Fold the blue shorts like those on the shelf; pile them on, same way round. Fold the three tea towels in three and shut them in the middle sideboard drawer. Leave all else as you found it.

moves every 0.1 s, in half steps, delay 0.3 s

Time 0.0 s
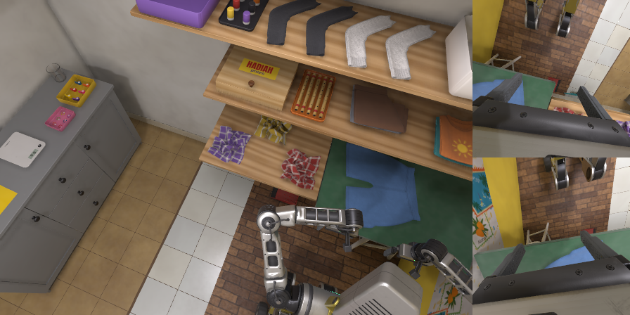C563 R674801286500600500405500531110e716758228 L604789310500600500405500531110e533747313

hold
B504500500
B515500500
B530500500
B543500501
B552500501
B557500501
B558500501
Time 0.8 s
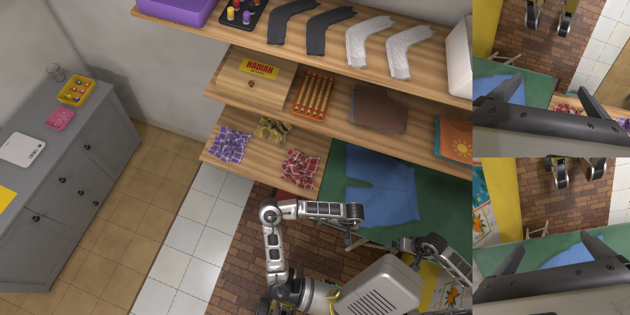C563 R677801297500600500405500531110e720758240 L607789321500600500405500531110e536747324

B554500501
B546500500
B535500500
B522500500
hold
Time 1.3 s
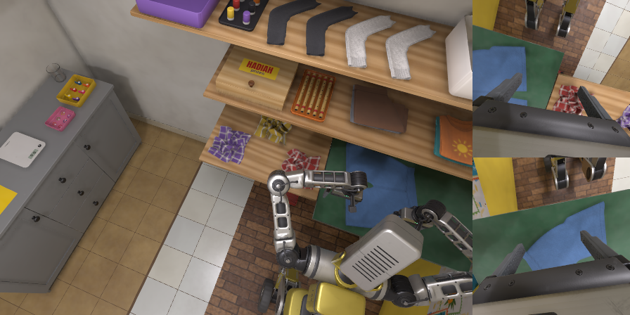C563 R687801326500600500405500531110e729758269 L616789350500600500405500531110e545747353

hold
hold
hold
hold
hold
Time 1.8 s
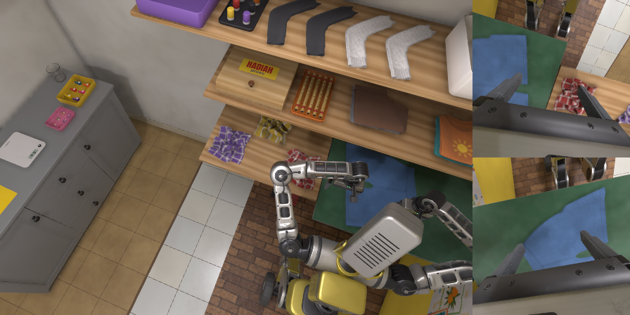C563 R688801331500600500405500531110e731758274 L618789354500600500405500531110e547747358

hold
R500492500e500492500 L500492500e500492500
R500478500e500478500 L500478500e500478500
R500464500e500464500 L500464500e500464500
R500454500e500458500 L500454500e500458500
R500448500e498456501 L500450500e502456499
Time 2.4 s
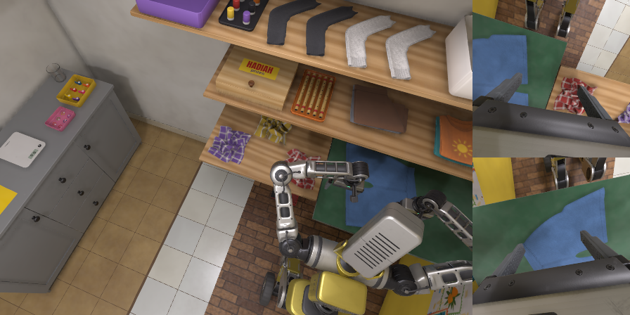C563 R688798331500600500405500531110e731756274 L618786355500600500405500531110e547745358

R500452500e498456501 L500452500e501456497
R500458500e500458500 L500456500e500458500
R500458500e500458500 L500458500e500458500
R500460500e500458500 L500460500e500460500
R500462500e500460500 L500462500e500460500
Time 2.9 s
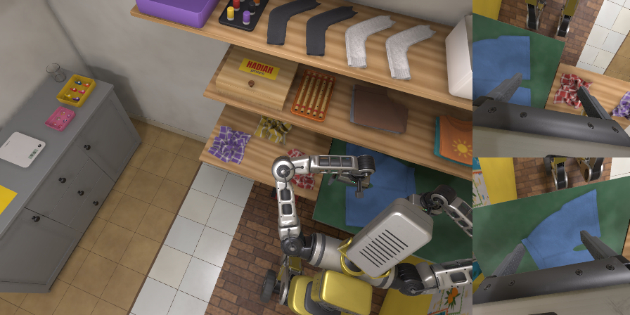C563 R688785331500600500405500531110e731743274 L618773355500600500405500531110e547733358

R500462500e500460500 L500462500e500460500
R500460500e500460500 L500460500e500460500
R500460500e500460500 L500460500e500460500
R500464500e500462500 L500464500e498462501
R500474500e503466501 L500474500e499466503
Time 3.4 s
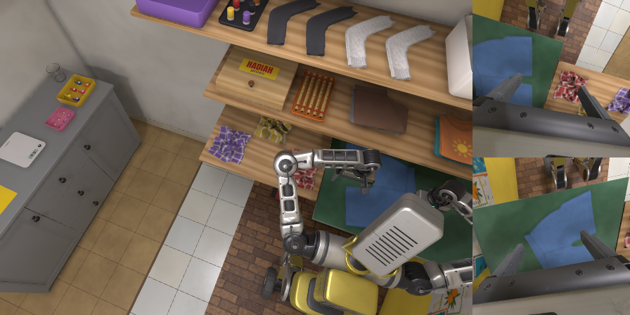C563 R688774331500600500405500531110e731732274 L618762355500600500405500531110e547721358

Re503480501 Le499480503
hold
R500500500 L500500500
hold
hold
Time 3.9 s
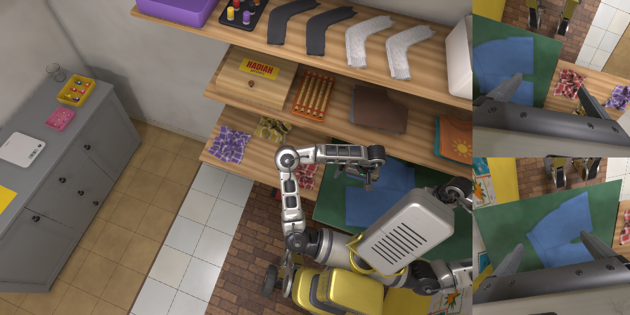C563 R688769331500600500405500531110e731725274 L618757355500600500405500531110e547714358

R503504505504500498500 L512468519512500497500
R503508512508500498500 L521436539523500493500
R503510512510500497500 L527424545529500490500
R503510512510500497500 L527426545529500490500
R503510512510500497500 L524426544529500490500e518470473
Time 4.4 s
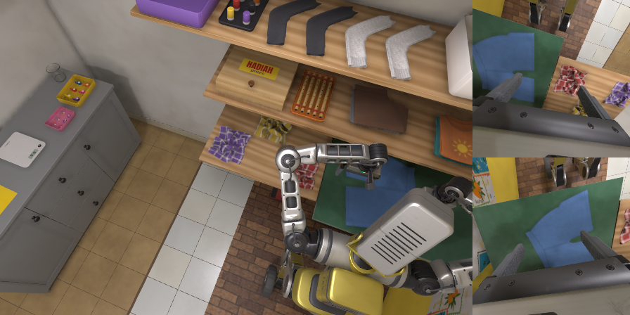C563 R689769332501600503405500531110e731726274 L620750359503600509405500531110e549712356

R503510512510500497500 L526426543529500490500e518470473
R503508512509502496500 L527426545529500490500e520474477
R503508512509502496500 L527428547529502490500e521478479
R504510513510500497500 L528442553527500491500
R506510513510500497500 L530456561525500492500
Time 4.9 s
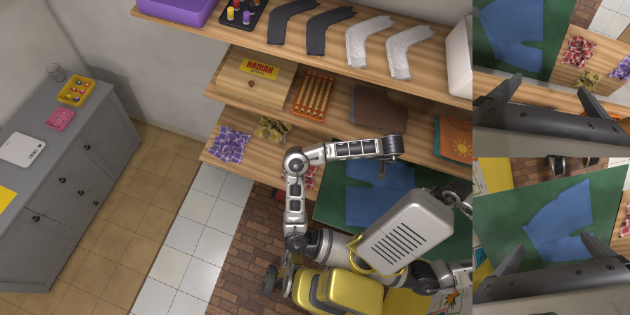C563 R690772335504599512405500531110e732727273 L627729371512593535405500531110e554704350

R504510513510500497500 L533464566525500492500
R504510513512500497500 L533464566523500493500
R504510513512500497500 L534462566525500492500
R503510512510500497500 L534462566525500492500
R503510512509500496500 L533462566524500490500
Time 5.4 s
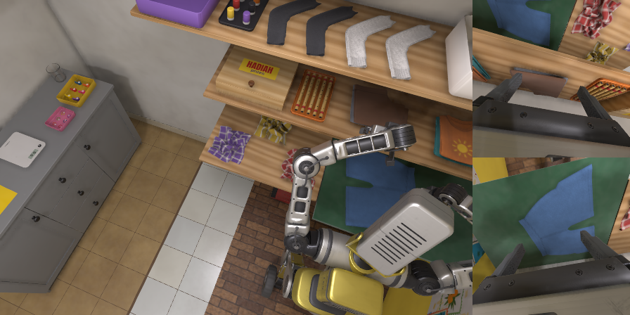C563 R691775339507597522405500531110e733729272 L636716388518581555405500531110e562702348

R503510512507500496500 L530466561522500491500
R502506508 L518480536513500496500
R502502504503500501500 L507492510
L500498500502500499500
hold
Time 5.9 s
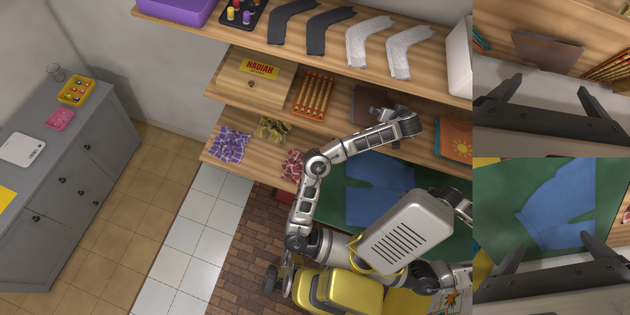C563 R692778342510595529405500532110e733731272 L644707403523568570405500531110e570703348

L500500500
R500500500500502500496 L498500496499498498496
R495500503502512504500 L488508486493492495500
R490500507504524507496 L476516474486484489496
R487498509504528507500e491482513 L472520469484480486500
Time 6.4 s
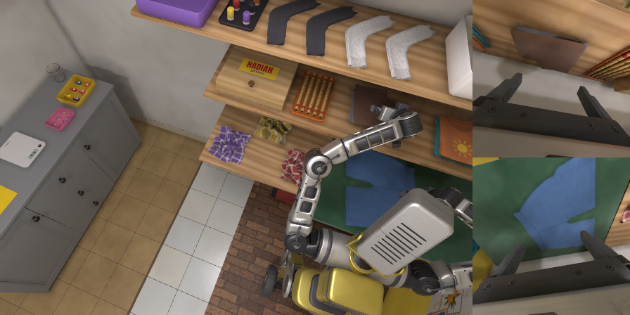C563 R692778342509595529405499532106e734731272 L644707403523567571405501531106e569703348

R487498509504530509496e488480512 L473522469484480486496
R487500509504530509500 L473520469483480488500
R487500509504530509496 L473520469483480488496
R487500511504530509500 L473520469482480486500e473496495
R487498511504528509496 L473520469482480486496
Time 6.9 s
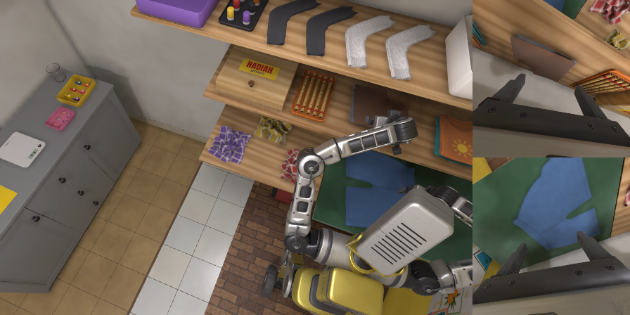C563 R689777345510595530417491555098e732727275 L637712395520574564402515512098e562702348

R488498508503528510500 L473520469482480486500
R488500508503530510497 L474522470483478488497
R488498508504530509500 L474524475485476487500
R488496508506530508497 L477528480487472486497
R488496508505530511500 L479530484485470487500
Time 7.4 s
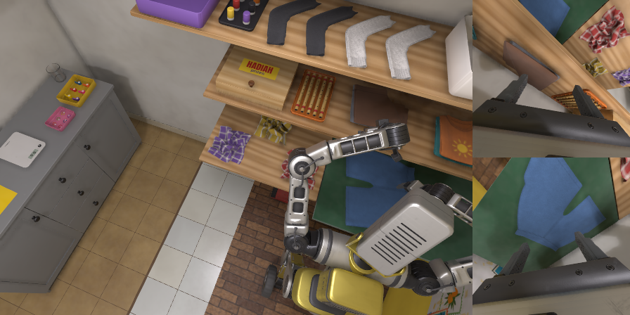C563 R685777347510595530437482576087e730725278 L630718387518581555405528489087e554702348

R488498508505530511496e492486506 L479532484485470487496
R488498508505530511500 L479532484486470489500
R488496508504530509497 L479532484486470489497
R491496509504530509500 L480532483485472487500
R491498509505530511497 L479530484487472486497
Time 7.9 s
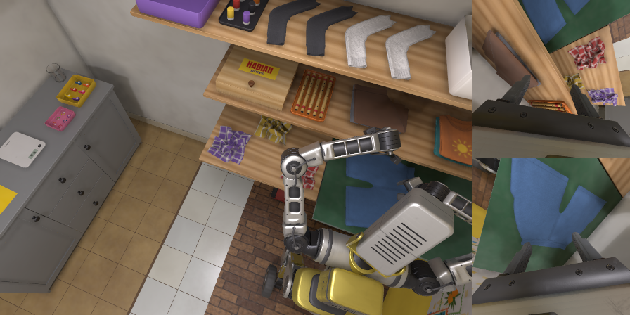C563 R682776349511594532464473589080e727721281 L623726382513586548416536459080e549704349

R488498508505530511500 L478530482487470486500
R487496506504530509496 L480530483485470487496
R488496508504530509500 L480532483486470489500
R490498507505530511500e489486505 L480532486488470488500e476504496
R490498507507530510500 L485530492489470487500
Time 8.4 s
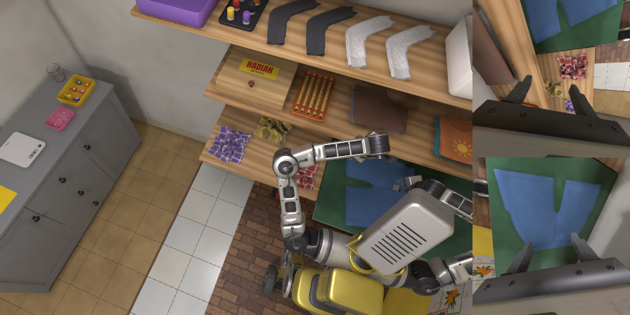C563 R679776351511594533494467594070e725719284 L618735377512591540436538433070e542706349

R493496508507528510495 L488526499494470487495
R493498508505528511500 L491528504497470488500
R493498508505528511500 L494528505497470488500
R493498508505528511500 L492528506497468488500
R493498508507530510495 L492526506496468487495
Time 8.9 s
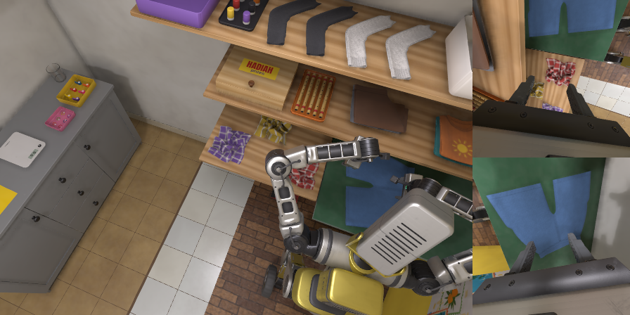C563 R676775354512593535524463590065e723716286 L614743375512593536463538415065e537708349

R493498508507530510500 L491528504496470487500
R493498508505528511500 L491528504497470488500
R493498508506528513500e489488501 L491528504495468489500e492502497
R492498506506528513495e489488501 L494528505495468489495
R492498506507528510500 L493526504497470488500
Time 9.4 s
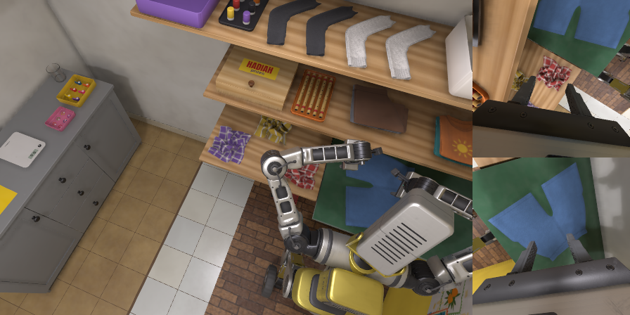C563 R674774356512592537552462577060e721715288 L611751377512593536495537407060e534710350

R495498507506528508500 L493524504497472488500
R497498504503516505500 L495516503498482492500
hold
R500500500
R500500500500500500500 L500500500
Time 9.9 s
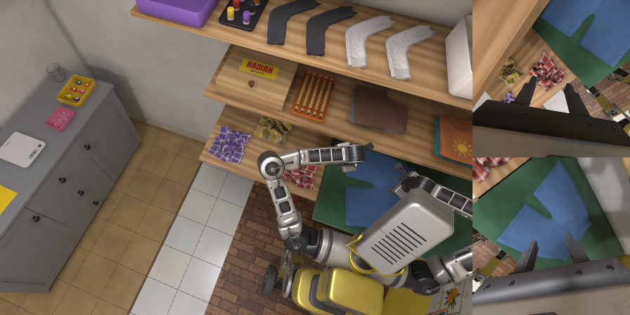C563 R672774358513591538572464560055e718712289 L609758378512593536523533408055e531711350

hold
R500508500e500506500 L500508500e502506499
R500520500e500520500 L500520500e502518499
R500534500e500532500 L500532500e502532499
R500544500e501540502 L500544500e501540502
R500548500e501542502 L500548500e501542502
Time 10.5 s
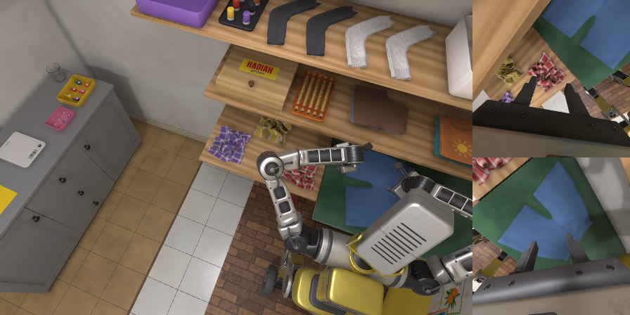C563 R673775358513591539572464560055e718714289 L609759378512593536523533408055e531713350

R500546500e501542502 L500546500e501542502
R500542500e500540500 L500542500e500540500
R500538500e500540500 L500538500e500540500
R500538500e500540500 L500538500e500540500
R500538500e500538500 L500538500e502538499
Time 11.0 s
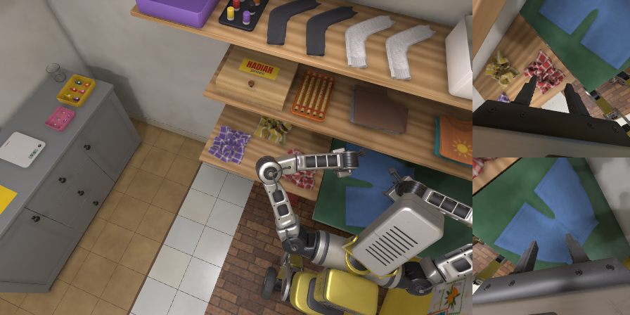C563 R673788358513591538572464560055e718726289 L609771378512593536522533408055e531725350

R500538500e500538500 L500536500e502538499
R500536500e500538500 L500536500e502538499
R500538500e500538500 L500538500e500538500
R500538500e500538500 L500538500e500538500
R500532500e499536498 L500532500e502538499
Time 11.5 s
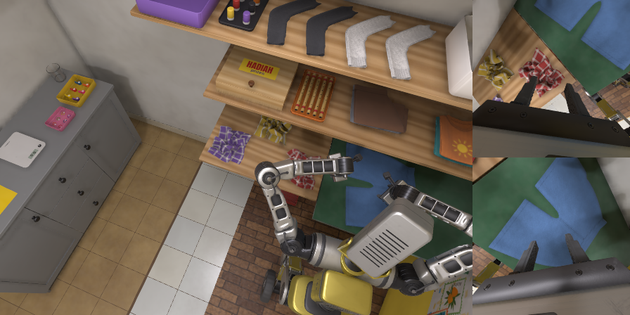C563 R673798358513591538572464560055e718737289 L609782378512593536523533408055e531735350

R500520500e498530496 L500522500e501532497
R498508501
hold
R500500500
hold
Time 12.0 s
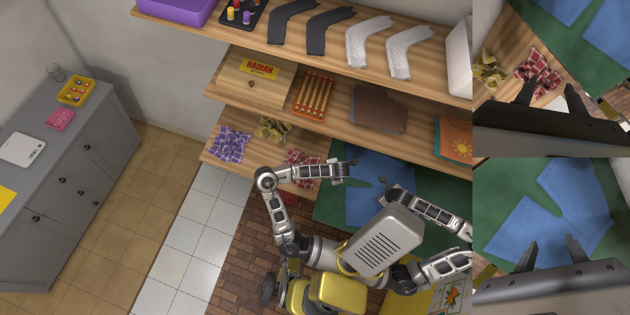C563 R672806358513591538572465560055e718745289 L609790378512593536523533408055e531744350

hold
B499500498
B499500488
B500500471
R502500499 B500500455
L503500501 B500500445
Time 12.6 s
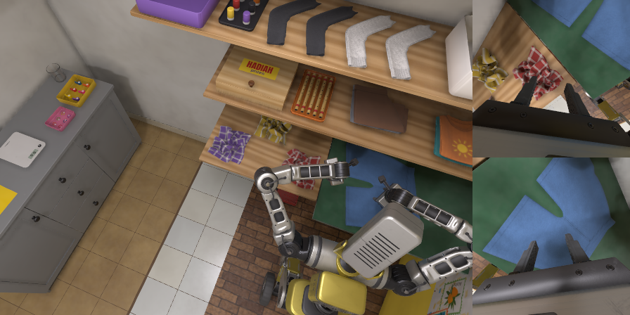C563 R673806357513591538572465560055e718745287 L610790378512593536522533408055e532744351

R501500497 L502500499 B500500442
B500500447
B500500460
B500500478
R499500503 L498500501
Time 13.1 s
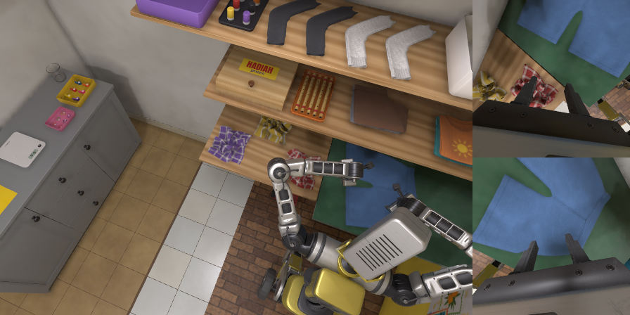C563 R688806343520591535582465545055e720745264 L630790375519593533504533406055e550744364

hold
L498500501
hold
hold
R512504516504506503500 L510510515500488496500
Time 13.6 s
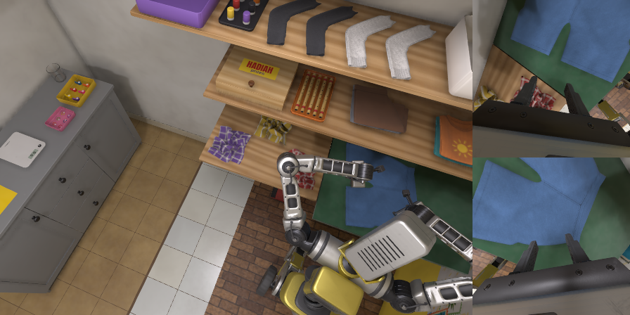C563 R692806339522591534584464540055e719745260 L636790374520593532499533405055e553744366

R524508531510510506500 L517518530501476488500
R529510537511512508500 L521524534501472488500
R530510534510514506500 L519522535503474487500
R528510535510514506500 L519522535502474486500
R528508535512512507497 L519522535500472487497
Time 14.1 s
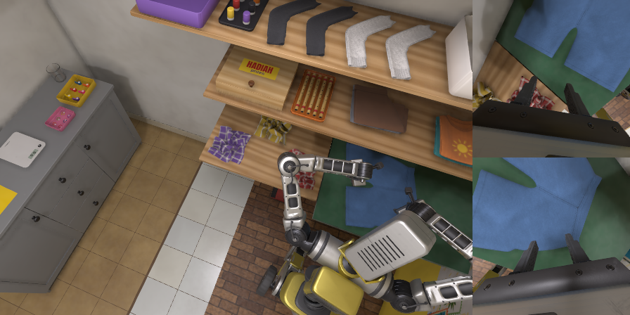C563 R696807344521590538588466533055e721747262 L639793379521591535515533407055e556744367

R528508535512512507500 L519520535501472488500
R528510535511512508500e503508510 L520520532503474487500
R529510537510512506500 L519522533503474487500
R528508535512512505500 L519522533501472488500e523500502
R528508535512514505500 L519522535500472487500
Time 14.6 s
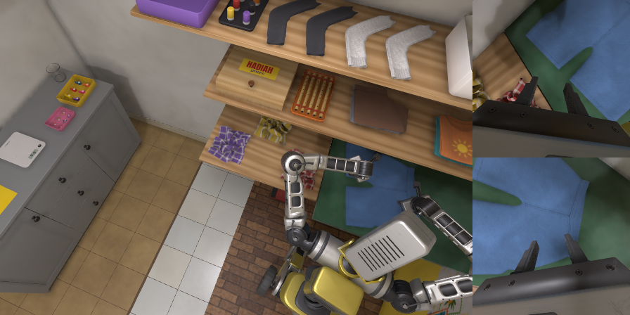C563 R705810354520588544594470518052e723750265 L645799389522588542542531415052e560746369

R530508534511514508500 L519520533502474486500
R530508534511512508500 L517522534503474487500
R529510537512512507500 L519522535503474487500
R528514540511512508500 L521524539502474486500
R527518542511510508500 L521528543502476486500
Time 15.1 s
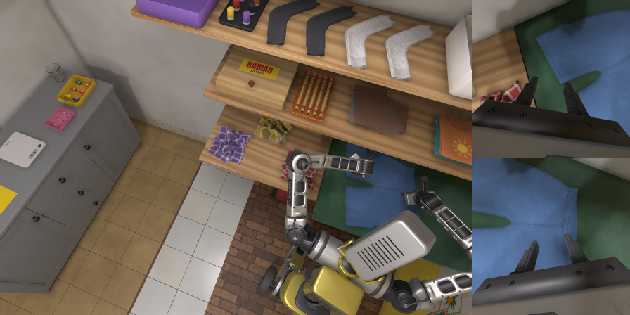C563 R713812364520584550597475504052e724754268 L650805398521585549566525429052e567747371

R526520543512510510500 L520528546502476486500
R525520541512510512500 L519528544502478486500
R526518543512508512500e500516522 L519530544502478486500
R527518542510508511500e499518525 L522530545502476486500
R527520542510510511500 L520528546502476486500
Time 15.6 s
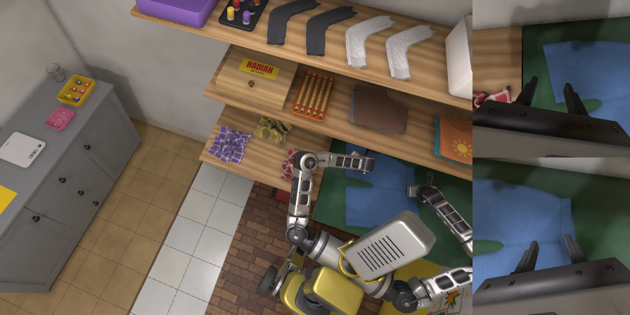C563 R720817375518580557598485491052e725760274 L655813410519581555584515447052e574752373

R527522542512510510500 L519528544502478486500
R526518543512510512500 L519528544503478483500e531522505
R526518543512510510500 L519528544502478486500
R524520544507506505500 L520526546501486493500
R520520546 L519526544501496497500
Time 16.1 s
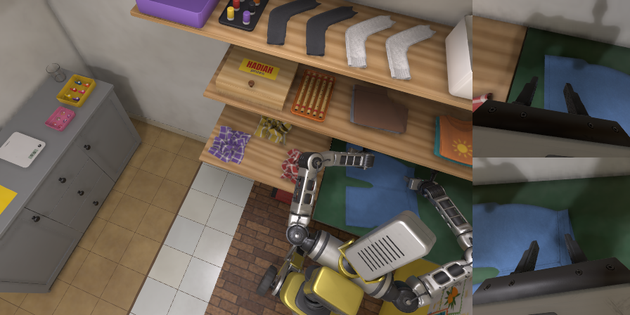C563 R728823387515576564598497481052e725767282 L661821422518578560595503468052e583759376

R521520548 L519524544
R521518548 L518522545
R521520548 L519524544
R519518544 L519522542
R512512525500500500500 L512512525
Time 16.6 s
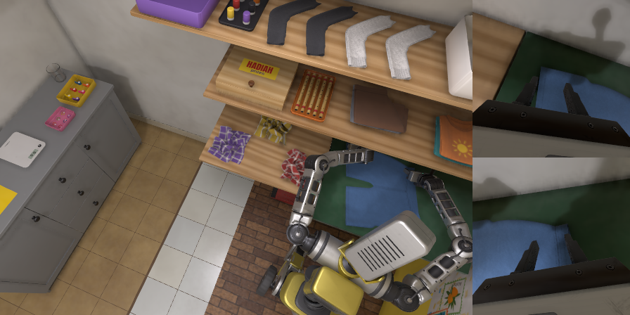C563 R734828400514574565598500479052e721776293 L666828435517577562597500474052e592768377

hold
hold
L498500501
hold
hold
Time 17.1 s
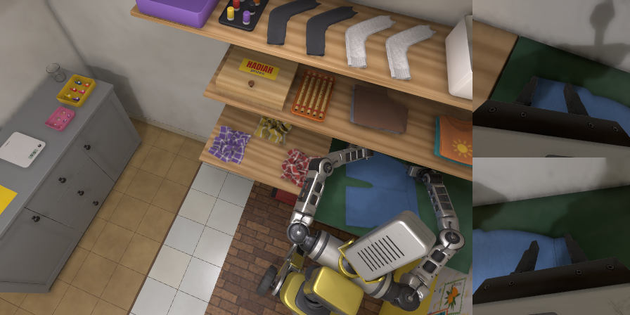C563 R737831406514574565598500479052e717781299 L669831441517577562596500474052e596773376

R499508503 L501508502
R501518506 L501518506
R501522506 L502522508
R501520506 L501520506
R502516504 L502514504
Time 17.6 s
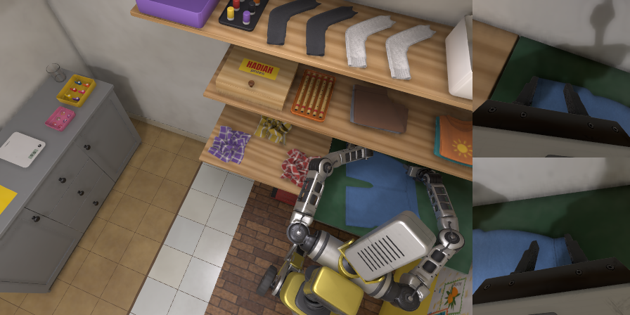C563 R737833407514574565598500479052e717782300 L669833441517577562596500474052e596774377

R501510502 L501510502
R500508500 L500510500
R498508501 L500510500
R500506500 L500506500500500500497
R500502500500500500497
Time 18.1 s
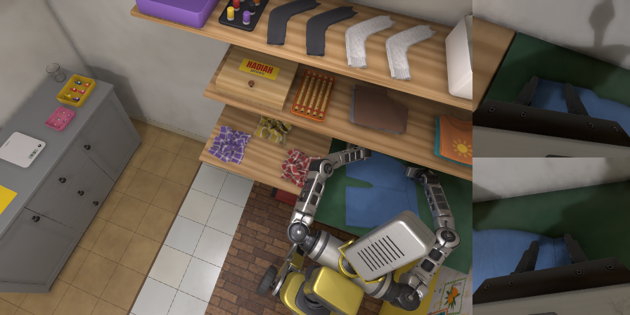C563 R737837407514574565598500479052e716785301 L669837442517577562596500474052e597777377

R499500498500500500496
hold
hold
hold
R501502502 L500502500
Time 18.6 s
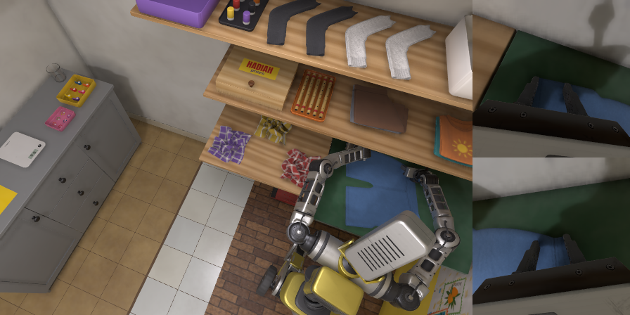C563 R737838407514574565598500479048e716785301 L669838442517577562596500474049e598777377

R501506502500500500503 L502504499
R500506500
R500506500 L503504501
R500504500500500500497
L500502500
hold
L500502500
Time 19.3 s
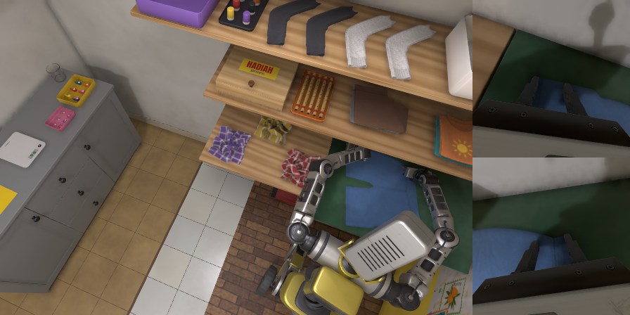C563 R737838408514574566598500479051e716786301 L669838443517577562597500474049e598778377

hold
hold
R500504500498500501495 L500502500500500500495
hold
L500502500500500500497
hold
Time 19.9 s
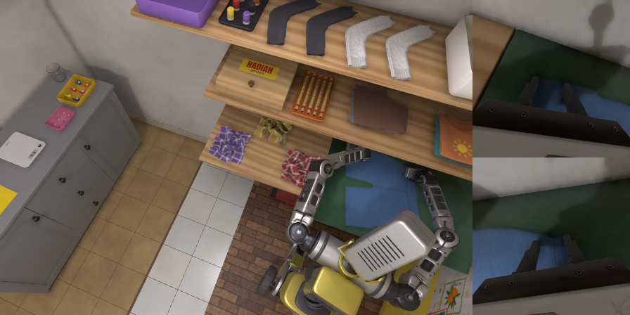C563 R737838407514574566598500479043e716786302 L669838442517577562596500474044e598778377

R500504500500500500493 L501502502500500500495
hold
L500502500
hold
R500504500498500501493 L501502502500500500493
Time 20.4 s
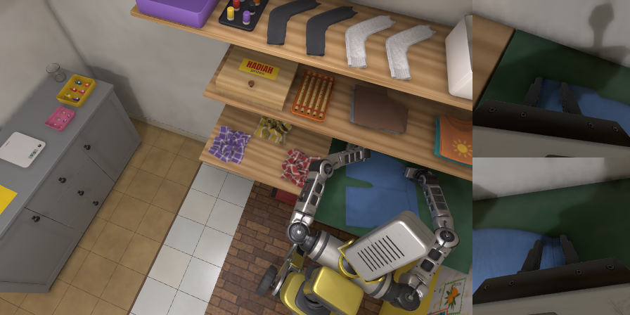C563 R737838407515574566598500479036e716786301 L669838442517576562596500474036e598778377

hold
L500502500
hold
R497504499500498500493 L500502500500500500493
hold
hold
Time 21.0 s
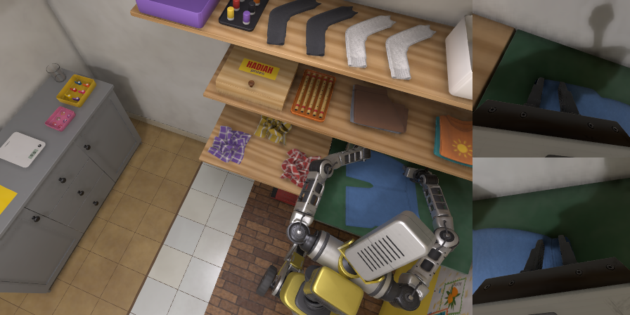C563 R737838407515574565598500479029e716786302 L669838442517576562596500474029e598778377

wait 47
R498504501498500501493 L501502502500500500493
hold
hold
R498504501500500500497
hold
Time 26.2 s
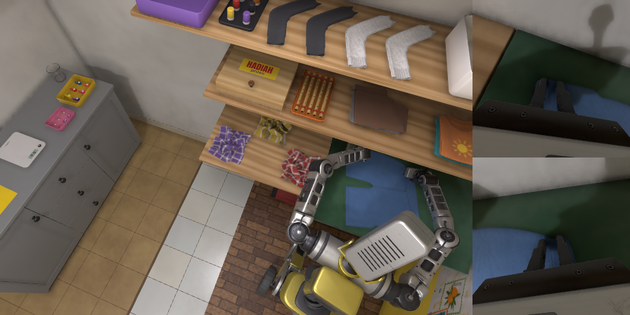C563 R737838407514574565598499479016e716786302 L669838442517576563597500474016e598778377

R500504500
hold
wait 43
R500504500498500501496 L500502500498500501494
hold
hold
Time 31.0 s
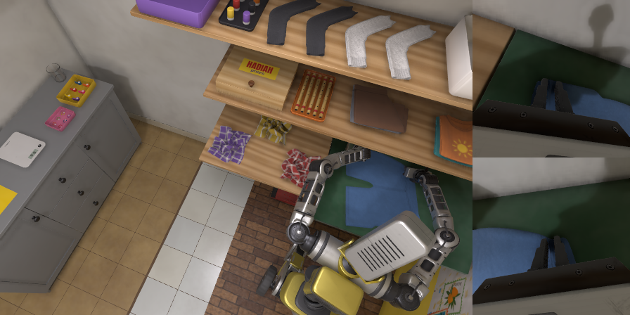C563 R737838407515574566598499479013e716786301 L669838442517576563597500474016e598778377

L501502502500500500497
hold
L500502500500500500506
hold
hold
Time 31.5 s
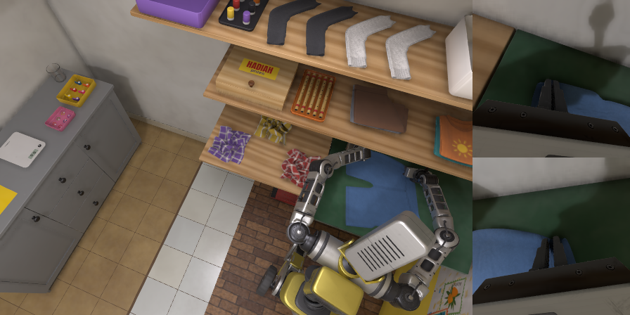C563 R737838407514574565598500479010e716786302 L669838442517577562597500474003e598778377

hold
hold
R500504500500500500495 L501502502500500500495
R500504500500500500495
R500504500
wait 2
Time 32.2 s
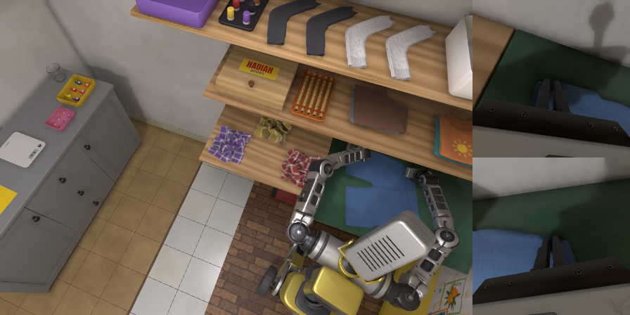C563 R737838407514574566598500479007e716786301 L669838442517576562596500474003e598778377

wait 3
R500492496500500500500 L496482493504498498500
R497480490503500501500 L495462485506498499500
R498470487504500500500 L496452482508498498500
R498470487504500500500 L495454480510496497500e480472501
R497472484506500499500 L493454472512496497500
R497470479508500498500 L493454463514498497500
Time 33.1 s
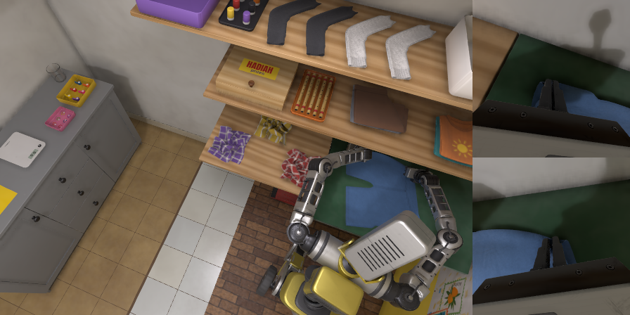C563 R737835406514573567598500479007e718783299 L669832440517574566597500475002e595772377

R497470475508500498500 L493454459516498497500
R495472476510500497500e516468465 L491456460516496497500
R495474476510500497500e513466467 L492456461516496497500
R495476476508500498500 L493458463514496497500
R497486486 L496474478508498498500
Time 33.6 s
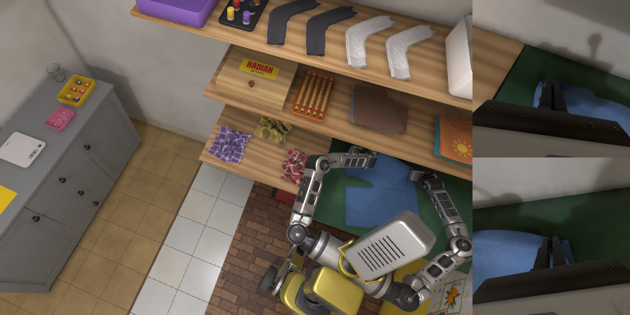C563 R735827400515567572598500479007e723775290 L667819430517563576597500478002e590762375

R500496496
hold
L500502500
hold
hold
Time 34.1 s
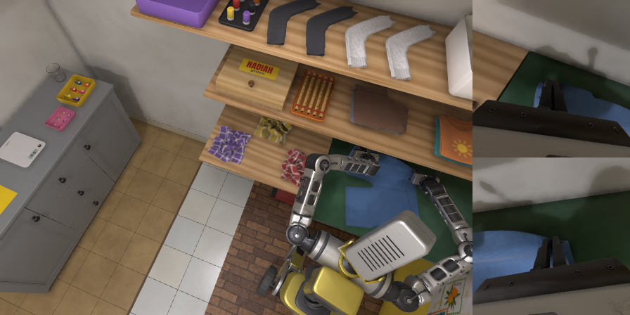C563 R735823397516565575598500479007e725771285 L666813425517557580598500479002e588758374

R500500500 L500500500
hold
R499494494 L499490489502500499500
R497482479502500499500 L496472469506500499500
R496470469504500498500 L492458453511498499500
R495468467504498498500 L490454447511498499500
R495470467504498498500 L491456449510498497500
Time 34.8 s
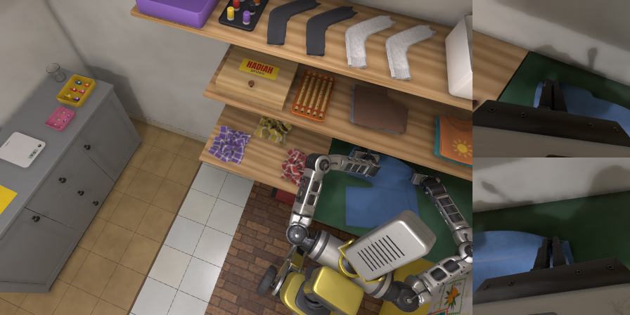C563 R734821395516564575598500479007e725770283 L665811422517556581598500479002e588756373

R495470467504498500500 L491456449510498497500
R494474465 L491462444508500498500e497466477
R492484461 L489474441e499470476
R491490460 L487486437e501476479
R494492461 L488490435
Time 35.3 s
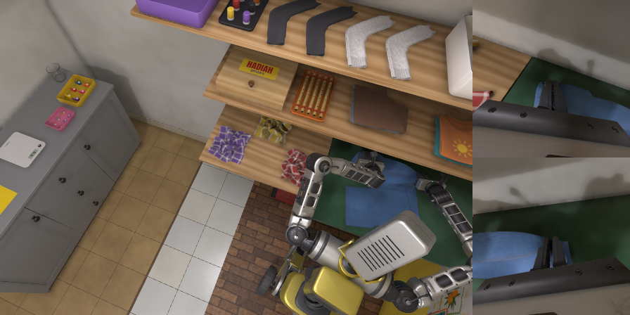C563 R733813385515561577598500481007e729766272 L663799407518547586598500480002e586747368

R494494461 L489488432
R491494460 L489488432
R491496460 L488492435498498501500
R492500461496500500500 L488502435493498504500
R494508461494500501500e508514467 L488510435488500503500
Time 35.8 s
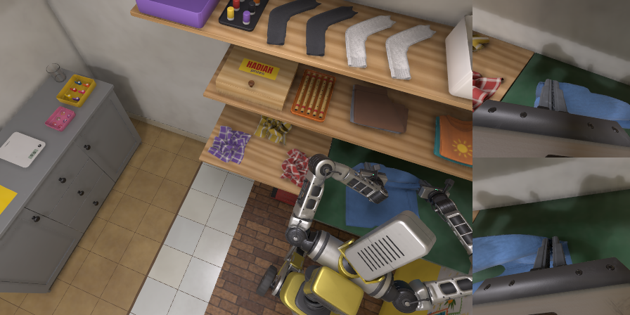C563 R731811374515562577598500480007e731765261 L659795388518547586598500480002e586741362

R493508459494500501500 L488514435487500502500
R493508459494500501500 L487514433487500502500e512490483
R491506460494500501500 L487512433488500503500
R492510461494500501500 L489516436488500503500
R495516467495500503500 L491524444486498503500
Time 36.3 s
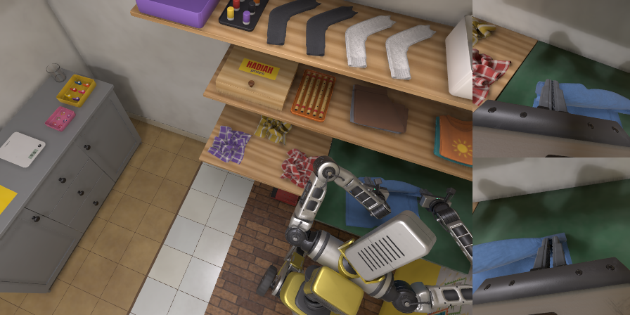C563 R729812363515565574598500480007e733768251 L656797370516555582598500480002e589738358

R494520470495500503500 L491530449484498503500
R494520470494500501500 L491532451484500503500
R494520470494500501500 L491532451486500503500
R494520470494500501500 L491532449486500503500
R495522471492500502500 L491536449484500503500
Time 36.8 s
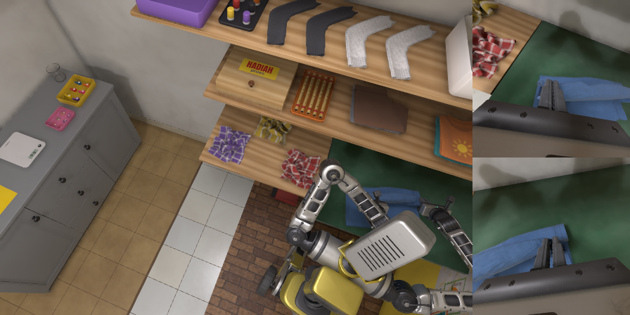C563 R727816353514569571598500480007e733771244 L653804354514566574598500481002e594739356

R496530473492500502500e503518483 L490548453479500503500
R496536473492500502500e503522487 L492556457478500504500
R496536473489500501500 L492558457478500504500
R498528479 L492546466482500504500
R499516489496500502500 L496522482490500503500
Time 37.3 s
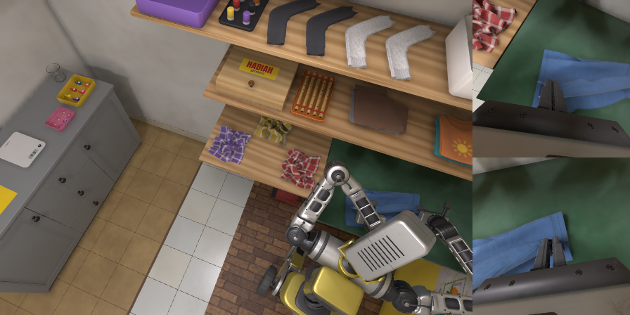C563 R725824345513574566598500481007e734775239 L650816341512578562598500481002e601743357

hold
L500500500
hold
hold
R503484521504500498500 L504472531510500497500
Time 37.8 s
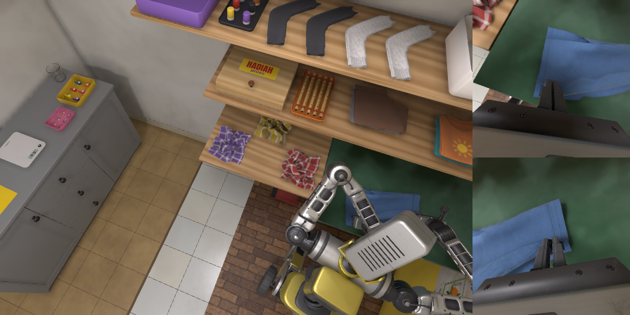C563 R725828342512577563598500481007e734776238 L650822336511583555598500481002e604746358

R508470539507500496500 L510446562521500497500e463470498
R506466544507500496500 L511436573524500495500
R508464543508500498500 L512436570524500495500
R508464543508500498500 L513436572524500495500
R509466545507500496500 L515436571525500497500
R510472547505502497500 L513446572522500496500
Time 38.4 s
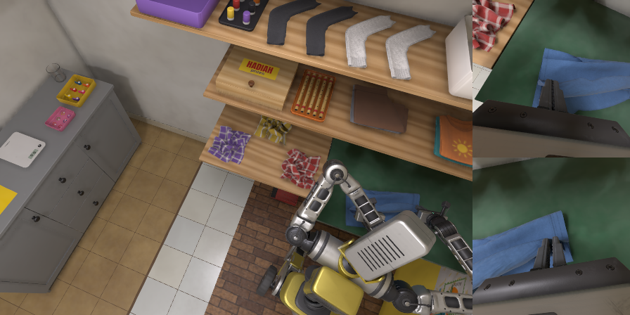C563 R726822350513573567598500481007e734773244 L652811349513574566598500480002e595741358

R509476549506502499500e494480538 L513458576520500495500
R509476551506500499500 L514462578518500496500
R511476550 L516462577519500497500
R509478551504500500500 L515462575519500497500e484498503
R509482545 L513468567516500497500e486498503
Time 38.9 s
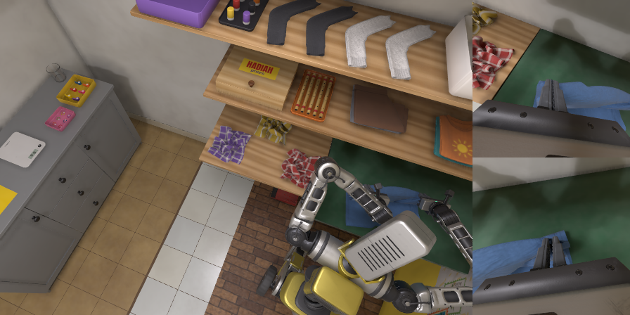C563 R729813363515569571598499480007e733768255 L655796369516558580598500481002e588739359

R503498516 L504498522505500497500e497502504
R498516487499500498500 L495532476494500501500e508504503
R496524473497500499500 L492548453488502503500
R497524470496500502500 L491548451486500503500
R495526471494500501500 L490548452486498503500
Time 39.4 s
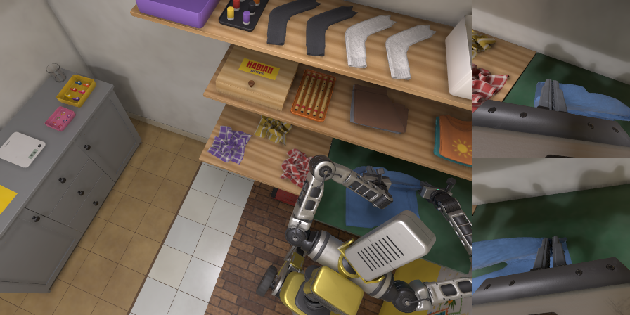C563 R730810372515568572598499480007e732767261 L658791383517550585598500481002e586739361

R495528471494500501500 L491548451486500503500
R495526471 L492548453486500503500
R498526472496500502500 L490548453486500503500
R497526475494500501500 L490548453486500503500
R494526474492500502500 L490548453486500503500
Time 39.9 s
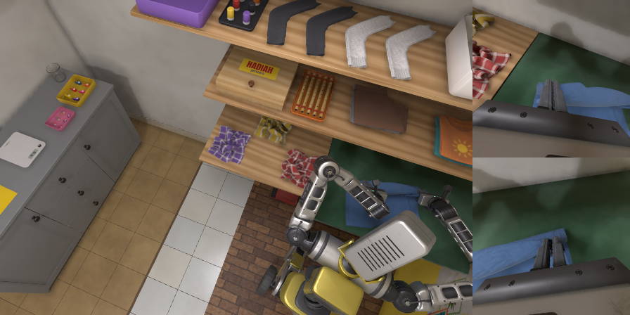C563 R729817365514571569598499480007e733770255 L656804369516560578598500480002e592742361

R494524474492500502500 L492548453487500504500
R497522475494500501500 L491548451487500504500e530512494
R497522475494500501500 L491548451486500503500
R496524473492500502500 L490548453486500503500
R497524475492500502500e499500489 L490548453487500502500
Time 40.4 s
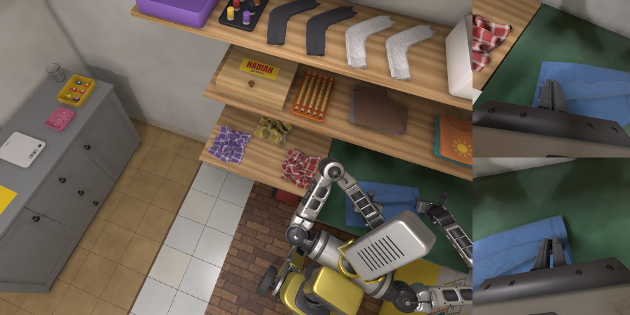C563 R728824357513575565598499480007e734772251 L653818356514570570598500480002e599746361

R496522478494500501500 L491544455487500502500
R497512486 L495526471
L497508490496500502500
hold
hold
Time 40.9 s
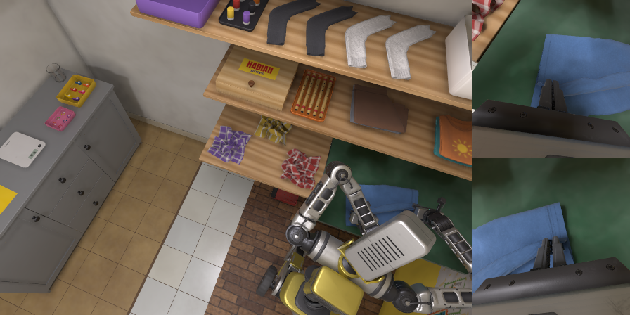C563 R726830351513579561598499480007e734773248 L651830344512578561598500480002e606752360

hold
R501502497500500500511 L499502498500500500512
R500502496498500501527 L499502494500500500530
R498500492 L499500489498500501500
R496496487496500500506 L498498487496500500508
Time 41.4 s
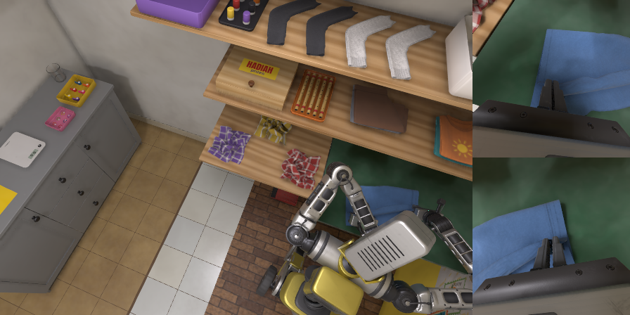C563 R727831350512579561598500480011e734774248 L651831343512579560598500480013e606752360

R493492477486500503500 L496492478487500502500
R490484471478500504500 L493482468482500504500
R488474475478500504500 L492474475482500504500
R488466484482500504504 L495468485486500503505
R490464489484500503500 L496464491486500503500
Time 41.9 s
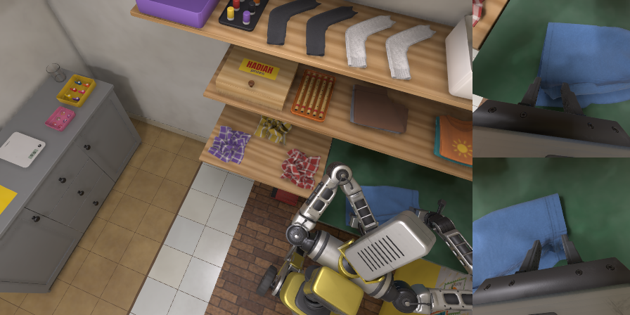C563 R725829345511585552598500480040e734772247 L649829338511584553598500480040e605752361

R488464490484500503504 L497464495486500503503
R479462493482500504500 L500462513488498503500
R469460495479500503503e486462531 L502456532490498503504
R465460497479500503500e484460535 L502456541487500502500
R464460495479500503503e482464536 L503456543487500502503
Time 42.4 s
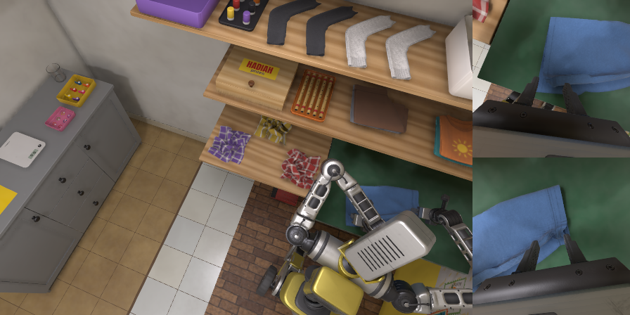C563 R721819342507592537598500480048e732766251 L649819336508591542598500481048e597751365

R464460495479500503500 L505456542488500503500
R465462497482500504500 L503458538490500503500
R479476497488500503500 L503476523494500501500
L502492508
hold
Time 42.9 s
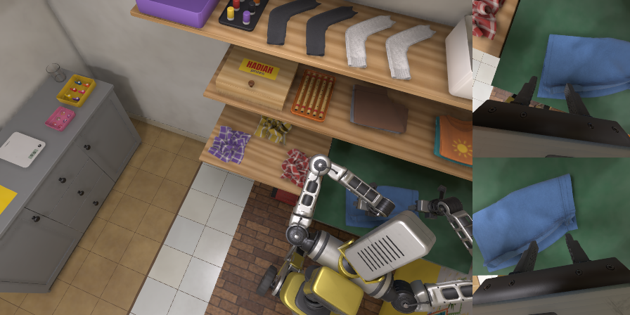C563 R711808341504598519598500481054e727756260 L650807348506595531598500481055e586751370

hold
R498522514500486500517 L513524503504496500510
R495542527500472500534 L527546505506490499520
R495550531500468500500 L535554507506488499500
R495548531500468500516 L532552506506488499510
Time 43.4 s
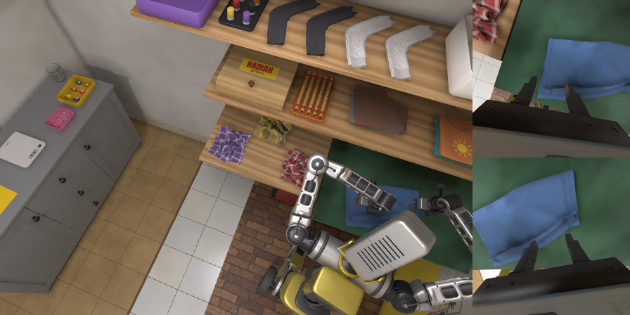C563 R710809341503598517599500485059e727756262 L651807349506595531598500482057e587752370

R495548531500468500500 L532552506506488499500
R496550529500472500500 L529552506505490497500
R495550518502482499500 L518550500504494498500
R496548506e503512510 L505548496
R498548501 L501548493
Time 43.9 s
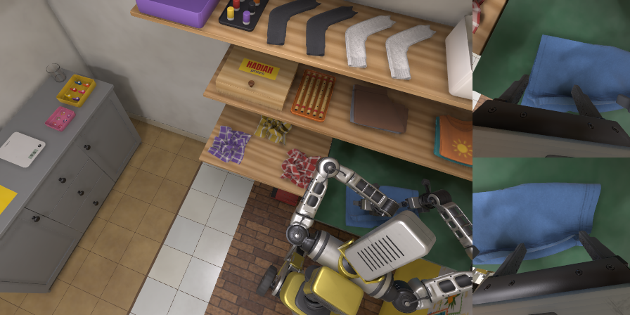C563 R709822350497599517599500515105e728763271 L660822350502593537600500493085e599757369

R496546497 L500546491
R501532484 L500530478
R506514471 L498514463
R507506463 L497506457e523492480
R506506466 L498506459
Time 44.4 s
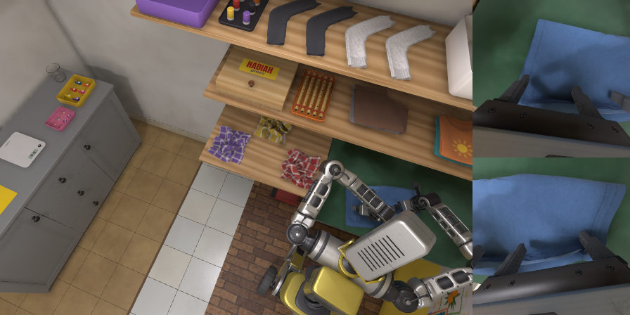C563 R708835350497598517598500518105e729767272 L660834348502593538600500494085e604762369

R506506471 L498506465
R505506473 L498506470
R504508476 L497506470
R503508474 L497506470
R505506473 L498506470
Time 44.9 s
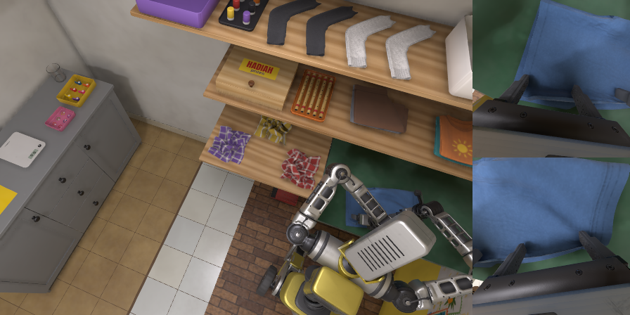C563 R710836341497598518598500517105e732768263 L660836337502593538600500494085e610762364

R507504470 L498504470
R505504469 L498504470
R504500471498502501490 L498500472500500500495
R501482484496506500500 L495484485496502500500
R496464495493510499490e492474506 L492466497492504502495
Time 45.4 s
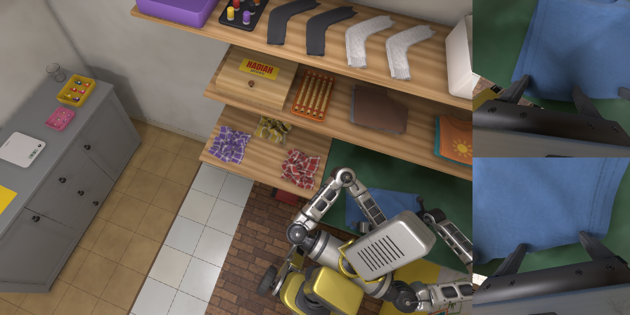C563 R711838333497598517598500517105e733770255 L659837329502593538600500494085e615762360

R494454501490512498490 L491458504491504500500
R494454501490514498483 L494456510491504500495
R487454506491516500500 L494454528492506502500
R480450510491518500492 L493450548492508502495
R479448512489518501500 L491448558489508501500
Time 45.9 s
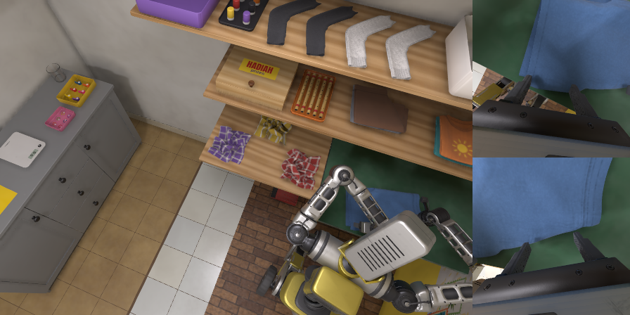C563 R710829331500599511600500508076e731765256 L657829328503595532600500491070e610759363

R479448512489518501492 L491448558489506501495
R479448512491518500500 L492448560492506502500
R479450512494516501500 L493450555494506501500
R487472506496510500500 L495470531496504502500
R496492502 L498492510498502501500
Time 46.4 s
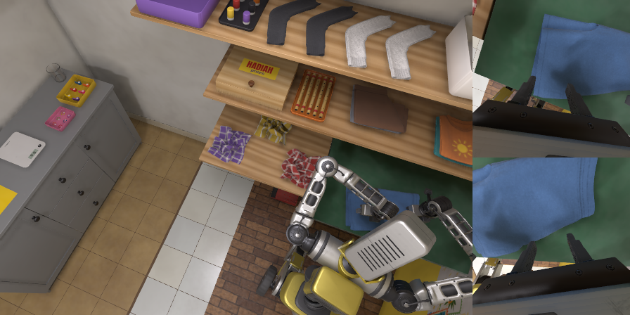C563 R705814334500600502600500490060e727757264 L655815343504597523599500484060e594758371

hold
hold
R492512497511502499500e503498483 L516510528
R481524494519504497500 L533520557498500501500
R478528491523502497500 L540524567496500502500
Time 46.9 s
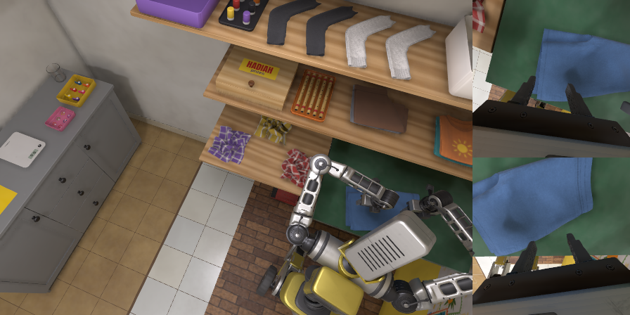C563 R703811335500600500599500486060e725755266 L654811347504598520598500482060e590758373

R478526491525502497500 L539522566498500501503
R478524491525504497500 L538522564497500499500
R477526494523504497500 L540522563497500499500
R477528498517502498500 L552528543
R475528503513500498500 L569532517
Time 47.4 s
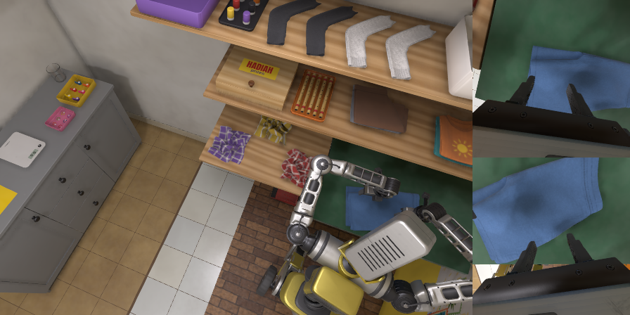C563 R697817333504598522599500483060e728757257 L664816364503598518598500482063e594764375

R475530508513498498500 L575532508
R475530508513498498500 L575532508
R475530508513500498500 L577534507
R478530509510502497500 L572534507
R486530507506500499500e496500520 L548534503
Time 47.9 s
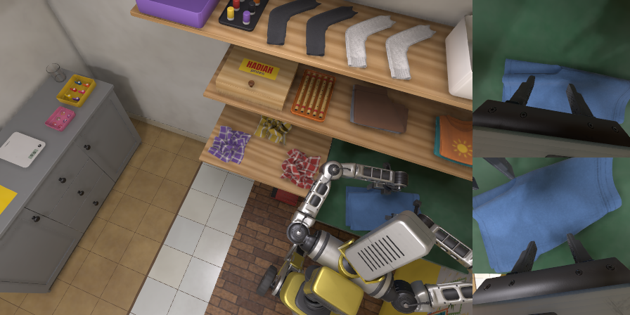C563 R690825334506593535598500483060e729759257 L682825371503598517598501482063e609771369

R494530505 L521534498
R498530505 L507532496
R501530506 L505532497
R502524504 L504524498
R500516500 L502516499500500500497
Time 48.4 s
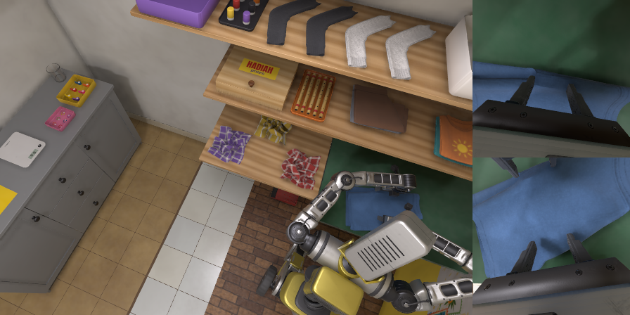C563 R687834336507591540598500483060e729761263 L693834372503598517598500482063e619778362

R500512500 L502514499
R500510500 L500512500
R500506500 L500508500
hold
hold
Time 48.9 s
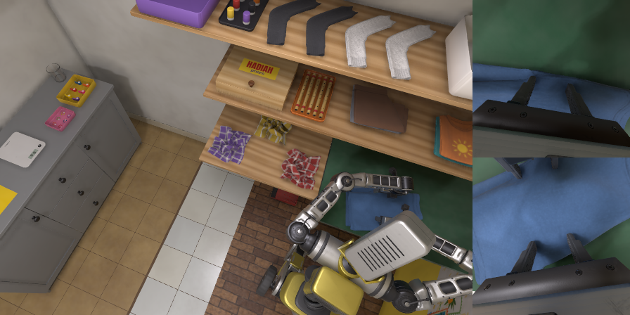C563 R687839336507591540598500482060e729763265 L694839371503598518598500482060e620781362

R500504500498500501494 L500504500500500500494
hold
R500504500500500500497
hold
hold
R500504500498500501495 L498504501498500501493
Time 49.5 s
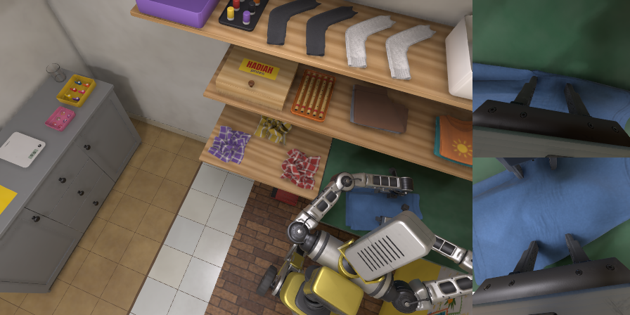C563 R687839336507591540598500482052e729763265 L694839371503598518598500482054e620781362

hold
L500504500500500500497
R500504500500500500493 L500504500500500500493
hold
R502504499498500501497 L498504501501500502497
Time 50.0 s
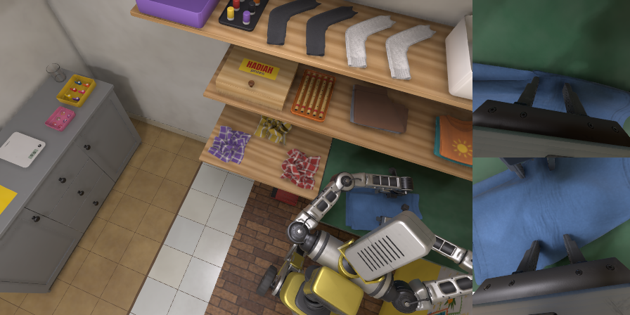C563 R687839336507591540598500482047e729763265 L694839371503598517598500482045e620781362

hold
hold
R500504500500500500495 L500504500500500500495
hold
L500504500498500501497
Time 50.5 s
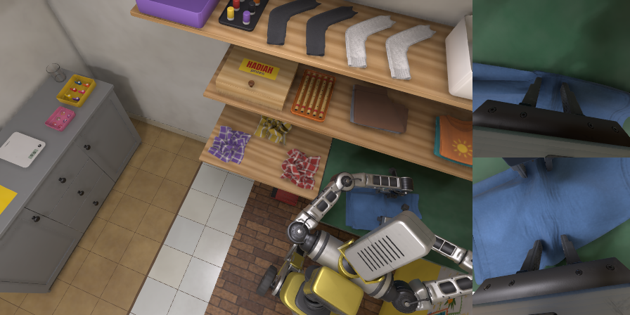C563 R687839336507591540598501483038e729763265 L693839371503598518598500483039e620781362

R500504500498500501493 L500504500498500501492
hold
hold
R500504500500500500493 L500504500500500500493
hold
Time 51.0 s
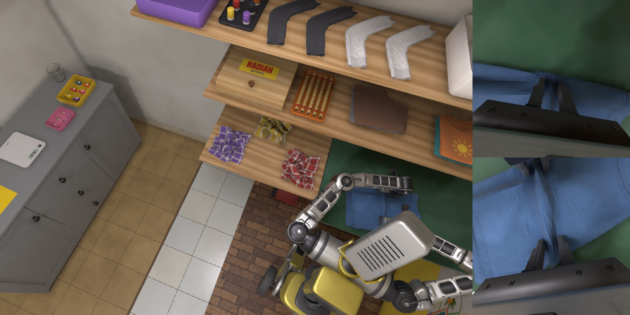C563 R687839336507591540598501483026e729763265 L694839371503598517598500483026e620781362

R499504498500500500497
R501504497498500501492 L498504501500500500493
hold
R500504500 L501504502501500502497
hold
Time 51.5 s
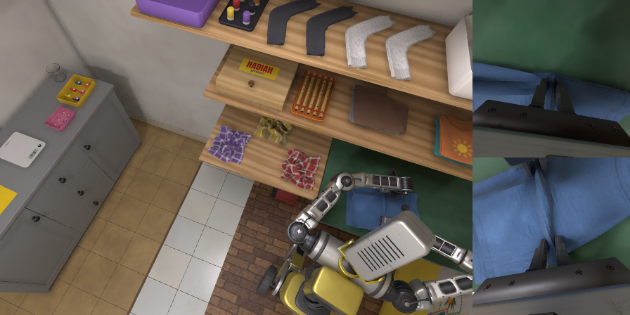C563 R687839336507591540598500483012e729763265 L694839371503598517599500483013e620781362

R502504499500500500496 L500504500500500500497
hold
R502504499500502500497 L498504501500502500497
hold
R500504500497500499500
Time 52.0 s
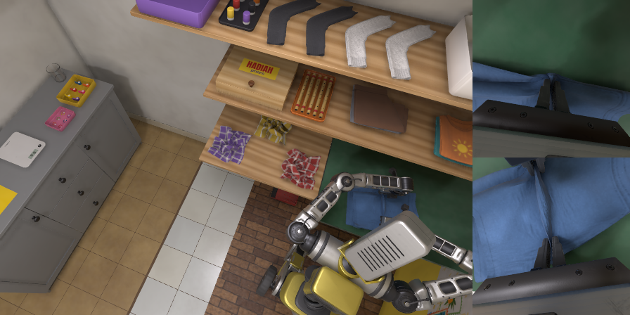C563 R687839336507591540599501483006e729763264 L694839371503598518599500483008e620781362

hold
R502504499
L499506503499500503490
hold
hold
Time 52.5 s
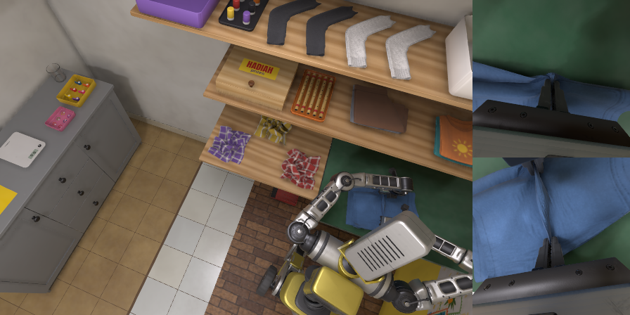C563 R687839336507591540598500482003e729763265 L694839371504598518598500482004e620781362

hold
hold
R498490492 L497490495
R497476486 L496476487500498500500
R496466482e497484477 L495468485
R496466482e497480475 L493466486
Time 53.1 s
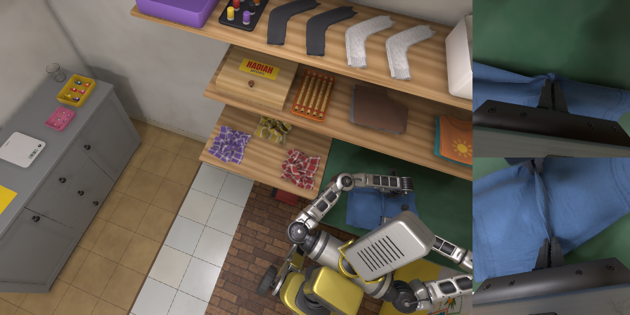C563 R687838336507591540598500482003e729763264 L693839371503598518598500482004e620780362

R497466484 L493464486
R495466485 L495464485
R493466481 L493464481
R491464478 L489464478
R489462477 L489462478
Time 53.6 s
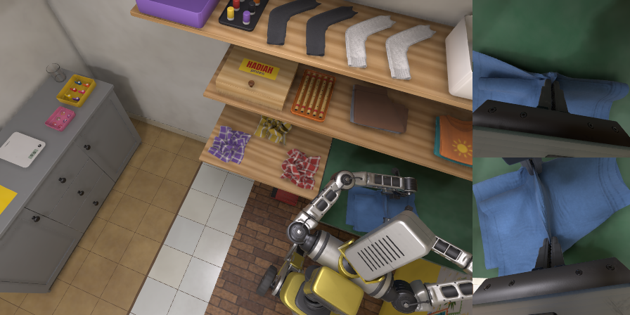C563 R686829332507591540598500482003e729758258 L692830367503598518599500483004e618775362

R489462477 L489462478
R489464477 L489464477
R488462479 L488462479
R491454487500498500500e489484478 L487454486499498498500
R494448492500494500500e489482478 L486448494499496498500
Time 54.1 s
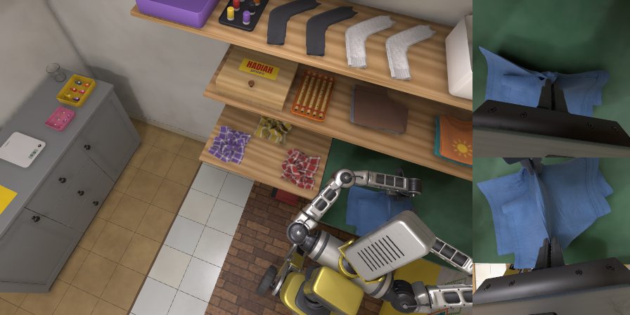C563 R683819325507591540598500482003e728756251 L689820361503598518599500483004e616768362

R496444495500494500500 L487444497500494500500
R494444496500494500500 L489444496501494502500
R494446496500494500500 L488446495500494500500
R494446496500494500500 L485444496500492500500
R493448499499490498500 L480446501499490498500
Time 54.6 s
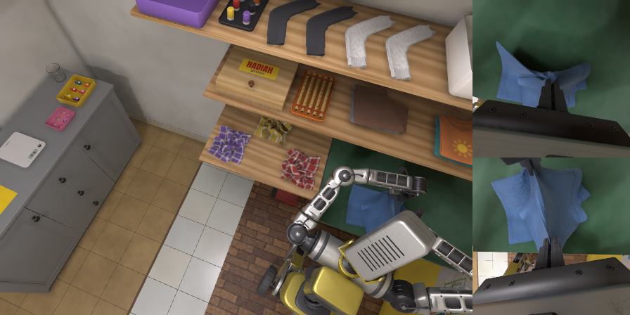C563 R681805322506591540599500486003e725752246 L686806358503598517599500486004e614761361

R493450504500486496500 L475450503498488496500
R492452506500484496500 L472452507500486496500
R492452506500484496500e488484503 L472452507500484496500
R491452504500486496500e486480503 L472440511504480494500e467456492
R487452504500486496500 L468426520505478488500e461446488
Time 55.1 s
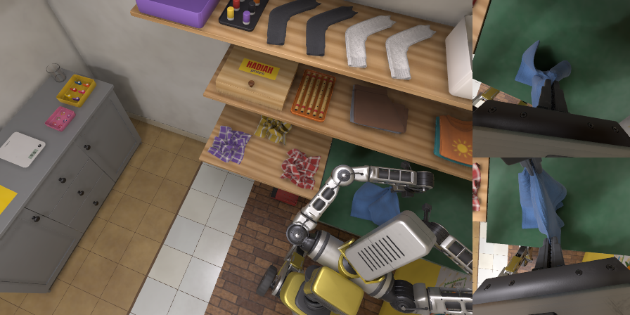C563 R679791322504591541600498496003e723749245 L680792358503599517600498495004e609755360

R488470503 L473426527511480486500
R493504499500502500500 L494498501500500500500 B500500500
hold
R500510500
hold
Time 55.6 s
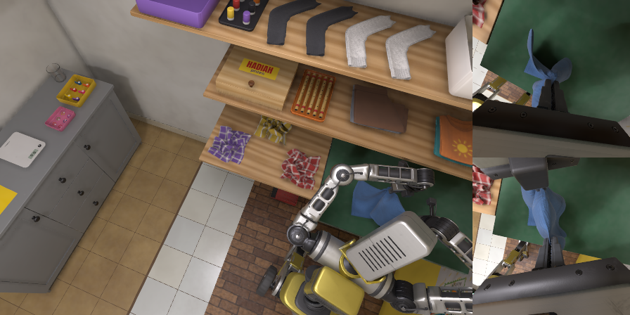C563 R678781323501591540600496506003e721746246 L676789355498599511600502500004e608752359

R500500500
L502500499
L500500500
hold
L500500500500500500500
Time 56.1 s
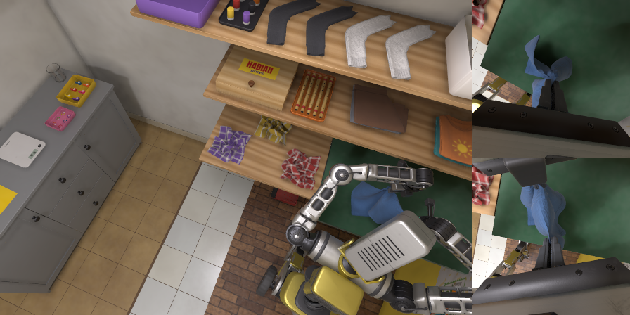C563 R678782323502592540600496505003e721746246 L676789355498599512600502500004e608751359

hold
hold
hold
hold
hold
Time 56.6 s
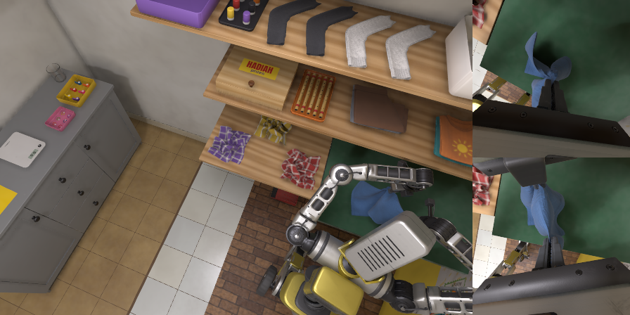C563 R678782323502591540600496504003e721746246 L676789355499599512600501500004e608752359

hold
hold
hold
hold
hold
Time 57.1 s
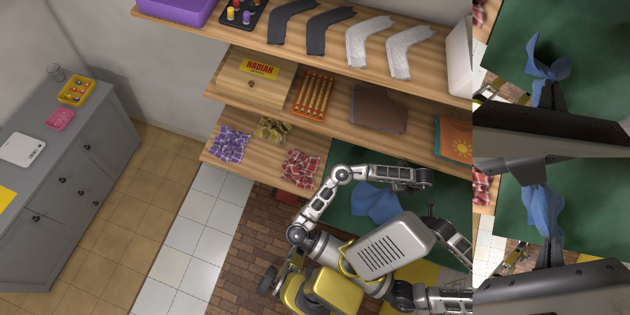C563 R678782323502591540600496504003e721746246 L676789355499599512600501500004e608752359

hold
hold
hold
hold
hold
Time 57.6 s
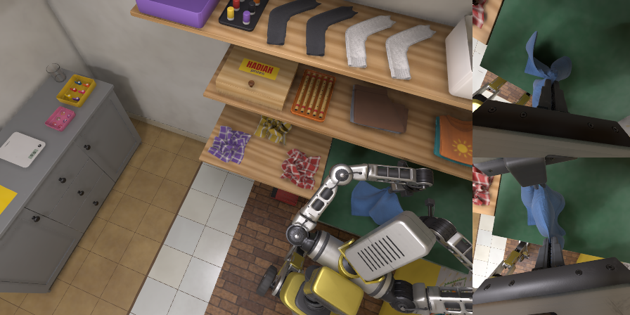C563 R678782323502591540600496504003e721746246 L676789355499599511600501500004e608752359

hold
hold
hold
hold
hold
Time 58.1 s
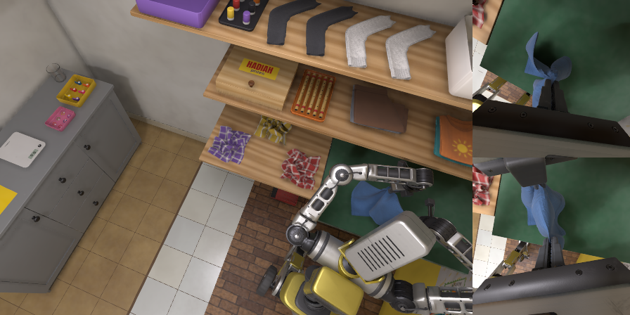C563 R678782323502591540600496504003e721746246 L676789355499599511600501500004e608752359

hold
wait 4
R500502500 L500500500
R494520496501504502500 L500510500504502498500
R490540494503510505500 L499522498505504497500
R489548492504512505500 L499526498508504498500
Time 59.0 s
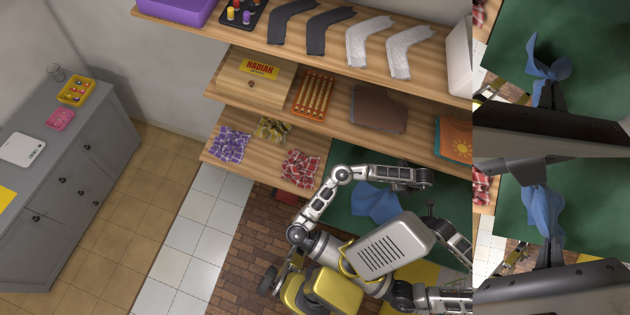C563 R678782323502591540600496504003e721746246 L676789355499599511600501500004e608752359

R490548494503510505500 L501526502508504498500
R495544504502506504500 L505530511508504498500
R504542518503504501500 L511534522511504499500
R509542522504502500500e502504513 L512534525513504500500
R509540522504502500500 L514534524513502498500
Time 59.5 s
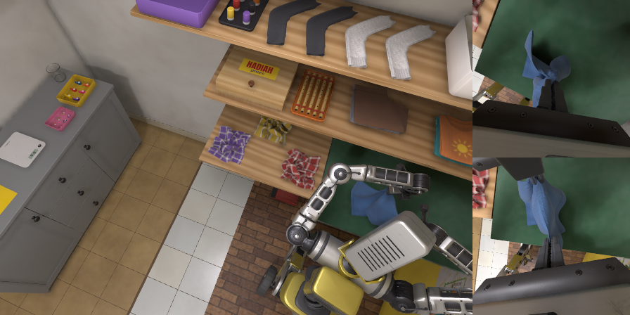C563 R675793321502591542600500496003e723749246 L676795355501598518600500496004e606753361

R506538522504504500500 L512534525511502499500
R507540523 L512534525511502499500
R511536526503502501500 L515534526511504499500
R511532528504504500500 L516534528511504499500
R512532530506504499500 L517534530511502499500
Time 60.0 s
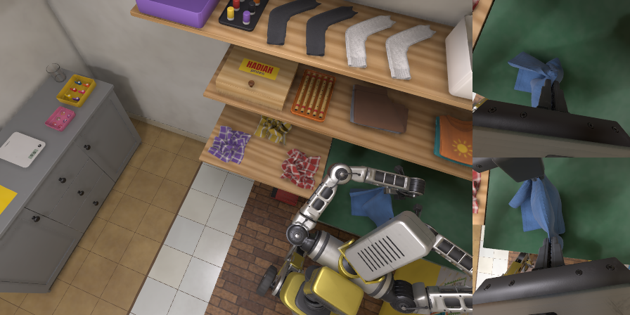C563 R677805328503589545600500493003e725751251 L680805362502596528600500493004e609757362

R512532530 L517532530510502497500
R513530527504502500500 L517532530508504498500
R512528525504504500500 L514532529508504498500
R508518516 L509518518506502499500
R503506505502500499500 L503506505
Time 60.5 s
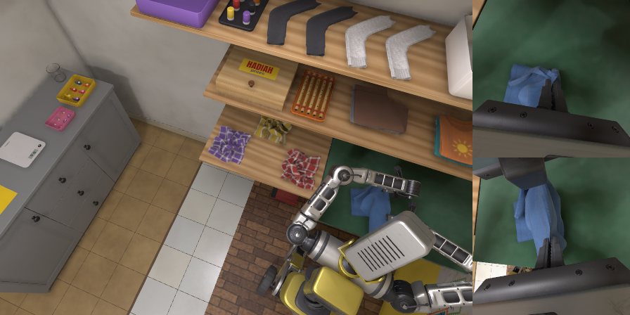C563 R680814336504588548600500491003e726754257 L684815370504593537600500490004e612761363

hold
hold
hold
R488486499502502499500e489484501 L489486501497500499500
R477472498504502500500e483476502 L479474502496500500500
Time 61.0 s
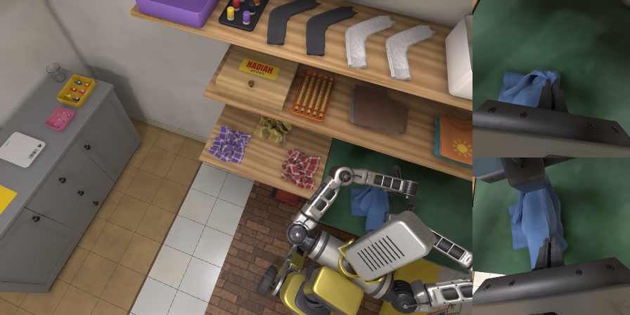C563 R682818338505586550599500489003e726755259 L686818373505591541599500489004e612763363

R470466499504500500500 L473470500496498500500
R473472500 L474476502496498502500
R473490509504500500500 L472492511496500502500
R472508520 L471508519496500500500
R472518525 L471518523496500500500
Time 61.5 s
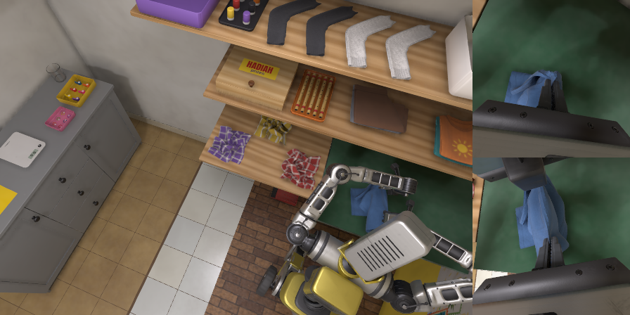C563 R677812338506585552599500489003e723750259 L681813373504592538599499490004e607760365

R474518524504500498500 L474518524496500502500
R473516522504500500500 L474518524
R473518522503500501500 L471518523498500501500
R476526528503500501500e479496544 L475526526
R479532530504500500500 L479532530
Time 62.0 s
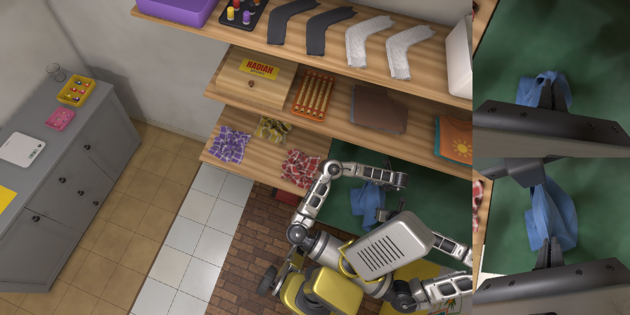C563 R670815343507583555599499488003e719747270 L674816379504594535599500489004e600761370

R482534531 L480536532
R483534529 L482534527
R489520519 L488520517
L496506506
hold
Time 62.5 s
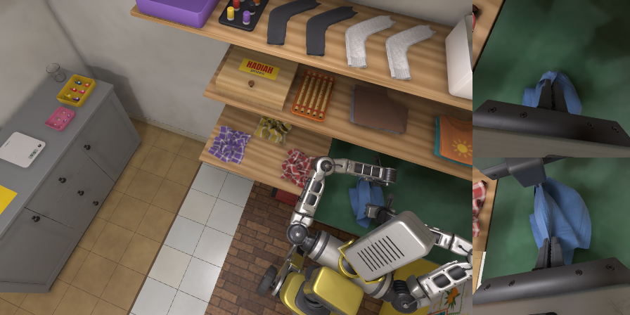C563 R663823351507582557599500488003e714749283 L667824386504594534599500489004e594766375

hold
hold
R500508500502498499513 L501504502500500500512
R500514500502498499533 L501510502500500500532
L501506502
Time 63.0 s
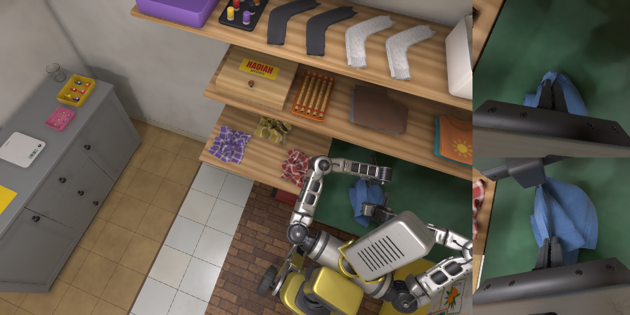C563 R662824353506582557599500488003e713749284 L666826388504594534599500489004e593766375

R501496497497500499505 L499496498500500500505
R507478488496502500500 L493480490502500499500
R516462479492504502504 L486468485504500500505
R518456473489504501500 L482462482504500500500
R520456477487504502500e505480460 L479462479504500500500
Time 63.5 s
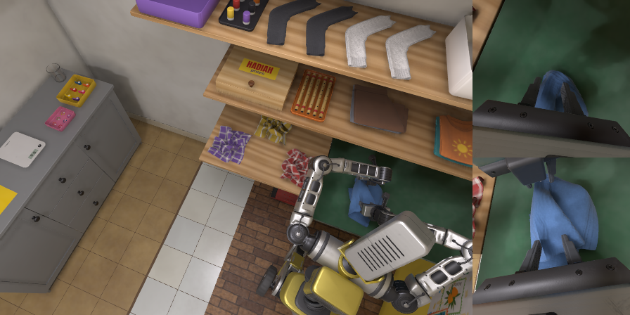C563 R663824352507583556599500489040e714749283 L666825387504594534599500489040e592766375

R535464481486506503500 L468464476500502500500
R554472482484506503503 L456468470
R564476484481506503500 L452470470496504500500
R564474486481508503500 L452470470494504501504e454478498
R562474485481508503500 L452470470495504503500
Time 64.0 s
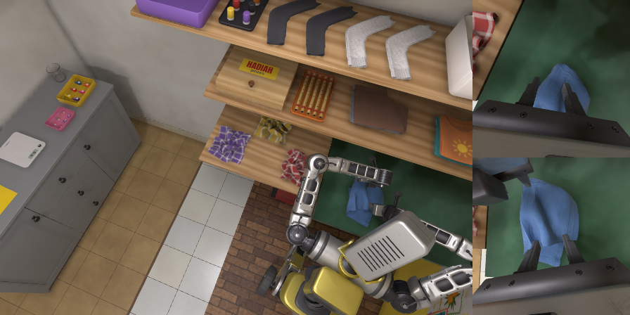C563 R672813346507589545599500484047e718747271 L658815381505593536599500488045e585759375

R564476484481506503500 L453470467495504503503
R564476484483506502500 L451470468494504501500
R558476487484506503503 L455472471496504500500
R534484492490504503500 L473482482
L491494495
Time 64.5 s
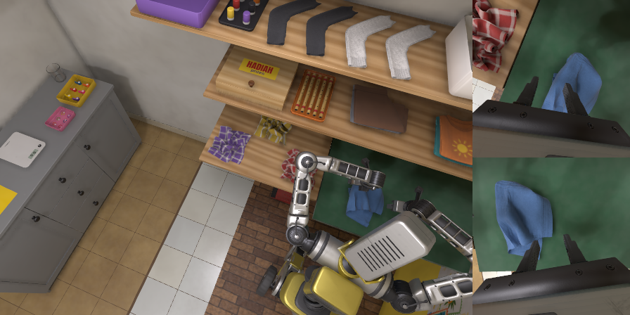C563 R690806341506596528598500478047e723751264 L645806372505595531599500484050e572754375

R502500499499502498500
R500500500
hold
hold
R487526506498504501497e495494516
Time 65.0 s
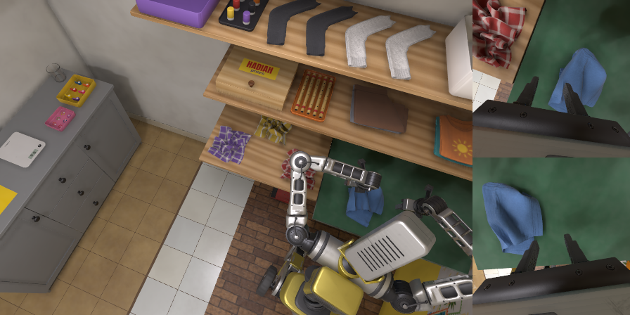C563 R694804340506597523597500476050e723751263 L641804370506595530599500483050e569754374

R473550513496508502500
R469558515495508503500
R469558513495508503500
R468556511494510501500
R470556512494508501500
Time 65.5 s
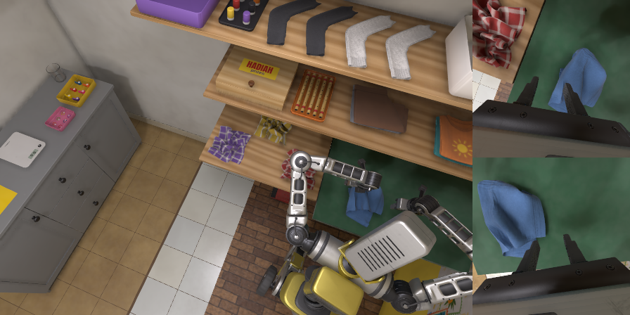C563 R690813342506598521596500471047e722751269 L641804370506595530599500483050e569753374

R476556510496506502500
R482556509
R482554509e492512529
R484552508e491512527
R491540504e497510517
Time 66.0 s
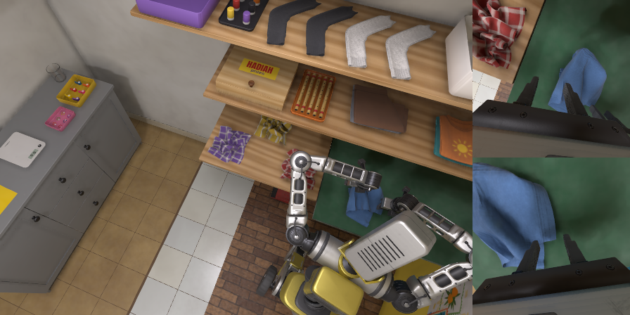C563 R682829345506598516594500465047e719754280 L641804370506595530599500483050e569753374

R498526501
R499520498500498500497
R499518498
R502512499500500500500
hold
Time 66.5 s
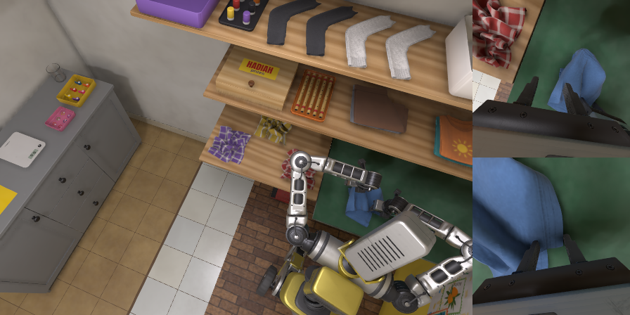C563 R680839346506598516594500466047e718757285 L641804370506595531599500483050e569754374

R502510499
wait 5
R504510498499500498495
hold
hold
R504510498496500497497
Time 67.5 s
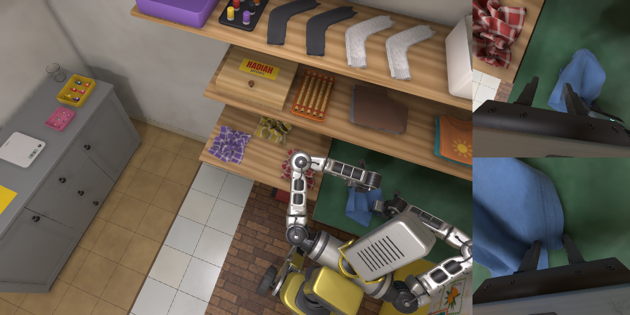C563 R680839347505598517594501466044e719758285 L641804370506595531599500483050e569754374

hold
hold
R505510497498502496495
hold
R505508497496500497492
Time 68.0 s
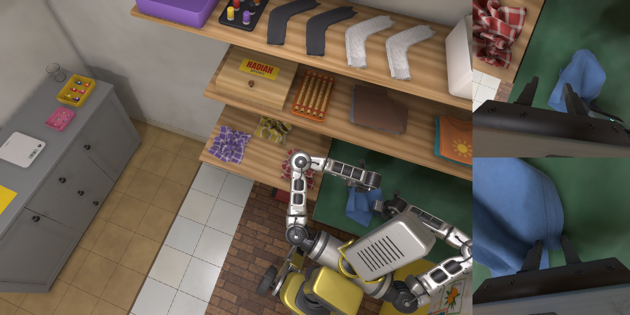C563 R680839347505598517594501466037e719758285 L641804370506595531599500483050e569754374

hold
R504508498499500498493
hold
R504508498497500499492
hold
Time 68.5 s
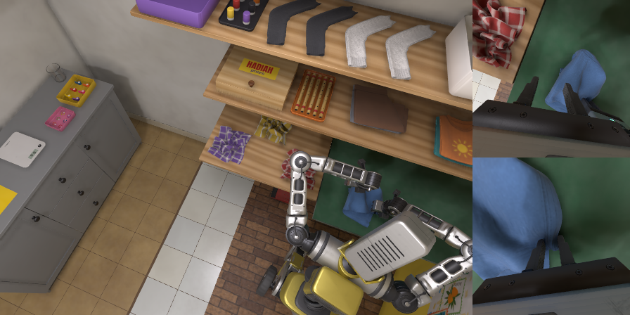C563 R680839347505598517594501466019e719758285 L641804370506595531599500483050e569754374

R504508498499500498495
hold
hold
hold
hold
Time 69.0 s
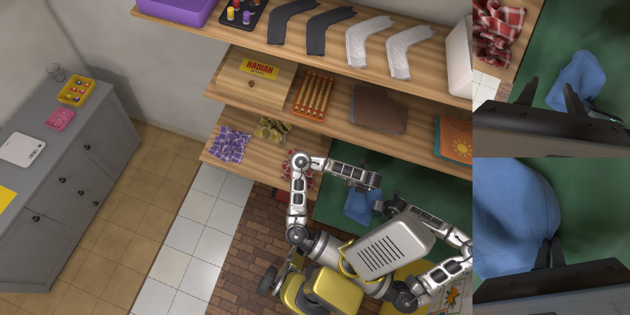C563 R680839347505598517594501466006e719758285 L641804370506595531599500483050e569754374

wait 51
R509490496497500499500
R518474491496502497500
R519464493
R521460492
R531464487
R543468483
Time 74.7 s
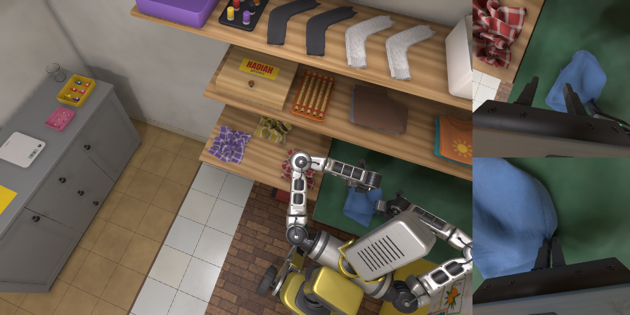C563 R683835345506599516594499465005e720756282 L641804370506595530599500483050e569754374

R548472481
R551472482502500499500
R550472480
R550472480501500497500e511498454
R548472481503500496500e509498455
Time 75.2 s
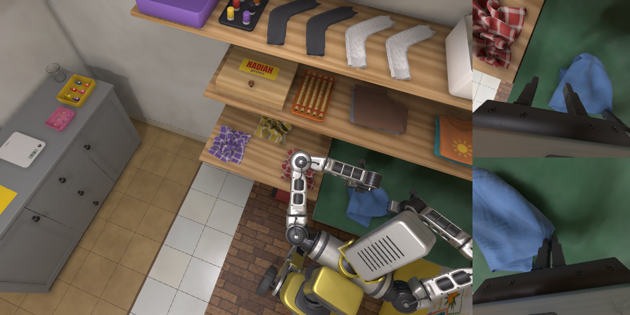C563 R694826341507598517594500465005e724756270 L641804370506595530599500483050e569754374

R545474482e509504460
R529484490e506504475
R510494497e503502492
Re502500499
hold
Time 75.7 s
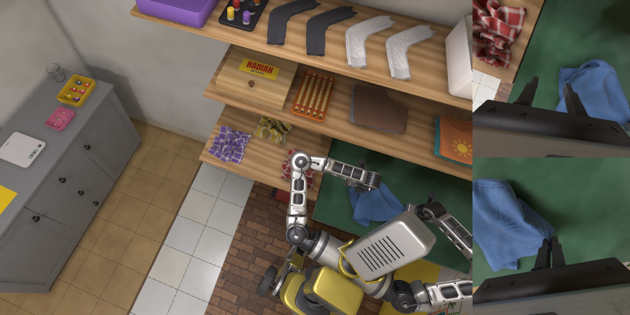C563 R706819336508598518594499465005e727757259 L641804370506595530599500483050e569754374

hold
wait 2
R504498503501500502500 L514514464495506503500
R509494505 L526526430490512503496
R512492505503500501500 L528530417488514503500
R509492505 L526530418488512503500
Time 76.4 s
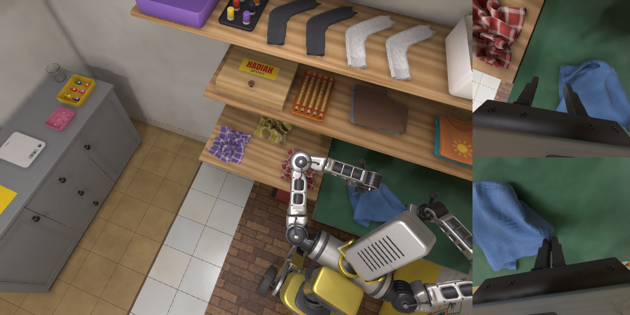C563 R706819336508598518594499465005e727757259 L641805369506595530598500483050e571754374

R509492505 L527532420488512503500
R510492506501500502500 L528532421488512503500
R508494507 L526534436488510503500
R506498508 L525536452490508503500
R507498510 L524536459492508502500
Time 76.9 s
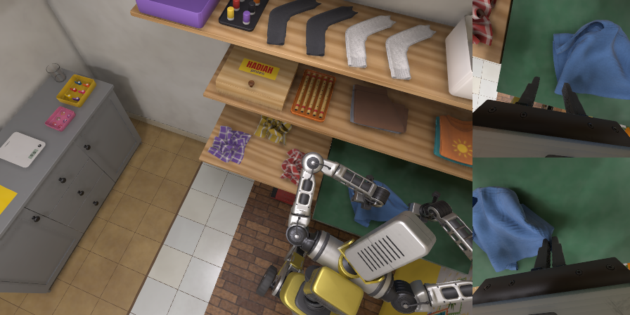C563 R709817338507598520594500465005e728757259 L649813346505598519595501470046e586755372

R507498510 L524536459492508502500
R507498510 L524538459492508502500
R506500508 L522536463494506501500
R504500505 L514522478496504502500
hold
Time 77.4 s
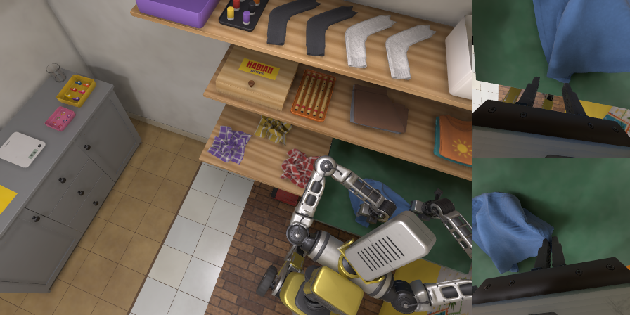C563 R711816340506598520594501465005e727757260 L656823333503599510593501463046e598760370

hold
hold
hold
R502474490502500499500 L485488510504498498500
R502448481504498498500 L472478520507494496500e465476506
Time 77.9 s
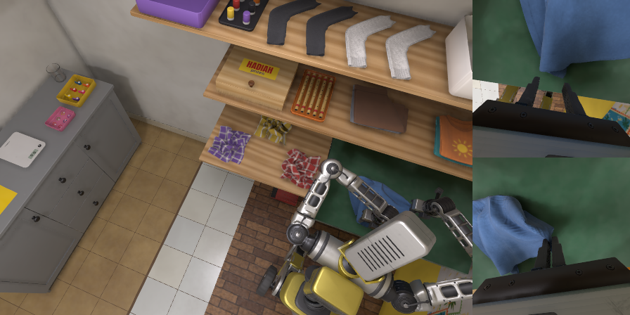C563 R712816341507598520594501465005e727757261 L658827329503600508592501460046e602761369

R500438478505498497500 L467474523507494496500e458472505
R500440478504498498500e492482470 L468474525507494496500e459478507
R503442479504498498500 L468474525507494496500
R503440479504498498500 L468474525507494496500
R503440479504498498500 L468474525508494498500
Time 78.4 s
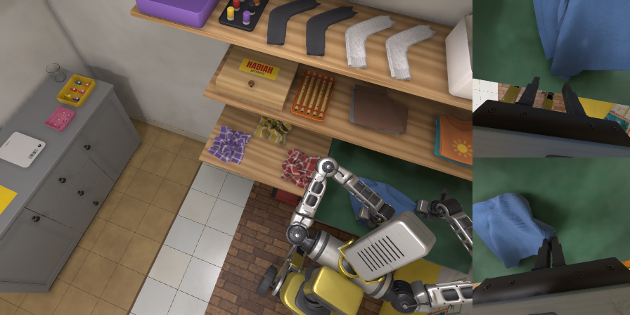C563 R712805337508597523594500467005e726754254 L653823333505599512593500464046e593756371

R501440479504498498500 L469476522508494498500
R504440485 L480482514505496497500
R507440488 L493488508504500498500
R508438489e485478496 L498492505503500501500
R508438489 L498494505503500501500
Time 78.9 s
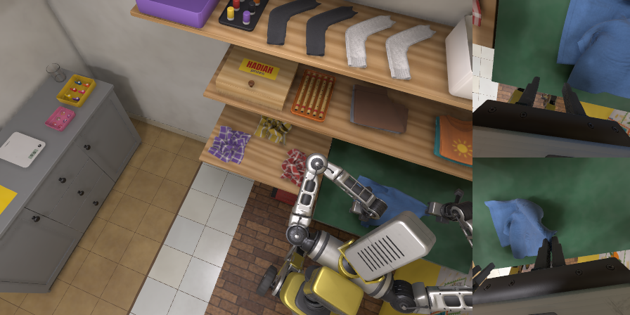C563 R713789331509596526595500468005e725752249 L644816339507598520595499469046e583753372

R508438489 L498494505504500498500
R509448491 L498494505504500498500
R509498496
R510552502496500500500 L498498501
R512578505
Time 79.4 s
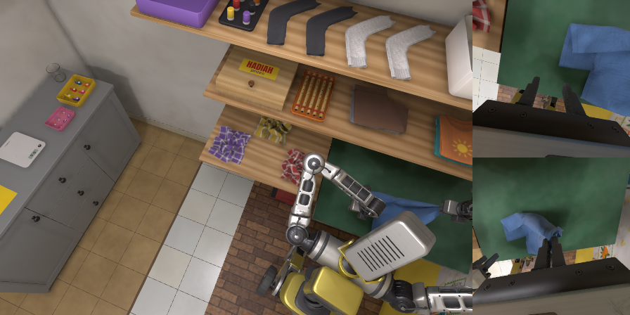C563 R715772328509596526595500469005e721747249 L643814341508597523595499469046e581752372

R511578508496500502500e516524497
R512576505496500502500e514522497
R512576505496500502500e513524500
R512578505496500502500e514526502
R509572505496500502500e513524505
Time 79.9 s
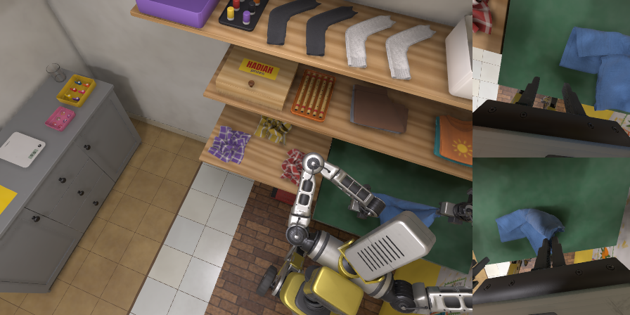C563 R718787329508597523595500468005e726753248 L643813341508597523595499469046e581751372

R505544502e508514503
R503514501
hold
hold
hold
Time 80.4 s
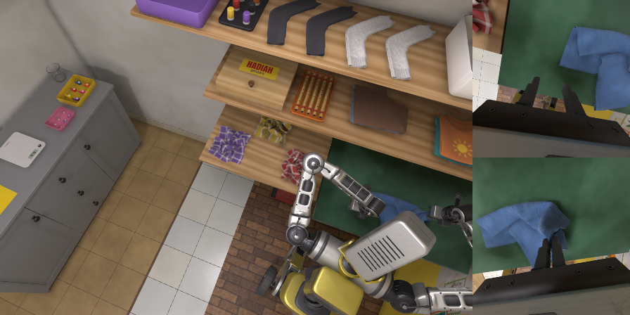C563 R720803330507598520595500468005e728757248 L643813341508597523595499469046e581751372

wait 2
R511512522502500499500 L530504483496498502500
R524524544505498497500 L557510465493494504500
R532530551508498498500 L567514460491494504500
R527526549510500497500 L564512462492494502500
R520522541510500497500 L555514462494494501500
R518520531508500498500 L549518463494496501500
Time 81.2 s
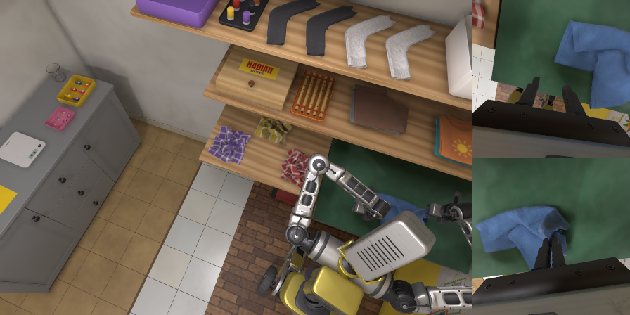C563 R724807337508597523595500469005e729759253 L651815336506598520596500472046e593752368

R516518528507500496500 L545520465494498501500
R513518527507500496500 L543520465494498501500
R515518526505500497500 L543520465494498501500
R515518526506500499500 L545520465496498500500
R514518529508500498500e498502514 L545520465496498500500
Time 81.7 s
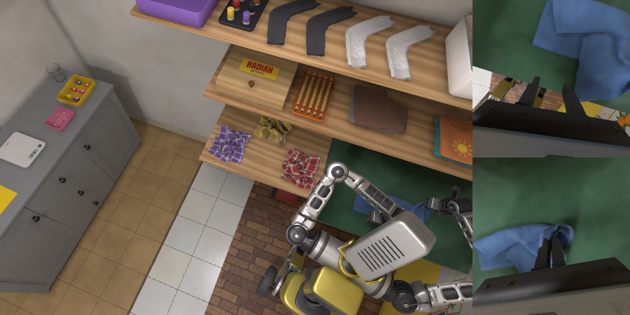C563 R729813347510595530595500469005e730761259 L666819326503599514597500475046e608756361

R512516525507500496500 L542518468494498501500
R508510516 L526510480
hold
hold
hold
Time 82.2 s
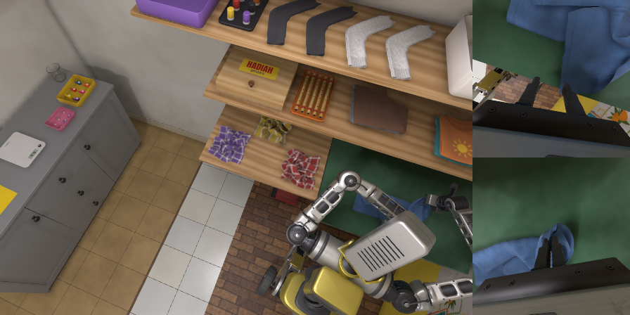C563 R733818354512593535595500469005e729762262 L677824317501600509597501477046e619760354

hold
hold
hold
L519518488498494501500
L539536474496488500500
R502500499 L545542469496484500500
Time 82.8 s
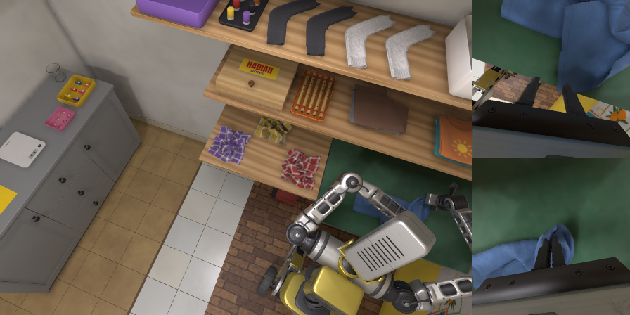C563 R733818354512593535595500469005e729762262 L678824317502600509597500477046e619760354

L544540472497484499500
L532540480
L517536489
L507524496
L502516499
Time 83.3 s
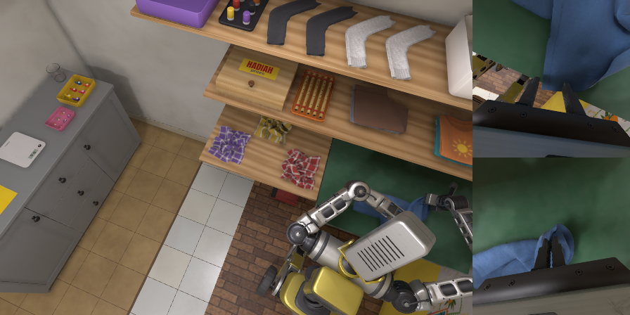C563 R733818354512593535595500469005e729762262 L688835310501600506599500489046e629768346

L500512500
L498512501
hold
L500504500498500501500
hold
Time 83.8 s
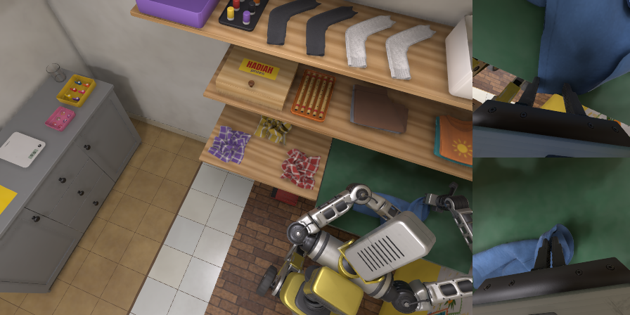C563 R733818354512593535595500469005e729762262 L689840309501600506599500489046e630770346

hold
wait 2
L500504500500500500494
hold
L500504500500500500497
hold
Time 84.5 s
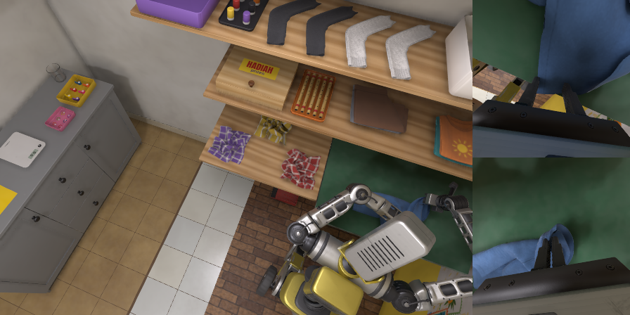C563 R733818354512593535595500469005e729762262 L689840309501600505599500489040e630771346

L500504500500500500495
hold
L500504500500500500493
hold
L500504500502500499493
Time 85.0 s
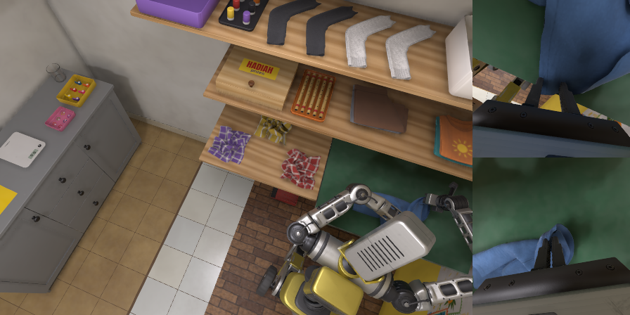C563 R733818354512593535595500469005e729762262 L689840309500600505599500489033e630771346

hold
L500504500500500500497
hold
hold
L500504500500500500495
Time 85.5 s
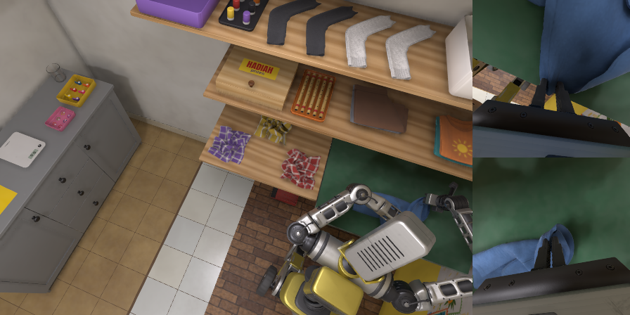C563 R733818354512593535595500469005e729762262 L689840309501600506599500489017e630770346

hold
L500504500500500500497
hold
L500504500500500500497
hold
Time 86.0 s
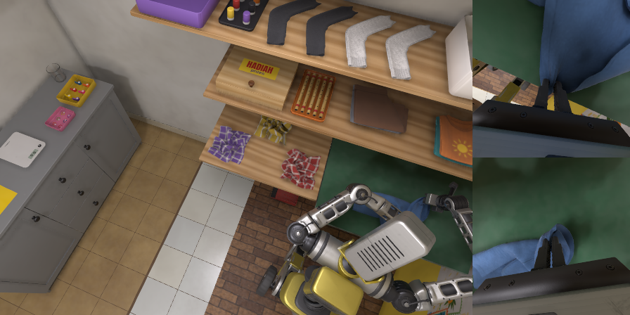C563 R733818354512593535595500469005e729762262 L689840310501600505599500489010e630770346

hold
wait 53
R496496491 L492488502500502500500
R490492480498500501500 L485472505502502499500
R488490475496500502500 L482464509503502501495
R488490475 L484464508503504501500
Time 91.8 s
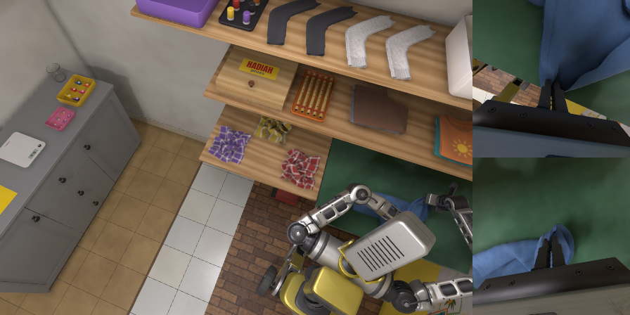C563 R733817353512593535595500469005e729762262 L689839310501600505599500489004e629770346

R489490477498500501500 L484464508503504501500
R489490477496500502500 L482464509503504501500
R486486476496500502500 L472460516
R480484474496498502500 L463458520502502499500
R479482475496496502500 L458456523504502500500
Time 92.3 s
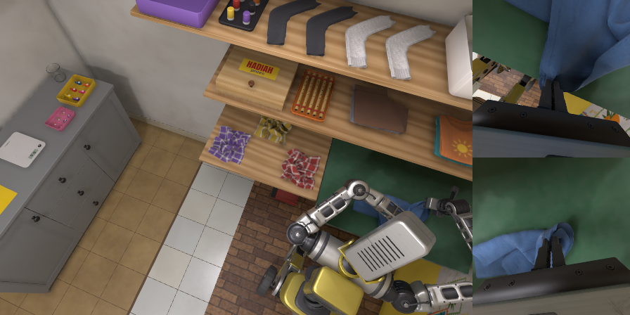C563 R729814346511594533595500469005e730762256 L684829312501600508599500486003e625763349

R480482474495498503500 L458456523
R480482474494498501500 L458456523503502501500
R480482474496496500500 L458456523
R478484473496496502500 L458454523503502501500
R480482474495498503500 L459454525504502500500
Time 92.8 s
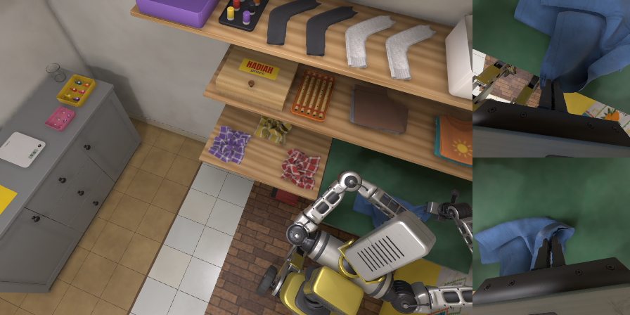C563 R724810339509595529596500471005e730760252 L673817318502599511599500484003e614755356

R480482474495498503500e495488485 L458456523
R479480475496498502500 L458456523502502499500
R479474475496496500500 L459446520503502501500
R478468477494496501500 L462436519503502501500
R478464477494496501500 L462434519
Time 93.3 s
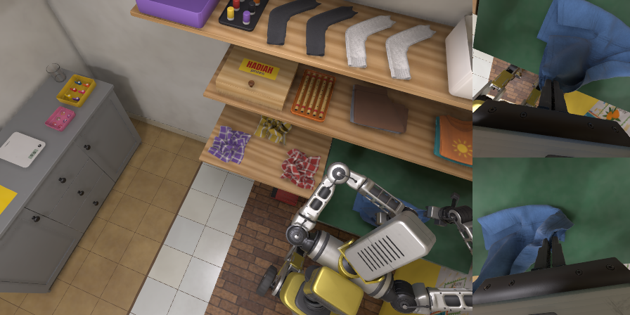C563 R718804332507596526596500473005e729758247 L661804325503599513598500482003e602749361

R478464477494496501500 L462434519503502501500
R478464477495496503500 L462434519503504501500
R479464479495498503500 L462432519
R479462479494498501500 L462432519502502499500e448466485
R479462479494496501500 L464434518504502498500e441452471
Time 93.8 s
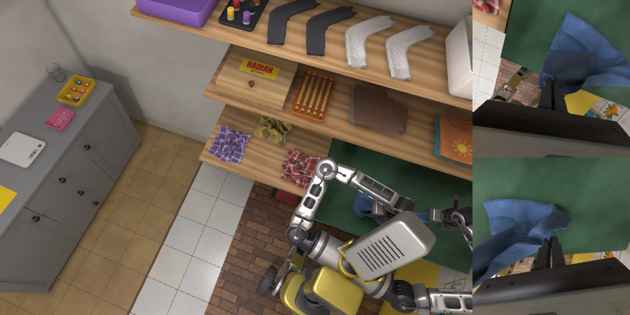C563 R712795325505598521597500477005e727755245 L650786330503599515598500480003e590743362

R484452486498498501500 L474432511504502500500e456456464
R492444493504500500500 L487430506506500499500e473460458
R496440495506500499500 L493430504506500499500e482464455
R494438496506500499500 L490428503506500499500e490472462
R492438497505500497500 L491428504506500499500
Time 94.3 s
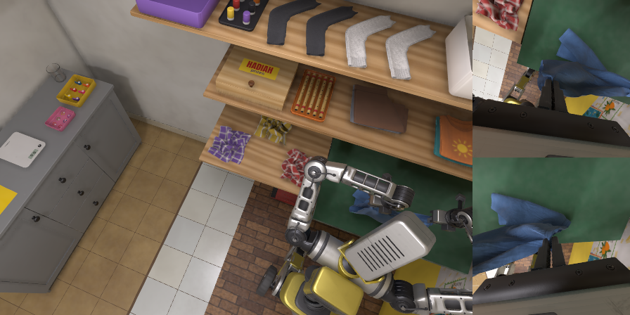C563 R707782321504598519598500479005e724751244 L642767334504598518598500479003e578732355

R494442496505500497500 L493436504506500499500
R496464497 L494462501
hold
L501500502
hold
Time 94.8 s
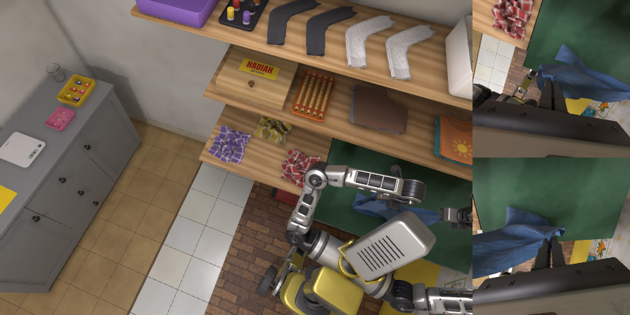C563 R706767320505597524598500479005e721746245 L640750334505597523598500479003e577727347

hold
R500500500
hold
R500498500 L500496500
R500488500e496484497 L500488500e499486498
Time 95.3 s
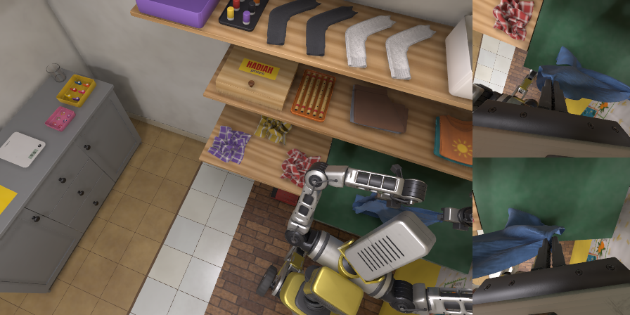C563 R706767320505597524598500479005e721746245 L640750335505597523598500479003e577727347

R500472500e498468496 L500474500e497470499
R500458500e499458498 L499460498e500460500
R500450500e498456501 L500448500e503456496
R500448500e496456502 L500448500e503456496
R500456500e500458500 L499456498e499458498
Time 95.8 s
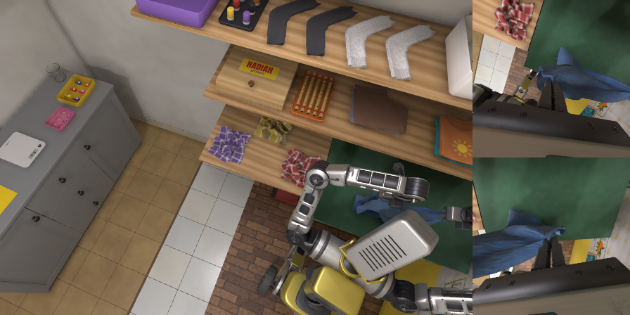C563 R706762320505597524598500479005e720740244 L640744335505597523598500479003e577721347

R500460500e500460500 L500458500e500458500
R500460500e500460500 L500458500e500460500
R500460500e499460498 L500462500e498460501
R500462500e501460497 L500462500e498460501
R500464500e503462496 L500464500e497460504
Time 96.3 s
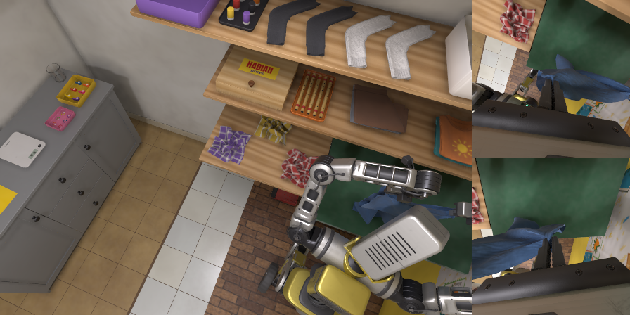C563 R706749320505597524598500479005e720728245 L640731335505597523598500479003e577710346

R502474499e505468496 L500474500e496466506
hold
L500498500
hold
hold
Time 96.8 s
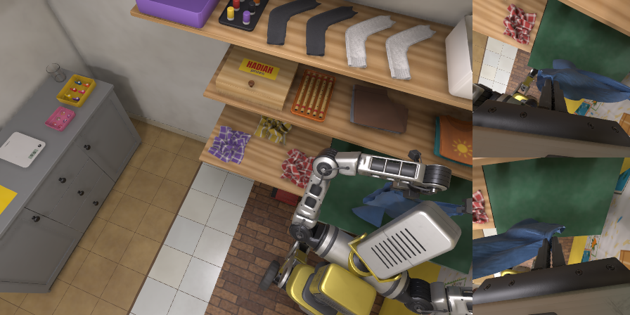C563 R706741320505597524598500479005e721719244 L640724334505597523598500479003e577700347

hold
hold
hold
hold
hold
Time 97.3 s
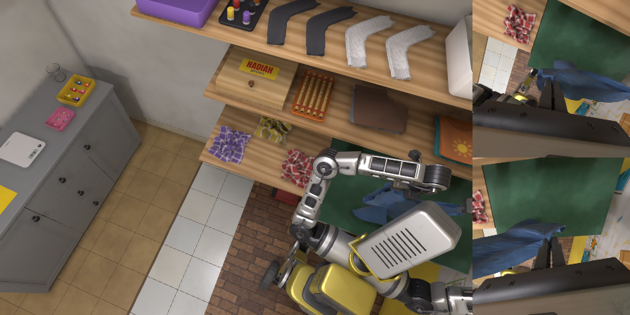C563 R706741320505597524598500479005e720719244 L640724335505597523598500479003e577701347

hold
hold
hold
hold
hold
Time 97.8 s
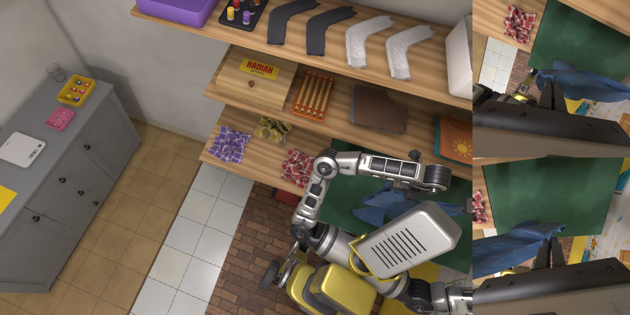C563 R706741320505597524598500479005e720719244 L640724335505597523598500479003e577701347

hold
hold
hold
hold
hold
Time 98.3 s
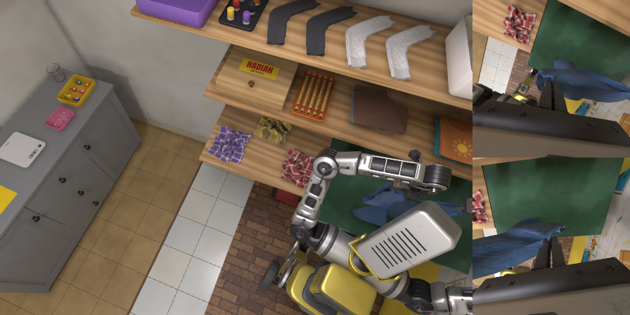C563 R706741320505597524598500479005e720719244 L640724335505597523598500479003e577701347

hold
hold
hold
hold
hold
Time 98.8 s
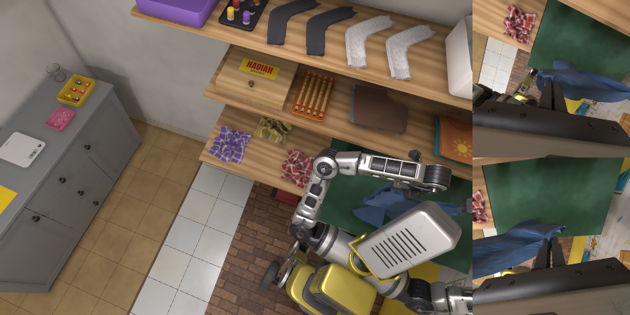C563 R706741320505597524598500479005e720719244 L640724335505597523598500479003e577701347

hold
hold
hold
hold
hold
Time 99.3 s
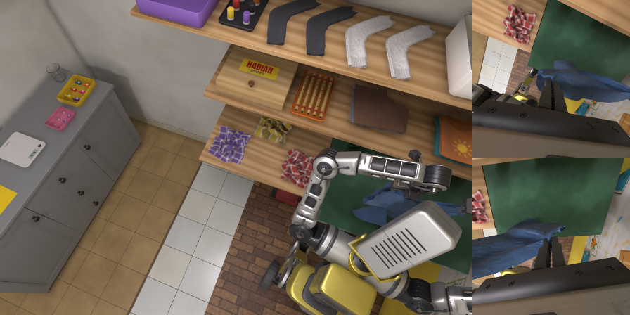C563 R706741320505597524598500479005e720719244 L640724335505597523598500479003e577701347

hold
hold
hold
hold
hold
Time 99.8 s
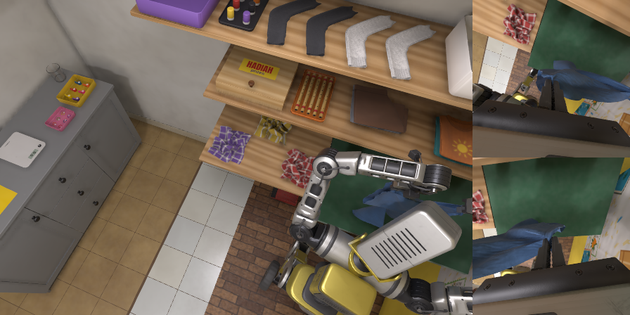C563 R706741320505597524598500479005e720719244 L640724335505597523598500479003e577701347

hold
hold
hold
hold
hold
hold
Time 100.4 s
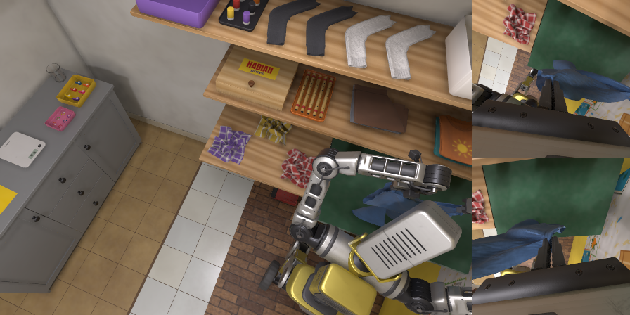C563 R706741320505597524598500479005e720719244 L640724335505597523598500479003e577701347

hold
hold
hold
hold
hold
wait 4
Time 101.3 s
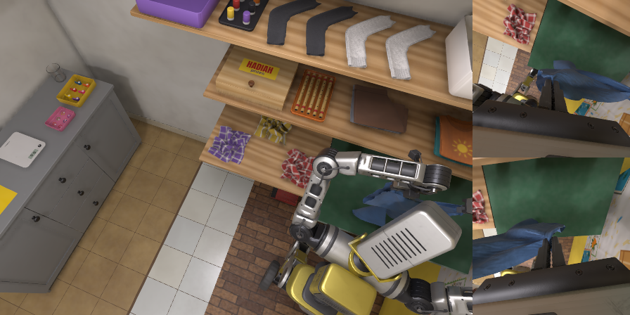C563 R706741320505597524598500479005e720719244 L640724335505597523598500479003e577701347

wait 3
R496498500 L496500500
R475498499498500501500 L472498498498500501500
R454496496494500501500 L449496496496500500500
R442494495494500501500 L438494497494500501500
R442494495494500501500 L437494498494500501500e444500503
R445494493495500503500 L437496495494500501500e437498495
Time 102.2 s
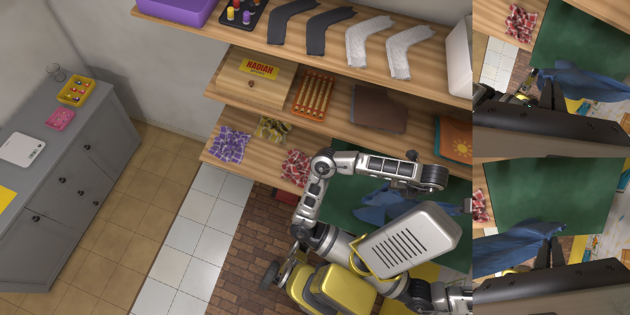C563 R701741319505598521598500479005e719718246 L635723334505598522598500479003e572701348

R443494492495500503500 L437496495495500503500e437500491
R444494494492500502500 L438496497493500504500e439500485
R451498500 L446498500e440502483
R479516517508500498500 L477516516508500498500e462504492
R512536534521500497500 L510536535521500497500e486506503
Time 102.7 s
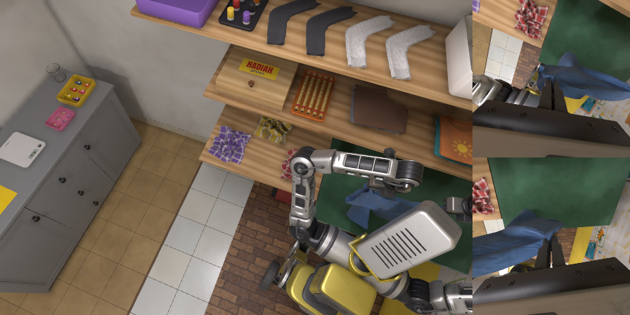C563 R685739318503599515598500479005e714711250 L617722333504599515598500479003e555701347

R530546543527500496500 L528544544527500496500
R529546546527500496500 L528544544526500494500
R527540540526498494500 L527540540526500494500
R527538536526500494500e520524481 L527538538526500494500
R529538532526500494500e519524480 L529538532526500494500
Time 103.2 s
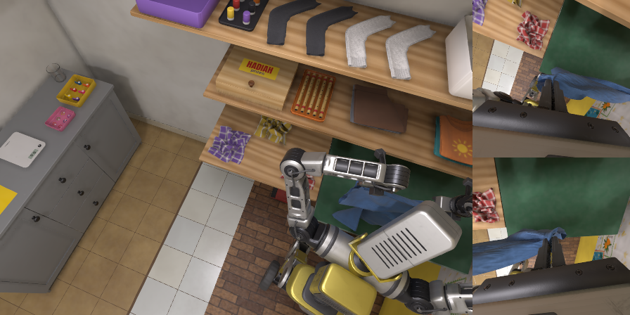C563 R686748327506595532598501479005e717715249 L618731342507595532598500479003e550703347

R528538533526500494500e521526483 L527536531526500494500
R528538533524500495500 L528536533524502495500
R528538533524500495500 L528538535524502495500e523510520
R528536533524500495500 L528538533524500495500e527510523
R528536533524500495500 L527536531524500495500
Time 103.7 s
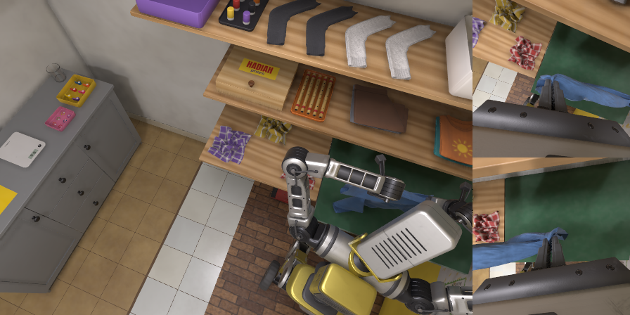C563 R694759336511584553598500479005e723722245 L626742352512584554598500479003e553703349

R527536531526500494500 L527536531526500494500
R527538531526500494500 L528536533526500494500
R528540533522500496500 L528538533520500495500
R528542535519500497500 L526544534516500497500
R528544535516500497500 L526544534516500497500
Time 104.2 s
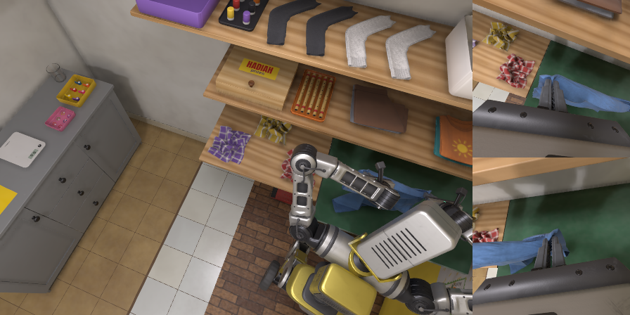C563 R701770346515568572598500479005e728731243 L634752361516568572598500479003e561703352

R528544533516500497500e509524518 L528544533516500497500
R528544533518500496500 L526544534516500497500
R526542534518500496500 L526544534516500497500
R528542535516500497500 L528544533516500497500
R528542535518500496500e516556519 L528544533518500496500e554514505
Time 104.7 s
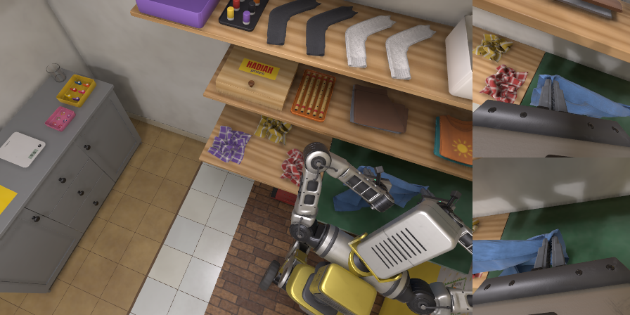C563 R709782355517555582598501480005e732739247 L641765371517555582598500479003e572705355

R528542533518502496500e514560520 L526544534518502496500e554516505
R527540531516502497500 L525542532516502497500e551522508
R520530526512500497500 L519532524512500497500e539520507
R512522519510498497500e505548506 L513520518508500498500e527514505
R507516514508498498500e505576496 L511516513506500499500e521512503
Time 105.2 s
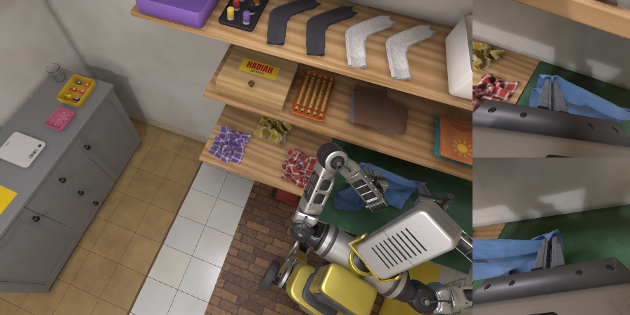C563 R716794365519541589598501479005e735753253 L649777380520541589598500478003e587710357

R508516512505500497500e500594491 L511518513506500499500e521512503
R513518514505502497500e495596494 L512518514505500497500
R522528523e489588501 L516526523504500498500
R528538533e486574516 L524538535
R528544540e485562523 L529544541e519548531
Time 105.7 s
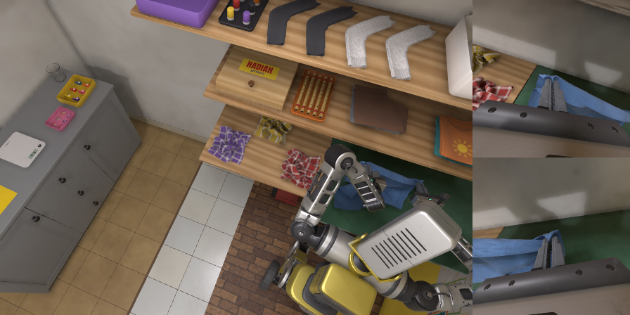C563 R719800369519535592598500479005e736773253 L652782384520534592598500479003e594714358

R527544540502500499500e484552526 L528546540e514556538
R527544540e483542529 L527544540
R529544541e482536531 L527544540e514548524
R529544541 L528544540e510556529
R526542539e483528533 L527542540e509552522
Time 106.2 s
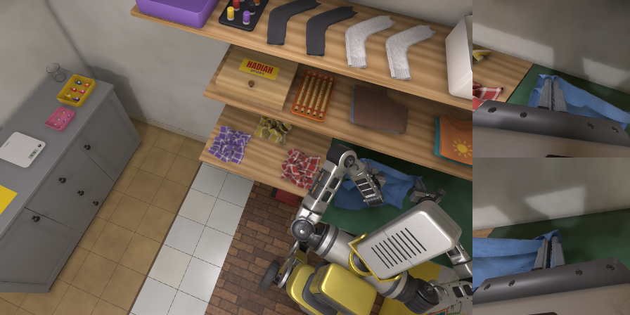C563 R727812380519534592598500479005e731790259 L660794395520534592598500479003e600726365

R516526523e487520520 L517526525
hold
hold
hold
R501500502
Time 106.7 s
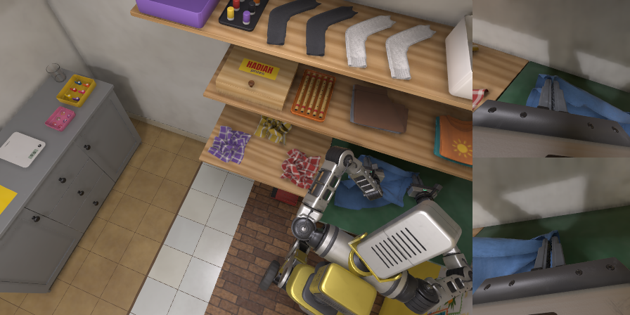C563 R732820388519534592598500479005e728795265 L665803403520534592598500479003e603736369

hold
hold
hold
hold
hold
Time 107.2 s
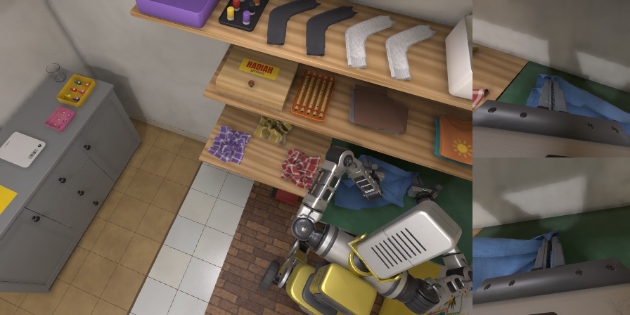C563 R732820388520534592598500479005e728795265 L665803403520534592598500479003e603736369

hold
hold
hold
hold
R498478492488502503500 L496480493500502500500
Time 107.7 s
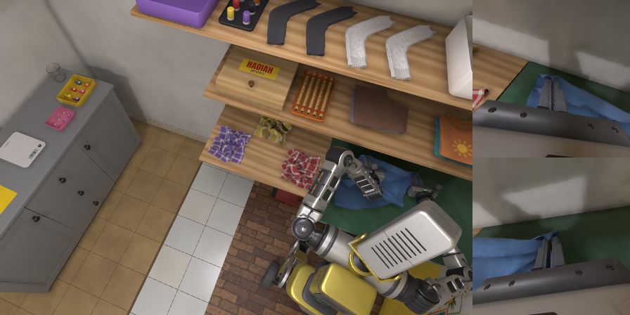C563 R732820388520534592598500479005e728795265 L665803403520534592598500479003e603736369

R496458482478504506500 L496458487500504500500
R496448478474506506500 L494450483498504501500
R495458476472506507500 L493458481496504502500
R493486472474502506500 L489492474488502503500
R489516470476500505500 L489528463478500506500
R489530470478500504500 L487544460474500506500e496506506
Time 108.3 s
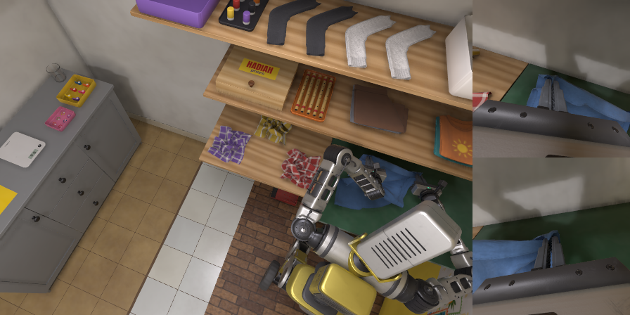C563 R731812384521549585597501476005e732783266 L664794400522535591597500476003e597730368

R491530469478500504500 L486546458472500507500e495506507
R491530469478500506500 L485546456472500507500e495510507
R489530470478500506500 L486546458472500507500
R489530468478500506500 L486544458472500507500
R489528468478500506500 L483542457472500507500
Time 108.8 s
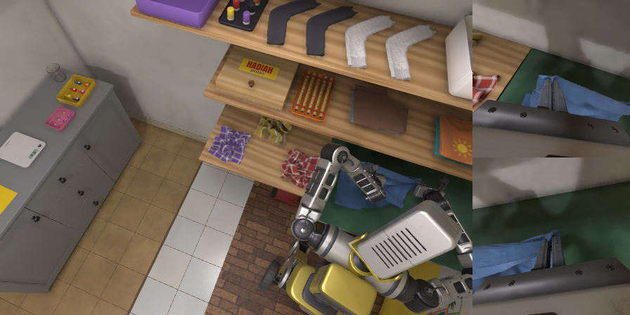C563 R728816375518568571597500475005e733780265 L660802389520555581597500476003e596731370

R491526473480500505500 L485542461474500506500
R493522477482500504500 L488540466478500504500
R493520477482500504500 L489538468478500506500
R491520478482500504500 L488538466478500506500e499514507
R491520478482500504500 L488536466478500504500
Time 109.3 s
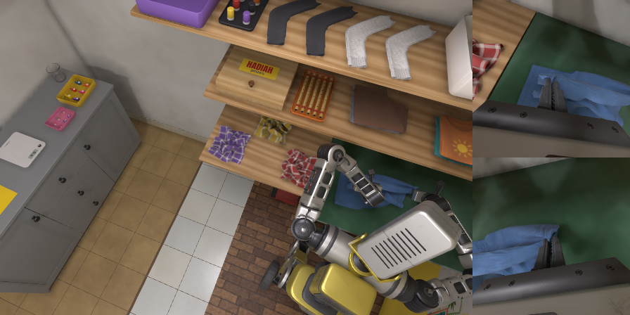C563 R726824367514581557597501475005e733779265 L656814378516574565597500476003e594736373

R493520477482500504500 L488538466478502504500
R493520477482500504500 L488536466478502506500
R493520477482500504500 L488536466478500506500
R493520477482500504500 L490536467478500504500
R492518479484500503500 L491534469478500504500
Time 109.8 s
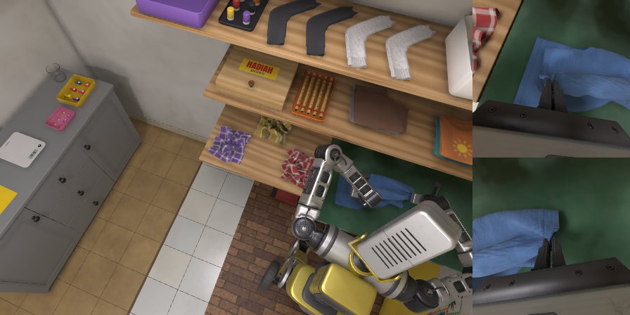C563 R723830361510590542597500475005e733779267 L653825369512587548597500475003e593741376

R494510487490500503500 L493520481487500504500
hold
hold
L500500500
hold
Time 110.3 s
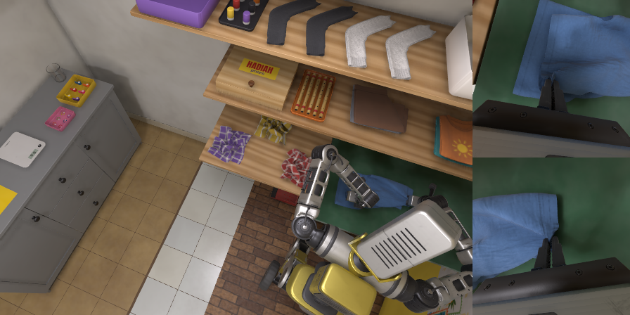C563 R722834356507595530597500475005e732779269 L650832361508594533597500476003e592746378

R501498502 L500498504502500499500
R503488516510502497500 L503480525513502496500
R504476531517504494500e501490502 L507460546525504492500e494466492
R503470538521504492500 L509452556530504492500
R502470539523504493500 L509452558531504491500
R503472538522504494500 L508452556531504491500
R505470538522504494500 L509450554531506491500
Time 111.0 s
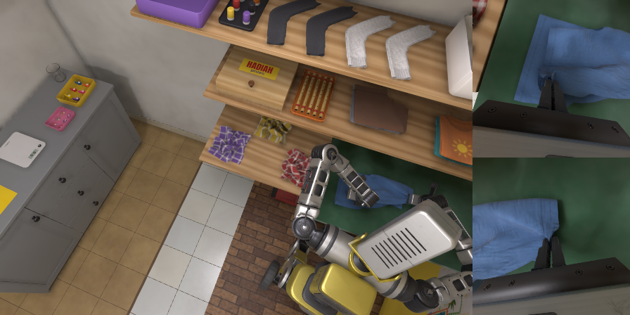C563 R722830360511592538596500473005e732778269 L651827368513589544597499474003e591741376

R503470538522504494500 L509450556531506491500
R503472538522504494500 L510450557531504491500e493474490
R505472542522502494500 L510452562531502491500
R508474547521500492500 L513454567529500490500
R507474550521500492500 L513456572529500490500
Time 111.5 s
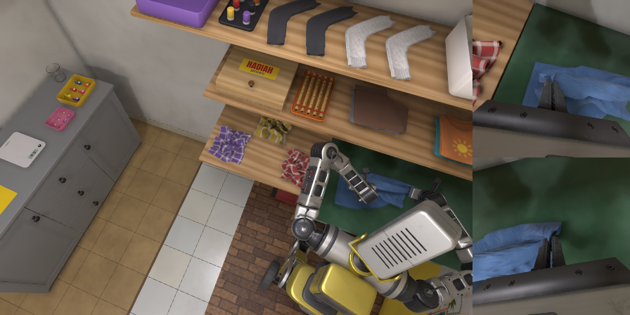C563 R723822371518581555595500470005e732778271 L654813384522571567595500469003e588734375

R506474548522500494500 L513456572529500490500e496494497
R508472547522500494500 L512456570529500490500e499494498
R505476542517500494500 L511462559525500492500
R498496514504500498500 L500496518506500499500
R493518481490500503500 L489530472485500505500
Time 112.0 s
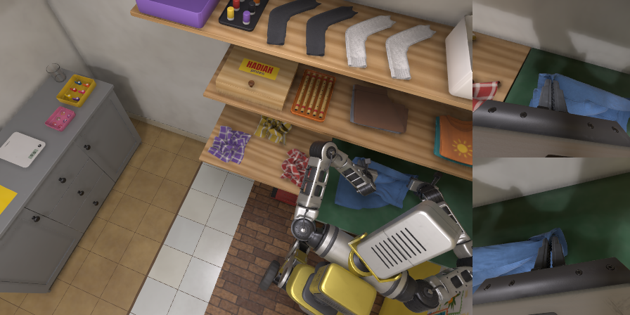C563 R725815384523567570595500469005e730780276 L657800403527547584595500469003e587732374

R491526464485500505500 L484542450477500507500
R489528463483500506500 L483544448475500508500e496502502
R489528463482500504500 L483544448473500509500e498502501
R490526465482500504500 L483544448473500509500e497506504
R490524465483502506500 L483544448473502509500e498512505
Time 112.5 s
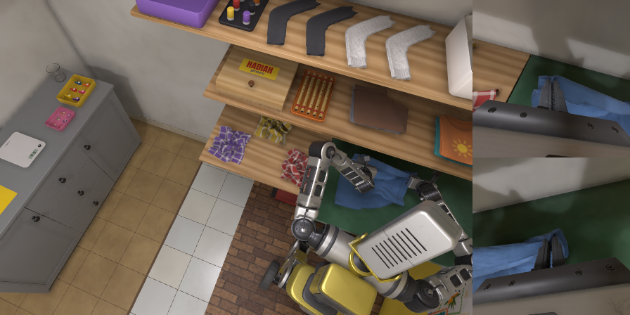C563 R724817383522570568595500469005e730780276 L656804401526552582595500469003e586733375

R488526466483500506500 L484544450473500509500e498510505
R489526468483500506500 L484542454475500508500
R490524471483500506500 L487538460477500507500
R491522473485500505500 L488536461477500507500
R491522473485500505500 L488536461478500509500
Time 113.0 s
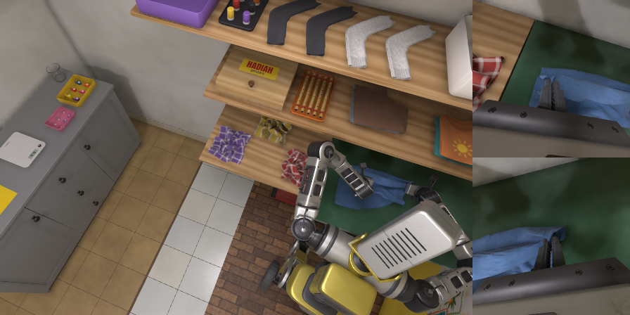C563 R721824373518581556595500469005e731780273 L651816387521572566595500469003e586736376

R490522471482500504500 L488536461479502508500
R491520473484500503500 L488536461478502506500
R491520473485500505500 L487536460477500507500e500512504
R492522470485500505500e502494499 L487536460477500507500
R493522472485500505500 L488534461477500507500
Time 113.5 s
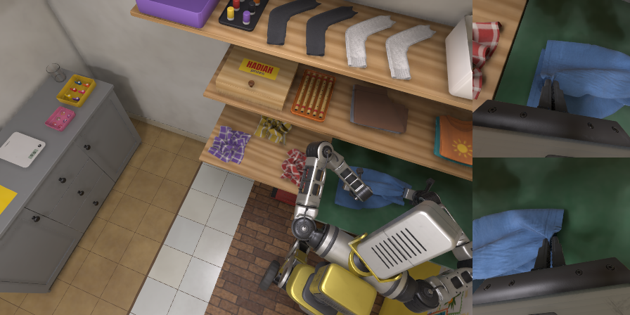C563 R718830366514590542595500469005e731780273 L648826376516586549595500469003e585741378

R492518475485500505500 L487532464479500508500
R495512485 L493520477487500504500
R497504495
hold
hold
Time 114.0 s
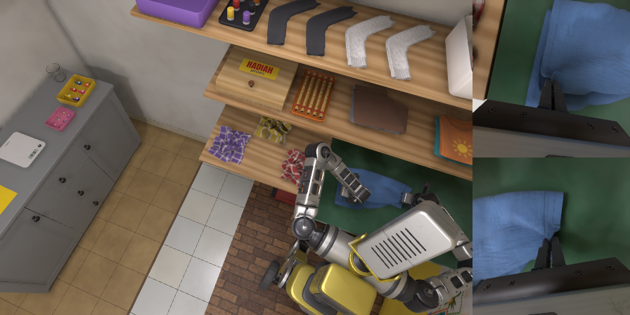C563 R716835359510595530595500469005e731779273 L644836366510595530595500469003e586745380

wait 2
R500508500 L497508499
R501516502498502501511 L495516498501500502511
R501514502 L495514498
R502506499500500500514 L496506500502500499516
R505504497 L494502501
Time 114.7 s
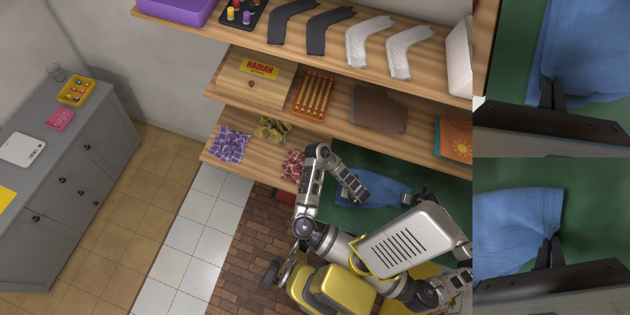C563 R716837358510595529595500469010e731780273 L644837365510595529595500469008e586746380

R507502496500500500514 L495500503500500500515
R505500497 L496498502
R502494499 L497494499
R499478498 L498478496
R498464496500500500506 L501464497500500500506
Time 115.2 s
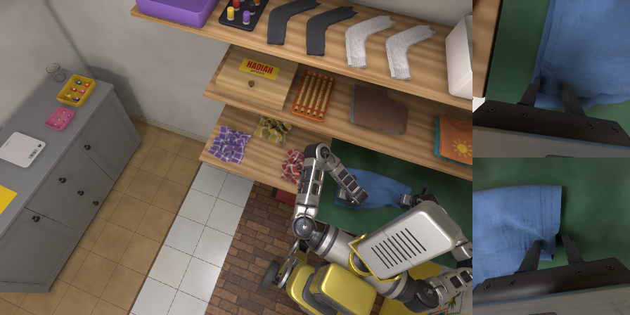C563 R717838358510595529595500468044e731780273 L642838365509595530595500469045e585747380

R496458497 L501458497
R492456497 L503458501e490472494
R472458494505496497500 L515456526505500497500e491468491
R454462492510492497500 L529454555512500497500
R446464491512492497500 L534456566513500496500
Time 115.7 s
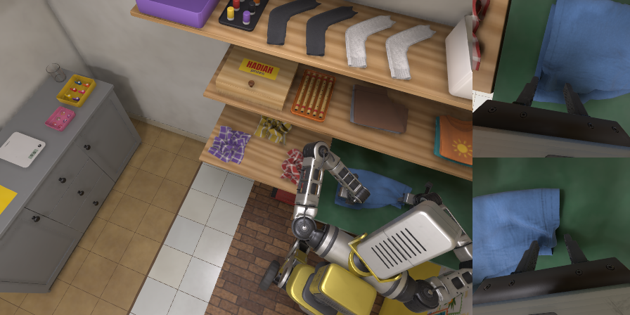C563 R716830357510595529595500468050e732777272 L642830365510595530595500469051e582741379

R445462492512492497500 L537456566515500495500
R444462490512490497500 L536454565515500495500
R448466490510490497500 L534456559513500496500
R469480495 L520474537510500497500
L506492513
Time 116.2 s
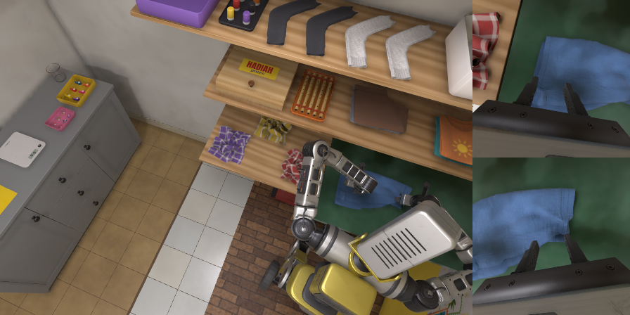C563 R703819355510592539597500475050e733774271 L651818380513591540595500469051e582736377

R498500501501500502500
hold
hold
hold
L500500500
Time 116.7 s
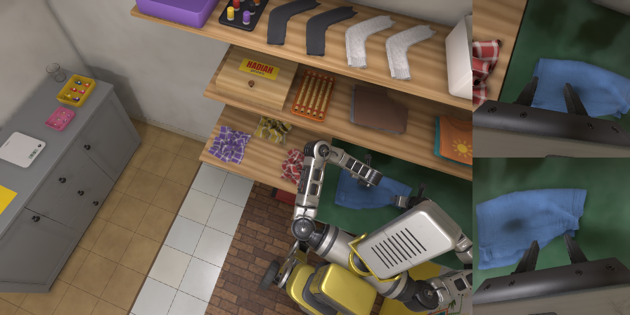C563 R697816354509590543598500478050e733774271 L654813386514588545595500469051e582735377

R500498500e501502502 Le498500496
Re501506502 Le496506495
Re501512502 L500498500e493512495
Re500516504 Le491516495
Re500520504 Le490520494
Re500520504 Le490522494
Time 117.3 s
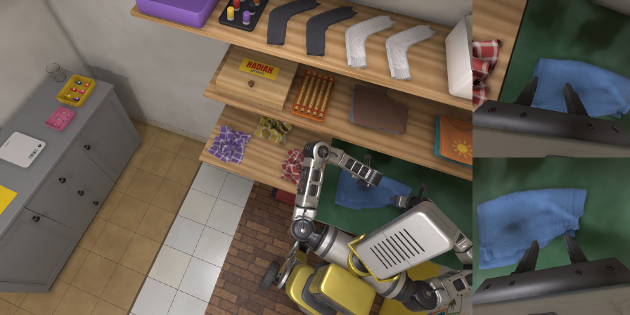C563 R697815354509590543598500478050e733775271 L654813386515588545595500469051e581737376

Re500520504 Le490522494
Re498520505 Le492522493
Re498522505 Le492522493
R500500500e498520505 L500500500e492522493
Re498518505 Le494522492
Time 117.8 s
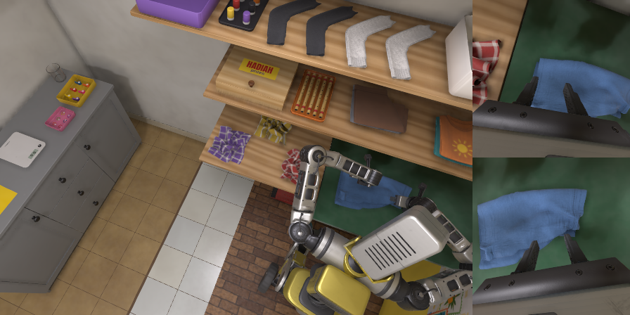C563 R697815354509590543598500478050e733781273 L654813386515588545595500469051e579743374

Re498514505 Le495518494
R500502500e499512503 L500502500e496514497
Re499508503 Le499508498
hold
hold
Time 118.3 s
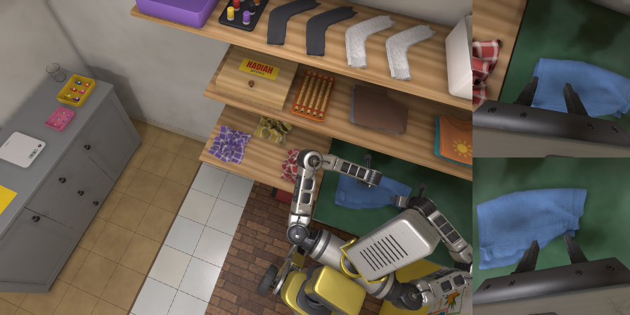C563 R697815354509590543598500478050e732786274 L654813386515588545595500469051e577748373

R487512495 L522518509496502502500
R473524491500502500500 L544536516492504502500
R471530490 L552542519490504503500
R471528490500502500500 L549540518490504503500
R471528490500504500500 L549540518490504503500
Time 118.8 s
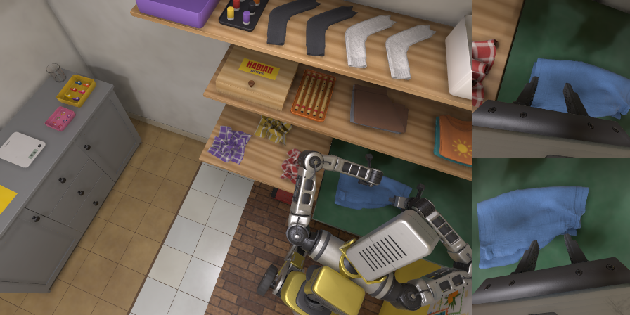C563 R695818353509590543598500478050e732787274 L659817388514589542595500468051e581751374

R467528492 L552540519490502503500
R456532501 L563536514490502503500
R445538511 L574534510488500503500
R438540515 L577534511489500505500
R443538515 L571534509491500504500
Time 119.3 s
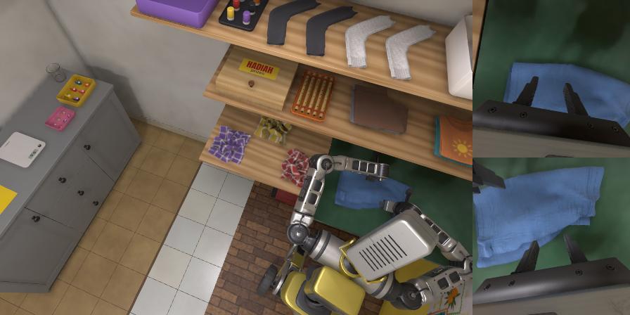C563 R685826351510590542597500476050e730790279 L674827393512594533594500465051e596762374

R465536515 L546532504494500501500
R486532513 L518530500
R497522508 L503522501
R501516502 L500514500
R500512500 L500510500
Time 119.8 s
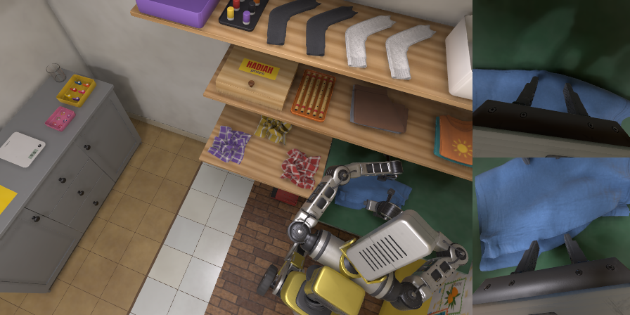C563 R673836355511590542597500476050e725796289 L689837395509596525594500465051e613774367

R500512500 L500510500
L498510501500500500497
L498508501500500500509
R500504500499500498500
L498506501499500503500
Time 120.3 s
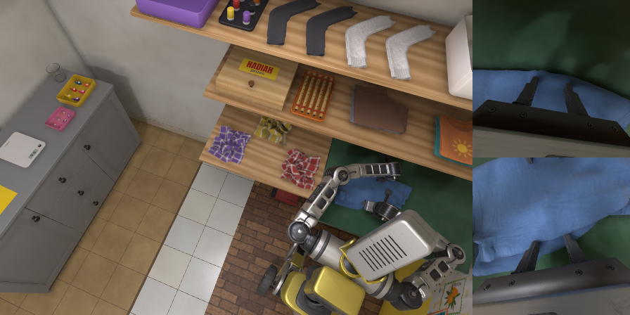C563 R673839356510590543597500476050e725797289 L689839394510596526594499465050e613775368

hold
hold
R500504500500500500493 L498506501500500500494
hold
L499506503500500500497
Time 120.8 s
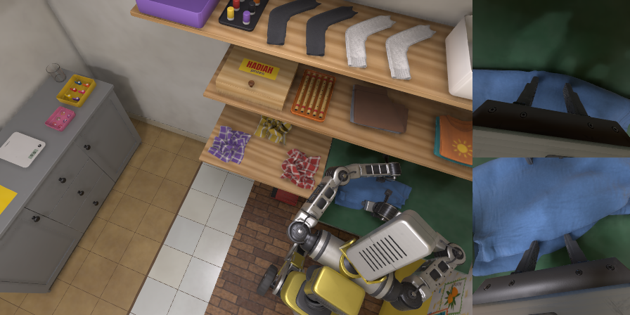C563 R673839356511590543597500476050e725797289 L689839394510596526594500465050e613775367

hold
L500506500
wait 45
R502504499497500499493 L500506500498500501495
hold
hold
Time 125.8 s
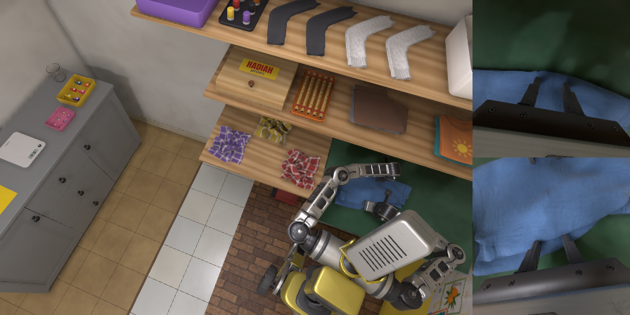C563 R673839356511590543597500476043e725797289 L689839395510596526594500465041e613775368

R503504501500500500497 L500506500500500500497
hold
hold
R503504501499500498495 L500506500500500500495
hold
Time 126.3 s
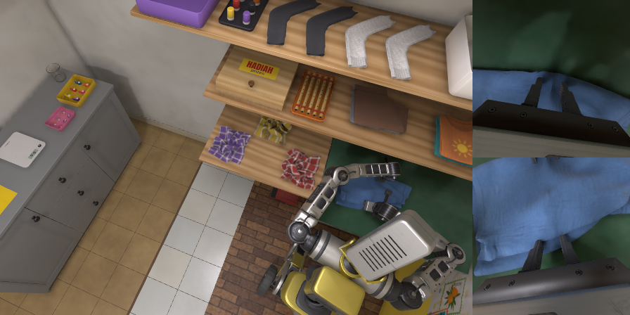C563 R673839356510590543597500476034e725797289 L689839395510596526594500465034e613775368

hold
R502504499498500501493 L501506502499500503493
hold
R502504499499500498497 L500506500500500500497
hold
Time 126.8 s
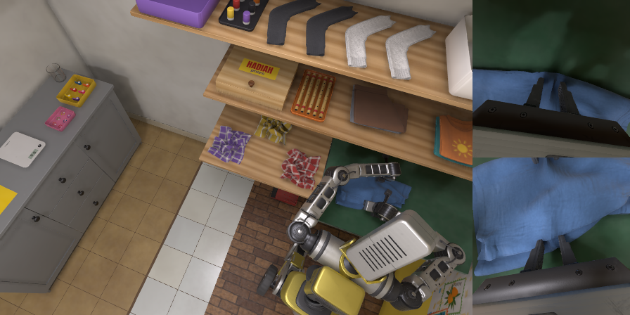C563 R673839356510590543597500476023e725797289 L689839395510596526594500465023e614775367

hold
hold
R502504499498502501495 L498506501500500500495
hold
R502504499500500500497
hold
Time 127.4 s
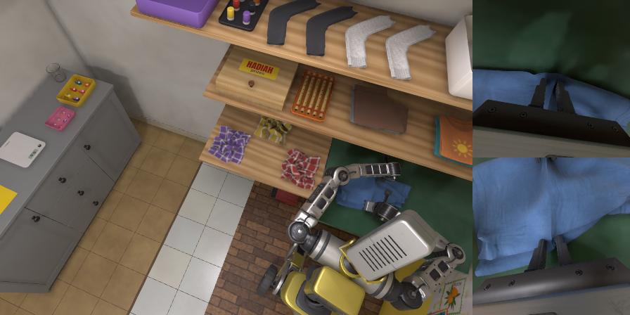C563 R673839356511590543597500476015e725797289 L689839395510596526594500465016e613775367

R502504499498500501496 L500506500498500501493
hold
hold
R500504500499500498500
R500504500499500498495 L500506500500500500495
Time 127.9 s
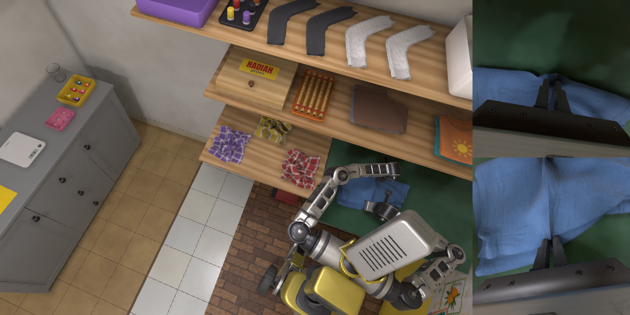C563 R673839355511590543597500475009e725797289 L689839395510596526594500465010e613775367

L500506500500500500495
hold
hold
hold
L500506500500500500490
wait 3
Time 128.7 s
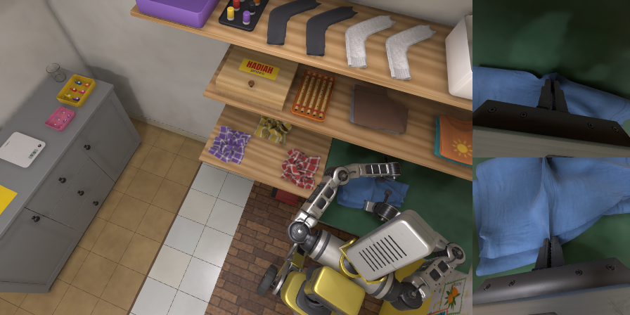C563 R673839356511590543597500476004e724797289 L689839395510596526594500465004e613775368

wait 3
R500492496 L498494496
R500480491498500501500 L496480493
R499470489 L497472490
R497468488 L497470490
R497470490 L496470491499500503500
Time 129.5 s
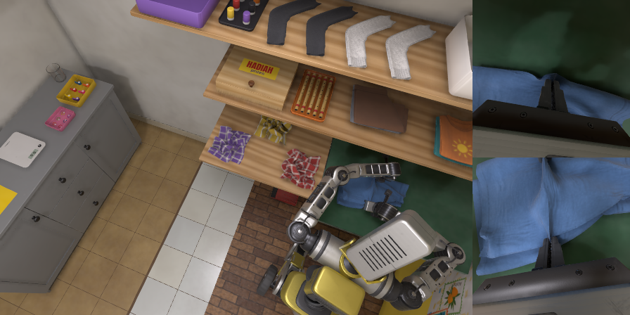C563 R673838355511590542597500476003e725796289 L688838394510596526594500465004e612773368

R496472491e501478502 L496472491
R497482495 L499484494
L499494498
hold
hold
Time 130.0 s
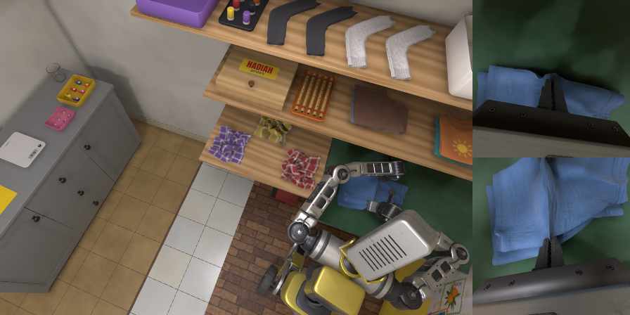C563 R672830352511590542597500476003e725792289 L688830391509596525594501465004e612770367

hold
B499500500
B491500500
B476500500
R498498496 B461500500
L498496496502500499500 B452500500
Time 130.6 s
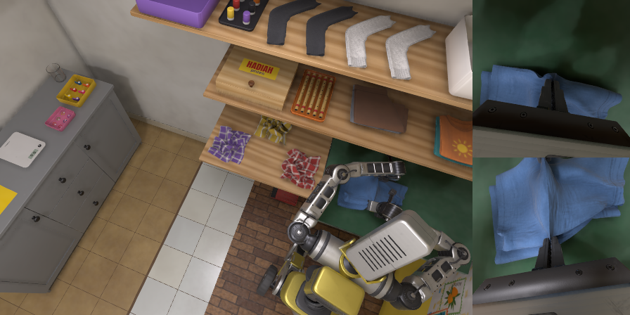C563 R672830351511590542597500476003e724792288 L687830390509596525594501465004e611770366

B452500500
L501500502 B458500500
B471500501
B487500501
L501504502
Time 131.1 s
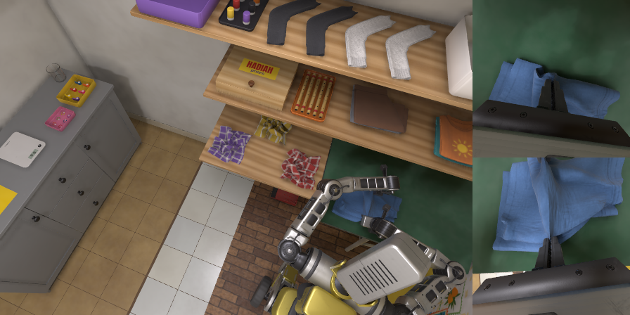C563 R659829331511590542597500476003e712792268 L674829370509596526594501465004e598769346

hold
hold
hold
hold
R497484490500498500500 L494484492500498500500
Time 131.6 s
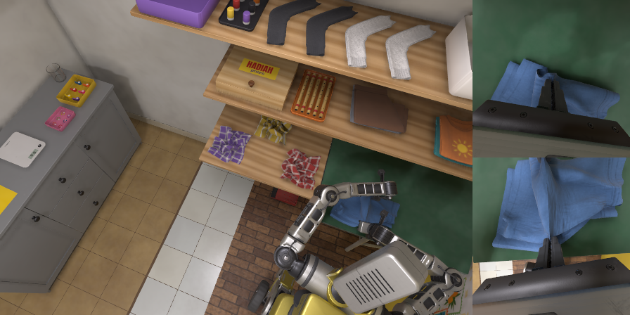C563 R657830329511590542597500476003e710792265 L672830368509596526594501465004e596770343

R494468483500496500500 L488468486500496500500
R492462479500496500500 L487460482500494500500
R492462479500496500500 L487462482500494500500
R492462479500496500500 L488462481500496500500
R493462481500494500500 L487460482500496500500
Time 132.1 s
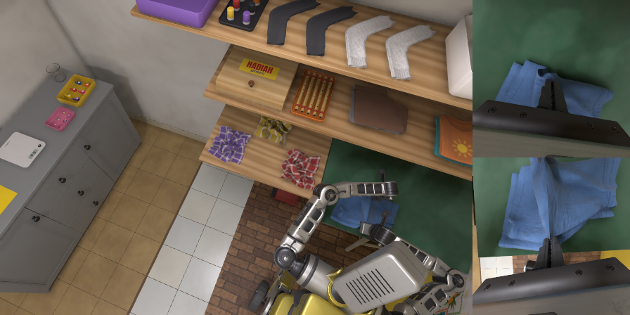C563 R656824326510590543598500478003e711789265 L670824365508596526595500468004e594766344

R496454482500490500500 L482454486500490500500
R498444483500486500500 L477446489500484500500
R498440483498484501500 L477440489500484500500
R499440485498484501500 L477440489500484500500
R499440485500484500500 L475440490500484500500
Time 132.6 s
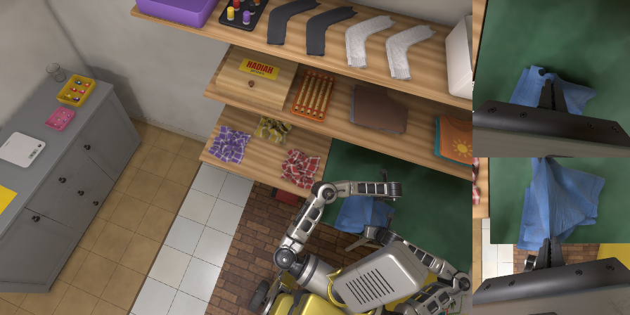C563 R654811320506590544599500486003e711783263 L666812361507596527597500476004e590758343

R499444485500484500500 L477444489500484500500
R502466490500490500500 L486466494500490500500
R501490497
hold
hold
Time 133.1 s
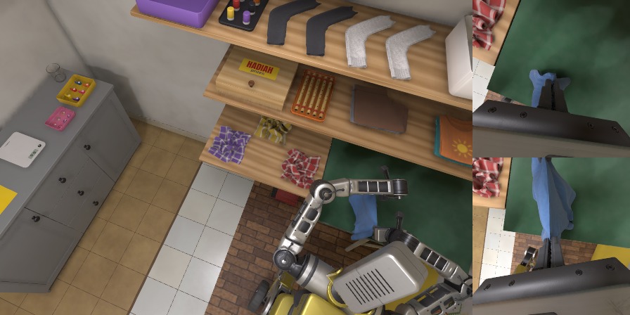C563 R654797316500590544600500500003e712777260 L660797358503596528599500489004e586750341

hold
hold
hold
L501500502
hold
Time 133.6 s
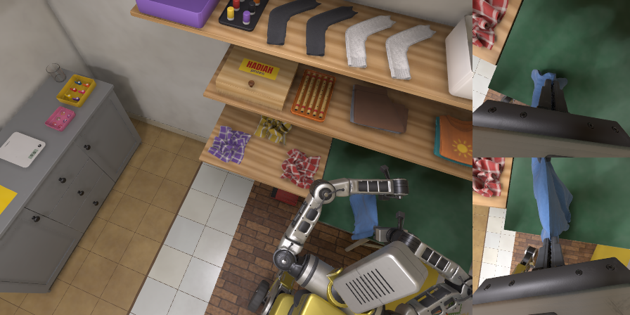C563 R654797316500590544600500500003e712777260 L660797358503596527599500489004e586750341

hold
hold
hold
hold
hold
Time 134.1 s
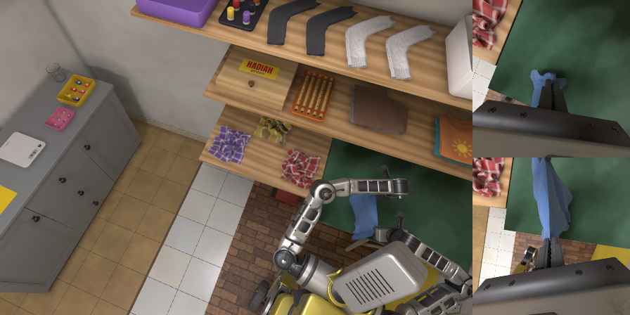C563 R654797316500590544600500500003e712777260 L660798358503596527599500489004e586750341

hold
hold
hold
hold
hold
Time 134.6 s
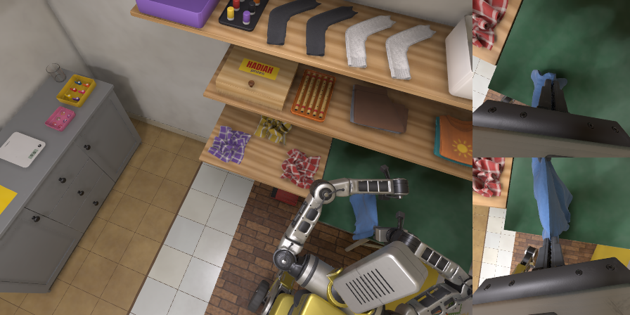C563 R654797316500590544600500500003e712777260 L660798358503596527599500489004e586750341

hold
hold
R500496500 L500496500
R500486500e501484497 L500486500e503484496
R500472500e501468497 L502472499e501468497
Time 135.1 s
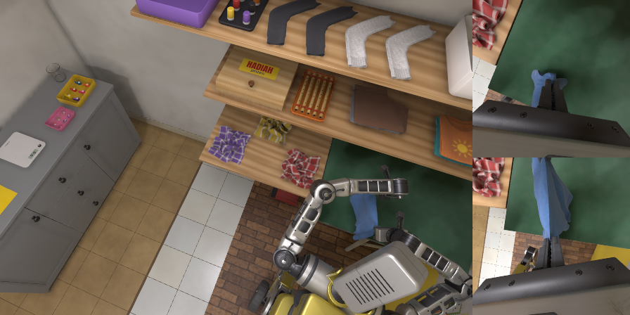C563 R654797316500590544600500500003e712777260 L660798358503596527599500489004e586750341

R499460498e501460497 L500458500e502458499
R499452498e500454500 L500450500e501456497
R500450500e498456501 L500450500e501458497
R500456500e500460500 L499458498e502462499
R500466500e502464499 L500466500e500464500
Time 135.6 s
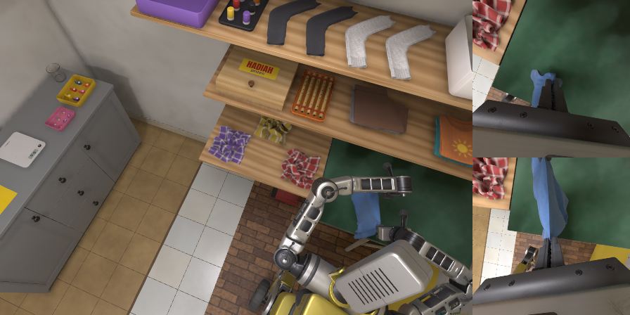C563 R654788316500590544600500500003e712768260 L660789358503596527599500489004e586742340

R500464500e502464499 L500464500e502462499
R500462500e500464500 L500464500e502462499
R500462500e500464500 L500464500e500464500
R500464500e502464499 L500464500e501464502
R500466500e502464499 L500464500e501462502
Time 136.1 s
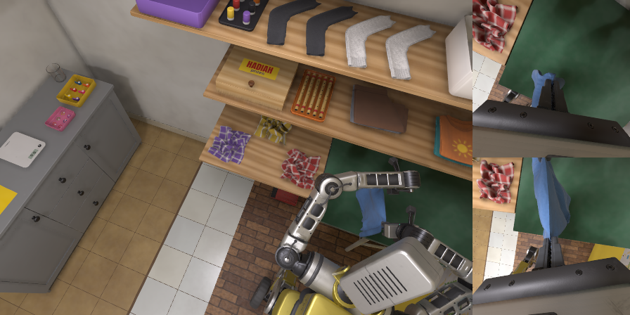C563 R654777316500590544600500500003e712757260 L660778358503596527599500489004e587731340

R499474498e504468498 L500472500e500464504
R499486498e504482498 L500488500e499480503
L500498500
hold
R500498500
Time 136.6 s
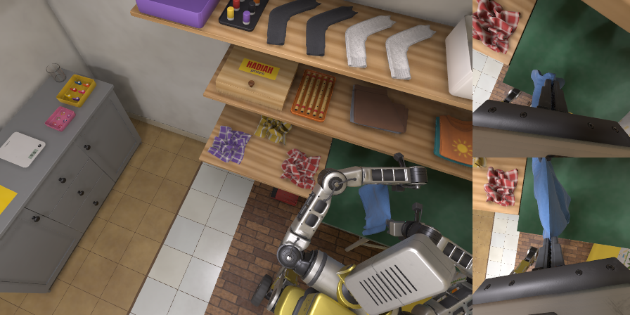C563 R654769316500590544600500500003e712749260 L660770358503596528599500489004e586723340

hold
hold
hold
hold
hold
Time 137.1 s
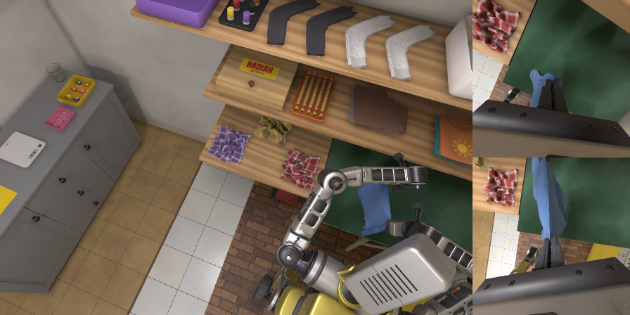C563 R654770316500590544600500500003e712749260 L660770358503596527599500489004e586723340

hold
hold
hold
R504474500501490493500 L489474501501490493500
R509448500502480486500e494456492 L479446499500480487500
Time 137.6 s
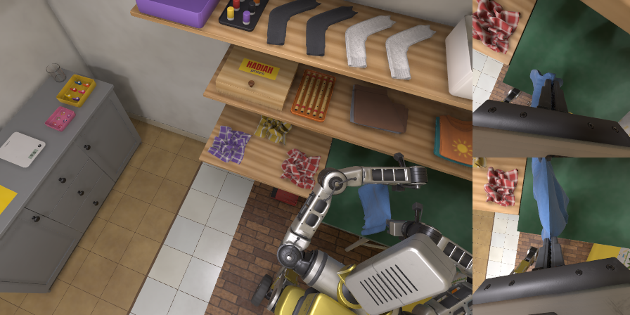C563 R654770316500590544600500500003e712749260 L660770358503596527599500489004e586723340

R509436500501478484500e492444488 L475436499501476484500
R510438502501478484500e490444485 L475440499501476484500
R510442502501478484500e489448483 L478440500499478485500
R510440502501478484500e488456488 L476438501499478485500
R510438502501478484500e485454487 L475438499502478486500
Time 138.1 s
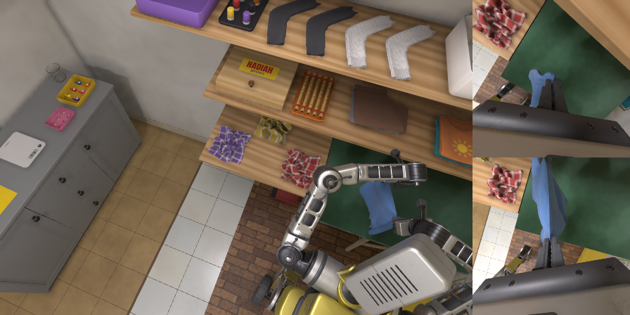C563 R656757317503589545598489516003e710738258 L655758358510595529599488506004e579716340

R510440502501478484490e486456485 L478440500502478486500
R510444506506480479500e483456484 L481444503506478479500
R511448513510482475500e481456485 L487448504509480473500
R510448515511482472500e481464489 L487448504511482472500
R512448514511482472500e484472495 L487448504512484474500
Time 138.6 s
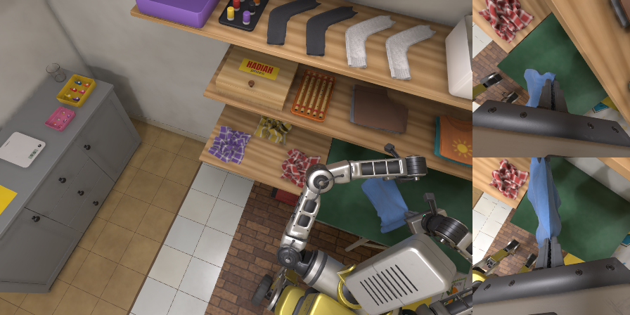C563 R659741318508588547590472535003e706726254 L649741358518592534593472525004e570710338

R512448514511482472500e484472490 L487448506512484474500
R512448514511482472500e484468481 L487448506511482472500
R510448515514484473500e486474485 L487448504511482472500
R509448513514484473500e489482492 L487448504512482474500
R510448515511482472500e490486494 L486448507512482474500
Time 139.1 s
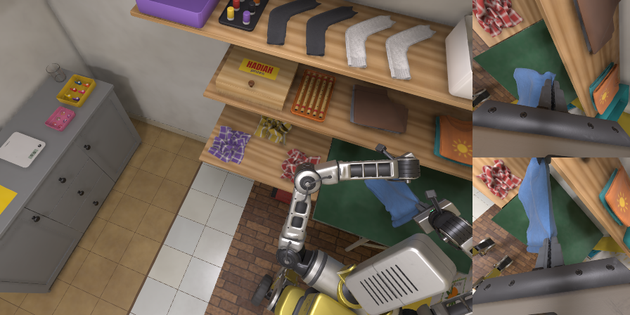C563 R662727322521578559572447545003e702717250 L646727360534581548577447535004e558705335

R510448515511482472500 L487448506511484472500
R512454519516486474500 L491454509514486473500
R512460521519488475500 L496460511519488475500
R515462522521488474500 L499464512522488476500
R513462522522488476500 L499462512522488476500
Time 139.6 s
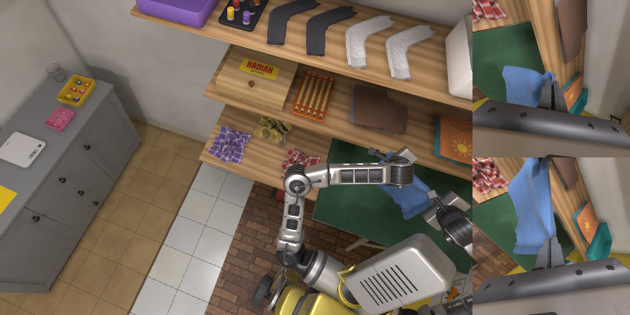C563 R665713326529563572548426546003e699713248 L642713361544564562554425538004e550702332

R511462523522488476500 L499462512521488474500
R511464523519488475500e512512501 L497462513519488475500
R511464523519488475500 L497462513520488477500e496498495
R511462523522488476500 L496462511522486476500e501506506
R512462521522488476500 L496462511521486474500e504510513
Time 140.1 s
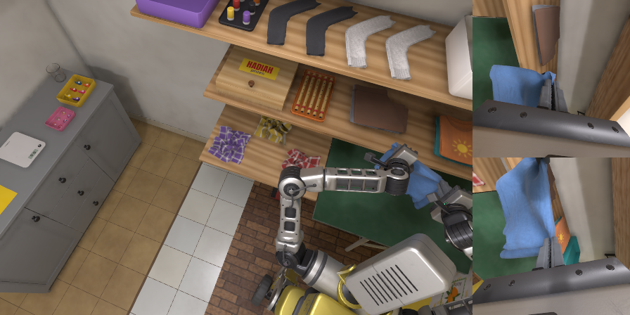C563 R668702333532541585523409535003e701714247 L642702365549539578531409527004e546701329

R510464520520488477500 L496464511520488477500e507508514
R506478513513492485500 L498478505514494487500e504506509
L498494501505498496500
hold
hold
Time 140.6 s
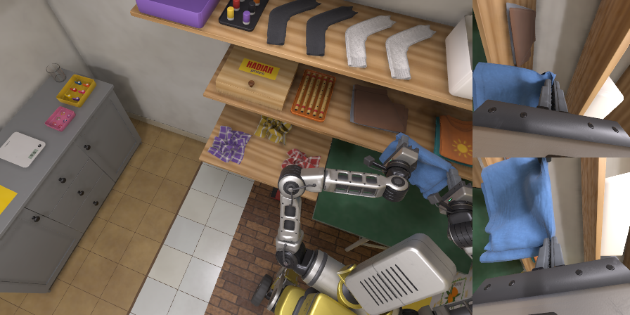C563 R671693338529519594501402520003e704717246 L641693367546516588510401513004e547702332

hold
hold
hold
hold
B502500501
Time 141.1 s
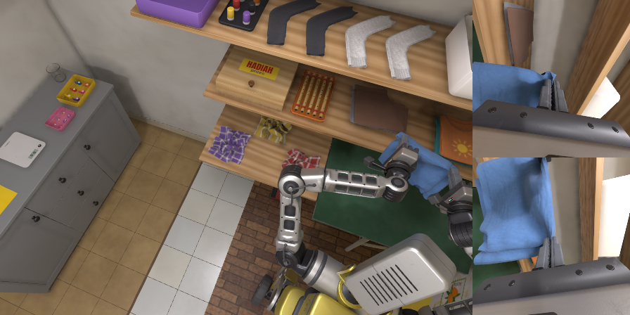C563 R671693338529519594501402520003e704717246 L641693367545515588509401513004e547702332

B510500511
B523501528
R501502506 L499502507 B538502544
R500504509 B547502554
L499502507 B549502557
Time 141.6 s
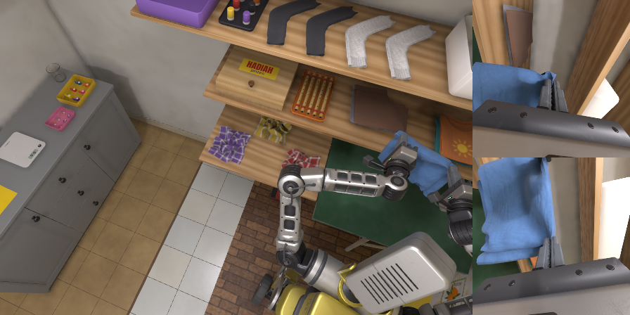C563 R670693344525519595500402519003e706717254 L638693372542515590509401513004e546702334

B543502551
B532501537
B516500519
L501496493
R502496490 L503496492
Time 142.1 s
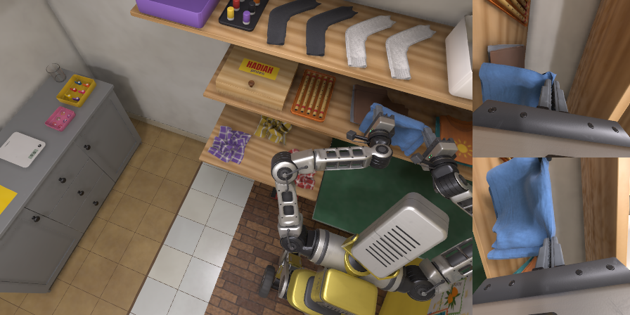C563 R660694380507520598497402520003e713717297 L624694402524516596506401515004e541703345

hold
hold
R501500502
hold
hold
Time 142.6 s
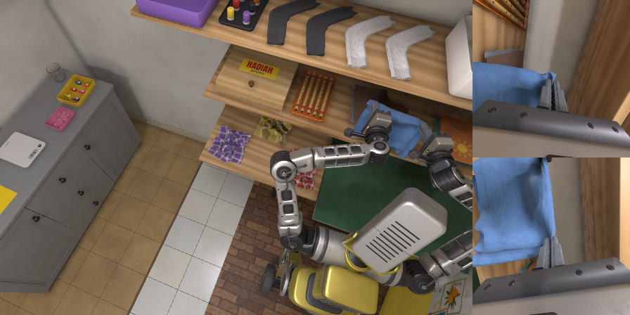C563 R660694380506519598496402519003e713717298 L624693402523516596506401514004e541702345

hold
R500500500 L500500500
hold
hold
hold
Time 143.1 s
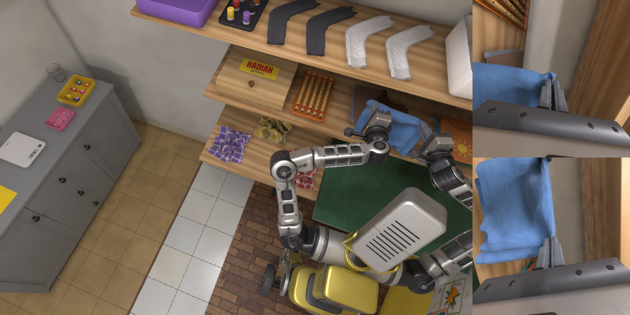C563 R660693380506519598497402519003e713717298 L624693402523515596506401514004e541702345

hold
hold
hold
hold
hold
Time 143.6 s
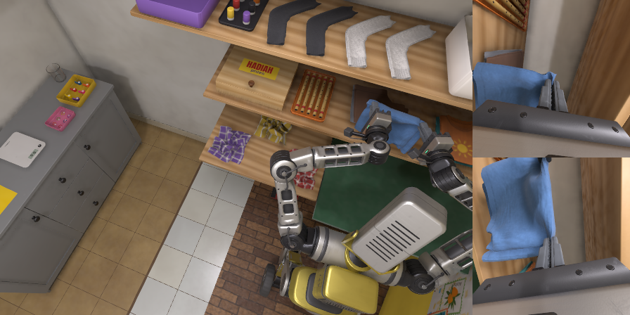C563 R660693380506519598496402519003e713717298 L624693402523515596506401514004e541702345

hold
hold
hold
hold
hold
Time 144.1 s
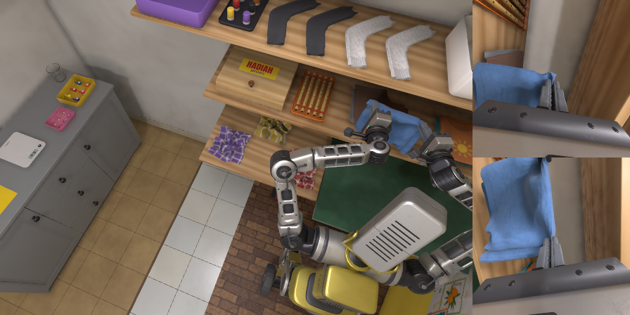C563 R660693380506519598497402519003e713718298 L624693402523515596506401514004e541702345

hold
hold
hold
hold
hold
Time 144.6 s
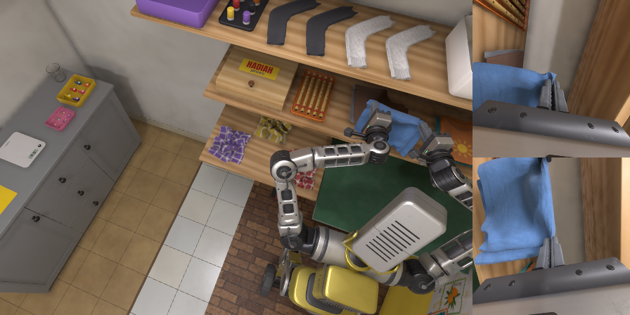C563 R660693380506519598497402519003e713717298 L624693402523515596506401514004e541702345

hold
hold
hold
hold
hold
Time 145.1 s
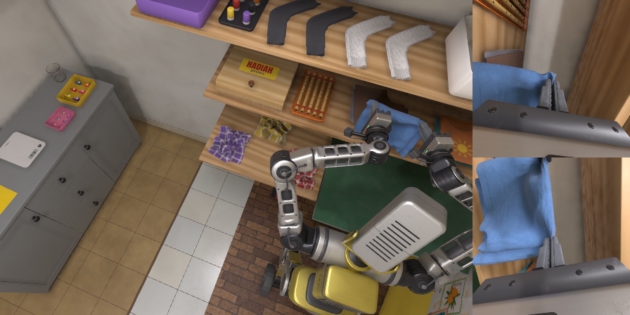C563 R660693380506519598496402519003e713717298 L624693402523515596506401514004e541702345

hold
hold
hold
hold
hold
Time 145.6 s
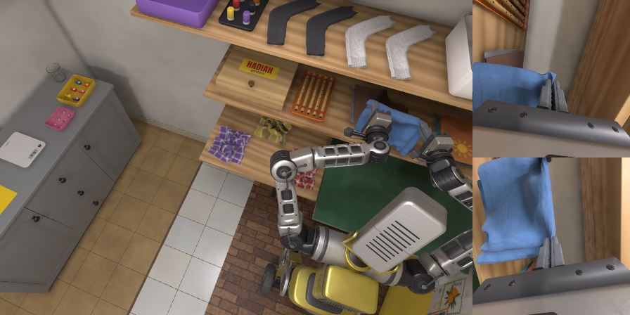C563 R660693380506519598496402519003e713717298 L624693402523515596506401514004e541702345

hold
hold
B501500500
B510500500
B524500500
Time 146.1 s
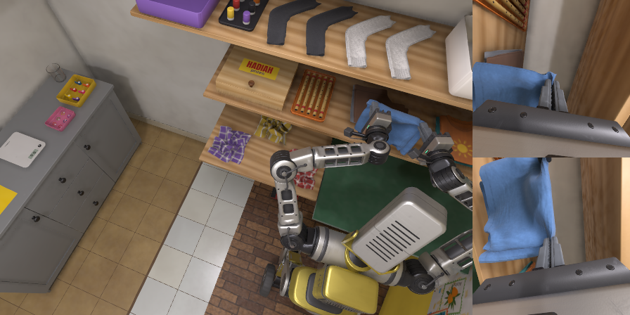C563 R660693380506519598496402519003e713717298 L624693402523515596506401514004e541702345

B533500500
B531500500
B518500500
hold
hold
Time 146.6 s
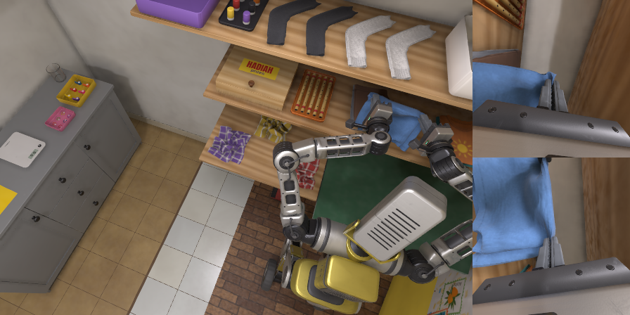C563 R664694393506520598497402520003e717718310 L628694414523516596506401515004e545702357

hold
hold
hold
hold
hold
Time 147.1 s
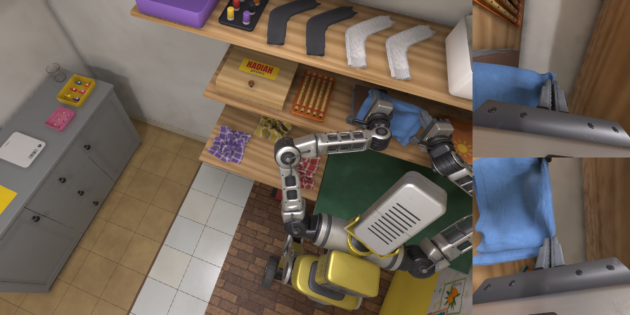C563 R664693393506519598497402519003e718717311 L628693414523515596506401514004e545702357

hold
hold
hold
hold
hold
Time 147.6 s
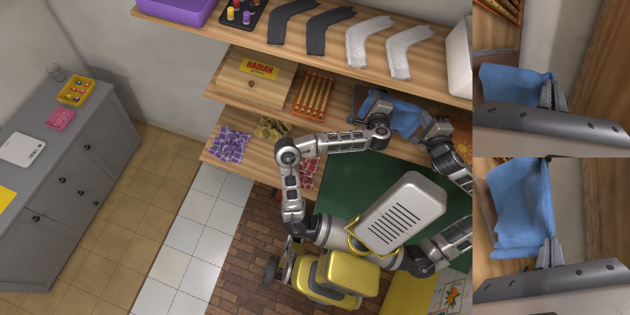C563 R664693393506519598496402519003e718717311 L628693414523515596506401514004e545702358

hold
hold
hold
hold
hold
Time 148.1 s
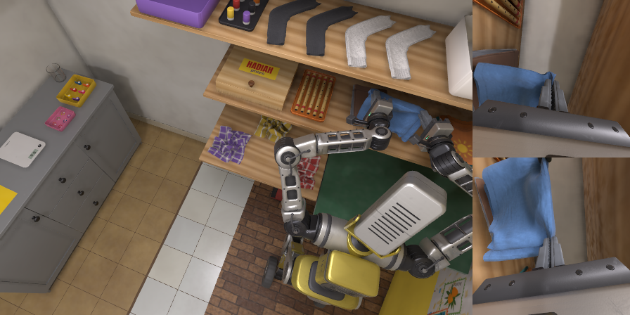C563 R664693393506519598497402519003e718718311 L628693414523515596506401514004e545702358

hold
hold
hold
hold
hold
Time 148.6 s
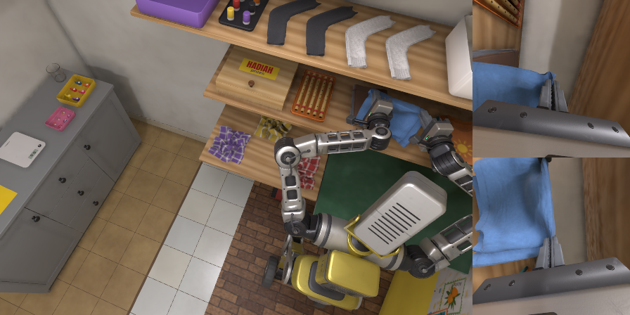C563 R664693393506519598496402519003e718717311 L628693414523515596506401514004e545702358

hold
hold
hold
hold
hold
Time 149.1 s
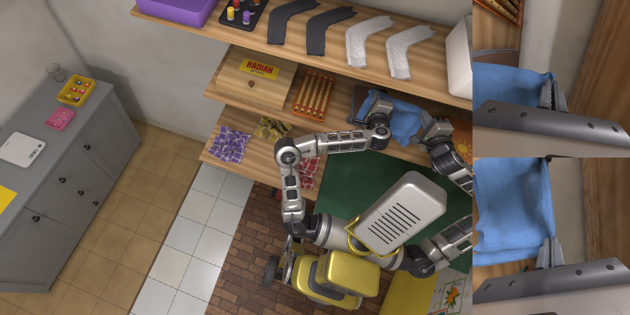C563 R664693393506519598496402519003e718717311 L628693414523515596506401514004e545702358

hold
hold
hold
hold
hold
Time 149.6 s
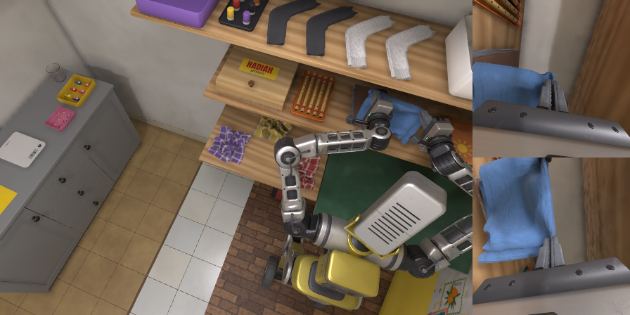C563 R664693393506519598496402519003e718717311 L628693414523515596506401514004e545702358

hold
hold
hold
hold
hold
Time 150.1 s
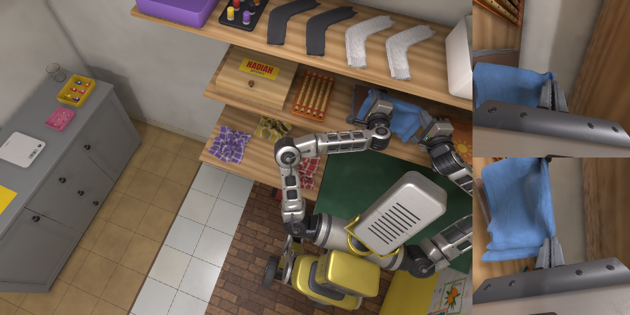C563 R664693393506519598496402519003e718717311 L628693414523515596506401514004e545702358

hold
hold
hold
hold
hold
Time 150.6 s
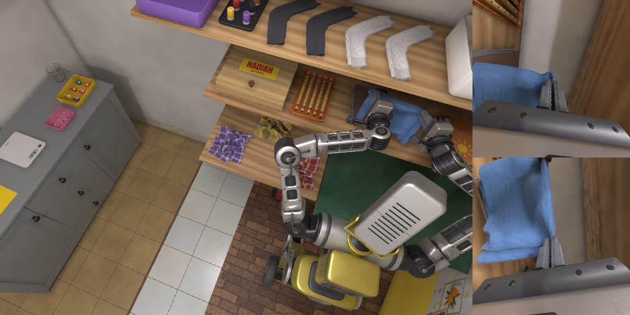C563 R664693393506519598497402519003e718717311 L628693414523515596506401514004e545702358

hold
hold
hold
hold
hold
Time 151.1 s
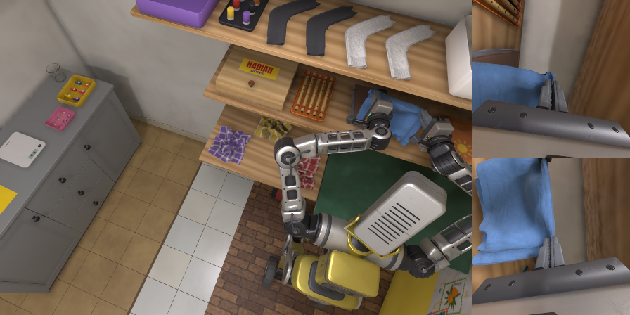C563 R664693393506519598496402519003e718717311 L628693414523515596506401514004e545702358

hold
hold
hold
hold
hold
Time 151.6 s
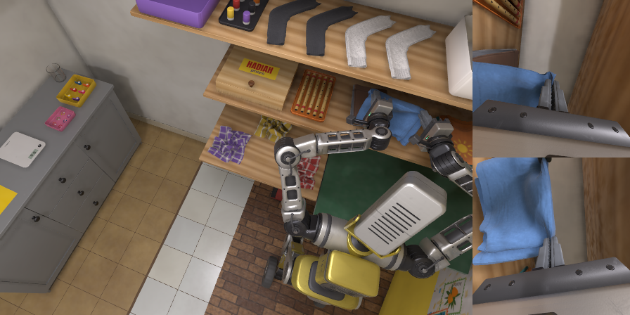C563 R664693393506519598496402519003e718717311 L628693414523515596506401514004e545702358

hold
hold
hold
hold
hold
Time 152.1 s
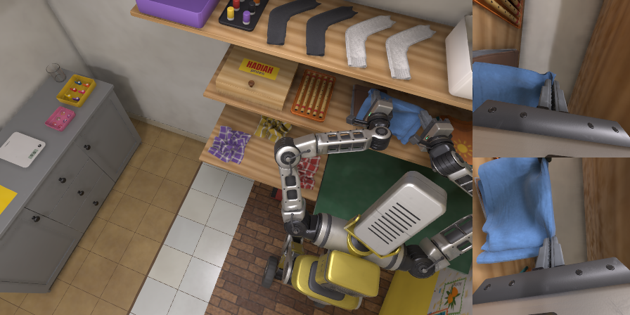C563 R664693393506519598496402519003e718717311 L628693414523515596506401514004e545702358

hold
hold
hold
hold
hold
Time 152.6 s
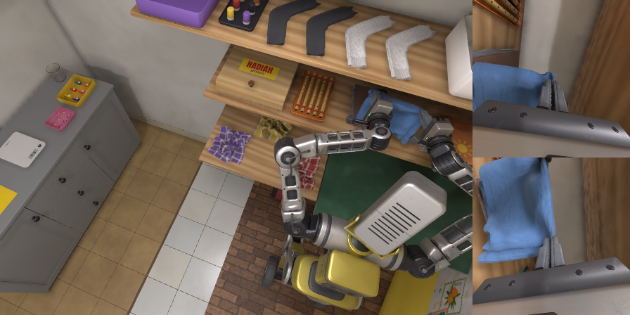C563 R664693393506519598497402519003e718717311 L628693414523515596506401514004e545702358

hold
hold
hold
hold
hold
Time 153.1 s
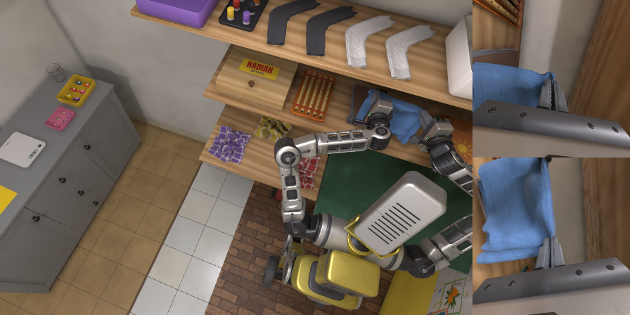C563 R664693393506519598497402519003e718717311 L628693414523515596506401514004e545702358

R510498520509496496500 L507496514509494496500e513508514
R520494541518490491500 L513494527517490489500e527514527
R528494553520488490500 L518496536521488488500e530520534
R526494552520488490500 L515494535520488490500e536528540
R522496549513490494500 L514496538513490494500e538530537
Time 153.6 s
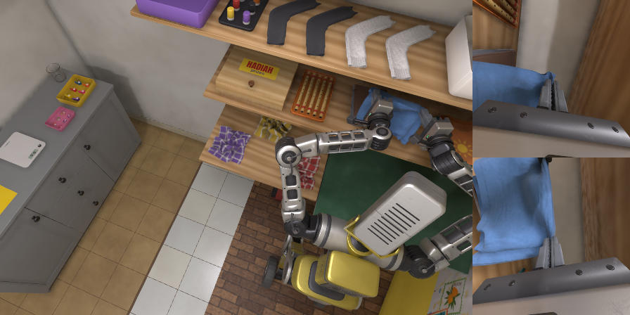C563 R666693397503513599493401513003e720720312 L629693417520509598502400509004e548704360

R523496551505492497500 L519498542505492497500e538520524
R524496553502492499500 L519498542502492499500
R524498553502492499500 L517498543502492499500
R522498554502492499500 L517496543502492499500
R522498554502492499500 L519498544502492499500
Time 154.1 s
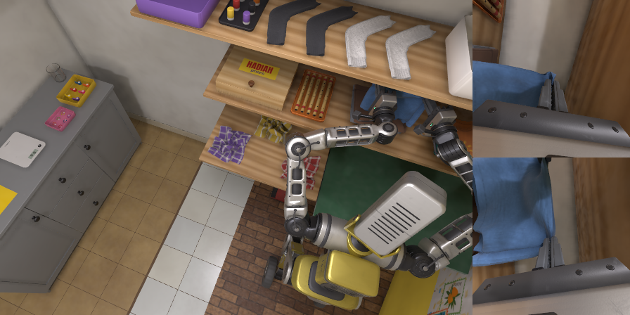C563 R673692412494503600487401503003e722727315 L634692428511499599497400499004e558710368

R524498553502492499500 L519498542502492499500
R524498553502492499500 L519500542502492499500
R522498554502494499500 L518498545502492499500
R523500556500494500500 L518500547502494499500
R523500556500494500500 L519500548501494502500
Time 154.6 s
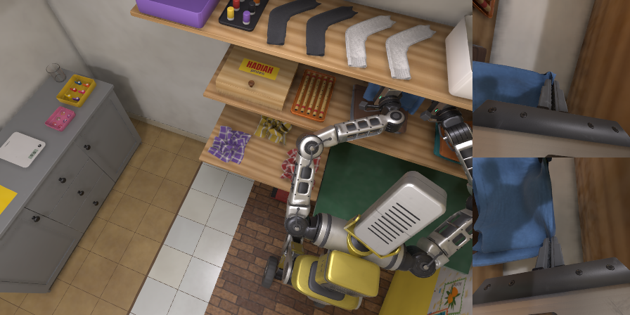C563 R679691427486503599486401501003e719730322 L639692440503498600496400498004e570712370

R522500554503494501500 L519502548501494502500
R523500556502496499500 L520502546502494499500
R521500552500496500500 L519502544502496499500e560514486
R513500531 L511498526e539506488
Le511502499
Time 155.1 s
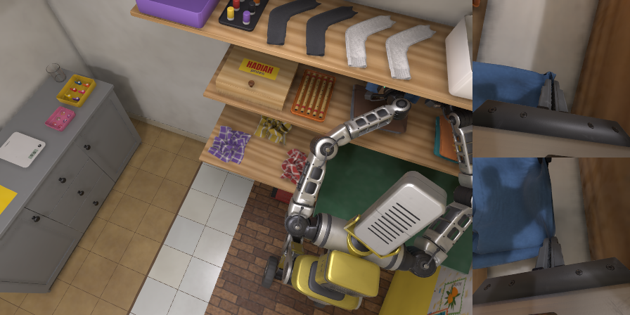C563 R685692443480502598486401500003e710731331 L645692454497497600497400497004e585718370

R501496497
L497500499500498500500
hold
hold
hold
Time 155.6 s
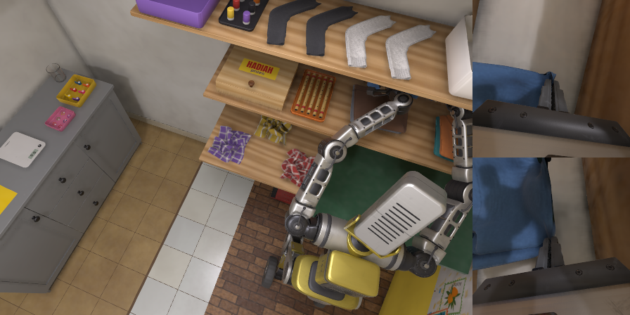C563 R687692447479503598487401500003e706731334 L646692457496497600497400497004e590719368

hold
L497498499
L496496497
hold
hold
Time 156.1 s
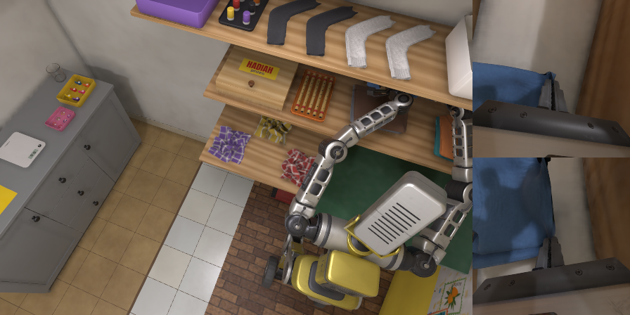C563 R687692447479503598487401500003e706731334 L646692457496497600497400497004e590719368

hold
hold
hold
hold
hold
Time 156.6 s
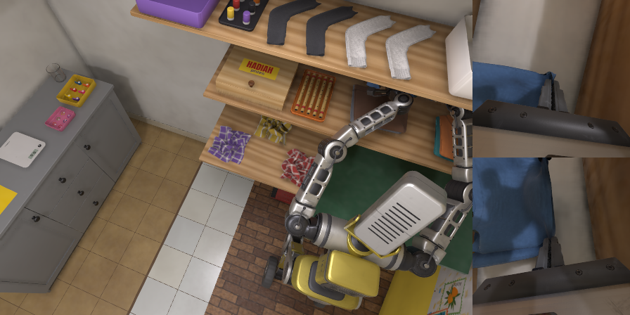C563 R687692447479503598487401500003e706731334 L646692457496497600497400497004e589718368

hold
hold
hold
hold
hold
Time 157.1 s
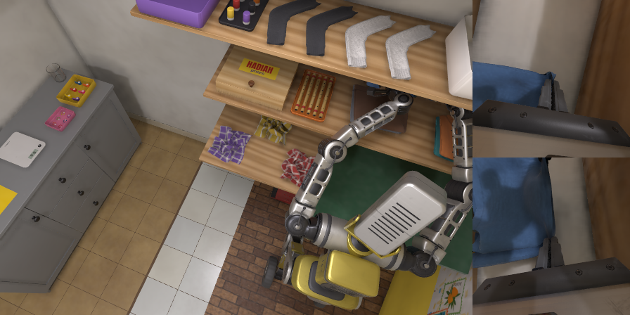C563 R687692447479503598487401500003e706731334 L646692457496497600497400497004e589718368

hold
hold
R500512496500500500500 L499512498500500500500
R499524494498500501500 L500524496498500501500
R499530494496500500500 L500530496496500500500
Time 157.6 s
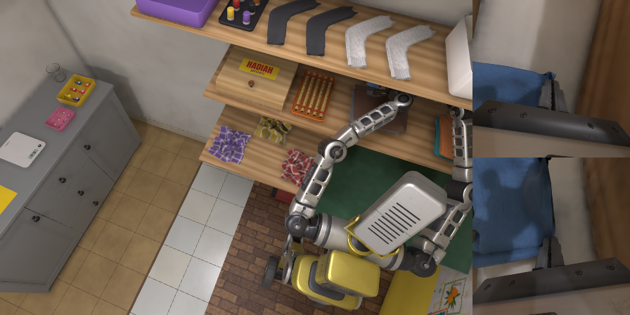C563 R687692447479503598487401500003e706731334 L646692457496497600497400497004e589718368

R500530491494500501500 L498530492494500501500
R496528482492498502500 L496526482494500501500
R494524474492498502500 L491522473492498502500
R492522470492500502500 L489522470492498502500
R491524469490500503500 L489524470490498503500
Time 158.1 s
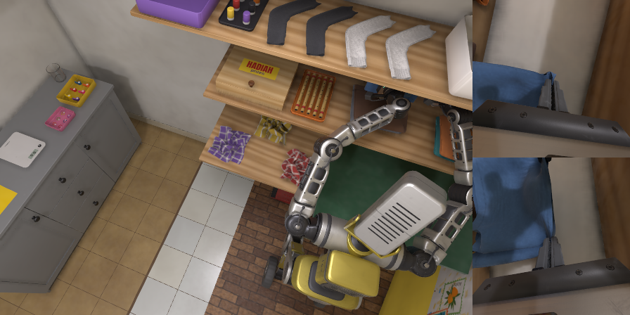C563 R686699444479507597488401504003e712734331 L646699454496502600498400501004e585718371

R490526467488498503500 L490528467487500502500e479486497
R490530465486498503500 L489530463486500503500
R489532463486500503500 L488532461484498503500
R489534463484500503500 L489534463484498503500
R490534462484500503500 L489534463484498503500
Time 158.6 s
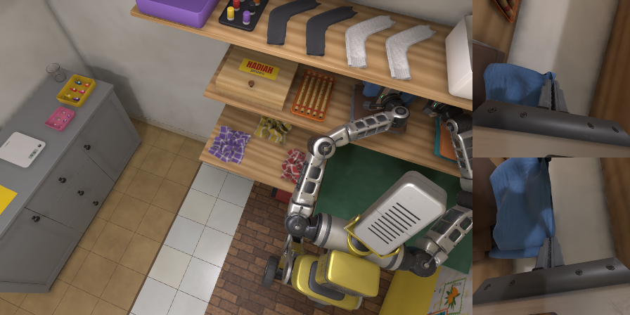C563 R684706435477516596490402514003e719736325 L643706445495512599500401512004e578715371

R489532463484500503500 L488532461484498503500
R489534463484498503500 L488532461484500503500
R489534463484498503500e515498477 L489532463484500503500
R490534462481500503500 L490534465482500504500
R489532463478500504500 L489534463480498505500
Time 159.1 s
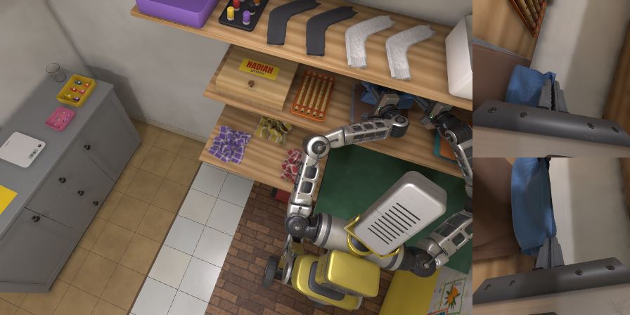C563 R681716425476529593493404528003e724737319 L640716434494527596503404527004e573714371

R490534465478500504500 L487536464478498504500
R490534465478500504500 L488536466476500505500
R490534465478500504500 L490534465477500507500
R490532465478500504500 L490532465478500506500
R489528470480500505500 L489526470480500505500
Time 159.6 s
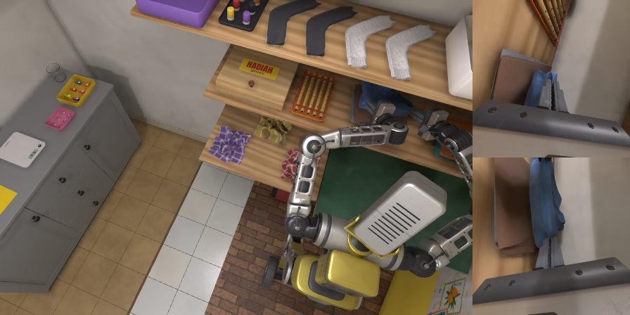C563 R678725415475546585497412546003e726736315 L637725424492544589507411545003e570715372

R492520475482500504500 L490520476482500504500
R493516477484500503500 L491518478484498503500
R492514479486500503500 L494516478486498503500
R497508488490500503500 L496510487490500503500
hold
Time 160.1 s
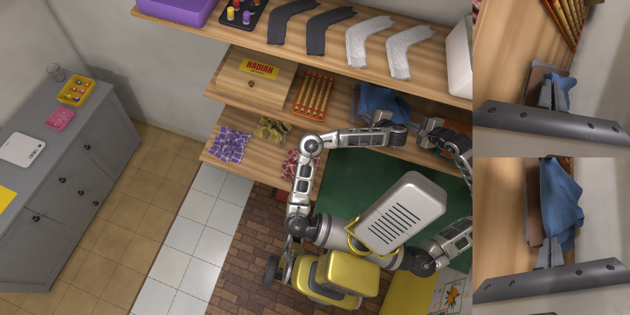C563 R675732407472559576501421562003e727735314 L634732416490559580511421560003e569715372

R500500500
hold
hold
hold
L501502502
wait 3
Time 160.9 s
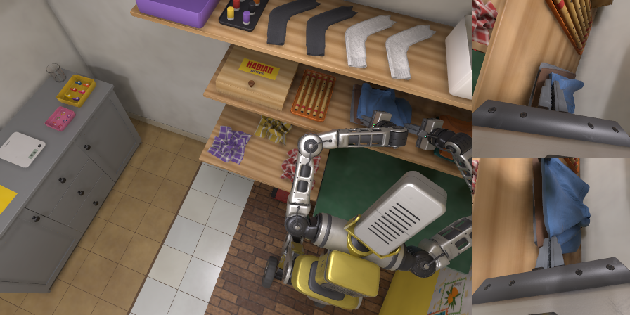C563 R675733405472562573501424565003e727735314 L634734415489562578512423563003e569715373

R497502495 L497502495
R493504490 L493504490
R492504488 L490504489497498499500e490490494
R492504488 L490504489e490486489
L494502492
hold
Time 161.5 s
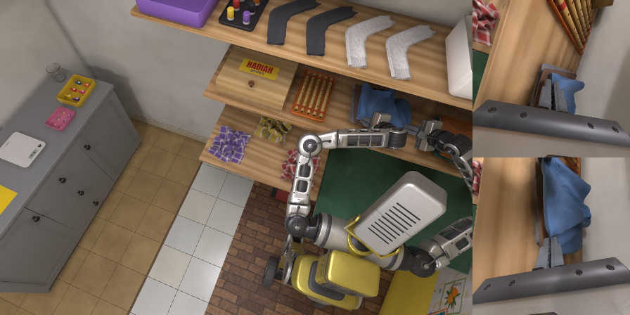C563 R673734404472562573501424565003e727735313 L633734413489563577512424563003e568715372

R500502500497500499500
hold
hold
R499498503500500500510 L499498503500500500510
R498494505500500500521 L501494506500500500521
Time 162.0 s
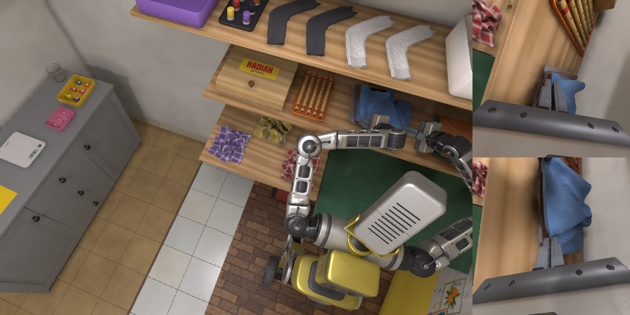C563 R673734403472562573501424565003e727735313 L632735412489563577511424564003e567714371

R499490507 L502490508
R501488506 L503488505
R505486496 L504486494
R508484485 L503482483e503480483
R509482478 L504480476e501470475
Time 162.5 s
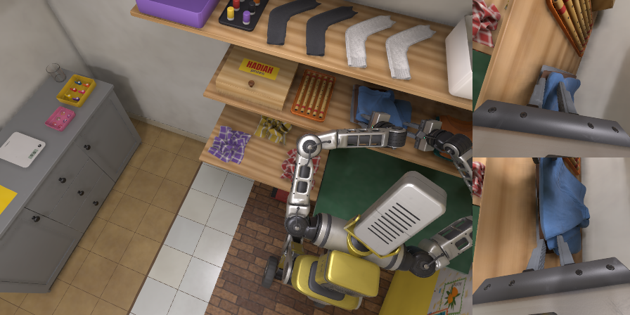C563 R673732404472562573501424565024e726734314 L632733414489563577511424564024e567713371

R506480477 L504482476e501470470
R507480479 L502482477e501472470
R507478479 L502478477e503476474
R501462475 L497468477e498472470
R494448474 L490456476e494470465
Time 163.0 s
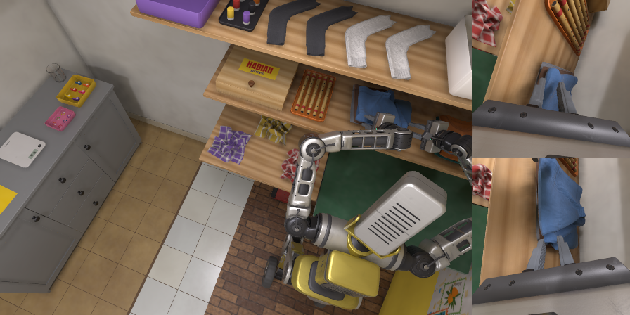C563 R675728399472562573501424565024e727733311 L633728408489563577511424564024e568707365

R489440474 L485450474
R490442476 L486454476e493480472
R496464487 L491472487e496486478
L498490496e500494491
hold
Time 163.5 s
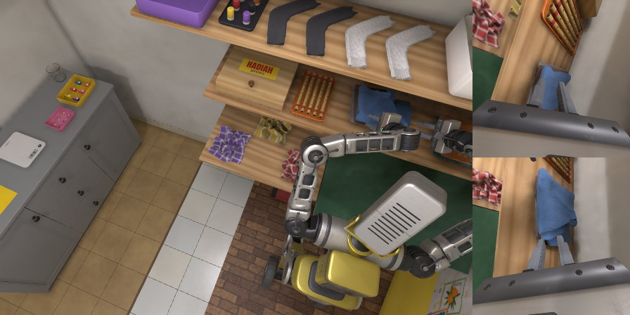C563 R674714392472562573501424565024e725726310 L630716401489563577511424564024e567700356

hold
R491504527505506496497 L479498493498508501500
R480508554506512490493 L459496485496514500503
R471512568507514488500 L448496485492516497500
R473510567507514488497 L453496485492518497503
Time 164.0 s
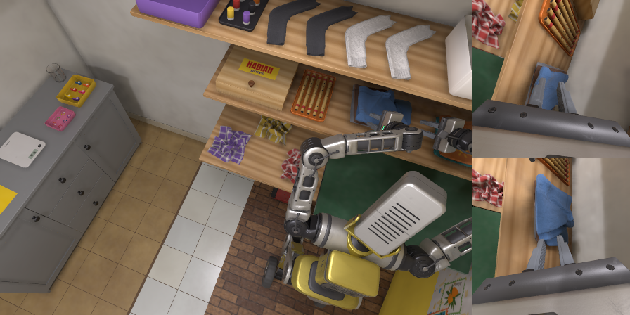C563 R673713393474562574501423564021e723725311 L629715400491563577513424564024e564699355

R479510566508516489500 L456496484493518499500
R478510564510516488496e456480533 L454496483493516499500
R475508563509514487500 L452496484493516499500
R475508563508512489500 L452498484492518502504
R474514564504508494500 L451506486493520508500
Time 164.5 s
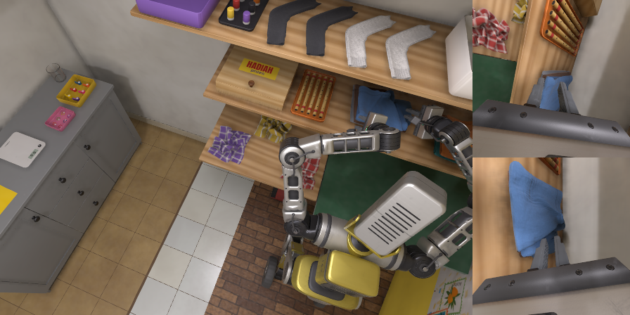C563 R666716412492558581501419559009e712720321 L615714395504568573522428566029e545702357

R473516562 L451518486495520513500
R472516561 L449524487495520516500
R472516561503500501497 L449522487495522516505
R472516561 L450522489495522516500
R472516561500500500495 L447522488495522516500
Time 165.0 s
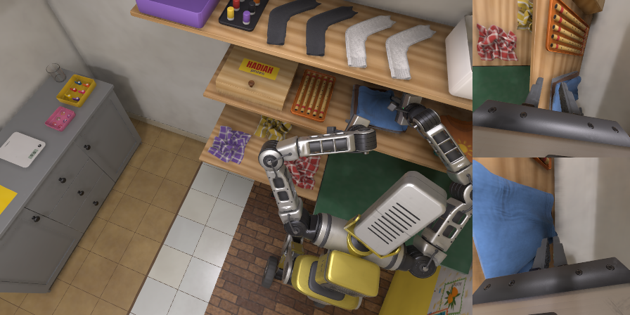C563 R659719430500556583500417556009e698720332 L601717391512573567541435564033e530708357

R472518561 L447522488495522516500
R472518556 L452522488495522516500
R485524537 L460520491495518516500
R497530517 L471518494494516514503
R506534508 L478516495495514513500
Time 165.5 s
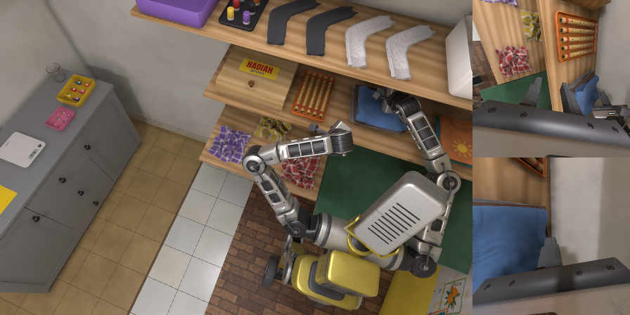C563 R651724446500556583500417556000e679724342 L587723388514578561563445555038e518717357

R507534505 L479516497496512511500e483512493
R515522499 L481514498497512508500
R527508491 L484512499497510508500
R535502490 L488512499497508508500
R535502490 L489510501499508507500
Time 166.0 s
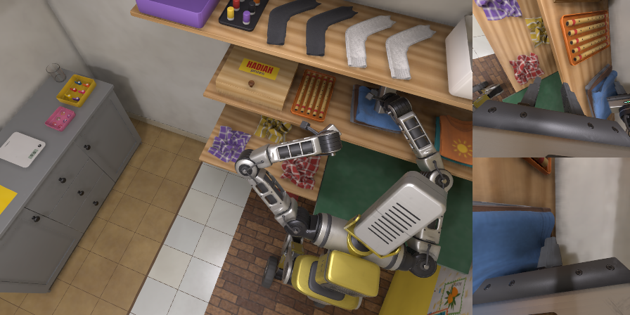C563 R652733449500556583500417556000e683728343 L580727387513582556576455548041e513722355

R534502488 L487510502498508505500
R534502488 L488512499498508505500
R533502490 L491512500499508507500
R531502491 L491510500499510507500
R529504490 L491510500496510506500
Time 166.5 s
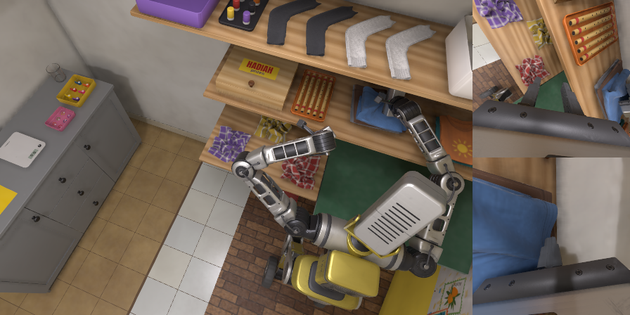C563 R661733446500556583500417556000e692728340 L577730387512584553582461542041e510725355

R529504490 L491512500496510506500
R531502491 L491512500499510507500
R531502491 L491510500499508507500
R530504489 L491510500498508505500
R530500488 L493512499496510506500
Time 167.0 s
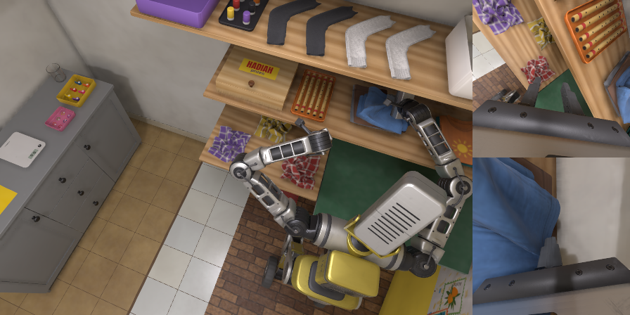C563 R670733443500556583500417556000e700729337 L574734387512585551588467534041e509728355

R524482477 L492512497497512508500
R518464464 L492514497499512507500
R514452460 L491514495499512507500
R512450461 L491514495499512507500
R514452460 L491516495499514507500
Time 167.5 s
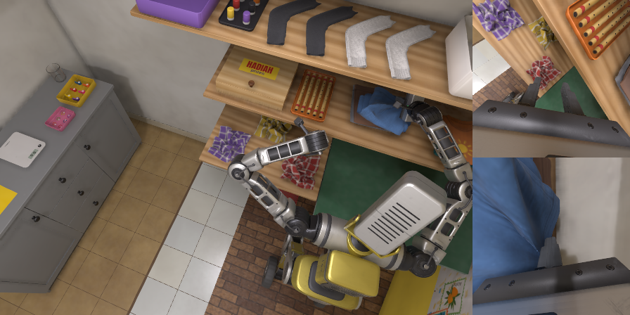C563 R677730438500556583500417556000e706728332 L572737386511587548593474526041e507730355

R513456463 L491514495499512507500
R506472477 L494508496498508505500
hold
R501500502 L501500502500500500500
L500500500
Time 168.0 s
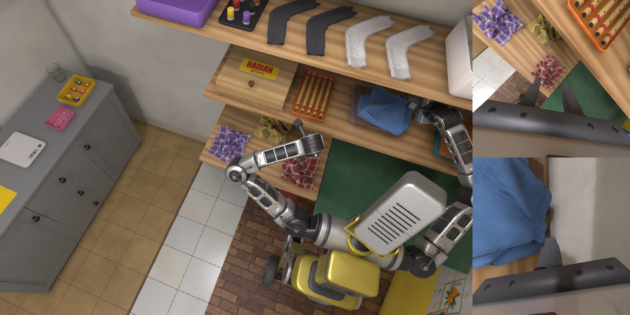C563 R680718428500556583500417556000e709723327 L570740385511588546597480516041e505733354

R500500496500502500510 L503496501503500501500
R502498468499504503507 L522480514509508500500
R508496438497508508510 L544462525516516501503
R511494428496510511500 L554454529521520501500
R509496427495510509505 L557454530521520501500e528468511
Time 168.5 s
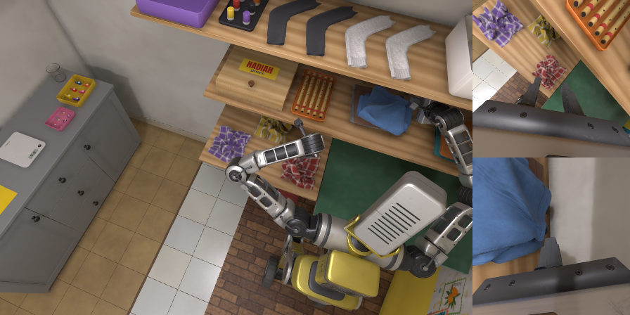C563 R680718425501556583502417556008e711723325 L571739387512587548597480512041e506732355

R507496428495510509500 L553456530520520499500
R509494427494510510505 L554454529521520498500
R509496427494510510500e523492455 L554454529522520500500
R509498427494512510504 L555456531521520501500
R509502427493514512500 L564470535519520502500
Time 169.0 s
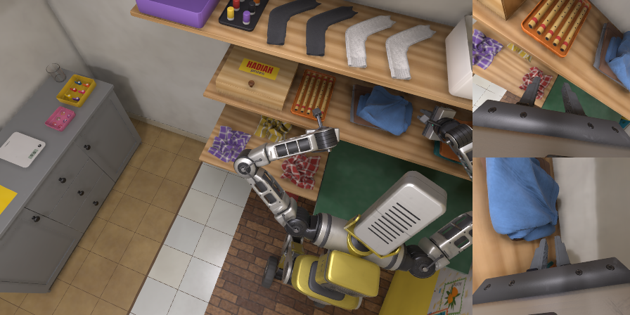C563 R682716405503559580515420558020e720722313 L587726395522576561597480490044e515724359

R509508429490518516503 L572486543520520504500
R513512427490520516500 L577494547521518506500
R512512425491522518504 L577492547520518504500
R510510426489522519500 L576492545520518504500e543490519
R509512429488520517504 L576494545521518506500
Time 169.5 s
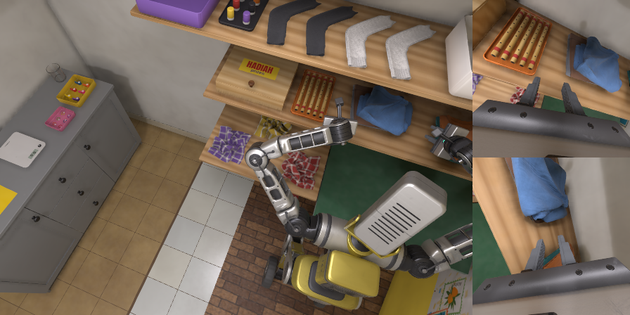C563 R685718384507565575534427560027e725722302 L605719406532565569594487469044e525719365

R510512426490520516500 L576492545521518506500
R511512428491520518500 L574494546518518505500
R507514445491520518500e507502470 L561500543512512501500
R503516465492522515505 L551504544
R501516470493522512500 L544506545
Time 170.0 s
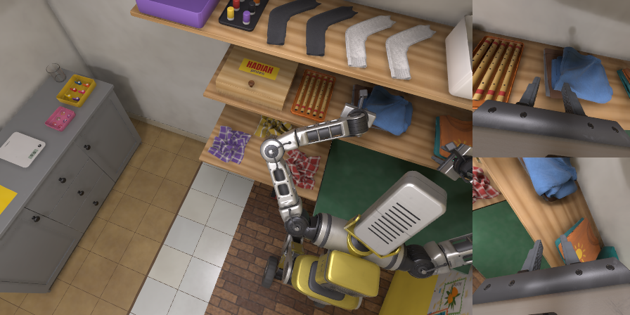C563 R688721363510573568557440556035e730723292 L626717418541554573587499451044e539718371

R503516470493520512500 L544508543
R503516470492520515500 L545508542
R501518470492520515505 L544506545
R502518472494520514500 L544508545
R502516472495518512500 L542508540
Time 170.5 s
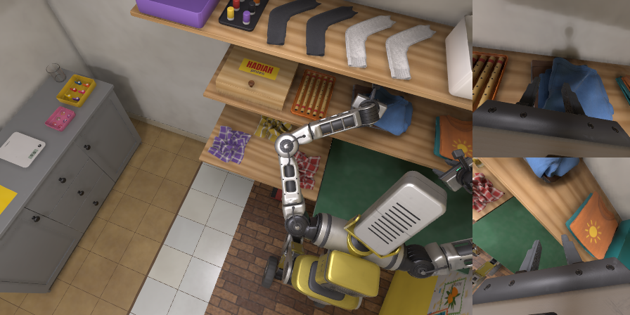C563 R689725354512579560575453547040e730724287 L640719430543553573587500450044e552719375

R500510482495512507500 L525504523
L506500508
R498498501500500500500
hold
hold
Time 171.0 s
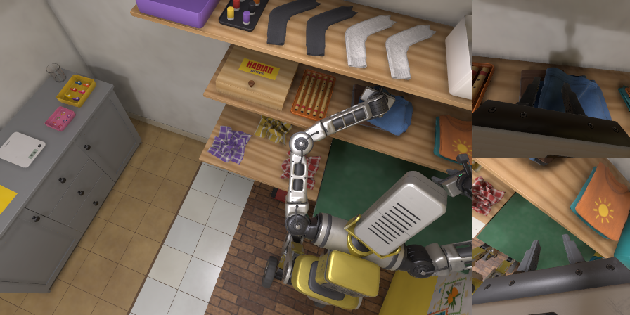C563 R689728349512583554585462538045e731724285 L648720439543553574587500450044e562720376

hold
R500500500 L500498500
hold
L501498497
hold
hold
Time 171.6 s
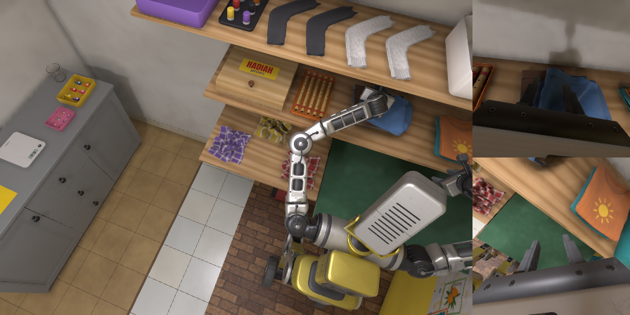C563 R689728349512583555584462538045e731724285 L648720439543552574587500450044e562720376

hold
L518512522498502501507
L533524544499504503512
L540530549501504502500
L535526545500504500500
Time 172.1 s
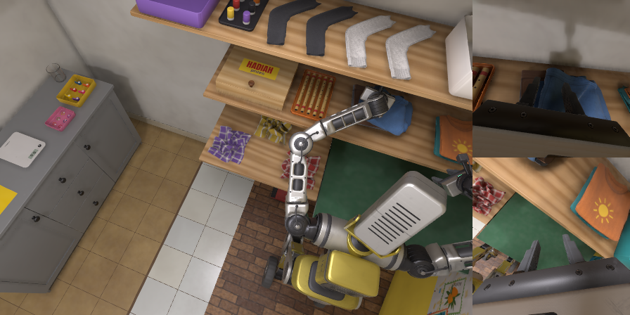C563 R689728348513583555584462538045e731724285 L649720440543553573586500449045e564721377

L521524530
L510522515
L504522507
L503522505
L504524507
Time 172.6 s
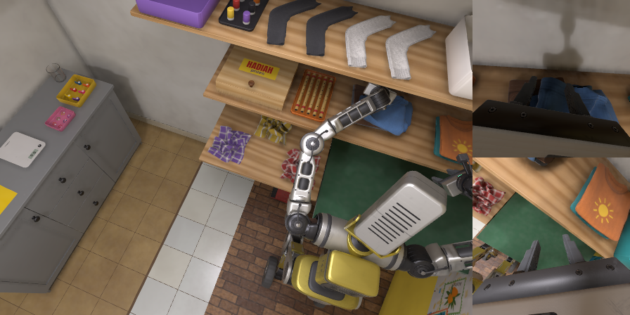C563 R689728349513583555584462538045e731724285 L657728450545554572585500447056e574726379

L504524507
L502514504
hold
hold
L500500500500500500488
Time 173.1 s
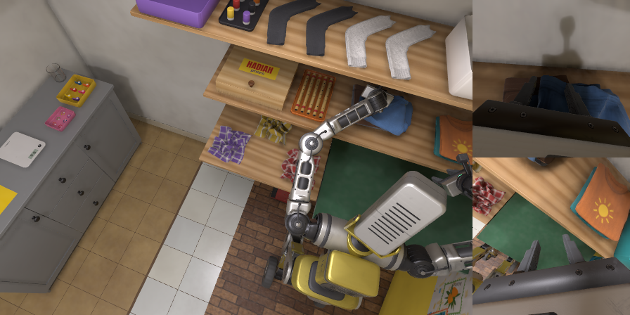C563 R689728349512583555584462538045e731724285 L658734452545553572585500447056e573728380

hold
hold
hold
L500500500500500500490
L500500500500500500490
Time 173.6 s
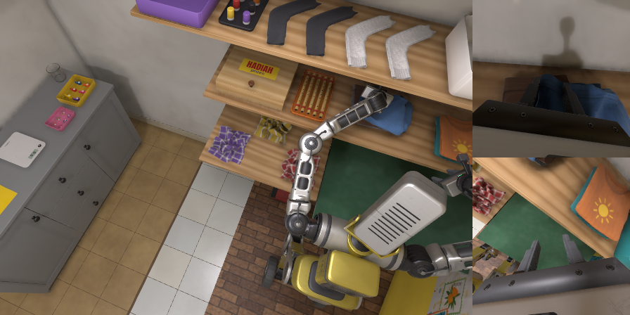C563 R689728349512583555584462538045e731724285 L658733451545553572585500447044e573728380

L500502500500500500497
hold
hold
hold
L500500500500500500490
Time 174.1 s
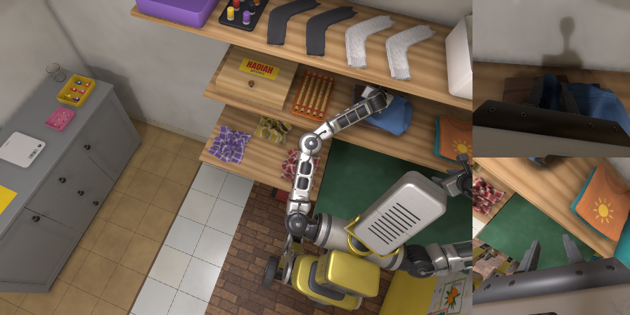C563 R689728349512583555584462538045e731724285 L658734451545553572585500447031e573728380

hold
L500500500500500500497
hold
L501500502500500500491
hold
hold
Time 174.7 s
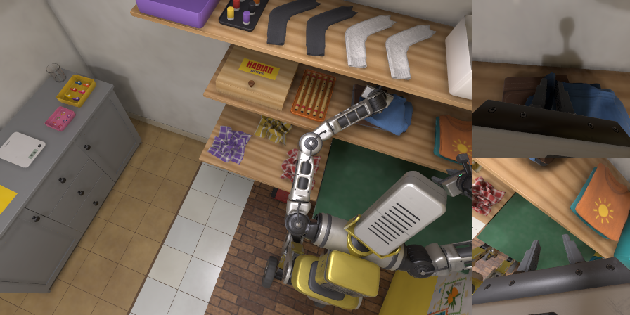C563 R689728349512583555584462538045e731724285 L658734451545553572585500447018e573728380

hold
L500500500500500500495
hold
hold
hold
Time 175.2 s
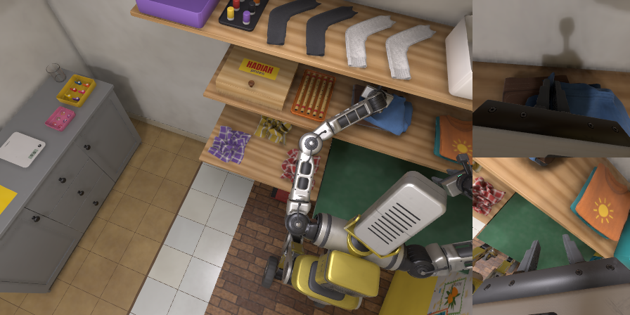C563 R689728349512583555584462538045e731724285 L658733452545553572585500447003e573728380

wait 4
L495496503
L490490507
L487488509
L487488509
L482492513500494500500
L475496517500486500500
L470500517500484500500
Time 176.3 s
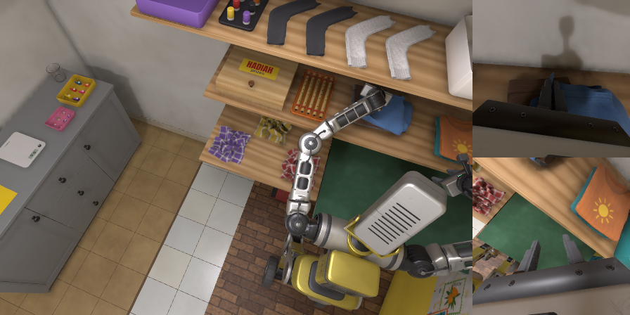C563 R689728349512583555584462538045e731724285 L656732453545553572585500447003e572728380

L470500517501484502500
L470500517500484500500
L472500516500482500500
L470500517500482500500
L474502515501486502500e497492495
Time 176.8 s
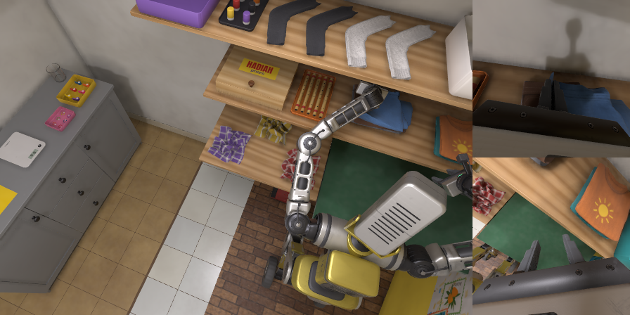C563 R689728349512583555584462538045e731724285 L648731457536553577591500458003e571727380

L480510510500492500500
L491518504
L498516501
hold
hold
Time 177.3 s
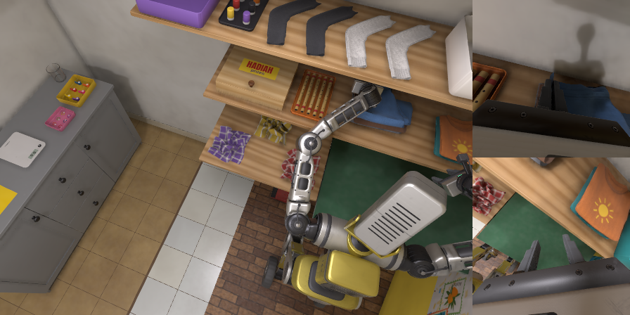C563 R689728349512583555584462538045e731724285 L642732461526553580595500469003e570726379

hold
hold
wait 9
L495500503500500500513
L491500504502500499527
L489498505
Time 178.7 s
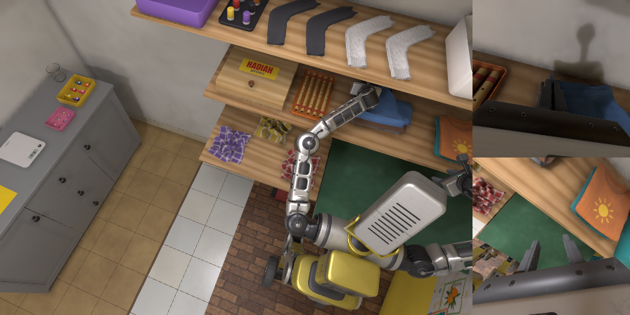C563 R689728349512583555584462538045e731724285 L642733461526553580595500469003e569726380

L491494504
L494478496
L495464489500500500504
L497456484
L499458480499500503515
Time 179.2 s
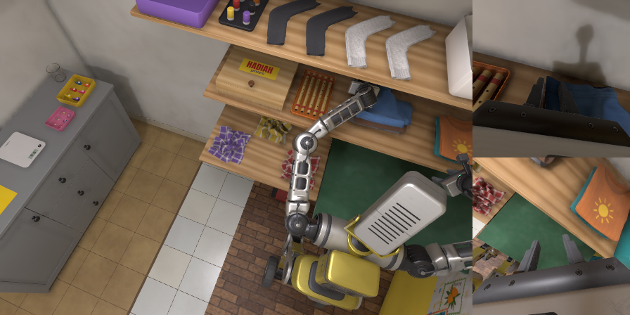C563 R689728349512583555584462538045e731724285 L640731461527553581595500469030e568726379

L509466460
L518476438496498502516
L520478428496498500500
L523480424496500500515
L522480427495500503500
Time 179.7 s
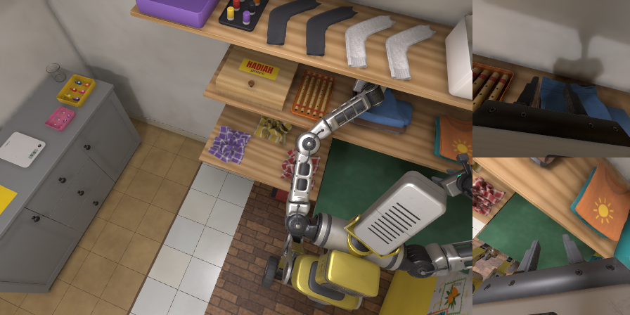C563 R689728349512583555584462538045e731724285 L641721452526554580595501469065e568720376

L522480427495500503507
L519488430494498501500
L515496435492496502506
L514500437492496502500
L516500437493496504507
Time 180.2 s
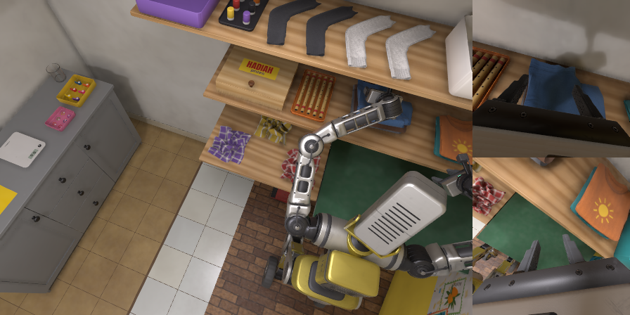C563 R689728349512583555584462538045e731724285 L647716431525558578595500470087e570713371

L516500437493496504500
L514498442492496502500
L507500465
L502500490
L500500500
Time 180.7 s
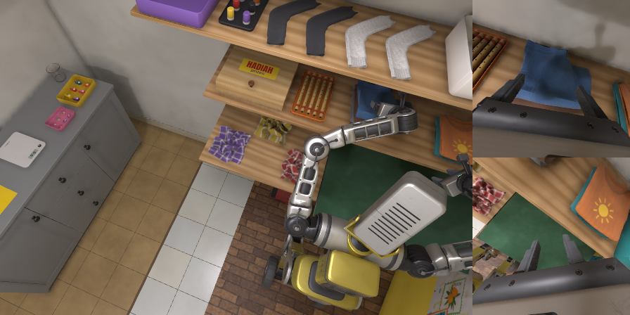C563 R689728349512583555584462538045e731724285 L651716414520564574596500474100e574709366

hold
L503504501500500500503
L504518509
L507532519
L507538523
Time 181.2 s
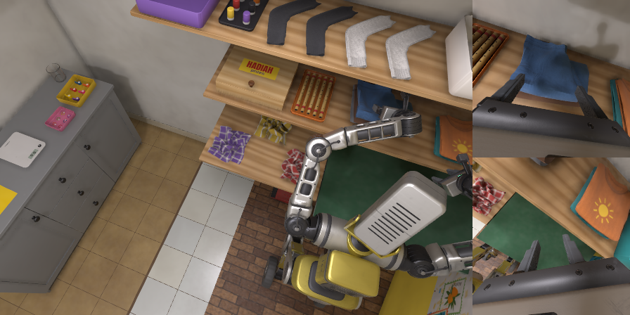C563 R689728349512583555584462538045e731724285 L651716413520564574597500474103e574709366

L505536520
L503532510
L498526501
L498522496e490500503
L498522496
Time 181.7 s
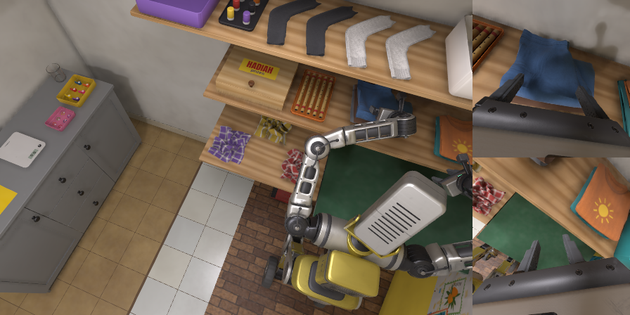C563 R689728349512583555584462538045e731724285 L653725417520564574597500474103e574713370

L498522496
L498522496
L498518496
L500514496
L500512496
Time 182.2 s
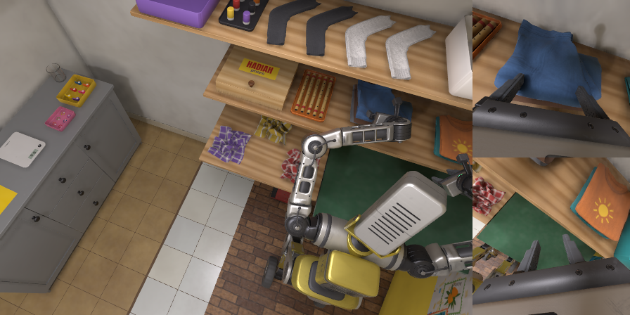C563 R689728349512583555584462538045e731724285 L652731416520564574597500474103e571714371

L498514496
hold
L501508502
L501492502
L500476500
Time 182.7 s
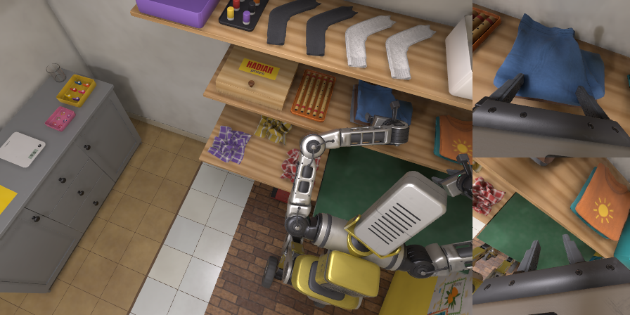C563 R689728348512583555584462538045e731724285 L652733415521563575597499474103e570714372

L499462498
L496458493501500502494
L485458478
L473460460500500500493
L465460452
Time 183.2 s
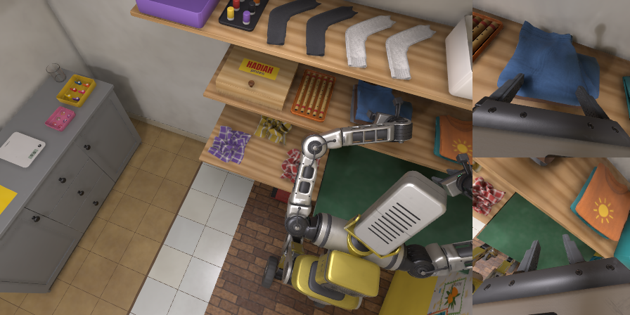C563 R689728349512583555584462538045e731724285 L652727414520564574597500474097e572712369

L467464456
L482478473
L496494491
L500500500
hold
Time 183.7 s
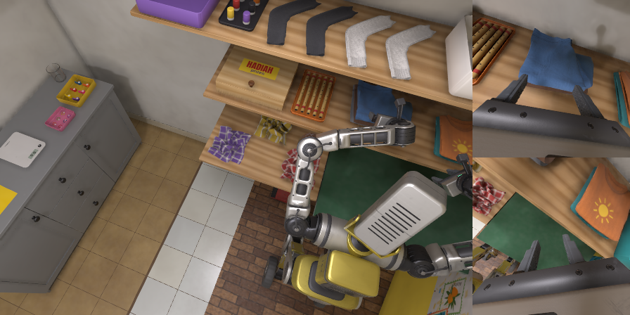C563 R689728348512583555584462538045e731724285 L644717404520564574597500474090e566707365

R498502501 L496500495498500501494
R494516501500510504500 L478508473495502503500
R488532503500520509500 L457516448490504503492
R485536505499524512500 L446518435487504502500
R485536505499524512500 L446518435488504503493
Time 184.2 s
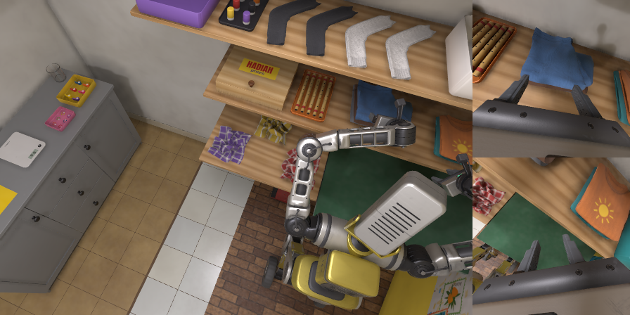C563 R689730349513583554586463535045e731725286 L642718401520566573596501473084e564707365

R487538504501522511500 L446518435488504503500e451498491
R485538505501522511500 L448522439487506504495e451500491
R479540508499524512500 L448540457487508504500
R473542513501526511500e490486516 L447558479487508504495
R470544517501526511500 L448568490486508507500
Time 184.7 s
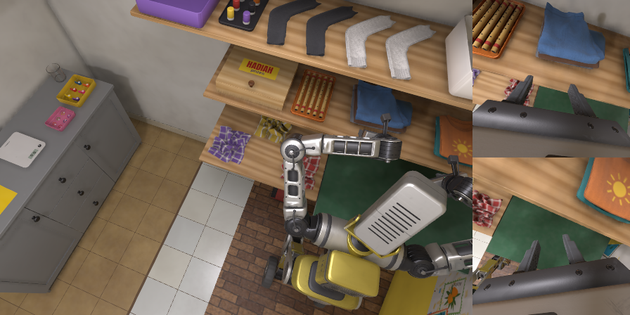C563 R685740350516584551595473515045e731725288 L628723384521574564595500469065e550707364

R469544515502526513500 L449568487486508507495
R469544515503526512500 L451568486487508504500
R469544515503526512500 L449568487487510504495
R468544516502526513500 L447568488487510506500
R469546518502526513500 L450566489487508506500
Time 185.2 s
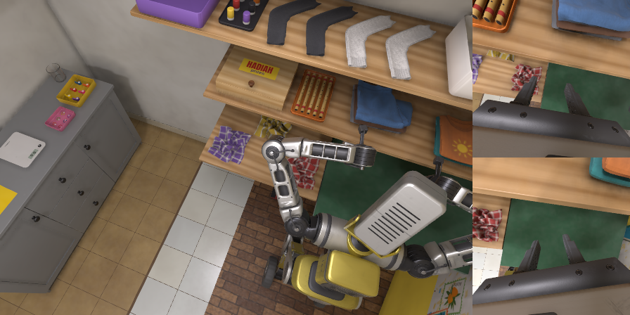C563 R677752354519586548598484490045e728722294 L613741379522582553592500461055e534717368

R462546523503524512500 L464570500491508504500
R455544531505524511500e464482549 L477576511496508502496
R452544535505524511500 L482578518500510500500
R455540531504522509500 L484572517500508500500e464544495
R473524518503514505500 L489544510500504500500
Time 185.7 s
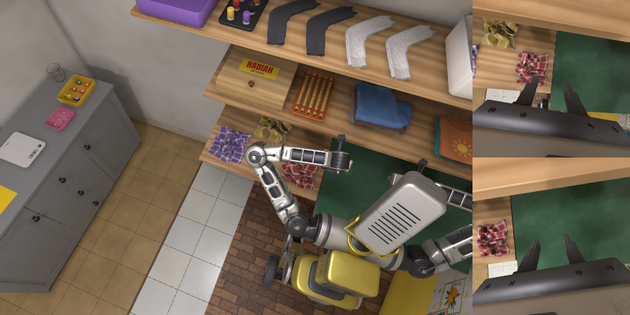C563 R666765360521587546594495466045e721718306 L602760378523587544588500453046e521731369

L496514502500502500500
R501500497501500502500
hold
hold
R500506500e500506500 L501506502e500506500
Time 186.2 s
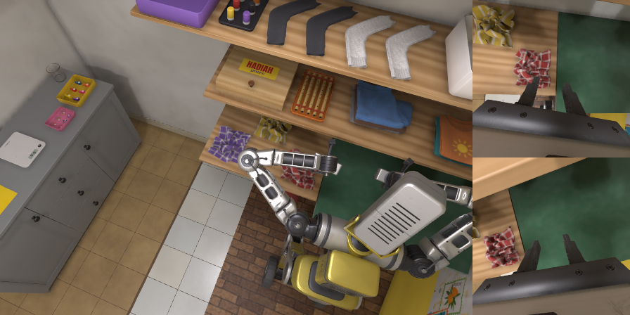C563 R660771364522586545590500456045e715717314 L600771380525587543586500450046e516737368

R500520500e500520500 L500520500e500520500
R501536502e500534500 L500536500e500534500
R500546500e501542502 L500546500e500542500
R500550500e500544504 L500550500e498544501
R500542500e500540500 L500542500e500540500
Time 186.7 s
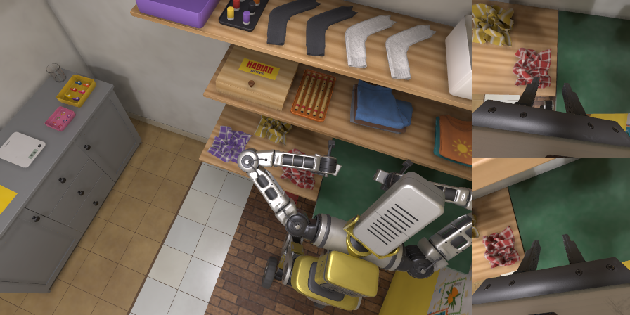C563 R660775365522587545590500456045e715721314 L600775380525587543586500450046e516741368

R500540500e500540500 L500540500e500540500
R500540500e500540500 L500540500e500540500
R500538500e500540500 L500538500e500540500
R500538500e500540500 L500538500e500540500
R500538500e500538500 L500538500e500540500
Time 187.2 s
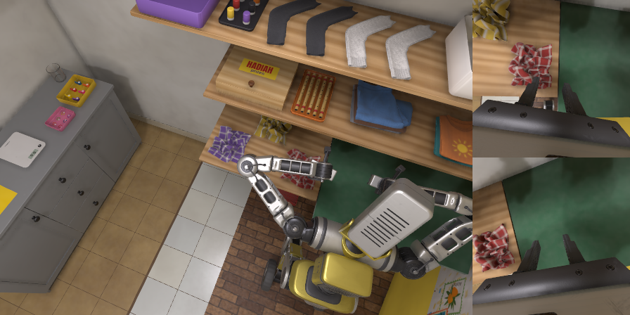C563 R660788364522587545590500456045e715733314 L600788380525587543586500450046e516753368

R500538500e500538500 L500538500e500538500
R500536500e499538498 L500536500e500538500
R500530500e498536496 L500530500e502536499
R500518500e498526496 L500516500e502524499
R500504500
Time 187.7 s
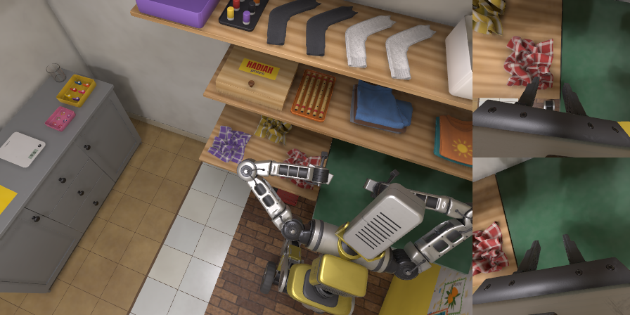C563 R660798364522587545590500456045e715744314 L600798380525587543586500450046e516764368

hold
L500502500
hold
hold
B500500504
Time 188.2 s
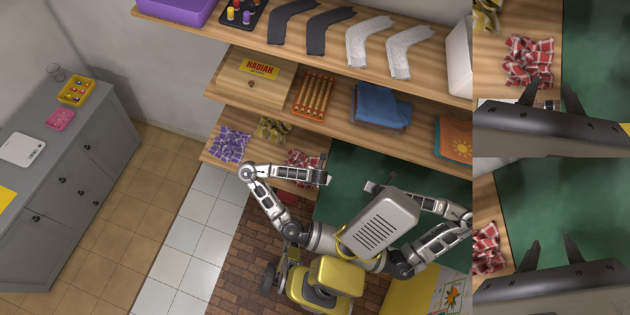C563 R660800364522586545590500456045e715747313 L600800380525587543586500450046e516767368

B500500514
B500500521
B500500518
hold
B500500502
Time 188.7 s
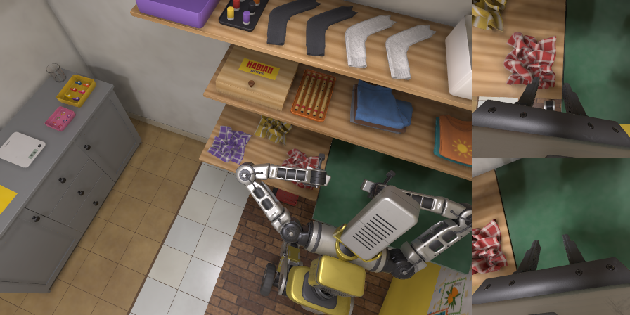C563 R657801366520587546591500460045e714747317 L596800380523587544588500453046e513767365

B500500502
B500500504
B500500505
B500500507
B500500509
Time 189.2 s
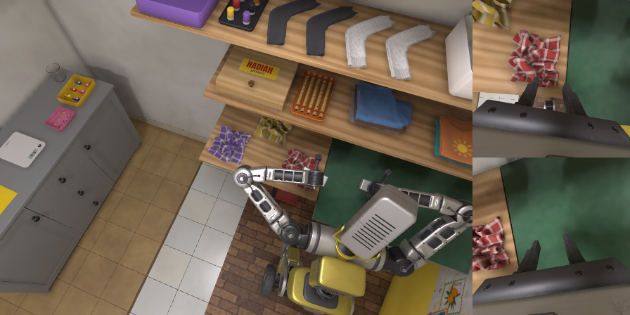C563 R655801367519587546592500462045e713747320 L594800380523587544589500455046e511767363

B500500510
B500500511
B500500512
B500500513
B500500514
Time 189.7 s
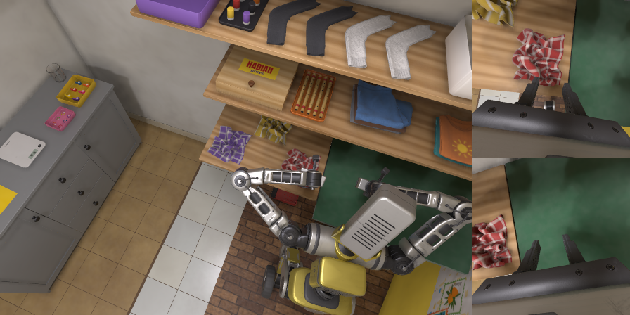C563 R653801369518587547594500465045e712747323 L591800379521587545591500458046e509767359

B500500515
B500500516
B500500516
B500500516
B500500517
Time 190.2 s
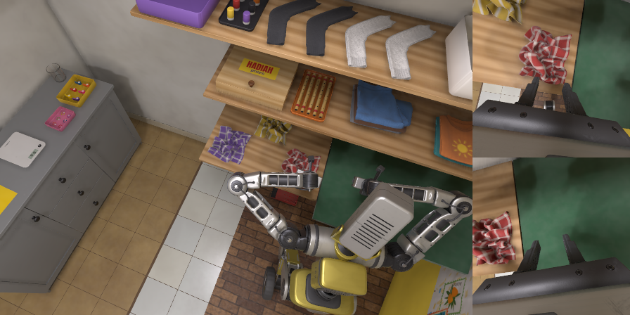C563 R648801371515587548595500470045e710747329 L585800378518587546593500463046e505767354

B500500518
B500500517
B500500517
B500500517
B500500517
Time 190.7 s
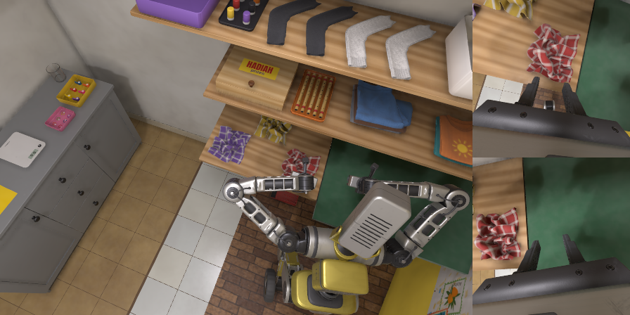C563 R642801373512587549597500476045e707747335 L579800376515587547595500469046e500767346

B500500516
B500500515
B500500515
B500500514
B500500513
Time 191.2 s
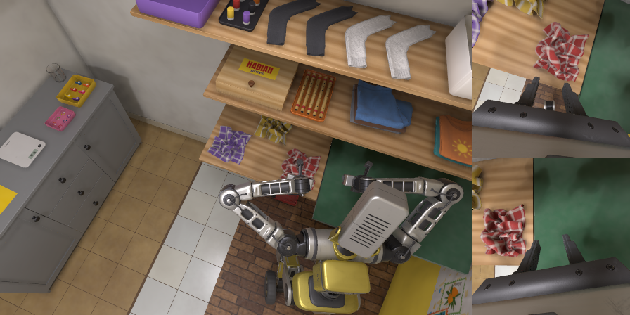C563 R636801375509587549598500483045e703747341 L574800374512587548597500475046e497767339

B500500512
B500500511
B500500510
B500500509
B500500507
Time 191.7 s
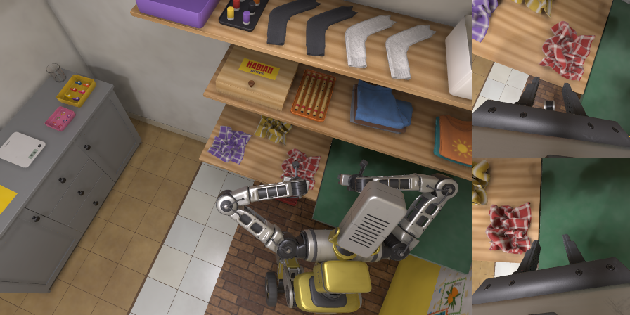C563 R632801376506587550599500488045e700747346 L569800372510587549598500480046e494767334

B500500505
B500500504
hold
B500500501
hold
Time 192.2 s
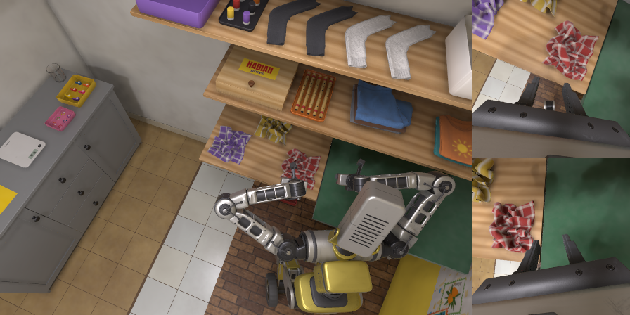C563 R629801377505587550600500490045e699747348 L567800371509587549598500483046e493767331

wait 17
B493500500
B478500500
B465500500
B460500500
B466500500
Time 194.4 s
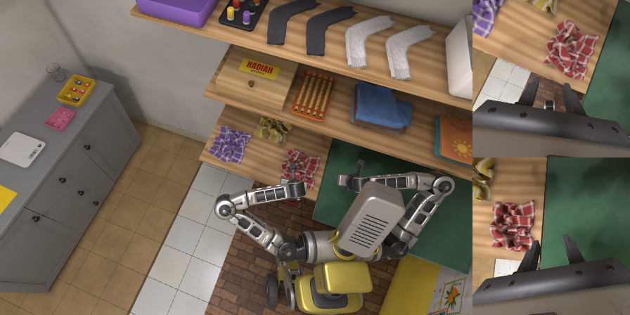C563 R629801374505587550600500490045e699747344 L567801368509587549599500483046e493767327

B480500500
hold
hold
hold
hold
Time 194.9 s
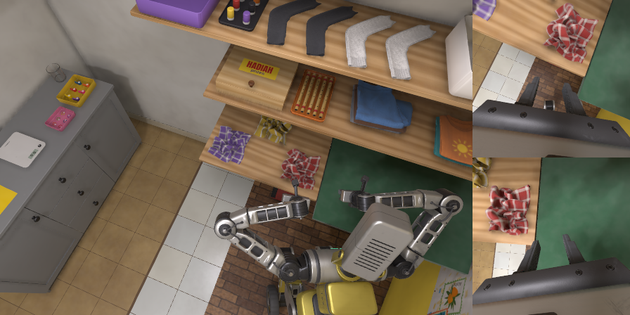C563 R630800358505586550600500490045e699747330 L567800352509587549599500483046e493767312

hold
R498502501 L500504504500500500497
R493508508496508502500 L500522531496504502500
R485514514492516502497 L500542558492508502500
R482518518491518500500 L500552572492510502500
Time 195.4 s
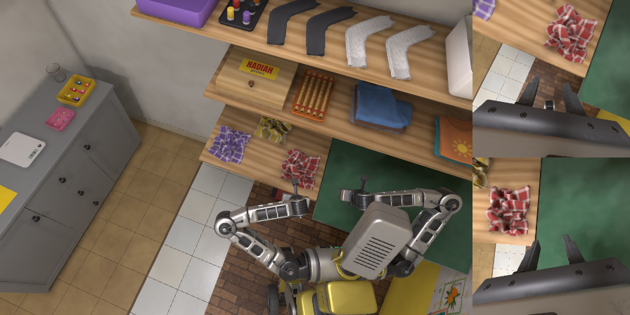C563 R630801359505587550600500490045e699747331 L567801353509587549599500483043e493767313

R482518518492516502496 L500550572492510502497
R482516518492516502500 L501550571492510502500
R482516518490518503500 L500552572492508502500
R481518516490518503500 L500550572492508502500e519514531
R481518516492516502500 L500550569494510501500
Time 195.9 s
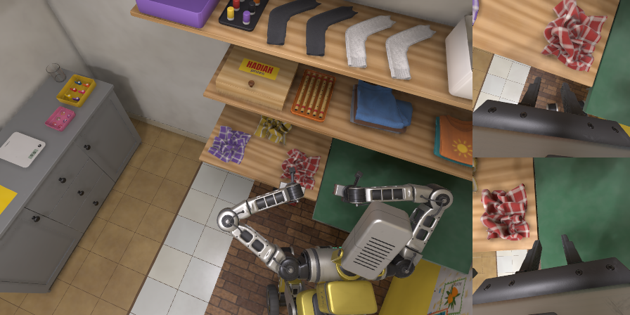C563 R625805364511590542597500475040e691747336 L568814372511591541597500474040e496774321

R481518516496510502500 L501552557498506501500
R480520514498504501497 L503554543500502500497
R481522512500500500497 L505552538500500500500
R483520511 L503550534
R488512508 L502536521
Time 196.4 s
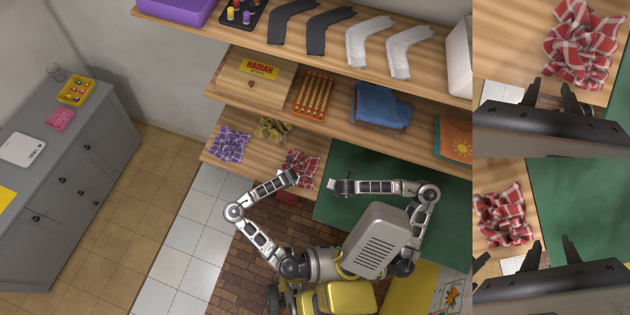C563 R620810368514593534593500463038e683750340 L568828388512593535595500468040e501779329

L502518508
L501512502
L501512502
L501514502
L501512502
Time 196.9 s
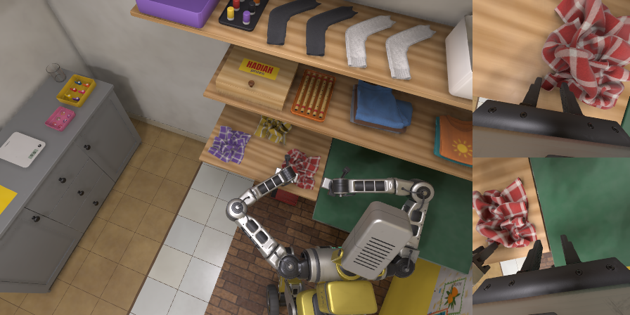C563 R617813370514593535593500464037e680751342 L568837393512593535595500469037e504783331

L500508500
hold
hold
hold
L500502500500500500494
hold
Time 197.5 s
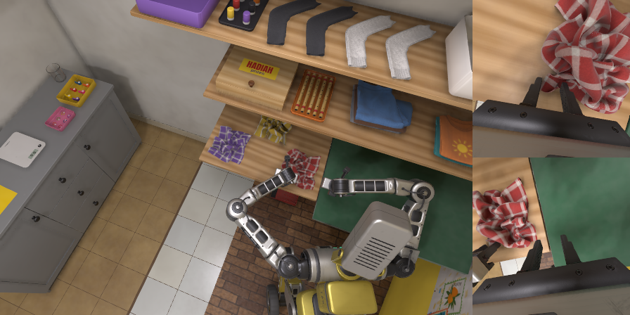C563 R617813370514593535593500464037e680751342 L568839394512593536595500469037e504784332

hold
hold
L500502500500500500493
hold
hold
hold
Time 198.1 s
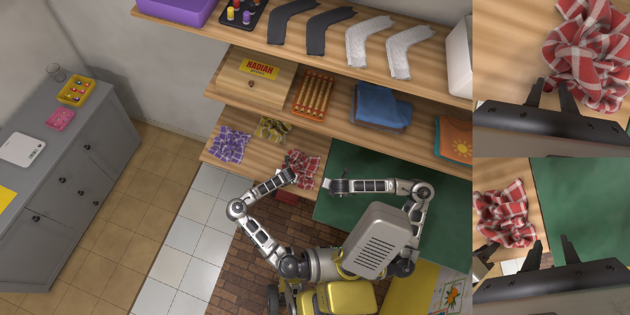C563 R617813370514593535593500464037e680751342 L568839394512593536595500469024e504784332

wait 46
L500502500500500500493
hold
hold
hold
L500502500500500500493
hold
hold
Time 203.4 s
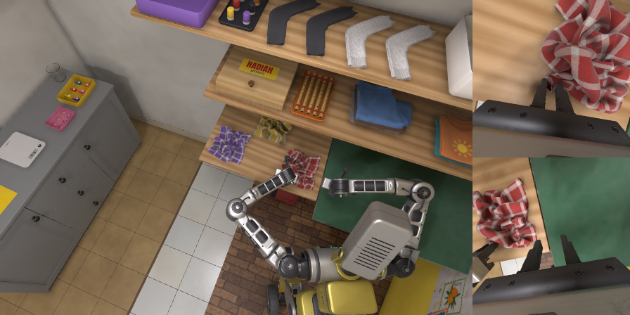C563 R617813370514593535593500464037e680751342 L568839393512593536595500469017e504784332

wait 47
L500502500497500499495
L500502500497500499495
L500502500500500500495
hold
hold
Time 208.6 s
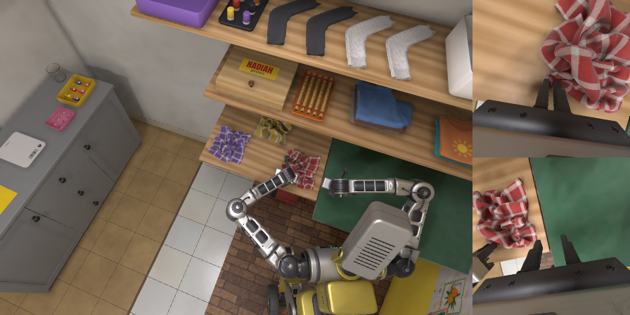C563 R617813370514593535593500464037e680751342 L568839393512593535595500469011e504784332

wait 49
R485510501 L491488500
R470520503 L479472499
R465524506 L474464502
R467524505501500502500 L474466502
R468522502 L462474503
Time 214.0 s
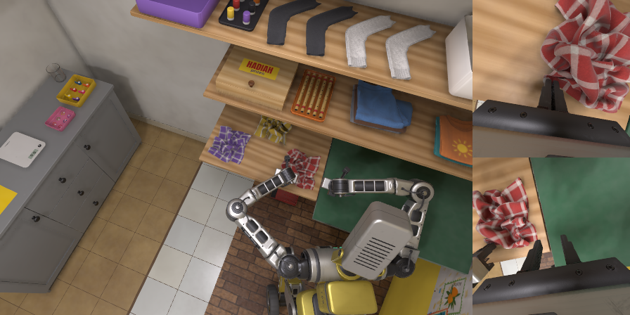C563 R615815370514593535593500464037e677752343 L567838393512593535595500469003e502783330

R469518500 L450482507e479492475
R468518498 L444484509
R468520498 L444484508
R468518498 L444486508
R470516499 L448488508
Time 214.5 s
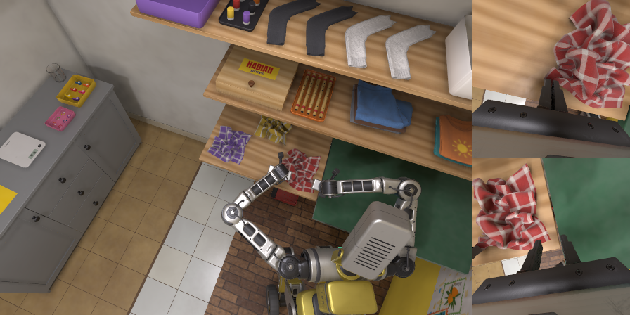C563 R606820371513593535593500464037e668755346 L556830394512593536595500469003e497781324

R482510500 L467492505
R493504499
hold
hold
hold
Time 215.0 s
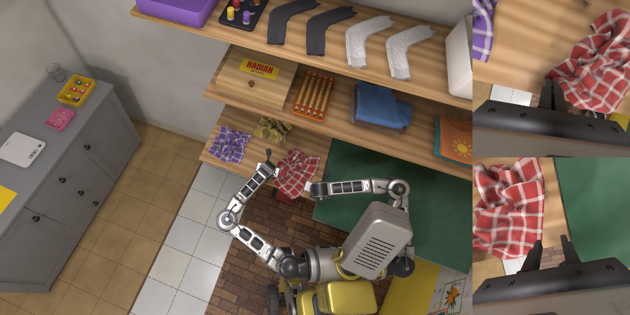C563 R599824370513593535593500464037e662757347 L544827396512593536595500469003e494782320

hold
L501500502
hold
hold
hold
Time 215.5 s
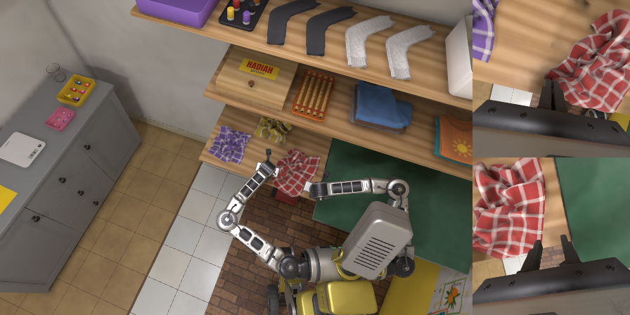C563 R599824370513593535593501464037e662757347 L544827396512593536595500469003e494782320

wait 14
R489498505 L499504521
R477496511 L496508542
R471498514 L495510549
R473496513 L497510548
R473496513 L497508548
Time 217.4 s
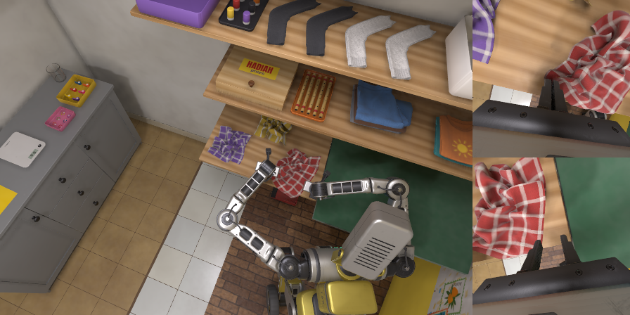C563 R597824371513593535593501464037e659757347 L544828399512593536595500469003e496782323

R473496513499500498500 L494510547
R466498512 L496510546504498500500
R460500513 L497510548508498498500
R458500514 L497512548510500497500
R460500513 L497510544508500498500
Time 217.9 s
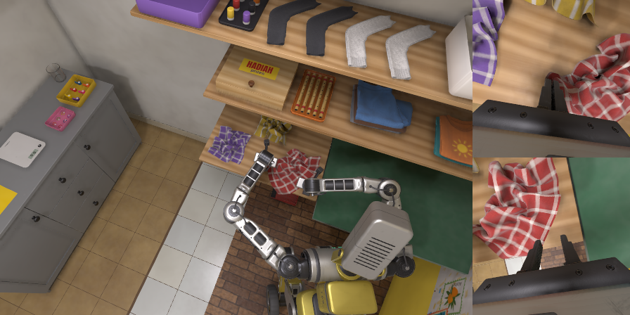C563 R589823375514593535593499464037e651759347 L543830413512593536595500469003e503784331

R475500508 L500506527505500497500
hold
hold
hold
L498498501
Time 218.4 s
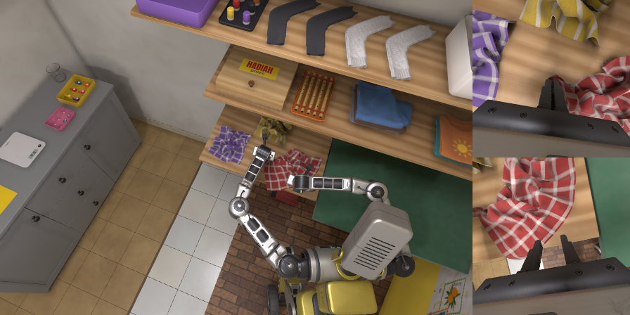C563 R580823378514593534593499464037e643762345 L543833423514590541595500469003e506786334

hold
hold
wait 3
R477522511500486500500 L498498487498500501500e496488495
R453544523501474502497e469530500 L497496475496500502500e487488486
R446552526501470502500 L495496471496500502500
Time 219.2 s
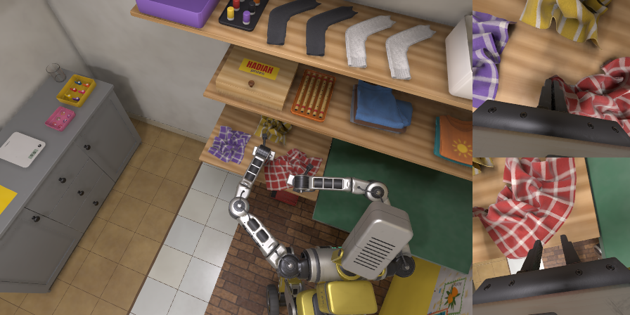C563 R580823378514593535593500464037e643762346 L543833423514590542595500469003e506786334

R451546527503472501500 L498498472496500502500
R468538516500482500500 L500498482
R487524506 L501498493
R495516503 L500500496
R496516502 L500500496
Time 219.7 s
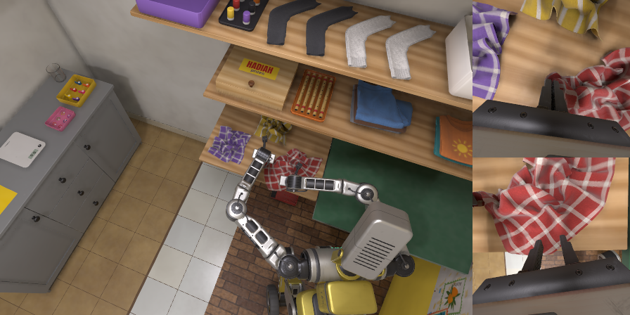C563 R569834384506593537599500485034e634771345 L542832417512591539595500469003e503784331

R496516502 L500500496
R499514503 L503500496
R519510506500504500500 L505500493498500501500
R538504510500508500500 L508500489
R550504511500510500500 L512502488
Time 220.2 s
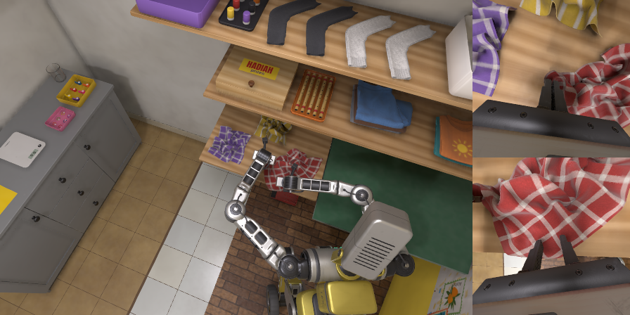C563 R568839384505593537599500486034e633774346 L542832416512591539595500469003e502784330

R550504511500510500500 L511500486498500501500
R550504511500510500500 L509500487
R552504510500512500500 L510500488
R552504510500512500500 L510500488497500499500
R552504510499510498500 L511500486
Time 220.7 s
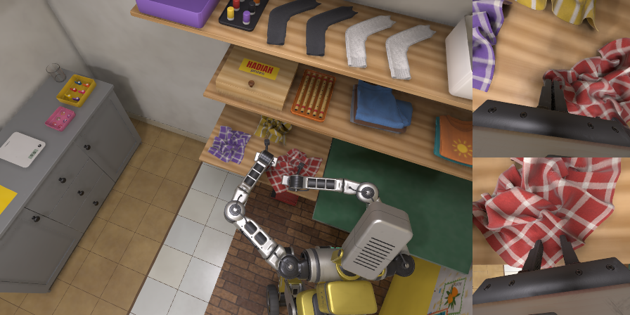C563 R578839387507593537598501479034e643771349 L544831412512592538595501469003e501783329

R550504511499510498500 L511500486498500501500
R550504511498510501500 L509502487498500501500
R553504512498510501500 L510502488
R549502509499510498503 L510500488498500501500
R527488505 L506498490
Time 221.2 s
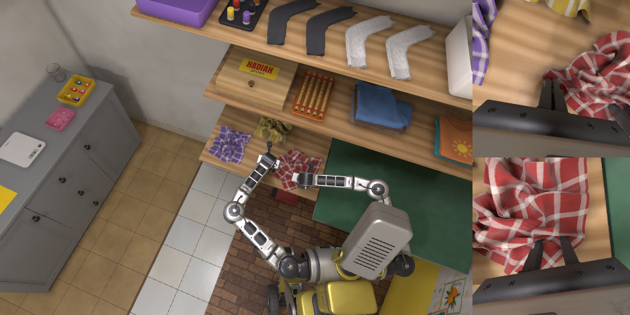C563 R591839390511592536595501470034e653769351 L547831408512592537595500469003e501783328

R506474499500502500503 L503498492
R495464498 L501498493
R490464494 L502496495
R478466477 L501496497
R465472461 L501496497
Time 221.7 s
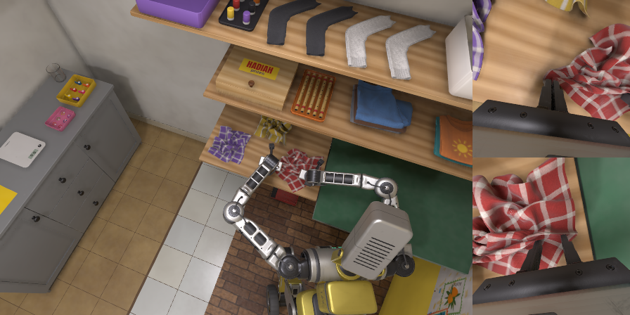C563 R598836391513593535593500465038e658766350 L549831406511593536595501469003e500783328

R458474456
R457474454 L499498498
R457474454 L499496498
R462476459
R476486474
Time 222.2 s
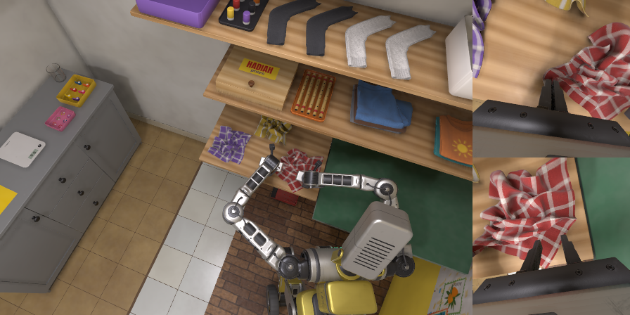C563 R590827383513593535593500465038e651761348 L549831405511593536595500469003e500782327

hold
L500500500
hold
hold
hold
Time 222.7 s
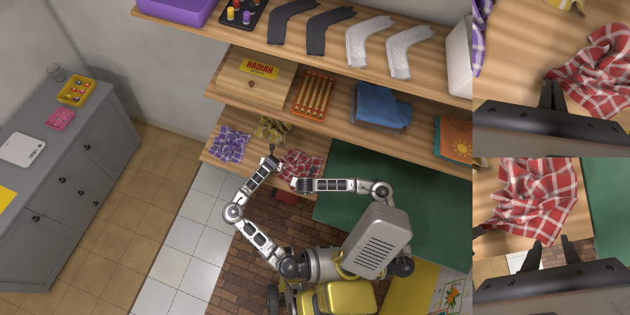C563 R584823375513593535593500464038e647760346 L549830405511593536595500469003e500782327

R497508504496514502500 L500500504501516497500
R495518504494528505500 L500500509503532496500
R493522504490532507500 L499502512505536496500
R493522504490532507500 L502500513505536496500
R494520505492532506500 L499500512505536496500
R494520505492532506500 L501500511505536497500
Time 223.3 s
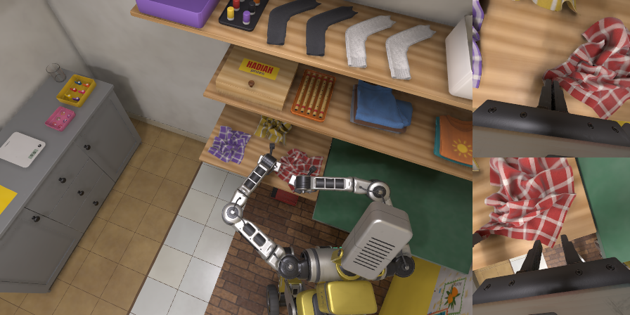C563 R583826376515595528586501449038e644763346 L549830406520592535587499452003e499784327

R493520504493532508500 L500500509505536497500
R493520504493530508500 L500500509505536496500
R494520505490530507500 L498502510505536496500
R494520505492530506500 L500500509505534496500
R495518503495518504500 L501502506502522499500
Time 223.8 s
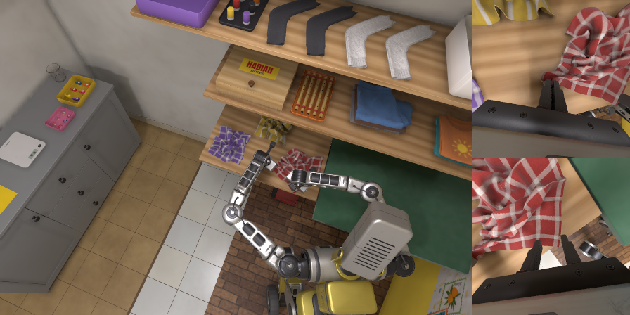C563 R581832377516597516567502426038e641768347 L549830409534589529566499425003e500787328

R496518502 L501502506
R498518505500500500500 L500504504
R498518505 L497504504
R497516504 L499504503
R497514504 L502502504
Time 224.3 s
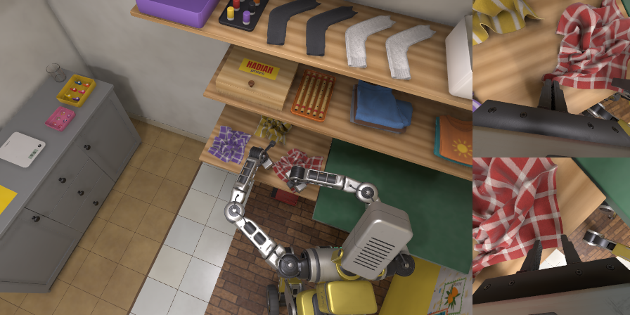C563 R580837379514598510555500417038e639773348 L549831411540588524552500415003e502789330

R499510503
hold
L498502501
hold
hold
R500502500500500500493
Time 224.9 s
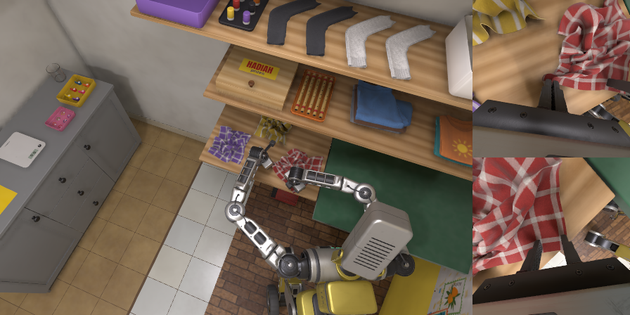C563 R579840379514598510556500417038e638775348 L549831412540588525553500415003e502789331

hold
hold
hold
R500502500500500500493
hold
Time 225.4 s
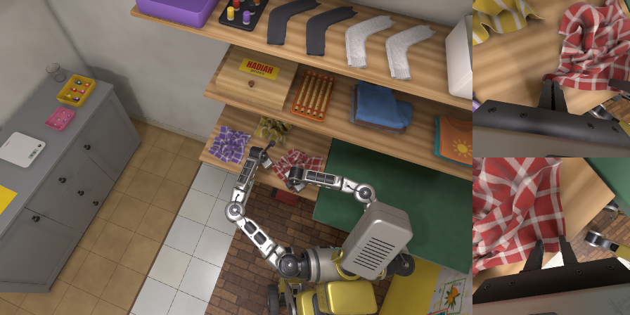C563 R579840379514599510556500417031e638775348 L549831412540588525553500415003e502789331

R500502500500500500493
hold
R500502500500500500493
hold
R500502500500500500495
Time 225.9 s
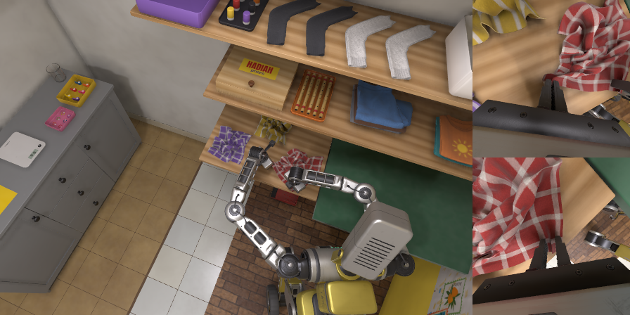C563 R579840379514599510556500417017e638775348 L549831412540588525553500415003e502789331

R500502500500500500495
L500500500
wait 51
R507484492503490496500 L502494490495488504500
R515466486506480490500 L501486479492476511500e494472492
R517456485508476489500 L501480475492474511500
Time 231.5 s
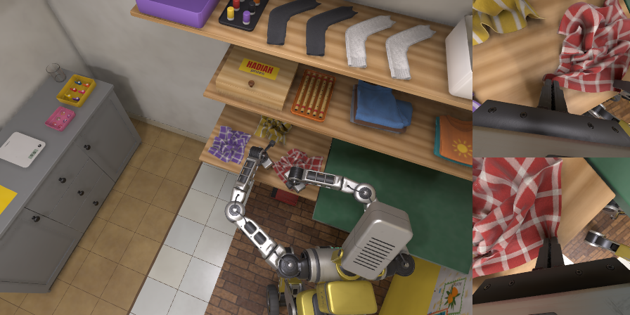C563 R579840379514599510555500417003e638775348 L549831412540588525553500415003e502789331

R515456486509476491500 L501482475492474511500
R514458484507476492500 L501486475490472512500
R516458483506476490500 L502482472490474512500
R524458481504478494500 L509474464492476506500
R531460478499480498500 L516464456495480503500
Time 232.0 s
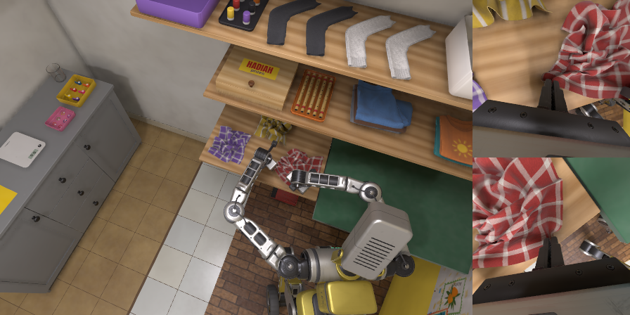C563 R583830376519596520570501429003e642765346 L549827406526593525570500428003e501782329

R536460478496480502500 L519460453496482502500
R536460478496482502500 L519462453498480501500
R535462476498482501500 L519462453498480501500
R533462477498480501500 L518460451498482501500
R534462479498482501500 L518460451496482502500
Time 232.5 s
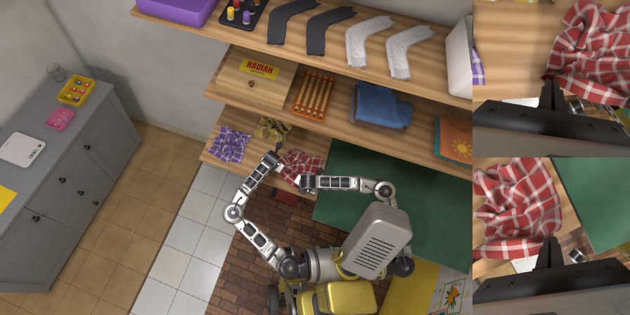C563 R591819370516596525584500445003e654757346 L553819395517595525583500445003e499777325

R536460478498482501500e547474488 L519460453496480502500
R535452476496484500500 L523454455498482501500
R536444478497486499500 L528446457497486499500
R534442479497486499500 L529442459497488499500
R534442479498486501500 L529442459498488501500
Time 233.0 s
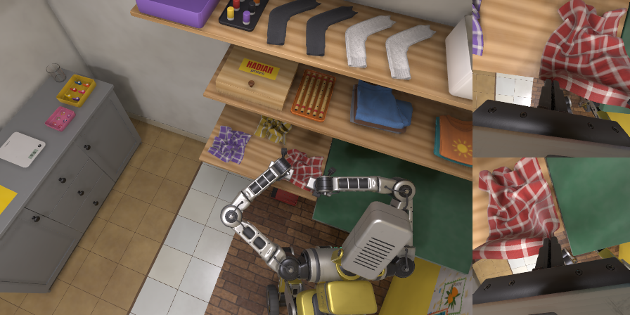C563 R600808364511596526592500461003e667750343 L558807382511596526592500461003e498771322

R537442480498488501500 L529442459498486501500e520458499
R537444480497488499500 L529442459496486502500e521456498
R534442479497486499500 L528442457496486502500e523458497
R534442479497486499500 L528442457497486499500
R536442478498488501500e534482474 L529442459497488499500
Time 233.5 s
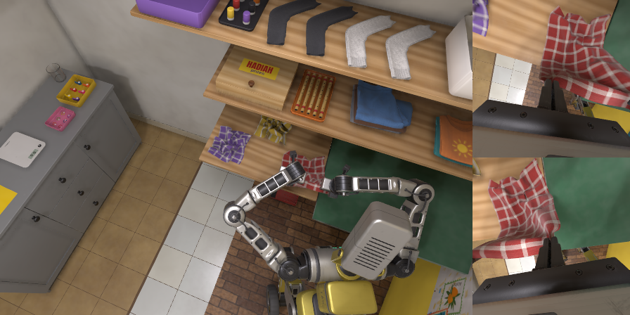C563 R610791358507597525596500473003e679745338 L566791370507596525596500474003e503760322

R536442478498488501500e532472462 L529444459498488501500
R533442477497488499500e528470457 L529442459498488501500
R531442476499488498500e523468455 L526440458500488500500e530446474
R529440477499490498500e521474461 L526440458500488500500e530440465
R530440474500490500500e518478460 L526440458500490500500e532444462
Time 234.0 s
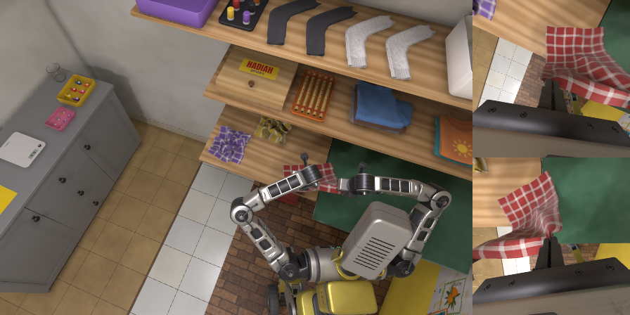C563 R620775352503597524599500486003e688739329 L574775358504597524599500486003e511749321

R529442477500490500500e517478458 L527442460500490500500e535452467
R527444478500490500500e513484467 L526446463500490500500e533462477
R518466487 L515468477
R507490496 L504490494
hold
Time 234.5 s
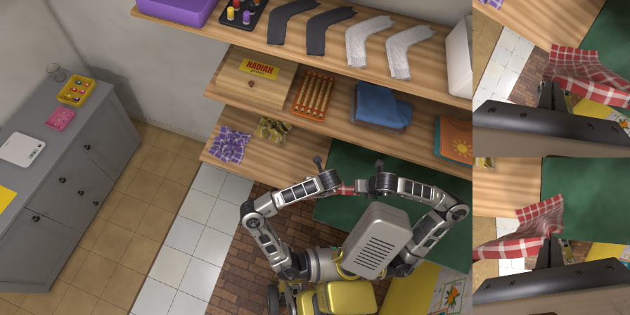C563 R628758345501597524600500496003e693733318 L582758346501597525600500496003e520735312

hold
hold
hold
hold
R500496500 L500496500
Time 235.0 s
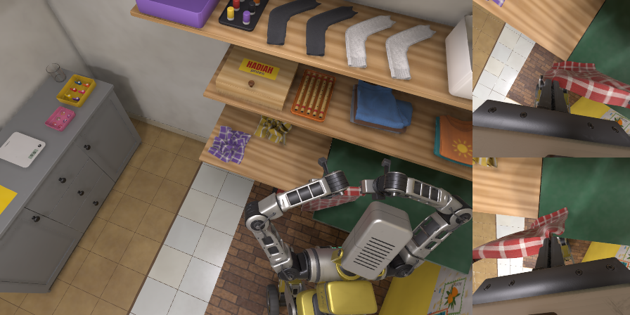C563 R629756344500597524600500498003e693733318 L583756345501597524600500497003e521734312

R500484500e500484500 L500484500e500482500
R500468500e500466500 L500468500e500466500
R500456500e499458498 L500456500e502458499
R500452500e497458499 L498452501e504458500
R502454499e497458499 L500454500e503458501
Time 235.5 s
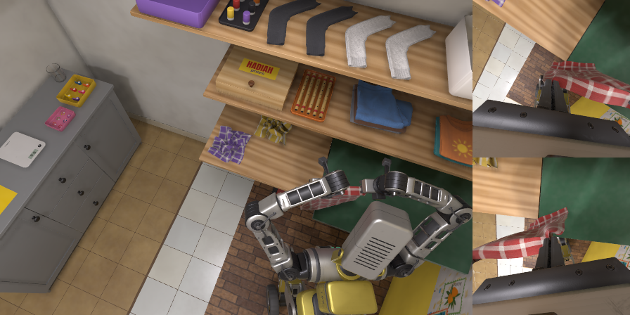C563 R629753344500597524600500498003e693729318 L583753345501597524600500497003e521730312

R502462499e503460501 L500462500e500460500
R500476500e505466502 L500476500e496466500
hold
hold
hold
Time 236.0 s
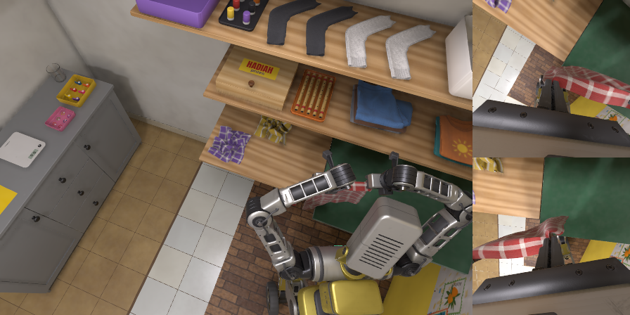C563 R629741344500597524600500498003e693718318 L583741345501597524600500497003e521719312

hold
hold
hold
hold
hold
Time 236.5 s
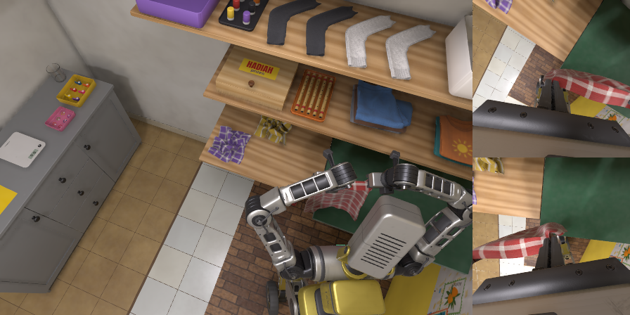C563 R629741344501597524600500497003e693717318 L583741345501597524600500497003e521719312

hold
hold
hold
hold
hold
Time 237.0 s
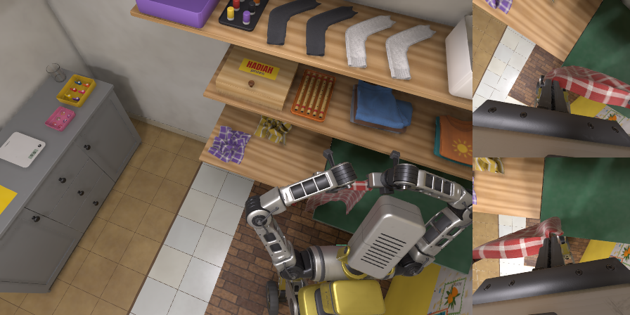C563 R629741344501597524600500497003e693717318 L583741345501597524600500497003e521719312

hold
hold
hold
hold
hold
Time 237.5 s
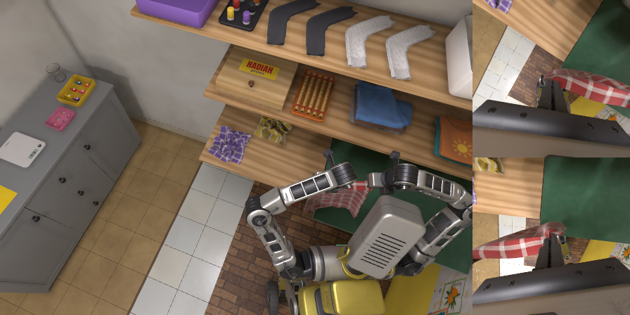C563 R629741344501597524600500498003e693717318 L583741345501597524600500497003e521719312

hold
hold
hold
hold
B500500495
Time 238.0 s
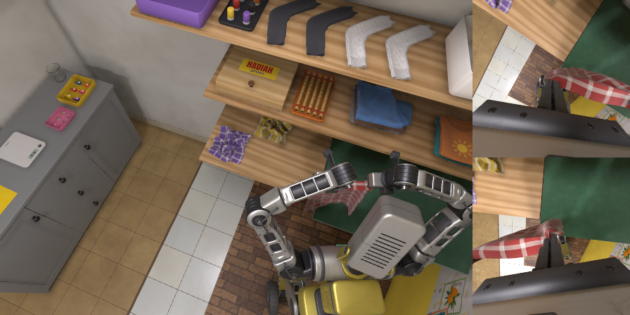C563 R629741344501597524600500498003e693717318 L583741345501597524600500497003e521719312

B500500483
B500500467
R504500500 B500500452
B500500441
B500500435
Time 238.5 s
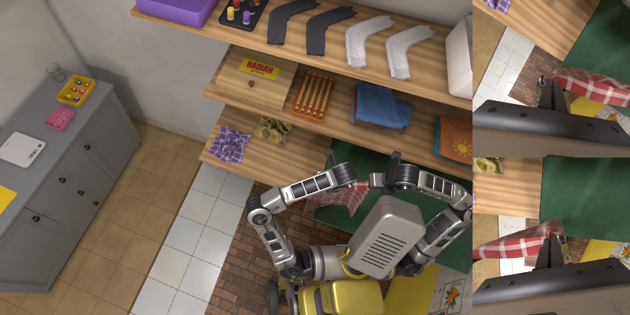C563 R632741343501597524600500494003e696717313 L586741346502597524600500494003e523719316

L500500500 B500500433
B500500437
B500500445
B500500456
R500500500499500498500 B500500471
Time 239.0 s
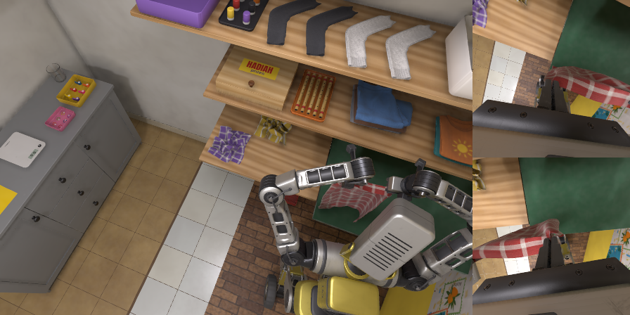C563 R649741336507597523596500471003e705718291 L605741349508597523596500471003e538719336

B500500488
R498500501 L496500502
hold
hold
hold
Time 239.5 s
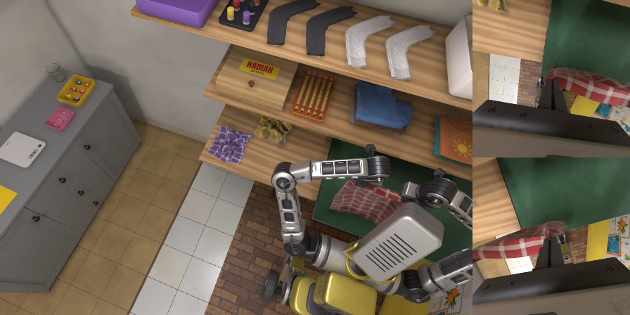C563 R657741331510597522592500460003e706717282 L615741349510597522591500460003e545719342

R500500500 L500500500
hold
hold
hold
hold
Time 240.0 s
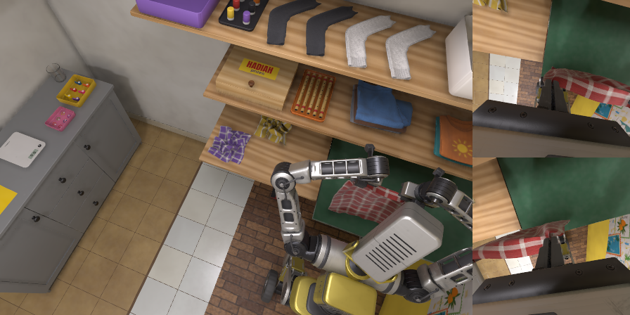C563 R657741331510597522592500460003e706717283 L615741349510597522592500460003e544719342

hold
hold
hold
hold
hold
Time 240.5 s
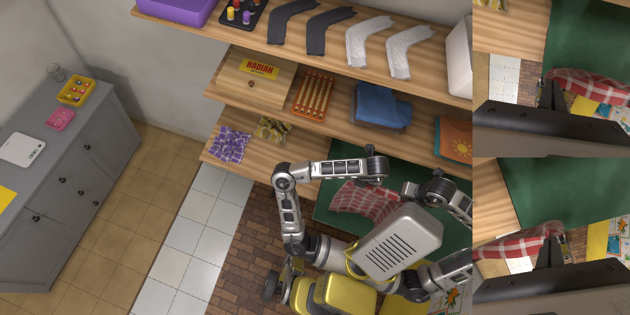C563 R657741331510597522592500460003e706717283 L615741349510597522592500460003e544719342

hold
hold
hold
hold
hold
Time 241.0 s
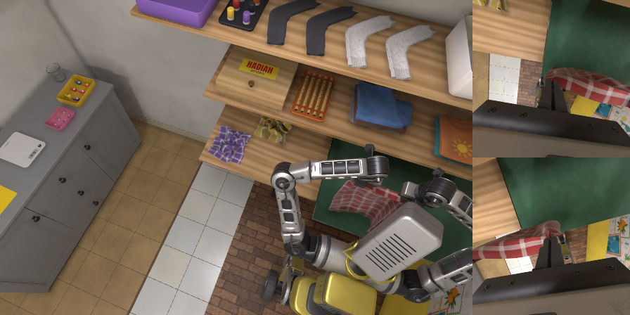C563 R657741331510597522592500460003e706717283 L615741349510597522592500460003e544719342

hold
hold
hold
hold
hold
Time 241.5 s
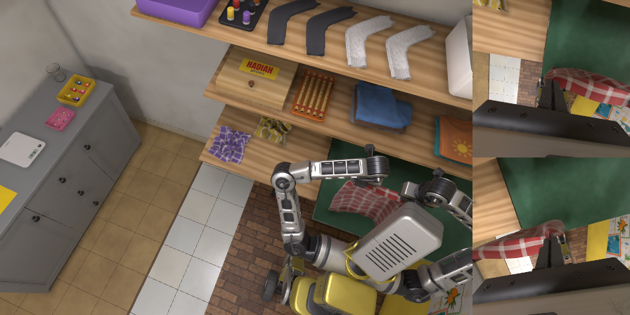C563 R657741331510597522592500460003e706717283 L615741349510597522592500460003e544719342

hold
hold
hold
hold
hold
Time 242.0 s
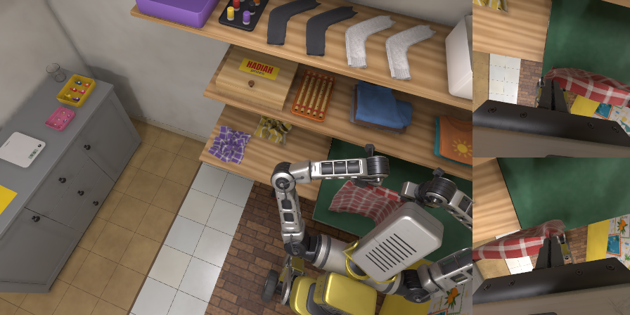C563 R657741331510597522592500460003e706717283 L615741349510597522592500460003e544719342

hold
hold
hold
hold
R493504477487498504500 L492504475487498506500
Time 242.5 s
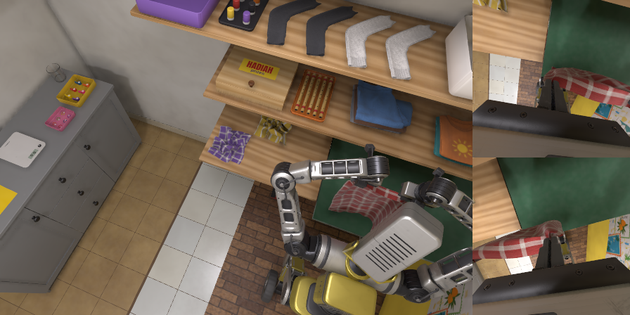C563 R657741331510597522592500460003e706717283 L615741349510597522592500460003e544719342

R486506453476496510500 L482506449474496511500
R484506445472496511500 L480506441470496512500
R484508445470496512500 L480508441470496512500
R484508445470496512500 L480508441471496514500
R486508449472496511500 L482510444473496513500
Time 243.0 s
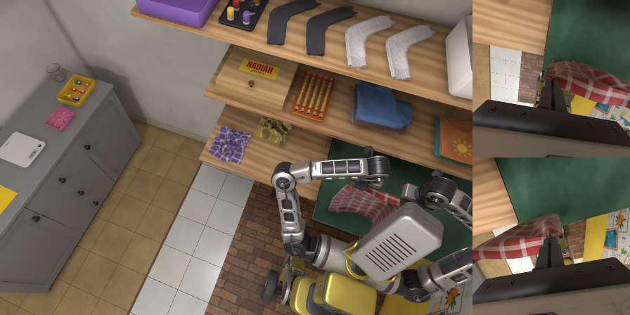C563 R655742324505599510592500462003e707718283 L612742342505599510592499462003e545719342

R491524469483498506500 L490524465
R497542490 L494542487496498502500
R499548498502500499500 L497550499
R499550498 L500550500502500499500e485510505
R502550499504500498500 L500548500504500498500
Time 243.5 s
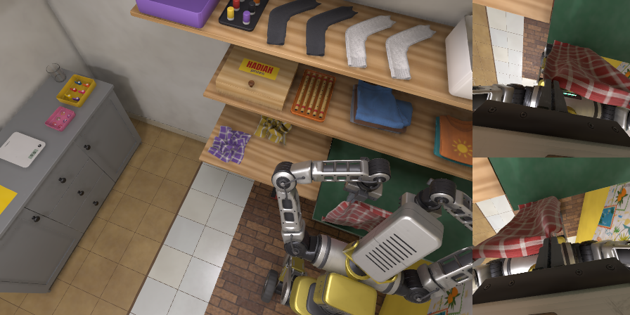C563 R651746313496599489593500464003e710721284 L608746329496599490593500464003e544720344

R504548503505500497500e513508494 L501548502505500497500
R507542519512498497500 L507544519513500496500
R512538534521498492500 L511540537521500492500
R516538541524500490500 L514538542524500490500
R517538543524500490500 L515538544525500492500
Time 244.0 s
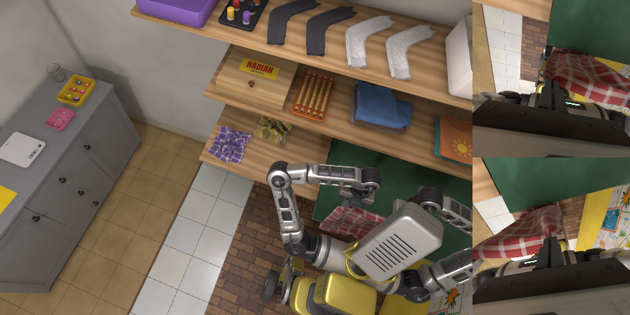C563 R652760313497600493593500464003e714724283 L608760330498600493594500465003e541723346

R518536545524500490500 L515538544525500492500
R518536545524500490500 L515538544524500490500
R518538547522500491500 L517538548522500491500
R520542550521500492500 L520540550519500493500
R522542554519500493500 L521542552517500494500e504508509
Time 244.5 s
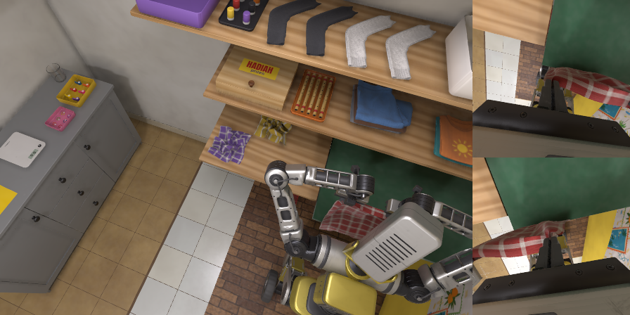C563 R656770325505599515594500465003e716726284 L612770341506599515594500465003e539726347

R521542552519500493500 L519542553519500493500
R521542552519500493500e503510510 L519542553519500493500
R521542552517500494500 L519542553517500494500
R521540552516500492500 L518542551520500495500
R521540552518500491500 L518542551520500495500
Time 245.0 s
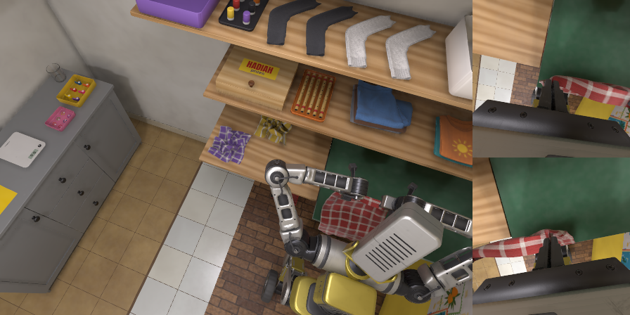C563 R661782338512594532594500465003e718730287 L618782355512594532594500465003e540729351

R519542553519500493500 L519542553517500494500
R519540553517500494500 L519540553517500494500
R520534550514500493500 L518536551515500495500
R520530550511500495500 L518530549512500497500
R520528550510500497500e500514518 L518526551509500496500e517512512
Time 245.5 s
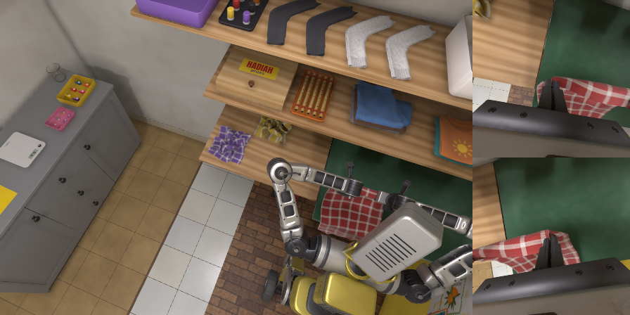C563 R666793352517587547594500465003e719735292 L623793369517587546594500465003e544733356

R521526552510500497500e497514517 L519526553509500496500
R520526550511500495500e497516521 L518528551510500497500
R521528552509500496500e497520521 L518528551510500497500
R523528556507500496500e497522521 L520528555507500496500
R522526558507500496500e494522525 L520528559505500497500
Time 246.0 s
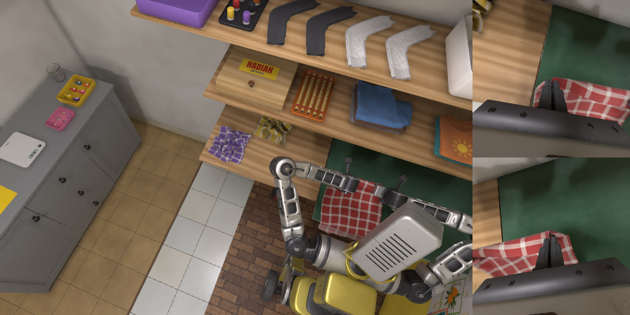C563 R671802366520581555594501465003e719739298 L628802382521581555594500465003e548737360

R523526560505500497500e494522525 L521528561506500499500
R523526556505500497500e494522523 L521526556506500499500
R515516535 L513516536
R504504513
hold
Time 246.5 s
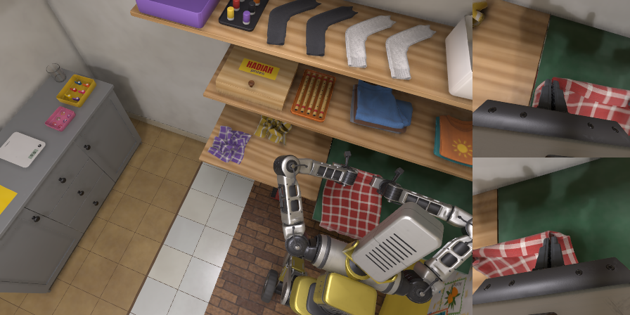C563 R677809381522577559594500465003e717746304 L634809397522578559594500465003e554744364

hold
R503500501
hold
L498498501
R503498501
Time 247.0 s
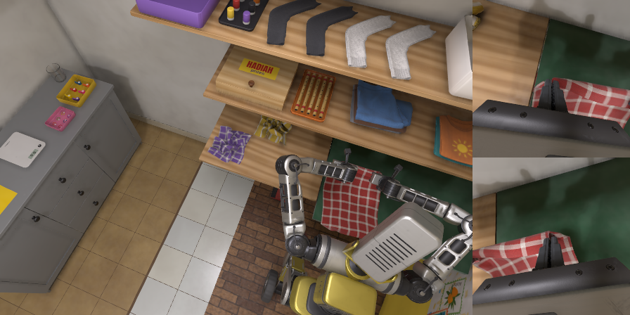C563 R678811384523576560594500465003e717746305 L635811400523577560593500464003e554744365

hold
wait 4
R509502518 L505502520502500499500
R516504537 L512504539
R518506545502500499500 L516506546502498499500
R517506543 L516504546
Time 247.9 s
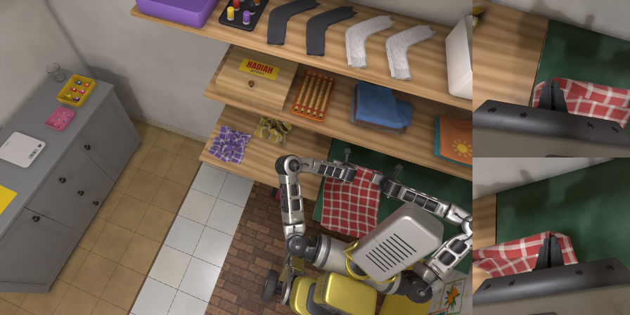C563 R679810386523576560594500465003e717747305 L635810402523576560593500464003e555745365

R517504543503500496500 L515504544504500500500
R517504543 L513504545
R519504542e486506516 L514504547
R518504540502502499500 L514504542504498498500
R512502525 L509502527
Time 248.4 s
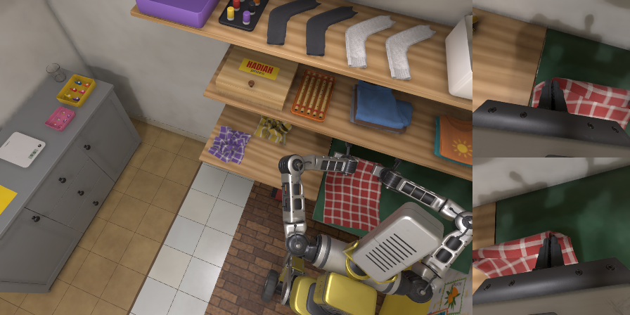C563 R683812398523575562594500465003e714750310 L640812414524575562593500464003e559749367

R504502509502500499500
hold
hold
hold
hold
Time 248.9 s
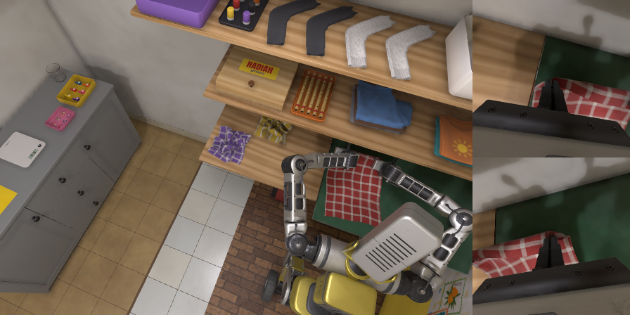C563 R685812403524574563593500465003e713752312 L642812420524574563594499465003e562751368

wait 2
R497500477496498500500 L491500478497498504500e497486495
R491500455492496502500 L486502453493498504500e494480492
R489500445492498502500 L486500444491496504500
R490504447490498503500 L485502447491496504500
R492512457492498502500 L487514455493498504500
R493522463494498501500 L489524463495498503500
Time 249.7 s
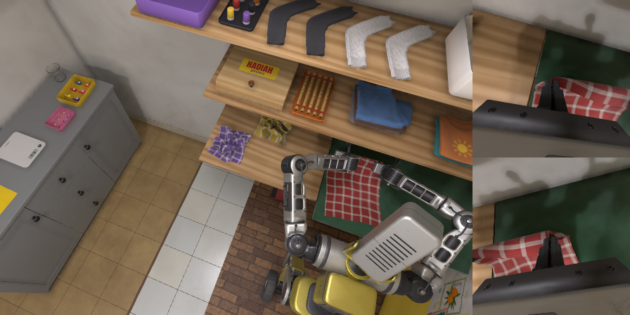C563 R684812396522577560594500466003e715750309 L640812411522577560594500466003e561748367

R493530468494498501500 L489530468495498503500
R493530468 L489530468495498503500
R493528468496500500500 L489530468495498503500
R493530468494500501500e506500495 L489530468495498503500
R494530470495500503500 L489530468495498503500
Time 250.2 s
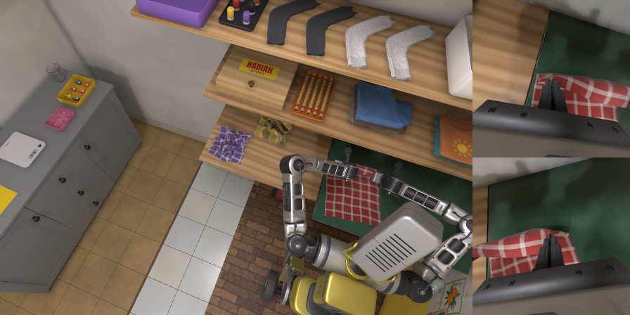C563 R681818385519580556595500468003e719751306 L637818401519581556595500467003e559748367

R494528470496500502500 L489528468
R494528470494500501500 L490526471496498502500
R496526473 L492526475495498503500
R495524476496500500500 L491526478e507502501
R495524476494500501500 L491524478495500503500
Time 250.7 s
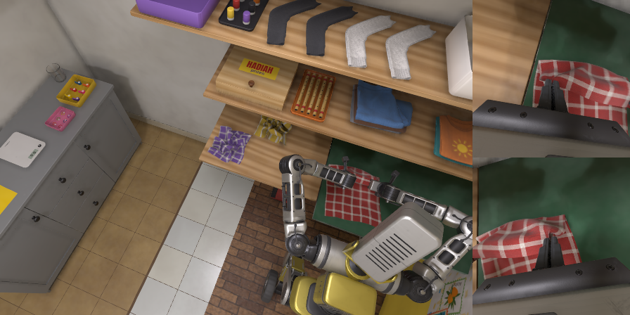C563 R679826377517583553595500469003e720753305 L635825392518583553595500468003e559750368

R497524475494500501500 L491522478
R497524475496500500500 L493524477495498503500
R495524476496500500500 L492524479
R496522478496500500500 L491524478496500502500
R496520478 L491522478
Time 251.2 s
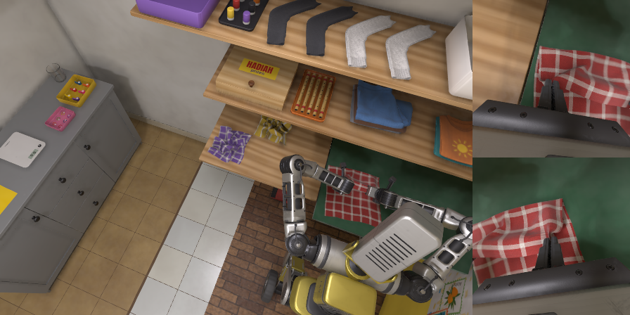C563 R677832371516585549595500469003e722755305 L633832386516586549595500469003e560752368

R497516477498502501500e502502499 L493516481
R497514477 L493514481
R497512481 L493514481
R498510487499500498500 L495510489
hold
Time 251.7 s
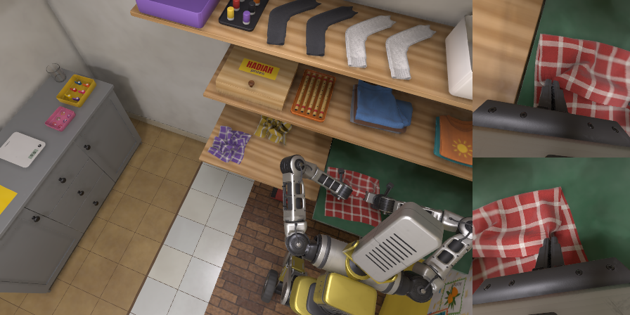C563 R676837365515587548595500469003e722757305 L631837380516586548595500468003e561754369

L497502499
hold
R504498503 L499498503
R508486521499498498500 L504486518501496502500
R514470538501496497500 L510470533503494501500
R516462546504496498500 L510464539503494501500e501478493
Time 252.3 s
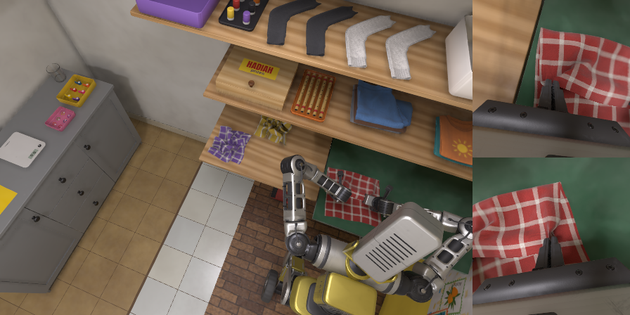C563 R675838364515587548595500469003e722757305 L631838378516587548595500468003e562755369

R517462548504496498500 L510462539503494501500
R518462547502496499500e493480499 L513462540503496501500
R517462548502496499500 L513462540504496500500
R515464548504494498500 L510464539504494500500
R515466548505494497500 L510466539504492500500
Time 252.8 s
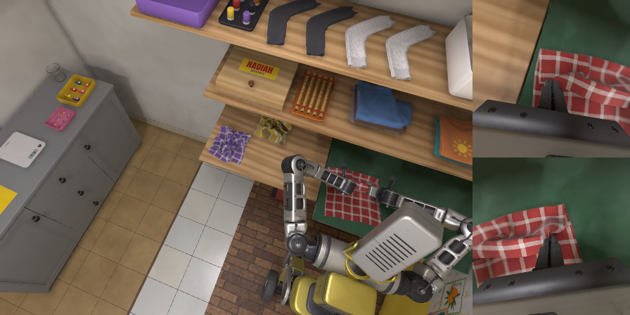C563 R679828376514585550596500473003e721753304 L634828388514586550596501473003e562750368

R515466548507494496500 L510466539506492499500
R514466547507494496500 L510468539508494498500
R514466547506494499500 L510468539506494499500
R514470542506494499500 L508470534506494499500
R508492516502496499500 L503490510503494501500
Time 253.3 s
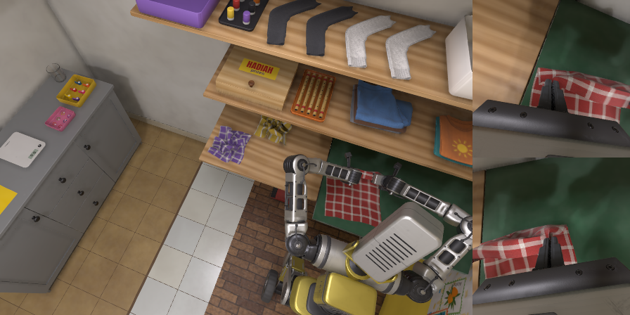C563 R683819388513583555597500478003e720752305 L638819399512583555598501478003e564748367

R500512487499496498500 L497514484
R498522474497498499500e506498490 L494524470498496501500e506500499
R498524472496498500500 L493524468496496502500e506498499
R497524470 L494524470e504500500
R497526470497498499500 L493528468496498502500
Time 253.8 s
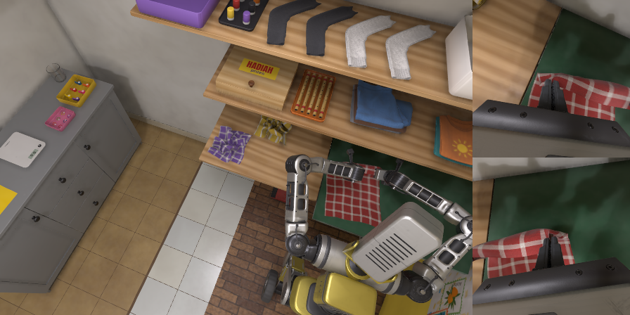C563 R684818390511582556598500482003e720752305 L638818399510582556598501482003e566748367

R498526472496498500500 L493528468496498500500
R498524472496498500500 L493526468496496500500
R496524473496498500500 L492524470496496502500
R497524475 L494524474496498502500
R497522477497500499500 L495524476496498502500
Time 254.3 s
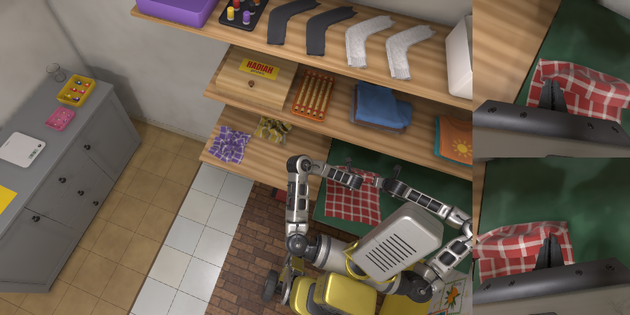C563 R683825383509584554599500484003e723754303 L637825390508584554599500484003e567749367

R497522477496498500500 L493524477496498502500
R497524477496498500500 L493522477496498502500
R497524477496500500500 L495522476496498502500
R498522479496500500500 L494524474496500502500
R498522479 L494524474496500502500
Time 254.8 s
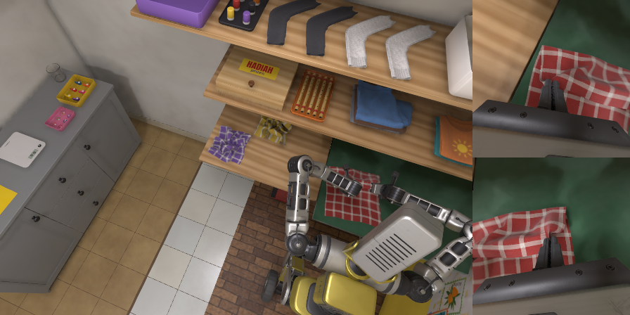C563 R681831376508586551599500485003e724756301 L635831384507586551599501486003e568751368

R497520477 L494520478498498501500
R497516477e503500496 L494518478
R497514479 L494516478
R497514481 L493516481e509500500
R501510488 L494510487
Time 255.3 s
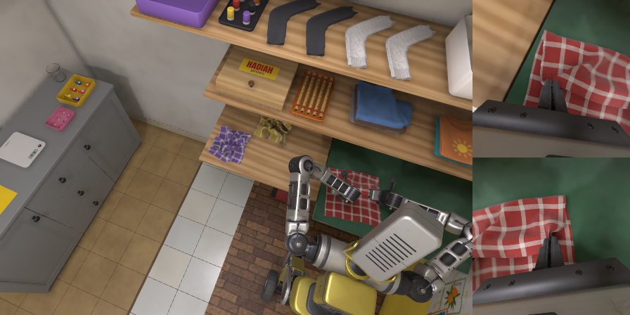C563 R680836370507587549599500485003e726758300 L634836377506587550599501486003e570754369

hold
R502502499
hold
R504500498497500499513 L498502501500500500513
R506502499 L494502501
R509502500500500500514 L491502500498500501514
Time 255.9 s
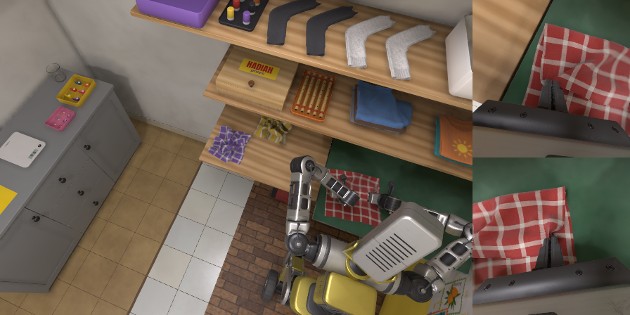C563 R680838368507587550599500486003e726759300 L633838375506587550599501486003e571754368

R508502498 L494502501
R508500498500500500507 L494502501500500500507
R506500499 L494500501
R504498500 L494498501
R501488497 L496488497
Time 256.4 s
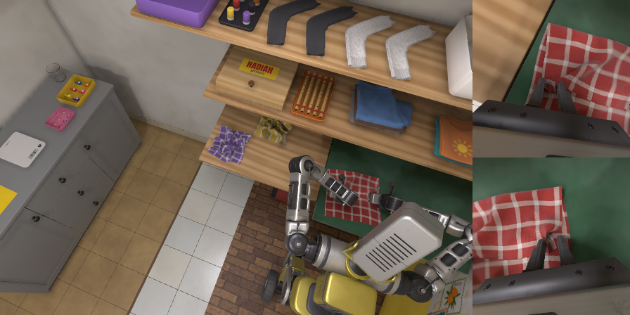C563 R682839367507587549599500485032e727759299 L632839375506587549599501486033e570754369

R499476494500500500504 L496476493501500502504
R497470490 L497470490
R496472487 L497472486
R490480467496500500500 L496480469496500500500
R488488444491502500500e506482479 L492488448489502501500e497486495
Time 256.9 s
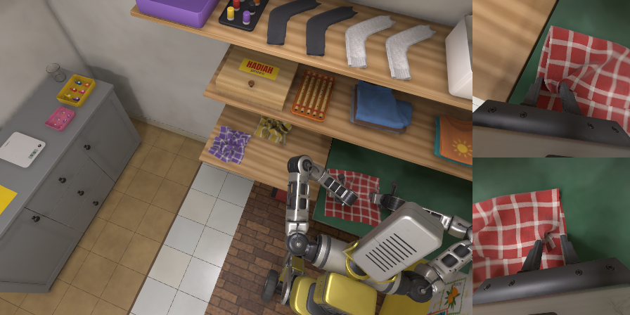C563 R682835366507587549599500485036e728757296 L630835374506587549599501486036e568751368

R487490433489504501500e506482477 L490490438489504501500e501486493
R486492431488504503500e508488476 L491492436489504501500e505490496
R487492433488504503500e508490476 L490492438487504502500e505492497
R485492434487502502500e506490479 L491492437487504502500
R485492434487502502500e506490479 L491492437487502502500
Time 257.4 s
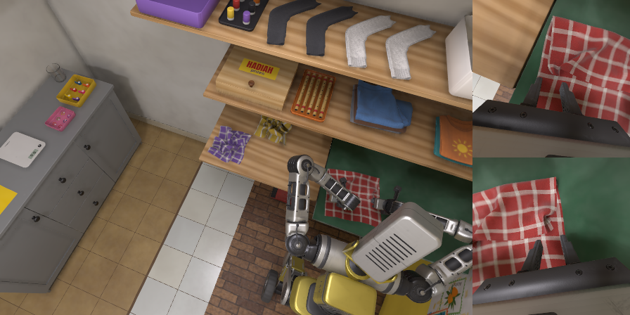C563 R679830353508590543599499484036e730753290 L629830362507590544599501484036e568748367

R487492437489502501500 L491492442490502503500
R492494461494502501500 L494496465494502501500
R498500487 L497500488
hold
hold
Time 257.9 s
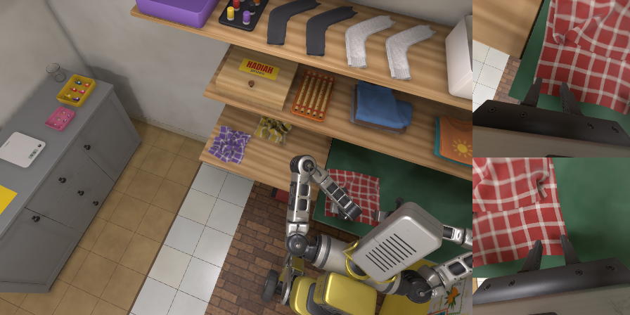C563 R676828336507594534598500481036e732751285 L626828345506594534598500481036e570746366

R500500500
hold
R498500501
hold
R497500499
hold
R500500500
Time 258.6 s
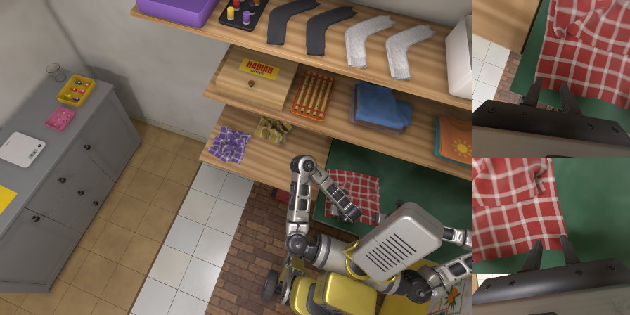C563 R676828335507594533598500481036e731751286 L626828345506594533598500481036e570746366

hold
R501502515498500501500 L505502515498502501503
R501506538496500500500 L515506539496506502500
R502510555494500501500 L519510557494508501504
R503510561492500502500 L521510561492510502500
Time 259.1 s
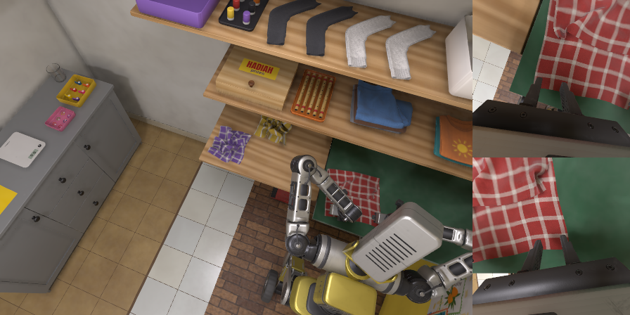C563 R675828336506594533598500481036e731751286 L626828346506594533598500481036e569747366

R502508559492500502497e480500537 L520508559493510504500
R502508559495500503500e477500536 L520508559495510503500
R502510559495500503500 L521510561494510501503
R504510558494500501500 L521510561494510501500e498514505
R504510558494502501496 L519508562494508501500
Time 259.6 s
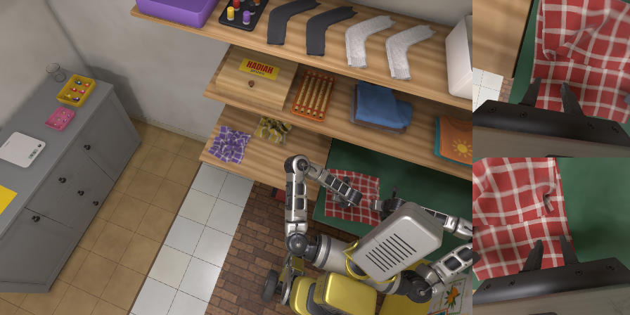C563 R676831353505596526598500481033e726751297 L632831363506596526596501472040e564752368

R502508559494502501500 L520508559494508501500
R502516546 L516516546496508502500
R501530520498500501500 L508530521498504501500
R501534502 L502534504
R500524500 L500524500
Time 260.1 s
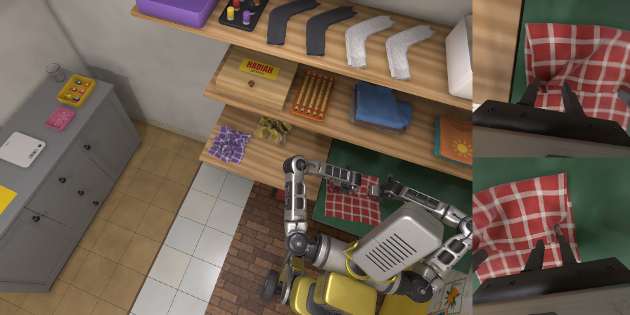C563 R677834368504598520598500480029e720755307 L637834378507598519593500464043e565757370

R500512500 L499512498
hold
R502502499500500500507 L498500501500500500507
R504502500 L496500502
R508502498500500500507 L495500503500500500506
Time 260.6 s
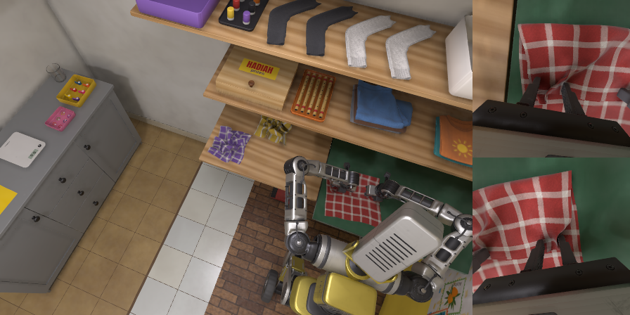C563 R677839368504598520598500480029e720758308 L637840379507598519593500464043e566760371

R510502497 L493502504
R510502497500500500507 L493502504500500500506
R508502498 L494500501
R508502498500500500507 L495502503500500500506
R510502497 L493502504
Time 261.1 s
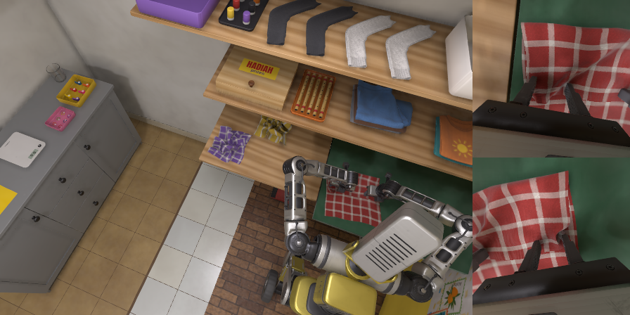C563 R678840368504598520598500480049e721758307 L636840379507598519593500464062e564760371

R508502498
L496502502
R503496501 L498496501
R502486499 L500486500
R500478500 L502476499
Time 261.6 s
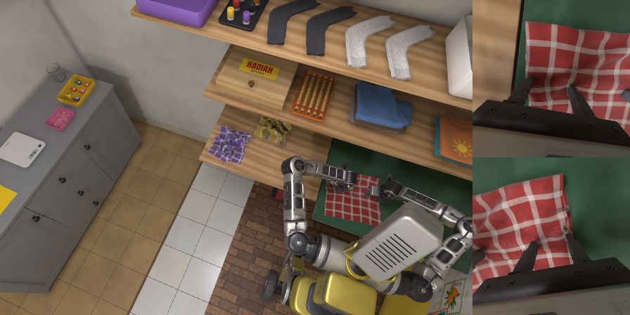C563 R680839368504598520598500480056e722758306 L635840380507598519593500464068e563760371

R500474500 L500474500
R498478487502500499496 L497478486502498499494
R495484462504500498500 L491484460504494500500e495476494
R494488443506500499497e518480464 L485488443506492499492e498472492
R494488438508500498500 L483488437508492498500
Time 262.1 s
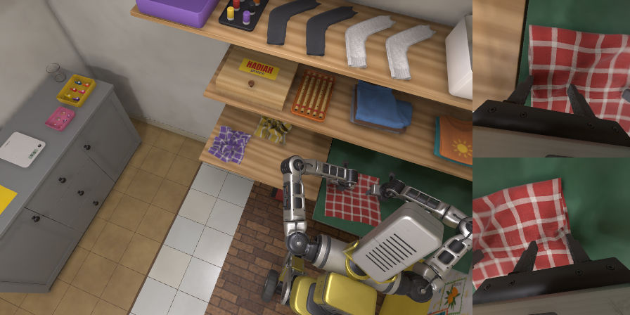C563 R680834367504598521598500480052e723756304 L634834379507598520593500464064e562757370

R491490440508500498496 L485488438508490498494
R491490440506500499500 L485490438505490497500
R492490439506500499497 L484490436505492497494
R492490439505500497500 L483490437506490499500
R492490439505500497496e514494469 L485490438506490499494
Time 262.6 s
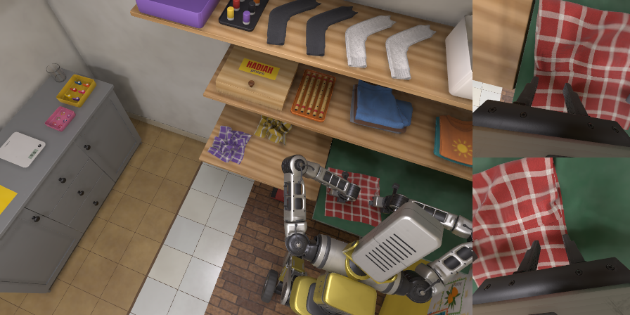C563 R678831350505596528598500480045e728752294 L630831362507596527596500473050e562751368

R492488439506498499500e512492465 L485490438506492499500
R494492452504500500500 L488492453506494499500
L494498478502496499500
R499500498500500500500
hold
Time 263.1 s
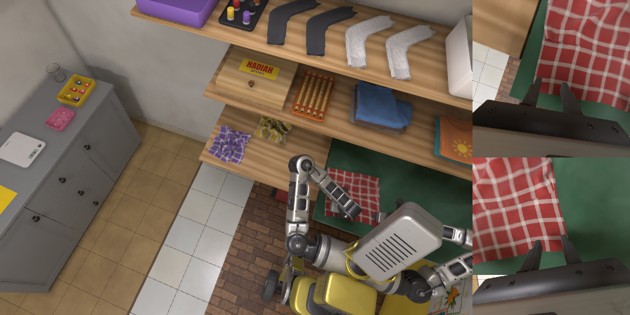C563 R676828334506594533598500481038e732750284 L626828346506594534598501480038e570746366

hold
hold
R502514495490502503500 L496512497490500503500
R501528488479504503497 L492526493481502503497
R503532487478504504500 L489532492478502504500
R503530487478504504500 L489530492478502504500
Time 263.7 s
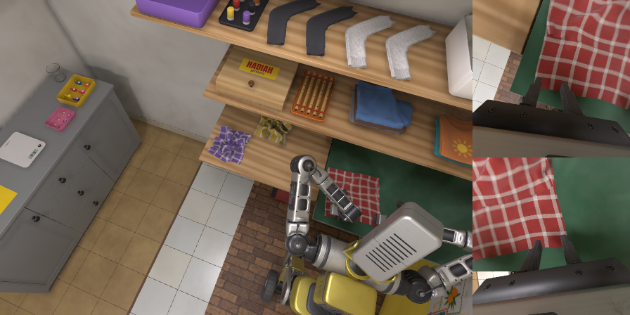C563 R676828334506594533598500481038e732751285 L626829345506594533598500481038e569748366

R503530487478506504500 L491530491478502504500e481520507
R501530488480504505500 L491528491479502503500e485520505
R503526492488502503500 L496524495487500502500
R501518497496502500497 L497518499
R499510498500500500497 L500510500
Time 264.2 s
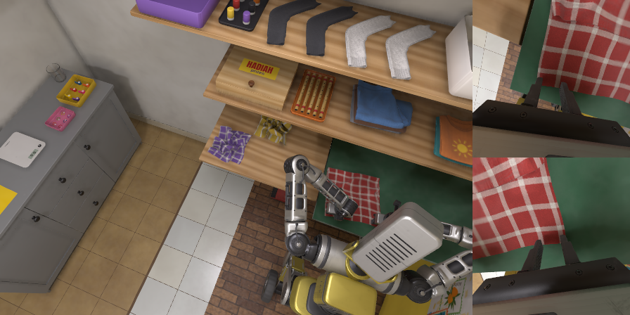C563 R676837330503599512597500476035e731755289 L623837343503599512598500479035e563755369

R500504500500500500492 L500504500500502500491
R496502502e495494507 L504500498
R493502504500500500493 L508500498500500500490
R492502502 L509502500
R492502502500500500492 L509502500500500500493
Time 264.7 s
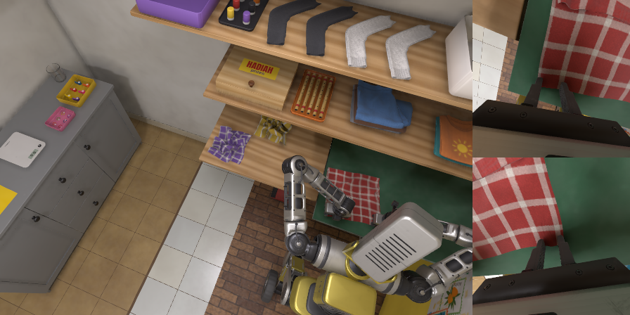C563 R677840329502600508597500475026e731755291 L622840342502600508598500478026e564757370

R490502503 L510500497
R490502503501500502494 L510500497500500500495
R490502503501500502494 L508502498500500500495
R490502503 L508502498
hold
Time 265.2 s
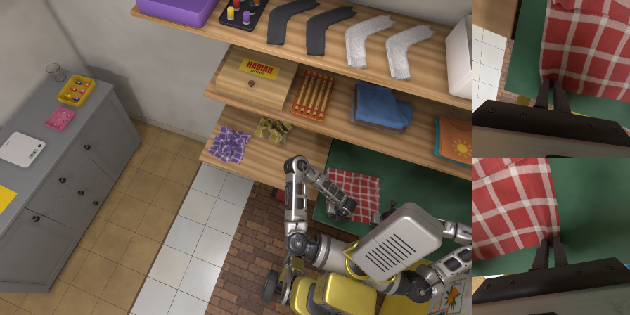C563 R674840330503600508597499476003e729755293 L625840342502600508598500478001e566757370

hold
hold
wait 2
L494502501500500500512
L489502501500500500519
L487502502
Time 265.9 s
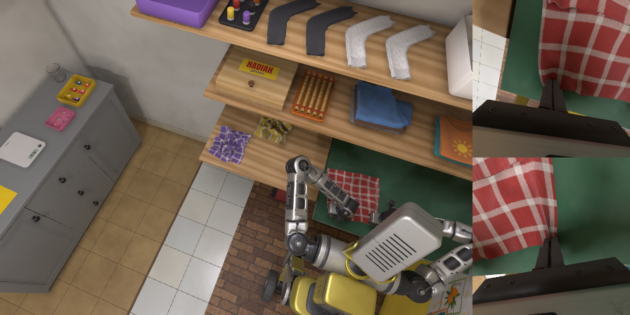C563 R673840330502600508597500476003e729755294 L626840342502600508598500478001e567757370

L490502503500500500507
L490502503
L490502503500500500507
L490502503
L492502502
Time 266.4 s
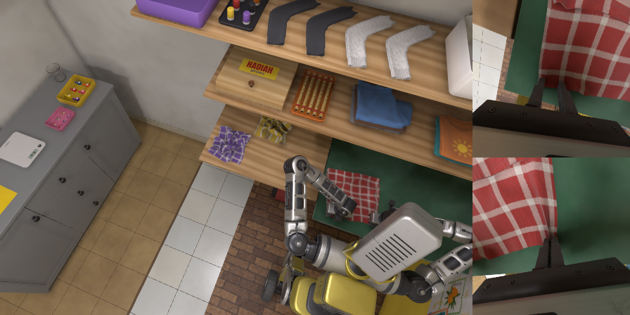C563 R673840330502600508597500476003e729755294 L624840342502600508598500478027e565757370

L495494504
L499486507
L505490511498498501500
L510500511494498501500
L508510507
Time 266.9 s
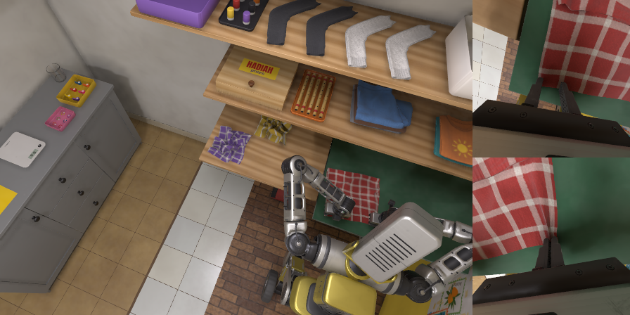C563 R673840330502600508597500476003e729755294 L622839343502600508598500478034e562756370

L502514504
L500510500
L500504500500500500495
L502504499
L506504499500500500494
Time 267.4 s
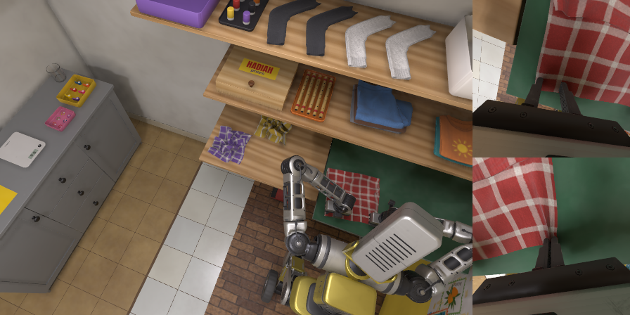C563 R673840330502600508597500476003e729755294 L624840344502600505598499479034e562758370

L508504498
L508504498500500500493
L508504498
L508504498500500500494
L510504497
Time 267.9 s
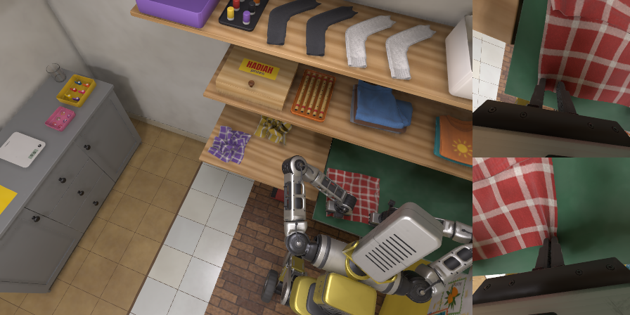C563 R673840330502600508597500476003e729755294 L625840344501600506598500479016e564758370

L510504497499500498495
L510504497499500498495
L508504498
hold
hold
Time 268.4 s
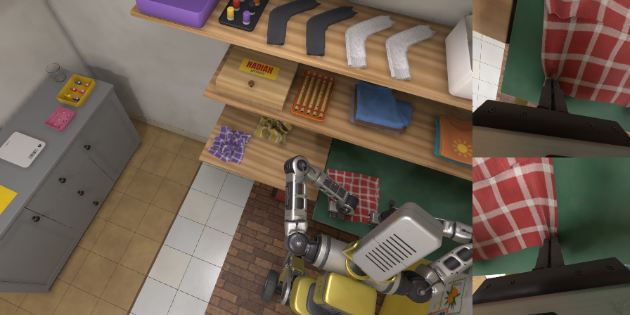C563 R673840330502600508597500476003e729755294 L627840344501600506598500479003e566758370

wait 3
R502492513500498500500 L504492509
R504480522500494500500 L507482519502498499500
R506474526502492499500 L505476524
R507472528503494501500 L505472524502498499500
R506472530 L505470529
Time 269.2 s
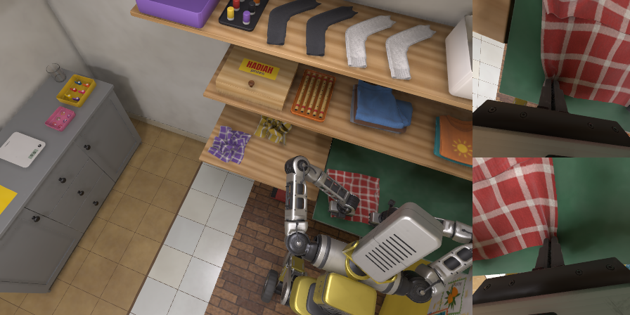C563 R673839332502600508597500477003e729754294 L628839345501600506598500479003e566757370

R506470535502500499500 L506470530502500499500
R506468535 L507472532e493482495
R507468537502500499500 L508472534503500501500
R510476542504500500500 L507476537
R509484551e487492515 L506482539500500500500
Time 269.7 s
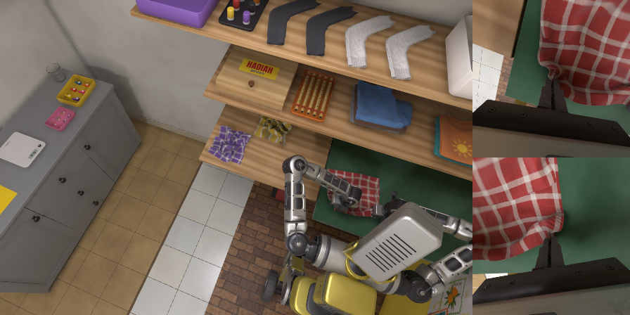C563 R675831340502600509598500480003e727751294 L629831353502600507598499480003e563754369

R509488554502500499500 L507486541
R510488553504500498500 L509486540498500501500
R512488552 L509486540
R510488553 L508488539497500499500
R509498545498500501500 L506498535494500501500
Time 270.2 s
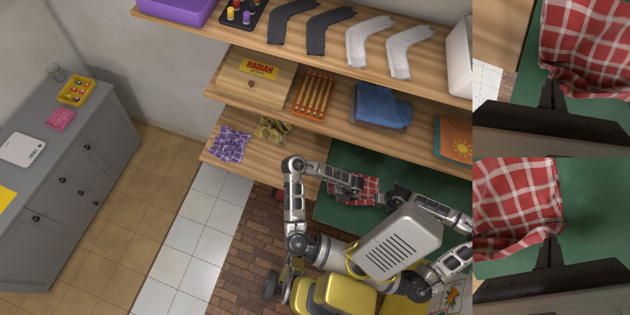C563 R677825354503599512598500480003e724750298 L631825363501600508598500481003e561753369

R507510537492500502500 L506510530490500503500
R506516535489500501500 L507514528487500502500
R506516535490498503500 L505514529487500502500
R508514534488500503500 L504514527487500502500
R508514534487500502500 L504514527487500502500
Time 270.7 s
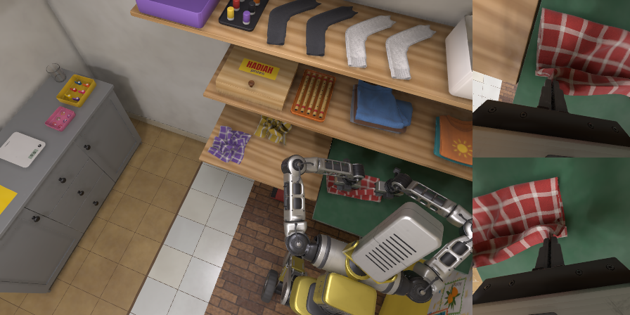C563 R680825366502600508598500480003e720753306 L633825373500600501598500480003e563756370

R506514535487500502500 L505514529487500504500
R505514533487500502500 L506514526487500504500
R507516528487500502500 L504514522487500502500
R504516522487500502500 L503514519487500502500
R503514521487500502500 L503516516488500503500
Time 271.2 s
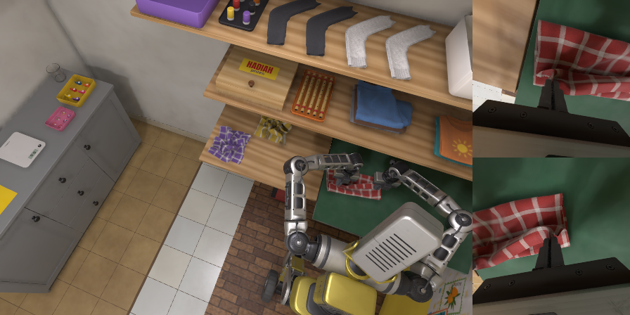C563 R682829376499600496598500480003e712759315 L635829381497599488598500480003e568762371

R505514520487500502500 L503516516488500503500
R504514518486500503500 L503516514487500502500
R504516518486500503500 L503516514487500502500
R503516521486500503500 L503516516487500502500
R503514519487500502500 L504514513487500502500
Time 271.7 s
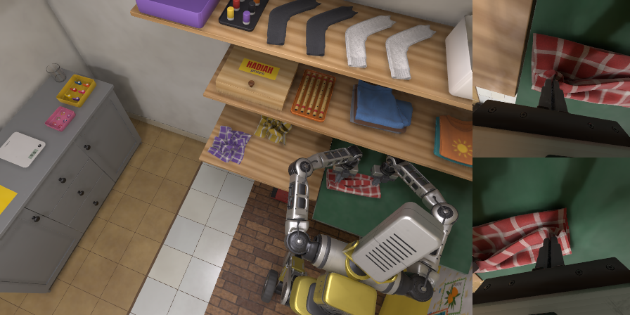C563 R683833382497599483598500481003e702766323 L636833386495597476598500481003e573768371

R501506511494500501500 L502510508492500502500
hold
R502500499
R500502500500500500500
hold
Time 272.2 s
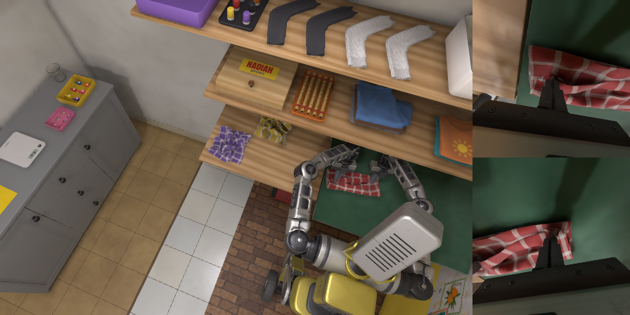C563 R684836386495596473598500481003e691773329 L636836389494594466598499480003e579773370

hold
R504496503500500500509 L497496504500500500509
R509492505500500500519 L495492507500500500519
R511492508 L494492510
R512494510500500500508 L493494512500500500508
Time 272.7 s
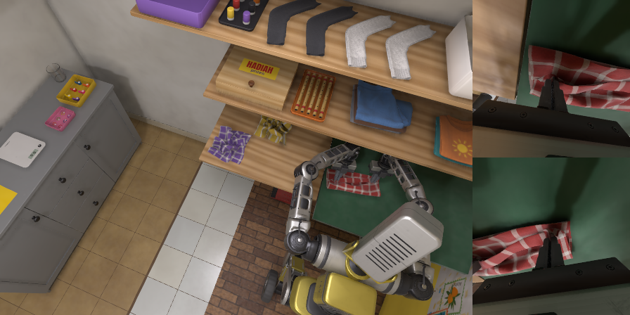C563 R684836386495596473598500481003e691773329 L636836389494594466598500480003e579773370

R512496512 L492496515
R512496510 L494496514
R508496512505500497500 L497496513509500500500
R504494513510500497500 L502494513519500497500
R504492513513502498500 L503492514522500496500
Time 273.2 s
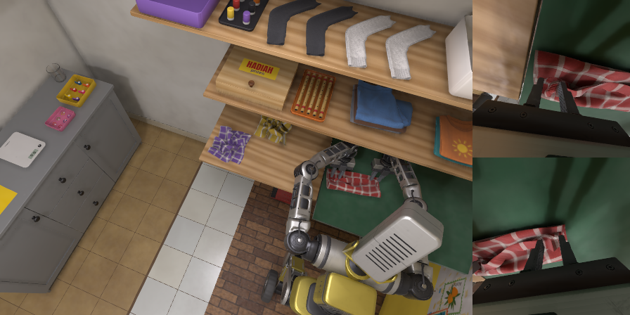C563 R687834388495596473598500481030e683776331 L634834392494594466598499481030e579772370

R502492513514500497503 L503492514524500495503
R502488508521500497500 L500490509525500497500
R501482502527500496500 L501482502527500496500
R502480499529500495500 L500480500529500495500
R499480498529500495500e554452460 L500480500530500494500
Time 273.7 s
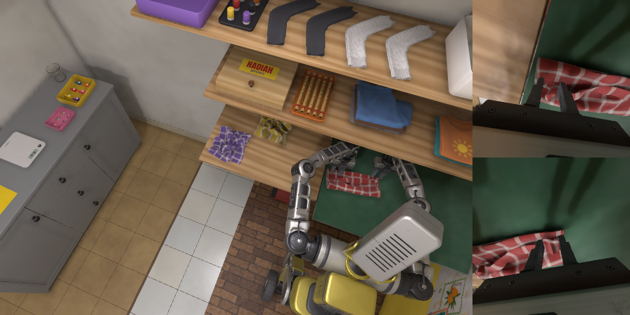C563 R688832392497599484598499481033e695769328 L635832396497599484598500480033e573767371

R497480499529500495500 L500480500530500492500
R497478499529500495500 L499478498528500493500e479464493
R498486501519500497500 L500486500516500497500
R500496500 L502494499
hold
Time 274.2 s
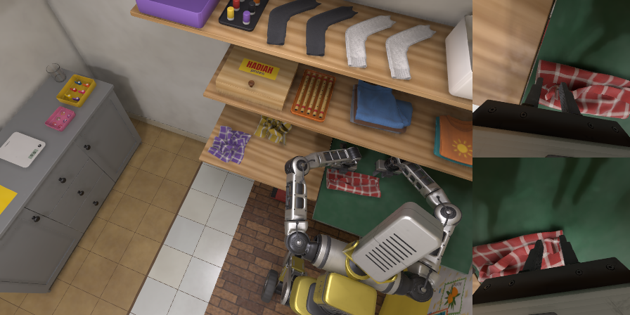C563 R688827392503599512598500480033e709757317 L635827396503599512598500481033e565757370

L500500500500500500500
R498500496500500500507 L499500498503500501507
R490500480510500497500 L498500483511500499500
R480498459522500494507 L500500464522500496513
R474498446526498494500 L500498455529500495500
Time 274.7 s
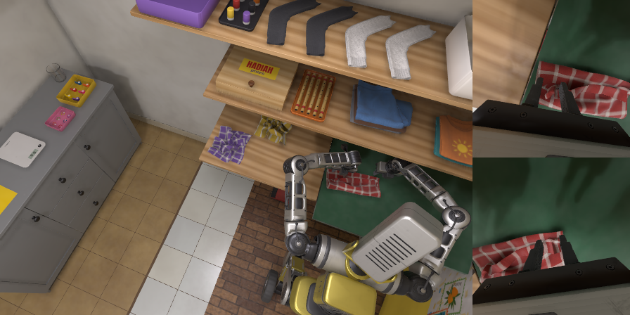C563 R688825392503598517598500480033e711756316 L635826396503598517598500481033e564756370

R474498446527498496508 L500498455529500495507
R472498447527500496500 L500498455527500496500
R472498447527500496508 L501498453526500494508
R472498447526500494500 L499496453526500494500
R474498448526500494500 L501496457527500496500
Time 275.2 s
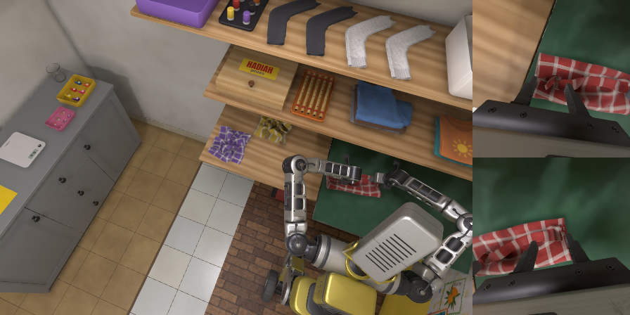C563 R682825380508592538598500481054e719748304 L635825386507592539598501480055e563750367

R483498466516500497500 L500498473516498497500
hold
R498500501500500500500 L500502500500500500500
hold
R500502500498500501500 L500500500
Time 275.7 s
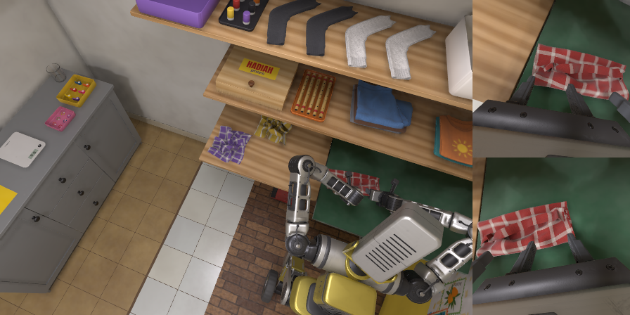C563 R676824368511582556598499481062e722746299 L635824376511582557598500481063e568747366

R500508504487498502500 L500506504488500503500
R498514510478498504500e484492517 L501514511476500505500e487506504
R497518513471498505500 L502516513470500506500
R499518512470496506500 L501514511469500504500
R499518512470496506500 L501514511469500504500
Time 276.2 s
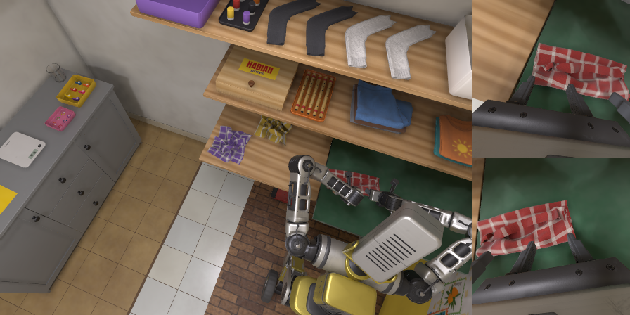C563 R676825369510586551598499482062e720746301 L635825376509585552598501481063e567748367

R496516511471496505500 L501514511471500505500
R496516511471496505500 L501514511471500505500
R498516510471496505500 L500514509471500505500
R498518505481498503500 L500518504482500504500
R497518499 L499522498
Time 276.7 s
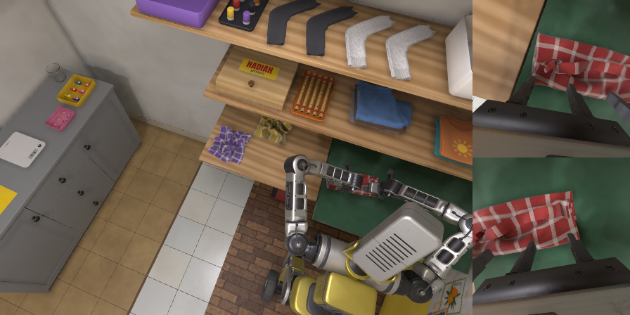C563 R675830372504597525599500485062e716750308 L635830379505597525598500481063e564754369

R500518496 L500522496
R500520496 L498522496500500500500
R499518498 L498522496
R499516498 L500516496
R500514496 L500514496
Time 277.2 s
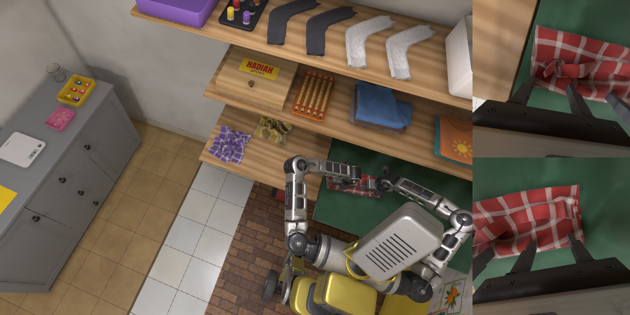C563 R675835372502599514599500486062e714754312 L635835380502599514598500481063e566758370

R499514494 L499514494
R500510491 L497508490
R499506485 L497506486
R498506483498500501500 L497504484
R498506483 L496502482
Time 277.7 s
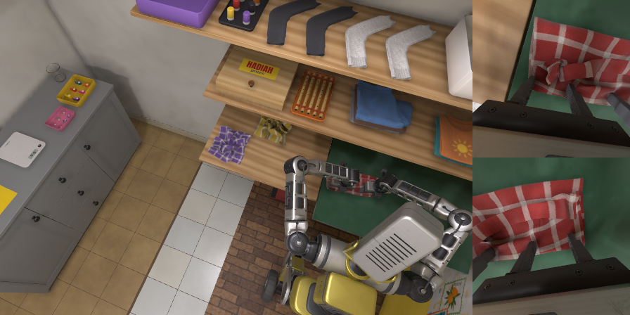C563 R674839371502599514599500486062e715755312 L635839378502599514598501481063e566759370

R501504488
R500500496 L498500496
R500488500e496488497 L499488498
R501474502 L500474500
R501466502 L501466502e497478495
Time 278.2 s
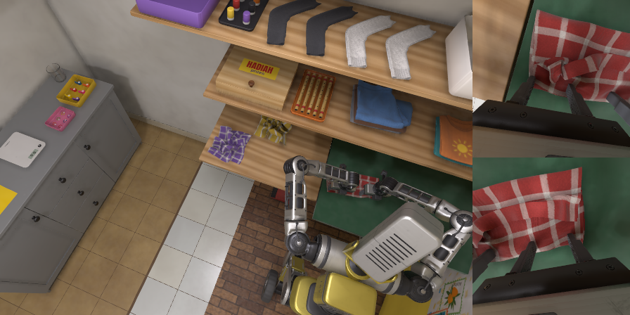C563 R674839368502599514599500486062e716754311 L634839375503599514598500481063e565759370

R501466502 L501466502
R501478502 L501480502
hold
R500500500 L500500500
hold
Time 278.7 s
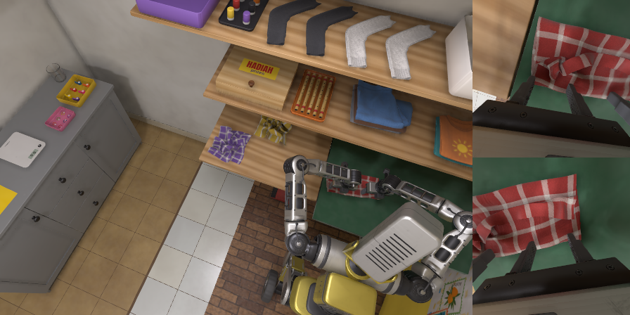C563 R674832368502599514599500486062e716750309 L634832375502599514598500481063e565755369

L501500497500500500490
L505504491494500501500
L511508481486500503490
L513510476481500503500
L511510477481500503500
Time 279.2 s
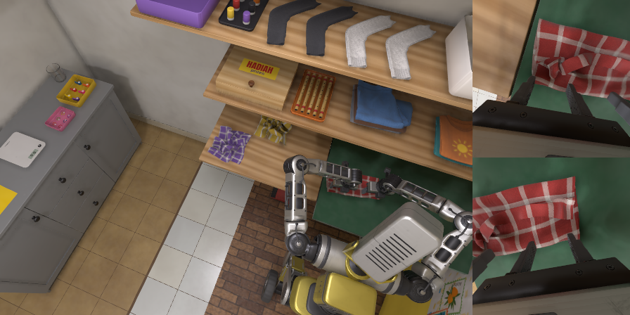C563 R674832368502599514599500486062e716750309 L635832375502599513598500481053e565755369

L507512488
L503516496
L501518502
L500516504
L501510511
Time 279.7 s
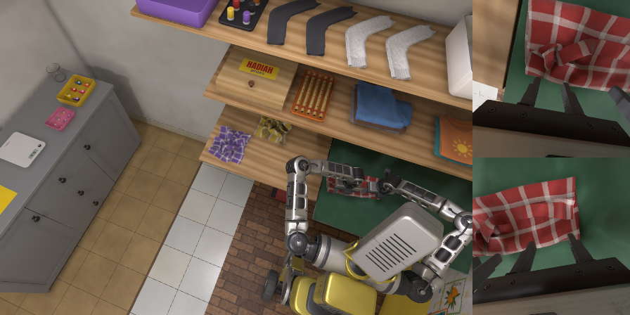C563 R674832368502599514599500486062e716750309 L637835370500600500598500481042e568759370

L504504518
L505502524
L505502524498500501503
L505502524
L505502524
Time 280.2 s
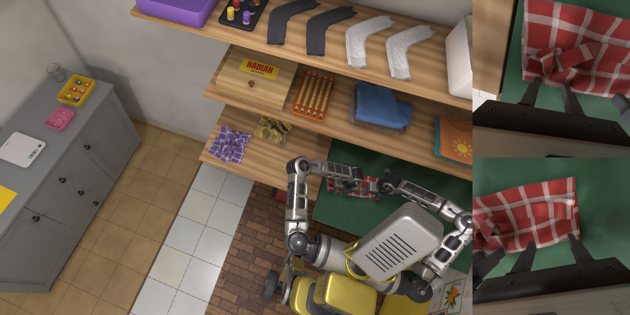C563 R674832368502599514599500486062e716750309 L638838373500600500598500481042e569761371

L503502523
L503500523502500499504
L503500523
L504500522
L504500522
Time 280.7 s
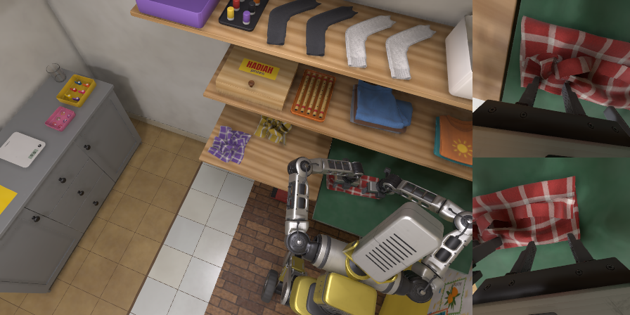C563 R674832368502599514599500486062e716750309 L639838380500600500598500481049e570763371

L503500523500500500505
L503500523
L502500521
L502500521
L503500523500500500505
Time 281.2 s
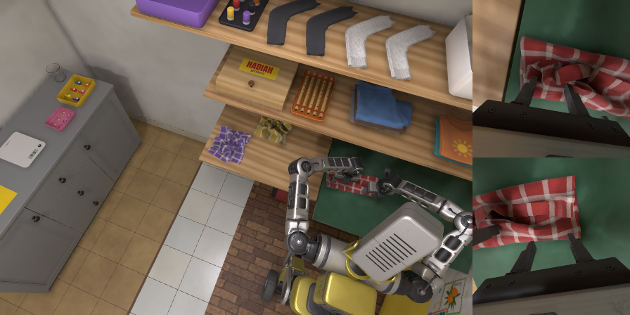C563 R674832368502599514599500486062e716750309 L640838386500600500598500481054e572765371

L503500525
L503500525500500500504
L503500523
L503500523500500500503
L503500525
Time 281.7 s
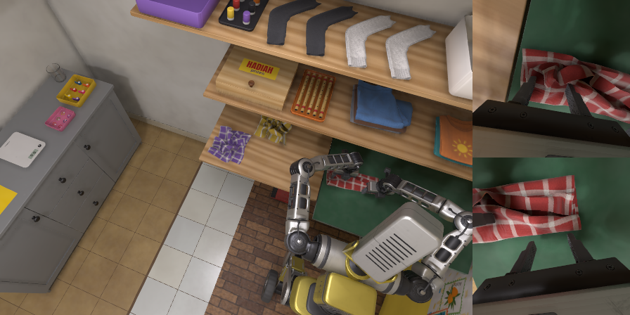C563 R674832368502599514599500486062e716750309 L640838392500600500598500481063e574766371

L503500523
L501500515
hold
hold
hold
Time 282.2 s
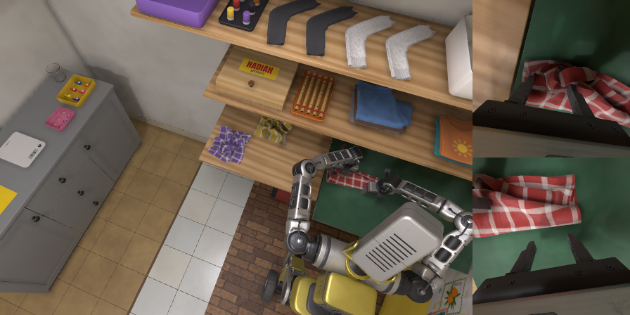C563 R674832368502599514599500486062e716750309 L641838399500600500598500480066e577768370

hold
R500496500502500499500 L499488498504500500500
R499492498504500500500 L499476494508500498500
R499492498506500499500 L499472494510500497500
R499492498505502497500 L497472495512500497497
R500486496510504497500 L493474490516502497500
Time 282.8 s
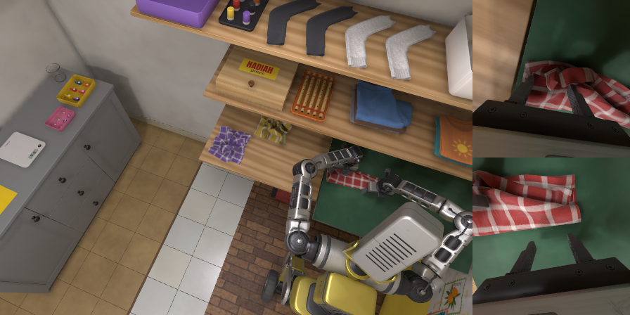C563 R674831368502599515599500486062e716750308 L641836399500600502598500480066e575766370

R501480493514506497500 L488474486521504497500e471460494
R502478490519506497500 L488474481522504496500
R502480490519508497497 L487474482523504493497
R503480492516508497500 L488474484523504493500
R503480492518508496500 L485474483522504496500
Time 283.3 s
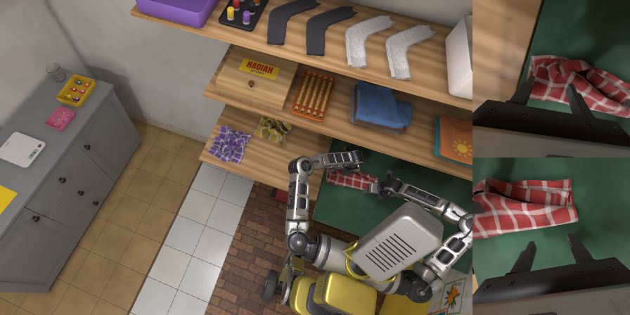C563 R674828367505597524598500483062e717745304 L639829396504598517598500478063e568757369

R504476489522508494496 L474474479524506495500
R502474486523508493500 L463472476525506492495
R502472486523508493500e499476480 L458472474527506491500
R504472485523508493500e499478480 L460474473527508491500
R505472484525508492500e501484484 L459474471526508494500
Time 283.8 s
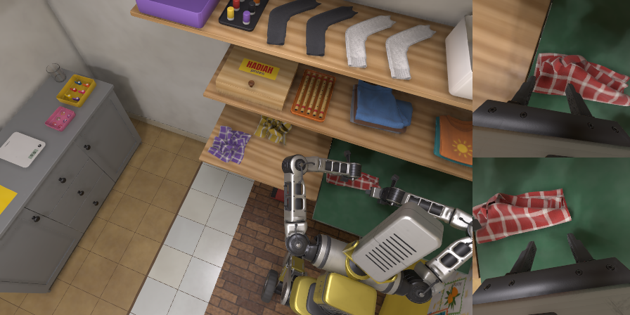C563 R675821364511590542597500475058e719740298 L634822390511591539596500474055e557748367

R504472485525508492496e500488487 L457472472526506494495
R504472485525508492500e497488490 L457472472527506491500
R504474485523508493500e497490495 L461474475525506492500
R502484490513506496500 L477484485513504496500
R501496497 L493496495504502500500
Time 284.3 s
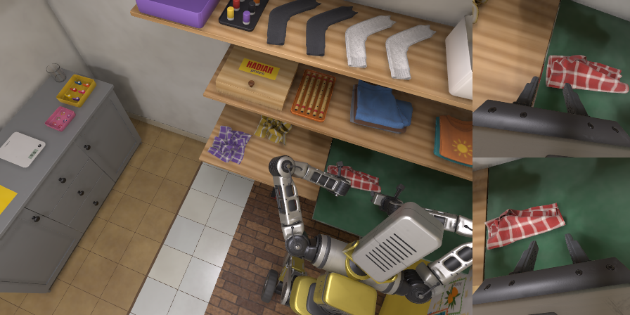C563 R676813360521577561595500468054e719736294 L622814383521577560594499467050e543744362

R500502500500500500500
R500500500
B500500501
B498500507
B495500517
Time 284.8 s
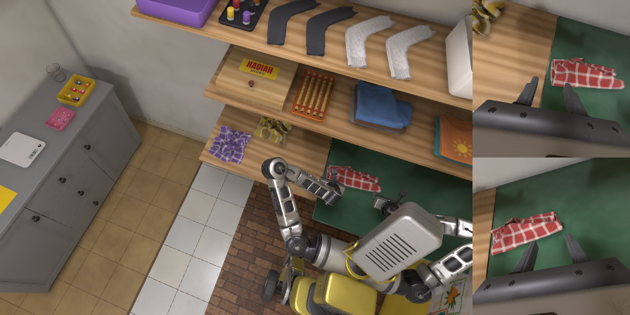C563 R676811358525570567594500465054e718735294 L618811380525570567593500464050e540743361

L500500500 B491500530
R498500501 B487500542
L497500499 B484499552
R497500499 B482499561
B480499567
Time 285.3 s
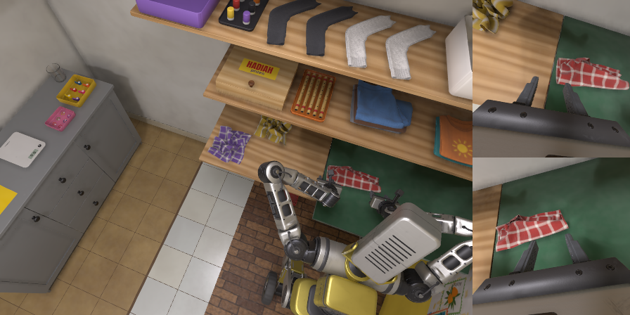C563 R669811360520571568596500471054e714735300 L609811377521570568596500471050e531743351

B478499572
B477498574
B477498575
R500500500 L500500500 B478498573
B480499569
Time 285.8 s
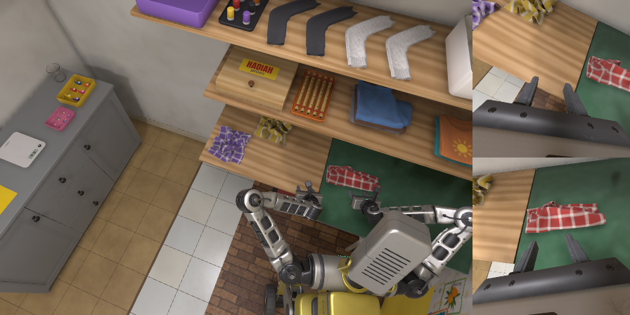C563 R641811361503571571600500496054e699735315 L579811363503570571600500496050e509743316

B482499562
B484499554
B486499545
L501500502 B489500535
B493500523
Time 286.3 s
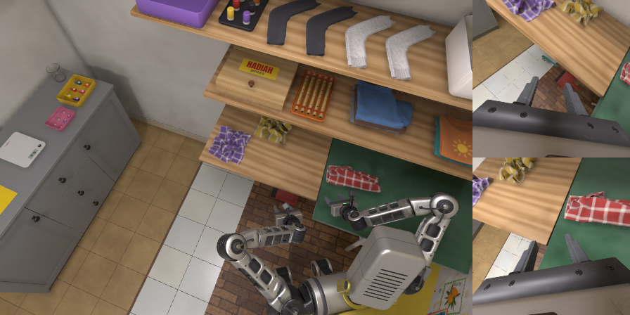C563 R613811354484571569597500522054e682735325 L552811340484570570598500522050e497743279

R503500501 L501500502 B498500510
L504500503 B501500506
B504500513
B507500526
L497502499 B510500538
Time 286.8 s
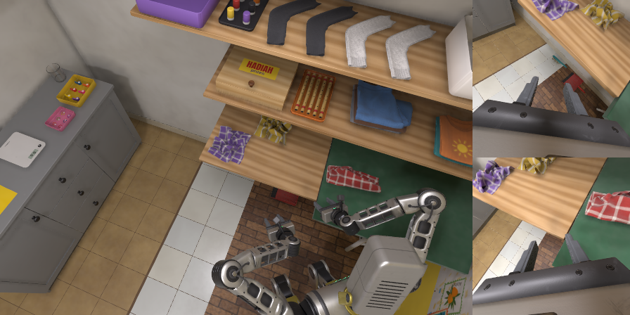C563 R603810350477570567595500532054e676735327 L544811330478570568595500531050e496743267

R498500501 B512501548
L499500498 B515501557
R497500499 B517501564
L498500501 B518501569
B519501573
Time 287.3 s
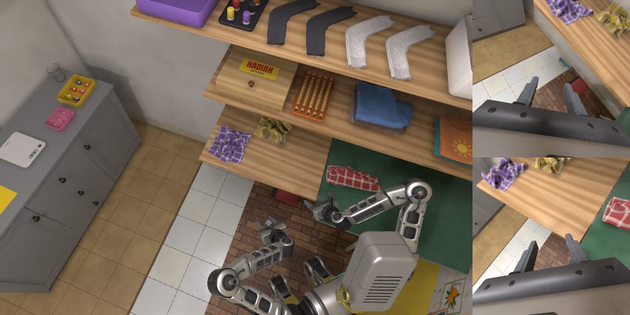C563 R586810353469570564590500544054e659735342 L530811325469570564590500544050e490743254

L499500498 B519501575
B519502575
B519502573
B518501570
B517501564
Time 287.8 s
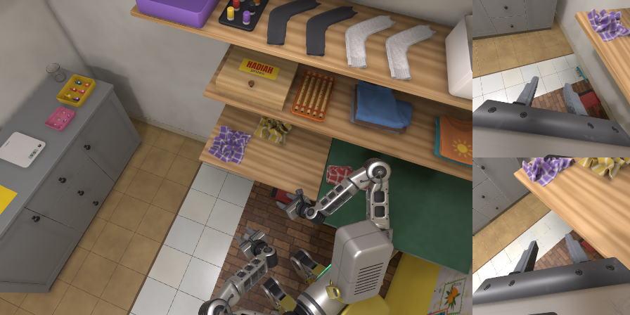C563 R551811352452571552574500567054e623735361 L505811310452570553574500567050e486743229

B515501557
B512500548
L501500502 B510500538
B507500527
R501500502 B504500515
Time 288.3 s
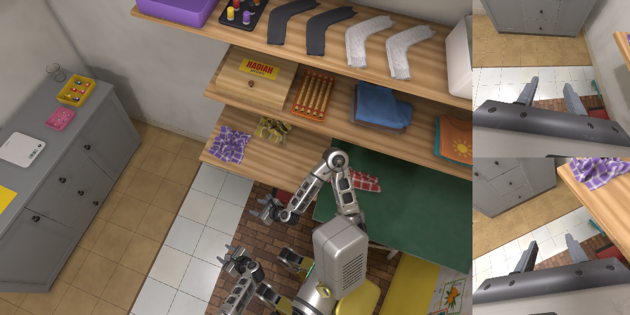C563 R520811342441571539555500583054e590735369 L486811290441570540556500583050e487743208

L501500502 B502500505
B504500500
B510500500
B517500502
B523500503
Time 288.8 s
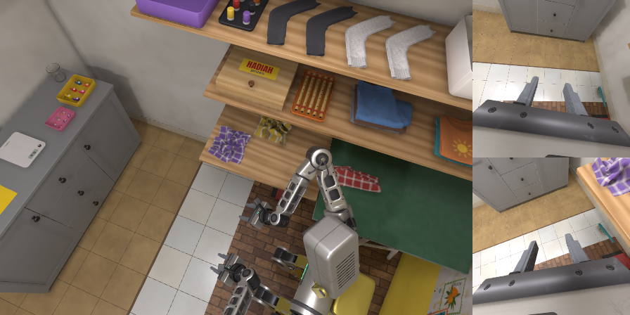C563 R512810338438571535549500587054e582735370 L482811284438570535550500587050e488743205

B528500503
B533500504
B539500504
B544500505
B548501506
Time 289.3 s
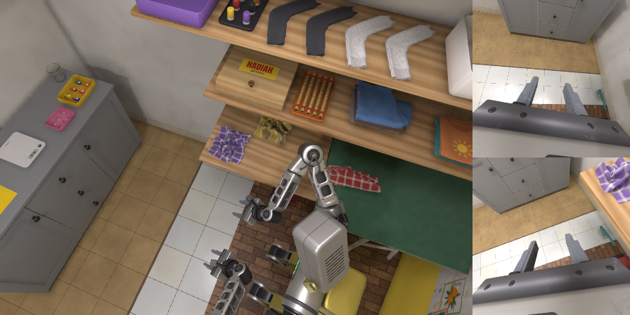C563 R501810343438570534549500587054e569735376 L471811289438570535549500587050e477743210

B553501506
B557500506
B560500507
B563500507
B565501507
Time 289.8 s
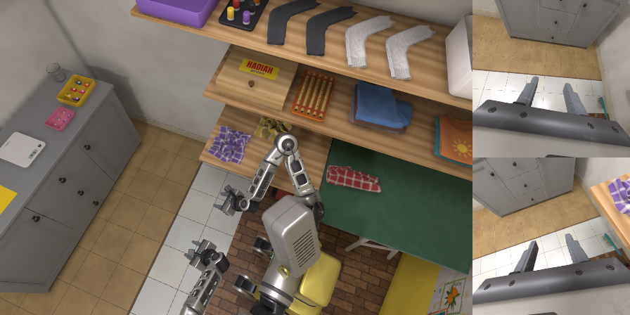C563 R476810354437570533547500588054e542735389 L448811299437570534547500588050e453743221

B568501507
B570500508
B571500508
B571501508
B571501508
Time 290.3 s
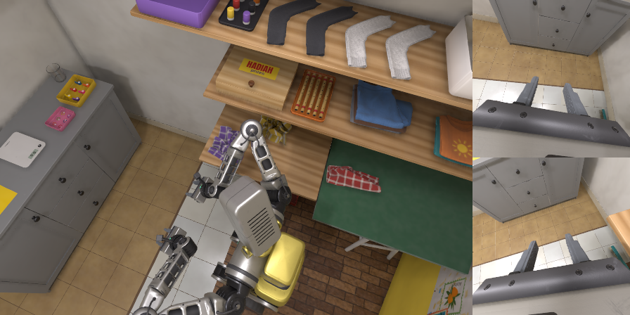C563 R442810368436570531544500590054e506735405 L415811312436570532545500590050e422743235

B571501508
B571500508
B570500508
B568500508
B565501507
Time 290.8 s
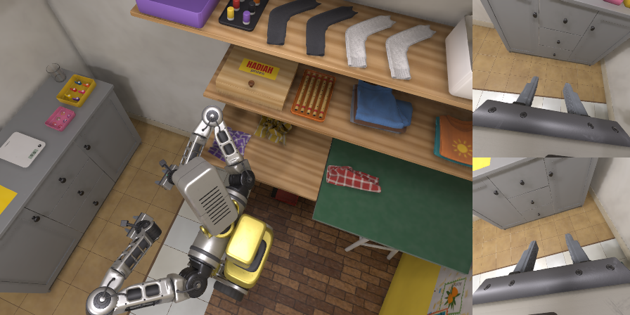C563 R403811383435571529541500591054e467735422 L378811326435570530542500591050e388743249

B562501507
B559500507
B556500506
B552500506
B547501505
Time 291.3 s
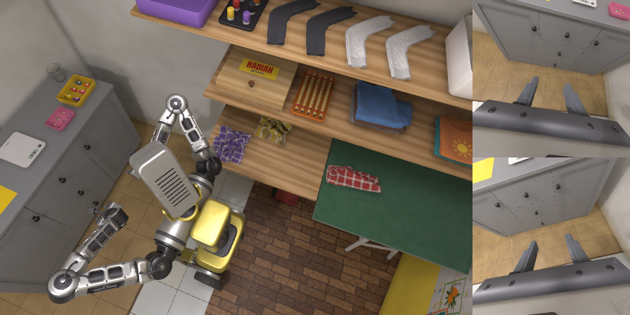C563 R368811395435571527539500592054e430735435 L344811337435570528539500592050e357743260

B543500505
B538500504
B532500504
B527500503
B521500502
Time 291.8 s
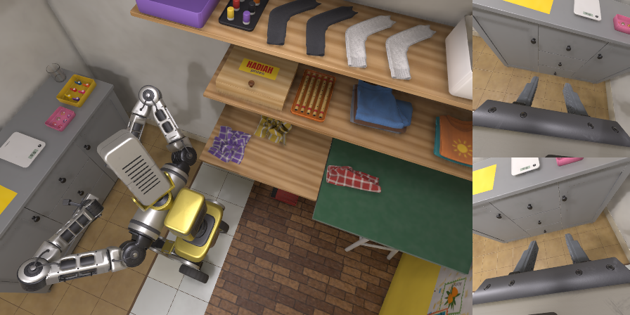C563 R341811403434571526537500593054e404735445 L319811345434570526537500593050e334743268

B515500502
B509500501
hold
hold
hold
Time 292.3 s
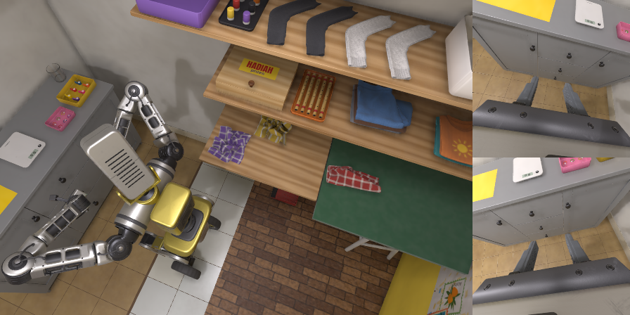C563 R329811407434571525536500593054e394735448 L307811349434570526536500593050e325743271

hold
hold
B504500500
B516500500
B532500500
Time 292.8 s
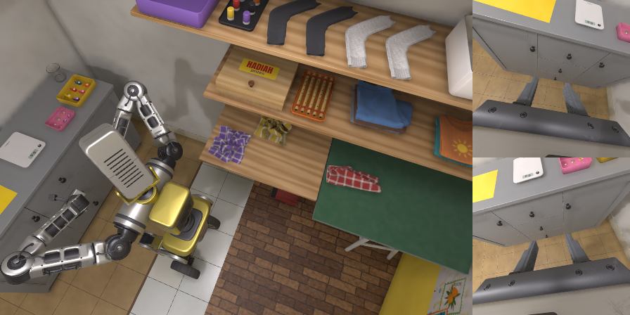C563 R329811407434571525536500593054e394735448 L307811349434570526536500593050e325743271

B545500501
B549500501
B545500500
B533500500
B516500500
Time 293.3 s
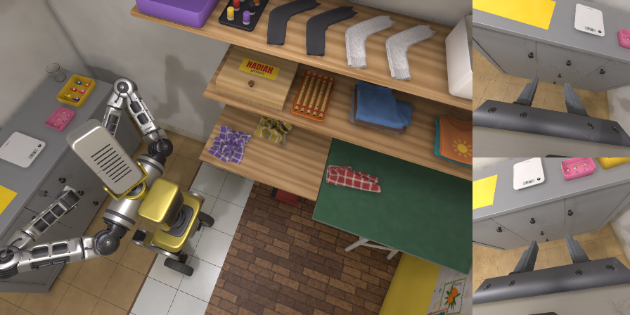C563 R312811413434571525536500593054e377735455 L290811355434570526536500593050e308743277

hold
hold
hold
hold
hold
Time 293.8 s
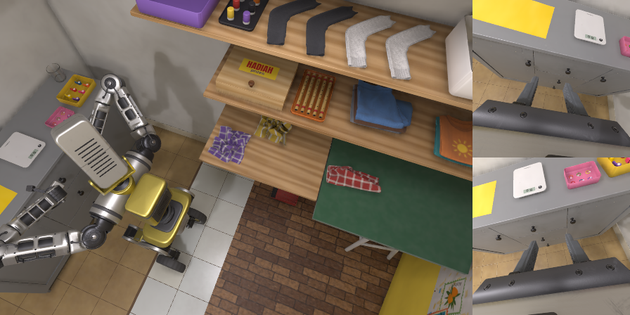C563 R304810416434571525536500593054e369735458 L282811358434570526536500593050e300743281

hold
R500504500 L500504500
R500510500e500510500 L500510500e500510500
R500518500e502520499 L500518500e502520499
R500526500e502528499 L500526500e502528499
R500534500e500534500 L500534500e500534500
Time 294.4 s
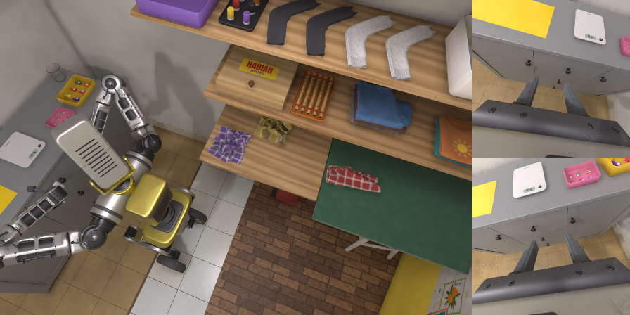C563 R304812416434571525536500593054e368736458 L282812358434570526536500593050e300744281

R500542500e498540501 L500542500e498540501
R500550500e494546501 L500550500e496546502
R500550500e494546501 L500550500e496546502
R500542500e498542501 L500542500e498542501
R500538500e500538500 L500538500e500538500
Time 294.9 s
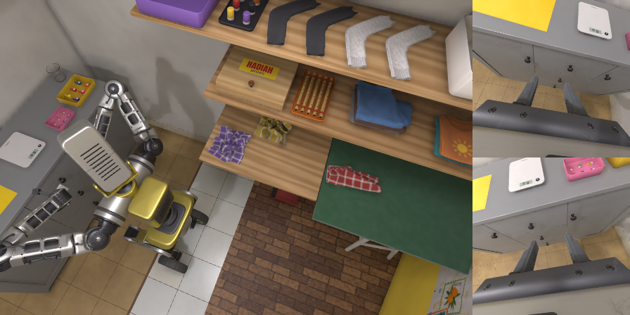C563 R304822416434570525536500593054e368746458 L282823358434570526536500593050e300755281

R500536500e502536499 L500536500e502536499
R500538500e502538499 L500538500e502538499
R500540500e500542500 L500540500e500540500
R500540500e501540502 L500538500e500540500
R500540500e500540500 L500540500e500540500
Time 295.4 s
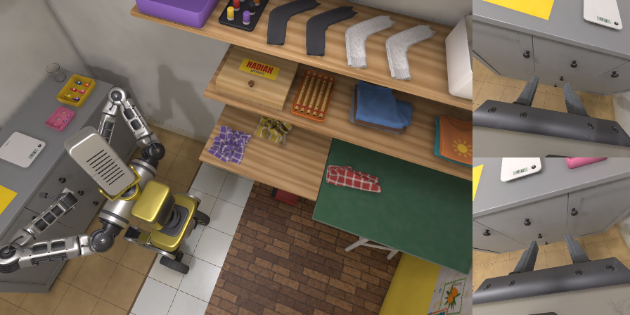C563 R304834416434570525536500593054e368757458 L282834358434570526536500593050e299766281

R500538500e502540499 L500540500e500540500
R500540500e500540500 L500542500e500542500
R500540500e500540500 L500538500e500540500
R500542500e498540501 L500540500e500540500
R500540500e500540500 L500540500e500538500
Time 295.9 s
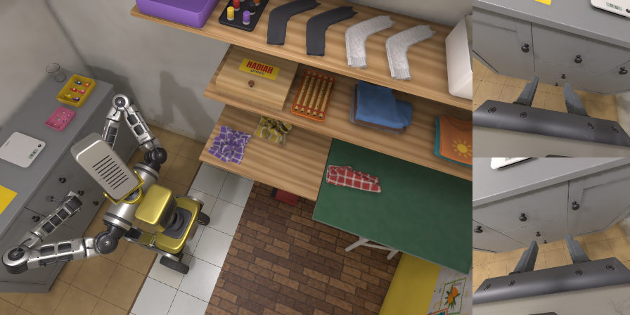C563 R304845416434570525536500593054e368769458 L282846358434570526536500593050e299777281

R500540500e500540500 L500542500e500540500
R500538500e503538501 L500538500e500540500
R500538500e502538499 L500538500e500540500
R500538500e500540500 L500538500e500540500
R500540500e500540500 L500538500e500538500
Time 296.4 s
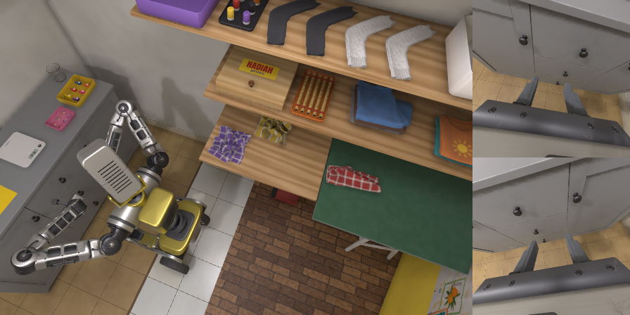C563 R304856416434571525536500593054e367780458 L282857358434570526536500593050e299788281

R500540500e500540500 L500540500e500540500
R500540500e500540500 L500540500e500540500
R500538500e502538499 L500538500e500538500
R500540500e500540500 L500538500e500538500
R500538500e500540500 L500538500e500538500
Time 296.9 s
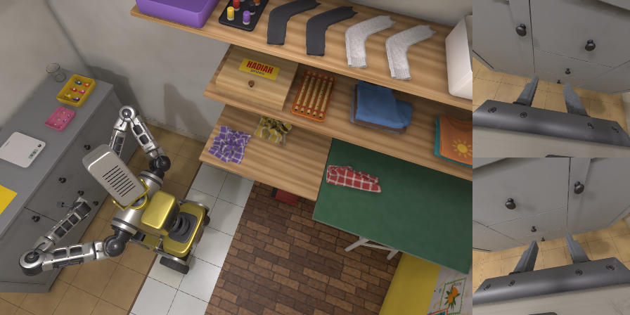C563 R304867416434571525536500593054e367791458 L282868358434570526536500593050e299799281

R500534500e503536501 L500536500e502538499
R500528500e506532499 L500530500e504534498
R500522500e506526499 L500520500e505524497
R500512500e504514500 L500510500e504514498
hold
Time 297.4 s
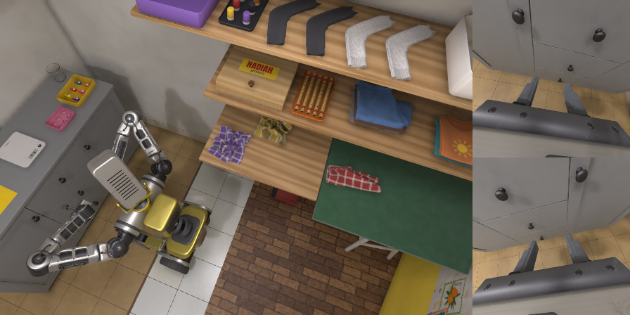C563 R304877416434571525536500593054e368801458 L282878358434570526536500593050e300810281

hold
R475528490501500502500
R451558482502500504503
R443568479502500504500
R443564479502500504500e431544465
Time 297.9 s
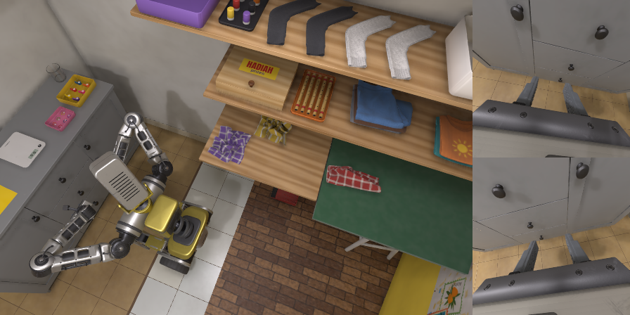C563 R302881415433570525536500593054e366804457 L282879358433570526536500593050e300811280

R442564477502500504500e437546462
R442564477501500506500e442552464
R443566479e449556465
R443566479502498504503e455558462
R443566479503498505500e459560462
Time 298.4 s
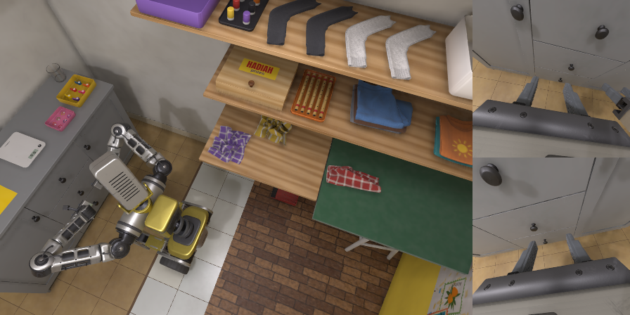C563 R286899409431567527536500593057e347818447 L282879358434570526536500593050e300811280

R442564477e464564462
R442564477500500504500e468562458
R443564479503500505500
R443564479503500505500
R446558480
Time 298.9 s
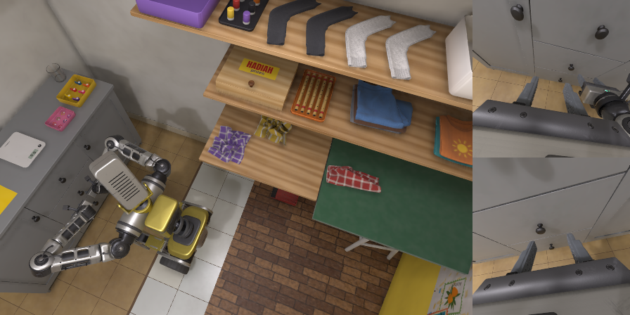C563 R270917403428564527536500593060e336834436 L282879358434570526536500593050e300811281

R467536487
R489510496501498502500
hold
hold
hold
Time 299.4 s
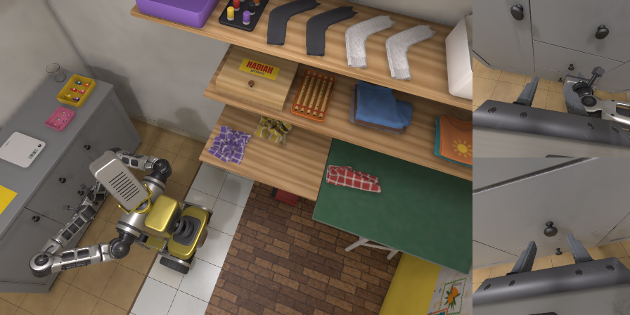C563 R259929399427562528536500593060e332847427 L282879358434570526536500593050e300811280

hold
R487512506
R473522513500502500495
R469526513e498520483
R470524512
R474518511
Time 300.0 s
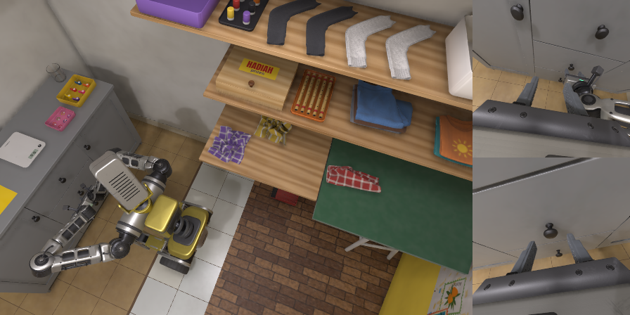C563 R256931401427562528536500593055e332850427 L282879358434570526536500593050e300811280

R481516507498500501495e501528497
R485512505
R487512506
R490506503
hold
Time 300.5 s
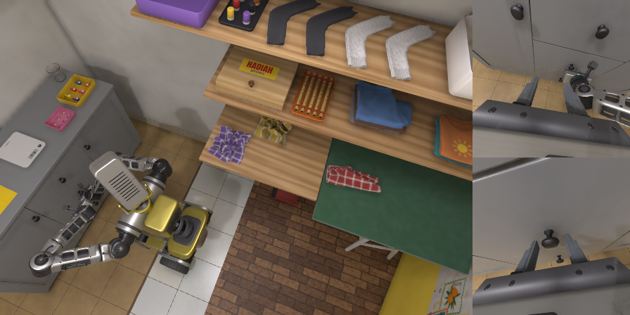C563 R250936403427562528536501593050e332856424 L282879358434570526536500593050e300811280

hold
R500498500500500500483
hold
hold
R502500504
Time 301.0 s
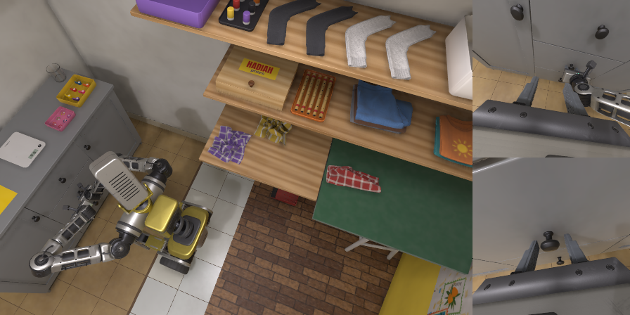C563 R249937404426562528536501593037e332857423 L282879358434570526536500593050e300811280

R502500504502500499490
R502500504502500499490
R502500504502500499490
hold
hold
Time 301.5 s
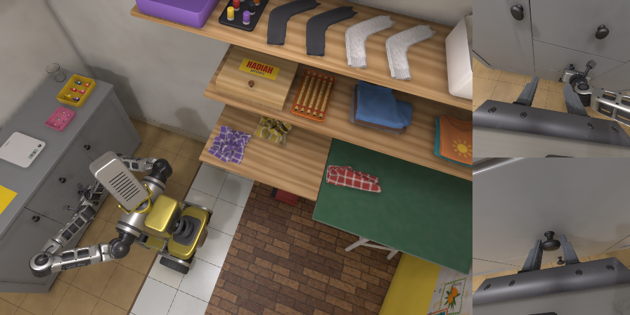C563 R249937403426562528536501593034e332857423 L282879358434570526536500593050e300811280

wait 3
R506500504
R508500503
R513500503
R518500500
R530500497
R544500490
R557500485
R561500483
R561500483e501486511
R561500483e501486506
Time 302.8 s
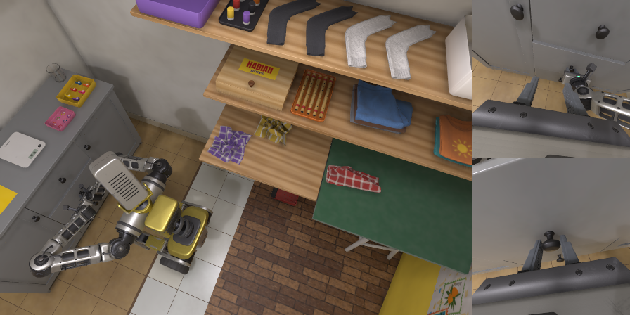C563 R254937401426561528536501593034e332856426 L282879358434570526536500593050e300811280

R561500483e500490504
R561500483
R563500483
R563500483
R563500483
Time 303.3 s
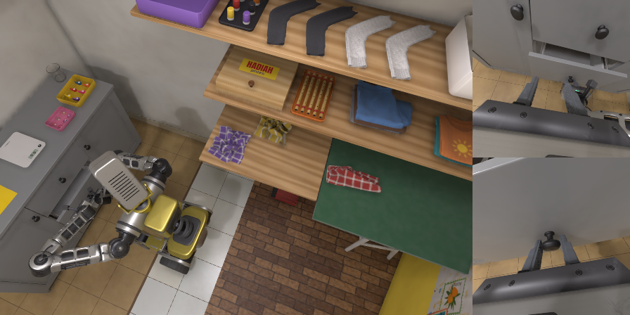C563 R268937396426561528535501594034e333854428 L282879358434570526536500593050e300811281

R563500483e498498496
R563500483e497502490
R561500483e498504492
R554500487
R544500490
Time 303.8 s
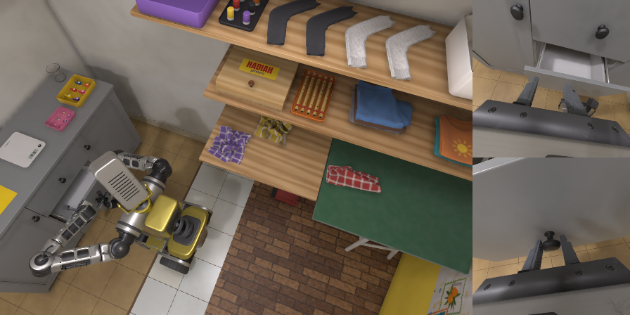C563 R283937390426561528535501594034e333854427 L282879358434570526536500593050e300811280

R539500492
R535500494
R527500496
hold
hold
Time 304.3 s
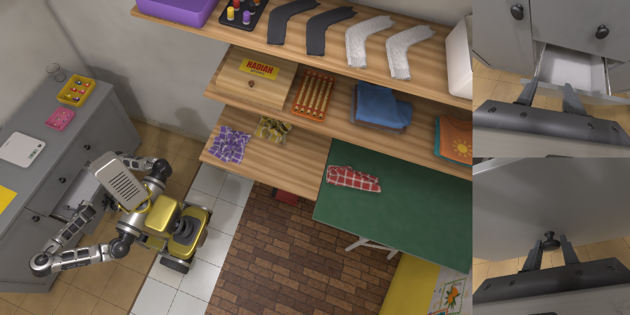C563 R293937387426561528535501594034e333856426 L282879358434570526536500593050e300811280

B498500500
B490500500
B476500501
B464500501
B461500501
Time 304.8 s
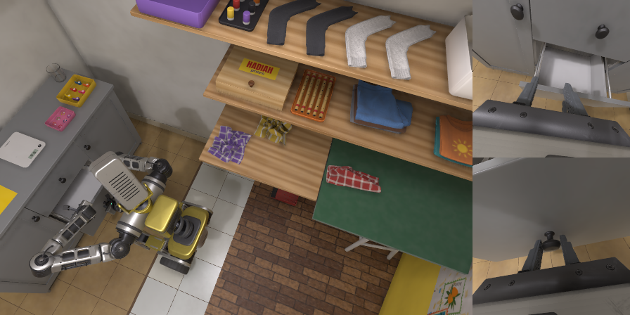C563 R295937386426561528535501594034e334856425 L283879358434570526536500593050e302811280

B470500501
B487500501
hold
hold
hold
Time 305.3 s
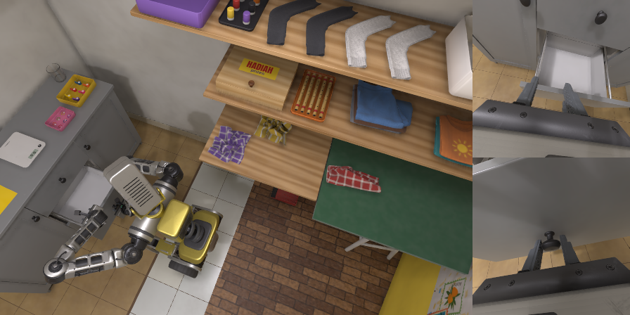C563 R311937380426561528535501594034e349857419 L299879351433570525536500593050e317811274

hold
hold
R500500500500500500500 B499500500
B491500500
B480500500
B474500500
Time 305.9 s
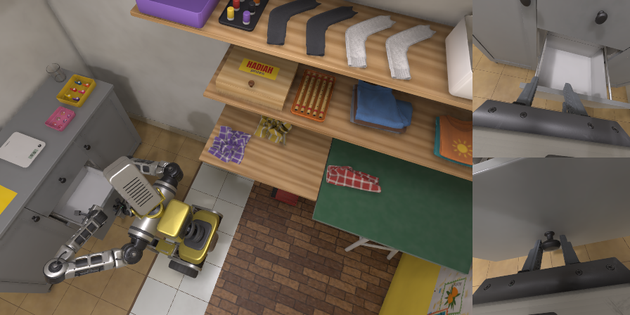C563 R311937380426561528535501594034e348856419 L298879352434570525536500593050e316811274

B480500500
hold
hold
hold
hold
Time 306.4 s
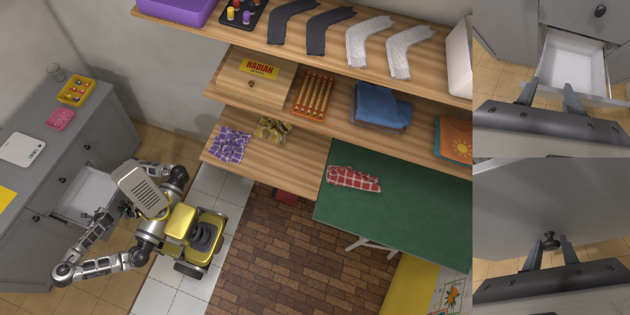C563 R319937377426561528535501594034e357856416 L307879348433570525536500593050e325811271

hold
hold
R500500500500500500511
hold
hold
hold
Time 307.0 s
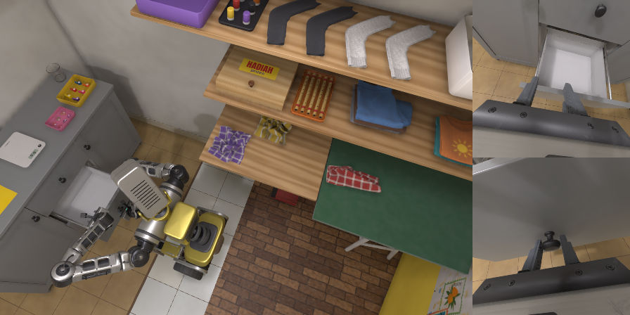C563 R319937377426561528535501594045e356857416 L306879348434570525536500593050e325811271

R500500500500500500513
hold
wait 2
R502494499499500498500
R504484498498500492500
R505476497496500487500
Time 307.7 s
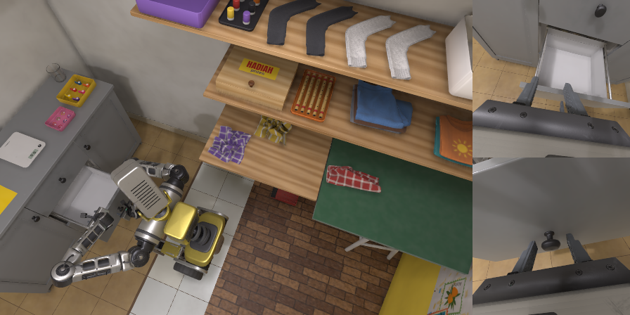C563 R319937377426561528535501594058e356857416 L306879348434570525536500593050e325811271

R507472496495500485500
R507468496496500487497
R505460497497500490500
R504452500497500490500e503456514
R504450500496500491500
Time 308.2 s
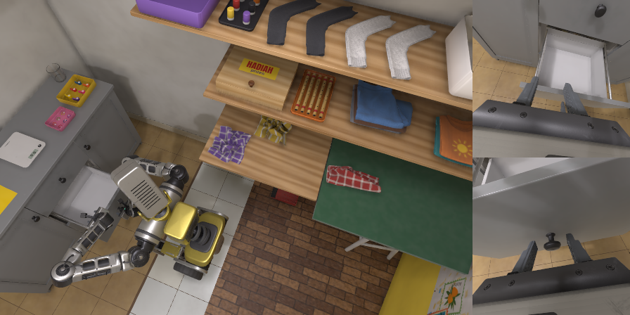C563 R320931376432569526535500594058e357850420 L306879348433570525536500593050e325811271

R504452498496500493495
R504452498498500492500
R506448508498500492497
R511440532e525450541
R517434548500500500497e535444554
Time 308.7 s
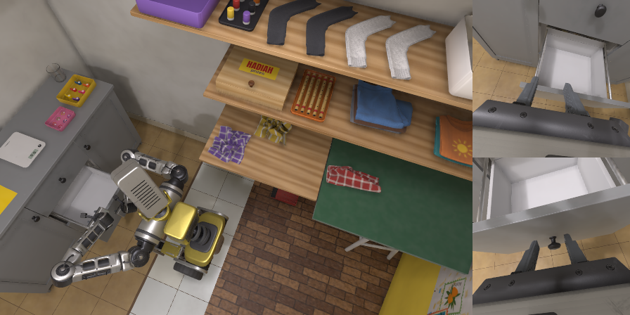C563 R322918376438575523535500594050e358839425 L306879348433570525536500593050e325811271

R519434553e543446557
R517438552e547454555
R511444550502502504500e547460550
R508450547503502505496e545468542
R507452546503500505500e549468541
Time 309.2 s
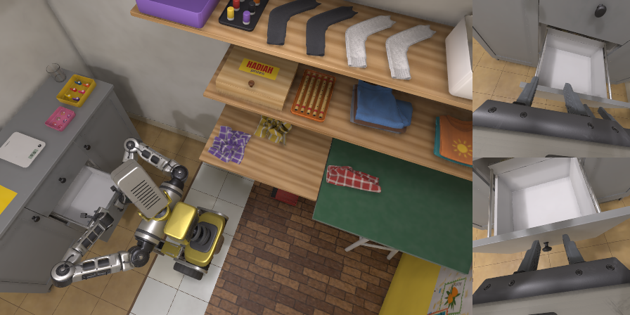C563 R326901386440577523535500594044e369825439 L306879348434570525536500593050e325811271

R507452546503500505500
R508452547503500505500
R508450547502500504496
R507450546502500504500
R507462537502500504500
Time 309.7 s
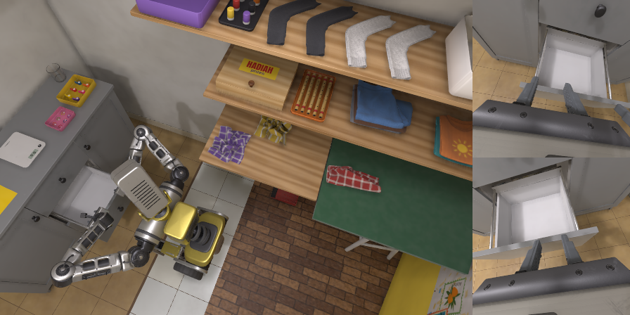C563 R328887399436573524535500594040e383817451 L306879348434570525536500593050e325811271

R504482518
R500496504501502502500
hold
R500502500500500500500
R500498500e501492497 L500498500
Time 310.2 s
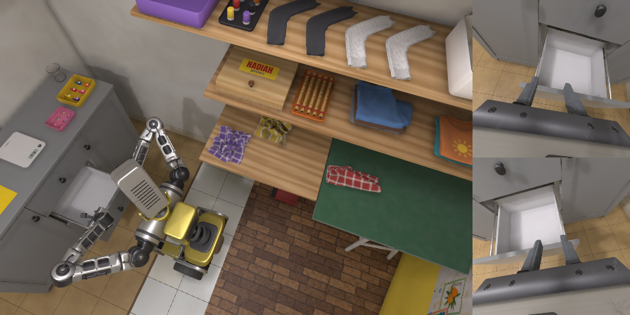C563 R330877408434571525535500594036e394815457 L306879348434570525536500593050e324811271

R500492500e501484497 L500492500
R500482500e499480498 L500482500e500482500
R500472500e500472500 L500472500e500472500
R500462500e500462500 L500462500e500464500
R500456500e500456500 L500456500e502458499
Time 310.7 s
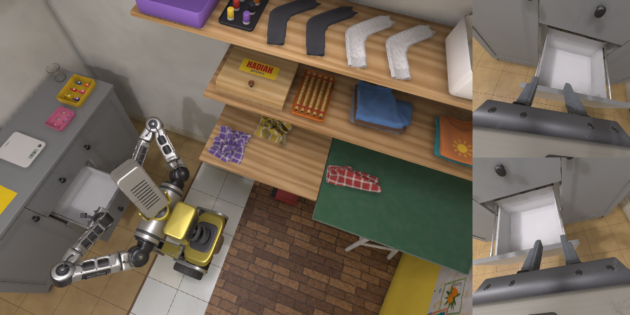C563 R330876408434571525535500594036e394812456 L306878348434570525536500593050e325809271

R500448500e504454500 L500448500e503454496
R500450500e503456501 L500450500e503456496
R500454500e500456500 L500454500e502456499
R500458500e499458498 L500458500e500456500
R500458500e499458498 L500460500e500458500
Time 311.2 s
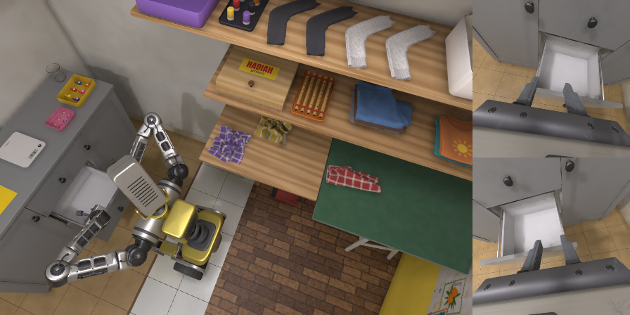C563 R330864408434571525535500594036e394800456 L306865349433570526536500593050e325798270

R500460500e500460500 L500460500e500460500
R500462500e498462501 L500460500e500460500
R500460500e498460501 L500460500e500460500
R500458500e500458500 L500458500e500458500
R500458500e500458500 L500458500e500458500
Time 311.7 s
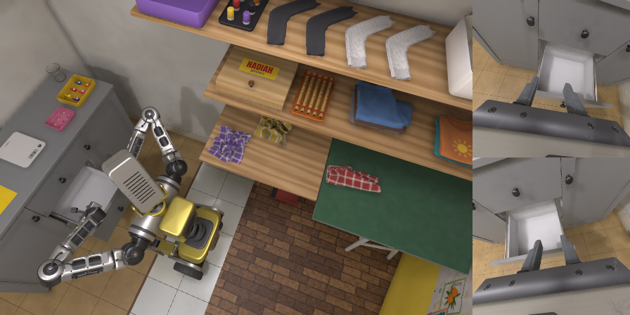C563 R330852408434571525535500594036e394789456 L306853348434570525536500593050e325786270

R500458500e500458500 L500458500e500458500
R500460500e500458500 L500460500e500458500
R500460500e499458498 L500460500e500460500
R500462500e497460499 L500462500e500460500
R500462500e498460501 L500460500e500460500
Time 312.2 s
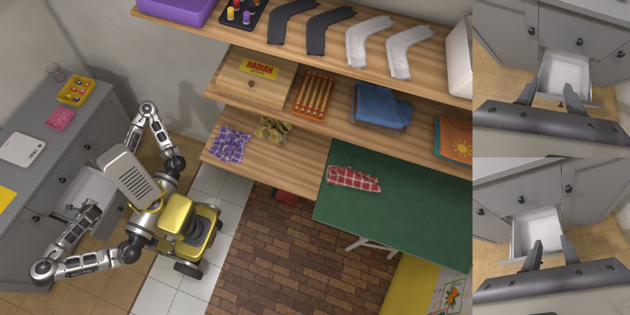C563 R330840408434571525535500594036e394777456 L306842348434570525536500593050e325774270

R500460500e500460500 L500458500e500460500
R500458500e500460500 L500460500e500460500
R500460500e500460500 L500462500e500460500
R500464500e497462499 L500464500e498462501
R500472500e495464498 L500470500e495464504
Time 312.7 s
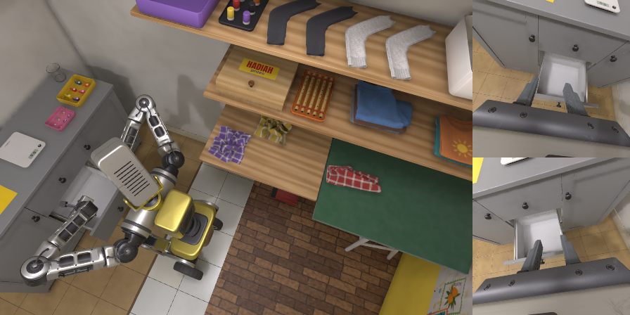C563 R330829408434571525535500594036e394766456 L306830348434570525536500593050e325763270

R500482500e496474500 L500482500e495474504
R500490500 L500492500
hold
hold
hold
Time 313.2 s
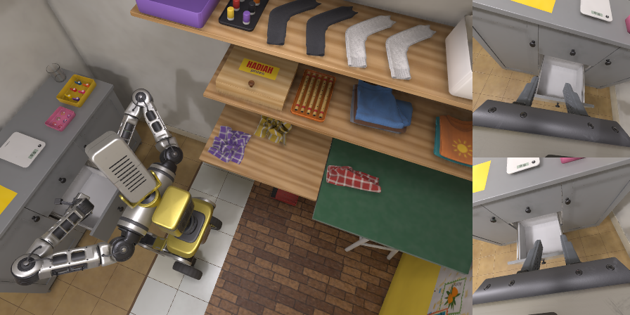C563 R330822408434571525535500594036e393758456 L306823348433570525536500593050e324755271

hold
hold
Re496526511
Re494550519
R498502501e494556519
Re494554514
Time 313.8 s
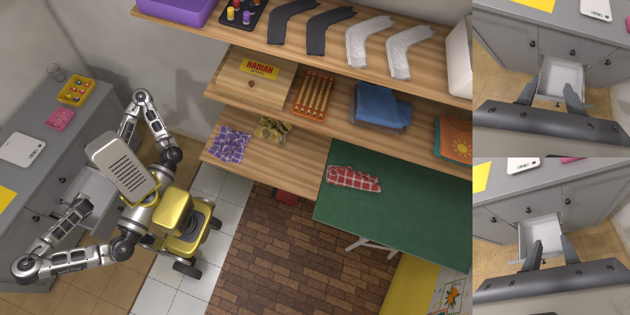C563 R330821408434571525535500594036e393760457 L306823348433570525536500593050e325755271

Re495552512
Re495552509
Re497544508
hold
hold
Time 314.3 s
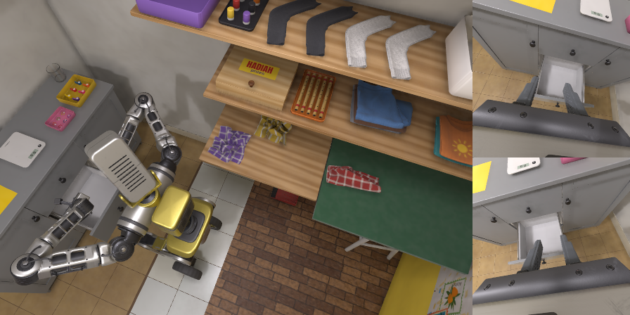C563 R329821408434571525535500593036e392775461 L306823348434570525536500593050e325755271

hold
B498500500
B488500500
R502498499 B473500499
B458500499
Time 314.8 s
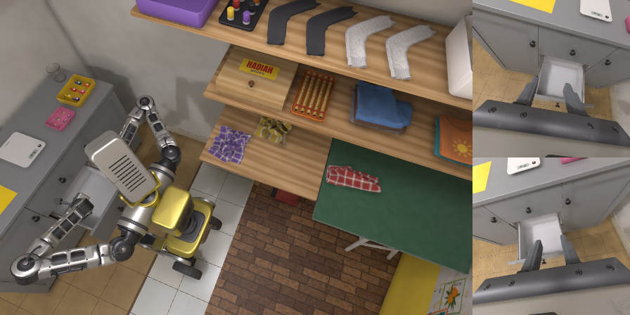C563 R330821408434571525535500594036e392778461 L306823348434570525536500593050e325755271

B450500499
B450500499
B457500499
B469500499
B486500499
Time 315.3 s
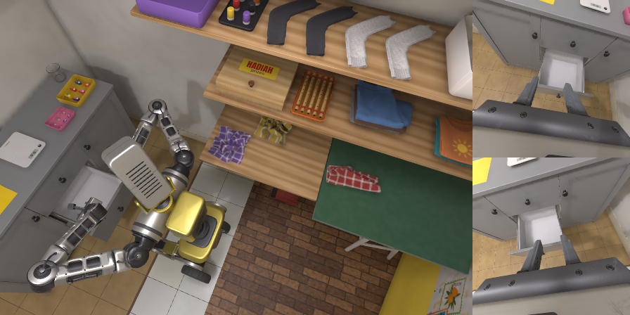C563 R351821400434571525536500593036e413778454 L327823341434570526536500593050e345755263

B498500497
B502500493
B501500486
B499500478
R501500502 B498500472
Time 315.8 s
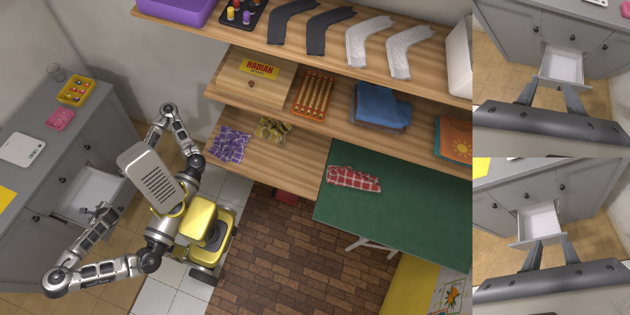C563 R359821399434571526537500593036e422778451 L335823339434570526537500593050e352755261

L501500502 B497500466
B497500460
B497500454
B496500449
B496500444
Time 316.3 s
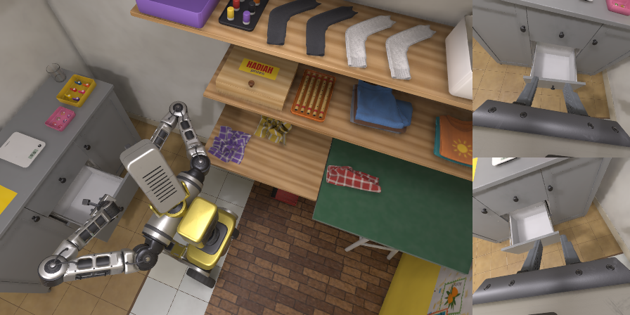C563 R369821408438571533547500588036e437778453 L338823352437570534548500588050e345755273

R501500502 B496500439
L499500503 B496501435
B496501431
B496500427
B495500424
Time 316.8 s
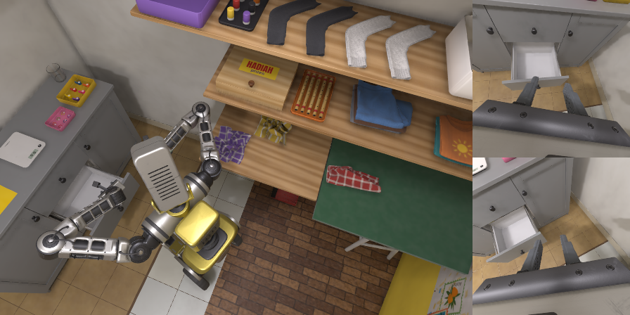C563 R390821423447571546566500575036e467778451 L347823375446570547566500575050e337755296

R502500499 B495500422
B495500421
B495501419
B495501418
B495500417
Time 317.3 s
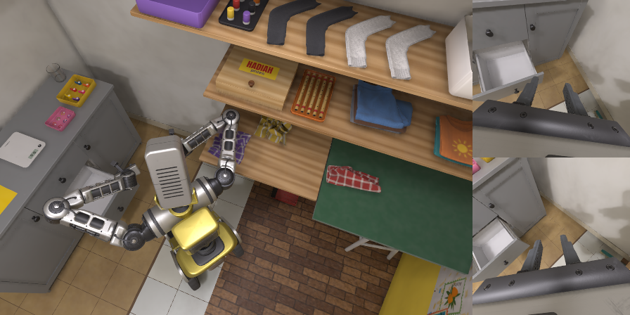C563 R422821434463571560585500553036e504778439 L367823402463570560585500553050e335755329

B495500417
B495501418
B495501420
B495500422
B495500424
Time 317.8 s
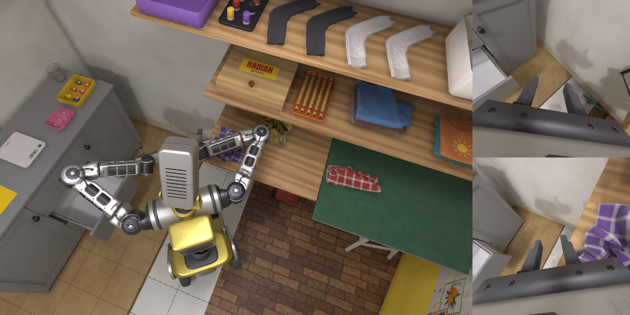C563 R459821436483571569597500523036e538778414 L397823422484570569597500523050e343755363

B496500426
B496500430
B496500434
B496501438
B496501442
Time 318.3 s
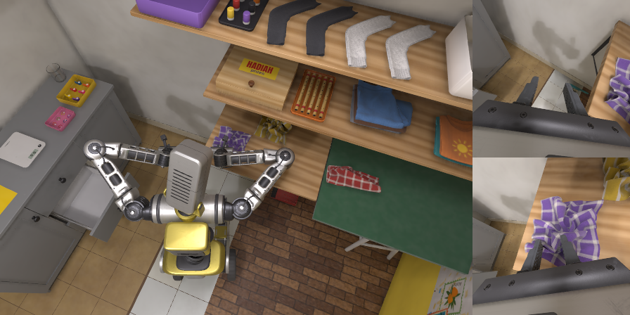C563 R491821427504571571600500494036e561778383 L428823432504570571600500494050e359755391

B497500447
L499500498 B497500452
B498500458
R498500501 B498500464
B498500470
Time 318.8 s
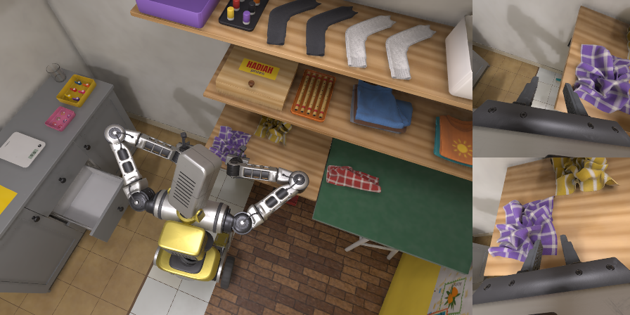C563 R513821414519571568596500473036e572778356 L452823432520570568596500472050e376755408

B498500476
L498500501 B499500483
R499500503 L498500501 B500500490
hold
hold
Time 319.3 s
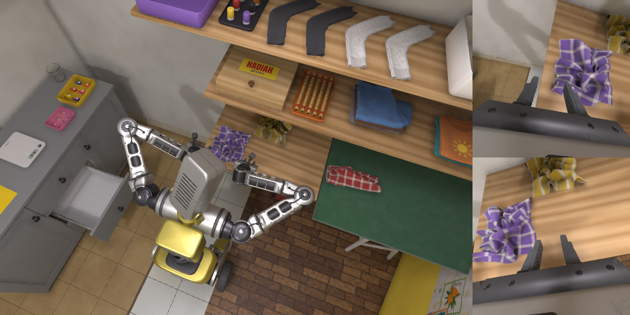C563 R523821406526571566593500462036e575778343 L464823431527570566593500462050e386755415

hold
hold
R487506509489500505500 L506506499489502505497
R471514519478502509500 L512512497478502511494
R464516522476502510500 L513514496475502512500
R465514519476502510497 L515512495474504511496
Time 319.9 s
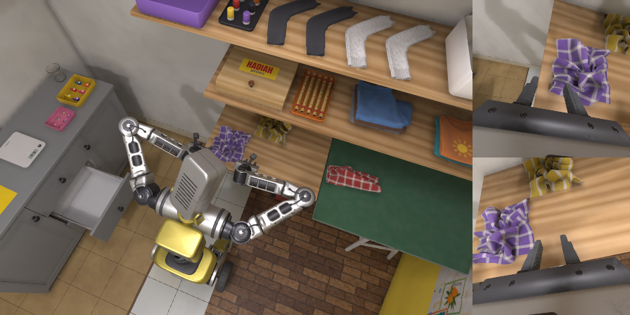C563 R522822407526573563592500462036e574778344 L465823431527573563592500461047e386755415

R467514519475500512500 L515510495474504511500
R465514519475500512500 L513512496476504510497
R465514519476502510500 L513512496476504510500
R465514519476502510500 L513512496475502512497e525500506
R465512519477502511500 L513510496475502512500e528500506
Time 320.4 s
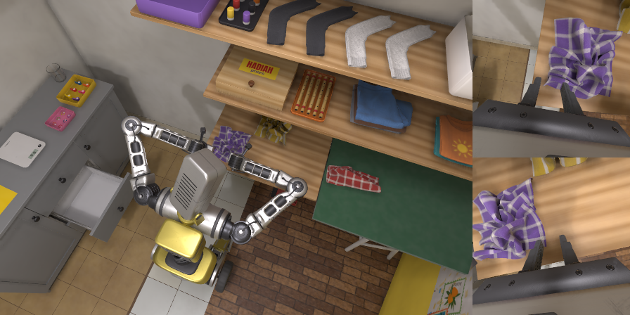C563 R512826412518589543592500460033e566778355 L469827430519588543591500458037e390755416

R468510516478502511500 L513508494478504511500
R480506510486500507500 L507506496485502505500
hold
R500500500 L500500500500500500500
hold
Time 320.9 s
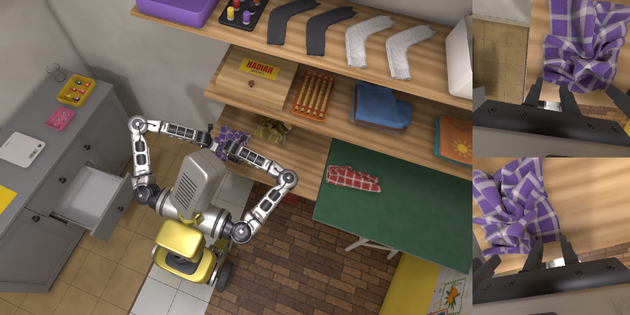C563 R504829417510597523591500459033e558779364 L472829428511597523590500456034e396757418

R501502502
R502508504 L501506506
R503514505 L503512512502502499500
R504516507502500499500 L504516513
R503516505 L503516512501502502500
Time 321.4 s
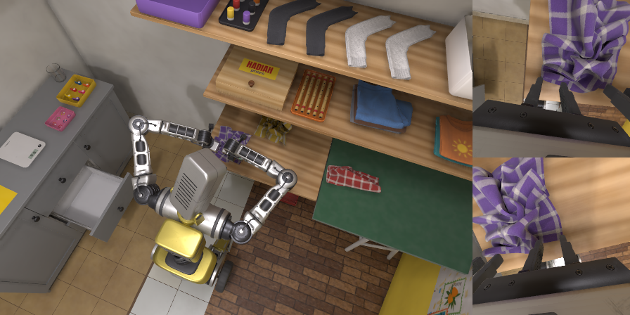C563 R504830417510597524591500459033e558780364 L472830429512597523590500456034e396757418

R502516504 L503516505
R500516504 L502516499500502500500
R499516503 L500516496
R501518502 L497516495
R502516499 L497514495
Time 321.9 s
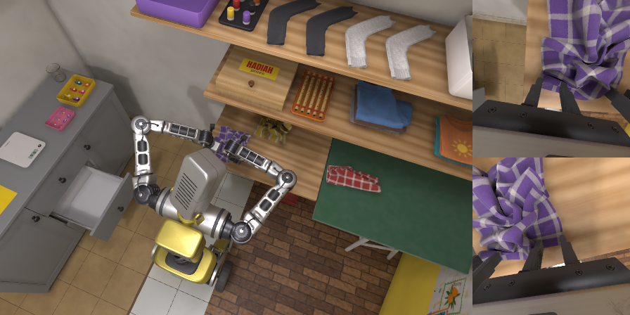C563 R504834419511596524591500459033e558782364 L473834431511597523589501454034e398759419

R500514500 L496514493
R500512500 L496514493
R500512500 L496514493
R500510500 L497510495
R500506500 L498506496
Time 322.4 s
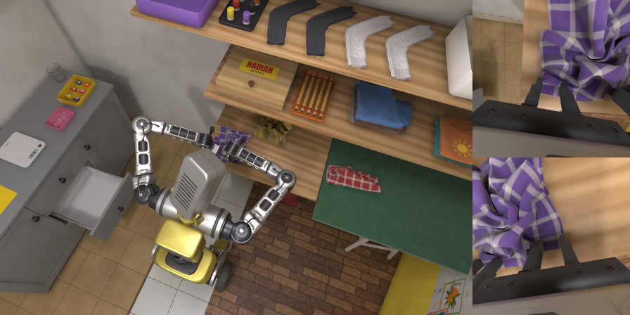C563 R504838419511596524591500459033e558784364 L472838429512597523589500454034e398761420

R500504500500500500497
L500502500
hold
hold
hold
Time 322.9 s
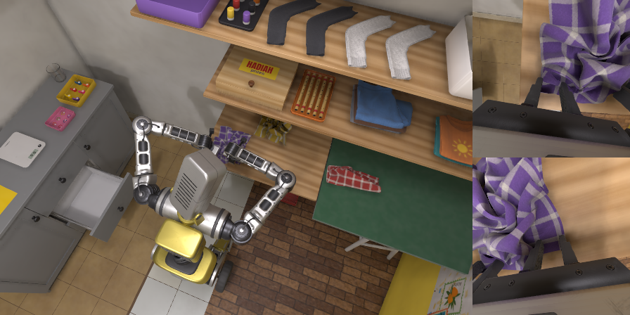C563 R504840419511596525591500459030e558785364 L472840428512596524589500454034e398761420

hold
R500504500499500498496 L500502500500500500492
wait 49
R502504499498500501493 L500502500500500500493
hold
hold
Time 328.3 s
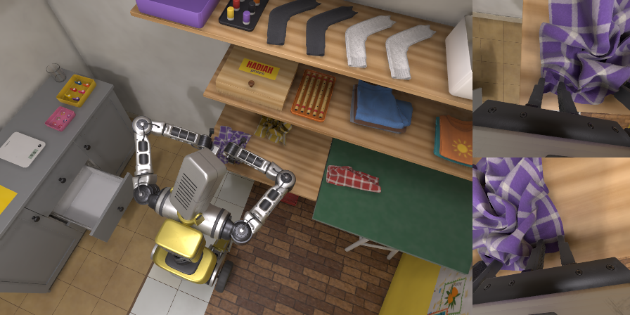C563 R504840419511596525591500459026e558785365 L472840428512596524589500454026e398761420

hold
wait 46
R500504500500500500493 L499502503500500500493
hold
hold
L500502500
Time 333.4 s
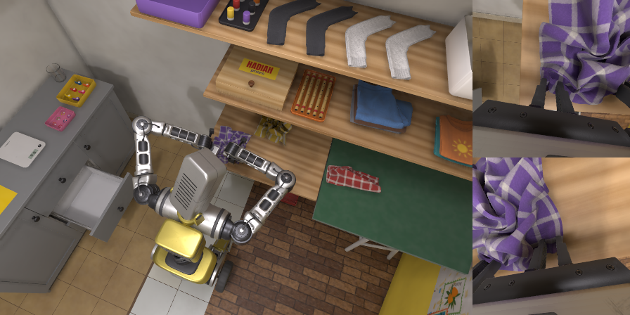C563 R504840419511596524591500459018e558785365 L472840428512596524589500454017e398761420

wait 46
R500504500499500498495 L500502500498500501495
hold
hold
hold
R502504499500500500495
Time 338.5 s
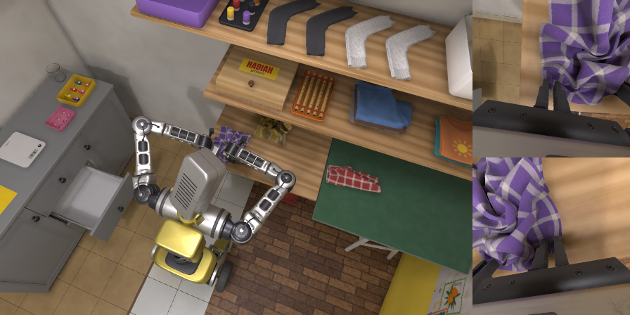C563 R504840419511596524591500459004e558785365 L472839428512596523589500454006e397762420

hold
hold
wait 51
R501498493500498500500 L496498502502494499500
R501492484502496499500 L494494501504488498500
R501488479 L494490501504488500495
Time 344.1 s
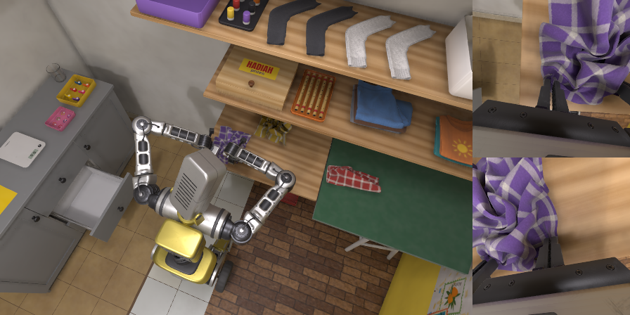C563 R504840419511596525591500459002e558785365 L472839428512597523589500454006e397762420

R499486480502496499500 L495488498504490500500
R499486480504496498500e509486491 L491488491504492498500
R500486478504498498500e512482488 L488484486504496498500
R499486476504498498500e510488488 L487484482504498498500e488482488
R502486477504498498500 L486486480504498498500e486482489
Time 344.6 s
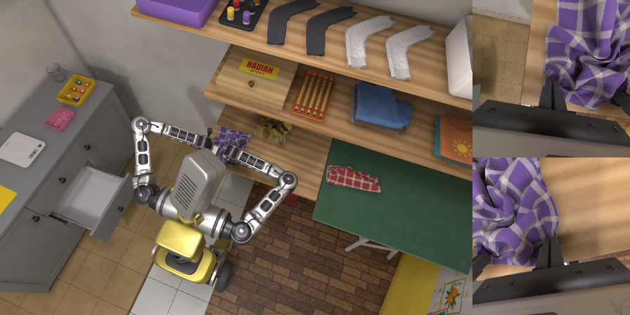C563 R504837414511596527593500462002e561783362 L470837428511596527593501462003e397759419

R502484477504500498500 L486484480504498498500
R501486479504500498500 L487486482504498498500
R498492487 L492492488
hold
R500500500
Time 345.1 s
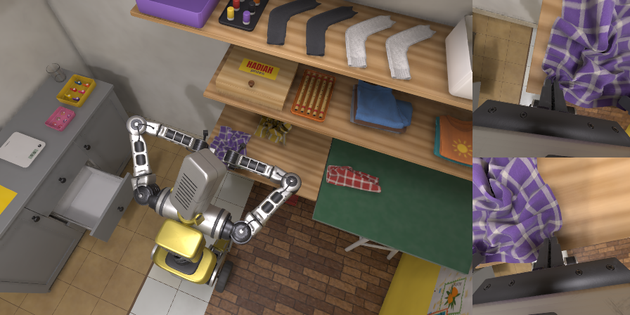C563 R505833408512594531593500463002e563780359 L466833423512594531593500464003e393755417

hold
hold
hold
hold
L500502500
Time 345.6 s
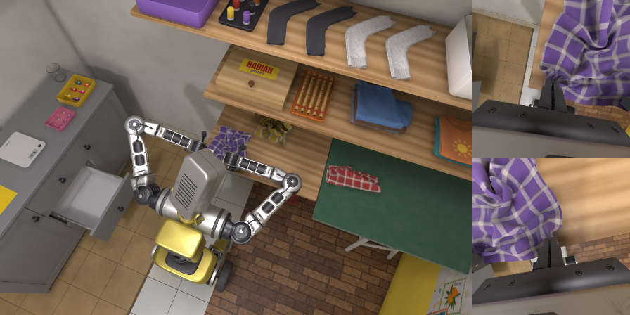C563 R504832407512594531593500463002e563780359 L466832422512594532593500464003e393755417

hold
hold
hold
R505478502513500496500 L505478502512502497500
R510456502524500490500 L508456503524502490500
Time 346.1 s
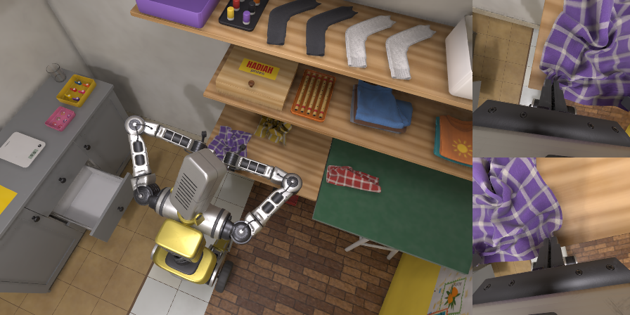C563 R505832407512594531593500463002e563780359 L466832422512594532593500464003e393755417

R511448499526500489500 L508448503528500489500
R512450501526500489500 L507448505526500489500
R512450501526500489500 L511448504526502489500
R512450501526500489500 L510448502527502491500e503470483
R512448501528502489500 L508448503527502491500e502470481
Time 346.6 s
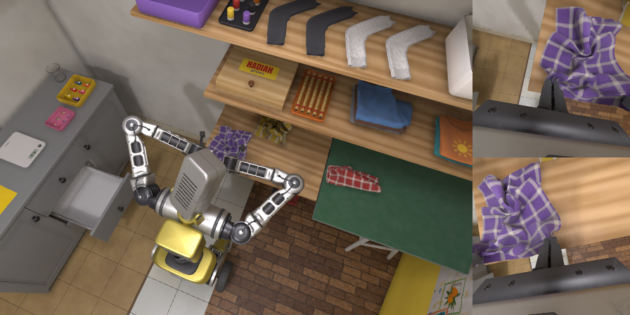C563 R507822407519585549593500463002e565774356 L468822423519585549593500463003e391750414

R509452500526502489500 L508452503524502490500e500476482
R504470500514500493500 L505470502514500493500
hold
hold
hold
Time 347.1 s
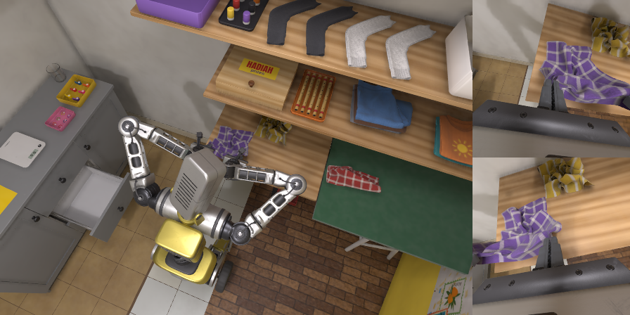C563 R509809407527570566593500463002e565768354 L470809423527571566593500462003e392744409

hold
hold
R502502499
hold
hold
hold
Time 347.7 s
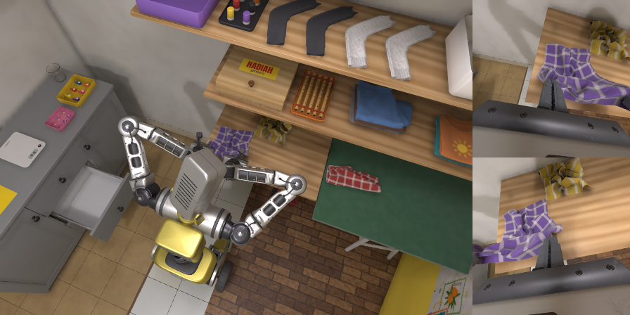C563 R510809407527570566593500463002e565769354 L470809423527571566593500462003e392744409

B497500504
B487500514
B472499529
R497498499 L496498497 B459498543
R497498499 B449498554
B444497561
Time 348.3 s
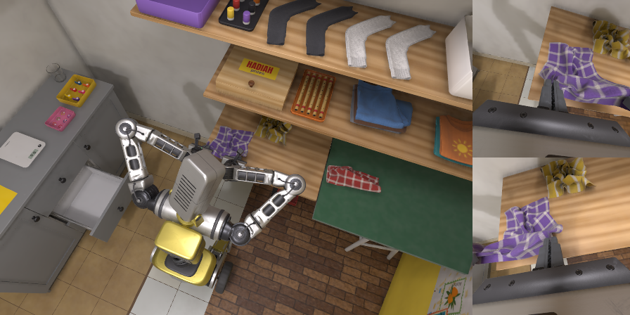C563 R504810404524571567594500467002e561769353 L463810419524571566594500466003e386744401

L497498499 B442497563
R500500500 B444497560
B450497553
B460498543
L503502501 B472499531
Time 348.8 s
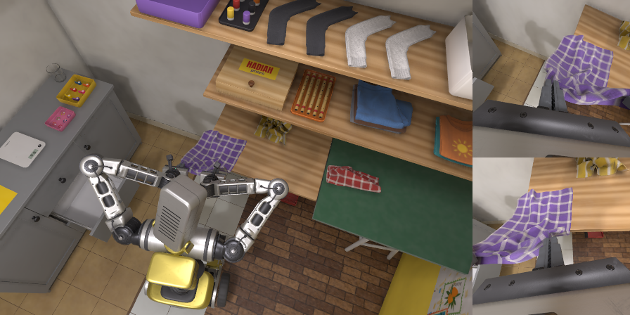C563 R474810384508570570599500489002e542769348 L431809389508571570599500488003e360744355

R501500502 B486500516
R503500501 L504502503 B499500507
B508500510
R501502502 B514500521
B520501532
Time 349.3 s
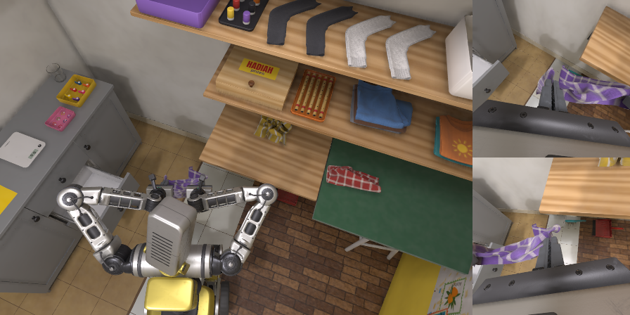C563 R463809374501570571600500499002e534769344 L420809374501570571600500499003e352744333

L498500501 B526501543
R498502501 B531501552
R498500501 L497500499 B535502559
R498500501 B539503565
B542503571
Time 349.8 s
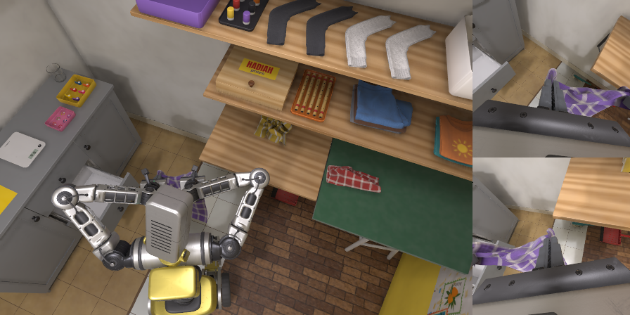C563 R448810388491571570599500513002e523769368 L405809382491571570599500512003e344744332

B544503575
B546503577
B546503577
B546503576
B544503574
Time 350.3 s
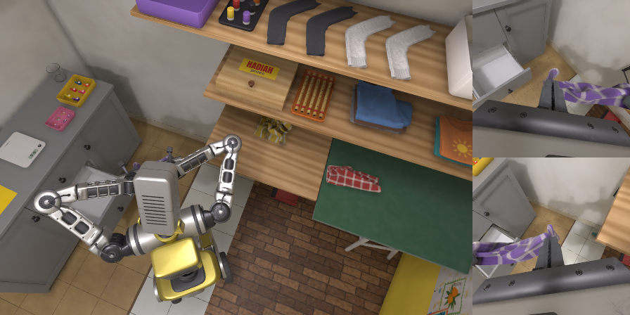C563 R413810408472571565592500539002e490769410 L373809391472571565592500539003e328744326

B542503569
B538503564
B534502557
B529501549
B524501540
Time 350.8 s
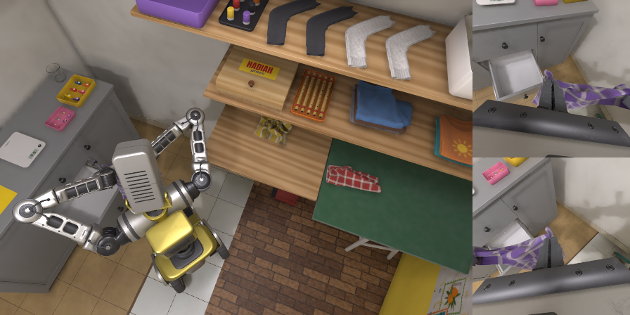C563 R373810419456571555578500563002e447769441 L340809391456571555578500563003e314744316

B518501530
L500500500 B511500519
B505500508
R503498501 L503498501 B501500502
B501500502
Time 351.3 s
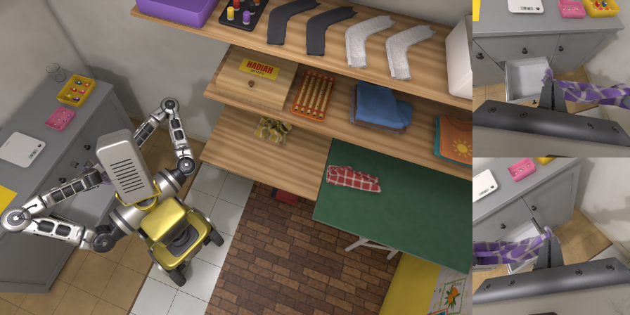C563 R352810420448571548568500573002e422769452 L323809388448571548568500573003e308744310

L501500502 B502500504
B504500505
B505500507
B505500509
B506500510
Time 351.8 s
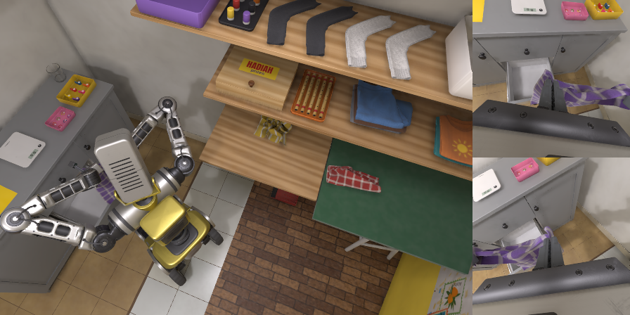C563 R351809420447570548567500574002e420769453 L322809388448571548567500574003e308744310

B507500511
B508500512
B508500514
B509500515
B509500515
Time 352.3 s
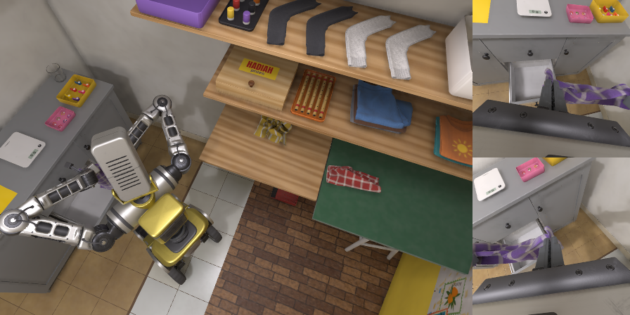C563 R345809419446571546564500577002e413769456 L317809386446571546564500577003e306744308

B509500516
B510500517
B510500517
B510500517
B510500517
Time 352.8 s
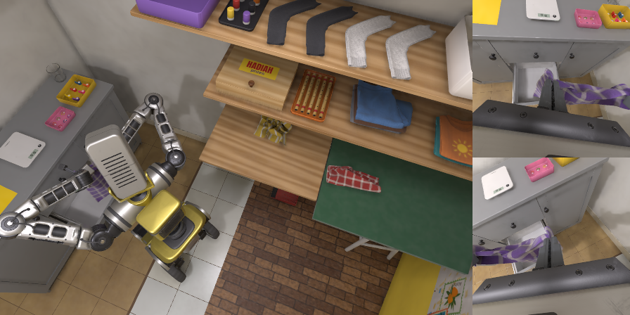C563 R336809418443570542559500581002e401769459 L310809383443571542560500580003e304744304

B511500517
B511501516
B510501516
B509500516
B508500515
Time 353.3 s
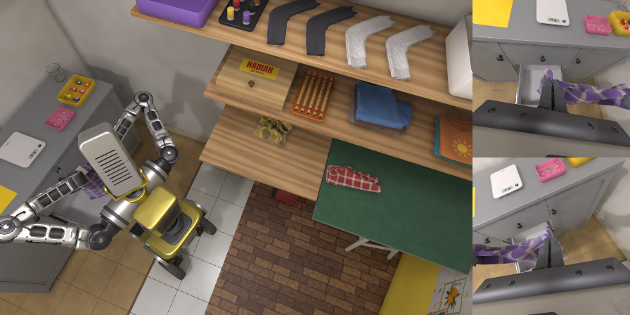C563 R326810417440571538554500584002e389769461 L303809380440571538554500584003e302744301

B508500514
B508500513
B507500512
B506500510
B506500509
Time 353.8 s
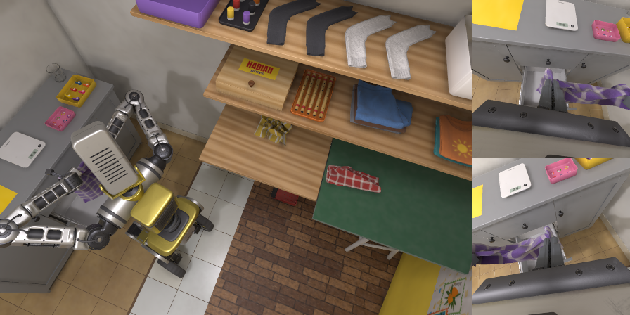C563 R318809415438571535549500587002e378769463 L297809377438571535549500587003e301744298

B505500507
B503500506
B502500504
B502500503
hold
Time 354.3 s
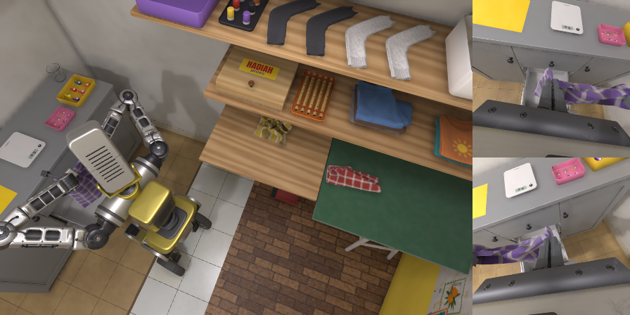C563 R313810413437571533546500589002e372769463 L293809375437571533546500589003e300744296

hold
B500500501
B501500502
B502500503
B503500504
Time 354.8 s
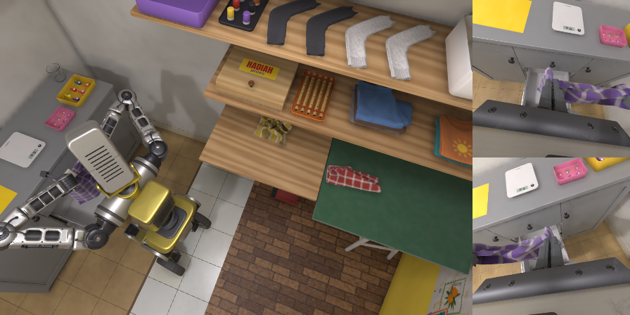C563 R312809413437570532545500589002e371769463 L293809375437571532546500589003e300744296

B503500505
B503500506
B504500507
B505500507
B505500507
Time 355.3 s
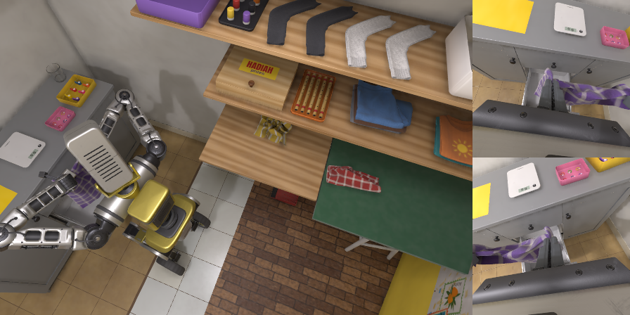C563 R310809412436571531544500590002e367769464 L291809374437571531544500590003e300744295

B504500508
B504500508
B505500508
B506500508
B505500509
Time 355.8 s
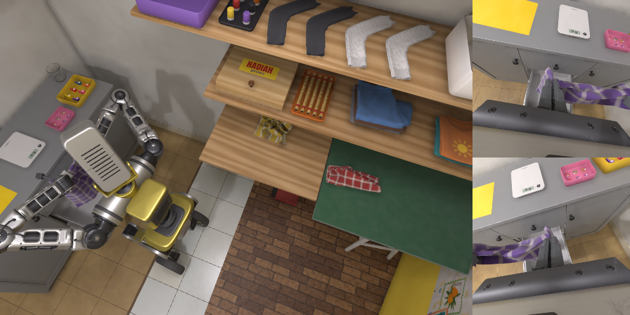C563 R306809411435570529541500591002e362769464 L288809372436571530542500591003e299744293

B505500509
B505500508
B505500508
B505500508
B504500507
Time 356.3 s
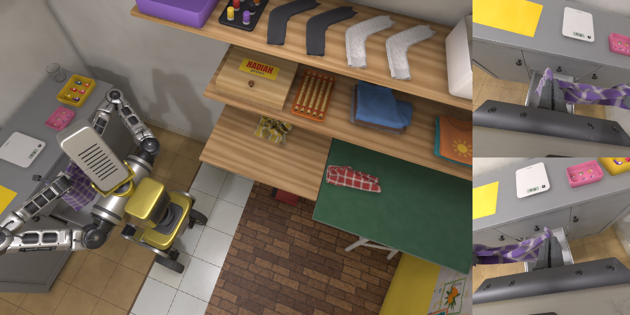C563 R301809409435571527538500592002e356769464 L285809369435571527539500592003e298744291

B504500506
B503500505
B503500505
B503501504
B502501503
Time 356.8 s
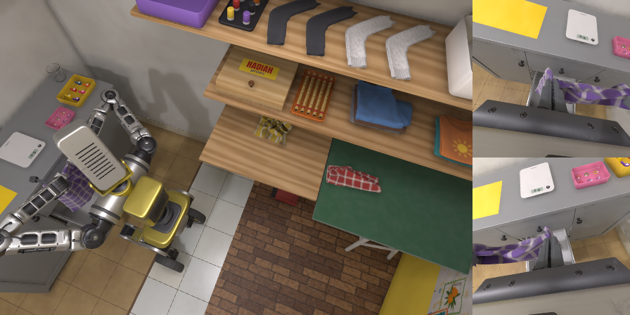C563 R298810408434571526536500593002e351769464 L282809368434571526536500593003e298744290

B501500502
hold
hold
hold
hold
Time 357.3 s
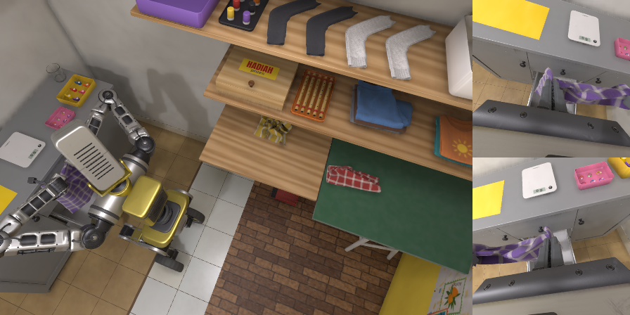C563 R296809407434571525535500594002e348769464 L281809367434571525535500594003e297744289

hold
hold
hold
hold
hold
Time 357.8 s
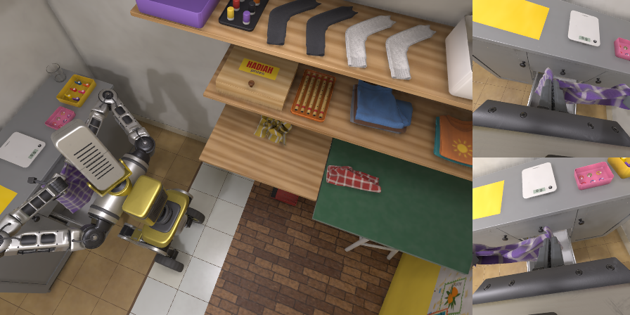C563 R296809407434571525535500594002e349769464 L281809367434571525535500594003e297744289

hold
R500504500 L500504500
R500518500e500518500 L500518500e500518500
R500534500e500534500 L500534500e502536499
R500546500e500546500 L500546500e500544500
R500552500e498548501 L500550500e495546504
R500548500e498544501 L500548500e495544504
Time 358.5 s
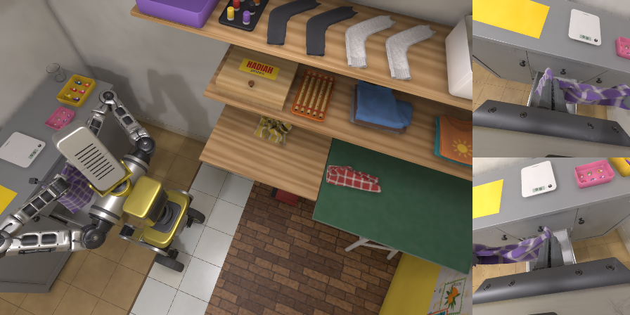C563 R296814407434571525535500594002e349773464 L282814367434571525535500594003e297748289

R500540500e500540500 L500542500e498540501
R500536500e500538500 L500536500e502538499
R500536500e500538500 L500536500e502538499
R500530500e502534499 L500530500e505536496
R500518500e502524499 L500518500e506526495
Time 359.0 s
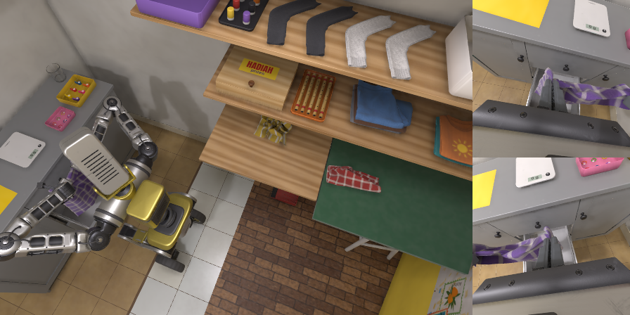C563 R296826407434571525535500594002e348785464 L281826367434571525535500594003e297760290

hold
hold
hold
hold
hold
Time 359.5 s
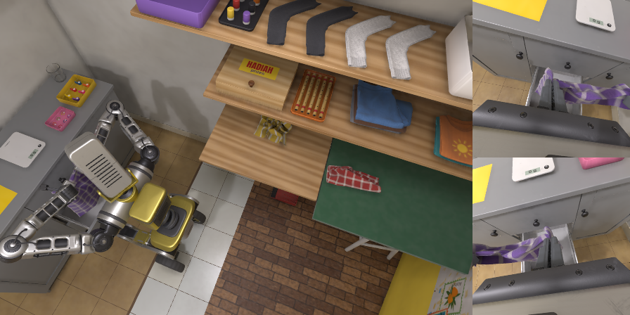C563 R296830407434570525535500594002e349790464 L281830367434571525535500594003e298765289

R498504501499500498500 L498504501
R484516508496504493500 L483516506498496492500
R469528515494508487500 L469528513497490484500
R463534516492510484500 L463534516496488482500
R465534515492512484500 L463534516495490485500
R465534515490512485500 L463534516495490485500
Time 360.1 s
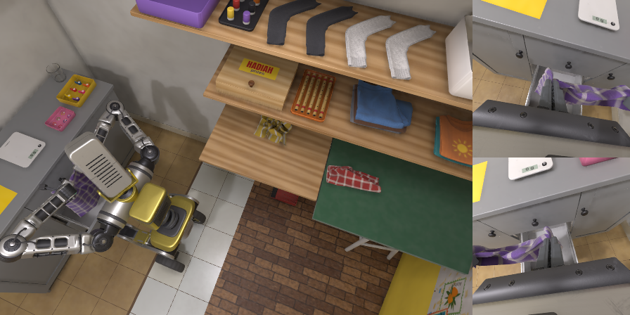C563 R293834409438575525538500592002e348792464 L278834368437575522532499595003e295767291

R464534518490510485500 L463534516496490482500
R464532518492510484500 L463534516496490482500e486518527
R465534515492510484500 L463534516496488482500
R466534517493510486500 L465532515497488484500
R468530516493510486500 L467532514497490484500
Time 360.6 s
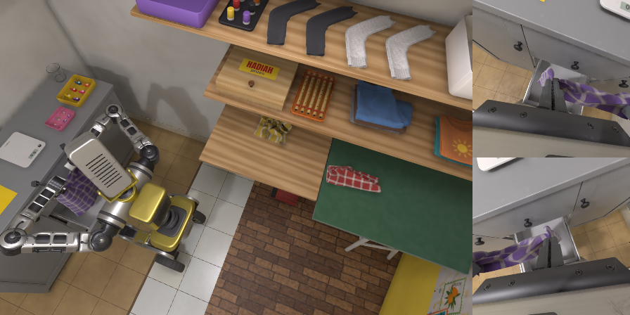C563 R283843413454585524548501588002e345798462 L267843373449585512522499597003e291773298

R479516508496506491500 L480520510
R494506501
L500498500500500500500
hold
R501500502500502500500
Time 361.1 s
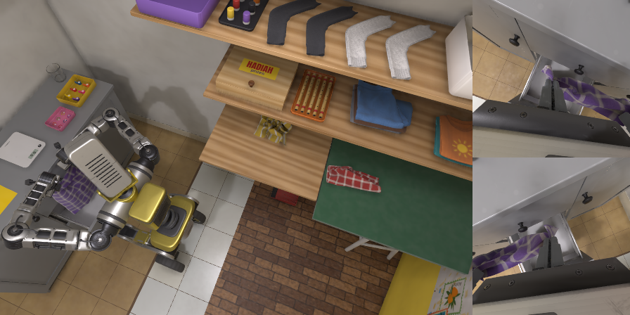C563 R276850416465591523553500584002e341801460 L261850376458591507516500599003e288778303

hold
hold
hold
hold
hold
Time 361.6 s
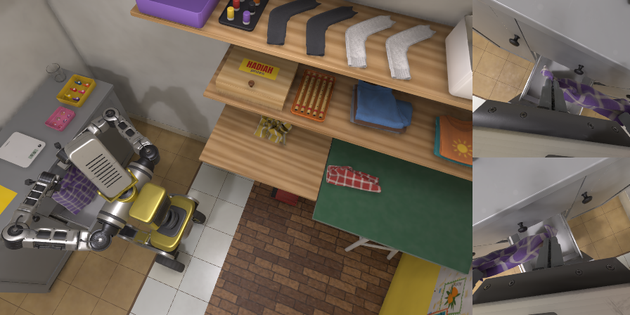C563 R277850416465591523554500584002e341801460 L261850376458591506515500599003e288778303

hold
hold
hold
hold
hold
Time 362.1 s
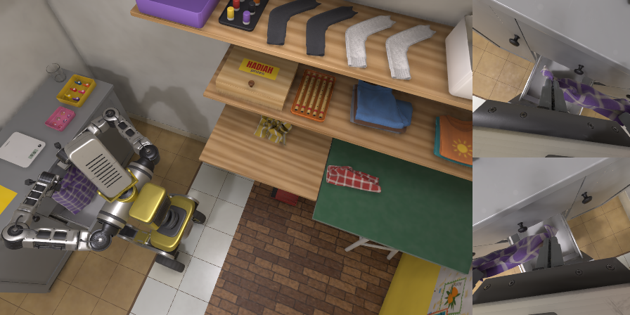C563 R277850416465591523554500584002e342801460 L261850376458591506516500599003e288778303

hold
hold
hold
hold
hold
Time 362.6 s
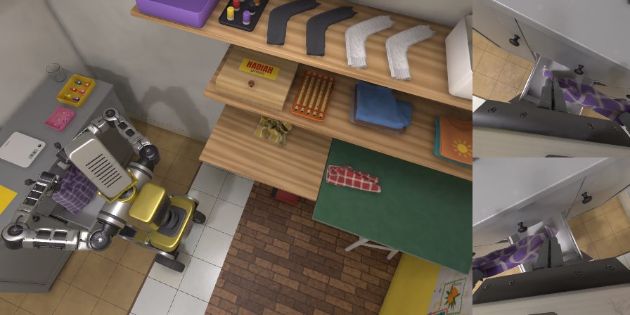C563 R277850416465591523554500584002e342801460 L261850376458591506516500599003e288778303

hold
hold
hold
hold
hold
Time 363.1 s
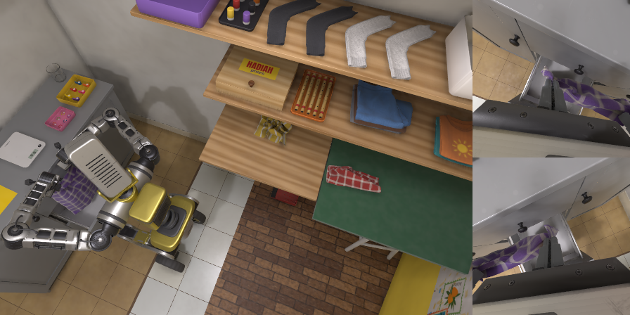C563 R277850416465591523554500584002e342801460 L261850376458591506516500599003e288778303

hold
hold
R491516504502500504500 L493516504500500504500
R484534508503500505500 L487534509501500506500
R483542511503500505500 L485542510502498508500
R485540510504502507500 L485540510502498508500
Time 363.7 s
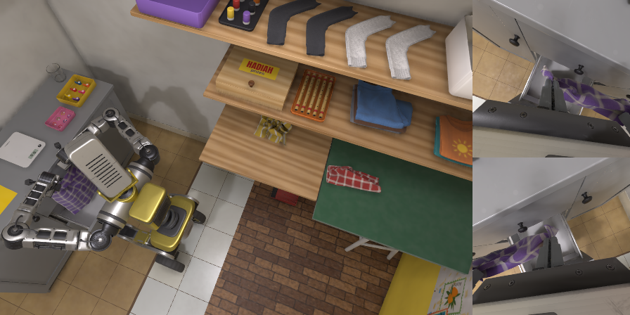C563 R276851417464590524554500584002e341802460 L260851376457590507516500599003e288779304

R485540510504502507500e496512497 L485540510502500508500
R487540509504500507500 L484540508502500508500
R491536504 L491538504
R496534502 L498534501
R500534500 L500532500
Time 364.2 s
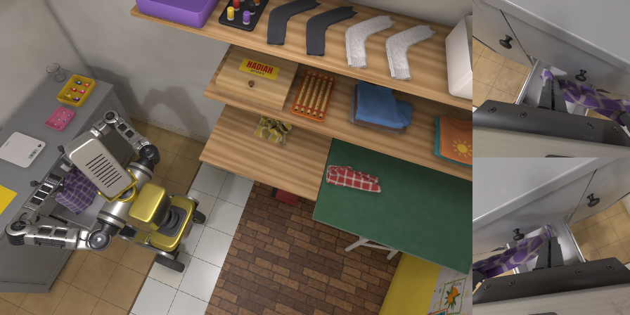C563 R271862419458587527555500584002e341806460 L256862379451587507515500599003e285785309

R502532499 L502532499e497512508
R507528496499500498500 L505528497499500498500e499508507
R513522494498500496500 L513522496500500496500
R517520494498500496500 L517522494500500496500
R520522495498500496500 L517520494500500496500
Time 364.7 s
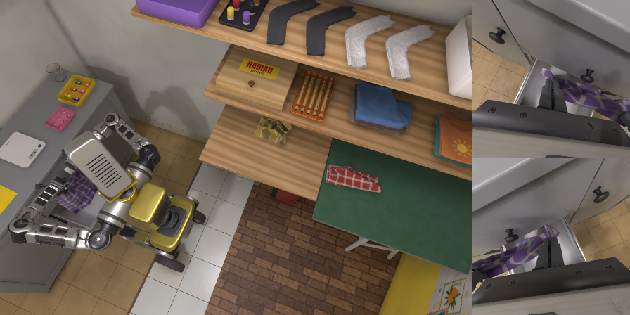C563 R272871419458587527555501584002e340811459 L256871379451587507515500599003e284789311

R517522494497500495500 L517520494499500494500
R516520492 L518520491
R521524492498500496500 L522526491498500496500
R527528491 L526528489
R528530489496502497500 L526528489499500498500
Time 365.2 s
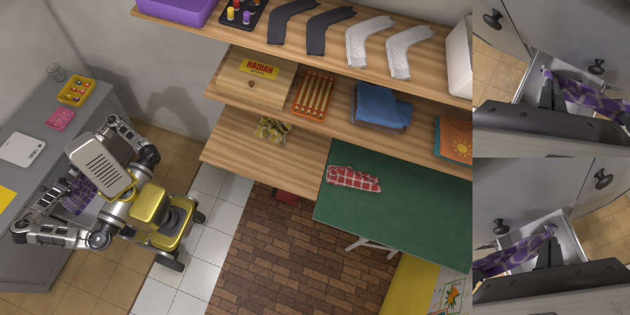C563 R276877417461589525554500584002e341814460 L261877377455589507515500599003e283792311

R528530489 L526528489501500497500
R526530489499500498500 L529532490500498496500
R526528489498500496500 L529530490e498508505
R528528489 L528530489499500498500
R528530489499500498500 L526528489498500496500
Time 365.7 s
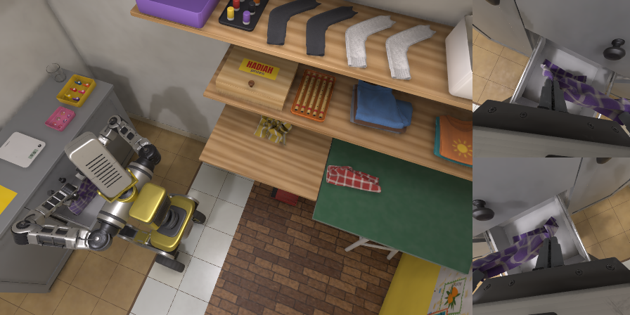C563 R284885415464590523555500584002e342819460 L268885374457590507515500599003e283796311

R529530490498500496500 L527530491e495530494
R527528491e502510499 L529530490501500497500e494540487
R526530489499500498500 L528528489501500497500e496532493
R527530487499500498500 L526528489e498522501
R528530489498500496500 L527530491498500496500e498522501
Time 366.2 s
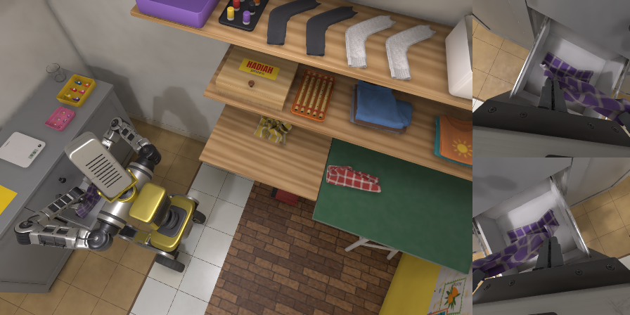C563 R291893412466591522555500584002e343823461 L276894371460591506515500599003e282802311

R529528490498500496500 L529530490e499526503
R528528489 L526528489501500497500e500520504
R524528490497500499500 L526528489501500497500e501518502
R515518495 L515518495499500498500
hold
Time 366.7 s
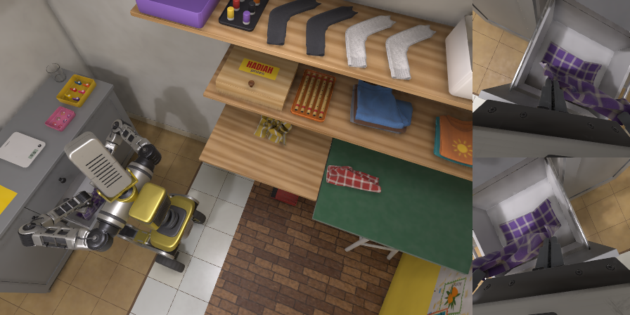C563 R299901409468592521555500584002e344828460 L284902368462592506515500599003e281809311

L500498500
hold
hold
hold
L499500498
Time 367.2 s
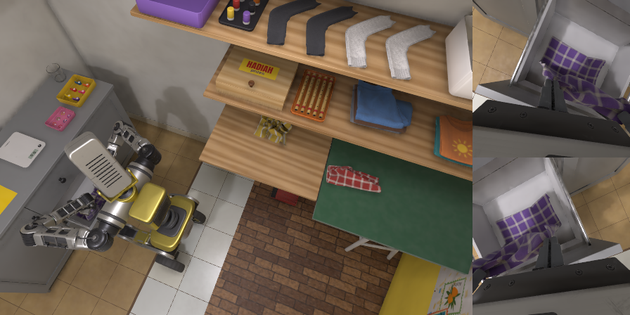C563 R301904408468593520555501584002e345829460 L286904368463593506515500599003e281810312

R500498500
hold
hold
hold
hold
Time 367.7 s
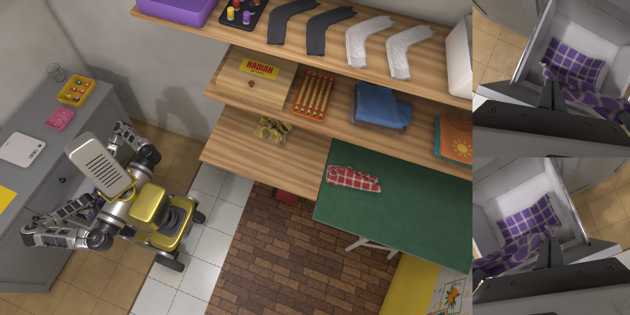C563 R301904408468593520555501584002e345829460 L286904367463593506515500599003e281810311

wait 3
R483480506503502501500 L481480507501498502500
R466460512 L464460513500498504500
R461454515502502504500 L461452515500498504500
R461454515502502504500 L461454515500496504500
R461454515504502503500 L461454515e503466501
R461454515504502505500 L461454515502498504500
R463454516503502505500 L461452515503498505500
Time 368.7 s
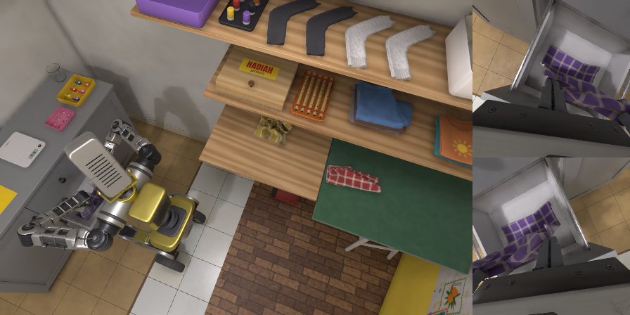C563 R294896411467592522556500583002e343824460 L279895370460591506514500599003e281804310

R462454514502502504500 L461454515501498506500
R464456513504502503500 L464454513500498504500
R466454512505500506500e491468495 L468454511501498506500
R470456512505500506500 L470456511501500506500
R470456512503500505500 L470456512501500506500
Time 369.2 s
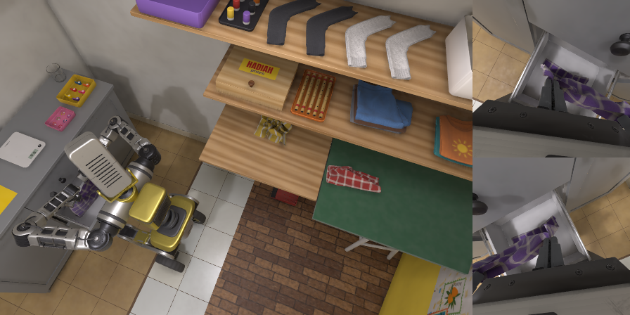C563 R283883415464590525557500582002e341817460 L268883374456590505512500599003e282797309

R470456512503500505500 L470456511500500509500
R470454512505500506500 L470456511500500509500e506474504
R470456511505500506500 L470454512501500506500
R471456510503500505500 L472456511501500506500
R481462507502502504500 L479462508
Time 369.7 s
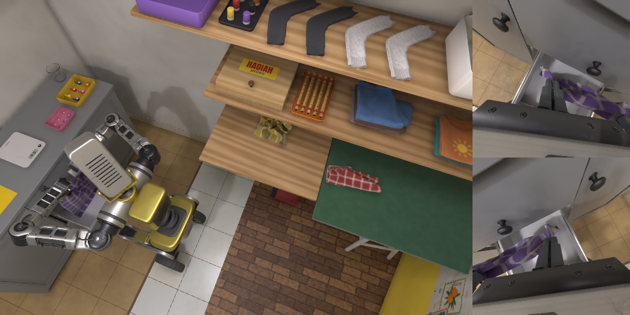C563 R275870418459587529557500582002e340810459 L259870377450587506512500599003e284790309

R490468503502500504500 L491468504502500504500
R495472503 L496470500
R496474502501500502500 L496474500499498503500
R498482501 L498484501
L500494500500500500500
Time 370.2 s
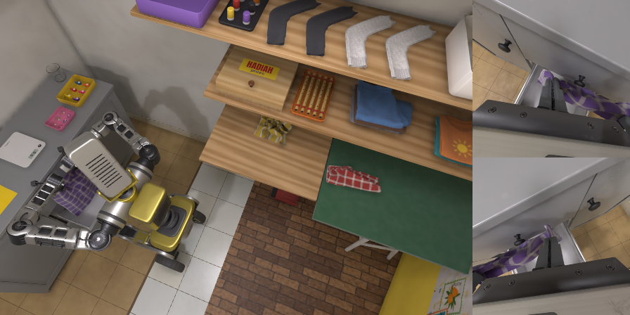C563 R269860420456584531557500582002e340806458 L254859379446584507512499599003e285786308

L500500500
hold
hold
hold
hold
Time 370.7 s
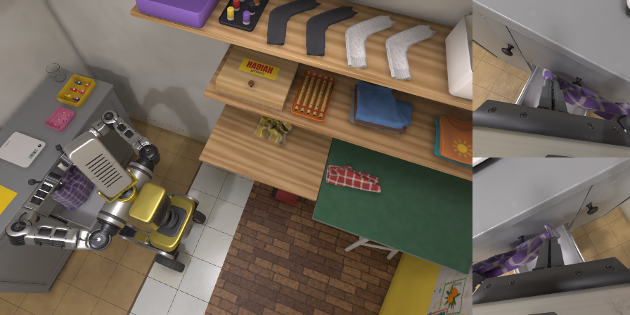C563 R269857420455584531557500582002e340805458 L254857379446584506512500599003e285785308

R500502500
hold
hold
hold
hold
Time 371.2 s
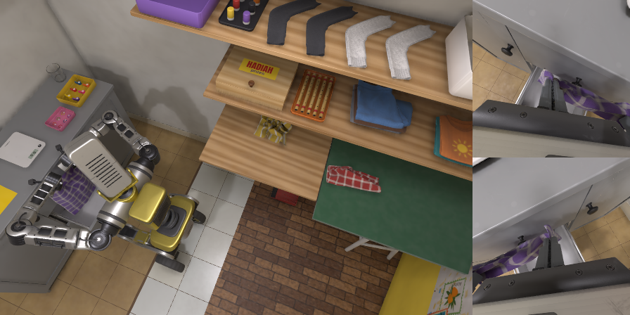C563 R269857420455584531557500582002e340805458 L254857379446584506512500599003e285785308

hold
hold
hold
hold
hold
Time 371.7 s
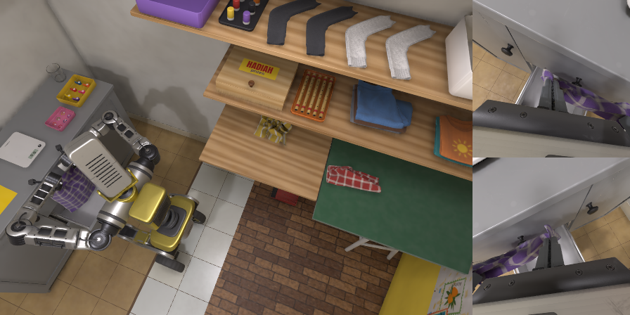C563 R269857420455584531557500582002e340805458 L254857379446584506512500599003e285785308

hold
hold
hold
hold
hold
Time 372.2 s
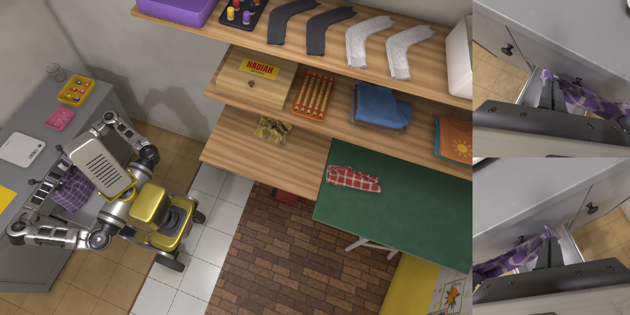C563 R269857420455584531557500582002e340805458 L254857379446584506512500599003e285785308

hold
hold
hold
hold
hold
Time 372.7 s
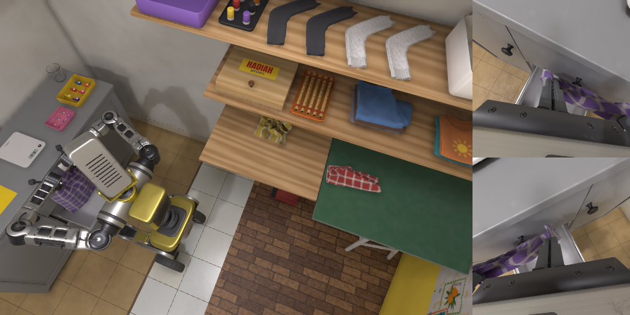C563 R269857420455584531557500582002e340805458 L254857379446584506512500599003e285785308

R502510499 L502510499
R503518501 L502520499
R503522501 L502524499
R504520500 L506522499
R519520493499502498500 L522522494499500498500
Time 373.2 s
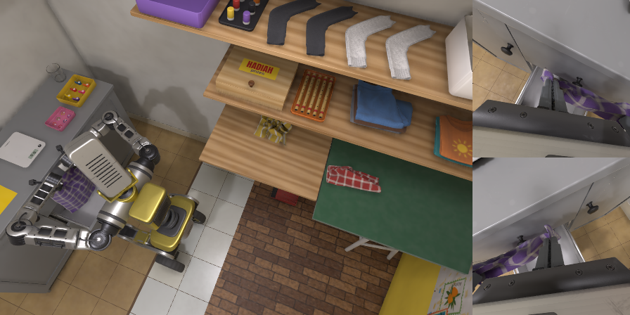C563 R269859420456584531557500582002e340806459 L254859379446584506512500599003e285786309

R534522488498502496500 L534520488500500496500e500498496
R541522484497500495500 L539520483499500494500
R541520484497500495500 L541520484499500494500
R542520486497500495500 L541522484499500494500
R540522487496500495500 L539522485499500494500
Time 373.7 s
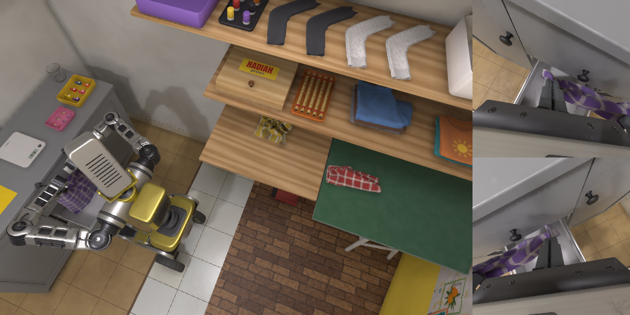C563 R276865418457585530557500582002e341809460 L260865377448585506512500599003e284787308

R533526486496500495500 L534526488499500494500
R530528488497500495500e500506500 L530528488499500494500
R528530489496498493500 L528530489499502494500e498510501
R528528489495498494500 L528530489499502494500
R529530490496500495500 L529530490499500494500
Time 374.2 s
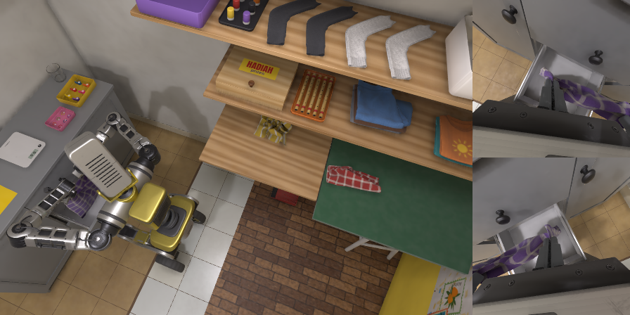C563 R286872414461588527557500582002e342811461 L270872373453588506512500599003e284791307

R529532490497500495500 L528532489499500494500
R524532490498498496500 L524530490499502494500
R522534491498498496500 L522534491
R521534492 L521536492499500498500
R521536492498500496500 L522536491498502496500
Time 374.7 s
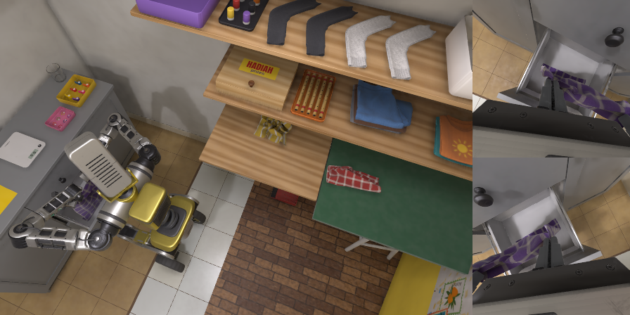C563 R294880411465591524556500583002e343816462 L278880370459591506514500599003e283794307

R522536491498498496500 L522534491500502496500
R522534491496498497500 L523534493e498516510
R523534493 L522534491499500498500
R522534494499500498500 L521534492498500496500
R513520494499500498500 L511520495
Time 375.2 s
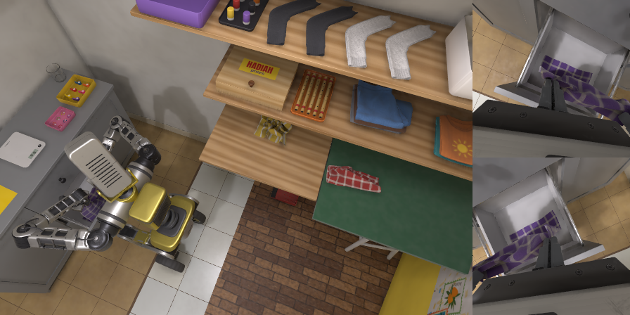C563 R300890409468592521555500584002e344821462 L284890368461592506515500599003e282800309

L504506498
R500500500
L500500500
hold
hold
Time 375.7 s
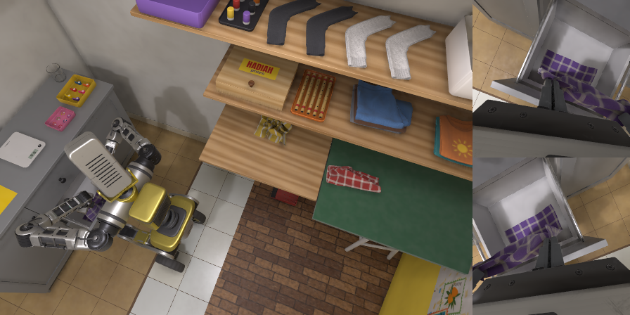C563 R303894408468593521554500584002e345824461 L287895367463593505515500599003e281803310

hold
hold
hold
hold
hold
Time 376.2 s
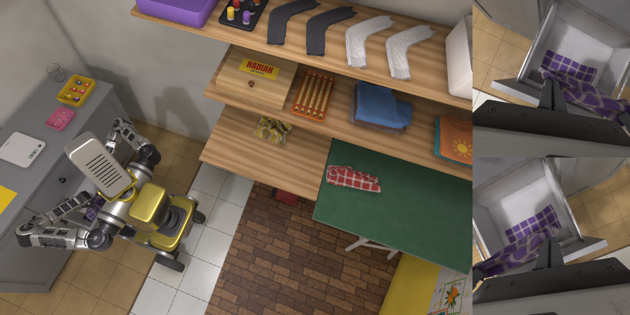C563 R303894408468593521555500584002e345824461 L287894367463593505515500599003e281803310

hold
hold
hold
R497508499 L498508501
R497516499 L497516499502502499500
R497520499 L497520499
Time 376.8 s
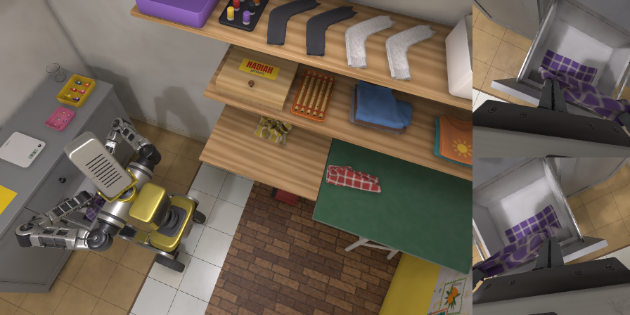C563 R303894408468593521555500584002e345824461 L287894367463593505515500599003e281803310

R496520500 L496520500
R487524504500498500500 L487524504
R475530508 L476528510
R471532510 L472532511501502502500
R471532510 L471532510e501534497
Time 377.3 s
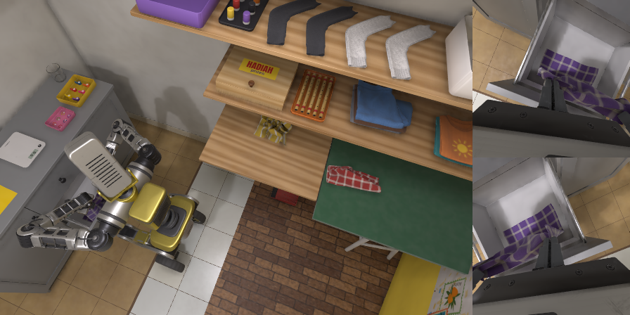C563 R301899408469593521554500584002e344827460 L286899367463593506516500599003e281807310

R471530510501498502500 L471532510e501538493
R472532511 L470530511
R472532511 L470530512501500502500
R471530510 L472532511
R471530510e491508487 L473532509501502502500
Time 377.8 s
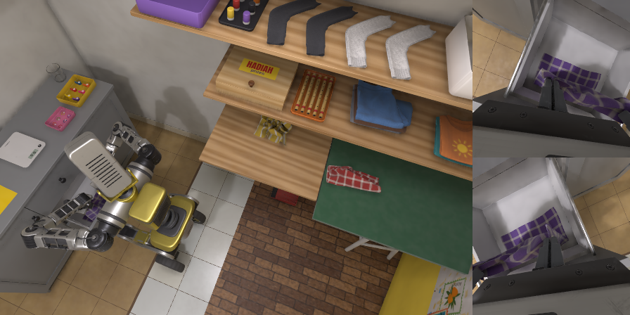C563 R293908411468592521553499585002e343831458 L278908370463592507517499599003e282815310

R470532511501498502500e491506487 L471530510
R470530511 L470530511
R472532511501500502500 L470532512
R471532510 L472532511499500503500
R471532510 L472530511499502503500e509536505
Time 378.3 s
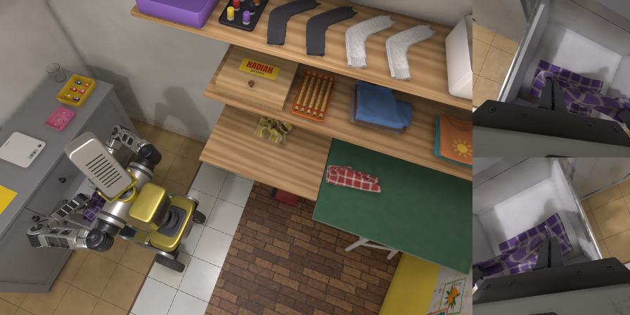C563 R285917414467592521552499585002e341834454 L270917373461592508518499598003e283821313

R471530510499498503500 L471530510
R472530511 L470532508
R471530510 L472530511
R473528509 L474530511501502502500
R485518505 L483518506
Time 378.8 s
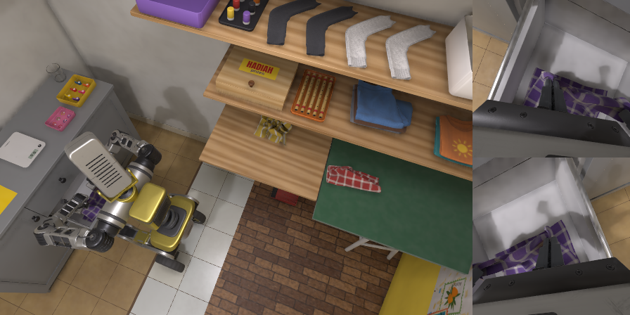C563 R277926417466592521552500586002e340839449 L262926376461592508519500598003e285830317

R495506503501500502500
hold
hold
hold
hold
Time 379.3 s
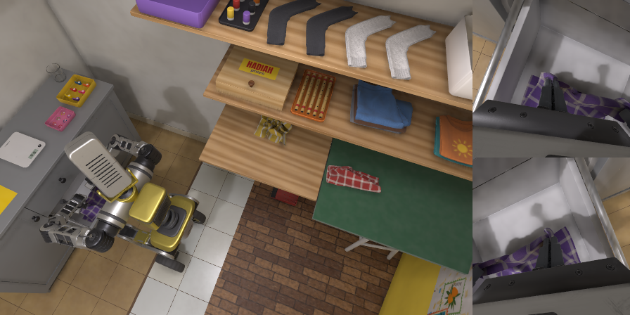C563 R273931418465591521552500586002e339841445 L257931378460591508520500598003e287833319

R494506501503498501500 L492506502501500502500
R487510504 L484512503
R482514504502498504500 L484514503500500504500
R485514505502496504500 L485514501500502504500
R497520499499496498500 L496520500499504498500
R508526494496496491500 L509526496499504489500
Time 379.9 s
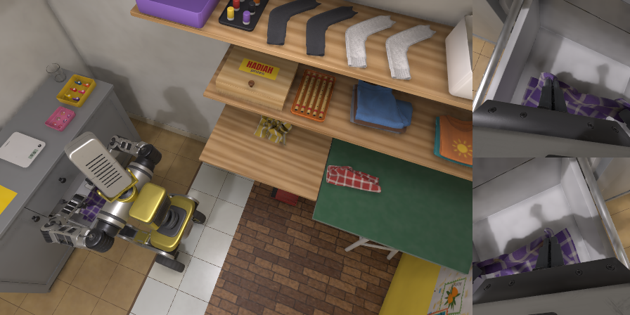C563 R271932419464591522551499586002e338843443 L255932378459591509520500598003e287835320

R514528493494496487500 L514530493497504486500
R515526495492496488500 L514528493497504486500
R521522492492496488500 L521522492496504487500
R526518489494496487500 L526516489497504488500
R529514490496496487500 L529514490497504488500
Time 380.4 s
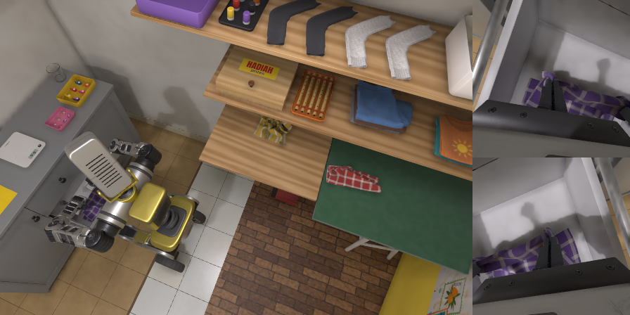C563 R272939418469593517547499588002e338846440 L256939377465593508523500597003e289839321

R529512490494496487500 L530514489496502487500
R528512489494496487500 L530512488496502487500
R528514489494498487500 L528514489497504486500
R530514489494498487500 L528514489497504486500
R530514489494496487500 L529512490496504487500
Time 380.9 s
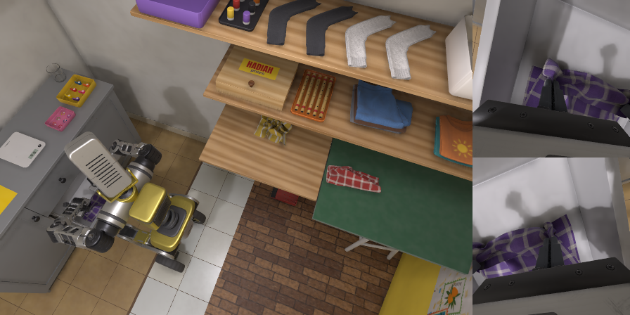C563 R279943415479597511544500590002e340847441 L263943374477597506526500597003e290841320

R529512490494496487500 L529512490496504487500
R527512491494496487500 L529514490496504487500
R525510492497496488500 L526510489497504488500
R522508491497496488500 L522508491497504488500
R522506489495496489500 L521508492497502488500
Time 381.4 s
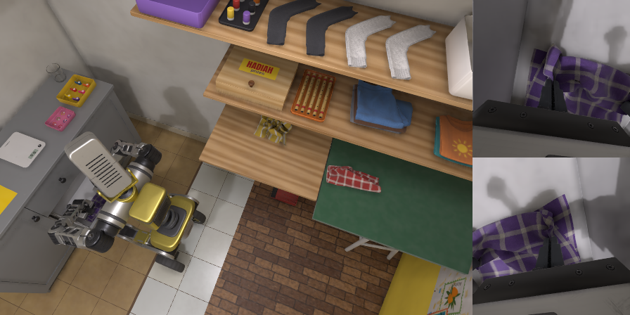C563 R287947412491599504541500591002e341849441 L271947371490599503530500595003e291844319

R522506491495496489500 L522506494497502488500
R521508492497496488500 L521506492497504488500
R521508492496498487500 L521506492497504488500
R521506492494498487500 L521506492495504489500
R519506493495496489500 L521506492495504489500
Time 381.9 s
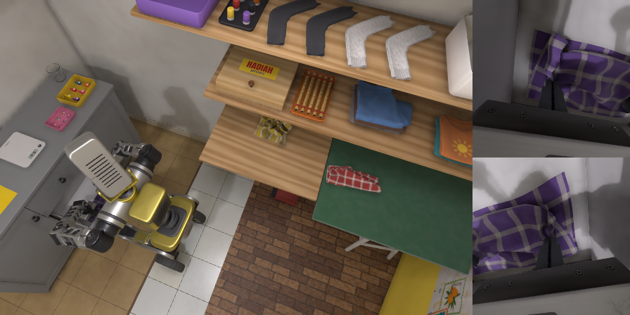C563 R293949410501600500537500593002e342851439 L277949369501600500533500594003e292846318

R513504496 L513504496498502492500
hold
hold
hold
hold
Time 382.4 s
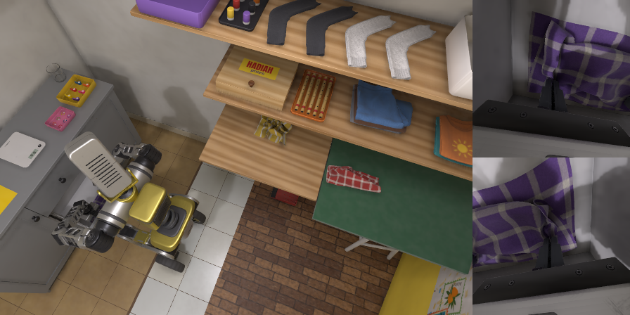C563 R298951408510599496535500594002e342852438 L282950367510599497535499594003e293847318

hold
R497504499501500502500 L497506499499500503500
R496508500502500504500 L497510499500500504500
R496512500502500504500 L497512499501500506500
R496512502500500504500 L496516497501502506500
R498514501501500506500 L499520498500502504500e506502508
R500514500 L501522497502500504500
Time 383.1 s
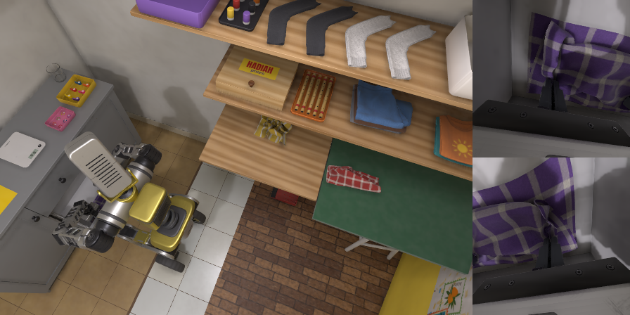C563 R297952408508600497535500594002e342853437 L281951367508600497535500594003e293847319

R503514501501500502500 L502518499
hold
hold
L504518498
R505514502501500497510 L504520498501500502510
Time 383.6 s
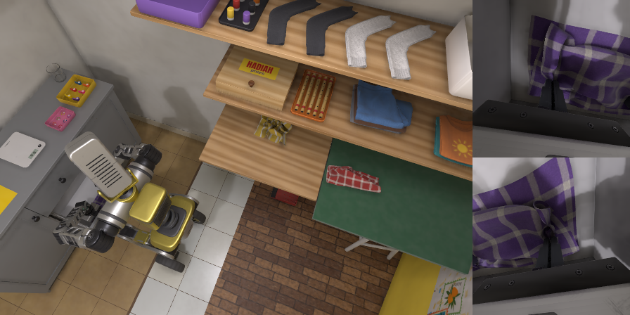C563 R296953408505600498536500593002e343853437 L281953367505600498536500593003e294847320

R507514505501500497508 L502520495501500502508
R508514507499500498516 L500514491500500500506
R507512510 L500516487
R509512513502500499508 L499516485497500499509
R510512515 L499516485
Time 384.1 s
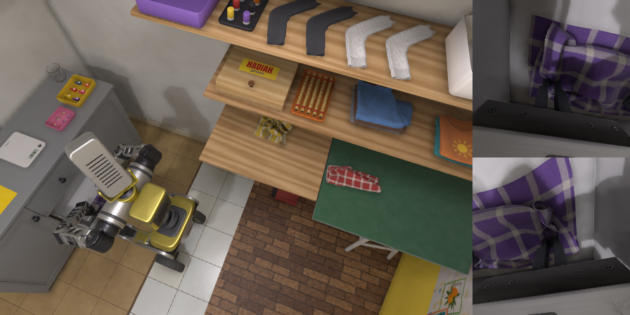C563 R296953408505600498535500594018e343854437 L281953367504600499536500593017e294848319

R510512515501502497508 L500516482497500499508
R511512517 L498516479
R512512516 L499516480
R512512514501500497500 L500516482497500499500
R509510509 L498514483
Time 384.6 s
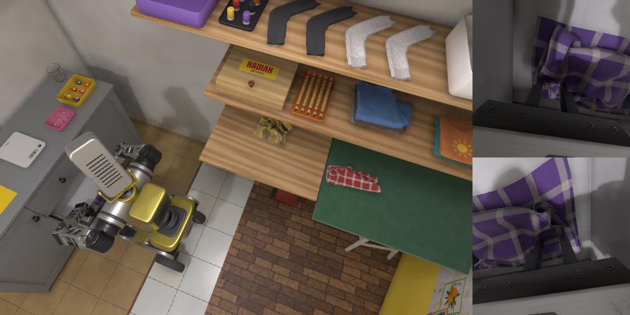C563 R297953410504600498536500593032e344853439 L280953366504600499536499593032e293847318

R508502507 L499506485
R505492506 L500496487
R502482504e495482513 L501486493
R499474498 L501476502
R496468497502500504500 L498468505502500504500
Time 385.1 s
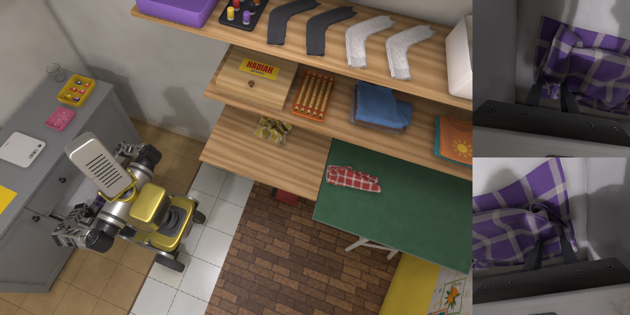C563 R298953412505600498536500593033e344853441 L280953364505600498536500593033e292847317

R495462498503500505500 L496462506503500505500
R495458498501500506500 L497460504501500506500
R495460498501500506500 L498460505502500508500
R495460498504500507500 L498460505504500507500
R495462498504500507500 L498462505503500505500
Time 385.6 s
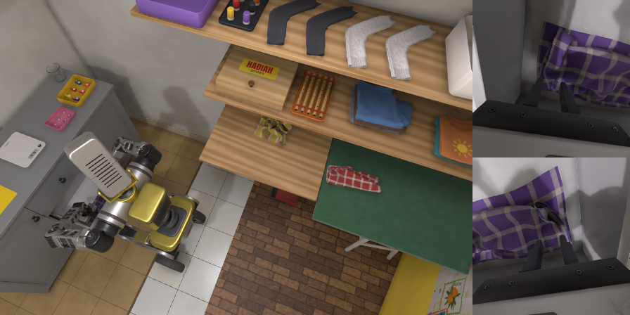C563 R297943411502600499536500593033e343846447 L280944365501600499536501593033e288839314

R496478497 L497476504
L500494500
hold
hold
hold
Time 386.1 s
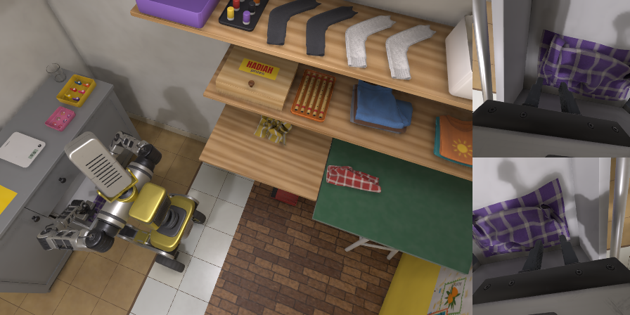C563 R296936411497600501536500593033e343842450 L279936366497600501536501593033e286834311

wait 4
R480506496500500500494 L485510510
R462514492500500500488 L471518519501500502497
R457518490 L468520520
R457516490501500502495 L466518521
R455514491 L466518521
R460516491 L469520519
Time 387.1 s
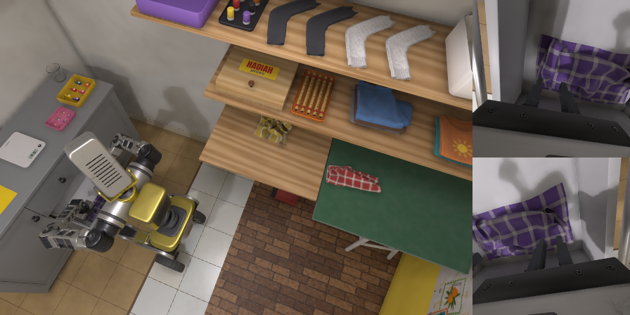C563 R291938409497600501536500593021e340844444 L275939368496600501536500593030e287837315

R477516494 L479518512
R493516499 L493518504
R498516501 L498518501
R500516500 L498518501
R500514500 L498518501
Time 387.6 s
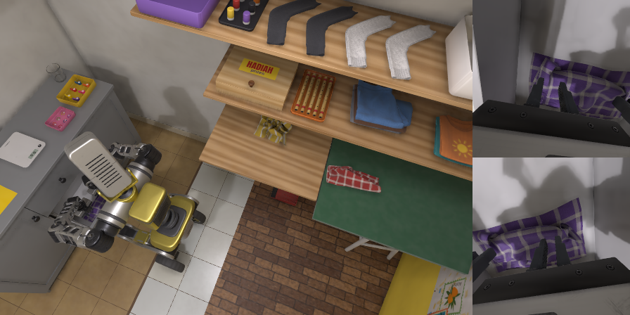C563 R281942407497600502536500593016e337848434 L268944373496600501536500593030e292843322

R500514500 L498518501
R500514500 L498518501
R498512501 L498518501
R498510501 L498518501
R498510501500498500507 L498516501
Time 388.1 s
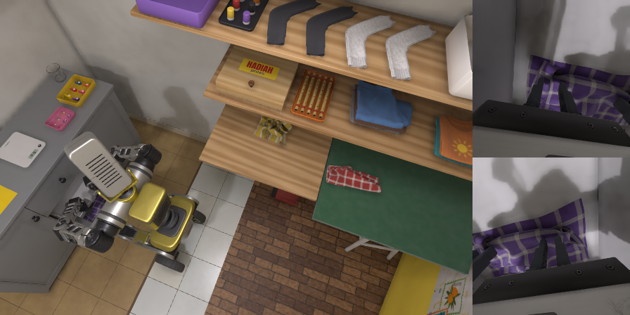C563 R281946407497600502536500593016e337850431 L267949373496600501536500593030e295847324

R500508504 L497510499
R502504508500500500507 L496504497502498499504
R501502511 L497502499
R500504509500500500507 L496502497500500500504
R498504510 L496502497
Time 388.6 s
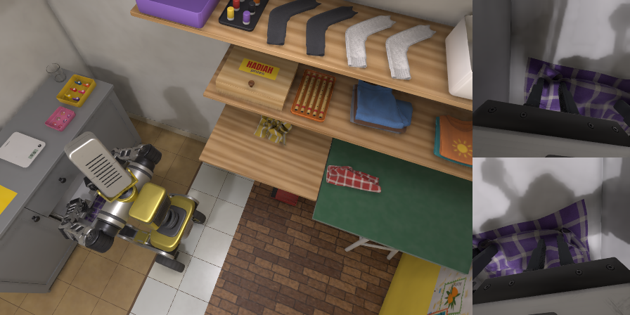C563 R281949408497600501535500594030e337851429 L267953373496600501536500593030e297850326

R498504510500500500507 L496500497500500500503
R498502510 L496500497
R500504509500500500506 L494500496498500501504
R499504512 L494500496
R498506510500500500507 L496500497500500500503
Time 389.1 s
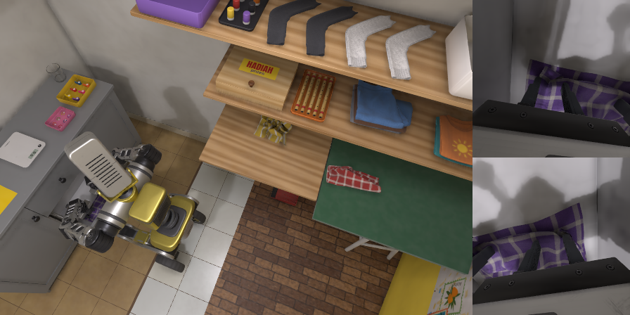C563 R281950411497600502535500594044e338852429 L266953373496600502535499594041e298850326

R496506511 L496502497
R497506508500500500505 L495502498500500500503
R497506508 L495500498
R497506508500500500506 L496500497500500500503
R498508510 L496500497
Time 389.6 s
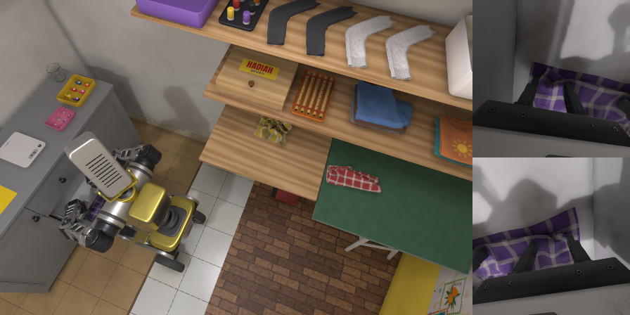C563 R281951414497600502536500593062e338853428 L264953372496600501535500594051e298851327

R498508510 L496500500
R496506506
L500498500
R498492501 L499490498
R501482502 L499482498
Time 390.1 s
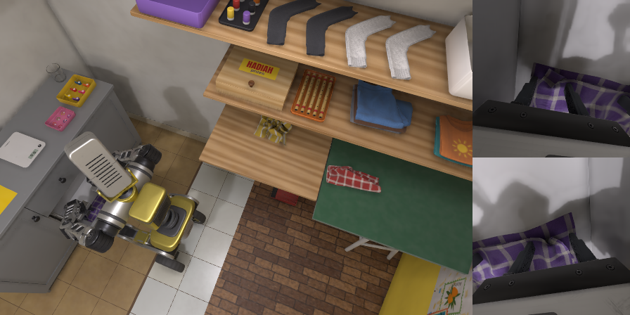C563 R280953416497600501536500593068e338854424 L263953371496600501535500594054e298851327

R503476501 L502480499
R504478500 L502478499
R502478499 L504478498
R505478497500500500495 L505478497
R516472492 L517474498
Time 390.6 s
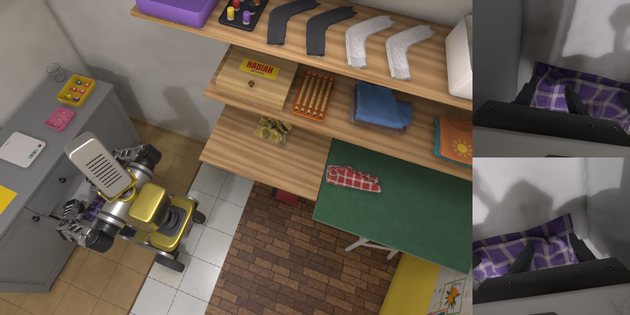C563 R280949416497600502535500593068e338851431 L263949371496600501535500594054e294847323

R528470484500500500488 L529470499500500500497
R531470482 L537470498
R533470481499500498494 L538470497e480466483
R533468481 L538468497
R531472482 L534472497
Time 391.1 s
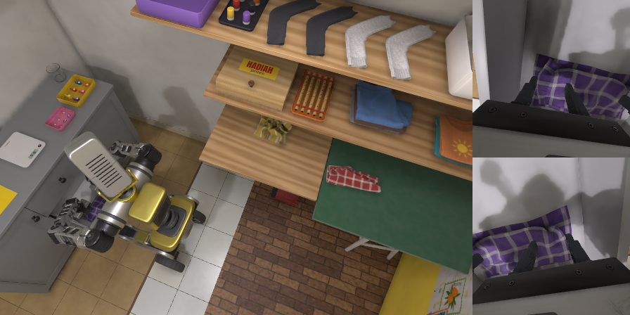C563 R284942414496600502536500593056e340846442 L268942371496600502535500594051e289840317

R517482489 L521484497
L506494499
R500500500
hold
R501502497 L503504501
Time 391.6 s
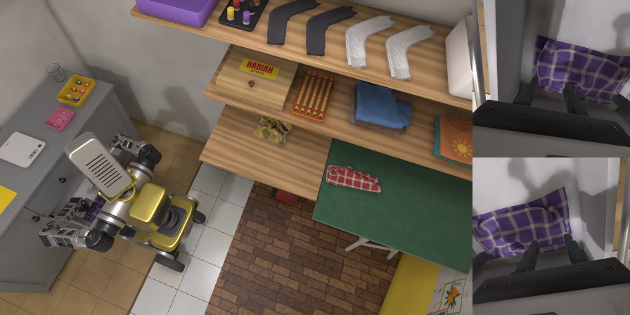C563 R291935410497600502535500593050e341843448 L276935370496600501535500594051e286834314

R505516482498500496500 L511522499497500495500
R508528467496500493500 L519540497497502490500
R512534461496500493500 L523546497497502490500
R511532463496500493500 L521544498496500493500
R507526479497500495500 L514536497497500495500
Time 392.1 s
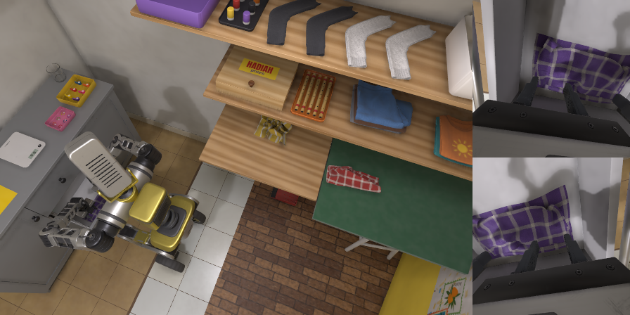C563 R292938407499600500535500593050e340845444 L278938370499600500535500594051e288837316

R503518492 L506526499
R502514499 L502522499
R502514499499500498500 L502520499499500498500
R500516500 L502522499
R502516499 L499520498
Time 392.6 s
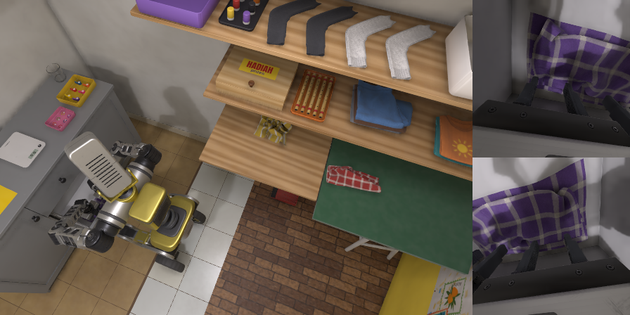C563 R294945401503600498536500593050e340849438 L282948369504600498536500593051e292845319

R501514497 L500512496
R498512496 L499504494500500500497
R498512496 L498502492500500500496
R500514496 L499500489500500500509
R499516494 L497500486
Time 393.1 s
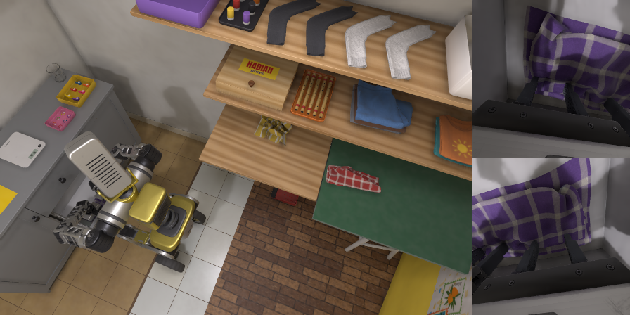C563 R294949401504600498536500593050e340852435 L282953369505600498536500593051e294848320

R498518492 L497500486
R499512494 L498500492
R500502500 L499498498
R495484504501500502500 L495484503501500502500
R493468508503500505500 L490468507503500505500
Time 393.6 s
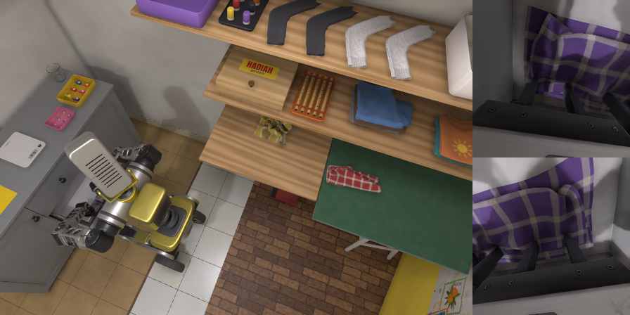C563 R294953399504600498536500593050e340854430 L281953365505600498536500593050e293847318

R493462508503500505500 L491462509503500505500
R489464510503500505500 L490464512503500505504
R478476515501500506500 L479478521503500505500
R469490524501500506504 L469492533503500505503
R464498527503500505500 L468498538503500505500
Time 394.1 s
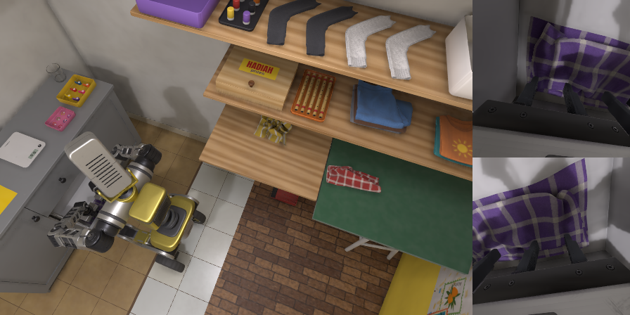C563 R292946400501600500536500593050e339850437 L280946367502600500536500593050e289841316

R463498525503500505500 L467498536501500506503
R463498525503500505500 L467498536501500506500
R465500524503500505500 L469500533503500505500
R474510515 L477510522
R486522507 L485522510
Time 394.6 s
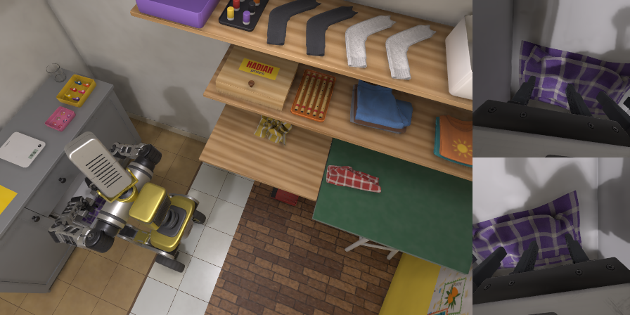C563 R284944407495600502536500593054e338849435 L271944376496600501536500593060e292843324

R492528502 L491528504
R493528504 L491528504
R490528503 L491528504
R492526502 L493526504
R496516502 L496516502
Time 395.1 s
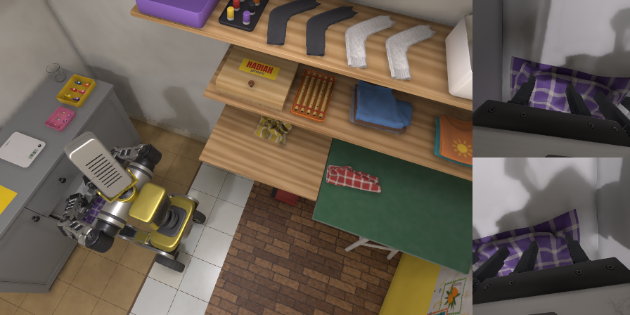C563 R278949410494600502536500593054e337852427 L266949380494600502536500593060e299849332

R498502501 L500504500501500502497
R506484499501500502500 L505484497
R515468499501500502497 L513468491501500502497
R521460498501500502500 L519460488
R522458496e502464564 L521458488501500502500
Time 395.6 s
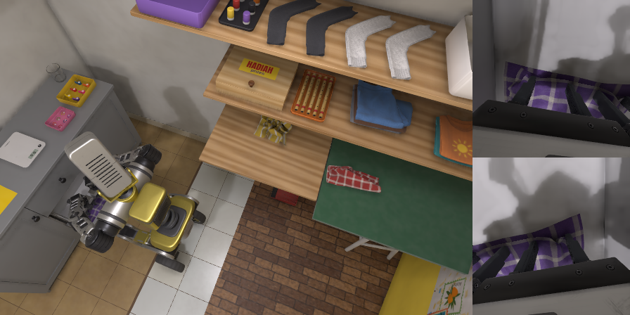C563 R277952410493600502536500593054e337853423 L265953381494600503536500593057e301851333

R524456495499500503500 L521456488e463450469
R524456495 L522454489501500502496e468452476
R524456495501500502500 L523454489
R522456496 L522458487
R516470497 L514470493500500500500
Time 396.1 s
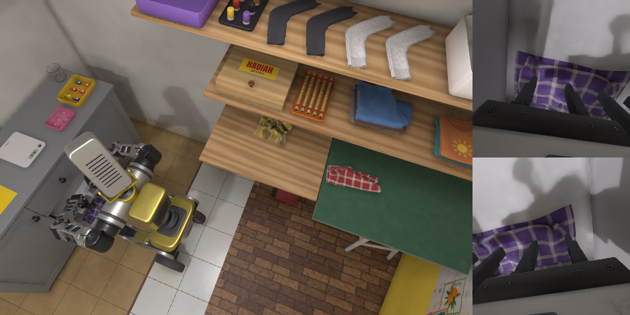C563 R283941409491600503536501593051e338844441 L270941378492600504536500593050e289838322

R506488499 L506488499
R500500500500500500500
hold
R500500500500500500495 L500500500500500500497
R503474501502500504500 L500474496500500504500
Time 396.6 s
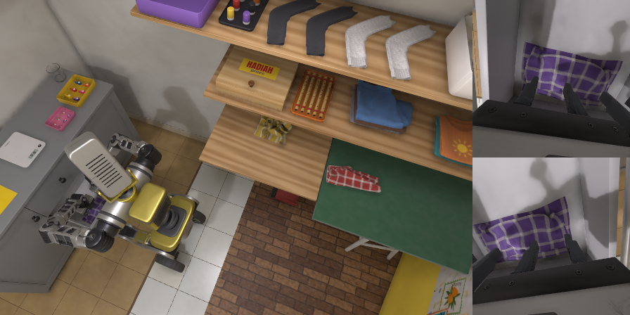C563 R287933409490599504536500593051e339840447 L274933376491600504536500593050e286832318

R506440504504500507494 L502440490503500510497
R510420506503500510500 L503420487505500511500
R510418506503500512496 L504418485503500512496
R509418505505500511500 L502418486503500512500
R509418505505500511500e508452530 L502418486503500512500e494440470
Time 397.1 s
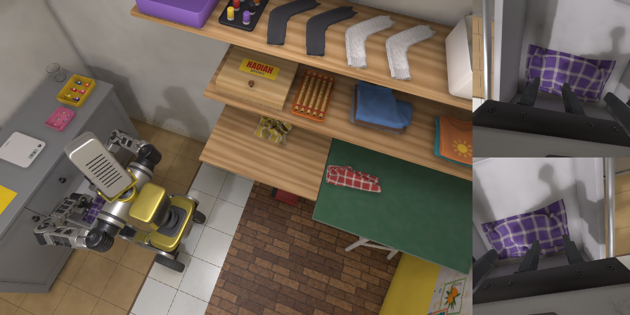C563 R288922409485599505536500593044e341834453 L275922374485599506536500593044e283824313

R509416505505500511500e509450527 L503416487504500513500e495440471
R507412505504500513497e512452525 L503412492504500513497e501442470
R504410505505500515500e513454522 L502408495504500513500e502444468
R504408505505500515500e512454519 L502408495505500515500e504446471
R504408505507500514500e512454516 L501410493505500515500e507446474
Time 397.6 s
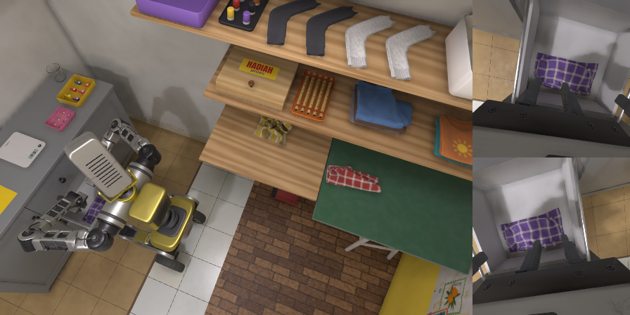C563 R291898411473596510535500594037e344821461 L275898370473596510536500593037e281808304

R506408504507500514497e512454514 L501408493505500515497e510444475
R506408504505500515500 L501408493505500515500
R504408505505500515500 L502408495505500515500
R504408505507500514500 L502406495505500515500
R504408505507500514496e513450505 L502406495505500515496e519450475
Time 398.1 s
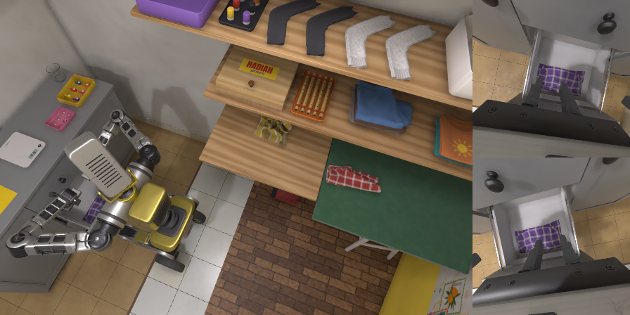C563 R292872412459590515535500594034e348808466 L276872369459590516536500593034e283793296

R504408505505500515500e515448504 L501408493505500515500e522450476
R506408504505500515500 L501410493505500515500e523454475
R504436503504500509500 L502436495504500509500
R500476500502500504500 L502474499502500504500
R498498501 L498498501
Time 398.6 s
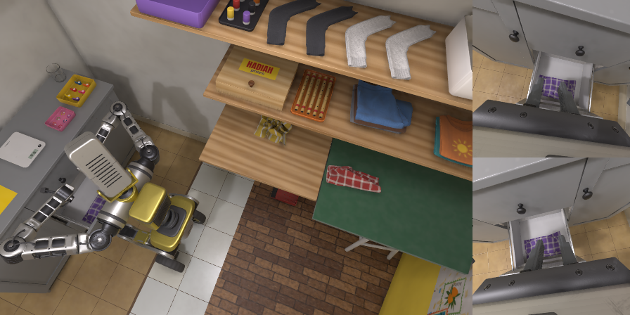C563 R294846413446582520535500594030e352795468 L276846367446582520536500593030e289780289

hold
R500500500
R500494500e497494499 L500494500e499494503
R500480500e497480499 L500480500e501480502
R500464500e499464498 L500464500e501464502
R500452500e499454498 L500454500e502456499
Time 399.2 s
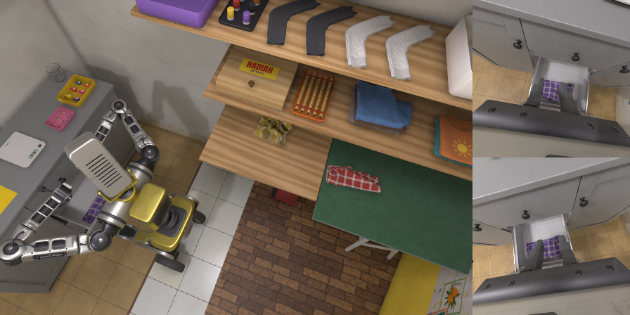C563 R294843413445581521535500594030e353793468 L276843367445581521536500593030e290778288

R500448500e500452500 L500448500e502454499
R500452500e499454498 L500450500e502454499
R500458500e499458498 L500456500e501456502
R500468500e497464499 L500470500e497462504
R500484500e497478499 L500486500e497478504
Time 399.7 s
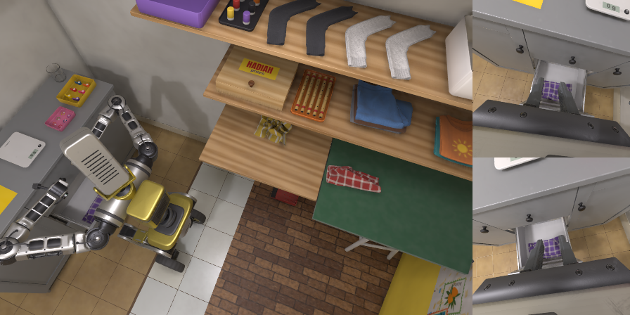C563 R294831413445581521535500594030e353781468 L276831367445581521536500593030e290766288

hold
hold
hold
hold
hold
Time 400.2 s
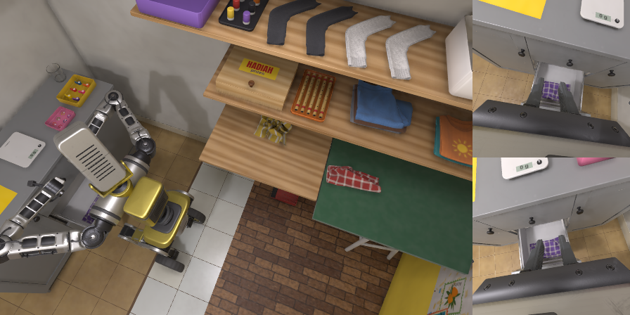C563 R294826413445581521535500594030e353777468 L276826367445581521536500593030e290761288

B497500500
R500500500 B491500500
B483500500
B475500500
B467500500
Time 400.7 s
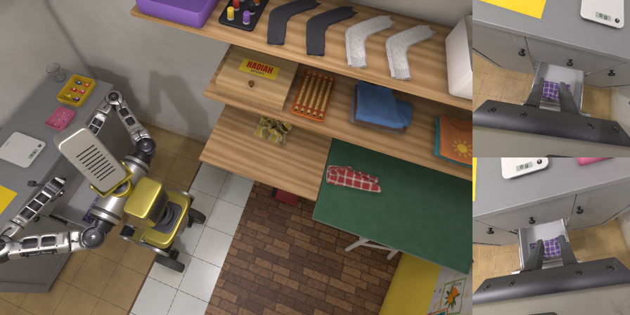C563 R295826413445581521535500594030e354776468 L278826366445581521536500593030e291761287

B460500500
B454500500
B449500500
B444500500
B440500499
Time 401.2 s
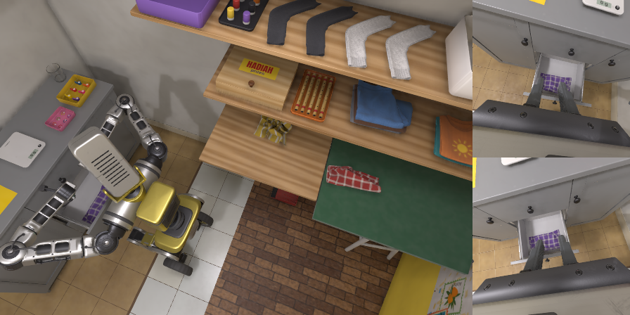C563 R313826406445581521535500594030e372776461 L296826359445581521536500593030e309761280

B436500499
B433500500
B432500500
B431500500
B431500500
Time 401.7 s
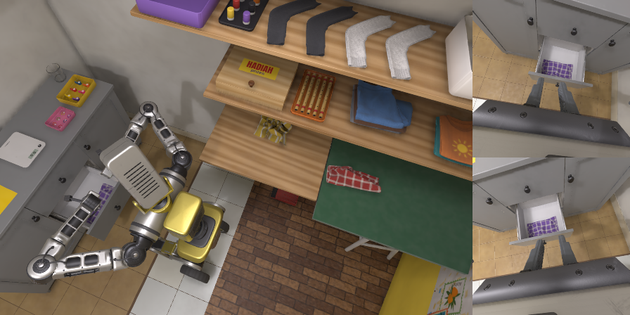C563 R345826394445581521535500594030e404776449 L328826347445581521536500593030e341761268

B432500500
B433500499
B436500499
B439500500
B444500500
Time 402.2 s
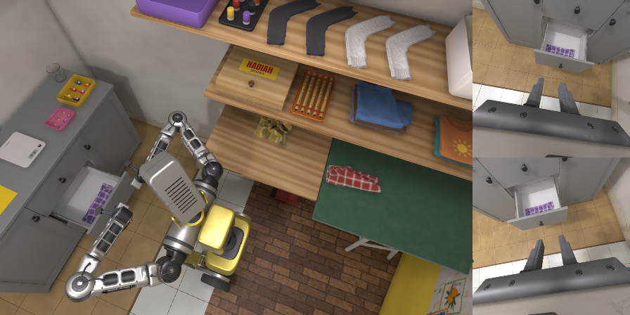C563 R381826380445581521535500594030e440776435 L364826334445581521536500593030e377761255

B448500500
B454500500
B460500500
B467500500
B474500500
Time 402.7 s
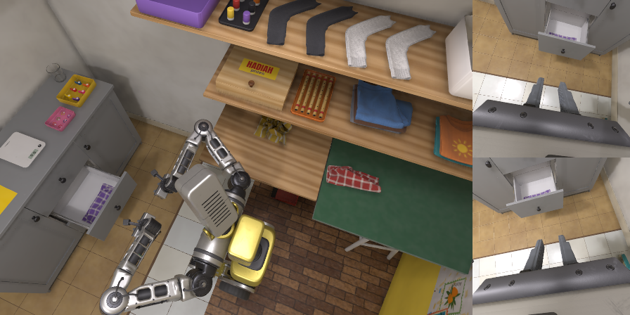C563 R410826369445581521535500593030e469776424 L392826323445581521536500593030e405761244

B482500499
B490500499
hold
B500500496
B501500489
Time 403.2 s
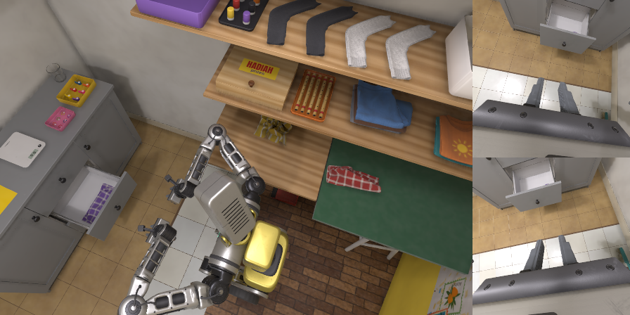C563 R422826365445581521536500593030e481776419 L404826318445581521536500593030e417761239

B502500482
B502500475
L501500502 B503500469
R501500502500502500500 B503500463
B504500456
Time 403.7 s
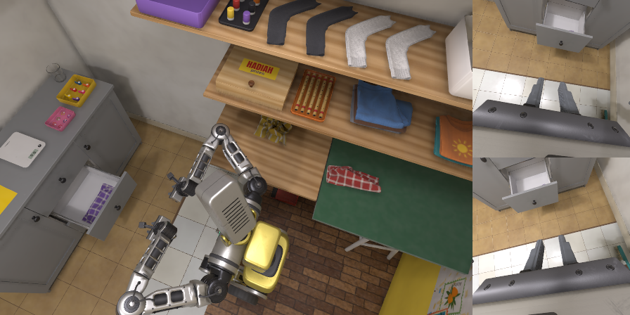C563 R425826370446581524540500591030e486776421 L404826324446581524541500591030e413761245

B505500450
B505500445
B506500441
L501500502 B506499436
B507499432
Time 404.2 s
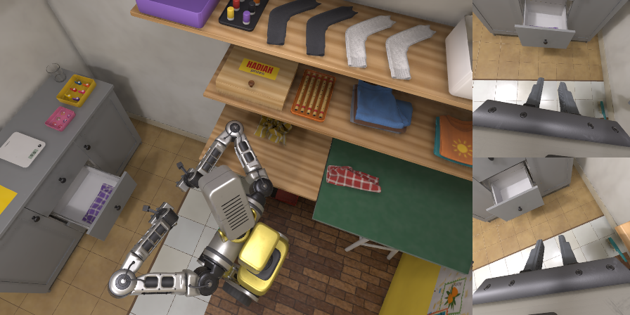C563 R436826386451581533557500582030e505776425 L408826345451581533557500582030e402761265

R503500501 B507500428
B507500425
B507499423
B508499421
B508500419
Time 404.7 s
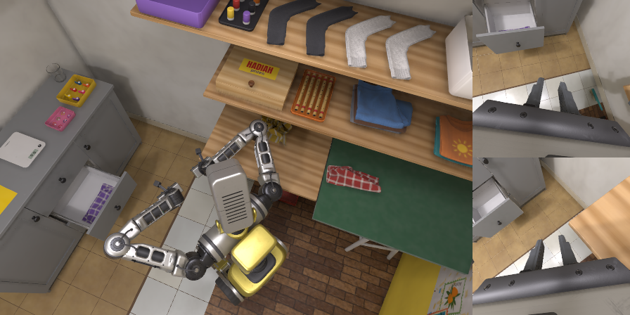C563 R457826406462581545577500564030e535777425 L419826374462581545576500564030e393761298

B508500418
B508499418
B508499418
B508499418
B508500420
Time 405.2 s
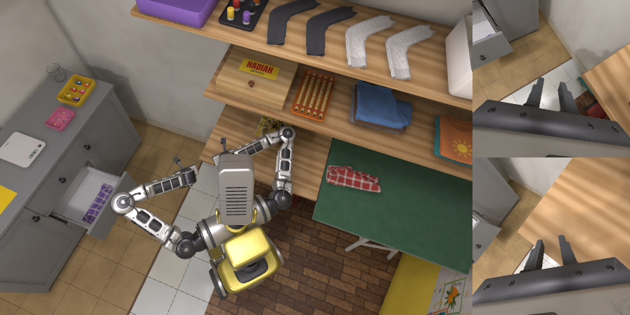C563 R488826421478581555593500538030e568777415 L442826402478581555593500538030e394761339

B508500422
B507499425
B507499428
B507500431
B506500435
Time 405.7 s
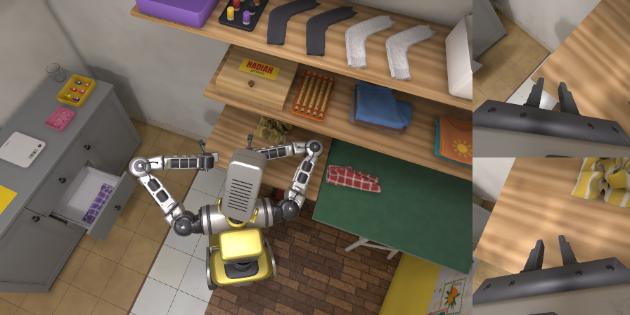C563 R521826426495581559600500508030e596777396 L472826422495581559600500508030e406761376

B506500440
B505499445
R498500501 B505499450
B504500456
L498500501 B504500462
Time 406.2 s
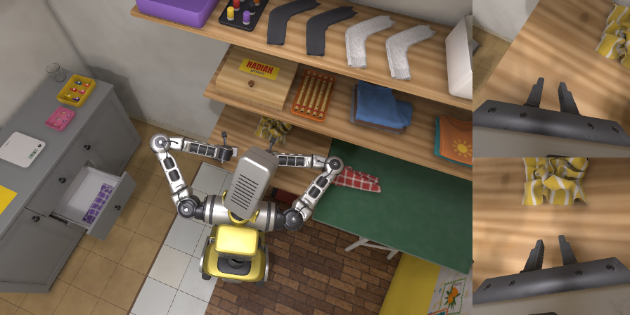C563 R548826422510581558599500483030e613777375 L499826430510581558599500483030e424761402

B503500468
B502500474
B502500481
R498500501 B501500488
L498500501
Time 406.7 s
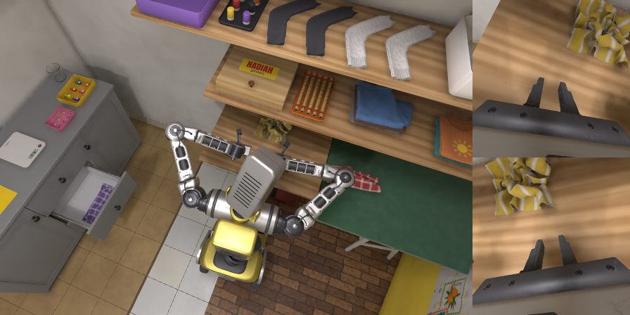C563 R562826417518581556595500469030e620776362 L515826432518581556595500469030e437761414

hold
hold
hold
R503500525493504504500 L516502523493502504500
R509502549483506506500 L535506548483502506500
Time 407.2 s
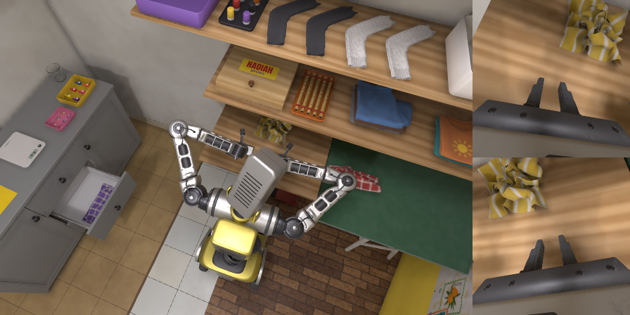C563 R564826416519581556595500467030e621776360 L517826432519581556595500467030e439761416

R509504558479508508500 L541508556479504508500
R509502556482508509500 L540506554481504507500
R509502556482508509500 L539504552480504505500
R510502557481508507500 L540506554480504505500
R508500556481508507500 L538506555481504507500
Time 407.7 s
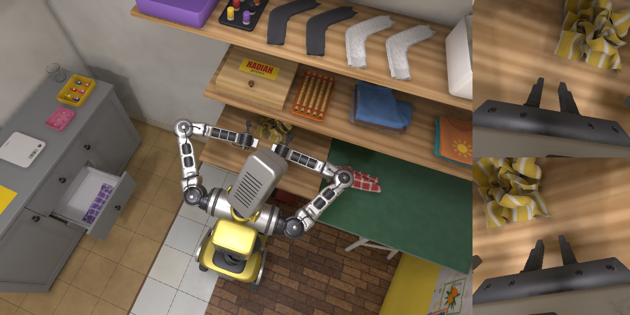C563 R566826428517589543592501462030e617777365 L525827443515589544594501465030e446764419

R508500552484506508500 L535504549483504506500
R504502531491504504500 L521502530490502503500
R503500510
R500498500
hold
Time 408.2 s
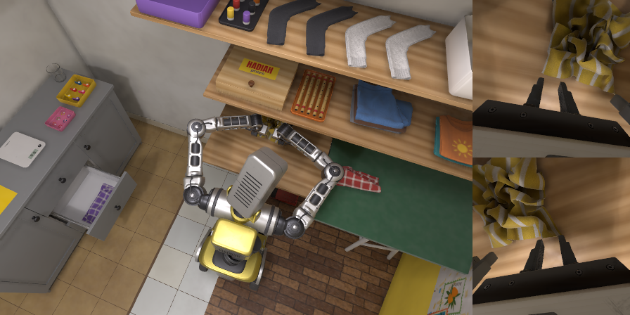C563 R568827441513595527590500456030e609779372 L534828456512595528593500462030e459769422

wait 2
L501498502
R501498502
hold
R500500500
hold
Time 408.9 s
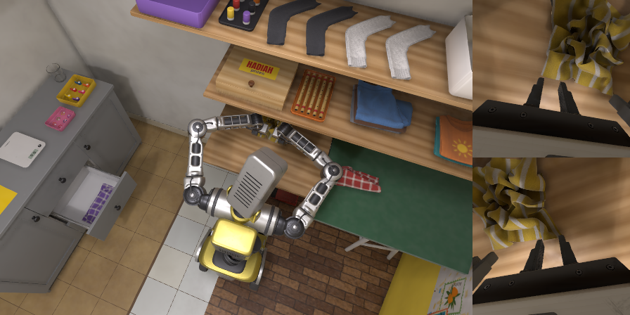C563 R568827441514595528590500456030e609779372 L534828456512595528593500462030e459769422

hold
R503510505498500501500 L502508508499502503500
R503518510495498503500 L505518515495506504500
R502522513493498504500 L506524517493506504500
R503522510495498503500 L505520515495506503500
R503520505 L503516512496504502500
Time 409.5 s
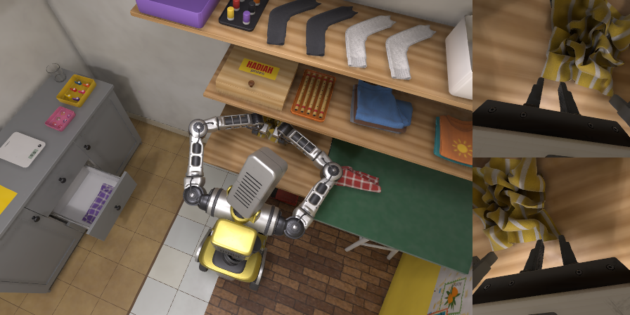C563 R569828443512596526590500457030e608780373 L535830458511596527592501460030e460770422

R502516504 L502512508
R501514502 L502512504
R503514501 L502512504
R503514501 L502510504
R503514501498500501497 L502510504
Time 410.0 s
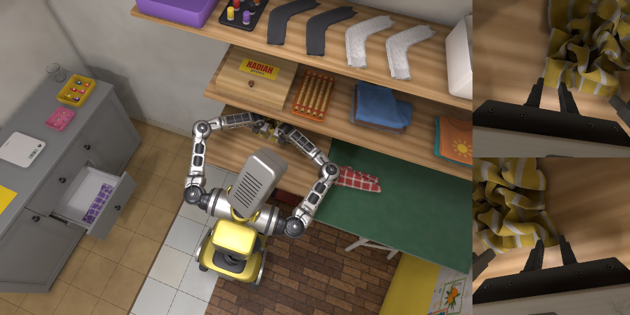C563 R569833444511596524590500457030e607782374 L536834461510597523591500458030e463773423

R502514499500500500496 L501512502
R502516499500500500490 L501514502
R504514498 L500514500
R504514500500500500510 L500512500
R502510499 L498508501
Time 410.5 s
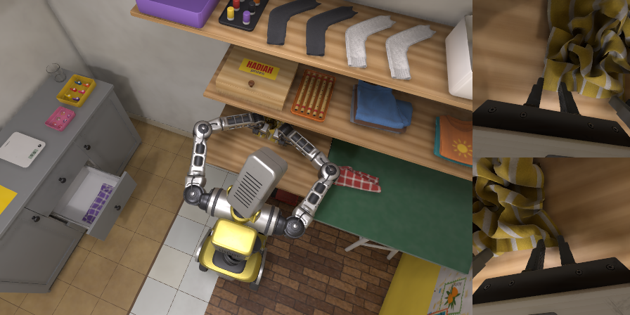C563 R570838444511597523590500457018e608784374 L536838461510597523591500458030e464775423

R500506500 L498506501500500500497
hold
R500502500
hold
hold
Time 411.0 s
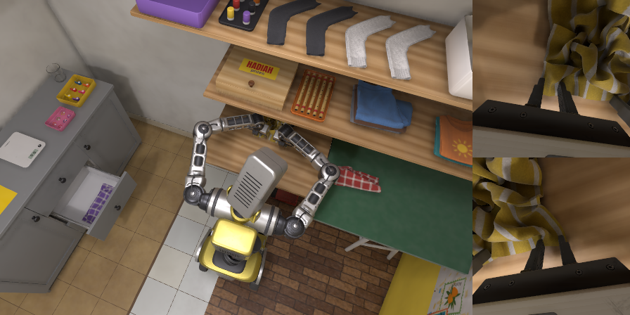C563 R570840444511597523590500457028e608785374 L536840462510597524591501458027e463776423

R500502500500500500493 L502502499500500500495
hold
L500502500500500500497
hold
hold
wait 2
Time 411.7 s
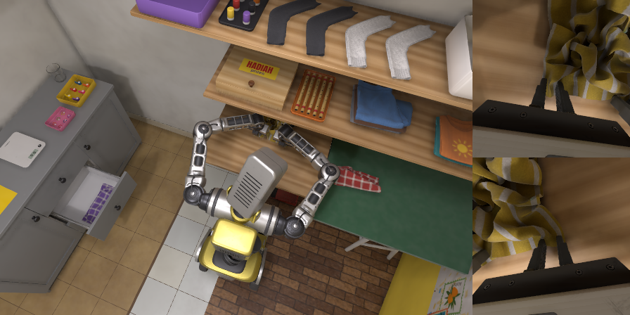C563 R570840444511597524590500457021e608785374 L536840461511597524591500458019e463776423

hold
L500502500500500500503
hold
hold
L500502500500500500497
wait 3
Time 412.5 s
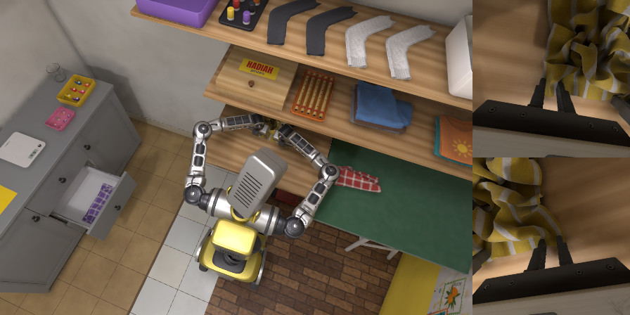C563 R570840444511597524590500457021e608785374 L536840461511597524591500458019e463776423

hold
hold
L501502502500500500503
Le504494498
hold
L500502500500500500497
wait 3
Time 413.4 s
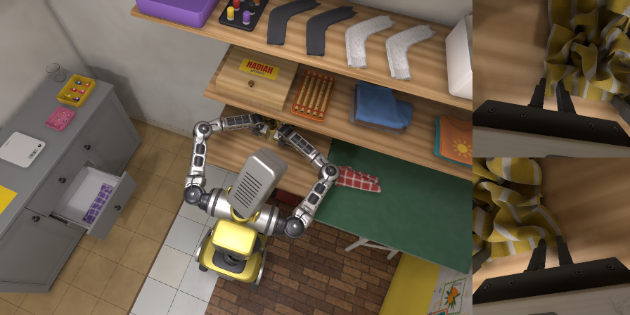C563 R570840444511597524590500457021e608786374 L536840461511597524591500458022e464775423

hold
hold
L500502500501500502503
hold
hold
L500502500500500500497
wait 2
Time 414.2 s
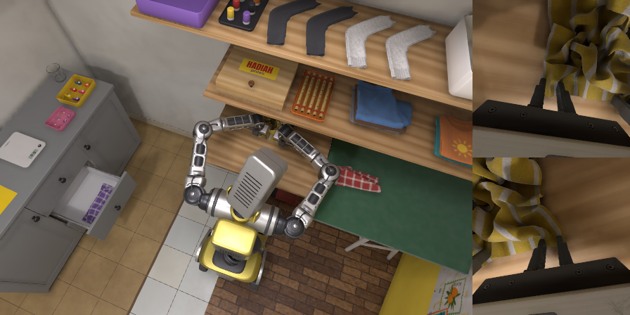C563 R570840444511597524590500457021e608786374 L536840461510597524591501458022e464775423

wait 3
L500502500500500500503
hold
hold
L501502502498500501497
hold
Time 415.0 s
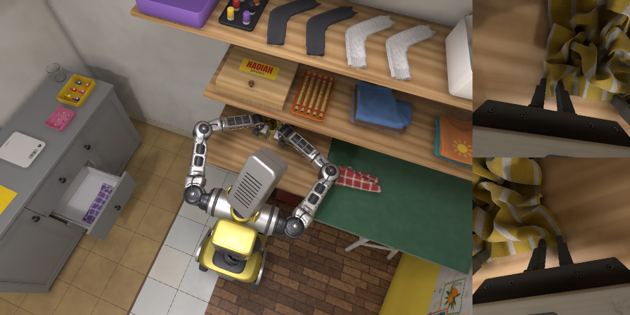C563 R570840444511597524590500457021e608786374 L536840461511596524591501458022e464775423

hold
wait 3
L500502500502500499503
hold
hold
L498502501500500500497
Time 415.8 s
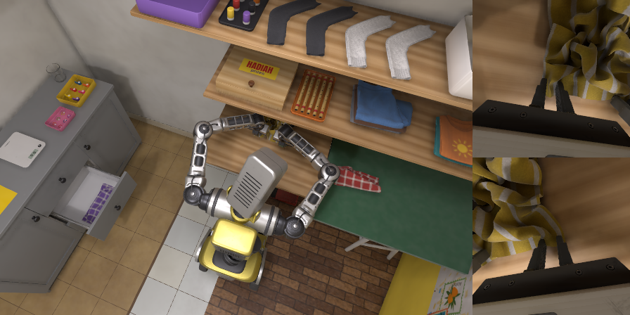C563 R570840444511597524590500457021e608786374 L536840461510597524591501458022e464775423

hold
hold
R500502500500500500493 L501502502498500501496
hold
R500502500500500500497 L500502500500500500497
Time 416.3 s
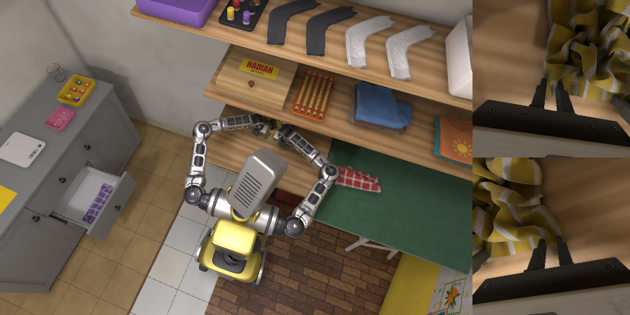C563 R570840444511597524590500457021e608786374 L536840461511596524591500458019e463775423

R501502502500500500493
hold
R500502500500500500509
R500502500500500500503 L500502500501500502497
hold
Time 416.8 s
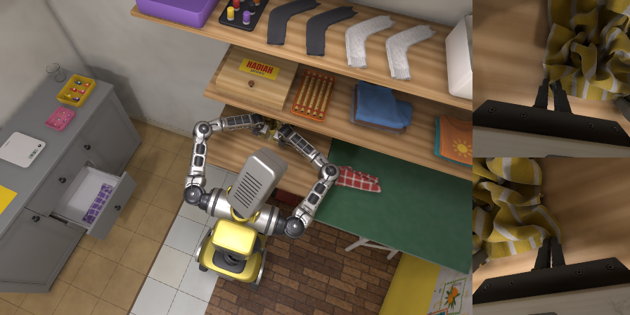C563 R570840444511597524590500457005e608786374 L536840461511597523591500458012e464775423

hold
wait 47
R500502500500500500495 L500502500500500500495
hold
hold
L499502503
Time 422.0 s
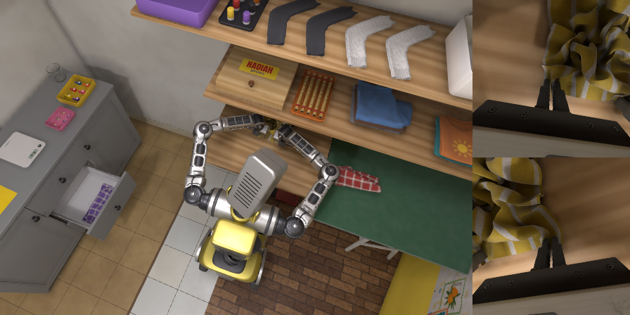C563 R570840444511597524591500457006e608786374 L536840461510597524591501458008e464775423

hold
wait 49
R505494502
R509488505498500501500
R507494505
R506504504
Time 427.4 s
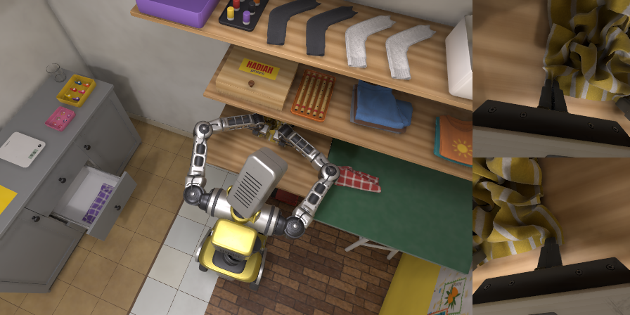C563 R571839444511597523591500458000e608785374 L536840461510597524591501458003e464775423

R506508504
R507508505
R504506503
R504504500
R510504497
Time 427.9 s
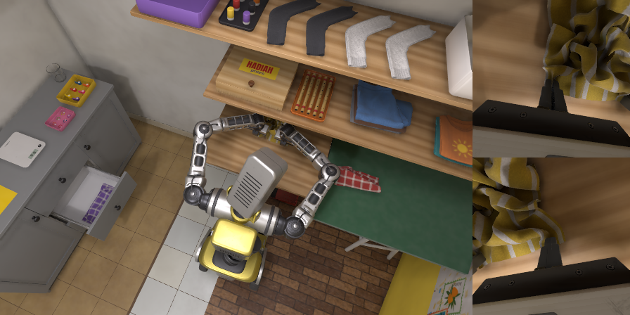C563 R573840445511597523590500457000e609786374 L536840461510597524591501458003e464775423

R515504495
R518504491
R518504491
R519504493
R517504494e511496490
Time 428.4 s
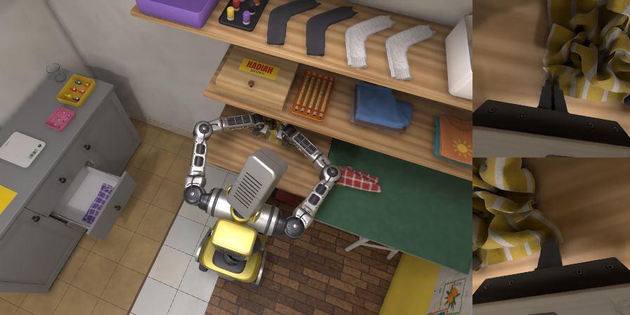C563 R575840444511597523591500457000e611786372 L536840461510597524591501458003e464775423

R511504495e509496491
R505502497500500500514e505496496
R499492498 L500502500
R496480497500500500528
R495472498
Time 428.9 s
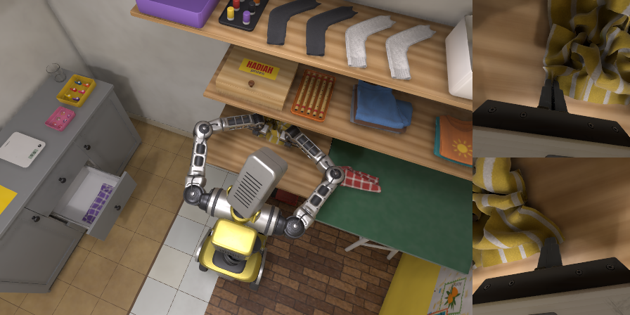C563 R579840443511597523591500458000e613785370 L536840461510597524591501458003e464775423

R495474498
R495484498
hold
hold
hold
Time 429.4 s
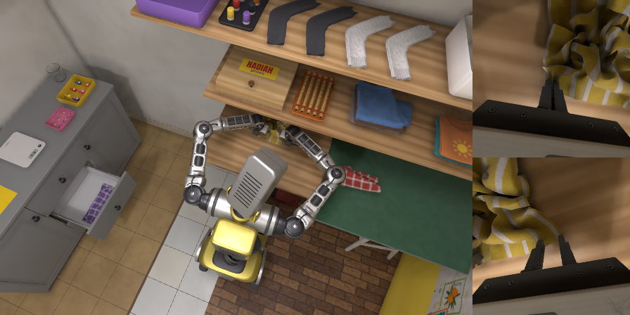C563 R577834442511597523591500458028e613782370 L536840461510597524591501458003e464775423

R502508504500490500500
R502514508500480500500
R503518510500476500500
R503518510499476498500
R501518506500486500500
R498518501
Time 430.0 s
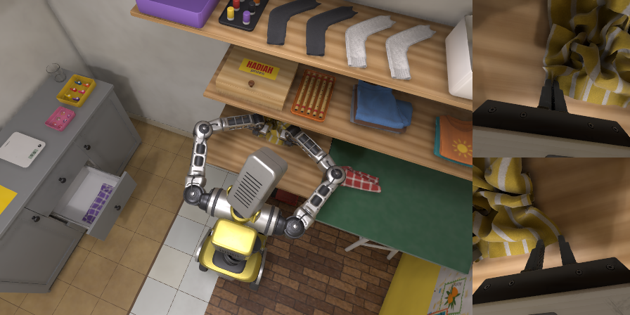C563 R578836443508597524594500467028e613784370 L536840461510597524591501458003e464775423

R500512500
hold
R500502500500500500493
hold
hold
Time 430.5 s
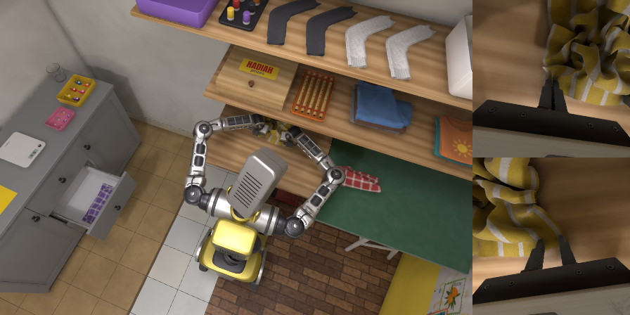C563 R578840444506597525597500475028e613786370 L536840461510597524591501458003e464775423

hold
R500502500499500498493
hold
hold
R500502500500500500495
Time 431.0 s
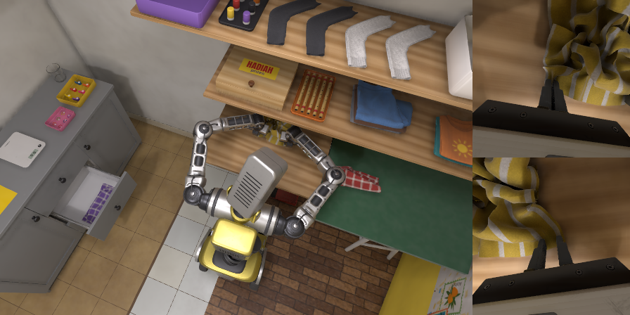C563 R578840444506597525597500475014e613786370 L536840461510597524591501458003e464775423

hold
R501502502500500500497
hold
hold
hold
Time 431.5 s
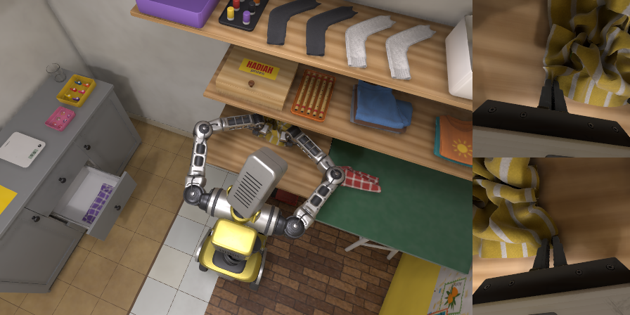C563 R578840444507597525597500475006e613786370 L536840461510597524591501458003e464775423

R500504500
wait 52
R499498494501504502500 L494496492501496497500
R498492487503510501500 L489492483503492496500
R497488486504514500490 L488486481504490498500
R496488487505512497500 L488486481504490498500
R493488477505508497500 L485486474504494498500
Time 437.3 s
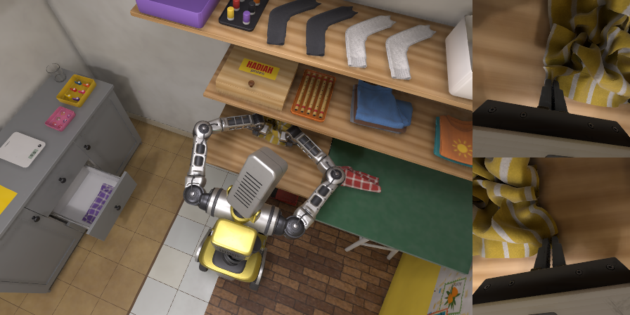C563 R578839443507596525596500473004e614785369 L535839460511596525592500460003e462774423

R489486468504502498500 L481486467505496497500
R487484464504500498500 L481486465505498497500
R487484464506498499500 L481488465504500498500
R487486464506498499500 L482486464504498498500
R487486464504500498500 L482486464506498499500
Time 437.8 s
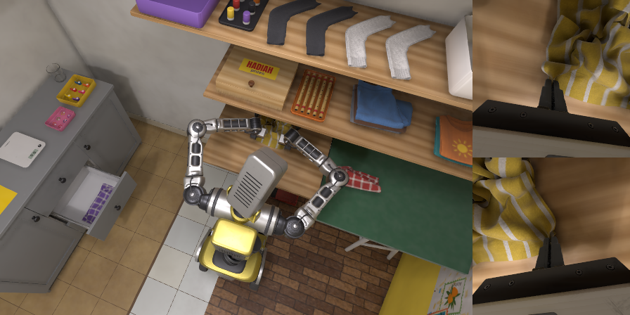C563 R575835437510595529594500466002e617783366 L531835453511595530594500466003e455769422

R487486464504500498500 L481486465
R487488469504498498500 L481488467504500498500
R493494481 L490492480
R496498493500500500500
hold
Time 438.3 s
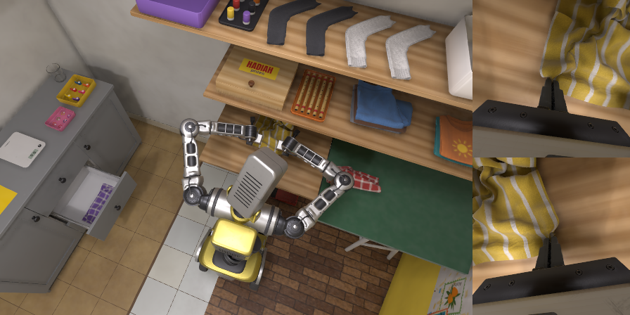C563 R572831427511593534594500467002e621781361 L526831443512593534594500466003e448765420

hold
hold
R495478489510500497500 L494478487510498497500
R489454477519500493500e507470483 L488454475519498493500
R486444471522500491500 L485442469522500491500e473462477
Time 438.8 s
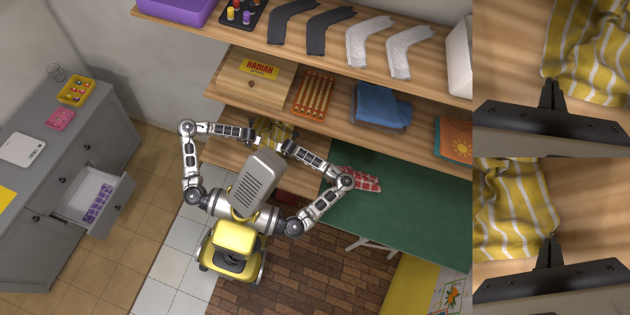C563 R571831425512593535595500468002e621781361 L525831441513593535594500466003e447765420

R487448473522502491500 L484446472522500494500
R487448473521502492500 L484448472522498494500
R484446472521500492500 L486446471522498494500
R485446474521500492500 L484446472522498494500
R488450475519500493500 L485450474519498493500
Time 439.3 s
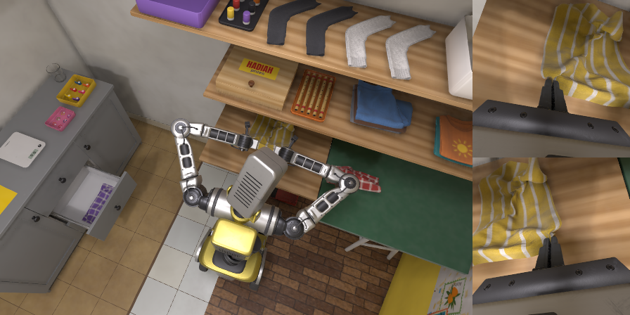C563 R567817418518583552594500467002e622773357 L521817434518583553595500467003e441756414

R492470484513500496500 L492470484512500497500
R497492495 L497492495
L500500500500500500500
hold
hold
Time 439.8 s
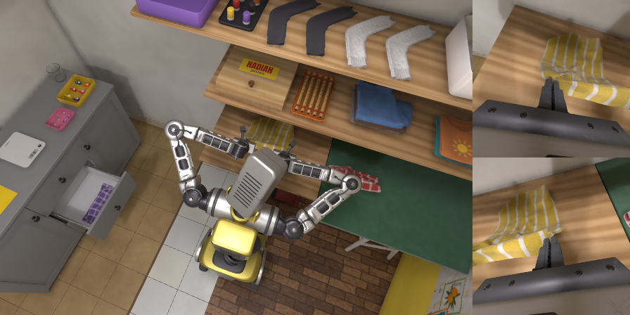C563 R565807413522574564595500467002e621768356 L518807428521574564595500468003e438752410

R500500500
hold
hold
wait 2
B499500502
B496500508
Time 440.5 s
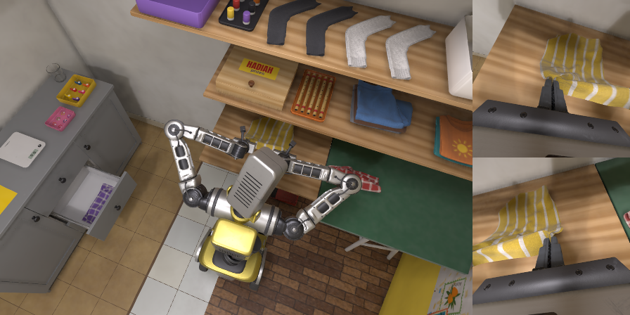C563 R565807413522574564595500467002e621768356 L518807428521574563595500468003e438752410

L500500500 B491500518
B486500529
R498500501 L497500499 B481499539
B477499548
B473499556
R497498499 B469498562
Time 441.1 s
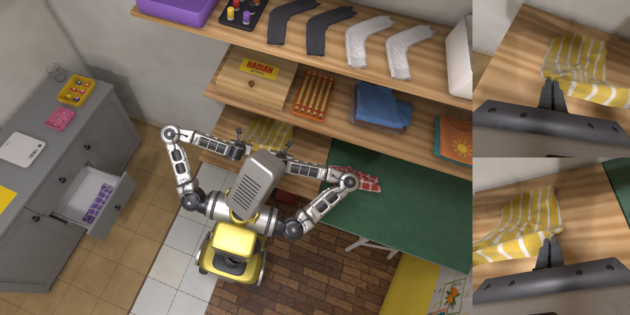C563 R557807412518574565596500474002e616768360 L510807425517574565597500474003e429752399

R497498499500498500500 B466498568
B464498573
L498500501 B463497576
B463497577
B463497577
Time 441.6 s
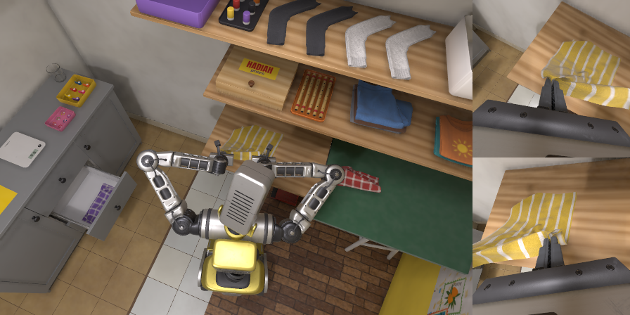C563 R530807405502574567600500498002e599768368 L481807406502574567600500498003e408752360

B463497576
B464497574
B467498569
B470499563
B473499556
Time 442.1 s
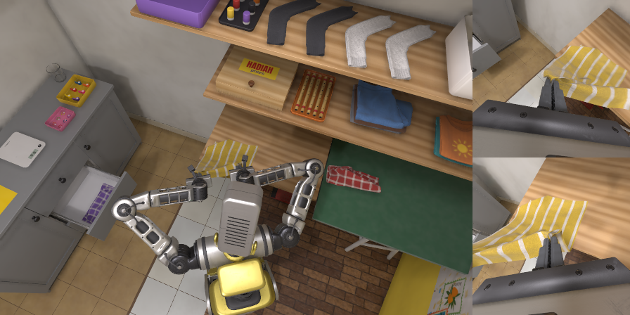C563 R501807388482574565596500527002e578768373 L454807374482574565596500527003e397752309

B477499548
B481499539
R501502502 L501500502 B486499529
R503500501 B491500518
L501500502 B496500508
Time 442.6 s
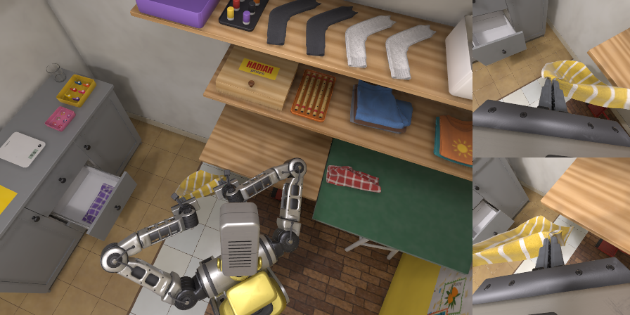C563 R483807370468574559588500548002e562768373 L440807346468574559588500548003e399752273

R501500502 L501500502 B502500504
B510500507
B519500513
B527501519
B534501524
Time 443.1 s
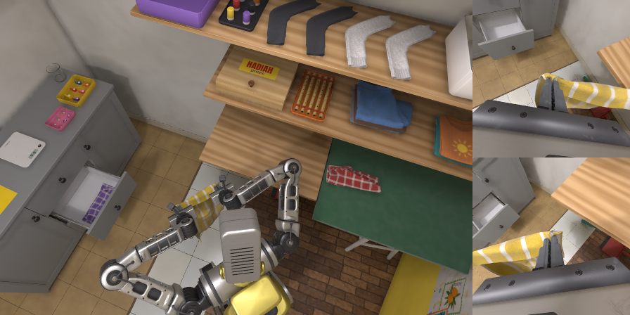C563 R479807366465574557585500552002e559768374 L437807341465574557585500552003e399752268

B541501529
B548501534
R497502499 L498502501 B553502539
L497502499 B558502542
B562503545
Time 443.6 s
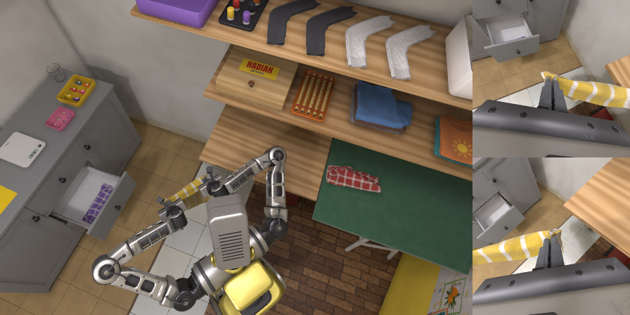C563 R460807378460574554580500560002e536768395 L421807349460574554580500560003e388752273

B565503547
B567503548
B569503549
B569503550
B568503549
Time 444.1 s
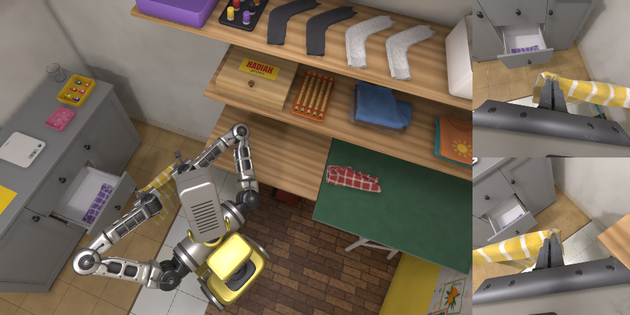C563 R421807395451574546569500572002e491768425 L387807359452574546569500572003e367752279

R500498500 B566503548
B564503546
B560503543
B555502539
B549501536
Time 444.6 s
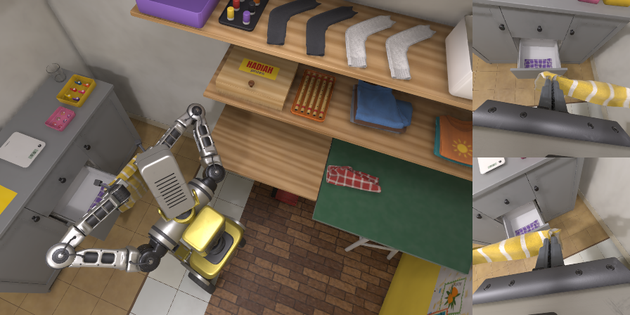C563 R375807405443574536554500584002e439768448 L348807364444574536554500584003e344752281

B544501531
B537501526
B530501521
B522501516
R503500501 L501498502 B513500510
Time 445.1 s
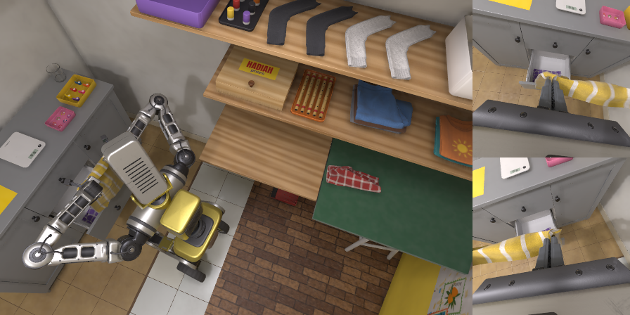C563 R340807408439574528542500591002e400768459 L319807363439574528542500591003e328752281

B505500504
hold
hold
hold
hold
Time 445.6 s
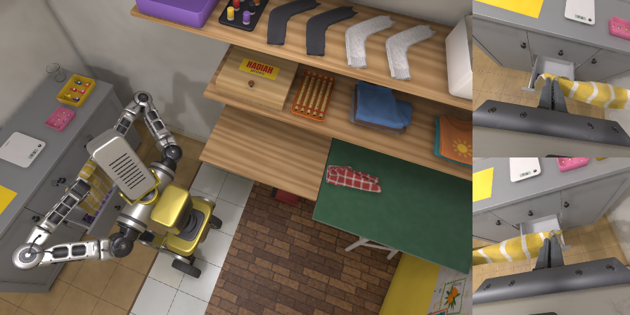C563 R329807407438574525538500593002e390768461 L311807362438574525538500593003e324752280

hold
hold
hold
hold
hold
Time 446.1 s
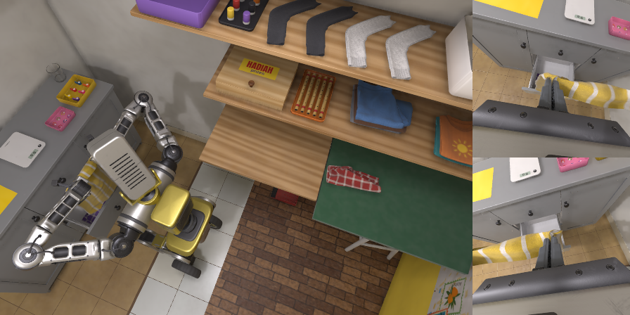C563 R329807407438574525538500593002e390768461 L311807362438574525538500593003e324752280

hold
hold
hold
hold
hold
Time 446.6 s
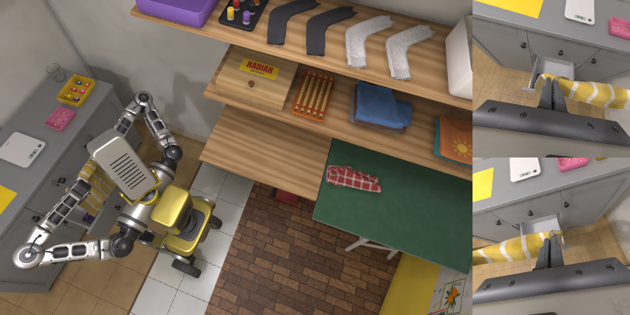C563 R329807407438574525538500593002e390768461 L311807362438574525538500593003e324752280

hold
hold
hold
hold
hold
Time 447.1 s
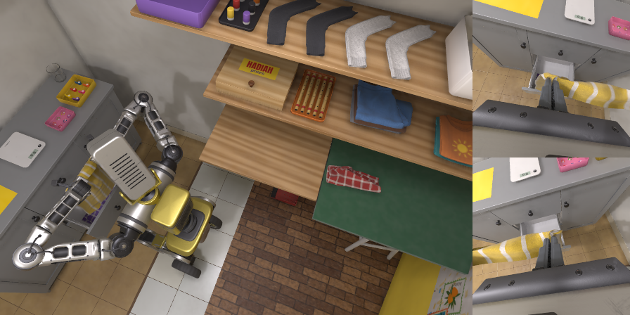C563 R329807407438574525538500593002e390768461 L311807362438574525538500593003e324752280

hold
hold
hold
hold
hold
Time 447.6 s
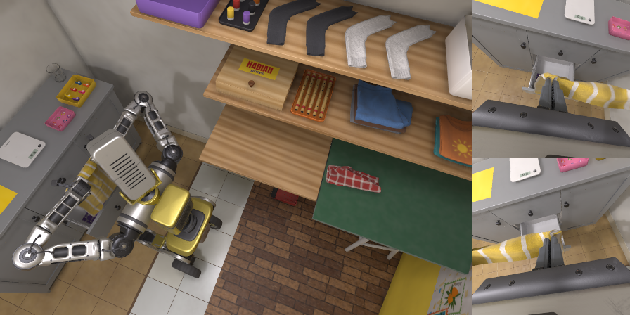C563 R329807407438574525538500593002e390768461 L311807362438574525538500593003e324752280

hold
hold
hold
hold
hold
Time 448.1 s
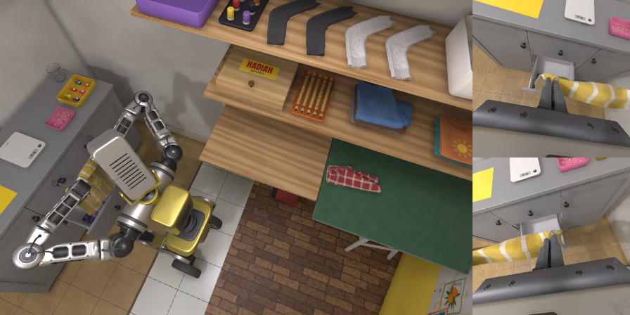C563 R329807407438574525538500593002e390768461 L311807362438574525538500593003e324752280

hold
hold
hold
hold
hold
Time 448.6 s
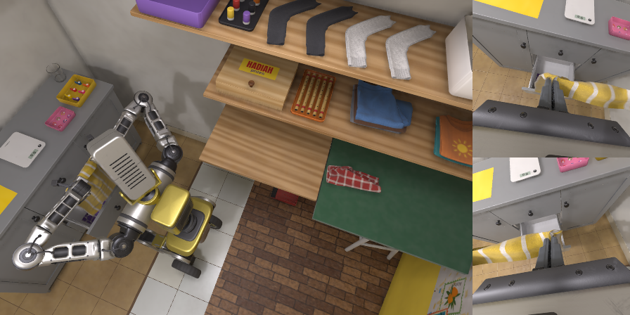C563 R329807407438574525538500593002e390768461 L311807362438574525538500593003e324752280

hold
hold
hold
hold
B509500503
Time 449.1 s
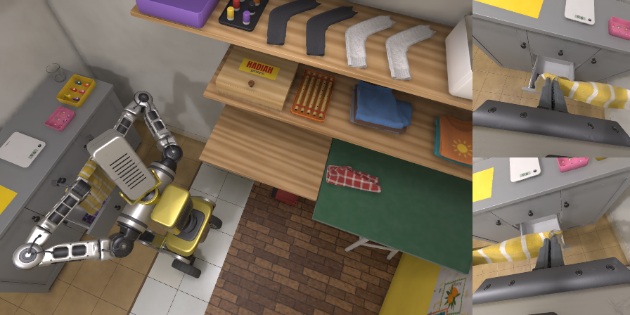C563 R329807407438574525538500593002e390768461 L311807362438574525538500593003e324752280

B525500508
B540500512
B547501514
B545501514
B535500511
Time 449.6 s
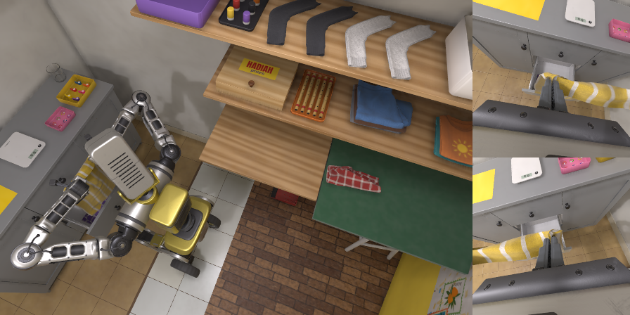C563 R322807408437574524536500593002e379768464 L304807363437574524536500593003e316752282

B520500506
hold
hold
hold
hold
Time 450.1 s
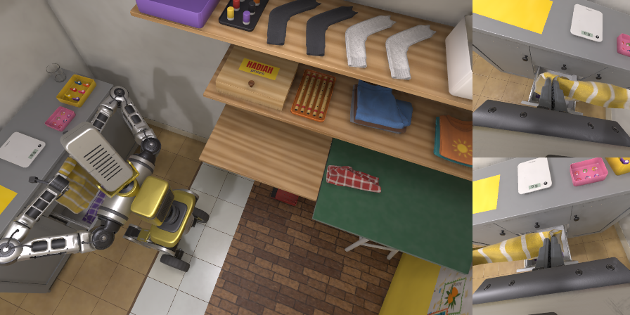C563 R302807412437574522533500594002e360768468 L286807365437574522533500595003e304752284

hold
hold
hold
hold
hold
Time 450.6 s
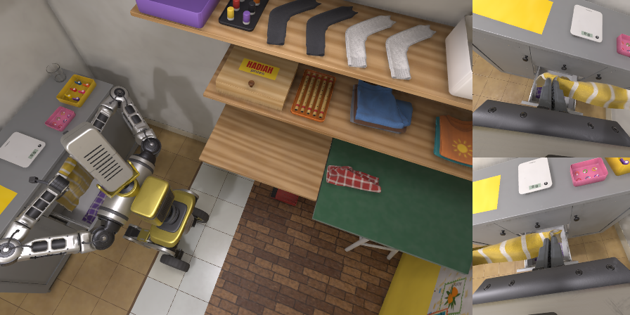C563 R303807411436574522533500594002e360768468 L287807365437574522533500594003e304752284

R500510500e500508500 L500508500e500508500
R500524500e500524500 L500524500e500524500
R500538500e500538500 L500540500e500538500
R500548500e498546501 L500548500e498546501
R500552500e498548501 L500552500e496546502
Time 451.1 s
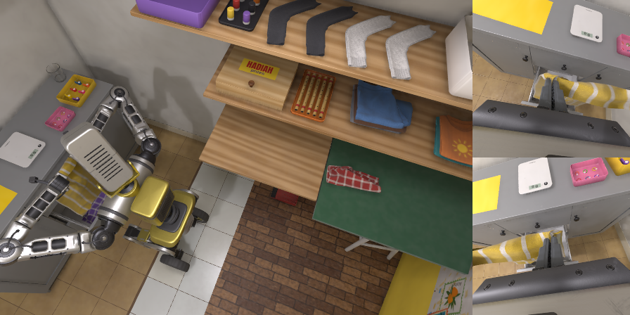C563 R303809411436574522533500594002e360771468 L287808365437574522533500594003e304754284

R500546500e500542500 L500546500e498542501
R500538500e500540500 L500538500e500540500
R500538500e500540500 L500538500e500540500
R500540500e500540500 L500540500e500540500
R500534500e502536499 L500534500e504536498
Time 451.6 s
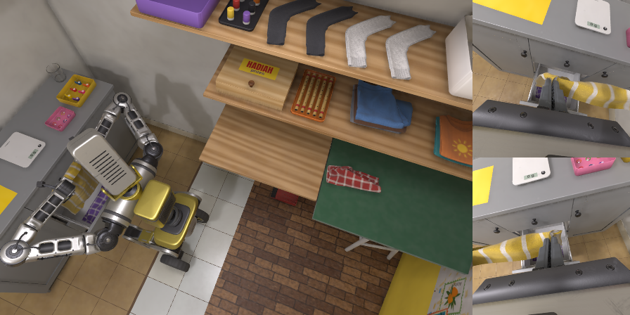C563 R303822411436574522533500594002e360783468 L287821365437574522533500594003e304766285

R500518500e502526499 L500518500e505526497
L500504500
hold
hold
hold
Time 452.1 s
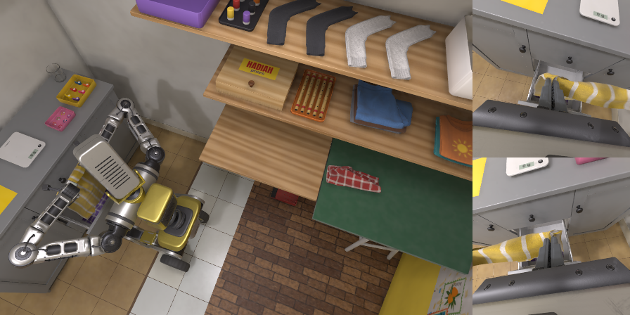C563 R303830411437574522533500594002e360791468 L287829365437574522533500594003e304774284

hold
hold
hold
hold
hold
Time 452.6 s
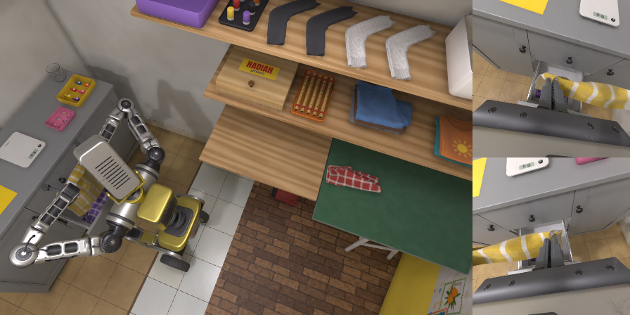C563 R303829411436574522533500594002e360791468 L287829365437574522533500594003e304774284

hold
hold
hold
R480512505498502496500 L480512505498498496500
R461524510496506493500 L459524511498496492500
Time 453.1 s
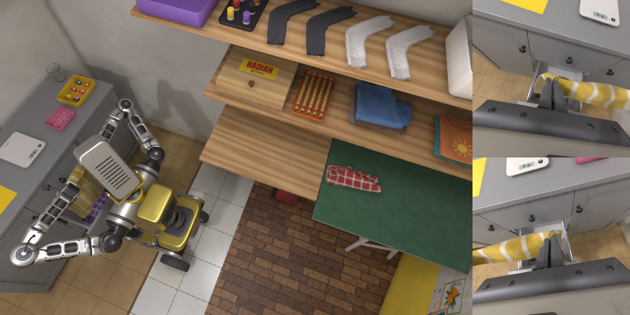C563 R303829411436574522533500594002e360791468 L287829365437574522533500594003e304774284

R453530512496508491500 L449530514498496492500
R455528513496506493500 L452528515498496492500
R453526514496506493500 L453528514498494492500
R453528514496506493500 L453528514498494492500
R455528513498508492500 L453528512498496492500
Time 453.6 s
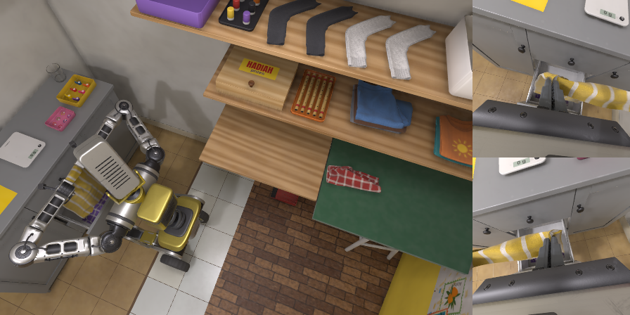C563 R294834414442578523537501593002e357795466 L278834367440578519530500595003e300779287

R454526511496508493500 L453526514498496492500e490512525
R454526511496506491500 L451526513498494492500
R455528513496506491500 L452526515497496490500
R455528513496506493500e480506481 L453528512497496490500
R457524512497506495500e479506479 L457526512497496495500
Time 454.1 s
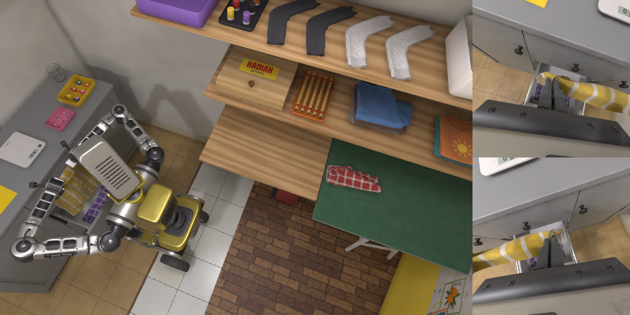C563 R282842417450583524544500590002e350799462 L265842371446583515526500597003e297784293

R474512506498504496500 L475516508498498496500
hold
L500498500
R501500502
hold
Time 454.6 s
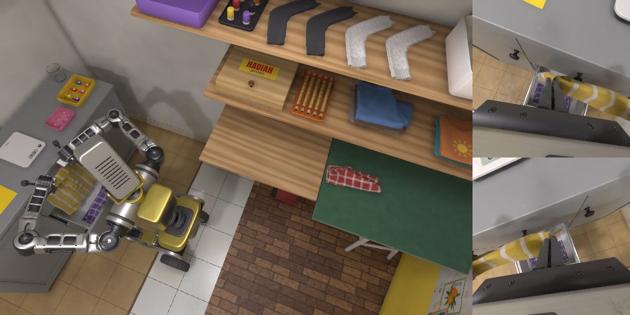C563 R272848420456587524548500588002e346801459 L254848374452587511523500597003e295788298

hold
hold
hold
hold
hold
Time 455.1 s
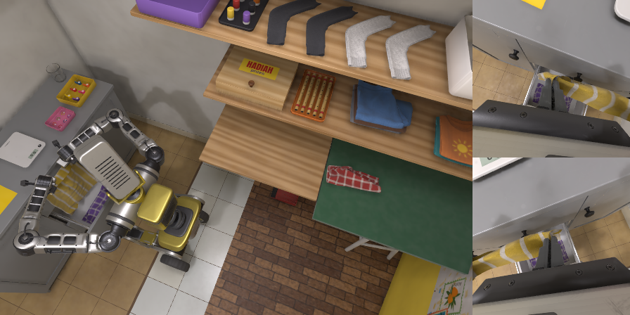C563 R272848420456587524548500588002e346801459 L255848374452587511523500597003e295788298

hold
hold
hold
hold
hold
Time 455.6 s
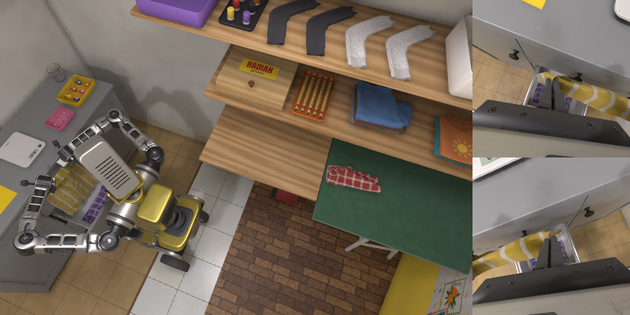C563 R272848420456587524548500588002e346801459 L255848374452587511523500597003e295788298

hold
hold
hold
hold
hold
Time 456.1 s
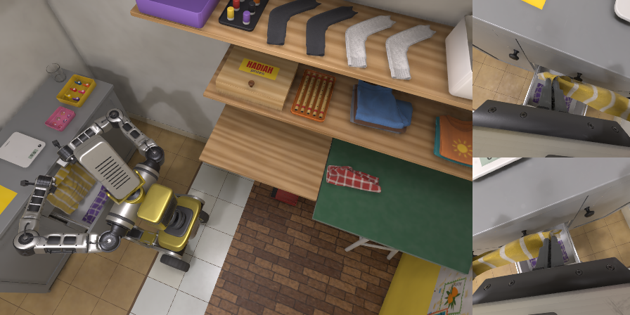C563 R272848420456587524548500588002e346801459 L255848374452587511523500597003e295788298

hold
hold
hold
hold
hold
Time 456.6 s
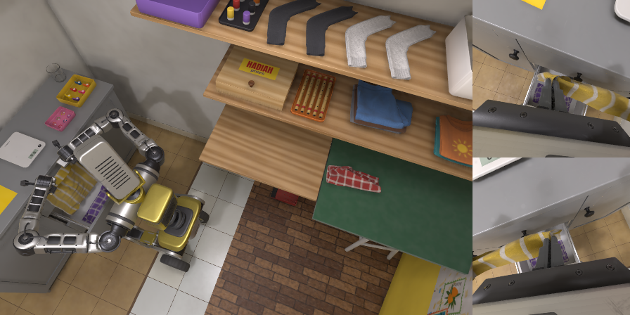C563 R272848420456587524548500588002e346801459 L255848374452587511523500597003e295788298

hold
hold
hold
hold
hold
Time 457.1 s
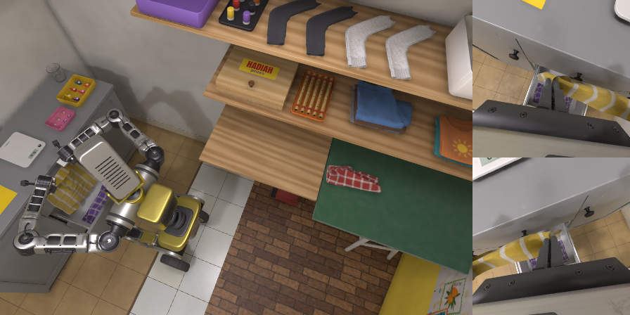C563 R272848420456587524548500588002e346801459 L255848374452587511523500597003e295788298

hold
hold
R500516500 L503516501501498502500
R502534499501500502500 L503532501
R503540501502502504500 L501540502500500504500
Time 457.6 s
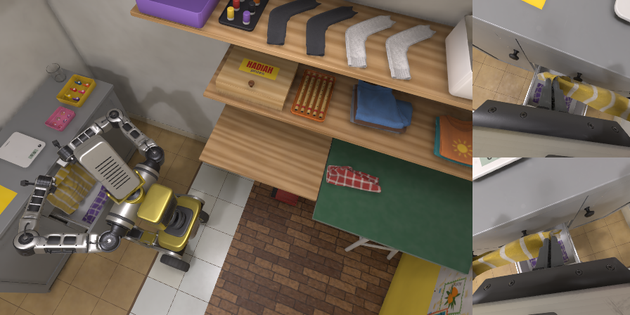C563 R272848420456587524548500588002e346801459 L255848374452587511523500597003e295788298

R501536502 L500538500
R502538499501500502500 L503538501502500504500
R504538498 L504536500
R517530494 L517528494500498500500
R532522489498500496500 L531522487498498496500
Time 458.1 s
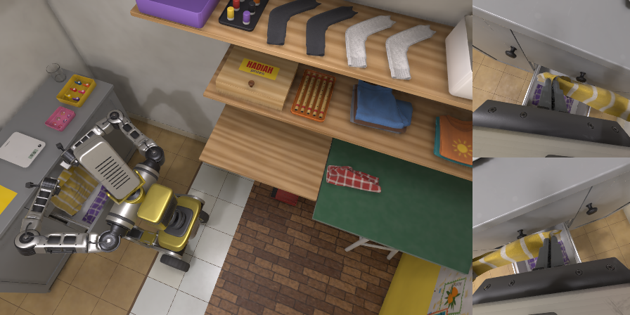C563 R272857420455586525549500587002e346806459 L255857374449585511522500597003e293792299

R540518487497500495500 L539518485499500494500
R539518485497500495500 L539518485498500492500e502496490
R539518485497500495500 L539518485499500494500
R539520485497500495500 L538520486497500495500
R534524488497500495500 L534524488497500495500
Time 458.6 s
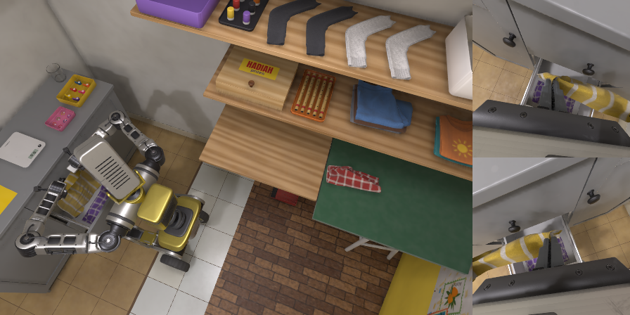C563 R279864418456587524549500587002e348809461 L262864372451587511522500598003e293793297

R530526488497500495500 L530526489499500494500
R528528489497500495500 L528528489
R528528489498500496500e501508502 L528528489498498496500
R529528490498500496500e501508502 L528528489497500495500
R526528489497500495500e501510502 L528530489499500494500
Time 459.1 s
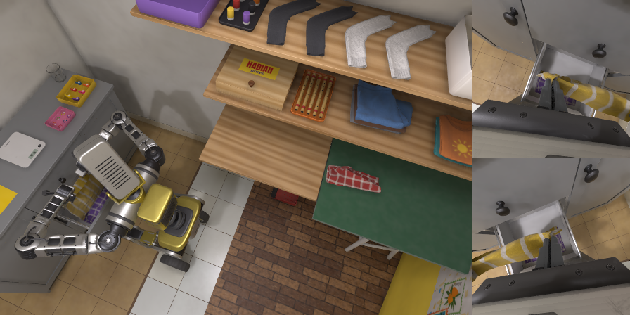C563 R289870414461589522548500587002e349812463 L272870368456589510522500598003e292796295

R524532490 L524532490
R522532491498500496500 L522532494499500498500
R521532492 L520532495498500496500
R519534493496500497500 L519534493
R519534493 L521534492500500496500e497514504
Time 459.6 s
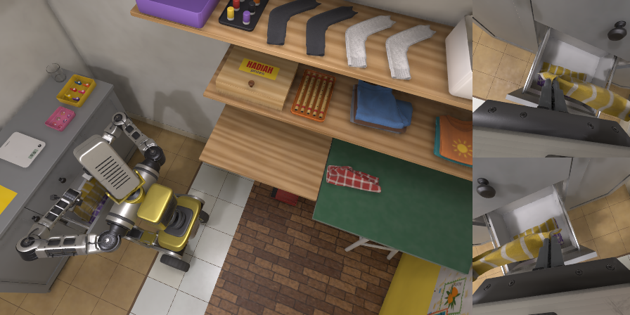C563 R296879411464591520549500587002e349815463 L279879366459591509522500598003e291800296

R519534493498500496500 L521534492e498512505
R520534490 L519532493498500496500
R518530491498500496500 L519532493498500496500
R513518496 L511518495
L504506498
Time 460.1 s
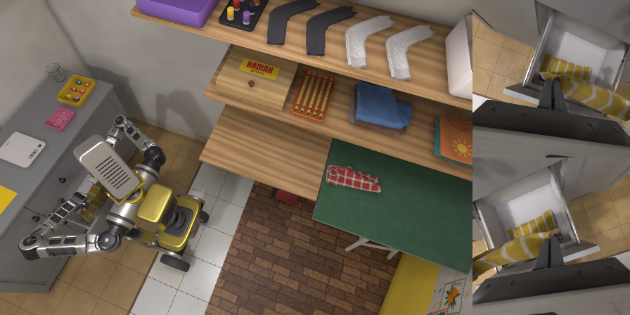C563 R302888409466592519549500587002e349821463 L285888364462592509522500598003e291804297

hold
hold
hold
hold
hold
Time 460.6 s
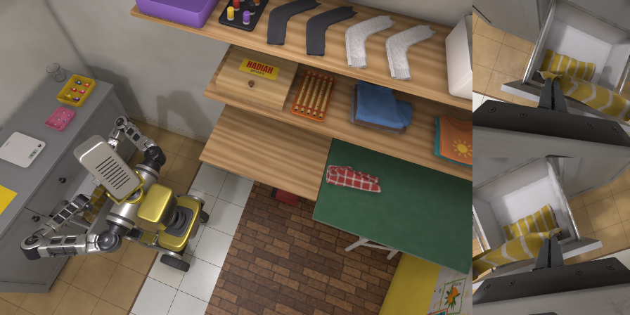C563 R304891408468593518549500587002e349823463 L287891363463593508522500598003e290806297

hold
hold
hold
hold
hold
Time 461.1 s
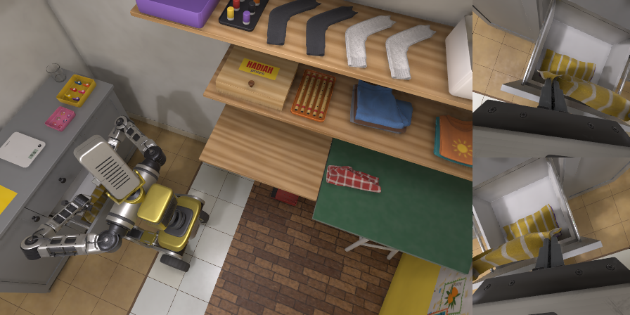C563 R304891408468593518549500587002e349822463 L287891363463593508522500598003e290806297

hold
hold
R496508500501498502500 L497508499
R492516502 L493516499
R485524505 L483522502
R476528510 L475526508
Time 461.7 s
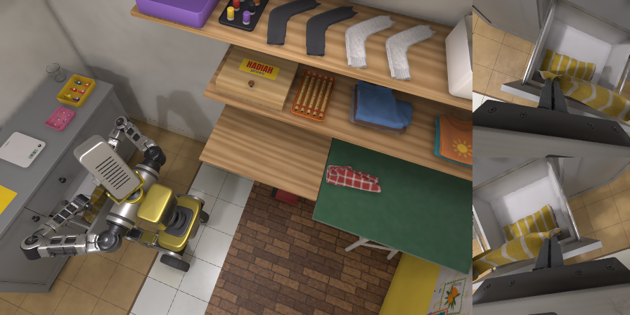C563 R304892408467593518548500588002e349823463 L286892363463593508522500598003e290806297

R472530511e494506492 L474530511
R474530511501500502500 L474530511501502502500
R473528509 L474530511
R473530509 L471530510
R472530511501498502500 L471530510
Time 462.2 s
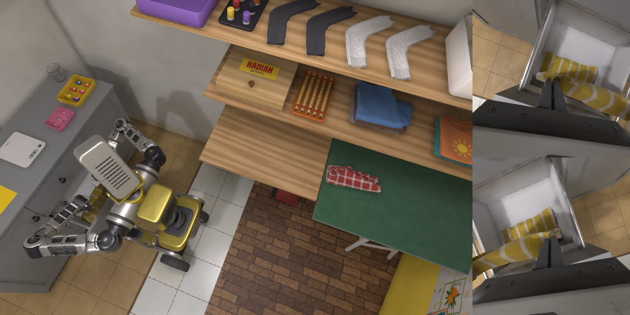C563 R297899411466592518548500588002e348825461 L280899365463593508522500597003e290811299

R472528511 L471528510501500502500
R473528509 L473528509e500514513
R473528509 L474528511e500512518
R474530511 L474530511501500502500
R473530509 L473530509
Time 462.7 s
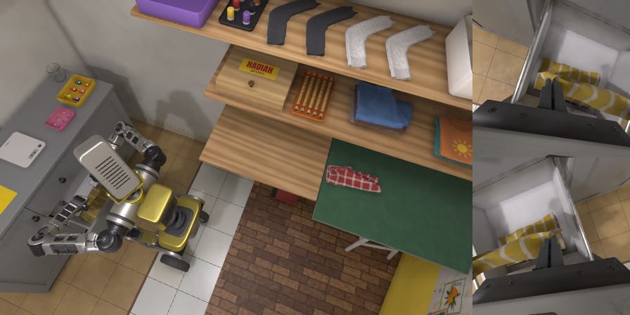C563 R290908413466592518547500588002e347830458 L272908367462592509523500597003e290816303

R471528510501500502500 L471528510
R471528510 L474530511
R473530509501498502500 L474528511501500502500
R474528511e491510482 L472528511
R474530511e489510478 L471528510
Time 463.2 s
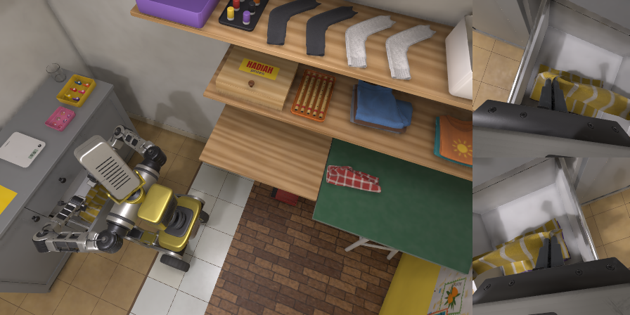C563 R282916416465592519547500588002e345835454 L265916370462592509523500597003e290822307

R471530510 L473530509
R473530509501500502500 L473530509501502502500
R474528511 L474528511
R478522509502498504500 L478524509
R483518506502498504500 L483520506500502504500
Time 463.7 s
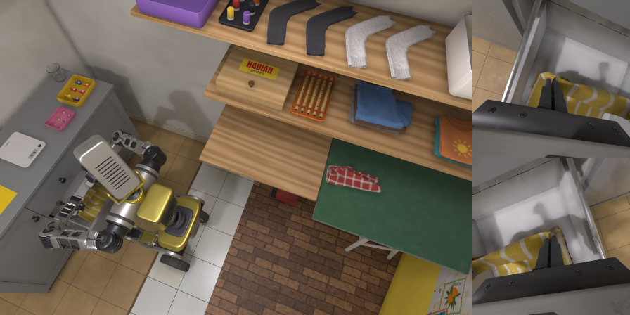C563 R274924419464591519547500588002e342839449 L257924373461591510524500597003e292829313

R487518504502498504500 L486516507501502506500
R487518506502498504500 L488518503502502504500
R498522501499496498500 L498522501499502498500e508526498
R509526496496496491500 L510528497497502490500
R513528496494498487500 L515530495496502487500
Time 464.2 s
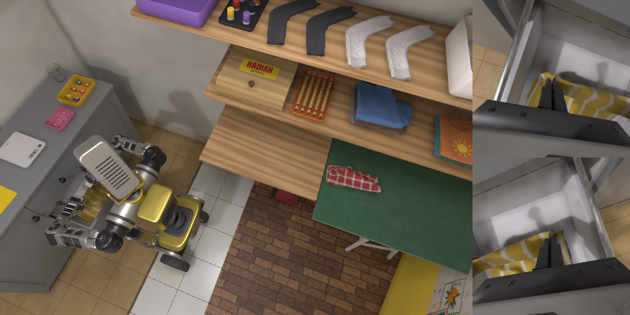C563 R269930421461590520545500589002e341842444 L252930375458590511525500597003e293834316

R518528496494498487500 L516526497496502487500
R523524493494498487500 L522522494497502488500
R526516489494498487500 L526516489498502487500
R528512489494498487500 L528514489496502487500
R529514490494496487500 L529514490496502487500
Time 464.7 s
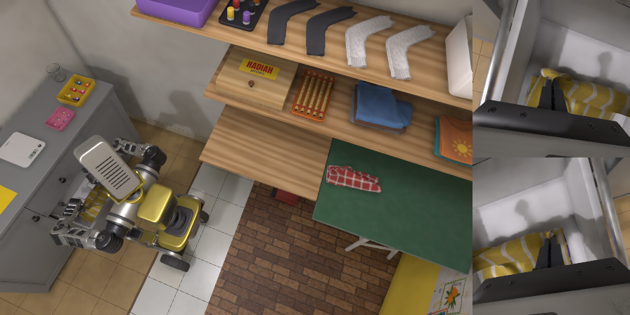C563 R274938419470594514543500590002e342846442 L256938374468594509527500596003e295840317

R529514490494496487500 L530514489496504487500
R529514490494498487500 L530514488496504487500
R529514490496498487500 L529512490496502487500
R529514490496496487500 L529512490496502487500
R528512489495496489500 L528514489496502487500
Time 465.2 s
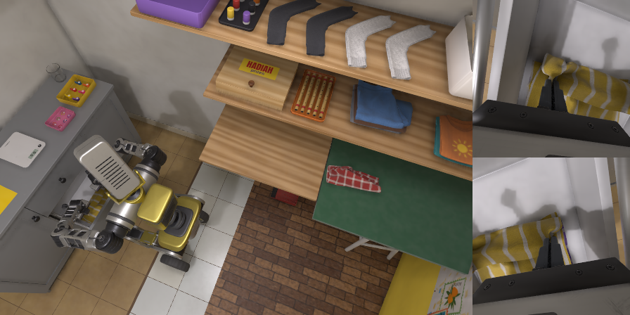C563 R281941416482598508541500591002e343848443 L264941371481598506530500595003e296842315

R529512490494498487500 L528514489496502487500
R529512490495498485500 L527512491496504487500
R526512489495496485500 L527510491495504485500
R526512489495496485500 L526510489495502485500
R527510491495498485500 L526510489495502485500
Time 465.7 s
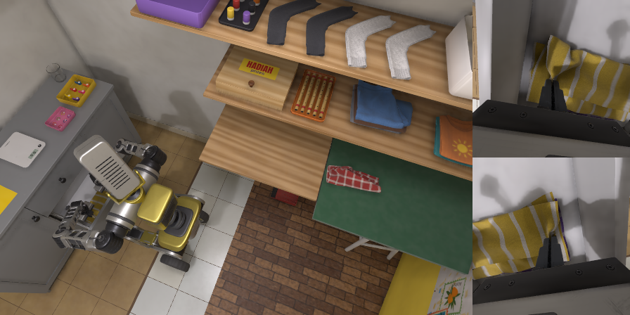C563 R289945414494600503538500592002e344850443 L272945368494600502533500595003e297844315

R527510491493498486500 L527510491495504485500
R524508490493496486500 L525510492495504485500
R514506493 L517506494
R505502497
L499500498
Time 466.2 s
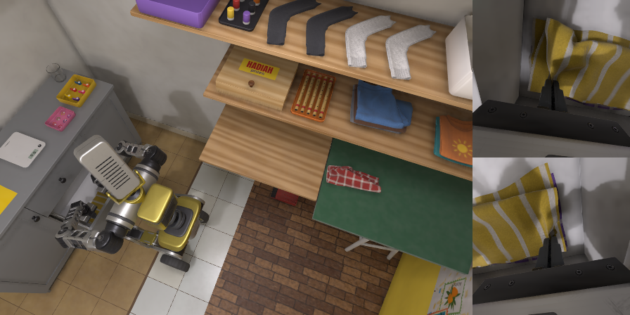C563 R297948411508600497536500593002e345852441 L280948365509600497536500593003e299848316

hold
hold
hold
R500510500502500504500 L500510500500500504500
R502520499504500507500 L500520500502500508500
R504522498503500505500 L500522500
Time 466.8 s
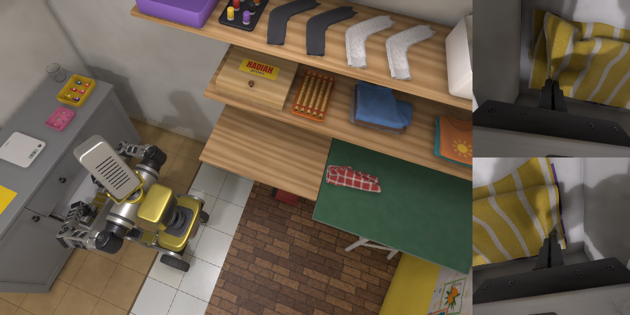C563 R297948411509600497535500594002e345852440 L280948365509600497536500593003e299848316

R502516499502500504510 L500516500502500504510
R503514501500500500508 L500510500501500502508
R504512503499500498515 L499504498500500500506
R504512505 L499500498
R505512506499500498523 L498500496500500500508
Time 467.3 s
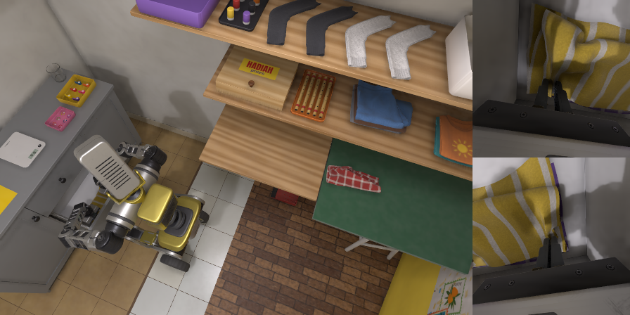C563 R297951411505600499536499593002e346854440 L280952365505600498536500593011e300850316

R502504504
R503502505500500500500 L498500496
hold
R502500504
R501490502 L499488503
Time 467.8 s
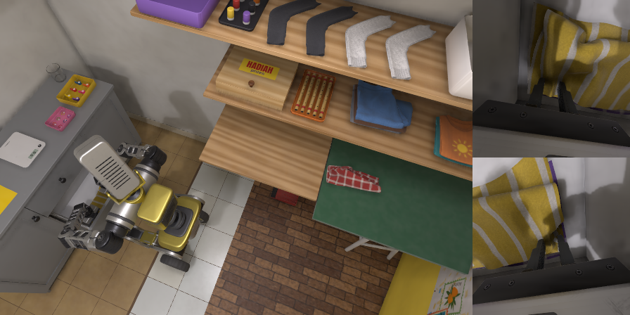C563 R298952411505600498536500593025e346854440 L280952364505600498536500593027e300850316

R498478501 L499476503500500500503
R497472499 L499472503
R495470498500500500507 L500472504500500500504
R490466494500500504500 L498468510501500502500
R487464491501500506506e491472513 L495466512503500505505
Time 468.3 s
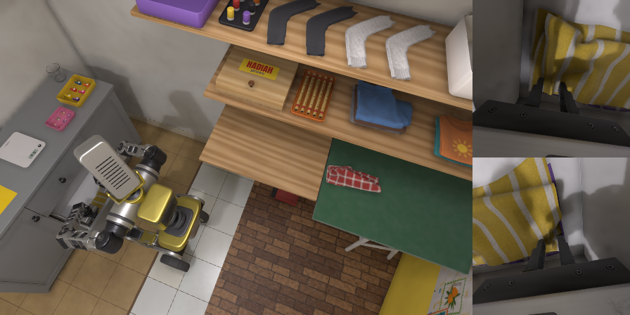C563 R298948412505600498536500593025e346852442 L280948364505600498536500593030e298847314

R487464491503500505500 L493464512502500508500
R487462491503500505506 L494462514501500506505
R485462492504500507500 L494462514503500505500
R485466492504500507500 L495466512503500505500e490470498
R493480495 L496480506502500504500
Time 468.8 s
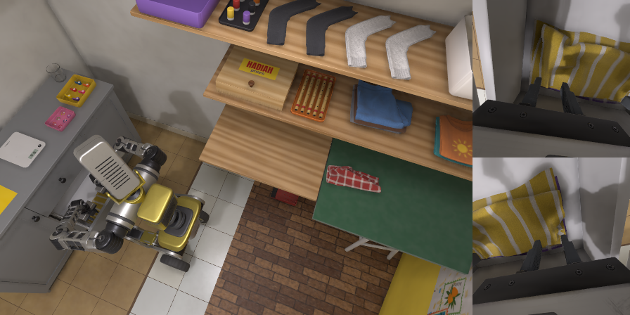C563 R294938410500600500536500593044e344846446 L278938367500600499536501593044e295840312

R499494498 L500494504
hold
L500500500
R496500500500500500506 L498500501500500500503
R479504499499500503500 L482506509501500502500
R463510498499500503505 L469510518502500504503
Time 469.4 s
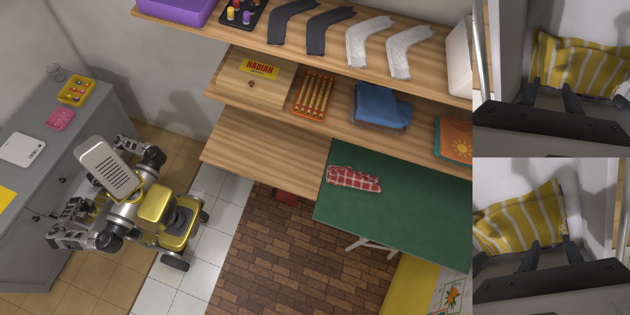C563 R293934408497600501536500593044e343843447 L278934369497600501535500593044e293836312

R454514498501500502500 L462512523
R453512499502500504506 L460512524502500504500
R453512499 L462512523
R455512500500500504500 L464512522502500504500
R473516500 L478518513
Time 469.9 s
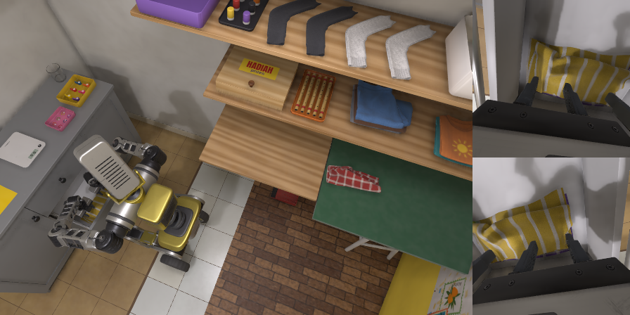C563 R284936408496600502536500593062e340845439 L271936373496600502535500594050e296840318

R490522503 L489522505499500503503
R496524502 L496524502
R497524499 L496524502
R496524500 L496524500
R496524500 L498522501
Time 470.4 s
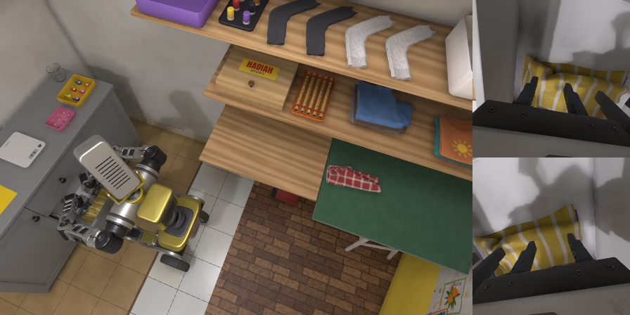C563 R277941408494600502536501593062e338849429 L264941377493600502535500594053e300846326

R498522501 L497520499
R498518501 L497518499500500500503
R498518501 L497518499
R496518502 L498518501
R498516501 L498518501
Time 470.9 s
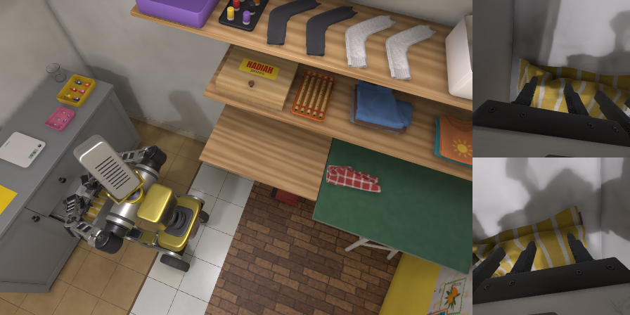C563 R276947408494600502536501593062e339853421 L263947377493600502535501594055e305851331

R500512500e502508441 L499518498500500500506
R503510501e502504463 L496512495
R504506500e501502497 L495508494500500500506e518508518
Re500500509 L495502494e509504509
L496502493e503502501
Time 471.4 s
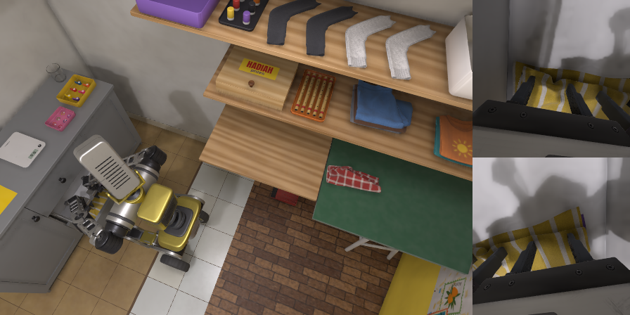C563 R276951409494600502536501593062e339856408 L263951377494600502535500594062e312855337

hold
R500500500 L496500497
R500490500 L497490499
R504480503 L504480498
R506474504 L505474497
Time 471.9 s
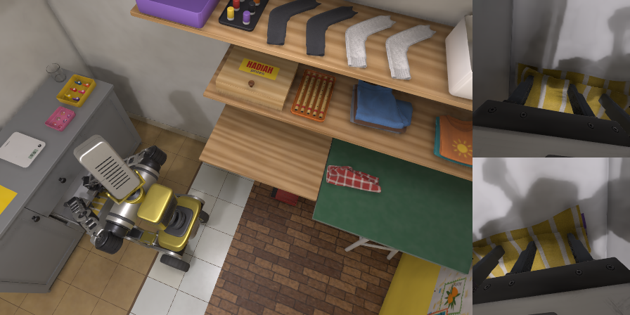C563 R276951409493600502536501593062e339856410 L262952375493600502535500594068e313856339

R507470501 L507470496
R510466502500500500497 L510464497500500500496
R521460503 L520460495501500502500
R532456502501500502500e507462572 L530458494501500502497
R538456501 L534456492501500502500
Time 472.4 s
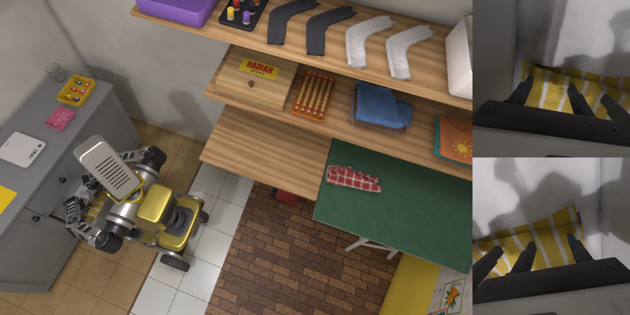C563 R277945409493600502536500593060e339851429 L263946375493600502535501594068e301848325

R539456498501500502497 L536454491501500502496
R538456499501500502500 L537454493
R531462500 L530462494501502502500
R518480500500500500500 L516480497
hold
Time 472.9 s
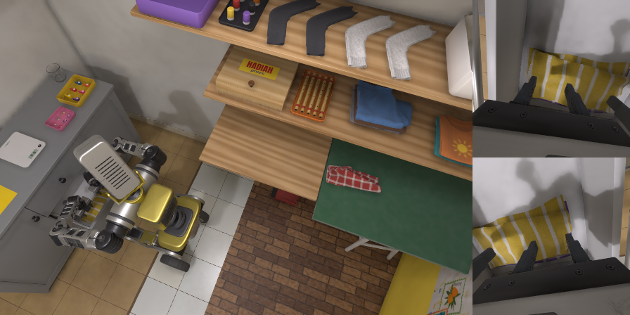C563 R286933410491600503536500593056e342841446 L271933372490599503535501594057e294836314

hold
hold
hold
hold
R502500499
hold
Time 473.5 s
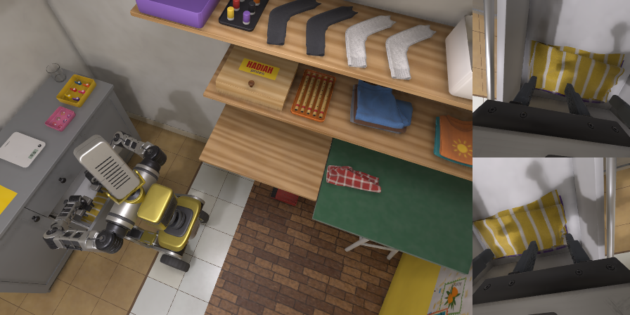C563 R289929410490599504536500593056e343840449 L274929372490599503536501593057e293834312

R500500500
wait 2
R504468500501500506495 L503466496502498504494
R507434501503500510489 L506432495504498509489e485444474
R506420504505500511500 L506418495505500511500
R508424503505500511495 L509422491505500511495
R508424503505500511500 L507422492505500511500
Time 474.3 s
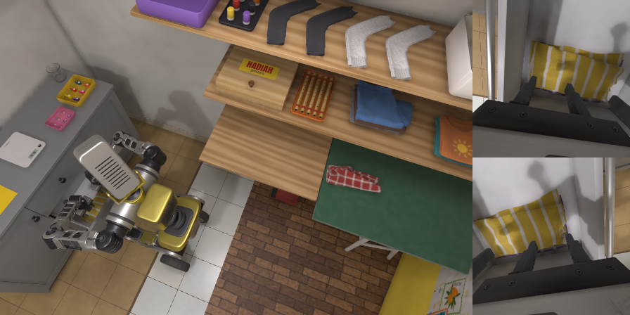C563 R290924410487599504536501593045e344835453 L275924372488599504535500594045e291828309

R508422503505500511500e511452526 L508420494503500510500
R511420504504500513500e511452523 L508418494503500512500
R511418504504500513497e513452522 L507416492504500513496
R510416502504500513500e514458520 L506416495504500513500
R513416503506500513500e516460519 L506416495504500513500
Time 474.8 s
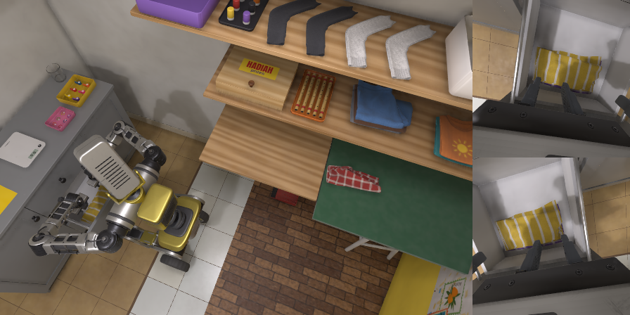C563 R292902410476597509536500593040e347823460 L277902370477597509535500594041e290813300

R513416505506500513500 L508416494504500513500
R511416504506500513496 L508416494506500513497
R513416503506500513500 L508416494506500513500
R513414503504500513500e516454510 L508414494504500513500e516454479
R513414503504500513500e517452507 L509414496504500513500e518452482
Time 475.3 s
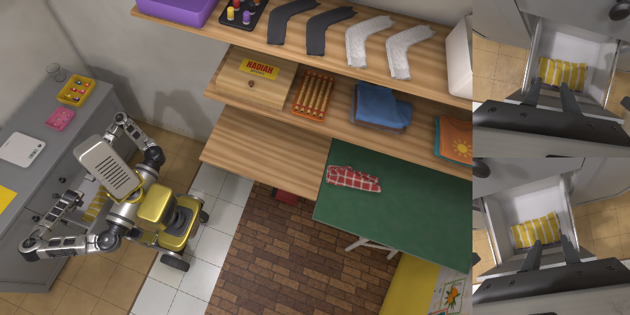C563 R296878411464592514536500593033e352812465 L279878368464592514535500594033e292800293

R511414504507500514497e516456505 L508414494504498513497e519454480
R510414502507500514500e518458505 L508414494505498515500e519456480
R510422502503500512500e517462503 L506422495504500513500
R507452501502500508500 L505454496502500508500
R503486501 L502486499
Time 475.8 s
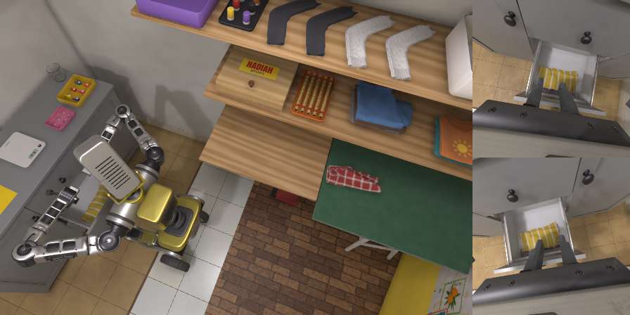C563 R299854412451585518535500594030e356799468 L281854366452586518535499594031e297787287

hold
hold
hold
hold
R500500500
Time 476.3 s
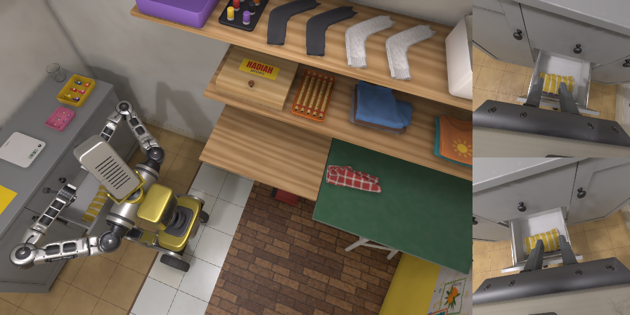C563 R300846412447583519535501594030e358796468 L282846365448583520535500594031e298784285

L498502501
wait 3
R500496500 L500496500
R500484500e499484498 L500484500e501486497
R500468500e499468498 L500468500e501470497
R500456500e499458498 L500456500e501460497
R500454500e500458500 L500454500e501458497
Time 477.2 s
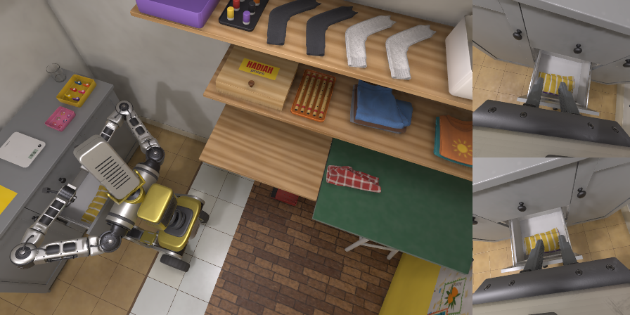C563 R301845412447583519535501594030e358795468 L282845366448583520535500594031e298783285

R500456500e500458500 L500456500e501458497
R500460500e500460500 L500458500e499460498
R500462500e499460498 L500460500e500460500
R500464500e499462498 L500464500e500462500
R500464500e500464500 L500464500e500464500
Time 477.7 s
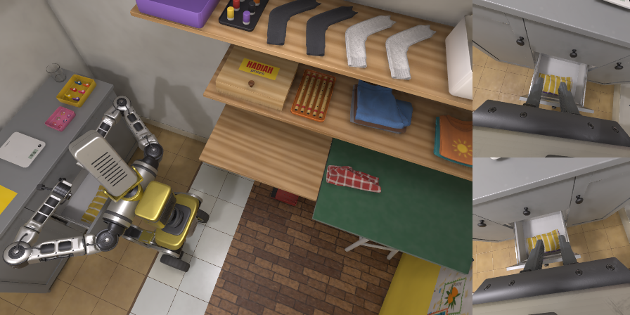C563 R300833412447583519535501594030e358783468 L282833366448583520535500594031e299772285

R500466500e498466501 L500466500e500464500
R500478500e497470499 L500478500e496470502
Le496486502
R500500500
hold
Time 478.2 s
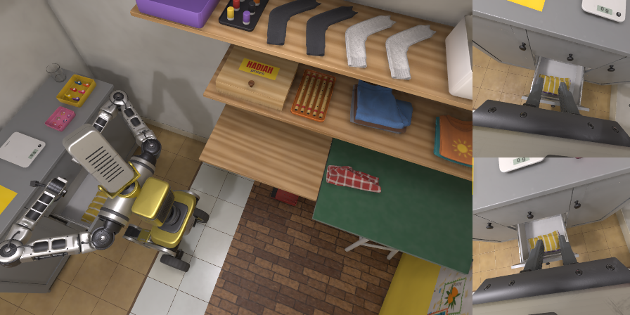C563 R300823412447583519535501594030e358773468 L282823365448583520535500594031e298762285

hold
hold
B499500500
B496500500
B491500499
B486500498
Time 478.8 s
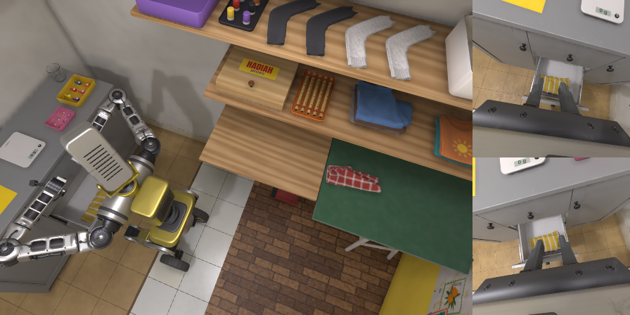C563 R300823412447583519535501594030e358773468 L282823366448583520535500594031e298762285

B482500498
B477500498
B472500498
B467500497
B463500496
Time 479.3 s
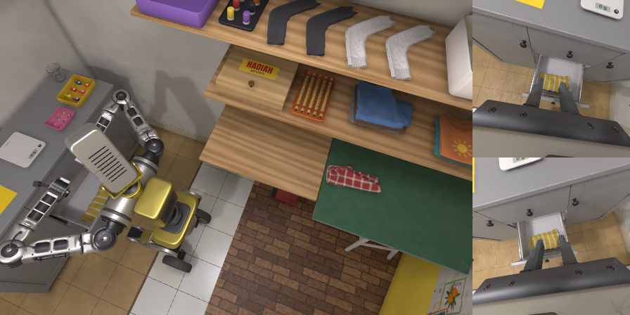C563 R307823411447583520536501593030e367773465 L289823364448583520535500594031e306762283

B459500496
B456500496
B452500495
B448501495
B444501495
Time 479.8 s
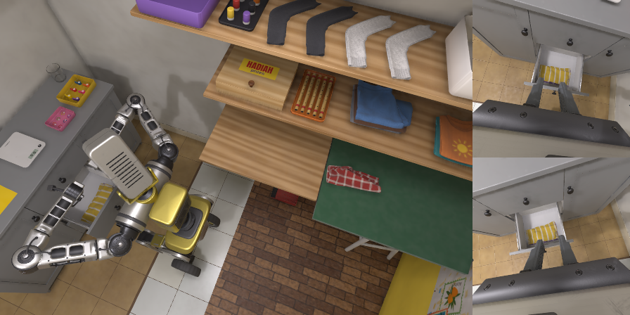C563 R327823405448583520537501593030e388773459 L308823358448583521537500593031e325762277

B441500494
B438500494
B436500494
B434501494
B432501493
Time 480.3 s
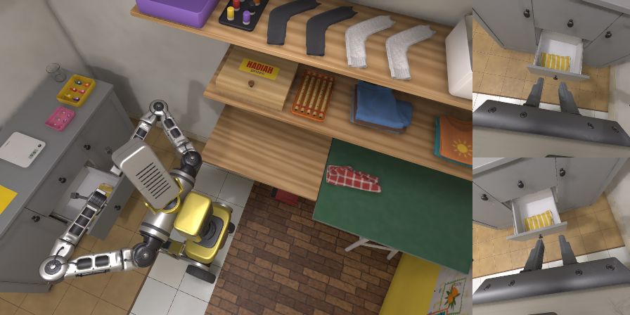C563 R357823396448583521539501592030e421773448 L337823350449583522539500592031e353762268

B430500493
B429500493
B428500493
B427501493
B427501493
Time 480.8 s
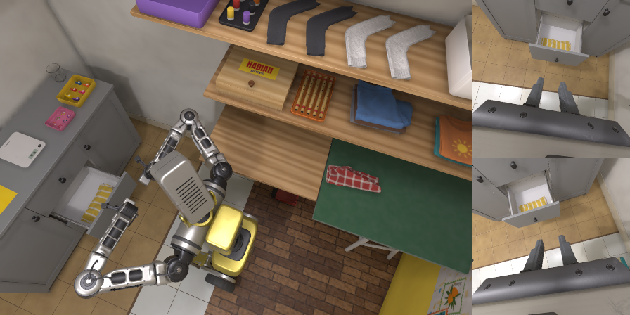C563 R394823384449583523541501591030e459773434 L372823338449583523541500591031e387762256

B427500493
B428500493
B428500493
L500500500 B429501494
B430501494
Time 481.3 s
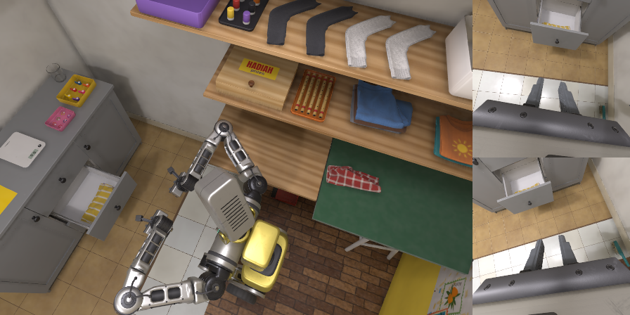C563 R433823370449583524544501590030e500773419 L410823325450583524543500590031e422762242

B432500493
B434500493
B437500494
B439501494
B442501495
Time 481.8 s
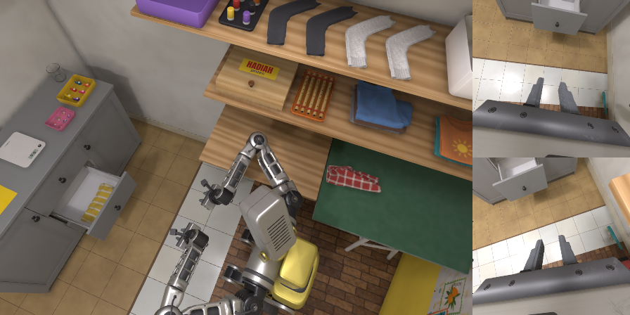C563 R470823356450583526546501589030e537773403 L446823311450583526546500589031e456762229

B445500495
B449500495
B452500495
B456500496
B460500496
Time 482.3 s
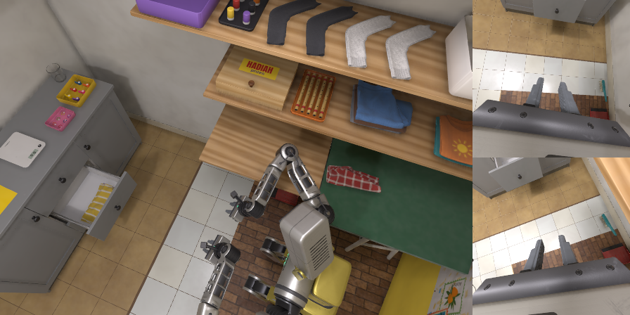C563 R501823343450583527548501588030e568773389 L476823299451583527548500588031e483762216

B464500496
B468500497
B473500498
B478500498
B483500498
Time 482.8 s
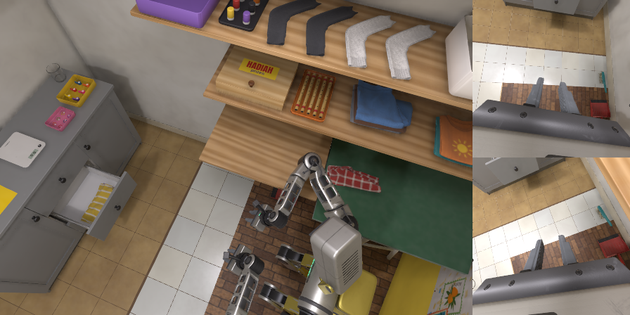C563 R522823334451583527549501587030e589773379 L497823290451583527549500587031e502762208

B487500499
B492500499
hold
B500500496
B501500490
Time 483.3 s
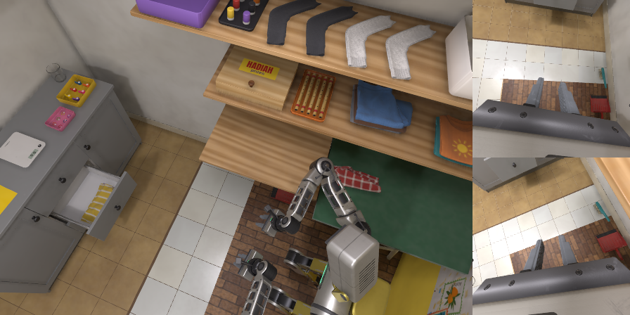C563 R532823329451583528550501587030e598773375 L506823286451583528550500587031e509762204

B501500483
B502500476
B502500468
R501500502 L501500502 B503500461
B503500455
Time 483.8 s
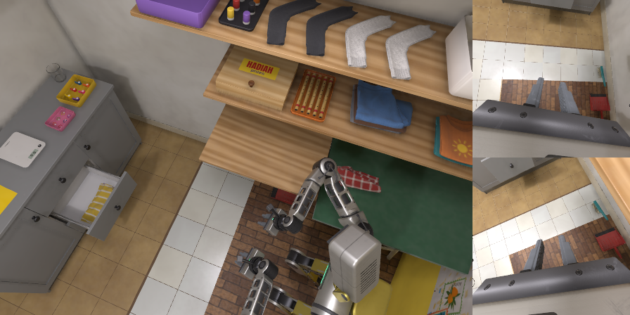C563 R534823333452583530553501585030e603773376 L507823290453583530553500585031e506762210

B503500450
B504500445
B504500439
B505500434
R503500501 L501500502500502500500 B505499430
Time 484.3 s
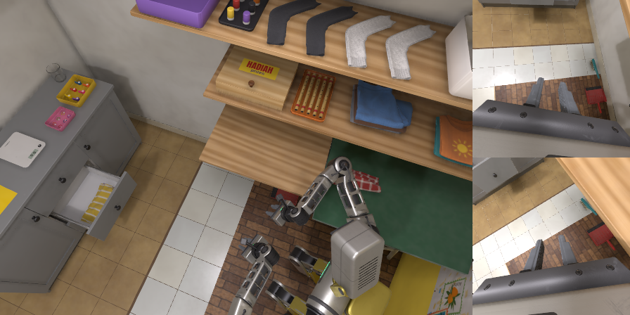C563 R547823346458583537567501575030e624773377 L513823309458583537566500575031e498762231

B505499427
B505500424
B506500421
B506500420
B506499419
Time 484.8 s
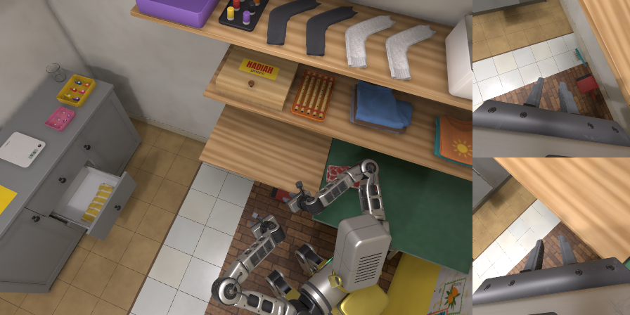C563 R572823363469583547584501554030e655773371 L529823336470583547584500554031e494762266

B506499418
B506500418
B505500419
B505499420
B506499423
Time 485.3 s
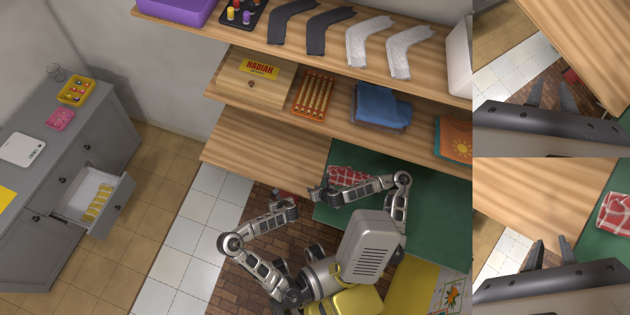C563 R605823373485583554597501525030e686773355 L556823361486583554597500525031e501762305

B506500426
B505500429
B504500432
B504500437
B504500442
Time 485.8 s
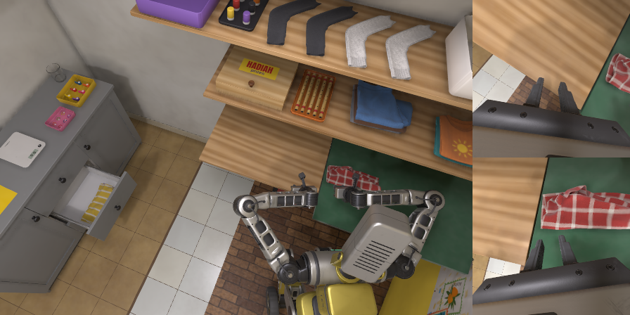C563 R637823372502583556600501496030e710773332 L587823375503583556600500495031e518762338

R498500501 B504500447
B504499453
B503499459
L497500499 B502500466
B502500472
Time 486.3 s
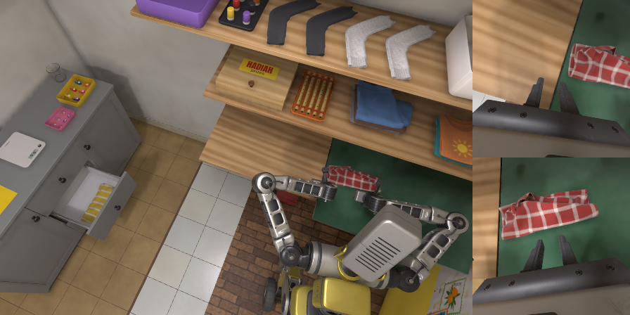C563 R661823365515583554596501473030e723773311 L613823380515583554596500473031e536762358

R498500501 B502500479
B501500486
R498500501 L498500501500498500500
hold
L500500500
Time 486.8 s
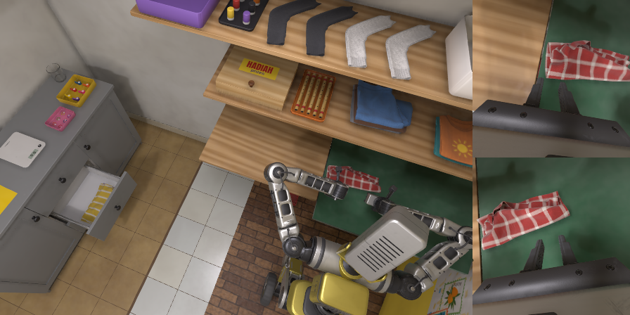C563 R673823360521583552593501462030e727773300 L626823380521583551592500462031e546762366

hold
hold
R511502522492498502500 L512500516492498502500
R523504542483496506500 L525502532483496506500
R527504549479496508500 L528504540481496507500
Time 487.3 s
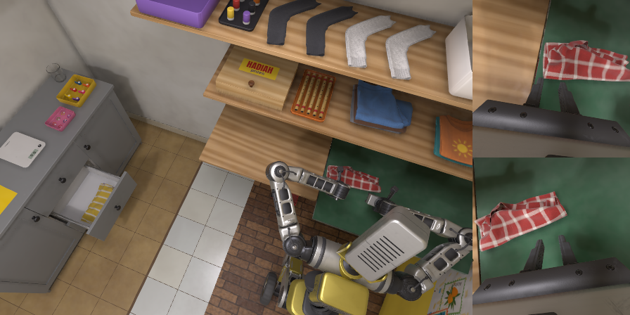C563 R673823360521583552592501462030e726773300 L626823379521583552593500462031e546762366

R526502548481494507500 L527502538481496507500
R524502548481494507500 L527502536481496507500
R526504548481496507500 L527502536481496507500
R526504548481496507500 L526502539483496506500
R524502544483496506500 L527500536483496506500
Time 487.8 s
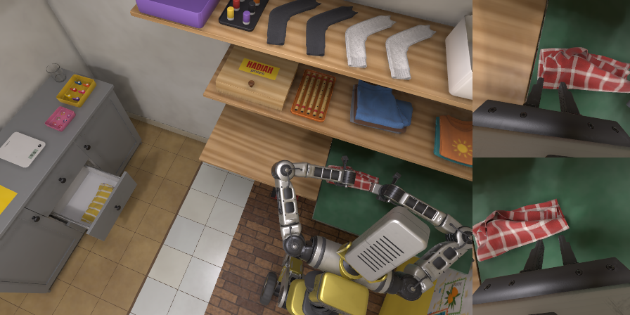C563 R679824373514592537594500466030e725775303 L634823389514592537594500466031e555764368

R515500526490496503500 L515500522
L505500506
hold
L500500500
hold
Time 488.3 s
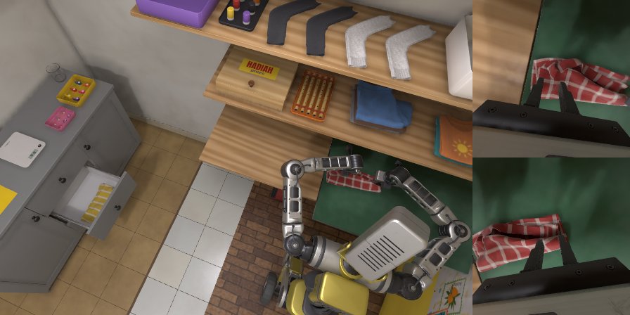C563 R684824381509596526595500469030e721777308 L639824396509596526595500468031e563766370

hold
R501500502
L500498500
hold
hold
hold
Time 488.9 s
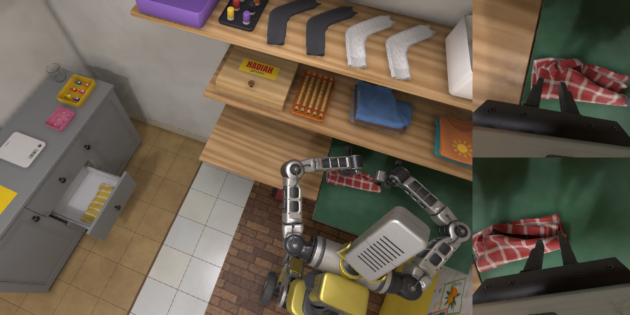C563 R684824381509596526595500469030e721777308 L639824396509596527595500468031e563766370

R500504504498506501500 L503506505494486501500
R502508508498510501500 L508510512489472501500
R502510508498512501500 L511514513488468499500
R502508508498512501500 L511512513488468499500
R500510509498510501500 L509512513489468501500
R500510509498510501500 L511512513489468501497
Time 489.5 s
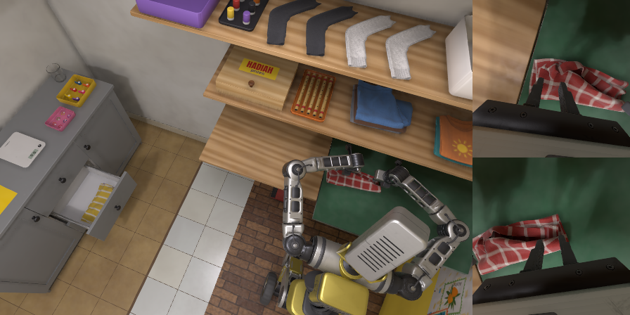C563 R684825382510596525593500464030e720777310 L640825398505597523598499482031e567768370

R501510511498512501500 L510512511489468501497
R502510508498512501500 L511512513489470501500
R502510508498510501500 L512512512488470499500
R500512509498510501500 L512512510491470500500
R500520504 L505520506494482501500
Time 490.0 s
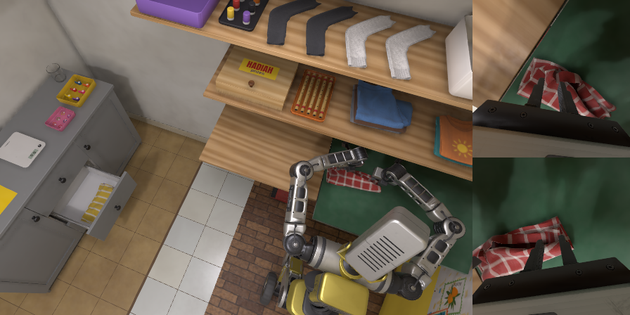C563 R685828385511597522589500454030e718778313 L643828401499599513599499513028e576771370

R501528502 L501530502
R500532500 L500534500
R500532500 L500530500
R500526500 L500526500
R500520500 L500520500
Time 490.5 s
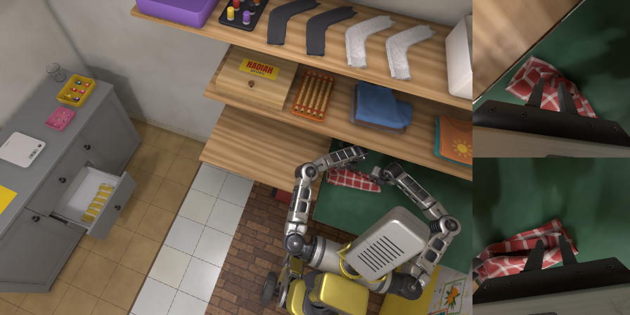C563 R685833386512597520586500449030e717781314 L644834403498600506596501529028e580775370

R500512500 L500512500
R500504500500500500497
hold
R500502500500500500494 L500502500500500500494
hold
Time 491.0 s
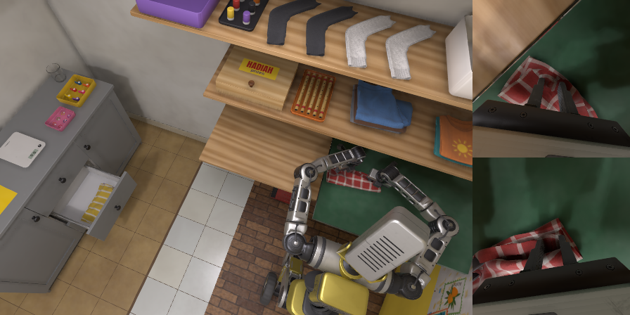C563 R685839386512597521586500450028e717783314 L644839403498600506596500529028e580777371

hold
L500502500500500500497
hold
hold
R500500500500500500493 L500502500500500500495
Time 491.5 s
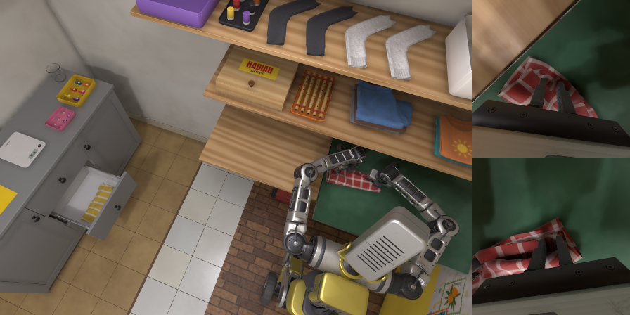C563 R685839386512597521586500450021e717783314 L644839403498600506596500529019e580778371

hold
hold
hold
R500502500500500500495 L500502500500500500495
hold
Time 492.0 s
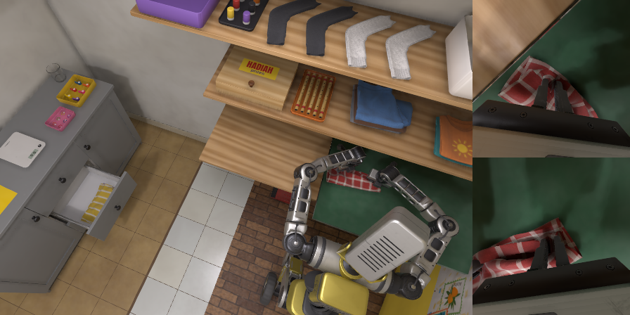C563 R685839386512597521586500450014e717783314 L644839403498600506596500529014e580778371

R500500500500500500497 L500502500500500500497
hold
hold
hold
L498502501
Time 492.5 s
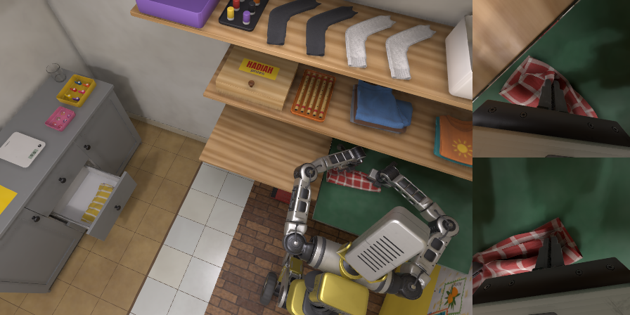C563 R685839386512597521586500450003e717783314 L644839403498600506596500529003e580777371

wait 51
R500494500 L497494499503506501500e499486498
R499486498502498499500 L496484495505510502500
R499482498 L495480494505512502500
R501482497502496499500e501484497 L496480495505514502500
R499482498 L496478497505514502500
R497480495502496499500 L496478493507514501500
R494478487502496499500 L493476486509516500500
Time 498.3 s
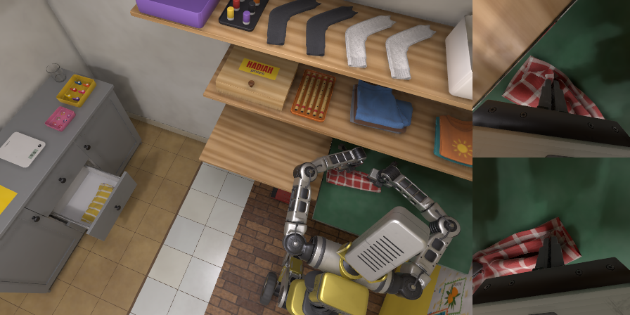C563 R685836386512597522587500451003e717781313 L644836402498599510598500521003e578773370

R492472479504494498500 L489474478512518501500
R490470476505492497500 L487472473512520501500
R490472476505494497500 L487472473511520499500
R489474478505494497500 L487472473509520500500
R491472478505494497500 L487472473510520502500
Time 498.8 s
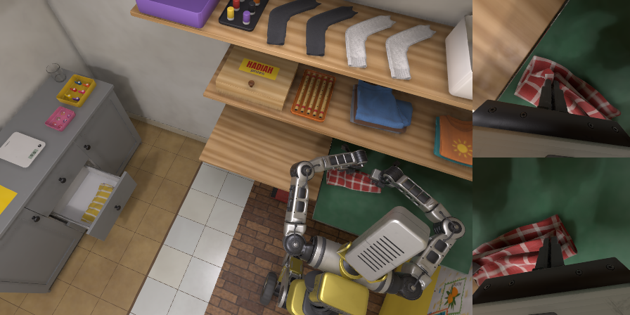C563 R683829382512596525589500455003e720777310 L641829398499598519600500505003e572767370

R490472476504494498500 L489472472512520501500
R489474474504492498500 L488474470511520499500
R488484466505494497500 L483482466508518498500
R486492458505496497500 L484492459508514498500
R484494454505496497500 L483496457510512497500
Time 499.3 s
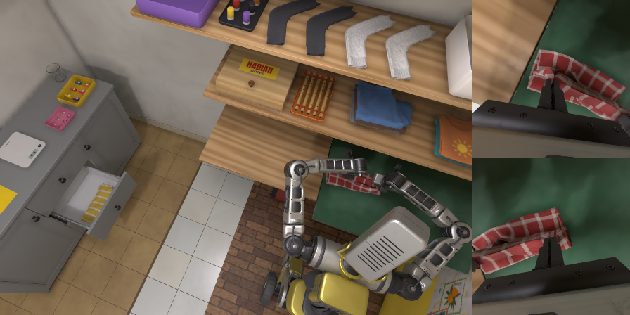C563 R680822376513594531592500461003e723774306 L638822390504596529599500486003e563761368

R484496454504496498500 L482496455508512498500
R484496454504494498500 L482496453508512498500
R487496455505496497500 L483496457508510498500
R491498473504498498500 L490498476
L496500493500502500500
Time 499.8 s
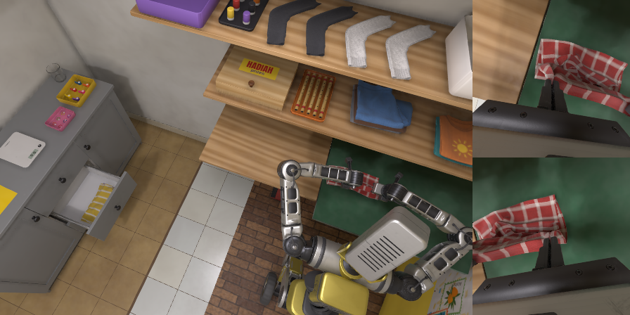C563 R676819364513592536594500465003e727772300 L633819379510593536596500473003e556758366

R500502500
L500500500
hold
R500498500502500499500 L500498500502500499500
R497484499510500497500 L497484499512502497500
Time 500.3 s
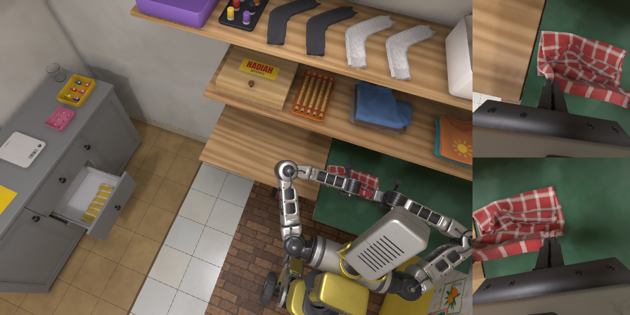C563 R675819359514591538594500467003e727772298 L631819374513591539595500469003e554758366

R492468497521502492500e498478492 L494468501522504494500
R490462494524502490500e495474494 L491462500525504492500
R490462494524502490500e495474494 L491462500524504490500
R491462495527502491500 L493462499524504490500
R491464495525502492500 L493464499525504492500e483478484
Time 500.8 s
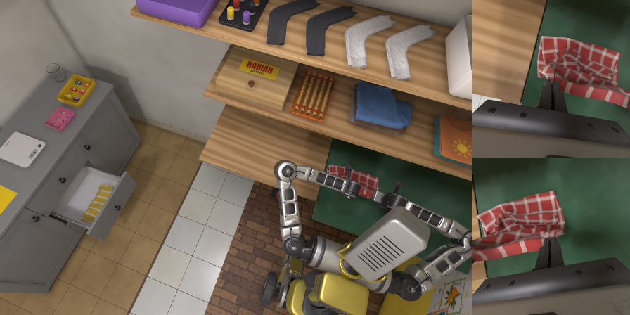C563 R674814359518586548594500466003e727768297 L631814374516586548594500467003e552755364

R494478496513502496500 L496476500515504495500
R497492499
L501502502500500500500
L500502500
hold
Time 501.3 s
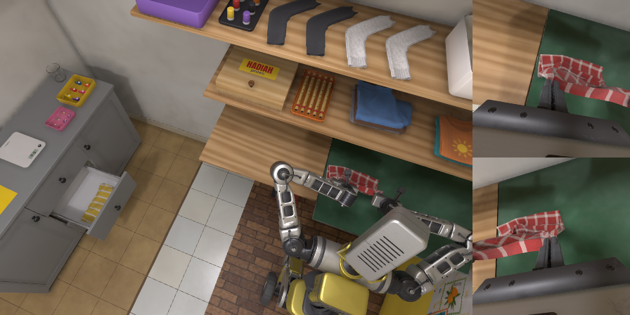C563 R671806357524575562593500464003e726764297 L629806374524574562593500464003e548751361

hold
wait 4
B497500501
B487500503
B472500505
R500498496502500499500 B459500508
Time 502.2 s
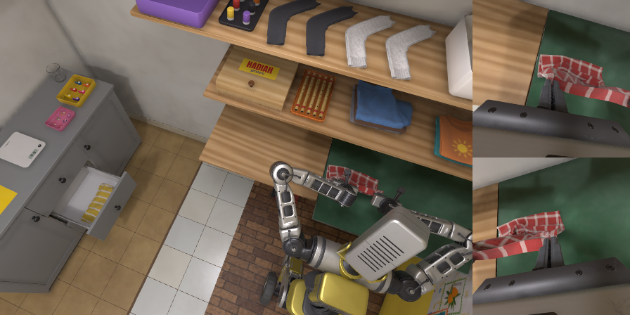C563 R671806357524575562593500464003e725764296 L629806374524575562593500464003e548751360

B449499510
B444499511
B442499512
B444500512
B449500510
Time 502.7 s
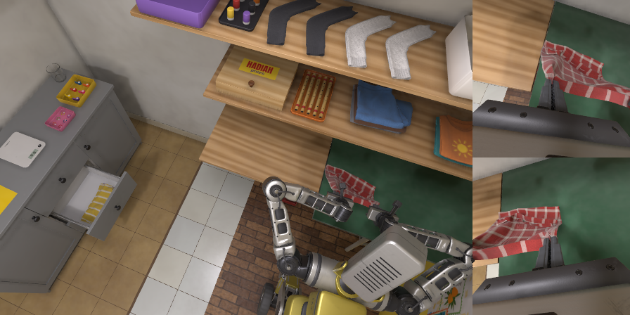C563 R661806337522574563594500467003e717764278 L617806353522575563594500467003e537751337

B458500508
R501500502 B471500506
B485500503
B497500503
B502500508
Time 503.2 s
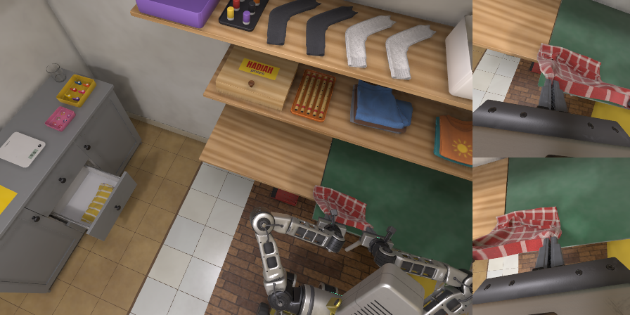C563 R649806315520574564596500471003e707764258 L605806328520574564595500470003e526751310

B503500517
B502500526
R498500501 B502500534
L498500501 B502500542
B503500550
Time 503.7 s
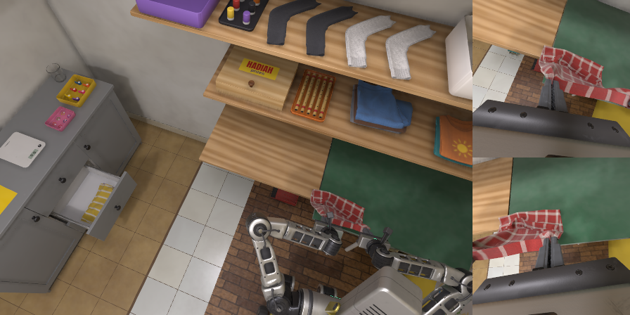C563 R645806318516574565597500475003e705764263 L600806329517574565597500475003e521751306

B504500556
B505500562
B505500568
R498500501 L497500499500498500500 B505501572
B506501575
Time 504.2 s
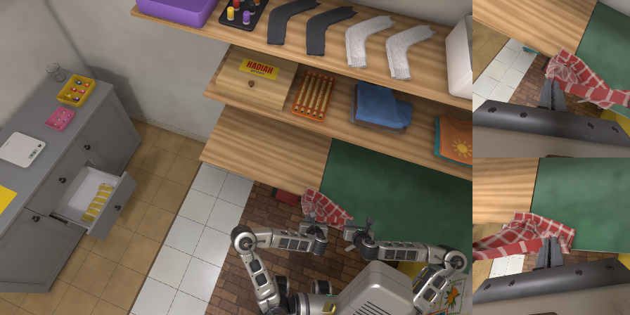C563 R625806328503574567600500495003e695764287 L579806330503574567600500495003e506751292

B506500578
B506500580
B506500580
B506501579
B506501578
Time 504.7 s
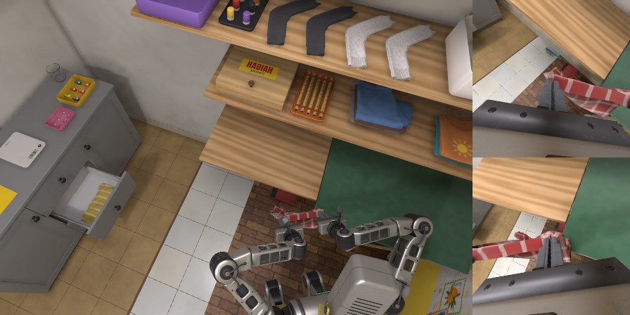C563 R592806335483574565597500524003e671764317 L548806324483574565597500525003e490751266

B506500575
B506500572
R502500499 B505500568
B505500563
B504500556
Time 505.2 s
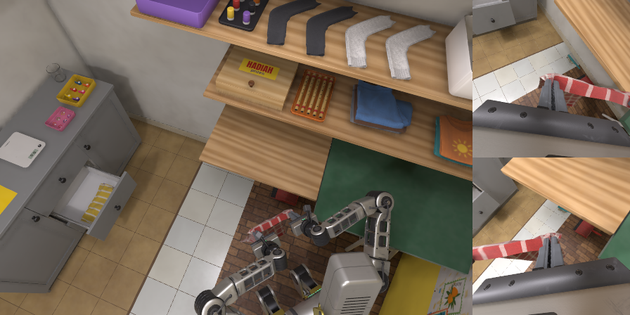C563 R559806333465574557586500552003e640764339 L520806309465574557585500552003e481751237

L501500502 B504501549
B504501542
B503500535
R501500502 B502500526
R503500501 B501500517
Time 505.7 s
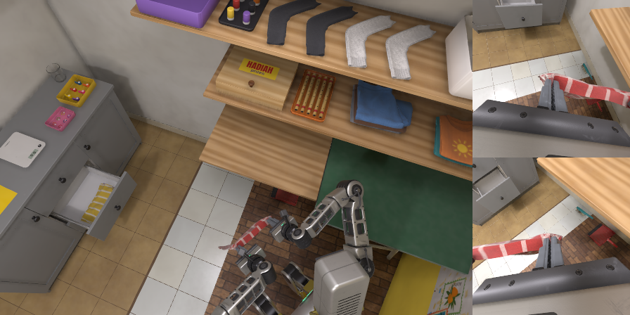C563 R537806325454574549573500568003e615764348 L503806294454574548573500569003e481751215

R503500501 L501500502 B500500509
B502500503
B506500501
B511500502
B517500505
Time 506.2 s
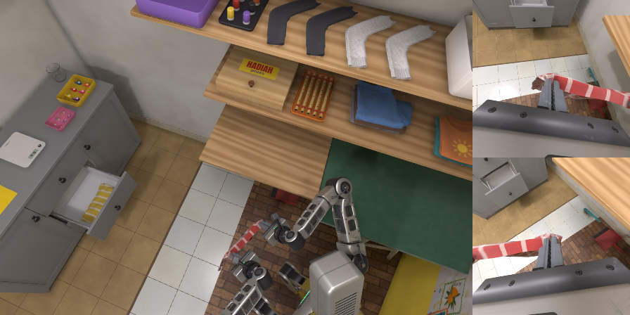C563 R531806323451574546569500573003e608764350 L500806289451574546568500573003e481751210

B522500507
B528500508
B533500509
B537500510
B542500511
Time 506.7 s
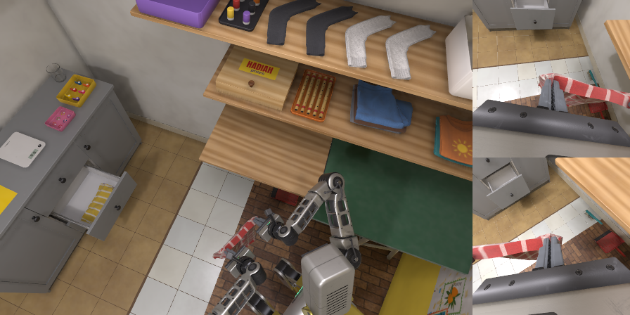C563 R522806328450574545567500574003e598764357 L491806295450574545567500574003e474751215

B547501513
B551501514
B554501515
B557501516
B561501517
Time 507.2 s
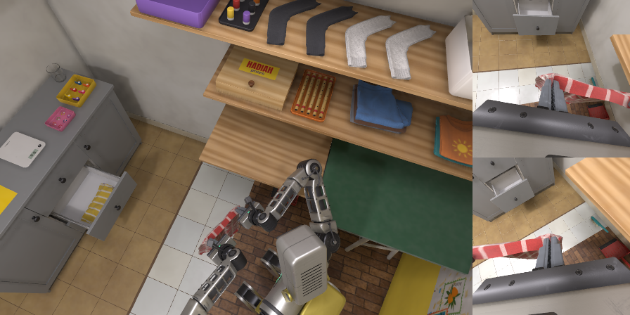C563 R499806342448574542564500577003e574764374 L470806306448574542563500577003e457751226

B564501517
B566501518
B568501519
B570501519
B572501519
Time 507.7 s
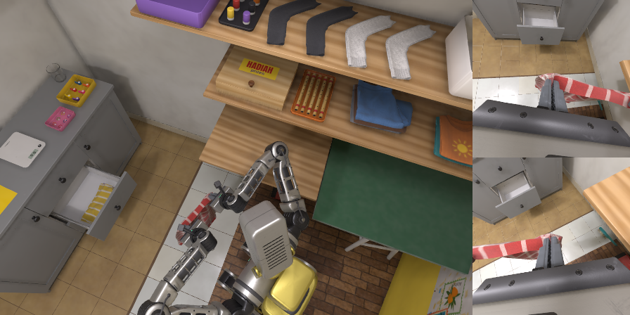C563 R467806358446574539558500581003e539764395 L440806321446574539558500581003e432751240

B572501520
B572502520
B572502520
B572501520
B571501520
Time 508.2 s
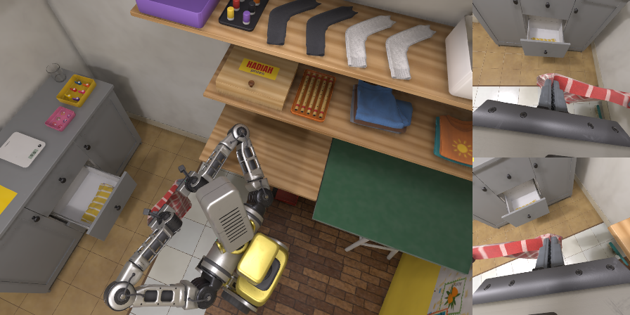C563 R427806374443574535552500585003e497764417 L403806335443574535552500586003e402751254

R500500500 B569501519
B568501518
B566501518
B563501518
B560501517
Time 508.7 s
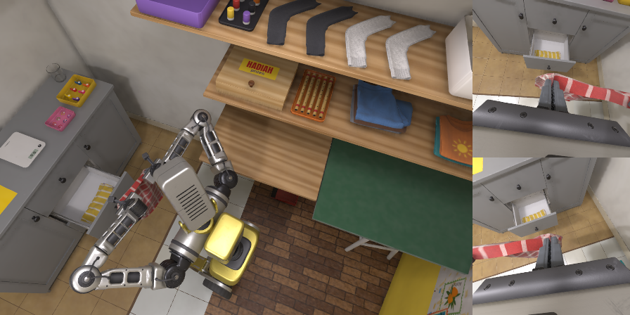C563 R387806388440574530546500589003e454764435 L366806347440574530545500589003e371751265

B557501515
B553501514
B549501514
B545500513
B541500511
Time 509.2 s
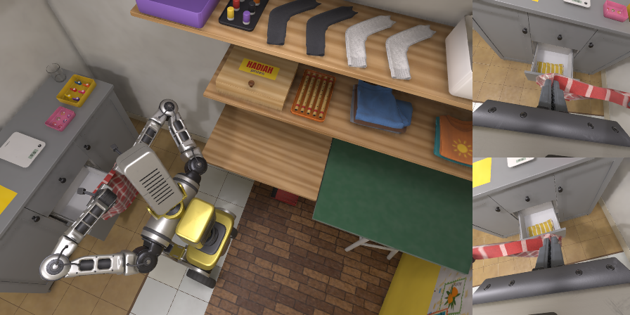C563 R353806396439575526540500592003e416764448 L335806354439575526540500592003e345751273

B536500510
B531501508
B526500507
B521500506
B515500504
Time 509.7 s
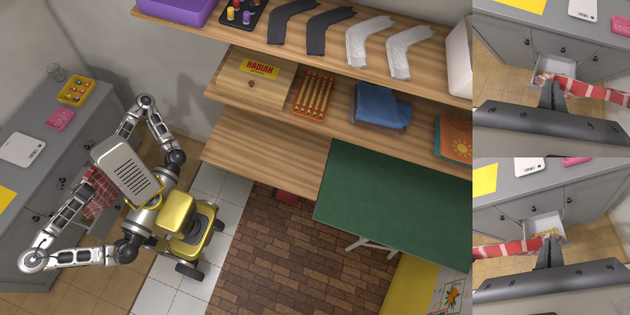C563 R330806401438575524536500593003e391764455 L314806358438575524536500593003e327751277

B510500503
hold
hold
hold
hold
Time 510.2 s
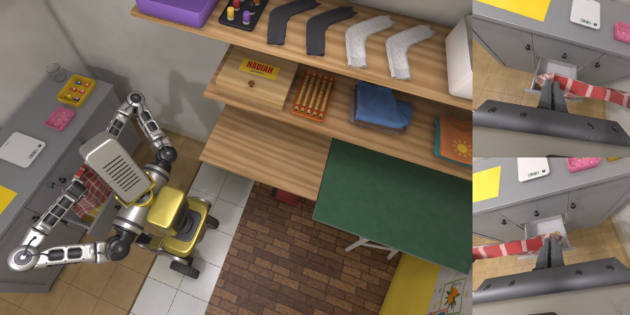C563 R322806402437575523534500594003e382764457 L306806359437575523534500594003e321751279

hold
hold
hold
hold
hold
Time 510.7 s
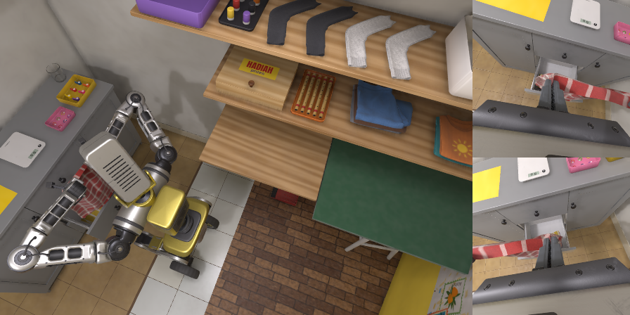C563 R323806402437574523534500594003e383764457 L307806359437574523534500594003e321751279

hold
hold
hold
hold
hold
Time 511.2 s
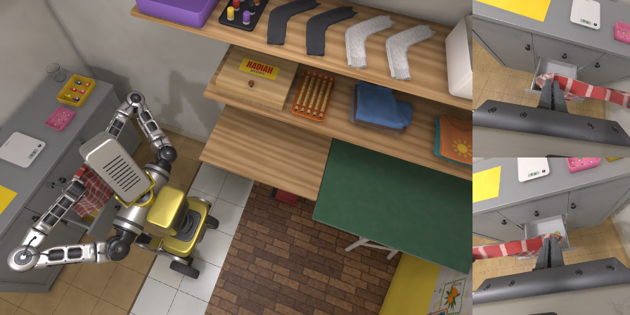C563 R323806402437574523535500594003e383764457 L306806359437574523534500594003e321751279

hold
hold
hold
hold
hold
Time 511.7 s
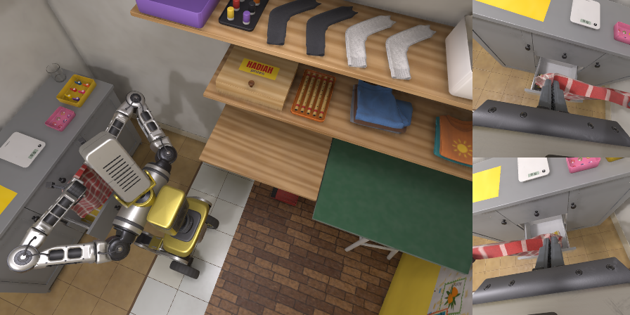C563 R323806402437574523535500594003e383764457 L306806359437574523534500594003e321751279

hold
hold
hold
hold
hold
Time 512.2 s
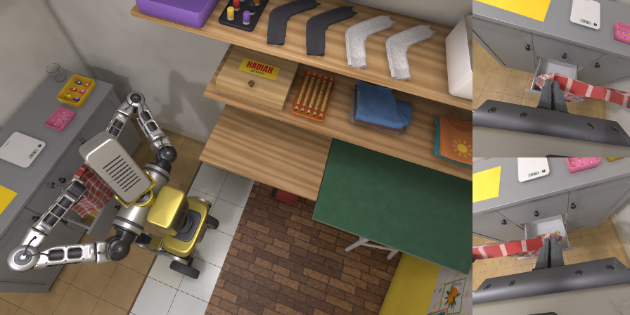C563 R323806402437574523535500594003e383764457 L306806359437574523534500594003e321751279

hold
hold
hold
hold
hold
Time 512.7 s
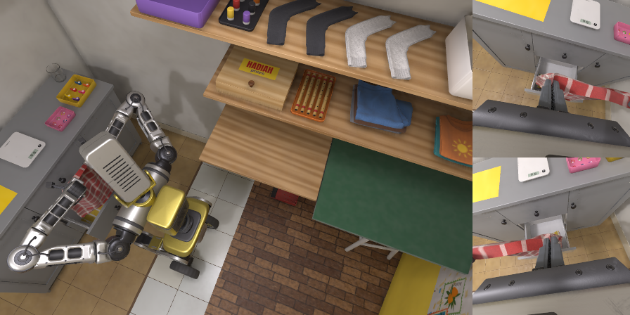C563 R323806402437574523535500594003e383764457 L306806359437574523534500594003e321751279

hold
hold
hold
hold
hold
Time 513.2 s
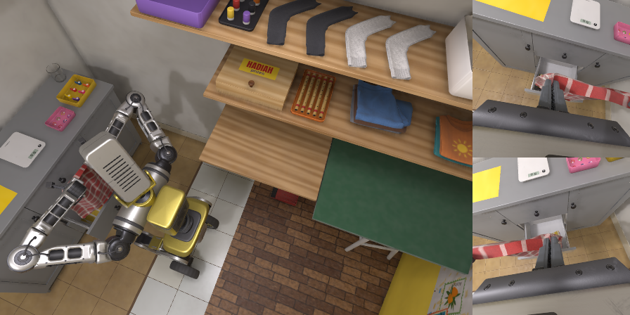C563 R323806402437574523535500594003e383764457 L306806359437574523534500594003e321751279

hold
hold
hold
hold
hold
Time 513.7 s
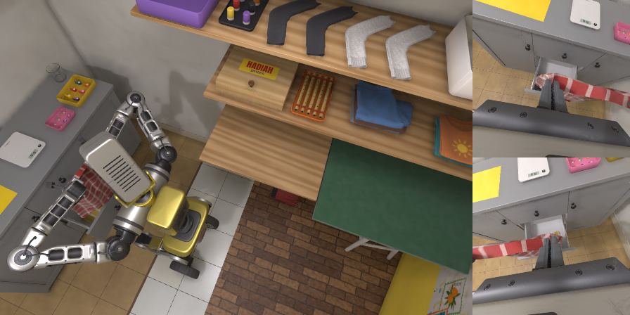C563 R323806402437574523535500594003e383764457 L306806359437574523534500594003e321751279

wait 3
B508500499
B523500498
B538500498
B545500498
B543500497
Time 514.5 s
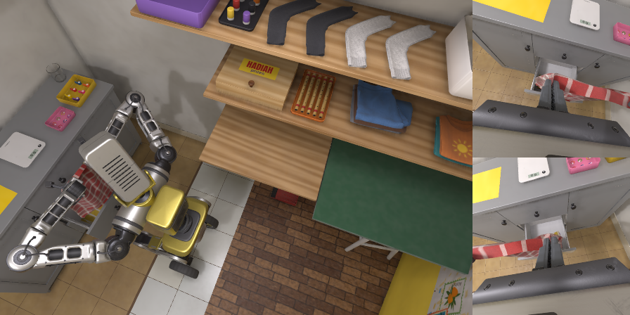C563 R319806404437574523535500594003e379764459 L303806361437574523534500594003e317751280

B532500497
B516500499
hold
hold
hold
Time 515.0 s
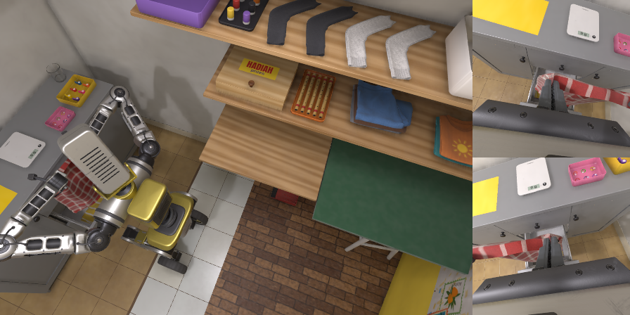C563 R301806411438575523536500593003e362764465 L284806369438575523535500594003e298751288

hold
hold
hold
hold
hold
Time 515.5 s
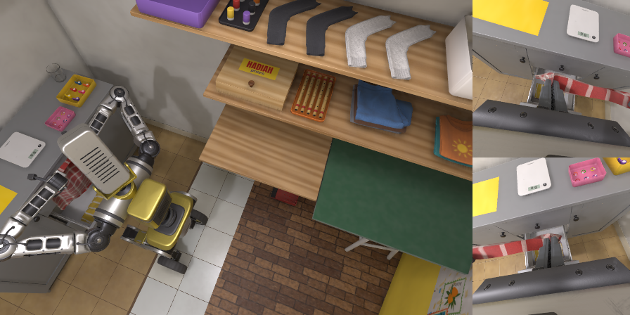C563 R302806411437574524535500593003e362764465 L285806368438574523535500594003e299751287

hold
R500508500e500508500 L500508500e500508500
R500524500e500524500 L500524500e500524500
R500540500e500538500 L500540500e500538500
R500548500e498546501 L500548500e498546501
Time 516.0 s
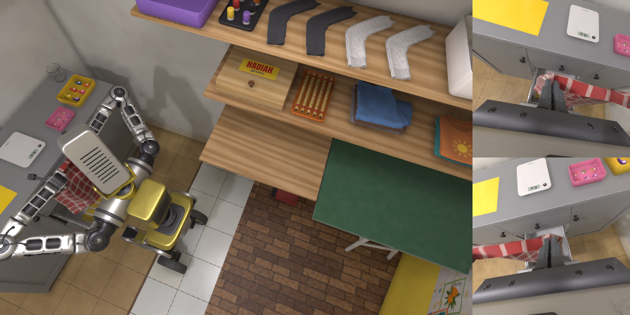C563 R302807411437574524536500593003e362765465 L285807368437574523535500594003e299752288

R500552500e498548501 L500552500e496546502
R500548500e498544501 L500548500e498544501
R500540500e500540500 L500542500e500540500
R500538500e500540500 L500538500e500540500
R500538500e500540500 L500538500e502540499
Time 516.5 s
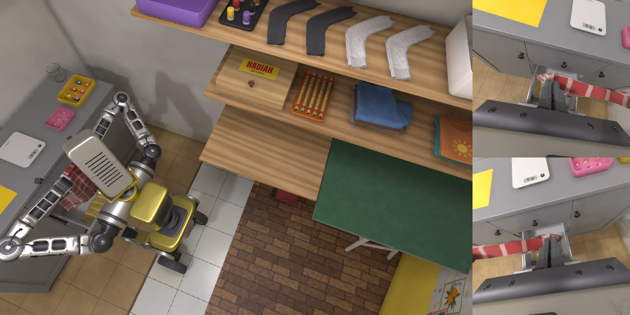C563 R302820411438574523535500594003e362777465 L285820368438575523535500594003e298764288

R500534500e502538499 L500534500e503538496
R500520500e504528500 L500520500e505530496
Le503512496
hold
hold
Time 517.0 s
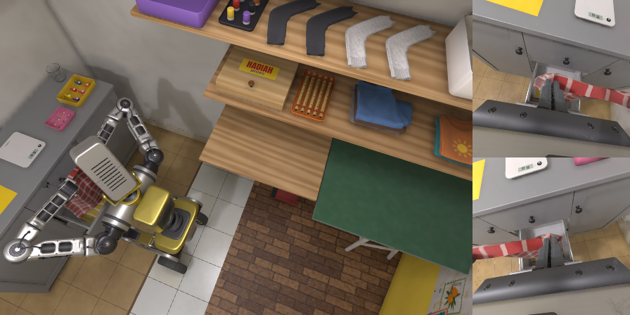C563 R302829411438574524535500593003e362787465 L285829368437574523535500594003e299774288

hold
L500502500
hold
hold
hold
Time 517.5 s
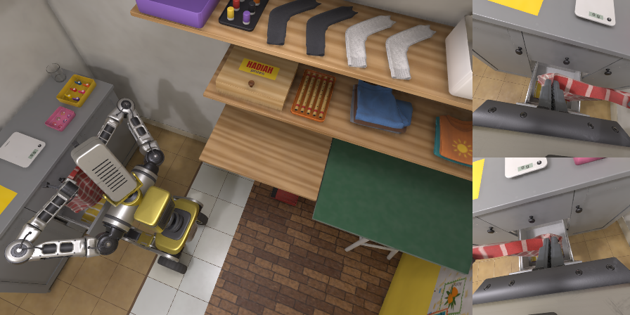C563 R302829411437574524536500593003e362787465 L285829368437574523535500594003e299774288

hold
hold
hold
hold
R480512505498504496500 L481512503499492494500
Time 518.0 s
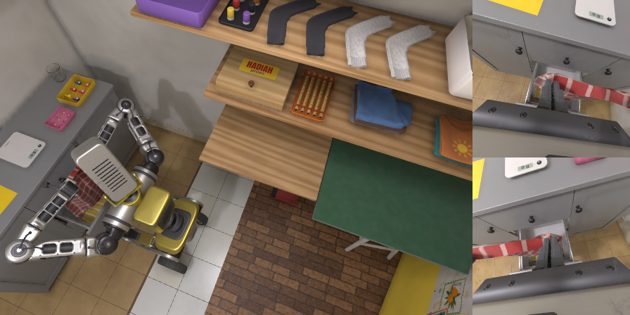C563 R302829411438574524535500593003e362787465 L285829368437574523535500594003e299774288

R462524510496506493500 L461522508498484487500
R454528511495506489500 L453528510498482487500
R457524512496508491500 L455526509498482487500
R456524510496508491500 L456524510498482487500
R456526510496508491500 L455524509498482487500
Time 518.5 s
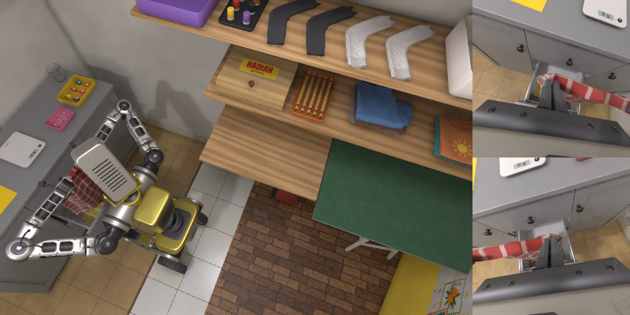C563 R295833412442578524539501592003e359790464 L278833370441579517526499597003e297777291

R456526510496508491500 L455526509498484487500
R456526510496506491500 L457526508497484486500
R457524512496506491500 L458524510498482487500
R457524512497508490500 L456524510498482487500e492512533
R456524510497508490500 L456524510497482488500
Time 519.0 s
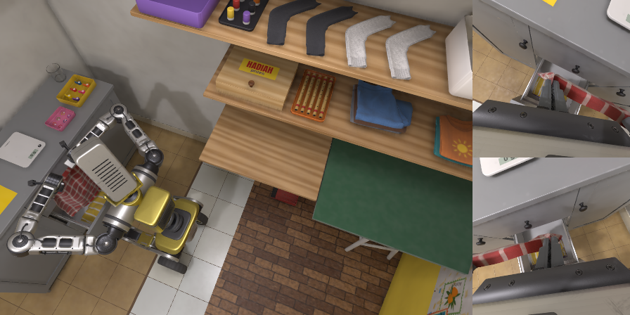C563 R282840415451584524545501589003e352794460 L266840372450587506510498600003e293782297

R461522510496508493500 L460522509497482488500
R477514507 L476514505
R493504504499502498500 L491504500
hold
hold
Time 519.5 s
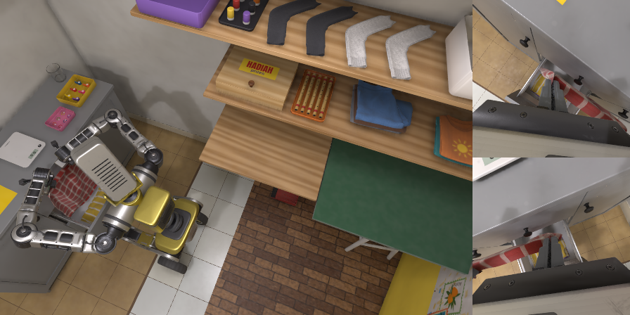C563 R272846418459588524551500586003e346798456 L256846375460591498495500600003e291786306

hold
hold
hold
L500498500500498500500
hold
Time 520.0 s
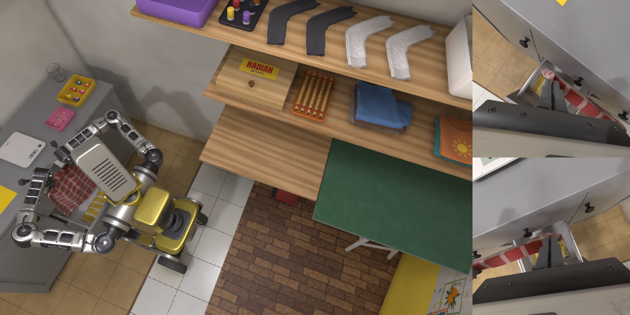C563 R272846418460588524551500586003e346798455 L256846375459591498495500600003e291786306

L501500497500500500500
L501500497
hold
hold
hold
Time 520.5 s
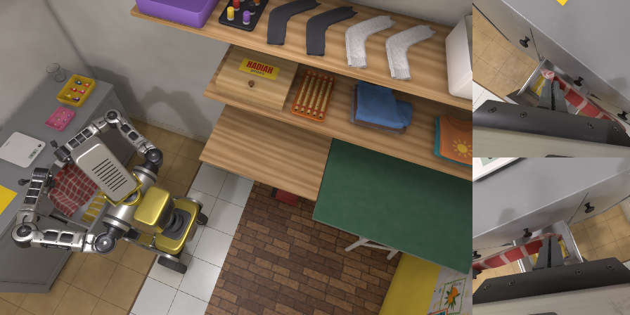C563 R272846418460588524551500586003e346798455 L256846375460591498495500600003e291786305

hold
hold
hold
hold
hold
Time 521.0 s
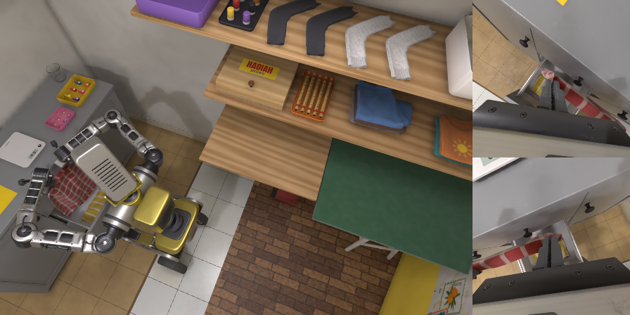C563 R272846418460588524551500586003e346798455 L256846375460591498495500600003e291786306

hold
hold
hold
hold
R500510504503500501500 L498512501499500503500
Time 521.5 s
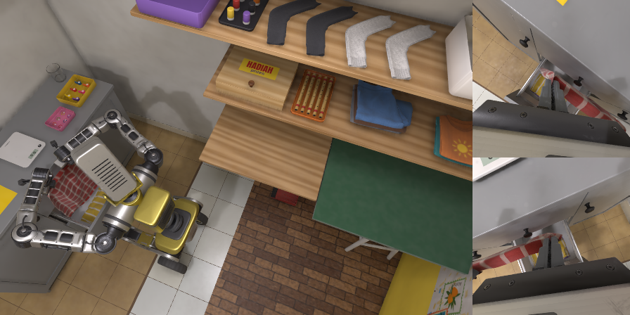C563 R272846418460588524551500586003e346798455 L256846375460591498495500600003e291786306

R501522506504500503500 L497526504500502504500
R499526507503500505500 L498532505500502504500
R499526507503500505500 L497530504500502504500
R499526507504502503500e501504502 L497530504500502504500
R503526505504502503500 L501530502500502504500
R517522498501500502500 L516524497
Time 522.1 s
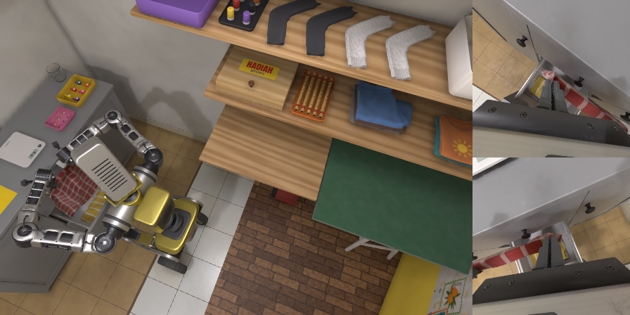C563 R272850419457587525551500586003e346800457 L256851376457590499496500600003e290789306

R534522492499500498500 L532522489499500498500
R541520489498500496500 L539520485500500496500
R541520489498500496500 L539520485500500496500
R541520489497502495500 L539520485500500496500
R540522487 L539522485497498495500
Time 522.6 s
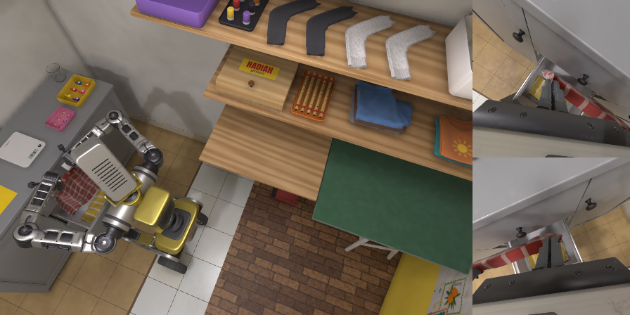C563 R276857418457586526551500586003e348802459 L260858375456590500498499600003e289791305

R537524489500500496500 L535526485497500495500
R531528491497498495500 L531528487500502496500
R529530490497498495500 L530530488500502496500e499504494
R529530490497500495500 L528530489500502496500
R530530489498500496500 L528528489500502496500
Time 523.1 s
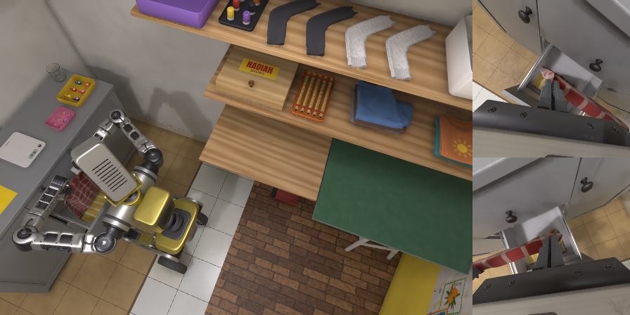C563 R287863414460588524551500586003e349804461 L271864372460592500498500600003e289793303

R530530489498498496500e500508500 L530530488500502496500
R525532492500498496500 L525532488498502496500
R521532492 L520534490498502496500
R521534492498500496500 L518536491498502496500
R519534493 L520534490499502498500
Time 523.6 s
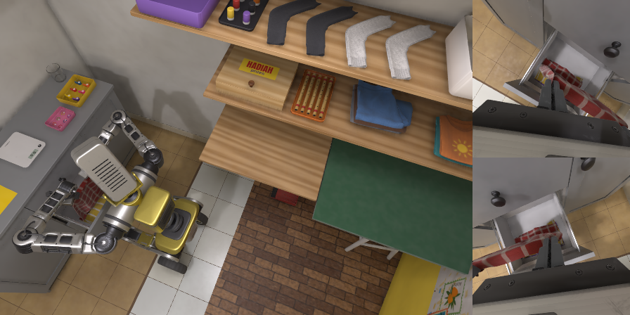C563 R295871412463590521550500587003e350808462 L278872369464593501501499600003e288795302

R519534493499498498500 L520534490501502497500
R520534490499498498500 L520534490501502497500
R519534493499500498500 L517534489499502498500
R519532493 L518532491499502498500
R512520497499500498500 L511520495
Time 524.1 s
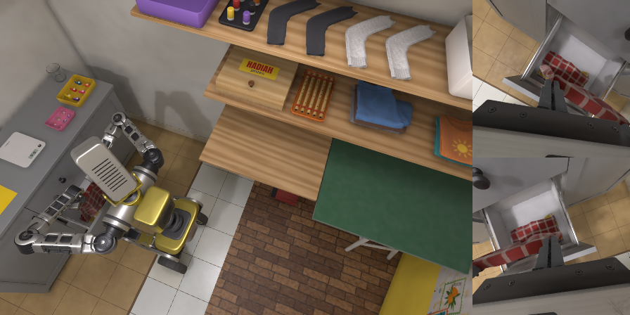C563 R300880409464591520549500587003e349813462 L284882366467594502503499600003e287800302

hold
hold
hold
hold
hold
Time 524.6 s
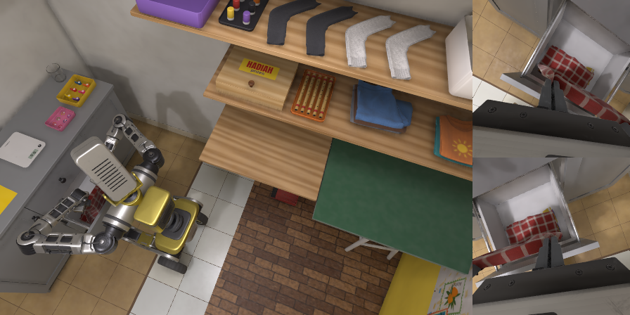C563 R303886408465592519549500587003e349816462 L287887365467595502504499600003e286803302

hold
hold
hold
hold
hold
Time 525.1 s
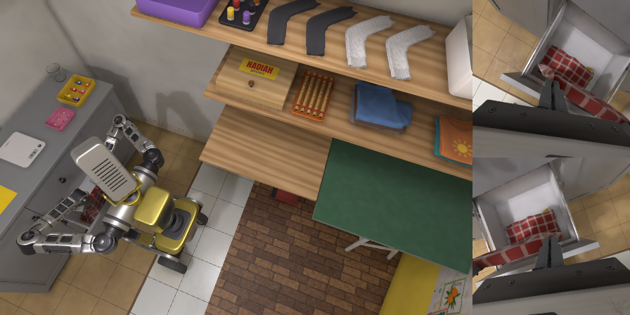C563 R303886408466592519549500587003e349816462 L287887365468595502504499600003e286803302

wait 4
R496510497502498499500 L496510497498502501500
R492522497 L491522495498506501500
R479532503e491512491 L479532502498506501500
R466540512e491512491 L467538510498504501500
R461544515501498502500 L460544513500504500500
R460544513 L460544513501504502500e499522516
R461544515 L460542513501504502500
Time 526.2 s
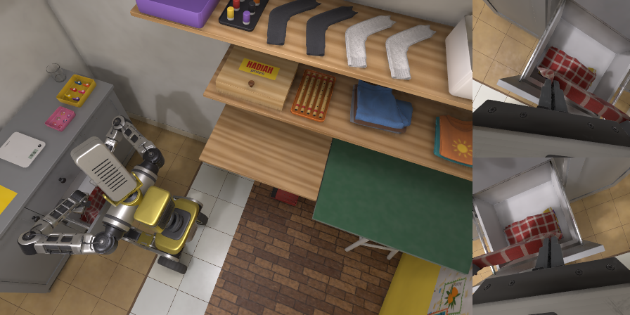C563 R299893409466592519548500588003e347819460 L282894366467594502508501600003e286807303

R459542516501500502500 L460542513501504502500
R459542516501498502500 L460544513499504503500
R459544516 L460544513499504503500
R461544515501498502500 L461542515501506502500
R461544515 L460542513
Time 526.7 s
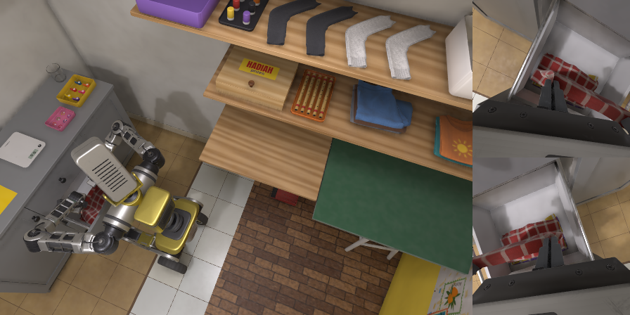C563 R288905412464591519546500589003e345825456 L271906369466594504512500599003e286815307

R459544516e486520476 L460544513501504502500
R461544515501500502500 L461544515499504503500
R461542515502498504500 L460544513499504503500
R461542515 L460542513501506502500
R469532513502498504500 L470532511502504504500
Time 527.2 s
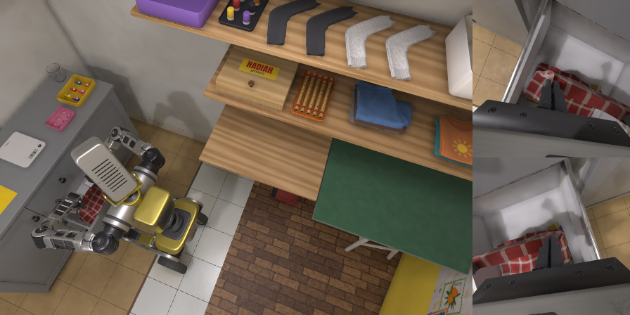C563 R277917416463591519546500589003e342832450 L261918373465594505517501599003e287824313

R479524508502498504500 L479522508500502504500
R486520507502498504500 L483516506500502504500
R486518507503498505500 L487516504502502504500
R491510504 L492510502
hold
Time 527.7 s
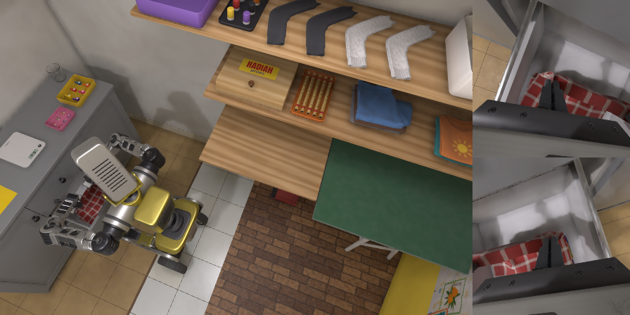C563 R270926419460590519544500590003e340838445 L253926376463593507520501598003e289831317

L498500501
hold
hold
R506514499499500494500 L505514497498502496500
R513528498497498488500 L513526496497504490500
R515534495494498487500 L516532497498504487500
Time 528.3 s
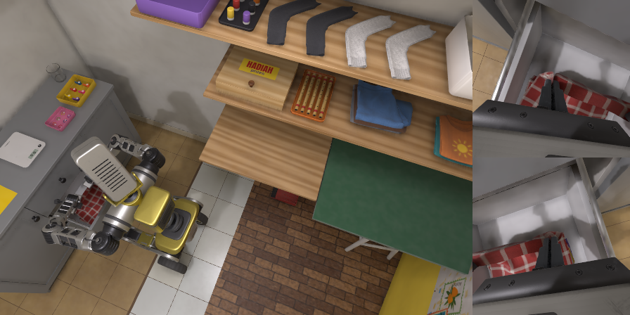C563 R268927419459589520543500590003e340839444 L252928376462592508521500598003e290832318

R518532496494498487500 L516528497497504488500
R525526492493498486500 L525524492496504487500
R532518489493498486500 L532518489497504484500e501504497
R536516487494498483500 L535518485496504482500
R536518487494498483500 L533516486495502485500
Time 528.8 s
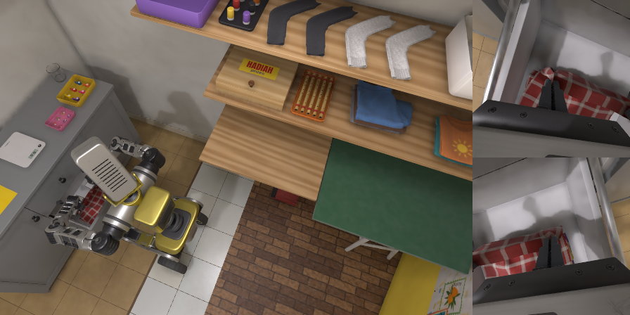C563 R272934418468594515542500591003e341843442 L256935375472596507524500597003e291837318

R535516485493498486500 L535516485495502485500
R536516487493498486500 L536514487497504484500
R536516487494498483500 L536516487496504482500
R536516487494498483500 L535516485494504483500
R532514489493498486500 L531514487495502485500
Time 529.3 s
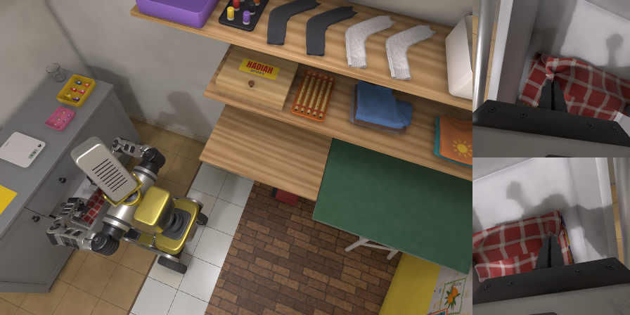C563 R282939415482598508540500592003e342845443 L266939372487599503527500596003e291839317

R527512491495498485500 L526512489496502487500
R524510490495498485500 L523512489496504487500
R526510489496498487500 L524510490495504485500
R525510492496500487500 L526510489495502485500
R523510493494500487500 L522510491496502487500
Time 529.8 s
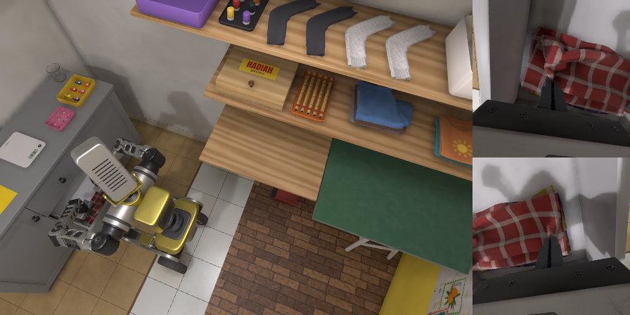C563 R291943411497600502538499592003e343847442 L274943368502600499530500595003e293843316

R515506495496498491500 L513506496496502493500
hold
hold
hold
hold
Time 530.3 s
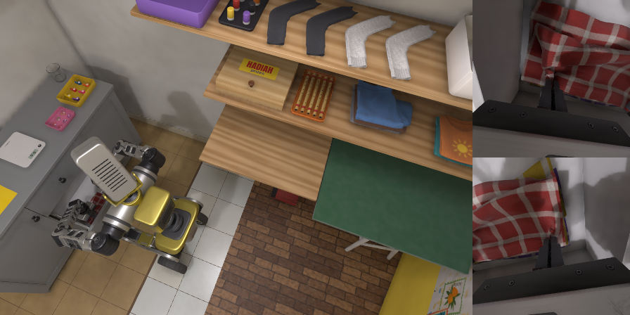C563 R296945409507600497537500593003e343849441 L280945366512599495532500595003e294845317

hold
R493484504504502509500e495478513 L492484502504500507500
R485468505506502517500e497468526 L487468504505498515500
R483462506507502519500 L483460506506498517500
R485464505507502519500 L483462506506498517500
R483462506507500519500 L483462506507498519500
R481462507509500518500 L483462506504498518500
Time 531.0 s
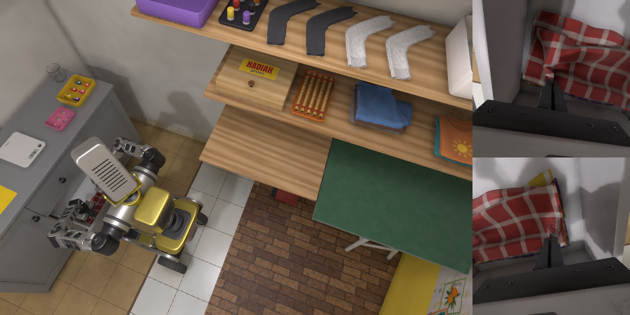C563 R294940410497600501538500592002e343844445 L277940367504600499532500595003e291840314

R476460510509502518500 L475460508504498518500
R470458512509504518500 L470458511505496520500
R466458512509504518500 L466458512505496520500e493464499
R468458511507502519500 L465458510505496520500e494464501
R466456512508502521500 L466456512506496522500
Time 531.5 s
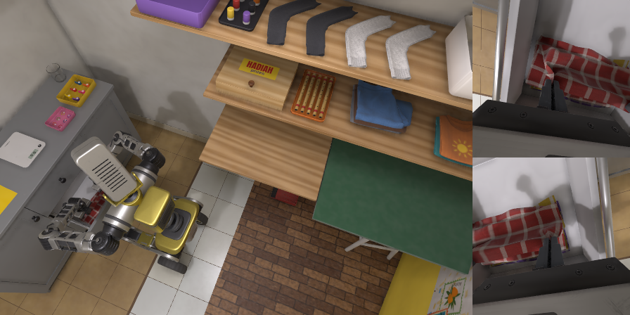C563 R287928413479597510540500592003e343837450 L271928370485599504529500596003e288830311

R466462512509502518500 L468462511505496520500
R468486511508502516500 L468486511503496516500
R470512511506500513500 L468512511504498513500
R470524512506500513500 L470524511504500513500
R470524512506500513500 L470524512503500514500
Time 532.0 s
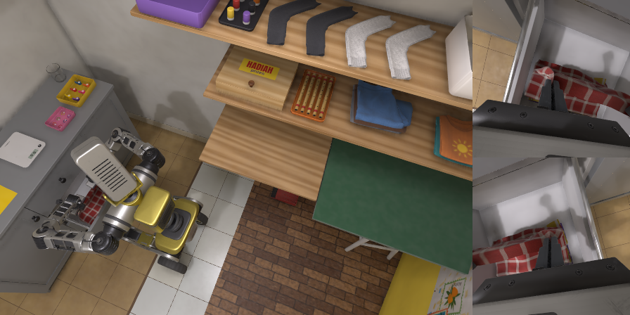C563 R278919416463591517542500591003e343833451 L262919373467594508525500597003e287824311

R470524512506500513500 L470524512503500514500e509538505
R470524512506500513500 L470524511504500513500
R470524511506500513500e494516478 L469524509504500513500
R472522511506500513500 L470522512504502513500
R478520509505500511500 L475522508503500512500
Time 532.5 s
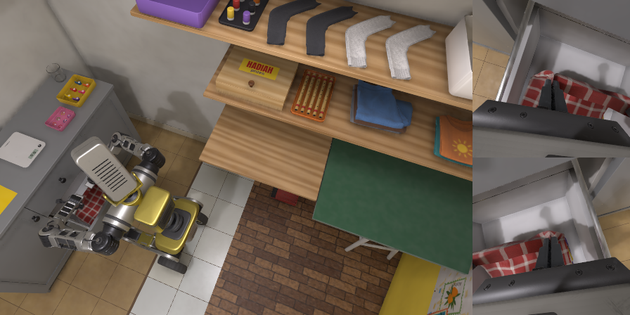C563 R269926419453585522542500591003e342839446 L253926376456589511525500597003e289832314

R486520507504498509500 L479520508503500510500
R487520506504498509500 L481518507503502510500
R487520506504498507500 L483518506502502508500
R487518504504498507500 L482520504502502508500
R489518505504500507500 L483518506503502510500
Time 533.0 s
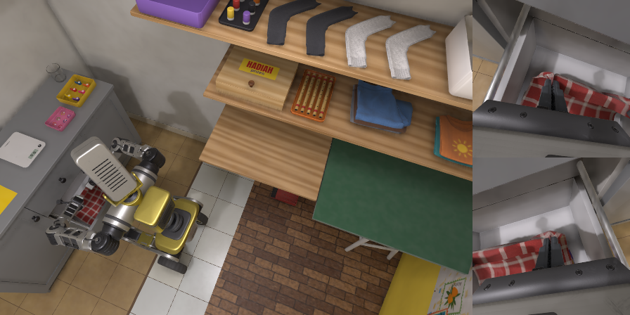C563 R264932421444579526541500591003e341844441 L246932379447583515526500596003e292839318

R493510504503500505500 L490510503
R498502501 L496502500
hold
hold
hold
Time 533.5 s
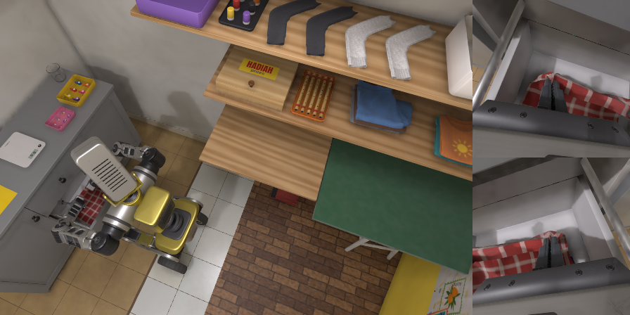C563 R261935422440575527541500591003e341848438 L243935380442580517528500596003e294843320

hold
R513504496496500491500 L515504495496500491500
R529508490491500482500 L530506489493498481500
R532508489489500478500 L534506488493498477500
R532508489490500476500 L534506488493500477500
R532508489490500476500 L536508487493500477500
R534508488489500478500 L537508484493500477500
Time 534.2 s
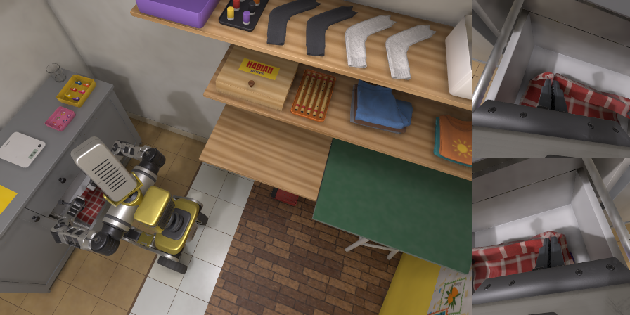C563 R265936421447581523541500591003e341846440 L247936378450585514527500596003e293841319

R538510486489498477500e496488506 L541510484492500475500
R541512484490498476500 L543510483492502475500
R545512482490498476500 L547512482494504474500e496498493
R546510484489498474500 L549512482493502472500
R544510485489498474500 L548510483491502473500
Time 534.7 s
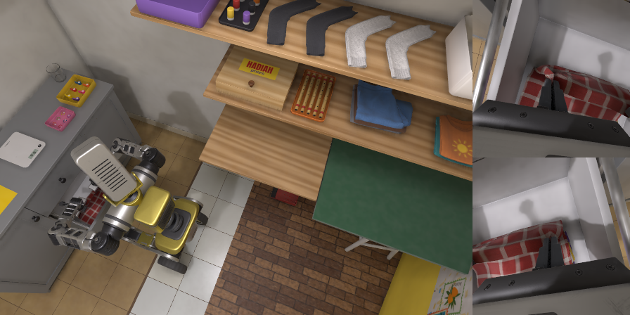C563 R275938417466593514540500592003e341844442 L258938374471595508527501596003e292841317

R543512483490500476500 L545512482492504475500
R536512487492500479500 L537512484494502478500
R529510490493498481500 L528510489494502483500
R526512489494498483500 L524510490495502485500
R524512490495498485500 L526512489495500485500
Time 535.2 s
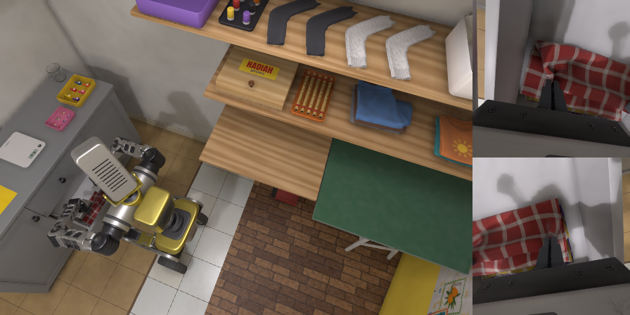C563 R287942413488599505539500592002e342845443 L271942369495600501530500595003e292842315

R527510491495498485500 L526512489495500485500
R525508492493500486500 L525508492495502485500
R515506495496500491500 L515504495496502491500
R504502498 L504502498
hold
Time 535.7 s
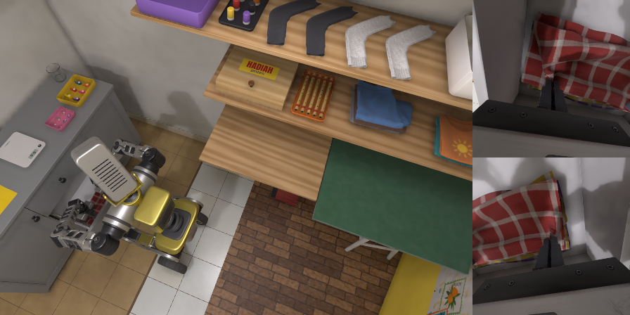C563 R294944410504600498537500593003e343848441 L278944367511599497531500595003e294846316

hold
hold
R500502500 L502502499495488503500
R500506500 L503506496489474505500
R502506499 L503506496487470506500
R502506499 L503506496486470507500
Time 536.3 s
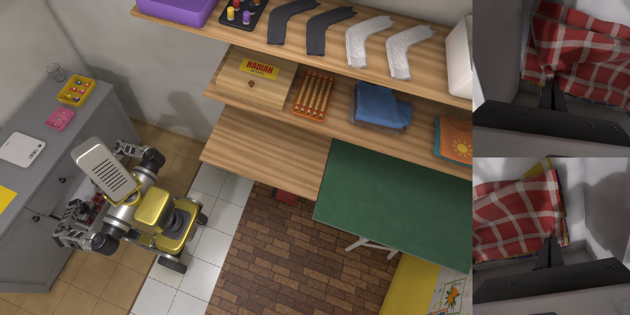C563 R296945409506600497537500593002e343848441 L279945366513599495531501595003e294846317

R503508501 L503508496486470507500
R501506502502498499500 L503508496488472508500
R501504502 L501504497492484506500
hold
hold
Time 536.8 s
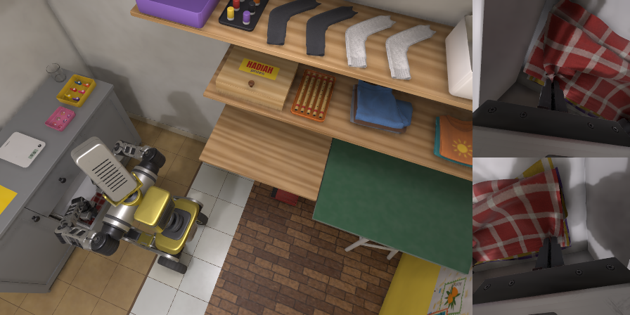C563 R296947409506600497537500593003e343849439 L280947366509599486502514599003e296847322

hold
hold
R500504504 L499506498502506499500
R500510504500502500500 L496510497505512497500
R499512503 L495512498505514497500
R499512503 L493512499505514497500
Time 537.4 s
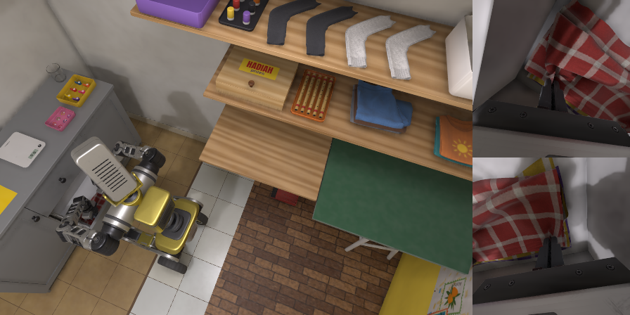C563 R296947409507600498537500593003e343850439 L280947366508598484498516599003e297848322

R501512502 L496512500505516497500
R501512502500500500506 L495512498505514497505
L496510497504508498500
R501502502500500500506 L499504498502504499507
hold
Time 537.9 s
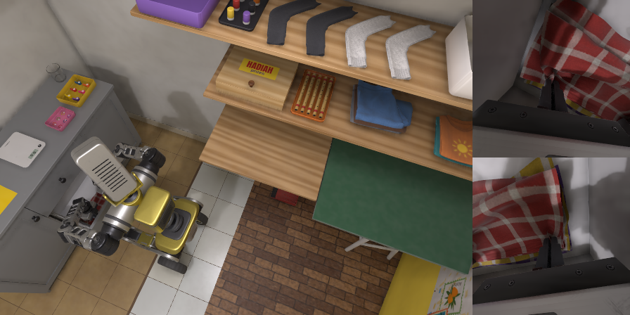C563 R296950409506600497537500593003e343852437 L279950366509599488512510599006e298850322

R501500502500500500505 L501500497500500500506
R501500502
R501500502500500500505 L498500496500500500505
R501502502
R502502504500500500505 L501500497500500500505
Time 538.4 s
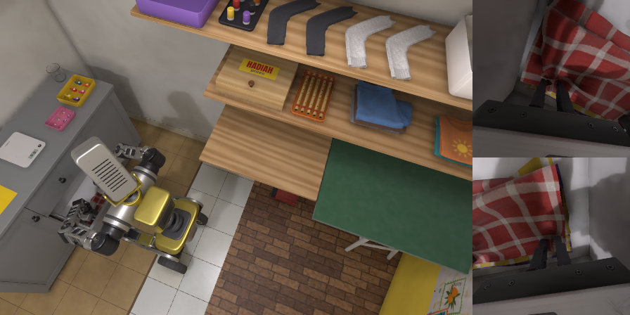C563 R296951410506600497537500593017e343852438 L279951365509599489514509599020e298850321

L501500497
R501498502
R499492503 L499492498
R499484503 L498484501
R498480501 L496480502
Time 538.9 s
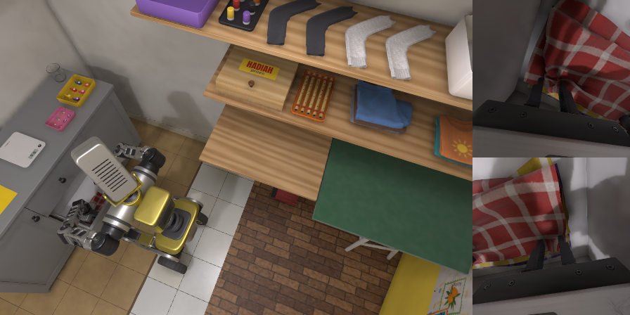C563 R296951410506600497537500593027e343852438 L279951364509599489514509599030e297850320

R497480499 L499480503500500500503
R496480500 L497480504
R496478502 L497478504500502500500
R495472503503500505500 L494470505504506505500
R489462501504500509503 L491464509510510511500
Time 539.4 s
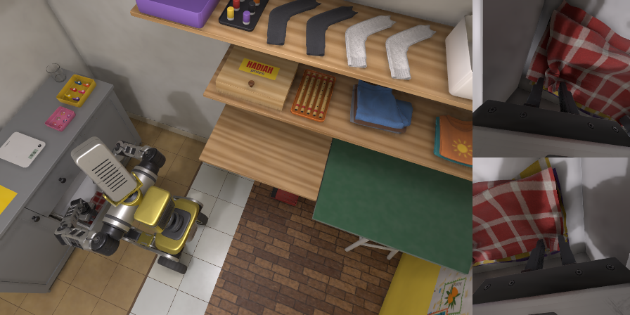C563 R296946411506600497537500593027e343848441 L279946365509599489514509599033e295846319

R488458499505498511500 L491460509511512513500
R489460501505498511500 L494460510511514513500
R489460501503498512500 L492460511511514513500
R490462503503498510500 L494462510510512511500
R494478501503500505500 L496476506508508507500e491474491
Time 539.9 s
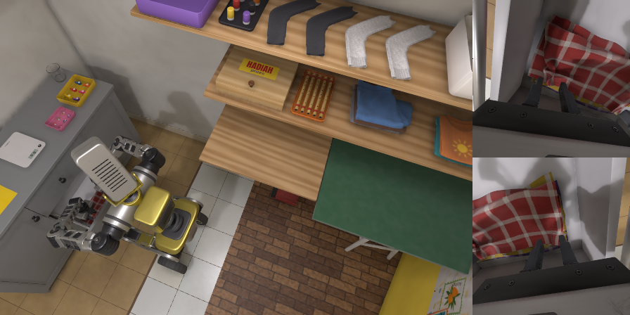C563 R293937411499600501537500593030e343842446 L277937367501600495522504598033e290838313

R498494501 Le496486497
R500500500
hold
R496502502500500500506 L499502498497500499491
R482510504503500505500 L496514493486500503500
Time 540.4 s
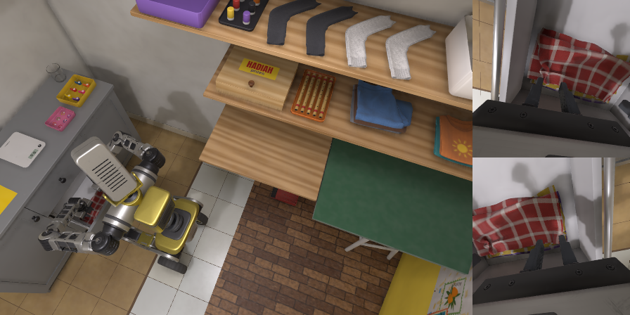C563 R292931411493600503536500593030e343838449 L276931369494600502529499596033e288833310

R466520508503498512506 L497526488474502506485
R459524511504498513500 L497530486468504507500
R459524511504500513506 L497530484467504505493
R459524511504500513500 L495528485470504506500
R459524511504500513506 L496528487470504506492
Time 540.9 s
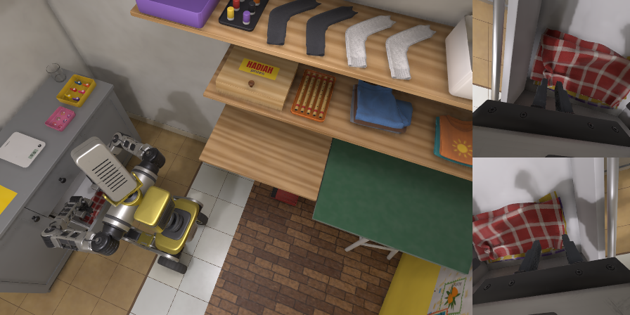C563 R286933413488599505535500593042e342841446 L275934367491599489530513595016e291836319

R459524511503500512500 L496528487468504507500
R461522512505500511500 L497526488470502506500e552552550
R477520507504500507500 L498520492482502504500
R490520503 L499516494
R498520501 L498514496498500501500
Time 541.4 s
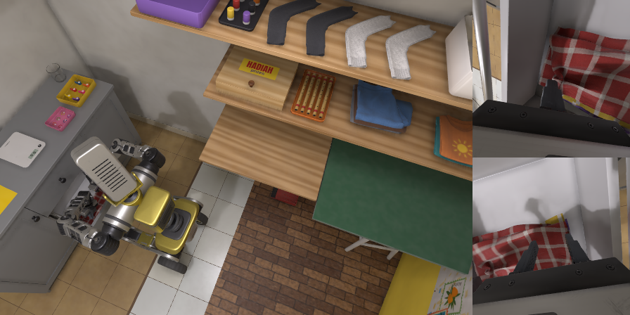C563 R275940416477597509536500593054e340846438 L274942363485590460532543585000e301847334

R499520498 L499516498498500501500
R498520501 L499514498
R498520501 L499514498
R497520499 L499514498
R498520501 L499514498498500501500
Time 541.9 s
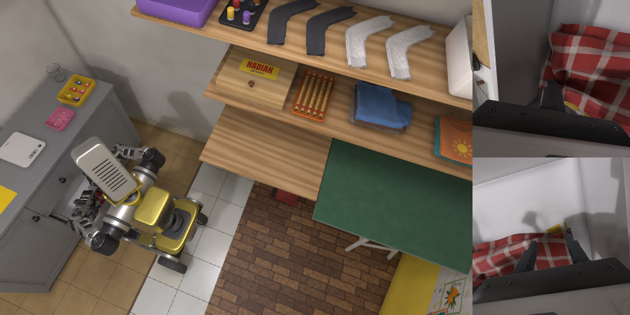C563 R273946417475596510536500593054e340850433 L274947361484588455531548582000e306852337

L499508494
R500504500 L499502489498500501500e497506488
L497500488
R502502499 L499502489498500501500
L499500489
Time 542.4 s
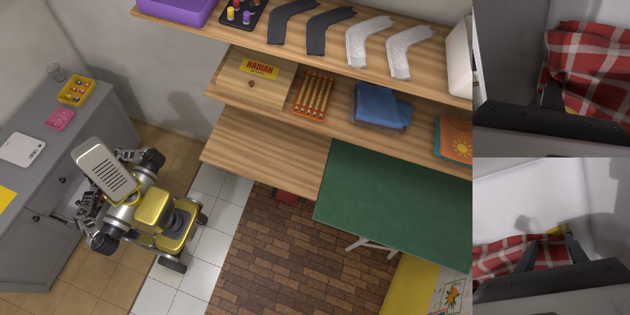C563 R272950417475596510536500593054e340853430 L273950360483587454531549581000e308855337

L498500487498500501500
L498500487
L498500487498500501500
L499500489
R500500500 L497498490498500501500
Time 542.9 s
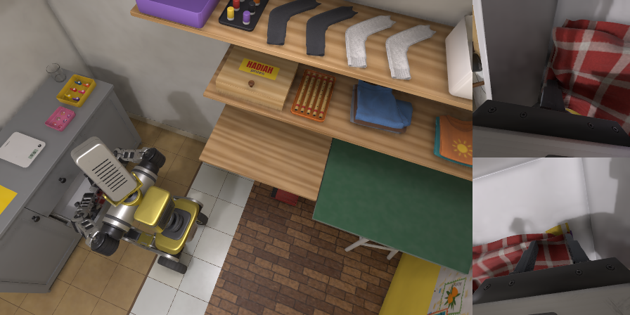C563 R273950417475596510536500593054e340853430 L273950357482586453531551581000e306854334

R500492500 L497490495500500500500
R502482499 L497482499
R503478501 L499478503502500499500
R502476499 L499478503504500498500
R502478499e495478518 L499478503
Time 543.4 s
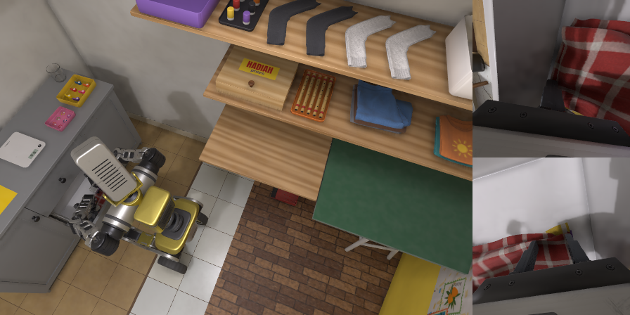C563 R273949417475596510536500593054e340851432 L272948355482586452530551580000e303852332

R504476498 L500478504504500498510
R512474497499500498500 L500476513511500495508
R521470492498500496500 L500474522519498493508
R524468490497500495500 L500472527521498492500
R526468489497500495500 L500472527521500492513
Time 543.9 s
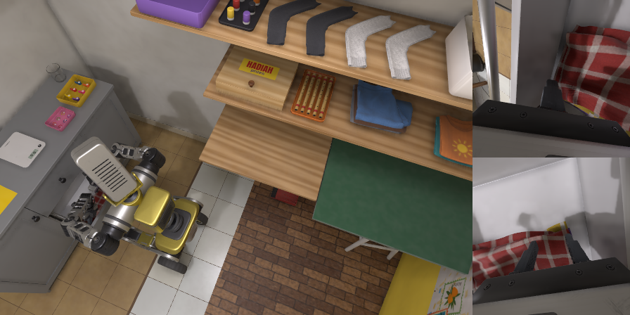C563 R274942416475596510536500593054e340846438 L272942356483588455532548582010e298847327

R526468489497500495500 L501472529521500492500
R524470490499500494500 L502474526521500492500
R515482495 L499482516
R504496500499500498500 L500494504504500498500
hold
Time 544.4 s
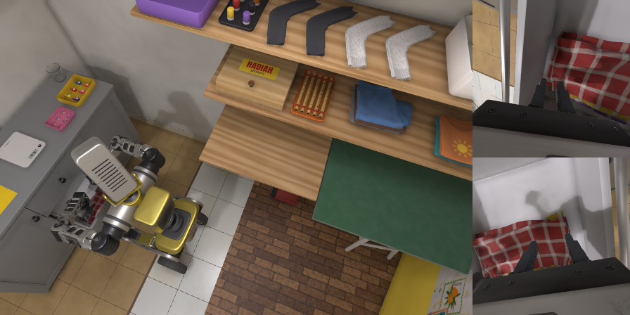C563 R281933414479597508535500594054e341839445 L272934363490596474534528590021e292840320

hold
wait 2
L500502500
L502504499
hold
hold
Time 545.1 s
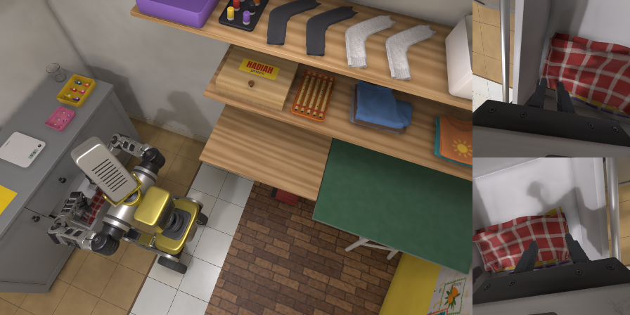C563 R282932413480598507536500593054e341839446 L272933365492597477534525591021e292840319

hold
R516464492501500502485 L502466504512502501515
R531430485501500502471 L507432510522502505530
R534418483502500504500 L510416511527500505500
R536424482502500504491e507450528 L512422510524502504511
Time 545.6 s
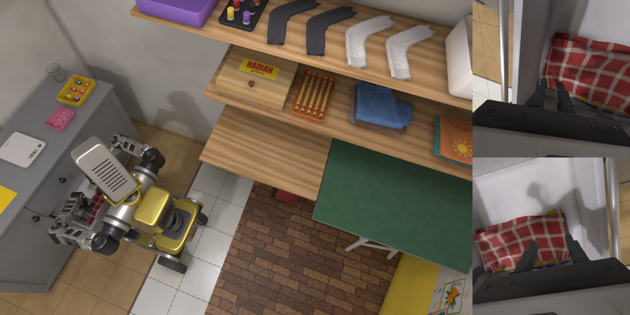C563 R283929413480598507535500594043e342837447 L273931365491598480535522591035e291838316

R537434484 L509430500519502506500
R539448483501500502493 L510440488512500507512
R539454483501500502500 L510444484511500508500
R537454484501500502491 L510444484509502509512
R536454482501500502500 L510446484509502509500
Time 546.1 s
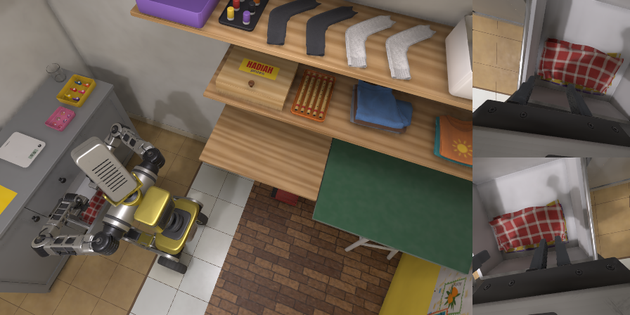C563 R293910408477597509535500594009e345825456 L276910365485599500535505594074e286825300

R538458481502500504500 L507448483509500509508
R545476478502500504500 L506454479506500508500
R553496476502500504500e500500500 L503462474504500507508
R557506474502500504500e496504495 L502466472504500507500
R556504473503500505500 L501468470504500507509
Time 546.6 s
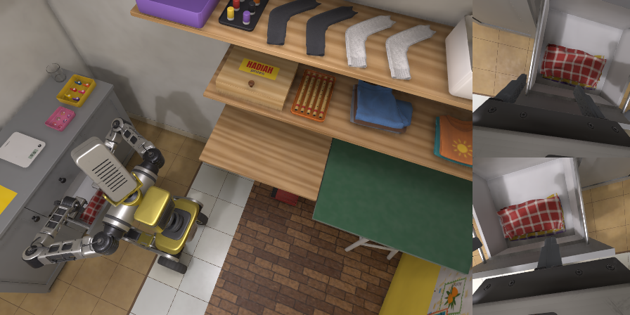C563 R304898403473596510535500594000e347820459 L278895361476597509536500593094e287817288

R556504473503500505500 L499468471502500508500e510480466
R552508474503500505500 L501470475502500508500e509476469
R532522484502500504500 L501482484
R512536492501500502500 L500496496501500502500
R501542497501500502500 L500500500
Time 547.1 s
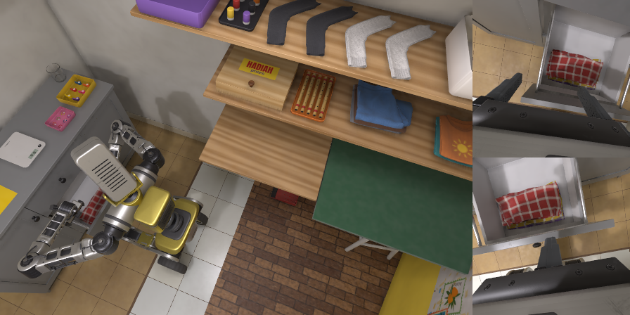C563 R320900395468594512535500594000e345823456 L278886353469594512536500593110e290812278

R499542498502500504500
R501542497
R501538497499500503500
R501522497499500503500
hold
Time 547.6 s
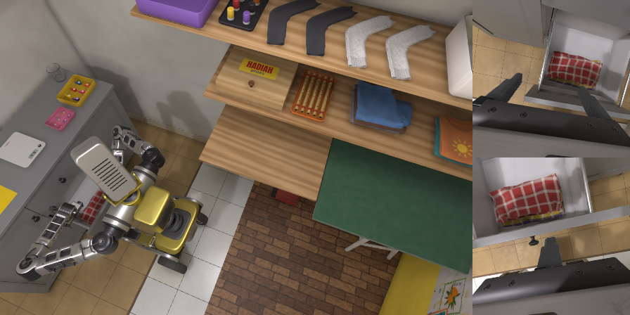C563 R321911394466593513535499594000e344832453 L278885352468594512536500593110e290812277

R500502500
hold
R498500501
R495498503
R488500503501500502500
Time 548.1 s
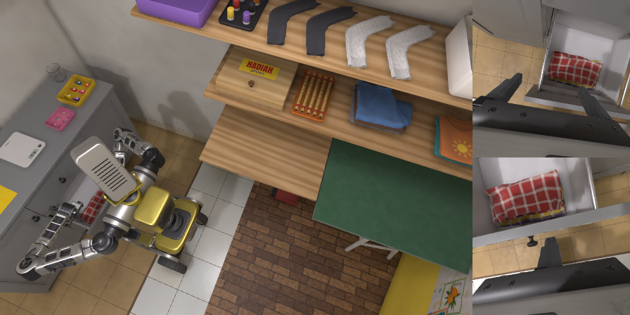C563 R321914394465593513535500594000e345834453 L278885352468594512536500593110e290812277

R485500505
R485500505501500502500
R486500507e495492498
R482502509502500504500
R474502511503502505500
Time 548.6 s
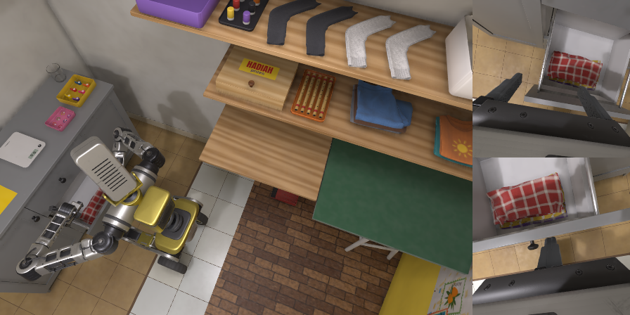C563 R319914395464593513535500594000e345833453 L278885352468594512536500593110e290812277

R467502514504502507500
R465502515504500509500
R463502516505500511500 L500502500
R457502517503500512500
R450502520504502513500
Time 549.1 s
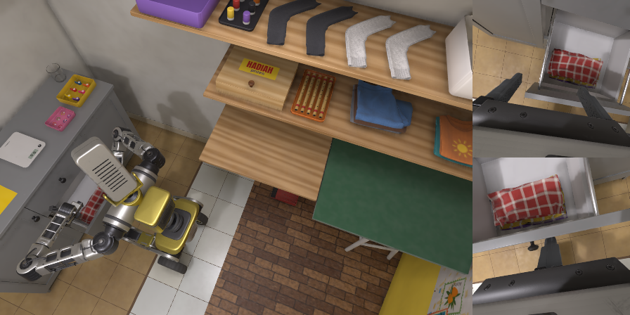C563 R315914396462591515535500594000e344832453 L278885352468594512536500593110e290812277

R444502523504502513500e496496495
R446502522506500513500e493492495
R446502522507500514500
R446502522505500515500
R446502522504500513500
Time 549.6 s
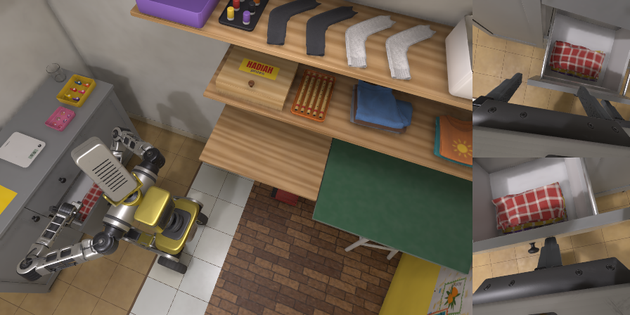C563 R304914400454587518535500594000e343832452 L279886352468594512536500593110e290812277

R446502522506502513500
R448502521506502513500
R448502521504500513500e494500492
R448502521504500513500
R446502522504500513500
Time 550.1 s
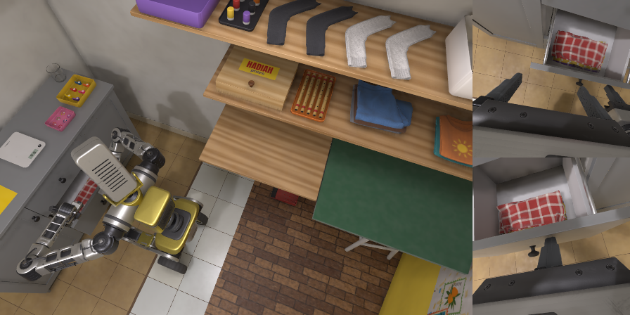C563 R292915405445580522536499593000e343833451 L279886352468594512536500593110e290812277

R448502521504500513500
R448500521506500513500
R448500521506500513500
R448500521504500513500e491504487
R448500521503502512500e490502485
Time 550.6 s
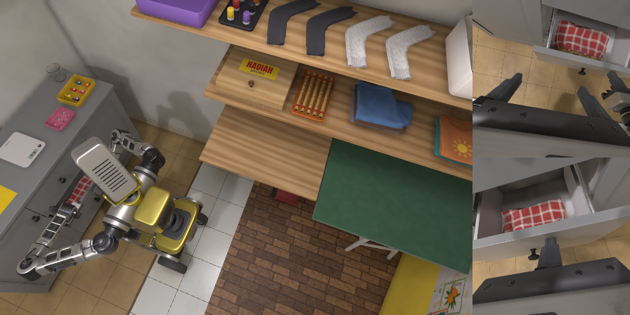C563 R280915409436573524535500594000e342834449 L279885352468594512536500593110e290812277

R450500520505500511500e490500485
R458500519504500509500e488496484
R467500514502500508500e488494486
R470500512502500508500e488494486
R470500512e488494484
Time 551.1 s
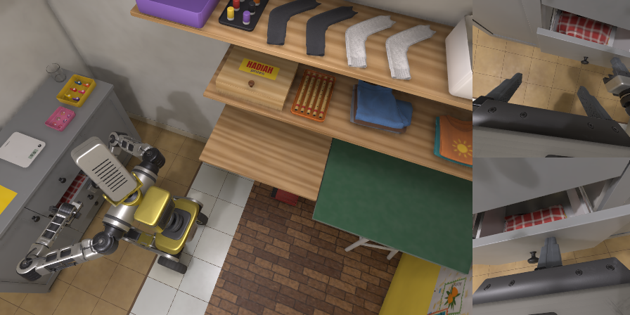C563 R269915413430566527535500594000e339834446 L279886352468594512536500593110e290812277

R469500513503502505500e490496485
R470500512503502505500e489496483
R471500514503500505500e491494487
R471500514503500505500e490496485
R475500512503500505500e490498485
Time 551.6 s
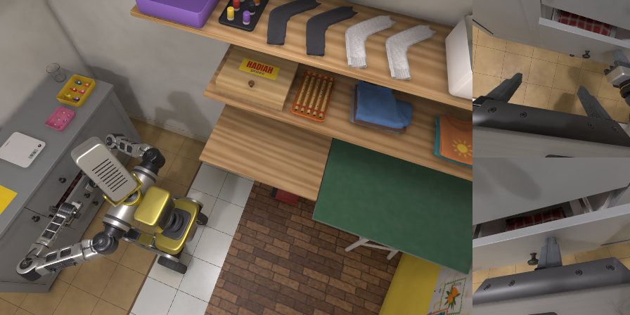C563 R263915416427562528536500593000e337832442 L279885352468594512536500593110e290812277

R478498511e492498488
R480498510502500504500e496500491
R478498511e496502491
R480498510502500504500e496502491
R480498510e496502491
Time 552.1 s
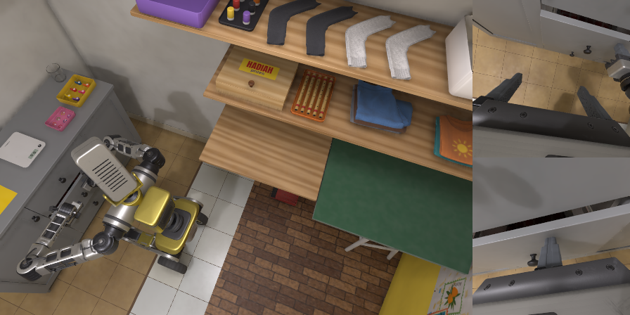C563 R259915417425560528535500594000e335831439 L279885352468594512536500593110e290812277

R480498510502502504500e494502487
R480498510e495502489
R486498507502500504500e496502493
hold
hold
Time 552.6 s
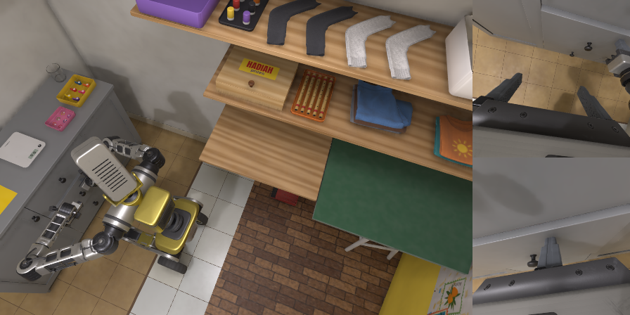C563 R255915419424558529536500593000e334831437 L279886352468594512536500593110e290812277

R492498506
R490498507
R488498508
R488498508
R490498507
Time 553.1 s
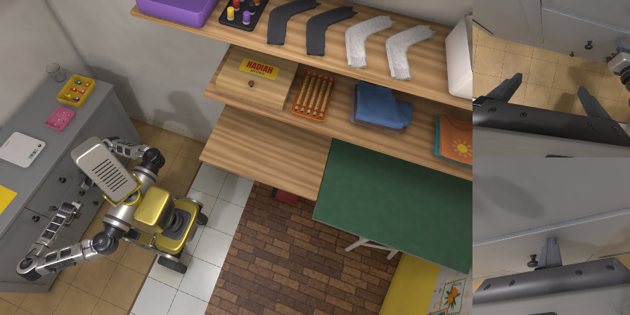C563 R254915419424558529535500594000e334832437 L278886352468594512536500593110e290812277

R490498507499502503500
R488498508
R487498509
hold
hold
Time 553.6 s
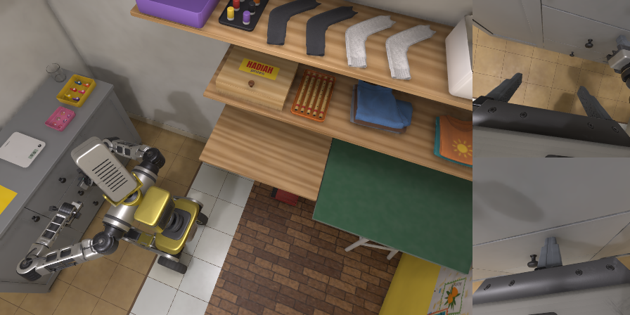C563 R253915420423557529536500593000e334832436 L279885352468594512536500593110e290812277

hold
R508492503499500498510
R529486499500500496500
R544486490499500494500
R547484488499500494517e506470522
R551476495497500488500e506458526
R555470504495500485516e519458542
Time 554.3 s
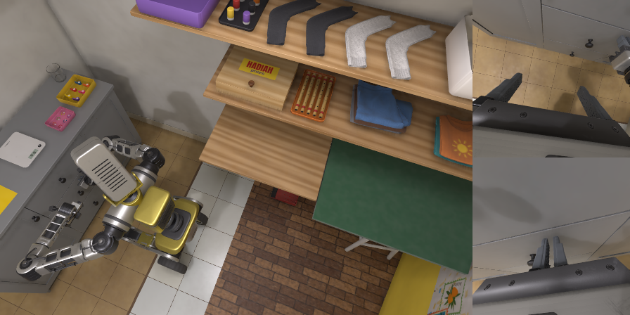C563 R257913419425559529536500593010e334829440 L278886352468594512536500593110e290812277

R559468507492500484500e527468549
R559466507492502484517e532470551
R558466505494500483500e530472543
R556464506494500483517
R556464506493500481500
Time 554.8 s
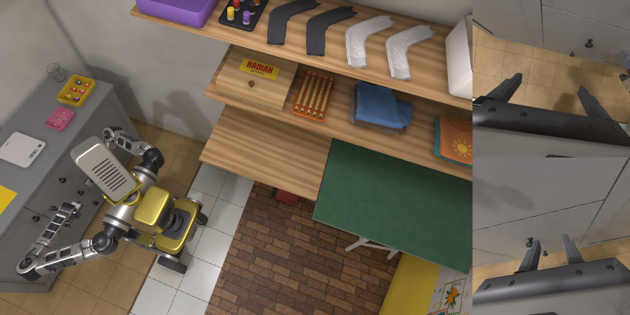C563 R272906419433569526536500593057e340819451 L279886352468594512536500593110e290812277

R558466505493500481516
R558466505494500483500
R558466505494500483517e538474532
R558464505494500483500e544488534
R555468507495500485500e542486531
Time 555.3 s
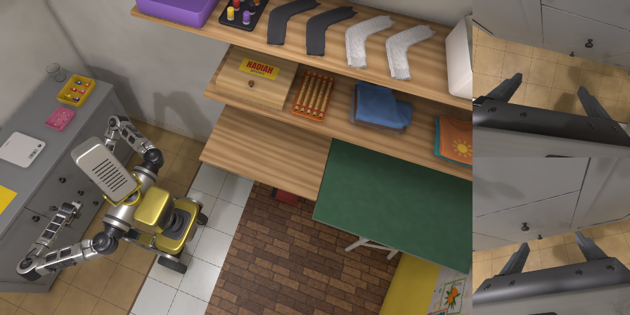C563 R288896421445581521536500593093e349808461 L278886352468594512536500593110e290812277

R533480504497500490500e523488515
Re507498505
hold
hold
hold
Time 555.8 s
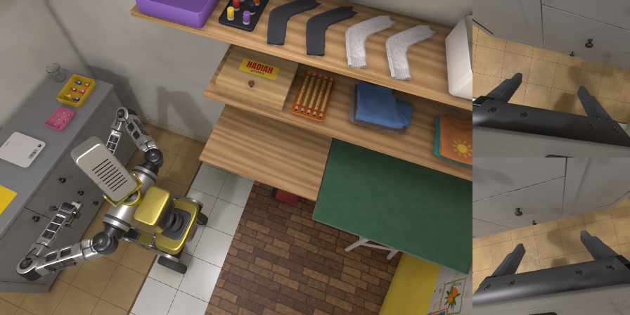C563 R301888422455588517535500594110e357805467 L278886352468594512536500593110e290812277

hold
hold
hold
hold
hold
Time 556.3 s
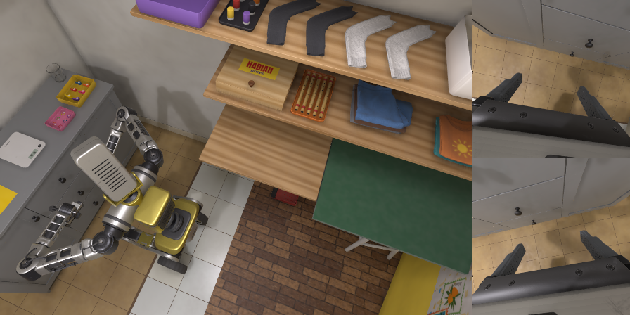C563 R301888422455588517536500593110e357805467 L278886352468594512536500593110e290812277

hold
hold
hold
hold
hold
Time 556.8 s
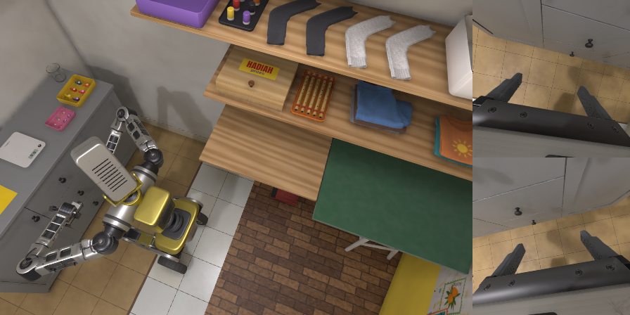C563 R301888422455588517536500593110e357805467 L278886352468594512536500593110e290812277

done
